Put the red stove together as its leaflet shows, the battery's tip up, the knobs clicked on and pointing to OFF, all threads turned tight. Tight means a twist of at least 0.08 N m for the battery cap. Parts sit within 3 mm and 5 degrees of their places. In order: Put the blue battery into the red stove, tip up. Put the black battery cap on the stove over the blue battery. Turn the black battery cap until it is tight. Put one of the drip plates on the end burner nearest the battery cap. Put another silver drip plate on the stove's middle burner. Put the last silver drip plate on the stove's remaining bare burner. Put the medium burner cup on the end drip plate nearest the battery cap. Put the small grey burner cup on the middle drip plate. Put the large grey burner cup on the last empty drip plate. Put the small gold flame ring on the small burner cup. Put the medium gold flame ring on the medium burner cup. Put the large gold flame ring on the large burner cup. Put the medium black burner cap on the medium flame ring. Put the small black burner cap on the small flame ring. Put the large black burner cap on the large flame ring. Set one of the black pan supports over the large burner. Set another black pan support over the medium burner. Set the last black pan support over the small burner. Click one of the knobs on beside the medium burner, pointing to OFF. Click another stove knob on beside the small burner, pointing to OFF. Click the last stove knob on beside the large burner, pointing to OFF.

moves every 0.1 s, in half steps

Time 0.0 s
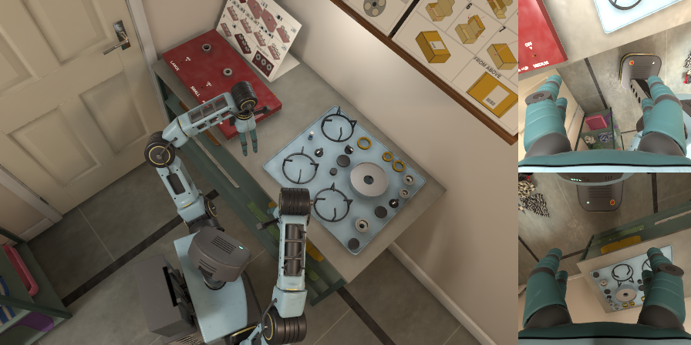C564 R529767336500600500463500593112t519434631i519566631m481566631r481434631e525750269 L498785425500600500536500407112t519566631i519434631m481434631r481566631e435761396

R498500496 L498498498
R498496496 L498494498
R498486498e500486502 L498484498e500486500
R500470498e500470502 L500470496e500470500
R500454498e500454502 L500454496e500454500
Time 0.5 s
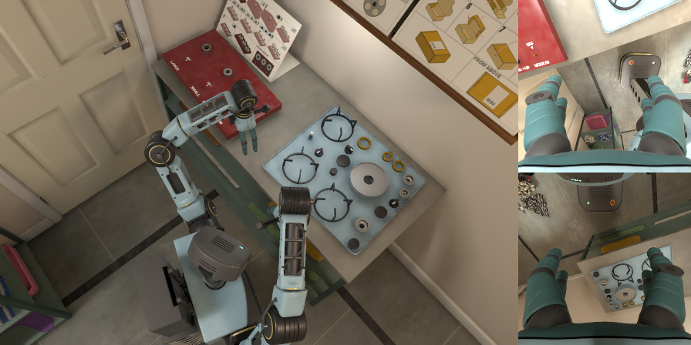C564 R529765336500600500463500593112t519434631i519566631m481566631r481434631e525749270 L498783425500600500536499407112t519566631i519434631m481434631r481566631e435759396

R498442496e498448506 L498440496e502446500
R498436496e490446508 L498434496e504444500
R498436496e482444506 L498436498e504444500
R498440498e488444504 L500442498e502446500
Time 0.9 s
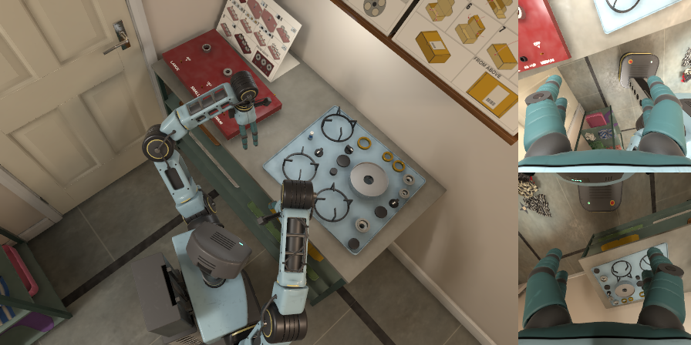C564 R529755336500600500463500593112t519434631i519566631m481566631r481434631e523739270 L498773425500600500536500407112t519566631i519434631m481434631r481566631e435750396

R498444498e498446502 L500446498e500446500
R498444498e498446502 L500444496e500446500
R500446496e504446500 L498444496e500446500
R498446496e502446500 L498444496e500446500
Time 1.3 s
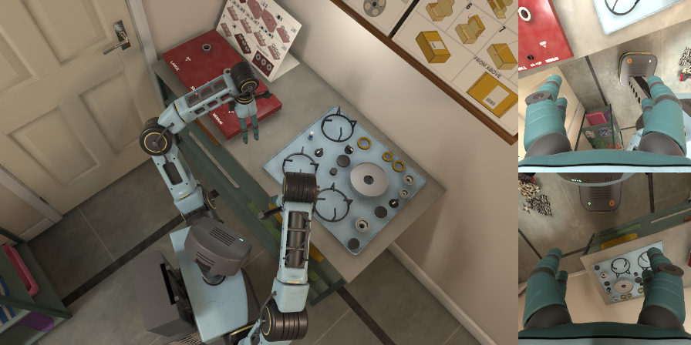C564 R529745336500600500463500593112t519434631i519566631m481566631r481434631e523730271 L498763425500600500536500407112t519566631i519434631m481434631r481566631e435740396

R498446496e500446500 L498444496e500446500
R498446496e502448500 L498446498e500448502
R498448496e508448500 L498448498e500448502
R498456496e514450496 L498454498e496450502
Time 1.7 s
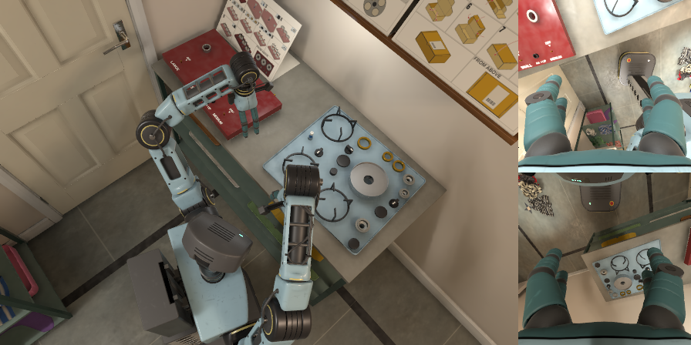C564 R529736336500600500463500593112t519434631i519566631m481566631r481434631e523721270 L498754425500600500536500407112t519566631i519434631m481434631r481566631e435731396

R500468496e512458494 L500466496e496460502
hold
hold
R498498498
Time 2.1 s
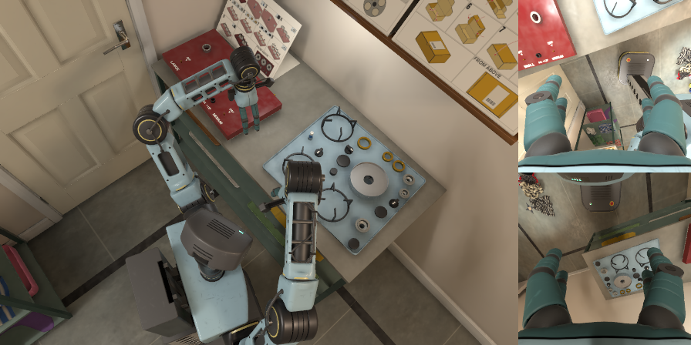C564 R529732336500600500463500593112t519434631i519566631m481566631r481434631e525715269 L498750425500600500536500407112t519566631i519434631m481434631r481566631e435726396

hold
hold
hold
hold
B501501503
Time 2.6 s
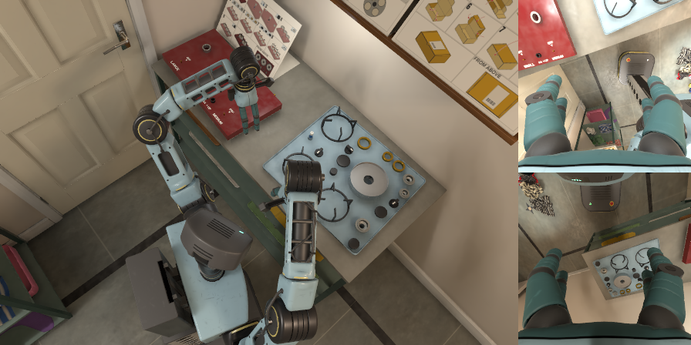C564 R529732336500600500463500593112t519434631i519566631m481566631r481434631e525715270 L498750425500600500536500407112t519566631i519434631m481434631r481566631e435726396

B503502509
B506505517
L498500500 B509507526
B511509534
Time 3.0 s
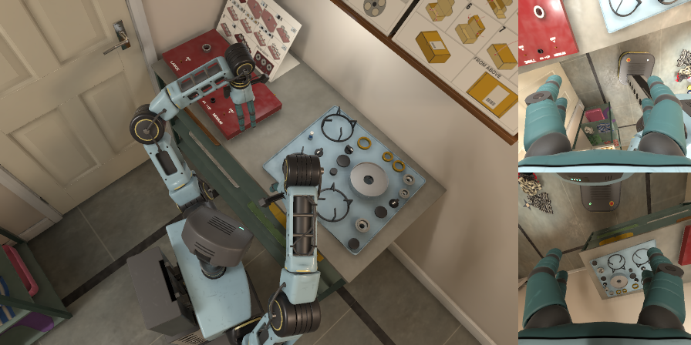C564 R529732341500600500459500591112t519434631i519566631m481566631r481434631e528716275 L494750429500600500540500409112t519566631i519434631m481434631r481566631e432726397

B513511542
B516514549
B518516557
B520518563
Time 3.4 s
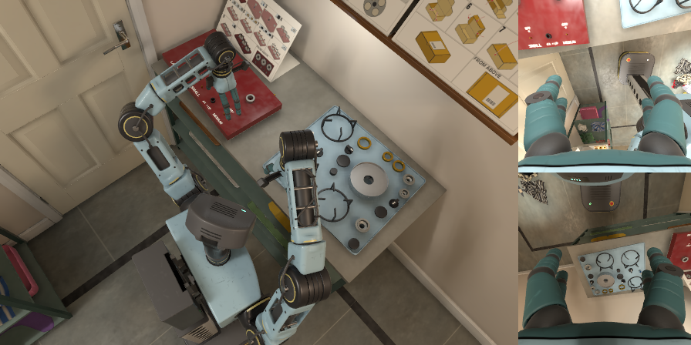C564 R527732354500600500449500586112t519434631i519566631m481566631r481434631e534716291 L482750437500600500551500414112t519566631i519434631m481434631r481566631e422726399

B522520568
B523521573
B524522578
B525523581
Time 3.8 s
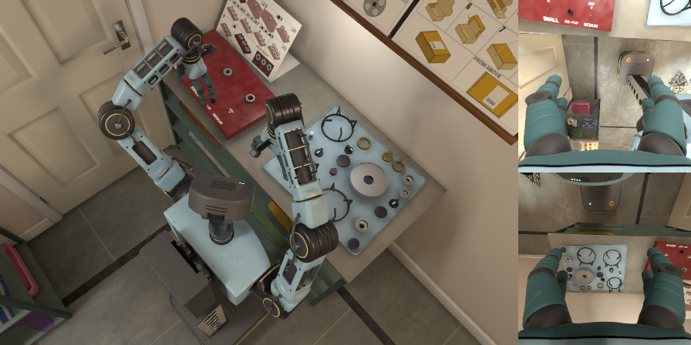C564 R519732380500600500430500572112t519434631i519566631m481566631r481434631e540716317 L455750450500600500569499428112t519566631i519434631m481434631r481566631e408726399

B526524583
B527525585
B527525586
B527525586
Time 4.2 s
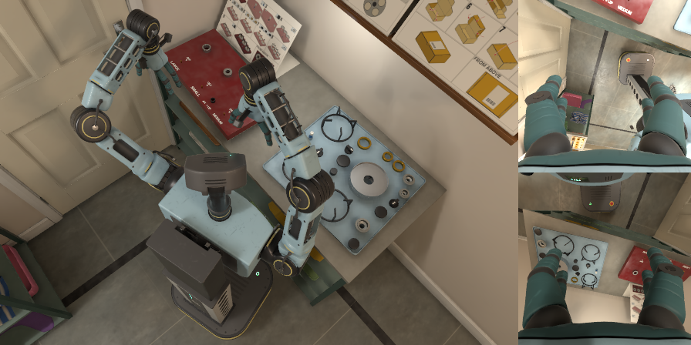C564 R503732404500600500415500552112t519434631i519566631m481566631r481434631e539715348 L424750457501600500585499447112t519566631i519434631m481434631r481566631e391726395

B526524585
B526524583
B525523580
B524522577
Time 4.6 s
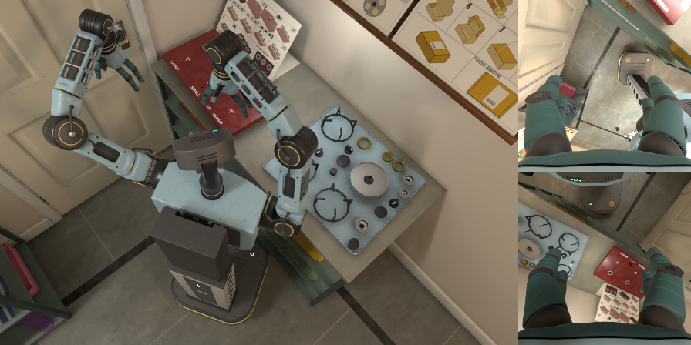C564 R483732423500600500405500530112t519434631i519566631m481566631r481434631e531715378 L394750455501600500595499469112t519566631i519434631m481434631r481566631e376726387

B523521573
B522519568
B520517562
B518516556
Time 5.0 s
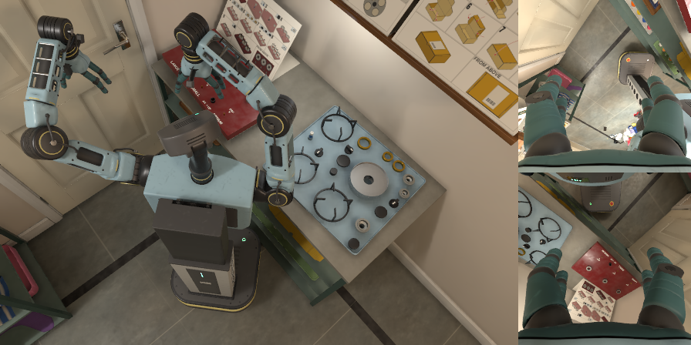C564 R463732435500600500401500510112t519434631i519566631m481566631r481434631e520715400 L369750449501600500599499489112t519566631i519434631m481434631r481566631e366726378

B515514549
B513511541
B511509533
B509507525
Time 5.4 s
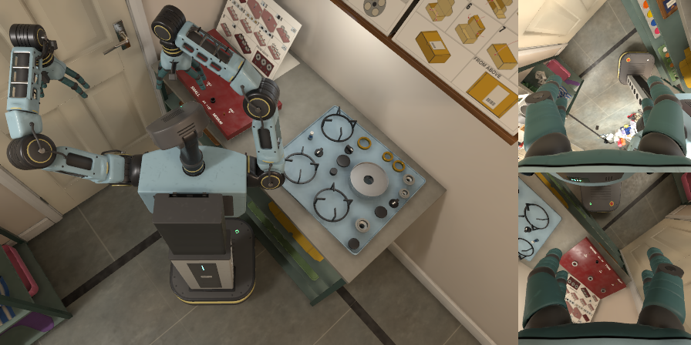C564 R450732440500600500400500499112t519434631i519566631m481566631r481434631e510715413 L356750442501600500600499501112t519566631i519434631m481434631r481566631e360726372

B506505517
B503502508
hold
hold
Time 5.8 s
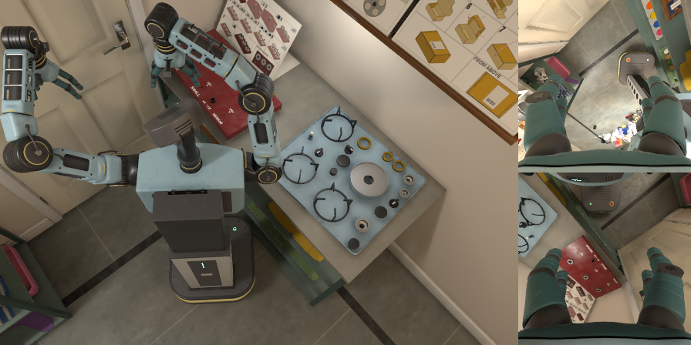C564 R446732442500600500400500495112t519434631i519566631m481566631r481434631e508715416 L351750440501600500600499505112t519566631i519434631m481434631r481566631e359726370

hold
hold
L500500500
hold
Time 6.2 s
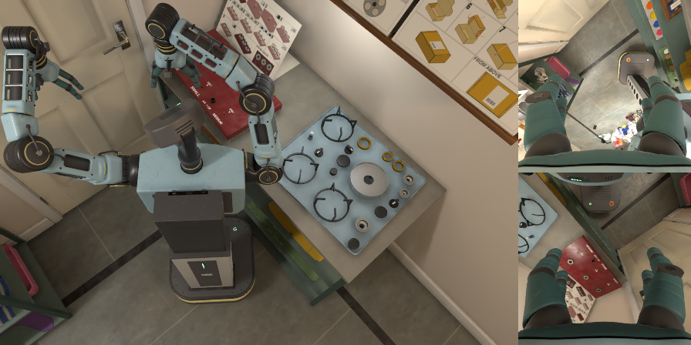C564 R446732441500600500400500495112t519434631i519566631m481566631r481434631e507715416 L351750440500600500600500505112t519566631i519434631m481434631r481566631e359726371

hold
hold
R518512510500504500500t500508500i500492500m500492500r500508500 L498560518488496484500e458528530
R534528528500508500500t500512500i500488500m500488500r500512500e542508530 L490622538474492468500e439544555
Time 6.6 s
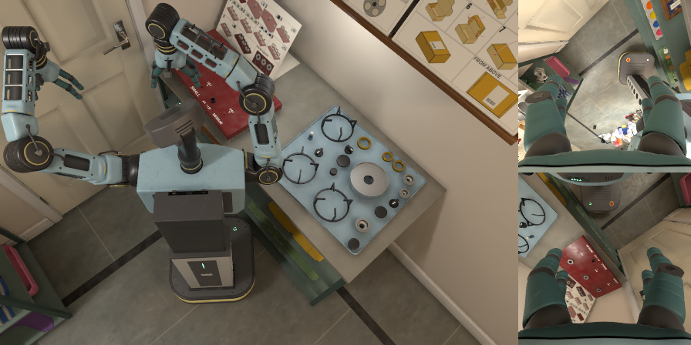C564 R447733441500600500400500495112t519436631i519564631m481564631r481436631e508715416 L351752440502600499600498505112t519566631i519434631m481434631r481566631e358727371

R557552553500514500500t500511500i500489500m500489500r500511500e573522559 L487676548466488456500e433554571
R575568573500518500500t500511499i500490499m500490499r500510499e593534573 L490690544465484454500e441556567
R593578585500522500500t500511500i500489500m500489500r500511500 L500694528467478454500e443566557
R599582585500524500500t500511500i500489500m500489500r500511500 L508692510468474456500e441578549
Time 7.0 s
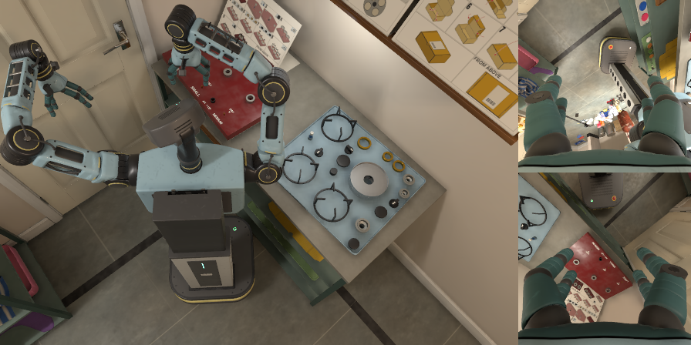C564 R455742451500600500400500503085t519450631i519552631m481552631r481448631e523720427 L349779448527595482596476514112t519566631i519434631m481434631r481566631e346737383

R599584583500524500500t500512500i500488500m500488500r500512500 L510694492470470458500e444588537
R597584581500524500500t500512500i500489500m500489500r500511500 L510694480472466460500e448596529
R601586579500524500500t500512500i500489500m500489500r500511500 L514694472474462462500e456598520
R607588573502524498500t500512500i500488500m500488500r500512500 L518692464476458464500e462600510
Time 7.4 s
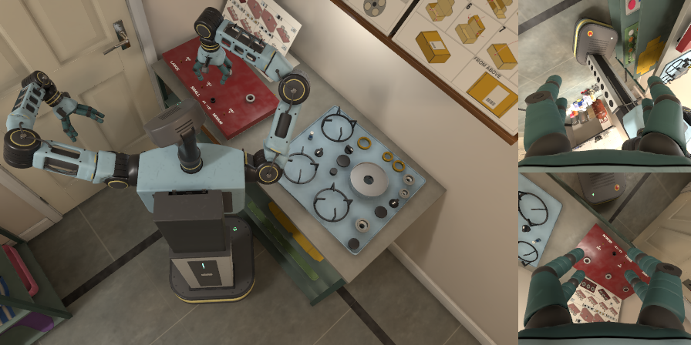C564 R474758468499600499402499519054t519467631i519537631m481537631r481463631e537726432 L352816446557578474580455540112t519566631i519434631m481434631r481566631e337752389

R617588557502524498500t500511500i500488500m500488500r500512500 L521690454478454470500e470594502
R626586543502524498500t500505500i500488500m500488500r500512500 L519688446480452476500e478586498
R630586531500524500500t500504500i500494500m500494500r500506500 L519686440482450482500
R630584527500524500500i500498499m500498499r500502499 L519684438484448488500
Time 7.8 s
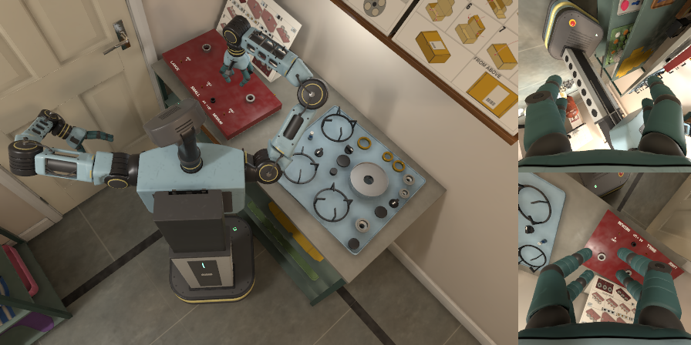C564 R494773478499600500406499533032t519476631i519524631m481524631r481476631e553734431 L356848439576562483556449565112t519566631i519434631m481434631r481566631e332769389

R630586527500524498500t500507499i500492498m500492498r500508498 L521684438486446492500
R630586527500524498500t500501500i500498500m500498500r500502500e572558473 L523684440488444496500
R630586521500524498500e566558467 L527684442492442500500
R632586513500524498500e564560461 L531684446494442504500
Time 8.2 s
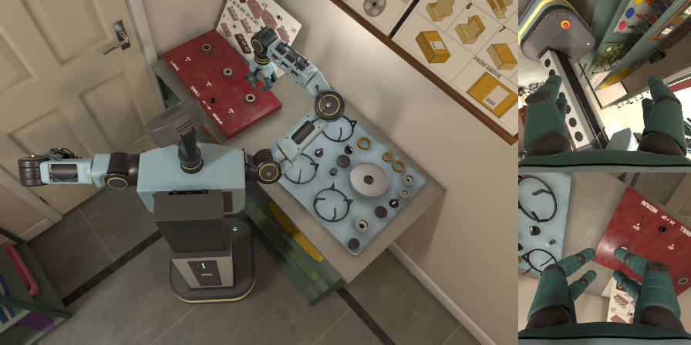C564 R515789483499600500411499546026t519479631i519521631m481521631r481479631e567745427 L360880430582557504528453583112t519566631i519434631m481434631r481566631e332787385

R632586501500524498500e565568455 L535686452496438508500
R630586487502524498500e565582447 L536684458496432510500
R628588473502524498500e563594439 L534680464498426514500
R626588463500524498500e557602431 L530674464496422516500
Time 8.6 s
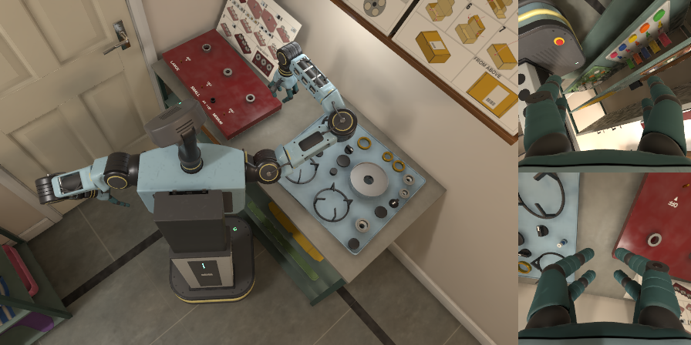C564 R538804483499600500418499558027t519478631i519522631m481522631r481478631e579759418 L366912423574559533496456590112t519566631i519434631m481434631r481566631e339809378

R628586459500524498500e545600428 L526662460494420516500
R628586457500524498500 L525650452488420516500
R626586457500526498500 L529638438482420514500
R622588457500524498500 L539628422476422512500
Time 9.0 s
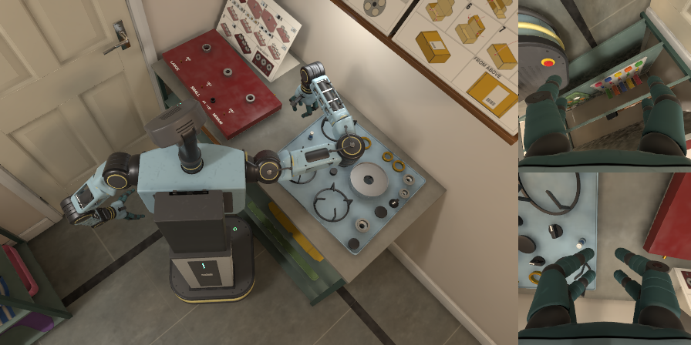C564 R557817477498600500426499567027t519478631i519522631m481522631r481478631e586776405 L370936417552565555463459583112t519566631i519434631m481434631r481566631e355828369

R606598463498520498500 L559620403470424508500
R584606471500516496500 L579608391466428502500
R552596483500510496500 L597590387464438496500
R526576490 L601570395468448492500
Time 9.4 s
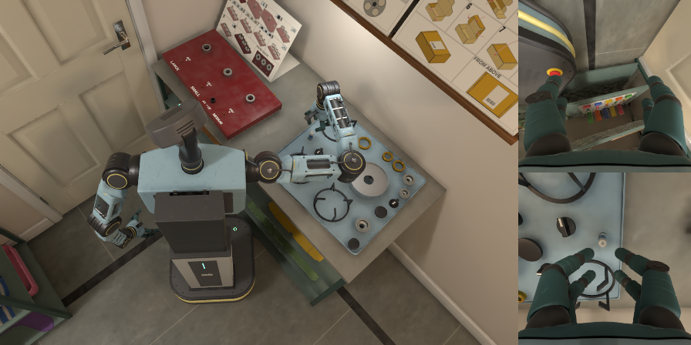C564 R574834471499600500434499575027t519478631i519522631m481522631r481478631e587784396 L381956401526576560431472566112t519566631i519434631m481434631r481566631e376839363

R508544498500502498500 L575542427476466494500
L540522460
L512508486
hold
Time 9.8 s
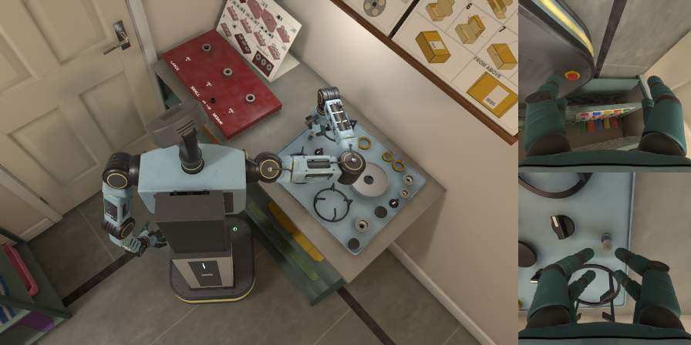C564 R576842471500600500436500577027t519478631i519522631m481522631r481478631e587784395 L393963390518582554418482555112t519566631i519434631m481434631r481566631e385842362

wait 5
R498498498
hold
hold
R498498500
hold
hold
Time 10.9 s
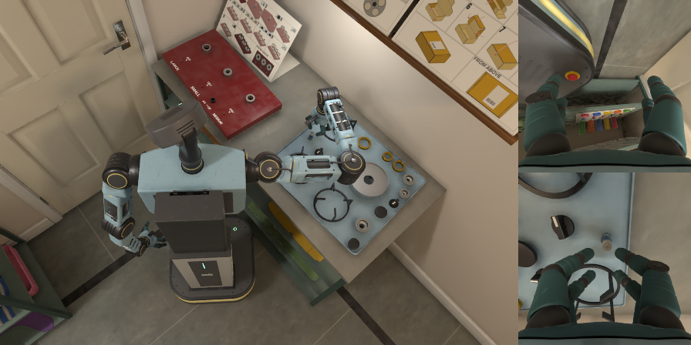C564 R576842471500600500436500576027t519478631i519522631m481522631r481478631e587784395 L393963390518583553418482555112t519566631i519434631m481434631r481566631e385842362

R492508500
R488518500
R490524500
R494524500
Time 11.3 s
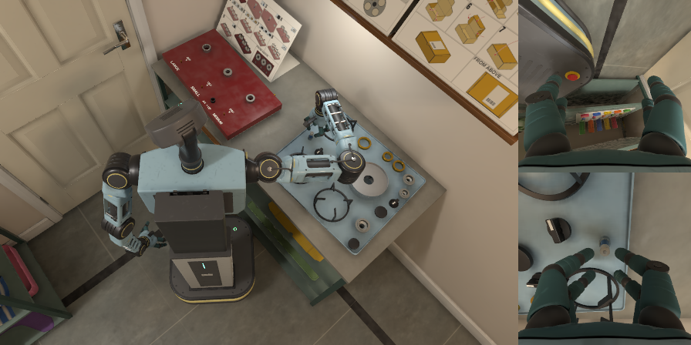C564 R575845471500600500436500576027t519478631i519522631m481522631r481478631e587784396 L393963390518583553418482555112t519566631i519434631m481434631r481566631e385842362

R496516500
hold
hold
hold
Rt500505500i500495500m500495500r500505500
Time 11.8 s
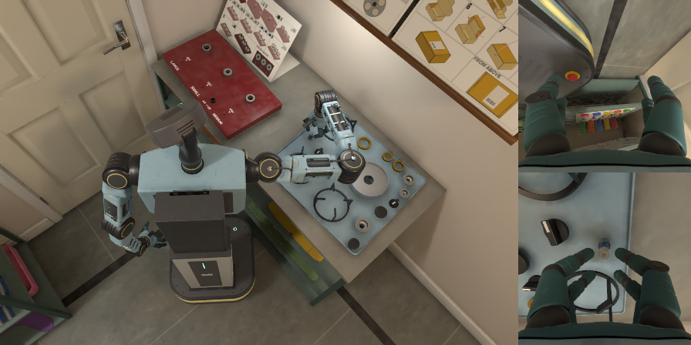C564 R574847471500600500436500576027t519479631i519522631m481522631r481478631e587784396 L393963390518583553418482555112t519566631i519434631m481434631r481566631e385842362

hold
Rt500506500i500494500m500494500r500506500
Rt500506500i500494500m500494500r500506500
Rt500505500i500495500m500495500r500505500
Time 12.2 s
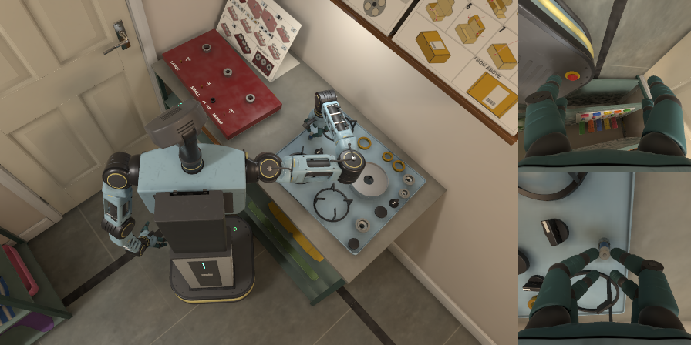C564 R574847471500600500436500576014t519485631i519516631m481516631r481484631e587784396 L393963390518583553418482555112t519566631i519434631m481434631r481566631e385842362

Rt500506500i500494500m500494500r500506500
Rt500501500i500499500m500494500r500506500
Rt500500499m500494500r500506500
Rm500494500r500506500
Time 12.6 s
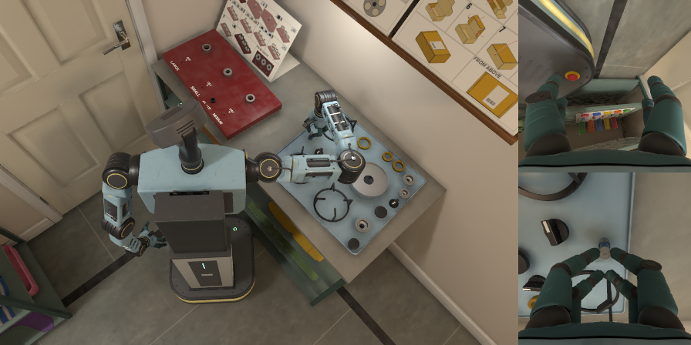C564 R574847471500600500436500576012t519487631i519515632m481508631r481492631e587784396 L393963390518583553418482555112t519566631i519434631m481434631r481566631e385842362

Rt500504499i500495498m500498499r500502499
Rt500508498i500489496m500493496r500507496
Rt500512496i500483493m500487493r500513493
Rt500512495i500481492m500486492r500514492
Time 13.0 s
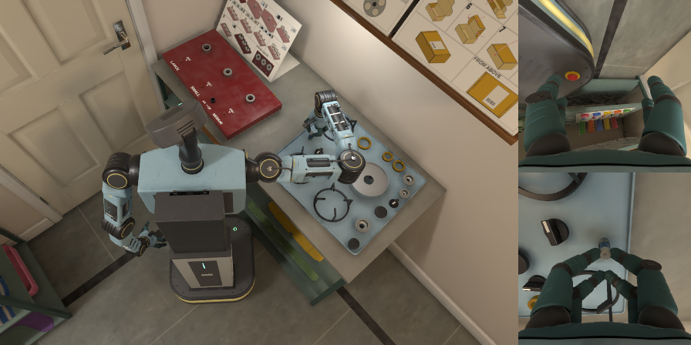C564 R574847471500600500436500576009t519489631i519514632m481506630r481494630e587784396 L393963390518583553418482555112t519566631i519434631m481434631r481566631e385842362

hold
hold
R498474500
R498444500
R494404502
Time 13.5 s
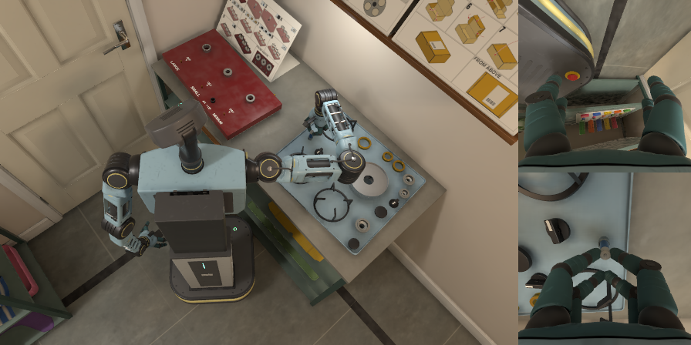C564 R574843471500600500436500576009t519489631i519513632m481506630r481495630e587784396 L393963390518583553418482555112t519566631i519434631m481434631r481566631e385842362

R482378506
R446384517
R406408531
R372446545
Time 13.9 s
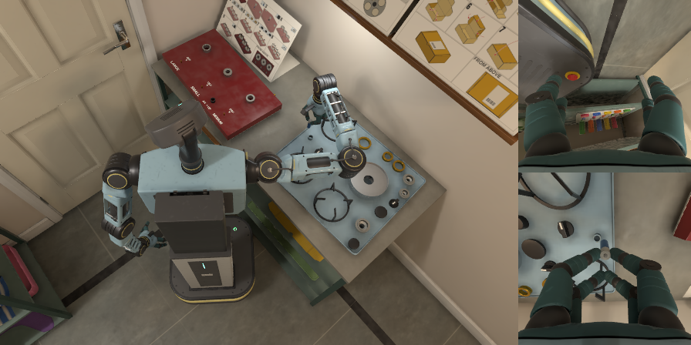C564 R567825474500600501436499577008t519489631i519513632m481506630r481495630e586780400 L393963390518583553418482555112t519566631i519434631m481434631r481566631e385842362

R353474552
R345492554
R345498554
R343500552
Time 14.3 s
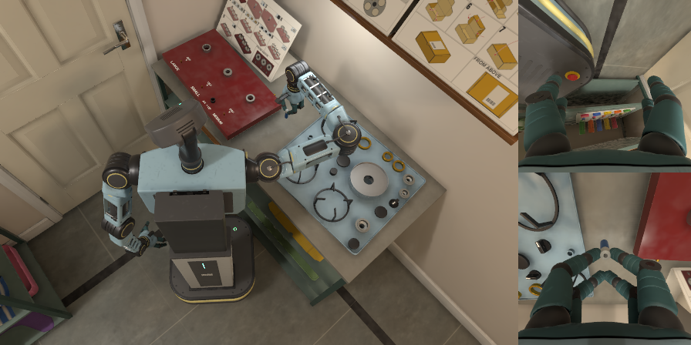C564 R545822481501600500436501577008t519489631i519513632m481506630r481495630e581770417 L393963390518583553418482555112t519566631i519434631m481434631r481566631e385842362

R343500552e431450611
R343500552e419454609
R343500554e407462605
R343498554e395470601
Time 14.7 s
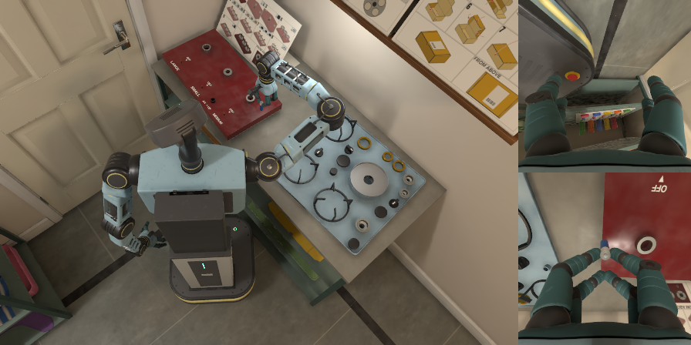C564 R519822490501600499436501577008t519489631i519513632m481506630r481495630e568761436 L393964390518583553418482555112t519566631i519434631m481434631r481566631e385842362

R343500552
R343498552502500502500
R345500552
R347500550e363502562
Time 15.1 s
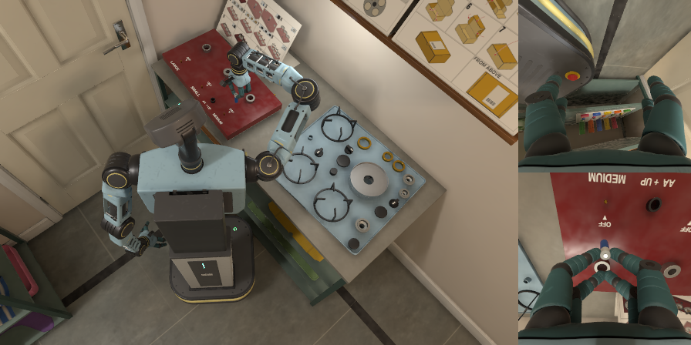C564 R490821500501600499436501577008t519489631i519513632m481506630r481495630e547759451 L393964390518583553418482555112t519566631i519434631m481434631r481566631e385842362

R355504546e363510550
R392516535e394514533
R432528521
R470526508
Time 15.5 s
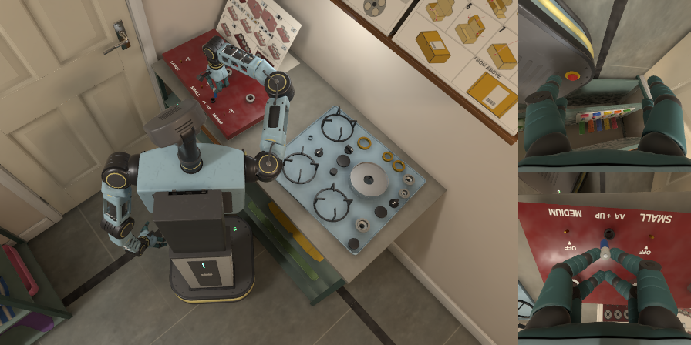C564 R469824507501600499436501577008t519489631i519513632m481506630r481495630e527761458 L393964390518583553418483555112t519566631i519434631m481434631r481566631e385842362

R490516502
hold
hold
hold
hold
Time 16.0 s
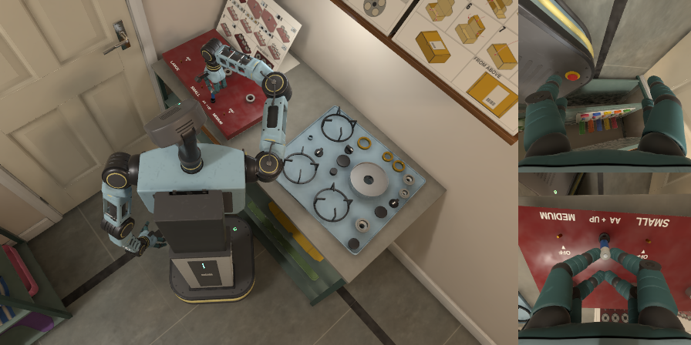C564 R468826507500600500436500577008t519489631i519513632m481506630r481495630e526762458 L393964390518583553418482555112t519566631i519434631m481434631r481566631e385842362

R502498498
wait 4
R504500498
hold
hold
R502498496
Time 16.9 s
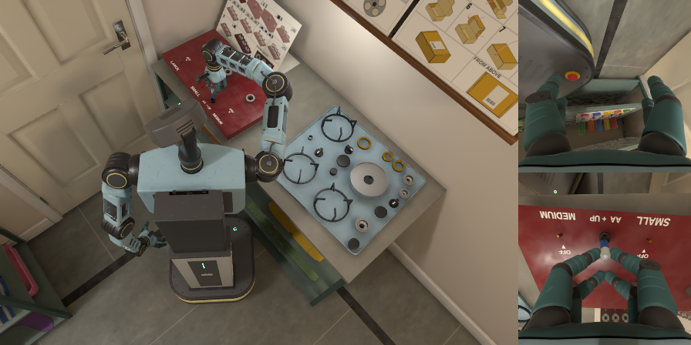C564 R468826507500600500436500577008t519489631i519513632m481506630r481495630e527762458 L393964390518583553418482555112t519566631i519434631m481434631r481566631e385842362

hold
hold
hold
R498508496502500502500
R496514492504500506500
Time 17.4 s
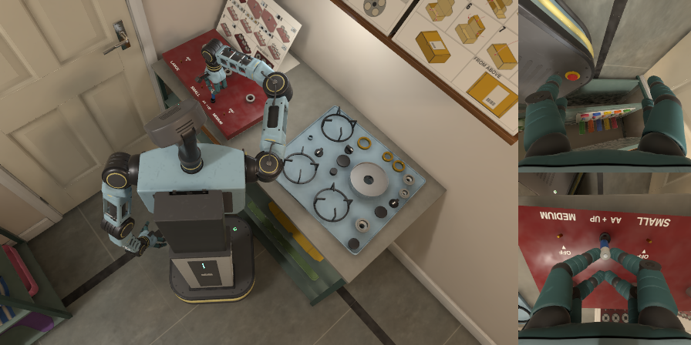C564 R468827507500600500436499577008t519489631i519513632m481506630r481495630e527762458 L393964390518583553418482555112t519566631i519434631m481434631r481566631e385842362

R496514492
R498506494504500504500
hold
hold
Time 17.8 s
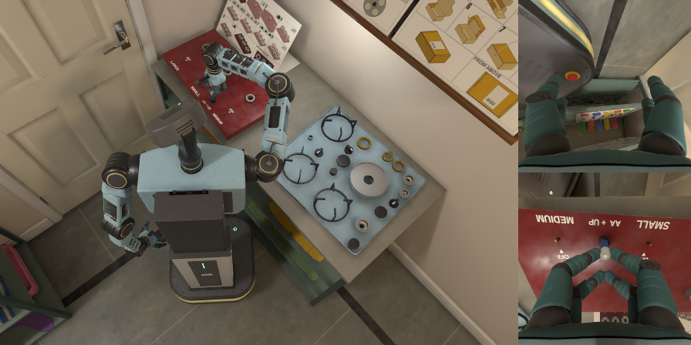C564 R468828506497600502436496577008t519489631i519513632m481506630r481495630e529763458 L393964390518583553418482555112t519566631i519434631m481434631r481566631e385842362

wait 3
R502500498
hold
R502502498
R502502498
R502504498
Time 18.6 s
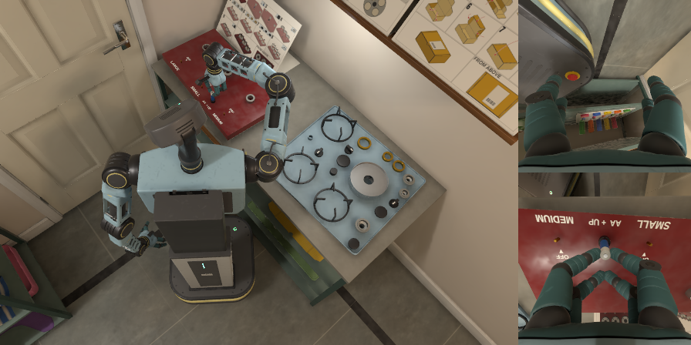C564 R468828506497600502436496577008t519489631i519513632m481506630r481495630e529763458 L393964390518583553418482555112t519566631i519434631m481434631r481566631e385842362

R502504500
R500504498
R500504498
R500504498
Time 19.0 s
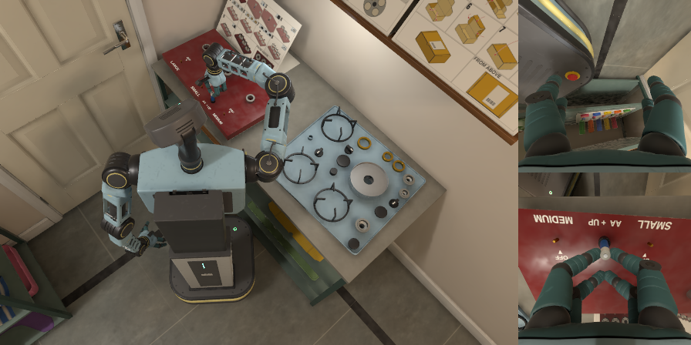C564 R468829506497600502436497577008t519489631i519513632m481506630r481495630e529764458 L393964390518583553418482555112t519566631i519434631m481434631r481566631e385842362

R502506498
R502508498
R502512498
R500512498
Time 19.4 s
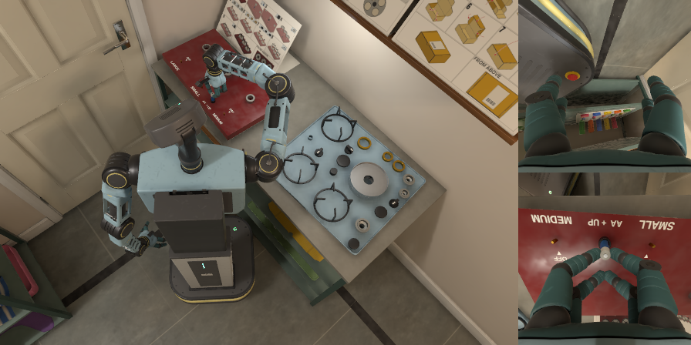C564 R468831506497600502436497577008t519489631i519513632m481506630r481495630e529764458 L393964390518583553418482555112t519566631i519434631m481434631r481566631e385842362

R500514498
R500514498
R502514498
R502512498
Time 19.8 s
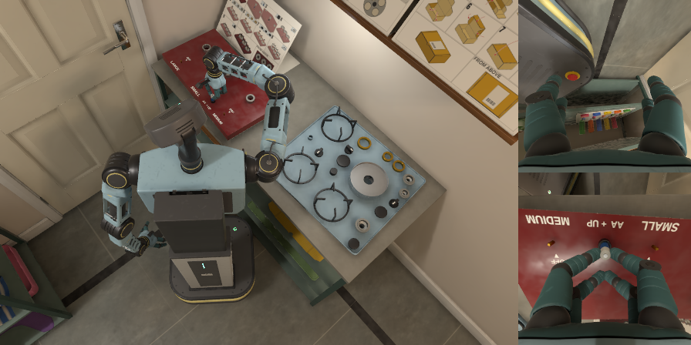C564 R468834506497600502436497577008t519489631i519513632m481506630r481495630e529766459 L393964390518583553418482555112t519566631i519434631m481434631r481566631e385842362

R502512498
R500512498
R500514498
R500514498
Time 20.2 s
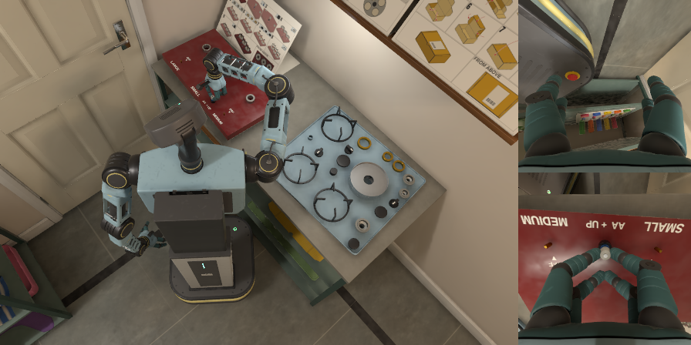C564 R468836506497600502436497577008t519489631i519513632m481506630r481495630e529767459 L393964390518583553418482555112t519566631i519434631m481434631r481566631e385842362

R502514498
R502510498
R502506498
hold
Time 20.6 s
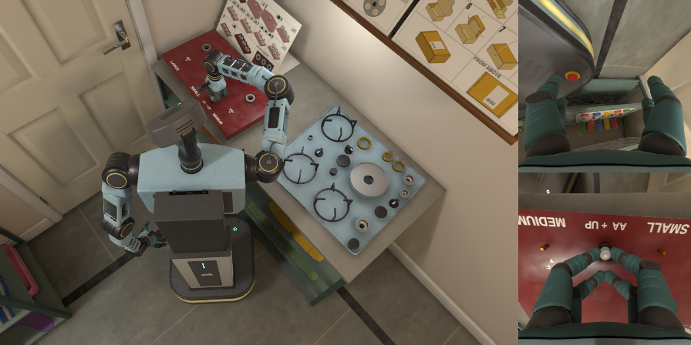C564 R468838506497600502436496577008t519489631i519513632m481506630r481495630e529768459 L393964390518583553418482555112t519566631i519434631m481434631r481566631e385842362

hold
Rt500509497i500484493m500489495r500511495
Rt500504499i500493498m500495498r500505498
Rt500499500i500501500m500501500r500499500
Rt500497500i500503500m500503500r500497500
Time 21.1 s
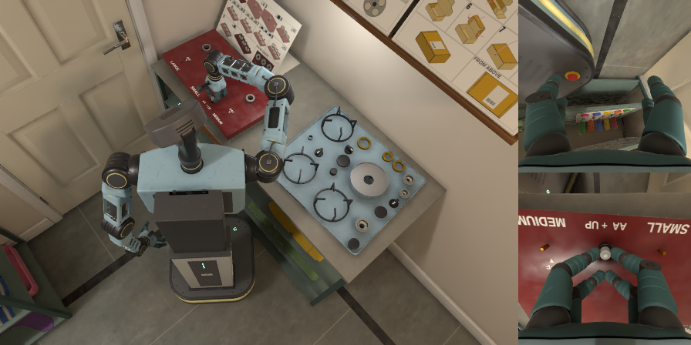C564 R468838506497600502436497577011t519487631i519515632m481507630r481493630e529768459 L393964390518583553418482555112t519566631i519434631m481434631r481566631e385842362

Rt500495500i500504500m500504500r500496500
Rt500489499i500510499m500513500r500487500
Rt500492500i500507500m500513501r500487501
Ri500504500
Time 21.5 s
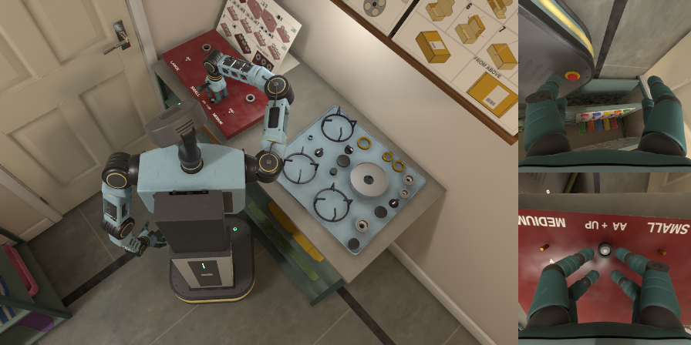C564 R468838506497600502436496577028t519478631i519523632m481518631r481482631e529768459 L393964390518583553418482555112t519566631i519434631m481434631r481566631e385842362

hold
Ri500499499
hold
Rm500501500r500499500
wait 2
R506476498t500502500i500499500m500498500r500502500e502486498
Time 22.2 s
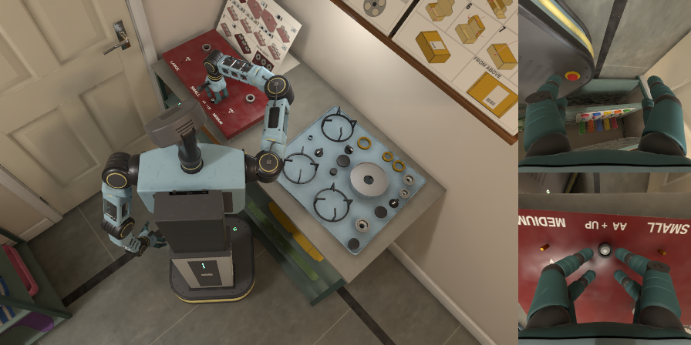C564 R468838506497600502436497577028t519478631i519522631m481522631r481478631e529768459 L393964390518583553418482555112t519566631i519434631m481434631r481566631e385842362

R520456498t500506498i500493498m500492498r500508498e516474492
R562454495t500503499i500498499m500497499r500503499e552472483
R608470491t500506498i500492498m500492497r500508497e584480473
R642486490498500500500t500499501i500502501m500503501r500497501e606490461
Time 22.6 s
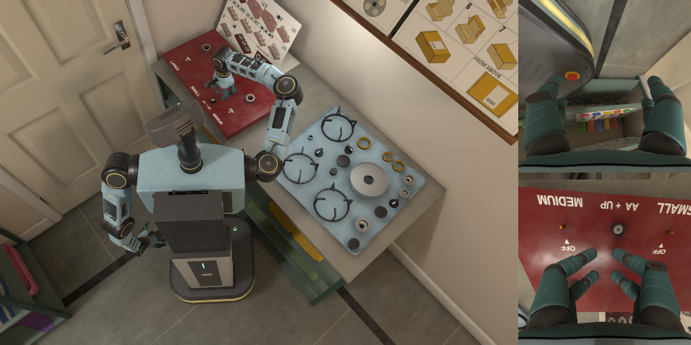C564 R476832506497600503436496576019t519482630i519517629m481516630r481484630e536764457 L393964390518583553418483555112t519566631i519434631m481434631r481566631e385842362

R658494488t500498501e611498453
R662498486498500498500e607506447
R662500484i500502501e601506439
R656500470
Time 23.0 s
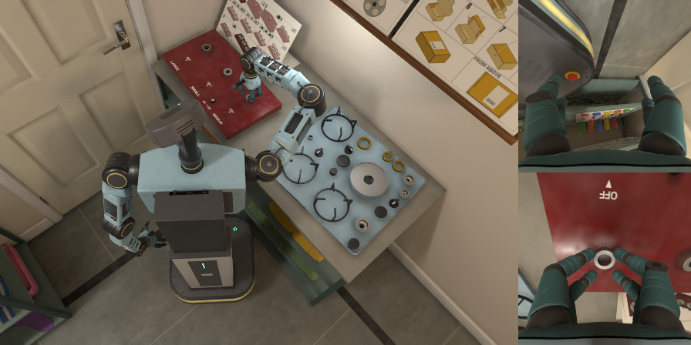C564 R506831504497600502436496576023t519481631i519520631m481520631r481480631e556764448 L393964390518583553418482555112t519566631i519434631m481434631r481566631e385842362

R651500450498500498500
R639500424
R627500401
R617500389496500498500
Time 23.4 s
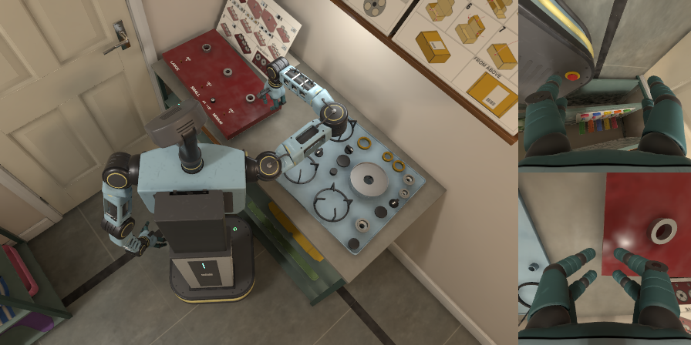C564 R527831494497600503436496576023t519480631i519520631m481520631r481480631e573767431 L393963390518583553418482555112t519566631i519434631m481434631r481566631e385842362

R611500383
R609500381496500496500
R609500379
R609500379
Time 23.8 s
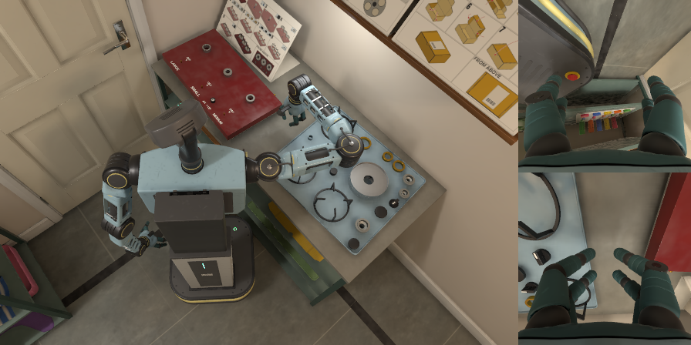C564 R549831472498600502435497576023t519480631i519520631m481520631r481480631e585777407 L393963390518583553418482555112t519566631i519434631m481434631r481566631e385842362

R609500379e506582354
R609500379e488582360
R607502381496500498500e476566362 L500500500
R605504381e465534368
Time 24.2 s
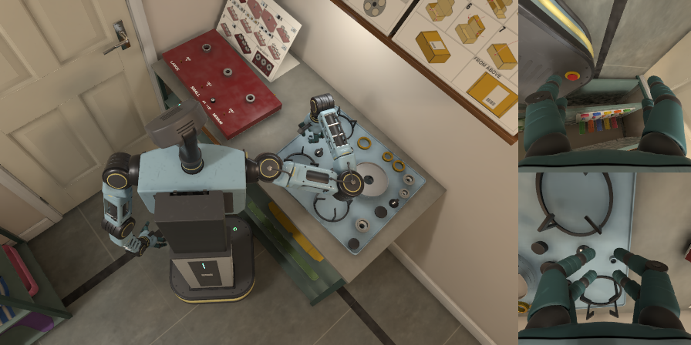C564 R568831453498600502435497576023t519480631i519520631m481520631r481480631e585790381 L393963390518583553418482555112t519566631i519434631m481434631r481566631e385842362

R607504379e461494372 Le500500498
R609504379e455468377
R607514385496500496500
R589546405
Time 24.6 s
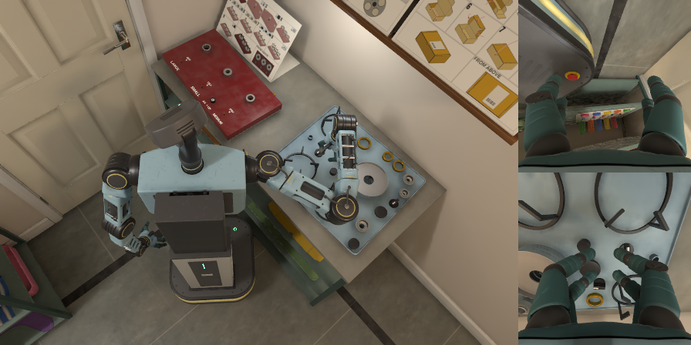C564 R585832435498600502435498576023t519480631i519520631m481520631r481480631e578789360 L393963390518583553418482555112t519566631i519434631m481434631r481566631e385842362

R565582431496500496500
R536592460e480504472
R516578480e490508488
R504548494
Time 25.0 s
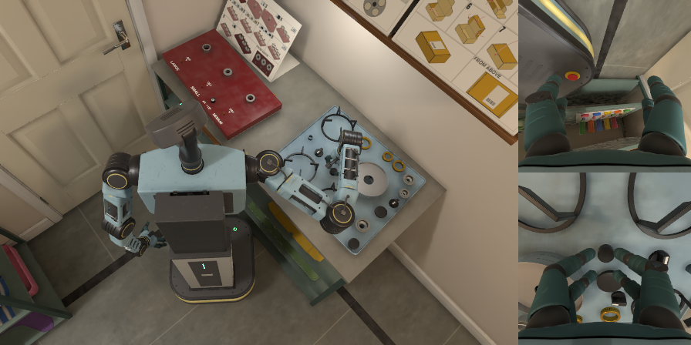C564 R593847426499600500435500576023t519480631i519520631m481520631r481480631e574789353 L393963390518583553418482555112t519566631i519434631m481434631r481566631e385842362

hold
hold
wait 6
R498500502
R496500504
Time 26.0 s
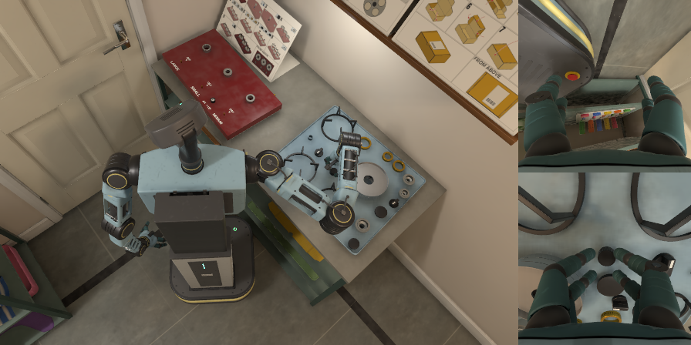C564 R593849426500600500435500576023t519480631i519520631m481520631r481480631e574789353 L393963390518583553418482555112t519566631i519434631m481434631r481566631e385842362

hold
R498498502
hold
hold
R498512502500502500500
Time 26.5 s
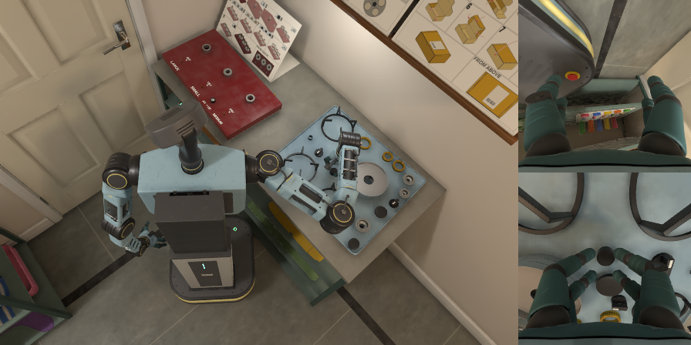C564 R593849427500600500435500576023t519480631i519520631m481520631r481480631e574789353 L393963390518583553418482555112t519566631i519434631m481434631r481566631e385842362

R496524504
R496532504
R496530504
R498520502
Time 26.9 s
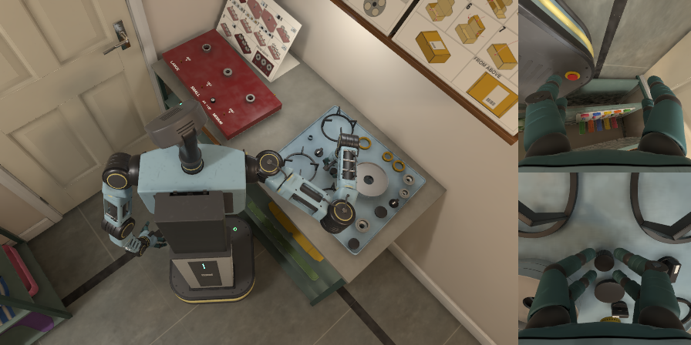C564 R593853427500600500436500577023t519480631i519520631m481520631r481480631e575789354 L393963390518583553418482555112t519566631i519434631m481434631r481566631e385842362

hold
hold
hold
Rt500505500i500495500m500495500r500505500
hold
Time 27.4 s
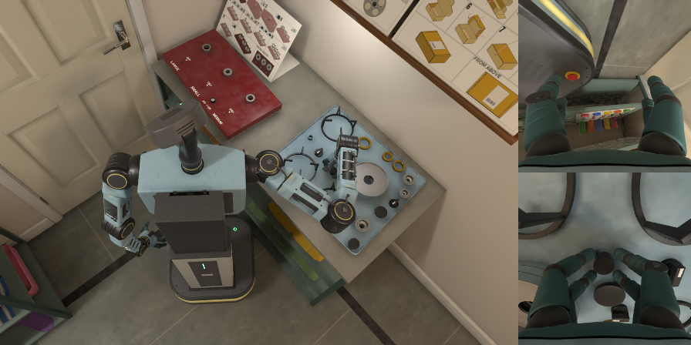C564 R593855427500600500436500577022t519481631i519519631m481519631r481481631e575789354 L393963390518583553418482555112t519566631i519434631m481434631r481566631e385842362

Rt500505500i500495500m500495500r500505500
Rt500505500i500495500m500495500r500505500
Rt500505500i500495500m500495500r500505500
Rt500505500i500495500m500495500r500505500
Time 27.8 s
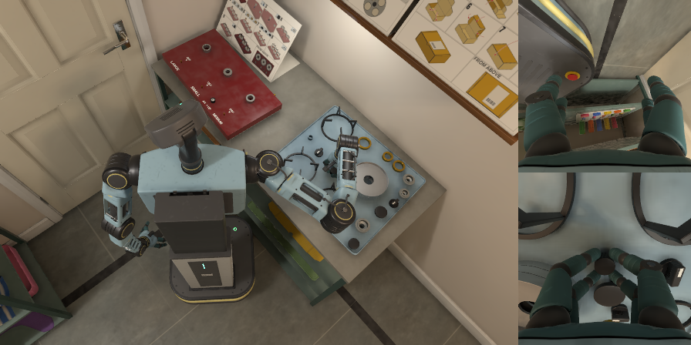C564 R593855427500600500436500577010t519487631i519514631m481514631r481486631e575789354 L393963390518583553418482555112t519566631i519434631m481434631r481566631e385842362

Rt500505500i500495500m500499500r500505500
Rt500505500i500495500r500505500
Rt500506500i500494500m500501500r500506500
Rt500503499i500495499m500498499r500504499
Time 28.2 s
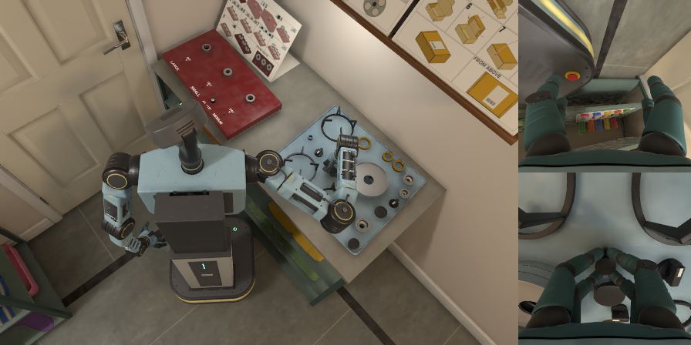C564 R593854427500600500436500577003t519492632i519511632m481513632r481490632e575789354 L393963390518583553418482555112t519566631i519434631m481434631r481566631e385842362

Rt500505498i500492497m500491498r500508497
Rt500508496i500486494m500485495r500513494
hold
hold
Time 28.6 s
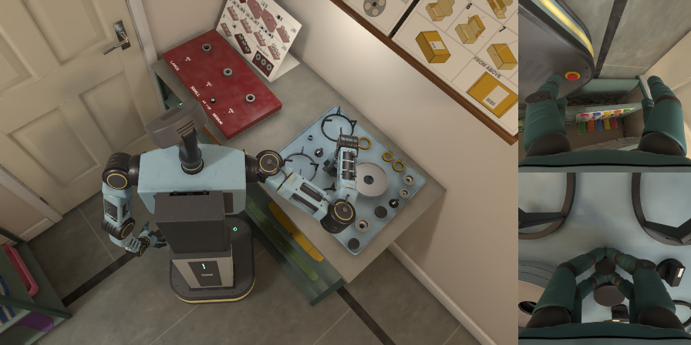C564 R593855427500600500436500577000t519494631i519508632m481509631r481492631e575789354 L393963390518583553418482555112t519566631i519434631m481434631r481566631e385842362

R498476500r500511495
R498448500e496500494
R496408504e498500496
R488382512500498500500e506496508
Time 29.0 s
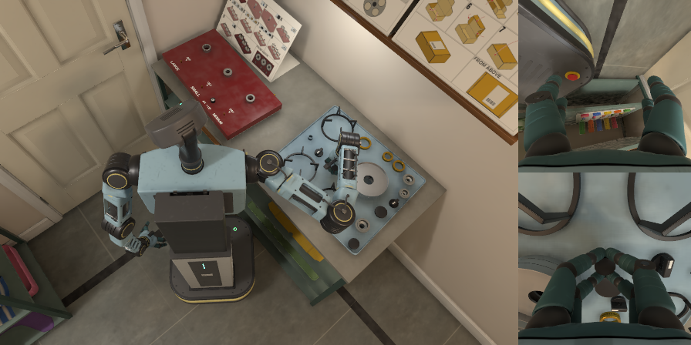C564 R593847427500600500436500577000t519494631i519508632m481509631r481492631e574789353 L393963390518583553418482555112t519566631i519434631m481434631r481566631e385842362

R466384538500492500500e522488528
R437406565500484500500e537486558
R413444593498478500500e549486583
R399472609498474500500e553482605
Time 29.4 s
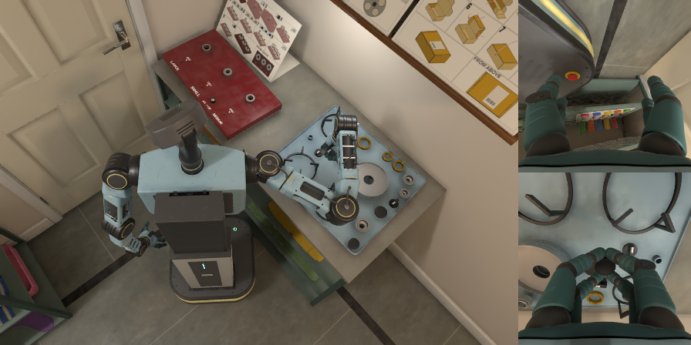C564 R586831434500600501432500573000t519494631i519508632m481509631r481492631e579787361 L393963390518583553418482555112t519566631i519434631m481434631r481566631e385842362

R393492615500472500500e549476617
R389498615500472502500e541474628
R389500615502472502500
R389498615502472502500
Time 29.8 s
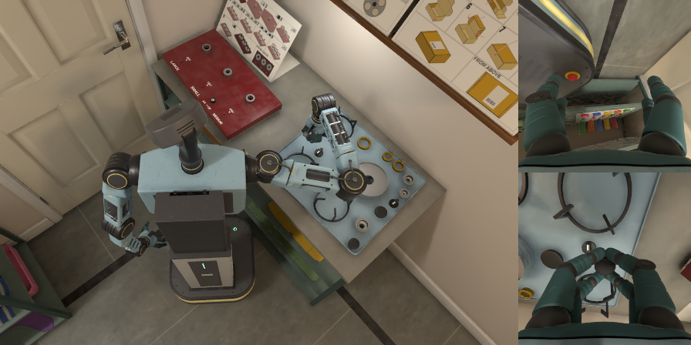C564 R566830455501600499420501560000t519494631i519508632m481509631r481492631e586783383 L393963390518583553418482555112t519566631i519434631m481434631r481566631e385842362

R389498617502472502500
R387500615502470502500
R389500615502470500500
R389500615502472500500
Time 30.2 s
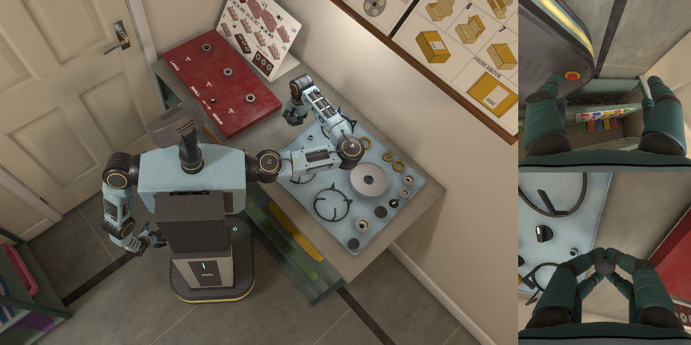C564 R547830475500600499411501545000t519494631i519508632m481509631r481492631e585777409 L393963390518583553418482555112t519566631i519434631m481434631r481566631e385842362

R389498615502472500500e442474643
R387498615502472502500e428476637
R383498609504472502500e419478625
R375498599504472502500
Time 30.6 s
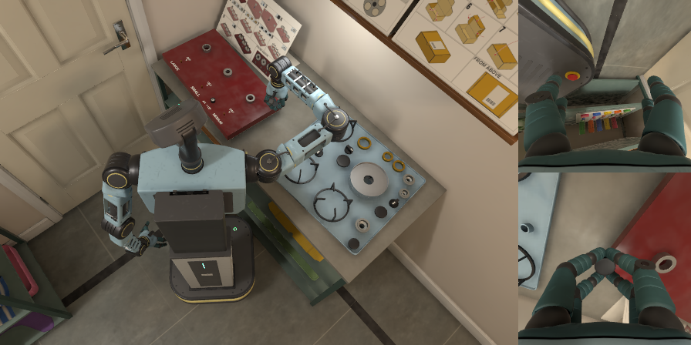C564 R528830494500600498405501530000t519494631i519508632m481509631r481492631e573773433 L393963390518583553418482555112t519566631i519434631m481434631r481566631e385842362

R365498573504470500500
R353498548504470500500
R346498524504470500500
R342498510504472502500e403494563
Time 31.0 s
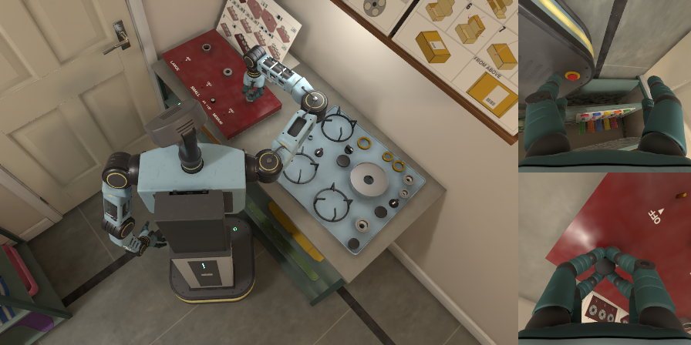C564 R504830504501600499401501513000t519494631i519508632m481509631r481492631e556772449 L393963390518583553418482555112t519566631i519434631m481434631r481566631e385842362

R340500502502472502500e395492557
R340500500502472502500
R346504500502472500500
R358510500502474502500
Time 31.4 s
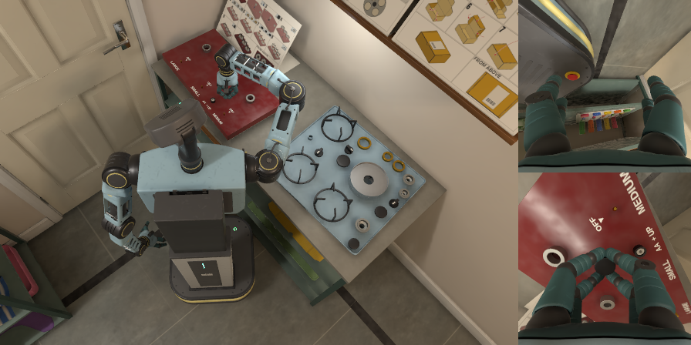C564 R481830504501600499400501499000t519494631i519508632m481509631r481492631e537772458 L393963390518583553418482555112t519566631i519434631m481434631r481566631e385842362

R398526499502482502500
R442538497502490502500
R478534498
hold
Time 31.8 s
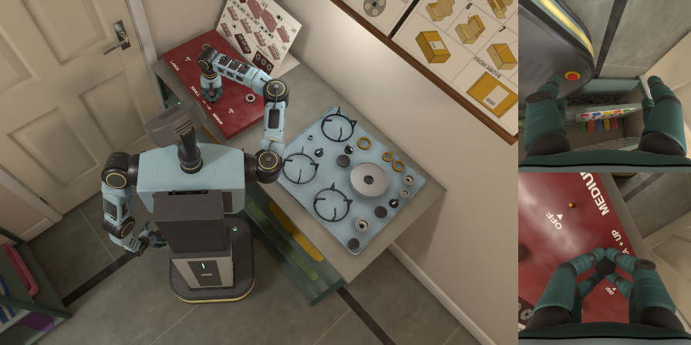C564 R464835504501600499401501489000t519494631i519508632m481509631r481492631e526775460 L393964390518583553418483555112t519566631i519434631m481434631r481566631e385842362

hold
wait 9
R502498498
R504498496
hold
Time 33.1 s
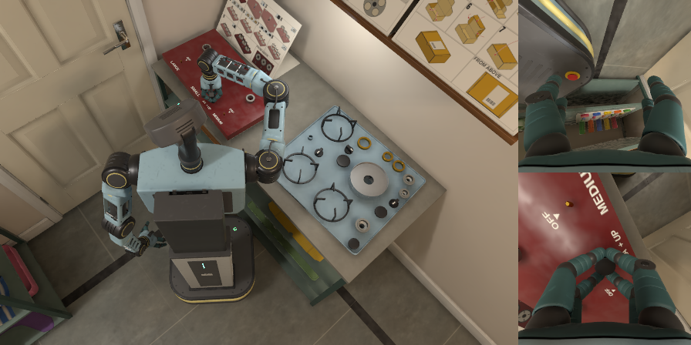C564 R464836504500600500401500489000t519494631i519508632m481509631r481492631e526775460 L393964390518583553418482555112t519566631i519434631m481434631r481566631e385842362

hold
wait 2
R502500498
R502502496
R504506496
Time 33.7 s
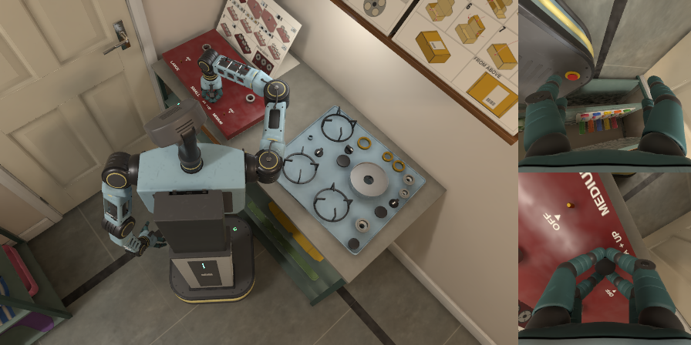C564 R464836503500600500401500489000t519494631i519508632m481509631r481492631e527775460 L393964390518583553418482555112t519566631i519434631m481434631r481566631e385842362

R502510496
R502512498
R502512498e498498500
R502514498
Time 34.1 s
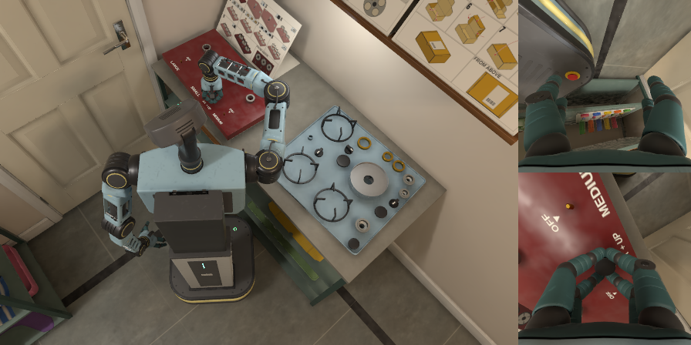C564 R464837503500600500401500489000t519494631i519508632m481509631r481493631e527776460 L393963390518583553418482555112t519566631i519434631m481434631r481566631e385842362

R500498500
hold
hold
R502500498
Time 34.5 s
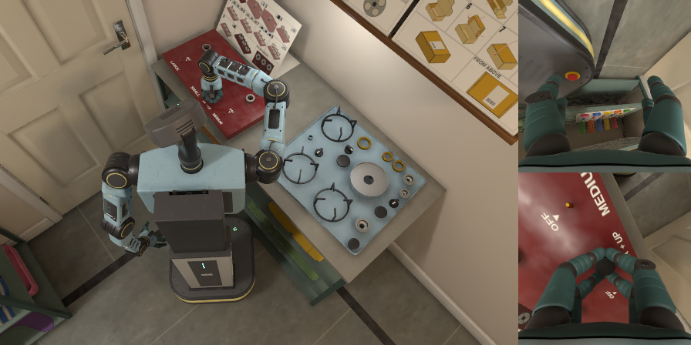C564 R464837504500600500401500489000t519494631i519508631m481509631r481493631e527775460 L393964390518583553418483555112t519566631i519434631m481434631r481566631e385842362

hold
hold
R502498498500504500500t499505498i500492496m500493497r500508497
R502500500500514500500
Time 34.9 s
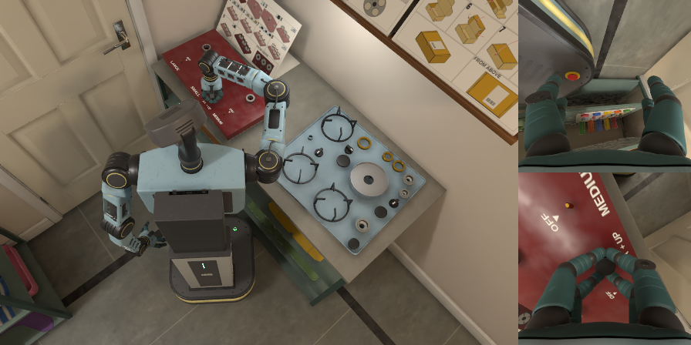C564 R464837503500600500401500489000t519494631i519508632m481509631r481492631e527775460 L393964390518583553418483555112t519566631i519434631m481434631r481566631e385842362

R502500500500522500500
R500502500500520500500
R498502498500508500500
R498502496500490500500
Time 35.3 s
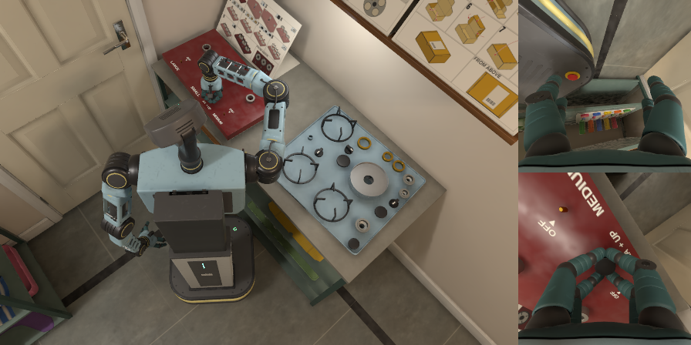C564 R464838504500600500400500499000t519494631i519508631m481509631r481492631e527775460 L393964390518583553418482555112t519566631i519434631m481434631r481566631e385842362

R498502494500476500500
R502502492500466500500
R504502492500466500500
R504500494500476500500t499506498i500490496m500492497r500510496
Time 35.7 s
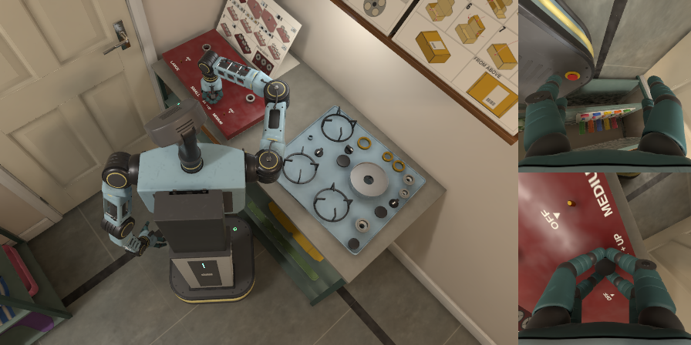C564 R464838503500600500402500481000t519494631i519508631m481509631r481492632e527776460 L393964390518583553418483555112t519566631i519434631m481434631r481566631e385842362

R506500496500490500500t499506497i500489495m500491496r500511495
R506500498500510500500t499507497m500490496
R506500498500522500500
R502500498500520500500
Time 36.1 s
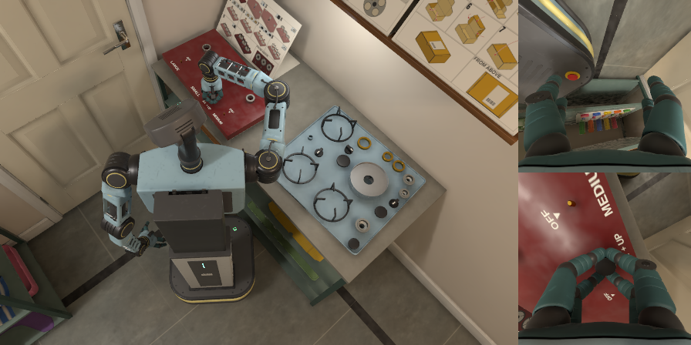C564 R464838503500600500401500486000t519495631i519508631m481509631r481493631e527776460 L393964390518583553418483555112t519566631i519434631m481434631r481566631e385842362

hold
hold
hold
R502500498500510500500
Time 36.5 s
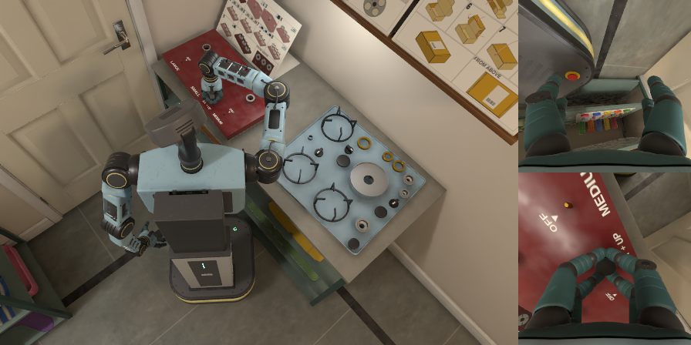C564 R464838503500600500401500489000t519495631i519508631m481509631r481493631e527776460 L393964390518583553418483555112t519566631i519434631m481434631r481566631e385842362

R502500498500548500500
R502500498500590500500
R502500498500618500500
R502500498500628500500
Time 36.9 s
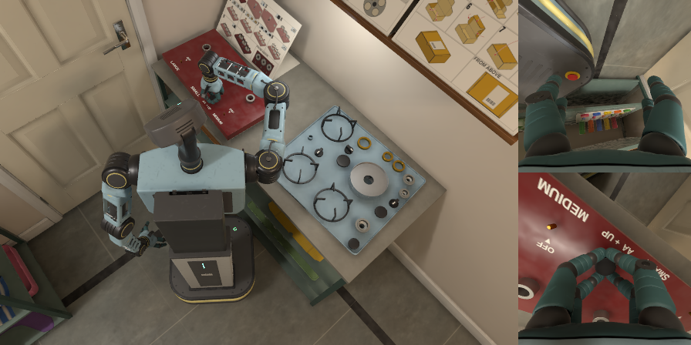C564 R464838503500600500408500538000t519495631i519508631m481509631r481493631e527777460 L393964390518583553418483555112t519566631i519434631m481434631r481566631e385842362

R502500498500630500500
R502502498500632500500
R502502498502632500500
R502502498502632500500
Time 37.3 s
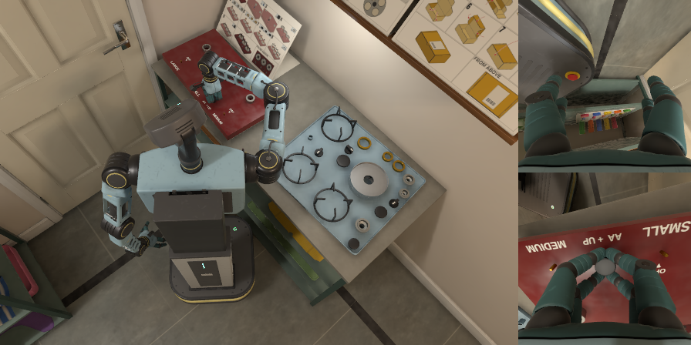C564 R464839503501600500461500592000t519495631i519508631m481509631r481493631e527778460 L393964390518583553418483555112t519566631i519434631m481434631r481566631e385842362

R502502498502630500500
R504502498500630502500
R504502498500630502500
R504502498500632500500
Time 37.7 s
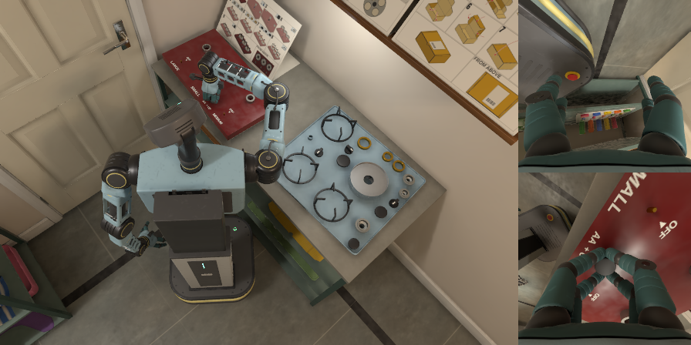C564 R464839503500600500536500593000t519495631i519508631m481509631r481493631e527779460 L393964390518583553418483555112t519566631i519434631m481434631r481566631e385842362

R504502498500632500500
R504504498502632500500
R504504498502632500500
R506502496500632500500
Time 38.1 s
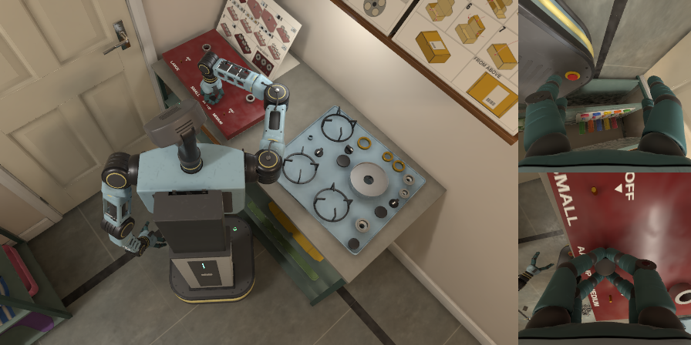C564 R464839504500600500592500540000t519495631i519508631m481509631r481493631e527780460 L393964390518583553418483555112t519566631i519434631m481434631r481566631e385842362

R506502496500630500500
R506502496500620500500
R504502496500584500500
hold
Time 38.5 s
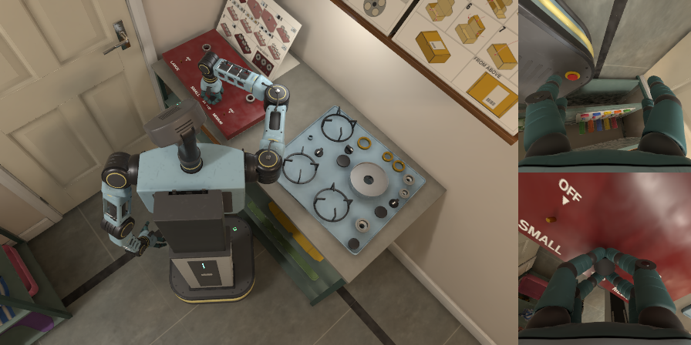C564 R464839504500600500598500478000t519495631i519508631m481508631r481493631e527782460 L393964390518583553418483555112t519566631i519434631m481434631r481566631e385842362

hold
hold
hold
R502498498500500500500
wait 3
R502498498500500500500
hold
hold
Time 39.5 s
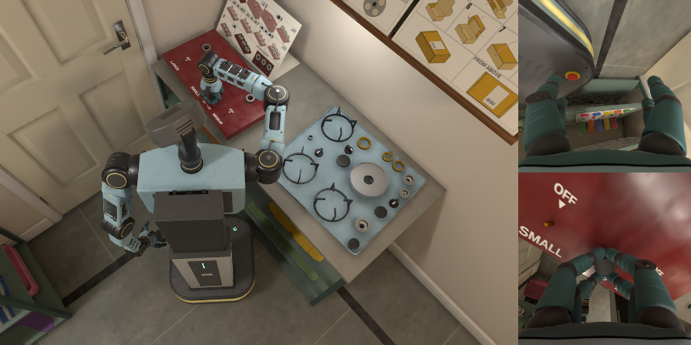C564 R464839504500600500597500475000t519495631i519508631m481508631r481493631e527782460 L393964390518583553418483555112t519566631i519434631m481434631r481566631e385842362

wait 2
Rt499504498i500492497m500493497r500508497
Rt499496499i500500498m500501498r500500498
Rt499490500i500508500m500507500r500492500
Rt499489500i500510500m500508500r500491500
Rt499490501i500510501m500509501r500491500
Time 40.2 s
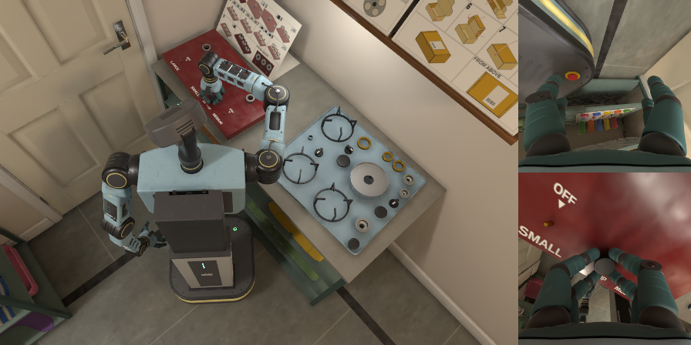C564 R464839504500600500597500475014t518485631i519515631m481515631r481485631e527782460 L393963390518583553418482555112t519566631i519434631m481434631r481566631e385842362

Rt500495500r500493499
Rt500499500i500502500m500502500r500498500
hold
R502500496i500499500m500499500
R506502494500498500500
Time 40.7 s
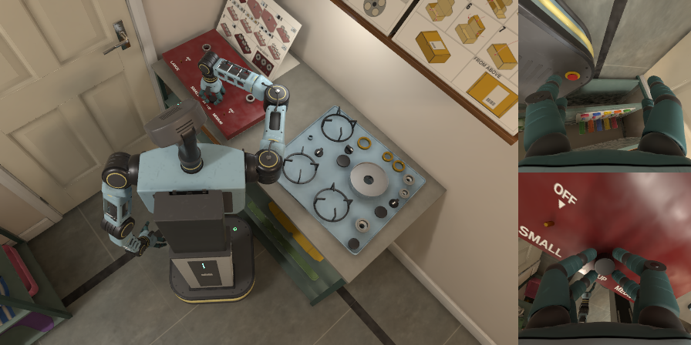C564 R464839504500600500597500475020t518482631i519518631m481518631r481482631e527782460 L393964390518583553418482555112t519566631i519434631m481434631r481566631e385842362

R506502496500468500500
R506502498500426500500
R502500498500392500500
R502500498500376500500e500496500
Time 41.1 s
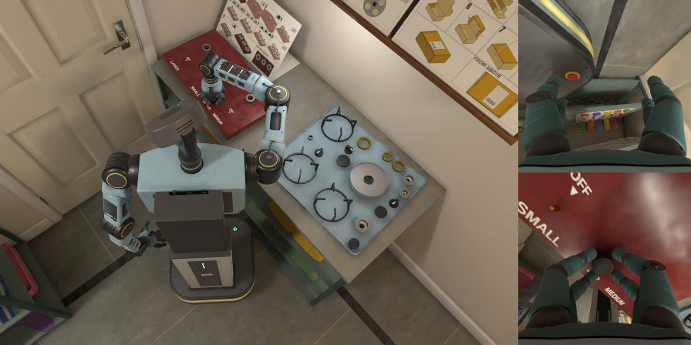C564 R465840503500600500600500509019t518482631i519518631m481518631r481482631e528782460 L393964390518583553418482555112t519566631i519434631m481434631r481566631e385842362

R502498498500372500500
R502498498500370500500
R502498498500370500500
R500500498500370500500
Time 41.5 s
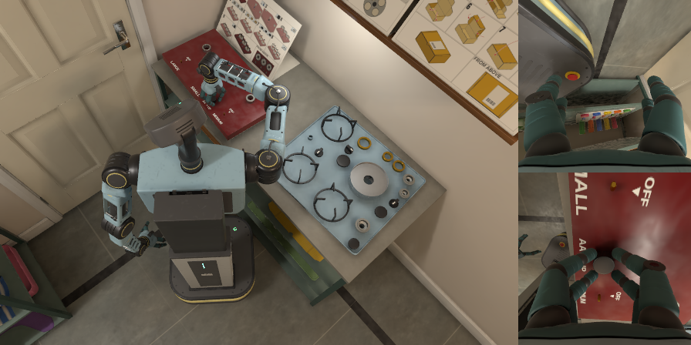C564 R465840503500600500566500575019t518482631i519518631m481518631r481482631e528782460 L393964390518583553418482555112t519566631i519434631m481434631r481566631e385842362

R500498498500372500500e500496500
R500498498500372500500
R502498498500370500500
R502500498500370500500
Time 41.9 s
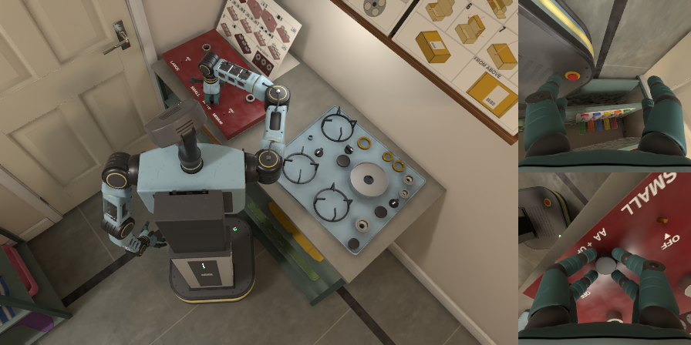C564 R465840503500600500496500600020t518482631i519518631m481518631r481482631e528782460 L393964390518583553418483555112t519566631i519434631m481434631r481566631e385842362

R502500498500370500500e500496500
R502500498500370500500
R502498498500370500500
R500498498500370500500
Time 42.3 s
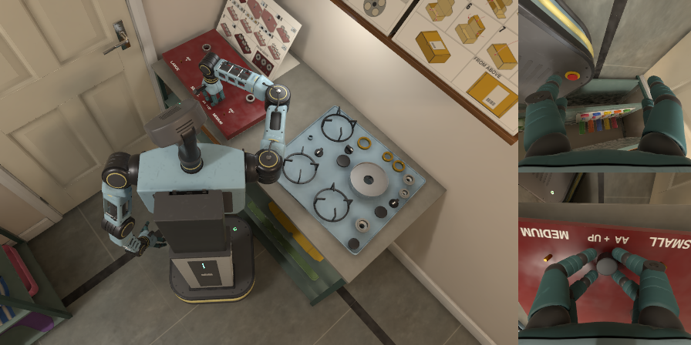C564 R465840503500600500427500568020t518482631i519518631m481518631r481482631e528782460 L393963390518583553418482555112t519566631i519434631m481434631r481566631e385842362

R500498498500372500500e496498502
R500500498500372500500
R502498498500370498500
R502498498500370498500
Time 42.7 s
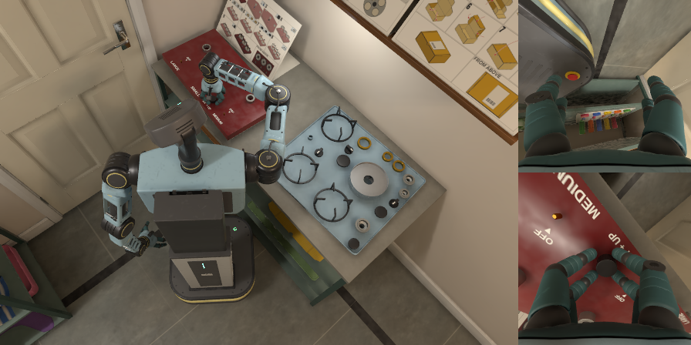C564 R465840503500600500400500499020t518482631i519518631m481518631r481482631e528782460 L393964390518583553418482555112t519566631i519434631m481434631r481566631e385842362

R502498498500370500500e498494502
R500500498500370500500
R500500498500370500500
R502500498500370500500
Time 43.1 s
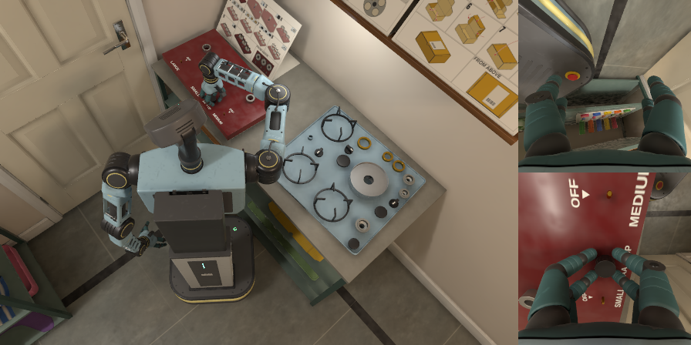C564 R465840503500600500423500436020t518482631i519518631m481518631r481482631e528781460 L393964390518583553418483555112t519566631i519434631m481434631r481566631e385842361

R502498498500372500500
R502498500500372500500e500496500
R500498498500370500500
R500498498500370500500
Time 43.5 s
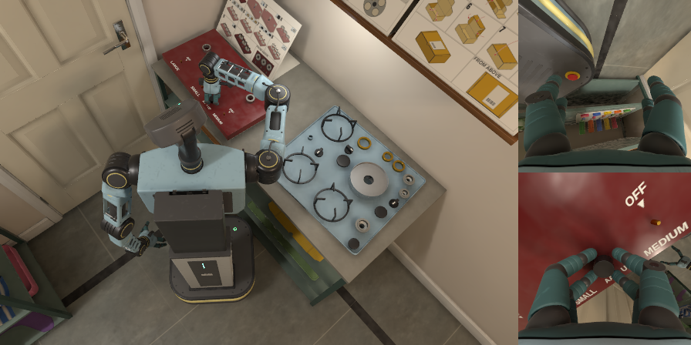C564 R465840503500600500498500400020t518482631i519518631m481518631r481482631e528781460 L393964390518583553418482555112t519566631i519434631m481434631r481566631e385842361

R500500498502370500500
R502500498502372500500e500496500
R502500498500402500500
R502498498500442500500
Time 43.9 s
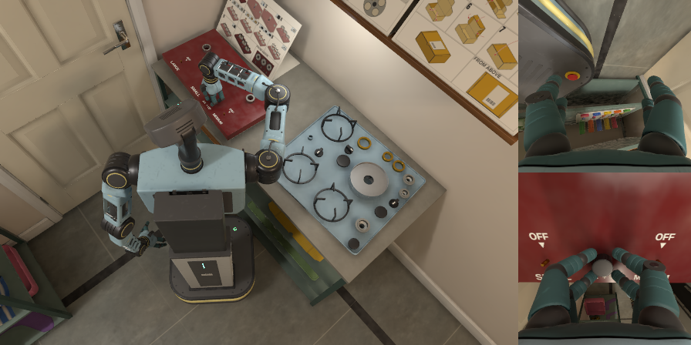C564 R465840503500600500565500424020t518482631i519518631m481518631r481482631e528781460 L393963390518583553418482555112t519566631i519434631m481434631r481566631e385842362

hold
hold
hold
Rt500502500i500497500m500497500r500503500
R498498498t500505500i500494500m500495500r500505500
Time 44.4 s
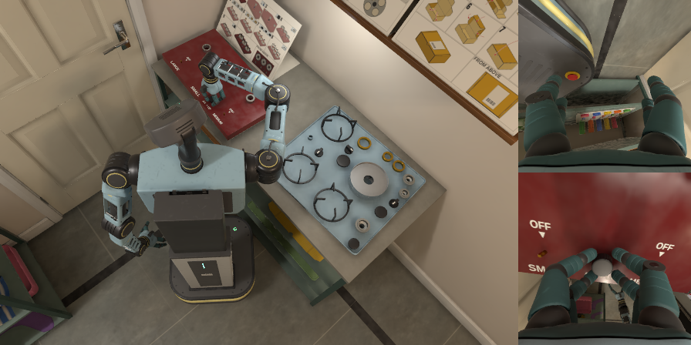C564 R465840503500600500573500431019t518483631i519517631m481517631r481483631e528781460 L393964390518583553418482555112t519566631i519434631m481434631r481566631e385842362

R494496498500502500500m500495500r500505500
R494496498500532500500t500505500i500494500m500495500r500506500
R496498498500572500500t500505500i500494500m500495500r500506500
R500500498500608500500t500501500i500499500m500495500r500506500
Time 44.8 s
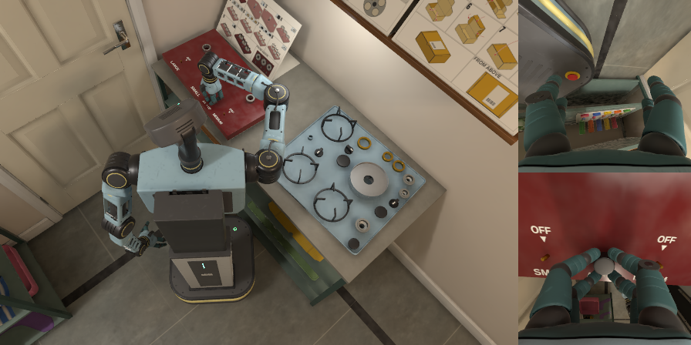C564 R464839503500600500560500420008t518487632i519511632m481511631r481489631e527781460 L393964390518583553418482555112t519566631i519434631m481434631r481566631e385842362

R500502496500624500500m500495500r500501500
R500502496500628500500t500502499i500497499m500499499r500502499
R500502498500628500500t500506498i500492497m500495498r500507497
R500502498500630500500t500507498i500491497r500509497
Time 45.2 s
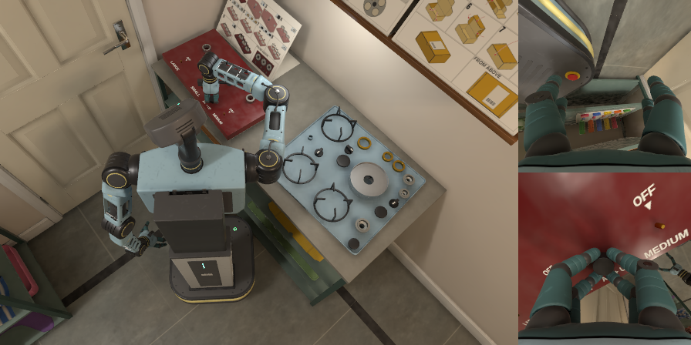C564 R464840503500600500491500400007t519487631i519510631m481509631r481490631e527782460 L393964390518583553418482555112t519566631i519434631m481434631r481566631e385842362

R500502498500630500500m500495498r500508497
R502502496500630500500i500493497
R502500496500630500500
R502500496500630500500
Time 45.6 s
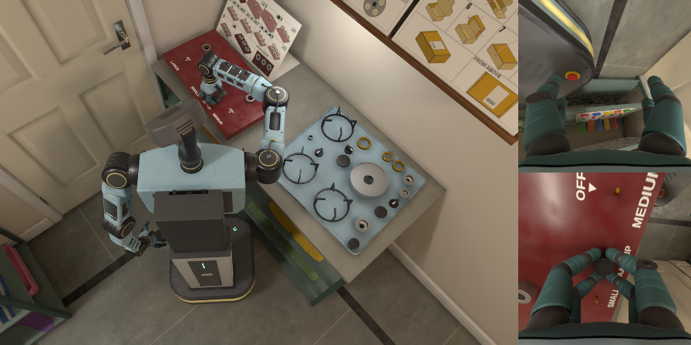C564 R464840503500600500424500435005t519488631i519509631m481508631r481491631e527784460 L393964390518583553418483555112t519566631i519434631m481434631r481566631e385842362

R502500496500630500500
R502500496500630500500
R502500494500628500500
R500500494500628500500
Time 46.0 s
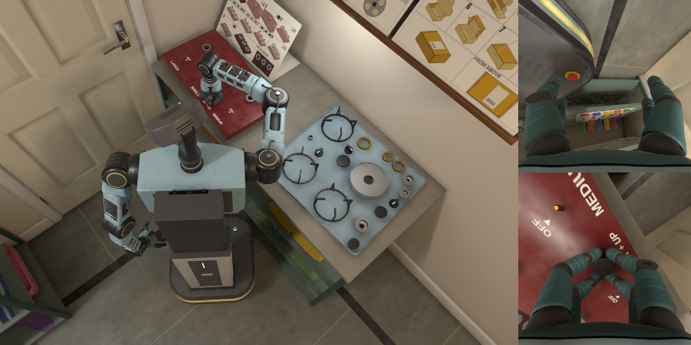C564 R464840504500600500400500506004t519489631i519509631m481508631r481491631e526786460 L393964390518583553418483555112t519566631i519434631m481434631r481566631e385842362

R500500494500630500500
R500500494500630500500
R500500494502630500500
R500500494502628500500
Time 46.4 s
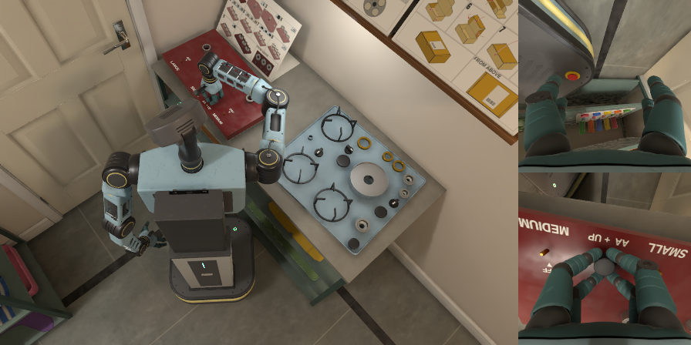C564 R464840504501600500433501574004t519489631i519510631m481509631r481492631e526787460 L393963390518583553418482555112t519566631i519434631m481434631r481566631e385842362

R498500494502630502500
R498500494500630502500
R498500496500630502500
R498502496500628500500
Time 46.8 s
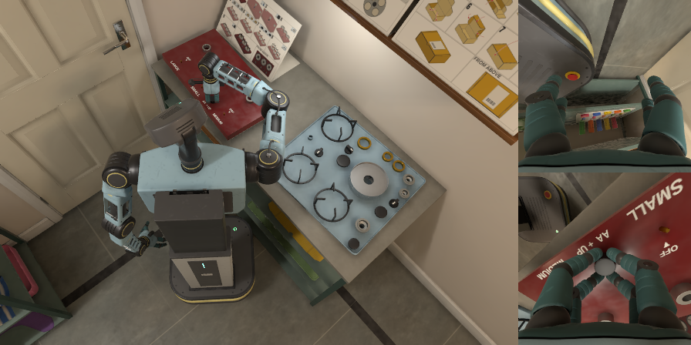C564 R464840503500600500503500600005t519490631i519510631m481509631r481493631e526790459 L393963390518583553418482555112t519566631i519434631m481434631r481566631e385842362

R498502496500628500500m500493497r500504498
R498500496500630500500
R498500496500630500500
R498500496500630500500
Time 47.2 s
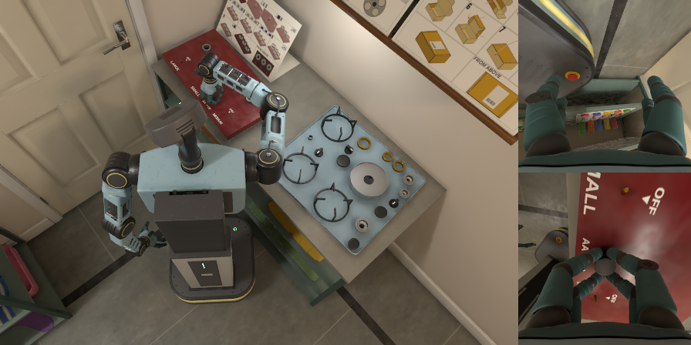C564 R464840503500600500571500570005t519490631i519511631m481509631r481493630e526792459 L393963390518583553418482555112t519566631i519434631m481434631r481566631e385842362

R500500496500630500500
R500502496502630500500
R500500496500628500500
R500500496500598500500
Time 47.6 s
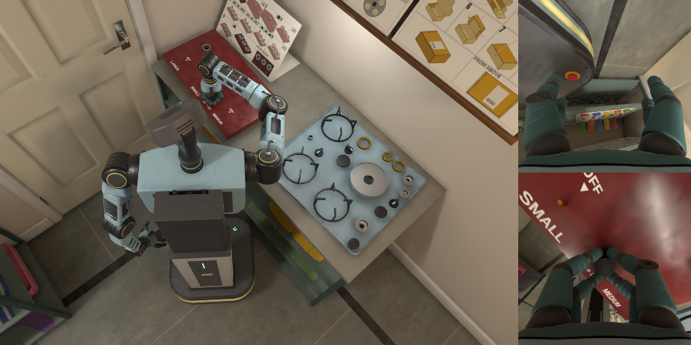C564 R464840503500600500600500501005t519490631i519511631m481508630r481493630e525795458 L393964390518583553418482555112t519566631i519434631m481434631r481566631e385842362

R500500496500556500500
R500500496500522500500
hold
hold
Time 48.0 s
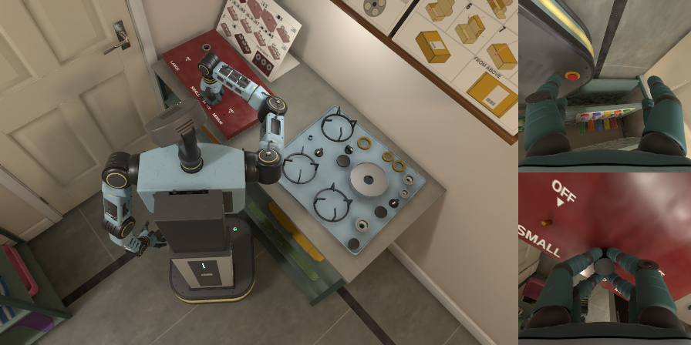C564 R464840503500600500597500475005t519490631i519510631m481508630r481492631e525796458 L393963390518583553418482555112t519566631i519434631m481434631r481566631e385842362

hold
R500498498500500500500
hold
hold
hold
R500498498500500500500
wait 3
Ri501493498m501496499r501504499
Rt500501499i500497499m500498499r500501499
Rt500499500i500501500m500501500r500499500
Rt500497500i500503500m500503500r500497500
Rt500495500i500505500m500504500r500495500
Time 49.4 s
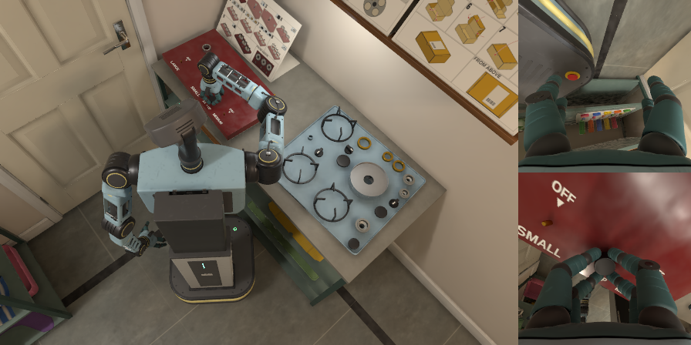C564 R464840503500600500597500475009t519487631i519513631m481510631r481490631e524796458 L393963390518583553418482555112t519566631i519434631m481434631r481566631e385842362

Rt500493500i500507500m500508500r500491500
R502500498t500495500i500506499m500509500r500492500
Rt500498500m500506500r500495500
Ri500501500m500502500
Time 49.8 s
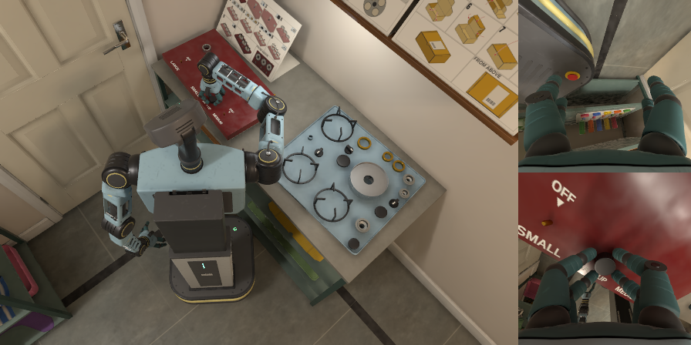C564 R464840503500600500597500475021t519482631i519518631m481518631r481483631e524796458 L393964390518583553418482555112t519566631i519434631m481434631r481566631e385842362

R500498498i500499500
R500496496500496500500
R498496496500462500500
R500498496500418500500
R500498498500382500500
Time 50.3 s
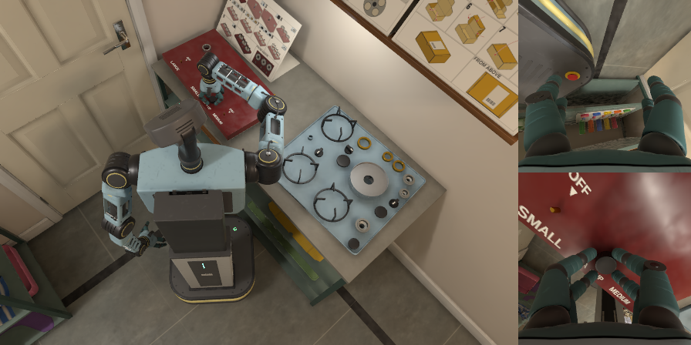C564 R463840503501600500600499503020t519482631i519518631m481518631r481482631e524796458 L393964390518583553418482555112t519566631i519434631m481434631r481566631e385842362

R502498498500366500500
R502498498500362500500e508484502
R502500498500362500500
R500500498500362500500
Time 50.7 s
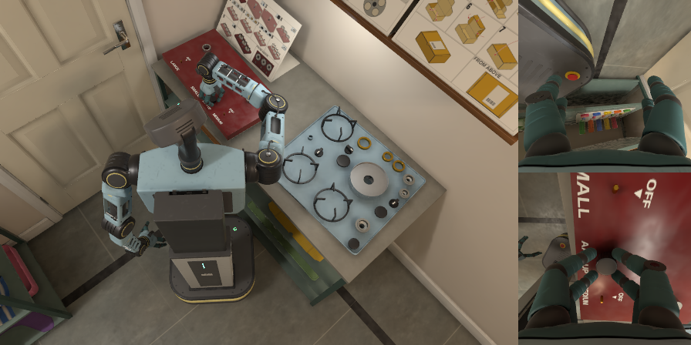C564 R464840503501600500574499567020t519482631i519518631m481518631r481482631e525794459 L393964390518583553418482555112t519566631i519434631m481434631r481566631e385842362

R500500498498362500500
R502498498498362500500
R502498498500362500500e502486504
R502498498500362502500
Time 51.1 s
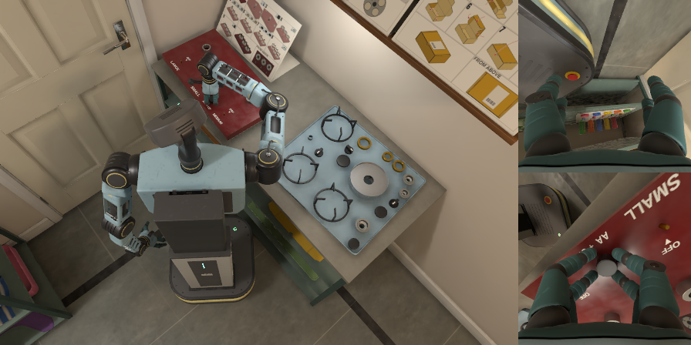C564 R463840503500600500491500600020t519482631i519518631m481518631r481482631e525792459 L393964390518583553418483555112t519566631i519434631m481434631r481566631e385842362

R502498498500364500500
R502500498498364500500
R500498498500362500500e502486502
R500498500500362500500
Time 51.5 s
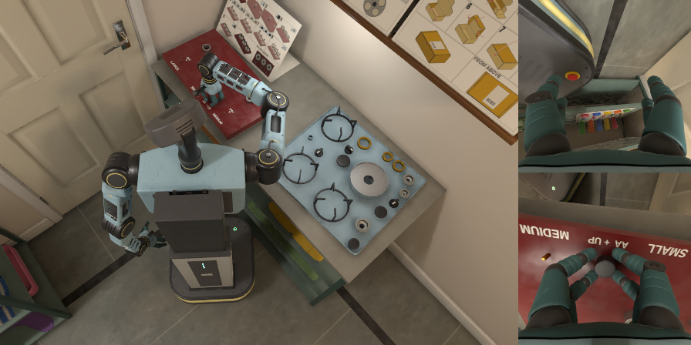C564 R463840503500600500421500562020t519482631i519518631m481518631r481482631e526790459 L393964390518583553418482555112t519566631i519434631m481434631r481566631e385842362

R500498498500362500500
R502500498500362500500
R502500498500362500500
R502498498500362500500
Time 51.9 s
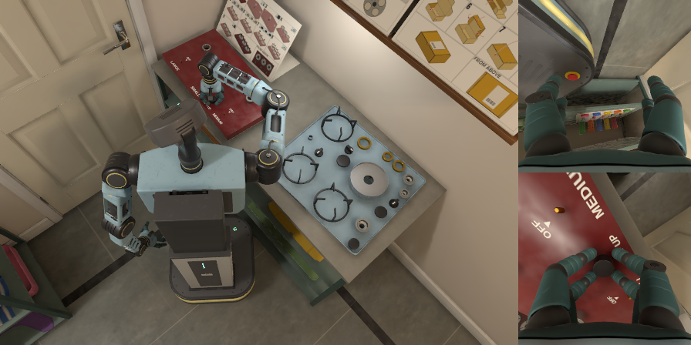C564 R464840503500600500401500485020t519482631i519518631m481518631r481482631e527789459 L393964390518583553418482555112t519566631i519434631m481434631r481566631e385842362

R500498498500362498500e498488502
R500498498500362498500
R500498498500362500500
R500498498500362500500
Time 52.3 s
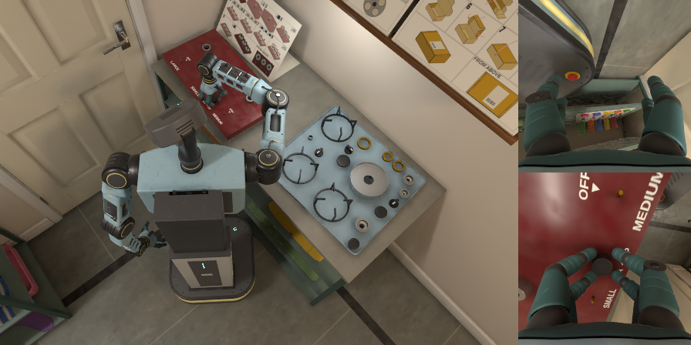C564 R463840503500600500443500418020t519482631i519518631m481518631r481482631e526788460 L393964390518583553418483555112t519566631i519434631m481434631r481566631e385842362

R502498498500362500500e502492500
R502500498500362500500
R502500498500362500500
R502500498500362500500
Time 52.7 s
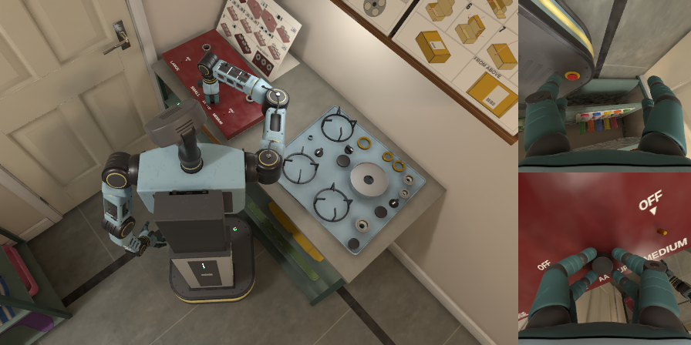C564 R463840503500600500512500401020t519482631i519518631m481518631r481482631e527787460 L393963390518583553418482555112t519566631i519434631m481434631r481566631e385842362

R500498498500366500500e498490502
R500498498500400500500
R500498498502444500500
hold
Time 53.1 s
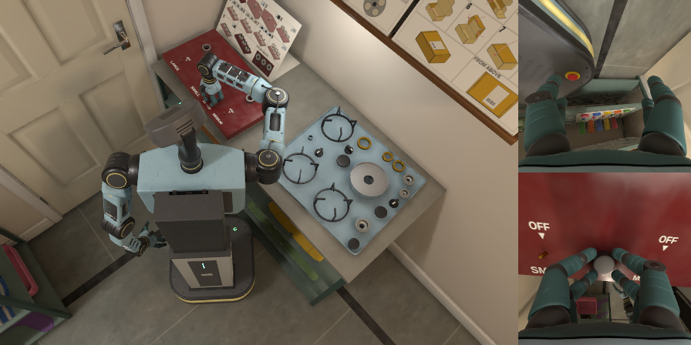C564 R463840503500600500569500428020t519482631i519518631m481518631r481482631e526785460 L393964390518583553418483555112t519566631i519434631m481434631r481566631e385842362

hold
R502498500500500500500
hold
hold
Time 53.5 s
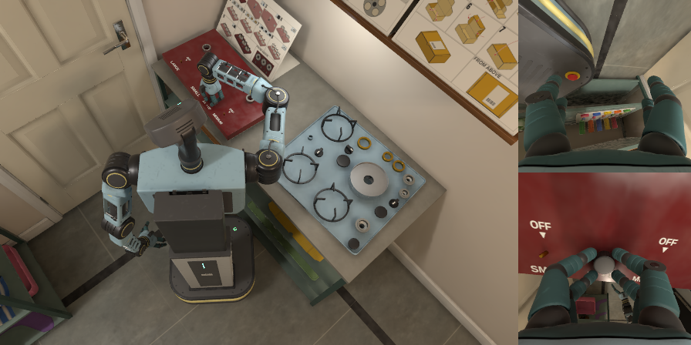C564 R463840503500600500569500428020t519482631i519518631m481518631r481482631e527785460 L393964390518583553418482555112t519566631i519434631m481434631r481566631e385842362

hold
R502500498t500505500i500495500m500496500r500504500
hold
R504500500500516500500t500505500m500496500r500504500
R502500500500558500500t499500500i500501500m500496500r500504500
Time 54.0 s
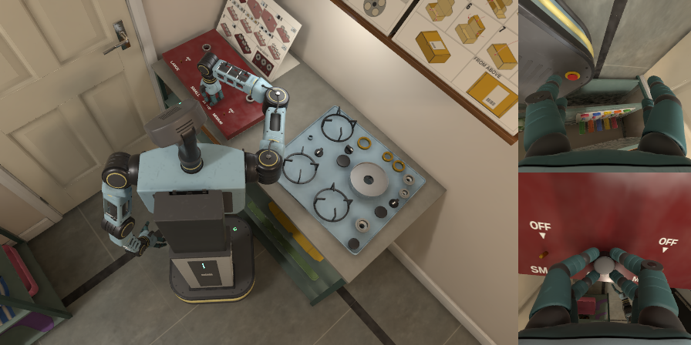C564 R464840503500600500569500428013t519485631i519515631m481515631r481485631e527785460 L393964390518583553418482555112t519566631i519434631m481434631r481566631e385842362

R502500498500600502500i500501500m500496500r500504500
R500500498500626502500m500496500r500504500
R502500498500636500500m500496500r500504500
R502500498500638500500m500496500r500504500
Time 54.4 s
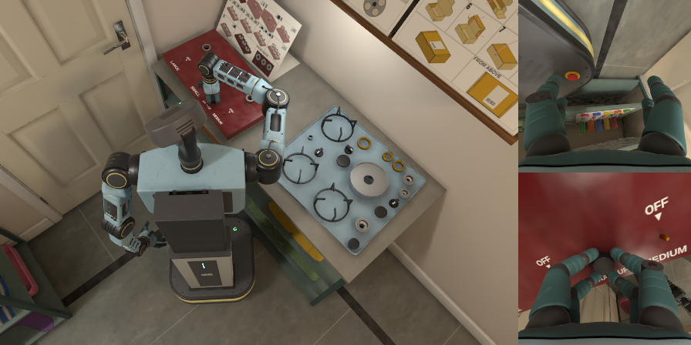C564 R464840503500600500510500400015t518484631i519515631m481510631r481490631e527787460 L393964390518583553418482555112t519566631i519434631m481434631r481566631e385842362

R502502498500638500500m500496500r500504500
R502502498500638500500m500498500r500504500
R502502498500638500500t500503499i500497499m500498499r500502499
R502502496500638500500t500506498i500492497m500493497r500506497
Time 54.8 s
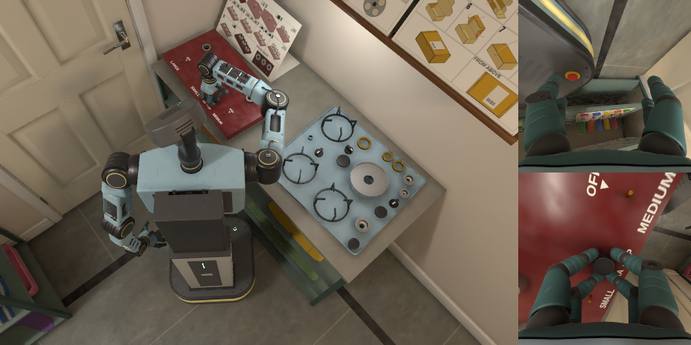C564 R463840504500600500434500425014t518485631i519515631m481508631r481493631e526789460 L393964390518583553418483555112t519566631i519434631m481434631r481566631e385842362

R502502496500638500500t500509497i500488496m500489495r500510495
R502502494500638500500i500490496
R502502494500638500500i500492497m500489495
R502500494500638500500
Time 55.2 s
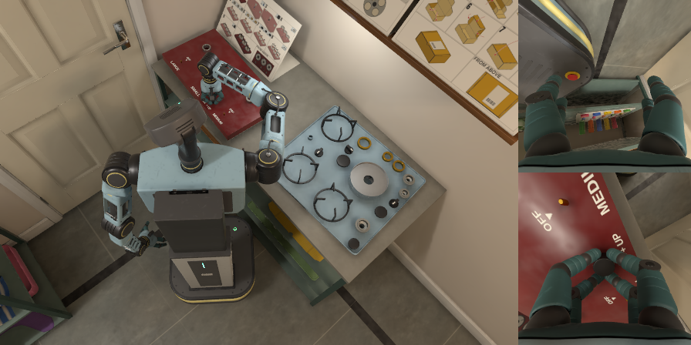C564 R464841504500600500401500487006t518488630i519510630m481506631r481494630e526792459 L393964390518583553418483555112t519566631i519434631m481434631r481566631e385842362

R502500494500638502500r500510496
R500500494500636502500i500492497m500491496
R500500494500636502500
R498502494500636500500
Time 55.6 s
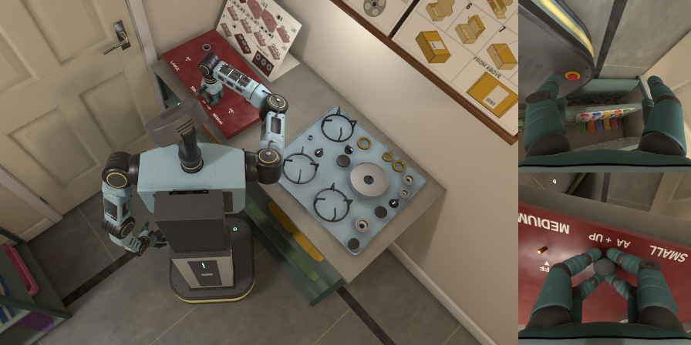C564 R464841504500600500429500571006t518488630i519511630m481505630r481496630e525794459 L393963390518583553418482555112t519566631i519434631m481434631r481566631e385842362

R498502494500638500500
R498502494500638500500
R498500494500638500500
R498500496500638500500
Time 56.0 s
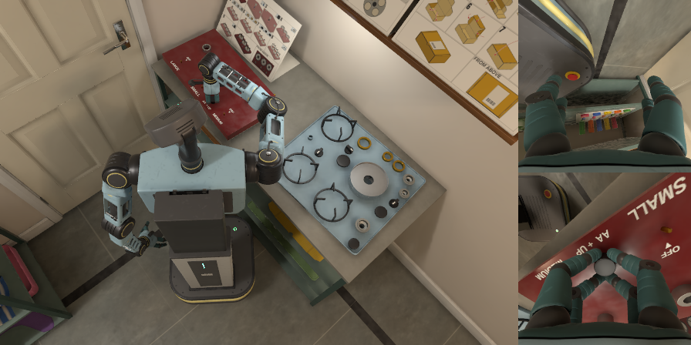C564 R464841503500600500503500600006t518489630i519511630m481505630r481496630e524798458 L393963390518583553418482555112t519566631i519434631m481434631r481566631e385842362

R498500496502638500500
R498502496502638500500
R498500496502638500500
R498500498500638500500
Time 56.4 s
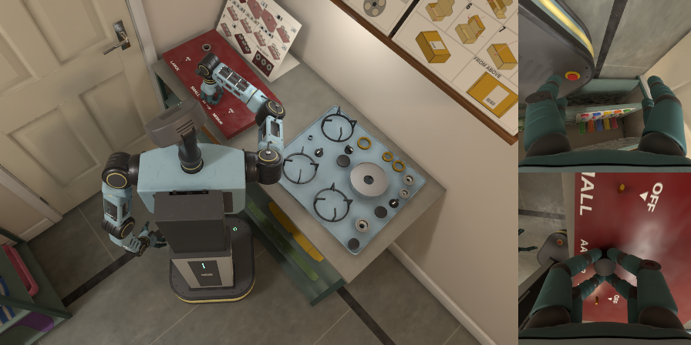C564 R464841503500600500575500566006t518489630i519511630m481505630r481496630e523801457 L393963390518583553418482555112t519566631i519434631m481434631r481566631e385842362

R498500498500636500500
R498502498500636500500
R500502498502620500500
R500502498502580500500i500490496r500506497
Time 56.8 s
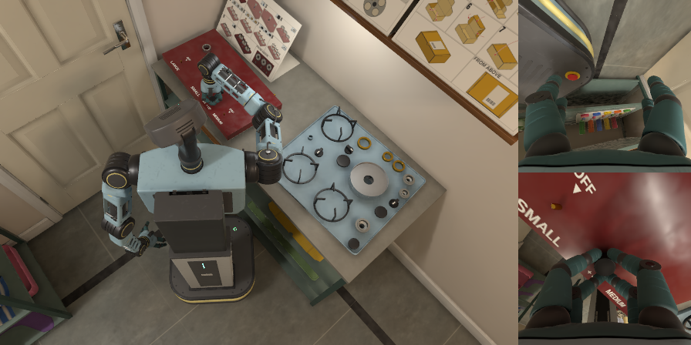C564 R464841503500600500600500502006t518489630i519511630m481505630r481496630e520805455 L393963390518583553418482555112t519566631i519434631m481434631r481566631e385842362

hold
R500500498
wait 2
Rt500503499i500494498m500495498r500503499
Rt500501500i500499500m500499500r500501500
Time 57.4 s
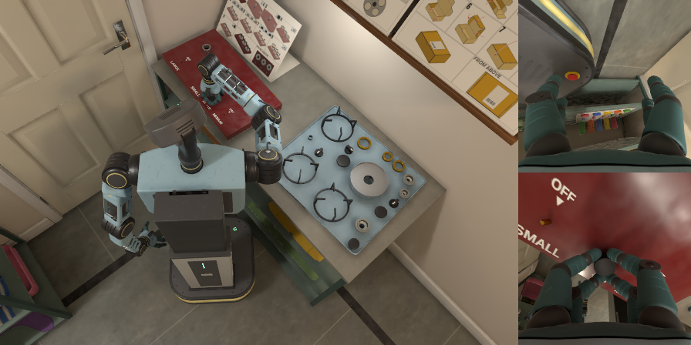C564 R464841503500600500597500477008t519488631i519512630m481505631r481496630e520806455 L393963390518583553418482555112t519566631i519434631m481434631r481566631e385842362

Rt500498500i500502500m500502500r500498500
Rt500496500i500504500m500504500r500496500
Rt500494500i500506500m500509500r500490500
Rt500494500i500507500m500512500r500487500
Rt500498500i500507500m500513500r500486501
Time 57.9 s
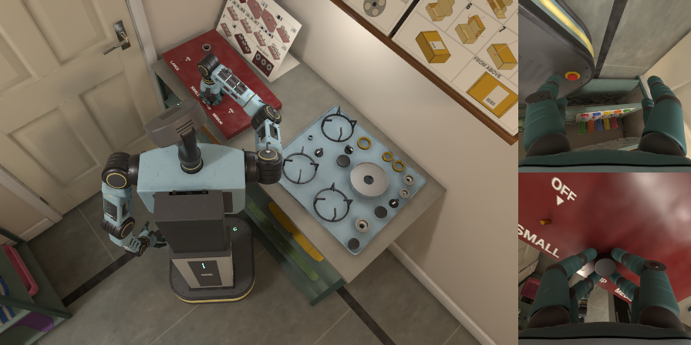C564 R464841503500600500597500477019t519482631i519517630m481513631r481488630e519806455 L393964390518583553418482555112t519566631i519434631m481434631r481566631e385842362

Ri500502500m500506500r500493501
Rt500499501i500502501m500501501
R500494498t500502499i500495499m500494499r500505499
R500492498500484500500t500505498i500490497m500489497r500511497
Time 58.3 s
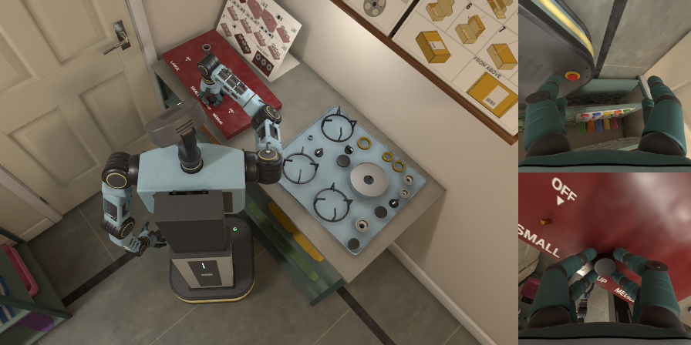C564 R464841503500600500597500477019t519482630i519518630m481516630r481484630e519806455 L393964390518583553418482555112t519566631i519434631m481434631r481566631e385842362

R500494498500444500500t500507498i500489497m500488496r500512497
R502496498500402500500r500509497e512480508
R500498498500376500500t500497502i500504502m500508503r500493503
R500498498500366500500t500494502i500505502m500512503r500490503
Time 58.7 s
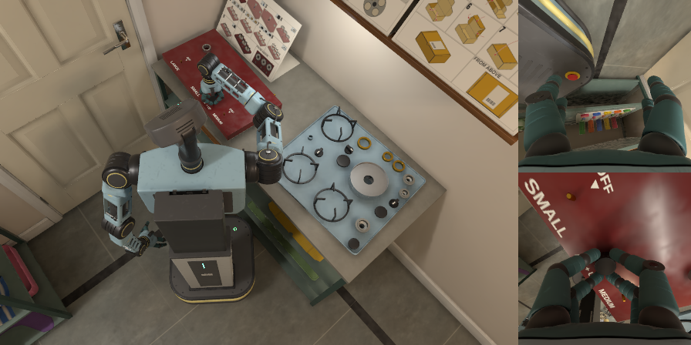C564 R464840503500600500598499522011t519487629i519514630m481509628r481491628e521804456 L393963390518583553418482555112t519566631i519434631m481434631r481566631e385842362

R500498498498366500500t500494502i500505502m500513503r500489503
R502498500498366500500t500498500m500505501r500495501
R502498500498366500500i500500501m500500501r500499500
R502498498500364500500t500501500i500499500m500498500e512478506
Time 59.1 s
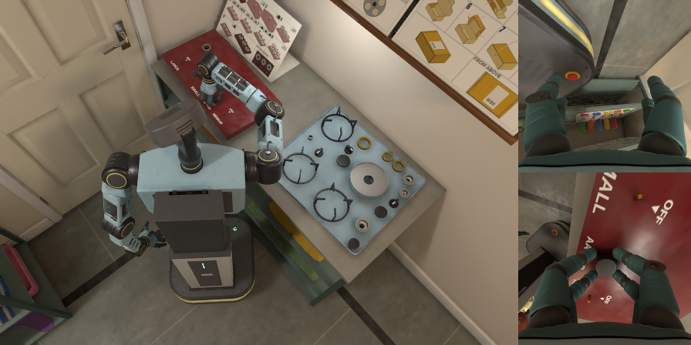C564 R463840503501600500544500590020t519482631i519518632m481519631r481482631e522801457 L393964390518583553418482555112t519566631i519434631m481434631r481566631e385842362

R502498498500364502500
R502498498500382500500
R502500498500424500500
R502500498500464500500
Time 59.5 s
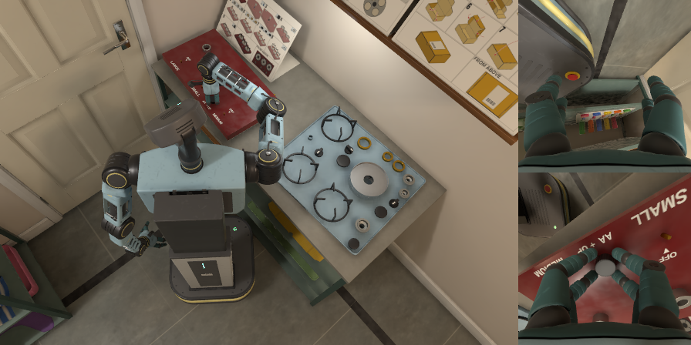C564 R464840503500600501483500599019t519483631i519518631m481518631r481482631e524798458 L393964390518583553418482555112t519566631i519434631m481434631r481566631e385842362

hold
hold
hold
Rt500503500i500496500m500496500r500503500
R502496500t500505500i500494500m500495500r500504500
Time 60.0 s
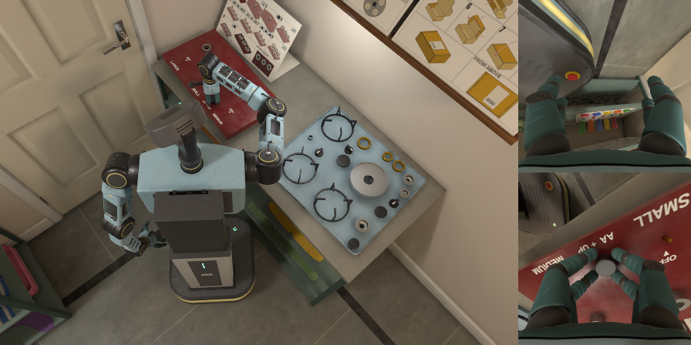C564 R464840503500600500481500598016t519484631i519516631m481516631r481483631e524798458 L393964390518583553418482555112t519566631i519434631m481434631r481566631e385842362

R502496500500502500500t500505500i500494500m500495500r500504500
R502496498500530500500t500505500i500494500m500495500r500504500
R502498498500568500500t500505500i500494500m500494500r500504500
R502498496500598500500t500505500i500494500m500499500r500504500
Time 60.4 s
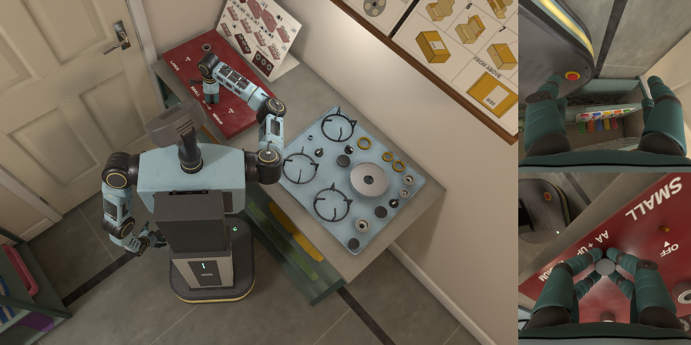C564 R464840503500600500504500600004t519490631i519510632m481512632r481488631e524798458 L393964390518583553418483555112t519566631i519434631m481434631r481566631e385842362

R502500498500612500500t500505500i500500499r500504500
R502502496500616500500t500501499i500497498m500496498r500501499
R502502498502616500500t500504498i500492496m500489496r500505498
R502500498502616500500t500506496i500487495m500485494r500509496
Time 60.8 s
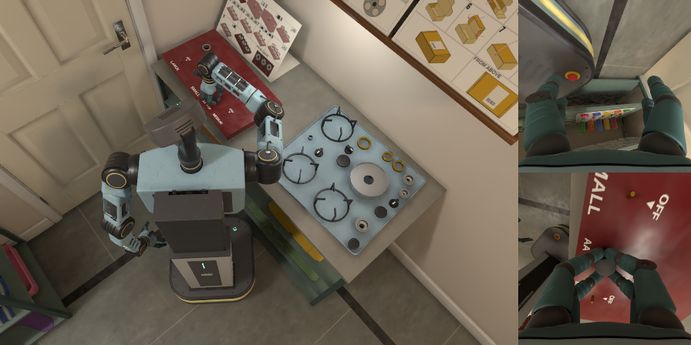C564 R464840504500600500566500575000t519492631i519506630m481512632r481491630e522801457 L393964390518583553418483555112t519566631i519434631m481434631r481566631e385842362

R504500496502616500500t500507497m500485494r500509496
R502500496500616500500
R502500494500616500500
R502500496500616500500i500492496
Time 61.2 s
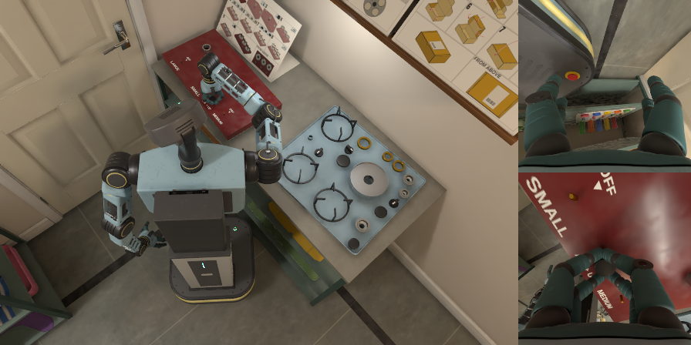C564 R464841504500600500597500526000t519492631i519503629m481510631r481494629e520805456 L393964390518583553418483555112t519566631i519434631m481434631r481566631e385842362

R502498498500480500500
R502496496500442500500i500495497m500487495r500506498
hold
Rt499505498
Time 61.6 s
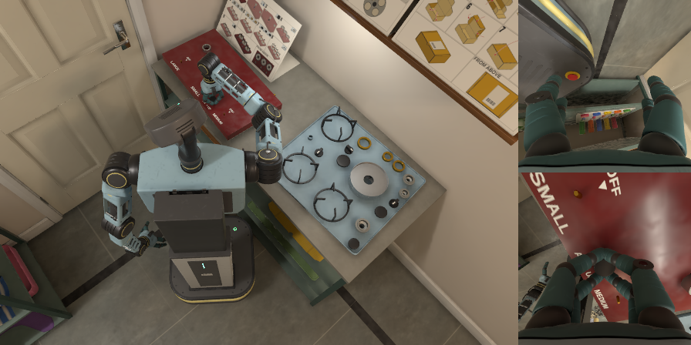C564 R464841504500600500594500533000t520495630i519503629m481507630r481492630e520805456 L393964390518583553418483555112t519566631i519434631m481434631r481566631e385842362

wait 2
Rt499499499i500499498m500497497r500503498
Rt499491501i500509501m500506500r500495500
Rt499486502i500515502m500512501r500490502
Rt499486502i500516502m500512501r500489502
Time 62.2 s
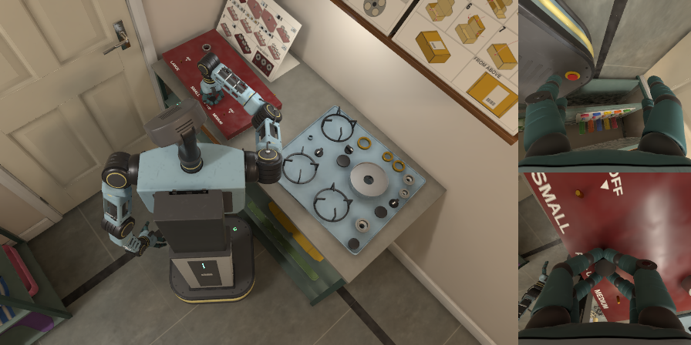C564 R463841504500600500594500533002t519488630i519507629m481511630r481488630e520805456 L393964390518583553418483555112t519566631i519434631m481434631r481566631e385842362

Rt500491501i500516502m500511501r500491501
Rt500497500i500514502m500507500r500496500
Ri500505501m500501500r500499500
Rt500501500i500499500
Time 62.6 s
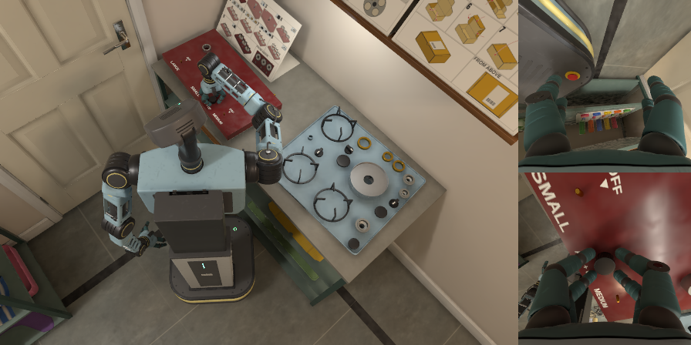C564 R464840503500600500594500534026t519480631i519523631m481521631r481480631e520805456 L393963390518583553418482555112t519566631i519434631m481434631r481566631e385842362

Ri500497500m500498500
Ri500497500
hold
hold
Re504494502
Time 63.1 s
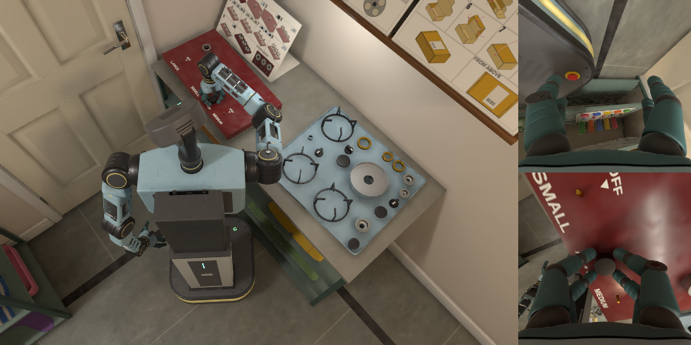C564 R464840503500600500594500534022t519481631i519519631m481519631r481481631e520805456 L393964390518583553418482555112t519566631i519434631m481434631r481566631e385842362

Re512482506
Re518470510
Re520462512
hold
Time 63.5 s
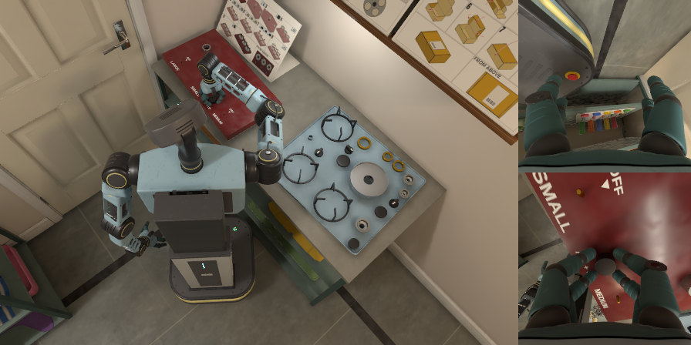C564 R464840503501600500594499534022t519481631i519519631m481519631r481481631e522801457 L393964390518583553418482555112t519566631i519434631m481434631r481566631e385842362

hold
hold
hold
R502476498t500489500i500510500m500510500r500490500
R512454492500496500500t500478500i500522500m500522500r500478500e512478504
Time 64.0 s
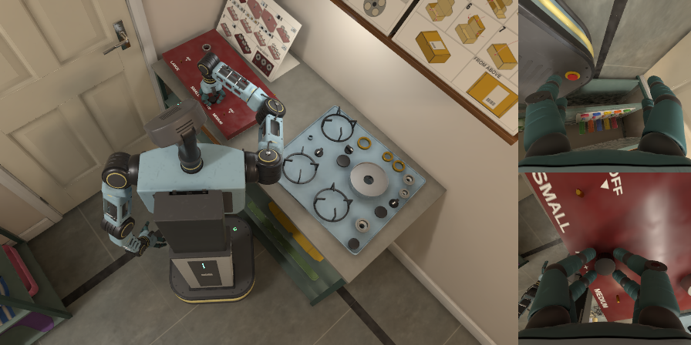C564 R464840503500600500594500534023t519481631i519520631m481520631r481480631e523799458 L393964390518583553418482555112t519566631i519434631m481434631r481566631e385842362

R544444474502484500500t500468500i500532500m500532500r500468500e558466501
R583452453500472500500t500470499i500531499m500531499r500469499e606462487
R617472433500460500500t500481499r500479499e636472470
R635486423498456500500m500511499
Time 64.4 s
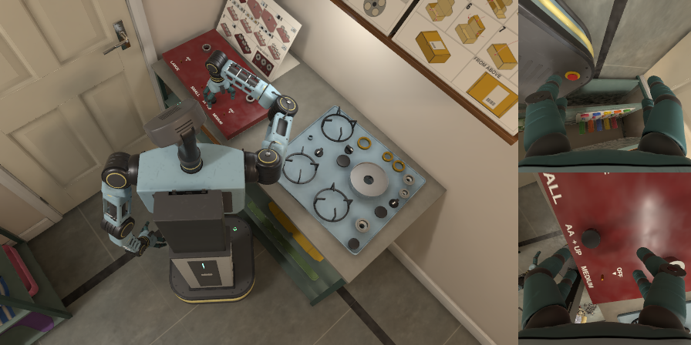C564 R475832498500600501589499546095t519443631i519554632m481554631r481446631e537793456 L393964390518583553418483555112t519566631i519434631m481434631r481566631e385842362

R641496420496452500500
R643500420496452500500i500502500m500502500r500498500
R643500420496452498500
R643500420496452498500
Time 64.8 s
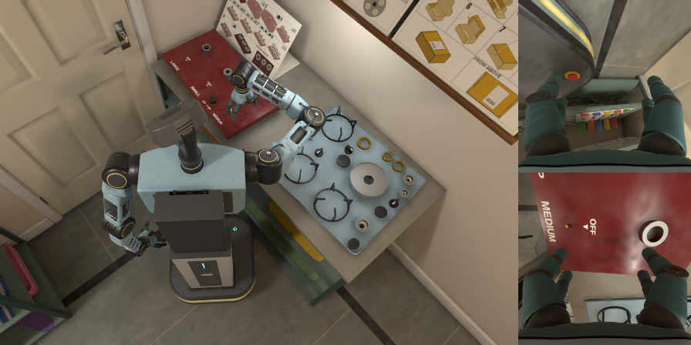C564 R499831485499600501572500569101t519441631i519559631m481559631r481441631e562793443 L393963390518583553418482555112t519566631i519434631m481434631r481566631e385842362

R641500420498452498500
R641500420498452498500
R641502420498452498500
R641500420496452498500
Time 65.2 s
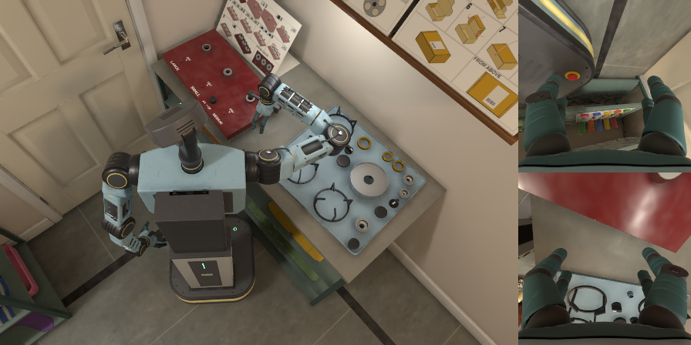C564 R523831472499600502550499587102t519441631i519559631m481559631r481441631e580787421 L393963390518583553418482555112t519566631i519434631m481434631r481566631e385842362

R641500420496452498500
R641500420498452498500
R641498420498452498500
R641498420498452500500e488424350
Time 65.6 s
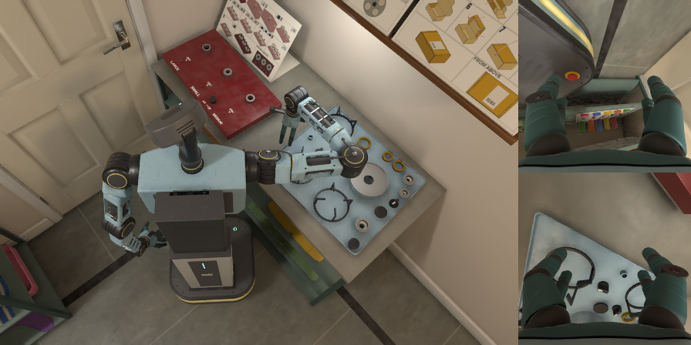C564 R547832459500600501523499597102t519441631i519559631m481559631r481441631e587773393 L393963390518583553418482555112t519566631i519434631m481434631r481566631e385842362

R639498422498454500500e475440366
R639498422500454500500
R639500422500454498500
R639500422500452498500
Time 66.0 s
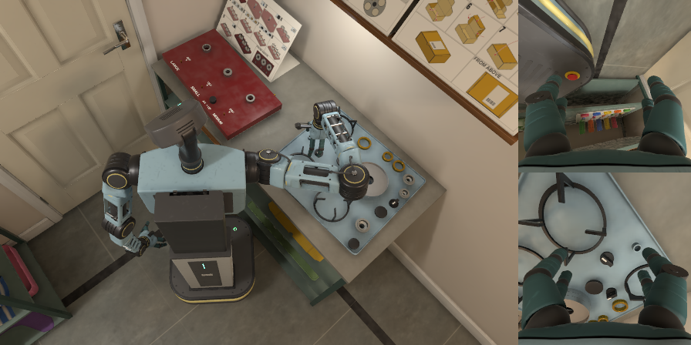C564 R572832446499600501496499600102t519441631i519559631m481559631r481441631e582764371 L393963390518583553418482555112t519566631i519434631m481434631r481566631e385842362

R639500422498452498500
R639498424498452498500
R639500424498452498500e480502462
R639500424500452496500e486510472
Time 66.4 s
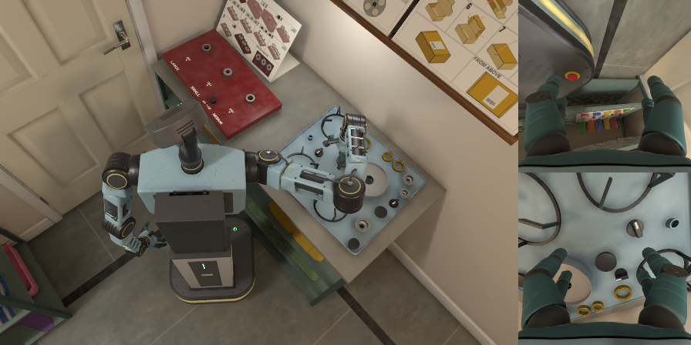C564 R596832433498600501468499595102t519441631i519559631m481559631r481441631e577761361 L393963390518583553418482555112t519566631i519434631m481434631r481566631e385842362

R639500422500454496500e494514484
R637504424500454496500
R623524431498458498500
R603548443498464498500
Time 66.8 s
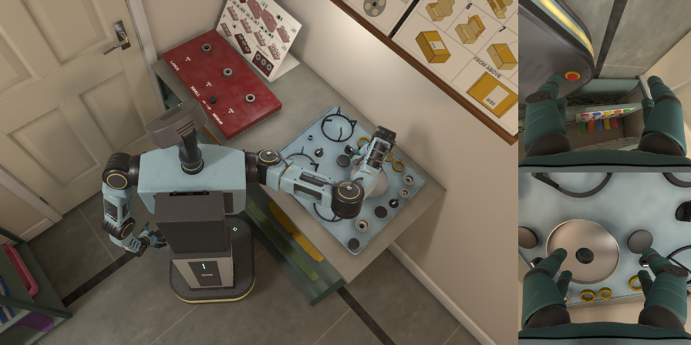C564 R619833421498600501443498582102t519441631i519559631m481559631r481441631e577764359 L393963389518583553418482555112t519566631i519434631m481434631r481566631e385842362

R566562463498476496500
R534560482498488496500
R510540496
hold
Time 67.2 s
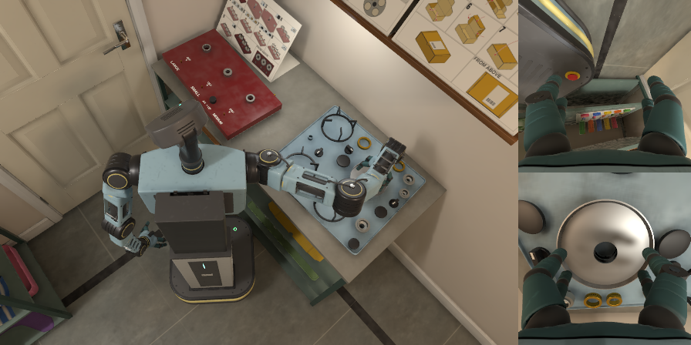C564 R628843416499600500435499576102t519441631i519559631m481559631r481441631e579767362 L393963390518583553418482555112t519566631i519434631m481434631r481566631e385842362

hold
hold
hold
hold
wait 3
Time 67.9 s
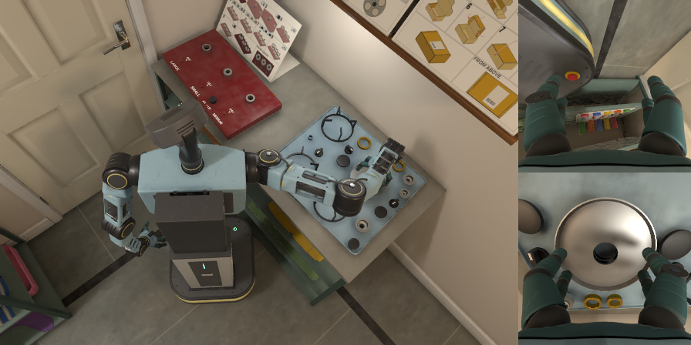C564 R628843416500600500435500576102t519441631i519559631m481559631r481441631e579767362 L393963390518583553418482555112t519566631i519434631m481434631r481566631e385842362

R496498502
R496498504
hold
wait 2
R498500500
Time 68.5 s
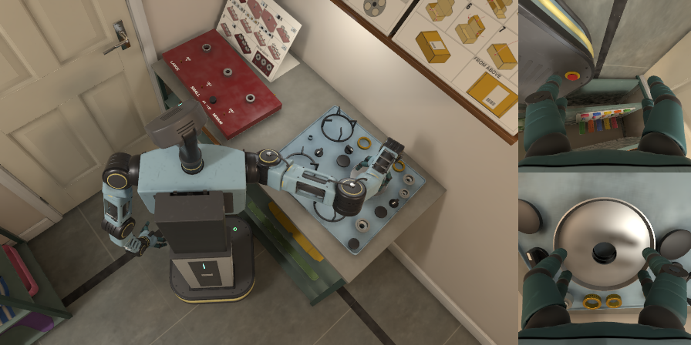C564 R628843417500600500435500576102t519441631i519559631m481559631r481441631e579767362 L393963390518583553418482555112t519566631i519434631m481434631r481566631e385842362

R496504500
R494508498
R492510498
R492512498500502500500
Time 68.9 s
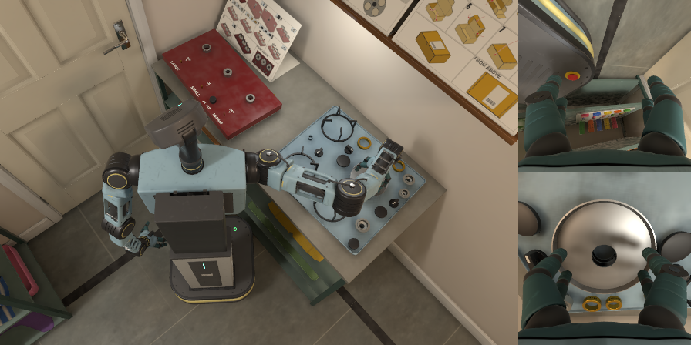C564 R627845416500600500435500576102t519441631i519559631m481559631r481441631e579767362 L393963390518583553418482555112t519566631i519434631m481434631r481566631e385842362

R494512500
R496512500
R496512500
R496512500500500498500
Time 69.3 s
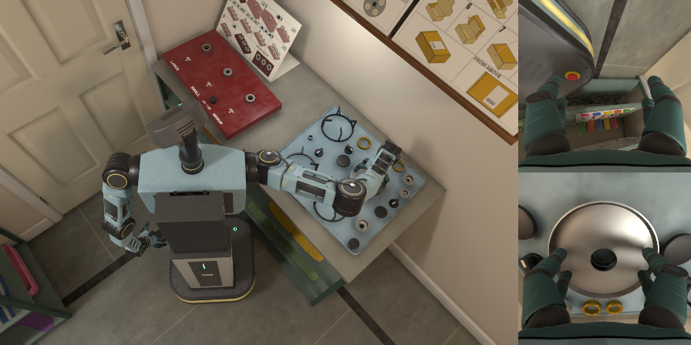C564 R627847416499600500436500577102t519441631i519559631m481559631r481441631e579768362 L393963390518583553418482555112t519566631i519434631m481434631r481566631e385842362

R498508500
R498504500
hold
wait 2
Rt500496500i500503500m500503500r500497500
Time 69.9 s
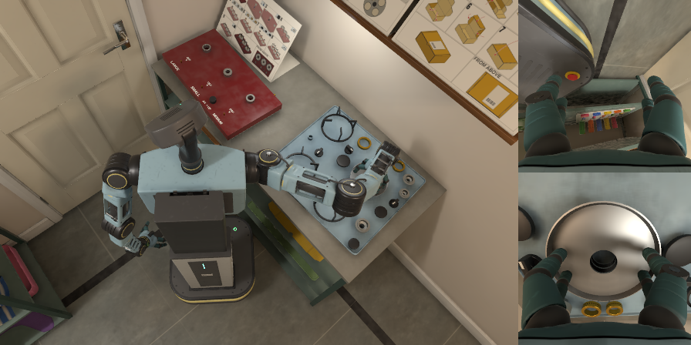C564 R627848416500600500436500577102t519441631i519559631m481559631r481441631e579768362 L393963390518583553418482555112t519566631i519434631m481434631r481566631e385842362

Rt500491500i500508500m500507500r500492500
Rt500491499i500509499r500491499
Rt500493499i500508499r500492499
Rr500496499
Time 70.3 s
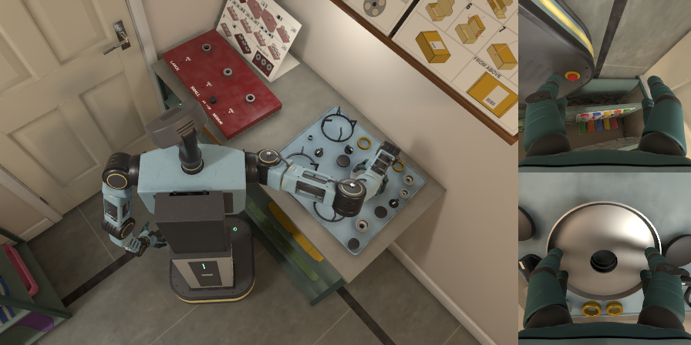C564 R627848416500600500436500577111t519435632i519563633m481563632r481435632e579768362 L393963390518583553418482555112t519566631i519434631m481434631r481566631e385842362

Ri500508498m500504499
Ri500509497m500505499
Rt500494497i500510496r500495498
Rm500506498
R498502502i500511495
Rt500493497i500512494m500507497
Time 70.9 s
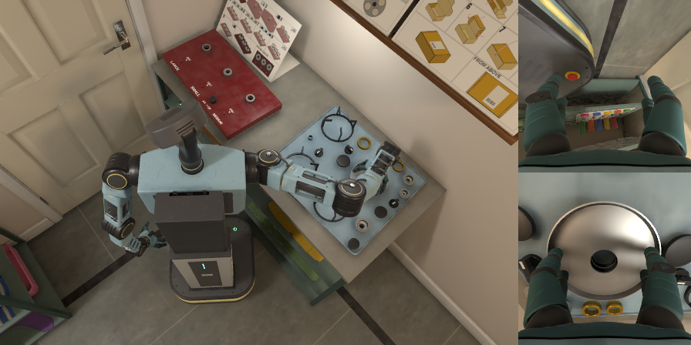C564 R627848416500600501436500577111t519435632i519563633m481563633r481435632e579768362 L393963390518583553418482555112t519566631i519434631m481434631r481566631e385842362

Rr500494497
Rt500493496i500513493m500508496
R498492502
R498472502t500492496i500514493m500509496r500493497
R492442506i500514493
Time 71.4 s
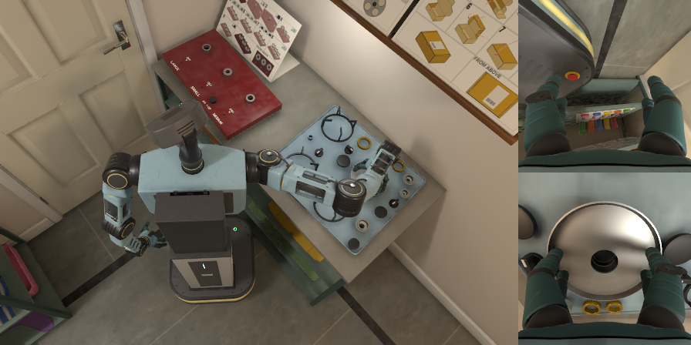C564 R627846416500600500436500577112t519436631i519563632m481564632r481436632e579767361 L393963390518583553418482555112t519566631i519434631m481434631r481566631e385842362

R478410516i500514493m500509496
R452400535i500515493
R421422559t500491496i500515493m500510496r500492496
R397456581t500490496i500516493r500491496e502492506
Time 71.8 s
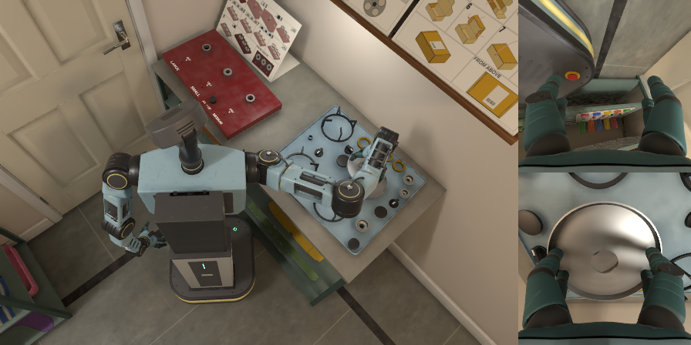C564 R618831422501600500436501577112t518436631i519564632m481564632r481436632e577763359 L393963390518583553418482555112t519566631i519434631m481434631r481566631e385842362

R383482593i500516492m500510495
R377494597m500511495
R373498597i500517492r500490496
R371500597t500489495i500517492
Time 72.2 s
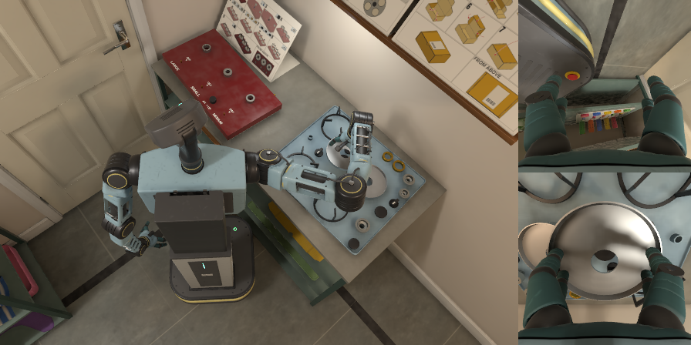C564 R600830436501600500436501577112t518436632i519564632m481564632r481436632e579763364 L393963390518583553418482555112t519566631i519434631m481434631r481566631e385842362

R371500597i500517492m500512495r500489495
R373500597t500488494i500518491
R373500595m500512494
R373498595t500487494r500488494
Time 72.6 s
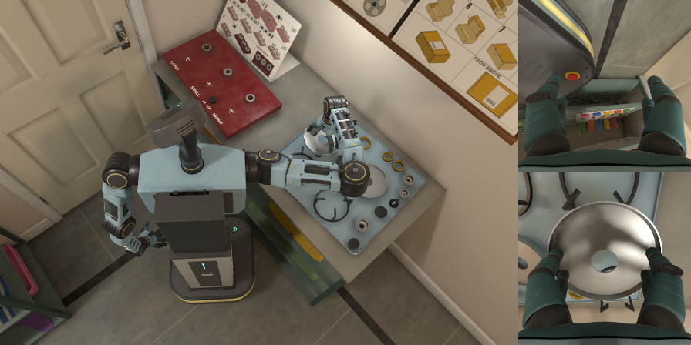C564 R576830454501600500436501577112t518436631i519564632m481564632r481436632e584766377 L393963390518583553418482555112t519566631i519434631m481434631r481566631e385842362

R373498595i500519490
R373498595t501487494m500513494r500487494
R373500595t501486494r500487494
R375500595i500520490m500514494
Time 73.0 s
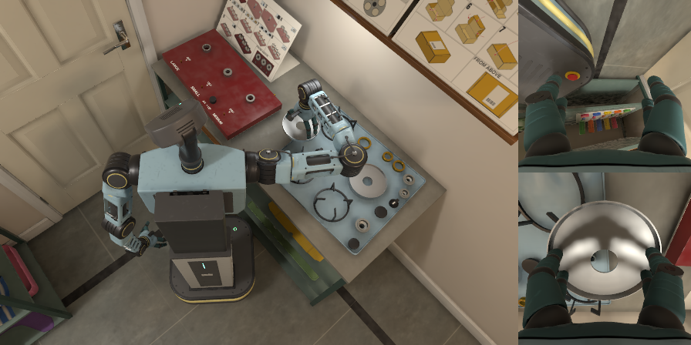C564 R557830468501600499436501577112t518435631i519564632m481564632r481435631e587776398 L393963390518583553418482555112t519566631i519434631m481434631r481566631e385842362

R375498595i500521489m500515493r500487494
R375498595502500502500t501486493e452558643
R375498595i500522489r500486494e438546637
R375498593m500516492r500486493e425536631
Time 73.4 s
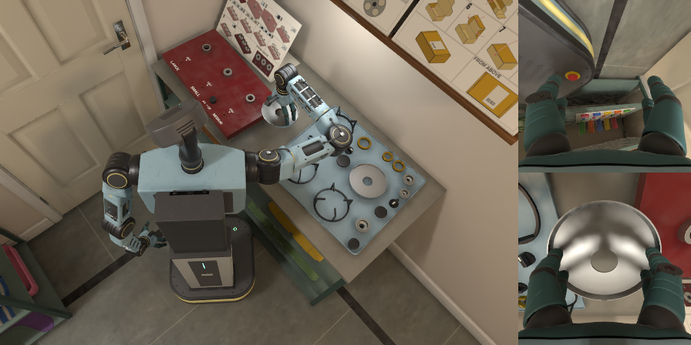C564 R533830486500600499436501577112t518435632i519564632m481564632r481436632e579787423 L393963390518583553418482555112t519566631i519434631m481434631r481566631e385842362

R375498593i500522488e413528623
R377498591m500517492r500485493e405516613
R381498589t502485492i500523487m500517492r500485493
R395502577i500523487r500484493
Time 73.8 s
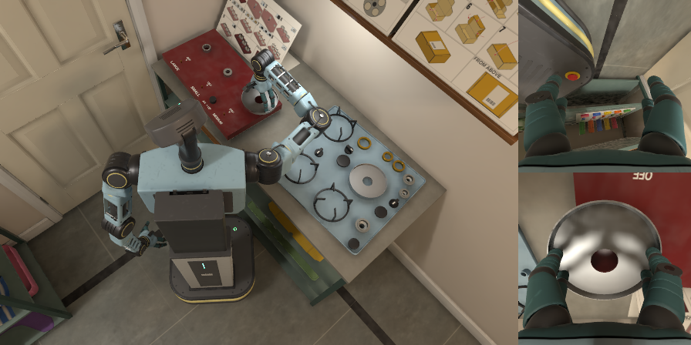C564 R512830501500600499436501577112t518435632i519564632m481564632r481436632e563791443 L393964390518583553418483555112t519566631i519434631m481434631r481566631e385842362

R425516553t502484492i500524487m500518491r500484492
R458526530
R484520512i500524486m500518490r500483491
Ri500525485m500519490
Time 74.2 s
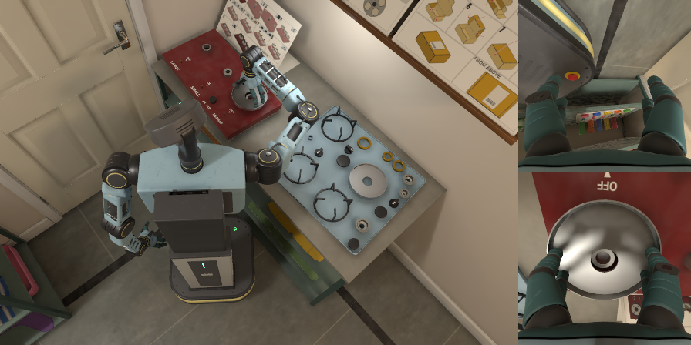C564 R504833507500600500436500577112t519435631i519564632m481564632r481436632e553792450 L393963390518583553418482555112t519566631i519434631m481434631r481566631e385842362

R502502500t501483492
Ri500526485m500520490r500482491
Rt501483491m500520489
Ri500526484m500521489
Ri500527484r500481491
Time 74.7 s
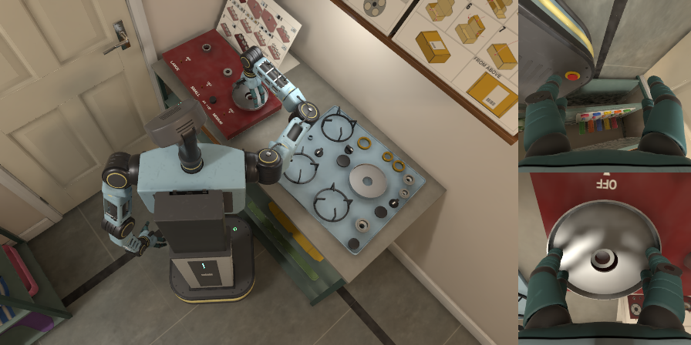C564 R504834507500600500436500577112t519435632i519564632m481564632r481436632e553792450 L393963390518583553418482555112t519566631i519434631m481434631r481566631e385842362

Ri500527484
Rt501482490i500527484m500522488r500480490
Rr500480489
Rt501481490i500528483
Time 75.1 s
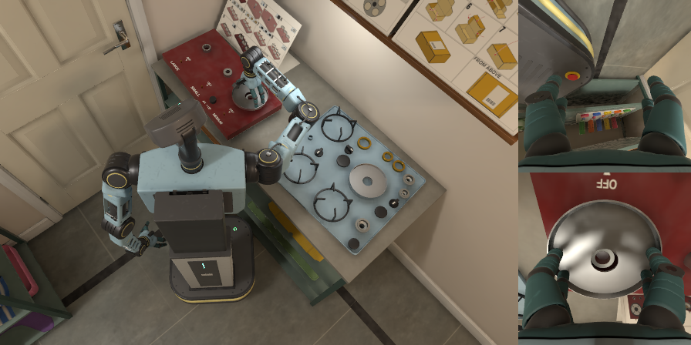C564 R504834507500600500436500577112t519436631i519564631m481564632r481436632e553792450 L393963390518583553418482555112t519566631i519434631m481434631r481566631e385842362

Rm500523488r500479488
hold
Ri500529483m500523487r500478488
Rt501480490r500478488
Ri500529482m500524486
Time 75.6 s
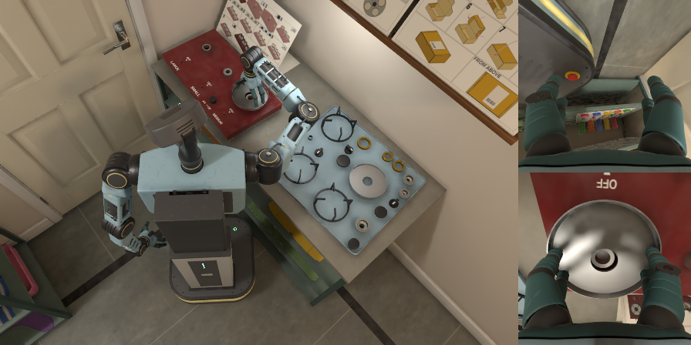C564 R504834507500600500436500577112t519435631i519564632m481564632r481436632e553792450 L393963390518583553418482555112t519566631i519434631m481434631r481566631e385842362

Ri500530481
R500498496m500525486r500478488
R502498496t501480489i500531480r500477487
Rm500526485
Ri500532480
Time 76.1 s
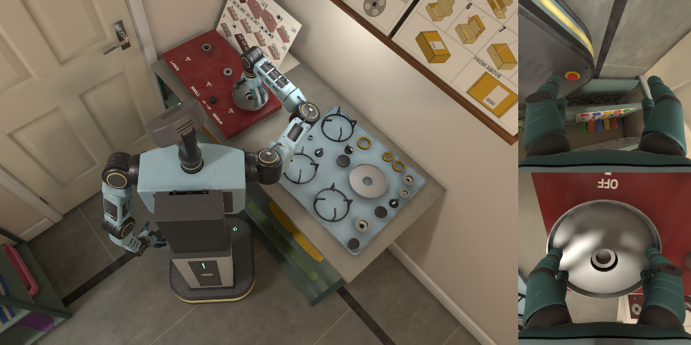C564 R504834507500600500436500577112t519435631i519564632m481564632r481436632e553792450 L393963390518583553418482555112t519566631i519434631m481434631r481566631e385842362

Rt501479489i500532480m500527485
Rm500527484r500476486
Ri500532479r500475486
Rt501478488i500532478m500527483
Rt501477487m500528482r500474485
R500500496i500533477
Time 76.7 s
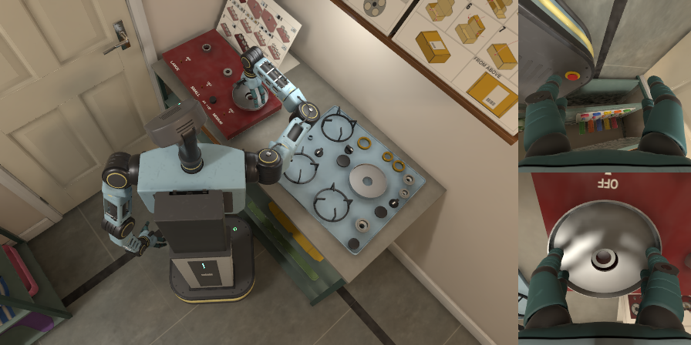C564 R504834507500600500436500577112t519436632i519564633m481564633r481436632e553792450 L393963390518583553418482555112t519566631i519434631m481434631r481566631e385842362

R502502496i500533477m500528482r500473485
R502506496t501476486i500533476m500528481
R502508498i500534476m500529480r500473484
R500512498t501477486r500473483
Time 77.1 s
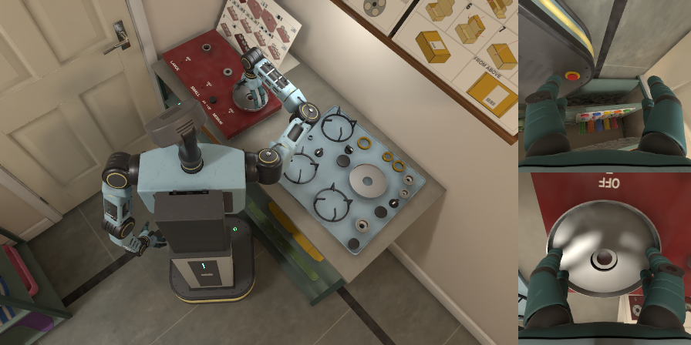C564 R505835507500600500436500577112t519435632i519563631m481563631r481436633e554792449 L393963390518583553418482555112t519566631i519434631m481434631r481566631e385842362

R500512498i500535477m500530481
R500512498t501476486i500535477r500472483
R500512498t501476486i500535476m500530482r500472483
R500512498502500498500m500531482
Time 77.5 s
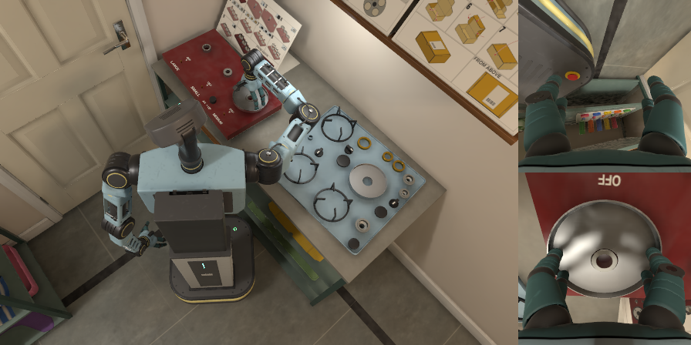C564 R505837507500600500436500577112t519435631i519564632m481564630r481436632e554793449 L393963390518583553418482555112t519566631i519434631m481434631r481566631e385842362

R500514496502500496500i500536475m500531481r500471482
R498514496504500496500t501475486
R498512498i500536474
R500508498502500498500t501475485i500537473m500532480r500470481
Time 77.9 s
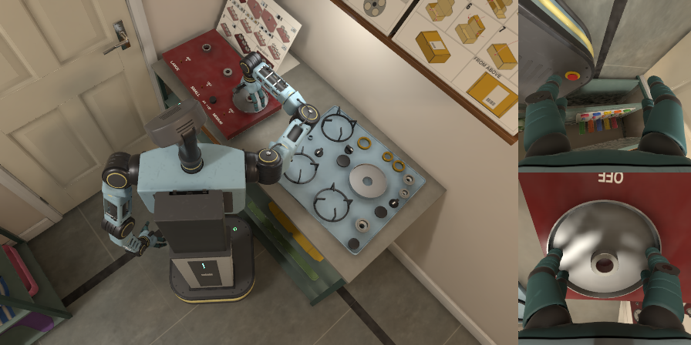C564 R505840506502600502436500577112t519435632i519564633m481564631r481436632e554794449 L393963390518583553418482555112t519566631i519434631m481434631r481566631e385842362

R500504498t501475485i500537473
Rm500532479r500470481
Rt501474485i500535474m500532479
Rt501473484i500535474m500533478r500469480
Ri500534475m500533478
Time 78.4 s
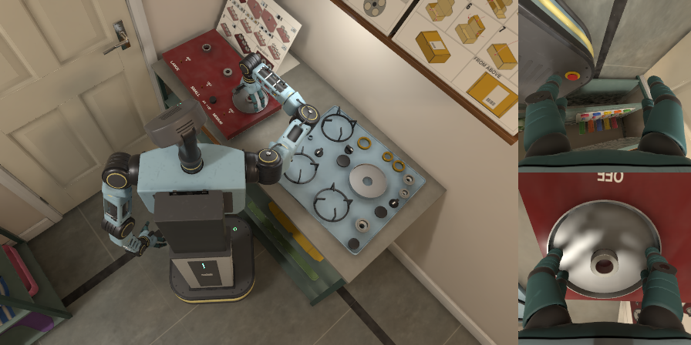C564 R504840506503600503436499577112t518435631i519564633m481564632r481436631e554794449 L393963390518583553418482555112t519566631i519434631m481434631r481566631e385842362

Rt501493496i500512492m500511494r500491495
Rt500501499i500502497m500501498r500501499
R502498498t500504500i500499498m500497499r500504500
Rt500505500i500496499m500495500r500505500
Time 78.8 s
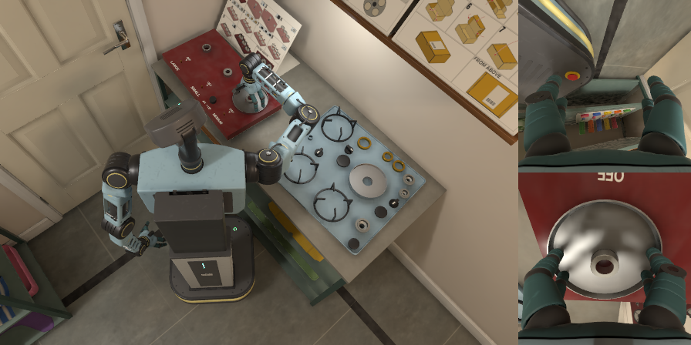C564 R505840506502600502436500577110t519438631i519564631m481563631r481438630e554795449 L393963390518583553418482555112t519566631i519434631m481434631r481566631e385842362

Rt500503501i500497501m500496501r500505501
R500498498t500506501i500491502m500491502r500510502
Rt500501500i500498500m500499500r500501500
R500496498
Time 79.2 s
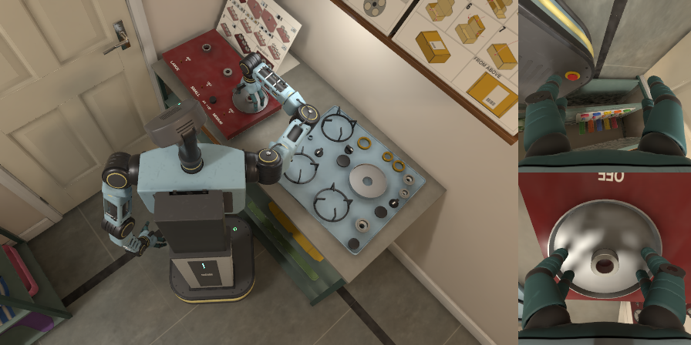C564 R505840506502600502436500577099t519442632i519557632m481557632r481445632e554794449 L393963390518583553418482555112t519566631i519434631m481434631r481566631e385842362

R500494498
Rr500498500
hold
hold
R502476496
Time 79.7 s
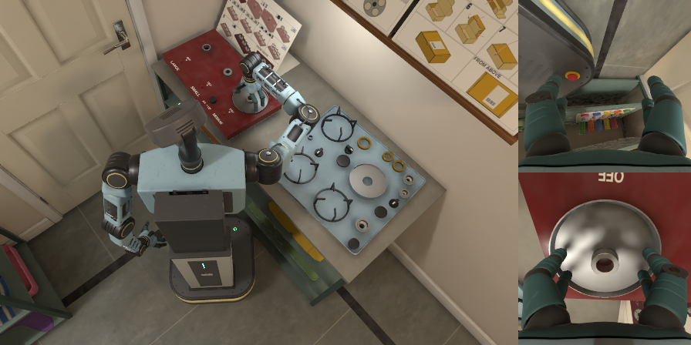C564 R505839506502600502436500577102t519441631i519559631m481559631r481441631e554794449 L393963390518583553418482555112t519566631i519434631m481434631r481566631e385842362

R510456490
R540448466
R575460441
R605476419
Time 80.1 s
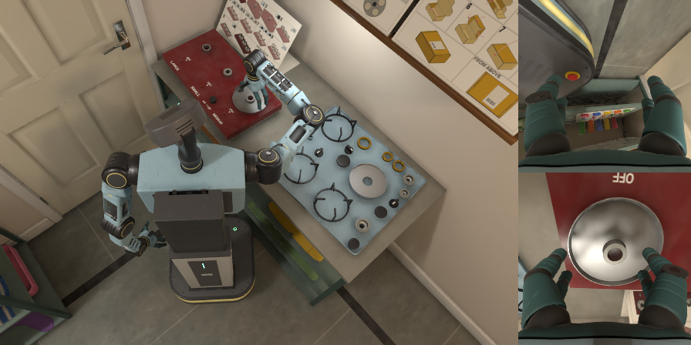C564 R510832502502600503436499577102t519441631i519559631m481559631r481441631e560792445 L393964390518583553418483555112t519566631i519434631m481434631r481566631e385842362

R619490407
R625496403
R625500401496500500500
R625500401
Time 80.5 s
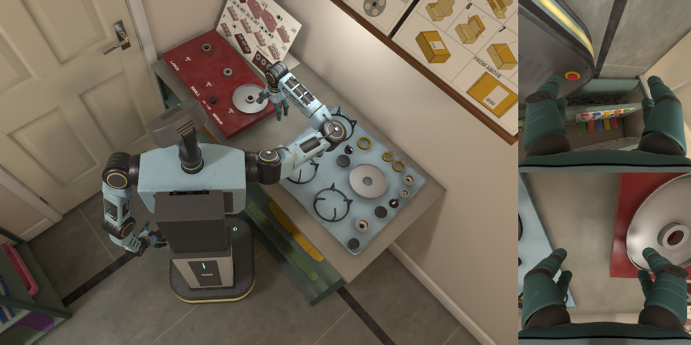C564 R528831489502600503436499576102t519441631i519559631m481559631r481441631e577789427 L393963390518583553418482555112t519566631i519434631m481434631r481566631e385842362

R623500401
R625500401496500500500
R623498401
R625498401e512428358
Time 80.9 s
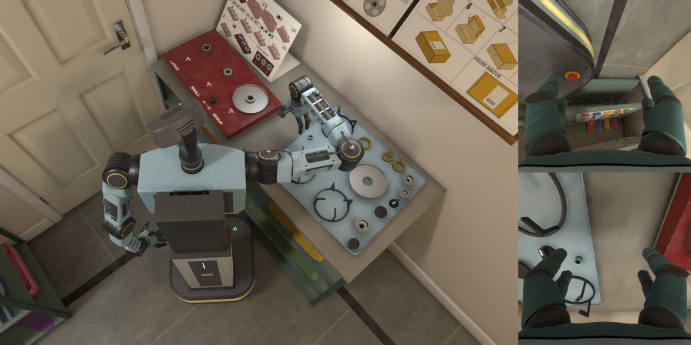C564 R553831471501600502435499576102t519441631i519559631m481559631r481441631e586778402 L393963390518583553418482555112t519566631i519434631m481434631r481566631e385842362

R623498403e495432366
R623500403498500502500e483442374
R623500403e475452386
R623498403
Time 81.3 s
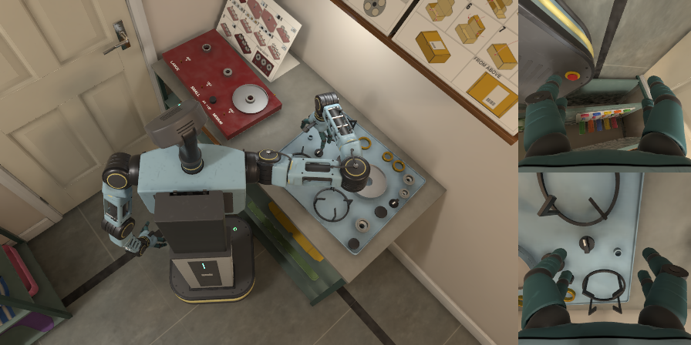C564 R574831455500600502435499576102t519441631i519559631m481559631r481441631e585767379 L393963390518583553418482555112t519566631i519434631m481434631r481566631e385842362

R621498403
R621500403
R621498405
R623498405
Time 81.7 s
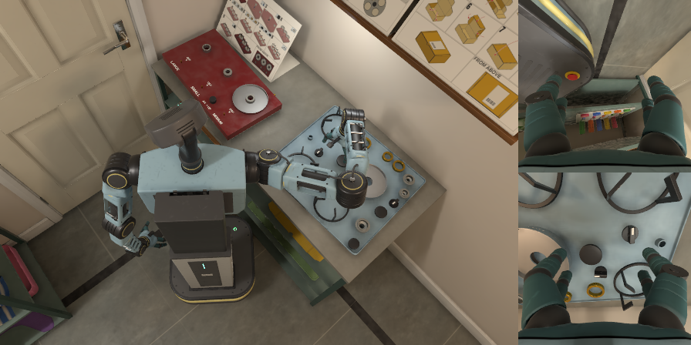C564 R596831439500600502435499576102t519441631i519559631m481559631r481441631e579762365 L393963390518583553418482555112t519566631i519434631m481434631r481566631e385842362

R623498405498500500500
R623502405e488506476
R617510409e494510486
R599540423e504520498
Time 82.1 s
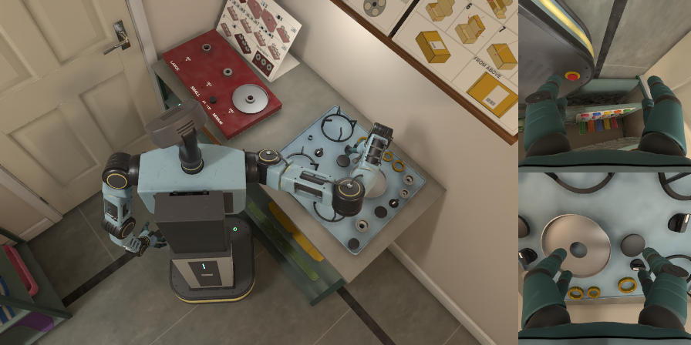C564 R617832423499600501435498576102t519441631i519559631m481559631r481441631e577763360 L393963390518583553418482555112t519566631i519434631m481434631r481566631e385842362

R577570441
R544580466
R520570486
R504542498
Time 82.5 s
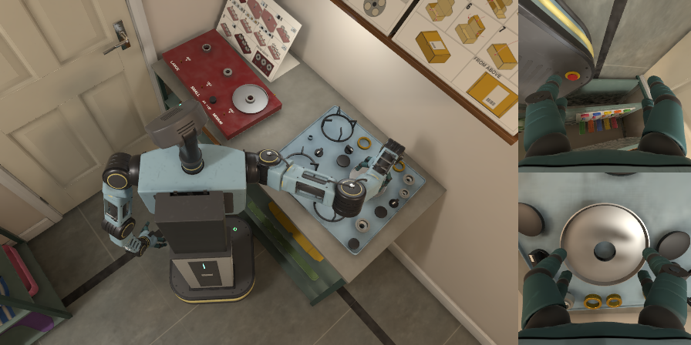C564 R627842416499600501435498576102t519441631i519559631m481559631r481441631e578766361 L393963389518583553418482555112t519566631i519434631m481434631r481566631e385842362

R498520502498500498500
hold
R498500502
hold
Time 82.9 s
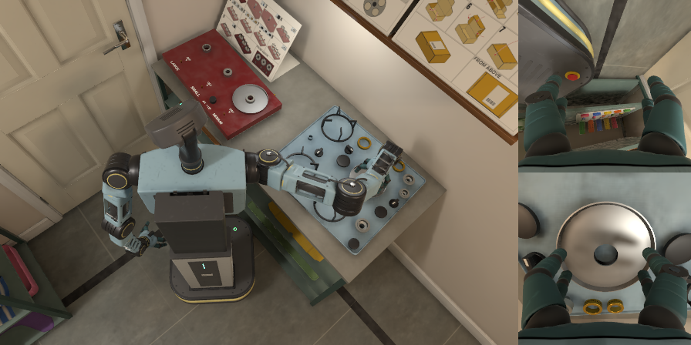C564 R628846416500600500435500576102t519441631i519559631m481559631r481441631e579767362 L393963390518583553418482555112t519566631i519434631m481434631r481566631e385842362

hold
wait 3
R496500504
hold
hold
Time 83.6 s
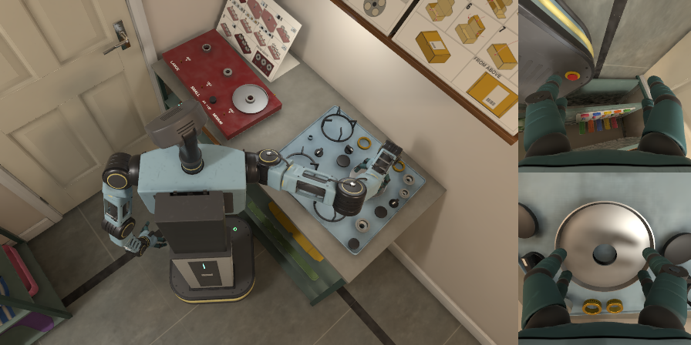C564 R627847416500600500435500576102t519441631i519559631m481559631r481441631e579767362 L393963390518583553418482555112t519566631i519434631m481434631r481566631e385842362

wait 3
R498500500
R498504500
R496510500
R496512500500502498500
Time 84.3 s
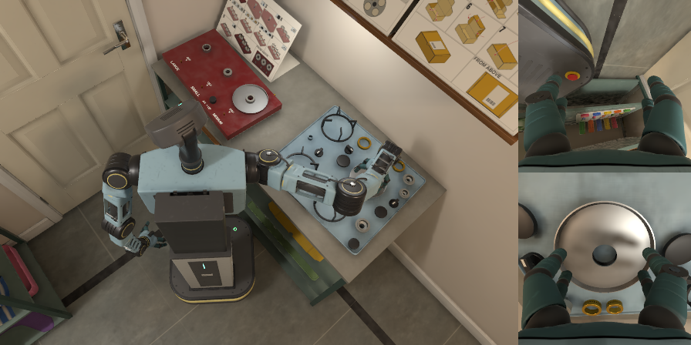C564 R627847416500600500435500576102t519441631i519559631m481559631r481441631e579767362 L393963390518583553418482555112t519566631i519434631m481434631r481566631e385842362

R496512500
R496512500
R496512500
R498514500
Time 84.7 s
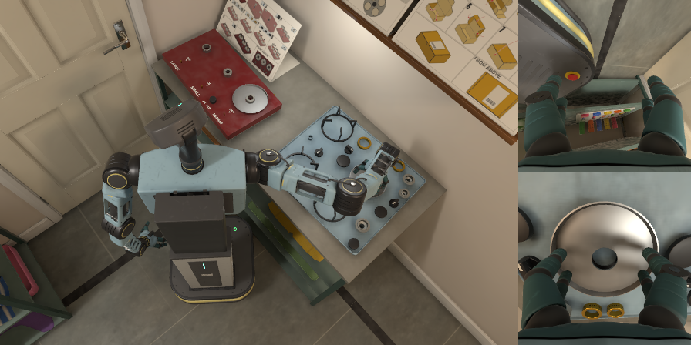C564 R627850416500600500436500577102t519441631i519559631m481559631r481441631e579767362 L393963390518583553418482555112t519566631i519434631m481434631r481566631e385842362

R498512502
R498508502
hold
hold
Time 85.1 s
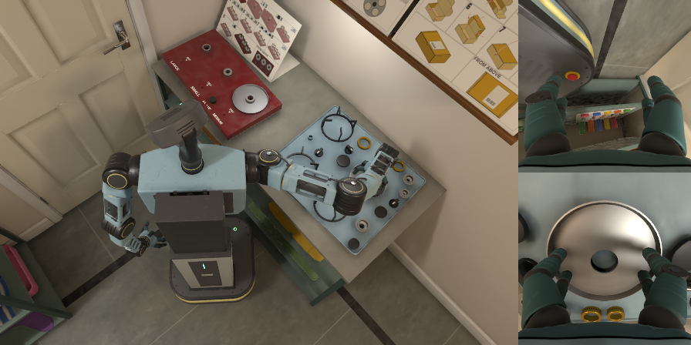C564 R627852416500600500436500577102t519441631i519559631m481559631r481441631e579768363 L393963390518583553418482555112t519566631i519434631m481434631r481566631e385842362

hold
Rt500493500i500507500m500507500r500493500
Rt500491500r500492500
Rt500492499i500506500r500492499
Rt500495499i500504500
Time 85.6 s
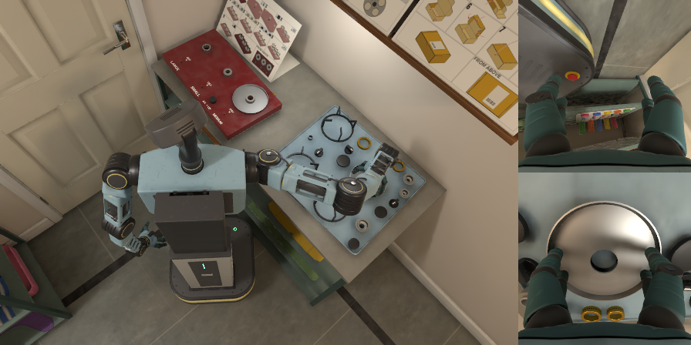C564 R627851416500600500436500577112t518435632i519563632m481563632r481435632e580768363 L393963390518583553418482555112t519566631i519434631m481434631r481566631e385842362

Ri500505499m500503499
Rt500495498i500506498m500504499r500496499
Rm500505499
Ri500507497m500505498
Rt500494497i500508497m500506498
Ri500508496r500495498
Ri500509496m500507497r500495497
Rt500493497m500507497
Ri500510496m500508497r500494497
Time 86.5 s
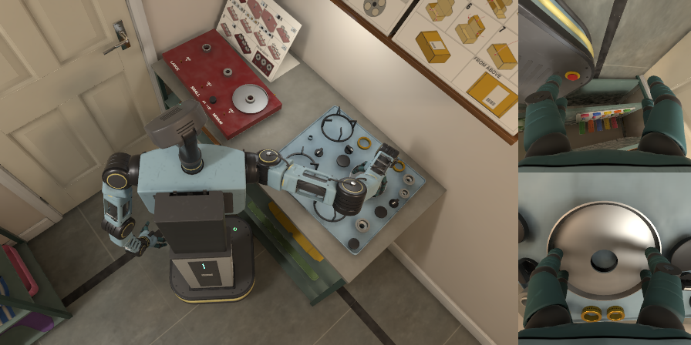C564 R627851416500600500436500577112t518435632i519563632m481564632r481435632e579768363 L393963390518583553418482555112t519566631i519434631m481434631r481566631e385842362

R500484500t501493496i500510495m500508496r500494497
R500460500i500511495m500509496
R494422506t501492496r500493497
R482388512i500512495m500509496
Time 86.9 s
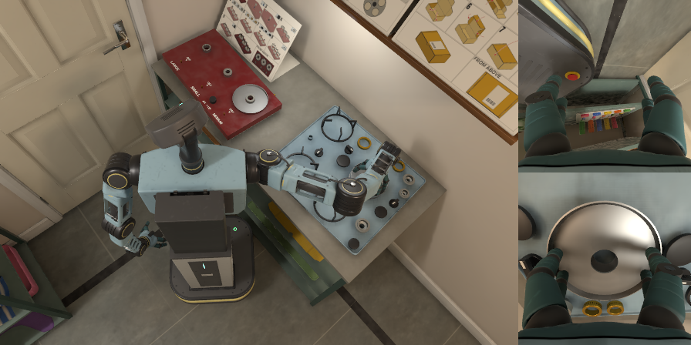C564 R627848416500600500436500577112t519435631i519564632m481564632r481436631e579766362 L393963390518583553418482555112t519566631i519434631m481434631r481566631e385842362

R456386534m500510496
R423412563t500491496i500513494m500510495r500492497
R397450587m500511495
R381478601
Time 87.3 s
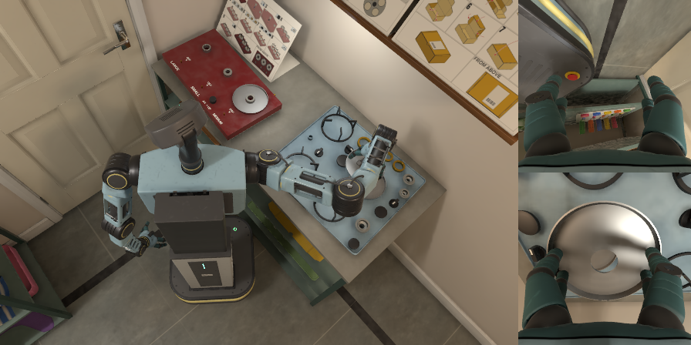C564 R616830424501600500436500577112t519435631i519563632m481564632r481435632e577762360 L393963390518583553418482555112t519566631i519434631m481434631r481566631e385842362

R375492605i500514493r500491496e520506534
R371496605t500490496m500512495
R371498605i500515493m500512494
R371498605t501490496m500513494r500490496
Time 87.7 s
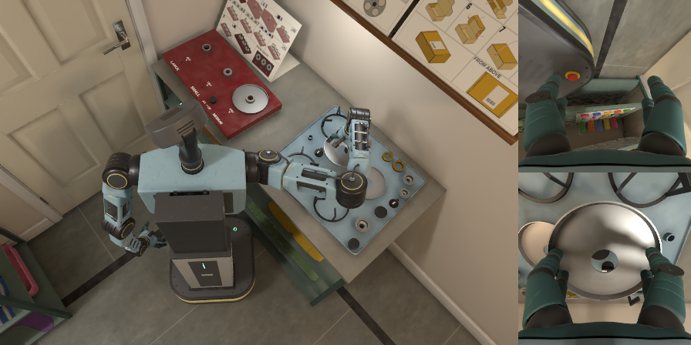C564 R595829442501600500436501577112t518435631i519564632m481564632r481436632e580763368 L393963390518583553418482555112t519566631i519434631m481434631r481566631e385842362

R371500607i500516493
R371500607t501489495r500489495
R371500605i500516492m500513494
R373500605500502502500t501488495i500517492m500514494
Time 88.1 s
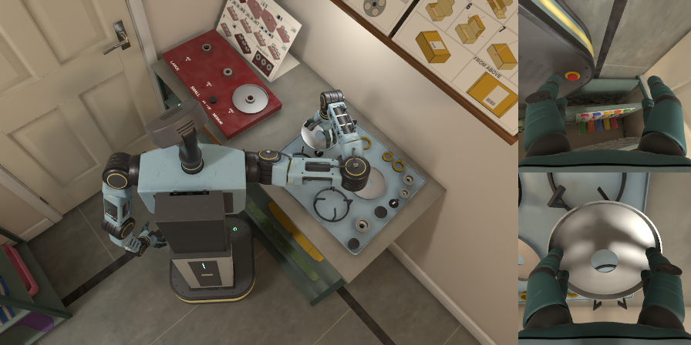C564 R576829457501600499436501577112t518436632i519564632m481564632r481436632e586769385 L393963390518583553418482555112t519566631i519434631m481434631r481566631e385842362

R373498605i500517491r500488494
R373500605m500514493
R371500605t501487494i500518491m500515493r500487494
R371500603i500518491r500487494e454566646
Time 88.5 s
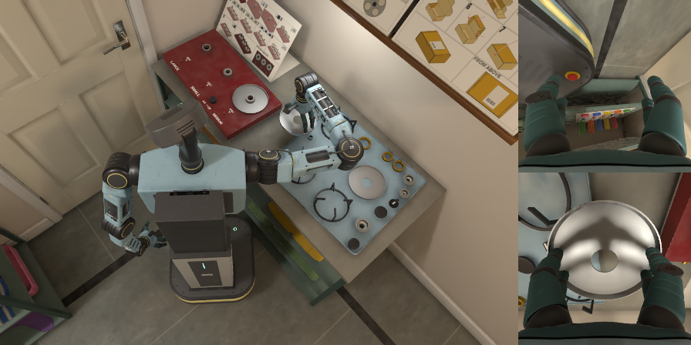C564 R552829477500600499437501578112t519435632i519564632m481564632r481436632e585782410 L393963390518583553418482555112t519566631i519434631m481434631r481566631e385842362

R373498603t501487493m500516492e438550641
R373498603i500519490r500486493
R373498603t501486493
R373498603m500517491
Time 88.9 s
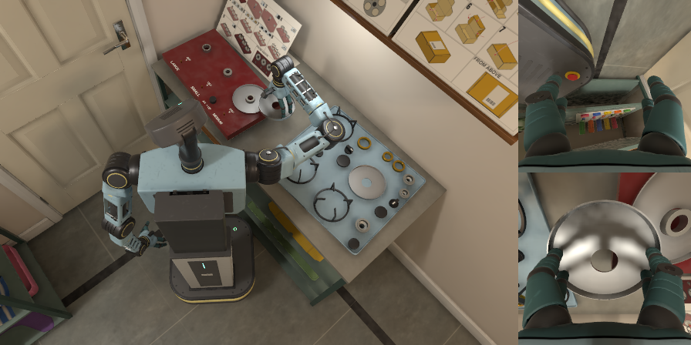C564 R530829495500600498437501578112t519435631i519564632m481564632r481436631e572790434 L393963390518583553418482555112t519566631i519434631m481434631r481566631e385842362

R375498601i500520489r500485493
R379496599504500500500m500518491
R395498585t501486493i500521489r500485493
R419498565m500519490
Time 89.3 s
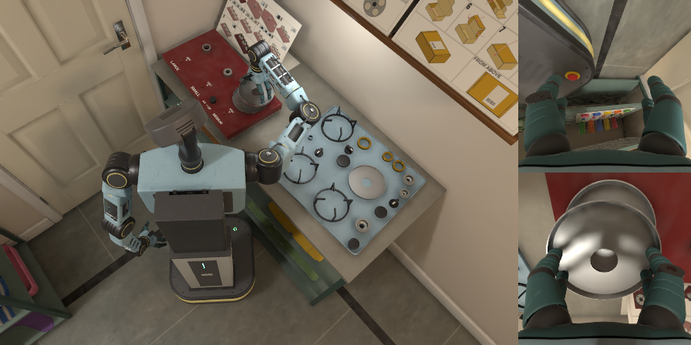C564 R511829509500600498437502578112t519435631i519564631m481564632r481435631e551791451 L393963390518583553418482555112t519566631i519434631m481434631r481566631e385842362

R450498539i500522489
Rm500520490r500484493
R494498506t501485493i500522488
Ri500523488m500520490r500483492
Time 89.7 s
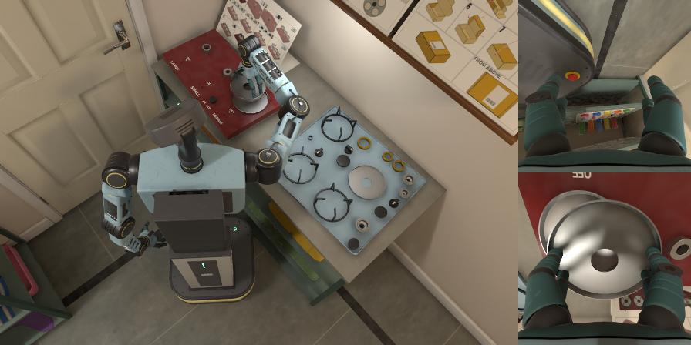C564 R502829516500600499437501578112t519435631i519564632m481564632r481436632e544790455 L393963390518583553418482555112t519566631i519434631m481434631r481566631e385842362

Rt501484492r500482491
Ri500523487m500521489
hold
R502498498t501483492i500524486r500481490
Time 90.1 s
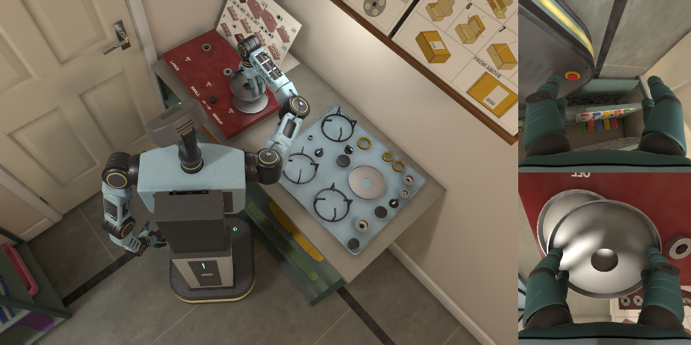C564 R502829516500600500437500578112t519435632i519564632m481564632r481436632e544790455 L393963390518583553418482555112t519566631i519434631m481434631r481566631e385842362

R504498498i500524486m500522489
R504498496i500525486
Rt501483491m500523488r500480489
Rt501482490i500525485
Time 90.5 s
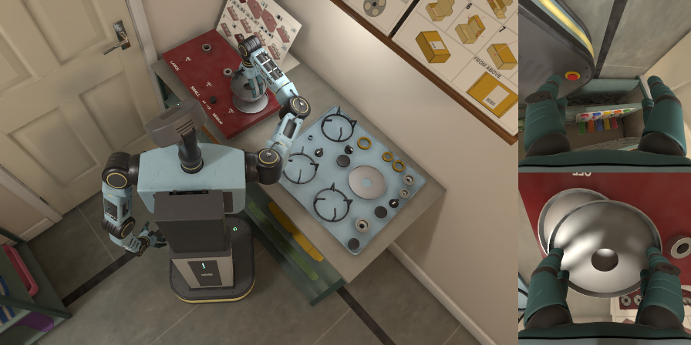C564 R502829516500600500437500578112t519436632i519564632m481564633r481437632e544790455 L393963390518583553418482555112t519566631i519434631m481434631r481566631e385842362

Ri500525485m500523486r500479488
Rt501481490m500523485r500478488
Ri500526485m500524485
Rt501481490i500526484m500524484r500478488 B501501500
B505504500
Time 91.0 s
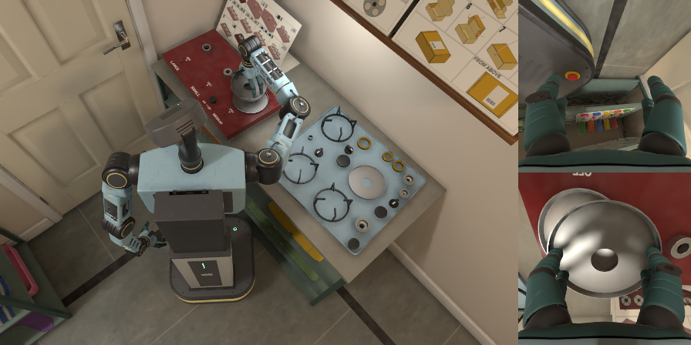C564 R502829516500600500437500578112t519435632i519564632m481564632r481436631e544790455 L393963390518583553418482555112t519566631i519434631m481434631r481566631e385842362

Rt501480490i500527484m500525485r500477488 B509507501
Ri500528484 B509507501
Rr500477488
Rt501480489i500528483m500526486
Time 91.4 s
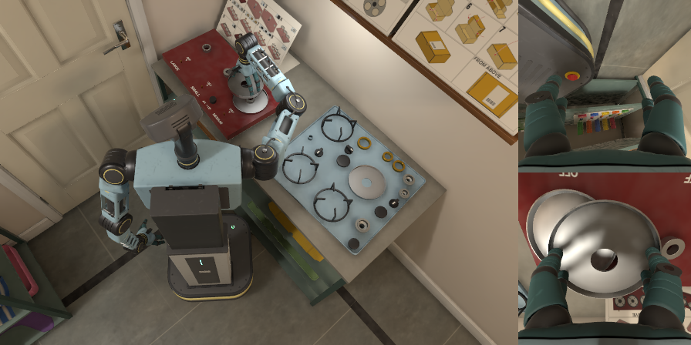C564 R499830520500600499437501577112t519435632i519564632m481564631r481436632e542790458 L390964393518583553418483555112t519566631i519434631m481434631r481566631e382842365

Rt501480488i500529482m500527485r500476487 B501500500
B502501500
Ri500530482r500476486 B503502500
Rt501479488i500530481m500527484 B503503500
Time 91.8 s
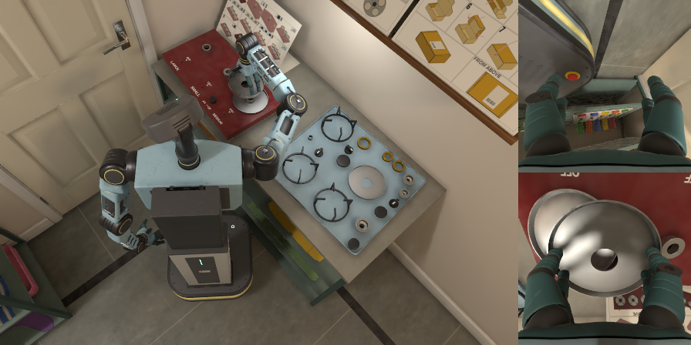C564 R499829520500600500437500577112t519435631i519564632m481564631r481436633e541790458 L390963393518583553418482555112t519566631i519434631m481434631r481566631e382842365

Ri500530481m500528484r500475484 B504503500
Ri500530480r500474484 B505504500
B505504501
Rt501478488i500531479 B506504501
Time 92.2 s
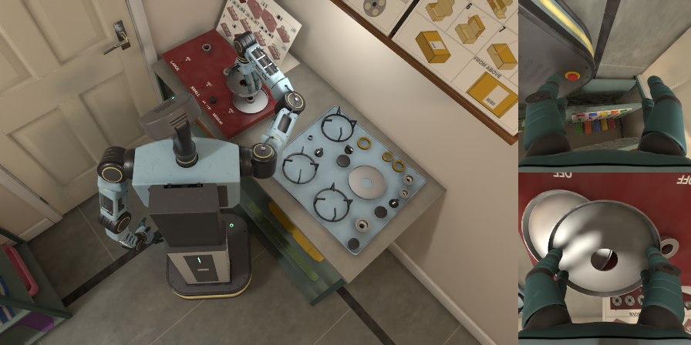C564 R497829522500600500437500577112t518435631i519564632m481564632r481436631e540790460 L388963395518583553418482555112t519566631i519434631m481434631r481566631e380842367

Rm500529483r500474485 B506505500
Rm500529482 B507505500
Rt501478488i500532479r500473484 B507506500
Rm500530480 B508506501
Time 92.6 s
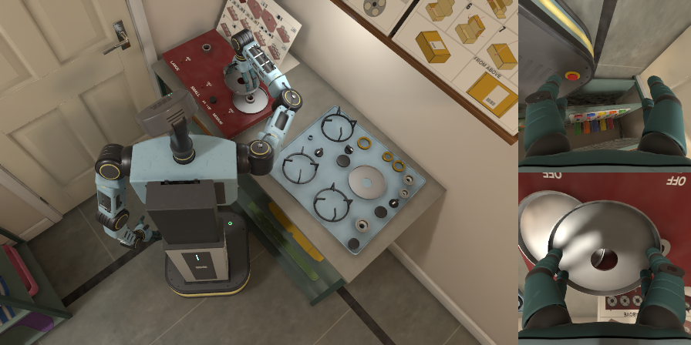C564 R495829524500600500437500577112t518435631i519564631m481564633r481436631e537790463 L386963398518583553418482554112t519566631i519434631m481434631r481566631e378842370

Rt501477488i500533479m500531480 B508506501
Rm500531479r500472483 B508506501
Ri500533479m500532479 B508507500
Rm500532478r500471483 B509507500
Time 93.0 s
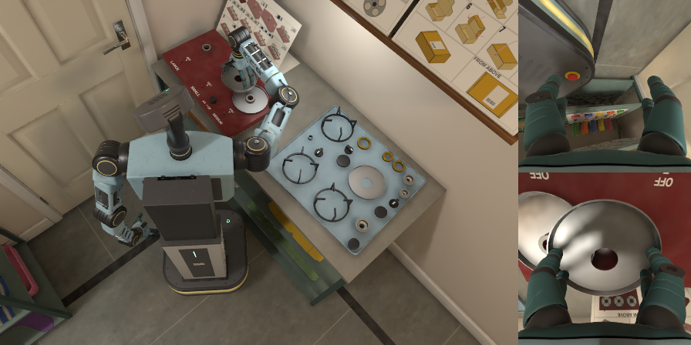C564 R492829528500600500436500577112t518435632i519564631m481564633r481436631e534790466 L383963401518583553418482554112t519566631i519434631m481434631r481566631e375842373

Ri500534478 B509506501
Rm500532478 B509506501
Rm500533478r500470482 B509507501
Rt502476486 B509507500
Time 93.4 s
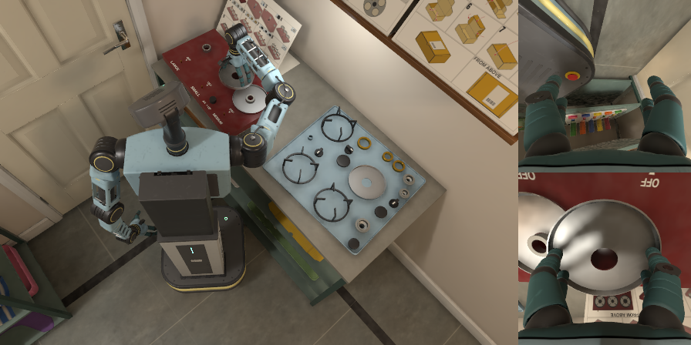C564 R489829531500600500436500577112t518435632i519564632m481564631r481436632e531790470 L380963404517583553418482554112t519566631i519434631m481434631r481566631e372842376

Ri500535476m500533478r500470481 B509507500
Rr500469480 B509507500
Ri500535475m500534478 B508507501
Ri500536475m500534478r500469479 B508506501
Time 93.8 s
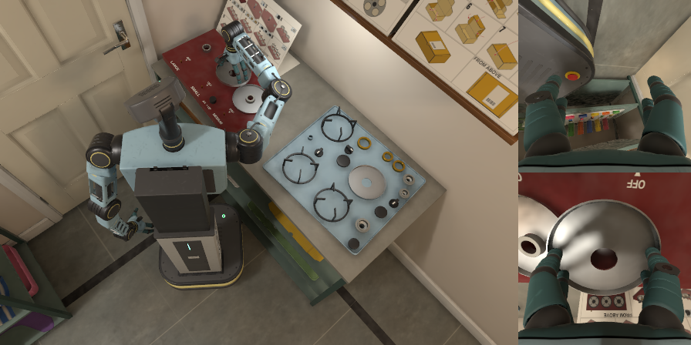C564 R486829535500600500436500577112t518435632i519564633m481564631r481436633e528790474 L377963407517583553418482554112t519566631i519434631m481434631r481566631e369842380

Ri500536474m500535477 B508506501
Rt502476485r500468478 B508506500
Ri500537473 B507505500
B507505501
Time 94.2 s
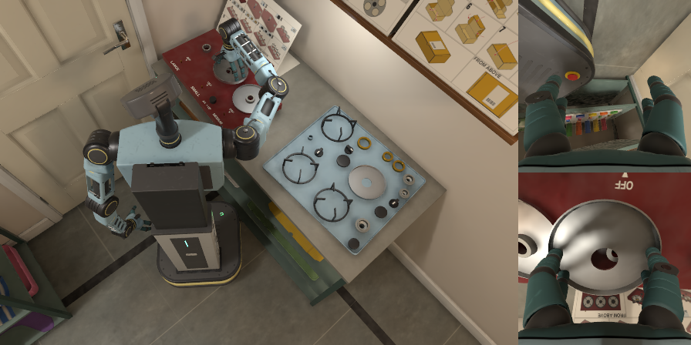C564 R482829538500600500436500577112t518435631i519564633m481564631r481436632e525790477 L374964411517583553418483554112t519566631i519434631m481434631r481566631e367842383

Rt502475485i500536473m500535476r500467477 B506505501
Ri500536474m500535477r500466478 B506504500
Ri500535474 B505504500
Rt502475485r500466478 B504503500
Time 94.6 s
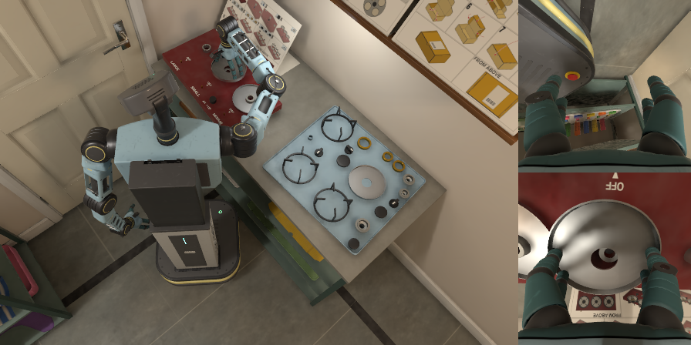C564 R480829540500600500436500577112t518435631i519564633m481564632r481436632e523790479 L372963413517583553418482554112t519566631i519434631m481434631r481566631e365842385

Rt503474485i500534476m500536475r500466477 B504503500
Ri500533476r500466476 B503502500
Ri500533477m500537474r500466476 B502502501
Ri500533478m500538473r500466476 B502502501
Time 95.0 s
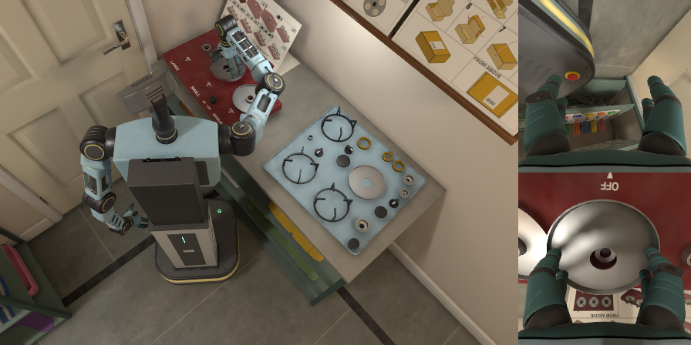C564 R479829542500600500436500577112t518434631i519563632m481562633r481435631e522790481 L371964414517583553418483554112t519566631i519434631m481434631r481566631e364842386

Rm500539472r500466476
Ri500534478r500466476
Ri500535478m500540471
Rt503476485i500536477
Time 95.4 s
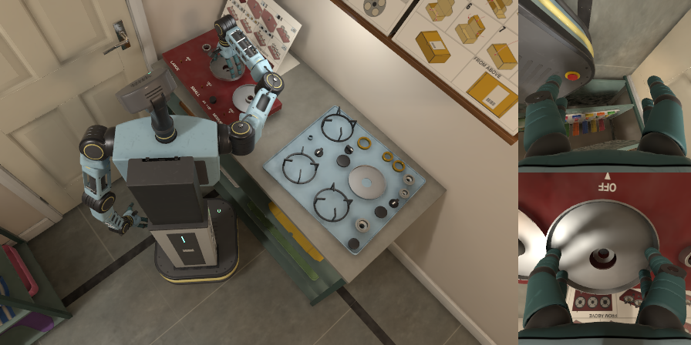C564 R478829542500600500436500577112t518433631i519562631m481562633r481434632e521790481 L371963414517583553417482554112t519566631i519434631m481434631r481566631e363842386

hold
Ri500537476m500539472
Rt503477485m500539472
Ri500538475r500467476
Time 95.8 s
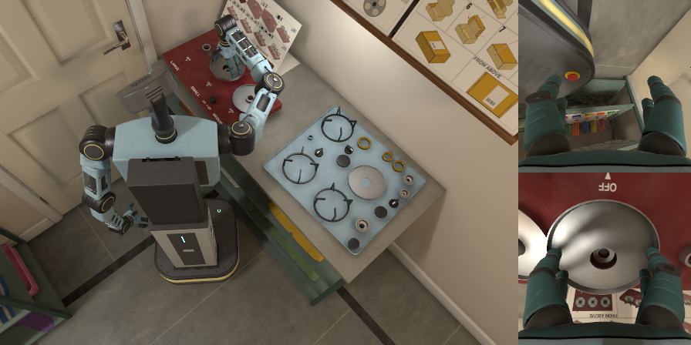C564 R479829542500600500436500577112t519434631i519563632m481563633r481435632e521790481 L371963414517583553417482554112t519566631i519434631m481434631r481566631e363842386

Rm500538473
Ri500537473m500536473
Ri500537473m500535475
Ri500538472m500535475
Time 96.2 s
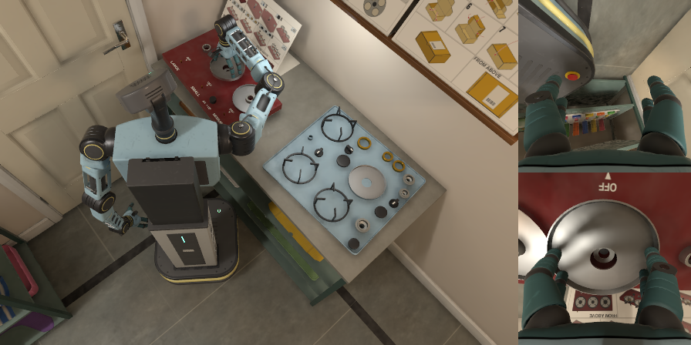C564 R479829542500600500436500577112t519434630i519563633m481563633r481435631e521790481 L371963414517583553417482554112t519566631i519434631m481434631r481566631e363842386

Ri500539471m500534475
Rt502475486i500538472m500534477
R500500498504500496500i500537472m500533478
R500500496510500490500i500537473m500534478r500466477
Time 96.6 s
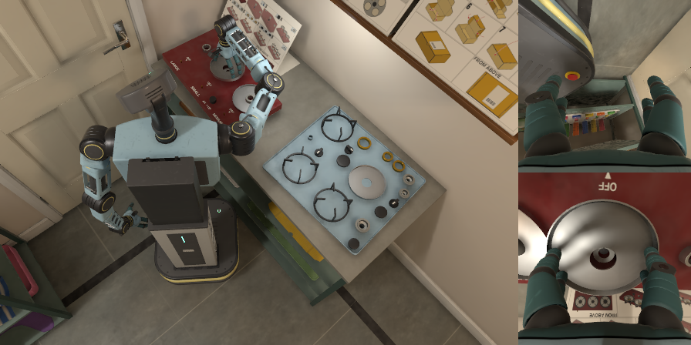C564 R479829542501600500436500577112t519434631i519562634m481563631r481434630e521790481 L371963414517583553417482554112t519566631i519434631m481434631r481566631e363842386

R500508496512500488500i500537474
R500516496510500490500t502477486i500537474
R500518498i500536475m500537477r500468477
R500512498t502478486i500535476m500538476r500468477
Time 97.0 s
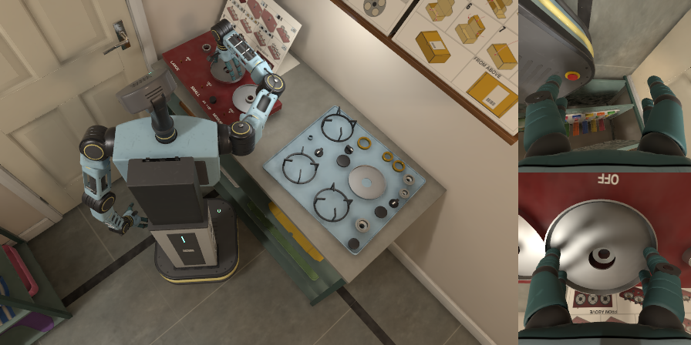C564 R479832542507600506436499577112t519432631i519561632m481561631r481433631e523791480 L371963414517583553417482554112t519566631i519434631m481434631r481566631e363842386

Rm500539475
Ri500535477
Rt502478486i500536478m500539473
Ri500536478m500540472r500467477
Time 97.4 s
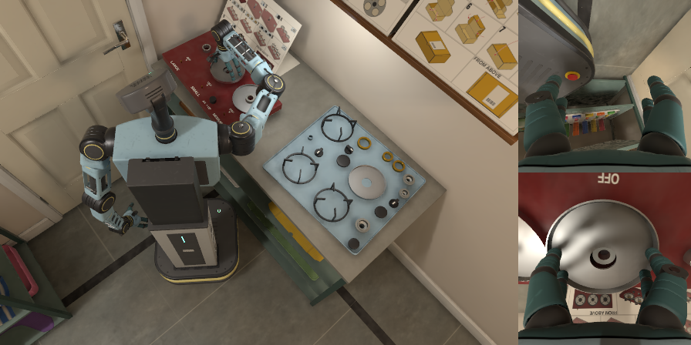C564 R479832542506600506436499577112t519434632i519563631m481562633r481435632e523792480 L371963414517583553417482554112t519566631i519434631m481434631r481566631e363842386

Ri500536477m500540471
Rt501478486m500534476r500466476
Rt500500499i500514491m500486509r500492494
Rt499516510i500482512m500471520r500520513
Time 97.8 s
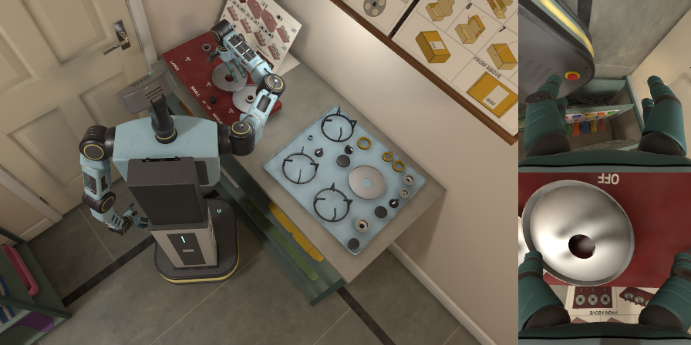C564 R479832542506600506436499577112t520417621i519591616m481589617r481408615e523791480 L371963414517583553417482554112t519566631i519434631m481434631r481566631e363842386

Rt499518511i500476515m500472518r500527517
Rt499513507i500479512m500483509r500522512
Rt499507503i500488506r500512506
Ri500494503m500496502
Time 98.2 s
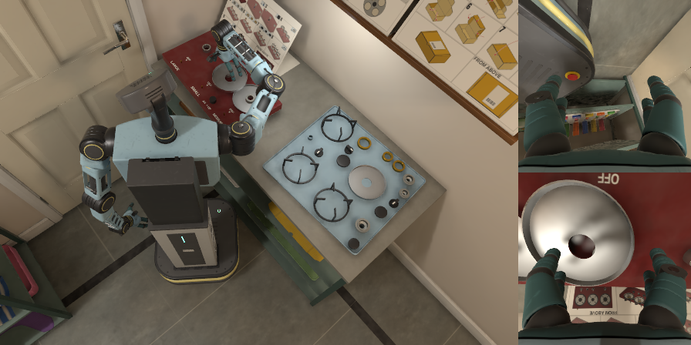C564 R479832542506600506436499577112t519433631i519568630m481568630r481432630e523791480 L371963414517583553417482554112t519566631i519434631m481434631r481566631e363842386

hold
hold
R502490490500500506500t500506500i500494500m500495500r500506500
R506480480498500510500m500495500
R510480462498500512500t500505500i500495500m500495500r500505500
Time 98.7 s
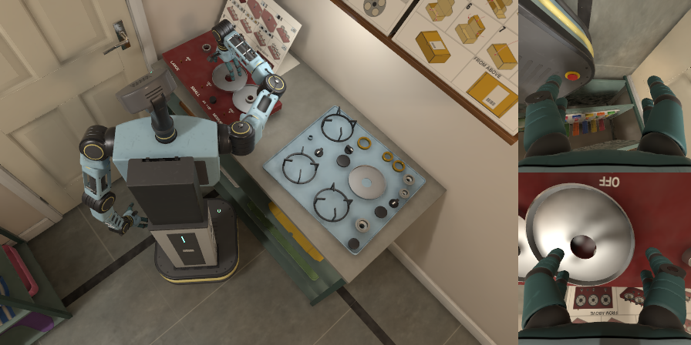C564 R479831541504600506436498577107t519439631i519562631m481563631r481438631e524792480 L371964414517583553417482554112t519566631i519434631m481434631r481566631e363842386

R515490450498500510500i500498501m500498501r500502501
R515504452498500508500t500506501i500492502m500492502r500508502
R510514462t500502501i500497501m500497501r500503501
R506512478t500505501i500492501m500492501r500508501
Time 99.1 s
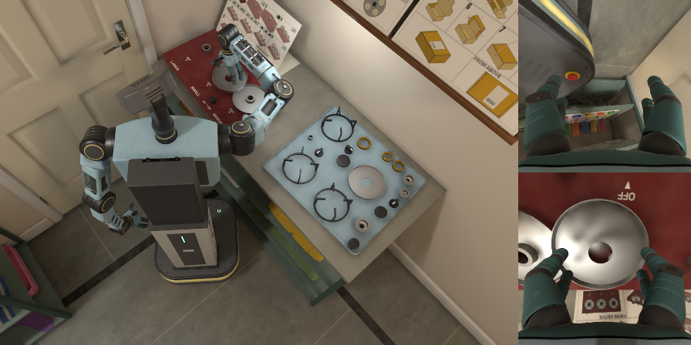C564 R481831533499600505436495577097t519443632i519557632m481557633r481443632e531793475 L371963414517583553417482554112t519566631i519434631m481434631r481566631e363842386

Rt500498500i500502499m500502499r500498499
R500502496t500497499
hold
Rm500502499
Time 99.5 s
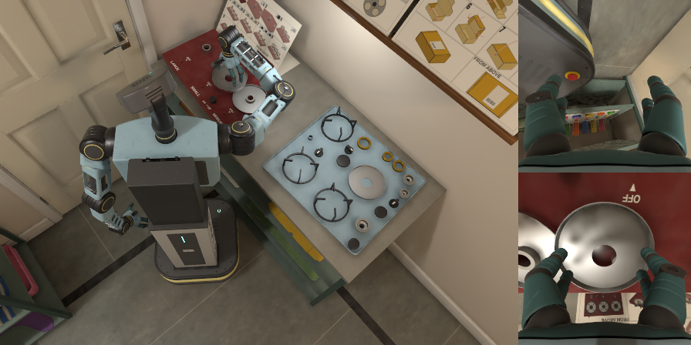C564 R481832532499600505436496577101t519441631i519558632m481558632r481442632e532794475 L371963414517583553417482554112t519566631i519434631m481434631r481566631e363842386

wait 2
R500500498
R500506498
R500510498
R500514498500500502500
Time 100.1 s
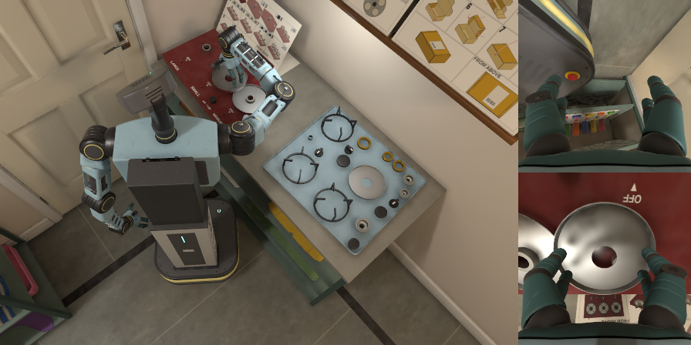C564 R481833532499600504436496577101t519441631i519558631m481559631r481442632e532794475 L371963414517583553417482554112t519566631i519434631m481434631r481566631e363842386

R500514500
R500514500
R500512500
R500512498
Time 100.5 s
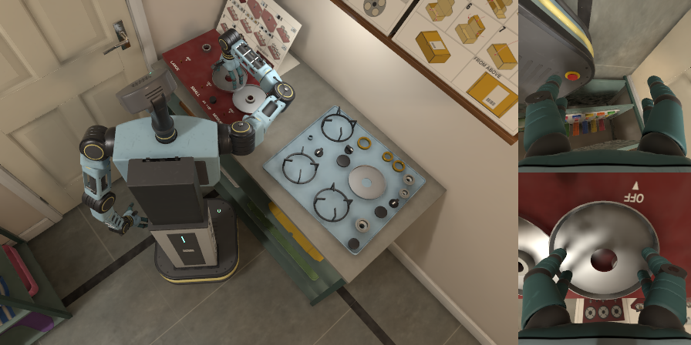C564 R481836533498600504436495577101t519441631i519558631m481559631r481442631e532795474 L371963414517583553417482554112t519566631i519434631m481434631r481566631e363842386

hold
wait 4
R500502498r500499499
Rt500501500i500501500
hold
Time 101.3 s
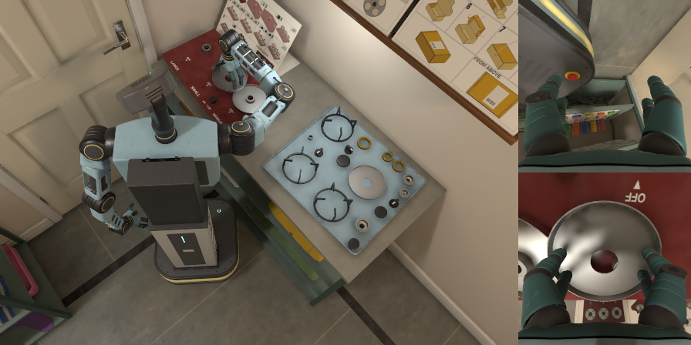C564 R481836532498600504436495577102t519441631i519559631m481559631r481441631e532796474 L371963414517583553417482554112t519566631i519434631m481434631r481566631e363842386

hold
Rt500492500i500508499m500507500r500491500
Rt500491500i500510499m500508500r500489500
Rt500491499i500509499m500508499r500490499
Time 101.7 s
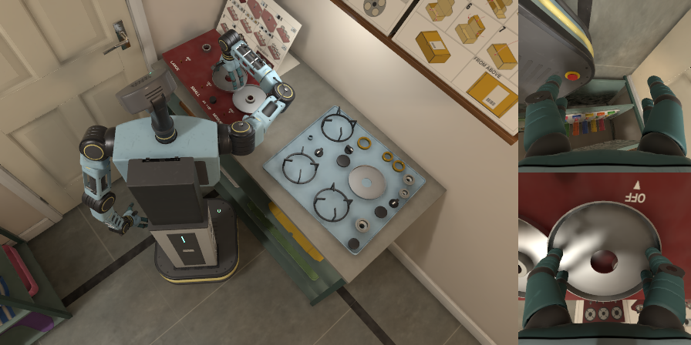C564 R481836532498600504436495577112t519435632i519563632m481564632r481435632e532796474 L371963414517583553417482554112t519566631i519434631m481434631r481566631e363842386

Ri500507498m500505499
Ri500508497m500506498
Ri500509497r500493497
Rt500494498m500507498
Ri500510496m500508497
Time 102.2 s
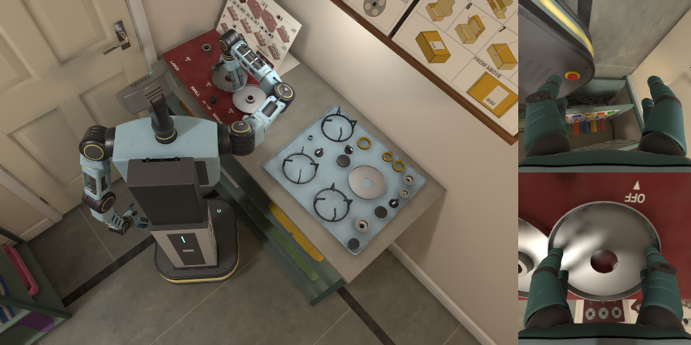C564 R481836532498600504436495577111t519435632i519563633m481564633r481435632e532796474 L371963414517583553417482554112t519566631i519434631m481434631r481566631e363842386

Rt500494497i500511495
Rt500493496i500511494r500492496
Ri500512494m500509496
Ri500512493m500509495
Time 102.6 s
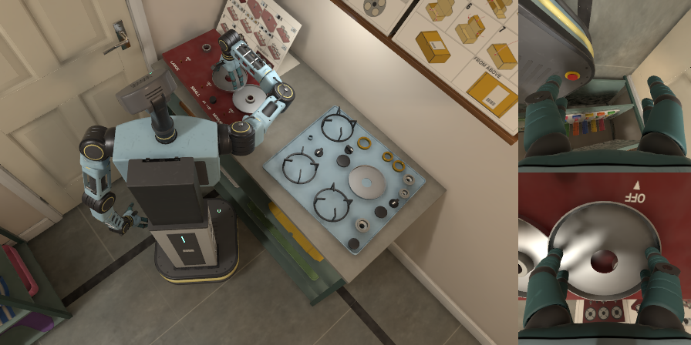C564 R481836532498600504436495577112t518435632i519563633m481564633r481435632e532796474 L371963414517583553417482554112t519566631i519434631m481434631r481566631e363842386

R500500500i500512494r500491496
R498490504498500500500t500492497i500513494m500510495
R498478512496502498500t500492496i500514494m500510495r500491495
R494478526m500511495
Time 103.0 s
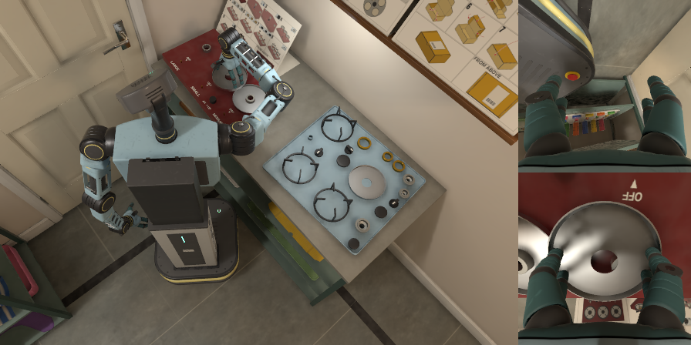C564 R481835533498600503436497577112t518436632i519564632m481564632r481436632e531795475 L371963414517583553417482554112t519566631i519434631m481434631r481566631e363842386

R490484538496500498500t501491496i500514493r500490495
R488496542i500514493
R488498540t501490496i500515493m500511495r500489495
R492500526i500515493
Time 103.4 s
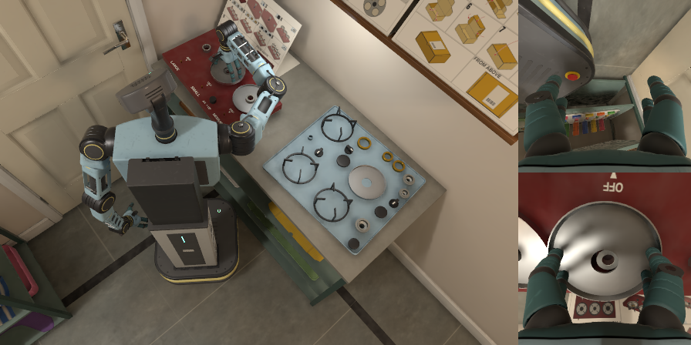C564 R479834541499600501436499577112t518436632i519564632m481565631r481436631e524793479 L371963414517583553417482554112t519566631i519434631m481434631r481566631e363842386

hold
Rt501489495i500516492m500512495r500488495
hold
Ri500517492
Rt501488495m500513494r500487495
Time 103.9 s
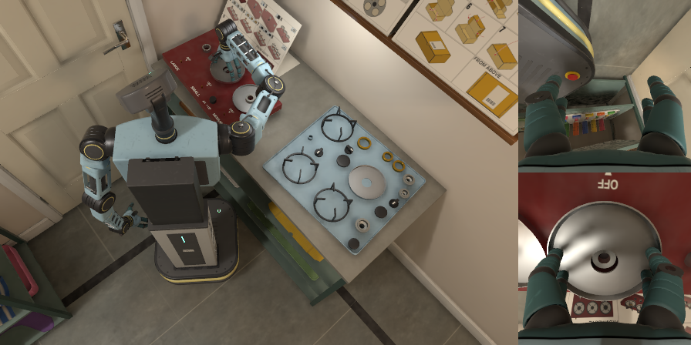C564 R479834542499600501436499577112t518436632i519564632m481564632r481436632e523793480 L371963414517583553417482554112t519566631i519434631m481434631r481566631e363842386

Rt501488494i500518491r500487494
Rm500514493
Ri500519491
Rt501487494r500486493
Ri500519490m500515493
Ri500520490
Rt502487494i500521489m500516492r500486493
Rr500485493
R500500498t502486494i500522488
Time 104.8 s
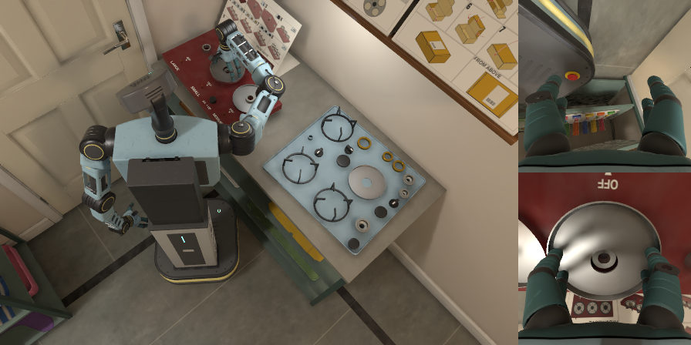C564 R479834542499600501436499577112t518435631i519563633m481564632r481435632e523793480 L371963414517583553417482554112t519566631i519434631m481434631r481566631e363842386

R500502498t502486493i500522487m500517491r500485492
R500504498i500523487
R500508498t502486493i500523487r500484492
R500510498t502485493i500523487m500517491r500484492
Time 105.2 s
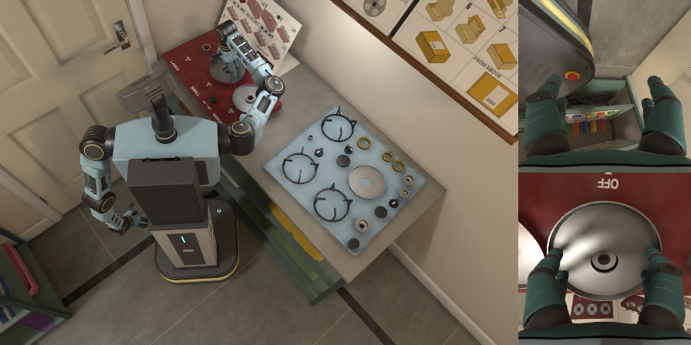C564 R479835542499600501436499577112t519436632i519564632m481564631r481436631e523793480 L371963414517583553417482554112t519566631i519434631m481434631r481566631e363842386

R502512498m500518491
R502512498i500524487r500484492
R500514498t502484492i500525486r500483491
R500514498m500519491
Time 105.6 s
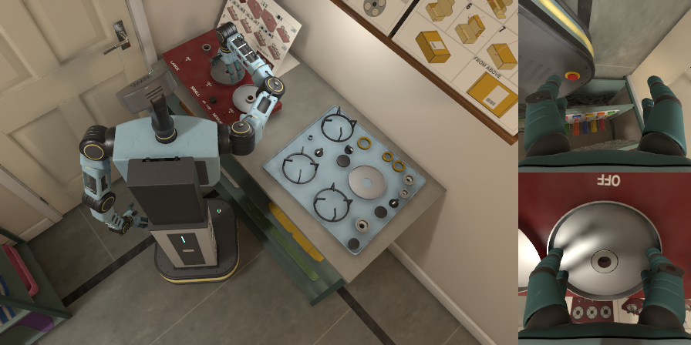C564 R479838542499600501436499577112t519436632i519564632m481564631r481436631e523794479 L371963414517583553417482554112t519566631i519434631m481434631r481566631e363842386

R500514498i500525486
R500512498t501483491m500519490r500482491
R500512498i500526485m500520490
R500510498
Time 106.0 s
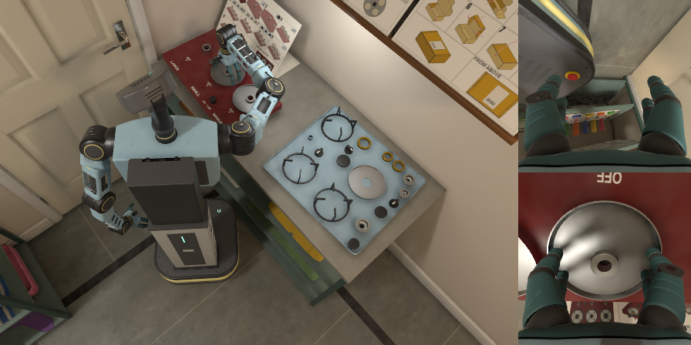C564 R479840542499600501436499577112t519436632i519564632m481564632r481436631e523795479 L371963414517583553417482554112t519566631i519434631m481434631r481566631e363842386

R500506498t501482491m500520489r500481491
Ri500527485m500521489
Ri500527484m500521488
Rt501482491i500528484m500522488r500481490
Ri500529482
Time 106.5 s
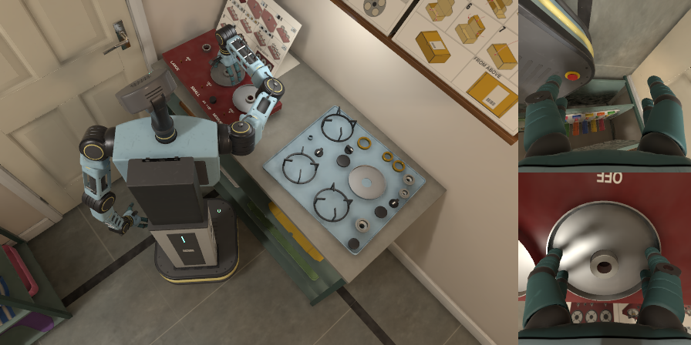C564 R479841542500600501436499577112t519435632i519563633m481564632r481435632e522796479 L371964414517583553417482554112t519566631i519434631m481434631r481566631e363842386

Rt501485492i500525485m500519489r500484491
Rt500500498i500505496m500503497r500499498
Rt500503499i500499498m500499498r500503499
R500498498t500505500i500496500m500496500r500504500
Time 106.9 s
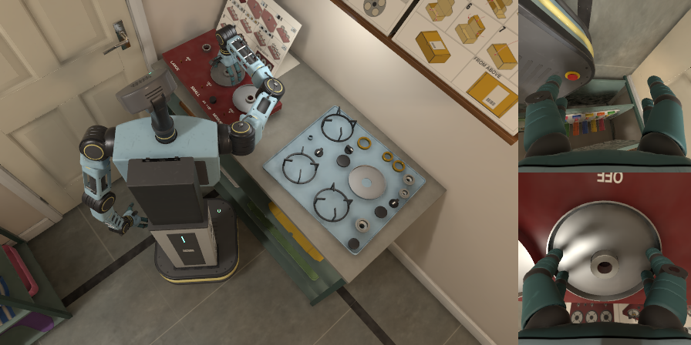C564 R479841542500600501436499577111t519437630i519563630m481564630r481436631e522796479 L371963414517583553417482554112t519566631i519434631m481434631r481566631e363842386

Rt500504501i500496501m500496501r500504501
Rt500507502i500490503m500490503r500510503
Rt500510502i500485503m500485503r500515503
R500498498
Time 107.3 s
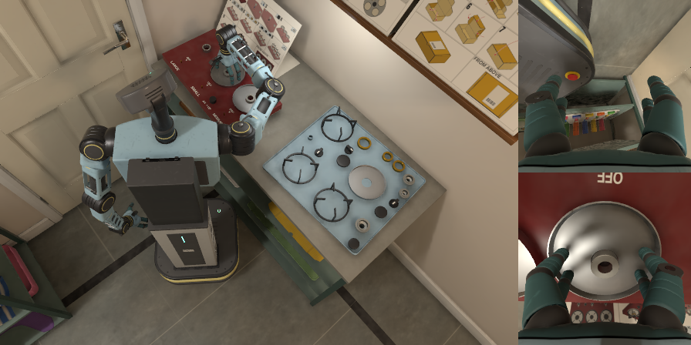C564 R479840542499600501436499577090t519446632i519552633m481552633r481445633e523796479 L371963414517583553417482554112t519566631i519434631m481434631r481566631e363842386

R500496500t500506501i500491501m500490501r500511501
Rt500502500i500498500m500497500r500506500
Rt500498499i500503499m500503499r500501499
R500498498t500496499i500505499m500506499r500497499
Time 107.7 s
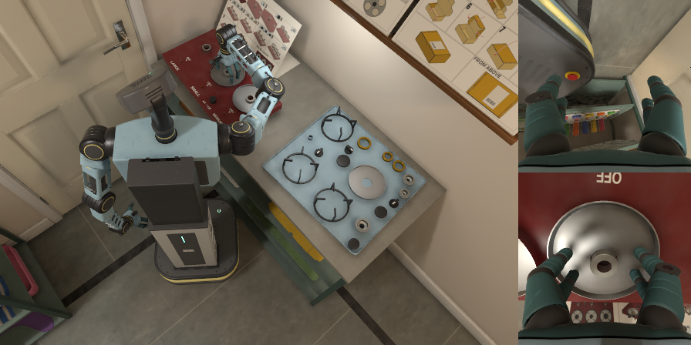C564 R479840542499600501436499577085t519448632i519549633m481548633r481451633e523796479 L371964414517583553417482554112t519566631i519434631m481434631r481566631e363842386

Rt500496499i500506499m500507499r500495499
Rt500494499i500510498m500510498r500490498
Ri500508498r500492499
hold
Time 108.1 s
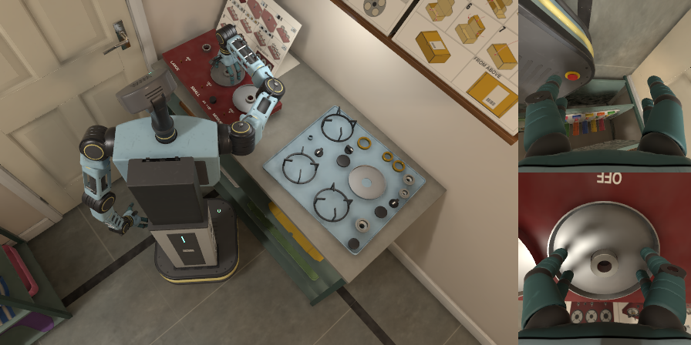C564 R479840542499600501436499577098t519442631i519557632m481557632r481443631e523796479 L371963414517583553417482554112t519566631i519434631m481434631r481566631e363842386

hold
R502474496
R510454490
R538446464
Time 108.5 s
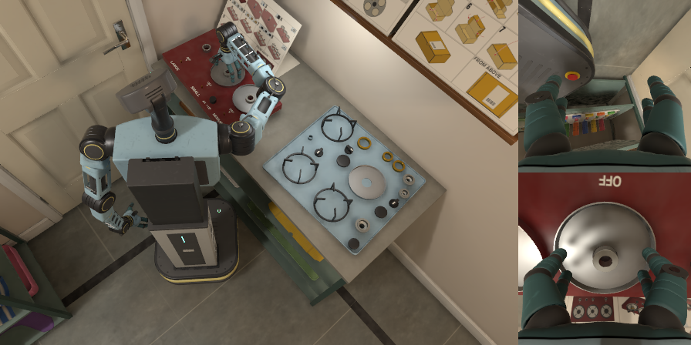C564 R479835541499600501436498577102t519441631i519559631m481559631r481441631e523794479 L371963414517583553417482554112t519566631i519434631m481434631r481566631e363842386

R573458435
R603474409
R617488397
R621496391
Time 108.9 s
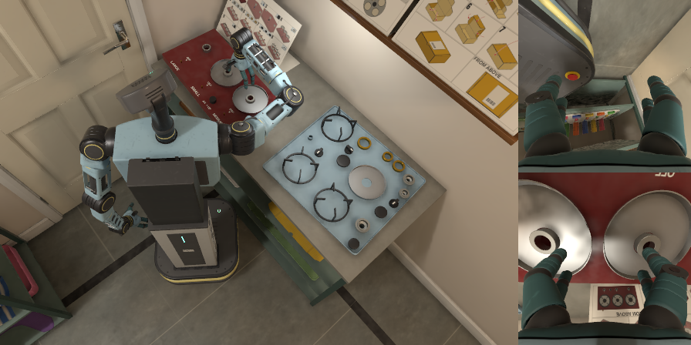C564 R494831529499600503436497577102t519441631i519559631m481559631r481441631e540794469 L371963414517583554417482554112t519566631i519434631m481434631r481566631e363842386

R621500391
R621500391
R621500391
R619500391
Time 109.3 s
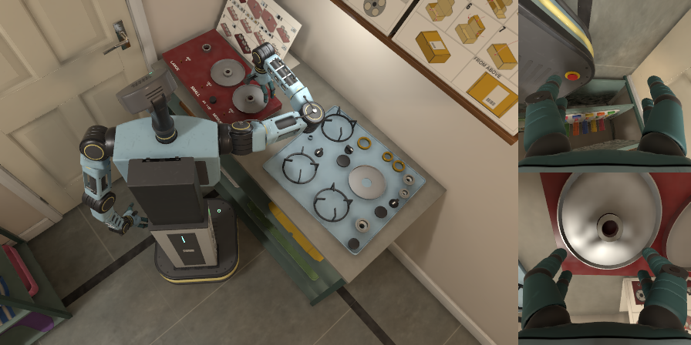C564 R517831509499600503436497577102t519441631i519559631m481559631r481441631e557789448 L371963414517583554417482554112t519566631i519434631m481434631r481566631e363842386

R619498389
R619498391
R621498391496500500500e510404354
R621498391
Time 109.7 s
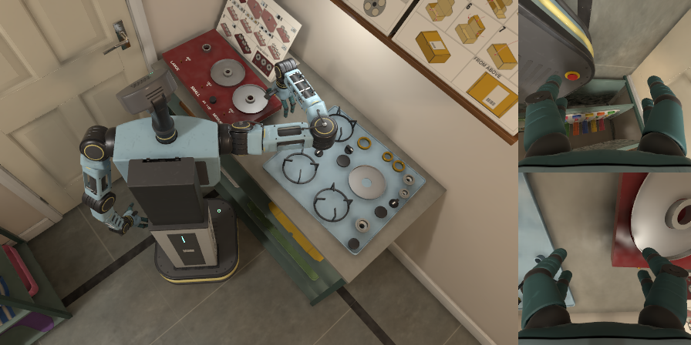C564 R538831491499600502436498577102t519441631i519559631m481559631r481441631e564773422 L371963414517583554417482554112t519566631i519434631m481434631r481566631e363842386

R619498391
R619498391
R619498393498500498500
R619498393
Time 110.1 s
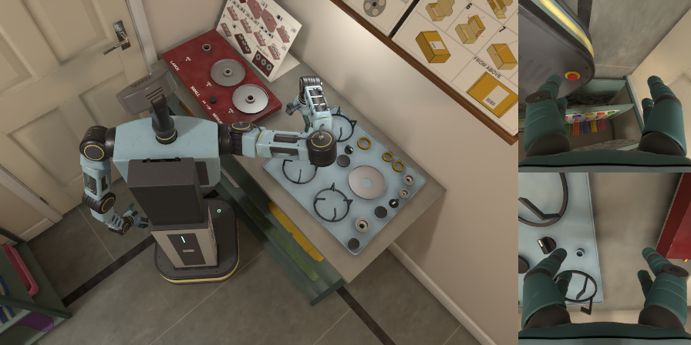C564 R559831473499600501436498577102t519441631i519559631m481559631r481441631e560761400 L371963414517583554417482554112t519566631i519434631m481434631r481566631e363842386

R619500393
R617500393
R617500395e471496446
R617498395
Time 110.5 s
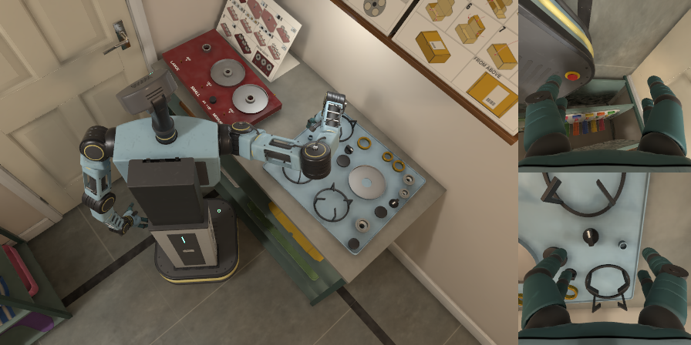C564 R577831458499600502436498577102t519441631i519559631m481559631r481441631e553757388 L371963414517583554417482554112t519566631i519434631m481434631r481566631e363842386

R619498395
R619500393
R619500395
R619500395
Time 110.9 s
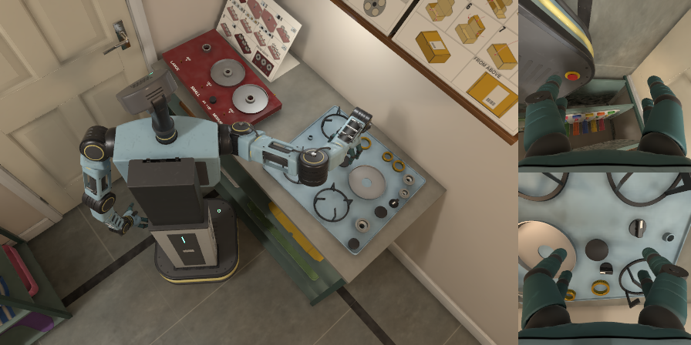C564 R601831438498600502436498577102t519441631i519559631m481559631r481441631e551759382 L371963414517583554417482554112t519566631i519434631m481434631r481566631e363842386

R617500395
R617506397
R611520401
R589556421496500496500
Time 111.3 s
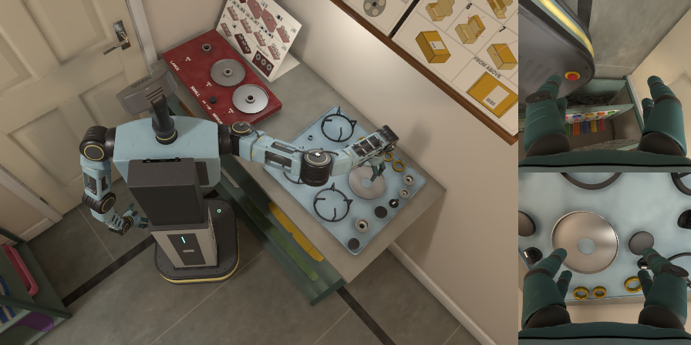C564 R621833420498600502436497577102t519441631i519559631m481559631r481441631e554764385 L371963414517583554417482554112t519566631i519434631m481434631r481566631e363842386

R563588447
R534594472
R514578492
R502546500
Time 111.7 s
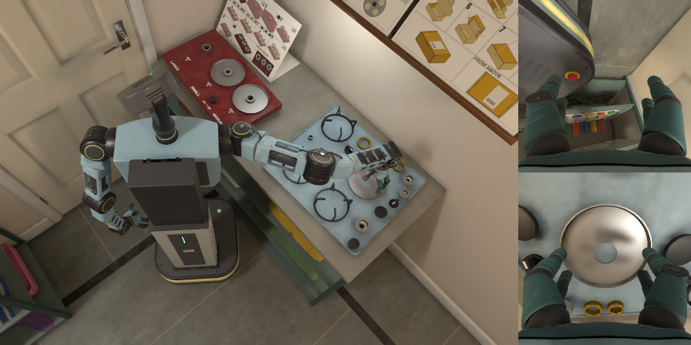C564 R627847415499600501436499577102t519441631i519559631m481559631r481441631e558772390 L371963414517583554417482554112t519566631i519434631m481434631r481566631e363842386

R498520504
hold
hold
hold
hold
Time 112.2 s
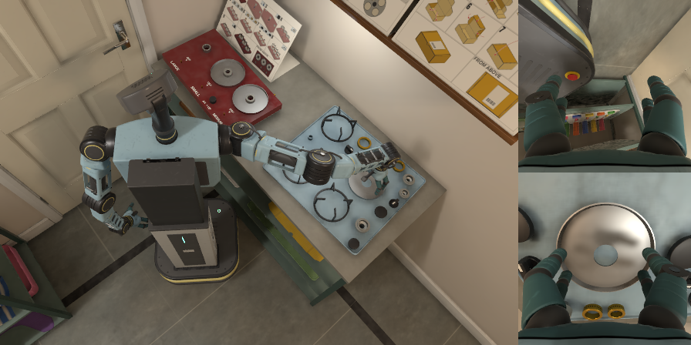C564 R627850415500600500436500577102t519441631i519559631m481559631r481441631e558773390 L371963414517583554417482554112t519566631i519434631m481434631r481566631e363842386

hold
hold
hold
R498498504
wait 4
R496502502
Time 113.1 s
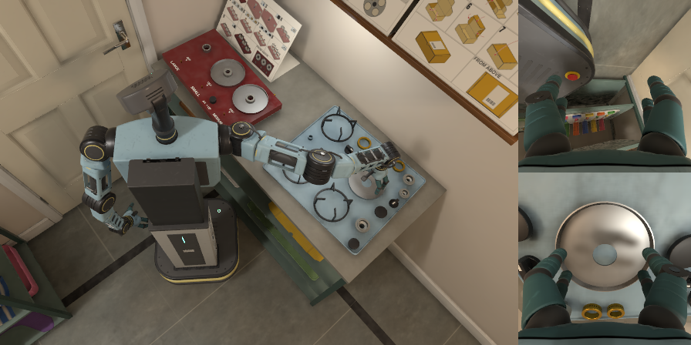C564 R627850416500600500436500577102t519441631i519559631m481559631r481441631e559773390 L371963414517583554417482554112t519566631i519434631m481434631r481566631e363842386

R496508502
R496512502
R496512502
R498512504
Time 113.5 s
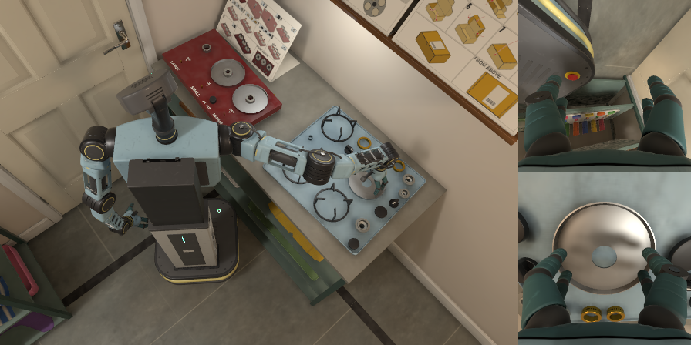C564 R627851416500600500436500577102t519441631i519559631m481559631r481441631e559773390 L371963414517583554417482554112t519566631i519434631m481434631r481566631e363842386

R498512502
R498512502
R498512500
R498510500
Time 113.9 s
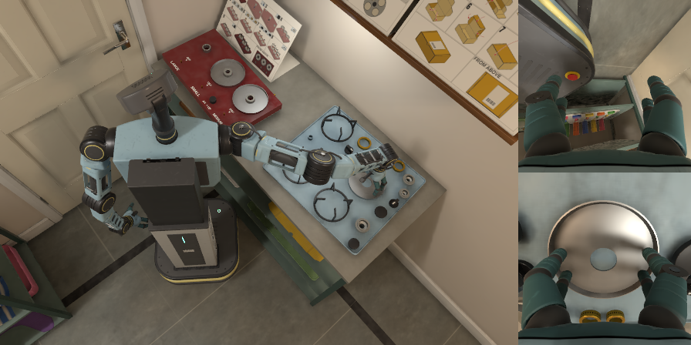C564 R627854416500600500436500577102t519441631i519559631m481559631r481441631e559774391 L371963414517583554417482554112t519566631i519434631m481434631r481566631e363842386

R498506500
R498502502
hold
hold
Rt500495500i500505500m500505500r500495500
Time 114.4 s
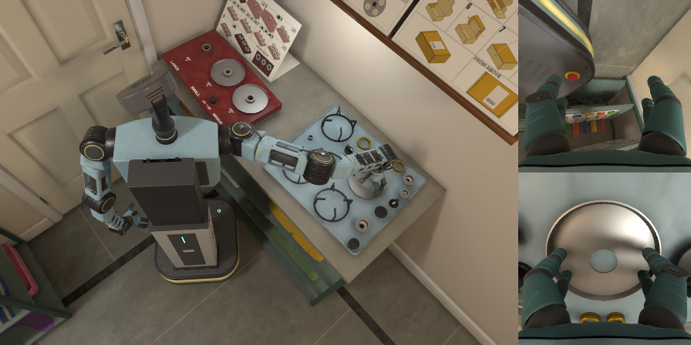C564 R627855416500600500436500577102t519441631i519559631m481559631r481441631e559775391 L371963414517583554417482554112t519566631i519434631m481434631r481566631e363842386

Rt500493500i500507500m500507500r500492499
Rr500491499
hold
Ri500503499m500503499r500496499
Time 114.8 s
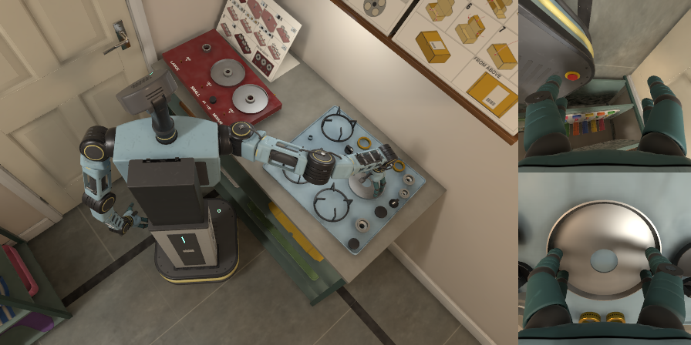C564 R627855416500600500436500577112t519435631i519563632m481563632r481435632e559775391 L371963414517583554417482554112t519566631i519434631m481434631r481566631e363842386

Ri500504499m500504499
Rt500498499m500505498r500496498
Ri500505498m500505498r500495498
Ri500505498m500506498
Rt500497499i500506498r500494498
hold
Ri500507498m500507497r500493497
Rt500496499i500507497
R498490502i500508497m500508497
R498468502i500508496m500508496r500492496
R496432502t500495498i500509496m500509496
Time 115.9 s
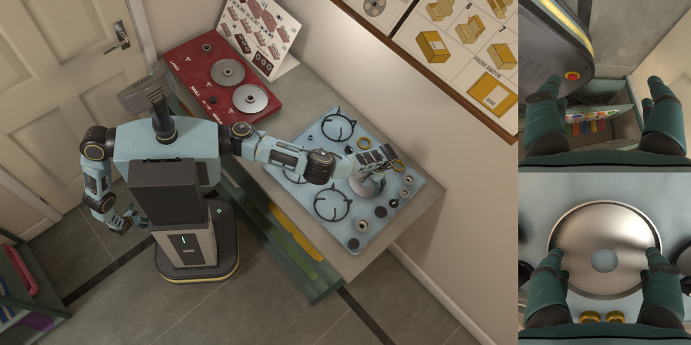C564 R627854416500600500436500577112t518436632i519564632m481564632r481436632e559774391 L371963414517583554417482554112t519566631i519434631m481434631r481566631e363842386

R494392502r500491496
R478376516t500494497i500509496m500509496r500491496
R452386541m500510496r500490496
R421416569i500510495m500510495
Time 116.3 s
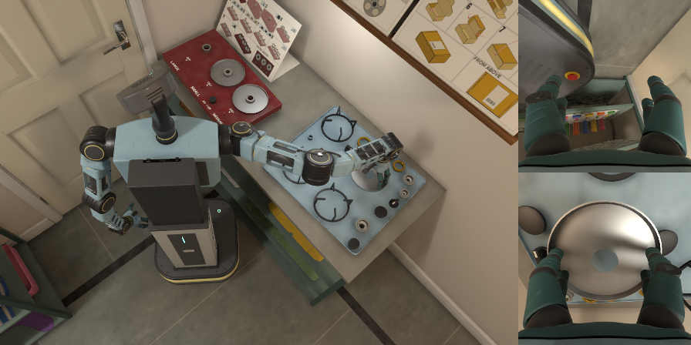C564 R624835419501600500436500577112t518436632i519564632m481564632r481436632e556766386 L371963414517583554417482554112t519566631i519434631m481434631r481566631e363842386

R399452591t501493497r500490495
R385478603i500511495m500511495
R379494609t501493497r500489495
R379498609i500512495m500512495r500489495
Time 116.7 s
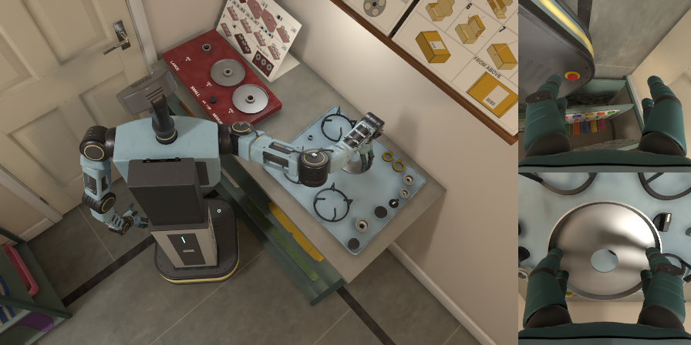C564 R608829432501600499436501577112t518435632i519564632m481564632r481436631e551759382 L371963414517583554417482554112t519566631i519434631m481434631r481566631e363842386

R379498607
R377498607t501492496i500513494m500513494r500488495
R377500607
R377500609t501491496r500487494
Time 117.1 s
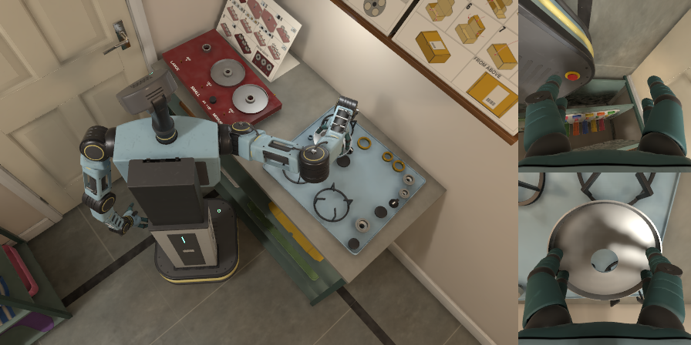C564 R585829452501600499436501577112t519436631i519564632m481564632r481436632e552757385 L371963414517583554417482554112t519566631i519434631m481434631r481566631e363842386

R377500609i500514493m500514493
R377498609
R377500607i500515493r500486494
R377500607t501490496i500515493m500515493r500486493
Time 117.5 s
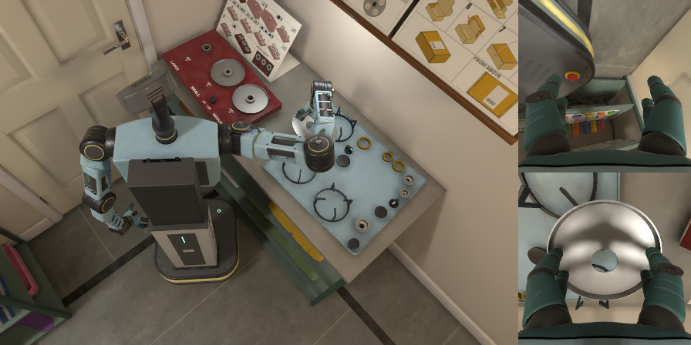C564 R565829470501600499436501577112t519435631i519564632m481564632r481436632e558758396 L371963414517583554417482554112t519566631i519434631m481434631r481566631e363842386

R377500607
R379498607i500516493m500516493r500485493
R379498607i500516492
R379498607t500489495m500516492r500484493
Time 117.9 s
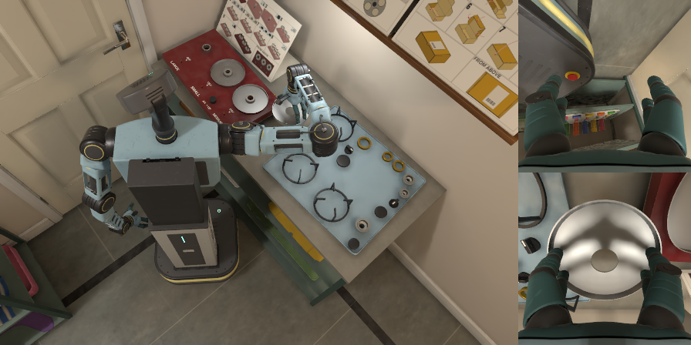C564 R544829488501600499436501577112t519435632i519564632m481564632r481436632e564768415 L371963414517583553417482554112t519566631i519434631m481434631r481566631e363842386

R379500607i500517491m500517491r500484492
R377500607
R379498607t501489494i500518491m500518491r500483491
R379498605t501488494e436580645
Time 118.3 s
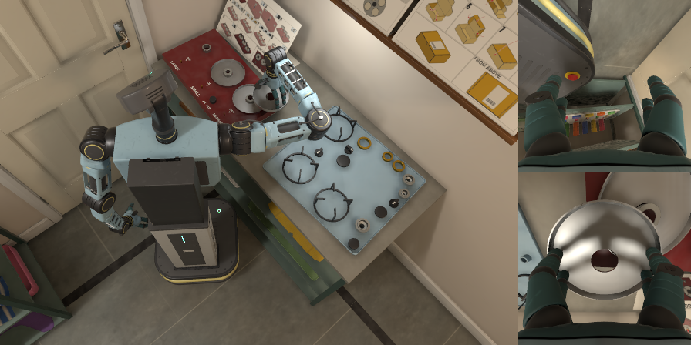C564 R524829506500600499436501577112t518435632i519564632m481564632r481436632e561786441 L371963414517583553418482554112t519566631i519434631m481434631r481566631e363842386

R379498605i500518491m500518491e420558639
R377498605m500519491r500482491e409534631
R377498605i500519491e403508621
R381498603t501487494i500519490m500519490r500481490
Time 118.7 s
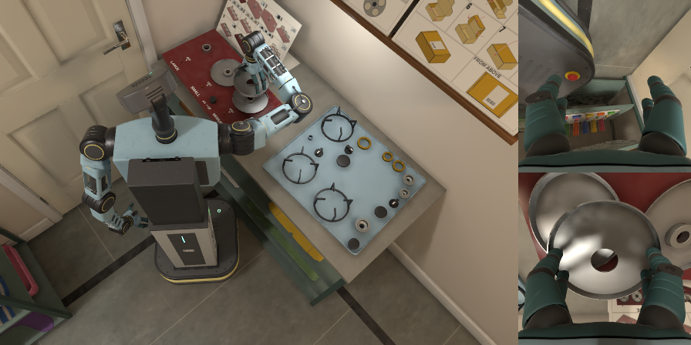C564 R503829523500600498436501577112t518435631i519564632m481564632r481436632e545794464 L371963414517583553418482554112t519566631i519434631m481434631r481566631e363842386

R385496601m500520489
R397496589i500520489
R419496569m500521489r500481490
R447498545t501487494i500521489r500480490
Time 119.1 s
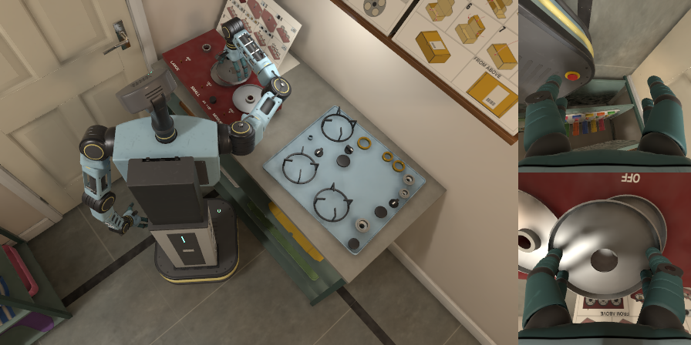C564 R484829539500600498436502577112t518435631i519564632m481564632r481436632e526792478 L371964414517583553417483554112t519566631i519434631m481434631r481566631e363842386

R474498522m500522488
Rt501486494i500522489r500480489
Rm500523488r500479489
Ri500522488
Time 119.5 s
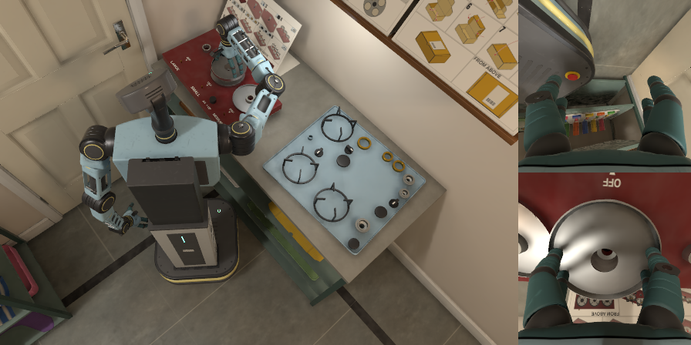C564 R481829542500600499436500577112t518435632i519564632m481564632r481436632e522791480 L371963414517583553417482554112t519566631i519434631m481434631r481566631e363842386

Ri500523487m500523487r500478488
Rt501485492i500523486
Rm500524486
R502498498t501485492i500524486m500524486r500477487
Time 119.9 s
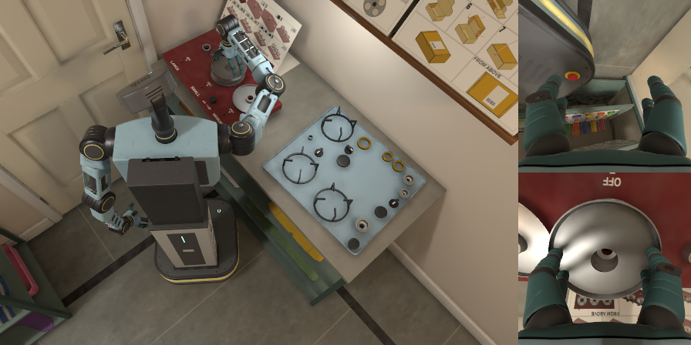C564 R481829542500600500436500577112t518435632i519564632m481564632r481436632e523791480 L371963414517583553417482554112t519566631i519434631m481434631r481566631e363842386

R504498496t501484492i500524486m500525486
Ri500524486
Rm500525485r500476486
R500498498i500525486
Rt501483492m500526485r500475486
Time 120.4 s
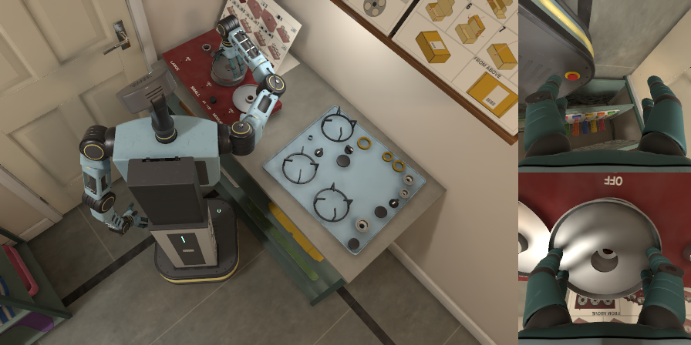C564 R481829542500600500436500577112t518435632i519564631m481564631r481436632e523791480 L371963414517583553417482554112t519566631i519434631m481434631r481566631e363842386

Ri500525485m500526485r500475486
Rt501483491i500526485
Rm500527484r500474485 B506504500
Rt501482490i500526484 B516512500
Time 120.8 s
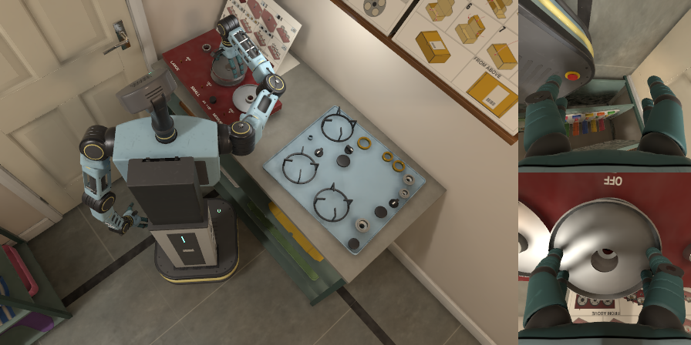C564 R481829542500600500436500577112t518435632i519564632m481564632r481436632e522791481 L370963415517583554418482554112t519566631i519434631m481434631r481566631e363842387

Ri500527484 B528521500
Rm500528484r500473485 B538528500
Rm500528483r500473484 B545533500
Rt501481491i500528484 B548536500
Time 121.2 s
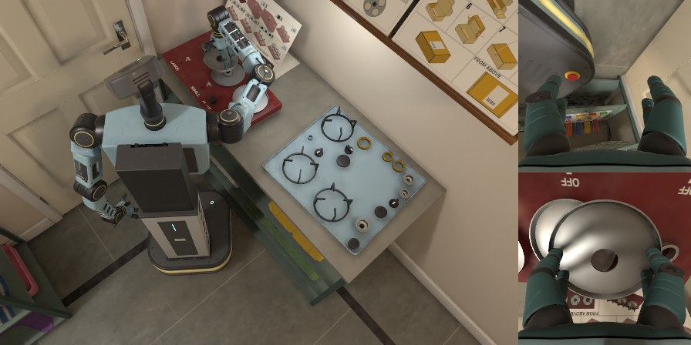C564 R469829556500600500436500577112t518435631i519564631m481564632r481436633e511791495 L358963429517583554417482554112t519566631i519434631m481434631r481566631e351842401

Rt501481490m500529482r500472482 B547535500
Ri500529483r500472482 B542531500
Ri500529482m500530482r500472481 B534525501
Rt502480489i500529481m500530481r500471480 B523517501
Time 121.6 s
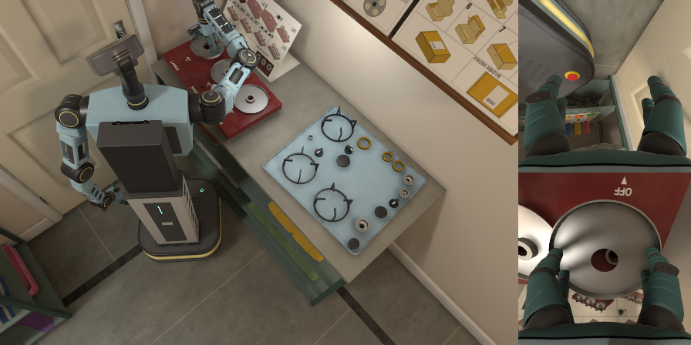C564 R454829574500600500436500577112t518435632i519564633m481564632r481436633e496791511 L344964446517583553417483554112t519566631i519434631m481434631r481566631e337842418

B511508500
Ri500530481r500470480
Ri500530481m500531480
Rt502480489
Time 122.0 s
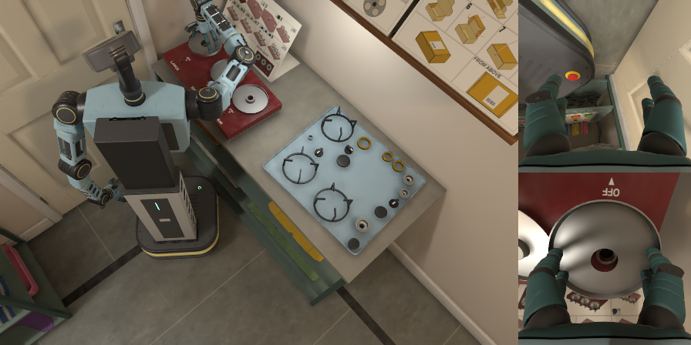C564 R453829575500600500436500577112t519435631i519564632m481564632r481436631e494791514 L342963448517583554417482554112t519566631i519434631m481434631r481566631e335842420

Rt502479489i500531481m500532480r500470481
Rr500469481
Ri500531480
Rt502478488m500532479
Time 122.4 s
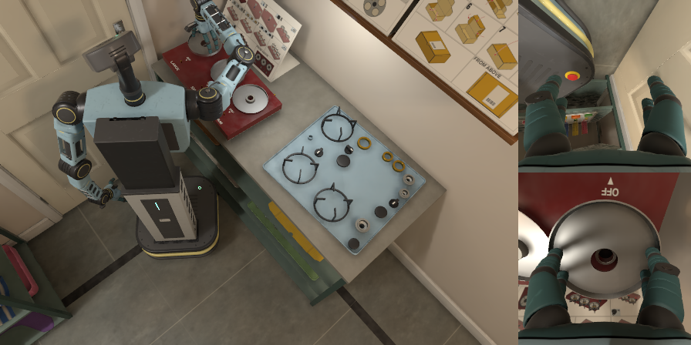C564 R452829576500600500436500577112t519435632i519564633m481564633r481436631e494791514 L342964448517583553417483554112t519566631i519434631m481434631r481566631e335842420

Ri500532479m500533478
Ri500533478m500534477r500469480
Rt502479487i500534478m500535476
hold
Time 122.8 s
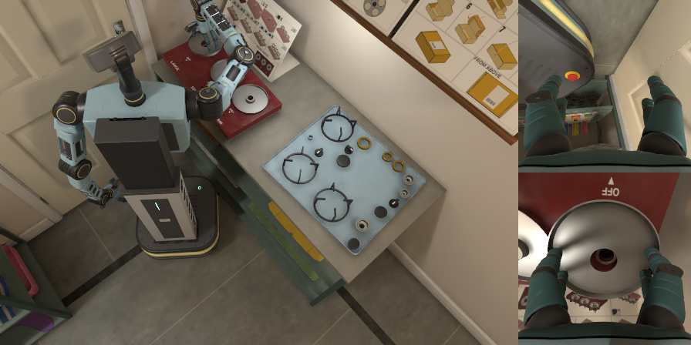C564 R452829576500600500436500577112t519435632i519563632m481563632r481435631e494791514 L342963448517583553417482554112t519566631i519434631m481434631r481566631e334842420

Ri500534477m500535476
Ri500534477m500535476r500468480
R502502500i500534477m500536476
R502508508i500535477r500468481
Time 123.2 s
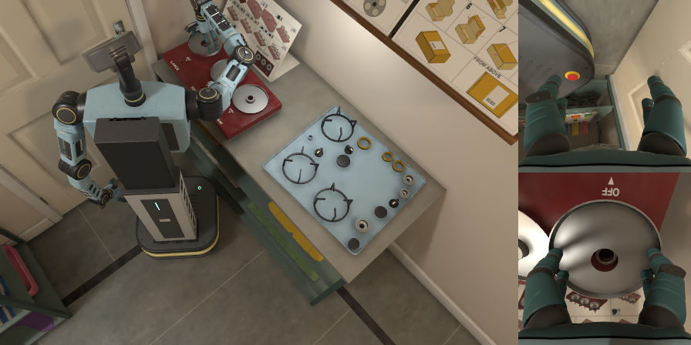C564 R452829576500600500436500577112t519435631i519564631m481564631r481436632e494791514 L342963448517583553417482554112t519566631i519434631m481434631r481566631e334842420

R504516510t501477487
R502520508m500536475
R502520502t501476487i500534476
Rt501475487m500536474r500466478
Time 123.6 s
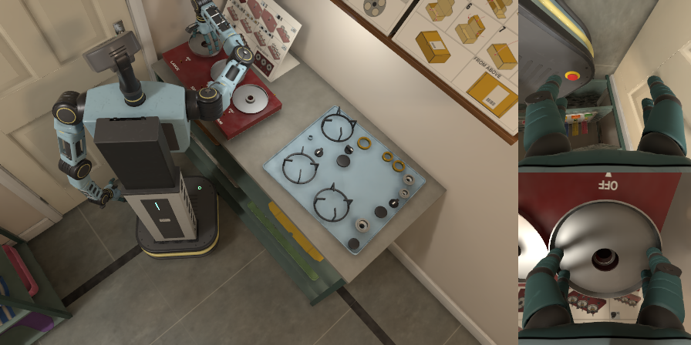C564 R453832577500600500436500577112t519436631i519565632m481565632r481437633e493792514 L342963448517583553417482554112t519566631i519434631m481434631r481566631e334842420

Rt501475486r500466477
Ri500535475m500536473r500465476
Rt502474485m500536473
Rm500536473r500465475
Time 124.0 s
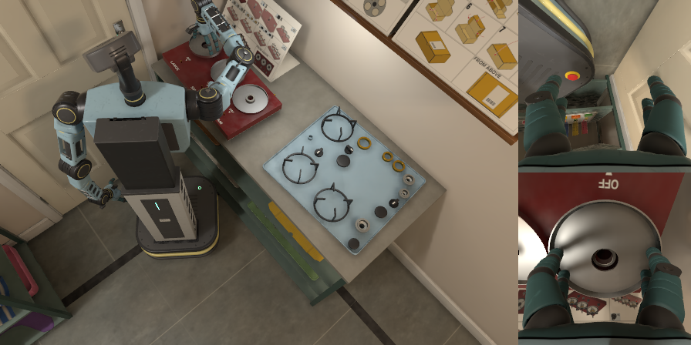C564 R453833577500600500436500577112t519436632i519564632m481564633r481437633e493793514 L342963448517583553417482554112t519566631i519434631m481434631r481566631e334842420

Ri500536474m500536473r500465475
Rt502474485m500536474r500465475
Ri500537473m500535475r500465474
Rt502474484m500533476r500464475
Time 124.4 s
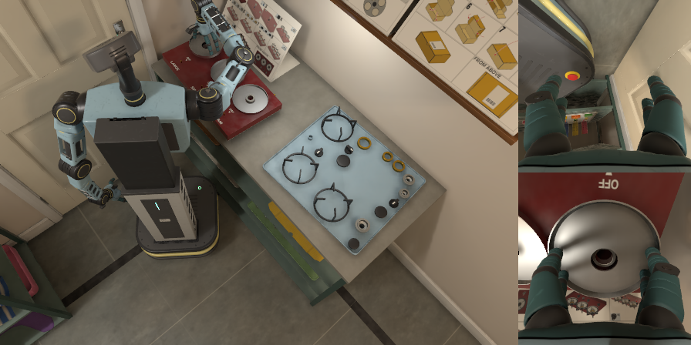C564 R453833577500600500436500577112t519435632i519564633m481563633r481436632e493793514 L342963448517583553417482554112t519566631i519434631m481434631r481566631e334842420

Ri500538472m500533477
Rt502474483i500538472r500465474
Rt502475484i500538472r500466475
Ri500538472m500534478r500467475
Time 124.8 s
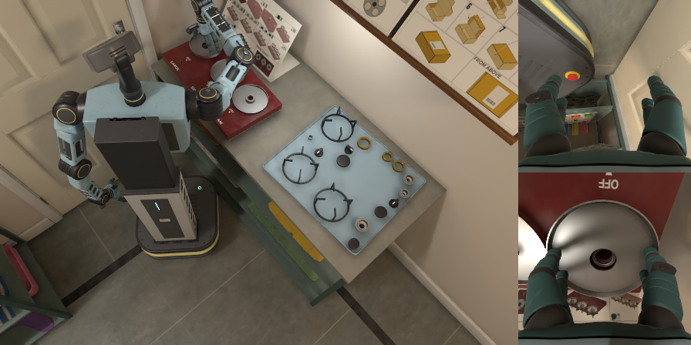C564 R453833577500600500436500577112t519433631i519562634m481562631r481434632e493793514 L342963448517583553417482554112t519566631i519434631m481434631r481566631e334842420

Rt502477485i500538473m500535478r500468476
Ri500537474m500536477r500469477
Rt502477486i500536474
R500500500i500535476m500537477
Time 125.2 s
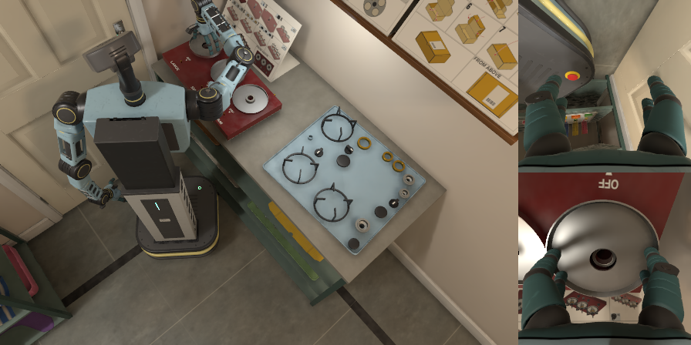C564 R453833577500600500436500577112t519433630i519562633m481562631r481434630e493793514 L342963448517583553417482554112t519566631i519434631m481434631r481566631e334842420

R498502500m500537476r500469480
R498506500i500535477m500537475
R500510500t501477487i500535477m500538474
R500512498i500536476
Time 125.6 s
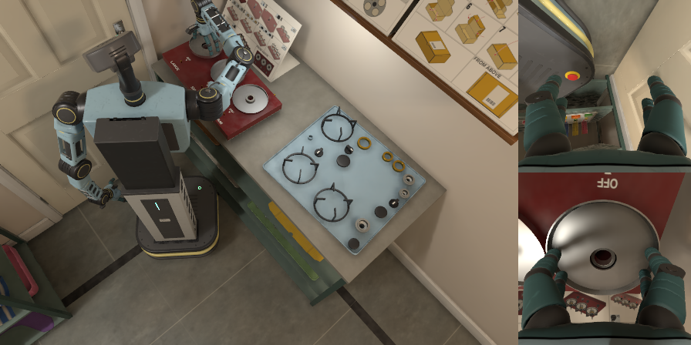C564 R453834578500600500436500577112t519434630i519562631m481562633r481434630e493793514 L342963448517583553417482554112t519566631i519434631m481434631r481566631e334842420

R500512498m500539471
R500512498i500537476m500539471
R500512498502500498500i500537475m500539471
R498512498504500498500i500537475m500538472
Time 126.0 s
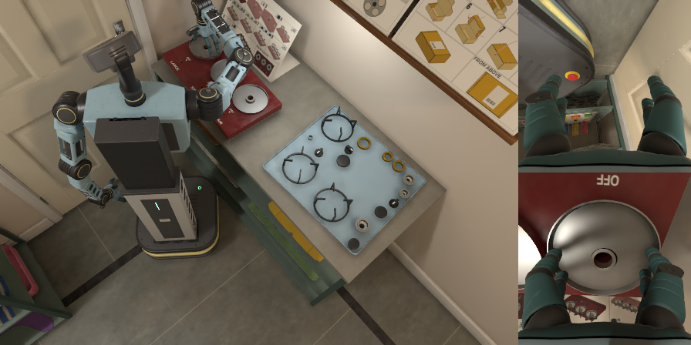C564 R453836578500600500436500577112t518434631i519563632m481563633r481435631e493794514 L342963448517583553417482554112t519566631i519434631m481434631r481566631e335842420

R498512496504500496500t502476487i500537473m500537473
R498514496504500496500i500538472m500536473
R498514498504500496500t502477487i500538472m500535475
R500510498i500537473m500534475r500468480
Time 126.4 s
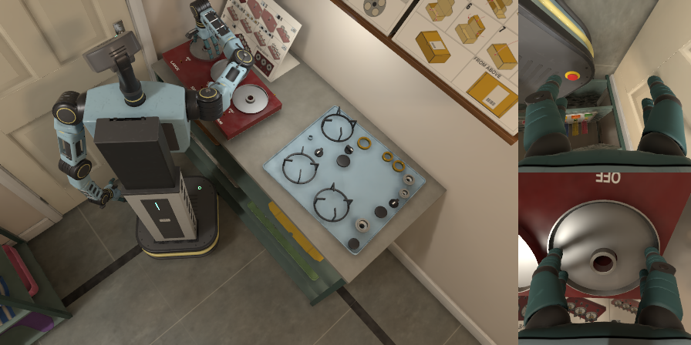C564 R452839577503600503436500577112t518435632i519563633m481563634r481435631e493795513 L342963448517583553417482554112t519566631i519434631m481434631r481566631e334842420

R500508498i500536473m500533476r500469480
R500506498500500500500t502476486i500535475m500532478r500469481
Ri500534476m500533479
Ri500534476
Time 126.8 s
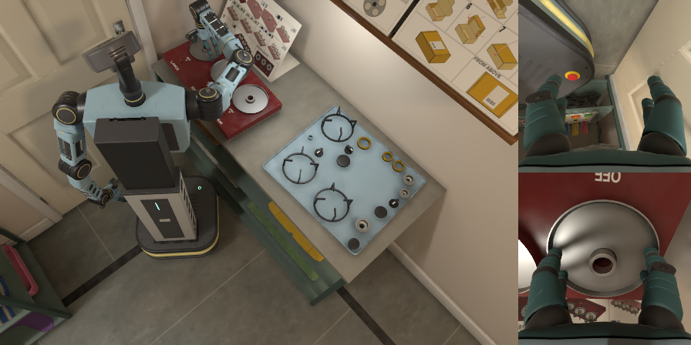C564 R452840577504600503436500577112t518434632i519562634m481563631r481434631e493795513 L342963448517583553417482554112t519566631i519434631m481434631r481566631e334842420

Rt502477485i500533477m500534479
Rt501494495i500513492m500512494r500489494
R502500498t500502498i500501498m500501499r500500498
Rt500504500i500498500m500498500r500503499
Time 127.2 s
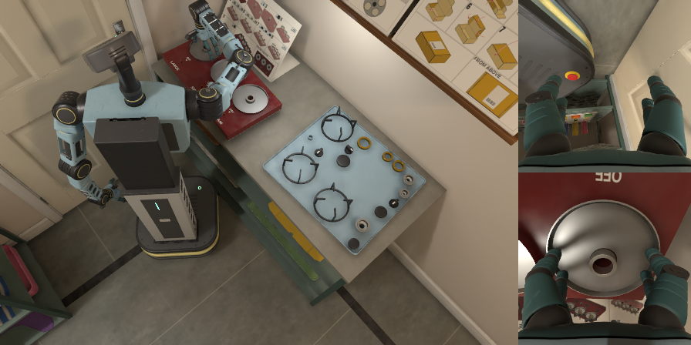C564 R452840577504600504436500576112t519434630i519563630m481563630r481435632e493796513 L342964448517583553417482554112t519566631i519434631m481434631r481566631e334842420

R502496500t500506501i500497501m500496501r500504499
R500494498t500505501r500505500
R500492498t500504501i500492502m500492502r500505502
Rt500507502i500487503m500488503r500510503
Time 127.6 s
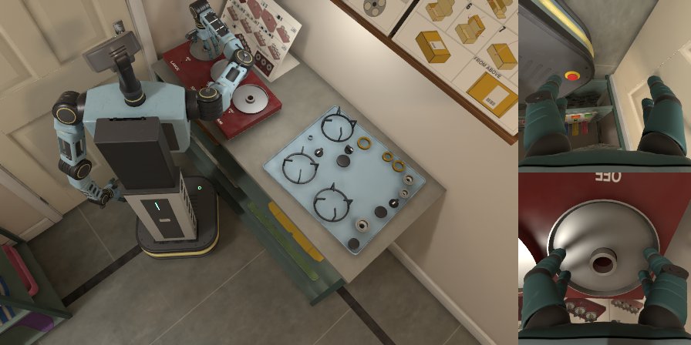C564 R452839577504600504436500577104t519440631i519560631m481560631r481439631e494795513 L342963448517583553417482554112t519566631i519434631m481434631r481566631e334842420

Rt500501500i500499500m500501500r500501500
Ri500504499m500504499
hold
Rt500500499i500501499m500501499
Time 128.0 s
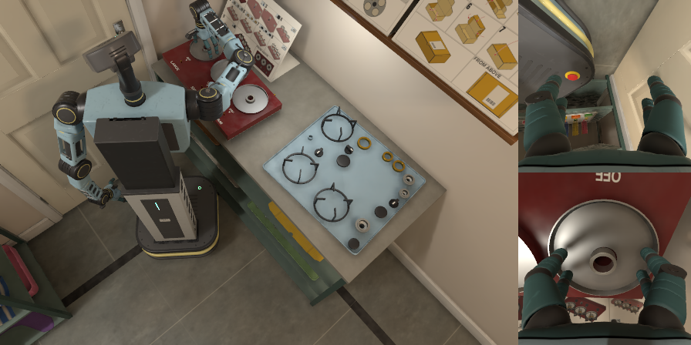C564 R452839577503600503436500577100t519441631i519557631m481558631r481442632e494795513 L342963448517583553417482554112t519566631i519434631m481434631r481566631e334842420

R502484498t500511500i500489500m500489500r500510500
R504460496t500512500m500488500r500511500
R532448480t500512500i500489500m500488500r500511500
R570452459500500502500t500511500i500489500m500489500r500510500
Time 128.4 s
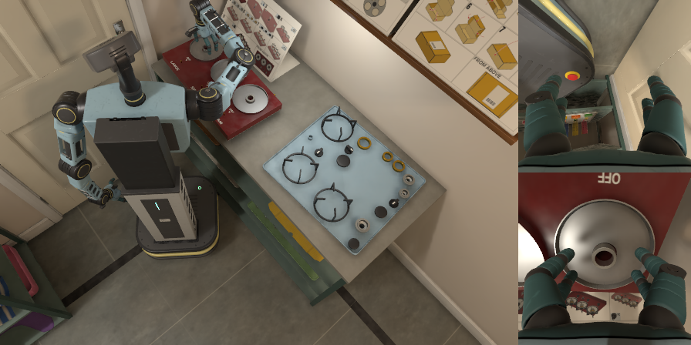C564 R454834577504600504436499577078t519453631i519548631m481548631r481451632e495794513 L342964448517583553417482554112t519566631i519434631m481434631r481566631e334842420

R609468439t500512500i500489500m500489500r500510500
R633484427498500502500t500511500i500489500m500488500r500510500
R641494422496500502500t500505500i500496500m500495500r500510500e609488409
R643498420t500504500i500495500m500495500r500504500
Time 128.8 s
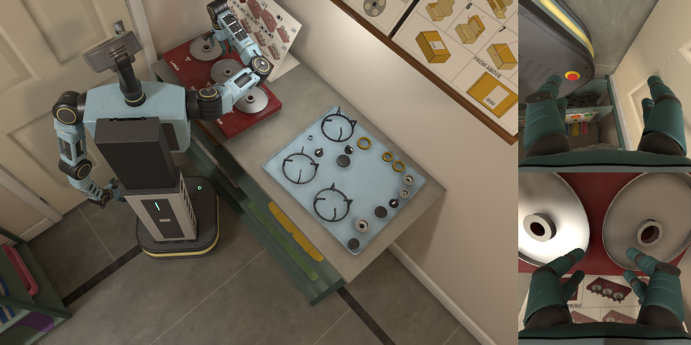C564 R474830566502600504436498576055t519466631i519536632m481536631r481462632e513793502 L342963448517583554417482554112t519566631i519434631m481434631r481566631e335842420

R643500420t500502500i500496500m500497500r500504500
R643500420496500502500t500503499i500496499m500496499r500503499
R643500420t500506499i500491499m500490499r500510499
R643498420496500502500t500499500i500499500m500499500r500502500
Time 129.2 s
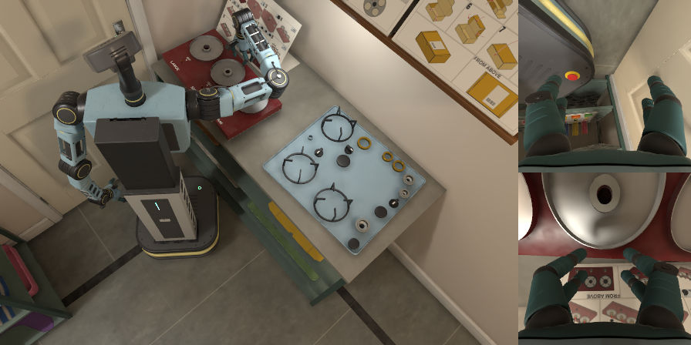C564 R499830554501600503436498577046t519470631i519532631m481531631r481467631e528788483 L342963448517583553417482554112t519566631i519434631m481434631r481566631e334842420

R643498420t500498500
R641498420r500498500
R639498422496500500500t500499500
R635498423
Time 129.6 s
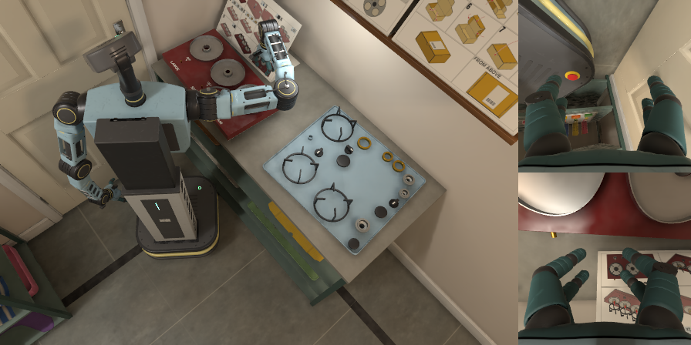C564 R523830541500600502436499576048t519468631i519532631m481532631r481468631e535779464 L342963448517583554417482554112t519566631i519434631m481434631r481566631e334842420

R617498433
R591498447
R556498467
hold
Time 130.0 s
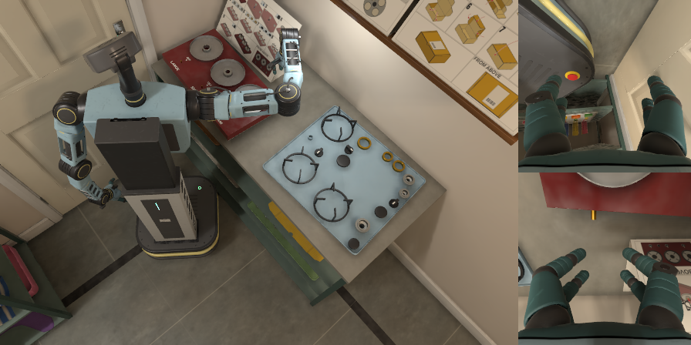C564 R541830531500600501436499576048t519468631i519532631m481532631r481468631e536772455 L342963448517583554417482554112t519566631i519434631m481434631r481566631e334842420

hold
R500498498500500500500
hold
hold
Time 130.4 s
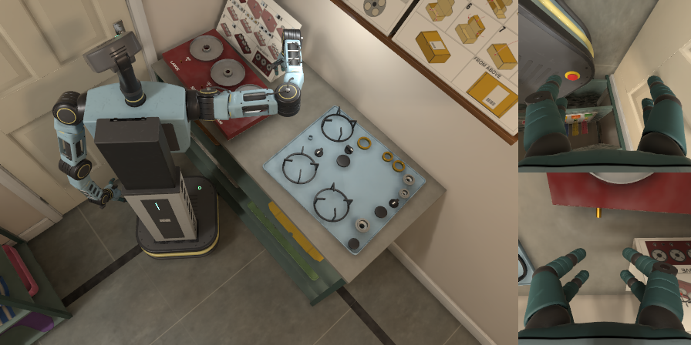C564 R542830531500600500436499576048t519468631i519532631m481532631r481468631e536772454 L342963448517583553417482554112t519566631i519434631m481434631r481566631e334842420

R498498500
B496497500
B490493500
B484488500
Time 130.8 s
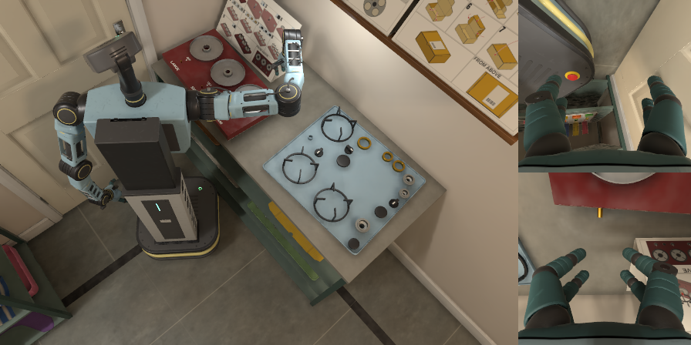C564 R543830530500600500436500576048t519468631i519532631m481532631r481468631e537772453 L343964447517583553417483554112t519566631i519434631m481434631r481566631e336842418

B478484500
B471479500
B465475500
B460471500
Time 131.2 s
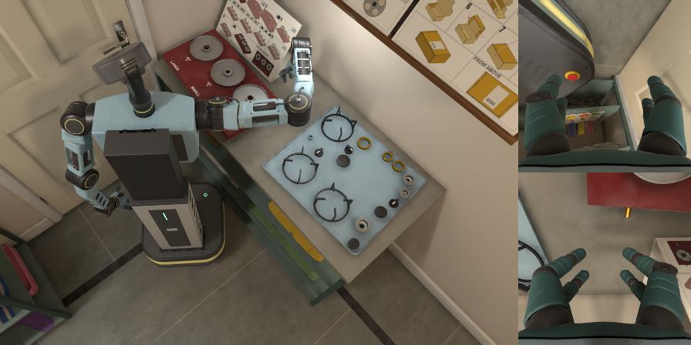C564 R551830520500600500436500576048t519468631i519532631m481532631r481468631e546772442 L351964437517583553417483554112t519566631i519434631m481434631r481566631e345842408

B456468501
R500500498 B452464501
B448462500
B444460500
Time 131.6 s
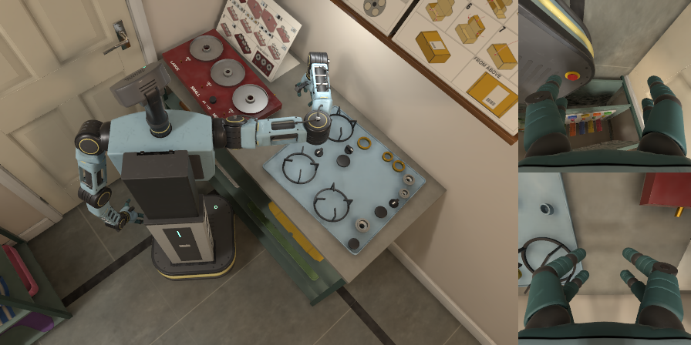C564 R568830500500600500435500576048t519468631i519532631m481532631r481468631e562772423 L368963417517583553417482554112t519566631i519434631m481434631r481566631e361842389

B442458500
B441457500
B441456500
B440456500
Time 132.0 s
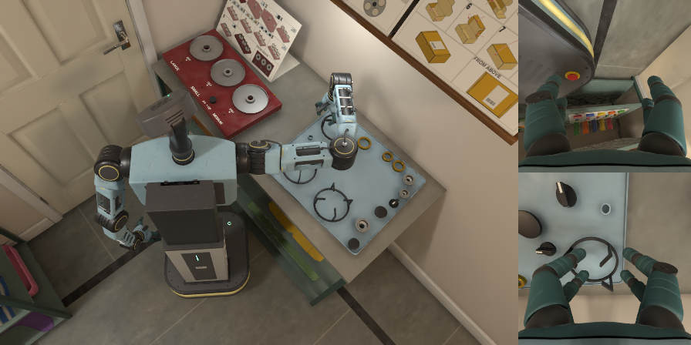C564 R588830476500600501435499576048t519468631i519532631m481532631r481468631e581772400 L388963393517583554417482553112t519566631i519434631m481434631r481566631e380842365

B441457501
B442458501
B445460500
B447462500
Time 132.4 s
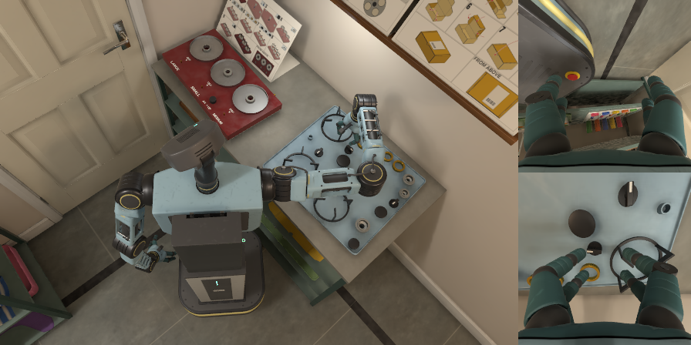C564 R607830453500600501435499576048t519468631i519532631m481532631r481468631e601772377 L407963370517583554417482553112t519566631i519434631m481434631r481566631e400842342

B451464500
B455467500
B460471500
B465475500
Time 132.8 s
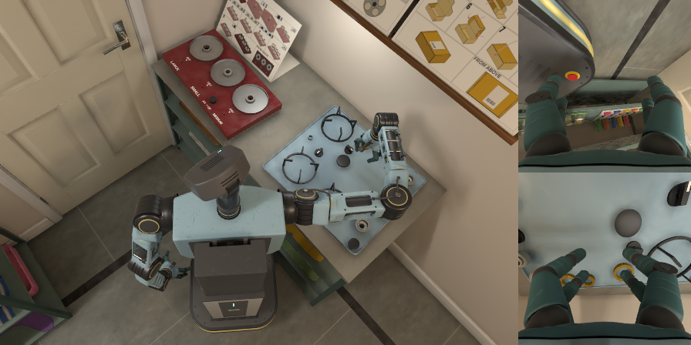C564 R623830435499600501435499576048t519468631i519532631m481532631r481468631e616772359 L423963352517583554417482553112t519566631i519434631m481434631r481566631e415842324

B471479500
B477483500
B483487500
B490492500
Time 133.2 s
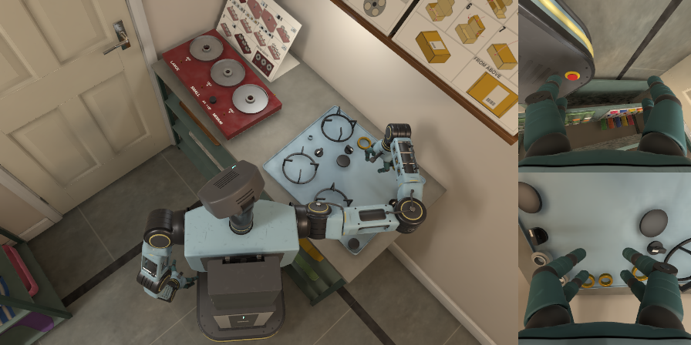C564 R631830425500600501435499576048t519468631i519532631m481532631r481468631e624772349 L431963342517583554417482553112t519566631i519434631m481434631r481566631e423842314

hold
hold
R500498502 B500500500
R522500496
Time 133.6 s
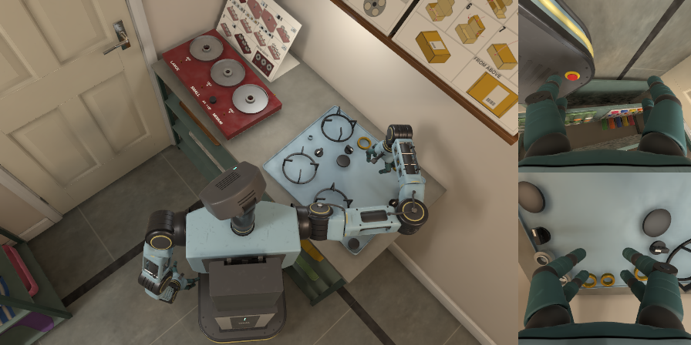C564 R631830425500600500435500576048t519468631i519532631m481532631r481468631e625772348 L432963341517583554417482553112t519566631i519434631m481434631r481566631e424842314

R552500489
R588500481
R618498477
R638498472
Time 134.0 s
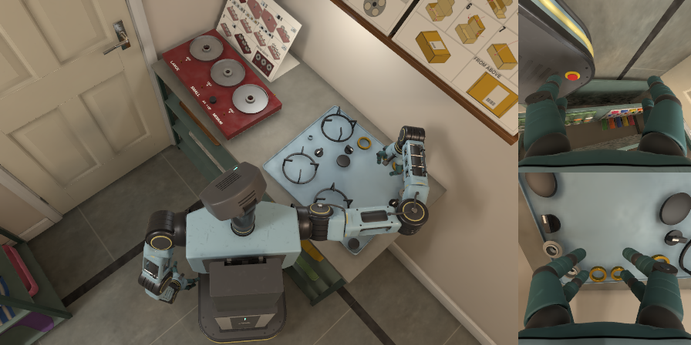C564 R642831423499600500435499576048t519468631i519532631m481532631r481468631e625772348 L432963341517583554417482553112t519566631i519434631m481434631r481566631e424842313

R646504472
R630532473
R604562479498500496500
R562574487
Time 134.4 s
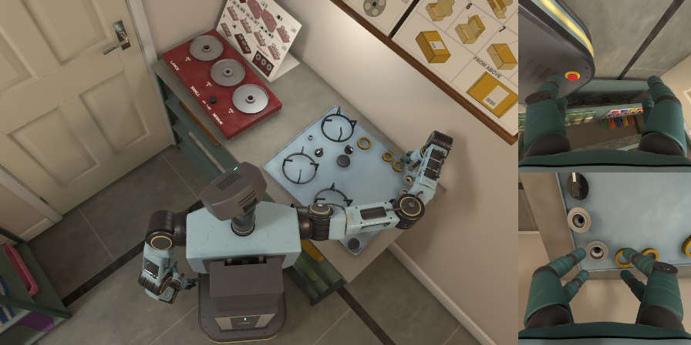C564 R667835418498600500435498576048t519468631i519532631m481532631r481468631e625777355 L432963341517583554417482553112t519566631i519434631m481434631r481566631e424842313

R530566492
R508542496
hold
hold
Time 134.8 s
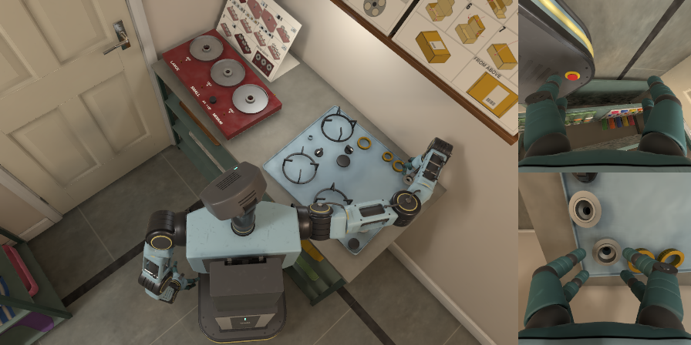C564 R671844418500600500435500576048t519468631i519532631m481532631r481468631e625780358 L432963341517583554417482553112t519566631i519434631m481434631r481566631e424842313

hold
hold
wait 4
R496498502
R494498502
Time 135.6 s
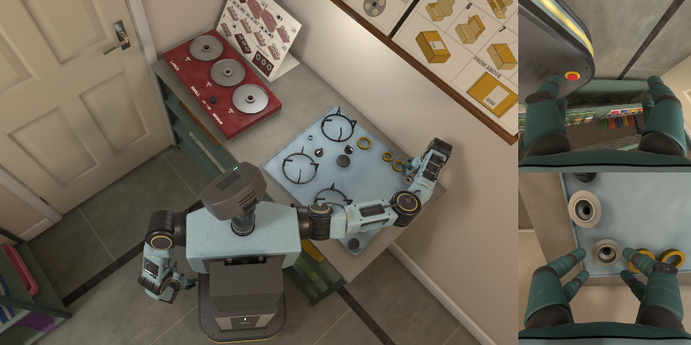C564 R671844418500600500435500576048t519468631i519532631m481532631r481468631e625780358 L432963341517583554417482553112t519566631i519434631m481434631r481566631e424842313

hold
hold
hold
R492514496502502500500
R486530496
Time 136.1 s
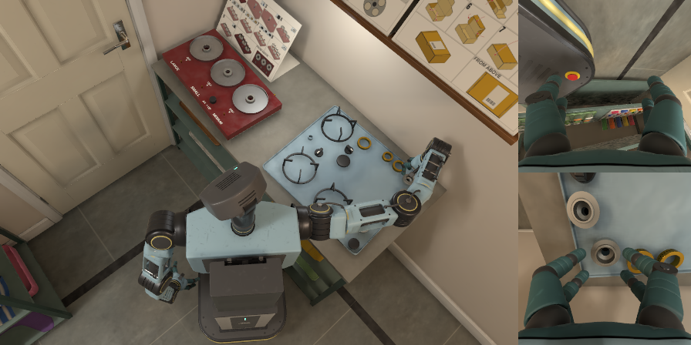C564 R671845418500600500435500576048t519468631i519532631m481532631r481468631e625780357 L432963341517583554417482553112t519566631i519434631m481434631r481566631e424842313

R488542496
R492542496
R498530498
hold
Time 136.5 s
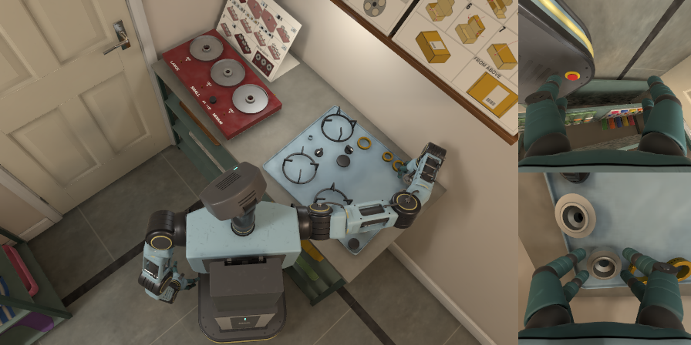C564 R669851417500600500436500577048t519468631i519532631m481532631r481468631e625780357 L432963341517583554417482553112t519566631i519434631m481434631r481566631e424842313

hold
hold
hold
Rt500505500i500495500m500495500r500505500
R498498500
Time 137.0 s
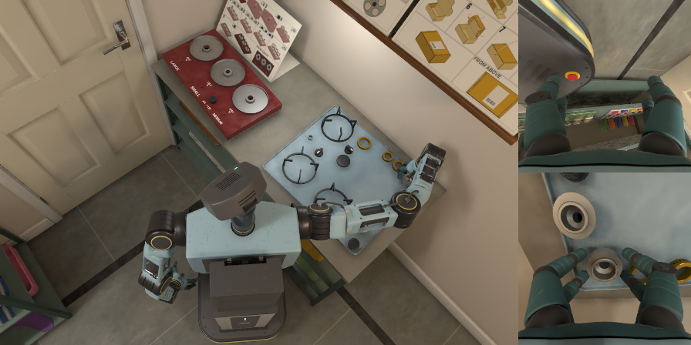C564 R669852417500600500436500577047t519469631i519531631m481531631r481469631e625781357 L432963341517583554417482553112t519566631i519434631m481434631r481566631e424842313

Rt500505500i500495500m500495500r500505500
Rt500504500i500494500m500495500r500505500
Rt500505500i500494500m500495500r500505500
Ri500494500m500495500r500505500
Rt500502500i500496499m500496499r500504499
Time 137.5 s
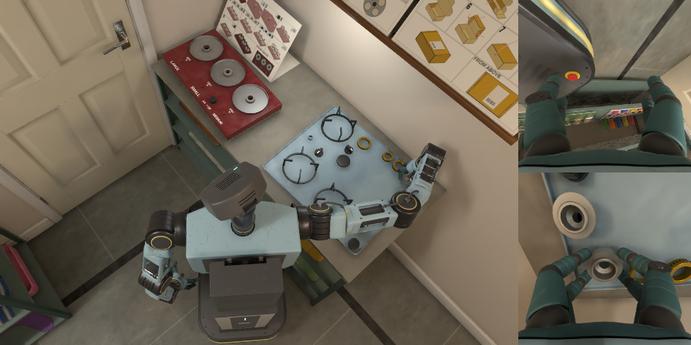C564 R669852417500600500436500577034t519475631i519525632m481526632r481474632e625781357 L432963341517583554417482553112t519566631i519434631m481434631r481566631e424842313

Rt500505499i500490497m500490497r500510497
Rt500509497i500484495m500483495r500517495
Rt500510497i500483495m500483495r500518495
Ri500484495
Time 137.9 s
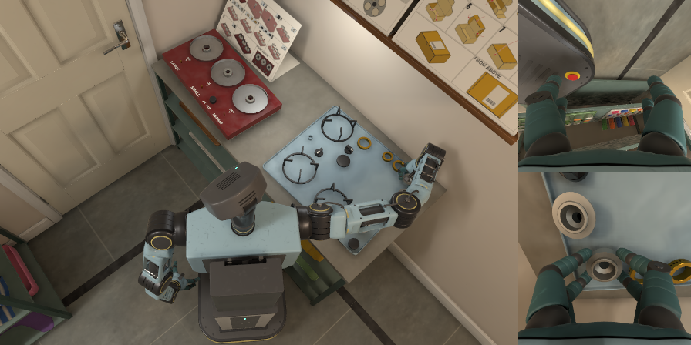C564 R669852417500600500436500577031t519476630i519523631m481524631r481475631e625781357 L432963341517583554417482553112t519566631i519434631m481434631r481566631e424842313

Rr500517495
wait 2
R498474500
R498446500
R494406500
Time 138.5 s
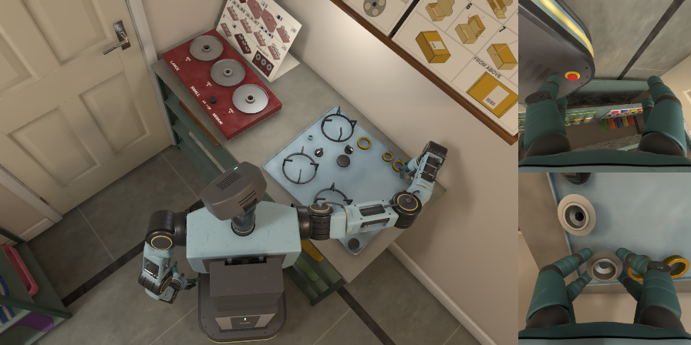C564 R669847418500600501436500577031t519476630i519523631m481524631r481475631e625780356 L432963341517583554417482553112t519566631i519434631m481434631r481566631e424842313

R486380504
R456380516
R422398531
R387436547
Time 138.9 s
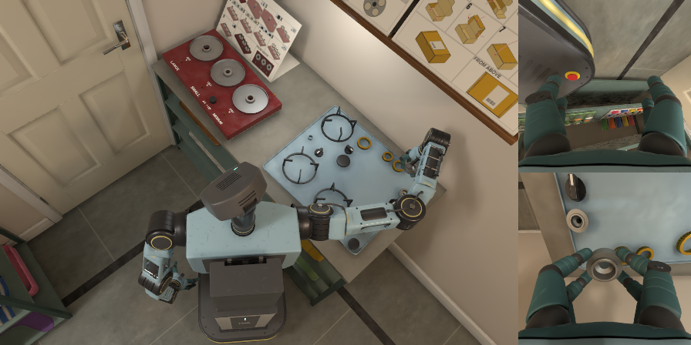C564 R661828421501600501436500577031t519476630i519523631m481524631r481475631e625775353 L432963341517583554417482553112t519566631i519434631m481434631r481566631e424842313

R365468557
R355490558
R351498560
R351500560
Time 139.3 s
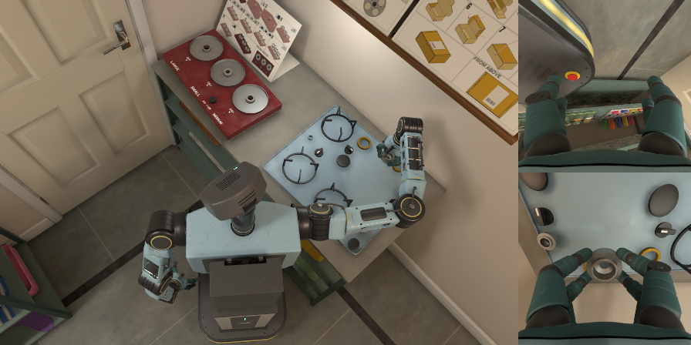C564 R640826429501600500436500577031t519476630i519523631m481524631r481475631e625776354 L432963341517583554417482553112t519566631i519434631m481434631r481566631e424842313

R349500560
R351500562
R351498562500500502500e481544576
R351498560
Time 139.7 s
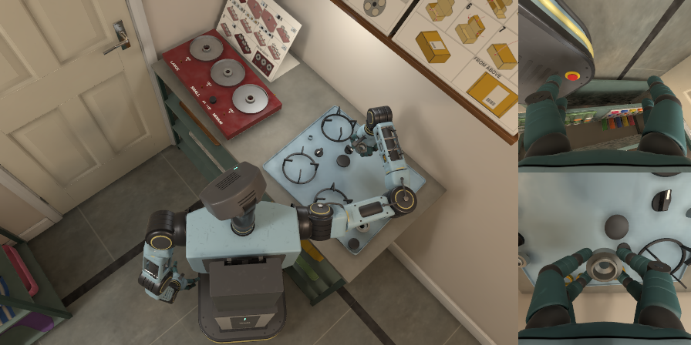C564 R612826441501600500436500577031t519476630i519523631m481524631r481475631e623783364 L432963341517583554417482553112t519566631i519434631m481434631r481566631e424842313

R351498560
R351498558
R353498558
R357498556
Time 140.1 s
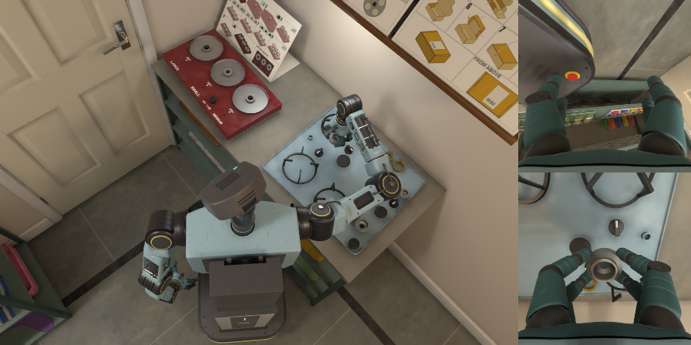C564 R587826451501600500436501577031t519476630i519523631m481524631r481475631e615790380 L432963341517583553417482553112t519566631i519434631m481434631r481566631e424842314

R365498555
R390498543e441510571
R420498531e457498550
R454498515e478492526
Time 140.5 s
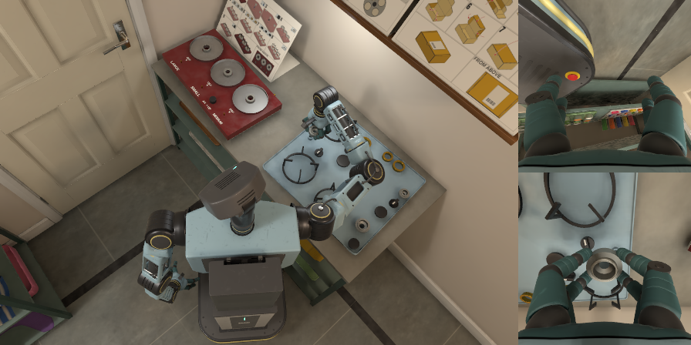C564 R569826458501600499436501577031t519476630i519523631m481524631r481475631e605793393 L432964341517583553417483553112t519566631i519434631m481434631r481566631e424842313

hold
hold
hold
hold
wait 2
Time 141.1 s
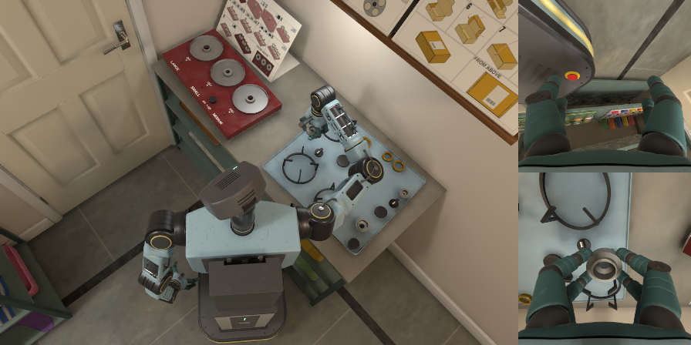C564 R567826458500600500436500577031t519476630i519523631m481524631r481475631e604792394 L432963341517583554417482553112t519566631i519434631m481434631r481566631e425842314

R502498496
hold
hold
hold
hold
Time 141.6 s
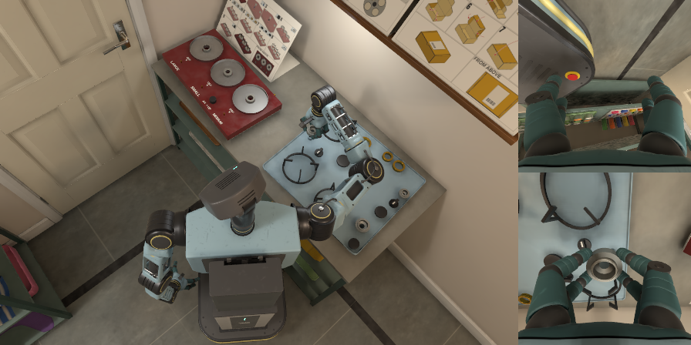C564 R568826458500600500436500577031t519476630i519523631m481524631r481475631e604792394 L432963341517583554417482553112t519566631i519434631m481434631r481566631e425842314

B503502500
B511508500
B523516500
B535525500
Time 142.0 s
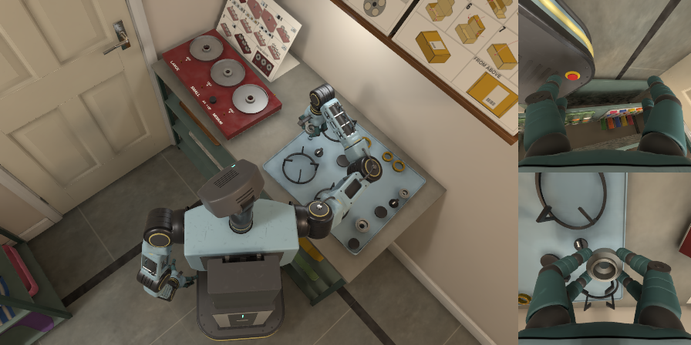C564 R565826461500600501436499577031t519476630i519523631m481524631r481475631e600792398 L429963345517583554417482553112t519566631i519434631m481434631r481566631e421842318

B544531501
B549534501
B549534501
B546532500
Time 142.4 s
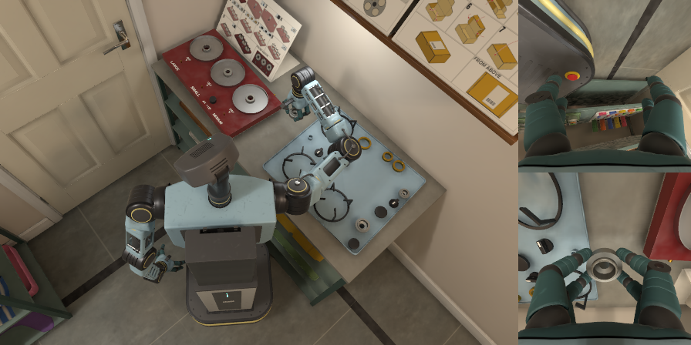C564 R550826479500600500436500577031t519476630i519523631m481524631r481475631e585792417 L415964362517583554417483553112t519566631i519434631m481434631r481566631e406842336

B540528500
B530521500
B518513500
hold
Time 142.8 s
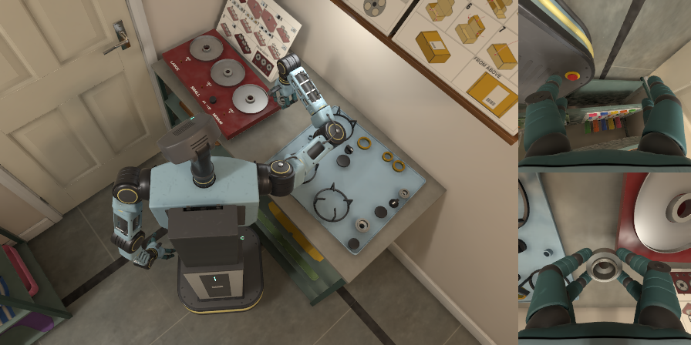C564 R538826494501600500436501577031t519476630i519523631m481524631r481475631e575792429 L403964377517583553417483553112t519566631i519434631m481434631r481566631e396842349

hold
hold
hold
hold
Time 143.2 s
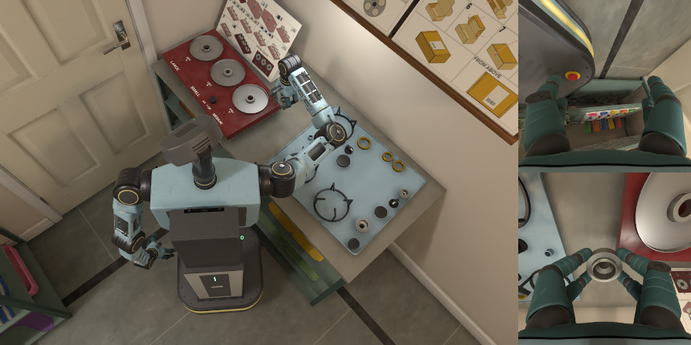C564 R539826493500600500436500577031t519476630i519523631m481524631r481475631e575792429 L403963376517583554417482553112t519566631i519434631m481434631r481566631e396842349

hold
hold
hold
hold
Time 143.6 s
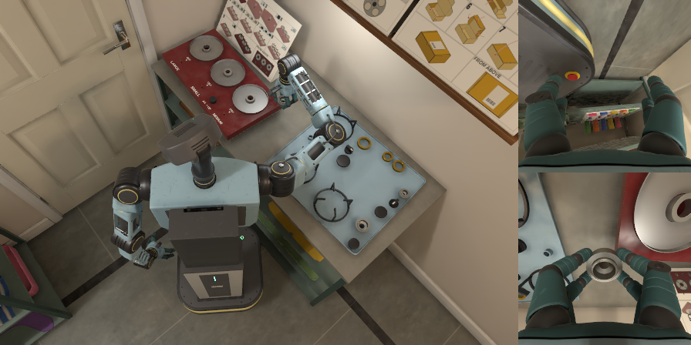C564 R539826493500600500436500577031t519476630i519523631m481524631r481475631e575792430 L403963376517583554417482553112t519566631i519434631m481434631r481566631e396842349

Ri501484495m501484495r501517494
hold
hold
R476498508
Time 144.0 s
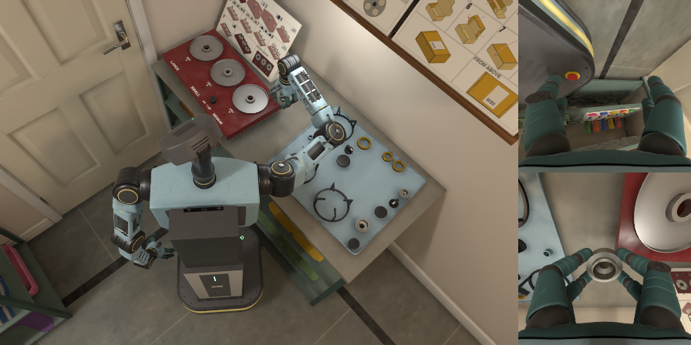C564 R539826494500600500436500577031t519476630i519523631m481524631r481475631e575792430 L403963376517583554417482553112t519566631i519434631m481434631r481566631e396842349

R446498519e468492532
R406498537e439488553
R375498549e413488567
R357498554e391486573
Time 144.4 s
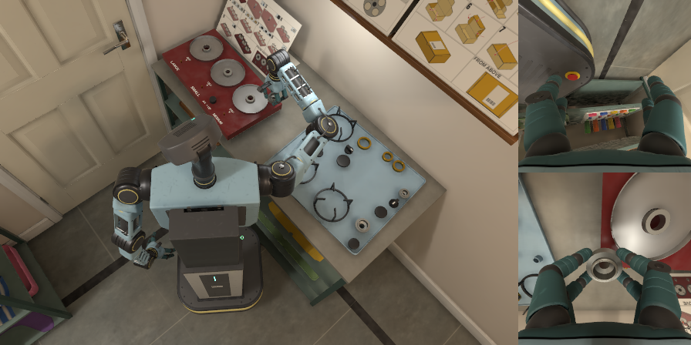C564 R526827499500600499436501577031t519476630i519523631m481524631r481475631e566791437 L403963376517583554417482553112t519566631i519434631m481434631r481566631e396842349

R357500552
R392514539i501484495m501484495r501517495
R432530523
R472530510i501484495m501484495r501517495
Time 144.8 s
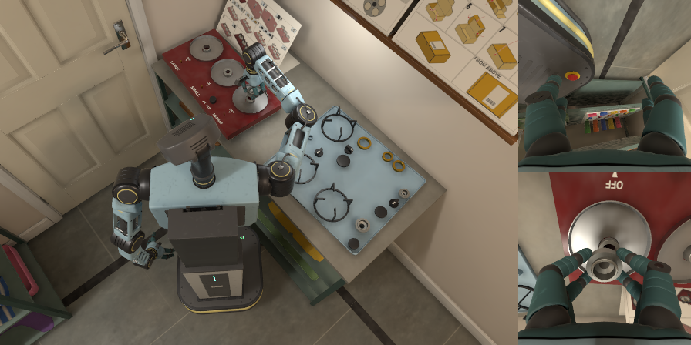C564 R506829506501600499436501577031t519476630i519523631m481524631r481475631e549789446 L403964376517583553417483553112t519566631i519434631m481434631r481566631e396842349

R492518502i501484495m501484495r501517495
Ri501484495m501484495r501517495
Ri501484495m501484495r501517495
Ri501484495m501484495r501517495
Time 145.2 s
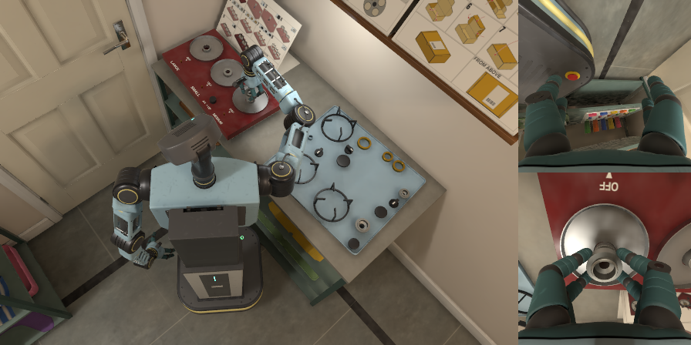C564 R504831506500600500436500577031t519476630i519523631m481524631r481475631e548791446 L403963376517583554417482553112t519566631i519434631m481434631r481566631e396842349

Ri501484495m501484495r501517495
R500498498i501484495m501484495r501517495
Ri501484495m501484495r501517495
Ri501484495m501484495r501517495
Ri501484495m501484495r501517495
Ri501484495m501484495r501517495
Ri501484495m501484495r501517495
Ri501484495m501484495r501517495
Ri501484495m501484495r501517495
Ri501484495m501484495r501517495
R502502500i502484495m502484495r502517495
R502504500i502484495m502484495r502517495
R502508500i502484495m502484495r502517495
R500512498i502484495m502484495r502517495
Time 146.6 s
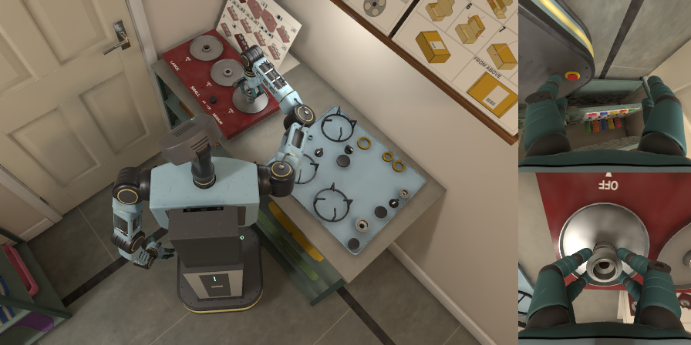C564 R505832507500600500436500577031t519476630i519523631m481524631r481475631e548791446 L403963376517583554417482553112t519566631i519434631m481434631r481566631e396842349

R500514498i502484495m502484495r502517495
R500514496i502484495m502484495r502517495
R500512498i502484495m502484495r502517495
R500512498i502484495m502484495r502517495
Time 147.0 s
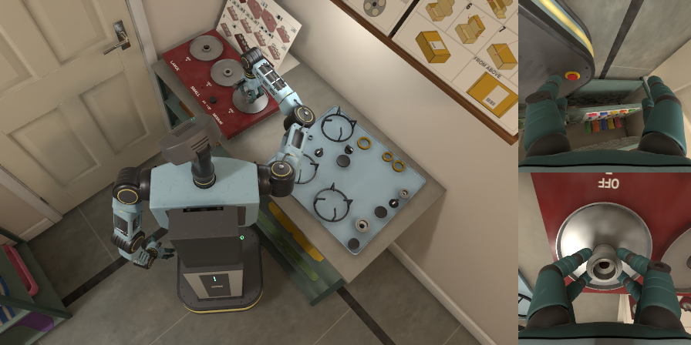C564 R505835507500600500436500577031t519476630i519523631m481524631r481475631e549792445 L403963376517583554417482553112t519566631i519434631m481434631r481566631e396842349

R500512498i502484495m502484495r502517495
R500514498i502484495m502484495r502517495
R500512498i502484495m502484495r502517495
R500508498i502484495m502484495r502517495
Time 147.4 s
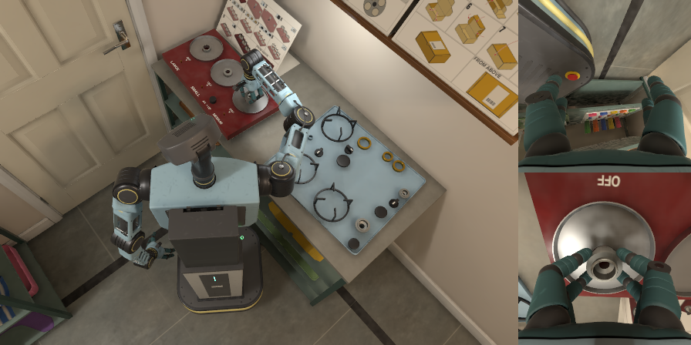C564 R504837507500600500436500577031t519476630i519523631m481524631r481475631e548793445 L403963376517583554417482553112t519566631i519434631m481434631r481566631e396842349

Ri502484495m502484495r502517495
Ri502484495m502484495r502517495
Ri502484495m502484495r502517495
Ri502484495m502484495r502517495
Ri502484495m502484495r502517495
R502502498t499505499i501490497m501490497r501510497
Rt500501500i500498500m500498500r500502500
Rt500498500i500502500m500502500r500498500
Rt500496500i500504500m500504500r500496500
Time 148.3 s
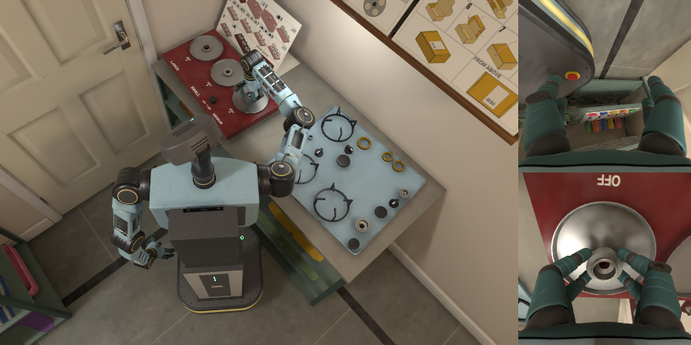C564 R504837507500600500436500577034t519475631i519525631m481525631r481474631e549793445 L403963376517583554417482553112t519566631i519434631m481434631r481566631e396842349

Rt500495500i500504500m500504500r500495500
R500500498
Ri500503500m500503500r500498500
Rm500502500
hold
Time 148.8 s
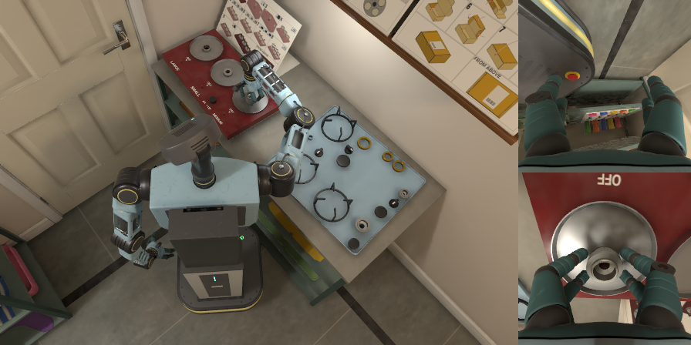C564 R504838507500600500436500577043t519470631i519530631m481530631r481470631e549793445 L403963376517583554417482553112t519566631i519434631m481434631r481566631e396842349

hold
R502474498t500501500i500497499m500497499r500503499
R508450494t500505499i500491498m500491498r500508498
R536430482t500502500i500496499m500496499r500504499
R568430467500498500500t500506500i500491499m500491499r500509499
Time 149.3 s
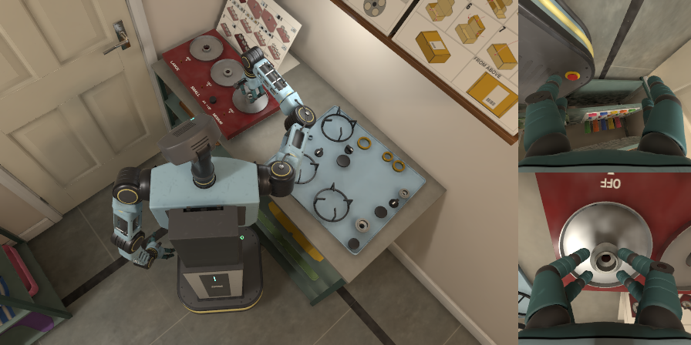C564 R506831506500600500436500577035t519473630i519524630m481525630r481475630e550791445 L403964376517583554417483553112t519566631i519434631m481434631r481566631e396842349

R607450451500496500500t500498501i500504501m500503501r500497501
R631474439498494500500m500504501
R645492434498494500500e613498425
R647498432498494500500t500499500e609490415
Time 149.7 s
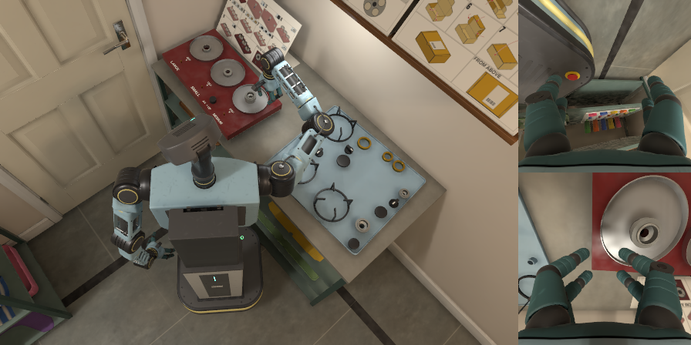C564 R526825497500600501434499575039t519472631i519527631m481527631r481473631e567791436 L403963376517583554417482553112t519566631i519434631m481434631r481566631e396842349

R645500432498494500500
R645500432498494500500
R645498432
R647498432498496498500
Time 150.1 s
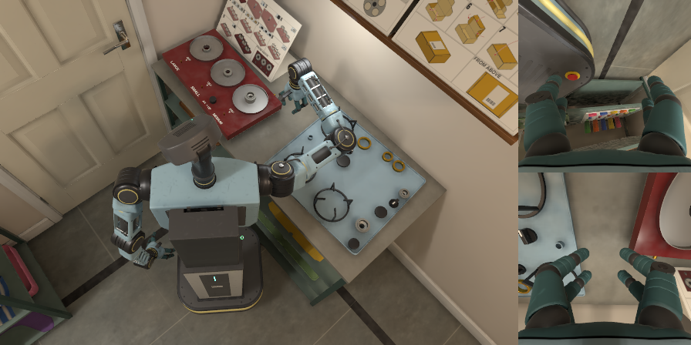C564 R551825487499600501431499573040t519472631i519528631m481528631r481472631e584788420 L403963376517583554417482553112t519566631i519434631m481434631r481566631e396842349

R647498432498494498500
R645498432498494500500
R643498432498494500500
R643498432498494498500
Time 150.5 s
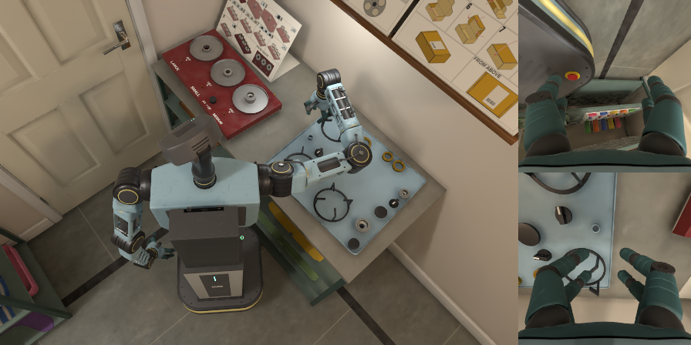C564 R573825477499600500429499571040t519472631i519528631m481528631r481472631e593782402 L403963376517583554417482553112t519566631i519434631m481434631r481566631e396842349

R643498432500494498500
R643498432500494498500
R643498434
R641498434498496498500
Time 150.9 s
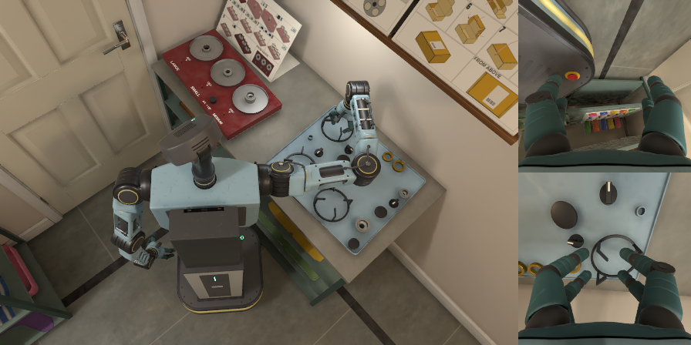C564 R601825465499600500426499568040t519472631i519528631m481528631r481472631e596775389 L403963376517583554417482553112t519566631i519434631m481434631r481566631e396842349

R639498436498494498500
R631498437
R607498449500496498500
R576498463
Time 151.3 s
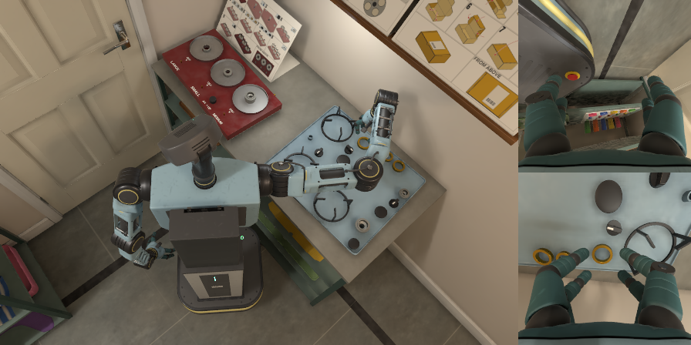C564 R622825456499600500425499566040t519472631i519528631m481528631r481472631e597772384 L403963376517583554417482553112t519566631i519434631m481434631r481566631e396842349

R540500478500498498500
R516500490
hold
hold
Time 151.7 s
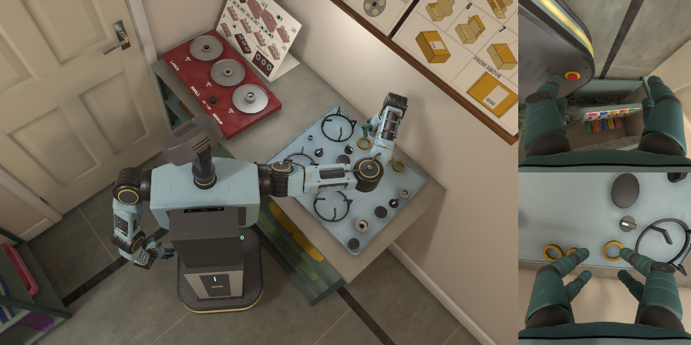C564 R630825452500600500424500565040t519472631i519528631m481528631r481472631e597772383 L403963376517583554417482553112t519566631i519434631m481434631r481566631e396842349

R498498500
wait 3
R496498502
hold
hold
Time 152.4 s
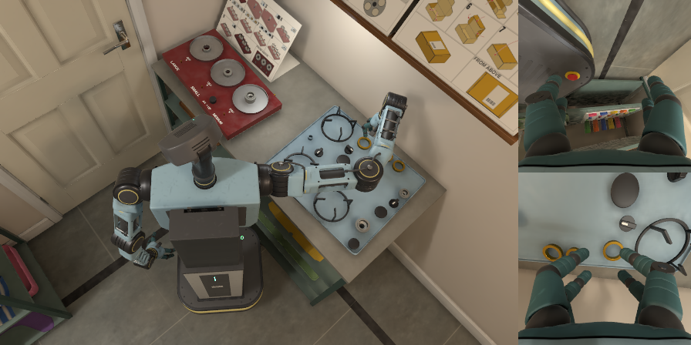C564 R629825453500600500424500565040t519472631i519528631m481528631r481472631e597772384 L403963376517583554417482553112t519566631i519434631m481434631r481566631e396842349

hold
hold
B497497497
B488490488
B475480476
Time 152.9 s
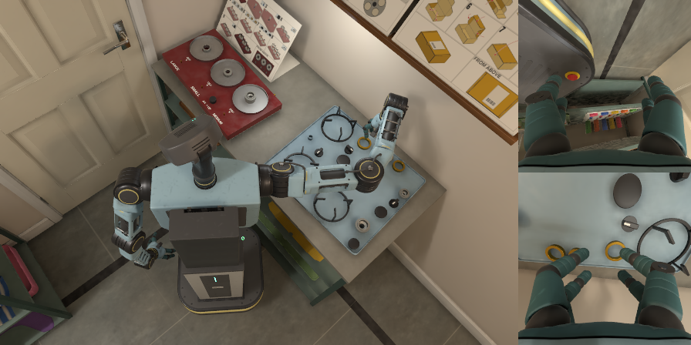C564 R631825450500600499425501566040t519472631i519528631m481528631r481472631e599772380 L405964376518583553418483554112t519566631i519434631m481434631r481566631e397842348

B464472465
B458467460
B458468461
B465473467
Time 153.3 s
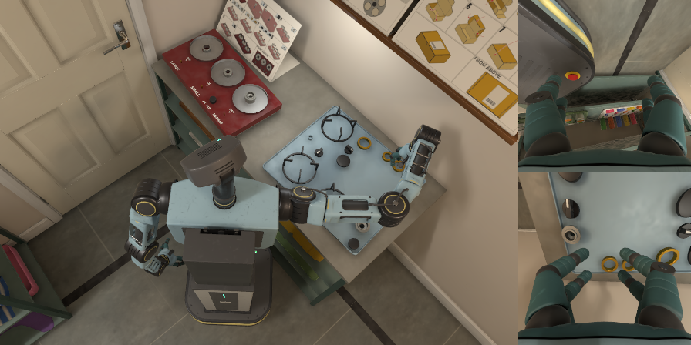C564 R655826415499600500432499574040t519472631i519528631m481528631r481472631e614772351 L421963367523583551424482563112t519566631i519434631m481434631r481566631e410842340

B476481477
B489491489
hold
hold
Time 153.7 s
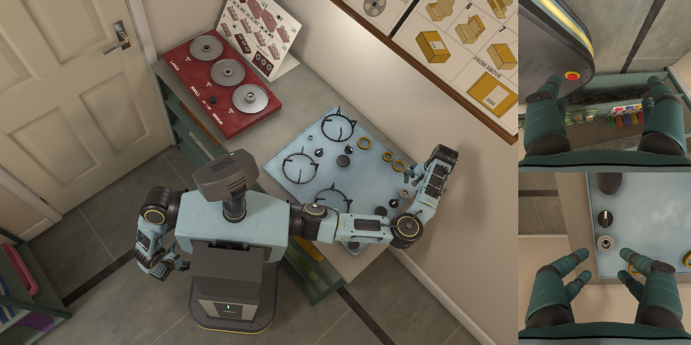C564 R662825401500600500435500576040t519472631i519528631m481528631r481472631e619772339 L426963363525583550427482566112t519566631i519434631m481434631r481566631e415842337

hold
hold
hold
hold
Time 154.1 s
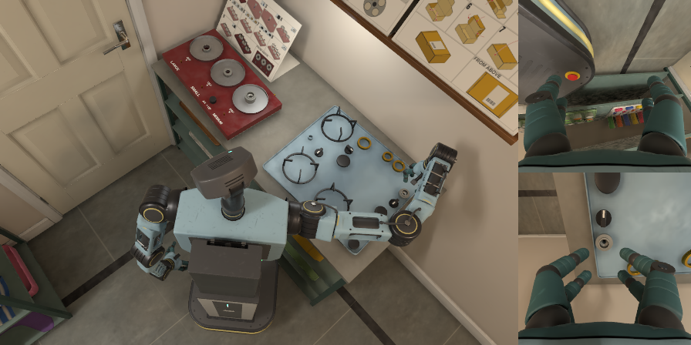C564 R662825402500600500435500576040t519472631i519528631m481528631r481472631e618772339 L426963363525583550427482566112t519566631i519434631m481434631r481566631e415842337

hold
R498516502
R500540500
R500570500
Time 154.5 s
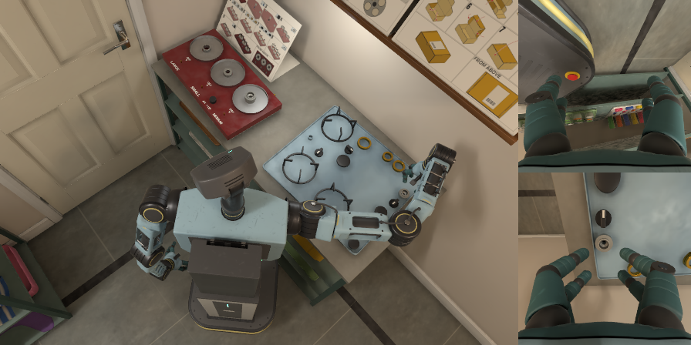C564 R662828402500600500435500576040t519472631i519528631m481528631r481472631e619773339 L426963363525583550427482566112t519566631i519434631m481434631r481566631e415842337

R500588500
R498582500
R498564500
R498536498
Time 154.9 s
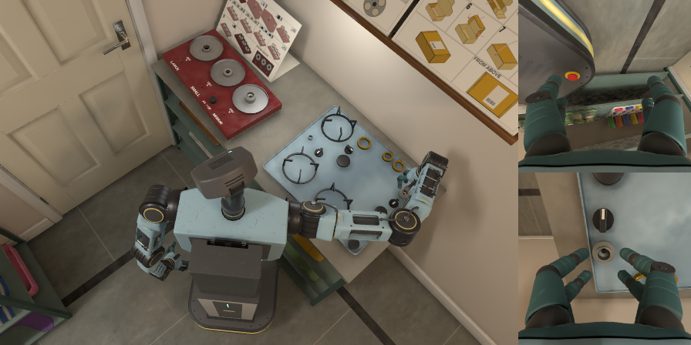C564 R662842402499600500435500576040t519472631i519528631m481528631r481472631e619774341 L426963363525583550427482566112t519566631i519434631m481434631r481566631e415842337

hold
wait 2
R498498500
hold
hold
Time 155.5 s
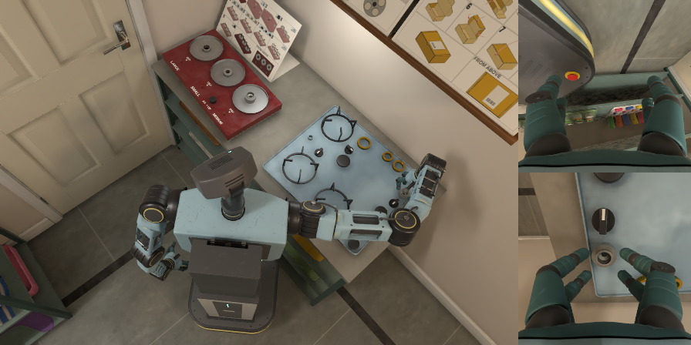C564 R662844402500600500435500576040t519472631i519528631m481528631r481472631e619774341 L426963363525583550427482566112t519566631i519434631m481434631r481566631e415842337

R498516500500502498500
R498532498
R498544498
R500542498
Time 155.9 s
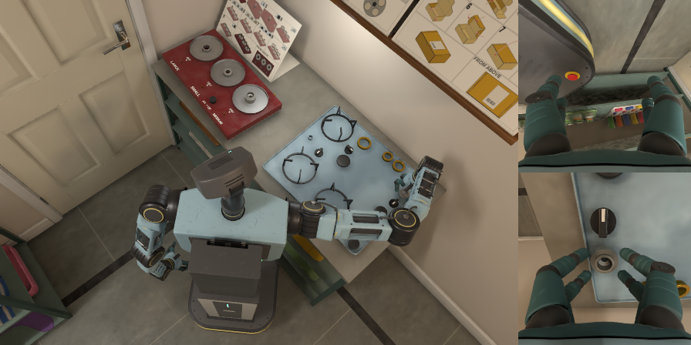C564 R662849402500600500436500577040t519472631i519528631m481528631r481472631e619775341 L426963363525583550427482566112t519566631i519434631m481434631r481566631e415842337

R498530500
hold
hold
hold
hold
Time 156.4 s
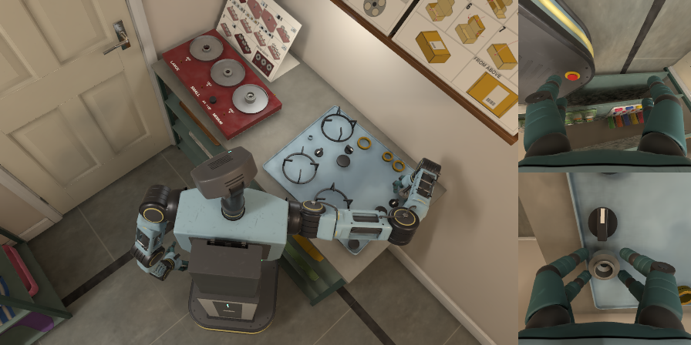C564 R662852402500600500436500577040t519472631i519528631m481528631r481472631e619776342 L426963363525583550427482566112t519566631i519434631m481434631r481566631e415842337

Rt500505500i500495500m500496500r500504500
hold
Rt500505500i500495500m500496500r500504500
Rt500505500i500495500m500496500r500504500
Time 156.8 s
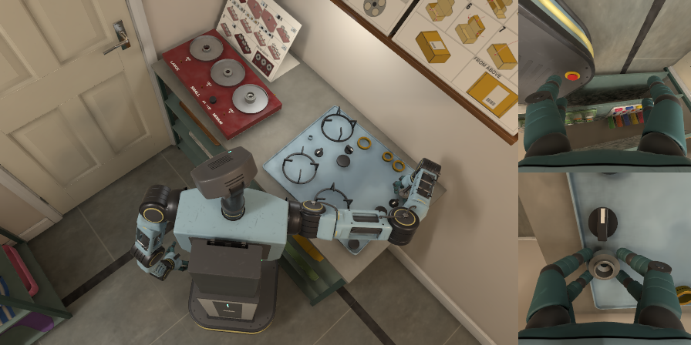C564 R662852402500600500436500577030t519477631i519523631m481524631r481476631e619776342 L426963363525583550427482566112t519566631i519434631m481434631r481566631e415842337

Rt500505500i500495500m500496500r500504500
Rt500505500i500495500m500496500r500504500
Rt500499500i500501500m500501500r500504500
Rt500502499i500496499m500497499r500503499
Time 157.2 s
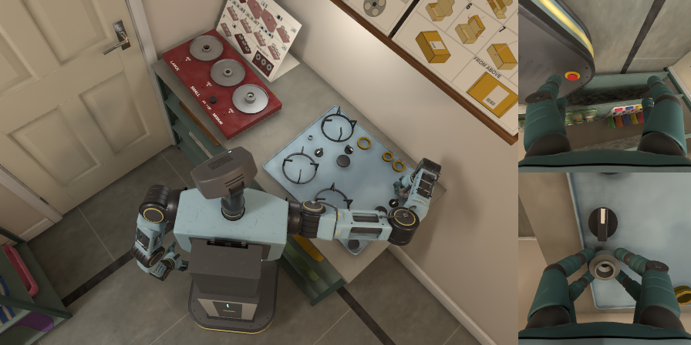C564 R662852402500600500436500577026t519479631i519522631m481523631r481479631e619776342 L426963363525583550427482566112t519566631i519434631m481434631r481566631e415842337

Rt500507498i500490497m500490498r500508498
Rt500509497i500487496m500487496r500510497
hold
Rm500490497r500510497
hold
Rt499506498
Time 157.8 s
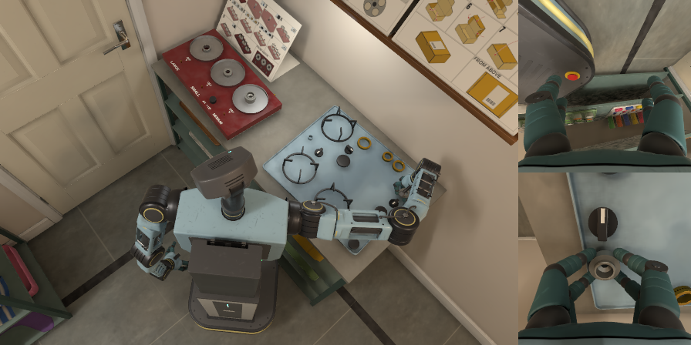C564 R662852402500600500436500577022t519482630i519519631m481520631r481480631e619776342 L426963363525583550427482566112t519566631i519434631m481434631r481566631e415842337

hold
hold
R500474500
R500446500
R498406500
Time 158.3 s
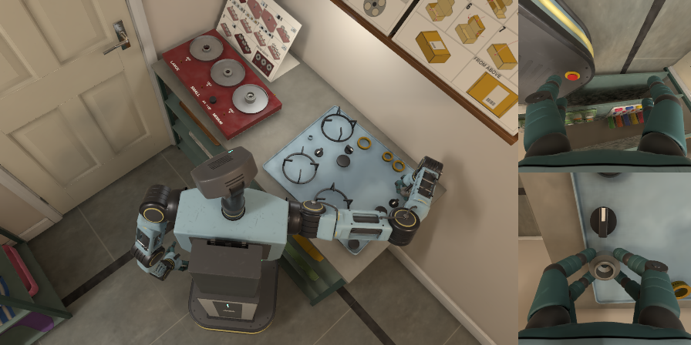C564 R662847402501600500436500577022t519481630i519519631m481520631r481480631e619775341 L426963363525583550427482566112t519566631i519434631m481434631r481566631e415842337

R494378502
R476364510t500508498i500487496m500487496r500512496
R452372525t500509497i500485495m500486495r500514495
R417408545t500510497m500485495
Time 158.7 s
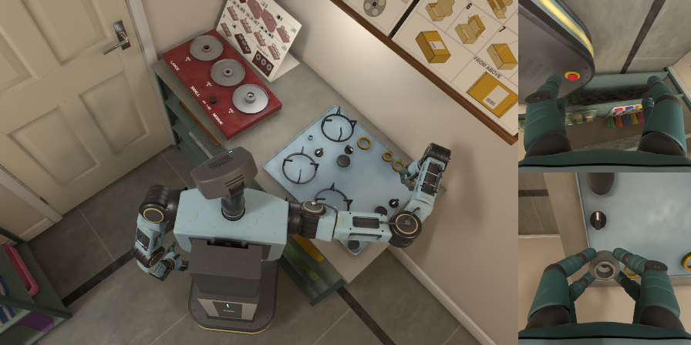C564 R658826404501600500436500577021t519481631i519519631m481520631r481480630e618772338 L426963363525583550427482566112t519566631i519434631m481434631r481566631e415842337

R391446563
R371478575r500514495
R365492579
R361498580
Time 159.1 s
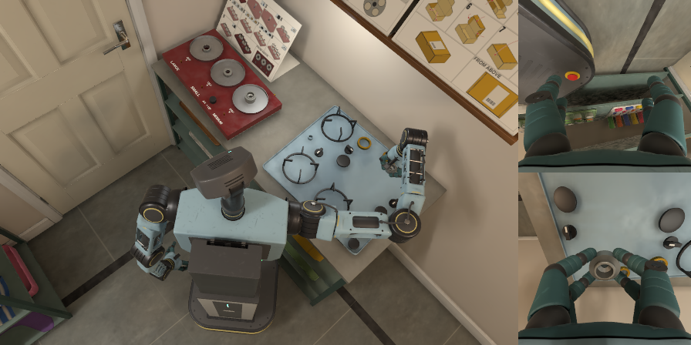C564 R637822416501600500436501577021t519482630i519519631m481520631r481480630e619773341 L426963363525583550427482566112t519566631i519434631m481434631r481566631e415842337

R361500578
R361498580
R361498580
R361498578e491546594
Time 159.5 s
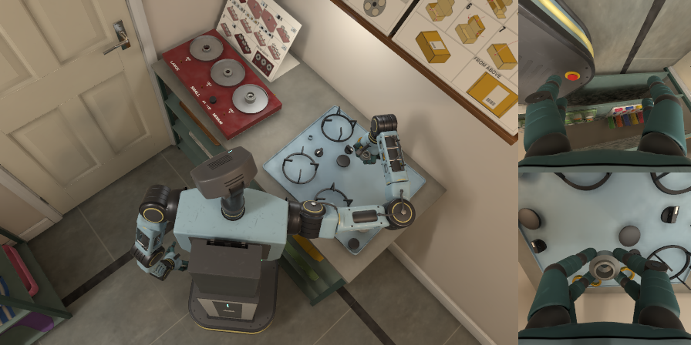C564 R616822428501600500436501577021t519482630i519519631m481520631r481480630e619780353 L426963363525583550427482566112t519566631i519434631m481434631r481566631e415842337

R361498578
R361498578
R361498578
R363500576e453524611
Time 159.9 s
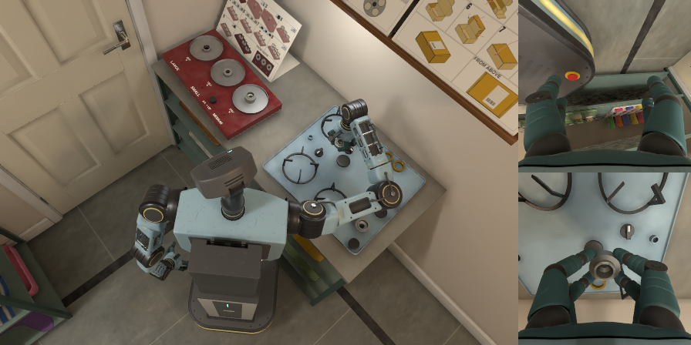C564 R592822441501600499436501577021t519482630i519519631m481520631r481480630e614788372 L426963363525583550427482566112t519566631i519434631m481434631r481566631e415842337

R363498576e449500605
R363498576e441488603
R363498576e433480601
R363498576e423478597
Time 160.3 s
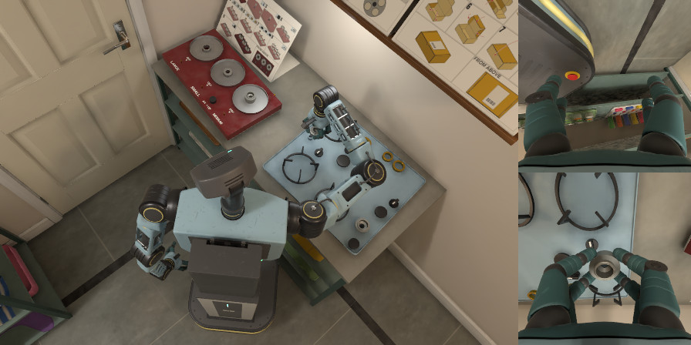C564 R566822456501600499436501577021t519482630i519519631m481520631r481480630e604787390 L426963363525583550427482566112t519566631i519434631m481434631r481566631e415842337

R365498577e413482591
R369498575e403486585
R377498571
R399500557
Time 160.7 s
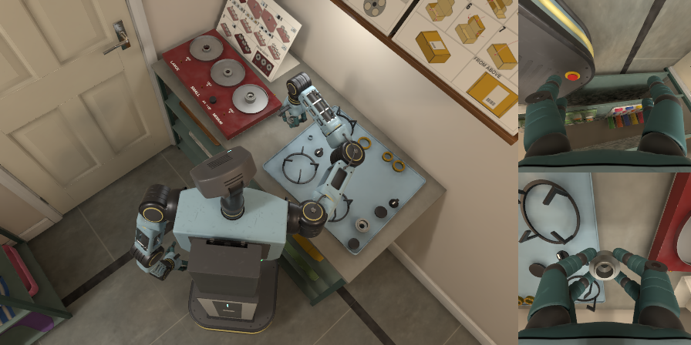C564 R544822468501600499436502577021t519482630i519519631m481520631r481480630e587784406 L426964363525583550427483566112t519566631i519434631m481434631r481566631e414842337

R426498539
R460500522
R484500508
Rt499507498i500487496m500488496r500512496
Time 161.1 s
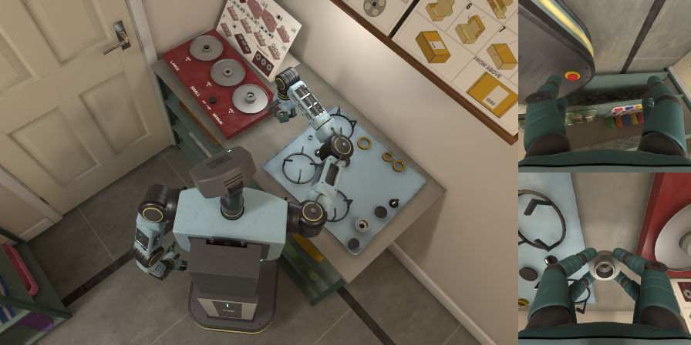C564 R536822472501600499436501577021t519482630i519519631m481520631r481480630e578783411 L426964363525583550427482566112t519566631i519434631m481434631r481566631e414842337

Rt499506499i500490497m500490497r500509497
R502498498502500502500
hold
hold
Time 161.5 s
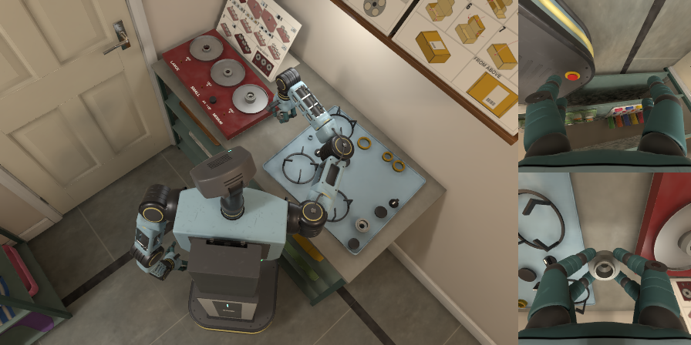C564 R536822472500600500436500577022t519481631i519519631m481520631r481480630e578784410 L426963363525583550427482566112t519566631i519434631m481434631r481566631e414842337

hold
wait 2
R502500496
hold
hold
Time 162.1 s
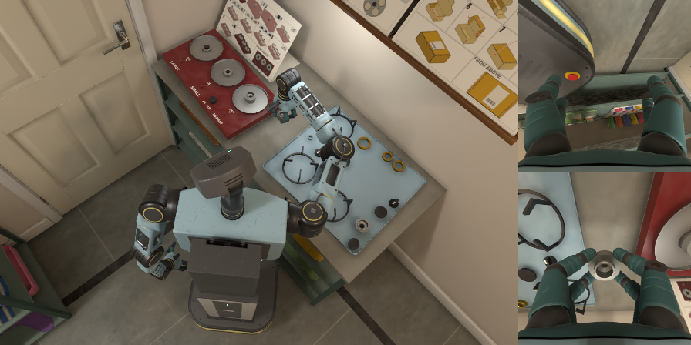C564 R537822472500600500436500577022t519481631i519519631m481520631r481480630e578784410 L426963363525583550427482566112t519566631i519434631m481434631r481566631e414842337

R502498498
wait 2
B502502500
B507507500
B514514500
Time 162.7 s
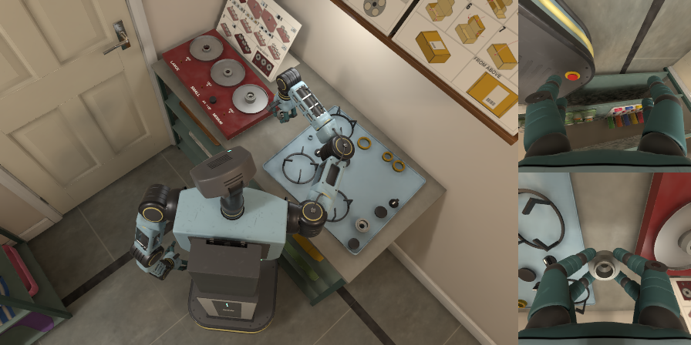C564 R536822473500600501436499577022t519481631i519519631m481520631r481480630e577784411 L425963364525583550427482566112t519566631i519434631m481434631r481566631e413842338

B522522500
B529529500
B536536500
B541541500
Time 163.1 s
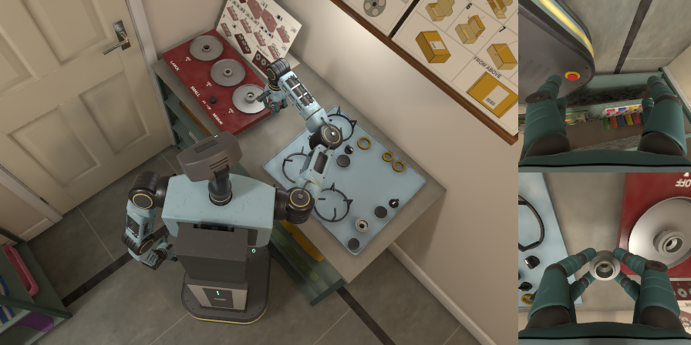C564 R527822483500600500436499577022t519481631i519519631m481520631r481480630e567784424 L417963374525583550427482566112t519566631i519434631m481434631r481566631e403842350

B545544500
B547547500
B549549500
B550550499
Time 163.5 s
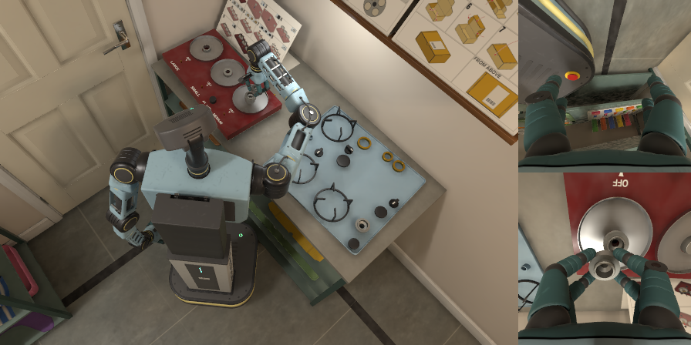C564 R508822507500600500436500577022t519481631i519519631m481520631r481480630e549784445 L397963398525583550427482566112t519566631i519434631m481434631r481566631e385842372

B549548499
B546546500
B543542500
B538538500
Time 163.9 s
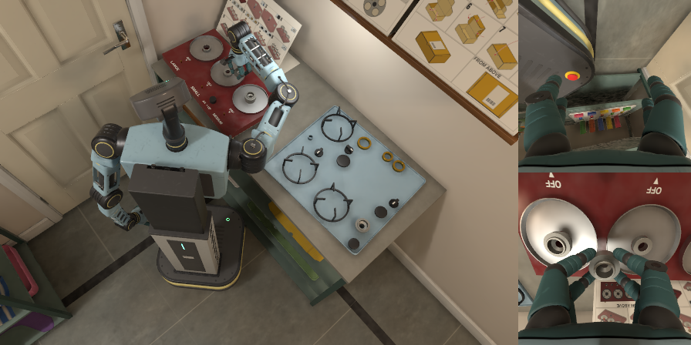C564 R490822528500600500436500577022t519481631i519519631m481520631r481480630e532784466 L379964420526583550427483566112t519566631i519434631m481434631r481566631e368842393

B532532500
B526526500
B519519500
B511511500
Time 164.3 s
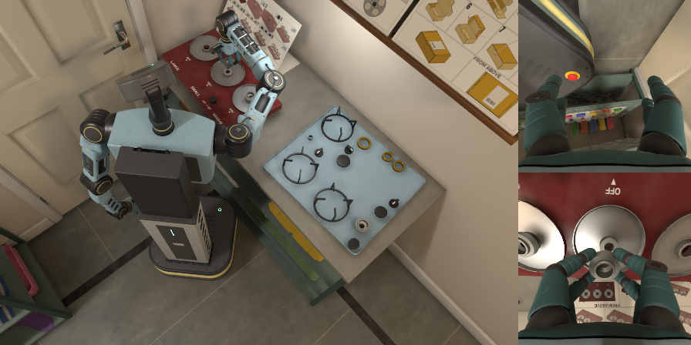C564 R480822541500600500436500577022t519481631i519519631m481520631r481480630e522784478 L369964432526583550427483566112t519566631i519434631m481434631r481566631e357842405

hold
hold
hold
hold
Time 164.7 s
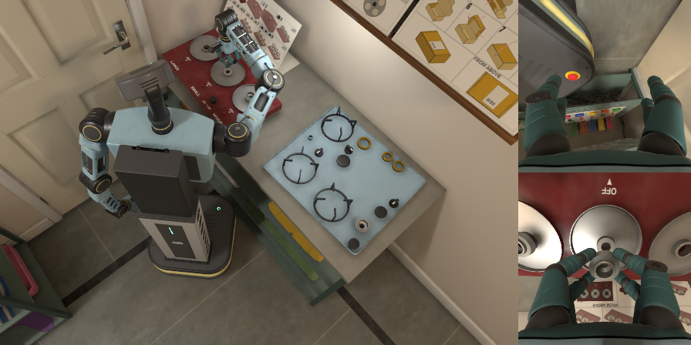C564 R479822541500600500436500577022t519481631i519519631m481520631r481480630e521784479 L368963433525583550427482566112t519566631i519434631m481434631r481566631e357842406

hold
hold
hold
hold
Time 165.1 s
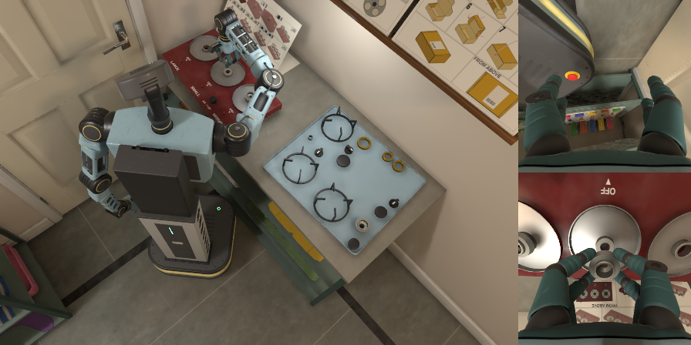C564 R479822542500600500436500577022t519481631i519519631m481520631r481480630e521784480 L368964433525583550427482566112t519566631i519434631m481434631r481566631e357842406

R500518498
R498538498
R498552498
R500550498
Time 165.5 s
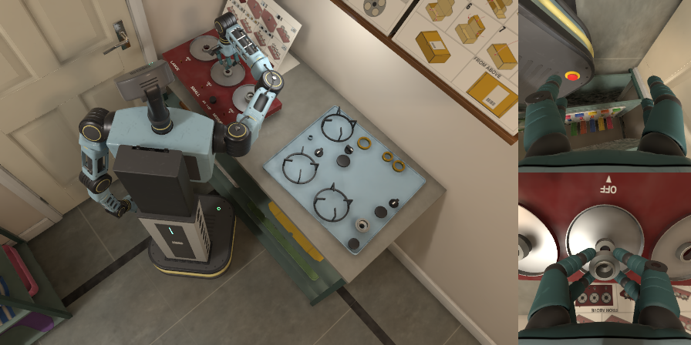C564 R479827542500600500436500577022t519481631i519519631m481520631r481480630e521786479 L368964433525583550427482566112t519566631i519434631m481434631r481566631e357842406

R500534498
hold
hold
hold
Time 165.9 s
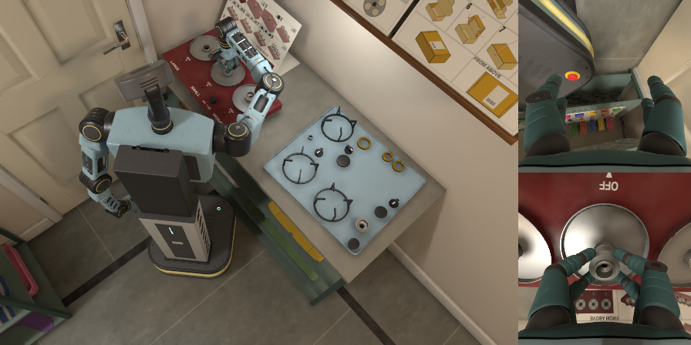C564 R479831542500600500436500577022t519481631i519519631m481520631r481480630e521788479 L368963433525583550427482566112t519566631i519434631m481434631r481566631e357842406

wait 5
R500500496
R498502496
R498506496
R500508498
R500512498
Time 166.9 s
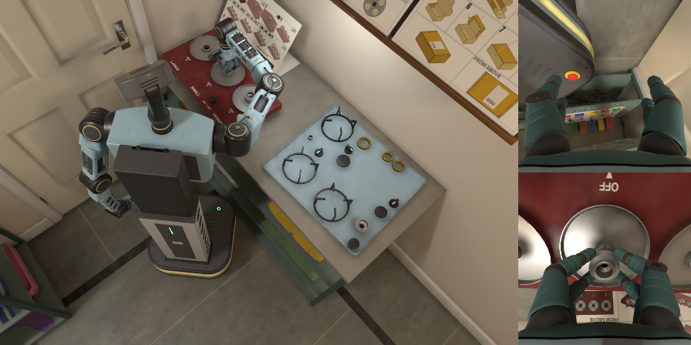C564 R479832541500600500436500577022t519481631i519519631m481520631r481480630e521789479 L368963433525583550427482566112t519566631i519434631m481434631r481566631e357842406

R500512498
R500512498
R500512498
R500514498t500508497i500489496r500510496
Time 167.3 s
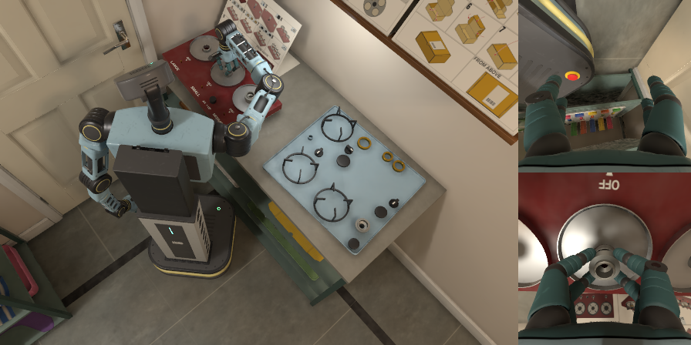C564 R479835541500600500436500577022t519481631i519519631m481520631r481480630e521790479 L368963433525583550427482566112t519566631i519434631m481434631r481566631e357842406

R500514496t500507497i500490497m500490497r500510497
R500514496
R500514496
Rt499507498i500488496m500488496r500511497
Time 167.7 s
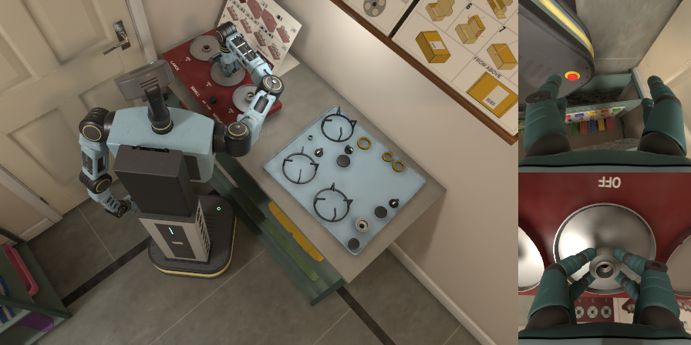C564 R479837541500600500436500577021t519482630i519519631m481520631r481480630e521791478 L368963433525583550427482566112t519566631i519434631m481434631r481566631e357842406

Rt499508497i500486495m500486495r500513496
Rt500509497i500485494m500485495r500514495
hold
hold
R500498498
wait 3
Rt499506498i500489496m500489496r500510497
Rt500502499i500497499m500497499r500503499
Rt500499500i500501500m500501500r500499500
Rt500497500i500503500m500503500r500497500
Rt500494500i500505500m500505500r500495500
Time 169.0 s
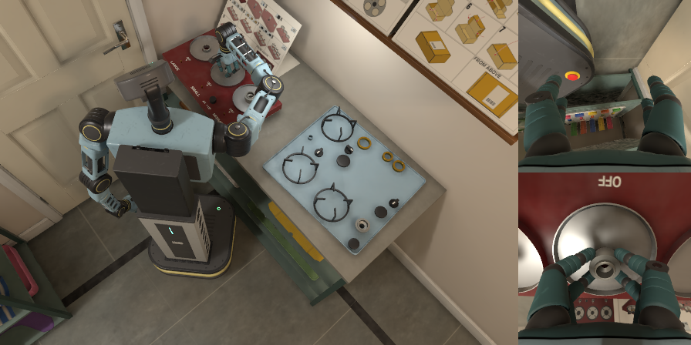C564 R479838541500600500436500577025t519480630i519521631m481522631r481479630e521791478 L368963433525583550427482566112t519566631i519434631m481434631r481566631e357842406

Rt500493500i500506500m500506500r500494500
Rr500494500
Rm500502500r500498500
Rt499500500i500501500
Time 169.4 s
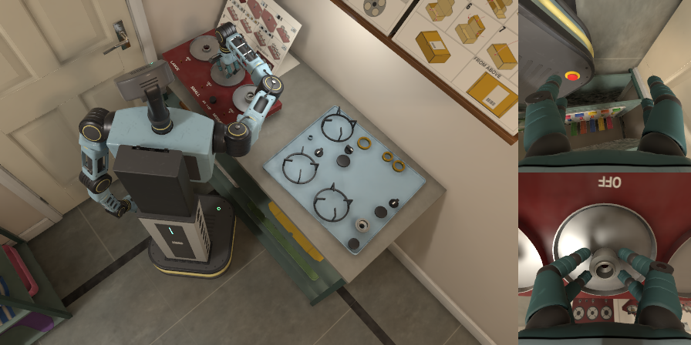C564 R479838541500600500436500577037t519474630i519527631m481527631r481473630e521791478 L368963433525583550427482566112t519566631i519434631m481434631r481566631e357842406

Rm500499500
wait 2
R502478498t500492500i500508500m500508500r500492500
R508456494t500489500i500510500m500510500r500490500
R538438480m500509500
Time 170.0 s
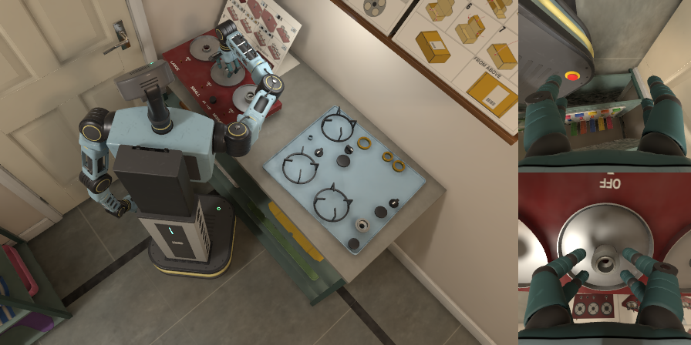C564 R479833541500600500436500577052t518466631i519533631m481533631r481466631e522790478 L368964433525583550427482566112t519566631i519434631m481434631r481566631e357842406

R574438465
R611456451
R633476441
R643492438
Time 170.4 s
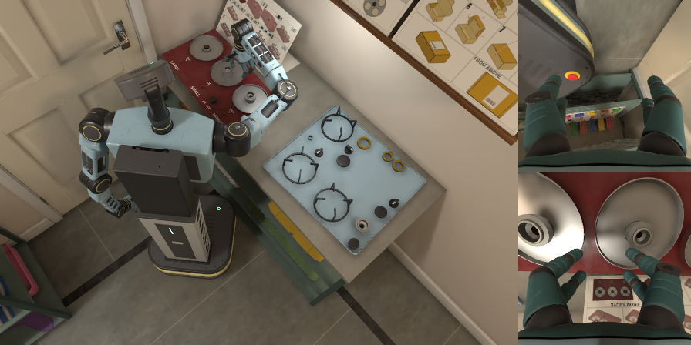C564 R497826534500600501436499577057t518463630i519536631m481536631r481463630e534788471 L368963433525583550427482566112t519566631i519434631m481434631r481566631e357842406

R645498434e589492413
R641500430
R635500419
R623500403
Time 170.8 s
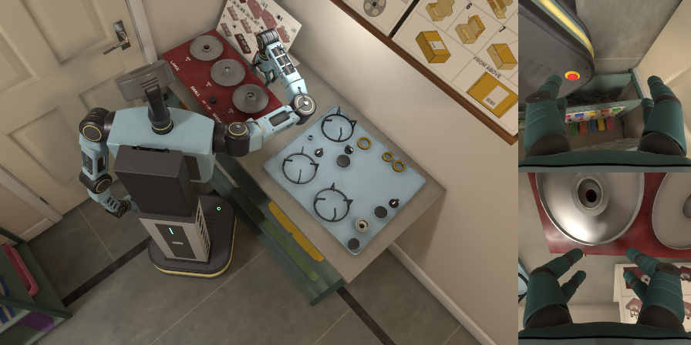C564 R519826524499600501436499577057t518463630i519536631m481536631r481463630e549787455 L368963433525583550427482566112t519566631i519434631m481434631r481566631e357842406

R609500387
R595498373
R583498365
R578498361
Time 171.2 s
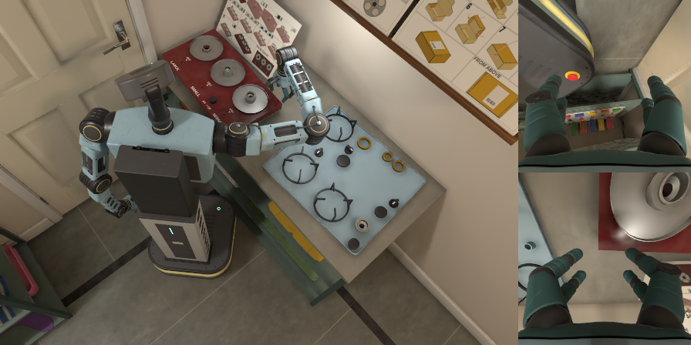C564 R538826502500600502436499577057t518463630i519536631m481536631r481463630e560783432 L368963433525583550427482566112t519566631i519434631m481434631r481566631e357842406

R576498359
R576498359
R576498359496498500500e476442350
R576498359e460448354
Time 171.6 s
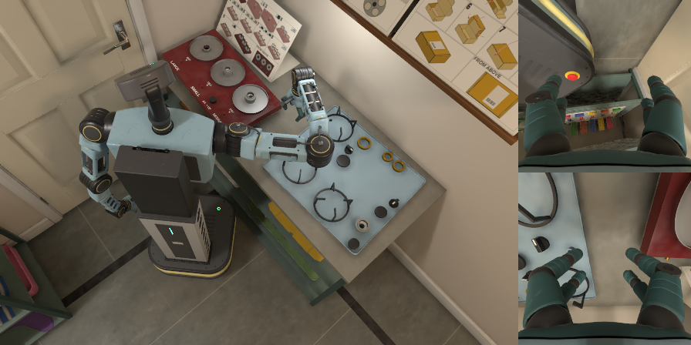C564 R552826478500600501436499577057t518463630i519536631m481536631r481463630e560773405 L368963433525583550427482566112t519566631i519434631m481434631r481566631e357842406

R574500361e448456363
R574500361e437462373
R574500361e431470387
R574498361e429480401
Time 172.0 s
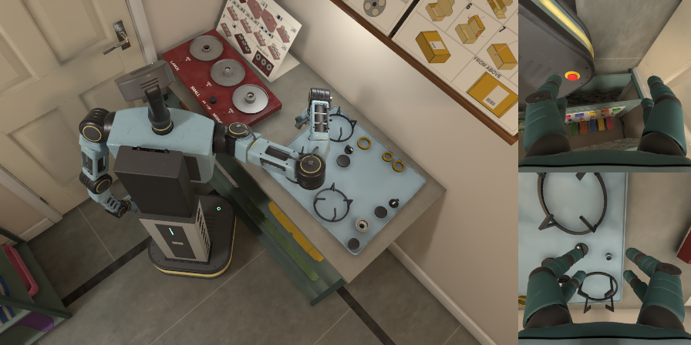C564 R565826455500600501435499576057t518463630i519536631m481536631r481463630e551766382 L368963433525583550427482566112t519566631i519434631m481434631r481566631e357842407

R576498361
R576498361
R576500361
R576500363
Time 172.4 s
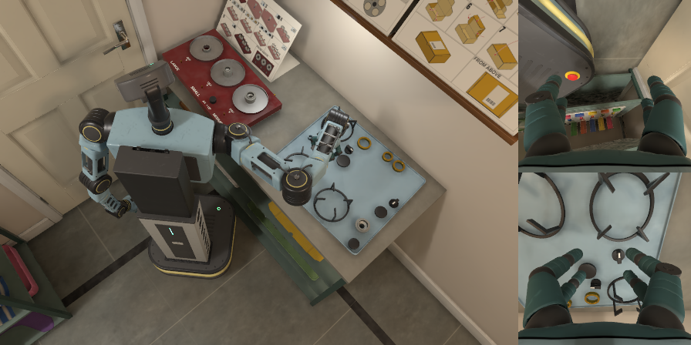C564 R577826434500600501435499576057t518463630i519536631m481536631r481463630e539764368 L368963433525583550427482566112t519566631i519434631m481434631r481566631e357842406

R576500363
R576498363
R576498361e474524476
R576498361e484544480
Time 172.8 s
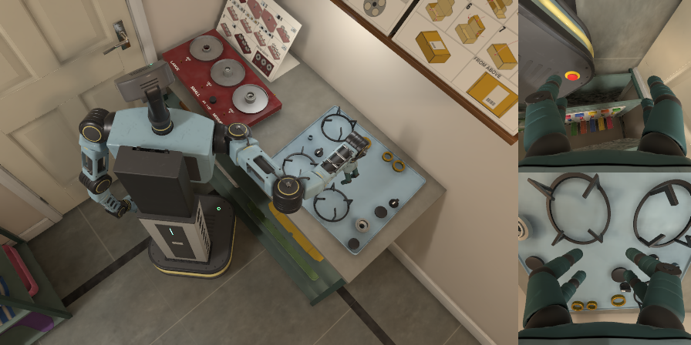C564 R592826408499600501435499576057t518463630i519536631m481536631r481463630e532765362 L368963433525583550427482566112t519566631i519434631m481434631r481566631e357842406

R576500361e496546488
R576502361
R576502363
R573506365
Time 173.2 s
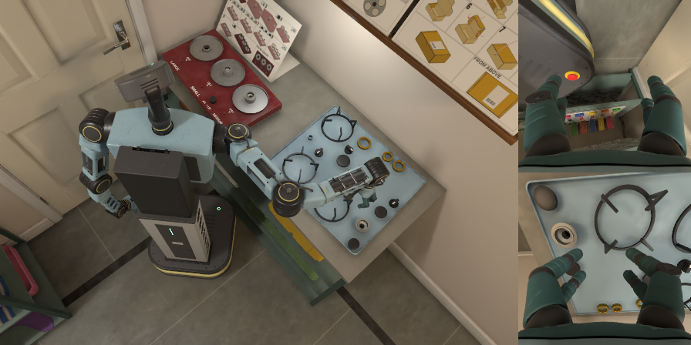C564 R604826388499600501435498576057t518463630i519536631m481536631r481463630e533771362 L368963433525583550427482566112t519566631i519434631m481434631r481566631e357842407

R569518371
R557554395
R541586424
R522592460
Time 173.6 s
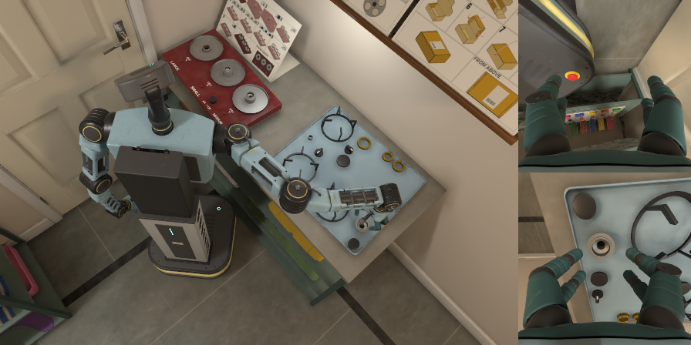C564 R615836368499600501436498576057t518463630i519536631m481536631r481463630e539776366 L369963433525583550427482566112t519566631i519434631m481434631r481566631e357842407

R510576484
R502544496
hold
hold
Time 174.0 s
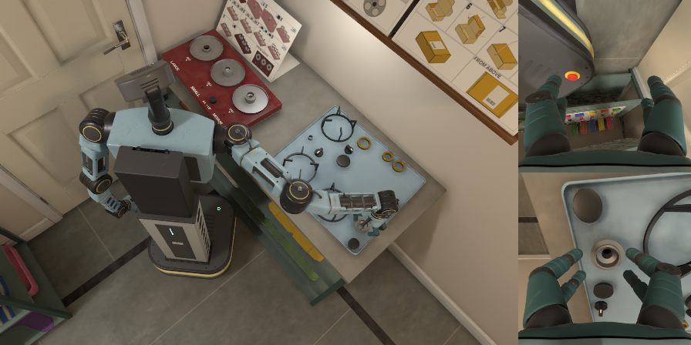C564 R616844366500600500435500576057t518463630i519536631m481536631r481463630e540780367 L368963433525583550427482566112t519566631i519434631m481434631r481566631e357842407

hold
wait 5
R496498506
hold
hold
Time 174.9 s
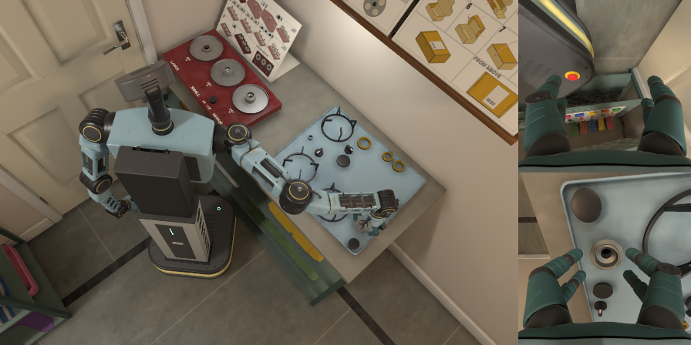C564 R616844367500600500435500576057t518463630i519536631m481536631r481463630e540780367 L368963433525583550427482566112t519566631i519434631m481434631r481566631e357842407

hold
hold
R494514504
R492530506
R492542506
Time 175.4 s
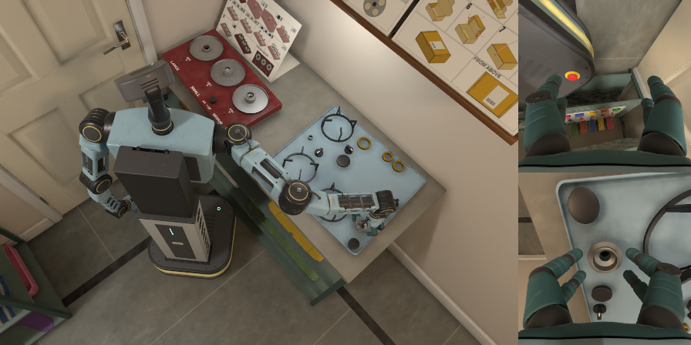C564 R615847367500600500436500576057t518463630i519536631m481536631r481463630e540781367 L368963433525583550427482566112t519566631i519434631m481434631r481566631e357842407

R494542504
R498528502
R498514502
R498502502
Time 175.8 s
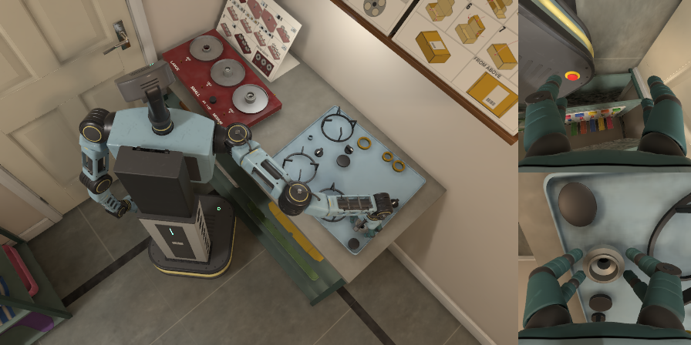C564 R615852367500600500435500576057t518463630i519536631m481536631r481463630e540784367 L369963433525583550427482566112t519566631i519434631m481434631r481566631e357842407

hold
hold
Rt500505500i500495500m500495500r500505500
hold
Rt500505500i500495500m500495500
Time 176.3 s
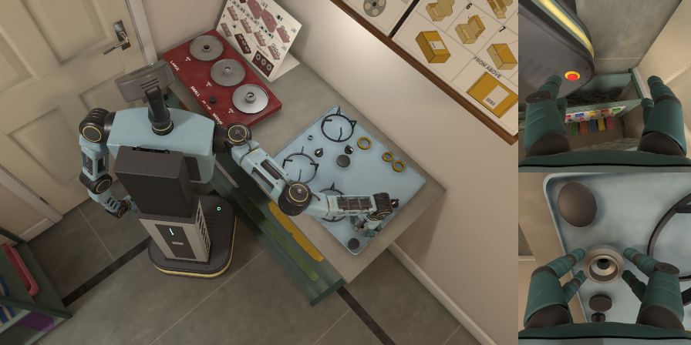C564 R615852367500600500436500576050t518467631i519533631m481533631r481467631e540784367 L368963433525583550427482566112t519566631i519434631m481434631r481566631e357842407

Rt500504500i500495500m500495500r500505500
Rt500505500i500495500m500495500
Ri500495500m500495500r500505500
Rt500501500i500497500m500497500r500502500
Rt500505499i500491498m500491498r500509499
Rt500509498i500484496m500484496r500515497
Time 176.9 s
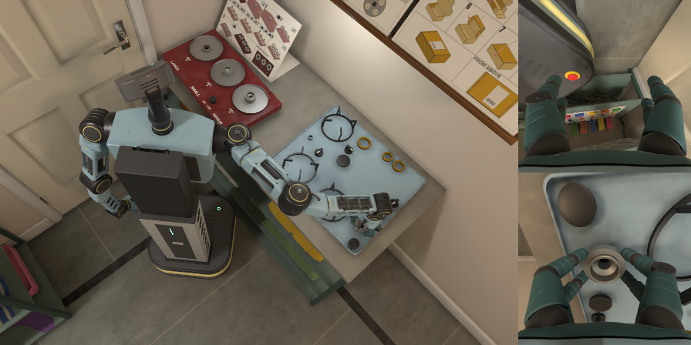C564 R615852367500600500436500576044t518470631i519529631m481530631r481470631e540784367 L368963433525583550427482566112t519566631i519434631m481434631r481566631e357842407

Rt500511498i500483496m500483496r500517496
hold
hold
Re500508500
Re496528500
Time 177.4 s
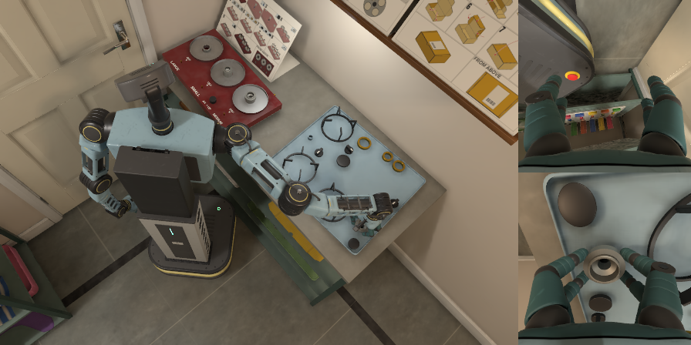C564 R615852367500600500435500576041t519471630i519528631m481529631r481471631e540784367 L369963433525583550427482566112t519566631i519434631m481434631r481566631e357842407

Re494546502
Re496556506
Re498558512
hold
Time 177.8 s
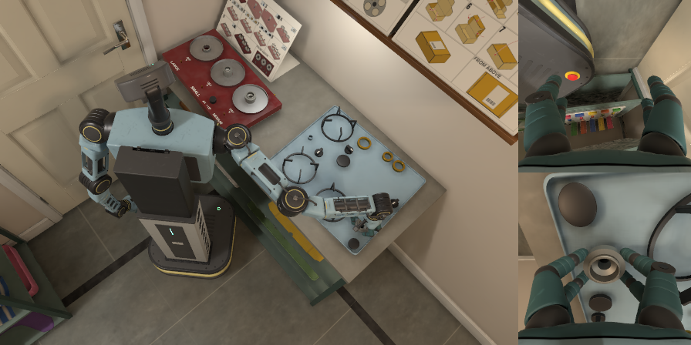C564 R615852367500600500435500576041t519471631i519528631m481529631r481471631e539792368 L368963433525583550427482566112t519566631i519434631m481434631r481566631e356842406

hold
hold
hold
R498474502
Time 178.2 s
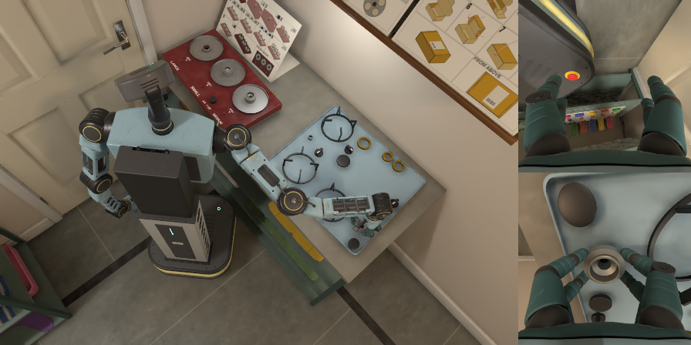C564 R615852367500600500436500576041t519471631i519528631m481529631r481471631e538795368 L369963433525583550427482566112t519566631i519434631m481434631r481566631e357842407

R498444502
R498404502e504466492
R496374506e506458494
R486364528500502500500
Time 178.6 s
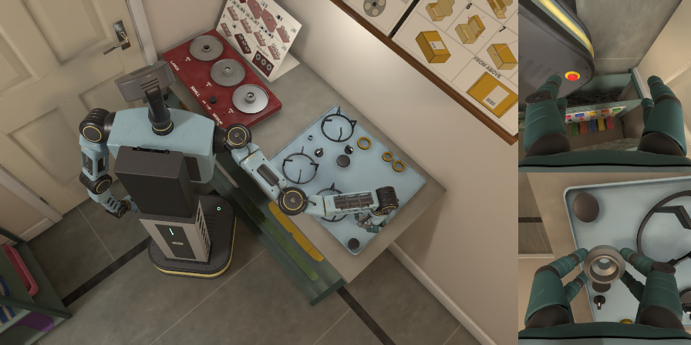C564 R615836368500600500436500577041t519471631i519528631m481529631r481471631e538790367 L368963433525583550427482566112t519566631i519434631m481434631r481566631e357842406

R473372556500504500500
R453410591500506502500
R439450619500508502500e476488480
R430480637500510502500e478490482
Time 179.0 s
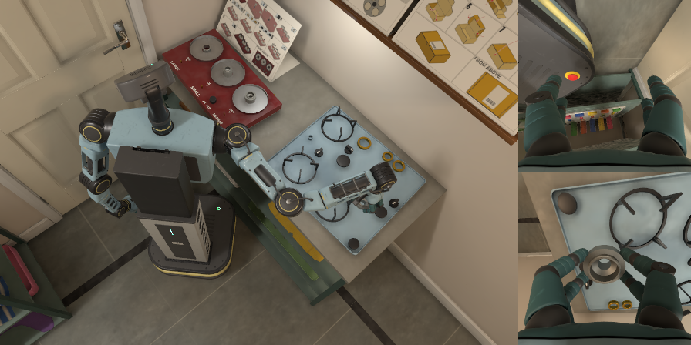C564 R607821383501600499439501579041t519471631i519528631m481529631r481471631e536786364 L368963433525583550427482566112t519566631i519434631m481434631r481566631e356842406

R424494643502510502500e484482486
R424498645502510502500e496488496
R424500645502510502500e508482504
R424500647502510502500e518478512
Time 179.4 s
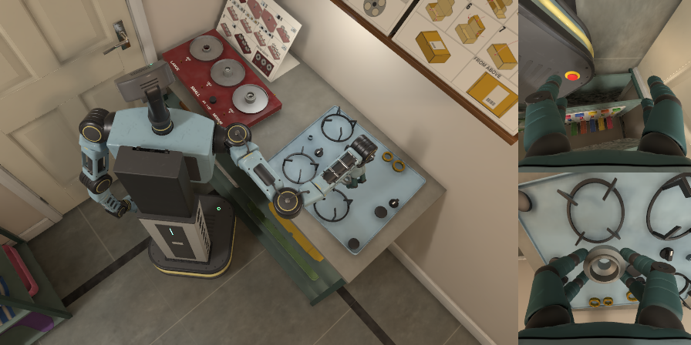C564 R595821407501600498444502583041t519471631i519528631m481529631r481471631e534783362 L369963433525583550427482566112t519566631i519434631m481434631r481566631e357842407

R424500647504510504500
R422500647504510504500
R422500645504510502500
R424500645502510502500
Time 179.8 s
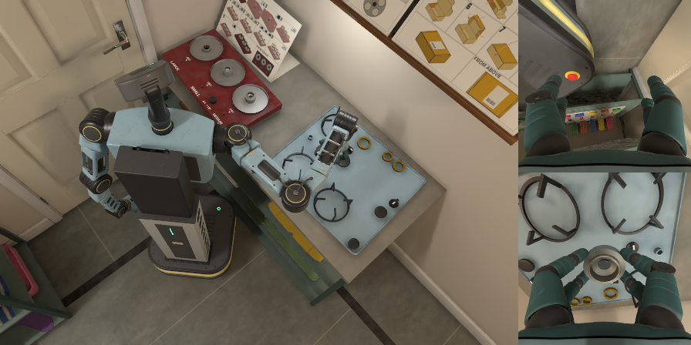C564 R582821431501600499449501586041t519471631i519528631m481529631r481471631e540780367 L368963433525583550427482566112t519566631i519434631m481434631r481566631e357842407

R424498645502510502500e563496569
R424498647502510502500e567498583
R424498647502510502500e567498595
R424500645502510502500e565496607
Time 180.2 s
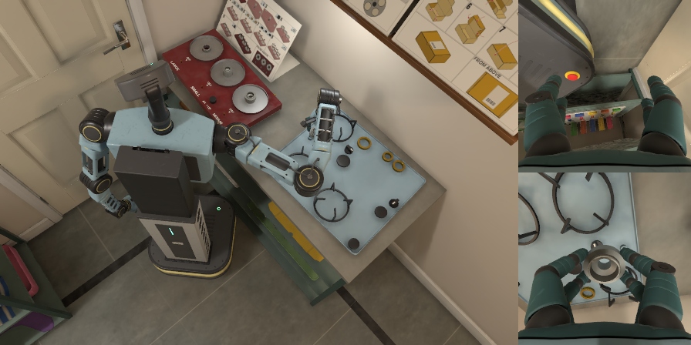C564 R569821455500600499454501589041t519471631i519528631m481529631r481471631e551779380 L369963433525583550427482566112t519566631i519434631m481434631r481566631e357842407

R422500645502510502500
R422498645502510500500
R422498645502510500500
R422498645502510500500
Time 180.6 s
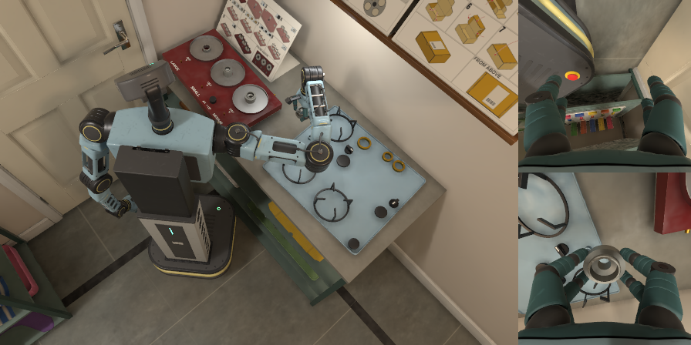C564 R556821479500600499460502592041t519471631i519528631m481529631r481471631e560778402 L369963433525583550427482566112t519566631i519434631m481434631r481566631e357842407

R422500645504510500500
R422500645504510500500
R422498645504510500500
R424498645502510500500e470492648
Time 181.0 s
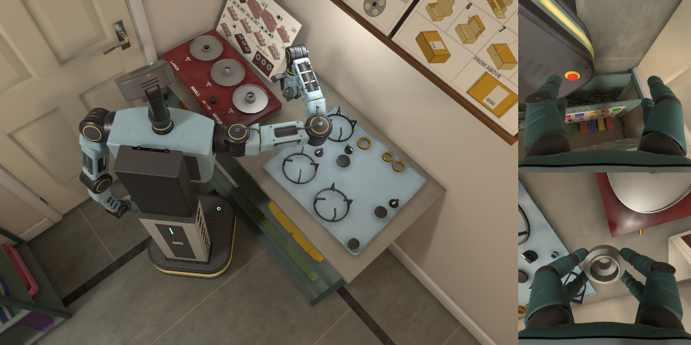C564 R543821504500600499465501594041t519471631i519528631m481529631r481471631e561778428 L368963433525583550427482566112t519566631i519434631m481434631r481566631e357842407

R424498643502510500500
R424496639504510500500
R429498631504510500500
R441498607
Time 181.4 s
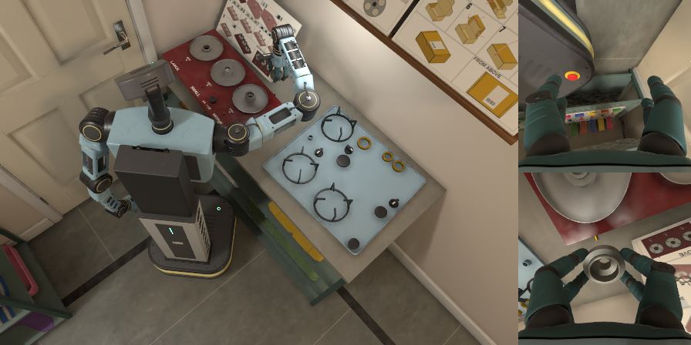C564 R531821527499600499471501596041t519471631i519528631m481529631r481471631e552776452 L368963433525583550427482566112t519566631i519434631m481434631r481566631e357842407

R455498578504506498500
R474498544
hold
R496498504502500500500
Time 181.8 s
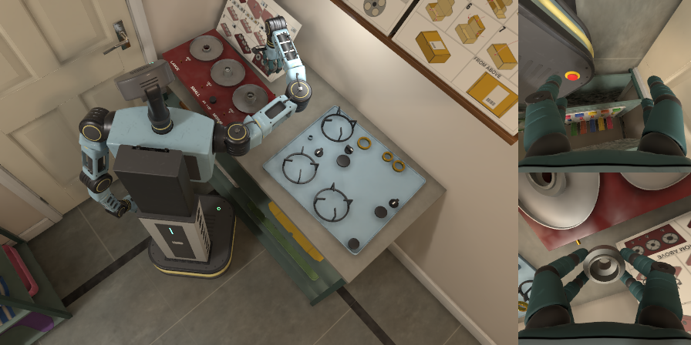C564 R526821535500600499473501596041t519471631i519528631m481529631r481471631e545776461 L368963433525583550427482566112t519566631i519434631m481434631r481566631e357842407

R498498500
hold
hold
B501501504
B504503515
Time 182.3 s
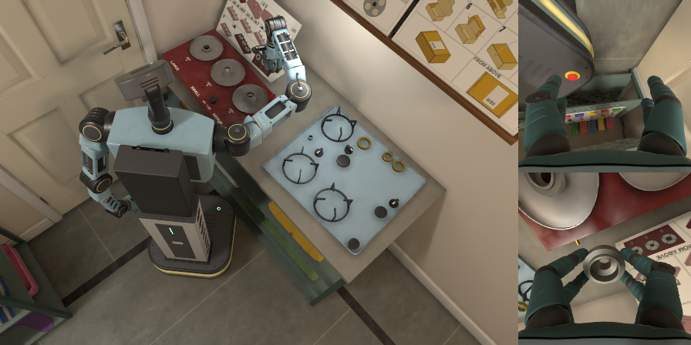C564 R526821535500600500472500596041t519471631i519528631m481529631r481471631e545776462 L368963433525583550427482566112t519566631i519434631m481434631r481566631e357842407

B509505531
B513508547
B516511559
B518513568
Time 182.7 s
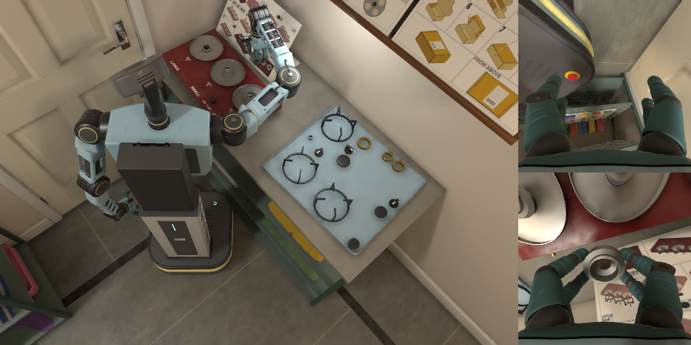C564 R506822551500600500461500592041t519471631i519528631m481529631r481471631e534776481 L363963430519583553419482556112t519566631i519434631m481434631r481566631e354842402

B519513572
B519513571
B518512566
B515511558
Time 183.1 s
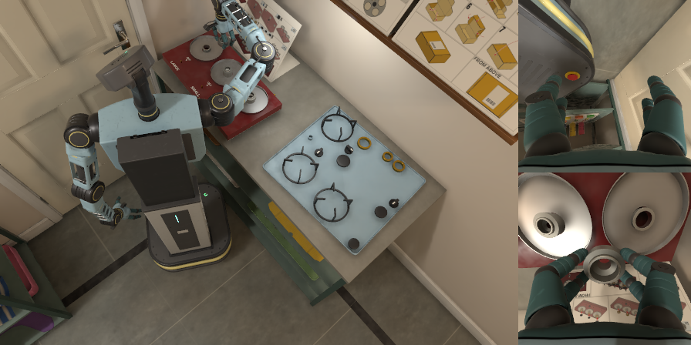C564 R470822571500600500443500582041t519471631i519528631m481529631r481471631e512776508 L354963423508583556409482539112t519566631i519434631m481434631r481566631e351842395

B512508545
B508505529
B503502513
hold
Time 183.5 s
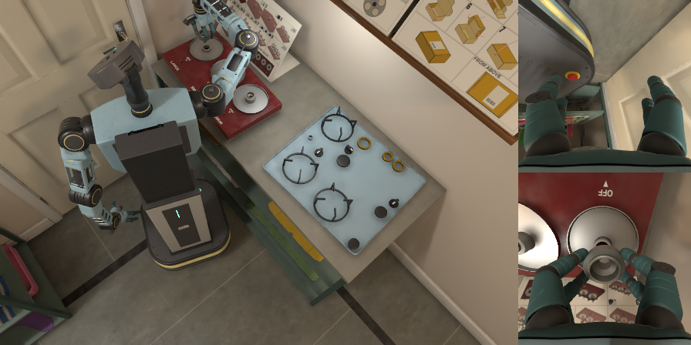C564 R451821578500600500435500576041t519471631i519528631m481529631r481471631e499776518 L350964419502583556406483530112t519566631i519434631m481434631r481566631e351842391

hold
hold
hold
hold
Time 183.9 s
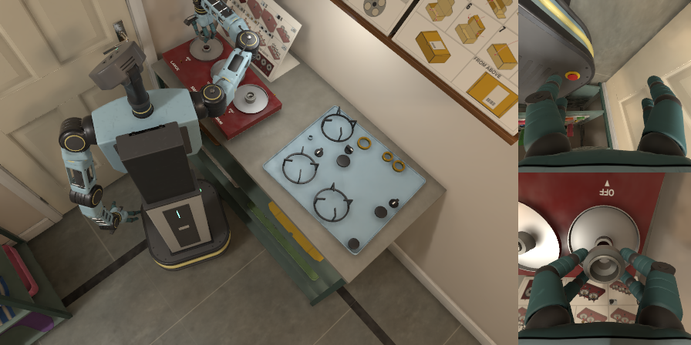C564 R452821577500600500435500576041t519471631i519528631m481529631r481471631e499776518 L351963419502583556406482530112t519566631i519434631m481434631r481566631e351842391

hold
hold
R502516494
R504536494
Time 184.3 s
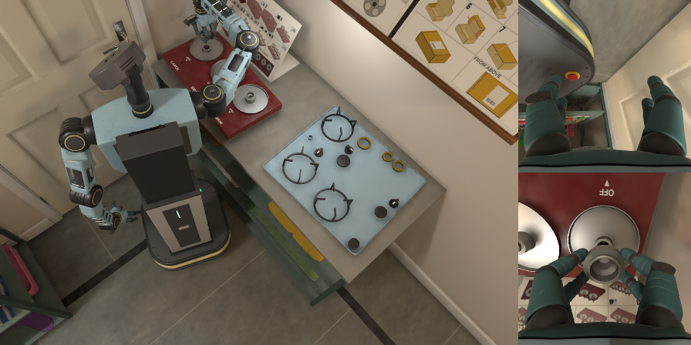C564 R452821577500600500435500576041t519471631i519528631m481529631r481471631e500776518 L351963419502583556406482530112t519566631i519434631m481434631r481566631e351842391

R504552494
R504550496
R502536496
hold
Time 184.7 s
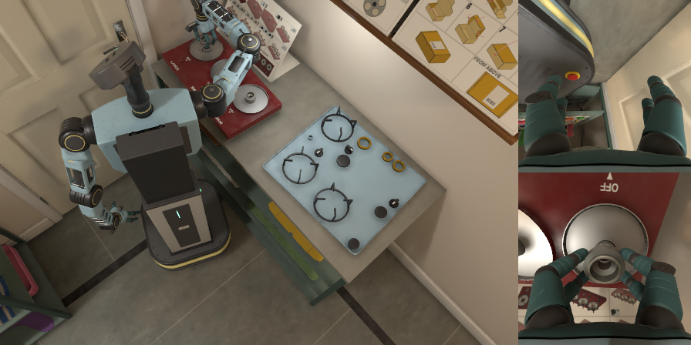C564 R453830577500600500435500576041t519471631i519528631m481529631r481471631e501780518 L351963419502583556406482530112t519566631i519434631m481434631r481566631e351842391

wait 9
R500498496
hold
hold
R500498496
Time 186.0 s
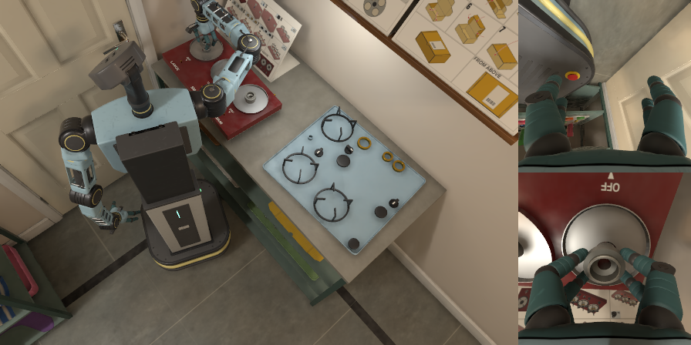C564 R453831576500600500435500576041t519471631i519528631m481529631r481471631e501780517 L351963419502583556406482530112t519566631i519434631m481434631r481566631e351842391

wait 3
R500498500
R500500500
R498504500
R498508500
R500510500
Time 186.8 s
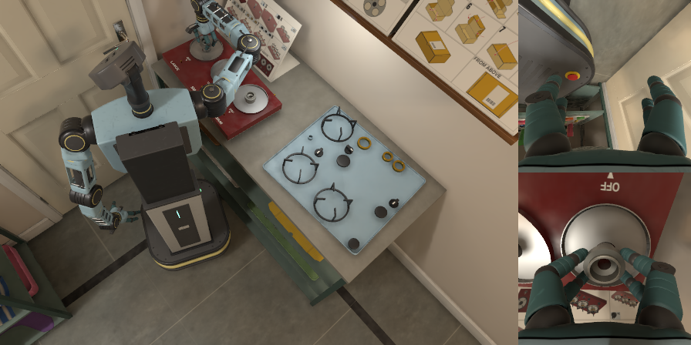C564 R453832577500600500435500576041t519471631i519528631m481529631r481471631e501780518 L351963419502583556406482530112t519566631i519434631m481434631r481566631e351842391

R500512498
R500512498
R500514498
R500514498
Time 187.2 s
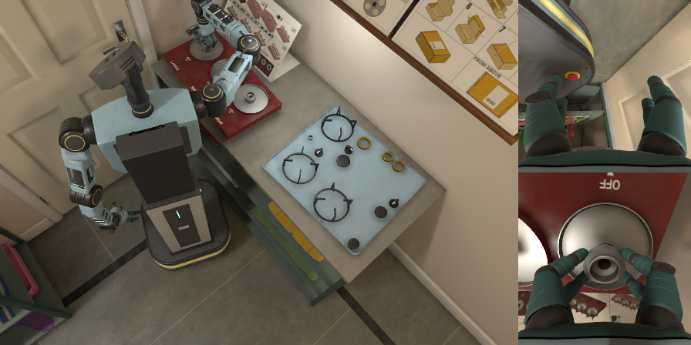C564 R453834577500600500435500576041t519471631i519528631m481529631r481471631e501781518 L351963419502583556406482530112t519566631i519434631m481434631r481566631e351842391

R500514498
R500512498
R500510498
R500508498
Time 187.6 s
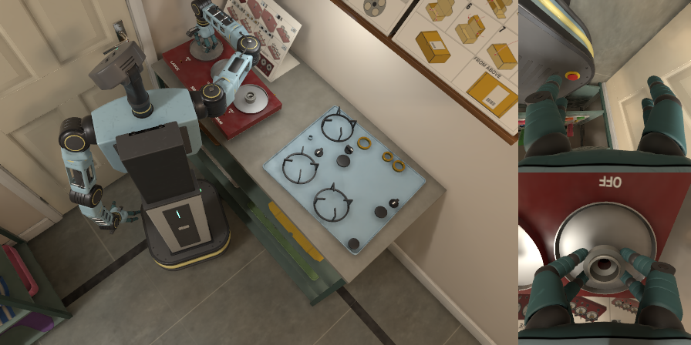C564 R453837577500600500435500576041t519471631i519528631m481529631r481471631e501782518 L351963419502583556406482530112t519566631i519434631m481434631r481566631e351842391

hold
Ri501485496m501485496r501517495
Ri501485496m501485496r501516496
hold
Ri501484496m501484496r501516496
R500498498
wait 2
Ri501485496m501484496r501516496
Rt500506499i501490498m501490498r501511498
Rt500501500i500498500m500498500r500502500
Rt500498500i500501500m500502500r500498500
Rt500496500i500503500m500503500r500497500
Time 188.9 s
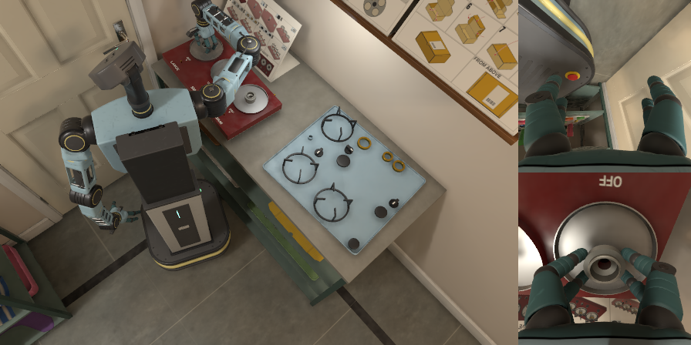C564 R453837577500600500435500576045t519469631i519530631m481531631r481469631e501782518 L351963419502583556406482530112t519566631i519434631m481434631r481566631e351842391

Rt500496500i500504500m500504500r500496500
Rt500497500
Ri500503500m500503500
Rt500499500
Ri500502500r500499500
Rm500501500
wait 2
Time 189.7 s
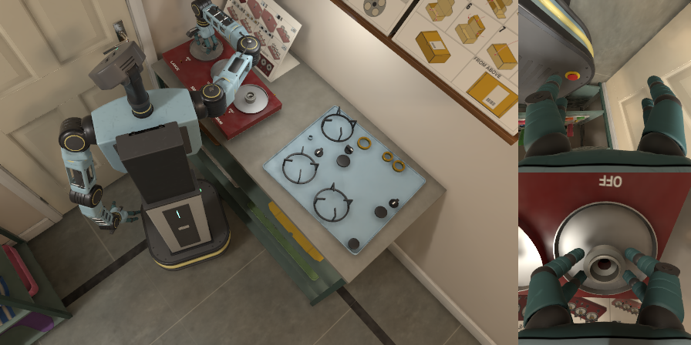C564 R453837577500600500435500576053t519466631i519535631m481535631r481466631e501782518 L351963419502583556406482530112t519566631i519434631m481434631r481566631e351842391

R500478498
R506454494
R536434484
R570430473500498500500
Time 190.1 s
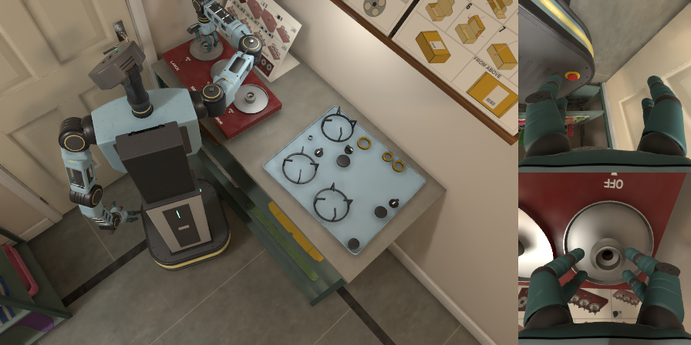C564 R456830576500600500435500576053t519465631i519535631m481535631r481466631e503780517 L350963419502583556406482530112t519566631i519434631m481434631r481566631e351842391

R608450459500496500500
R633474451500494500500
R645492448
R649498446498494498500
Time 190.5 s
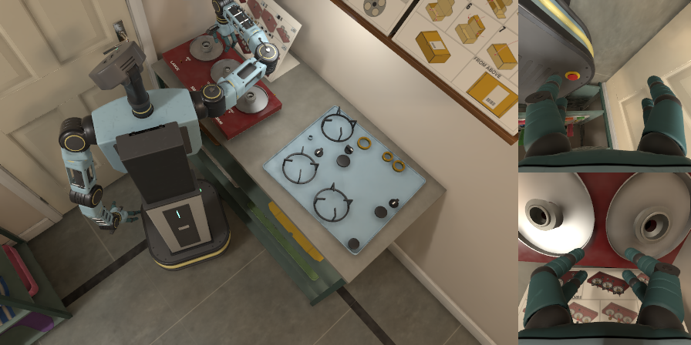C564 R478825569499600501433499574053t519465631i519535631m481535631r481466631e517779506 L351963419502583556406482530112t519566631i519434631m481434631r481566631e351842391

R649498446
R647500446498494498500
R645500446
R637500450500494500500
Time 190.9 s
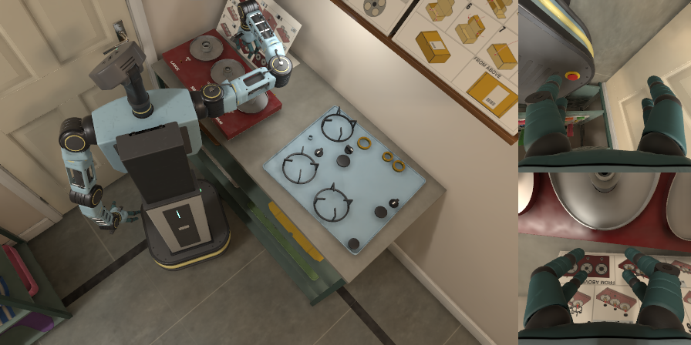C564 R503825560500600501431499572053t519465631i519535631m481535631r481466631e530778491 L351963419502583556406482530112t519566631i519434631m481434631r481566631e351842391

R610498459
R580498469
R544498482498498498500
hold
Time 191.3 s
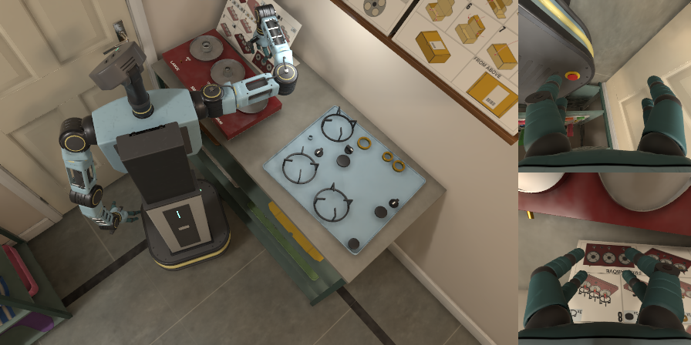C564 R516825556499600501429499571053t519465631i519535631m481535631r481466631e534778482 L351963419502583556406482530112t519566631i519434631m481434631r481566631e351842391

hold
hold
hold
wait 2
B496498500
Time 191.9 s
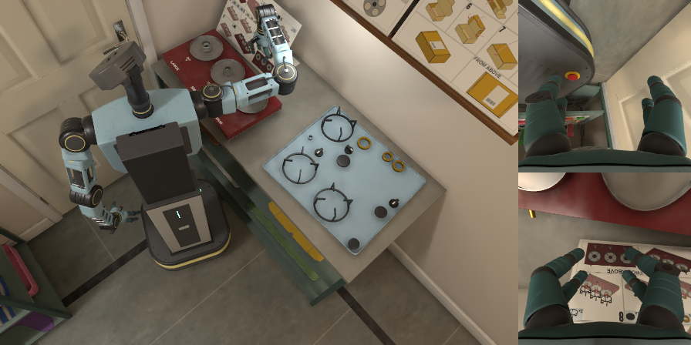C564 R517825556500600500429500571053t519465631i519535631m481535631r481466631e534778482 L351963419502583556406482530112t519566631i519434631m481434631r481566631e351842391

B488496500
B479492500
B471489500
B463486500
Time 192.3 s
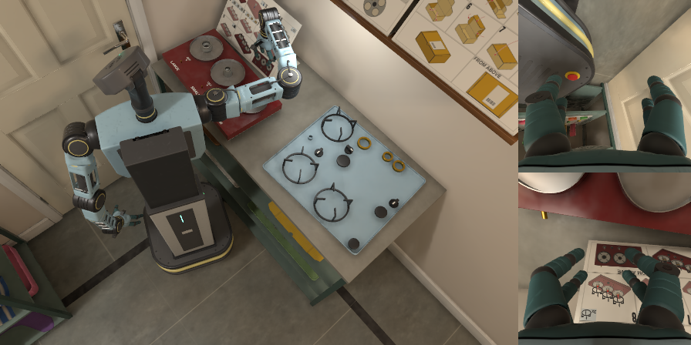C564 R520825551500600500429500571053t519465631i519535631m481535631r481466631e540778475 L355964415503583556406483530112t519566631i519434631m481434631r481566631e356842384

B456483500
B449480500
B444479500
B439477501
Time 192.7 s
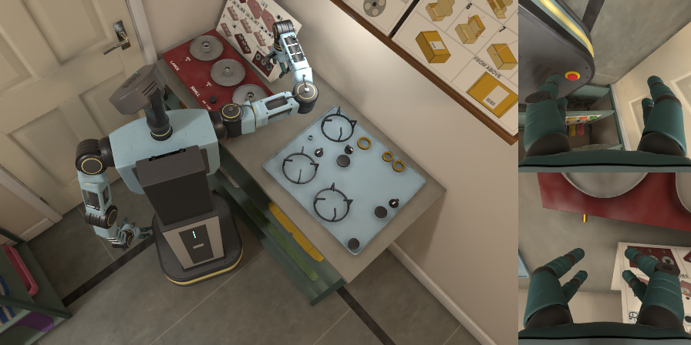C564 R536825533500600500429500571053t519465631i519535631m481535631r481466631e554778458 L370963396502583556406482530112t519566631i519434631m481434631r481566631e370842368

B436476501
B434475500
B433475500
B432474500
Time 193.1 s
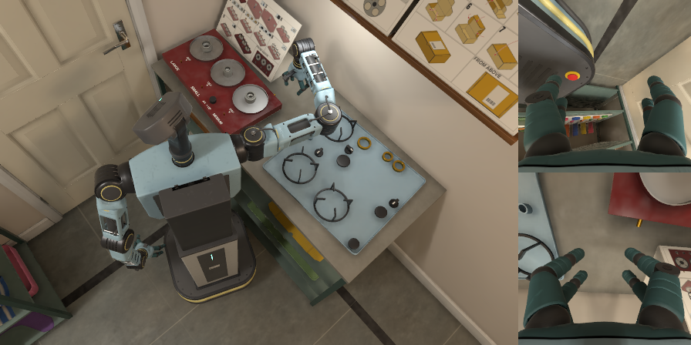C564 R555825510500600500429500570053t519465631i519535631m481535631r481466631e572778436 L389963373502583556406482530112t519566631i519434631m481434631r481566631e389842345

B434475500
B436476500
B440477500
B444478500
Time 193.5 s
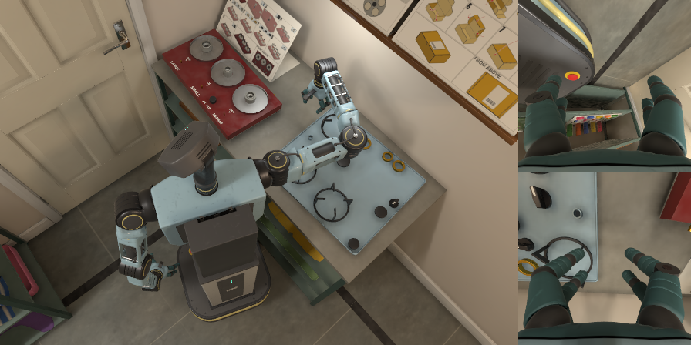C564 R573825488500600500429500570053t519465631i519535631m481535631r481466631e591778414 L408963351502583556406482530112t519566631i519434631m481434631r481566631e408842323

B450481500
B457484500
B464486500
B472489500
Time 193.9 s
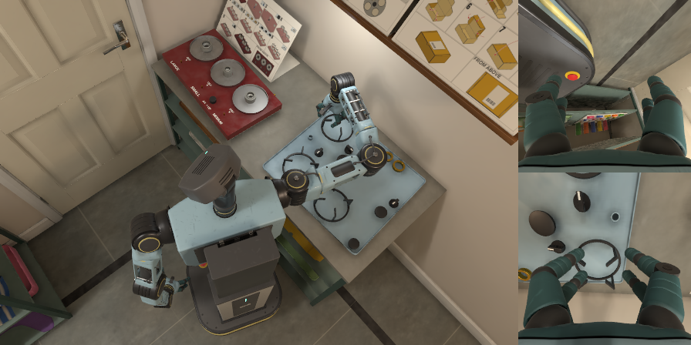C564 R587825472500600500429500570053t519465631i519535631m481535631r481466631e604778399 L421963336502583556406482530112t519566631i519434631m481434631r481566631e421842308

B480493500
B489496500
hold
hold
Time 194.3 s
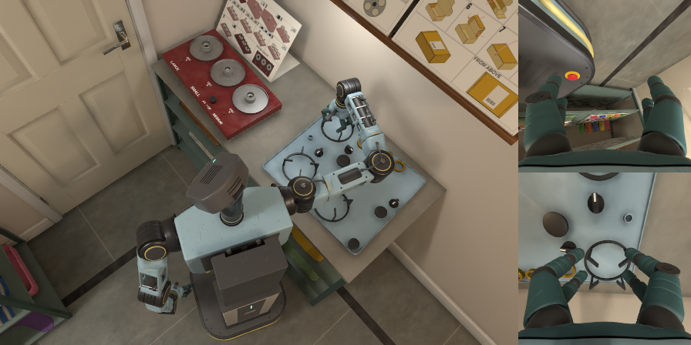C564 R590825468500600500429500570053t519465631i519535631m481535631r481466631e608778394 L425963331502583556406482530112t519566631i519434631m481434631r481566631e425842303

R498500502
hold
hold
hold
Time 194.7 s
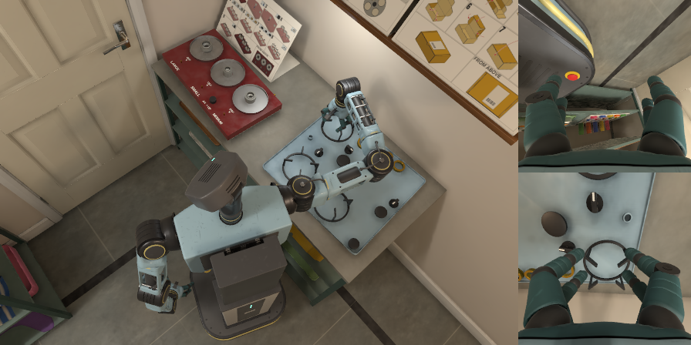C564 R590825468500600500429500570053t519465631i519535631m481535631r481466631e608778394 L424963331502583556406482530112t519566631i519434631m481434631r481566631e425842303

hold
hold
R518498490t500505500i500495500m500495500r500505500
R544498482
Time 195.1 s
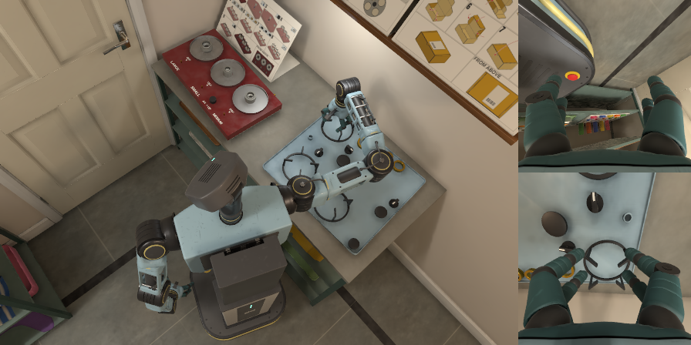C564 R591825468500600500429500570052t519466631i519534631m481534631r481466631e608778394 L424963331502583556406482530112t519566631i519434631m481434631r481566631e425842303

R580498469t500505500i500495500m500495500
R608498459t500504500i500495500m500495500r500505500
R629498451t500502500m500497500r500503500
R637498448t500505499i500491498m500491498r500509498
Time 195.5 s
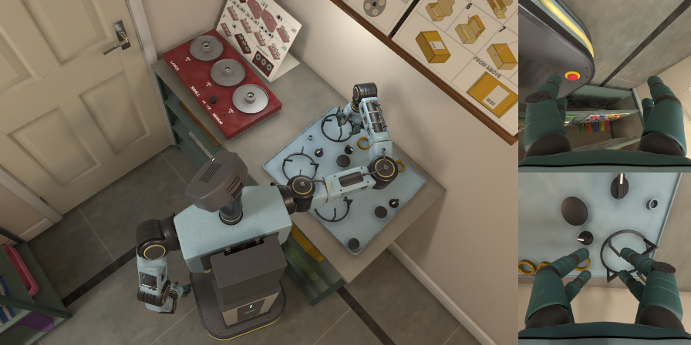C564 R607825462499600500429499570040t519472631i519528631m481528631r481472631e610776386 L424963331502583556406482530112t519566631i519434631m481434631r481566631e425842303

R641498446t500502500i500497500m500497500r500503500
R641498446t500506499i500491498m500491498r500508498
R641500446t500499501i500502501m500502501r500498501
R637504448
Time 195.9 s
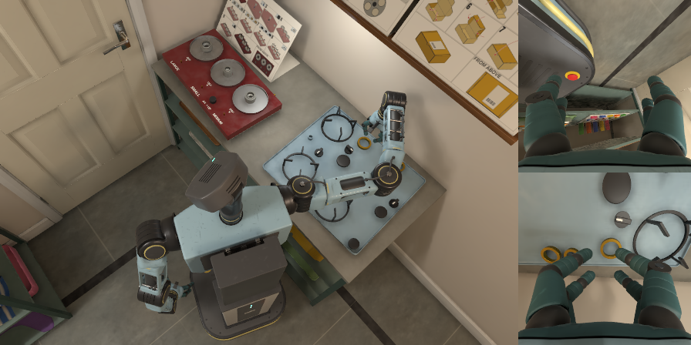C564 R632825454499600500429499570029t519476630i519522630m481522630r481478630e612775381 L424963331502583556406482530112t519566631i519434631m481434631r481566631e425842303

R627528451
R608560459
R574594473
R538612484
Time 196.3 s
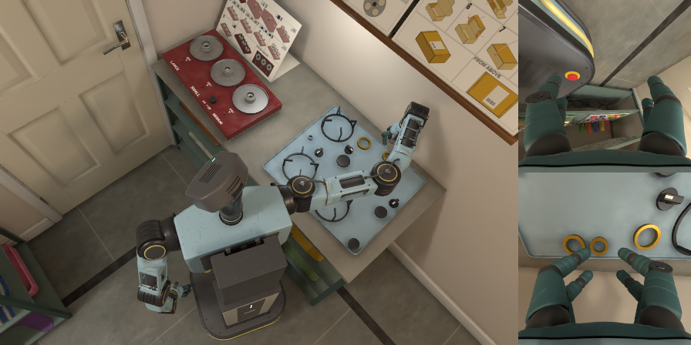C564 R651834447499600500429499570036t519474631i519526631m481526631r481474631e611776382 L424963331502583556406482530112t519566631i519434631m481434631r481566631e424842303

R514602494
R502578498
R498544500
hold
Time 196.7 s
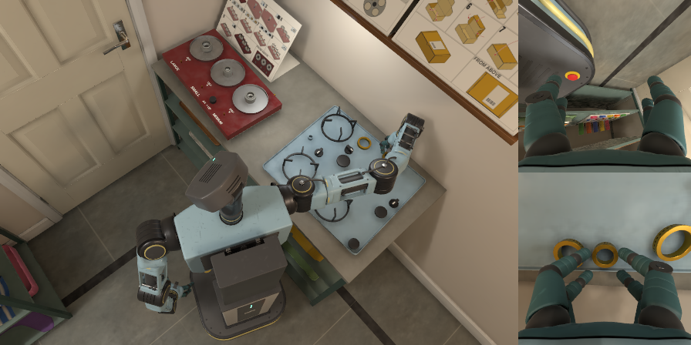C564 R654848446500600500429500570036t519474631i519526631m481526631r481474631e611778385 L424963331502583556406482530112t519566631i519434631m481434631r481566631e424842303

hold
hold
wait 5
R498498502
hold
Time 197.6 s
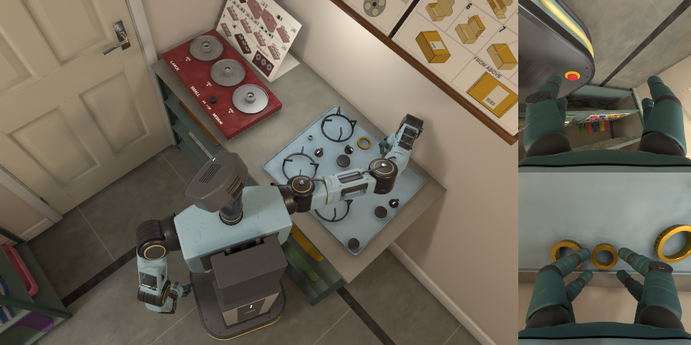C564 R653849447500600500429500570036t519474631i519526631m481526631r481474631e611778385 L424963331502583556406482530112t519566631i519434631m481434631r481566631e424842303

hold
hold
hold
R498510498500510500500
R498522498500518500500
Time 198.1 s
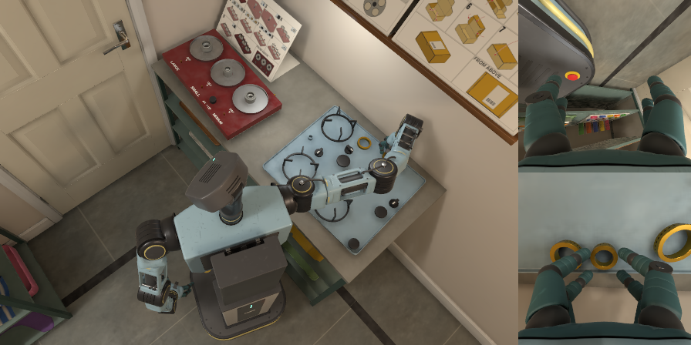C564 R653850447500600500431500572036t519474631i519526631m481526631r481474631e611778385 L424963331502583556406482530112t519566631i519434631m481434631r481566631e424842303

R498530500500518500500
R498530500
hold
R498508498
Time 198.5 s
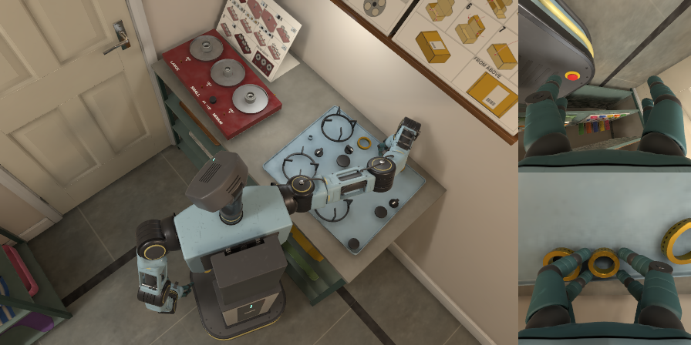C564 R653855447500600500436500577036t519474631i519526631m481526631r481474631e610779387 L424963331502583556406482530112t519566631i519434631m481434631r481566631e424842303

hold
hold
hold
Rt500505500i500494500m500495500r500505500
hold
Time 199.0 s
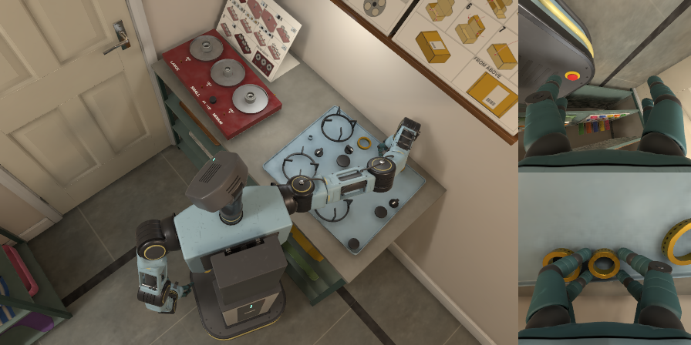C564 R653855447500600500436500577031t519476631i519524631m481524631r481476631e610779387 L424963331502583556406482530112t519566631i519434631m481434631r481566631e424842303

Rt500505500m500495500r500505500
Rt500505500i500499500m500495500r500502500
Rt500502499i500497499m500498499
Rt500505498i500490497m500492497r500508497
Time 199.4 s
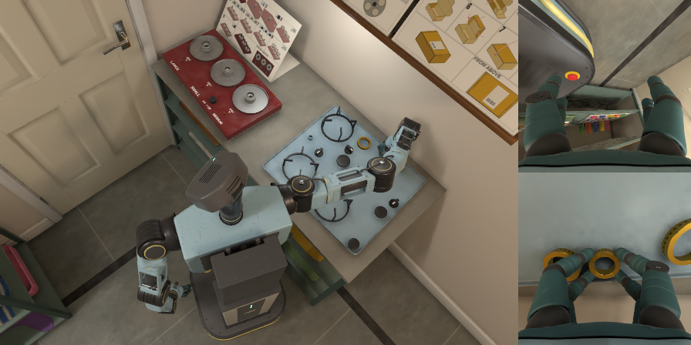C564 R653855447500600500436500577026t519479631i519521631m481521631r481478631e610779387 L424963331502583556406482530112t519566631i519434631m481434631r481566631e424842303

Rt500508497i500484495m500486495r500514495
Rt500511496i500482493m500483494r500517494
Ri500484494
Rm500485495
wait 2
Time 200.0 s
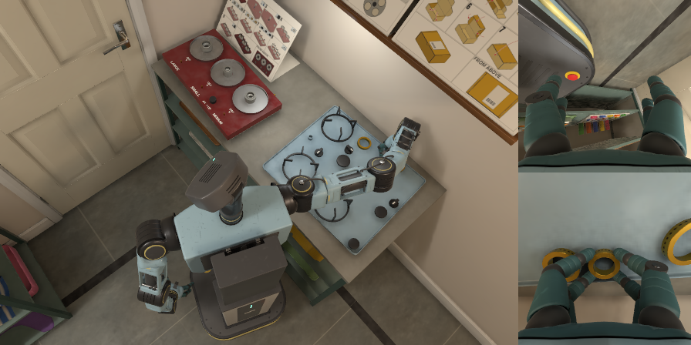C564 R653855447500600500436500577023t519480630i519519631m481519630r481479630e610779387 L424963331502583556406482530112t519566631i519434631m481434631r481566631e424842303

R498472500
R498444500
R498400500e506494474
R492372502
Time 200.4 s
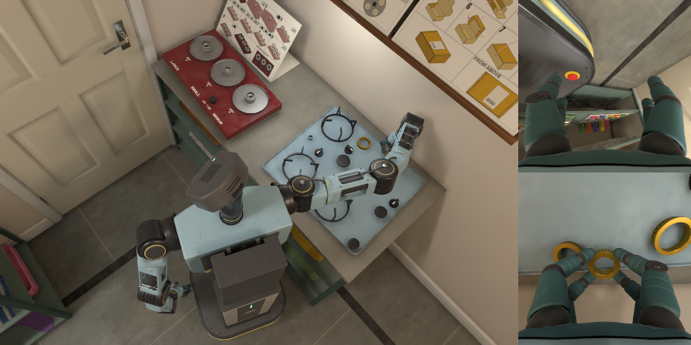C564 R653845447500600500436500576023t519480630i519519631m481519630r481480630e611778385 L424963331502583556406482530112t519566631i519434631m481434631r481566631e424842303

R468362512500502500500
R436374523
R398414541498504500500
R369454553498504500500
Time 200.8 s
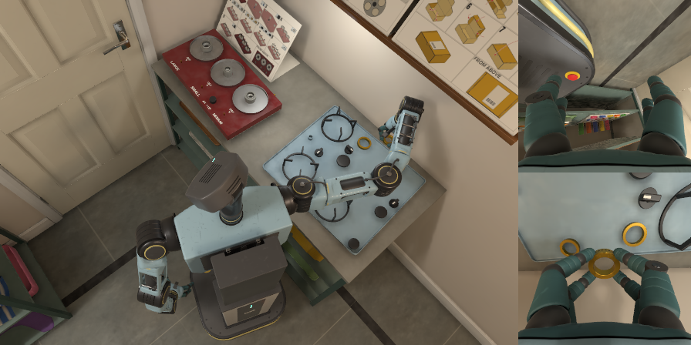C564 R642826451500600500437500577023t519480630i519519631m481519630r481480630e612776381 L424963331502583556406482530112t519566631i519434631m481434631r481566631e424842302

R353484560498504500500
R347496562500504502500
R345498562500504502500
R343500562500504502500
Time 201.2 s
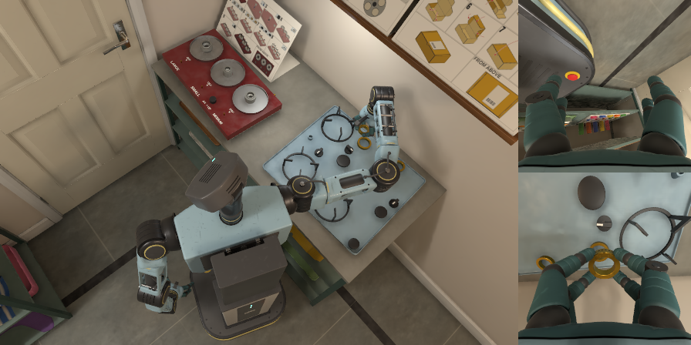C564 R620825460501600500439500579023t519480630i519519631m481519630r481480630e611776384 L424963331502583556406482530112t519566631i519434631m481434631r481566631e424842302

R343500562500504502500
R343500564500504502500
R343500564500504502500
R343500562500504502500
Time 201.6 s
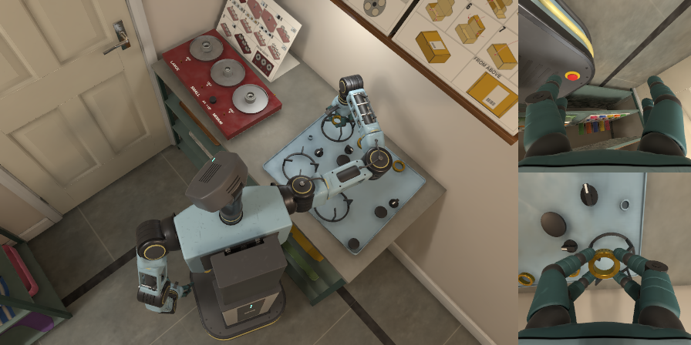C564 R590825472501600500441501581023t519480630i519519631m481519630r481480630e607778396 L424963331502583556406482530112t519566631i519434631m481434631r481566631e424842302

R343500562e453510591
R345498562500504502500e443506593 Le502500504
R345498562
R347498560502504500500
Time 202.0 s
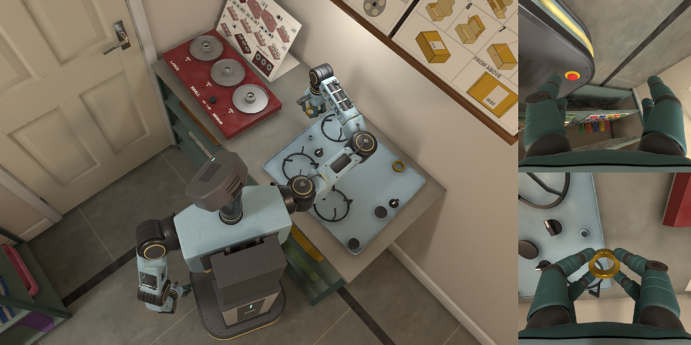C564 R564825483500600499443501582023t519480630i519519631m481519630r481480630e597779412 L424963332502583556406482530112t519566631i519434631m481434631r481566631e425842303

R349498558502504500500
R357498556502504500500
R381498545
R412498533502502500500
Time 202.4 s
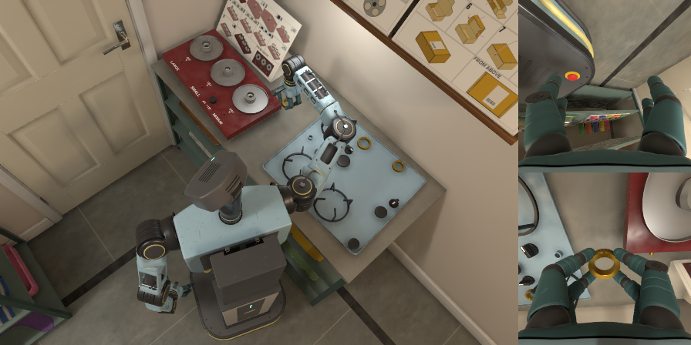C564 R541825492501600499444502583023t519480630i519519631m481519630r481480630e581780426 L424963332502583556406482530112t519566631i519434631m481434631r481566631e425842303

R450498517
hold
R494498500502500502500
hold
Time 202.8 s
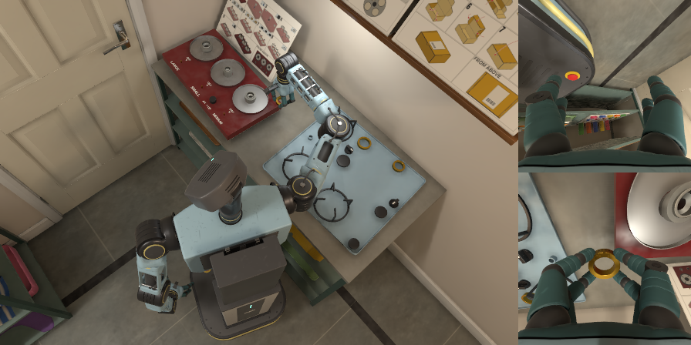C564 R536825493501600500445501583023t519480630i519519631m481519630r481480630e576781429 L424963331502583556406482530112t519566631i519434631m481434631r481566631e425842303

hold
hold
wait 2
R502498496
Rt499509498m501485495r501516495
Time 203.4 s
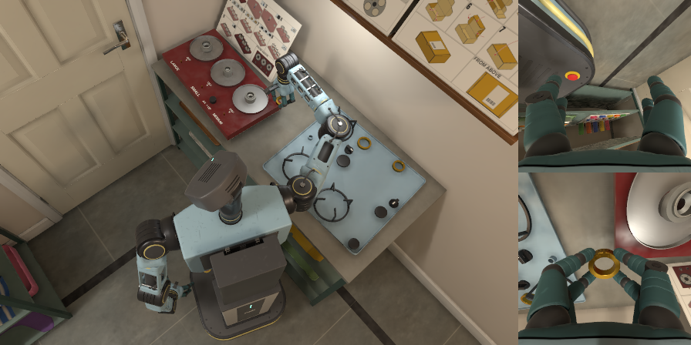C564 R537825493500600500445500583023t519480630i519519631m481519630r481480630e577781429 L424963332502583556406482530112t519566631i519434631m481434631r481566631e425842303

hold
hold
hold
B501500500
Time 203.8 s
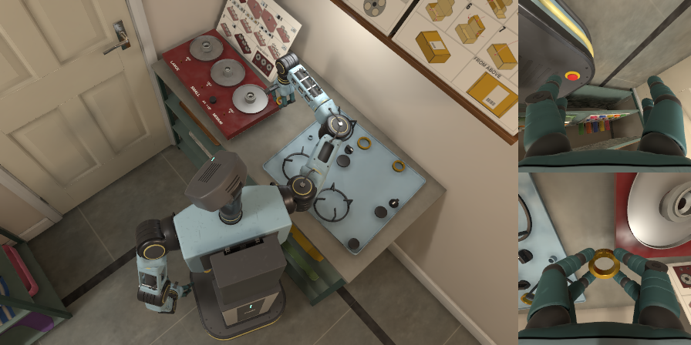C564 R537825493500600500445500583023t519480631i519519631m481519631r481480631e577781429 L424963332502583556406482530112t519566631i519434631m481434631r481566631e425842303

B509503502
B522508507
B536514511
B546518514
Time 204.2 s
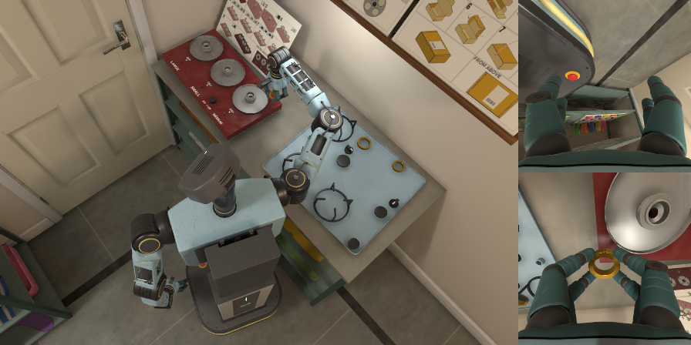C564 R526825502500600500443500582023t519480631i519519631m481519631r481480631e570781437 L417963338501583556406482528112t519566631i519434631m481434631r481566631e420842308

B549519514
B545517513
B535513510
B521507506
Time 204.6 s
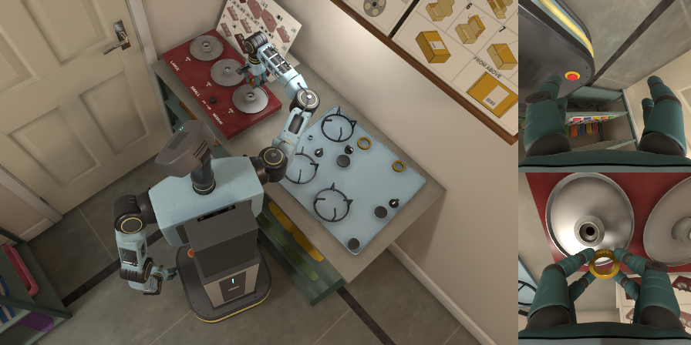C564 R509826517501600499440501580023t519480631i519519631m481520631r481480631e553781455 L405964350500583556405483525112t519566631i519434631m481434631r481566631e408842321

B511503503
B514504504
B528509508
B542513512
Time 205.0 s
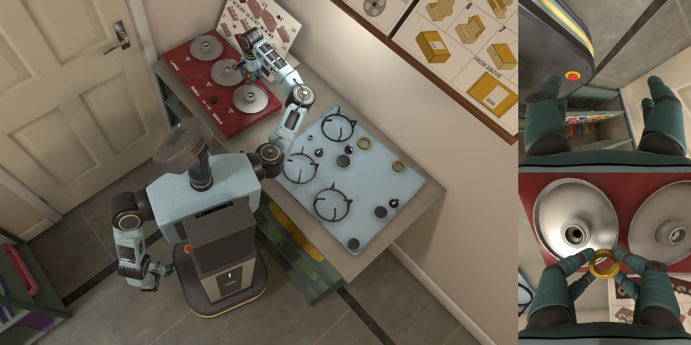C564 R501824524499600500439499579023t519480631i519519631m481519631r481480631e546781462 L400963355498582557404482523112t519566631i519434631m481434631r481566631e403842326

B549516514
B549516513
B542513511
B530509508
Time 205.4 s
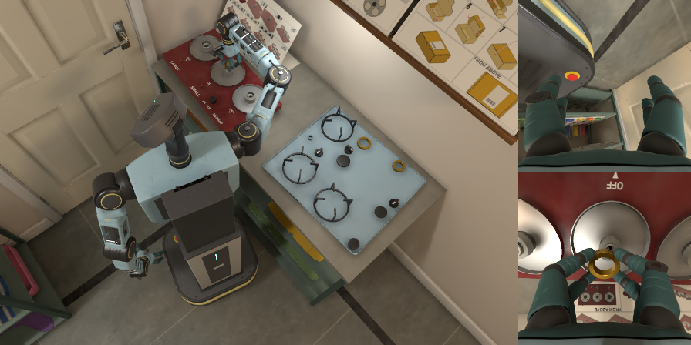C564 R480826542501600499436501577023t519480631i519519631m481520631r481480631e529781480 L386964368496583556403483519112t519566631i519434631m481434631r481566631e391842339

B514504504
hold
hold
hold
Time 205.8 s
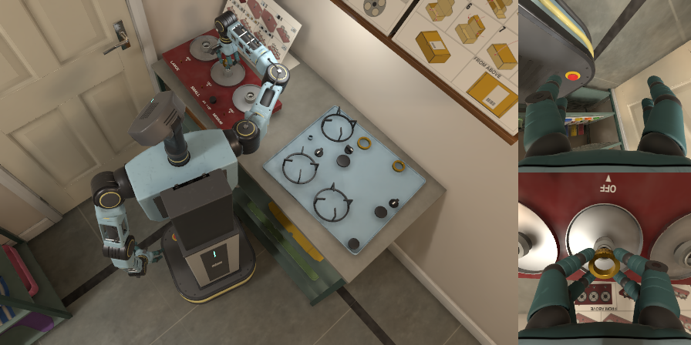C564 R479825542500600500436500577023t519480631i519519631m481520631r481480631e526781483 L385963369496583556403482519112t519566631i519434631m481434631r481566631e389842341

hold
hold
hold
hold
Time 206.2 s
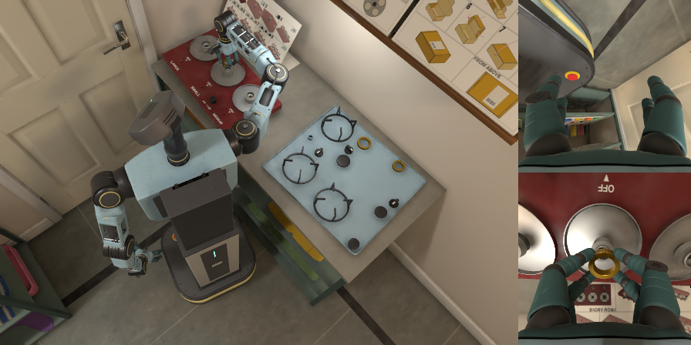C564 R479825543500600500436500577023t519480631i519519631m481520631r481480631e526781483 L385963369496583556403482519112t519566631i519434631m481434631r481566631e389842341

hold
hold
hold
R498506494
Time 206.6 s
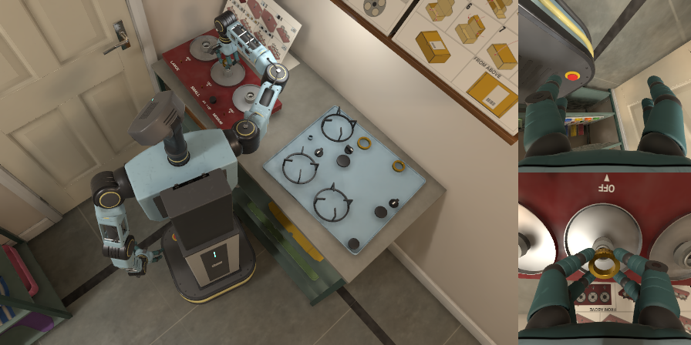C564 R479825543500600500436500577023t519480631i519519631m481520631r481480631e526781483 L385963369496583556403482519112t519566631i519434631m481434631r481566631e389842341

R498514490
R498520492
R500522494
hold
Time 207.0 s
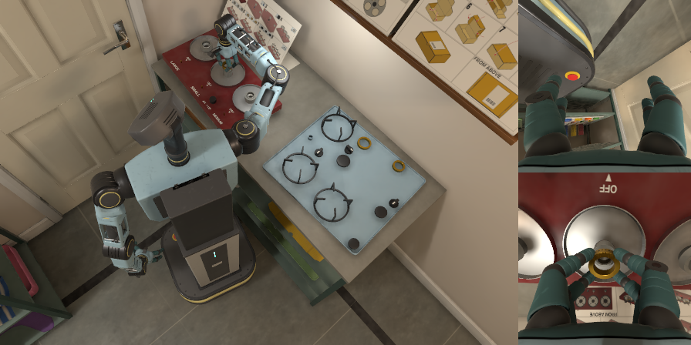C564 R478828542500600500436500577023t519480631i519519631m481520631r481480631e526782483 L385963369496583556403482519112t519566631i519434631m481434631r481566631e389842341

R500506498
R500500498
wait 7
R500500498
R500504498i501485495m501485495r501516494
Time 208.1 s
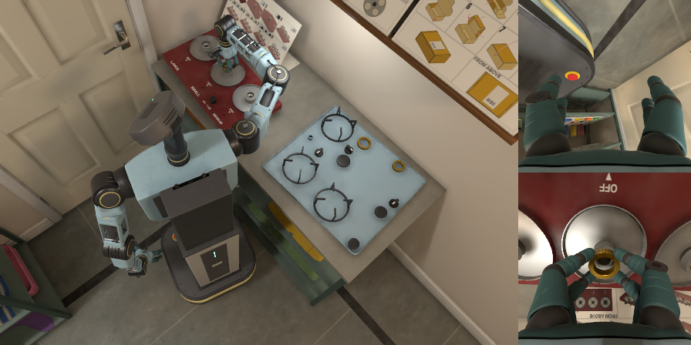C564 R478830542500600500436500577023t519480631i519519631m481520631r481480631e527782483 L385963369496583556403482519112t519566631i519434631m481434631r481566631e389842341

R500508498
R500512496
R500512496
R502512498
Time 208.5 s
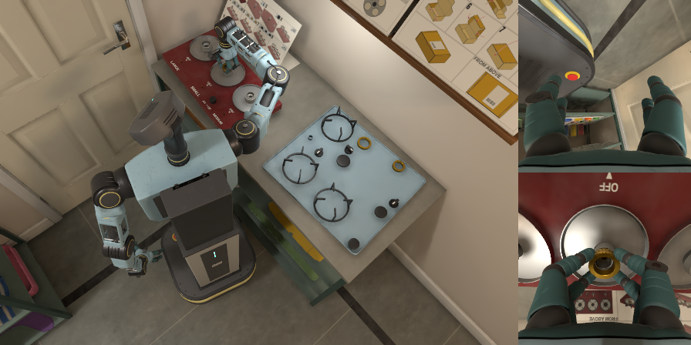C564 R478832542500600500436500577023t519480631i519519631m481520631r481480631e527783483 L385963369496583556403482519112t519566631i519434631m481434631r481566631e389842341

R502510498
R500506498
hold
hold
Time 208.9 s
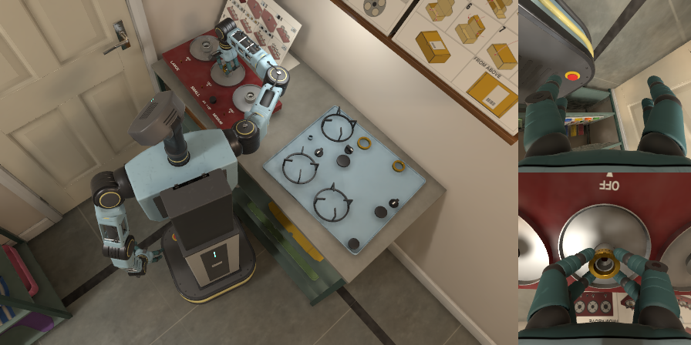C564 R479833542500600500436500577023t519480631i519520631m481520631r481480631e527784483 L385963369496583556403482519112t519566631i519434631m481434631r481566631e389842341

R500500498t500506498i501490497m501490497r501511497
Rt500501499i500498499m500498499r500502499
Rt500498500i500502500m500502500r500498500
Rt500497500i500503500m500503500r500497500
Rt500494500i500506500m500506500r500494500
Rt500494500i500507500m500507500r500494500
Rm500505500
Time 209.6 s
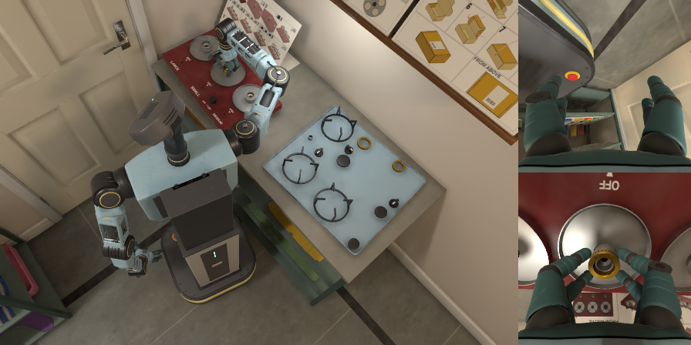C564 R479833542500600500436500577036t519474631i519526631m481526631r481474631e527784483 L385963369496583556403482519112t519566631i519434631m481434631r481566631e389842341

R500498498i500502500m500502500r500498500
hold
hold
R502474498t500494500i500506500m500506500r500495500
R510450494
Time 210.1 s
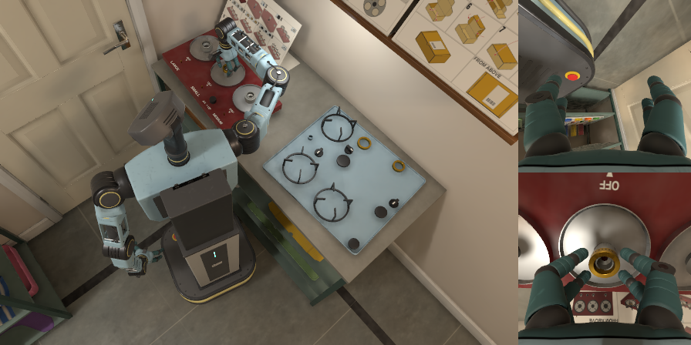C564 R479831542500600500436500577045t519469631i519530631m481530631r481470631e527783483 L385963369496583556403482519112t519566631i519434631m481434631r481566631e389842341

R546440483i500505500
R588448469500498500500
R626466457500496500500
R647482452
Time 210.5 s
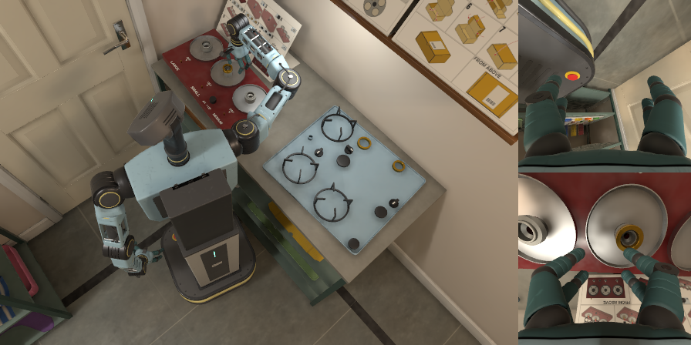C564 R494823537500600501435499576051t519466631i519533631m481533631r481467631e537781478 L385963369496583556403482519112t519566631i519434631m481434631r481566631e389842341

R655494450498496500500
R655498448498496500500
R655500448
R655500448500496498500
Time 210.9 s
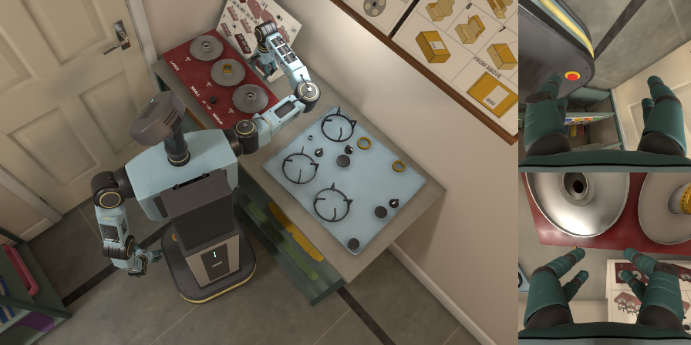C564 R520823529499600501433499574051t519466631i519533631m481533631r481467631e553779463 L385963369496583556403482519112t519566631i519434631m481434631r481566631e389842341

R655498448500496498500
R655498448498496498500
R655498448498496500500e539488420
R653500450e531494428
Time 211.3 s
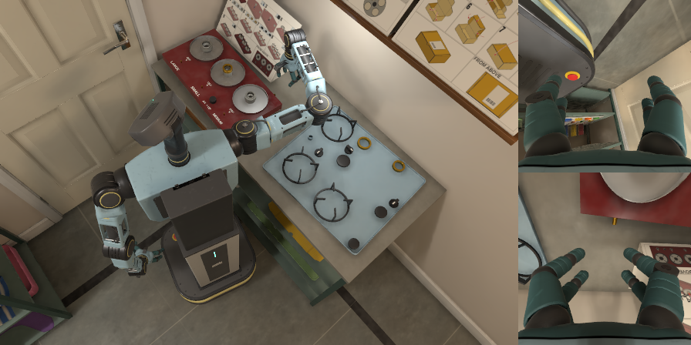C564 R547823521499600500431499573051t519466631i519533631m481533631r481467631e562776448 L385963369496583556403482519112t519566631i519434631m481434631r481566631e389842341

R651500450500496500500
R643500454
R616500461
R584498471500498496500
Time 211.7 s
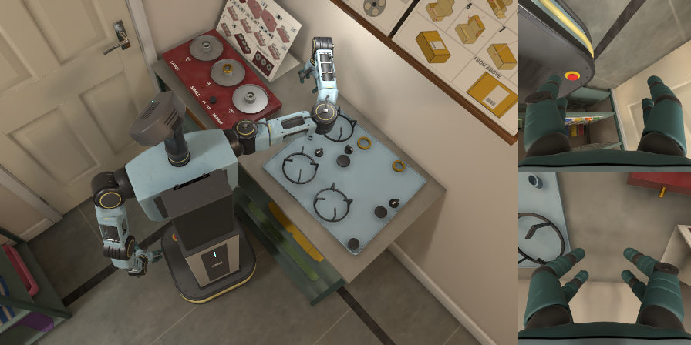C564 R571823514499600501430499572051t519466631i519533631m481533631r481467631e566775439 L385963369496583556403482519112t519566631i519434631m481434631r481566631e389842341

R546498483
hold
hold
hold
R498498500
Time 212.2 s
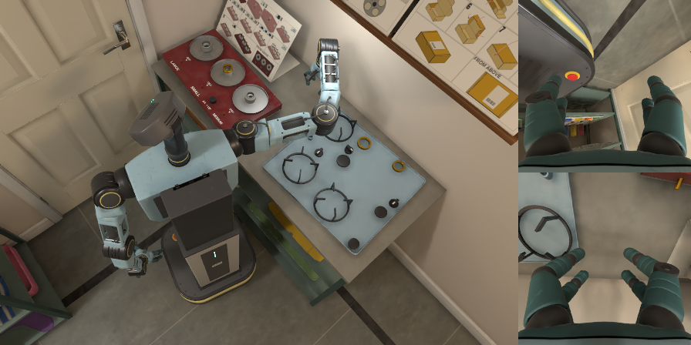C564 R575823513500600501430500571051t519466631i519533631m481533631r481467631e566775437 L385963369496583556403482519112t519566631i519434631m481434631r481566631e389842341

hold
hold
hold
R496498500
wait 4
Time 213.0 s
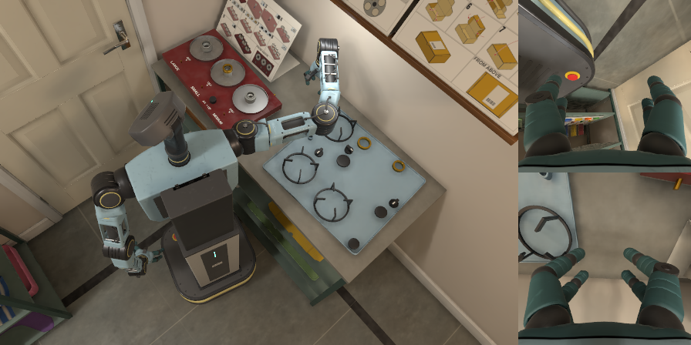C564 R575823513500600500430500571051t519466631i519533631m481533631r481467631e566775437 L385963369496583556403482519112t519566631i519434631m481434631r481566631e389842341

B495499500
B485496500
B474494500
B464491500
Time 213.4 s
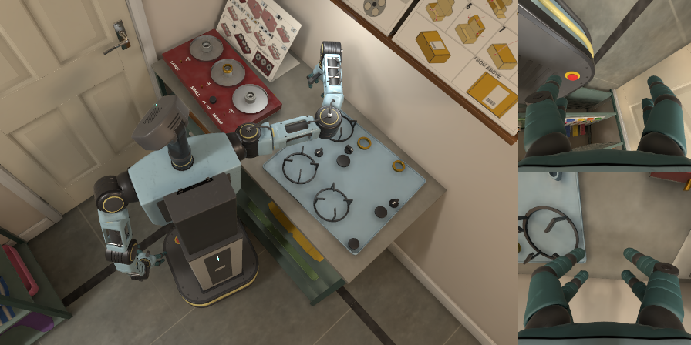C564 R579823508500600500430500571051t519466631i519533631m481533631r481467631e570775433 L390963364496583556403482519112t519566631i519434631m481434631r481566631e392842337

B455489501
R500498498 B448487501
B442486501
B436484500
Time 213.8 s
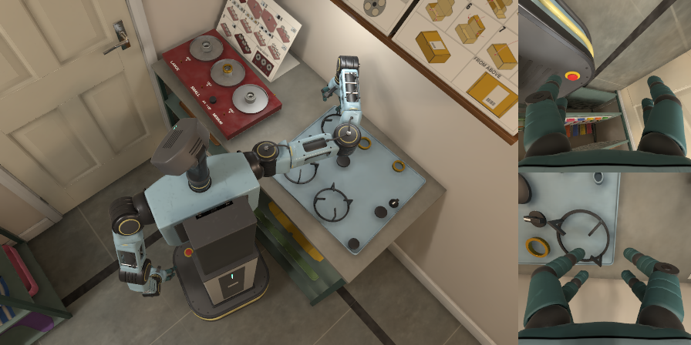C564 R594823490500600500429500571051t519466631i519533631m481533631r481467631e584775416 L405963345496583556403482519112t519566631i519434631m481434631r481566631e406842320

B433484500
B432483501
B433483501
B435484501
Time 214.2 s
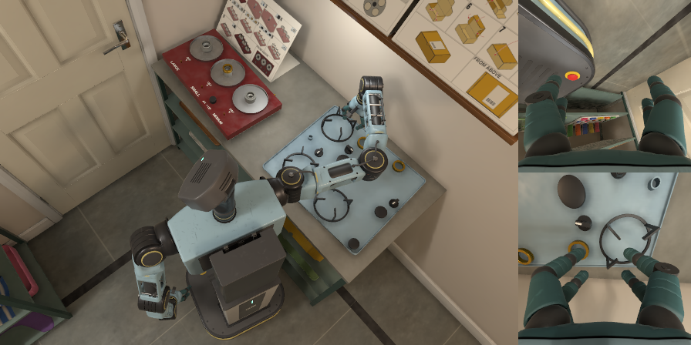C564 R610823470500600501429500571051t519466631i519533631m481533631r481467631e602775394 L422963325496583556403482519112t519566631i519434631m481434631r481566631e425842297

B439486500
B445487500
B452488500
B461490501
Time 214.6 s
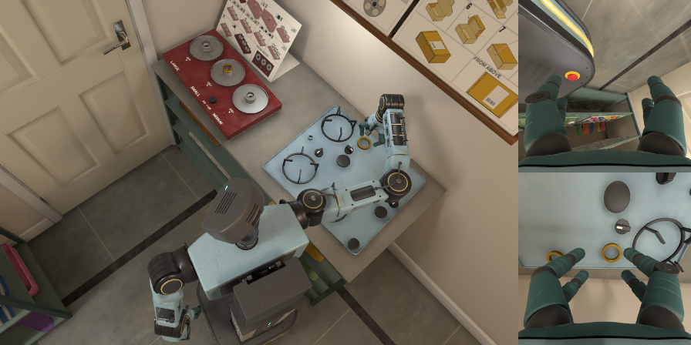C564 R627823449500600501429500571051t519466631i519533631m481533631r481467631e618775376 L438963305495583556403482518112t519566631i519434631m481434631r481566631e440842279

B470493501
B481495500
B491498500
hold
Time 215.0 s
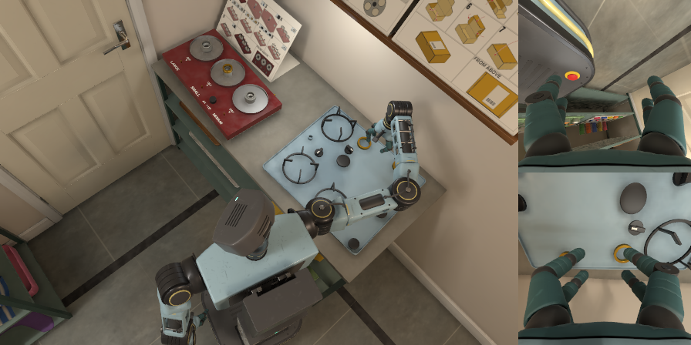C564 R632823444500600501429500571051t519466631i519533631m481533631r481467631e624775369 L443963299495583556403482518112t519566631i519434631m481434631r481566631e446842271

hold
hold
hold
R520498492
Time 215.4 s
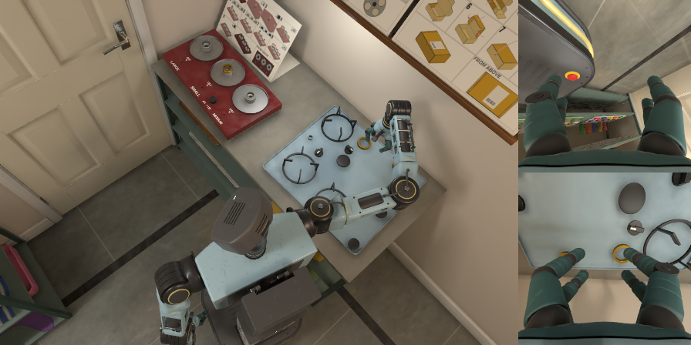C564 R631823445500600500429500571051t519466631i519533631m481533631r481467631e623775369 L443963300496583556403482518112t519566631i519434631m481434631r481566631e446842271

R540498486
R572498475
R598500467
R618504461
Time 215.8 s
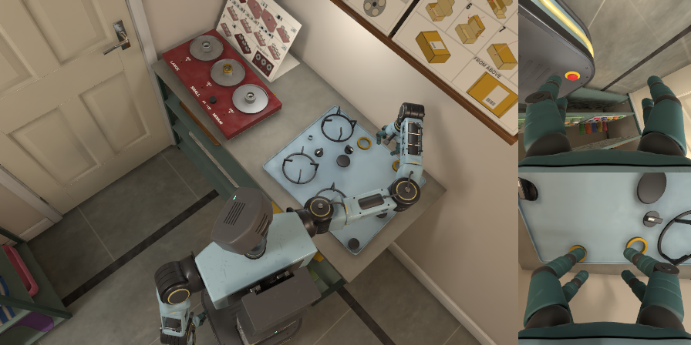C564 R644823441500600500429499571051t519466631i519533631m481533631r481467631e624775367 L443963300496583556403482518112t519566631i519434631m481434631r481566631e446842271

R624514459
R608546465
R584580473
R550608483498500498500
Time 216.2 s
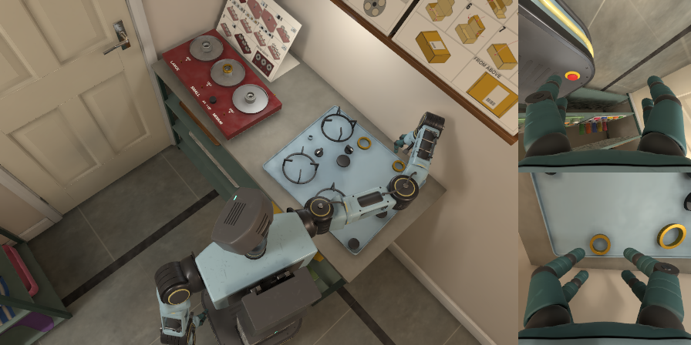C564 R662832436499600500429499571051t519466631i519533631m481533631r481467631e623775370 L443963300495583556403482518112t519566631i519434631m481434631r481566631e446842271

R522614492
R506596496
R500570498
R500538498
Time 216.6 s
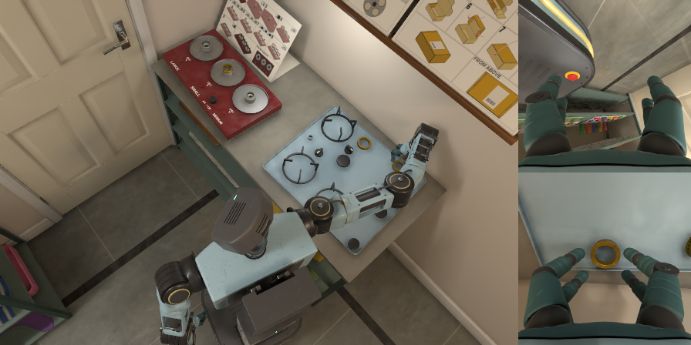C564 R664848435499600499429500571051t519466631i519533631m481533631r481467631e622778373 L443963300496583556403482518112t519566631i519434631m481434631r481566631e446842271

hold
hold
hold
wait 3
R494510500
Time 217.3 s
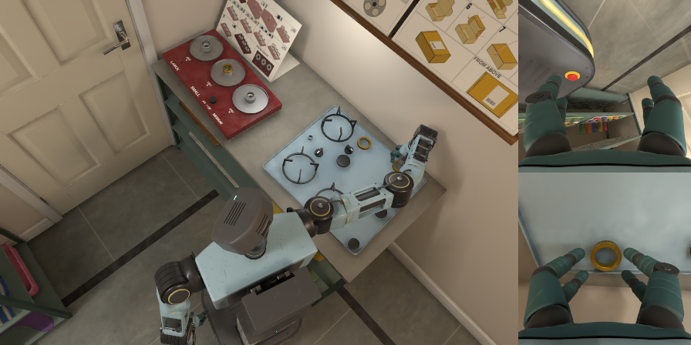C564 R664850435500600500429500571051t519466631i519533631m481533631r481467631e622778373 L443963300496583556403482518112t519566631i519434631m481434631r481566631e446842271

R492524502502500500500
R492532502
R496530502
R498518500
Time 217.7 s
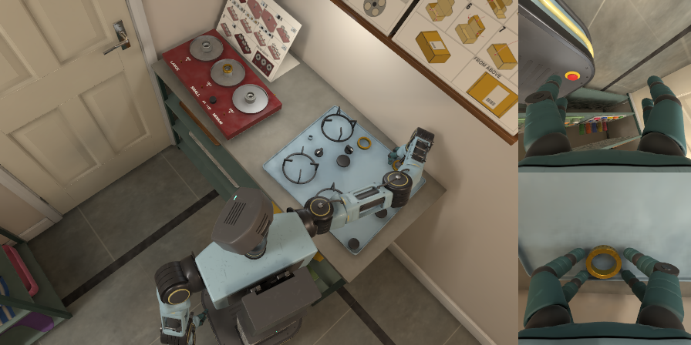C564 R663855435500600500429499571051t519466631i519533631m481533631r481467631e622779374 L443963300496583556403482518112t519566631i519434631m481434631r481566631e446842271

R500508498500500498500
hold
hold
hold
Rt500505500i500495500m500495500r500505500
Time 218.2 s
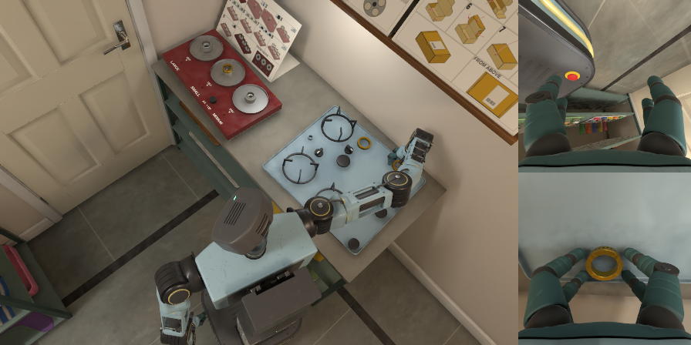C564 R664856435500600500429500571051t519466631i519533631m481533631r481467631e622779374 L443963300496583556403482518112t519566631i519434631m481434631r481566631e446842271

hold
Rt500505500i500495500
Rt500504500i500495500m500495500r500505500
Rt500504500i500495500
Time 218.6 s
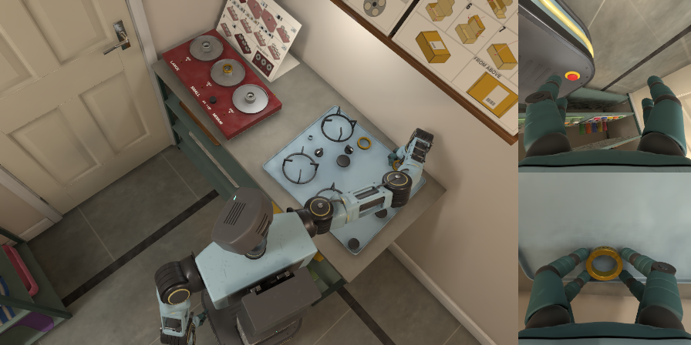C564 R664855435500600500429500571041t519472631i519529631m481529631r481472631e622779374 L443963300496583556403482518112t519566631i519434631m481434631r481566631e446842271

Rt500504500i500495500m500495500r500504500
Rt500501500i500499500m500496500r500499500
Rt500502500i500496499r500504499
Rt500506499i500489498m500491498r500511498
Rt500510497i500483495m500485495r500517495
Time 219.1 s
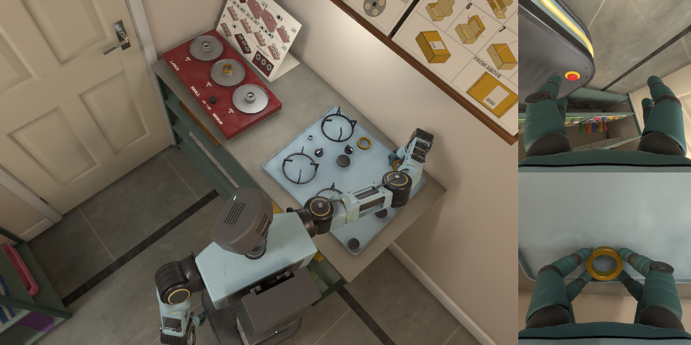C564 R664855435500600500429500571036t519474631i519526631m481525631r481474631e622779374 L443963300496583556403482518112t519566631i519434631m481434631r481566631e446842271

Rt500510497i500483495m500484495r500517495
hold
Rr500515496
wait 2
R498474500
R498444500
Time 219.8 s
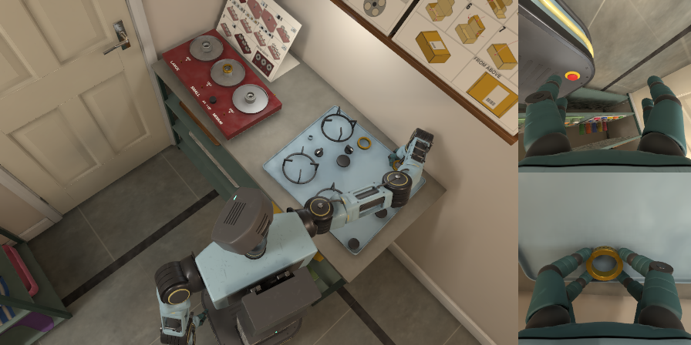C564 R664855435500600500429500571034t519476630i519525631m481524631r481475631e622779374 L443963300496583556403482518112t519566631i519434631m481434631r481566631e446842271

R498400500
R492370500
R474356504
R450362511e506488484
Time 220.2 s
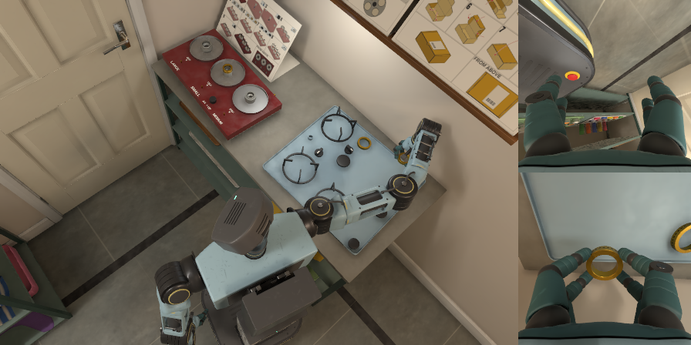C564 R663836436501600501429500571034t519476630i519525631m481524631r481475631e623776370 L443963300495583556403482518112t519566631i519434631m481434631r481566631e446842271

R410400525
R376442537
R352476544
R341490546
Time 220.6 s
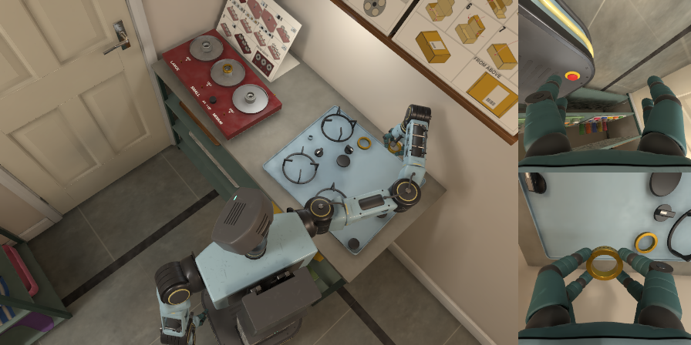C564 R645823441501600501429500571034t519476630i519525631m481524631r481475631e624775367 L443963300495583556403482518112t519566631i519434631m481434631r481566631e446842271

R339496546
R339498546
R337500546
R337498546
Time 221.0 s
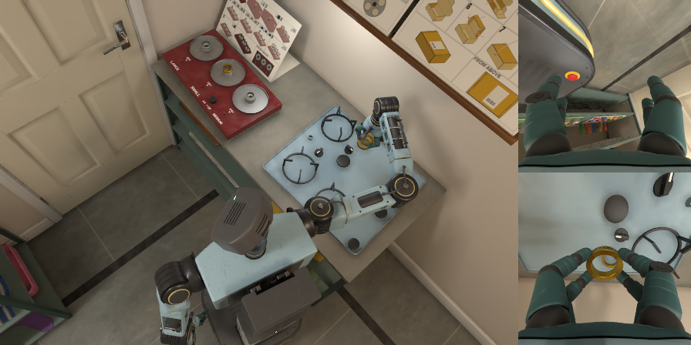C564 R621823447502600501429501571034t519476630i519525631m481524631r481475631e622775372 L443963300495583556403482518112t519566631i519434631m481434631r481566631e446842271

R337498546
R337498546
R339500546
R339500546
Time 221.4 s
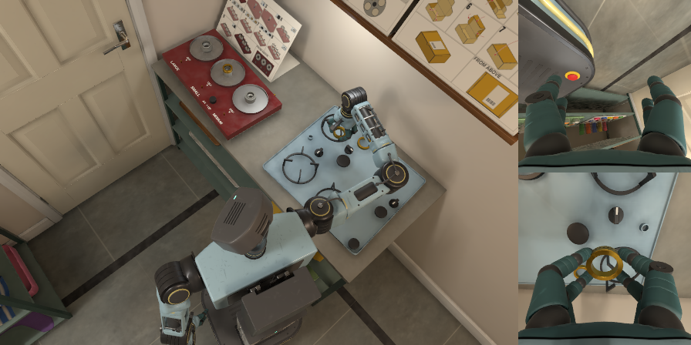C564 R591823456501600500429501571034t519476630i519525631m481524631r481475631e617777385 L443963300496583556403482518112t519566631i519434631m481434631r481566631e446842271

R340498544
R340498544500500502500e429514591
R340496544e417508589
R342496544
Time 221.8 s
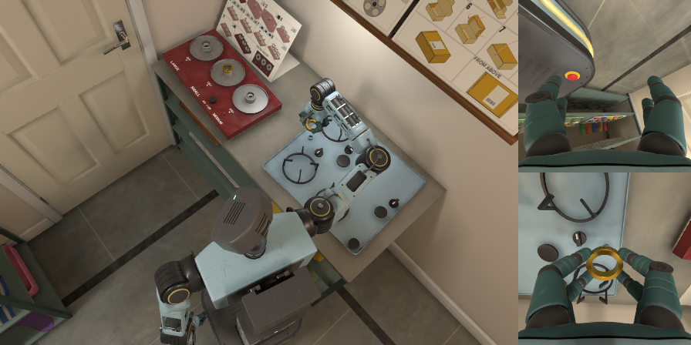C564 R563823464501600500429501571034t519476630i519525631m481524631r481475631e604780401 L443963300496583556403482518112t519566631i519434631m481434631r481566631e446842272

R346496542
R354498540
R380498533
R412498523
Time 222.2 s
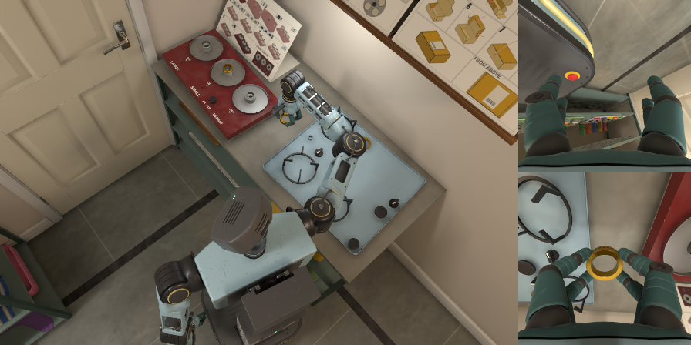C564 R541823470501600499429501571034t519476630i519525631m481524631r481475631e586781413 L443963300496583556403482518112t519566631i519434631m481434631r481566631e446842272

R450496511
hold
hold
hold
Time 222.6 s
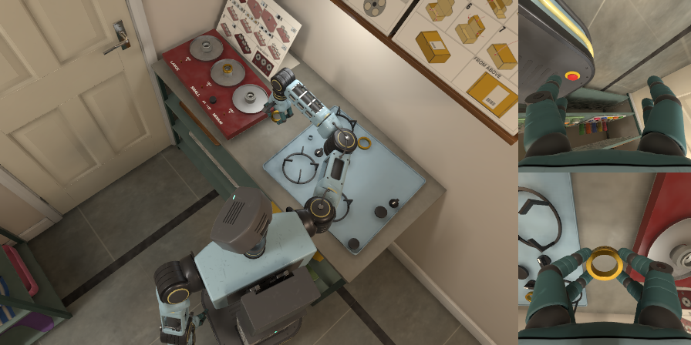C564 R532822472500600500429500571034t519476630i519525631m481524631r481475631e581781415 L443963300496583556403482518112t519566631i519434631m481434631r481566631e446842272

hold
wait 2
R502500496
hold
hold
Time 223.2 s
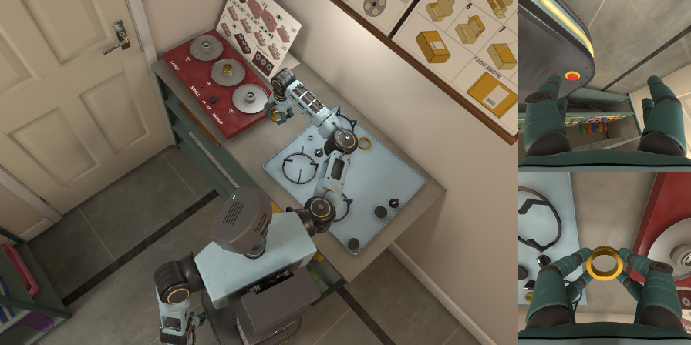C564 R532823472500600500429500571034t519476630i519525631m481524631r481475631e581781415 L443963300496583556403482518112t519566631i519434631m481434631r481566631e446842272

hold
B501500500
B507502500
B520504500
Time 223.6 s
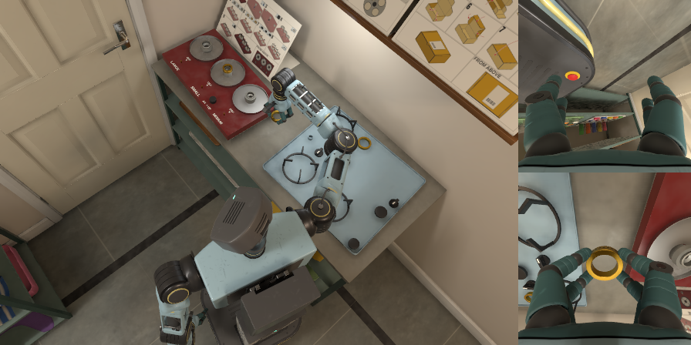C564 R532822473500600500429500571034t519476630i519525631m481524631r481475631e581781416 L442963301495583556403482518112t519566631i519434631m481434631r481566631e446842273

R496498502 B534507500
B545510500
B553512500
B557513500
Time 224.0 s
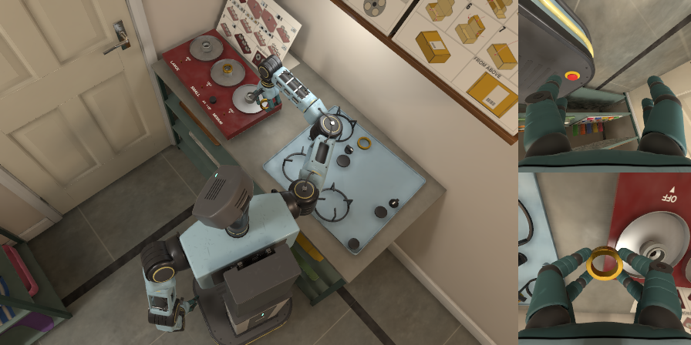C564 R519823489500600500429500571034t519476630i519525631m481524631r481475631e570781430 L429963317496583556403482518112t519566631i519434631m481434631r481566631e435842287

B555512500
B549511500
B540509500
B528506500
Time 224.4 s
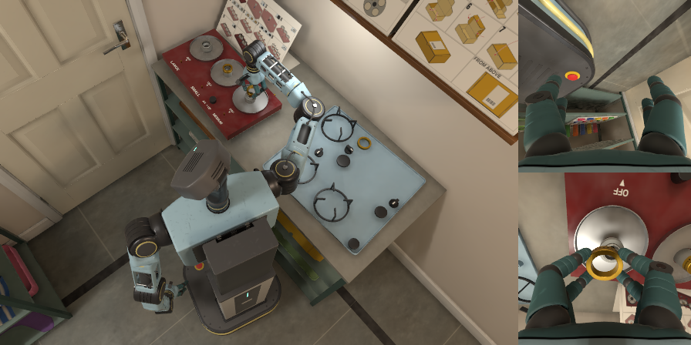C564 R506823505500600500429500571034t519476630i519525631m481524631r481475631e556781446 L416964332496583556403483519112t519566631i519434631m481434631r481566631e421842303

B514503500
hold
hold
hold
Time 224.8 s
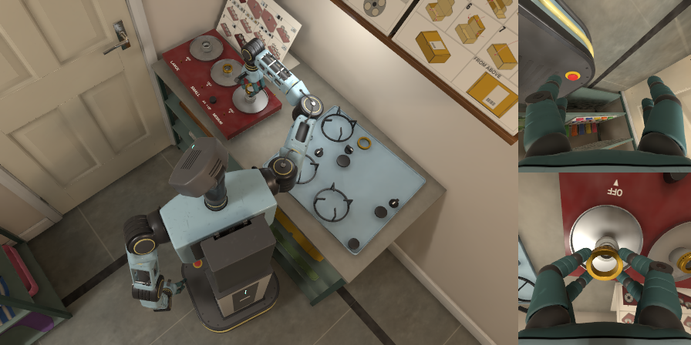C564 R505822506500600500429500571034t519476630i519525631m481524631r481475631e555781449 L415963334496583556403482518112t519566631i519434631m481434631r481566631e419842306

hold
Rt499509498i501484496m501485496r501515496
Ri501484496m501485496r501515496
Ri501484496m501485496r501515496
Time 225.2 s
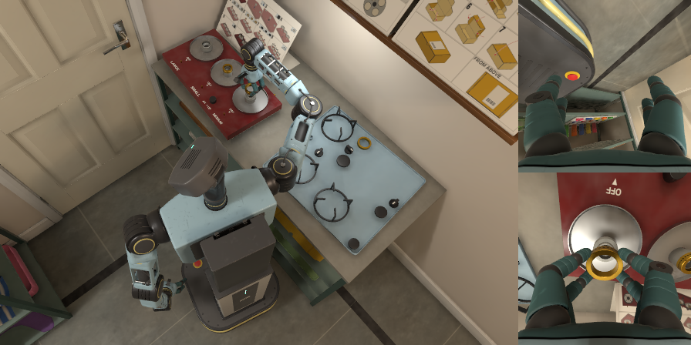C564 R505823506500600500429500571034t519476630i519525631m481524631r481475631e554781449 L415963334496583556403482518112t519566631i519434631m481434631r481566631e419842306

Ri501484496m501485496r501515496
Ri501484495m501486495r501515495
Ri501484495m501486495r501515495
Ri501484495m501486495r501515495
Ri501484496m501486496r501515496
R500502498i501484495m501486496r501515496
R500516498i501484495m501486496r501515496
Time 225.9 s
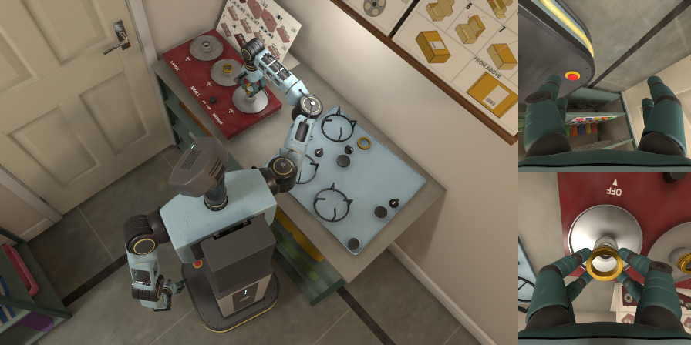C564 R505823506500600500429500571034t519475630i519525631m481524630r481475631e554781449 L415963334496583556403482518112t519566631i519434631m481434631r481566631e419842306

R498528500i501484495m501486496r501515496
R498534500i501485496m501486496r501515496
R500530498i501485496m501486496r501515496
R500520498i501485496m501486496r501515496
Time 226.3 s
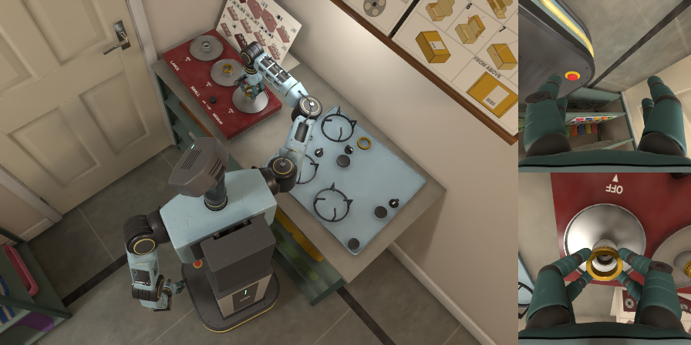C564 R505828507500600500429500571034t519475630i519525631m481524630r481475631e554783449 L415963334496583556403482518112t519566631i519434631m481434631r481566631e419842306

Ri501484496m501486496r501515496
Ri501484496m501486496r501515496
Ri501484495m501486496r501515496
Ri501484495m501486496r501515496
Ri501484495m501486496r501515496
Ri501485495m501486496r501515496
Ri501485495m501486496r501515496
Ri501485495m501486496r501515496
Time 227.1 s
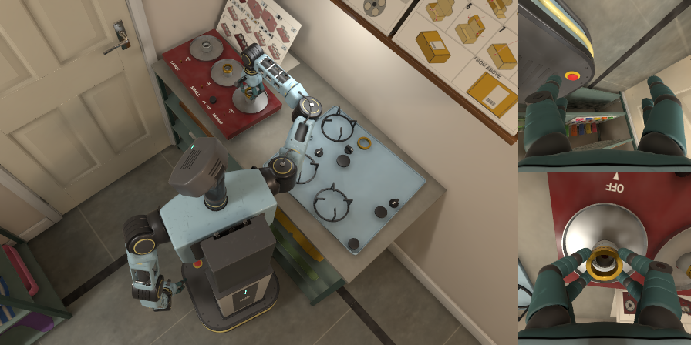C564 R505829507500600500429500571034t519475630i519525631m481524630r481475631e554783449 L415963334496583556403482518112t519566631i519434631m481434631r481566631e419842306

Ri501485496m501486496r501515496
Ri501485496m501486496r501515496
Ri501485496m501486496r501515496
Ri501484496m501486496r501515496
Ri501484496m501486496r501515496
Ri501484496m501486496r501515496
R498500498i501484495m501486496r501515496
R498504498i501484495m501486496r501515496
R498510498i501484495m501486496r501515496
R500512498i501484495m501486496r501515496
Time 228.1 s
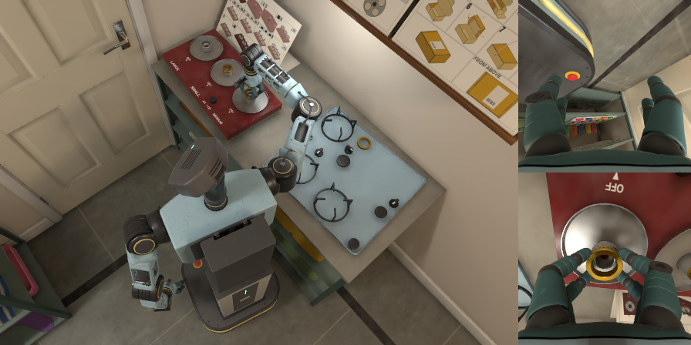C564 R505830507500600500429500571034t519475630i519525631m481524630r481475631e554784449 L415963334496583556403482518112t519566631i519434631m481434631r481566631e419842306

R500512498i501485495m501486496r501515496
R500512498i501485495m501486496r501515496
R500510498i501485496m501486496r501515496
R500506498i501485496m501486496r501515496
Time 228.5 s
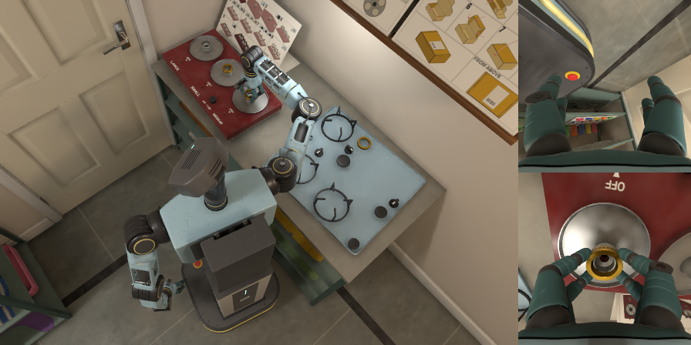C564 R505833507500600500429500571034t519475630i519525631m481524630r481475631e554785449 L415963334496583556403482518112t519566631i519434631m481434631r481566631e419842306

Ri501485496m501486496r501515496
Ri501484496m501486496r501515496
R500500498i501484496m501486496r501515496
Ri501484496m501486496r501515496
Rt499508498i501485496m501487496r501514496
Rt500504499i501493498m501493498r501507498
Rt500499500i500501500m500501500r500499500
Rt500498500i500502500m500502500r500498500
Rt500496500i500504500m500504500r500496500
Rt500495500i500505500m500506500r500495500
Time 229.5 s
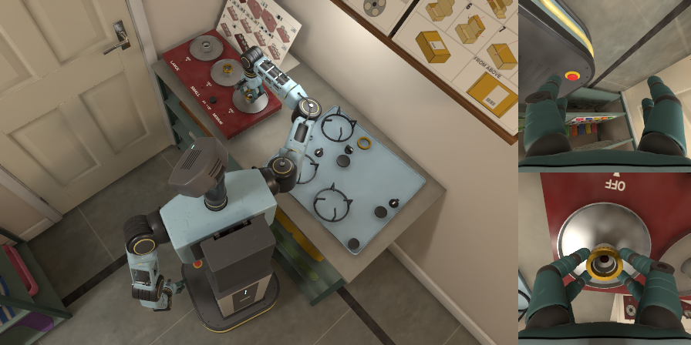C564 R505833507500600500429500571038t519473631i519527631m481526630r481473631e554785449 L415963334496583556403482518112t519566631i519434631m481434631r481566631e419842306

Rt500494500i500505500m500506500r500494500
Rt499497500i500503500m500504500r500496500
Rr500499500
hold
hold
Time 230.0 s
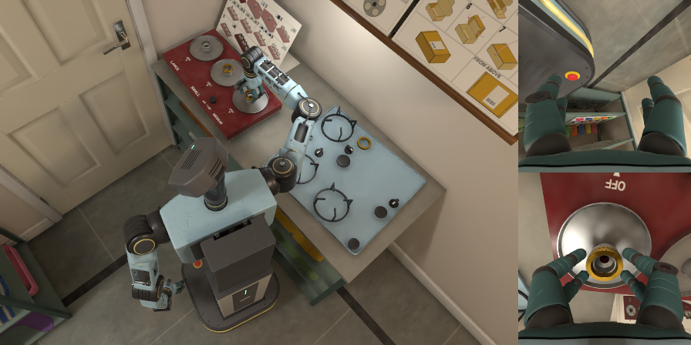C564 R505833507500600500429500571048t518468631i519532631m481532630r481468631e554785449 L415963334496583556403482518112t519566631i519434631m481434631r481566631e419842306

R502476496t500494500i500506500m500506500r500494500
R512454492
R548444481
R588452465
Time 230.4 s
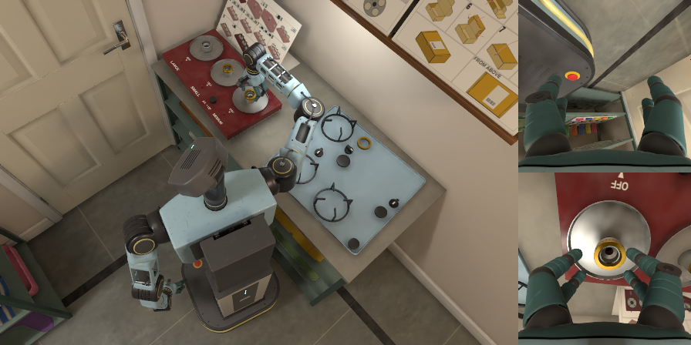C564 R507828506500600500429500571058t518463631i519537631m481537630r481463631e556783448 L415963334496583556403482518112t519566631i519434631m481434631r481566631e419842306

R625470453500502500500
R643486446i500501500
R651496444498504500500
R651498442
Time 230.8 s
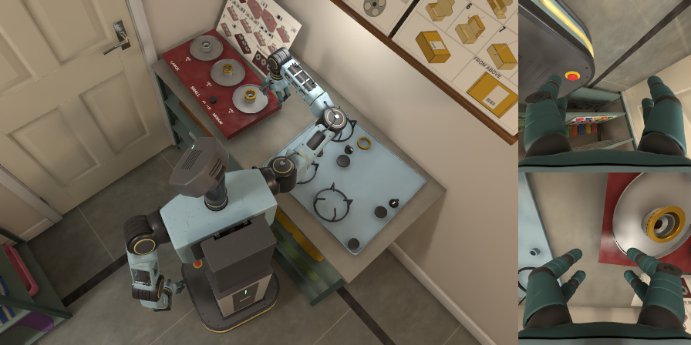C564 R533824497500600501430499572059t518462631i519538631m481537630r481463631e575781437 L415963334496583556403482518112t519566631i519434631m481434631r481566631e419842306

R651500442498504500500
R651500442
R651500442
R651498442498504498500
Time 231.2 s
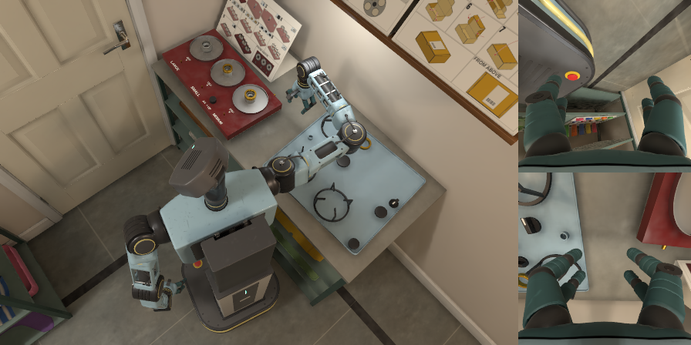C564 R555824489499600501431499573059t518462631i519538631m481537630r481463631e589777420 L415963334496583556403482518112t519566631i519434631m481434631r481566631e419842306

R649498442e543478406
R649498442e533484412
R649500442498504500500e525488420
R649500442e519490426
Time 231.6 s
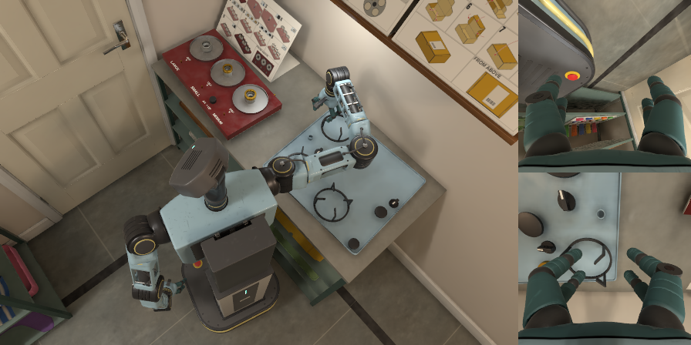C564 R585824479499600500433499574060t518462631i519538631m481537630r481463631e595774405 L415963334495583556403482518112t519566631i519434631m481434631r481566631e419842306

R649498444
R647498444500502498500
R647500444500504498500
R645504444
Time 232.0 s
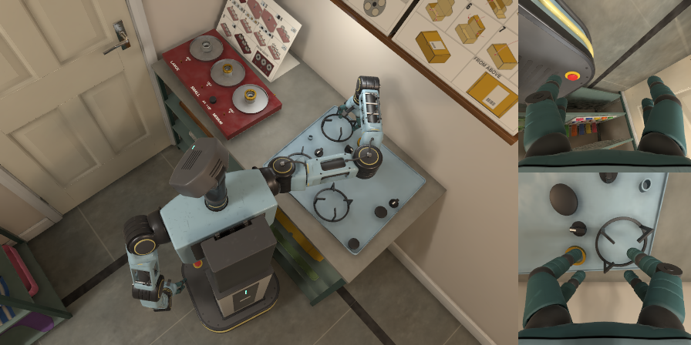C564 R610825470499600500434499575060t518462631i519538631m481537630r481463631e598772395 L416963334495583556403482518112t519566631i519434631m481434631r481566631e419842306

R635528449500504498500
R619560455
R580598471
R542620484
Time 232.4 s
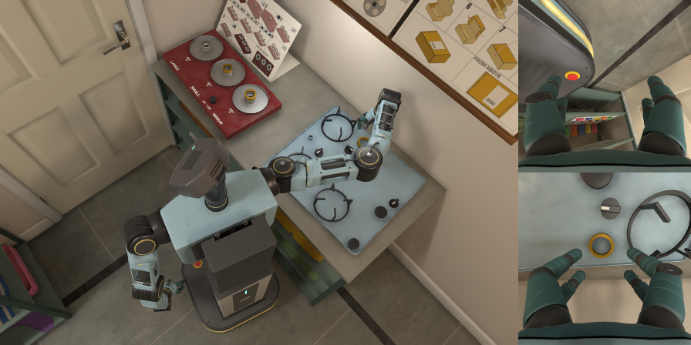C564 R628833463498600500435499576060t518462631i519538631m481537630r481462631e598773394 L416963334495583556403482518112t519566631i519434631m481434631r481566631e419842306

R512610496
R500584500
R498548500
hold
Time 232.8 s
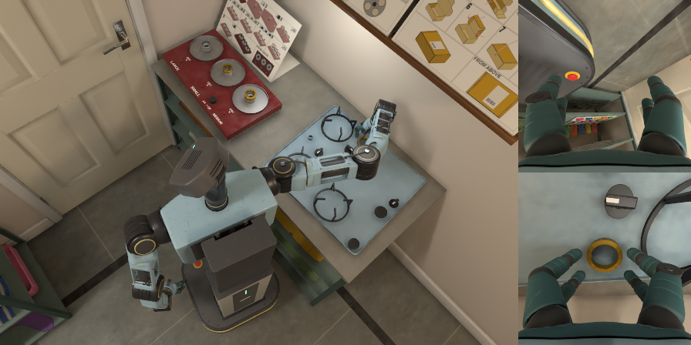C564 R630850463499600500435499576060t518462631i519538631m481537630r481462631e598776396 L415963334496583556403482518112t519566631i519434631m481434631r481566631e419842306

R498504500
hold
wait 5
R496498500
R496498502
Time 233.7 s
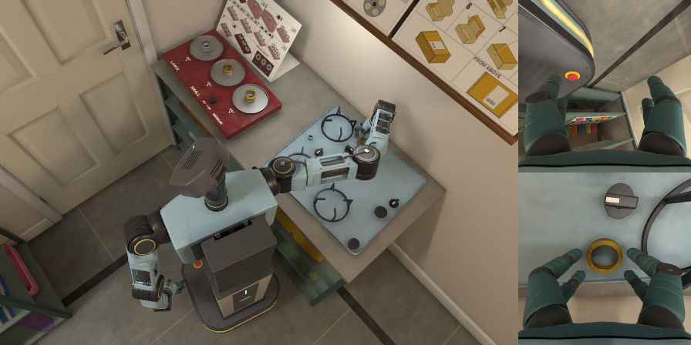C564 R630850463500600500435499576060t518462630i519538631m481537630r481462631e598776396 L415963334496583556403482518112t519566631i519434631m481434631r481566631e419842306

hold
hold
hold
R498510498
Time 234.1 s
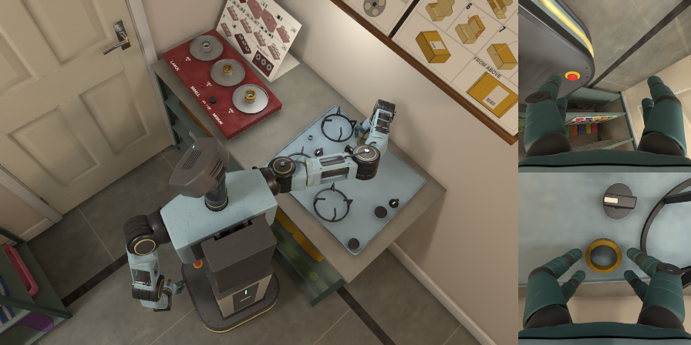C564 R630850463500600500435500576060t518462630i519538631m481537630r481462631e598776396 L415963334496583556403482518112t519566631i519434631m481434631r481566631e419842306

R498522496500502498500
R498530498
R498528498
R498518500
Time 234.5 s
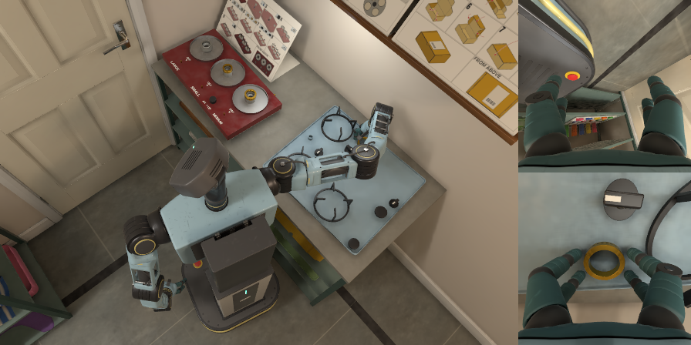C564 R630855463500600500436500577060t518462630i519538631m481537630r481462631e597776397 L415963334496583556403482518112t519566631i519434631m481434631r481566631e419842306

hold
hold
hold
Rt500505500i500495500m500495500r500505500
hold
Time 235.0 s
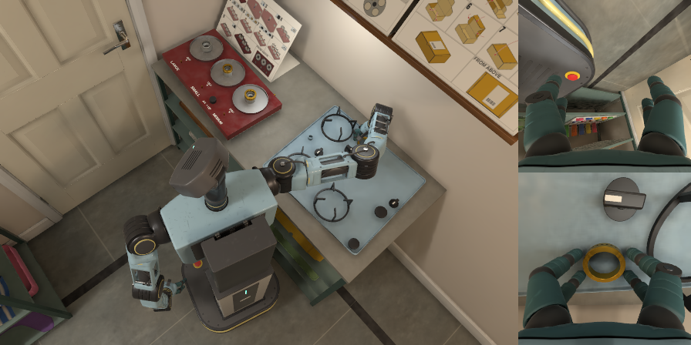C564 R630856463500600500436500577055t518464631i519536631m481536630r481464631e597776398 L415963334495583556403482518112t519566631i519434631m481434631r481566631e419842306

Rt500505500i500495500m500495500r500505500
Rt500505500i500495500m500495500r500505500
Ri500495500r500505500
Rt500500501i500495500m500495500r500505500
Ri500499500m500500501r500504500
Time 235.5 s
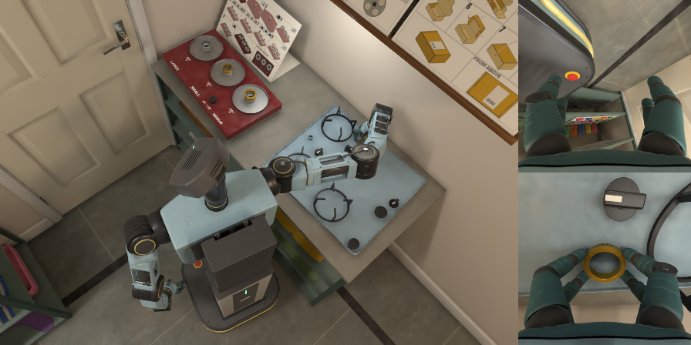C564 R630856463500600500436500577046t518469631i519531631m481531631r481469631e597776398 L415963334496583556403482518112t519566631i519434631m481434631r481566631e419842306

Rt500504499i500494499m500495499r500505499
R498500500t500509498i500488498m500489498r500511498
Rt500512497i500482496m500483496r500517496
hold
hold
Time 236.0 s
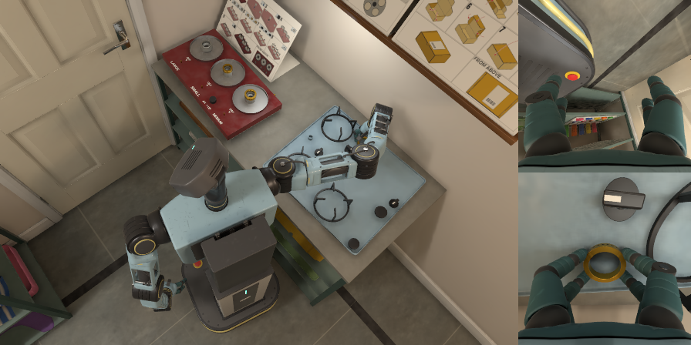C564 R630856463500600500436500577043t518471630i519530631m481529631r481471631e597776398 L415963334496583556403482518112t519566631i519434631m481434631r481566631e419842306

R498476498
R498450498
R498408500e502490476
R496378500
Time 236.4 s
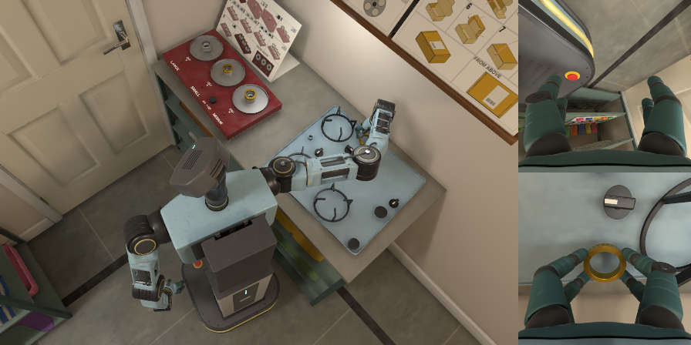C564 R630846463500600500436500577043t518471630i519530631m481529631r481471631e598775395 L416963334495583556403482518112t519566631i519434631m481434631r481566631e419842306

R484360506
R464362512
R428396529
R394434543
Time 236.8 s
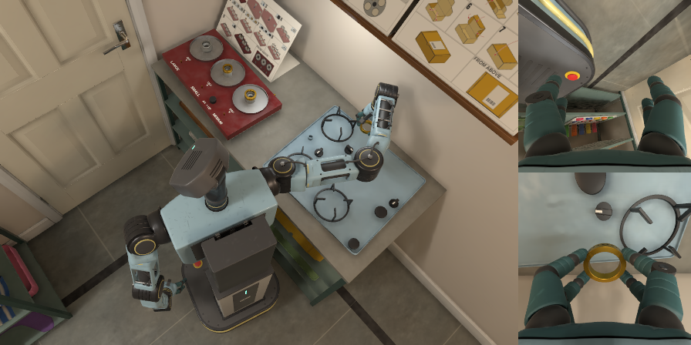C564 R622825466501600501436500577043t518471630i519530631m481529631r481471631e598772393 L415963334495583556403482518112t519566631i519434631m481434631r481566631e419842306

R367468553
R355486556
R351496556
R351498556
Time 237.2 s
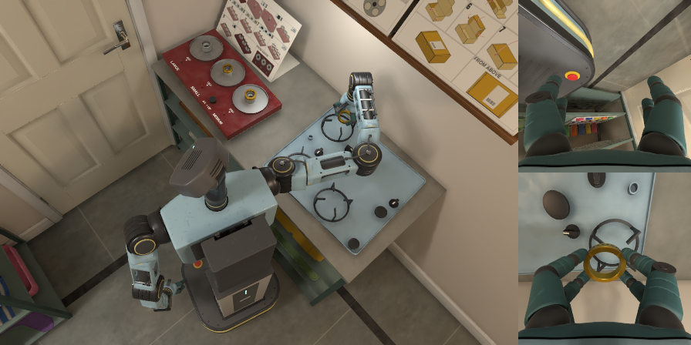C564 R602822474501600500436500577043t518471630i519530631m481529631r481471631e597772397 L415963334495583556403482518112t519566631i519434631m481434631r481566631e419842306

R351500556
R351498556
R351500556
R353498556
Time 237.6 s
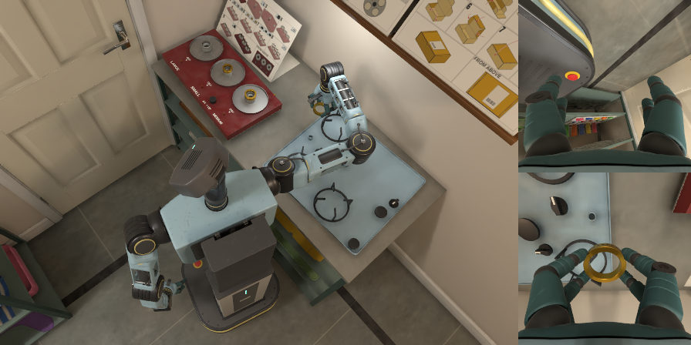C564 R574823484501600500436501577043t518471630i519530631m481529631r481471631e594774409 L415963334496583556403482518112t519566631i519434631m481434631r481566631e419842306

R353498554
R353498554
R353498554
R353498554e431522595
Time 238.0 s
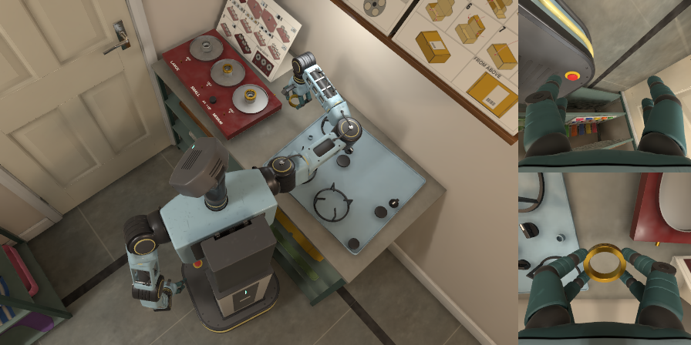C564 R549823493501600500436501577043t518471630i519530631m481529631r481471631e586779425 L415963334496583556403482518112t519566631i519434631m481434631r481566631e419842306

R353498554e419516595
R355498554
R359496552
R367496549
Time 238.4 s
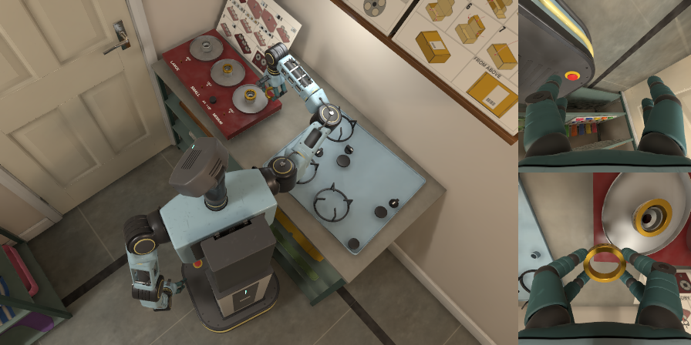C564 R524823503501600499436501577043t518471630i519530631m481529631r481471631e570781441 L415963334496583556403482518112t519566631i519434631m481434631r481566631e419842306

R392496539
R420498527
R456498516502500502500
R482496506t500509499
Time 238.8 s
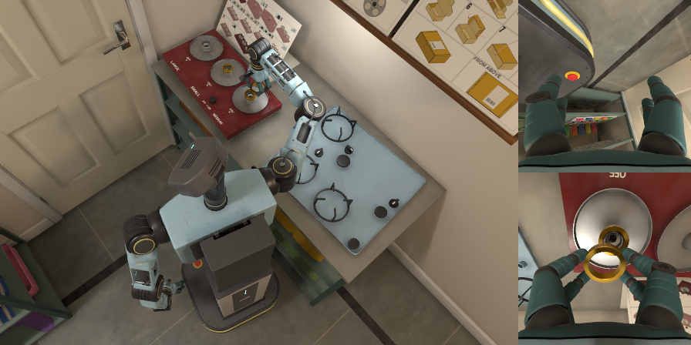C564 R511823507500600499436501577043t518471630i519530631m481529631r481471631e557782448 L415963334496583556403482518112t519566631i519434631m481434631r481566631e419842306

hold
hold
R500498498
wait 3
R502498496
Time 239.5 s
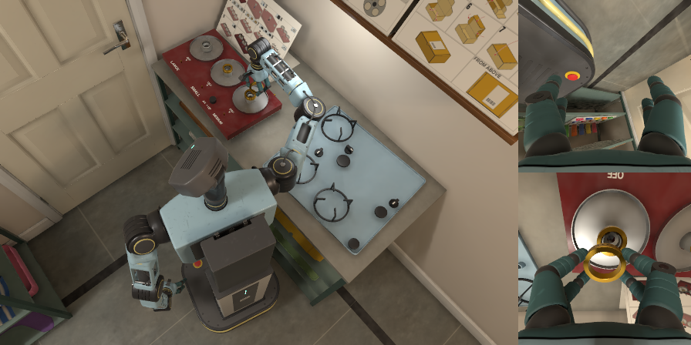C564 R511823508500600500436500577043t519471631i519529631m481529631r481471631e557782448 L415963334496583556403482518112t519566631i519434631m481434631r481566631e419842306

hold
hold
hold
hold
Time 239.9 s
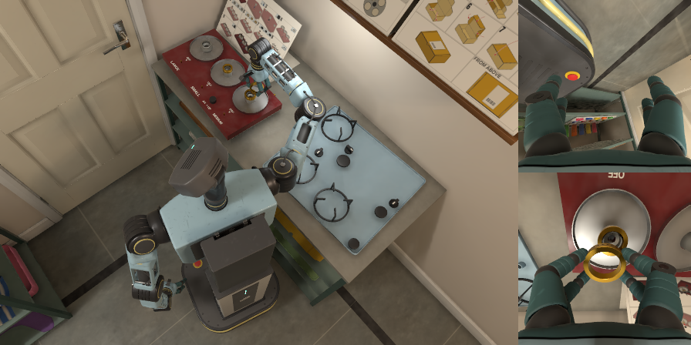C564 R511823507500600500436500577043t519471631i519529631m481529631r481471631e557782448 L415963334496583556403482518112t519566631i519434631m481434631r481566631e419842306

B505501500
B514503500
R498498500 B524506500
B533509500
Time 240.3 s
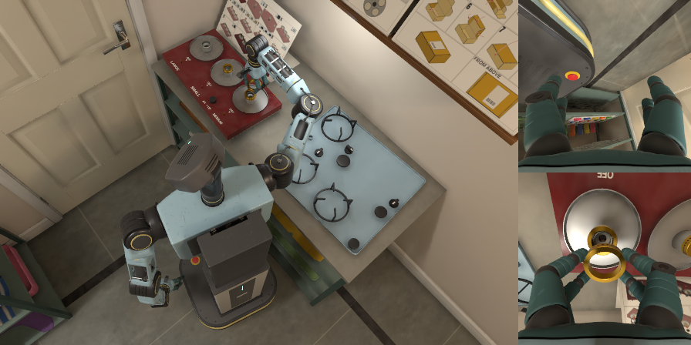C564 R507823512500600500436500577043t519471631i519529631m481529631r481471631e554782452 L411963339495583556403482518112t519566631i519434631m481434631r481566631e416842310

B542511500
B550513500
B556514500
B561515499
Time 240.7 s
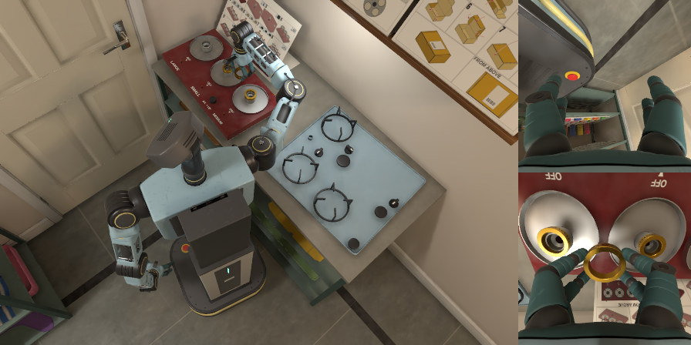C564 R492823529500600500436500577043t519471631i519529631m481529631r481471631e540782468 L397963356496583556403482518112t519566631i519434631m481434631r481566631e402842326

B564516499
B565517500
B565517500
B564516500
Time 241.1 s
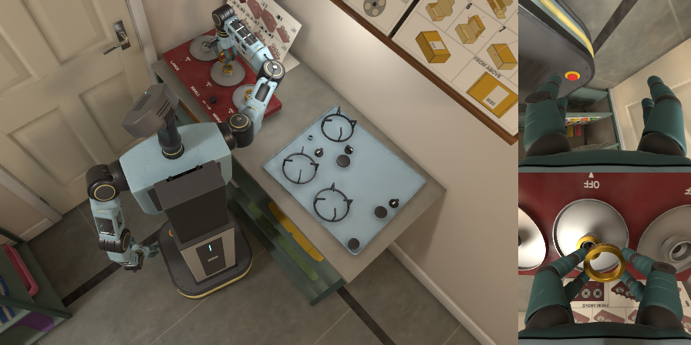C564 R474823551500600500436500577043t519471631i519529631m481529631r481471631e522782489 L378963378496583556403482519112t519566631i519434631m481434631r481566631e384842347

B561515499
B556514500
B550512500
B542510500
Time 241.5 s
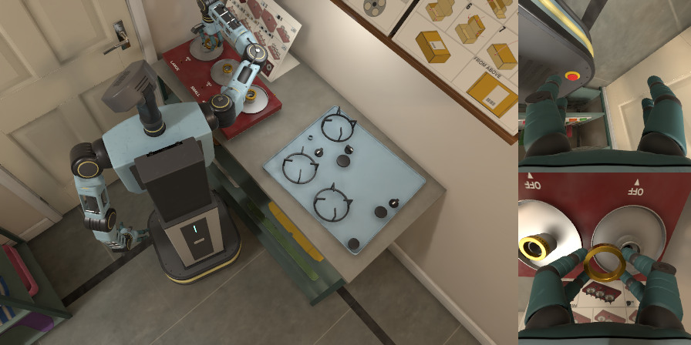C564 R459823569500600500436500577043t519471631i519529631m481529631r481471631e507782508 L363964396496583556403483519112t519566631i519434631m481434631r481566631e368842366

B533509499
B524507500
B514504500
hold
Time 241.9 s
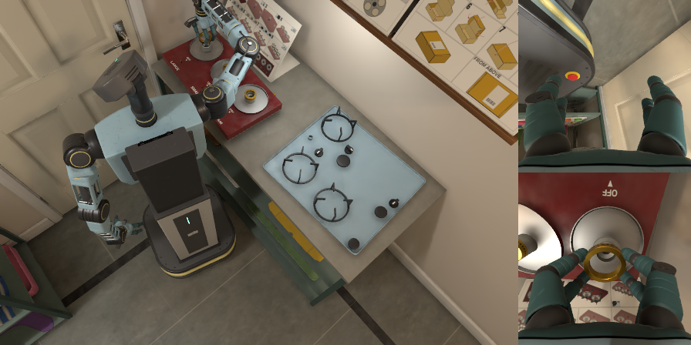C564 R453823576500600500436500577043t519471631i519529631m481529631r481471631e500782516 L357964402496583556403483519112t519566631i519434631m481434631r481566631e361842374

hold
hold
Ri501483495m501485496r501516496
hold
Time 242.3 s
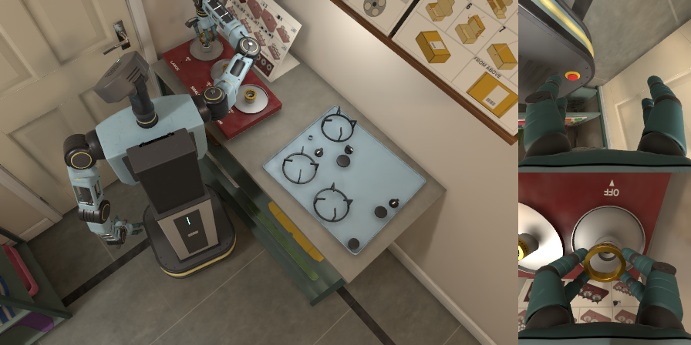C564 R453823576500600500436500577043t519471631i519529631m481529631r481471631e499782516 L357963402496583556403482519112t519566631i519434631m481434631r481566631e361842374

hold
hold
hold
R498510502
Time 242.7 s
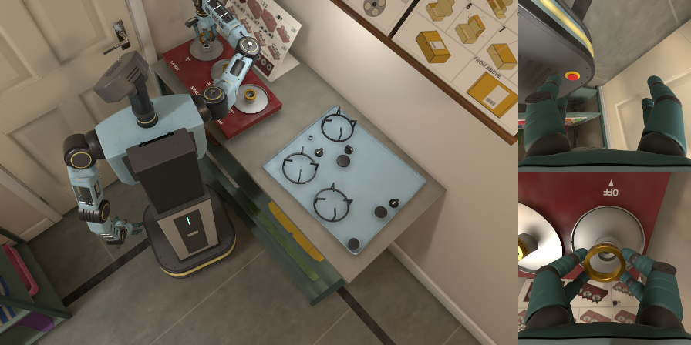C564 R453823576500600500436500577043t519470631i519529631m481529631r481471631e499782516 L357963402496583556403482519112t519566631i519434631m481434631r481566631e361842374

R496522506
R496534504
R498534502
R498524498
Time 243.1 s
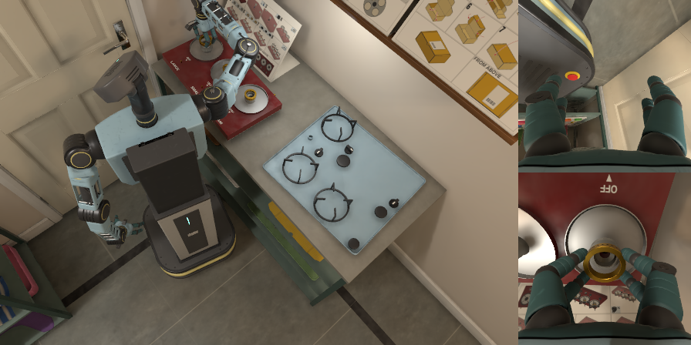C564 R453828577500600500436500577043t519470631i519529631m481529631r481471631e498784516 L357963403496583556403482519112t519566631i519434631m481434631r481566631e361842374

hold
hold
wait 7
R502500498i501483496m501485497r501516496
R502504498
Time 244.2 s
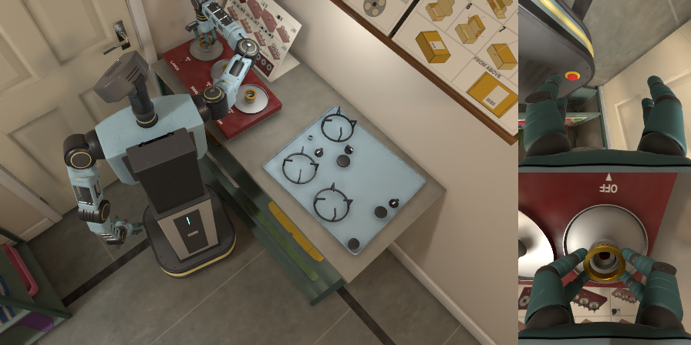C564 R453829577500600500436500577043t519470631i519529631m481529631r481471631e499784516 L357963402496583556403482519112t519566631i519434631m481434631r481566631e361842374

R502508498
R500510498
R500512498i501483496m501485497r501516496
R500512498i501483496m501485497r501516496
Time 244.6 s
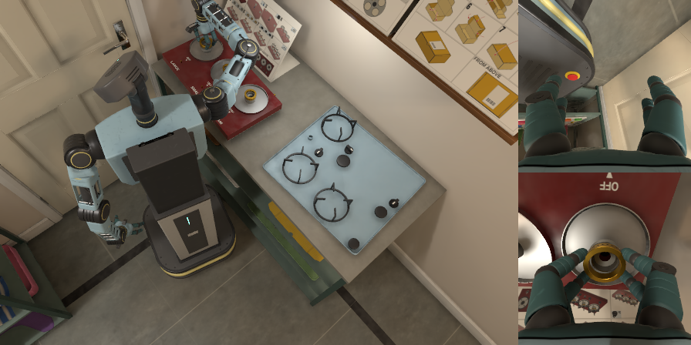C564 R453831577500600500436500577043t519470631i519529631m481529631r481471631e499785516 L357963403496583556403482519112t519566631i519434631m481434631r481566631e361842374

R500510498i501483495m501485496r501516495
R500506498i501483495m501485496r501516495
Ri501483495m501485496r501516495
Ri501483496m501485496r501516496
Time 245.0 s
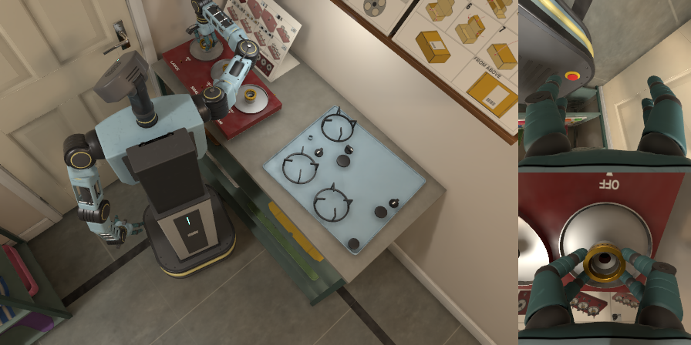C564 R453833577500600500436500577043t519470631i519529631m481529631r481471630e499786516 L357963402496583556403482519112t519566631i519434631m481434631r481566631e361842374

Ri501483496m501485497r501516496
Ri501483496m501485497r501516496
Ri501483495m501485496r501516496
R500500498t500505499i501491498m501492498r501509498
Rt500501500i500499500m500499500r500501500
Rt500498500i500502500m500502500r500498500
Rt500496500i500504500m500504500r500496500
Rt500494500i500505500m500506500r500494500
Rt500494500i500505500m500506500r500494500
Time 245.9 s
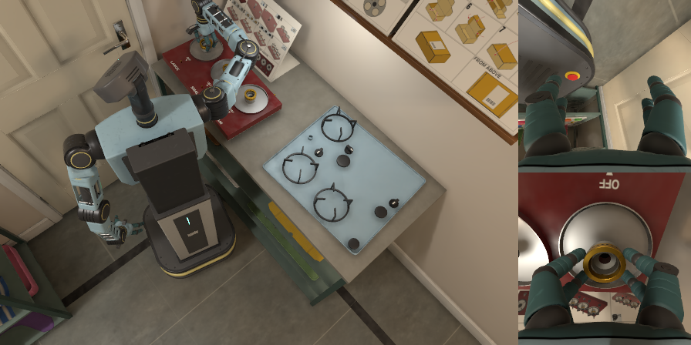C564 R453833577500600500436500577049t519467631i519532631m481532631r481468631e499786516 L357963402496583556403482519112t519566631i519434631m481434631r481566631e361842375

Rt500497500m500504500r500496500
hold
hold
hold
R502472496
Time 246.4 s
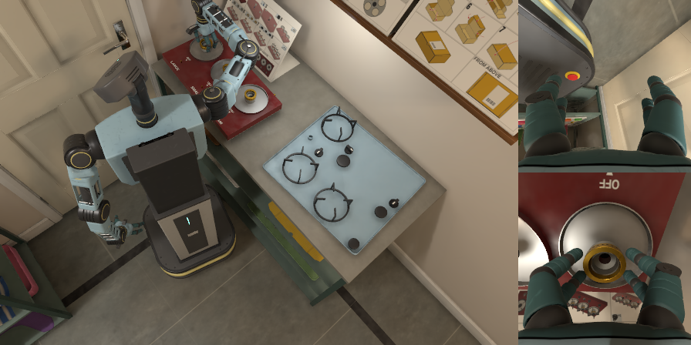C564 R453833577500600500436500577057t519463631i519536631m481536631r481464630e499786516 L357963402496583556403482519112t519566631i519434631m481434631r481566631e361842374

R510448492500502500500
R544438472500508500500
R587446451500516500500
R621468433500522500500
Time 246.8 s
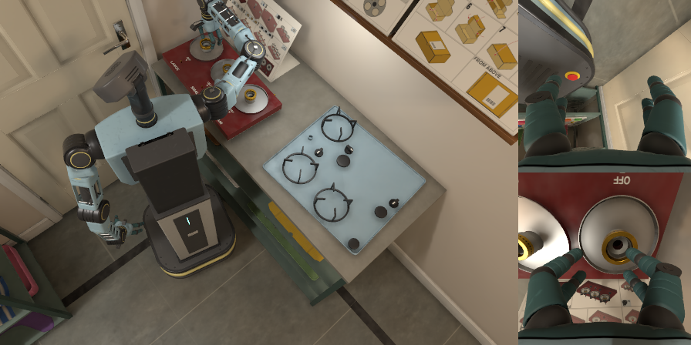C564 R462824572500600501441499580057t519463631i519537631m481536631r481464630e505783513 L357963403496583556403482519112t519566631i519434631m481434631r481566631e361842375

R639484424500524500500
R645494420498526500500
R647498418498526500500
R647498418496526500500
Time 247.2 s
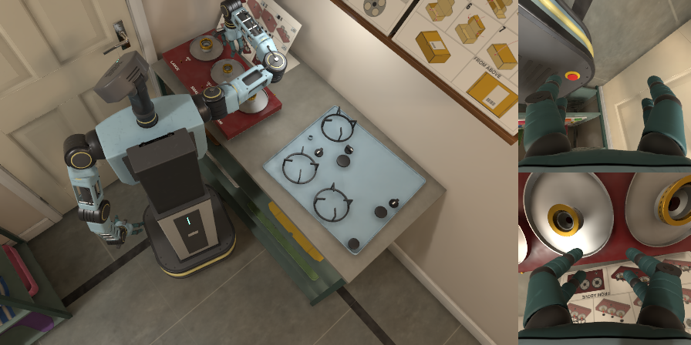C564 R487823560500600501453499588057t519463631i519537631m481536631r481464630e524780497 L357963402496583556403482519112t519566631i519434631m481434631r481566631e361842374

R647498418498526500500
R647498418498528500500e559466381
R647498418498528498500
R643498420498526500500
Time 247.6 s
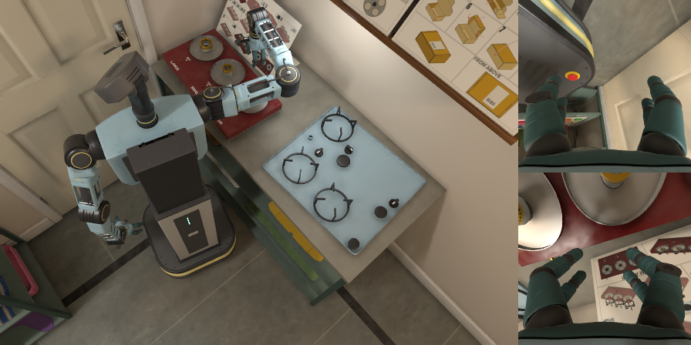C564 R509823548500600501466499594057t519463631i519537631m481536631r481464630e536774477 L357963402496583556403482519112t519566631i519434631m481434631r481566631e361842374

R635498423498524500500
R611498437498520500500
R581500453498516498500
R546500475
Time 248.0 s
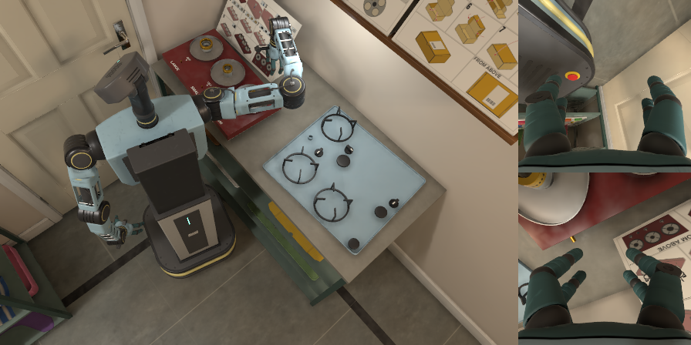C564 R531823537499600501479499598057t519463631i519537631m481536631r481464630e539770461 L357963402496583556403482519112t519566631i519434631m481434631r481566631e361842374

R520500488
hold
hold
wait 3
R496498502
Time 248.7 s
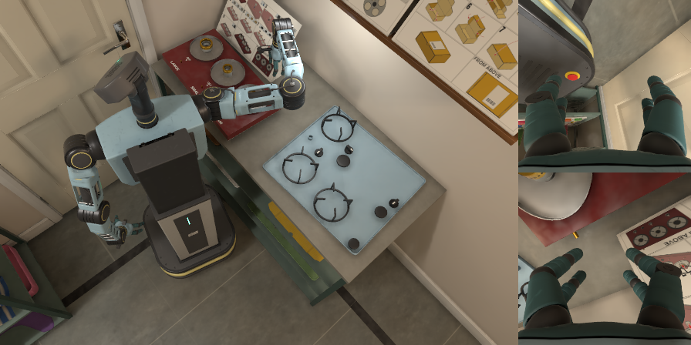C564 R532823536500600500480500598057t519463631i519537631m481536631r481464630e540770460 L357963402496583556403482519112t519566631i519434631m481434631r481566631e361842374

hold
hold
hold
hold
B499499496
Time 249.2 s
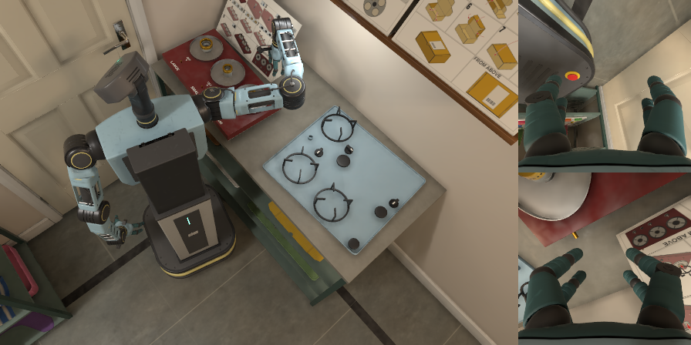C564 R532823536500600500480500598057t519463631i519537631m481536631r481464630e540770460 L357963402496583556403482519112t519566631i519434631m481434631r481566631e361842374

B494497484
B488495467
B483493451
R502498494 B479492439
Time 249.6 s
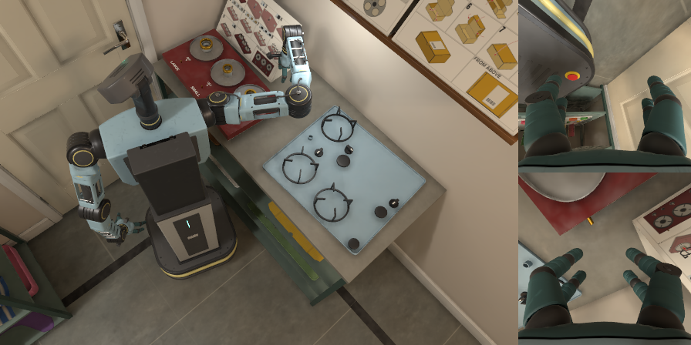C564 R542823528500600500486500599057t519463631i519537631m481536631r481464630e547770448 L359964405499583556405483525112t519566631i519434631m481434631r481566631e361842377

B476491433
B475490432
B477491436
B481492445
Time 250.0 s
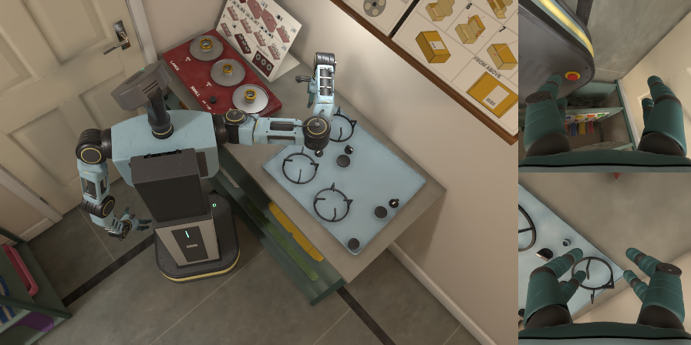C564 R573823491500600500508500600057t519463631i519537631m481536631r481464630e559770416 L368963411511583555412482545112t519566631i519434631m481434631r481566631e363842382

B486494459
B492496476
B496498488
B496496485
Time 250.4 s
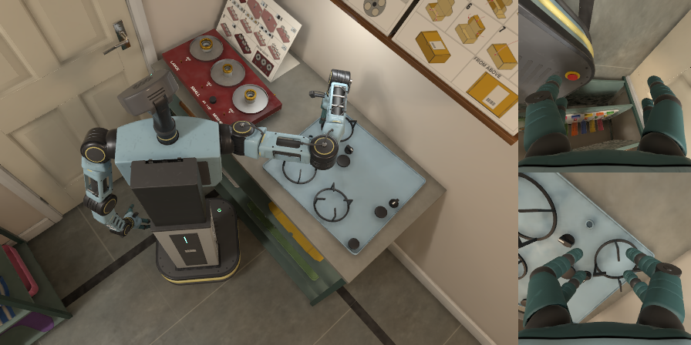C564 R582823475500600500516500599057t519463631i519537631m481536631r481464630e562770402 L372963413516583554416482552112t519566631i519434631m481434631r481566631e365842385

B491492470
B486488452
R504500492 B483485440
B481483433
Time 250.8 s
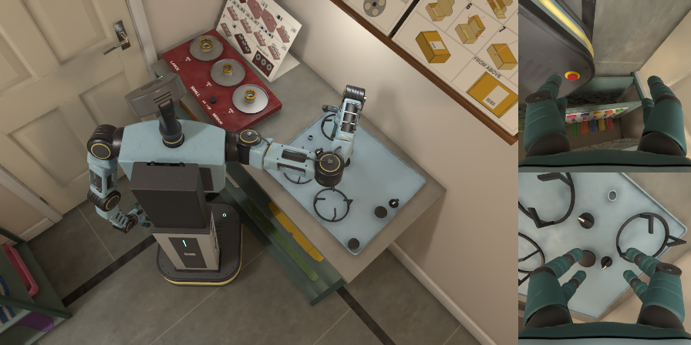C564 R593823457500600500526500597057t519463631i519537631m481536631r481464630e567770382 L377963416521583552422482560112t519566631i519434631m481434631r481566631e368842389

B480482432
B481483436
B484486445
B488490458
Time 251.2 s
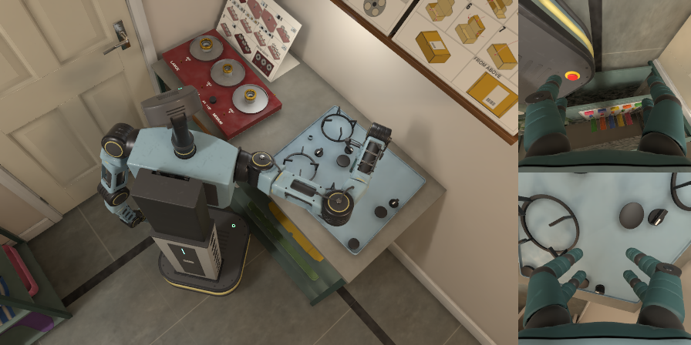C564 R611823415500600500545500589057t519463631i519537631m481536631r481464630e569770351 L391963419531583547436482575112t519566631i519434631m481434631r481566631e376842395

B494494475
hold
hold
hold
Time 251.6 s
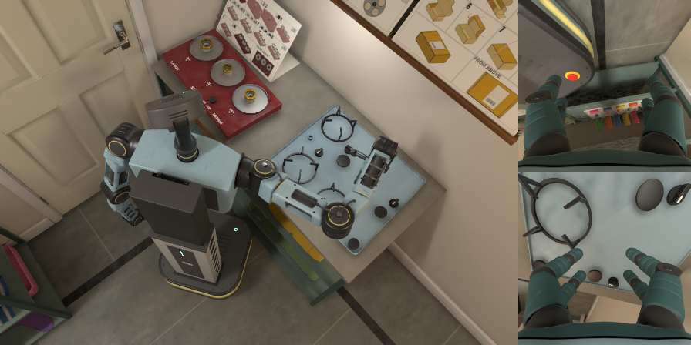C564 R613823406500600500549500587057t519463631i519537631m481536631r481464630e569770344 L394963420534583545440482578112t519566631i519434631m481434631r481566631e377842397

hold
hold
R512498484t500502500i500498500m500498500r500502500
R528498470t500505500i500492500m500492500r500508500
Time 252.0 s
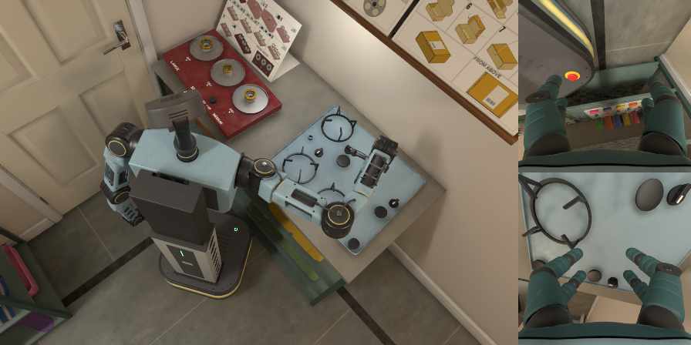C564 R614823406500600500549500587057t519463631i519536631m481536631r481464630e569770344 L394963420534583545439482578112t519566631i519434631m481434631r481566631e377842397

R551500445t500502500i500497500m500497500r500503500
R571500425t500506499i500491499m500491499r500509499
R585504409t500503500i500496500m500496500r500503500
R589514405t500501500i500501500m500501500r500499500
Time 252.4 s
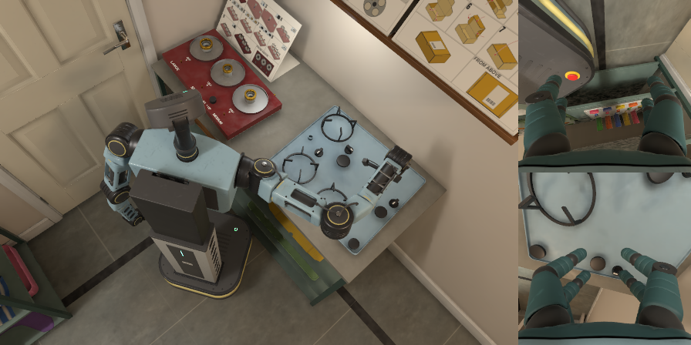C564 R625823395499600500549500587043t519469630i519529631m481529630r481471630e568769344 L394963420534583545439482578112t519566631i519434631m481434631r481566631e377842397

R577546417500502498500r500497501
R559580435
R534606460
R514612482498500498500
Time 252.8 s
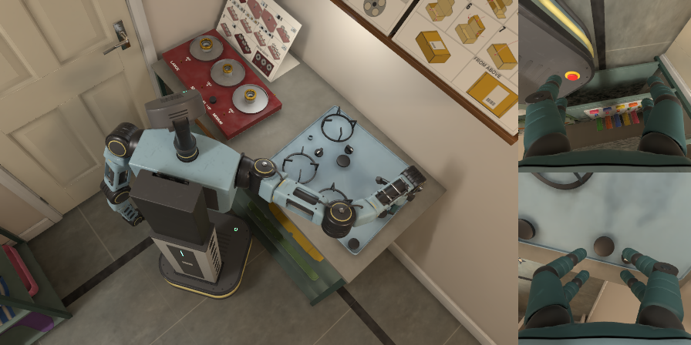C564 R636835383499600501550500587047t519468631i519532631m481532631r481468631e570771346 L394963420534583545439482578112t519566631i519434631m481434631r481566631e377842397

R502596494
R498570500
R498540500
hold
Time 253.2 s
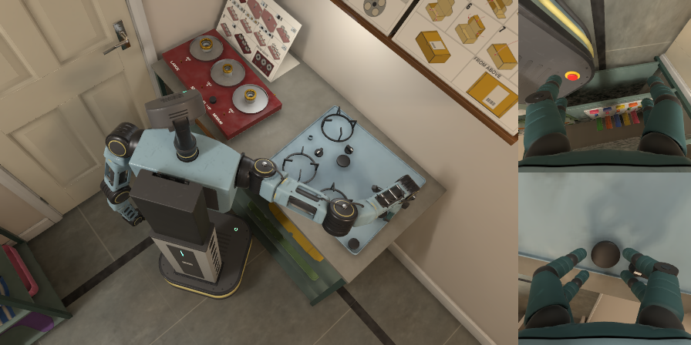C564 R637848382499600500550500587048t519468631i519532631m481532631r481468631e572773348 L394963420534583545439482578112t519566631i519434631m481434631r481566631e377842397

hold
hold
hold
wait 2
R498510504
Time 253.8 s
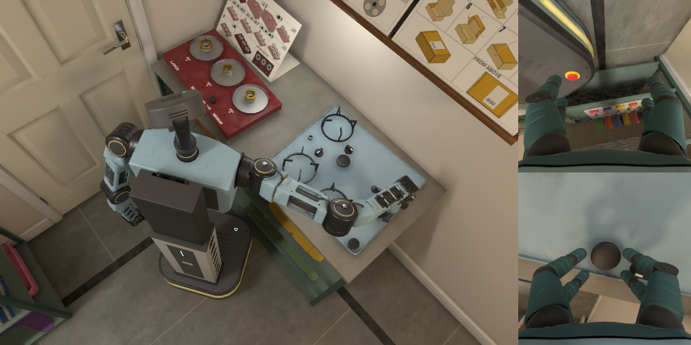C564 R637849382500600500550500587048t519468631i519532631m481532631r481468631e572773348 L394963420534583545439482578112t519566631i519434631m481434631r481566631e377842397

R498522506
R498530506
R500528504
R498520502
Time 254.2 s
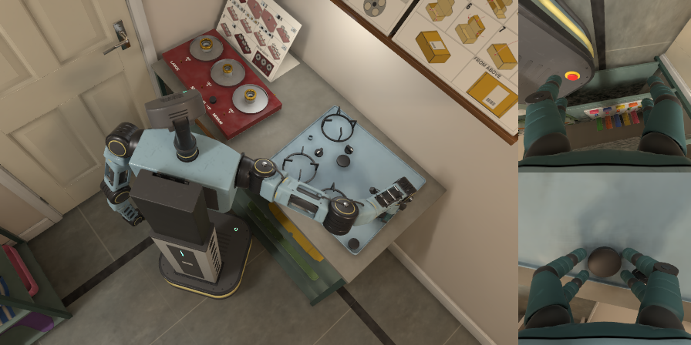C564 R637854383500600500550500587048t519468631i519532631m481532631r481468631e573774349 L394963420534583545439482578112t519566631i519434631m481434631r481566631e377842397

hold
hold
R498498500
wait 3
Rt500505500i500495500m500495500r500505500
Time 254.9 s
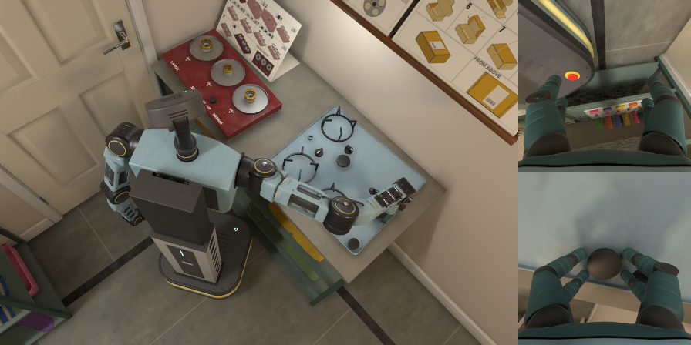C564 R637855383500600500550500587047t519468631i519532631m481532631r481468631e573774350 L394963420534583545439482578112t519566631i519434631m481434631r481566631e377842397

hold
Rr500505500
Rt500504500i500495500m500496500r500505500
Rt500504500i500495500m500496500r500505500
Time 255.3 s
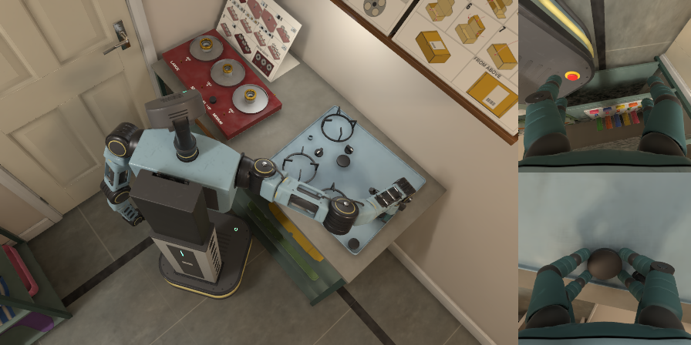C564 R637855383500600500550500587036t519474631i519526631m481527631r481474631e573774350 L394963420534583545439482578112t519566631i519434631m481434631r481566631e377842397

Rt500504500m500496500r500505500
Rt500501500i500499500m500499500r500501500
Rt500504499i500493498m500493499r500508498
Rt500508498i500486497m500487497r500514496
Rt500511497i500483495m500483495r500518494
hold
Rm500485495r500516495
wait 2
R498474500
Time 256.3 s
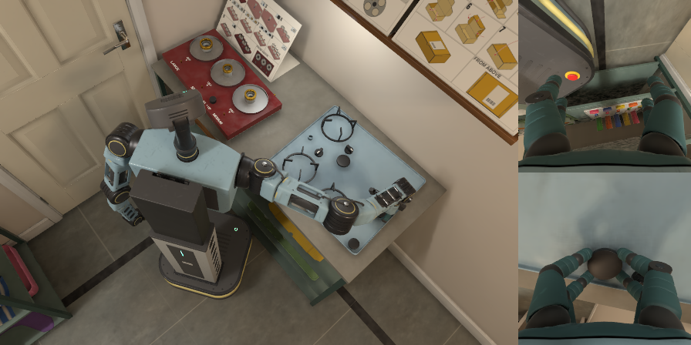C564 R637855383500600500550500587031t519477631i519524631m481524631r481477631e573774350 L394963420534583545439482578112t519566631i519434631m481434631r481566631e377842397

R498448500
R498408500e486490480
R496378502e486490480
R486360512
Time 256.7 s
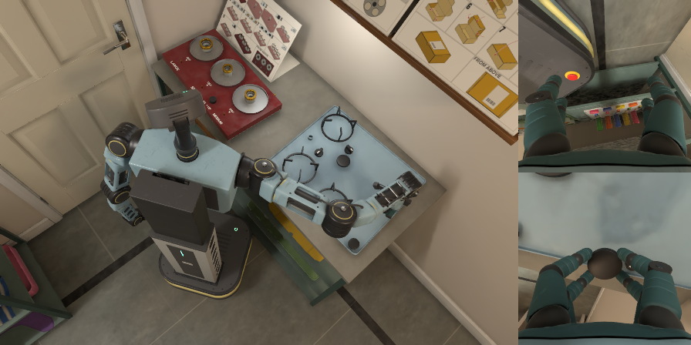C564 R637842383500600500550500587031t519477631i519524631m481524631r481477631e571773346 L394963420534583545439482578112t519566631i519434631m481434631r481566631e377842397

R470362526
R439396553
R413434579
R393470599
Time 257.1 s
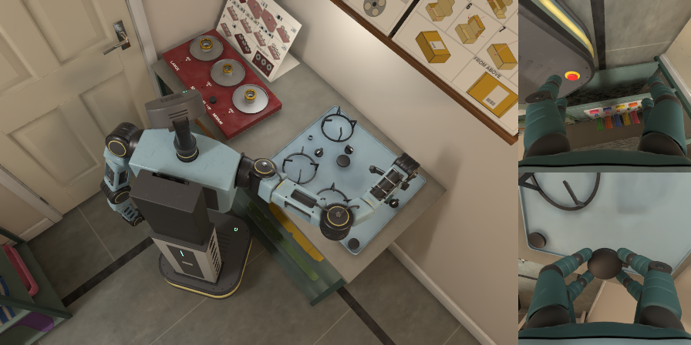C564 R626823392501600500550500587031t519477631i519524631m481524631r481477631e568770343 L394963420534583545439482578112t519566631i519434631m481434631r481566631e378842397

R385488605
R381498607
R381500607
R381500607
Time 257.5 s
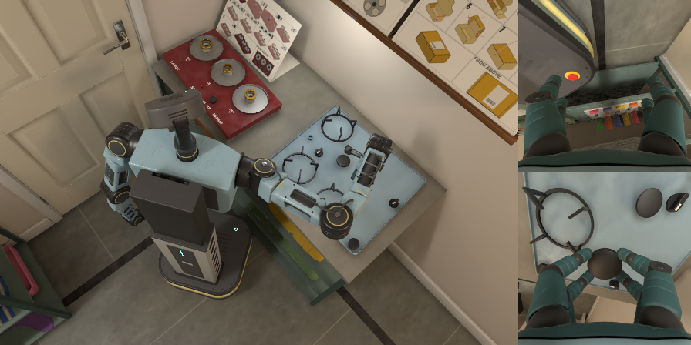C564 R606822410501600500550500587031t519477631i519524631m481524631r481477631e568769343 L394963420534583545439482578112t519566631i519434631m481434631r481566631e378842397

R381498607e528514536
R381500607e535520550
R381500607
R381500609
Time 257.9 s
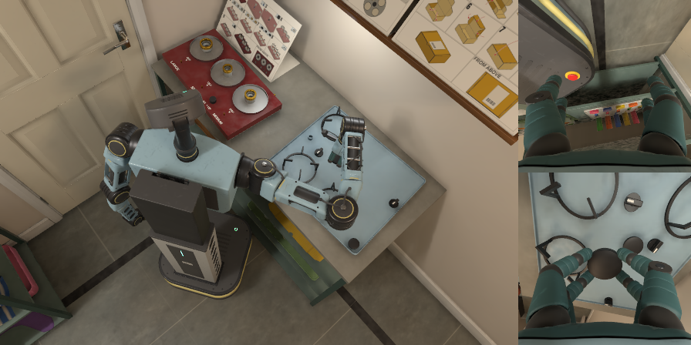C564 R587822427501600499550500587031t519477631i519524631m481524631r481477631e573771351 L394963420534583545439482578112t519566631i519434631m481434631r481566631e377842396

R379498609
R379500607
R379500607
R381500607
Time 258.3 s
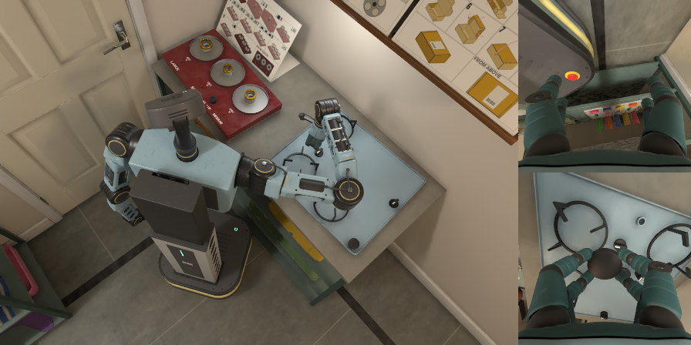C564 R569822443501600499550500587031t519477631i519524631m481524631r481477631e580776368 L394963420534583545439482578112t519566631i519434631m481434631r481566631e377842396

R381498607
R381498607e502536650
R381498605
R383500601
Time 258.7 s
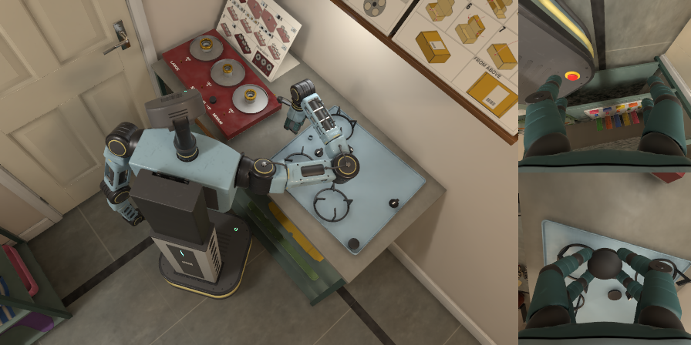C564 R549822461500600499550501587031t519477631i519524631m481524631r481477631e581783394 L394963420534583545439482578112t519566631i519434631m481434631r481566631e377842396

R389500595
R409500577
R433498555502500500500
R462498530
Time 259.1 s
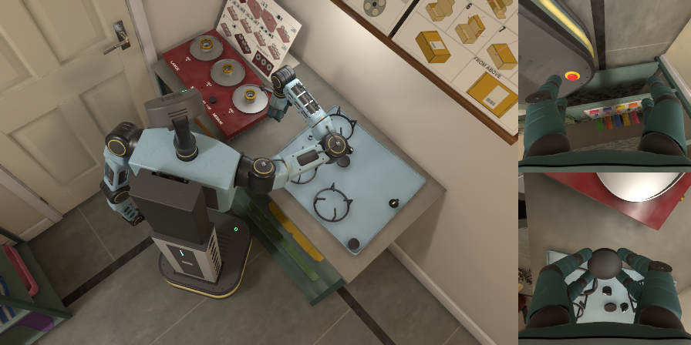C564 R531822475500600499550501587031t519477631i519524631m481524631r481477631e574786414 L393964421534583545439483578112t519566631i519434631m481434631r481566631e377842396

R482498512
hold
hold
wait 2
R500498498
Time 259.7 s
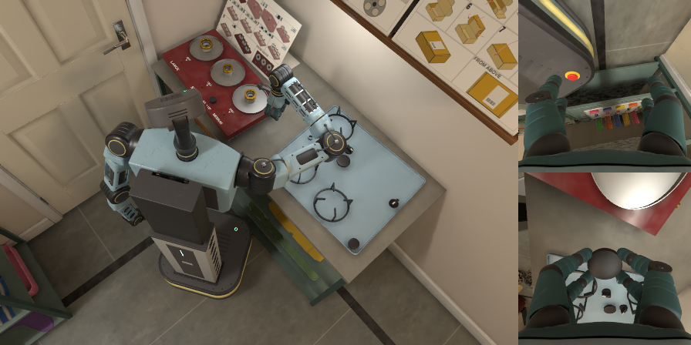C564 R530822476500600500550500587031t519477631i519524631m481524631r481477631e573787416 L394963420534583545439482578112t519566631i519434631m481434631r481566631e377842396

R502498496
hold
hold
R500498496
hold
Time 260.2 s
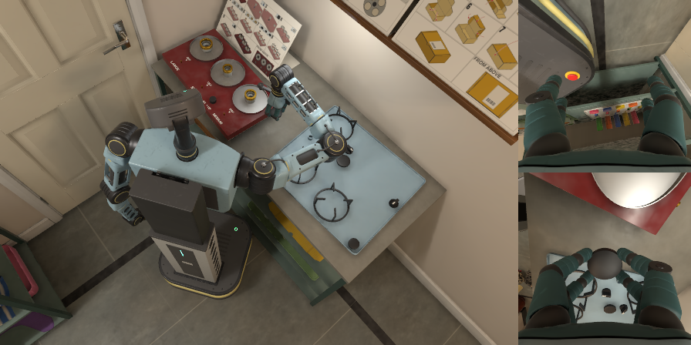C564 R531822476500600500550500587031t519477631i519524631m481524631r481477631e573786416 L393963420534583545439482578112t519566631i519434631m481434631r481566631e377842396

hold
hold
B502503500
B508512500
B517525499
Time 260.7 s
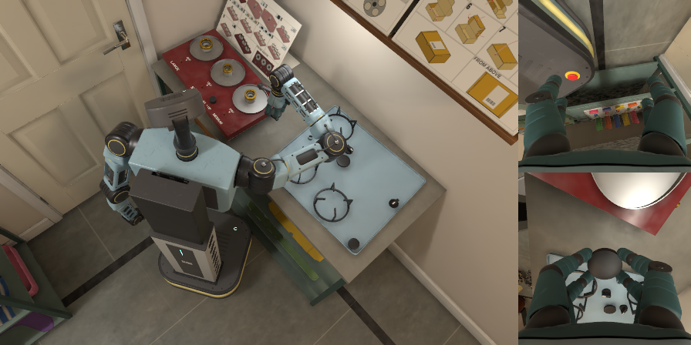C564 R530822477500600500550500587031t519477631i519524631m481524631r481477631e572786418 L392963422533583545439482578112t519566631i519434631m481434631r481566631e376842398

R492500506 B525537499
B530544500
B532548500
B532547499
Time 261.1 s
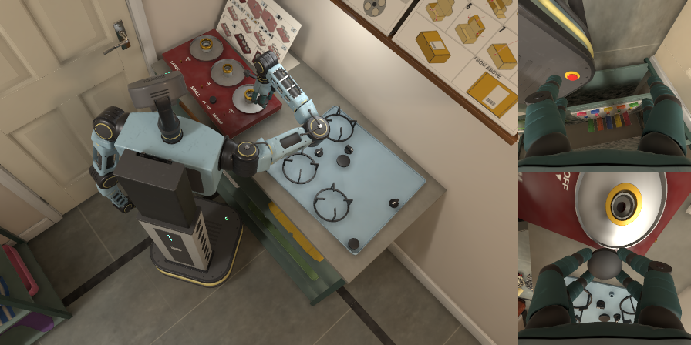C564 R515822494500600500550500587031t519477631i519524631m481524631r481477631e558787433 L378964438534583545440483578112t519566631i519434631m481434631r481566631e362842414

B528541499
B522531500
B513519500
hold
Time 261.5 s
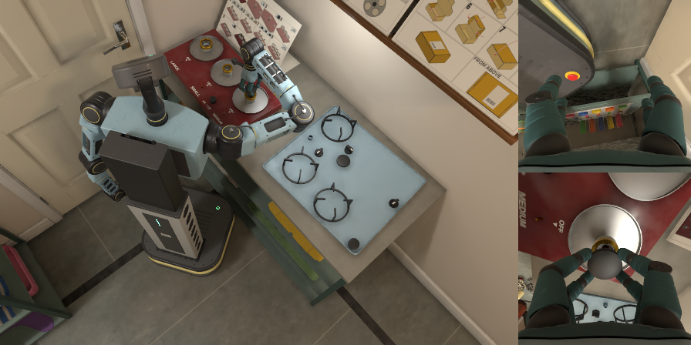C564 R504822507500600499550500587031t519477631i519524631m481524631r481477631e548786446 L367964451534583545440483578112t519566631i519434631m481434631r481566631e351842427

hold
hold
hold
hold
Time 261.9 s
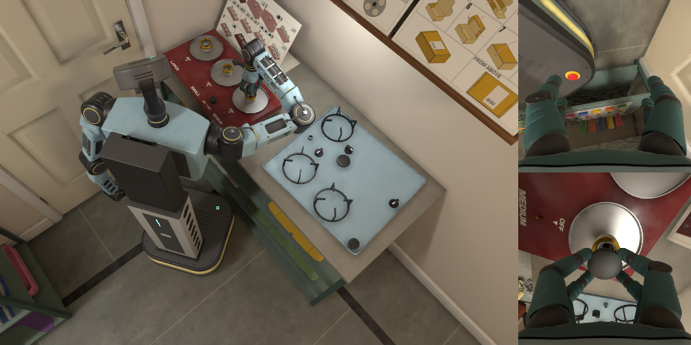C564 R505822505500600500550500586031t519477631i519524631m481524631r481477631e547787446 L368963451534583545440482578112t519566631i519434631m481434631r481566631e351842427

hold
hold
hold
R500514498
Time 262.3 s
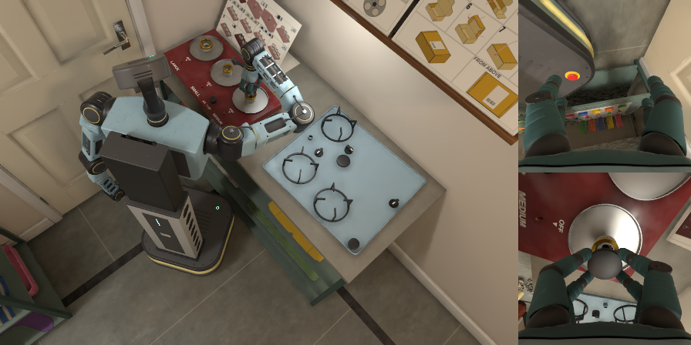C564 R505822506500600500550500587031t519477631i519524631m481524631r481477631e547787446 L368963451534583545440482578112t519566631i519434631m481434631r481566631e351842427

R498530500
R498528500
hold
hold
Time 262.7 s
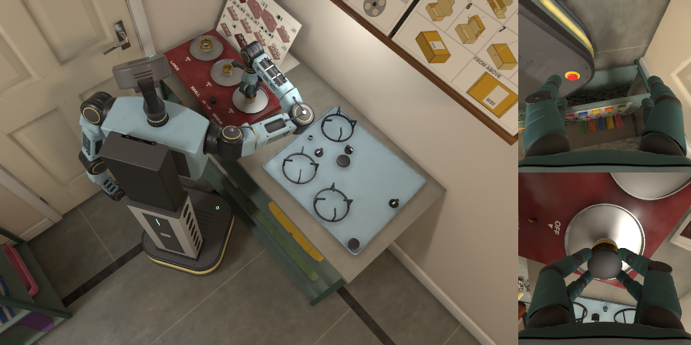C564 R505826506500600500550500586031t519477631i519524631m481524631r481477631e547788445 L368963451534583545440482578112t519566631i519434631m481434631r481566631e351842427

Rt499509497i501484495m501485495r501515495
R498498498
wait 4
R498500498
R498502500
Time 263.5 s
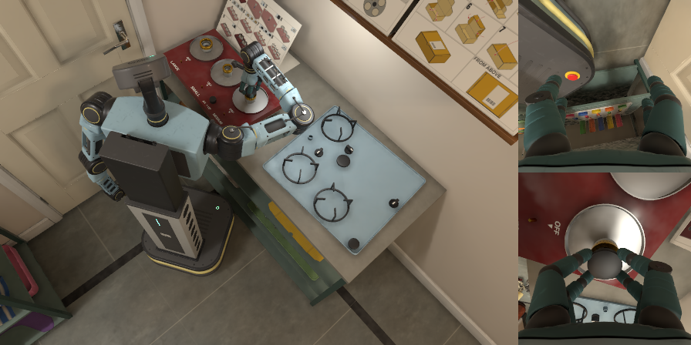C564 R505827506500600500550500587031t518477630i519524631m481524631r481477631e547788445 L368963451534583545440482578112t519566631i519434631m481434631r481566631e351842427

R498504500
R498508500
R498510498
R498512498
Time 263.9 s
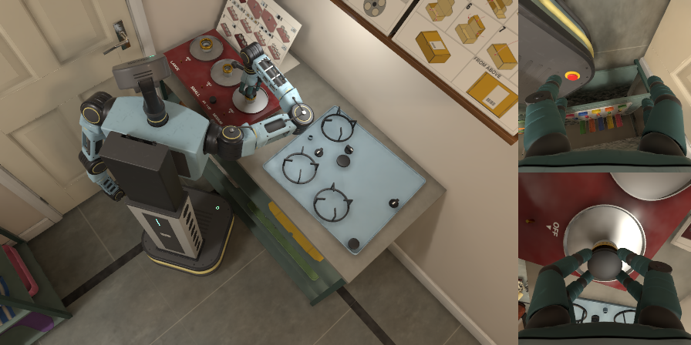C564 R504828507500600500550500587031t518477630i519524631m481524631r481477631e547789446 L368963451534583545440482578112t519566631i519434631m481434631r481566631e351842427

R498512498
R500514498
R500512498
hold
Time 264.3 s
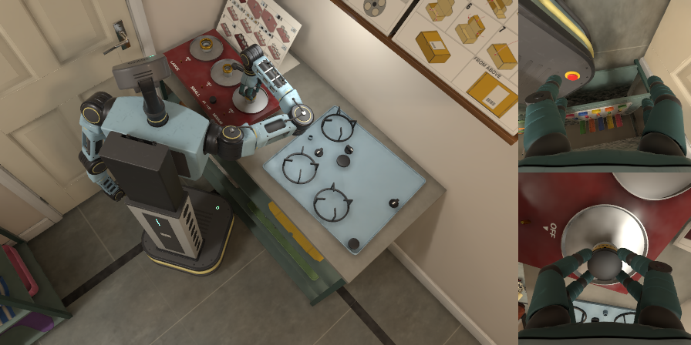C564 R504831507500600500550500587031t518477630i519524631m481524631r481477631e547790445 L368963451534583545440482578112t519566631i519434631m481434631r481566631e351842427

hold
Rt500508498i501486496m501486496r501514496
Rt500504499i500493498m500494498r500506498
Rt500499500i500501500m500501500r500499500
Rt500497500i500503500m500502500r500497500
Rt500496500i500504500m500504500r500496500
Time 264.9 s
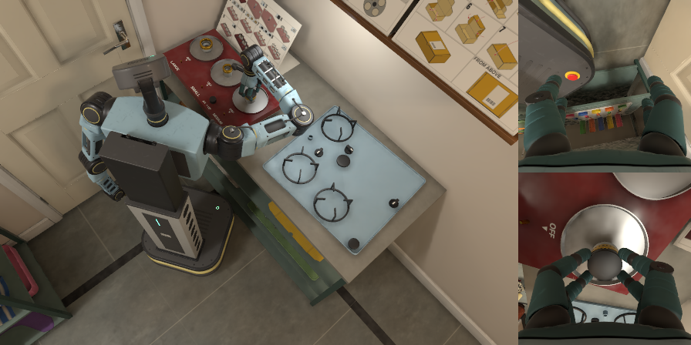C564 R504831506500600500550500587035t519475630i519526631m481526631r481475631e547790445 L368963451534583545440482578112t519566631i519434631m481434631r481566631e351842427

hold
R498500498
Rt500498500i500502500m500502500r500497500
hold
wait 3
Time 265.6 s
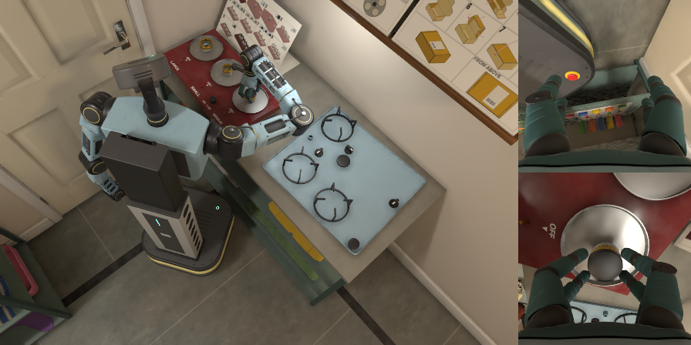C564 R504831506500600500550500587043t519471630i519530631m481530631r481470631e547790445 L368963451534583545440482578112t519566631i519434631m481434631r481566631e351842427

Re504484498
Re506464498
Re508450496
Rt500499500e508442496
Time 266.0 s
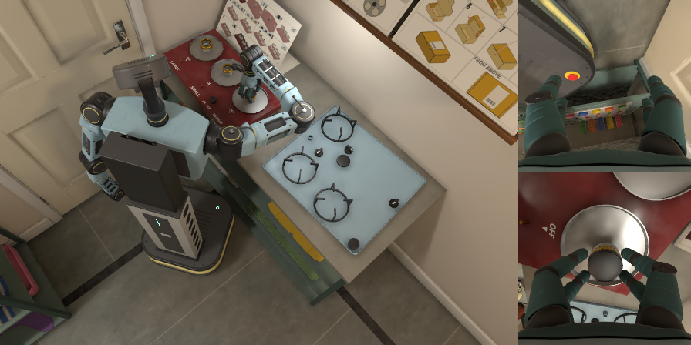C564 R504831506500600500550500587043t519470630i519530631m481530631r481470631e548785445 L368963451534583545440482578112t519566631i519434631m481434631r481566631e351842427

Rt500499500e502442496
Rt500499500
R500498498t500500501
hold
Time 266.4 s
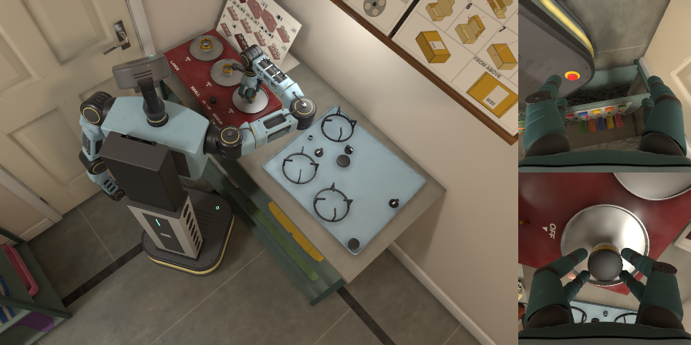C564 R504831506500600500550500587044t519470631i519530631m481530631r481470631e549778444 L368963451534583545440482578112t519566631i519434631m481434631r481566631e352842427

hold
hold
R502474498
R512452494
R550444483e514478464
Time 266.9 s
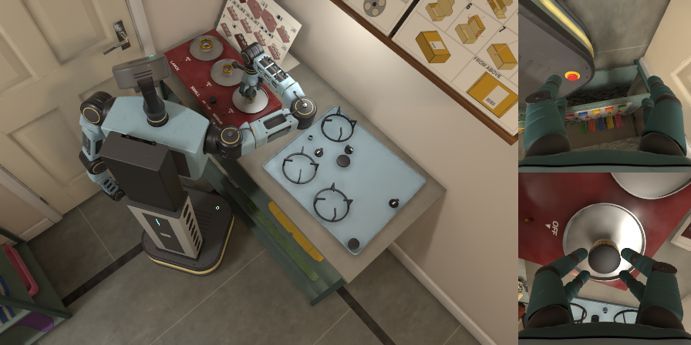C564 R505826506500600500550500587044t519470631i519530631m481530631r481470631e549777444 L368963451534583545440482578112t519566631i519434631m481434631r481566631e352842427

R588454465
R609472431
R605486397
R593496371
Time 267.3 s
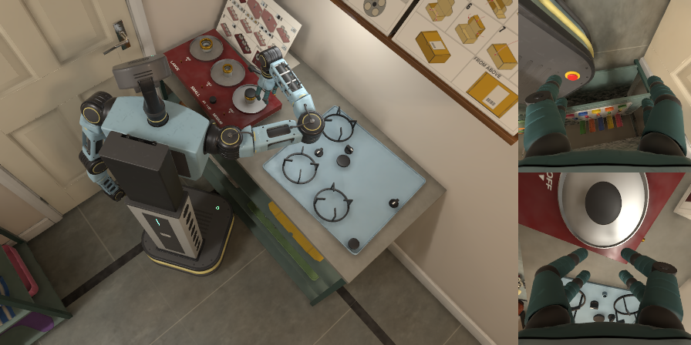C564 R521822497500600501550500587044t519470631i519530631m481530631r481470631e554776429 L368963451534583545440482578112t519566631i519434631m481434631r481566631e352842427

R584500359
R578500357
R576500355
R576500355e458516340
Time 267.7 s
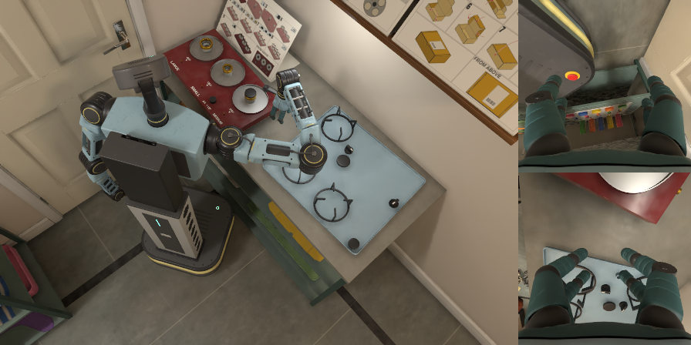C564 R537822471500600501550499587044t519470631i519530631m481530631r481470631e555778400 L368963451534583545440482578112t519566631i519434631m481434631r481566631e352842427

R578500355e440520347
R578500355e428524359
R576500355
R576502357e411506385
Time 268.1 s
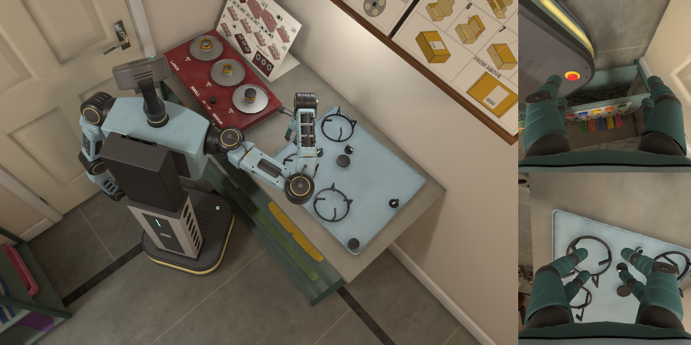C564 R551822446500600501550499587044t519470631i519530631m481530631r481470631e544781374 L368963451534583545440482578112t519566631i519434631m481434631r481566631e351842427

R576502357e407494399
R578500357e411492417
R578498355e419498435
R578500355e429502451
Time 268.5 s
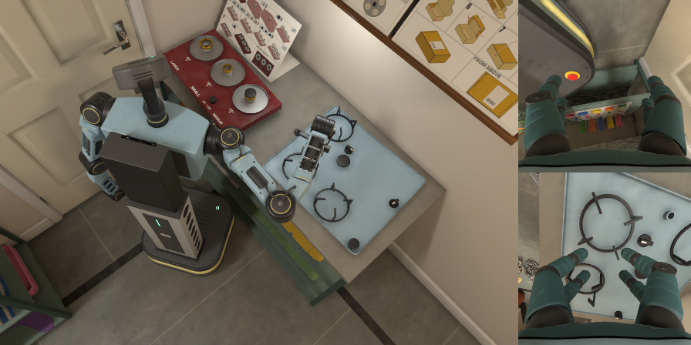C564 R565822422499600501550499587044t519470631i519530631m481530631r481470631e529781359 L368963451534583545440482578112t519566631i519434631m481434631r481566631e352842427

R578500355e438502461
R578500357e454500473
R578500357e466498482
R578500357
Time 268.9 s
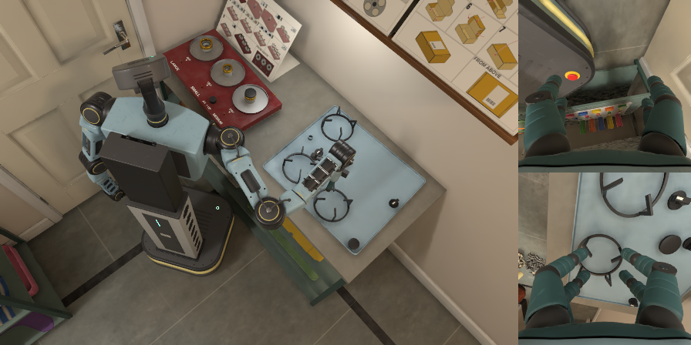C564 R577822401499600501550499587044t519470631i519530631m481530631r481470631e520782353 L368963451534583545440482578112t519566631i519434631m481434631r481566631e352842427

R578498357
R578498357
R580498357
R578500357
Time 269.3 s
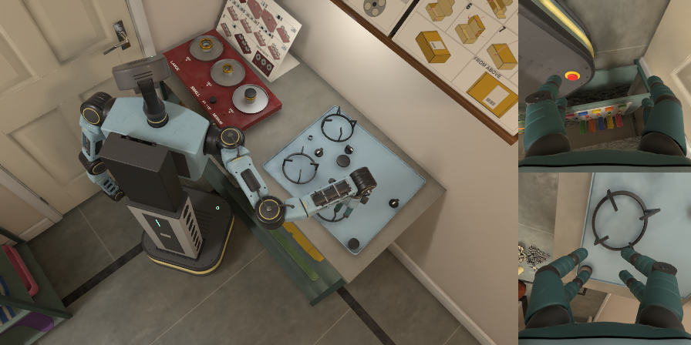C564 R593822374499600502550499587044t519470631i519530631m481530631r481470631e520780353 L368963451534583545440482578112t519566631i519434631m481434631r481566631e352842427

R578506359
R569534373
R559568393
R539606430
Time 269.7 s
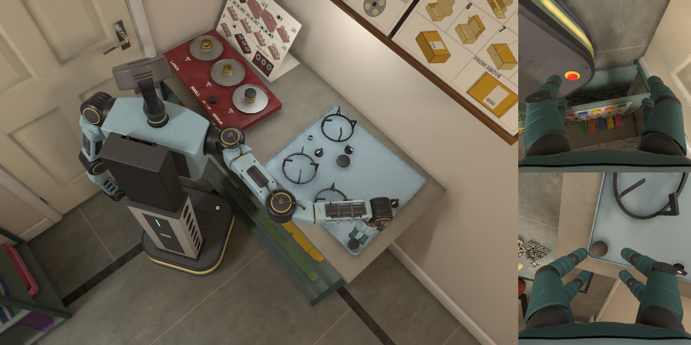C564 R604827355499600502550499587044t519470631i519530631m481530631r481470631e528779358 L368963451534583545440482578112t519566631i519434631m481434631r481566631e352842427

R520624464
R506614488
R500586498
R500548502498498498500
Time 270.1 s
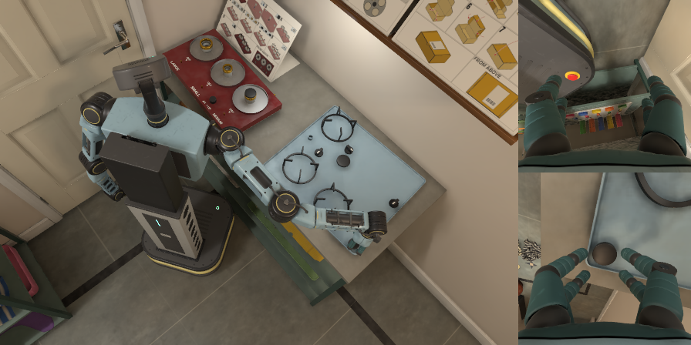C564 R606847350499600501550500587044t519470631i519530631m481530631r481470631e531786361 L368963451534583545440482578112t519566631i519434631m481434631r481566631e352842427

hold
R500504502
hold
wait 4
R498498504
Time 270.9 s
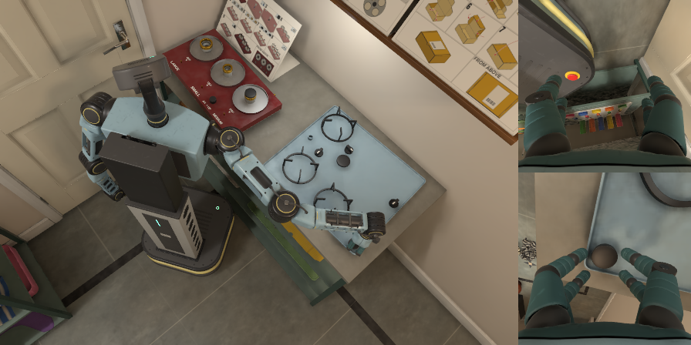C564 R606850350500600500549500587044t519470631i519530631m481530631r481470631e531788361 L368963451534583545440482578112t519566631i519434631m481434631r481566631e352842427

R498498506
hold
hold
hold
R500484502500492500500t500505500i500495500m500496500r500505500
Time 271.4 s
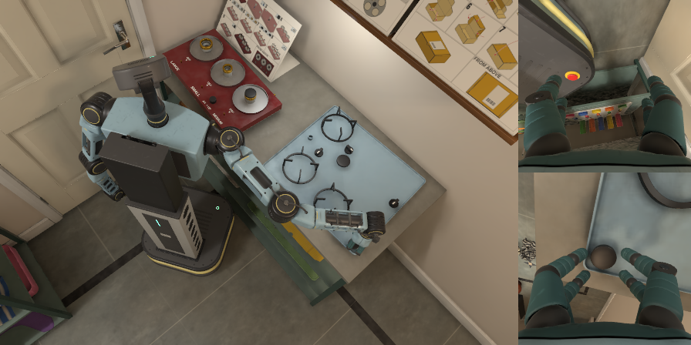C564 R606850350500600500549500587044t519470631i519530631m481530631r481470631e531788361 L368963451534583545440482578112t519566631i519434631m481434631r481566631e352842427

R500472504500480500500
R500474504500454500500t500501500i500499500m500499500r500501500
R498490504500430500500t500504499i500495499m500494499r500506499
R498502502500414500500t500501500i500499500m500498500r500502500
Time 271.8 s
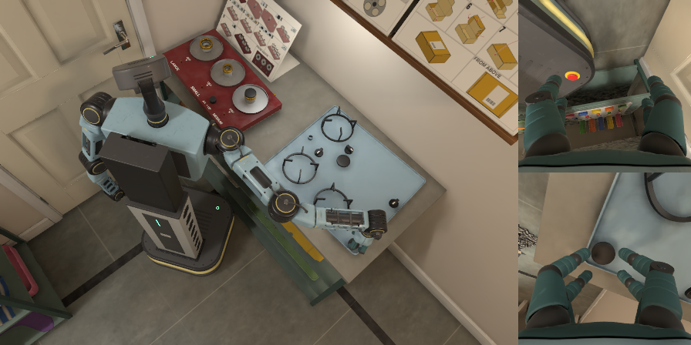C564 R606846350500600500529500596036t519474631i519526631m481526631r481474631e531786361 L368963451534583545440482578112t519566631i519434631m481434631r481566631e352842427

R498508502500406500500t500505499i500494499m500495499r500506499
R498508502500404498500t500500501i500500501m500500501r500499501
R498508502500404498500m500501501
R496508502500406498500
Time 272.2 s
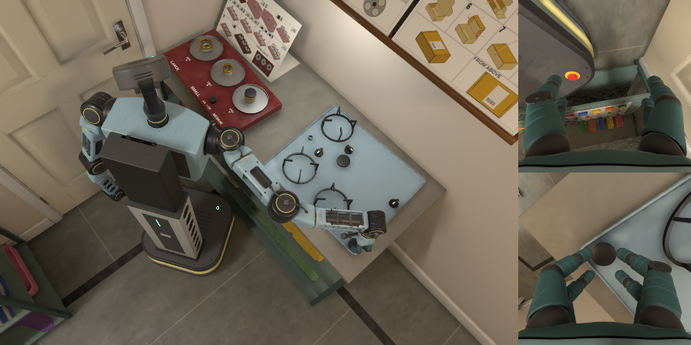C564 R606848350500600501480499598031t519476631i519523631m481524631r481477631e531787361 L368963451534583545440482578112t519566631i519434631m481434631r481566631e352842427

R496506502498412500500i500501500r500499500
R498506502498428500500t500500499
R498502502498446500500
R500502502500468500500
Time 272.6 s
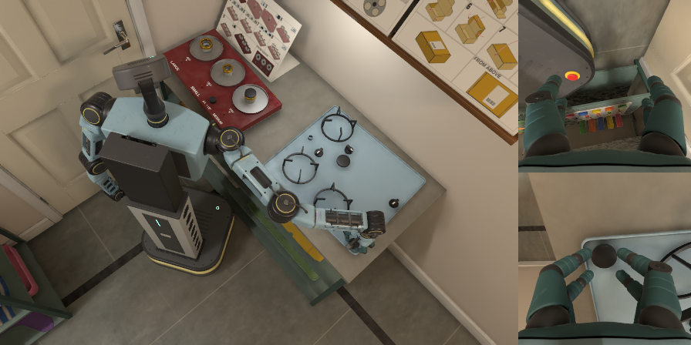C564 R606849350500600500434500575033t519476631i519525631m481525631r481475631e531787361 L368963451534583545440482578112t519566631i519434631m481434631r481566631e352842427

hold
hold
R498498502
hold
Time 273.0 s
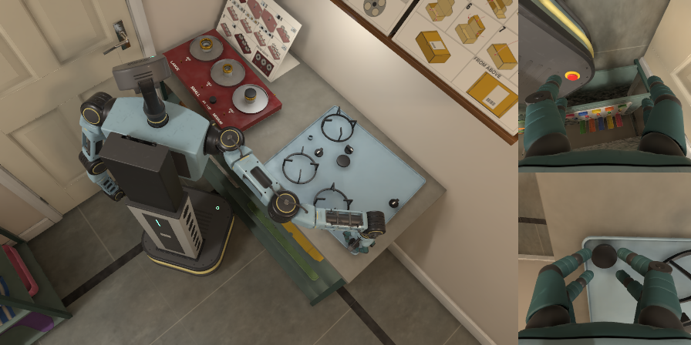C564 R606849350500600500429500570033t519476631i519525631m481525631r481475631e531787361 L368963451534583545440482578112t519566631i519434631m481434631r481566631e352842427

hold
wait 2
R498502502500504500500
R498508500500506500500
R498512500500508498500
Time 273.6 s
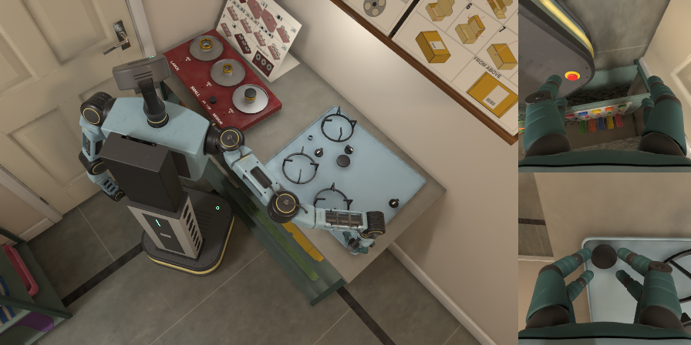C564 R606850350500600500430500571033t519476631i519525631m481525631r481475631e531787361 L368963451534583545440482578112t519566631i519434631m481434631r481566631e352842427

R498512500500508498500
R498512502500510500500
R498512502500510500500
R498512502498508500500
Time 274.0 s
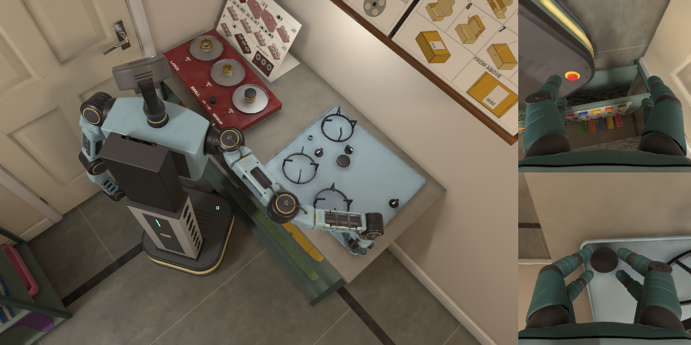C564 R606852350500600501434500575033t519476631i519525631m481525631r481475631e531788361 L368963451534583545440482578112t519566631i519434631m481434631r481566631e352842427

hold
hold
hold
R496498510
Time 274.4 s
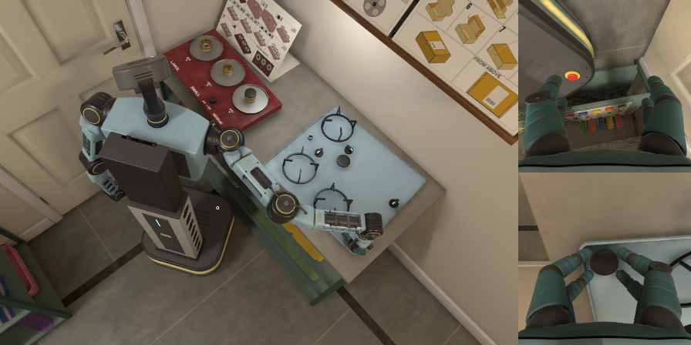C564 R606853350500600500436500576033t519476631i519525631m481525631r481475631e530789361 L368963451534583545440482578112t519566631i519434631m481434631r481566631e352842427

R492498518
R490498526502502500500
R490500528
R492504522
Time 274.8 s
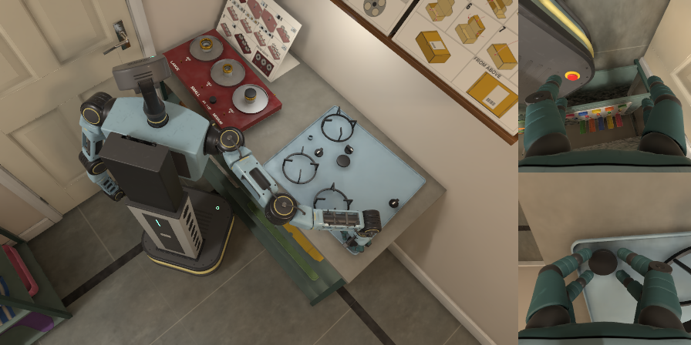C564 R605853353500600500436500577033t519475631i519525631m481525631r481475631e529789359 L368963451534583545440482578112t519566631i519434631m481434631r481566631e352842427

R494508512
R498508506
hold
hold
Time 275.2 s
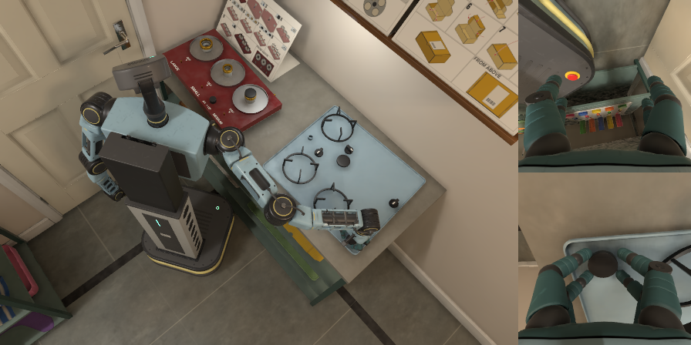C564 R604855355500600501436500577033t519475631i519525631m481525631r481475631e528789359 L368963451534583545440482578112t519566631i519434631m481434631r481566631e352842427

R498498502
hold
hold
Rt500504500i500495500m500495500r500505500
hold
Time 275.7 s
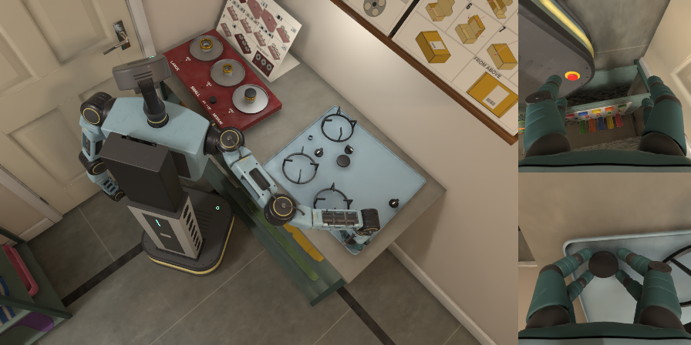C564 R604855355500600501436500577032t519476631i519524631m481524631r481476631e528789359 L368963451534583545440482578112t519566631i519434631m481434631r481566631e352842427

Rt500504500i500495500m500495500r500505500
Rt500504500i500495500m500495500r500502500
Rt500503499i500495498m500494498r500506498
Rt500507498i500489496m500488496r500513496
Rt500510496i500484493m500483493r500518493
Ri500485495m500484494r500517494
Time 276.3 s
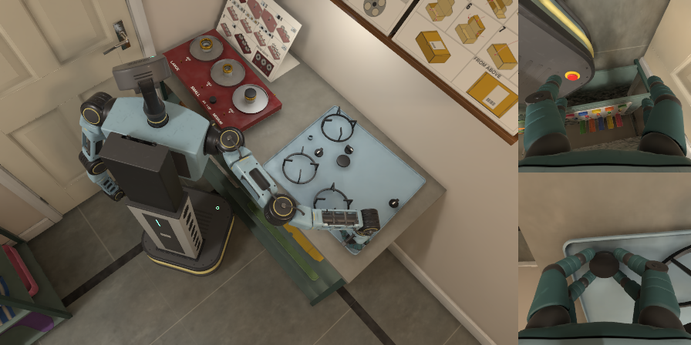C564 R604855355500600501436500577023t519480630i519519630m481519631r481480631e528789359 L368963451534583545440482578112t519566631i519434631m481434631r481566631e352842427

hold
hold
R498472502
R498444502i500485495
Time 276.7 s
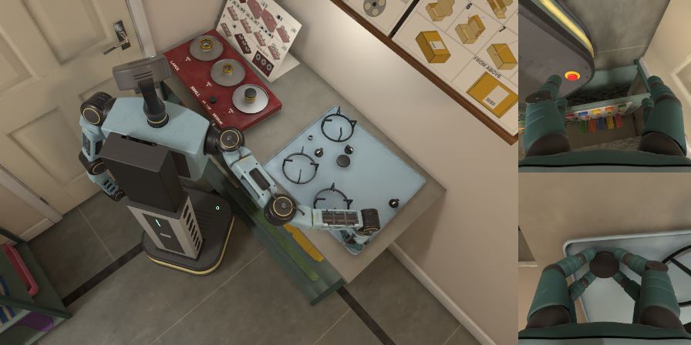C564 R604854355500600501436500577022t519481630i519519630m481519631r481480631e528789359 L368963451534583545440482578112t519566631i519434631m481434631r481566631e352842427

R498402502
R498372504
R490354518
R480358540
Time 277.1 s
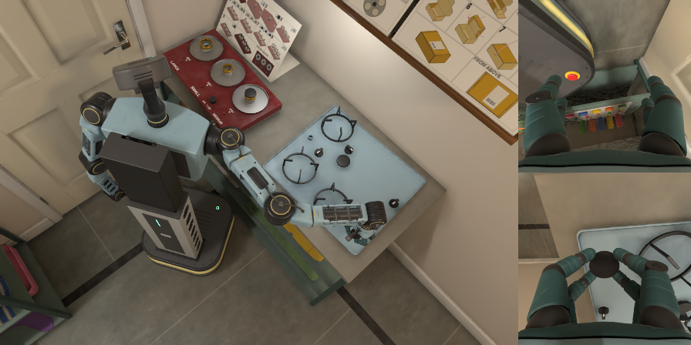C564 R604835355501600501436500577022t519481630i519519630m481519631r481480631e527781357 L368963451534583545440482578112t519566631i519434631m481434631r481566631e352842427

R459394576
R441436607
R427472631
R420488641e470514484
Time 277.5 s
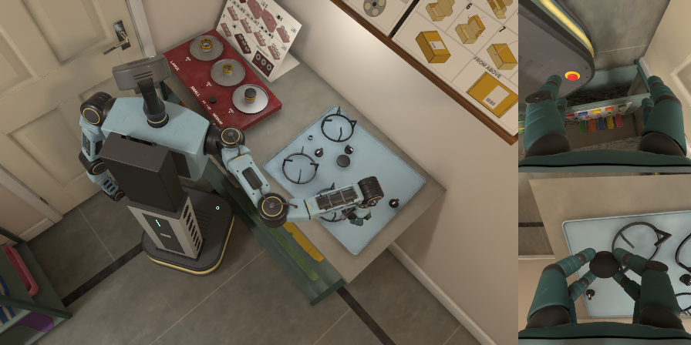C564 R597821368501600500436501577022t519481630i519519630m481519631r481480631e521777353 L368963451534583545440482578112t519566631i519434631m481434631r481566631e352842427

R418496645
R418498645
R418500645
R418500647
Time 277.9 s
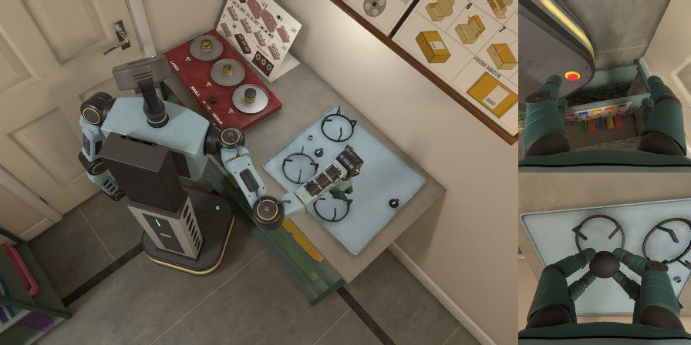C564 R581821394501600499436501577022t519481630i519519630m481519631r481480631e519779352 L368963451534583545440482578112t519566631i519434631m481434631r481566631e351842427

R418500647
R418498645e548504527
R418498645e560504537
R418500645e571502549
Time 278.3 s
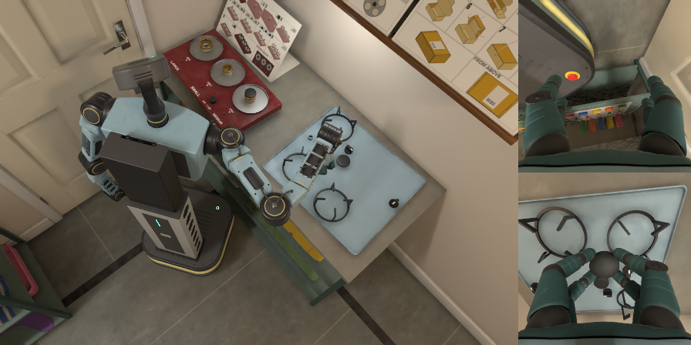C564 R567821419501600500436501577022t519481630i519519630m481519631r481480631e525779356 L368963451534583545440482578112t519566631i519434631m481434631r481566631e351842427

R420500645e581496563
R418500645e587494579
R418500645e591494597
R418500645
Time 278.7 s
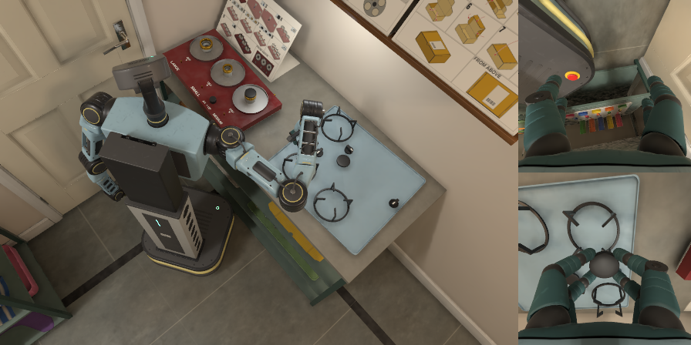C564 R554821443501600500436501577022t519481630i519519630m481519631r481480631e540778369 L368963451534583545440482578112t519566631i519434631m481434631r481566631e351842427

R418500645
R418500645
R416498645
R416498645
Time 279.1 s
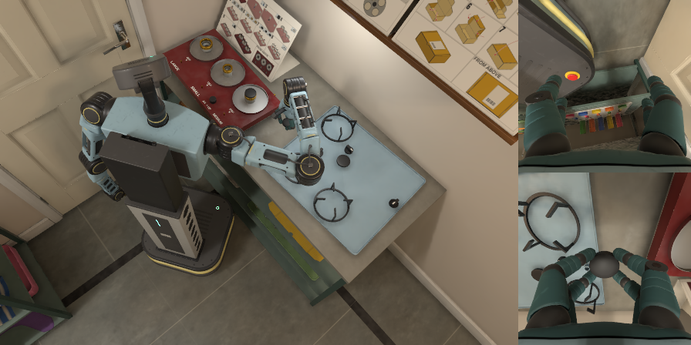C564 R540821467501600500436501577022t519481630i519519630m481519631r481480631e553777393 L368963451534583545440482578112t519566631i519434631m481434631r481566631e352842427

R416498643
R416498643
R414500641502500500500e490502666
R412500641e474498664
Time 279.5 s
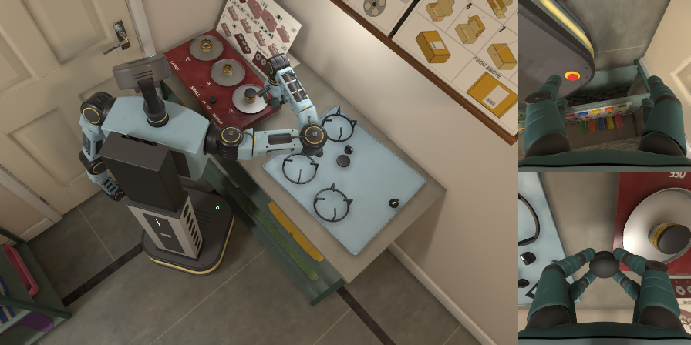C564 R526821491500600499436501577022t519481630i519519630m481519631r481480631e555778422 L368963451534583545440482578112t519566631i519434631m481434631r481566631e352842427

R405498635502500500500
R397498629
R389498621
R383498617
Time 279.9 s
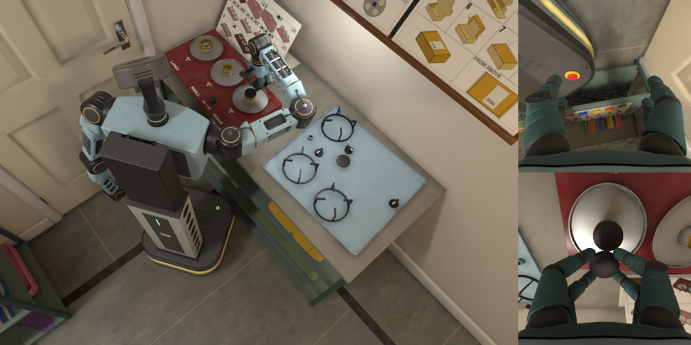C564 R511821510500600498436501577022t519481630i519519630m481519631r481480631e546778448 L368963451534583545440482578112t519566631i519434631m481434631r481566631e352842427

R381498613e407490619
R381498613
R385502609
R393508601
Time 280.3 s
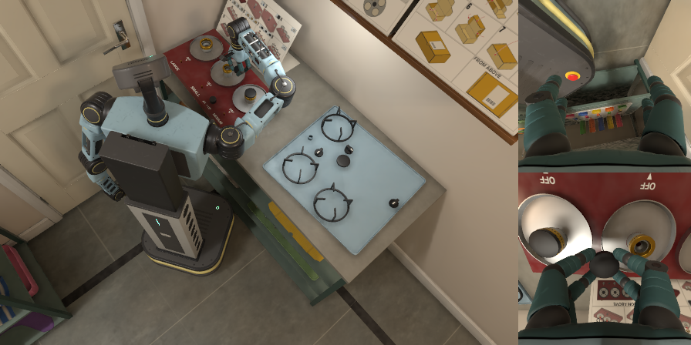C564 R489821532500600498436501577022t519481630i519519630m481519631r481480631e528777468 L368964451534583545440483578112t519566631i519434631m481434631r481566631e351842427

R421524573
R454536541
R482532516
hold
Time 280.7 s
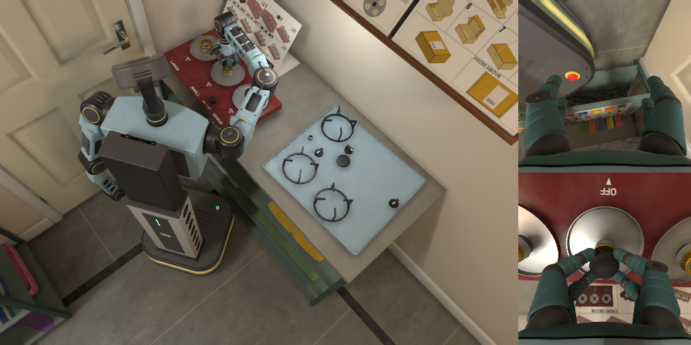C564 R478826542500600499436501577022t519481630i519519630m481519631r481480631e516778476 L368964451534583545440483578112t519566631i519434631m481434631r481566631e351842427

hold
R502500498
hold
hold
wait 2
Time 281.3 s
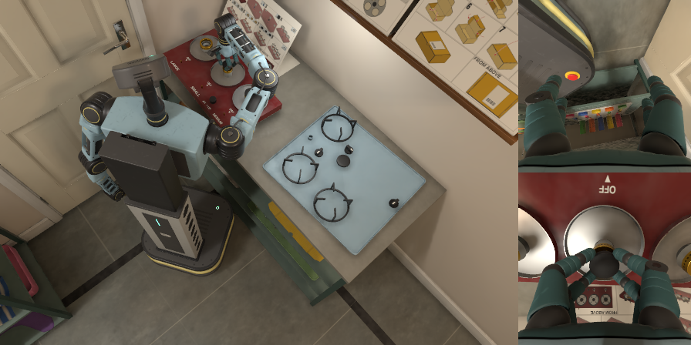C564 R478827542500600500436500577022t519481630i519519630m481519631r481480631e516779476 L368964451534583545440482578112t519566631i519434631m481434631r481566631e351842427

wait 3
R500498496t499508498i501485495m501485494r501516494
R500498494
hold
hold
Ri501486495m501485495r501516494
hold
hold
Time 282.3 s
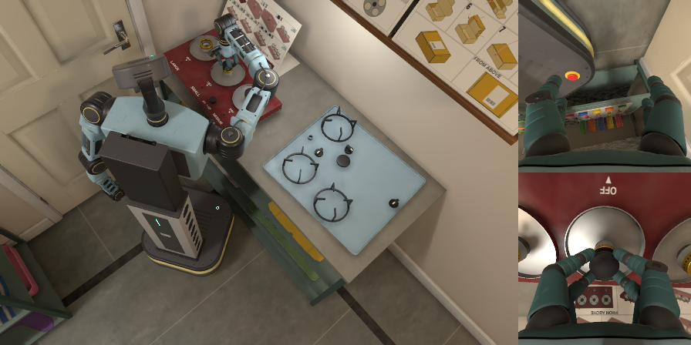C564 R478827541500600500436500577022t519480630i519519630m481519631r481480631e517779476 L368964451534583545440482578112t519566631i519434631m481434631r481566631e351842427

R502500498
R504502500
R504504500
R502508500
R500512498
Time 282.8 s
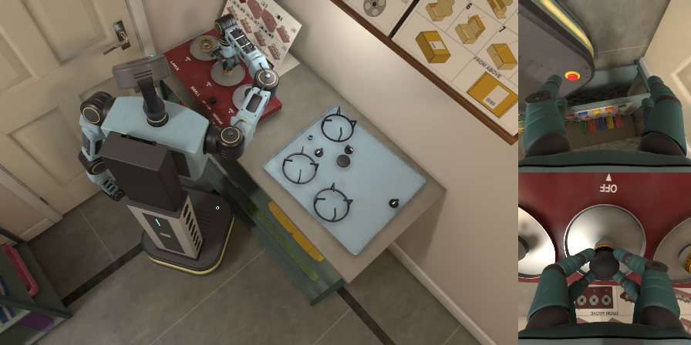C564 R479828542500600500436500577022t519480630i519519630m481519631r481480631e517779476 L368964451534583545440482578112t519566631i519434631m481434631r481566631e351842427

R500512498
R500512496
R502512496
R502510496
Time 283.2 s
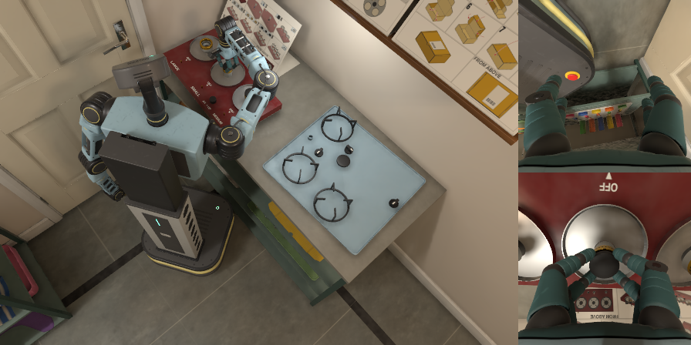C564 R479830542500600500436500577022t519480630i519519630m481519631r481480631e517780475 L368964451534583545440482578112t519566631i519434631m481434631r481566631e351842427

R502506498
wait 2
Rt500506498i501490496m501489496r501512496
Rt500502499i500497499m500497499r500503499
Rt500499500i500501500m500501500r500499500
Rt500497500i500503500m500503500r500497500
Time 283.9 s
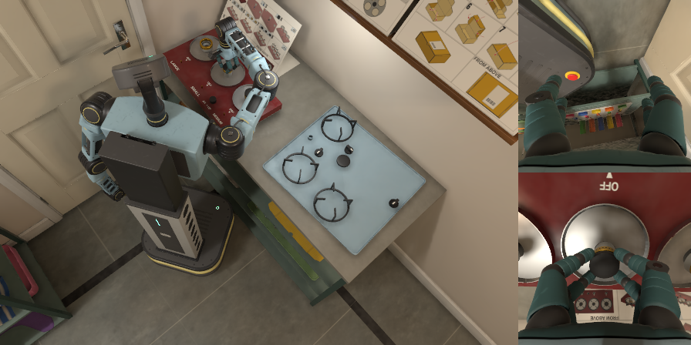C564 R479831541500600500436500577025t519479630i519520631m481521631r481478631e517781475 L368964451534583545440482578112t519566631i519434631m481434631r481566631e351842427

Rt500496500i500504500m500504500r500496500
hold
R500500498
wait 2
Ri500501500m500501500
Rt500499500i500502500r500499500
Rm500502500
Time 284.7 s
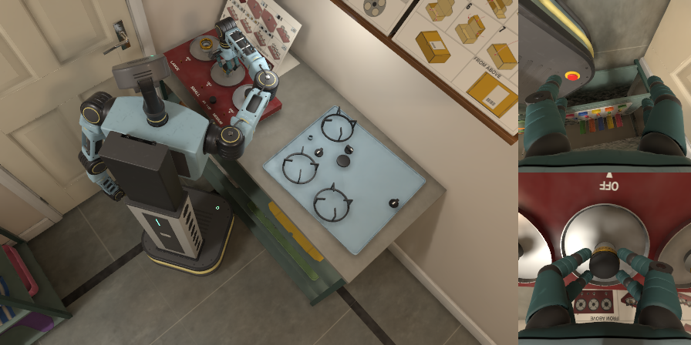C564 R479831542500600500436500577034t519475630i519525631m481525631r481474631e517781475 L368964451534583545440482578112t519566631i519434631m481434631r481566631e351842427

hold
Rm500501500
Rt500498500i500502500m500502500r500498500
R502484496t500489500i500511500m500511500r500489500
R504460494
R526446476m500508500e528472486
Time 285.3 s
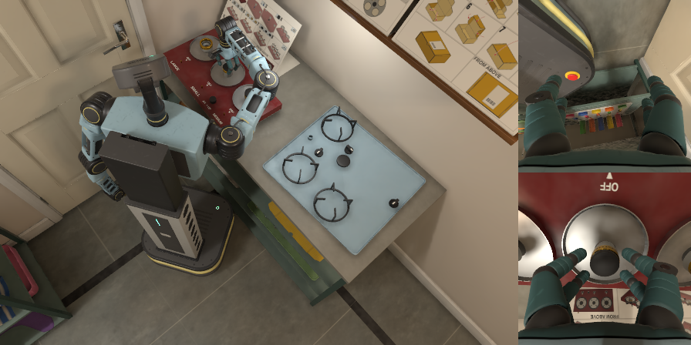C564 R479829541500600500436500577050t519466631i519533631m481533631r481467631e517780475 L368964451534583545440482578112t519566631i519434631m481434631r481566631e351842427

R561448447e566476461
R595464419e601486431
R617482401e613498409
R625492395
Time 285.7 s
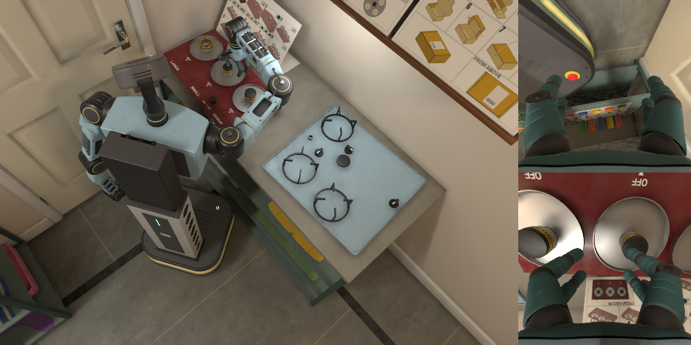C564 R492822531500600501436499577056t519464630i519536631m481536631r481464631e532777466 L368964451534583545440482578112t519566631i519434631m481434631r481566631e351842427

R625498393
R623500391
R623500391
R625500391
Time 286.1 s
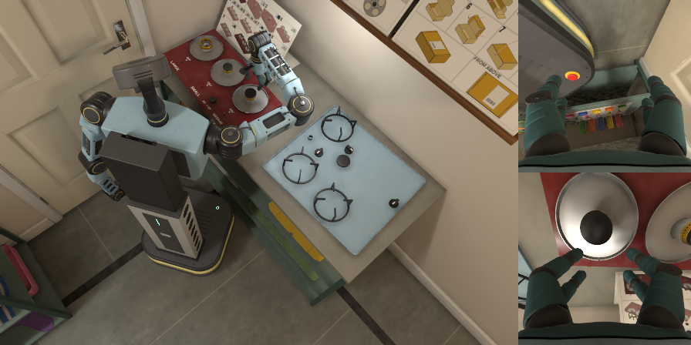C564 R514822514500600501436499577057t519464630i519536631m481536631r481464631e548779446 L368963451534583545440482578112t519566631i519434631m481434631r481566631e351842427

R625500391
R625500391
R625500393
R625500393
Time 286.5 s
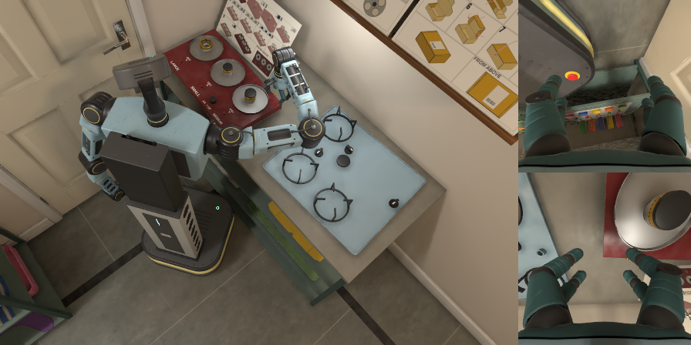C564 R535822496500600501436499577057t519464630i519536631m481536631r481464631e555779423 L368963451534583545440482578112t519566631i519434631m481434631r481566631e351842427

R623500391
R623498391
R623500391498498498500
R625500393
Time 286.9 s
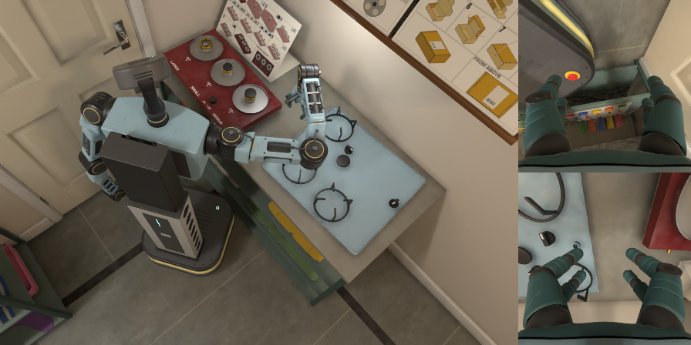C564 R554822481499600501436499577057t519464630i519536631m481536631r481464631e555778403 L368963451534583545440482578112t519566631i519434631m481434631r481566631e351842427

R625500393
R625498393e481498434
R625498393e481502446 Le502500502
R625500393e484504460
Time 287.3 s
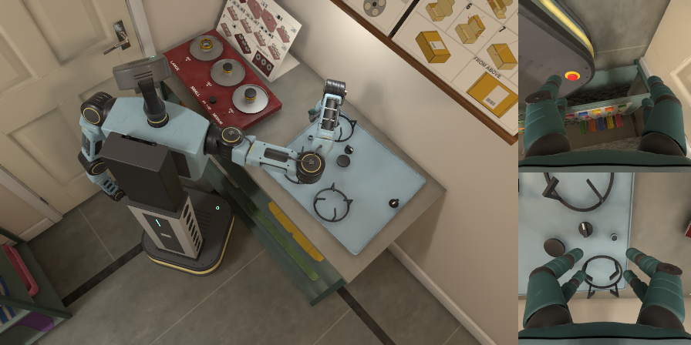C564 R579822461499600501435499576057t519464630i519536631m481536631r481464631e552777390 L368963451534583545440482578112t519566631i519434631m481434631r481566631e351842426

R623502393
R615522399
R601554411
R575592435498500498500
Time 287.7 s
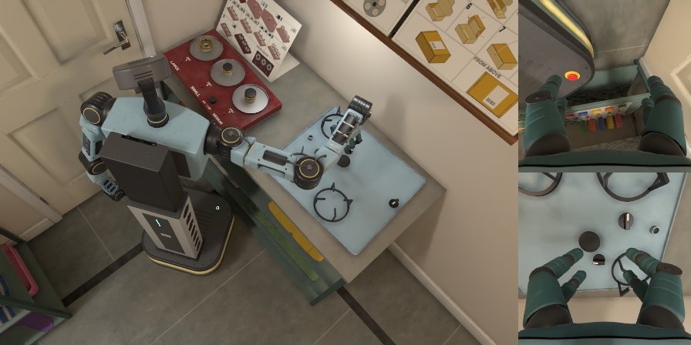C564 R599825445499600501435499576057t519464630i519536631m481536631r481464631e550777386 L368963451534583545440482578112t519566631i519434631m481434631r481566631e351842427

R542622460
R518622482
R504602494
R500566498
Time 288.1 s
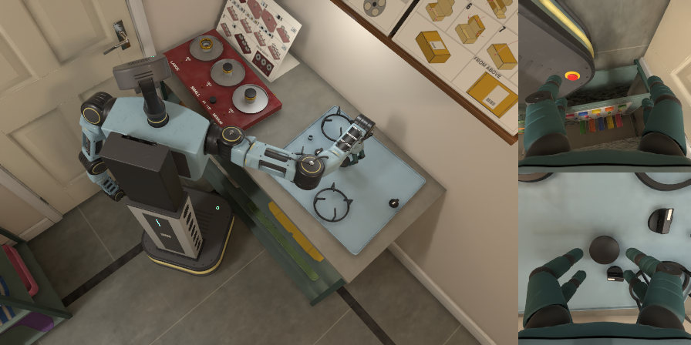C564 R605843440499600500435499576057t519464630i519536631m481536631r481464631e551778388 L368963451534583545440482578112t519566631i519434631m481434631r481566631e351842427

hold
hold
hold
hold
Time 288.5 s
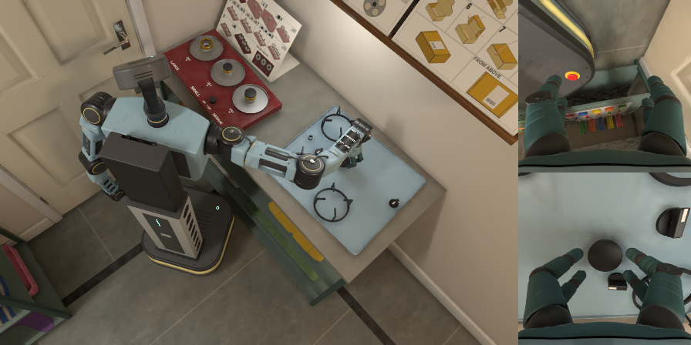C564 R605849440500600500435500576057t519464630i519536631m481536631r481464631e551778388 L368963451534583545440482578112t519566631i519434631m481434631r481566631e351842427

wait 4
R496498502
hold
hold
hold
R498502500
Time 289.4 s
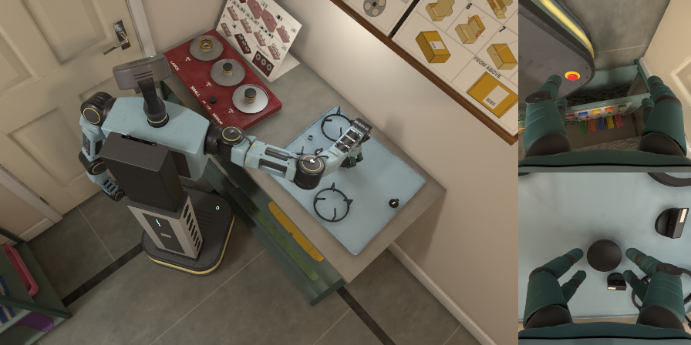C564 R605849440500600500435500576057t519464630i519536631m481536631r481464631e551778388 L368963451534583545440482578112t519566631i519434631m481434631r481566631e351842427

R496512500
R496522500
R496530500
R496530500
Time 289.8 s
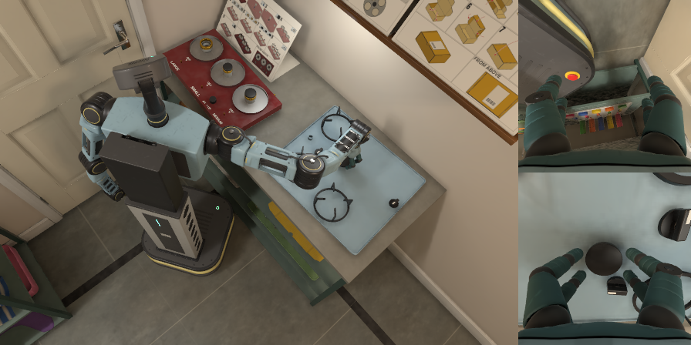C564 R604852440500600500435500576057t519464630i519536631m481536631r481464631e551778388 L368963451534583545440482578112t519566631i519434631m481434631r481566631e351842427

hold
R498508500
hold
hold
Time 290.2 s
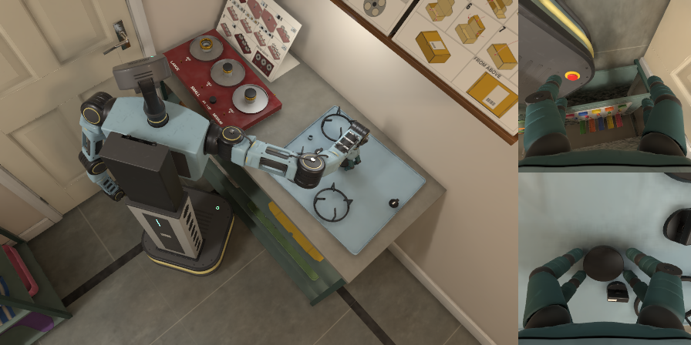C564 R604855440500600500435500576057t519464630i519536631m481536631r481464631e552778389 L368963451534583545440482578112t519566631i519434631m481434631r481566631e351842427

hold
Rt500505500i500495500m500495500r500505500
hold
Rm500495500r500505500
Rt500504500i500495500m500495500r500505500
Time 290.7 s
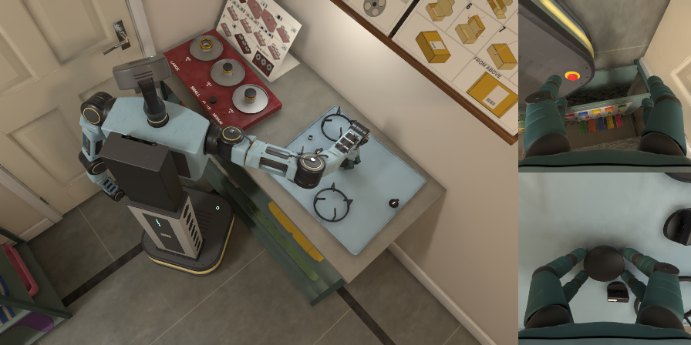C564 R604855440500600500435500576048t519468630i519532631m481532631r481467631e552778389 L368963451534583545440482578112t519566631i519434631m481434631r481566631e351842427

Rt500504500i500495500m500495500r500505500
Rt500504500m500495500r500505500
Rt500501500i500498500m500497499r500503499
Rt500505499i500491498m500491498r500509498
Rt500509498i500485496m500484496r500516496
Rt500511498i500483496m500483496r500517496
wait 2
R498476500
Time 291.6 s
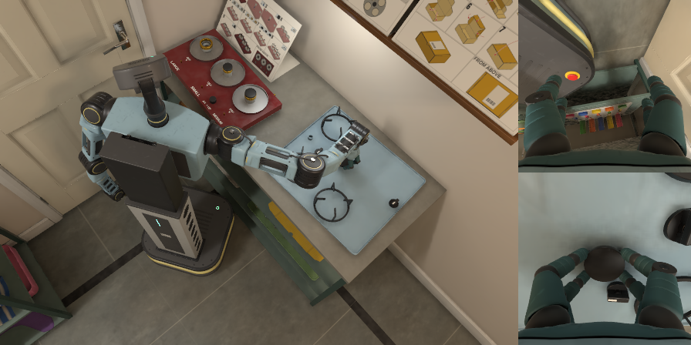C564 R604855440500600500435500576041t519471630i519529630m481529631r481471631e552778389 L368963451534583545440482578112t519566631i519434631m481434631r481566631e351842427

R498448500
R498410500e494498482
R496378502e492500484
R492360506
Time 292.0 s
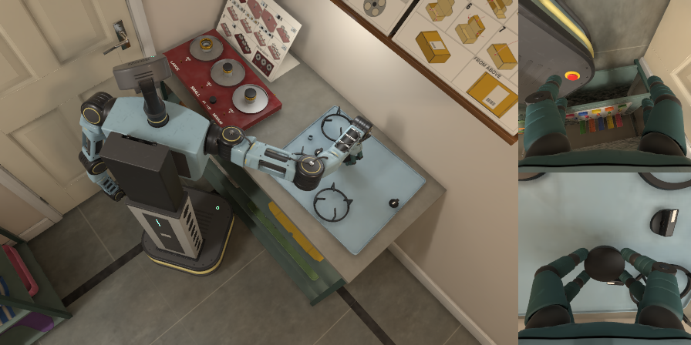C564 R604843440500600500435500576041t519471630i519529630m481529631r481471631e550778386 L368963451534583545440482578112t519566631i519434631m481434631r481566631e351842427

R482358516
R454384541
R423418567
R399454589
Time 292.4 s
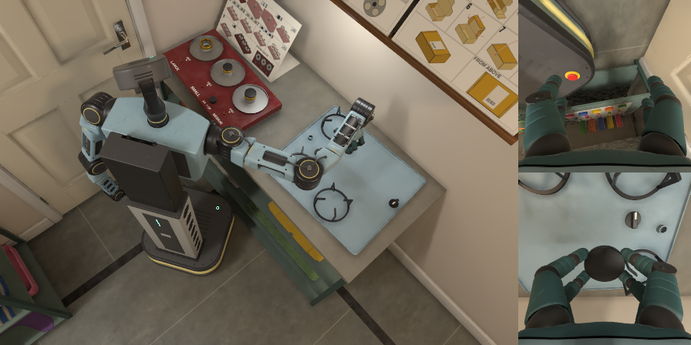C564 R598822445501600500436500576041t519471630i519529630m481529631r481471631e550777386 L368963451534583545440482578112t519566631i519434631m481434631r481566631e351842427

R389478599
R383492603
R383498605
R381500605
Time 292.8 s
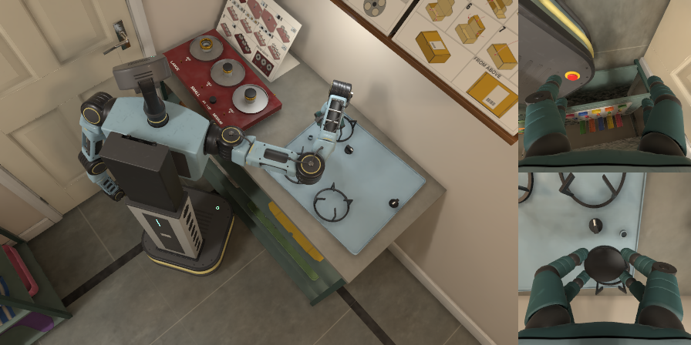C564 R579820462501600500436501577041t519471630i519529630m481529631r481471631e552777392 L368963451534583545440482578112t519566631i519434631m481434631r481566631e351842427

R381500605
R381498603
R381498603
R381498603e511504598
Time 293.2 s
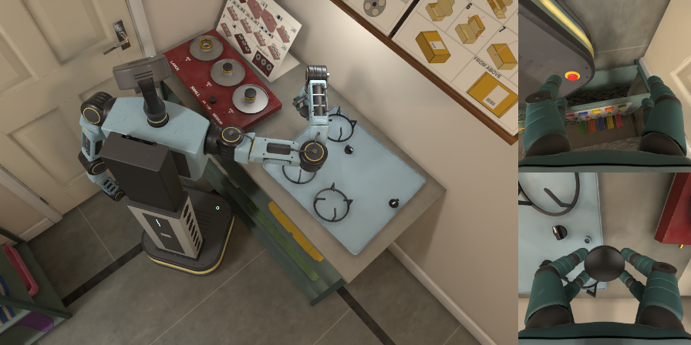C564 R562820477501600499436501576041t519471630i519529630m481529631r481471631e555778404 L368963451534583545440482578112t519566631i519434631m481434631r481566631e351842427

R381498605e505500606 Le504500502
R381498605e499496612
R381498603
R381498603
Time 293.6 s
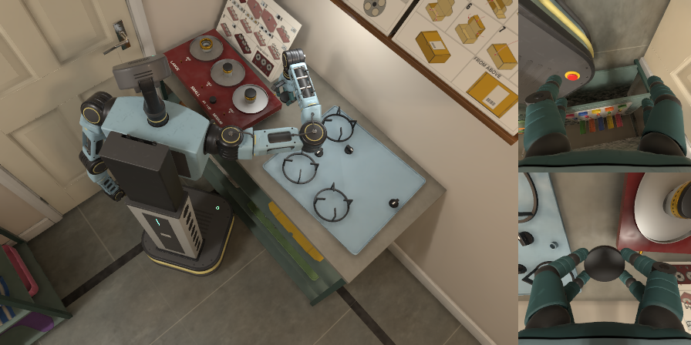C564 R539820496500600499436501576041t519471630i519529630m481529631r481471631e555778424 L368963451534583545440482578112t519566631i519434631m481434631r481566631e352842427

R381498601
R385498599
R391498593
R411498575
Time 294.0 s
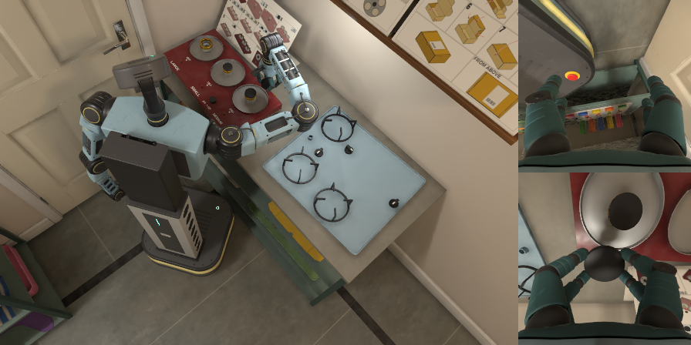C564 R520820513500600499436501576041t519471630i519529630m481529631r481471631e549778444 L368963451534583545440482578112t519566631i519434631m481434631r481566631e352842427

R433498553504502500500e463494564
R460498530e480492534
hold
hold
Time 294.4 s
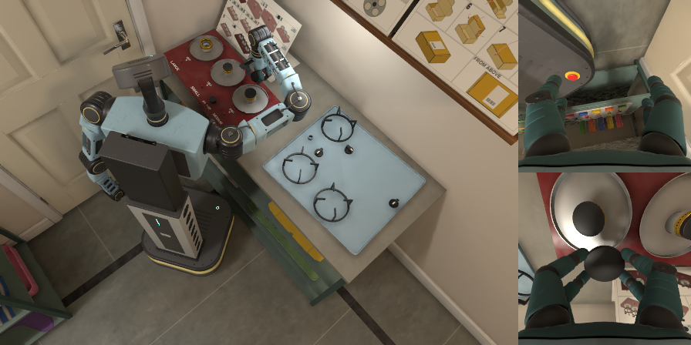C564 R511820520500600500436500577041t519471630i519529630m481529631r481471631e544777452 L368963451534583545440482578112t519566631i519434631m481434631r481566631e352842427

hold
hold
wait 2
R500498496
hold
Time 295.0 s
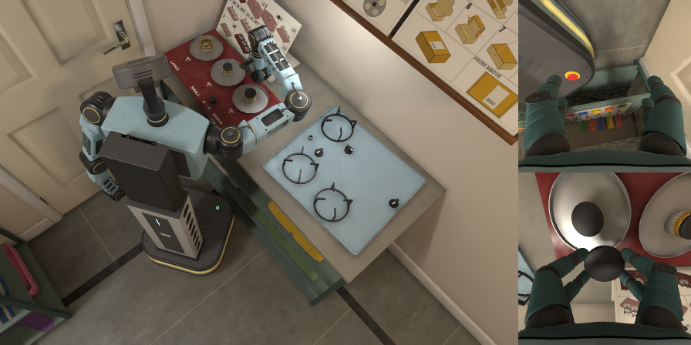C564 R511820520500600500436500577041t519471630i519529630m481529631r481471631e544777452 L368963451534583545440482578112t519566631i519434631m481434631r481566631e352842427

hold
hold
B500501500
B505507500
B512518501
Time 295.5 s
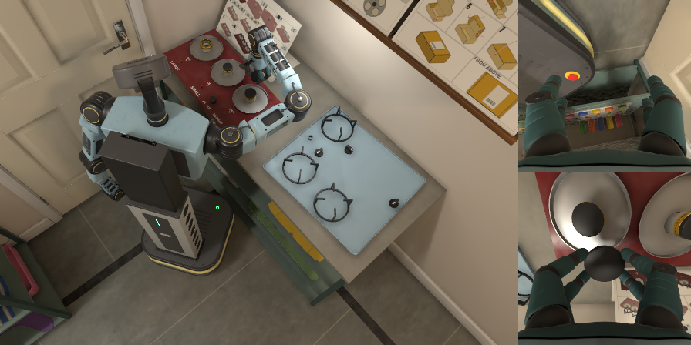C564 R511820520500600501436499577041t519471630i519529630m481529631r481471631e543777453 L367963451534583545440482578112t519566631i519434631m481434631r481566631e351842428

B520531501
B527542501
B531548501
B532549501
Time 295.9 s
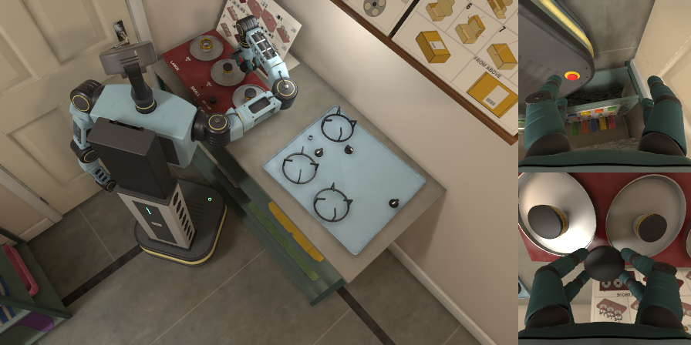C564 R500820533500600501436500577041t519471630i519529630m481529631r481471631e530777468 L356963463534583545439482578112t519566631i519434631m481434631r481566631e339842442

B529545501
R504498494500500500500 B524538501
B517527501
B509514501
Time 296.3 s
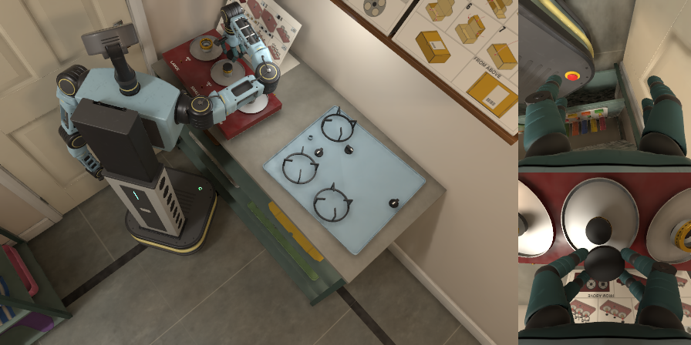C564 R484820550501600500436500577041t519471630i519529630m481529631r481471631e518777482 L341964480534583545439483578112t519566631i519434631m481434631r481566631e325842456

hold
hold
hold
hold
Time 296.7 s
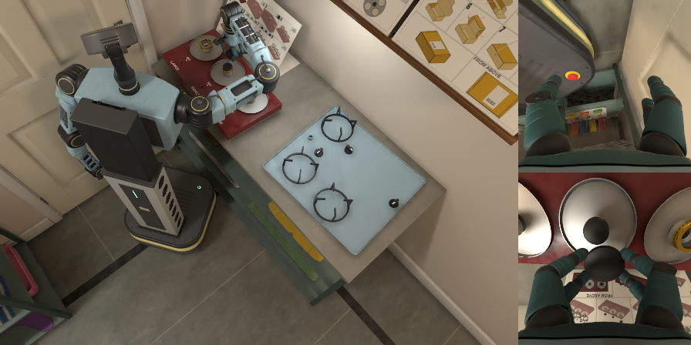C564 R484820550500600500436500577041t519471630i519529630m481529631r481471631e517777483 L341963480533583545439482577112t519566631i519434631m481434631r481566631e325842457

hold
hold
hold
R484498510
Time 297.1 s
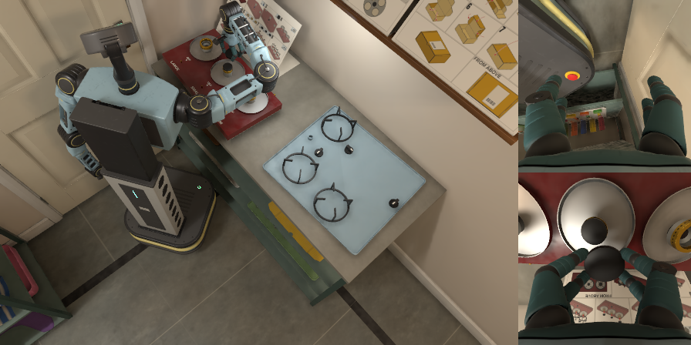C564 R483820551500600500436500576041t519471630i519529630m481529631r481471631e517777483 L340963480533583545439482577112t519566631i519434631m481434631r481566631e325842457

R466498528
R437498553
R415498573
R399496587
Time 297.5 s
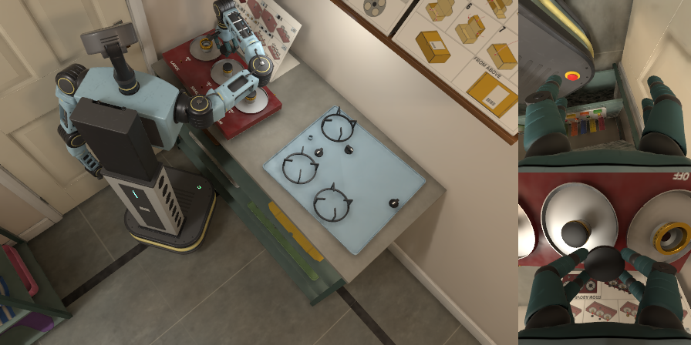C564 R477820556500600500436500577041t519471630i519529630m481529631r481471631e510777492 L340963480533583545439482577112t519566631i519434631m481434631r481566631e325842457

R393498591
R395506587
R405518577
R435530553e422502539
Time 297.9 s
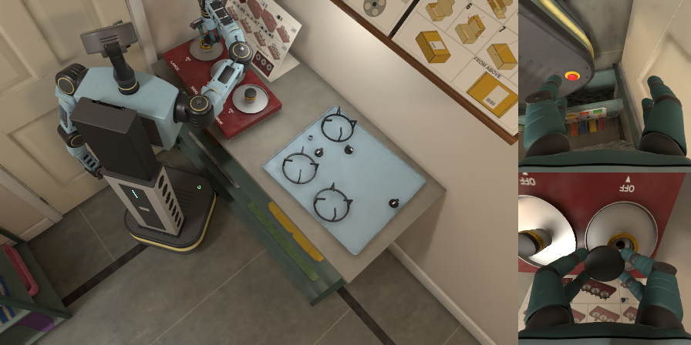C564 R457821573500600499436501577041t519471630i519529630m481529631r481471631e490777506 L340964481533583545439483577112t519566631i519434631m481434631r481566631e325842457

R466538528
R490530508
hold
hold
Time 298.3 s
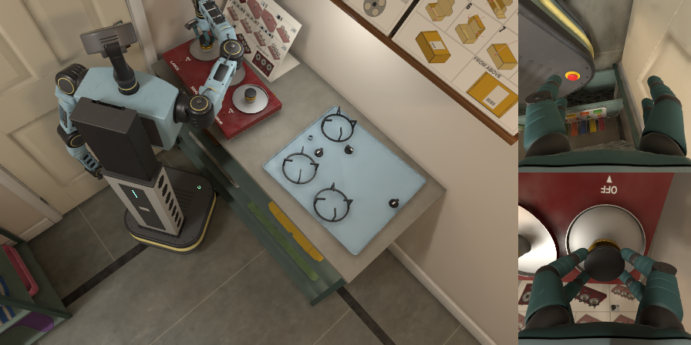C564 R453826577500600500436501577041t519471630i519529630m481529631r481471631e485778508 L340964480533583545439483577112t519566631i519434631m481434631r481566631e324842456

hold
hold
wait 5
R502500498
R502504498
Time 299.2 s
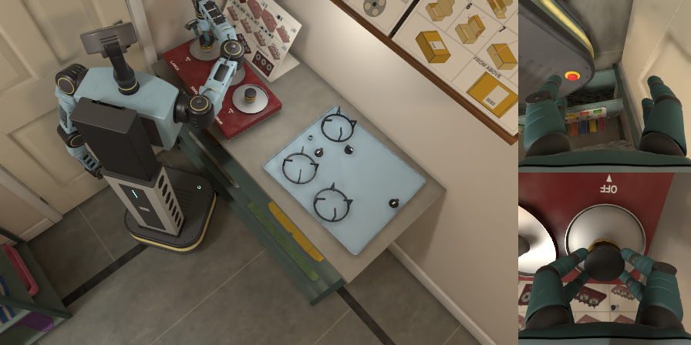C564 R453827577500600500436500576041t519471630i519529630m481529631r481471631e485778508 L340964480533583545439482577112t519566631i519434631m481434631r481566631e324842456

R502508498
R502512498
R500512498
R500512496
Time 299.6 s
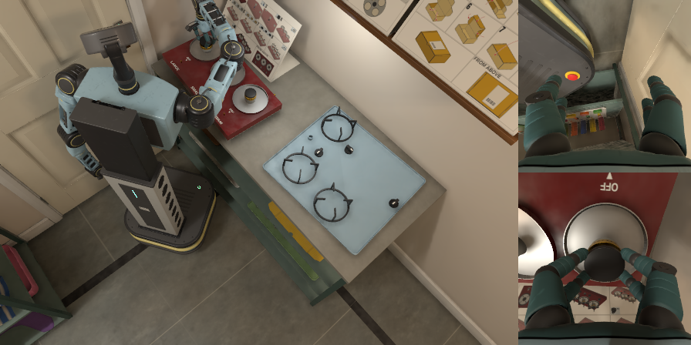C564 R453829577500600500436500577041t519471630i519529630m481529631r481471631e486779508 L340964480533583545439482577112t519566631i519434631m481434631r481566631e324842456

R500512496
R500510498
R502506498
R500502498
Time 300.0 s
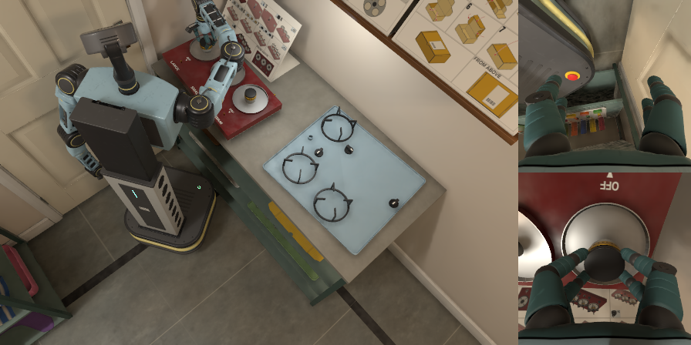C564 R453831577500600500436500576041t519471630i519529630m481529631r481471631e486780508 L340964480533583545439482577112t519566631i519434631m481434631r481566631e324842456

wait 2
Rt500505499i501491498m501491498r501509498
Rt500501500i500499500m500499500r500501500
Rt500498500i500502500m500502500r500498500
Rt500496500i500504500m500504500r500496500
Rt500496500i500504500m500504500r500496500
hold
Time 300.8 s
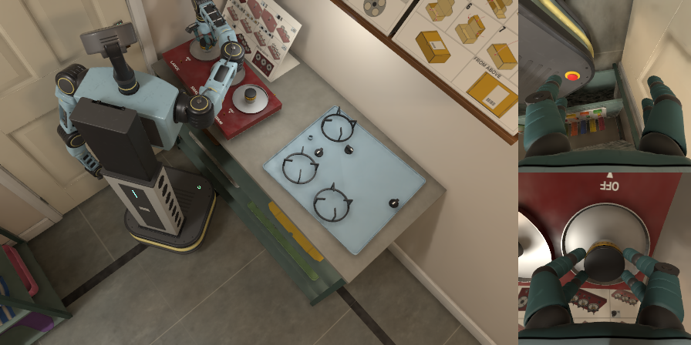C564 R453831577500600500436500576050t519467631i519533630m481533631r481467631e486780508 L340964480533583545439482577112t519566631i519434631m481434631r481566631e325842456

hold
Rt500499500m500502500
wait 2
R502476496i500501500
R508454488r500499500
R534444458500504502500
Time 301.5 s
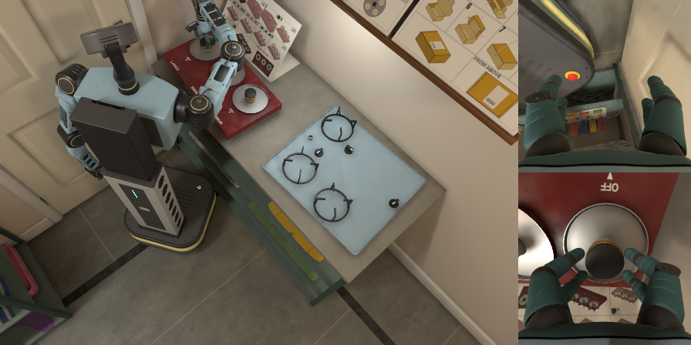C564 R453828577500600500436500577052t519466630i519534631m481535631r481466631e486779507 L340964480533583545439483577112t519566631i519434631m481434631r481566631e324842456

R565452425500508500500
R589472397500512500500e621494423
R601486383498514500500
R605496377498514502500
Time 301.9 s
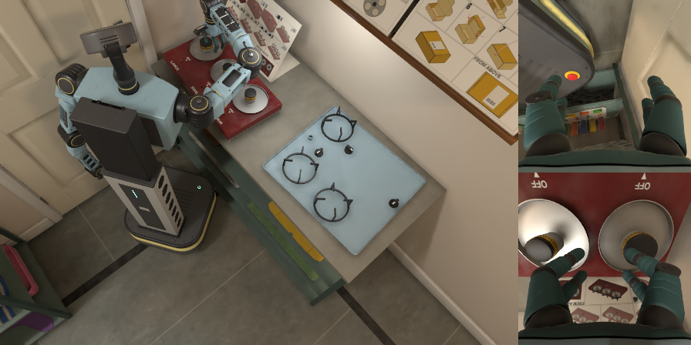C564 R466822563500600502440499580053t519466630i519535630m481535631r481465631e504778496 L340963481533583545439482577112t519566631i519434631m481434631r481566631e325842457

R605500375496514502500
R605500375496514500500
R605502375496516500500
R605502375496516500500
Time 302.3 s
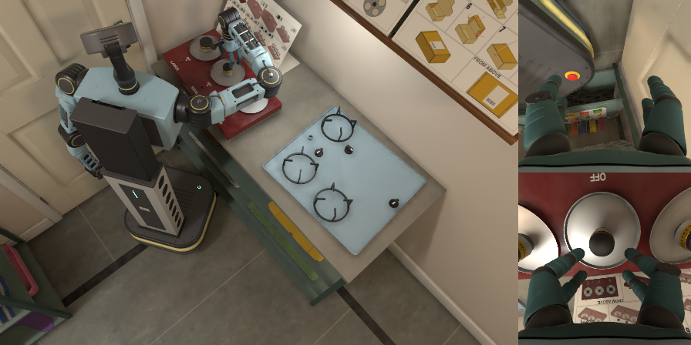C564 R484822542500600502447499585053t519466630i519535630m481535631r481465631e521779476 L340963480533583545439482577112t519566631i519434631m481434631r481566631e325842457

R605500375496516500500
R605500373496514500500
R605500375496514500500
R603500373496514500500
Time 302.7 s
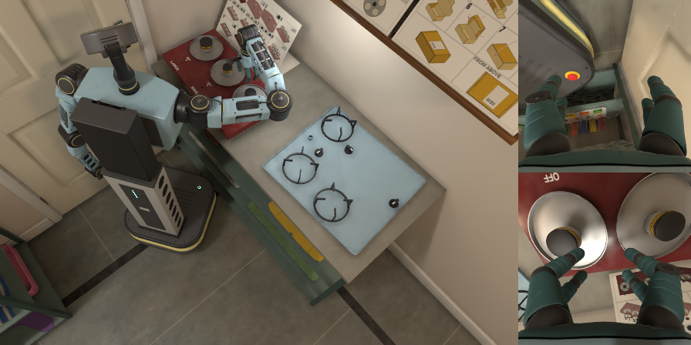C564 R501822524500600501454499589053t519466630i519535630m481535631r481465631e529779450 L340963480533583545439482577112t519566631i519434631m481434631r481566631e325842457

R599500373498514500500
R593500367498514500500
R586500363498514500500e464492352
R578500359496514500500e450496361
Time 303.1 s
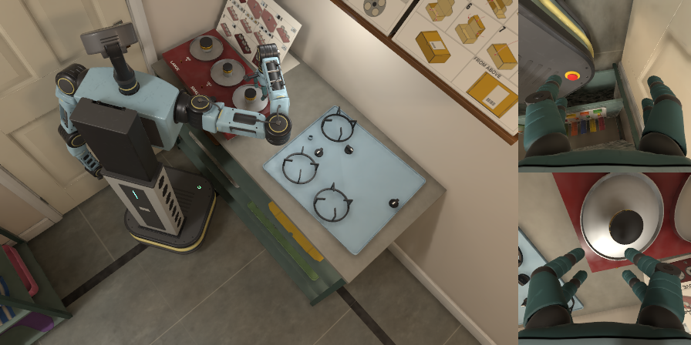C564 R518822503500600501461499592053t519466630i519535630m481535631r481465631e526776424 L340963480533583545439482577112t519566631i519434631m481434631r481566631e325842457

R572500357498516500500e437500369
R568500355498516500500e425498375
R568500353498516500500e419500387
R568500353498514500500e419500405
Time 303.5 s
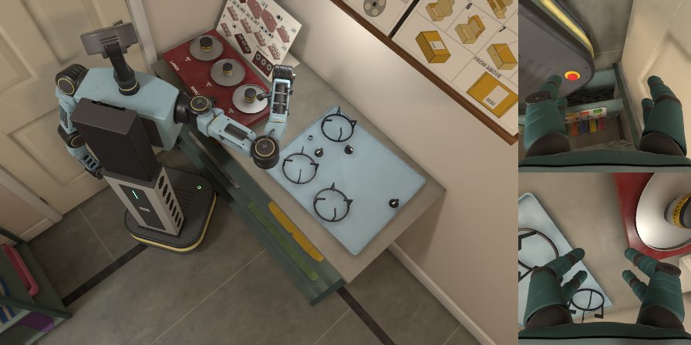C564 R533822476499600501470498595053t519466630i519535630m481535631r481465631e515776402 L340963480533583545439482577112t519566631i519434631m481434631r481566631e325842457

R568500353496514500500e421502419
R568500353496514500500e425500433
R568500353496514500500e431500445
R568500353498514498500e438500457
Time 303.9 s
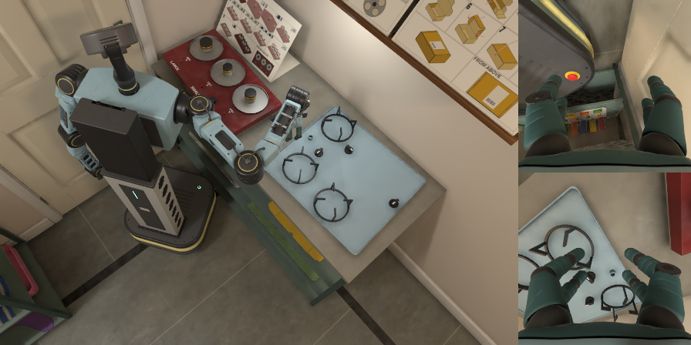C564 R545822451499600501478499598053t519466630i519535630m481535631r481465631e502777389 L340963480533583545439482577112t519566631i519434631m481434631r481566631e325842457

R568500355498516498500e450500467
R568500355498516498500e462500478
R568500355498516500500
R568502353498514500500
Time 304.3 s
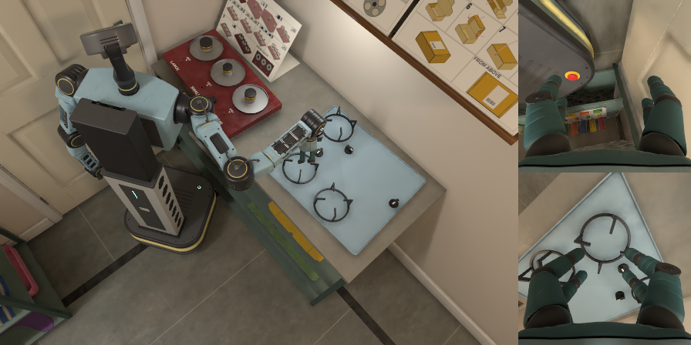C564 R557822427499600501487498599053t519466630i519535630m481535631r481465631e495777384 L340963480533583545439482577112t519566631i519434631m481434631r481566631e325842457

R568502353496514498500
R566502353496514498500
R564506359496514498500
R555536377498512498500
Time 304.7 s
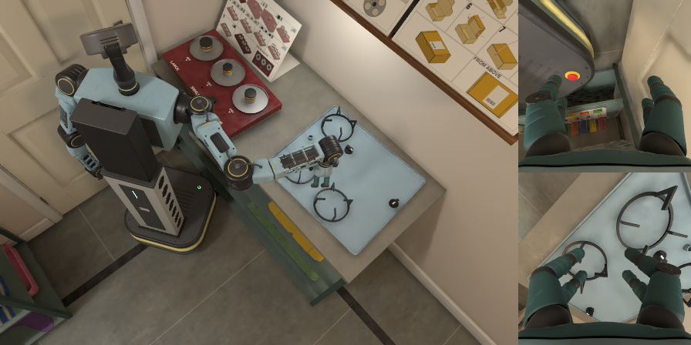C564 R568823405499600501494499600053t519466630i519535630m481535631r481465631e496776385 L340963480533583545439482577112t519566631i519434631m481434631r481566631e325842457

R543568404496510498500
R527580442
R512570472496504498500
R502544492
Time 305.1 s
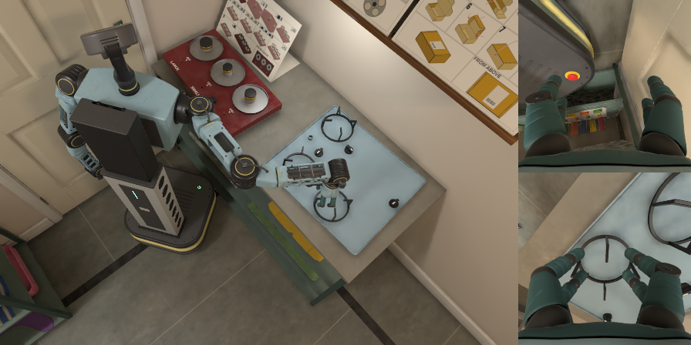C564 R575833390499600501499499600053t519466630i519535630m481535631r481465631e499779387 L340963480533583545439482577112t519566631i519434631m481434631r481566631e325842457

R498520500
hold
hold
hold
hold
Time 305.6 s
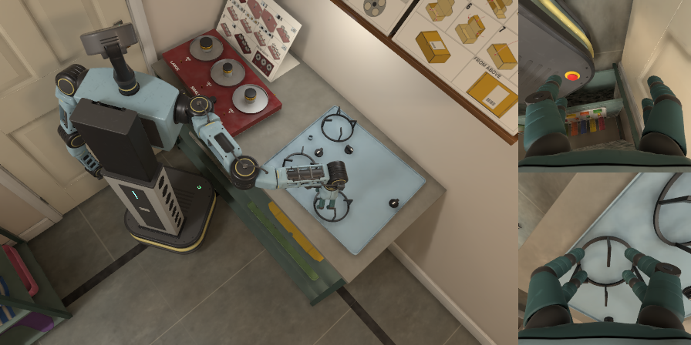C564 R575837389499600500500500600053t519466630i519535630m481535631r481465631e499780387 L340963480533583545439482577112t519566631i519434631m481434631r481566631e325842457

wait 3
R500498504
hold
hold
R498498504
hold
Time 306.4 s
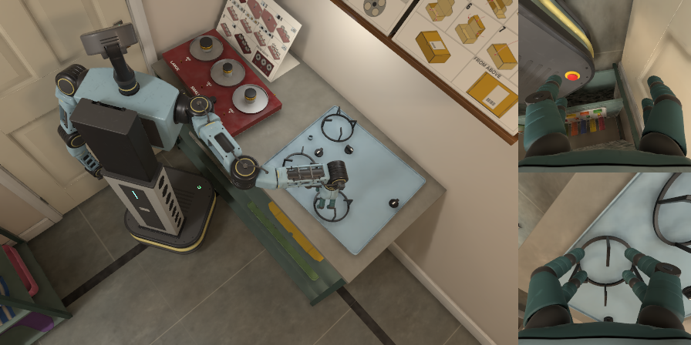C564 R575837389499600500500500600053t519466630i519535630m481535631r481465631e499780387 L340963480533583545439482577112t519566631i519434631m481434631r481566631e325842457

hold
hold
Rt499512500i500488500m500488500r500512500
hold
Rt500512500i500488500m500488500r500512500
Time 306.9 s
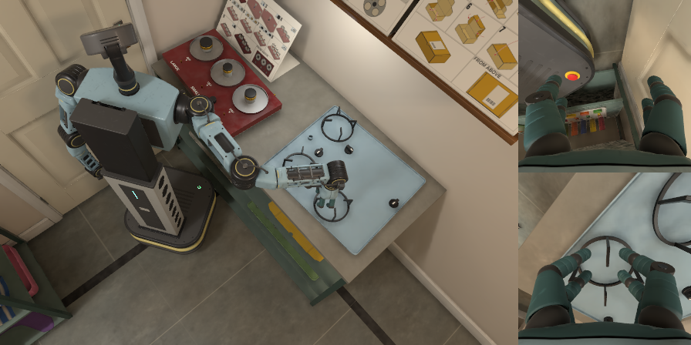C564 R575837390499600500500500600037t518474631i519527631m481527631r481472631e499780387 L340963480533583545439482577112t519566631i519434631m481434631r481566631e325842457

Rt500507500i500492500m500492500r500508500
Rt500503500i500495499m500494499r500505499
Rt500503500i500497500m500496500r500504500
Rt500503500i500496500m500496500r500504500
Rt500503499i500495499m500495499r500505499
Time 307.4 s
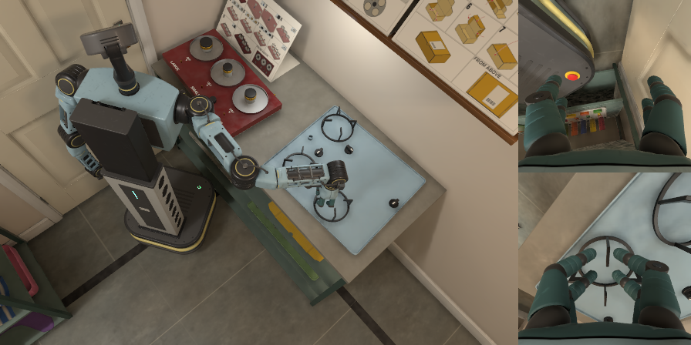C564 R575837390499600500500500600021t518482631i519519630m481518631r481481631e499780387 L340963480533583545439482577112t519566631i519434631m481434631r481566631e325842457

Rt500501500i500498500m500498500r500502500
Rt500502500i500496499m500495499r500504499
R496506502t500498501i500502501m500501501r500499501
R494518504t500503499i500495499m500495499r500505499
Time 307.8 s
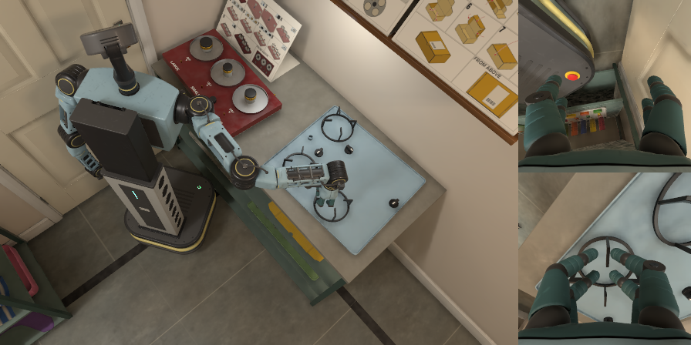C564 R575838390499600500500500600017t518483631i519516630m481515631r481484630e499780387 L340963480533583545439482577112t519566631i519434631m481434631r481566631e325842457

R492528506500502498500t500500501i500501501m500502501r500499501
R494532506
R496526504t500499501
hold
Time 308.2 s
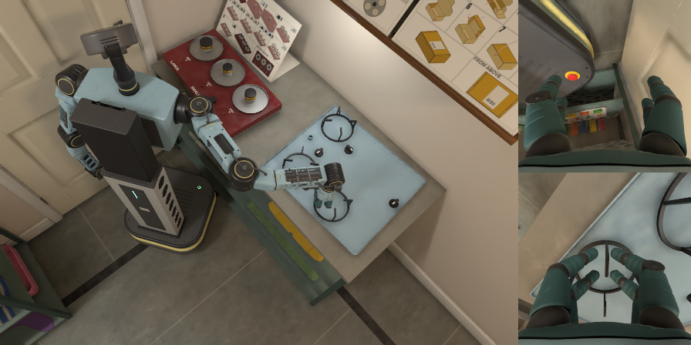C564 R574843390500600500500500600016t518484631i519516631m481516631r481484631e498782387 L340963480533583545439482577112t519566631i519434631m481434631r481566631e325842457

hold
R498500502
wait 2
R498484502
R500470502
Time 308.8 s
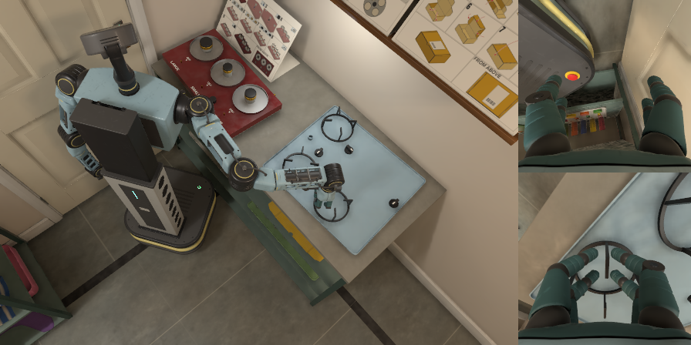C564 R574843390500600500501500600016t518484631i519516631m481516631r481484631e498783387 L340963480533583545439482577112t519566631i519434631m481434631r481566631e325842457

R500460502
R500462502498500500500
R498474502
hold
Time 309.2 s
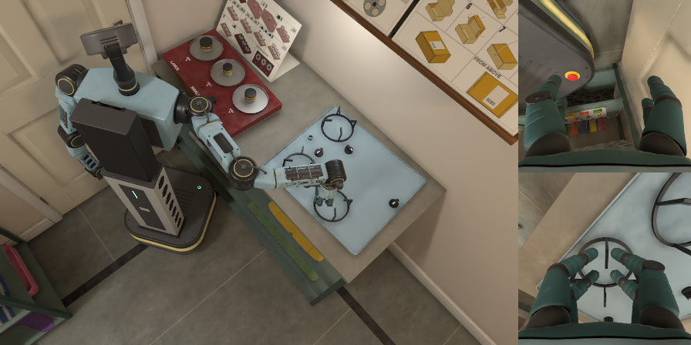C564 R574837390500600500501500600016t518484631i519516631m481516631r481484631e498780386 L340963480533583545439482577112t519566631i519434631m481434631r481566631e325842457

hold
hold
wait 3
R498512506500502500500
R498526508502506500500
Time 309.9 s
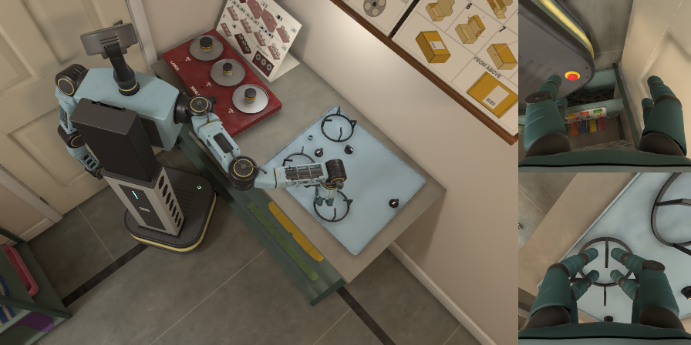C564 R574837390500600500501500600016t518484631i519516631m481516631r481484631e498780386 L340963480533583545439482577112t519566631i519434631m481434631r481566631e325842457

R498536508
R500534506
R498522504
hold
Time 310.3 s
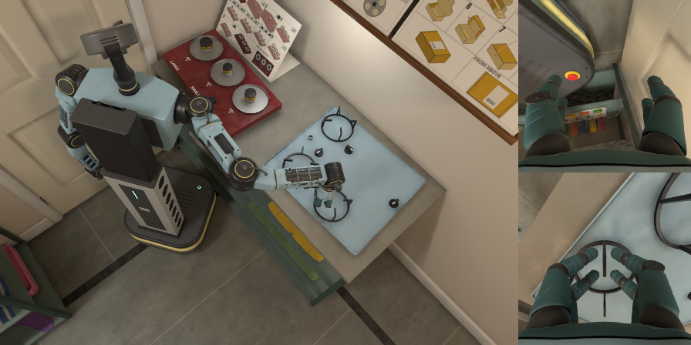C564 R574843391500600501503499600016t518484631i519516631m481516631r481484631e498782387 L340963480533583545439482577112t519566631i519434631m481434631r481566631e325842457

hold
hold
Rt500506500i500496500m500495500r500505500
hold
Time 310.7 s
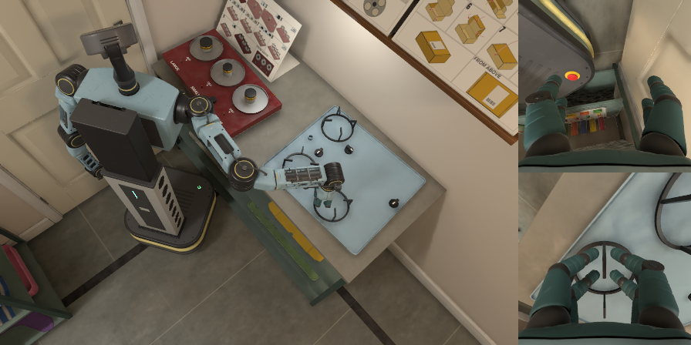C564 R574843391500600501503499600012t518487631i519515631m481514631r481486631e498783387 L340963480533583545439482577112t519566631i519434631m481434631r481566631e325842457

Rt500506500i500495500m500494500r500505500
Rt500506500i500495500m500494500r500505500
Rt500506500i500495500m500495500r500505500
Rt500501499i500495500m500494500r500505500
Rt500503498i500499499m500497498r500502499
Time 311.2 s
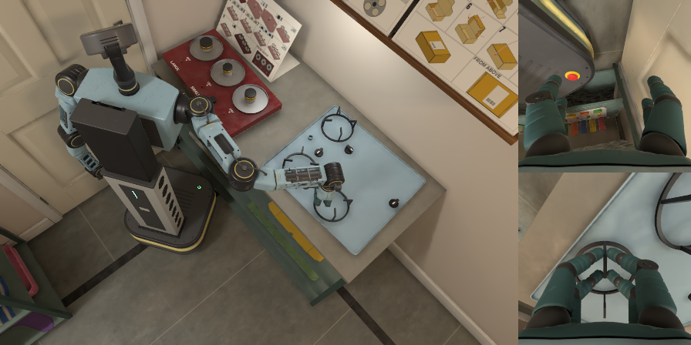C564 R574843391500600501503499600002t518492632i519510631m481510632r481491632e498783387 L340963480533583545439482577112t519566631i519434631m481434631r481566631e325842457

Rt500508496i500491496m500490495r500509496
Rt500513494i500484492m500483491r500517491
Rt500515492i500480489m500478488r500521488
Rt500514493r500520489
hold
Rt500513494
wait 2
R498474502
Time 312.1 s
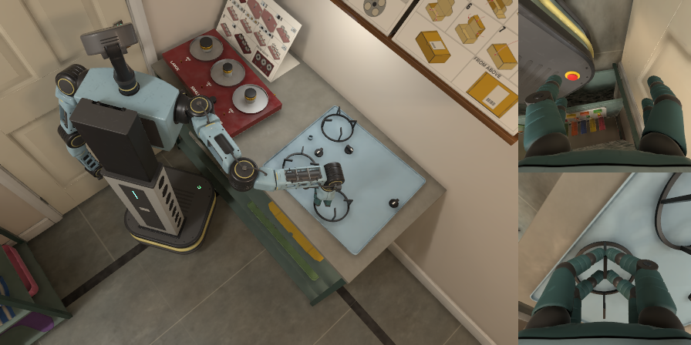C564 R574844391500600501503499600000t519494631i519509630m481508631r481493631e498783387 L340963480533583545439482577112t519566631i519434631m481434631r481566631e325842457

R498444502
R500404502
R500372502
R498348504
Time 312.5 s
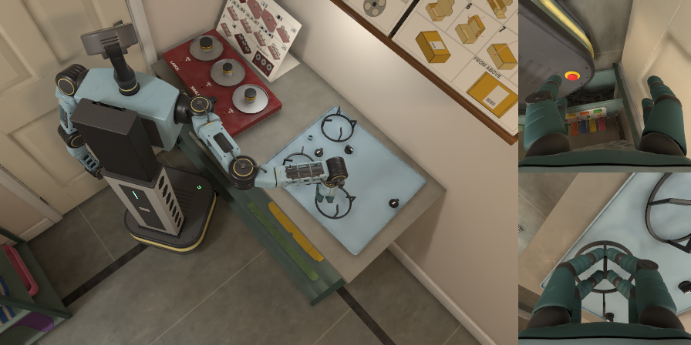C564 R574830391500600501503499600000t519494631i519509630m481508631r481492631e498778386 L340963480533583545439482577112t519566631i519434631m481434631r481566631e325842457

R494346512
R477374548500502500500
R461414588e486482494
R443454621500504500500
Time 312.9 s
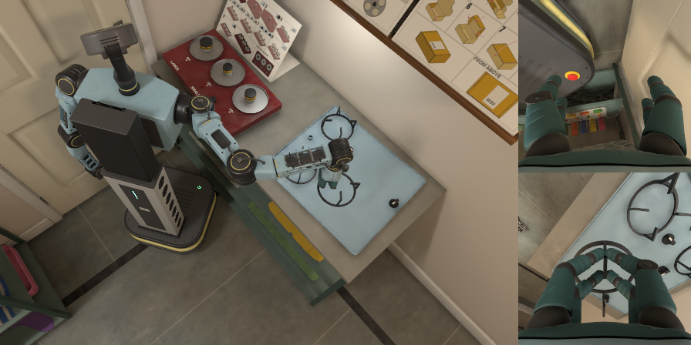C564 R572808397500600501504500600000t519494631i519509630m481508631r481492631e498770387 L340963480533583545439482577112t519566631i519434631m481434631r481566631e325842457

R434478639500506500500
R430492645500506500500
R428498647500506500500
R428498649502506502500
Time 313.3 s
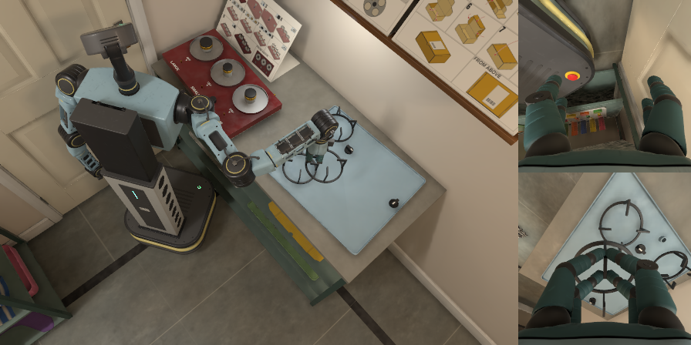C564 R560806420500600499507501600000t519494631i519509630m481508631r481492631e495771385 L340963480533583545439482577112t519566631i519434631m481434631r481566631e325842457

R428498649502506502500
R428498649502506502500
R428498647502506500500
R428498647e548478539
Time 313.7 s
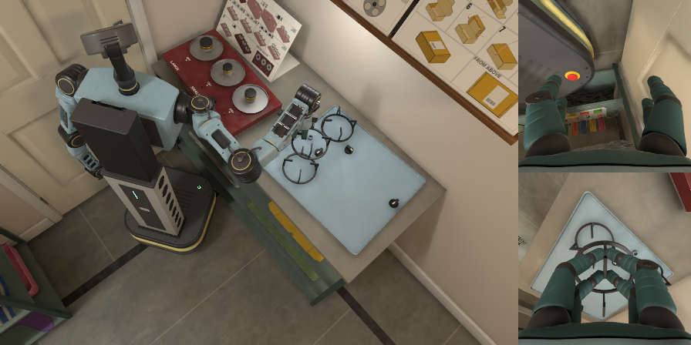C564 R548806445500600499511501599000t519494631i519509630m481508631r481492631e501770389 L340963480533583545439482577112t519566631i519434631m481434631r481566631e325842457

R428498647502506500500e557478551
R426500649
R426500649504506500500
R428500649504506500500
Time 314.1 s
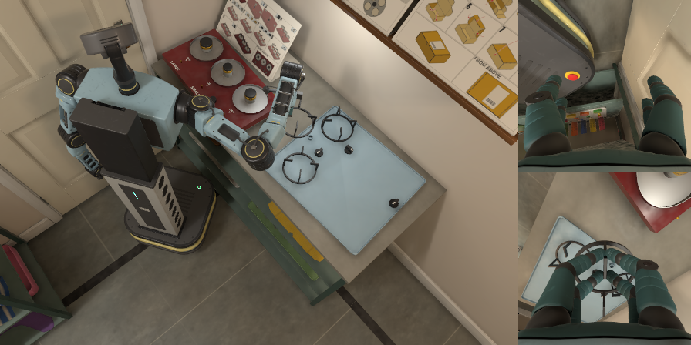C564 R537806466500600499514501599000t519494631i519509630m481508631r481492631e511767400 L340963480533583545439482577112t519566631i519434631m481434631r481566631e325842457

R428498647504506500500
R426498647502506500500
R424498645502506500500
R418498643502506500500
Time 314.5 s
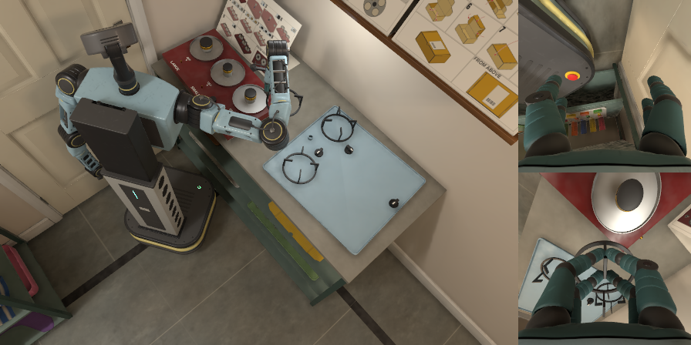C564 R524806494500600499518501598000t519494631i519509630m481508631r481492631e525772421 L340963480533583545439482577112t519566631i519434631m481434631r481566631e325842457

R410498637502506500500
R401498631502506500500e520554666
R395498625502506500500e500532660
R391496623t500512495e486506650
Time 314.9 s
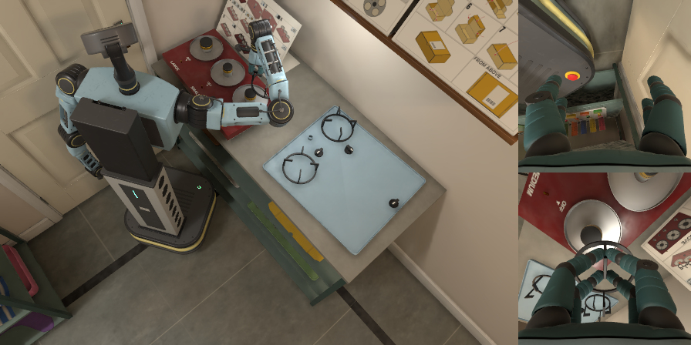C564 R510806514499600499521501598000t519494631i519509630m481508631r481492631e529781450 L341963480533583545439482577112t519566631i519434631m481434631r481566631e325842457

R391496621502504498500e472476640
R391496621502506498500e461456630 Le500500500
R393496621502506498500e449450625
R393496619502506498500e437452621
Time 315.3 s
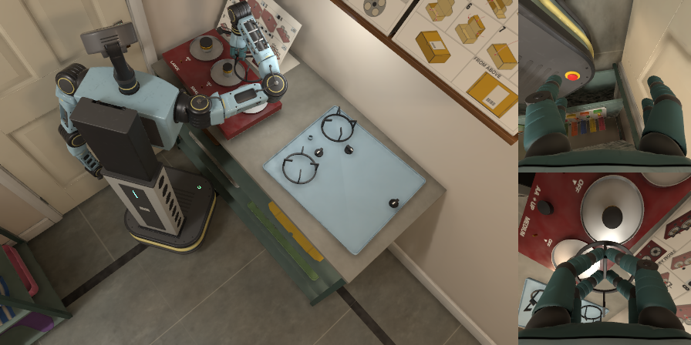C564 R489807537499600498525502597000t519494631i519509630m481508631r481492631e522776473 L340963480533583545439482577112t519566631i519434631m481434631r481566631e325842457

R395494619504506498500e423460619
R397496617504506498500e413470611
R403496611504506498500e403478605
R419498589e415486579
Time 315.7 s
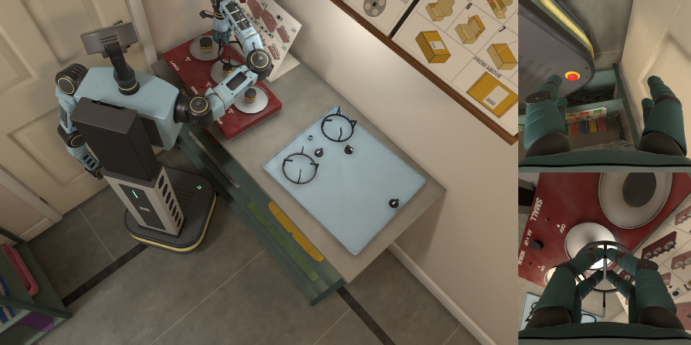C564 R472806557499600498528502596000t519494631i519509630m481508631r481492631e508771493 L340963480533583545439482577112t519566631i519434631m481434631r481566631e325842457

R439496565504504498500e433492553
R466496536e462496528
Re482494512
hold
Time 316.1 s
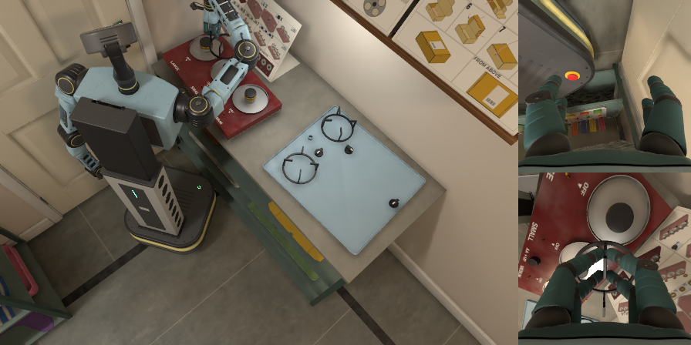C564 R463806565500600499530501595000t519494631i519509630m481508631r481492631e499769500 L340964481534583545439483577112t519566631i519434631m481434631r481566631e325842457

hold
R500498498
hold
hold
hold
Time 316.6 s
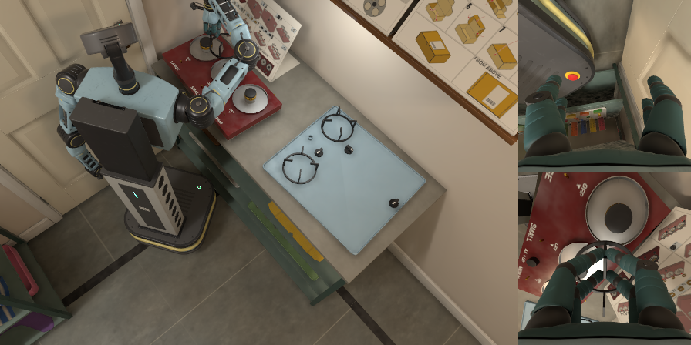C564 R463806566500600500530500595000t519494631i519509630m481508631r481492631e499769500 L340964480533583545439482577112t519566631i519434631m481434631r481566631e324842456

R500498494
hold
hold
hold
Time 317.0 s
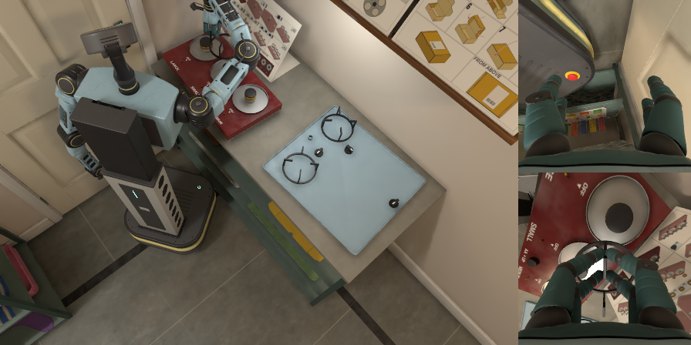C564 R463806565500600500530500595000t519494631i519509630m481508631r481492631e499769500 L340963480533583545439482577112t519566631i519434631m481434631r481566631e324842456

B500500501
B501501510
B504503527
B506505544
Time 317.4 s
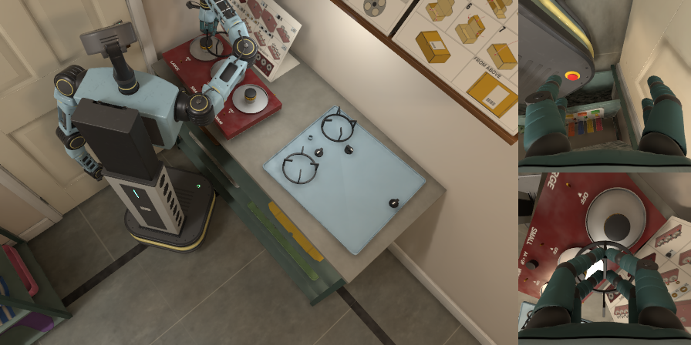C564 R457806569499600500525500597000t519494631i519509630m481508631r481492631e497769504 L338963478531583547435482574112t519566631i519434631m481434631r481566631e324842454

B507506552
B507506549
B505504536
Rt499512495i501480490m501478488r501520489 B502502518
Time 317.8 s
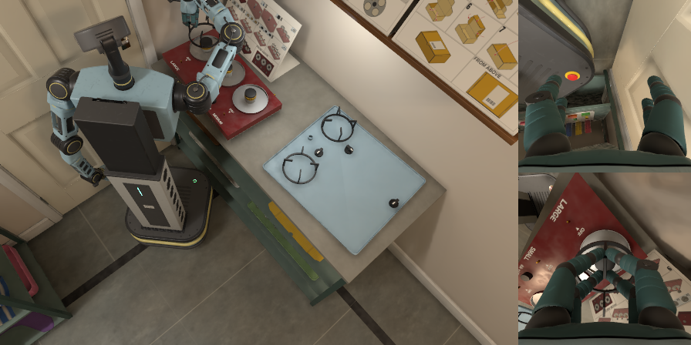C564 R438807579500600500513500599000t519494631i519509630m481508631r481492631e486769520 L332964474525583550427483566112t519566631i519434631m481434631r481566631e321842447

R506496494
hold
hold
hold
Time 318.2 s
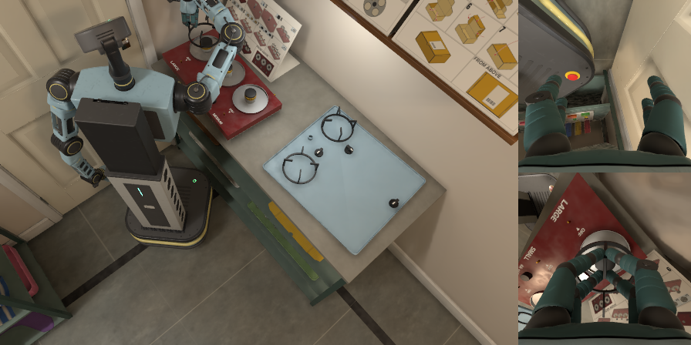C564 R439806579500600500513500599000t518494631i519509630m481508631r481492631e485769520 L332963473525583550427482565112t519566631i519434631m481434631r481566631e321842447

hold
hold
hold
R502514496
R502532496500498498500
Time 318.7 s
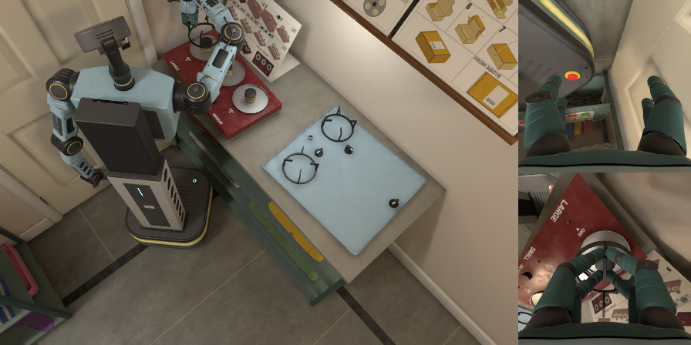C564 R439807579500600500513500599000t518494631i519509631m481507631r481494630e485769520 L332963474525583550427482566112t519566631i519434631m481434631r481566631e321842447

R502560496
R502574498
R502572498
R500556498
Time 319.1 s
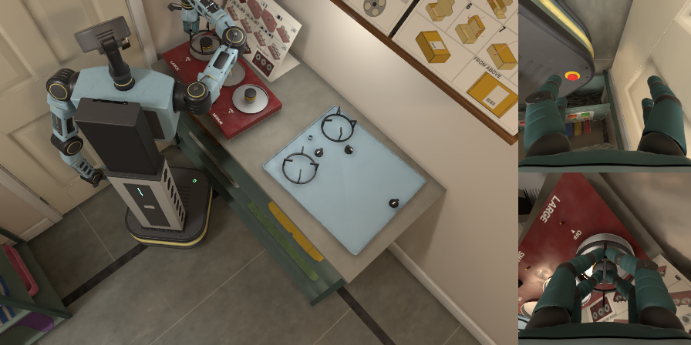C564 R439817578500600500512500599000t518494631i519509631m481508631r481493630e487775520 L332963474525583550427482566112t519566631i519434631m481434631r481566631e321842447

R500530498
R500512496
hold
hold
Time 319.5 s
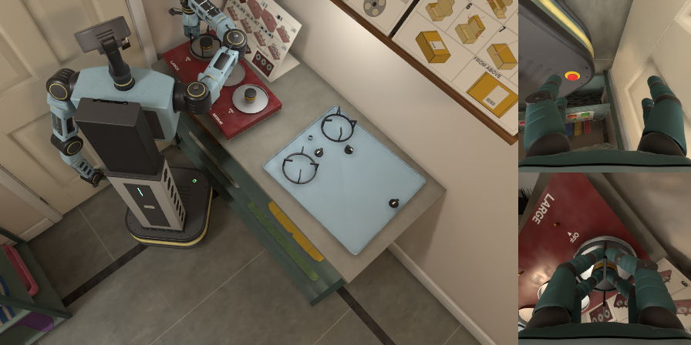C564 R439823578500600500512500599000t518494631i519509631m481508631r481493631e488777520 L332963473525583550427482566112t519566631i519434631m481434631r481566631e321842447

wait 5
R500498498
hold
hold
R500500498500500498500
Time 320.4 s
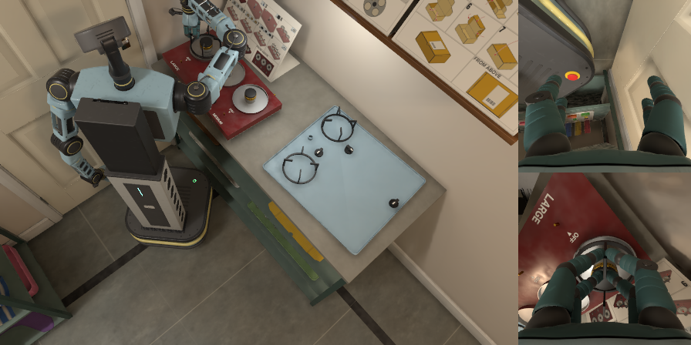C564 R439823578500600500512500599000t518494631i519509631m481508631r481493631e488777520 L332963474525583550427482566112t519566631i519434631m481434631r481566631e321842447

R498502500498502494500
R498506500496502492500
R498508500
R498510500
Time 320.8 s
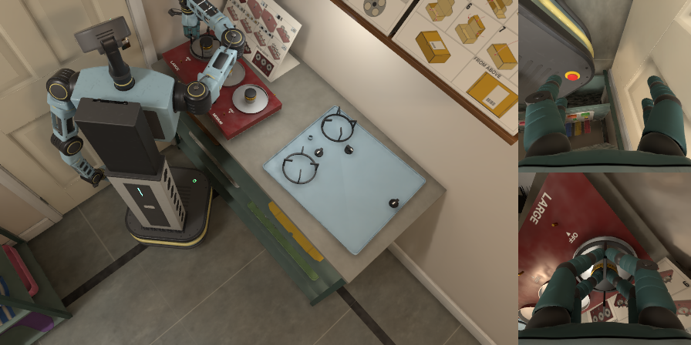C564 R439824579503600498513501599000t518494631i519509631m481508631r481493631e486777521 L332964474525583550427482566112t519566631i519434631m481434631r481566631e321842447

R500512498
R500512498
R500512498
R500512498
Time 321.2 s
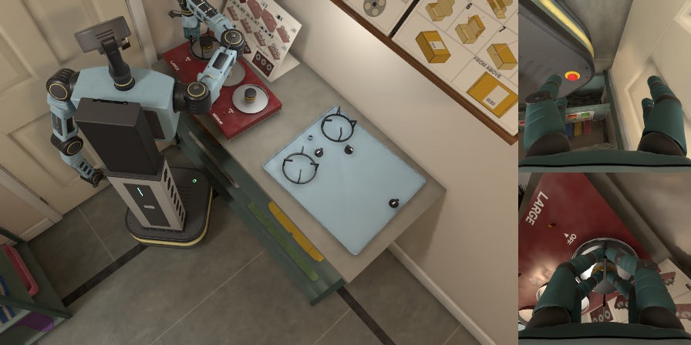C564 R439827579503600498513502599000t518494631i519509631m481508631r481493631e485778521 L332963474525583550427482566112t519566631i519434631m481434631r481566631e321842447

R500512498
hold
hold
R502502496500500500500t500511495i500482490m500480488r500518490
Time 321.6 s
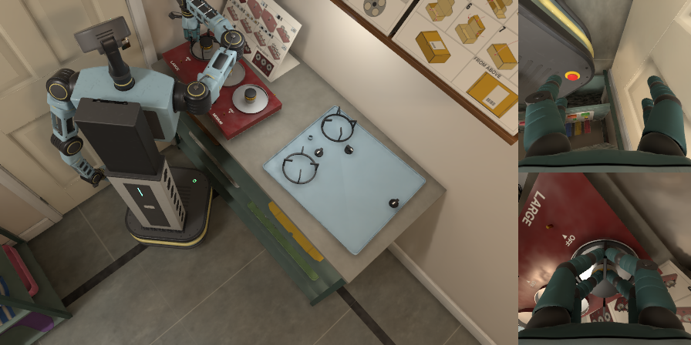C564 R439828579503600498513502599000t518494631i519509631m481508631r481493631e485779521 L332963473525583550427482566112t519566631i519434631m481434631r481566631e321842447

Rt500505498i500492496m500490495r500508496
Rt500499500i500501500m500501500r500499500
R500502498t500497500i500502500m500502500r500497500
Rt500495500i500504500m500504500r500495500
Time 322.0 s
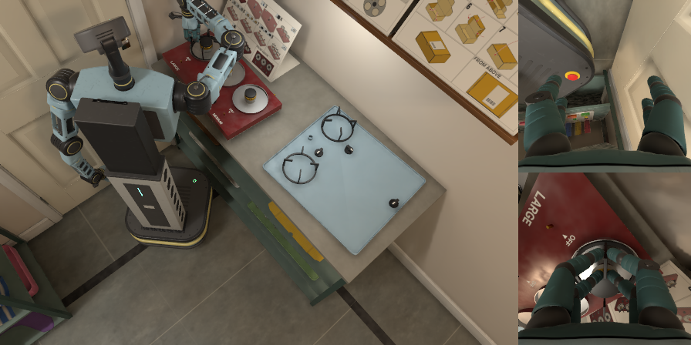C564 R439829579503600498513502599004t518491631i519511631m481511632r481490631e486779521 L332964474525583550427482566112t519566631i519434631m481434631r481566631e321842447

Rt500489500i500509500m500508500r500490500
Rt500492499m500507499r500493500
Ri500503500
Rt500499500m500501500
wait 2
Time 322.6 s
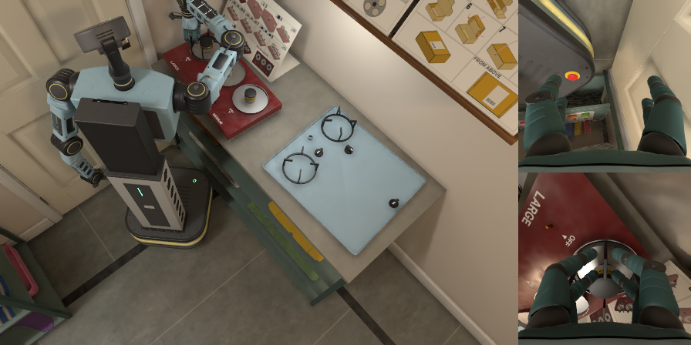C564 R439829579503600498513502599018t518483631i519517631m481517631r481483631e485779521 L332963473525583550427482566112t519566631i519434631m481434631r481566631e321842447

hold
R502476496t500501500r500501500
R504452490e506474496
R516436458
R531438422502502502500
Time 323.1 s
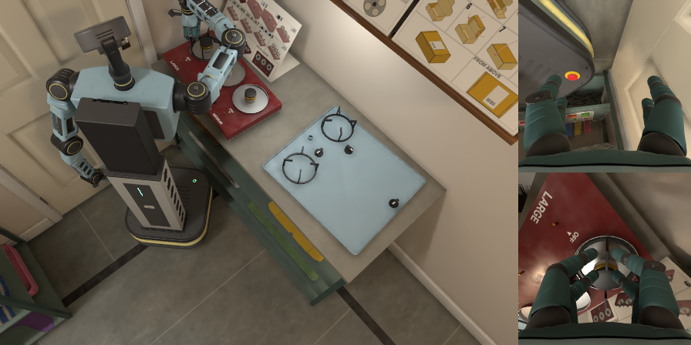C564 R440823577503600498513501599017t518483631i519517631m481517631r481484631e487776520 L332964474525583550427482566112t519566631i519434631m481434631r481566631e321842447

R547456387502502504500
R557478367
R562494359500502504500
R558500363e591502401
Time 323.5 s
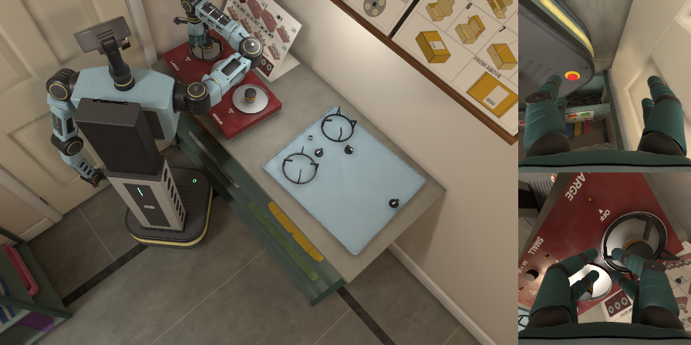C564 R449817557501600501513499599017t518483631i519517631m481517631r481484631e505776508 L332963473525583550427482566112t519566631i519434631m481434631r481566631e321842447

R545500386498502502500
R533500414
R517500450
hold
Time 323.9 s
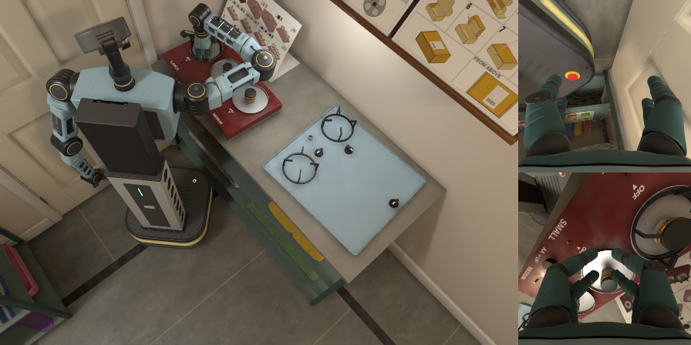C564 R455817542500600501514499599017t518483631i519517631m481517631r481484631e515776495 L333963473525583550427482565112t519566631i519434631m481434631r481566631e321842447

hold
R500500498
hold
hold
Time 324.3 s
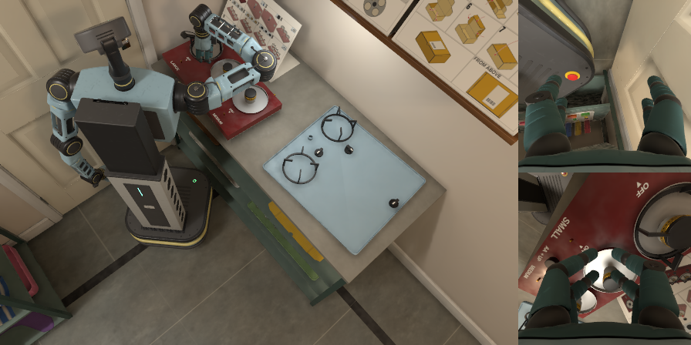C564 R456817541500600500514500599017t518483631i519517631m481517631r481484631e515776495 L332963473525583550427482566112t519566631i519434631m481434631r481566631e321842447

B499499500
B495495500
B489490500
B483484500
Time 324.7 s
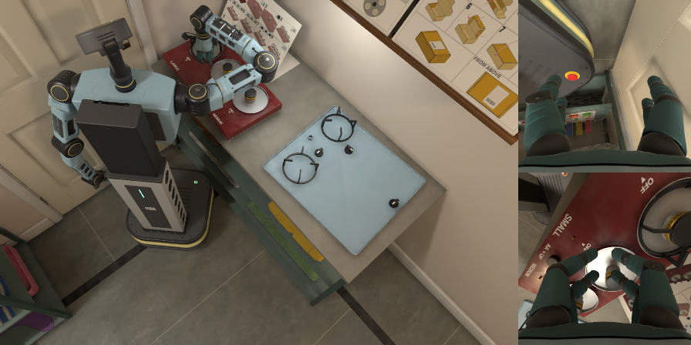C564 R458818538501600500514500599017t518483631i519517631m481517631r481484631e517776493 L335964471525583550427483566112t519566631i519434631m481434631r481566631e322842444

B478479500
B473474500
B467469500
B463465500
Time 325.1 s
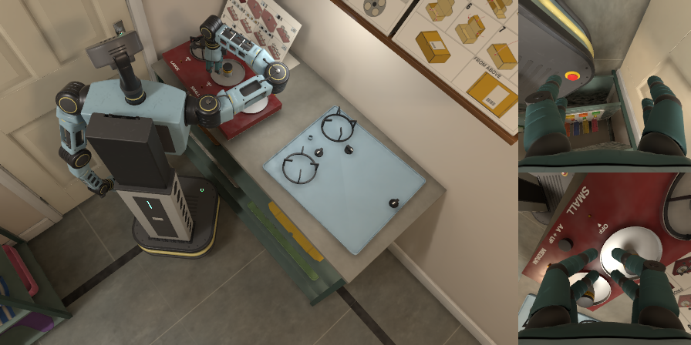C564 R468817525500600500514500599017t518483631i519517631m481517631r481484631e526776481 L345964457525583550427483566112t519566631i519434631m481434631r481566631e332842433

B459461500
B455458500
R502500498 B452455500
B450452499
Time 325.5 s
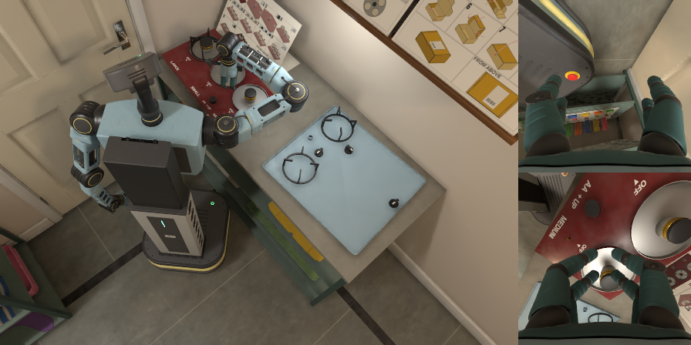C564 R485817504500600500514500599017t518483631i519517631m481517631r481484631e542776461 L362963437525583550427482566112t519566631i519434631m481434631r481566631e348842413

B448450499
B447449500
B447449500
B447449500
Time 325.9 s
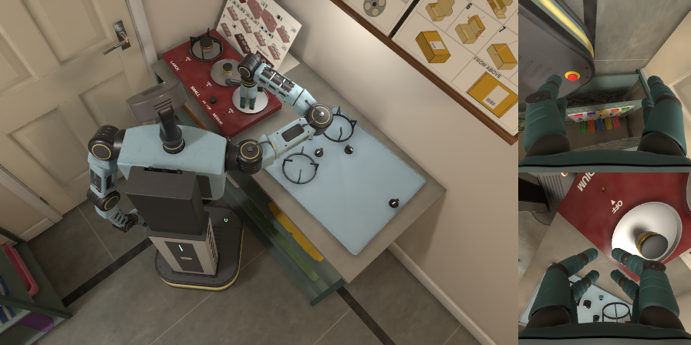C564 R505817480500600500514500599017t518483631i519517631m481517631r481484631e562776437 L381963413525583550427482566112t519566631i519434631m481434631r481566631e367842389

B447450500
B448452500
B450454499
B453456499
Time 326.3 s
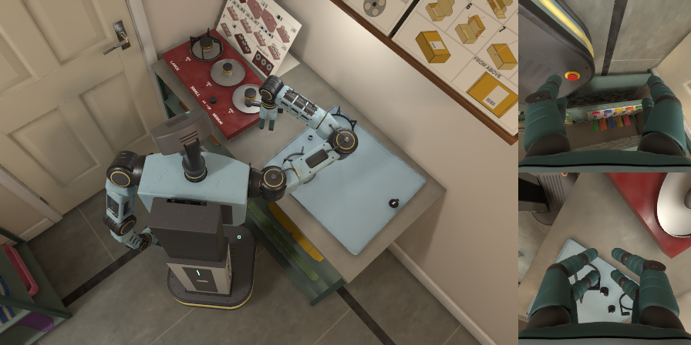C564 R523817456500600500515500599017t518483631i519517631m481517631r481484631e580776413 L399963390525583550427482566112t519566631i519434631m481434631r481566631e385842366

B457458500
B460462500
B464466500
B469471500
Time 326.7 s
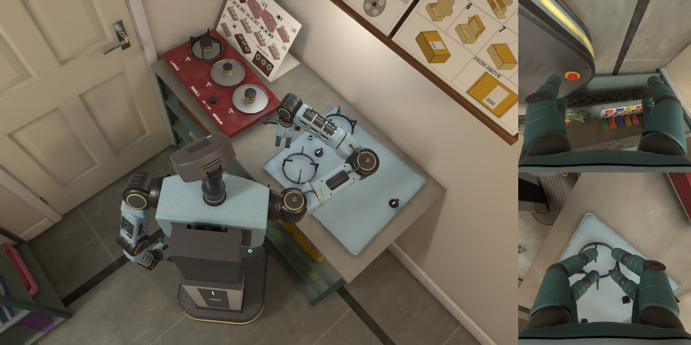C564 R536817440500600500515500599017t518483631i519517631m481517631r481484631e595776395 L412963374525583550427482566112t519566631i519434631m481434631r481566631e400842347

B474475500
B480480500
B485486500
B491492500
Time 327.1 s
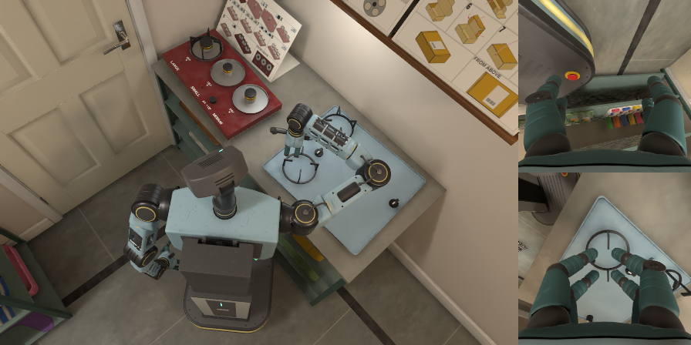C564 R544817430500600500515500599017t518483631i519517631m481517631r481484631e603776385 L421963364525583550427482566112t519566631i519434631m481434631r481566631e408842337

hold
hold
hold
hold
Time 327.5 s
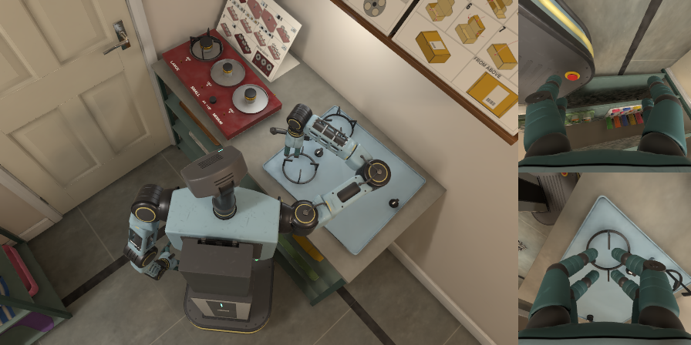C564 R544818430500600500515500599017t518483631i519517631m481517631r481484631e603776384 L421964363525583550427482566112t519566631i519434631m481434631r481566631e409842337

hold
hold
hold
R500502500
R500514508
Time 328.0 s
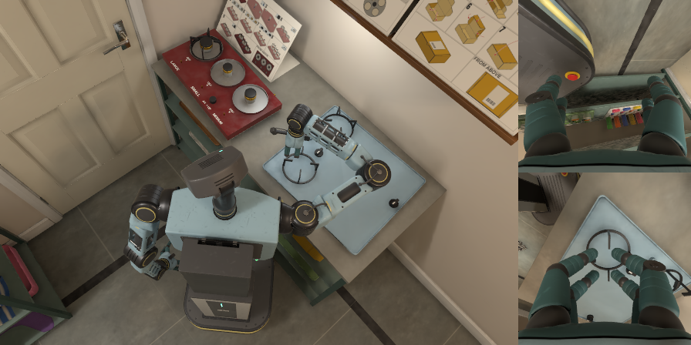C564 R544817430500600500515500599017t518483631i519517631m481517631r481484631e603776384 L421963363525583550427482566112t519566631i519434631m481434631r481566631e409842337

R500532514
R500566514
R500590508
R500592500
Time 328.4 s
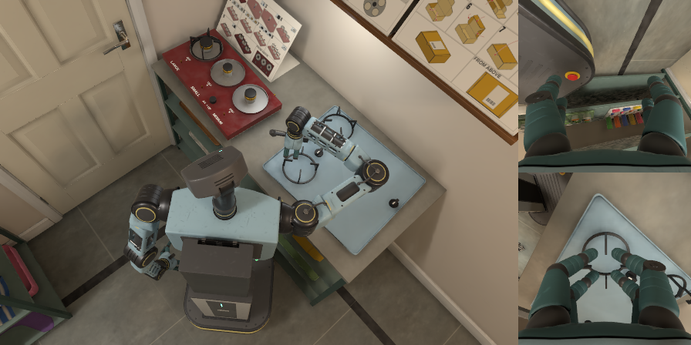C564 R544825432500600499515500599017t518483631i519517631m481517631r481484631e603780385 L421963363525583550427482566112t519566631i519434631m481434631r481566631e409842337

R500572498
R500542496
hold
hold
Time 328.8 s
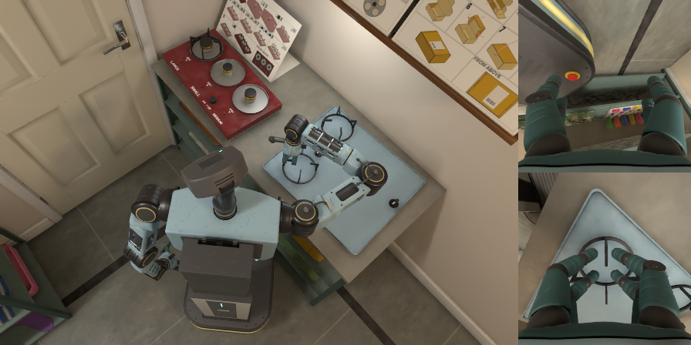C564 R544836432500600500515500599017t518483631i519517631m481517631r481484631e603783384 L421963363525583550427482566112t519566631i519434631m481434631r481566631e409842337

hold
hold
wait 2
R498514502
R498528504500500502500
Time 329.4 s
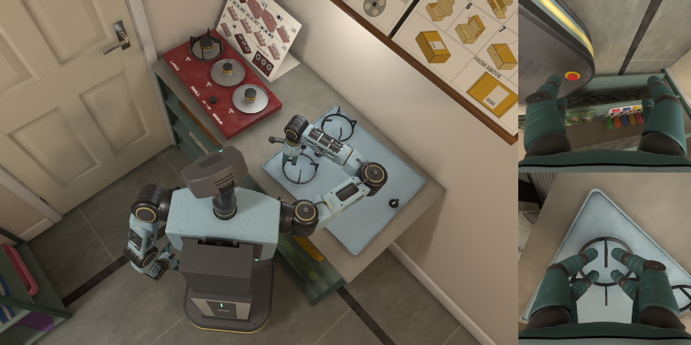C564 R544838432500600500515500599017t518483631i519517631m481517631r481484631e603783384 L421963363525583550427482566112t519566631i519434631m481434631r481566631e409842337

R498538504
R500538502
R500526500
hold
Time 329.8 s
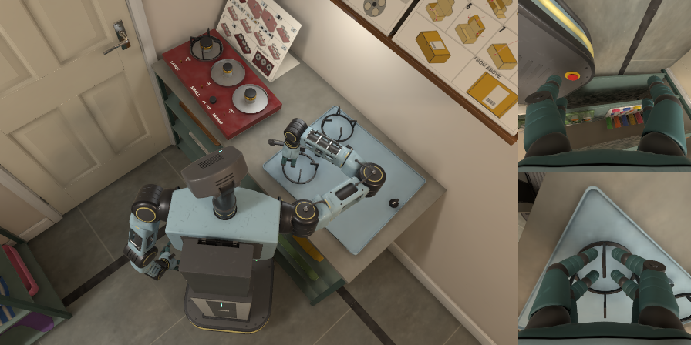C564 R544844433499600499515501599017t518483631i519517631m481517631r481484631e603785385 L421963363525583550427482566112t519566631i519434631m481434631r481566631e409842337

hold
hold
Rt500505500i500496500m500494500r500504500
hold
Rt500505500i500496500m500494500r500504500
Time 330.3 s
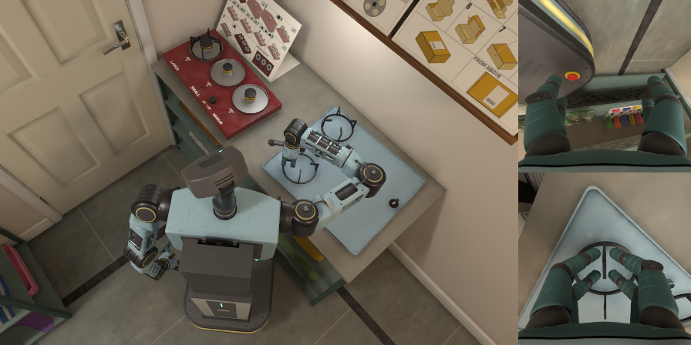C564 R544844433499600500515500599010t518488631i519514631m481512631r481487631e603786384 L421963363525583550427482566112t519566631i519434631m481434631r481566631e409842337

Rt500505500i500496500m500494500r500504500
Rt500505500i500496501m500494500r500504501
Rt500505499i500496500m500494499r500504500
Rt500500499i500495500m500499499r500505500
Ri500495500r500501500
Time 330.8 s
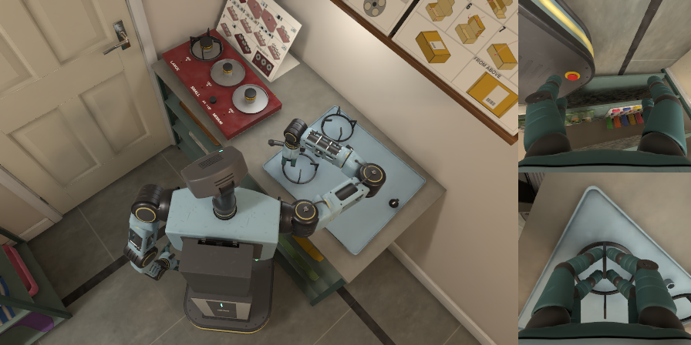C564 R544844433499600500514500599003t518490631i519509631m481509632r481491632e603786384 L421963363525583550427482566112t519566631i519434631m481434631r481566631e409842337

Rt500504498i500496498m500493497r500505498
Rt500510497i500489495m500485494r500512494
Rt500515494i500482490m500478489r500520489
Rt500515493i500481489m500477488r500521488
Ri500480489
Rr500520489
Rm500478488
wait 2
R500474498
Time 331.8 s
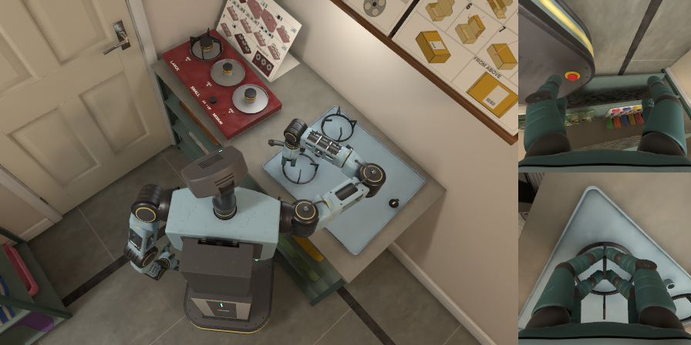C564 R544844433499600500514500599000t518493631i519508631m481507631r481492631e603786384 L421963363525583550427482566112t519566631i519434631m481434631r481566631e409842337

R500444498
R500402498e502462502
R498368496e496450504
R498346498
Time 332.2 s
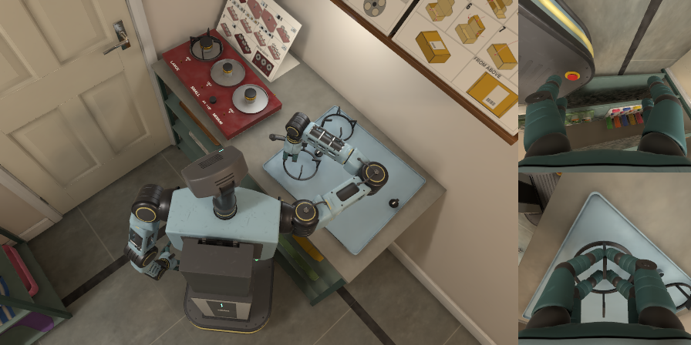C564 R544830433499600500515500599000t518493630i519508631m481507631r481492631e603781384 L421963363525583550427482566112t519566631i519434631m481434631r481566631e409842337

R496342502
R486360526
R473388552500498498500
R467430566
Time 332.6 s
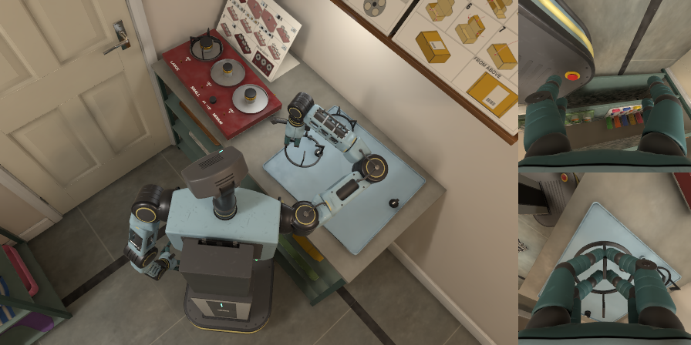C564 R542806437499600500514500599000t518493630i519508631m481507631r481492631e599773390 L421963363525583550427482566112t519566631i519434631m481434631r481566631e409842336

R469466562e453470549
R480488540t500512494i500480489e470480530
Re486486512
R498498502502500498500
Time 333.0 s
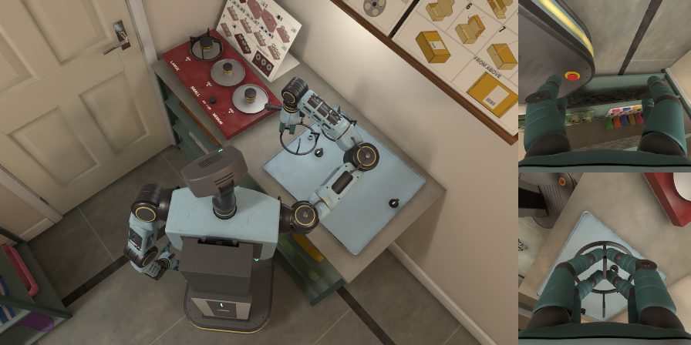C564 R538802445499600500514500599000t518493630i519508631m481507631r481492631e593769396 L421964363525583550427483566112t519566631i519434631m481434631r481566631e409842336

hold
hold
hold
B502502500
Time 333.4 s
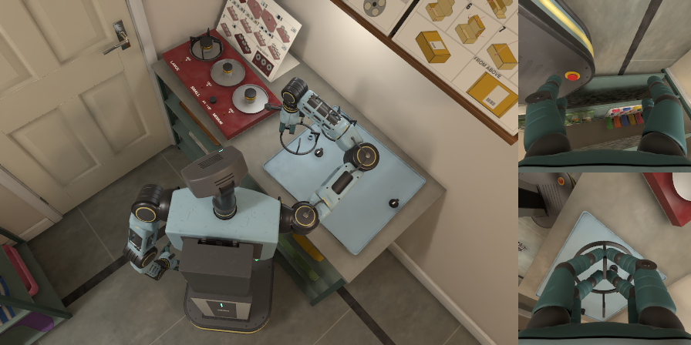C564 R538803445500600500514500599000t518493630i519508631m481507631r481492631e593769396 L421963363525583550427482566112t519566631i519434631m481434631r481566631e408842336

R498498496500500498500 B508507500
R498498498 B517515500
B526523500
B533530499
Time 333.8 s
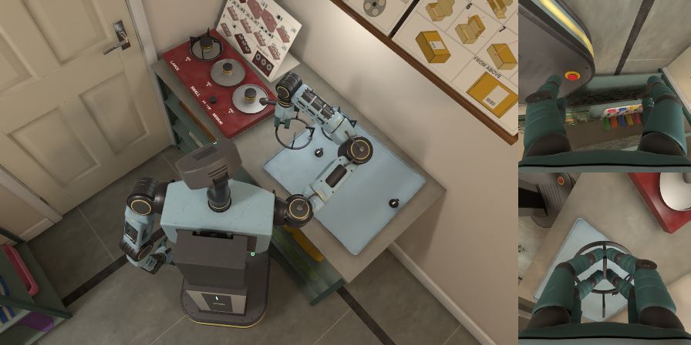C564 R534802451500600501514499599000t518493630i519508631m481507631r481492631e588769403 L416963370525583550427482566112t519566631i519434631m481434631r481566631e404842343

B540536499
B545541499
R498498500 B548544500
B550546500
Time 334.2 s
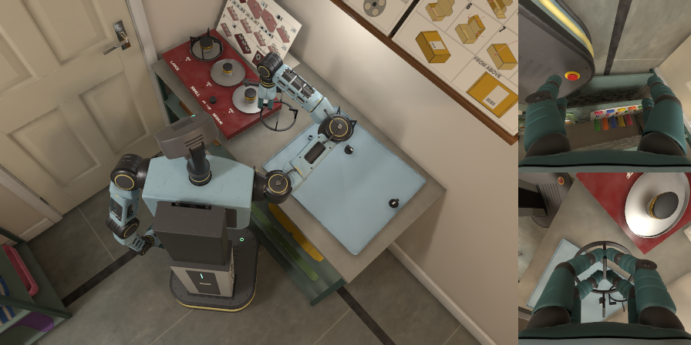C564 R516803474500600500514500599000t518493630i519508631m481507631r481492631e573769422 L399963393525583550427482566112t519566631i519434631m481434631r481566631e389842363

B550546499
B549544499
B545541499
B540536500
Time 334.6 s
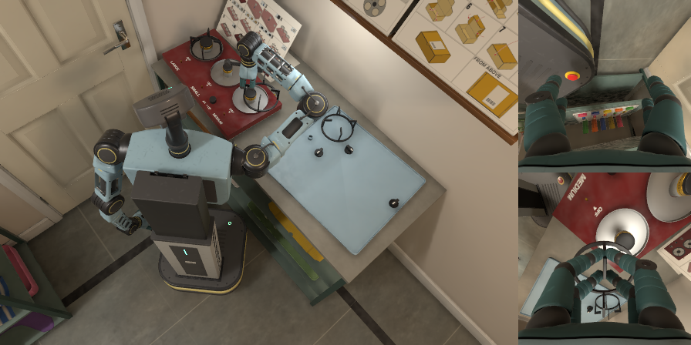C564 R500803496500600500514500599000t518493630i519508631m481507631r481492631e557769444 L382964414526583550427483566112t519566631i519434631m481434631r481566631e372842385

B534531500
B527524500
B518516499
B509508500
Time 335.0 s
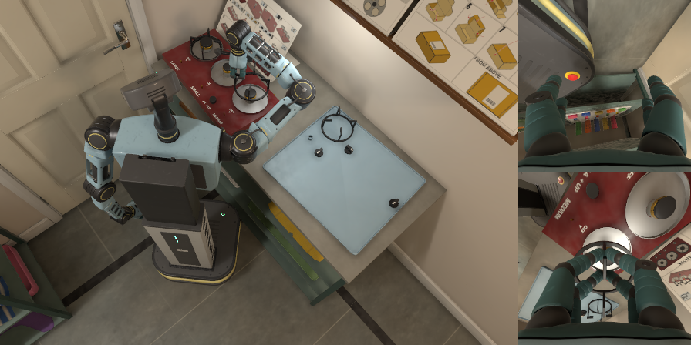C564 R492803507500600500514500599000t518493630i519508631m481507631r481492631e547769456 L374964425526583550427483566112t519566631i519434631m481434631r481566631e363842397

hold
hold
hold
hold
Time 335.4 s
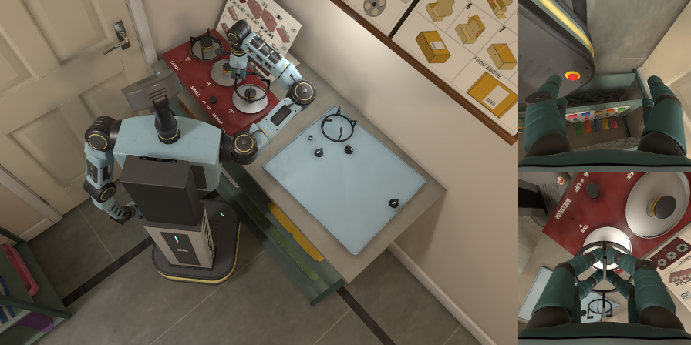C564 R492803506500600501514499599000t518493630i519508631m481507631r481492631e547769457 L374963425525583550427482566112t519566631i519434631m481434631r481566631e362842398

hold
hold
hold
R496514504502498496500
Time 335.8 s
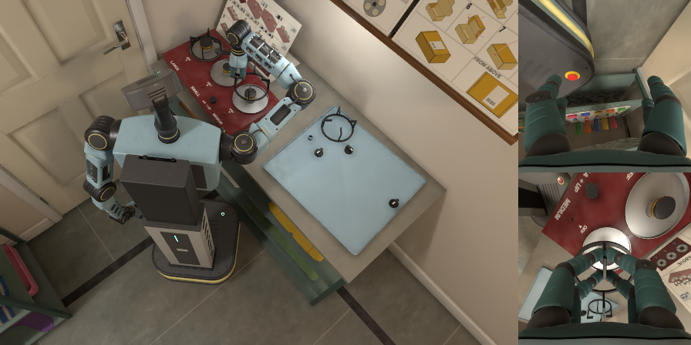C564 R492803506500600500514500599000t518493630i519508631m481507631r481492631e547769457 L374963425525583550427482566112t519566631i519434631m481434631r481566631e362842398

R492536512502496494500t500512495i500479488r500521488
R492572512
R494596506
R500594500
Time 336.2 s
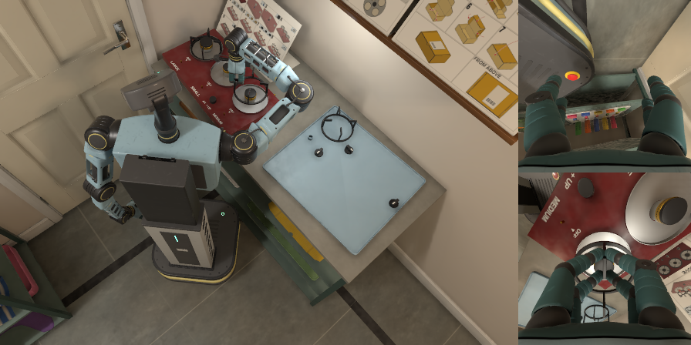C564 R491815509502600501513499599000t519493631i519508631m481507631r481492631e546773458 L374964425525583550427483566112t519566631i519434631m481434631r481566631e362842398

R500574496
R500542496
hold
hold
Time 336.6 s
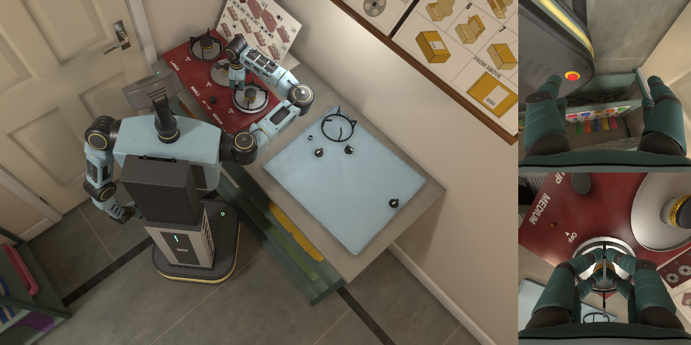C564 R491823508502600501513499599000t519493631i519508631m481507631r481492631e547777458 L374963425525583550427482566112t519566631i519434631m481434631r481566631e362842398

R500498498
hold
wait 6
R500498498500500498500
R498500498
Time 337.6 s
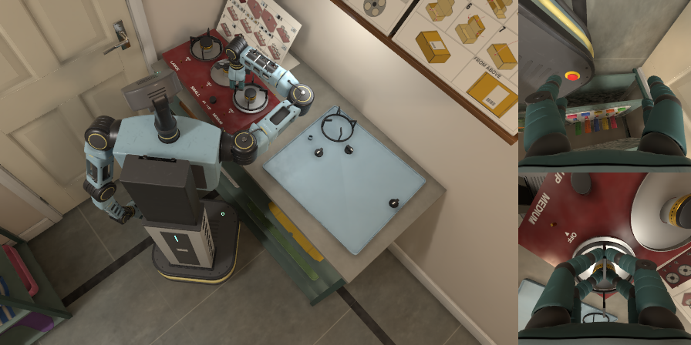C564 R491823508502600501513498599000t519493631i519508631m481507631r481492631e547777458 L374963425525583550427482566112t519566631i519434631m481434631r481566631e362842398

R498504498
R498506498i501480488m501479489r501521488
R500510498
R500510498
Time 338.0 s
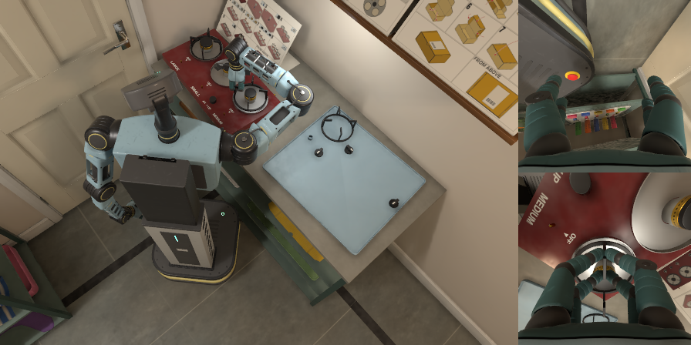C564 R491825508503600501513498599000t519493631i519508630m481507631r481492631e547778458 L374963425525583550427482566112t519566631i519434631m481434631r481566631e362842398

R500512498
R500512498
R500512498
R500512498
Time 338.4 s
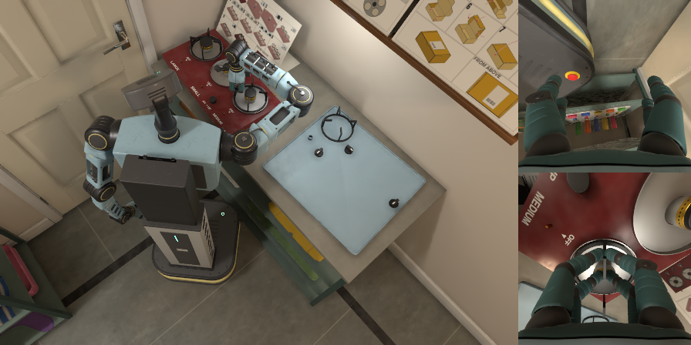C564 R491828508503600501513498599000t519493631i519508630m481507631r481492631e547779458 L374963425525583550427482566112t519566631i519434631m481434631r481566631e362842398

R500510498
R500506498
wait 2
R500502498500502500500t500508496i501485492m501485492r501515492
Rt500502499i500496498m500495498r500505498
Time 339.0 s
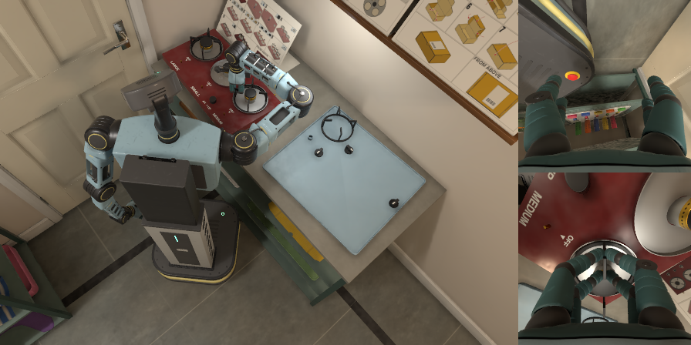C564 R491829508503600501513498599000t519493631i519508630m481507631r481492631e547779458 L374963425525583550427482566112t519566631i519434631m481434631r481566631e362842398

Rt500499500i500501500m500501500r500499500
Rt500497500i500503500m500503500r500497500
Rt500495500i500505500m500506500r500495500
Rt500491500i500509500m500509499r500491500
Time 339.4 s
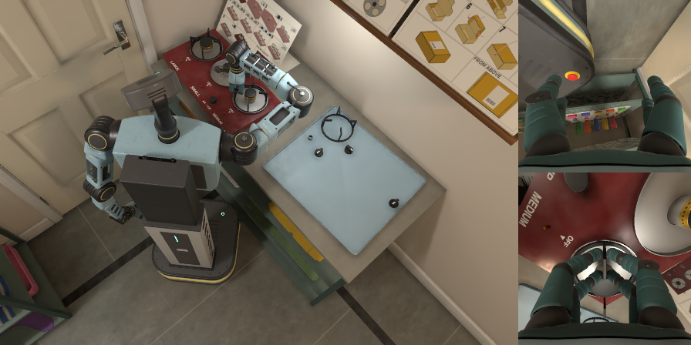C564 R491829508503600501513499599006t519489631i519511631m481511632r481489631e547779458 L374964425525583550427482566112t519566631i519434631m481434631r481566631e362842398

Rt500493500i500506500m500507499r500494500
Rt500496500m500504499
Rm500501500
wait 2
R502474496m500499500r500501500e502486498
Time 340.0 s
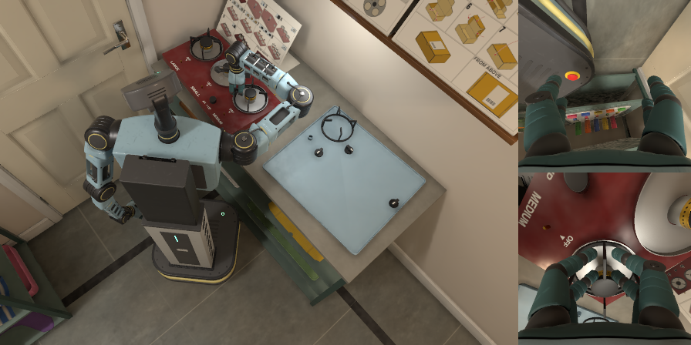C564 R491829508503600501513499599018t519483631i519517631m481518631r481483631e547779458 L374963425525583550427482566112t519566631i519434631m481434631r481566631e362842398

R510450494t500504499i500494499m500494498r500507498e504472494
R546438485500498500500t500499500i500501500m500499500r500501500
R588446473t500500501i500500501r500499500
R626464461498496502500t500499501i500502501r500497501
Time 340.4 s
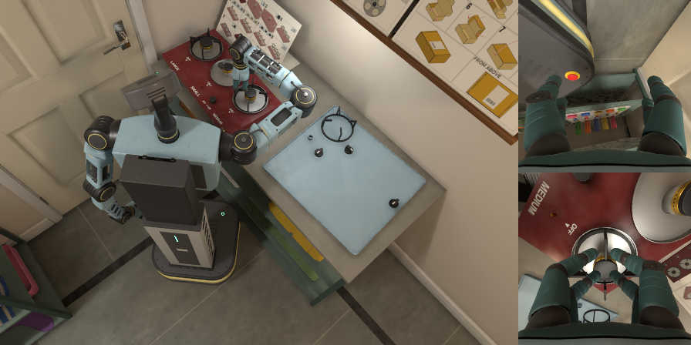C564 R497821507503600501513498599017t519483631i519516631m481515631r481485631e551776453 L374964425526583550427483566112t519566631i519434631m481434631r481566631e362842398

R646482456498494502500
R655494454498494500500
R657498454498494500500
R657498454498494500500
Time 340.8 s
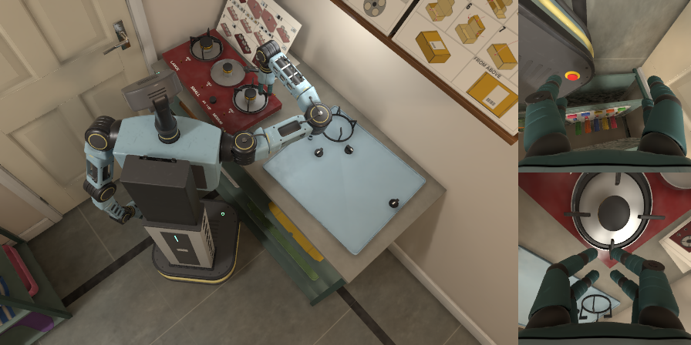C564 R520818501501600501510499599017t519483631i519517631m481516631r481484631e562777436 L374963425525583550427482566112t519566631i519434631m481434631r481566631e362842398

R657500452498494500500
R659500452498494498500
R659500452500494498500
R659500452500494498500
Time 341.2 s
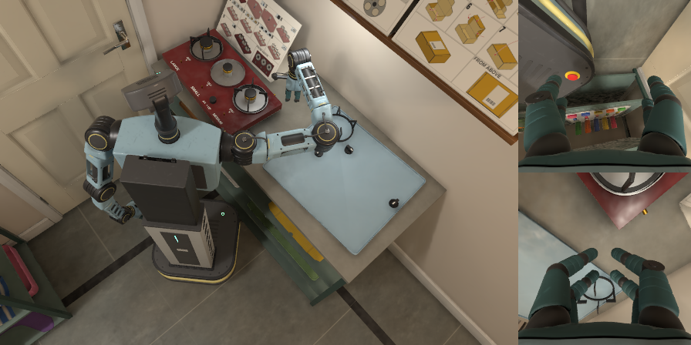C564 R550818493500600501506499600017t519483631i519517631m481516631r481484631e566778420 L374963425525583550427482566112t519566631i519434631m481434631r481566631e362842398

R657500452500494500500
R657506454498494500500
R648518456498494498500
R622554463498494498500
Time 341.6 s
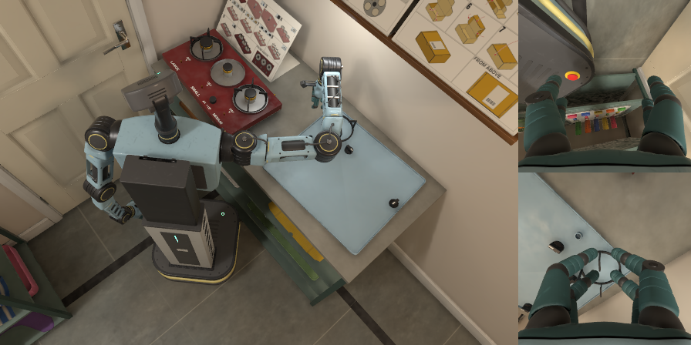C564 R577819486499600500502500600017t519483631i519517631m481516631r481484631e567778411 L374963425525583550427482566112t519566631i519434631m481434631r481566631e362842398

R590588473
R550596483
R522580492
R506548496
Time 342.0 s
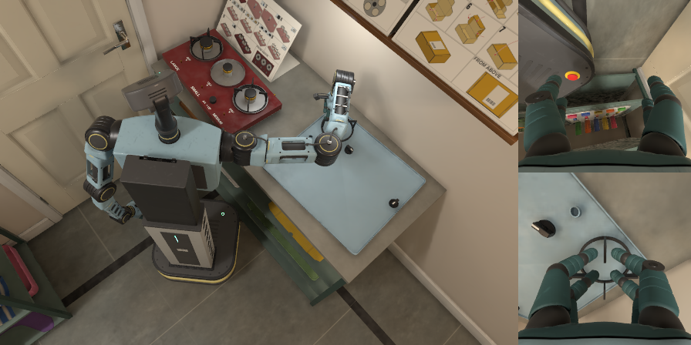C564 R589834483499600500501500600017t519483631i519517631m481516631r481484631e567779409 L374963425525583550427482566112t519566631i519434631m481434631r481566631e362842398

R500522498
R498506498
hold
hold
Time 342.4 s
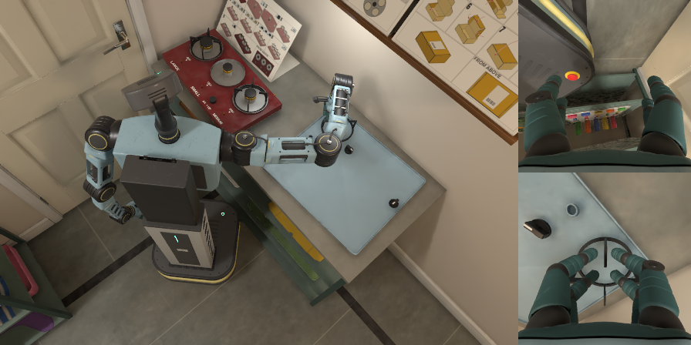C564 R589837482500600500501500600017t519483631i519517631m481516631r481484631e567779409 L374963425525583550427482566112t519566631i519434631m481434631r481566631e362842398

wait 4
R496498502
hold
hold
hold
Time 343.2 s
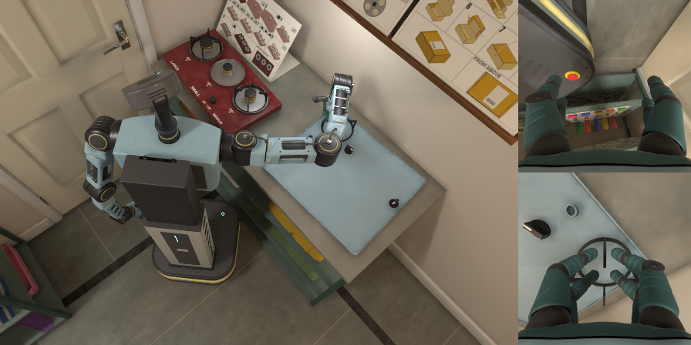C564 R588837483500600500501500600017t519483631i519517631m481516631r481484631e567779409 L374963425525583550427482566112t519566631i519434631m481434631r481566631e362842398

hold
R498512500500502500500
R498526500500504500500
R498536500
R498534500
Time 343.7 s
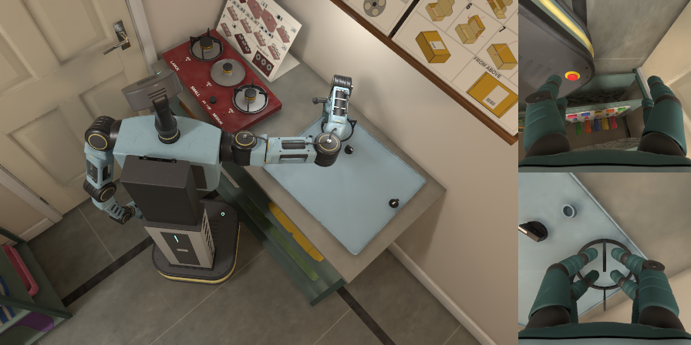C564 R588840483500600500502500600017t519483631i519517631m481516631r481484631e567780410 L374963425525583550427482566112t519566631i519434631m481434631r481566631e362842398

R498524500
hold
hold
hold
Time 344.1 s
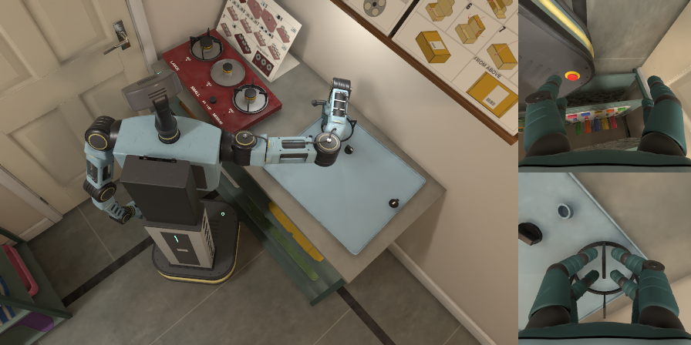C564 R588844483500600500502500600017t519483631i519517631m481516631r481484631e567780410 L374963425525583550427482566112t519566631i519434631m481434631r481566631e362842398

hold
Rt500506500i500495500m500495500r500505500
hold
Rt500506500i500494500m500495500r500505500
Rt500506500i500494500m500495500r500505500
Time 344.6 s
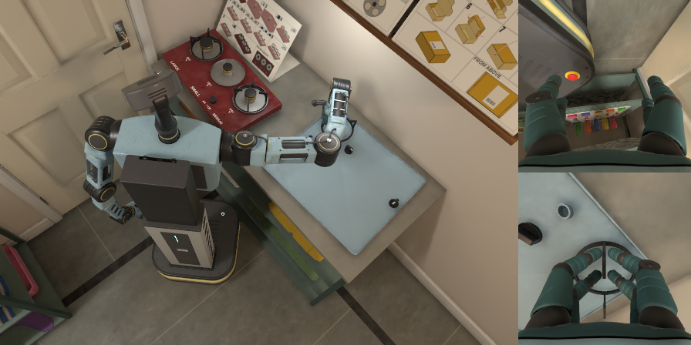C564 R588844483500600500502500600006t519490632i519511631m481511631r481489631e567780410 L374963425525583550427482566112t519566631i519434631m481434631r481566631e362842398

Rt500506500i500494500m500495500r500505500
Rt500501500i500494500m500495500r500505500
R500498500t500503499i500497499m500498499r500502499
Rt500508496i500490495m500491496r500509496
Rt500513493i500483490m500484491r500517491
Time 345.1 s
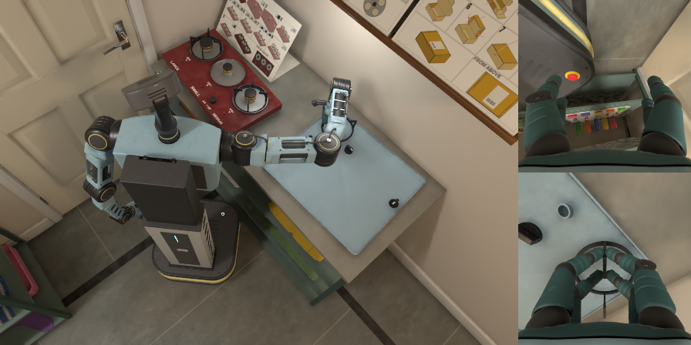C564 R589844483500600500502500600000t519492631i519509632m481508631r481491631e567780410 L374963425525583550427482566112t519566631i519434631m481434631r481566631e362842398

Rt500516492i500478488m500480489r500521489
Rt500514493i500479488
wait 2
R498472500
R496442500
R496398498
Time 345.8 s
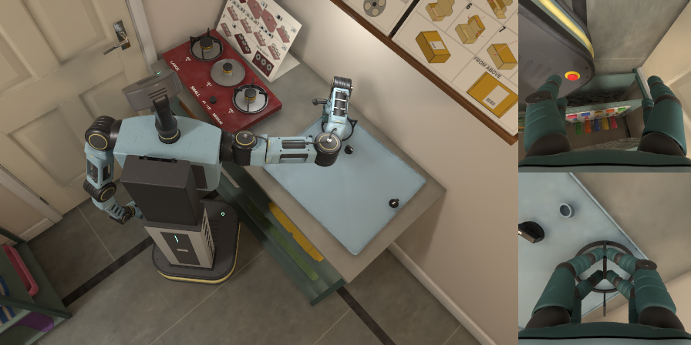C564 R589840483500600500502500600000t519493631i519508631m481508631r481492631e567780410 L374963425525583550427482566112t519566631i519434631m481434631r481566631e362842398

R496362498
R498342498
R492338502
R462362516
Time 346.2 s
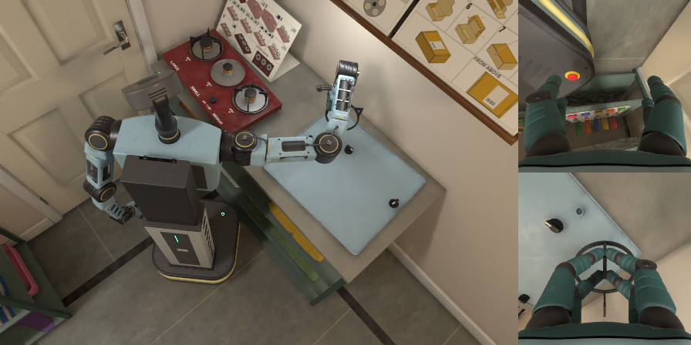C564 R588816483499600501502499600000t519493631i519508631m481508631r481492631e567778411 L374963425525583550427482566112t519566631i519434631m481434631r481566631e362842398

R426394533500504498500
R389436553
R365466567500506498500
R353488572e487494568
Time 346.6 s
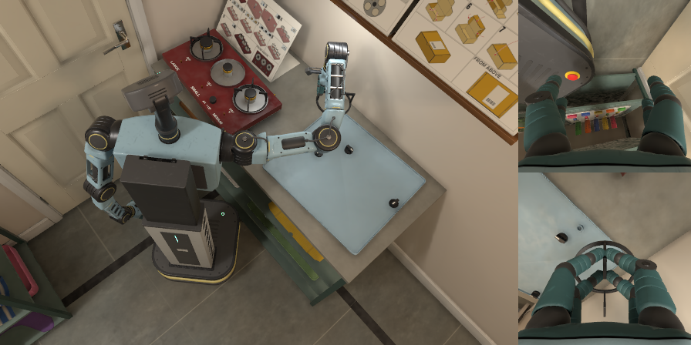C564 R573803490500600501504499600000t519493631i519508631m481508631r481492631e566777420 L374963425525583550427482566112t519566631i519434631m481434631r481566631e362842398

R349496572500506500500e485494572
R349498572500506500500e477490584
R347498572500506500500
R347496572500506500500
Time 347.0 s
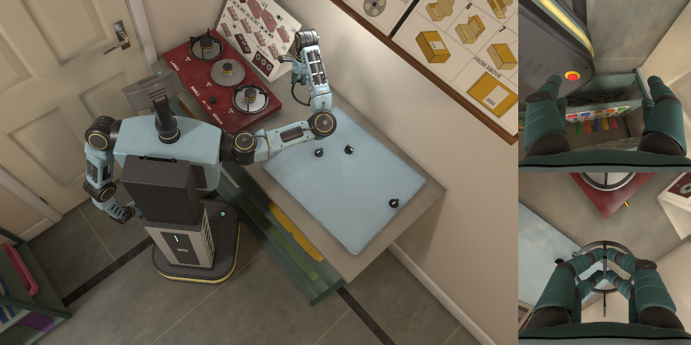C564 R548803502501600500508500600000t519493631i519508631m481508631r481492631e563776433 L374963425525583550427482566112t519566631i519434631m481434631r481566631e362842398

R345496572e453486597
R347496572502504502500e443478599
R347498572502504502500e435468593
R351498570502506500500e425466591
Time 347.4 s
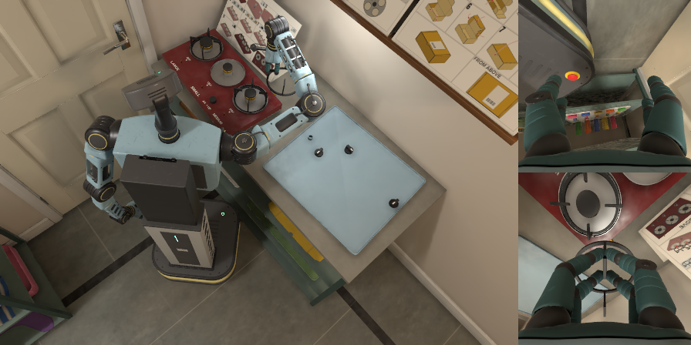C564 R522803515500600500511500599000t519493631i519508631m481508631r481492631e553773450 L374963425525583550427482566112t519566631i519434631m481434631r481566631e362842398

R357496566502506500500e417470587
R383496555
R414496539502504500500
R450498519
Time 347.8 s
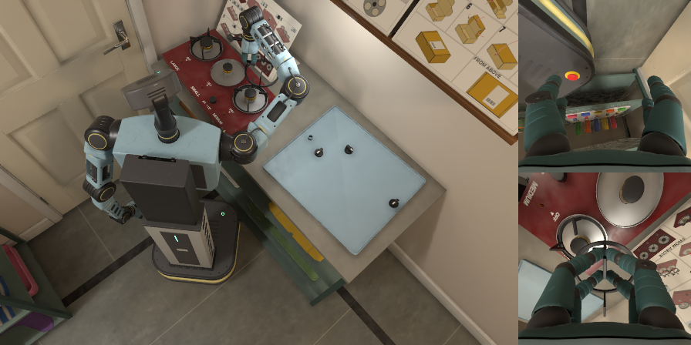C564 R501802525500600499514501599000t519493631i519508631m481508631r481492631e541769463 L374964425525583550427483566112t519566631i519434631m481434631r481566631e362842398

R476498508
hold
hold
hold
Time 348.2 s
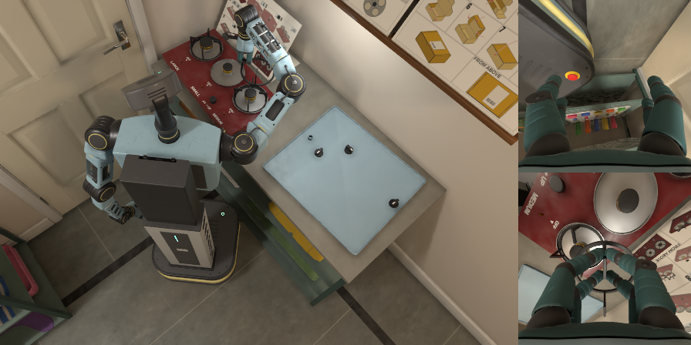C564 R498803526500600500514500599000t519493631i519508631m481508631r481492631e539769464 L374963425525583550427482566112t519566631i519434631m481434631r481566631e362842398

hold
hold
R502498496500500498500
hold
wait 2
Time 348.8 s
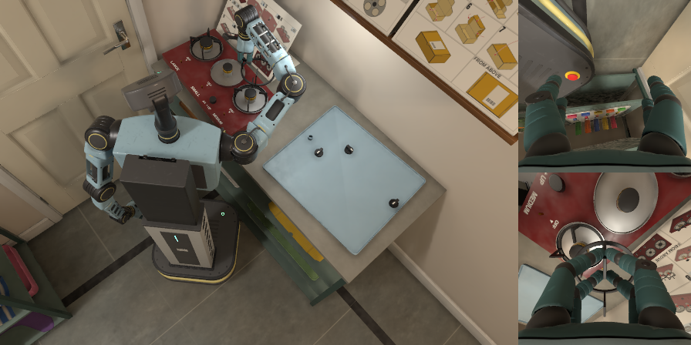C564 R499803526500600500514500599000t519493631i519508631m481508631r481492631e539769464 L374963425525583550427482566112t519566631i519434631m481434631r481566631e362842398

hold
Rt499513494m501480489r501520488 B502502501
B507507502
B511511503
B508508502
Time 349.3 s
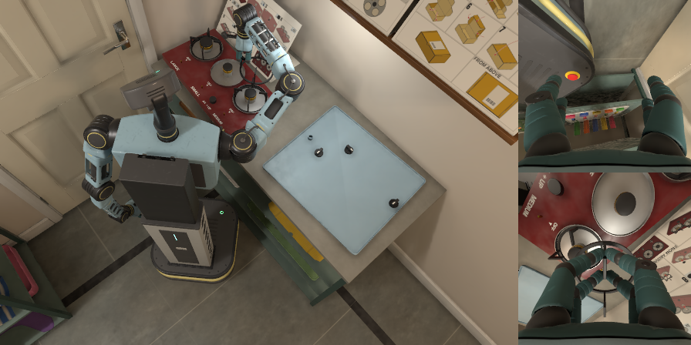C564 R496803528500600500514500599000t518493631i519508631m481508631r481492631e536769467 L372963427525583550427482566112t519566631i519434631m481434631r481566631e360842400

hold
hold
hold
hold
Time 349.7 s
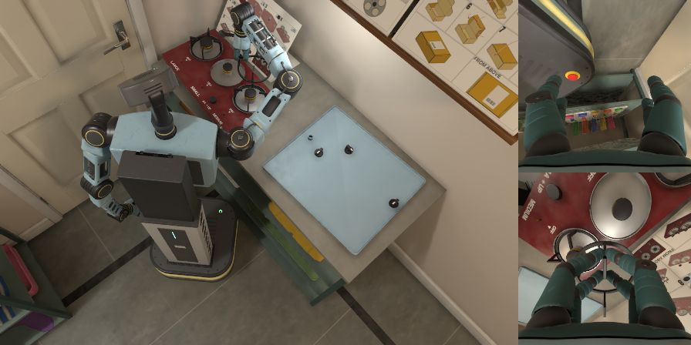C564 R495802529500600501514499599000t518493631i519508631m481508631r481492631e536769468 L371963428525583550427482566112t519566631i519434631m481434631r481566631e359842401

hold
hold
hold
hold
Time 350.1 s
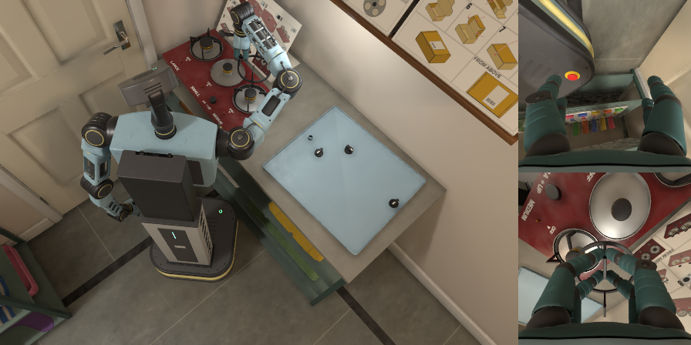C564 R495803530500600500514500599000t518493631i519508631m481508631r481492631e535769468 L371964428525583550427482566112t519566631i519434631m481434631r481566631e359842401

hold
hold
R478498510
R452498521500500498500
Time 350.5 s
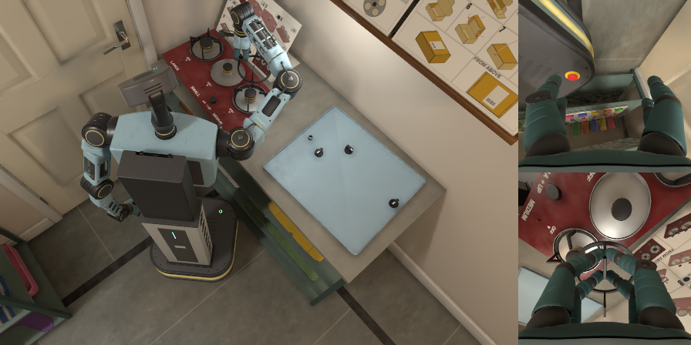C564 R494803530500600500514500599000t518493631i519508631m481508631r481492631e535769468 L371963428525583550427482566112t519566631i519434631m481434631r481566631e359842401

R414496539500500496500
R385498553
R367506561498500496500
R369524561500500496500
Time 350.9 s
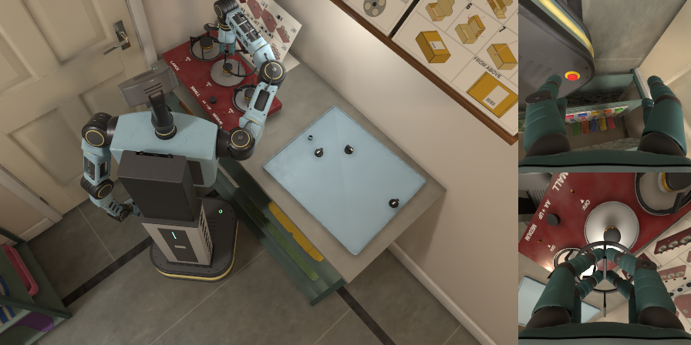C564 R478803538501600499514501599000t518493631i519508631m481508631r481492631e518767477 L371963428525583550427482566112t519566631i519434631m481434631r481566631e359842401

R404564543500500496500
R446600523e452538513
R482604508 Le500500500
R498584500
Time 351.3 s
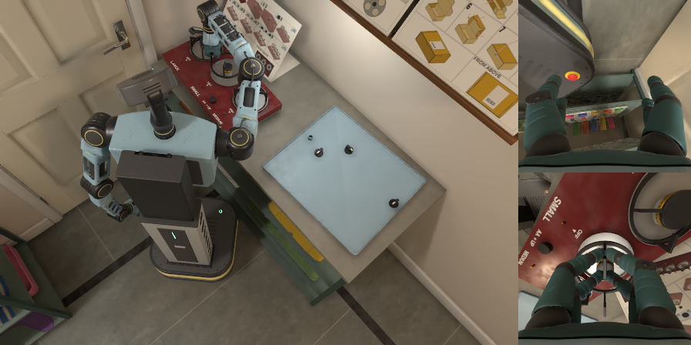C564 R465814544503600498514502599000t518493631i519508631m481508631r481492631e504772481 L371964428525583550427483566112t519566631i519434631m481434631r481566631e359842401

R502548498
R500520496
hold
hold
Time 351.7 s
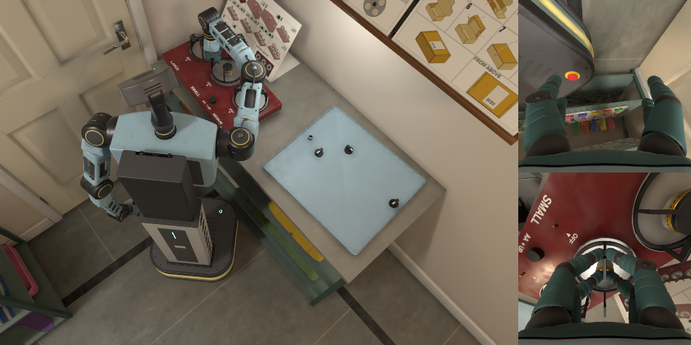C564 R465823544503600499514501599000t518493631i519508631m481508631r481492631e506775481 L371964428525583550427482566112t519566631i519434631m481434631r481566631e359842401

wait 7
Rt500512494i500480489m500479488
hold
R502498498
R504502498
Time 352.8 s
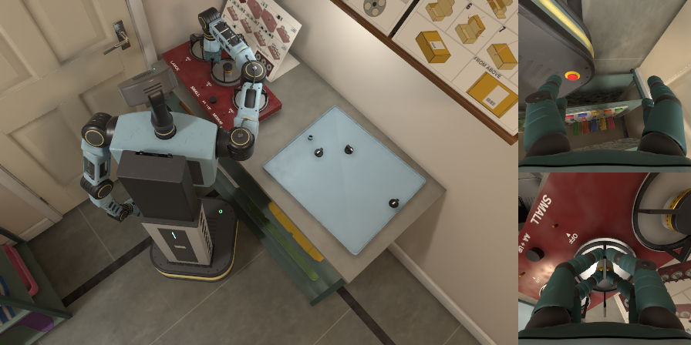C564 R465823544503600499514501599000t519493631i519508631m481508631r481492631e506775481 L371964428525583550427482566112t519566631i519434631m481434631r481566631e359842401

R504506498
R504508498
R502510496
R500512496
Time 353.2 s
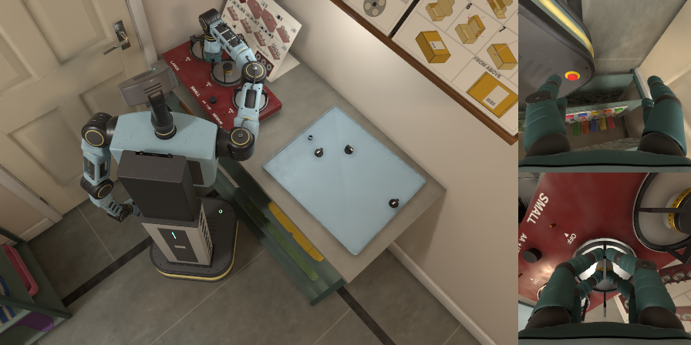C564 R465825544503600499514501599000t519493631i519508631m481508631r481492631e506776481 L371964428525583550427482566112t519566631i519434631m481434631r481566631e359842401

R500512496
R500512498
R502512498
R502510498
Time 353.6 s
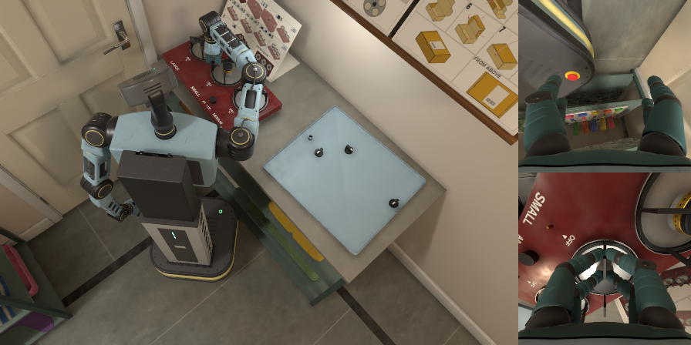C564 R465828544503600499514501599000t519493631i519508631m481508631r481492631e506777481 L371964428525583550427482566112t519566631i519434631m481434631r481566631e359842401

R502506498
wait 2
R500500496t500506498i500489495m500489495r500511495
Rt500499500i500499500m500499500r500499500
R500500498500502500500t500498500i500502500m500502500r500498500
Rt500496500i500504500m500504500r500496500
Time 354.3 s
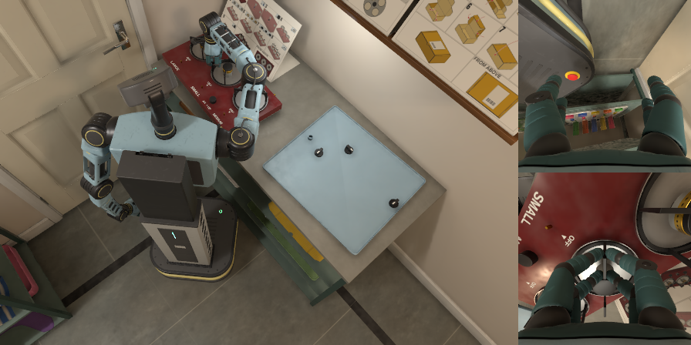C564 R465828544503600499514501599002t519491631i519509631m481509631r481490631e506778481 L371963428525583550427482566112t519566631i519434631m481434631r481566631e359842401

Rt500492500i500508500m500508500r500492500
R502500498t500492500i500508500m500508500
Rt500495500i500505500m500505500r500495500
hold
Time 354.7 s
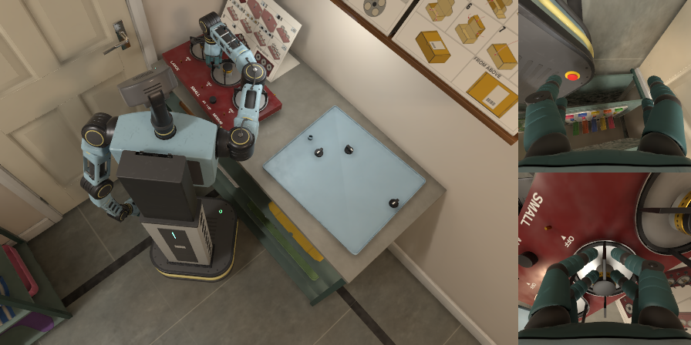C564 R465829544503600499515501599018t519483631i519517631m481517631r481483631e506778481 L371964428525583550427482566112t519566631i519434631m481434631r481566631e359842401

hold
hold
R502474496t500498500i500501500m500501500r500499500
R510450490
R542438470500506500500t500499500i500501500m500501500r500499500e556468483
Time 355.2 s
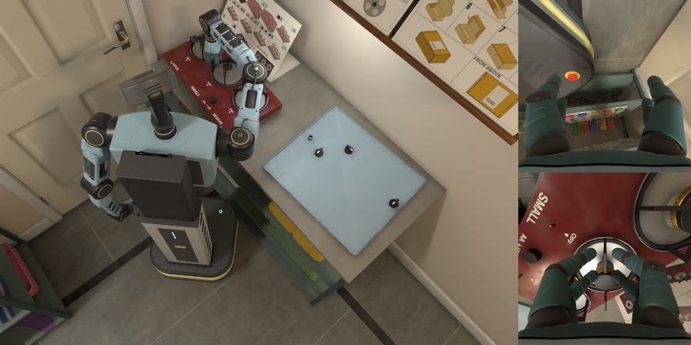C564 R466824543503600499515500599020t519481631i519518631m481518631r481482631e507777481 L371964428525583550427483566112t519566631i519434631m481434631r481566631e359842401

R581446445500514500500
R615466425500520500500
R633482413500522502500
R639494408500522502500
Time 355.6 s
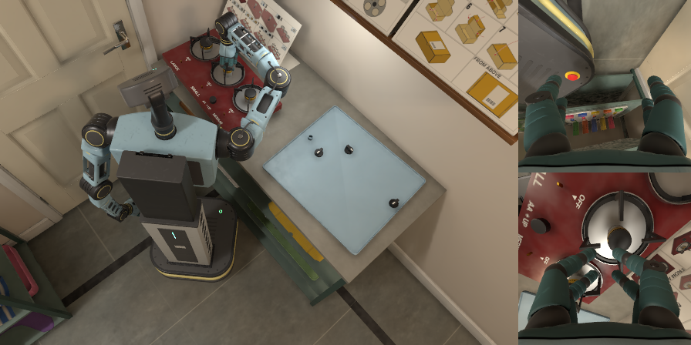C564 R485818532502600500525499597021t519481631i519518631m481518631r481482631e527774474 L371963428525583550427482566112t519566631i519434631m481434631r481566631e358842400

R641500406498522500500
R639500406498524500500e613506397
R639500406496524500500
R639500406498524500500
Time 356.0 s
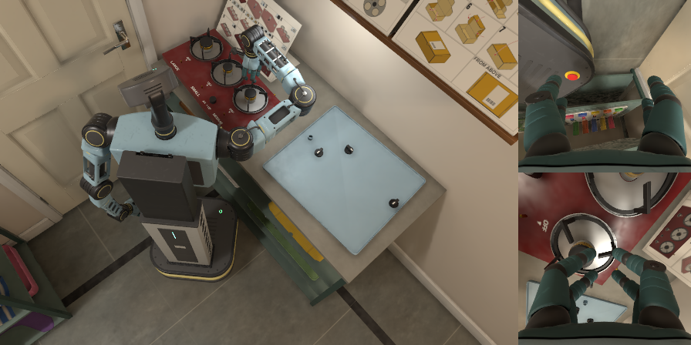C564 R509818517502600501538499592021t519481631i519518631m481518631r481482631e548776457 L371963428525583550427482566112t519566631i519434631m481434631r481566631e359842400

R639502408498524500500
R639502408498524500500
R639500408498522500500
R639500406498522500500
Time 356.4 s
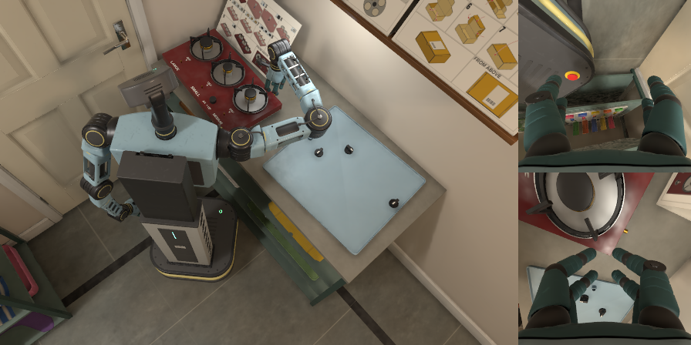C564 R530818504501600501549499587021t519481631i519518631m481518631r481482631e561777435 L371963428525583550427482566112t519566631i519434631m481434631r481566631e359842400

R637500406498522500500
R637500406498524500500
R637500408498524500500
R639498408498524500500
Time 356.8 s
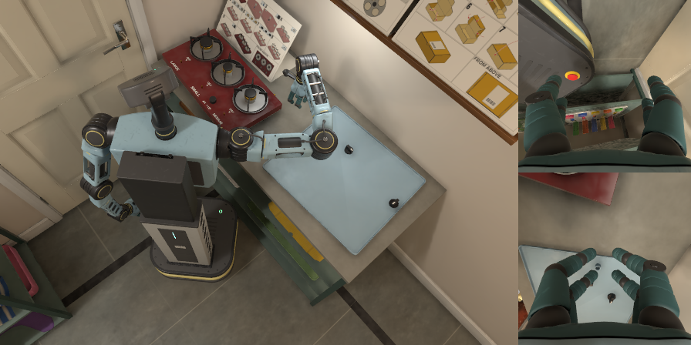C564 R557819487500600501562499579021t519481631i519518631m481518631r481482631e564778414 L371963428525583550427482566112t519566631i519434631m481434631r481566631e359842400

R639498408498522500500
R637500408498522500500e491502422
R637500408498522498500e491504436
R637500408500524498500e491506448
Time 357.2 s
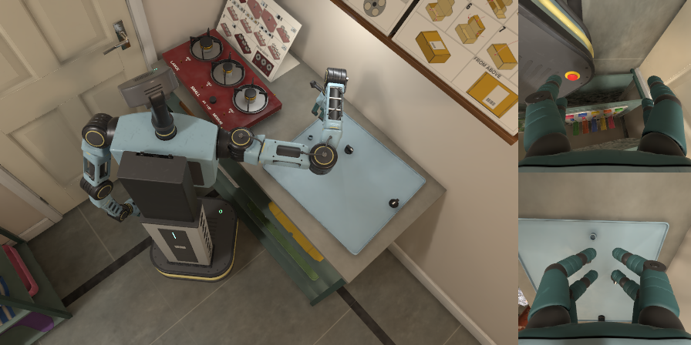C564 R580818472500600500571500570021t519481631i519518631m481518631r481482631e563778400 L371963428525583550427482566112t519566631i519434631m481434631r481566631e359842400

R639500408500524498500e490506462
R637502408500524500500
R635508409498522498500
R619538419498520498500
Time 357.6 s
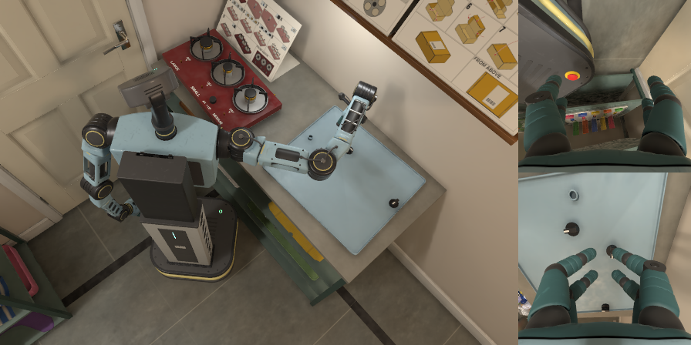C564 R604819457499600501580501560021t519481631i519518631m481518631r481482631e562779395 L371963428525583550427482566112t519566631i519434631m481434631r481566631e359842400

R599574433498516498500
R562612457500510498500
R532632478500506496500
R510620492
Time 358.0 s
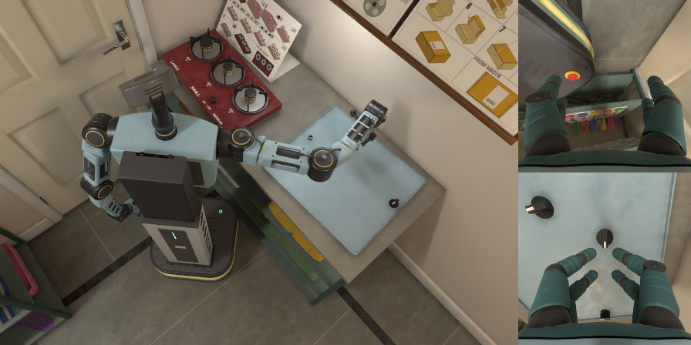C564 R615835450499600500584501555021t519482631i519518631m481518631r481482631e562779395 L371963428525583550427482566112t519566631i519434631m481434631r481566631e359842400

R502590496
R500552498
hold
hold
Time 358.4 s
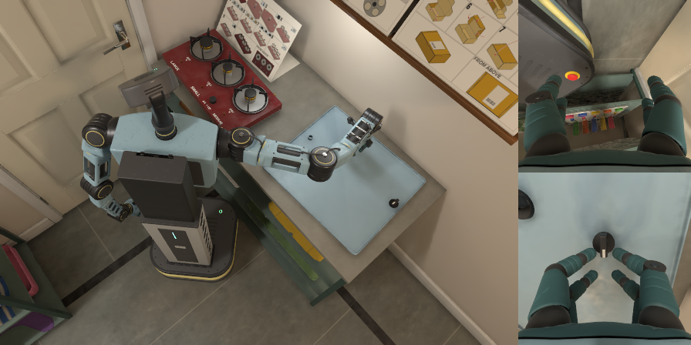C564 R615847450500600500584500555021t519481631i519518631m481518631r481482631e562780396 L371963428525583550427482566112t519566631i519434631m481434631r481566631e359842400

hold
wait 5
R496498502
R496498504
hold
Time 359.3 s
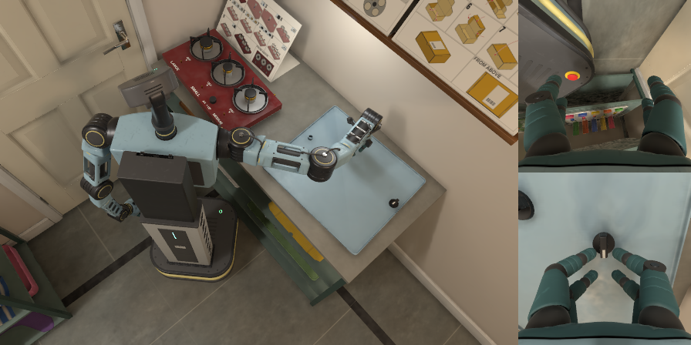C564 R615847450500600500584500555021t519481631i519518631m481518631r481482631e562780396 L371963428525583550427482566112t519566631i519434631m481434631r481566631e359842400

hold
hold
R498512500500498500500
R496524500500494500500
R498532500
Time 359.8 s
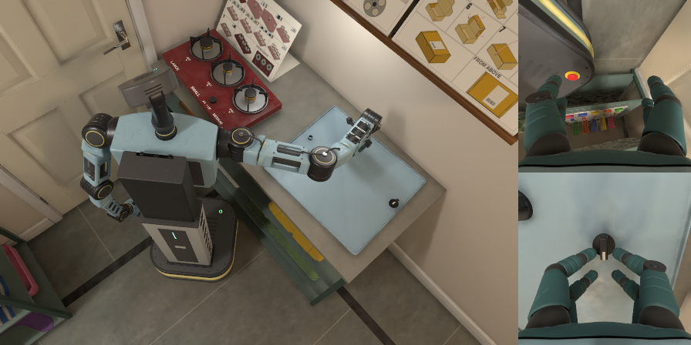C564 R615848450500600500583500555021t519481631i519518631m481518631r481482631e562780396 L371963428525583550427482566112t519566631i519434631m481434631r481566631e359842400

R498530500
R498520500500500500500
hold
hold
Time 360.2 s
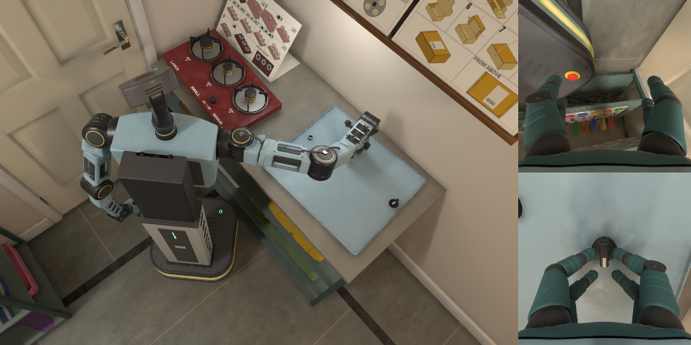C564 R615853450500600500583500557021t519481631i519518631m481518631r481482631e563780397 L371963428525583550427482566112t519566631i519434631m481434631r481566631e359842400

hold
Rt500505500i500495500m500495500r500505500
hold
Rt500505500i500495500m500495500r500505500
Rt500505500i500494500m500495500r500505500
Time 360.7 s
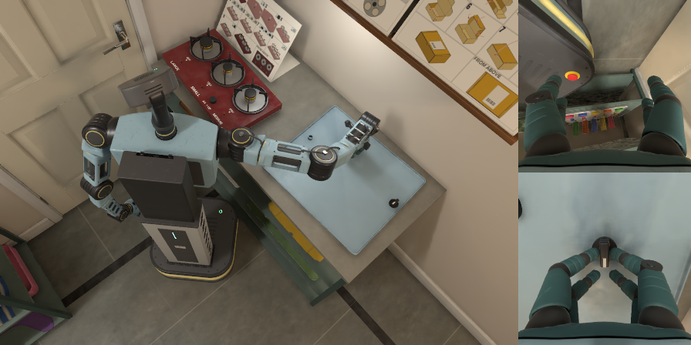C564 R615853450500600500583500556012t519486631i519514631m481514631r481486631e563780397 L371963428525583550427482566112t519566631i519434631m481434631r481566631e359842400

Rt500501500i500499500m500495500r500505500
Rm500495500r500505500
Rm500495500r500505500
Rm500495500r500505500
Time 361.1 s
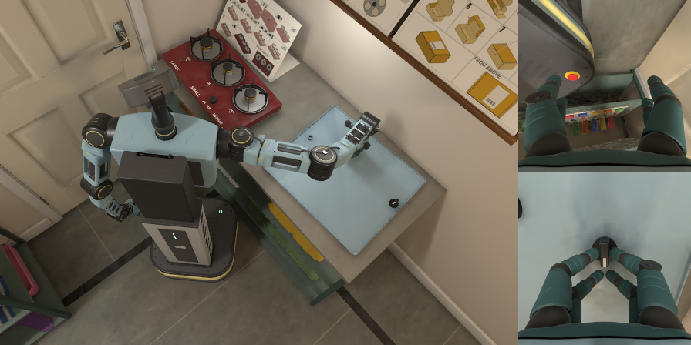C564 R615853450500600500583500556012t519486632i519514632m481509631r481491631e563780397 L371963428525583550427482566112t519566631i519434631m481434631r481566631e359842400

Rt500505498i500492497m500494497r500505497
Rt500513494i500480491m500484491r500516491
Rt500520490i500471484m500475483r500525483
Rt500521490i500469482m500473482r500527482
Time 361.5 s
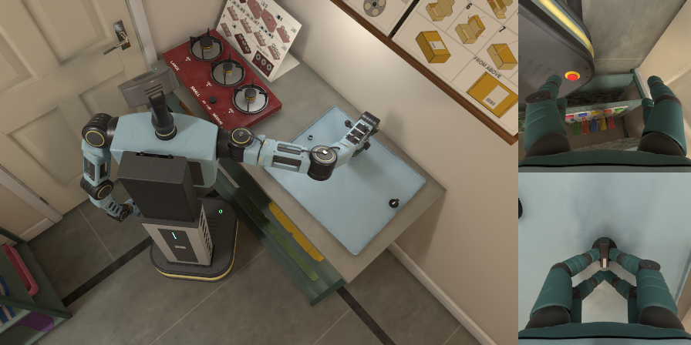C564 R615853450500600500583500556006t519489630i519511631m481505630r481495630e563780397 L371963428525583550427482566112t519566631i519434631m481434631r481566631e359842400

Rt500519490i500471482
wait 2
R498476500
R498448500e496504492
R498408500
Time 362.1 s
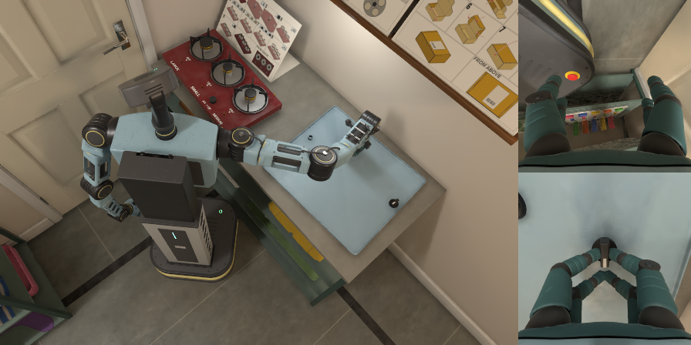C564 R615850450500600500582500557006t519489630i519511631m481505630r481495630e562780396 L371963428525583550427482566112t519566631i519434631m481434631r481566631e359842400

R498378500
R494356502500498500500
R484352508500496500500
R454374525498484502500
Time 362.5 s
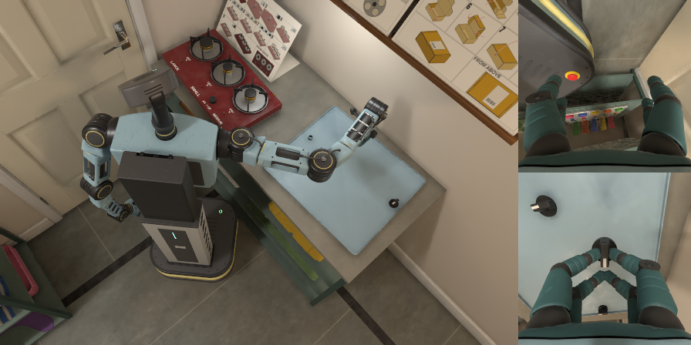C564 R614828451500600501582499557006t519489630i519511631m481505630r481495630e562779394 L371963428525583550427482566112t519566631i519434631m481434631r481566631e359842400

R419406545498472500500
R389444565498462500500
R373474575498456500500e504504504
R365492579498454502500e506506512
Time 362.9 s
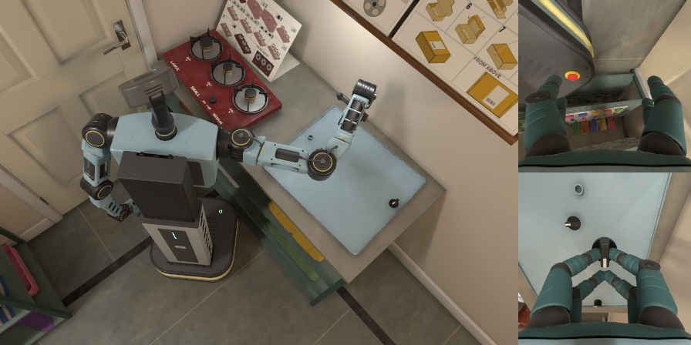C564 R598816459501600500570499572006t519489630i519511631m481505630r481495630e562778394 L371963428525583550427482566112t519566631i519434631m481434631r481566631e359842400

R361498578500452502500e506506524
R361498578500452504500
R359498578500452504500
R359498578500452504500
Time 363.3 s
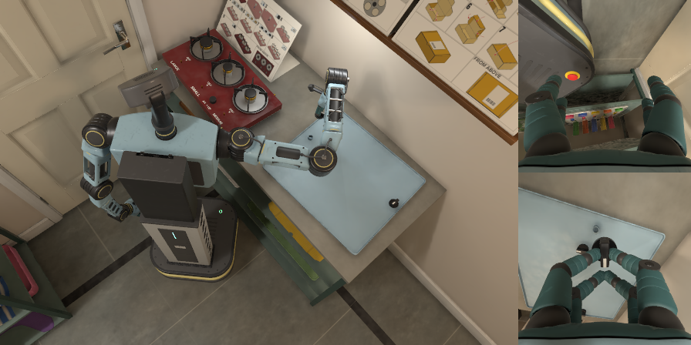C564 R575815472501600500547500588006t519489630i519511631m481505630r481495630e563779399 L371963428525583550427482566112t519566631i519434631m481434631r481566631e359842400

R359500578500450502500
R361500578500450502500
R361500578500452502500
R359500578500452502500
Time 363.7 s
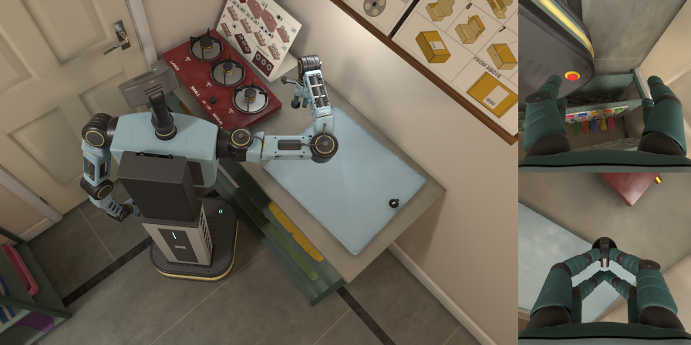C564 R552815485501600500520500598006t519489630i519511631m481505630r481495630e564778413 L371963428525583550427482566112t519566631i519434631m481434631r481566631e359842400

R359500578500452502500e489492612
R357500574500450502500e483490614
R357498568502450502500e475488612
R352498544502450502500
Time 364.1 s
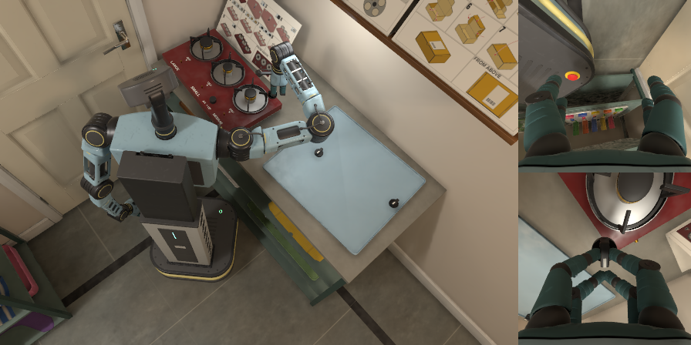C564 R531816497501600499495501600006t519489630i519511631m481505630r481495630e562776432 L371963428525583550427482566112t519566631i519434631m481434631r481566631e359842401

R348498516502448502500
R346500482500448502500
R348500460500450502500
R351506446500452502500e465496564
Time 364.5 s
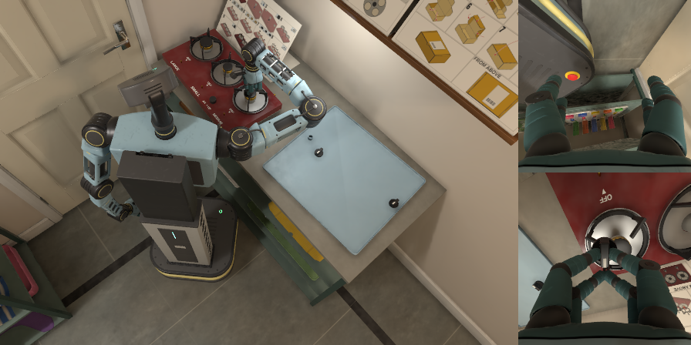C564 R503815498501600500463500593006t519489630i519511631m481505630r481495630e556776446 L371963428525583550427482566112t519566631i519434631m481434631r481566631e359842401

R359518444500454502500e461496564
R386552455500462502500e465510554
R420586467498474502500e474526538
R456594480498486504500
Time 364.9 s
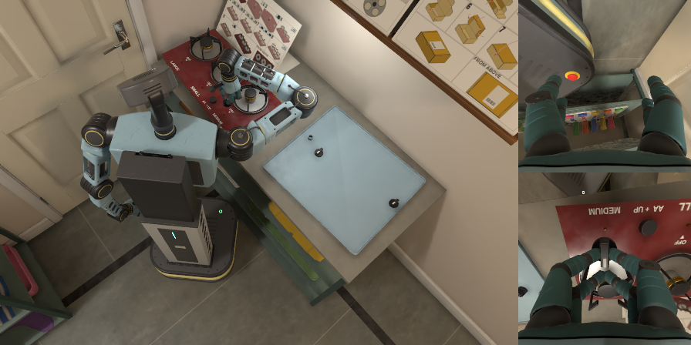C564 R483823490501600500443501582006t519489630i519511631m481505630r481495630e550777456 L371964428525583550427482566112t519566631i519434631m481434631r481566631e359842401

R480578488
R492546494
hold
hold
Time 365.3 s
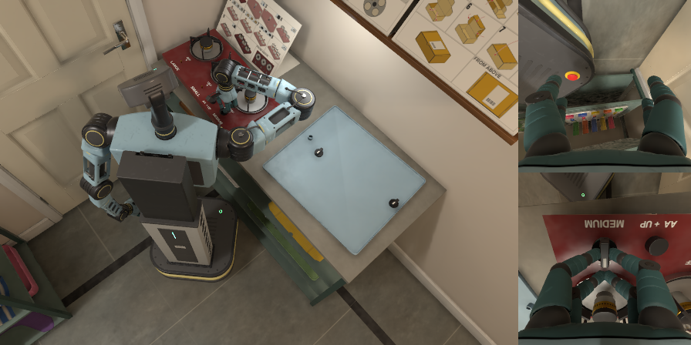C564 R480833489500600500440500580006t519489630i519511631m481505630r481495630e549781456 L371963428525583550427482566112t519566631i519434631m481434631r481566631e359842400

R500500498
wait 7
R500500496
Rt500518491i500470481
hold
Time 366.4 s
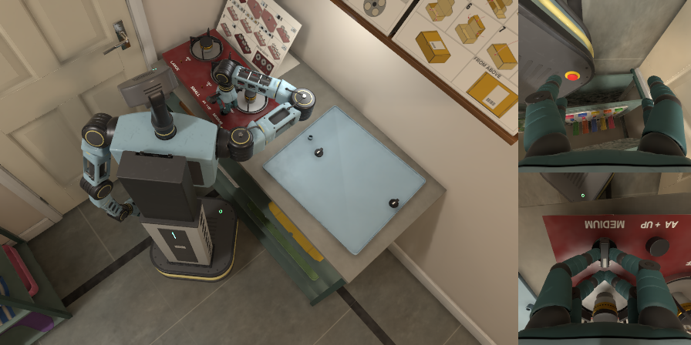C564 R480833488500600500440500580006t519489630i519511631m481505630r481495630e549781456 L371963428525583550427482566112t519566631i519434631m481434631r481566631e359842400

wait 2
R500500498
R500504498
R500508498
R500510498
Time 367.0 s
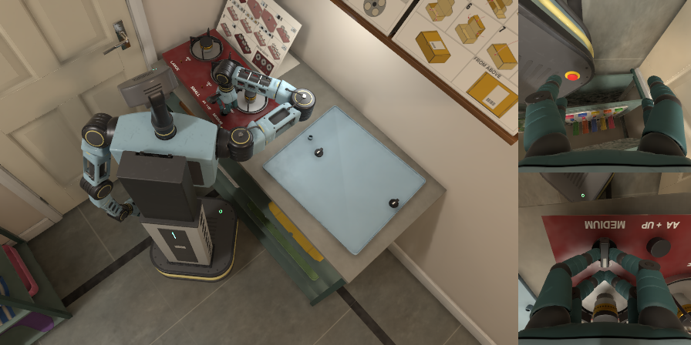C564 R480834488500600500440500580006t519489630i519511631m481505630r481495630e549781456 L371963428525583550427482566112t519566631i519434631m481434631r481566631e359842400

R500512498
R500514498
R500514498
R500512498
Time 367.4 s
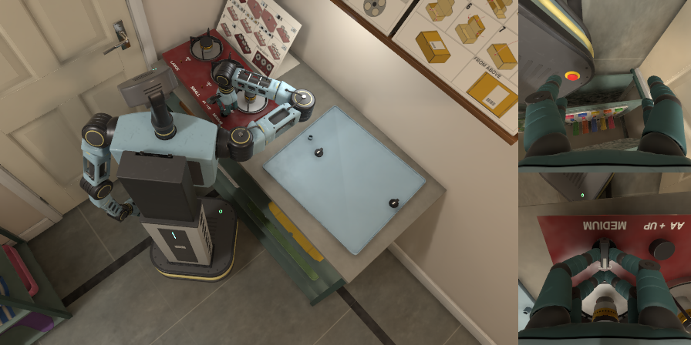C564 R480837488500600500441500580006t519489630i519511631m481505630r481495630e549782456 L371963428525583550427482566112t519566631i519434631m481434631r481566631e359842400

hold
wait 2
Rt500520489i500467478m500471479r500529479
R500504498t500522488i500465476m500469477r500531477
R500508498i500464475m500469476r500532476
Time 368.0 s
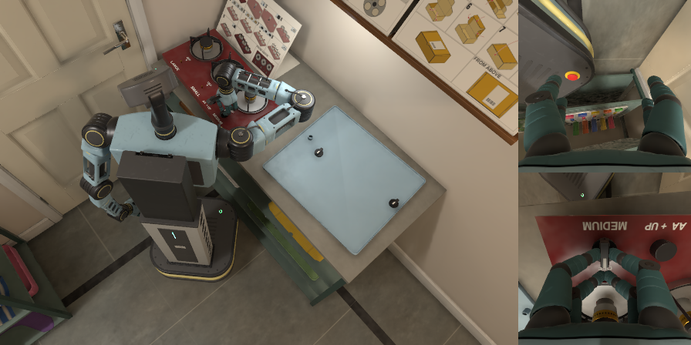C564 R480837488500600500441500580005t519489630i519511631m481505630r481495630e549783456 L371963428525583550427482566112t519566631i519434631m481434631r481566631e359842400

R500512498
R500514498
R500514496
R500518496
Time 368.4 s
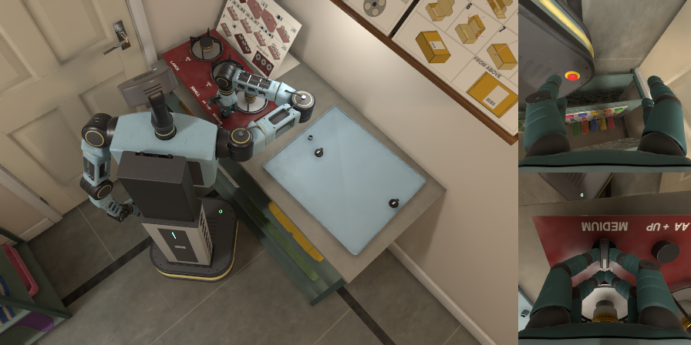C564 R480839488499600500441500580005t519489630i519511630m481505630r481495630e549783456 L371963428525583550427482566112t519566631i519434631m481434631r481566631e359842400

R502522498
R502526498t500523487i500465476
R502528498
R502532498
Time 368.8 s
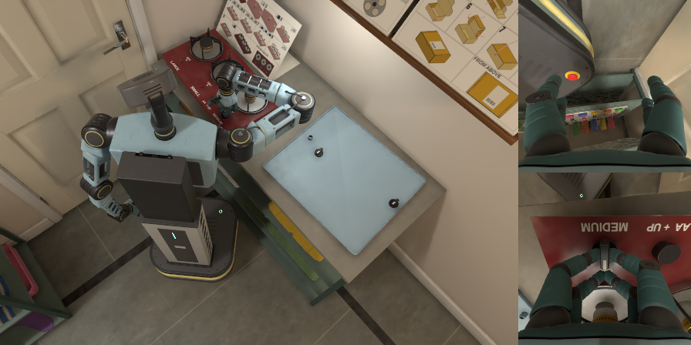C564 R480839488499600500441499580005t519490629i519511630m481505630r481495630e550784455 L371963428525583550427482566112t519566631i519434631m481434631r481566631e359842401

R502500500500500498500
hold
R500500500
hold
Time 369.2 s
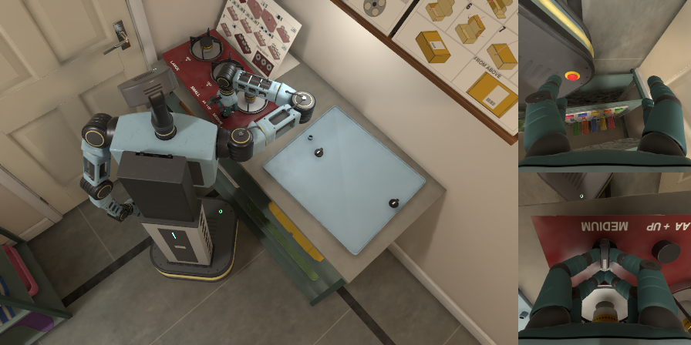C564 R480839488498600500441499580005t519490629i519511630m481505630r481495630e550784455 L371964428525583550427482566112t519566631i519434631m481434631r481566631e359842400

hold
hold
R500500498500500498500t500513494i500479490m500481489r500519489
Rt500501499i500498499m500498499r500502499
R500500496t500498500i500502500m500502500r500498500
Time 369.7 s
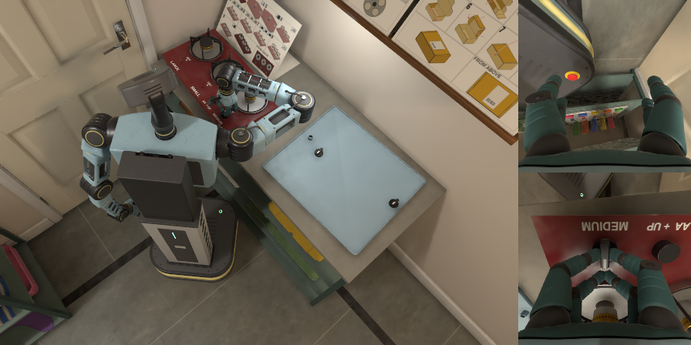C564 R480839488499600500441500580007t519489629i519512630m481505630r481494630e549784456 L371963428525583550427482566112t519566631i519434631m481434631r481566631e359842400

Rt500496500i500504500m500504500r500496500
Rt500494500i500506500m500510500r500490500
R500500498t500492501i500507500m500510500r500490500
Rt500496502i500505501m500509501r500492501
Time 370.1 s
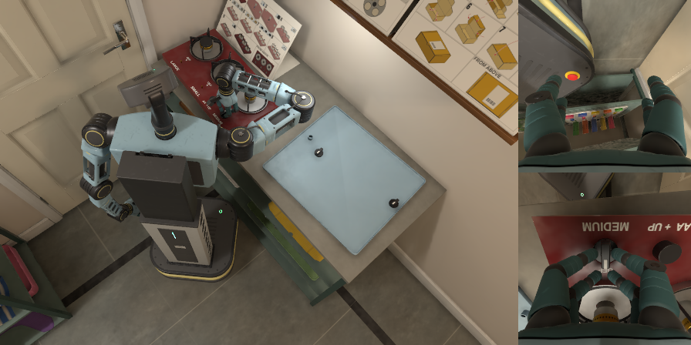C564 R480839488500600500441500580019t519482630i519518630m481514630r481486630e549784456 L371963428525583550427482566112t519566631i519434631m481434631r481566631e359842400

Rt500499501i500501501r500495501
hold
hold
R500474498i500499500
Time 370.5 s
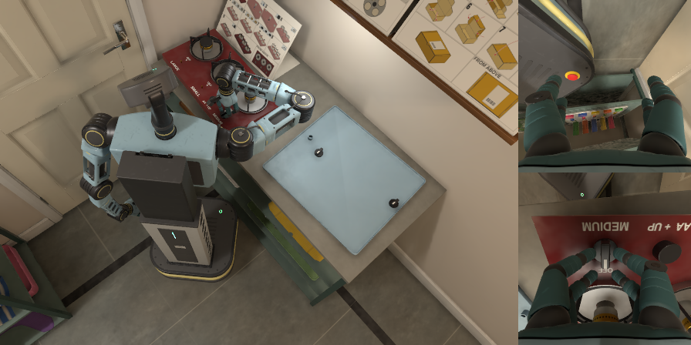C564 R480839488500600500441500580022t519481631i519519631m481518631r481482631e549784456 L371963428525583550427482566112t519566631i519434631m481434631r481566631e359842400

R500444498
R508404496500510500500
R520384492500522498500
R546400487500550498500
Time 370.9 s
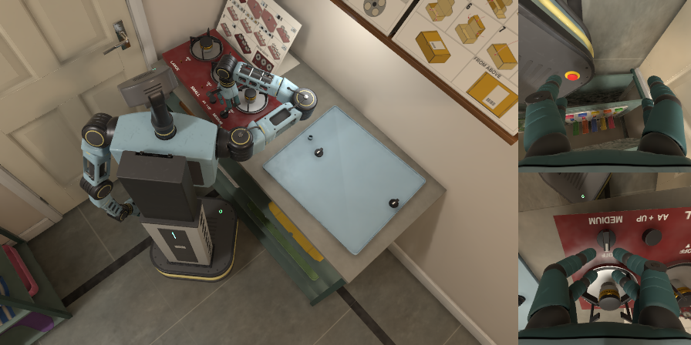C564 R482823488500600500447500585021t519481631i519519631m481518631r481481631e550779455 L371963428525583550427482566112t519566631i519434631m481434631r481566631e359842400

R570436481498574498500e537472442
R588470477498592500500
R594490475498600500500
R594496475500602500500
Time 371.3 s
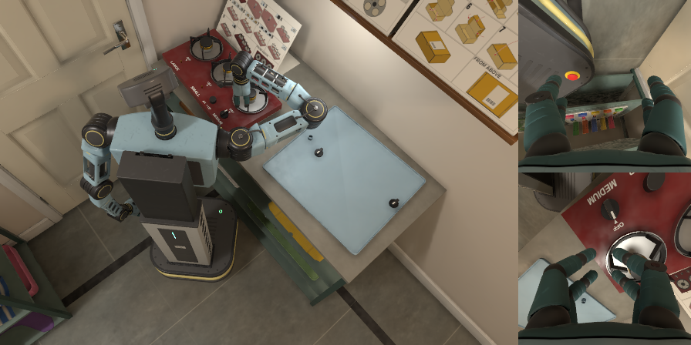C564 R497817485499600500497500600021t519481631i519519631m481518631r481481631e557776443 L371963428525583550427482566112t519566631i519434631m481434631r481566631e359842400

R592500475500602498500
R592500477500600498500
R592500477500600498500
R592498477500600498500
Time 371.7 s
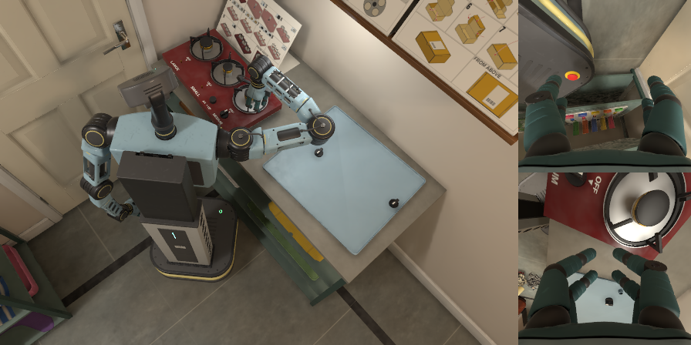C564 R511818482500600500548500588021t519481631i519519631m481518631r481481631e563777427 L371963428525583550427482566112t519566631i519434631m481434631r481566631e359842400

R592498477500600498500
R592498475500600498500
R592500475500600498500
R592500477500600498500
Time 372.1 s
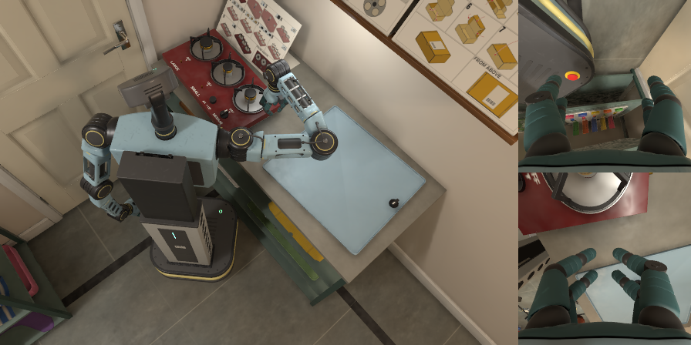C564 R529817477500600500592500539021t519481631i519519631m481518631r481481631e564778413 L371963428525583550427482566112t519566631i519434631m481434631r481566631e359842400

R590498477500600500500
R590498477500598500500
R590498477500598498500e495506450
R592500477500600498500e494506458
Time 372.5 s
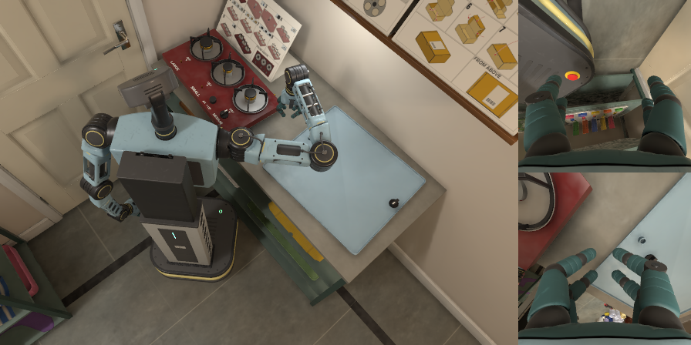C564 R543817474500600500599500488021t519481631i519519631m481518631r481481631e564778402 L371963428525583550427482566112t519566631i519434631m481434631r481566631e359842400

R590498479500600498500e492508464
R588498479500598498500
R584498479500592498500
R570500483500576498500
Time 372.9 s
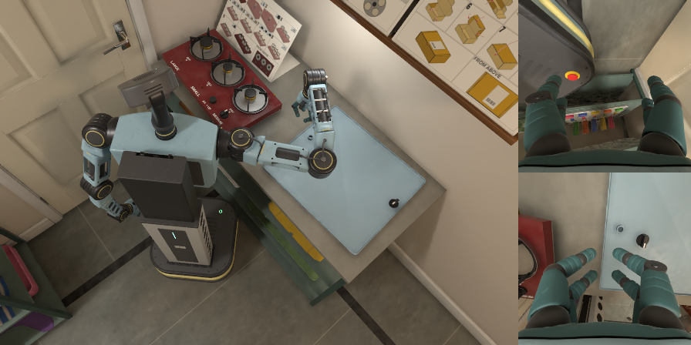C564 R560817470500600500572500430021t519481631i519519631m481518631r481481631e562779396 L371963428525583550427482566112t519566631i519434631m481434631r481566631e359842400

R550500487500556498500
R528498494500532498500
hold
R502498500
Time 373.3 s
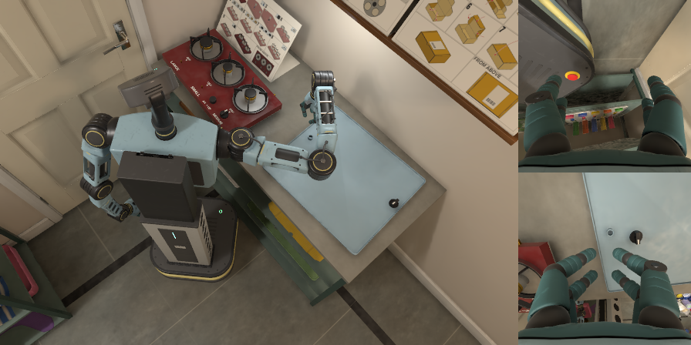C564 R566817469500600500557500418021t519481631i519519631m481518631r481481631e562779395 L371963428525583550427482566112t519566631i519434631m481434631r481566631e359842400

hold
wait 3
R496500502
hold
hold
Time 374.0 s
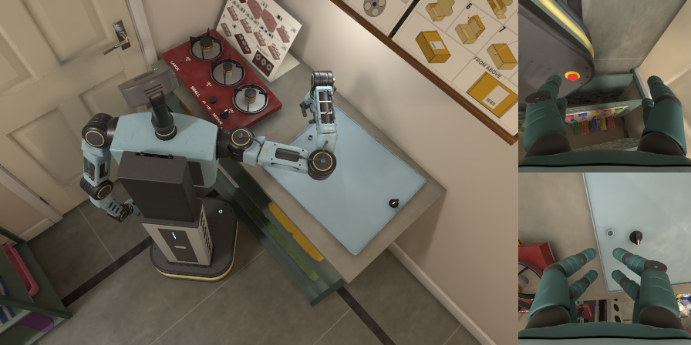C564 R565817469501600500557500418021t519481631i519519631m481518631r481481631e562779395 L371963428525583550427482566112t519566631i519434631m481434631r481566631e359842400

R498498500
hold
hold
B497497500
B490490500
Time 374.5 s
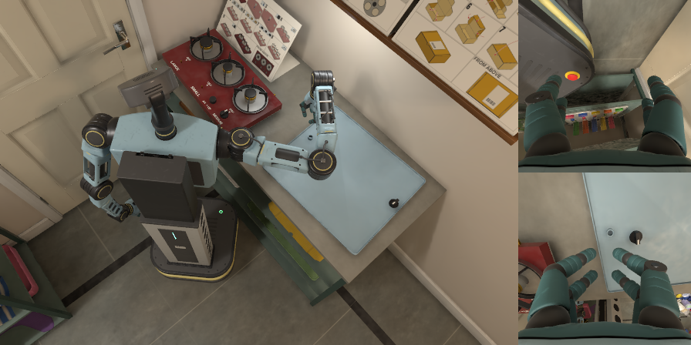C564 R566817469501600500557500418021t519481631i519519631m481518631r481481631e562779395 L372964427525583550427483566112t519566631i519434631m481434631r481566631e359842400

B479480500
B469470499
B462462499
R504500494500500502500 B458458499
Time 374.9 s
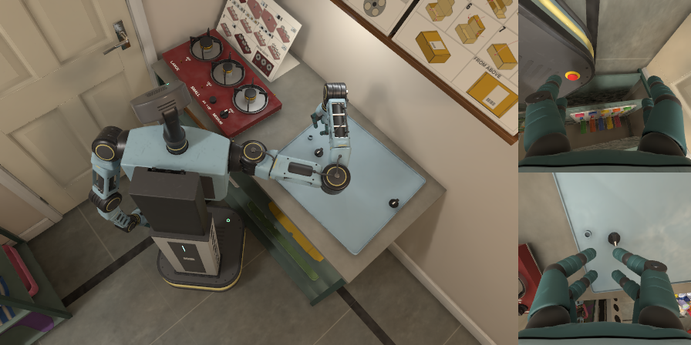C564 R578817454501600500557500418021t519481631i519519631m481518631r481481631e573779382 L384963413525583550427482566112t519566631i519434631m481434631r481566631e369842387

B457458500
R498500502 B461462500
B467468500
B476476499
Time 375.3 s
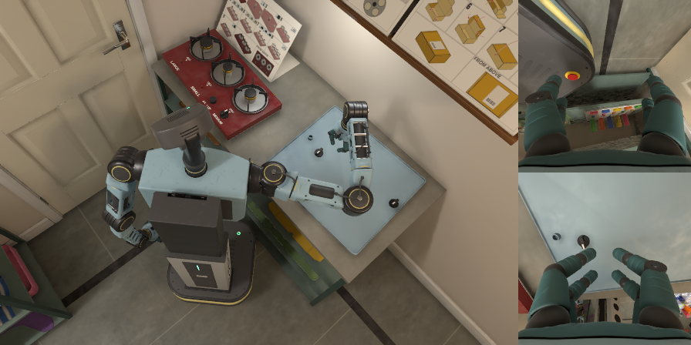C564 R592817436500600500557500418021t519481631i519519631m481518631r481481631e587779364 L398963396525583550427482566112t519566631i519434631m481434631r481566631e384842370

B487487500
hold
hold
hold
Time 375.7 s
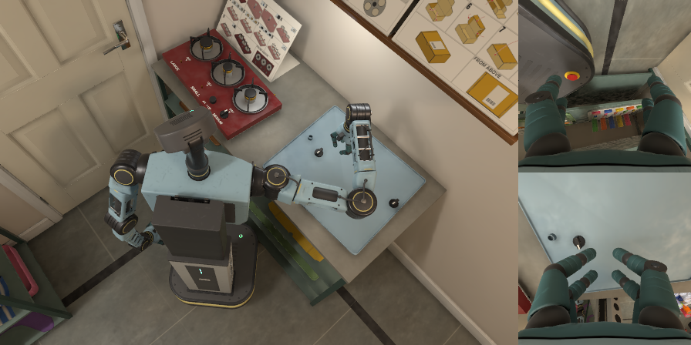C564 R593817436500600500557499418021t519481631i519519631m481518631r481481631e590779361 L399964394525583550427483566112t519566631i519434631m481434631r481566631e387842366

hold
hold
hold
hold
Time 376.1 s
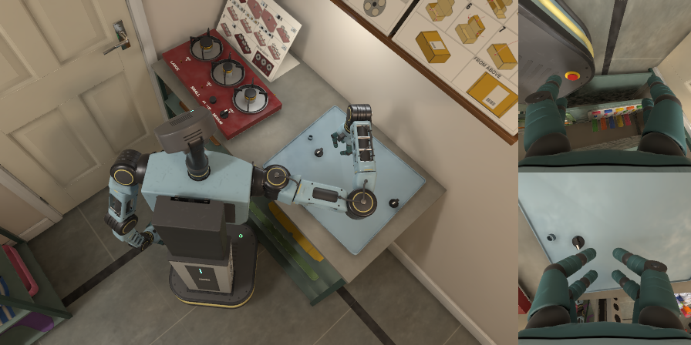C564 R594817435500600500557500418021t519481631i519519631m481518631r481481631e590779361 L400963394525583550427482566112t519566631i519434631m481434631r481566631e387842366

R500498498
R518498484
R540500464
R573500437
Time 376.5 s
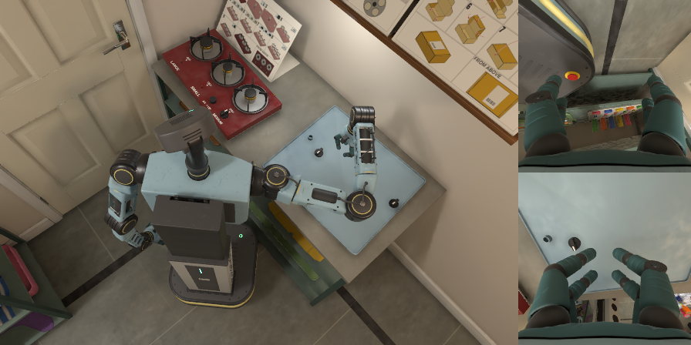C564 R598817432500600500557500418021t519481631i519519631m481518631r481481631e590779359 L400963394525583550427482566112t519566631i519434631m481434631r481566631e387842366

R597500415
R615498401
R621498395e479504454
R623498393e482504464
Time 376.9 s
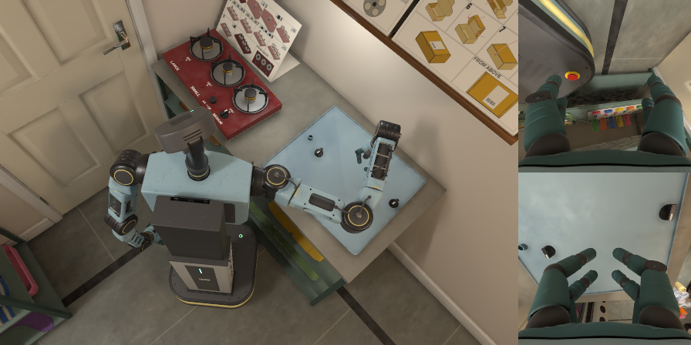C564 R615817418500600500557501418021t519481631i519519631m481518631r481481631e586778349 L400963394525583550427482566112t519566631i519434631m481434631r481566631e387842366

R623500393e488504478
R623502393
R621510395
R605542409
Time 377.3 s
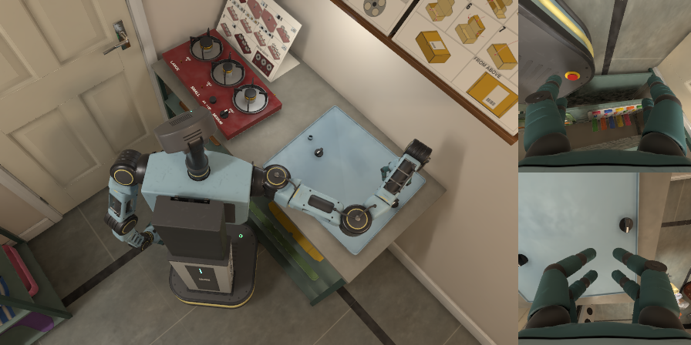C564 R637818400499600501557501418021t519481631i519519631m481518631r481481631e585778347 L400963394525583550427482566112t519566631i519434631m481434631r481566631e387842366

R585580427
R553618455
R526634478
R506618494
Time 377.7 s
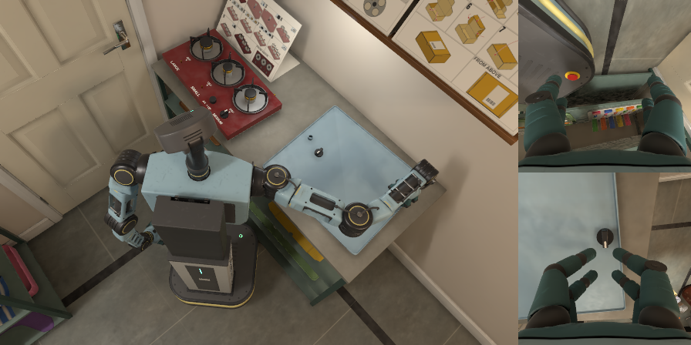C564 R649838390499600500557500418021t519481631i519519631m481518631r481481631e585780348 L400963394525583550427482566112t519566631i519434631m481434631r481566631e387842366

R498590500
R498550502
R498522502
hold
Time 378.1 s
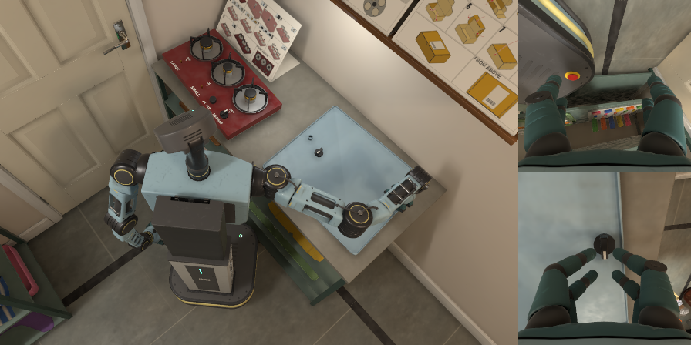C564 R649847390500600500557500418021t519481631i519519631m481518631r481481631e586781348 L400963394525583550427482566112t519566631i519434631m481434631r481566631e387842366

hold
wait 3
R496512500500494500500e500510500
R496524498500490500500
R496534496500490500500
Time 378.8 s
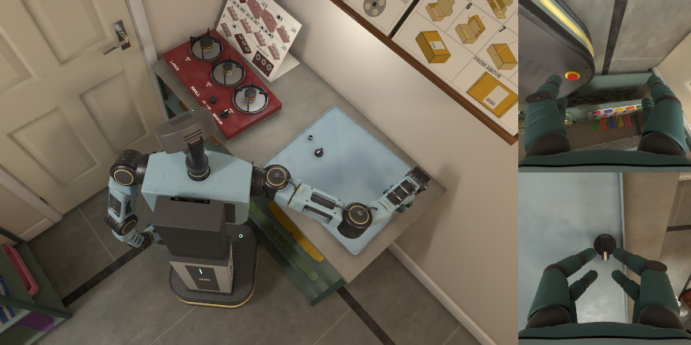C564 R648849390500600500559500419021t519481631i519519631m481518631r481481631e585782348 L400963394525583550427482566112t519566631i519434631m481434631r481566631e387842366

R498532498
R498522500
hold
hold
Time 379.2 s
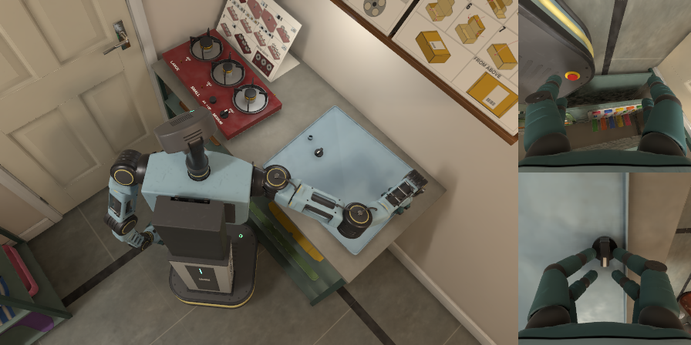C564 R648853390500600500561500421021t519481631i519519631m481518631r481481631e586783349 L400963394525583550427482566112t519566631i519434631m481434631r481566631e386842366

hold
Rt500504500i500495500m500495500r500505500
hold
Rt500504500i500495500m500495500r500505500
Rt500504500i500495500m500495500r500505500
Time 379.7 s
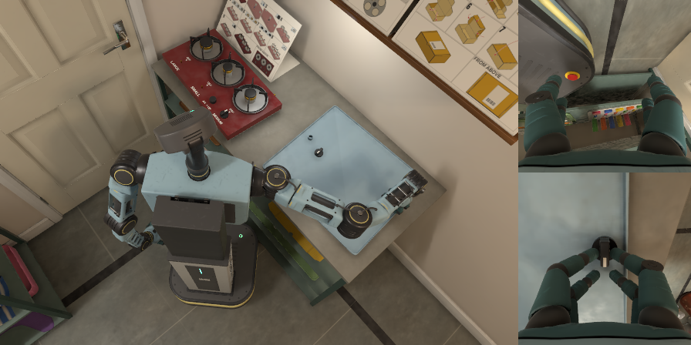C564 R648853390500600500561500421013t519485631i519514631m481514631r481486631e586783349 L400963394525583550427482566112t519566631i519434631m481434631r481566631e386842366

Rt500504500i500495500m500495500r500505500
Rt500499500i500499500m500495500r500505500
Ri500500499m500495500r500505500
Ri500500499m500495500r500505500
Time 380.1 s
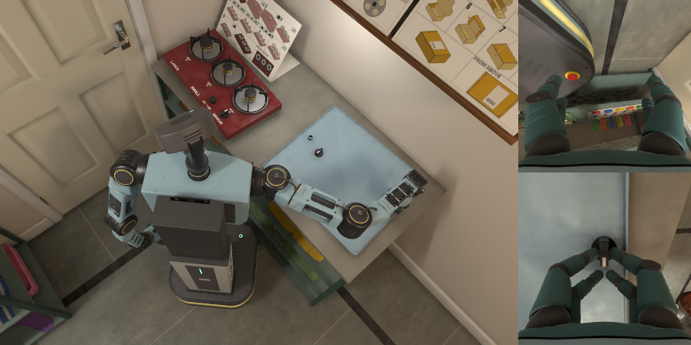C564 R648853390500600500561500421012t519485631i519513632m481509631r481491631e586783349 L400963394525583550427482566112t519566631i519434631m481434631r481566631e386842366

Ri500498499m500497500r500503500
Rt500508497i500487495m500490495r500510495
Rt500516493i500476488m500479487r500521487
Rt500521490i500470482m500472480r500528480
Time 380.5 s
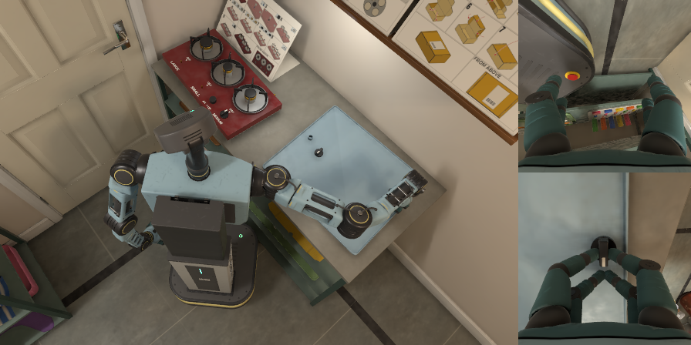C564 R648853390500600500561500421007t519487630i519510630m481505630r481494630e586783349 L400963394525583550427482566112t519566631i519434631m481434631r481566631e386842366

Rt500519491m500473482r500527482
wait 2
R498476500
R498448500
R498408500
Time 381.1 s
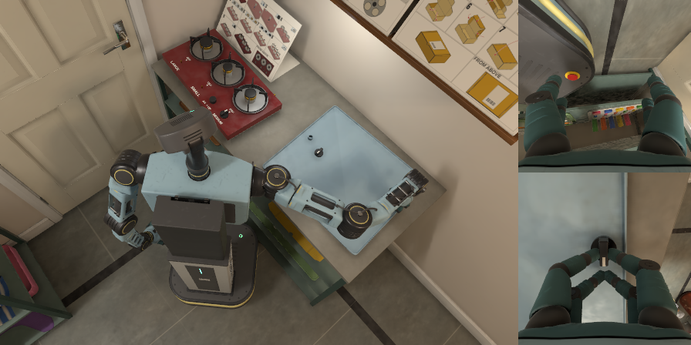C564 R648851390500600500561500421006t519488630i519510630m481505630r481495630e585783348 L400963394525583550427482566112t519566631i519434631m481434631r481566631e386842366

R498378500
R496358502500498500500
R490352506500494500500e504482504
R462370522500474502500
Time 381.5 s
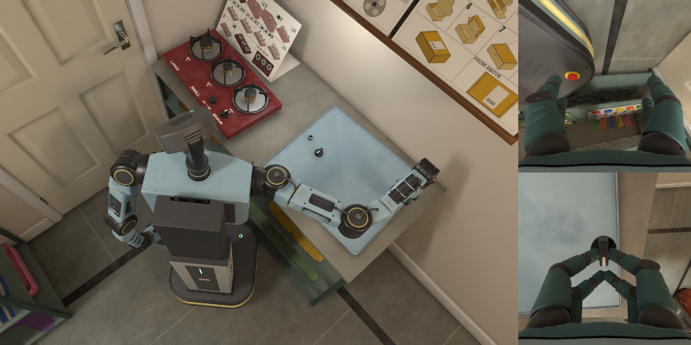C564 R648828390501600501562500421006t519488630i519510630m481505630r481495630e585779347 L399963394525583550427482566112t519566631i519434631m481434631r481566631e387842366

R430398541500452500500e492482486
R397438559498428500500e484480476
R377468569498414500500e480476470
R365488575498408502500e482476476
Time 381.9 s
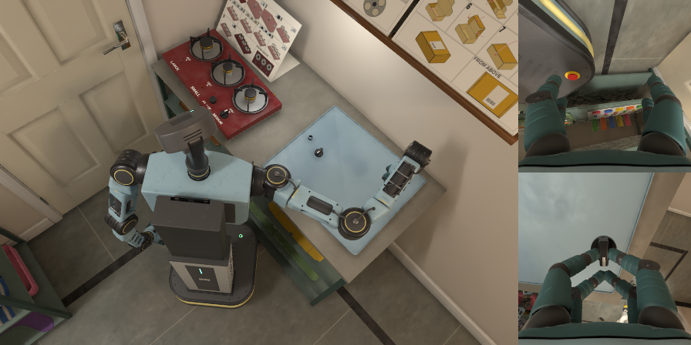C564 R633815398502600500585499448006t519488630i519510630m481505630r481495630e582776343 L400963394525583550427482566112t519566631i519434631m481434631r481566631e387842366

R361496578500406504500
R361500578500404504500
R361498578500404504500
R361498578500404502500
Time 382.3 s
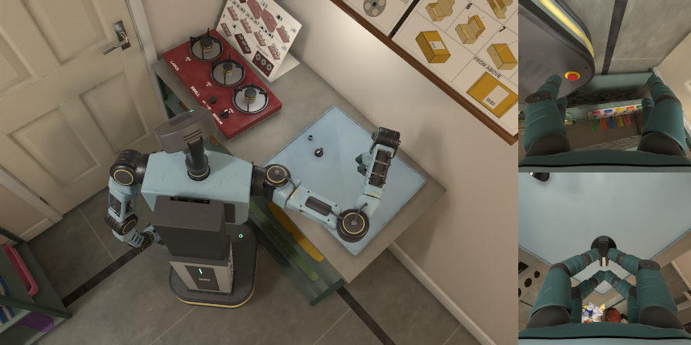C564 R610814411501600500600499501006t519488630i519510630m481505630r481495630e581774342 L400963394525583550427482566112t519566631i519434631m481434631r481566631e387842366

R361498578500404502500e524510536
R361500578500404502500e529512550
R361500578500404504500e535512566
R361500578500404504500e539512582
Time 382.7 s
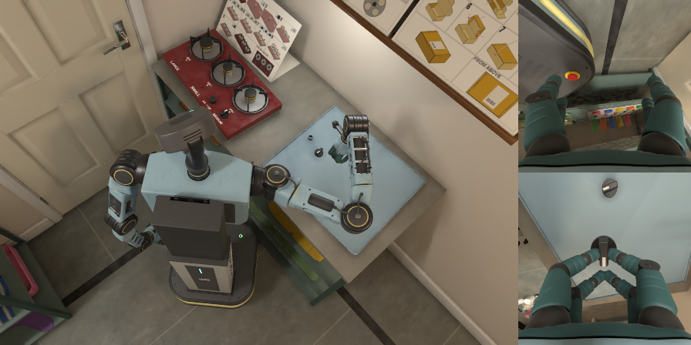C564 R587814424501600500584499554006t519488630i519510630m481505630r481495630e586775349 L399963394525583550427482566112t519566631i519434631m481434631r481566631e387842366

R361498578500402504500
R361498578500402502500
R361500578500404502500
R361500578502404502500
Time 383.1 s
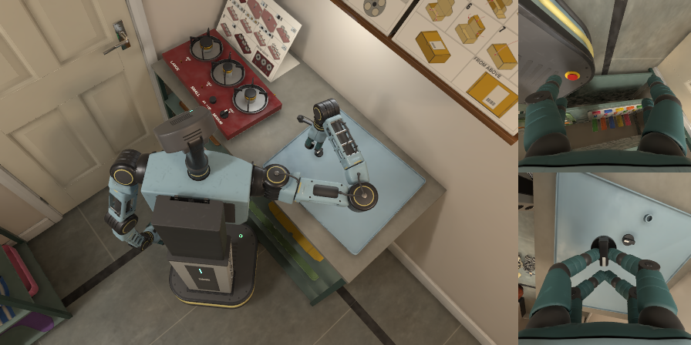C564 R563814437501600499542500591006t519488630i519510630m481505630r481495630e592777369 L400963394525583550427482566112t519566631i519434631m481434631r481566631e387842367

R361500578502404502500
R361498578502404502500
R361498576500404502500e468506662
R363498574500406502500
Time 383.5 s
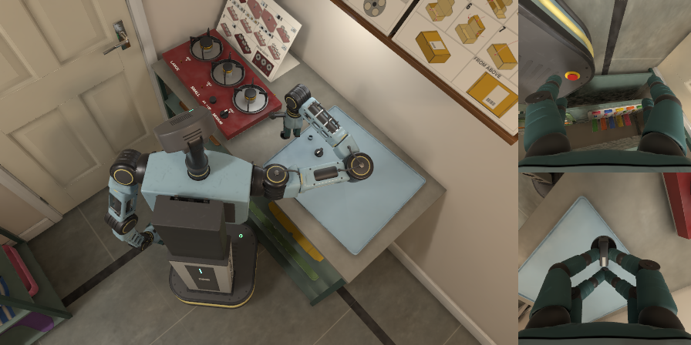C564 R540814450501600500487500599006t519488630i519510630m481505630r481495630e590779396 L399963394525583550427482566112t519566631i519434631m481434631r481566631e387842367

R371498571502410502500
R393498557502428502500
R422500541502446502500
R456500522502470502500
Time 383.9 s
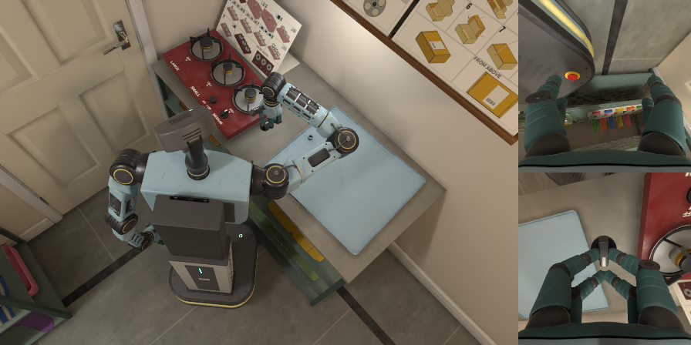C564 R521814460500600499445501584006t519488630i519510630m481505630r481495630e581779417 L399964394525583550427483566112t519566631i519434631m481434631r481566631e387842367

R480500510
hold
R498498498502498500500
hold
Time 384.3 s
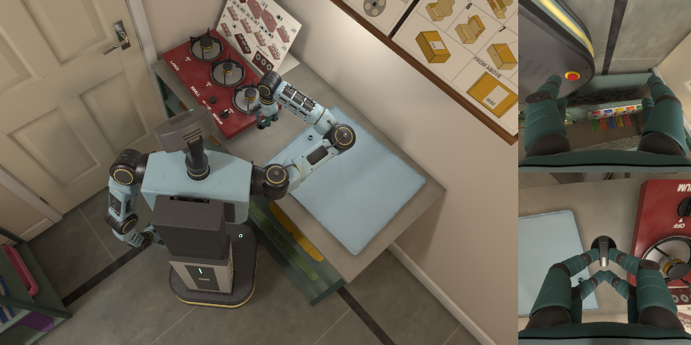C564 R519814461500600500440500580006t519488630i519510630m481505630r481495630e579779419 L399963394525583550427482566112t519566631i519434631m481434631r481566631e387842367

hold
B502502500
B507507500
B514514500
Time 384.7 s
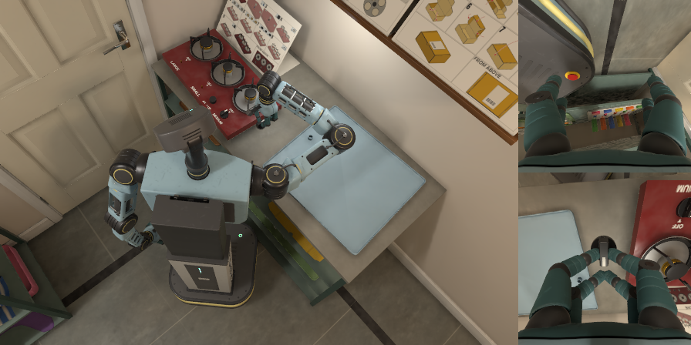C564 R518814462500600501440499580006t519488630i519510630m481505630r481495630e578779421 L399963395525583550427482566112t519566631i519434631m481434631r481566631e386842368

R496500504 B522521500
B530529500
B537535500
B541540500
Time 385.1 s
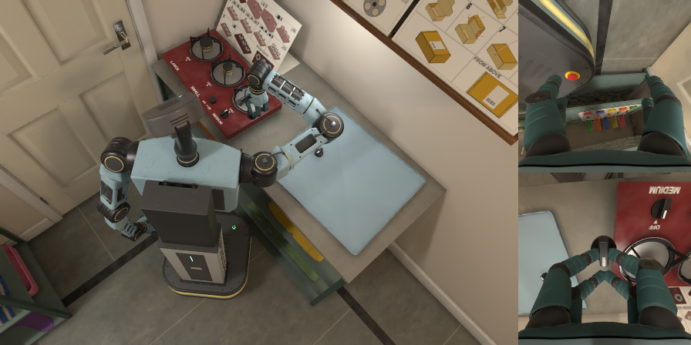C564 R508814474500600501440499580006t519488630i519510630m481505630r481495630e568779433 L388963408525583550427482566112t519566631i519434631m481434631r481566631e376842381

B545544500
B548547500
B550548500
B550548500
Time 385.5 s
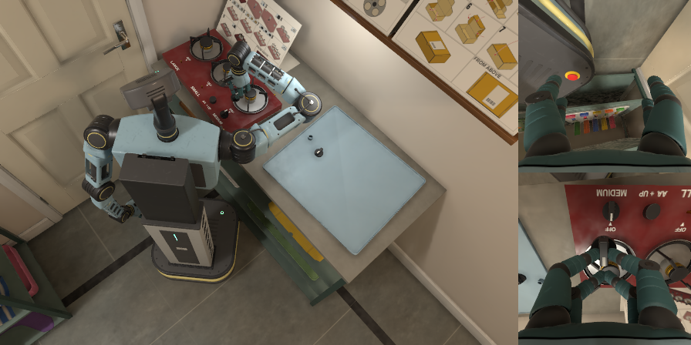C564 R490814496500600500440500580006t519488630i519510630m481505630r481495630e551779454 L371963429525583550427482566112t519566631i519434631m481434631r481566631e358842402

B549547500
B547545500
B544542500
B539537500
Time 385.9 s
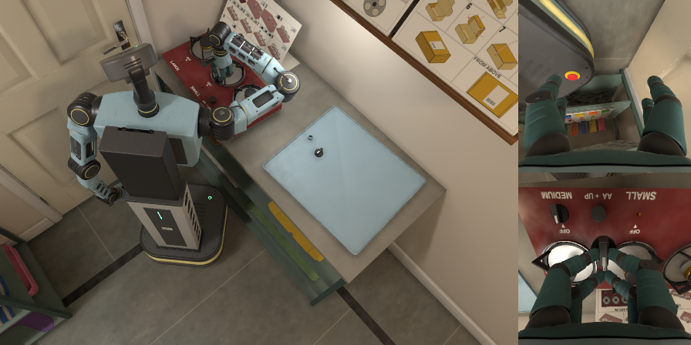C564 R473814518500600500440500580006t519488630i519510630m481505630r481495630e534779476 L354964451525583550427483566112t519566631i519434631m481434631r481566631e341842423

B533532500
B526525500
B519518500
B511511500
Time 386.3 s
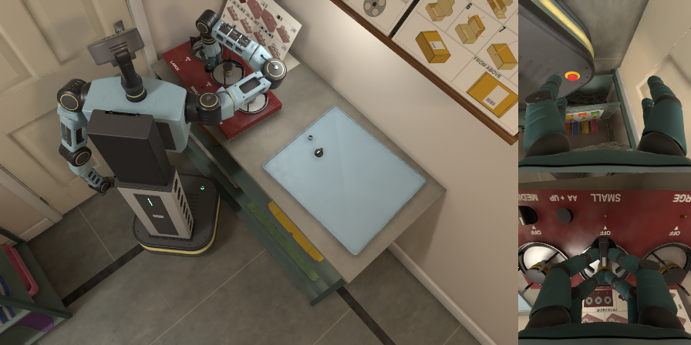C564 R462814531500600500440500580006t519488630i519510630m481505630r481495630e524779488 L343964463525583550427483566112t519566631i519434631m481434631r481566631e331842436

hold
hold
hold
hold
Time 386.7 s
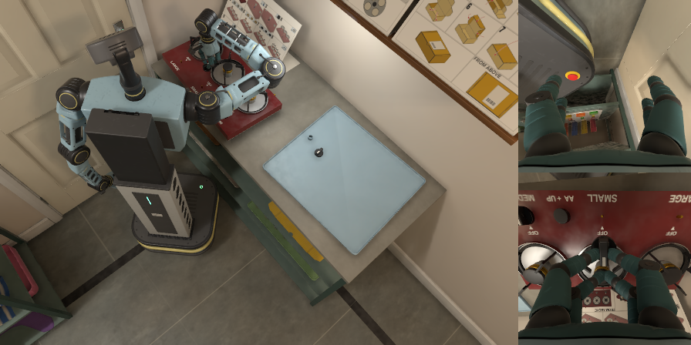C564 R462814531500600501440500580006t519488630i519510630m481505630r481495630e522779489 L343963464525583550427482566112t519566631i519434631m481434631r481566631e330842437

hold
hold
hold
hold
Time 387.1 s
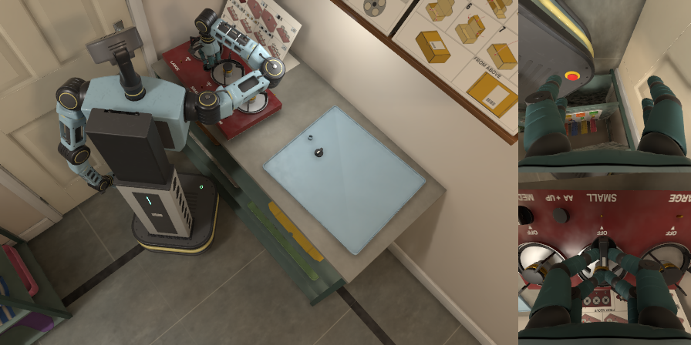C564 R462814531500600500440500580006t519488630i519510630m481505630r481495630e522779490 L343963464525583550427482566112t519566631i519434631m481434631r481566631e330842437

R480502480
R462514464
R454554457
R462592464
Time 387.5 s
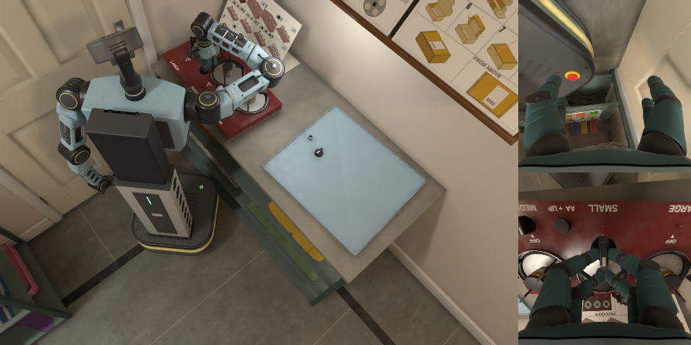C564 R457817527500600501440500580006t519488630i519510630m481505630r481495630e522780491 L343963464525583550427482566112t519566631i519434631m481434631r481566631e330842437

R478602476
R490586488
R498552494
hold
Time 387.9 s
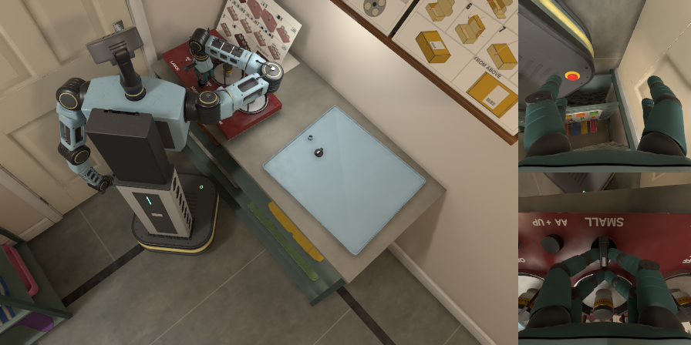C564 R454832524500600500440500580006t519488630i519510630m481505630r481495630e522786490 L343963464525583550427482566112t519566631i519434631m481434631r481566631e330842437

hold
hold
hold
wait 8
R500500498500502500500
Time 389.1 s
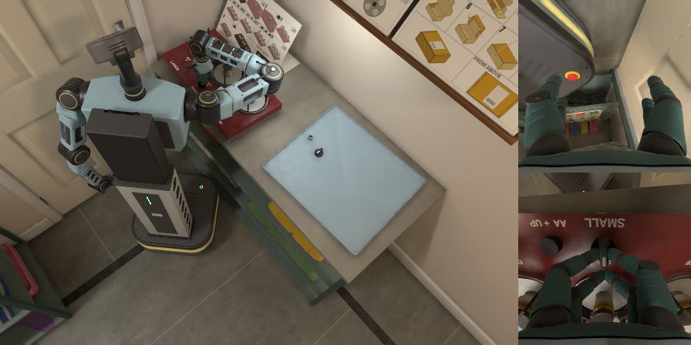C564 R454833524500600500440500580006t519488630i519510630m481505630r481495630e522787490 L343963464525583550427482566112t519566631i519434631m481434631r481566631e330842437

R500502500
R500506500
R500510500
R500512498
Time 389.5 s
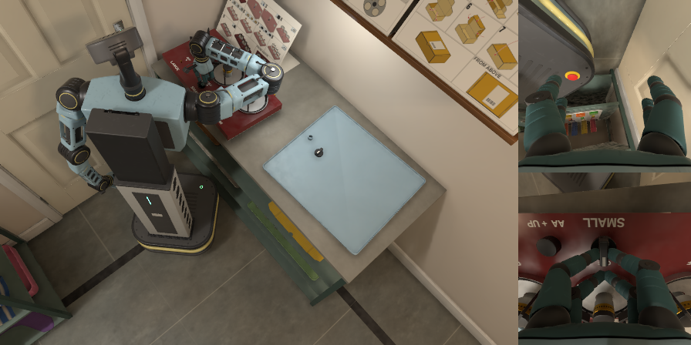C564 R454834524500600500440500580006t519488630i519510630m481505630r481495630e522787490 L343963464525583550427482566112t519566631i519434631m481434631r481566631e330842437

R500512498
R500514498
R500514498
hold
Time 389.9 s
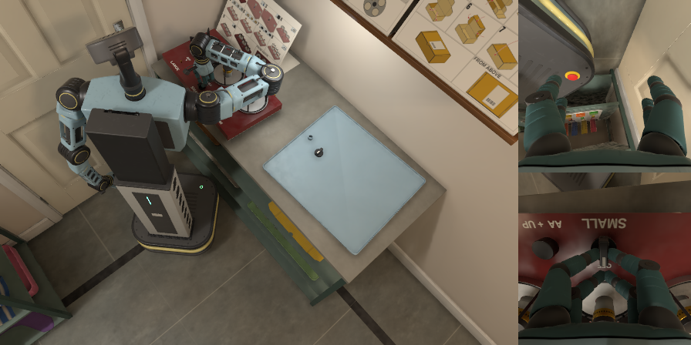C564 R455837524500600500440500580006t519488630i519510630m481505630r481495630e522788489 L343963464525583550427482566112t519566631i519434631m481434631r481566631e330842437

hold
hold
R498500498t500519490i500468479m500471479r500529479
R498504498t500521489i500466477m500469477r500531477
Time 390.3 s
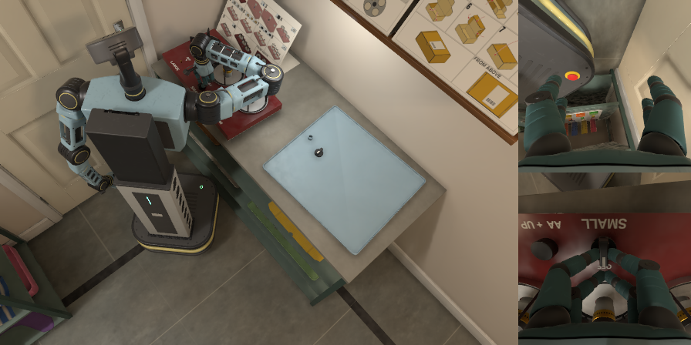C564 R455837524500600500440500580006t519488630i519510630m481505630r481495630e522788489 L343963464525583550427482566112t519566631i519434631m481434631r481566631e330842437

R500508498i500466476m500468476r500532476
R500512498i500466476
R500514498
R500514498
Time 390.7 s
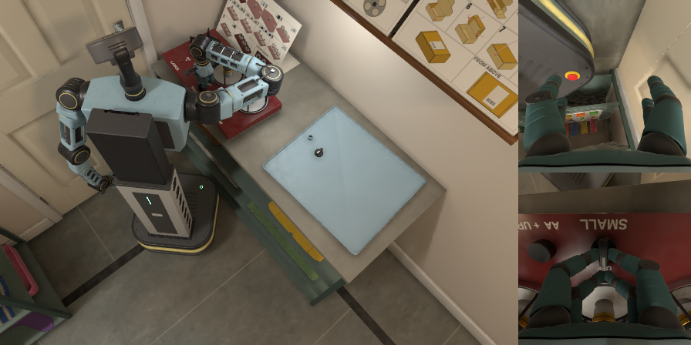C564 R454838524500600500440500580005t519488630i519510630m481505630r481495630e522789489 L343963464525583550427482566112t519566631i519434631m481434631r481566631e330842437

R500518498
R500522498
R500526498t500522488i500466477
R500528496
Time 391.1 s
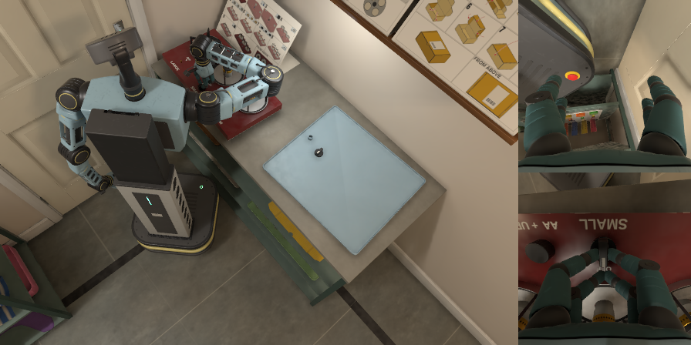C564 R455839524499600500440499580005t518488629i519509629m481505630r481495630e522789489 L343963464525583550427482566112t519566631i519434631m481434631r481566631e330842437

R500500500500500500500
R500500498
R500500498500500498500
hold
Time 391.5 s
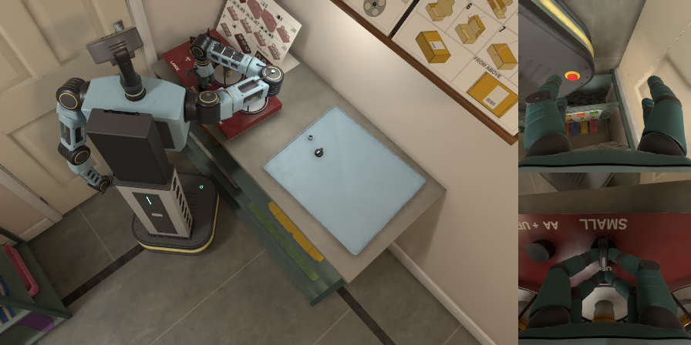C564 R455839524499600500441499580005t518488629i519509630m481505630r481495630e522789488 L343964465525583550427482566112t519566631i519434631m481434631r481566631e330842437

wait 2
R498500496t500517492i500473484m500475483r500525483
R498498496500500498500t500506498i500490496m500491496r500509496
Rt500499500i500501500m500501500r500499500
Rt500497500i500503500m500503500r500497500
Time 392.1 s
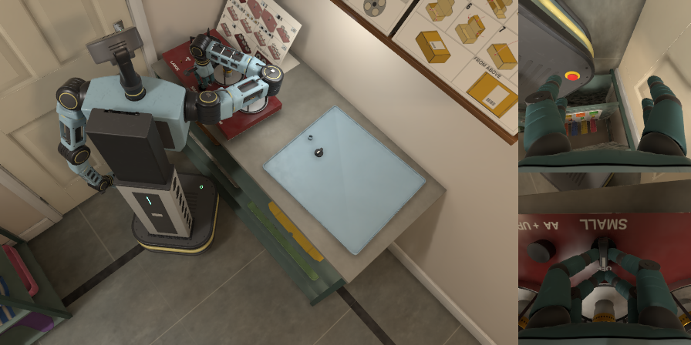C564 R454839524500600500441500580007t518487629i519510630m481506630r481494630e522789489 L343963464525583550427482566112t519566631i519434631m481434631r481566631e330842437

Rt500495500i500504500m500505500r500495500
Rt500493501i500506500m500510500r500490500
Rt500495501i500507500m500510500r500490500
Rt500499501i500504501m500508501r500492501
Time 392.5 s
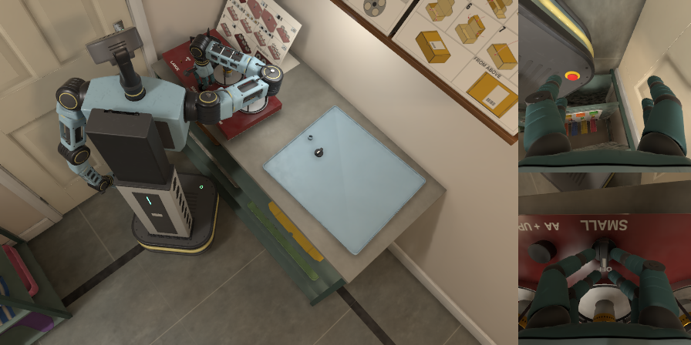C564 R454839524500600500441500580018t518481630i519516630m481513630r481487630e522789489 L343963464525583550427482566112t519566631i519434631m481434631r481566631e330842437

Ri500502501
hold
R500486498i500498499m500498499r500502499
R500462498i500499500m500501500r500499500
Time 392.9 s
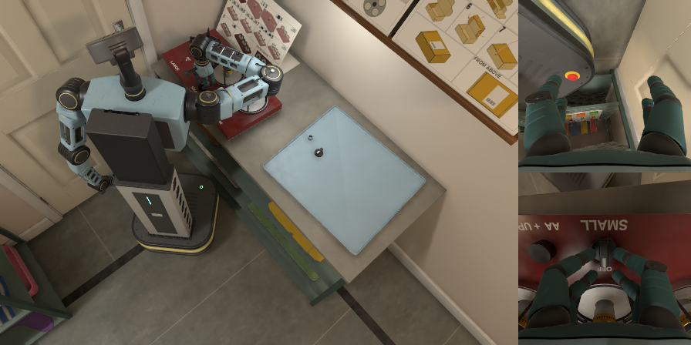C564 R454839524500600500441500580022t518481631i519519631m481518631r481482631e522789489 L343963464525583550427482566112t519566631i519434631m481434631r481566631e330842437

R510428498m500501500r500499500
R526396500i500501500r500499500
R560396501i500501500
R602422501500502500500
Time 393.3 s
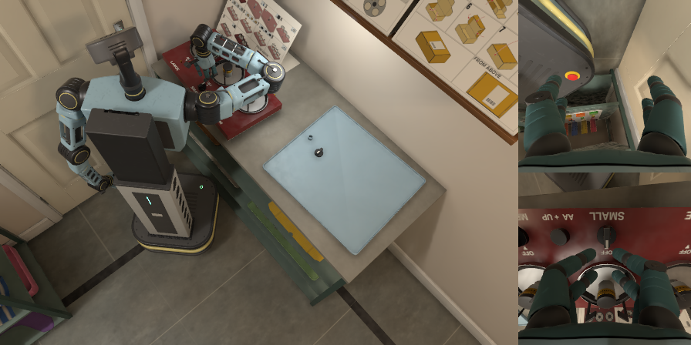C564 R457826524500600500441499580021t518481631i519518631m481518631r481481631e524784487 L343963464525583550427482566112t519566631i519434631m481434631r481566631e330842437

R638458494498504500500
R658484486498506498500
R660496470
R658498456500504498500
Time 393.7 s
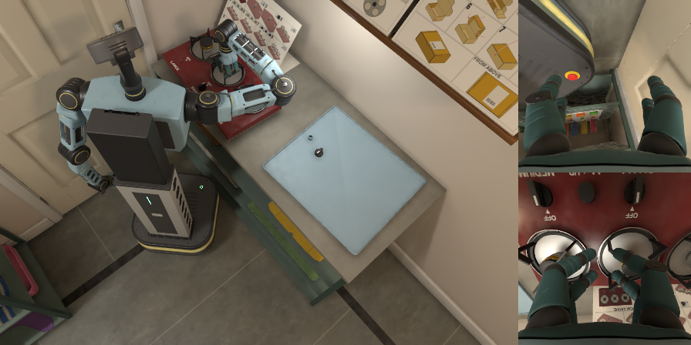C564 R483818523499600500443500582021t518481631i519519631m481519631r481482631e533781468 L343963464525583550427482566112t519566631i519434631m481434631r481566631e330842437

R651498438500504498500
R643498422500504498500
R635500407500504498500e490476344
R631500397498504498500
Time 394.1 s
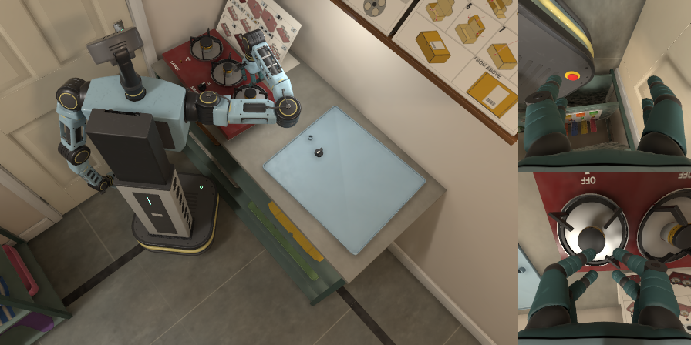C564 R508818512499600501444499583021t518481631i519519631m481519631r481482631e535776442 L343963464525583550427482566112t519566631i519434631m481434631r481566631e330842437

R627500393498506498500
R625500391
R625500393498504498500
R625500393498504498500
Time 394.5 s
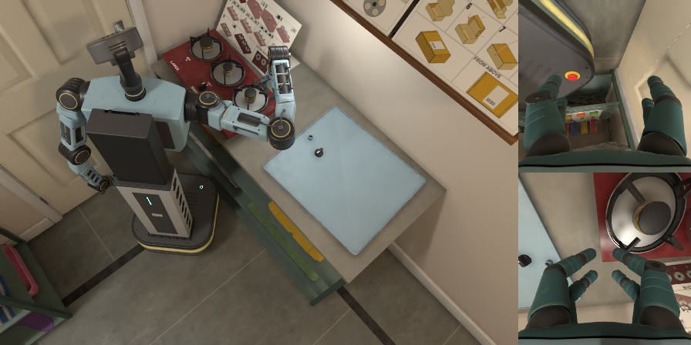C564 R530818495499600501446499584021t518481631i519519631m481519631r481482631e529774419 L343963464525583550427482566112t519566631i519434631m481434631r481566631e330842437

R627500393498504498500e455500425
R627500393498506498500
R625500393
R625500393498504498500
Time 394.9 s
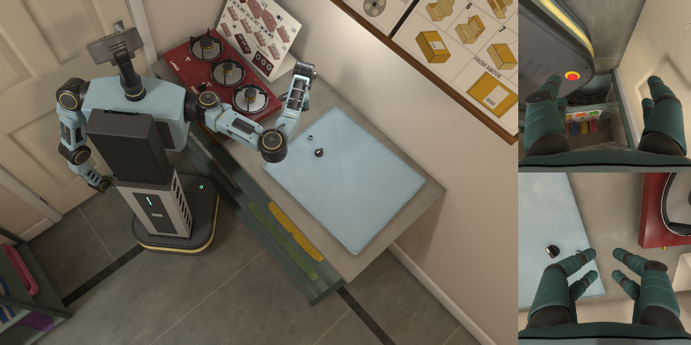C564 R552818477499600501449499586021t518481631i519519631m481519631r481482631e522773408 L343963464525583550427482566112t519566631i519434631m481434631r481566631e330842437

R625500393498504496500
R627502391498504496500
R617522399498504496500
R601558413498504498500
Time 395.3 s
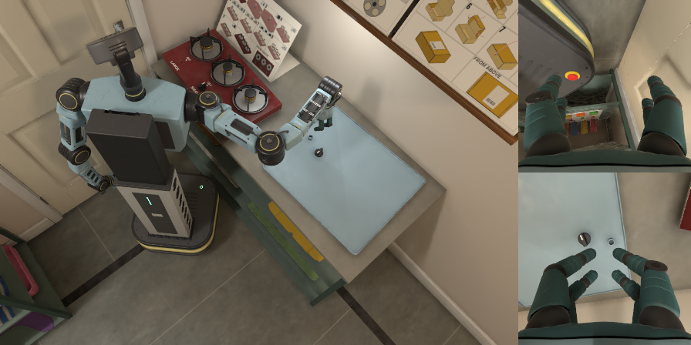C564 R571819462499600501450499587021t518481631i519519631m481519631r481481631e520773406 L343963464525583550427482566112t519566631i519434631m481434631r481566631e330842437

R573596437e510526508
R542626464498502496500
R518626484
R504606496
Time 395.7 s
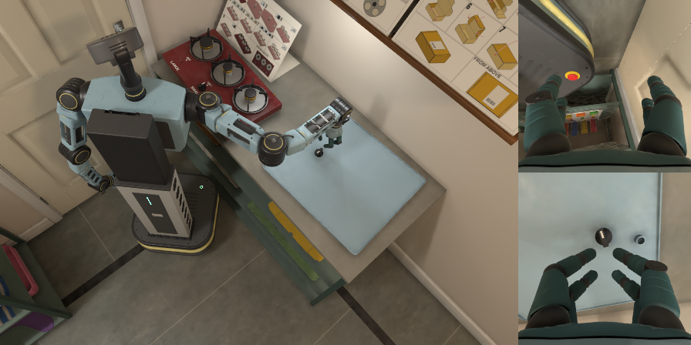C564 R583838452499600500452499587021t518481631i519519631m481519631r481481631e522777408 L343963464525583550427482566112t519566631i519434631m481434631r481566631e330842437

R498570498
R498536500
R498512500
hold
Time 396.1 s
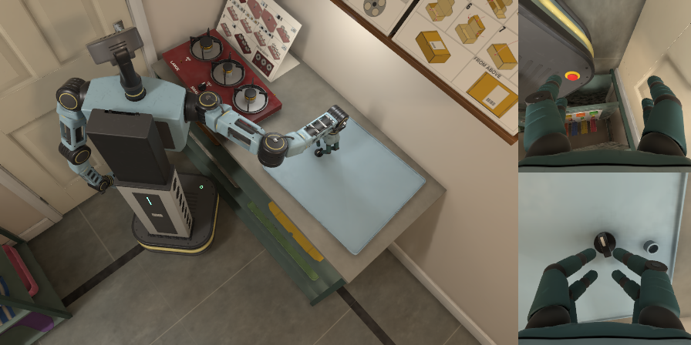C564 R583847452500600500452500587021t518481631i519519631m481519631r481481631e522779408 L343963464525583550427482566112t519566631i519434631m481434631r481566631e331842437

hold
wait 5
R498498504
hold
hold
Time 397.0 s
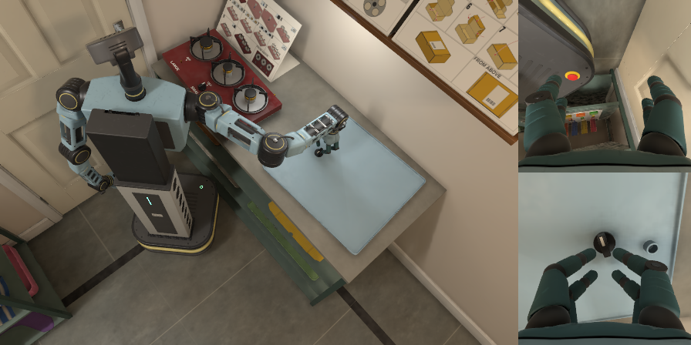C564 R583847452500600500452500588021t518481631i519519631m481519631r481481631e522779408 L343963464525583550427482566112t519566631i519434631m481434631r481566631e331842437

hold
R498488502500494500500
R496478502500486500500
R496486506500470500500
R494502508500458500500
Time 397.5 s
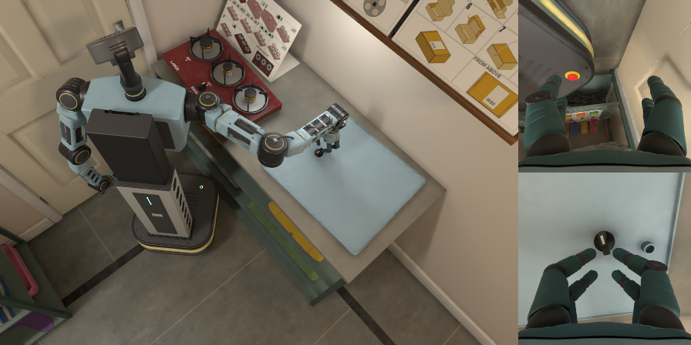C564 R583845452500600500445500584021t518481631i519519631m481519631r481481631e522778408 L343963464525583550427482566112t519566631i519434631m481434631r481566631e331842437

R494514510500456500500
R494514508500464500500
R496508504500478500500
R496502502
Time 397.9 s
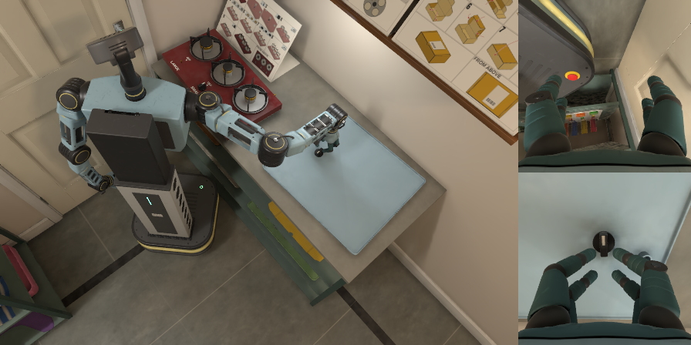C564 R583847453500600500429500570021t518481631i519519631m481519631r481481631e522778408 L343963464525583550427482566112t519566631i519434631m481434631r481566631e331842437

hold
hold
hold
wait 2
R500512500498500500500
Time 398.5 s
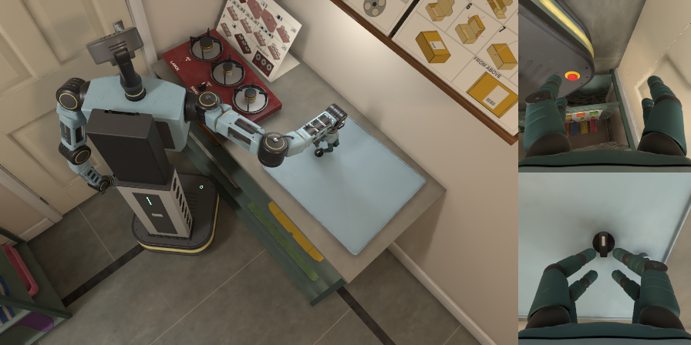C564 R582847453500600500427500569021t518481631i519519631m481519631r481481631e522778408 L343963464525583550427482566112t519566631i519434631m481434631r481566631e331842437

R500524498
R500532498
R498532500
R498520500
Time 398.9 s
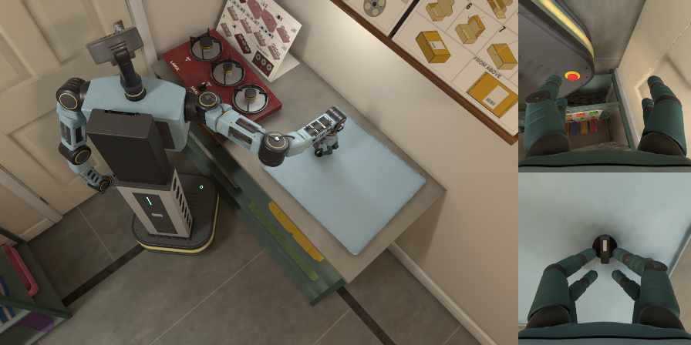C564 R583853453500600500427500569021t518481631i519519631m481519631r481481631e523779409 L343963464525583550427482566112t519566631i519434631m481434631r481566631e331842437

hold
hold
hold
R498500502t500504500i500496500m500495500r500504500
hold
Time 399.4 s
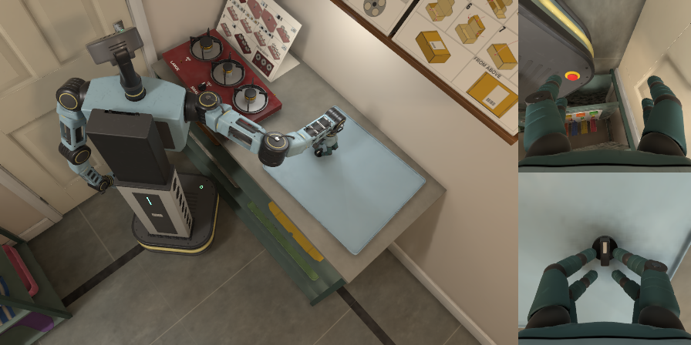C564 R583853453500600500427500569020t518482631i519518631m481518631r481482631e523779409 L343963464525583550427482566112t519566631i519434631m481434631r481566631e331842437

Rt500504500i500496500m500495500r500504500
Rt500504500i500496500m500495500r500504500
Rt500504500i500496500m500495500r500504500
Rt500504500i500496500m500495500r500504500
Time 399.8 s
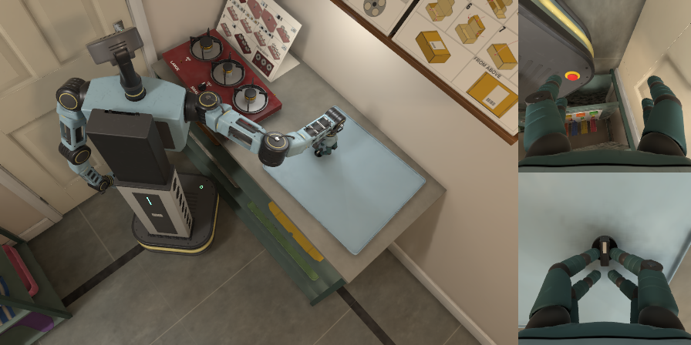C564 R582853453500600500427500569011t518487631i519514631m481512631r481487631e523780409 L343963464525583550427482566112t519566631i519434631m481434631r481566631e331842437

Rt500499500i500501500m500495500r500504500
Rm500495500r500504500
Rm500495500r500504500
Rr500504500
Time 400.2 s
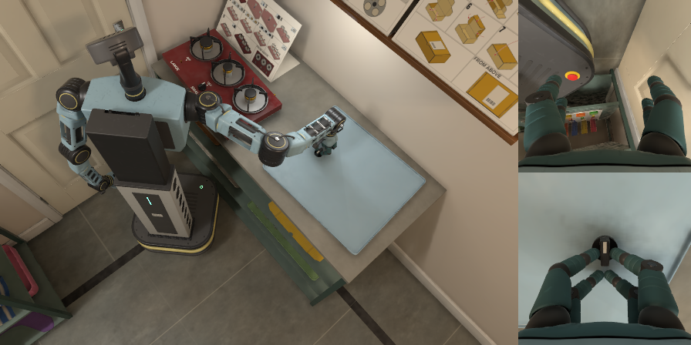C564 R582853453500600500427500569013t518486631i519515631m481507631r481491631e523780409 L343963464525583550427482566112t519566631i519434631m481434631r481566631e331842437

Rr500505500
Rt500508497i500488496m500489494r500511495
Rt500516493i500476489m500477486r500522487
Rt500518492i500473486m500473483r500525484
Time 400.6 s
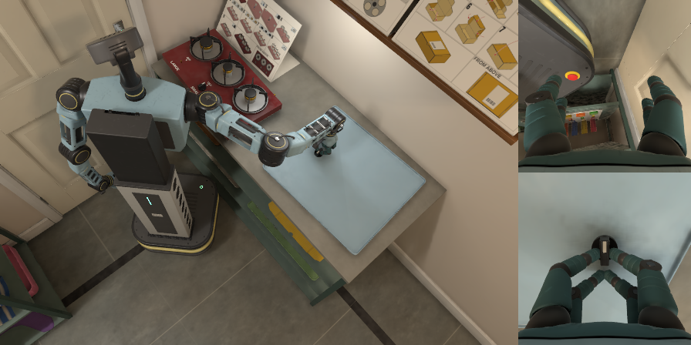C564 R582853453500600500427500569007t518489630i519512630m481505631r481494631e523780409 L343963464525583550427482566112t519566631i519434631m481434631r481566631e331842437

Rm500474483r500525484
Rt500516492i500475486m500474483
Rt500511495i500482491m500481489r500517490
Rt500507498i500487495m500486493r500512494
Rt500507497
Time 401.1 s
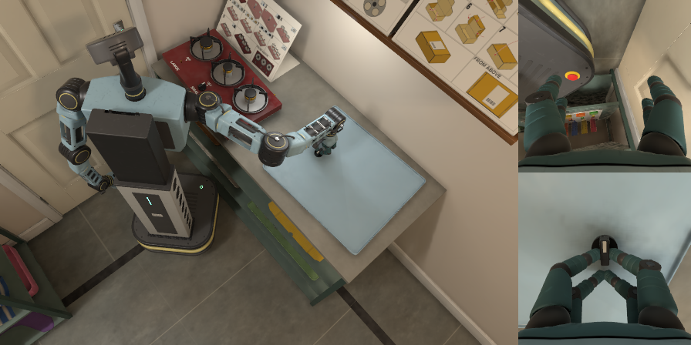C564 R582853453500600500427500569006t518489630i519512630m481504631r481494631e523780409 L343963464525583550427482566112t519566631i519434631m481434631r481566631e331842437

Rr500513493
Ri500487494
R498486500
R498464500
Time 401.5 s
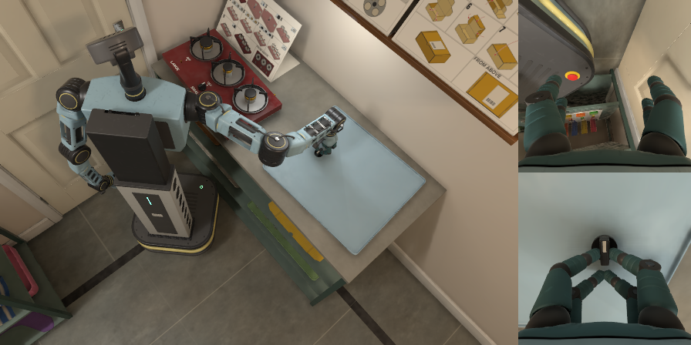C564 R583852453500600500427500569007t518489630i519512631m481505631r481494631e523779409 L343963464525583550427482566112t519566631i519434631m481434631r481566631e331842437

R498428500e492492490
R498392502
R496364502500498500500t500510496i500484493m500483491r500516492
R494350506t500512494i500481490m500480488r500519489
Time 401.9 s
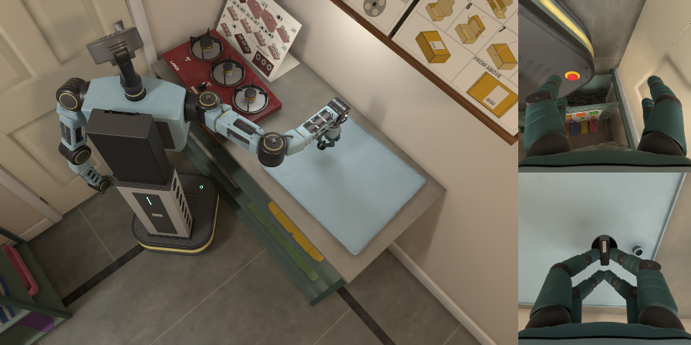C564 R582834453500600500427500568007t518489630i519512631m481504631r481494631e522777407 L343963464525583550427482566112t519566631i519434631m481434631r481566631e331842437

R474362522500486502500t500514493i500478488m500477486r500522487
R443390545498468502500t500516493i500475487m500475484r500525485
R413426571498450502500t500517492i500473484m500472481r500527482
R391460589498438500500t500518491i500471483m500471480r500528481e498500498
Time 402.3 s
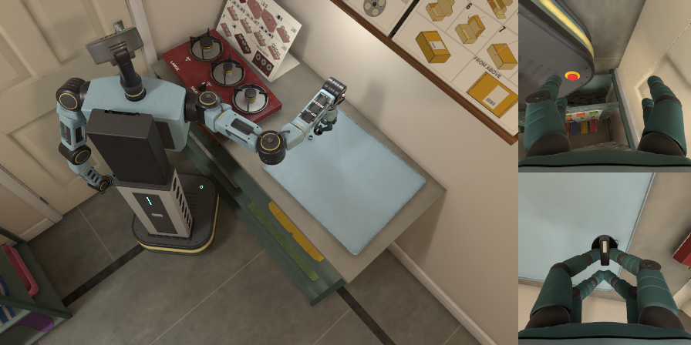C564 R575817459500600499418501557006t518489630i519511630m481504631r481494630e521772407 L343963464525583550427482566112t519566631i519434631m481434631r481566631e331842437

R381484599500432502500e506510506
R377496601500430502500
R375500601500430502500
R375500601500430502500
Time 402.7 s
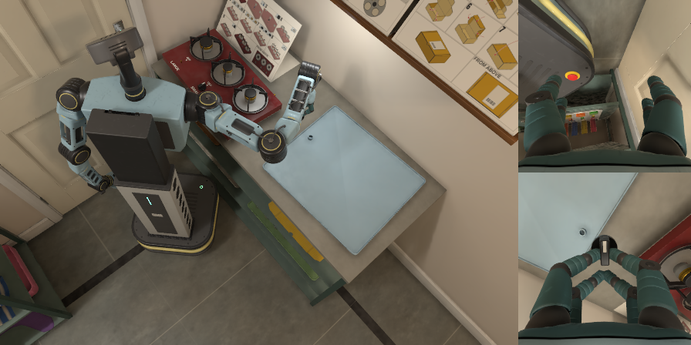C564 R555815475501600499402502521006t518489630i519511630m481504630r481494630e522773408 L343963464525583550427482566112t519566631i519434631m481434631r481566631e330842437

R373500603502428504500
R375500603502428504500
R375500601502428504500
R373500599500430502500e547516593
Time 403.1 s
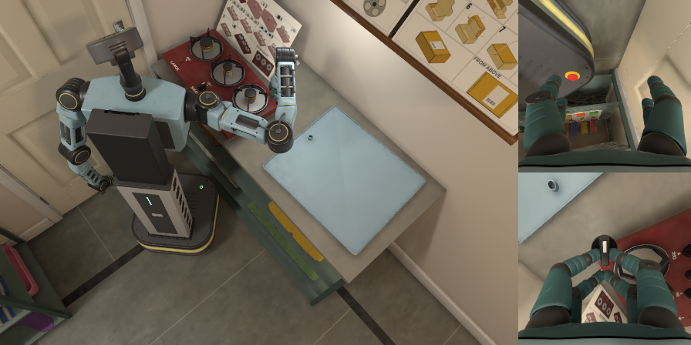C564 R534815492501600499402501479006t518489630i519511630m481504630r481494630e528774418 L343963464525583550427482566112t519566631i519434631m481434631r481566631e330842437

R369500597500428502500
R367500591500428502500
R363500584500428502500
R359500578502430502500
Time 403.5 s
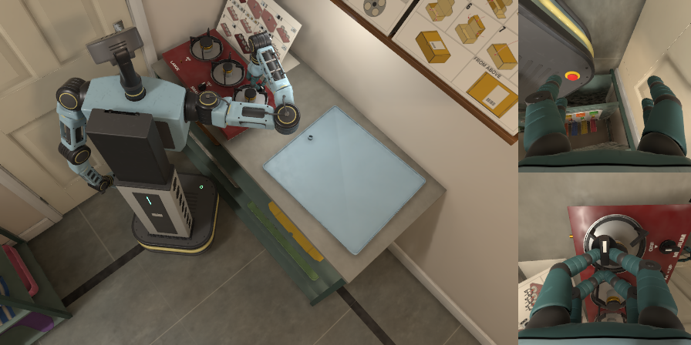C564 R512815507501600499419500441006t518489630i519511630m481504630r481494630e535776437 L343963464525583550427482566112t519566631i519434631m481434631r481566631e330842437

R357500576502430502500
R357500574502428504500
R357498574500428502500
R357500572500428502500e464512662
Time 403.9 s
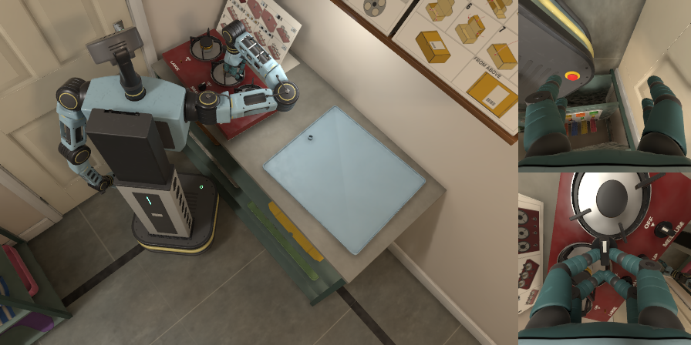C564 R485815521501600499454500411006t518489630i519511630m481504630r481494630e534779463 L343963464525583550427482566112t519566631i519434631m481434631r481566631e330842437

R355500572500430502500e444508657
R355500572502430502500e428504649
R355498572502428502500e414504639
R357498572502428502500e405490623
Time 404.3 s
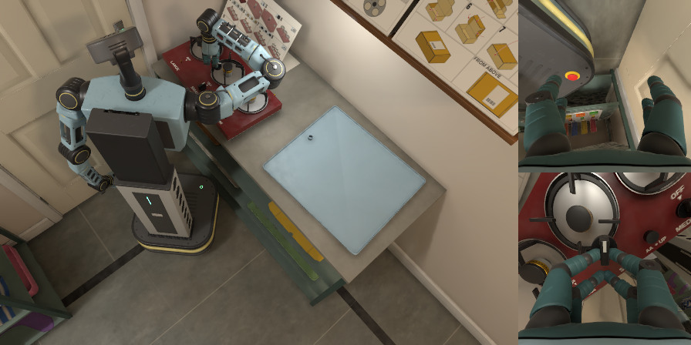C564 R461815534501600499494499400006t518489630i519511630m481504630r481494630e523780489 L343963464525583550427482566112t519566631i519434631m481434631r481566631e330842437

R357500572502428502500e397478611
R357500570502430502500e387476599
R357502570502430502500e381484587
R359508570504430502500e373490575
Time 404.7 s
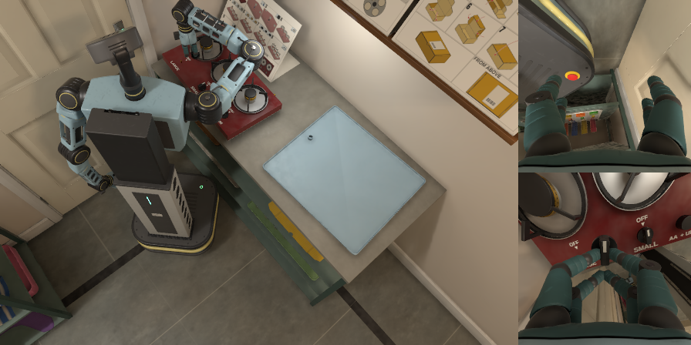C564 R436816546501600498535498406006t518489630i519511630m481504630r481494630e503777507 L343964465525583550427482566112t519566631i519434631m481434631r481566631e330842437

R377532561504438502500
R407572545504454502500
R444592527504470502500
R474588512
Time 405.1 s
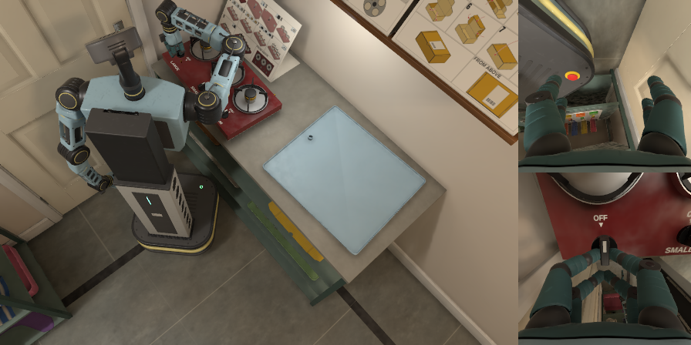C564 R421827553501600499558499418006t518489630i519511630m481504630r481494630e487780515 L342964465525583550427483566112t519566631i519434631m481434631r481566631e330842437

R492562504
R498534498
R500514498t500515493i500474485m500474483r500525484
Rt500509497i500483491m500483490r500517491
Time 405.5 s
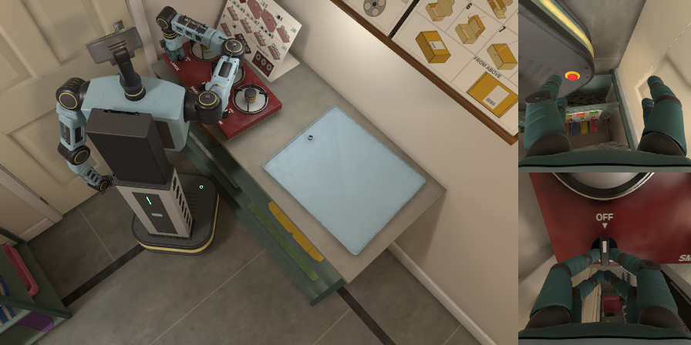C564 R420833554500600500559500419006t518489630i519511630m481504631r481494630e486784515 L342964464525583550427482566112t519566631i519434631m481434631r481566631e330842437

Rt500506498i500486494m500487493r500513494
hold
Rt500508497i500487494m500486493
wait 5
R502498496
hold
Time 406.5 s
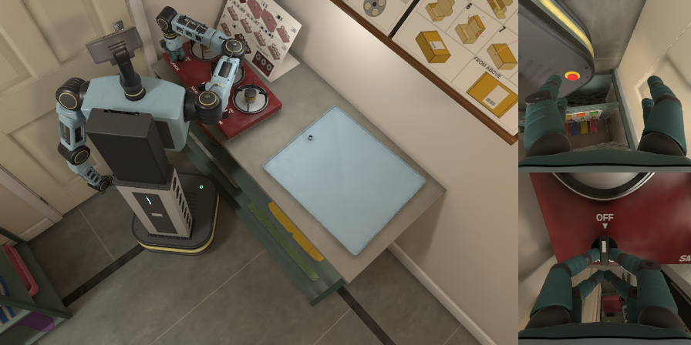C564 R420833554500600500559500419007t518488630i519511630m481504631r481493631e486784515 L342964464525583550427482566112t519566631i519434631m481434631r481566631e330842437

R504500496
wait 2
R500498498
hold
R500498498
R502502498500502500500
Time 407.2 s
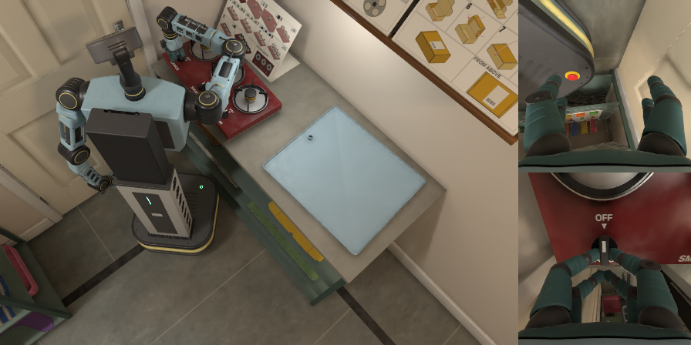C564 R421833553500600500559500419007t518488630i519511630m481504631r481493631e487784515 L343964464525583550427482566112t519566631i519434631m481434631r481566631e330842437

R504506500500504500500
R504510500
R502512500
R502512498
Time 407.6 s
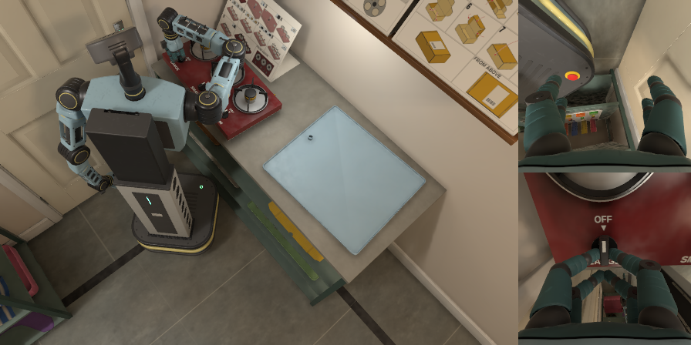C564 R421835554500600500558500418007t518488630i519511630m481504631r481493631e487784515 L343964464525583550427482566112t519566631i519434631m481434631r481566631e330842437

R500514498
R500512496
hold
R502502498
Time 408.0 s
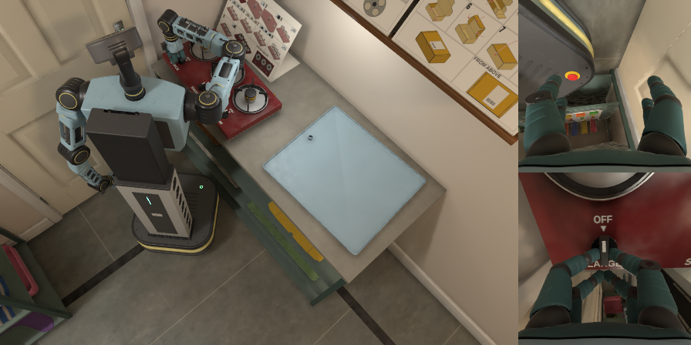C564 R421837554500600500558500418007t518488630i519511630m481504631r481493631e487785514 L342964464525583550427482566112t519566631i519434631m481434631r481566631e330842437

hold
hold
hold
R500500498t500510496i499484492m500483491r500516491
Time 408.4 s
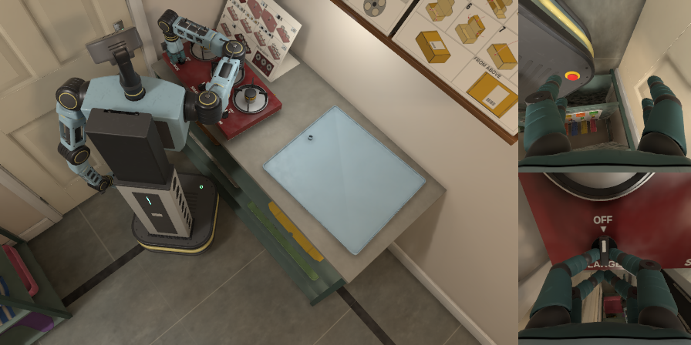C564 R421837554500600500558500418007t518488630i519511630m481504631r481493631e487786514 L342964464525583550427482566112t519566631i519434631m481434631r481566631e330842437

R500506498i499484492
R500510498i499483492m500483490r500517491
R502512498i499484492
R502512498i499484492
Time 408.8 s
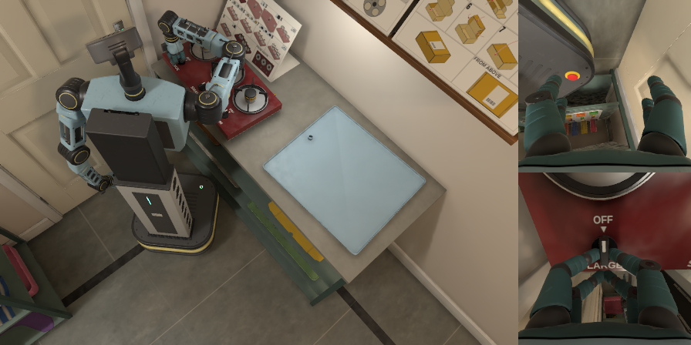C564 R421838554500600500558500418007t518488630i519511630m481504631r481494631e487786514 L343964464525583550427482566112t519566631i519434631m481434631r481566631e330842437

R502514498i499484492
R502518498t501513495i499480490m500479488r500520489
R502520498t501515493i499477488m500476485r500524486
R504524498t500519490i499472483m500471480r500528481
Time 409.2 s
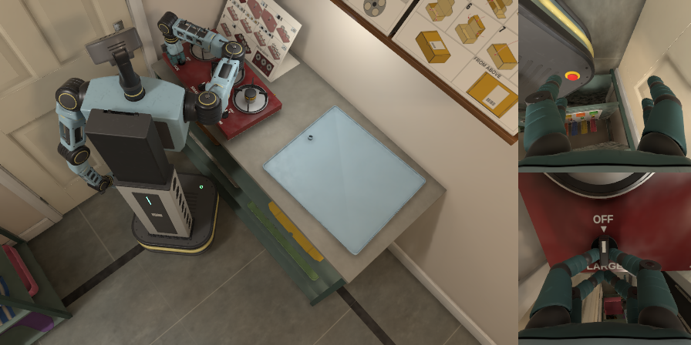C564 R421839553500600501558501418006t519489630i519511630m481504631r481494630e487787514 L342963464525583550427482566112t519566631i519434631m481434631r481566631e330842437

R504528500t500521489i499469481m500468477r500531478
R504530500t500523487i500467477m500466473r500534474
R504532500i500467478
R504502502498500502500
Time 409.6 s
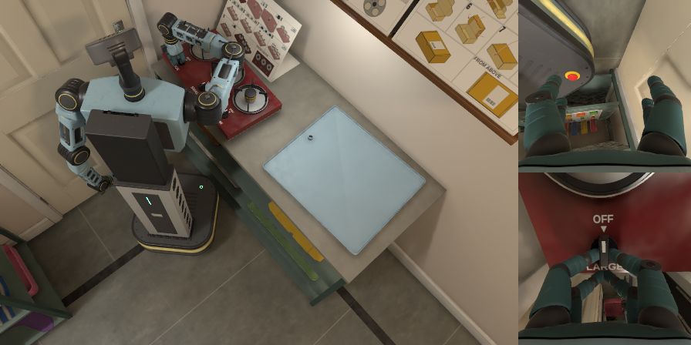C564 R421840553501600502558501418005t518489629i519510629m481504630r481494630e486787514 L342963464525583550427482566112t519566631i519434631m481434631r481566631e330842437

R504500502
hold
hold
hold
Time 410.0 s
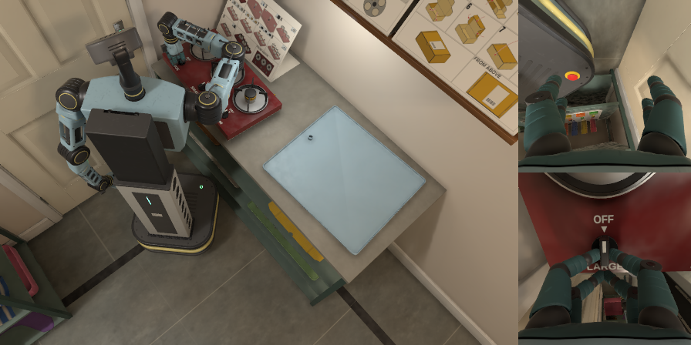C564 R421839554500600501558501418005t518489629i519511629m481504630r481494630e486787514 L342964464525583550427482566112t519566631i519434631m481434631r481566631e330842437

hold
R504502498498500500500t500512495i500482491m500481489r500519489
R504500498t500499500i500499500m500501500r500501500
Rt500498500i500502500m500502500r500498500
Rt500496500i500504500m500504500r500496500
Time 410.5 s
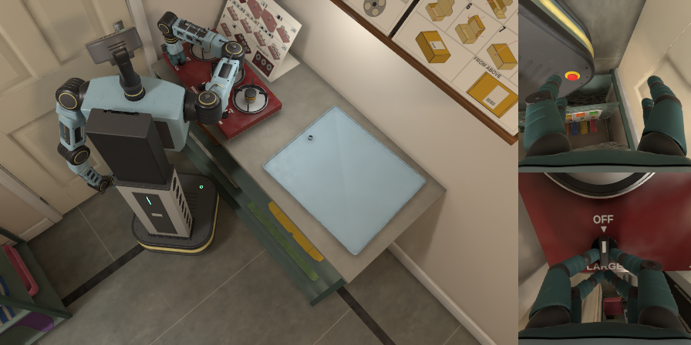C564 R421839553500600500558500418009t518487629i519512630m481506631r481493631e486787514 L342964464525583550427483566112t519566631i519434631m481434631r481566631e330842437

R504500498t500494500i500507500m500511499r500490499
Rt500492501i500509501m500512500r500490500
Ri500504501
Rt500499501
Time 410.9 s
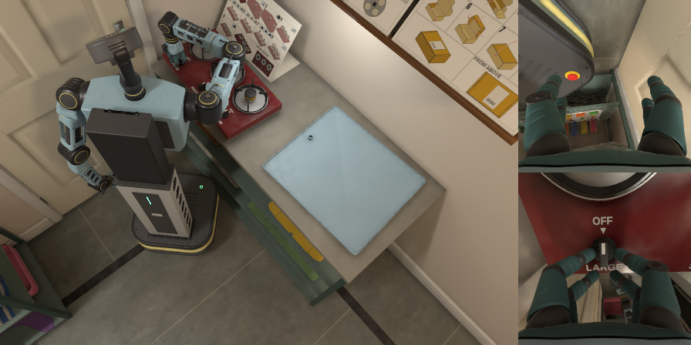C564 R421839554500600500558500418024t518480630i519520630m481517631r481483631e487787514 L343963465525583550427482566112t519566631i519434631m481434631r481566631e330842437

hold
hold
R502476498r500499500
R502450498
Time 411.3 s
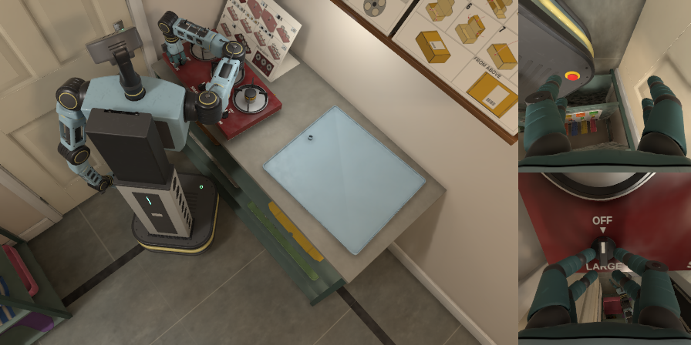C564 R421839553500600500558500418023t518481631i519519631m481519631r481482631e487787514 L343964464525583550427482566112t519566631i519434631m481434631r481566631e330842437

R502410498
R500380498
R498360498
R492356492498500500500e480416502
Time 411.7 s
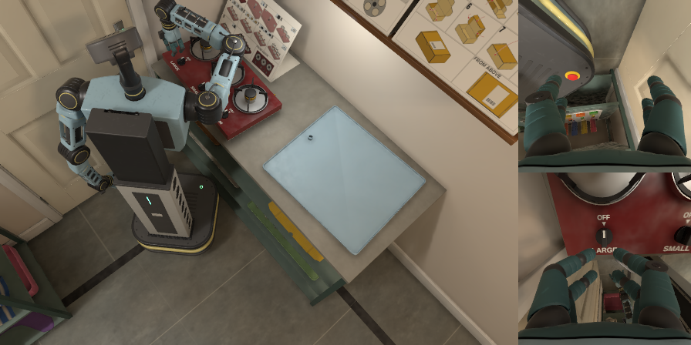C564 R421821554500600501558500418022t518481631i519519631m481519631r481481631e486779515 L343963464525583550427482566112t519566631i519434631m481434631r481566631e330842437

R468374476e468414502
R444402455e458426502
R435442449e462450500
R444474457e466462500
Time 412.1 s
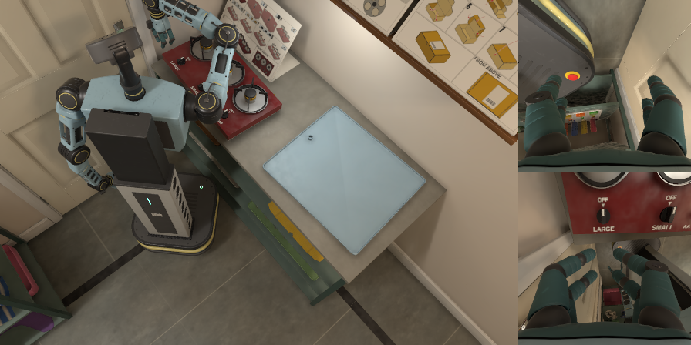C564 R412802547500600500558500418022t518481631i519519631m481519631r481481631e480766515 L342964464525583550427482566112t519566631i519434631m481434631r481566631e330842437

R466494474e482476498
R486500486
R498500494500500502500
hold
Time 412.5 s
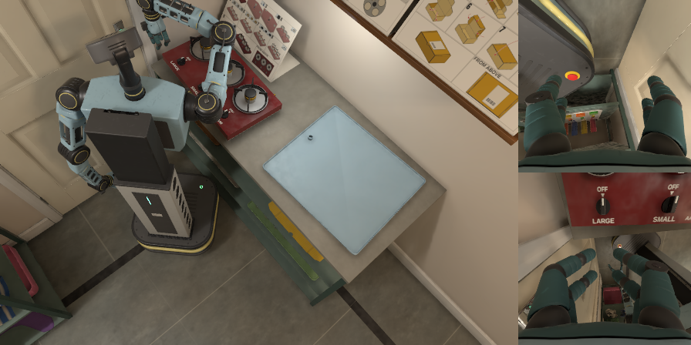C564 R409802545500600500558500418022t518481631i519519631m481519631r481481631e478763515 L343964465525583550427483566112t519566631i519434631m481434631r481566631e330842437

R502498498
hold
hold
hold
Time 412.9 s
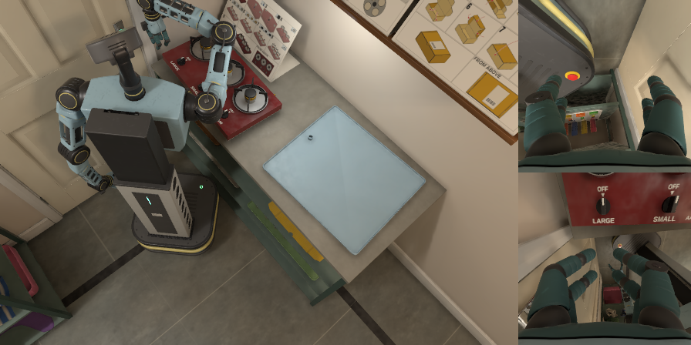C564 R409802545500600500558500418022t518481631i519519631m481519631r481481631e478763515 L342964464525583550427482566112t519566631i519434631m481434631r481566631e330842437

hold
hold
hold
hold
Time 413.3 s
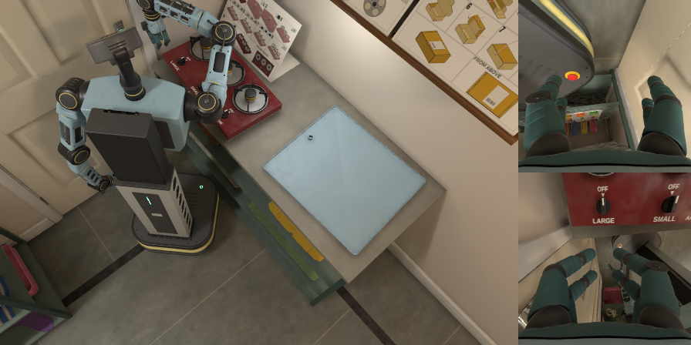C564 R409802545500600500558500418022t518481631i519519631m481519631r481481631e478763515 L342964464525583550427482566112t519566631i519434631m481434631r481566631e330842437

done
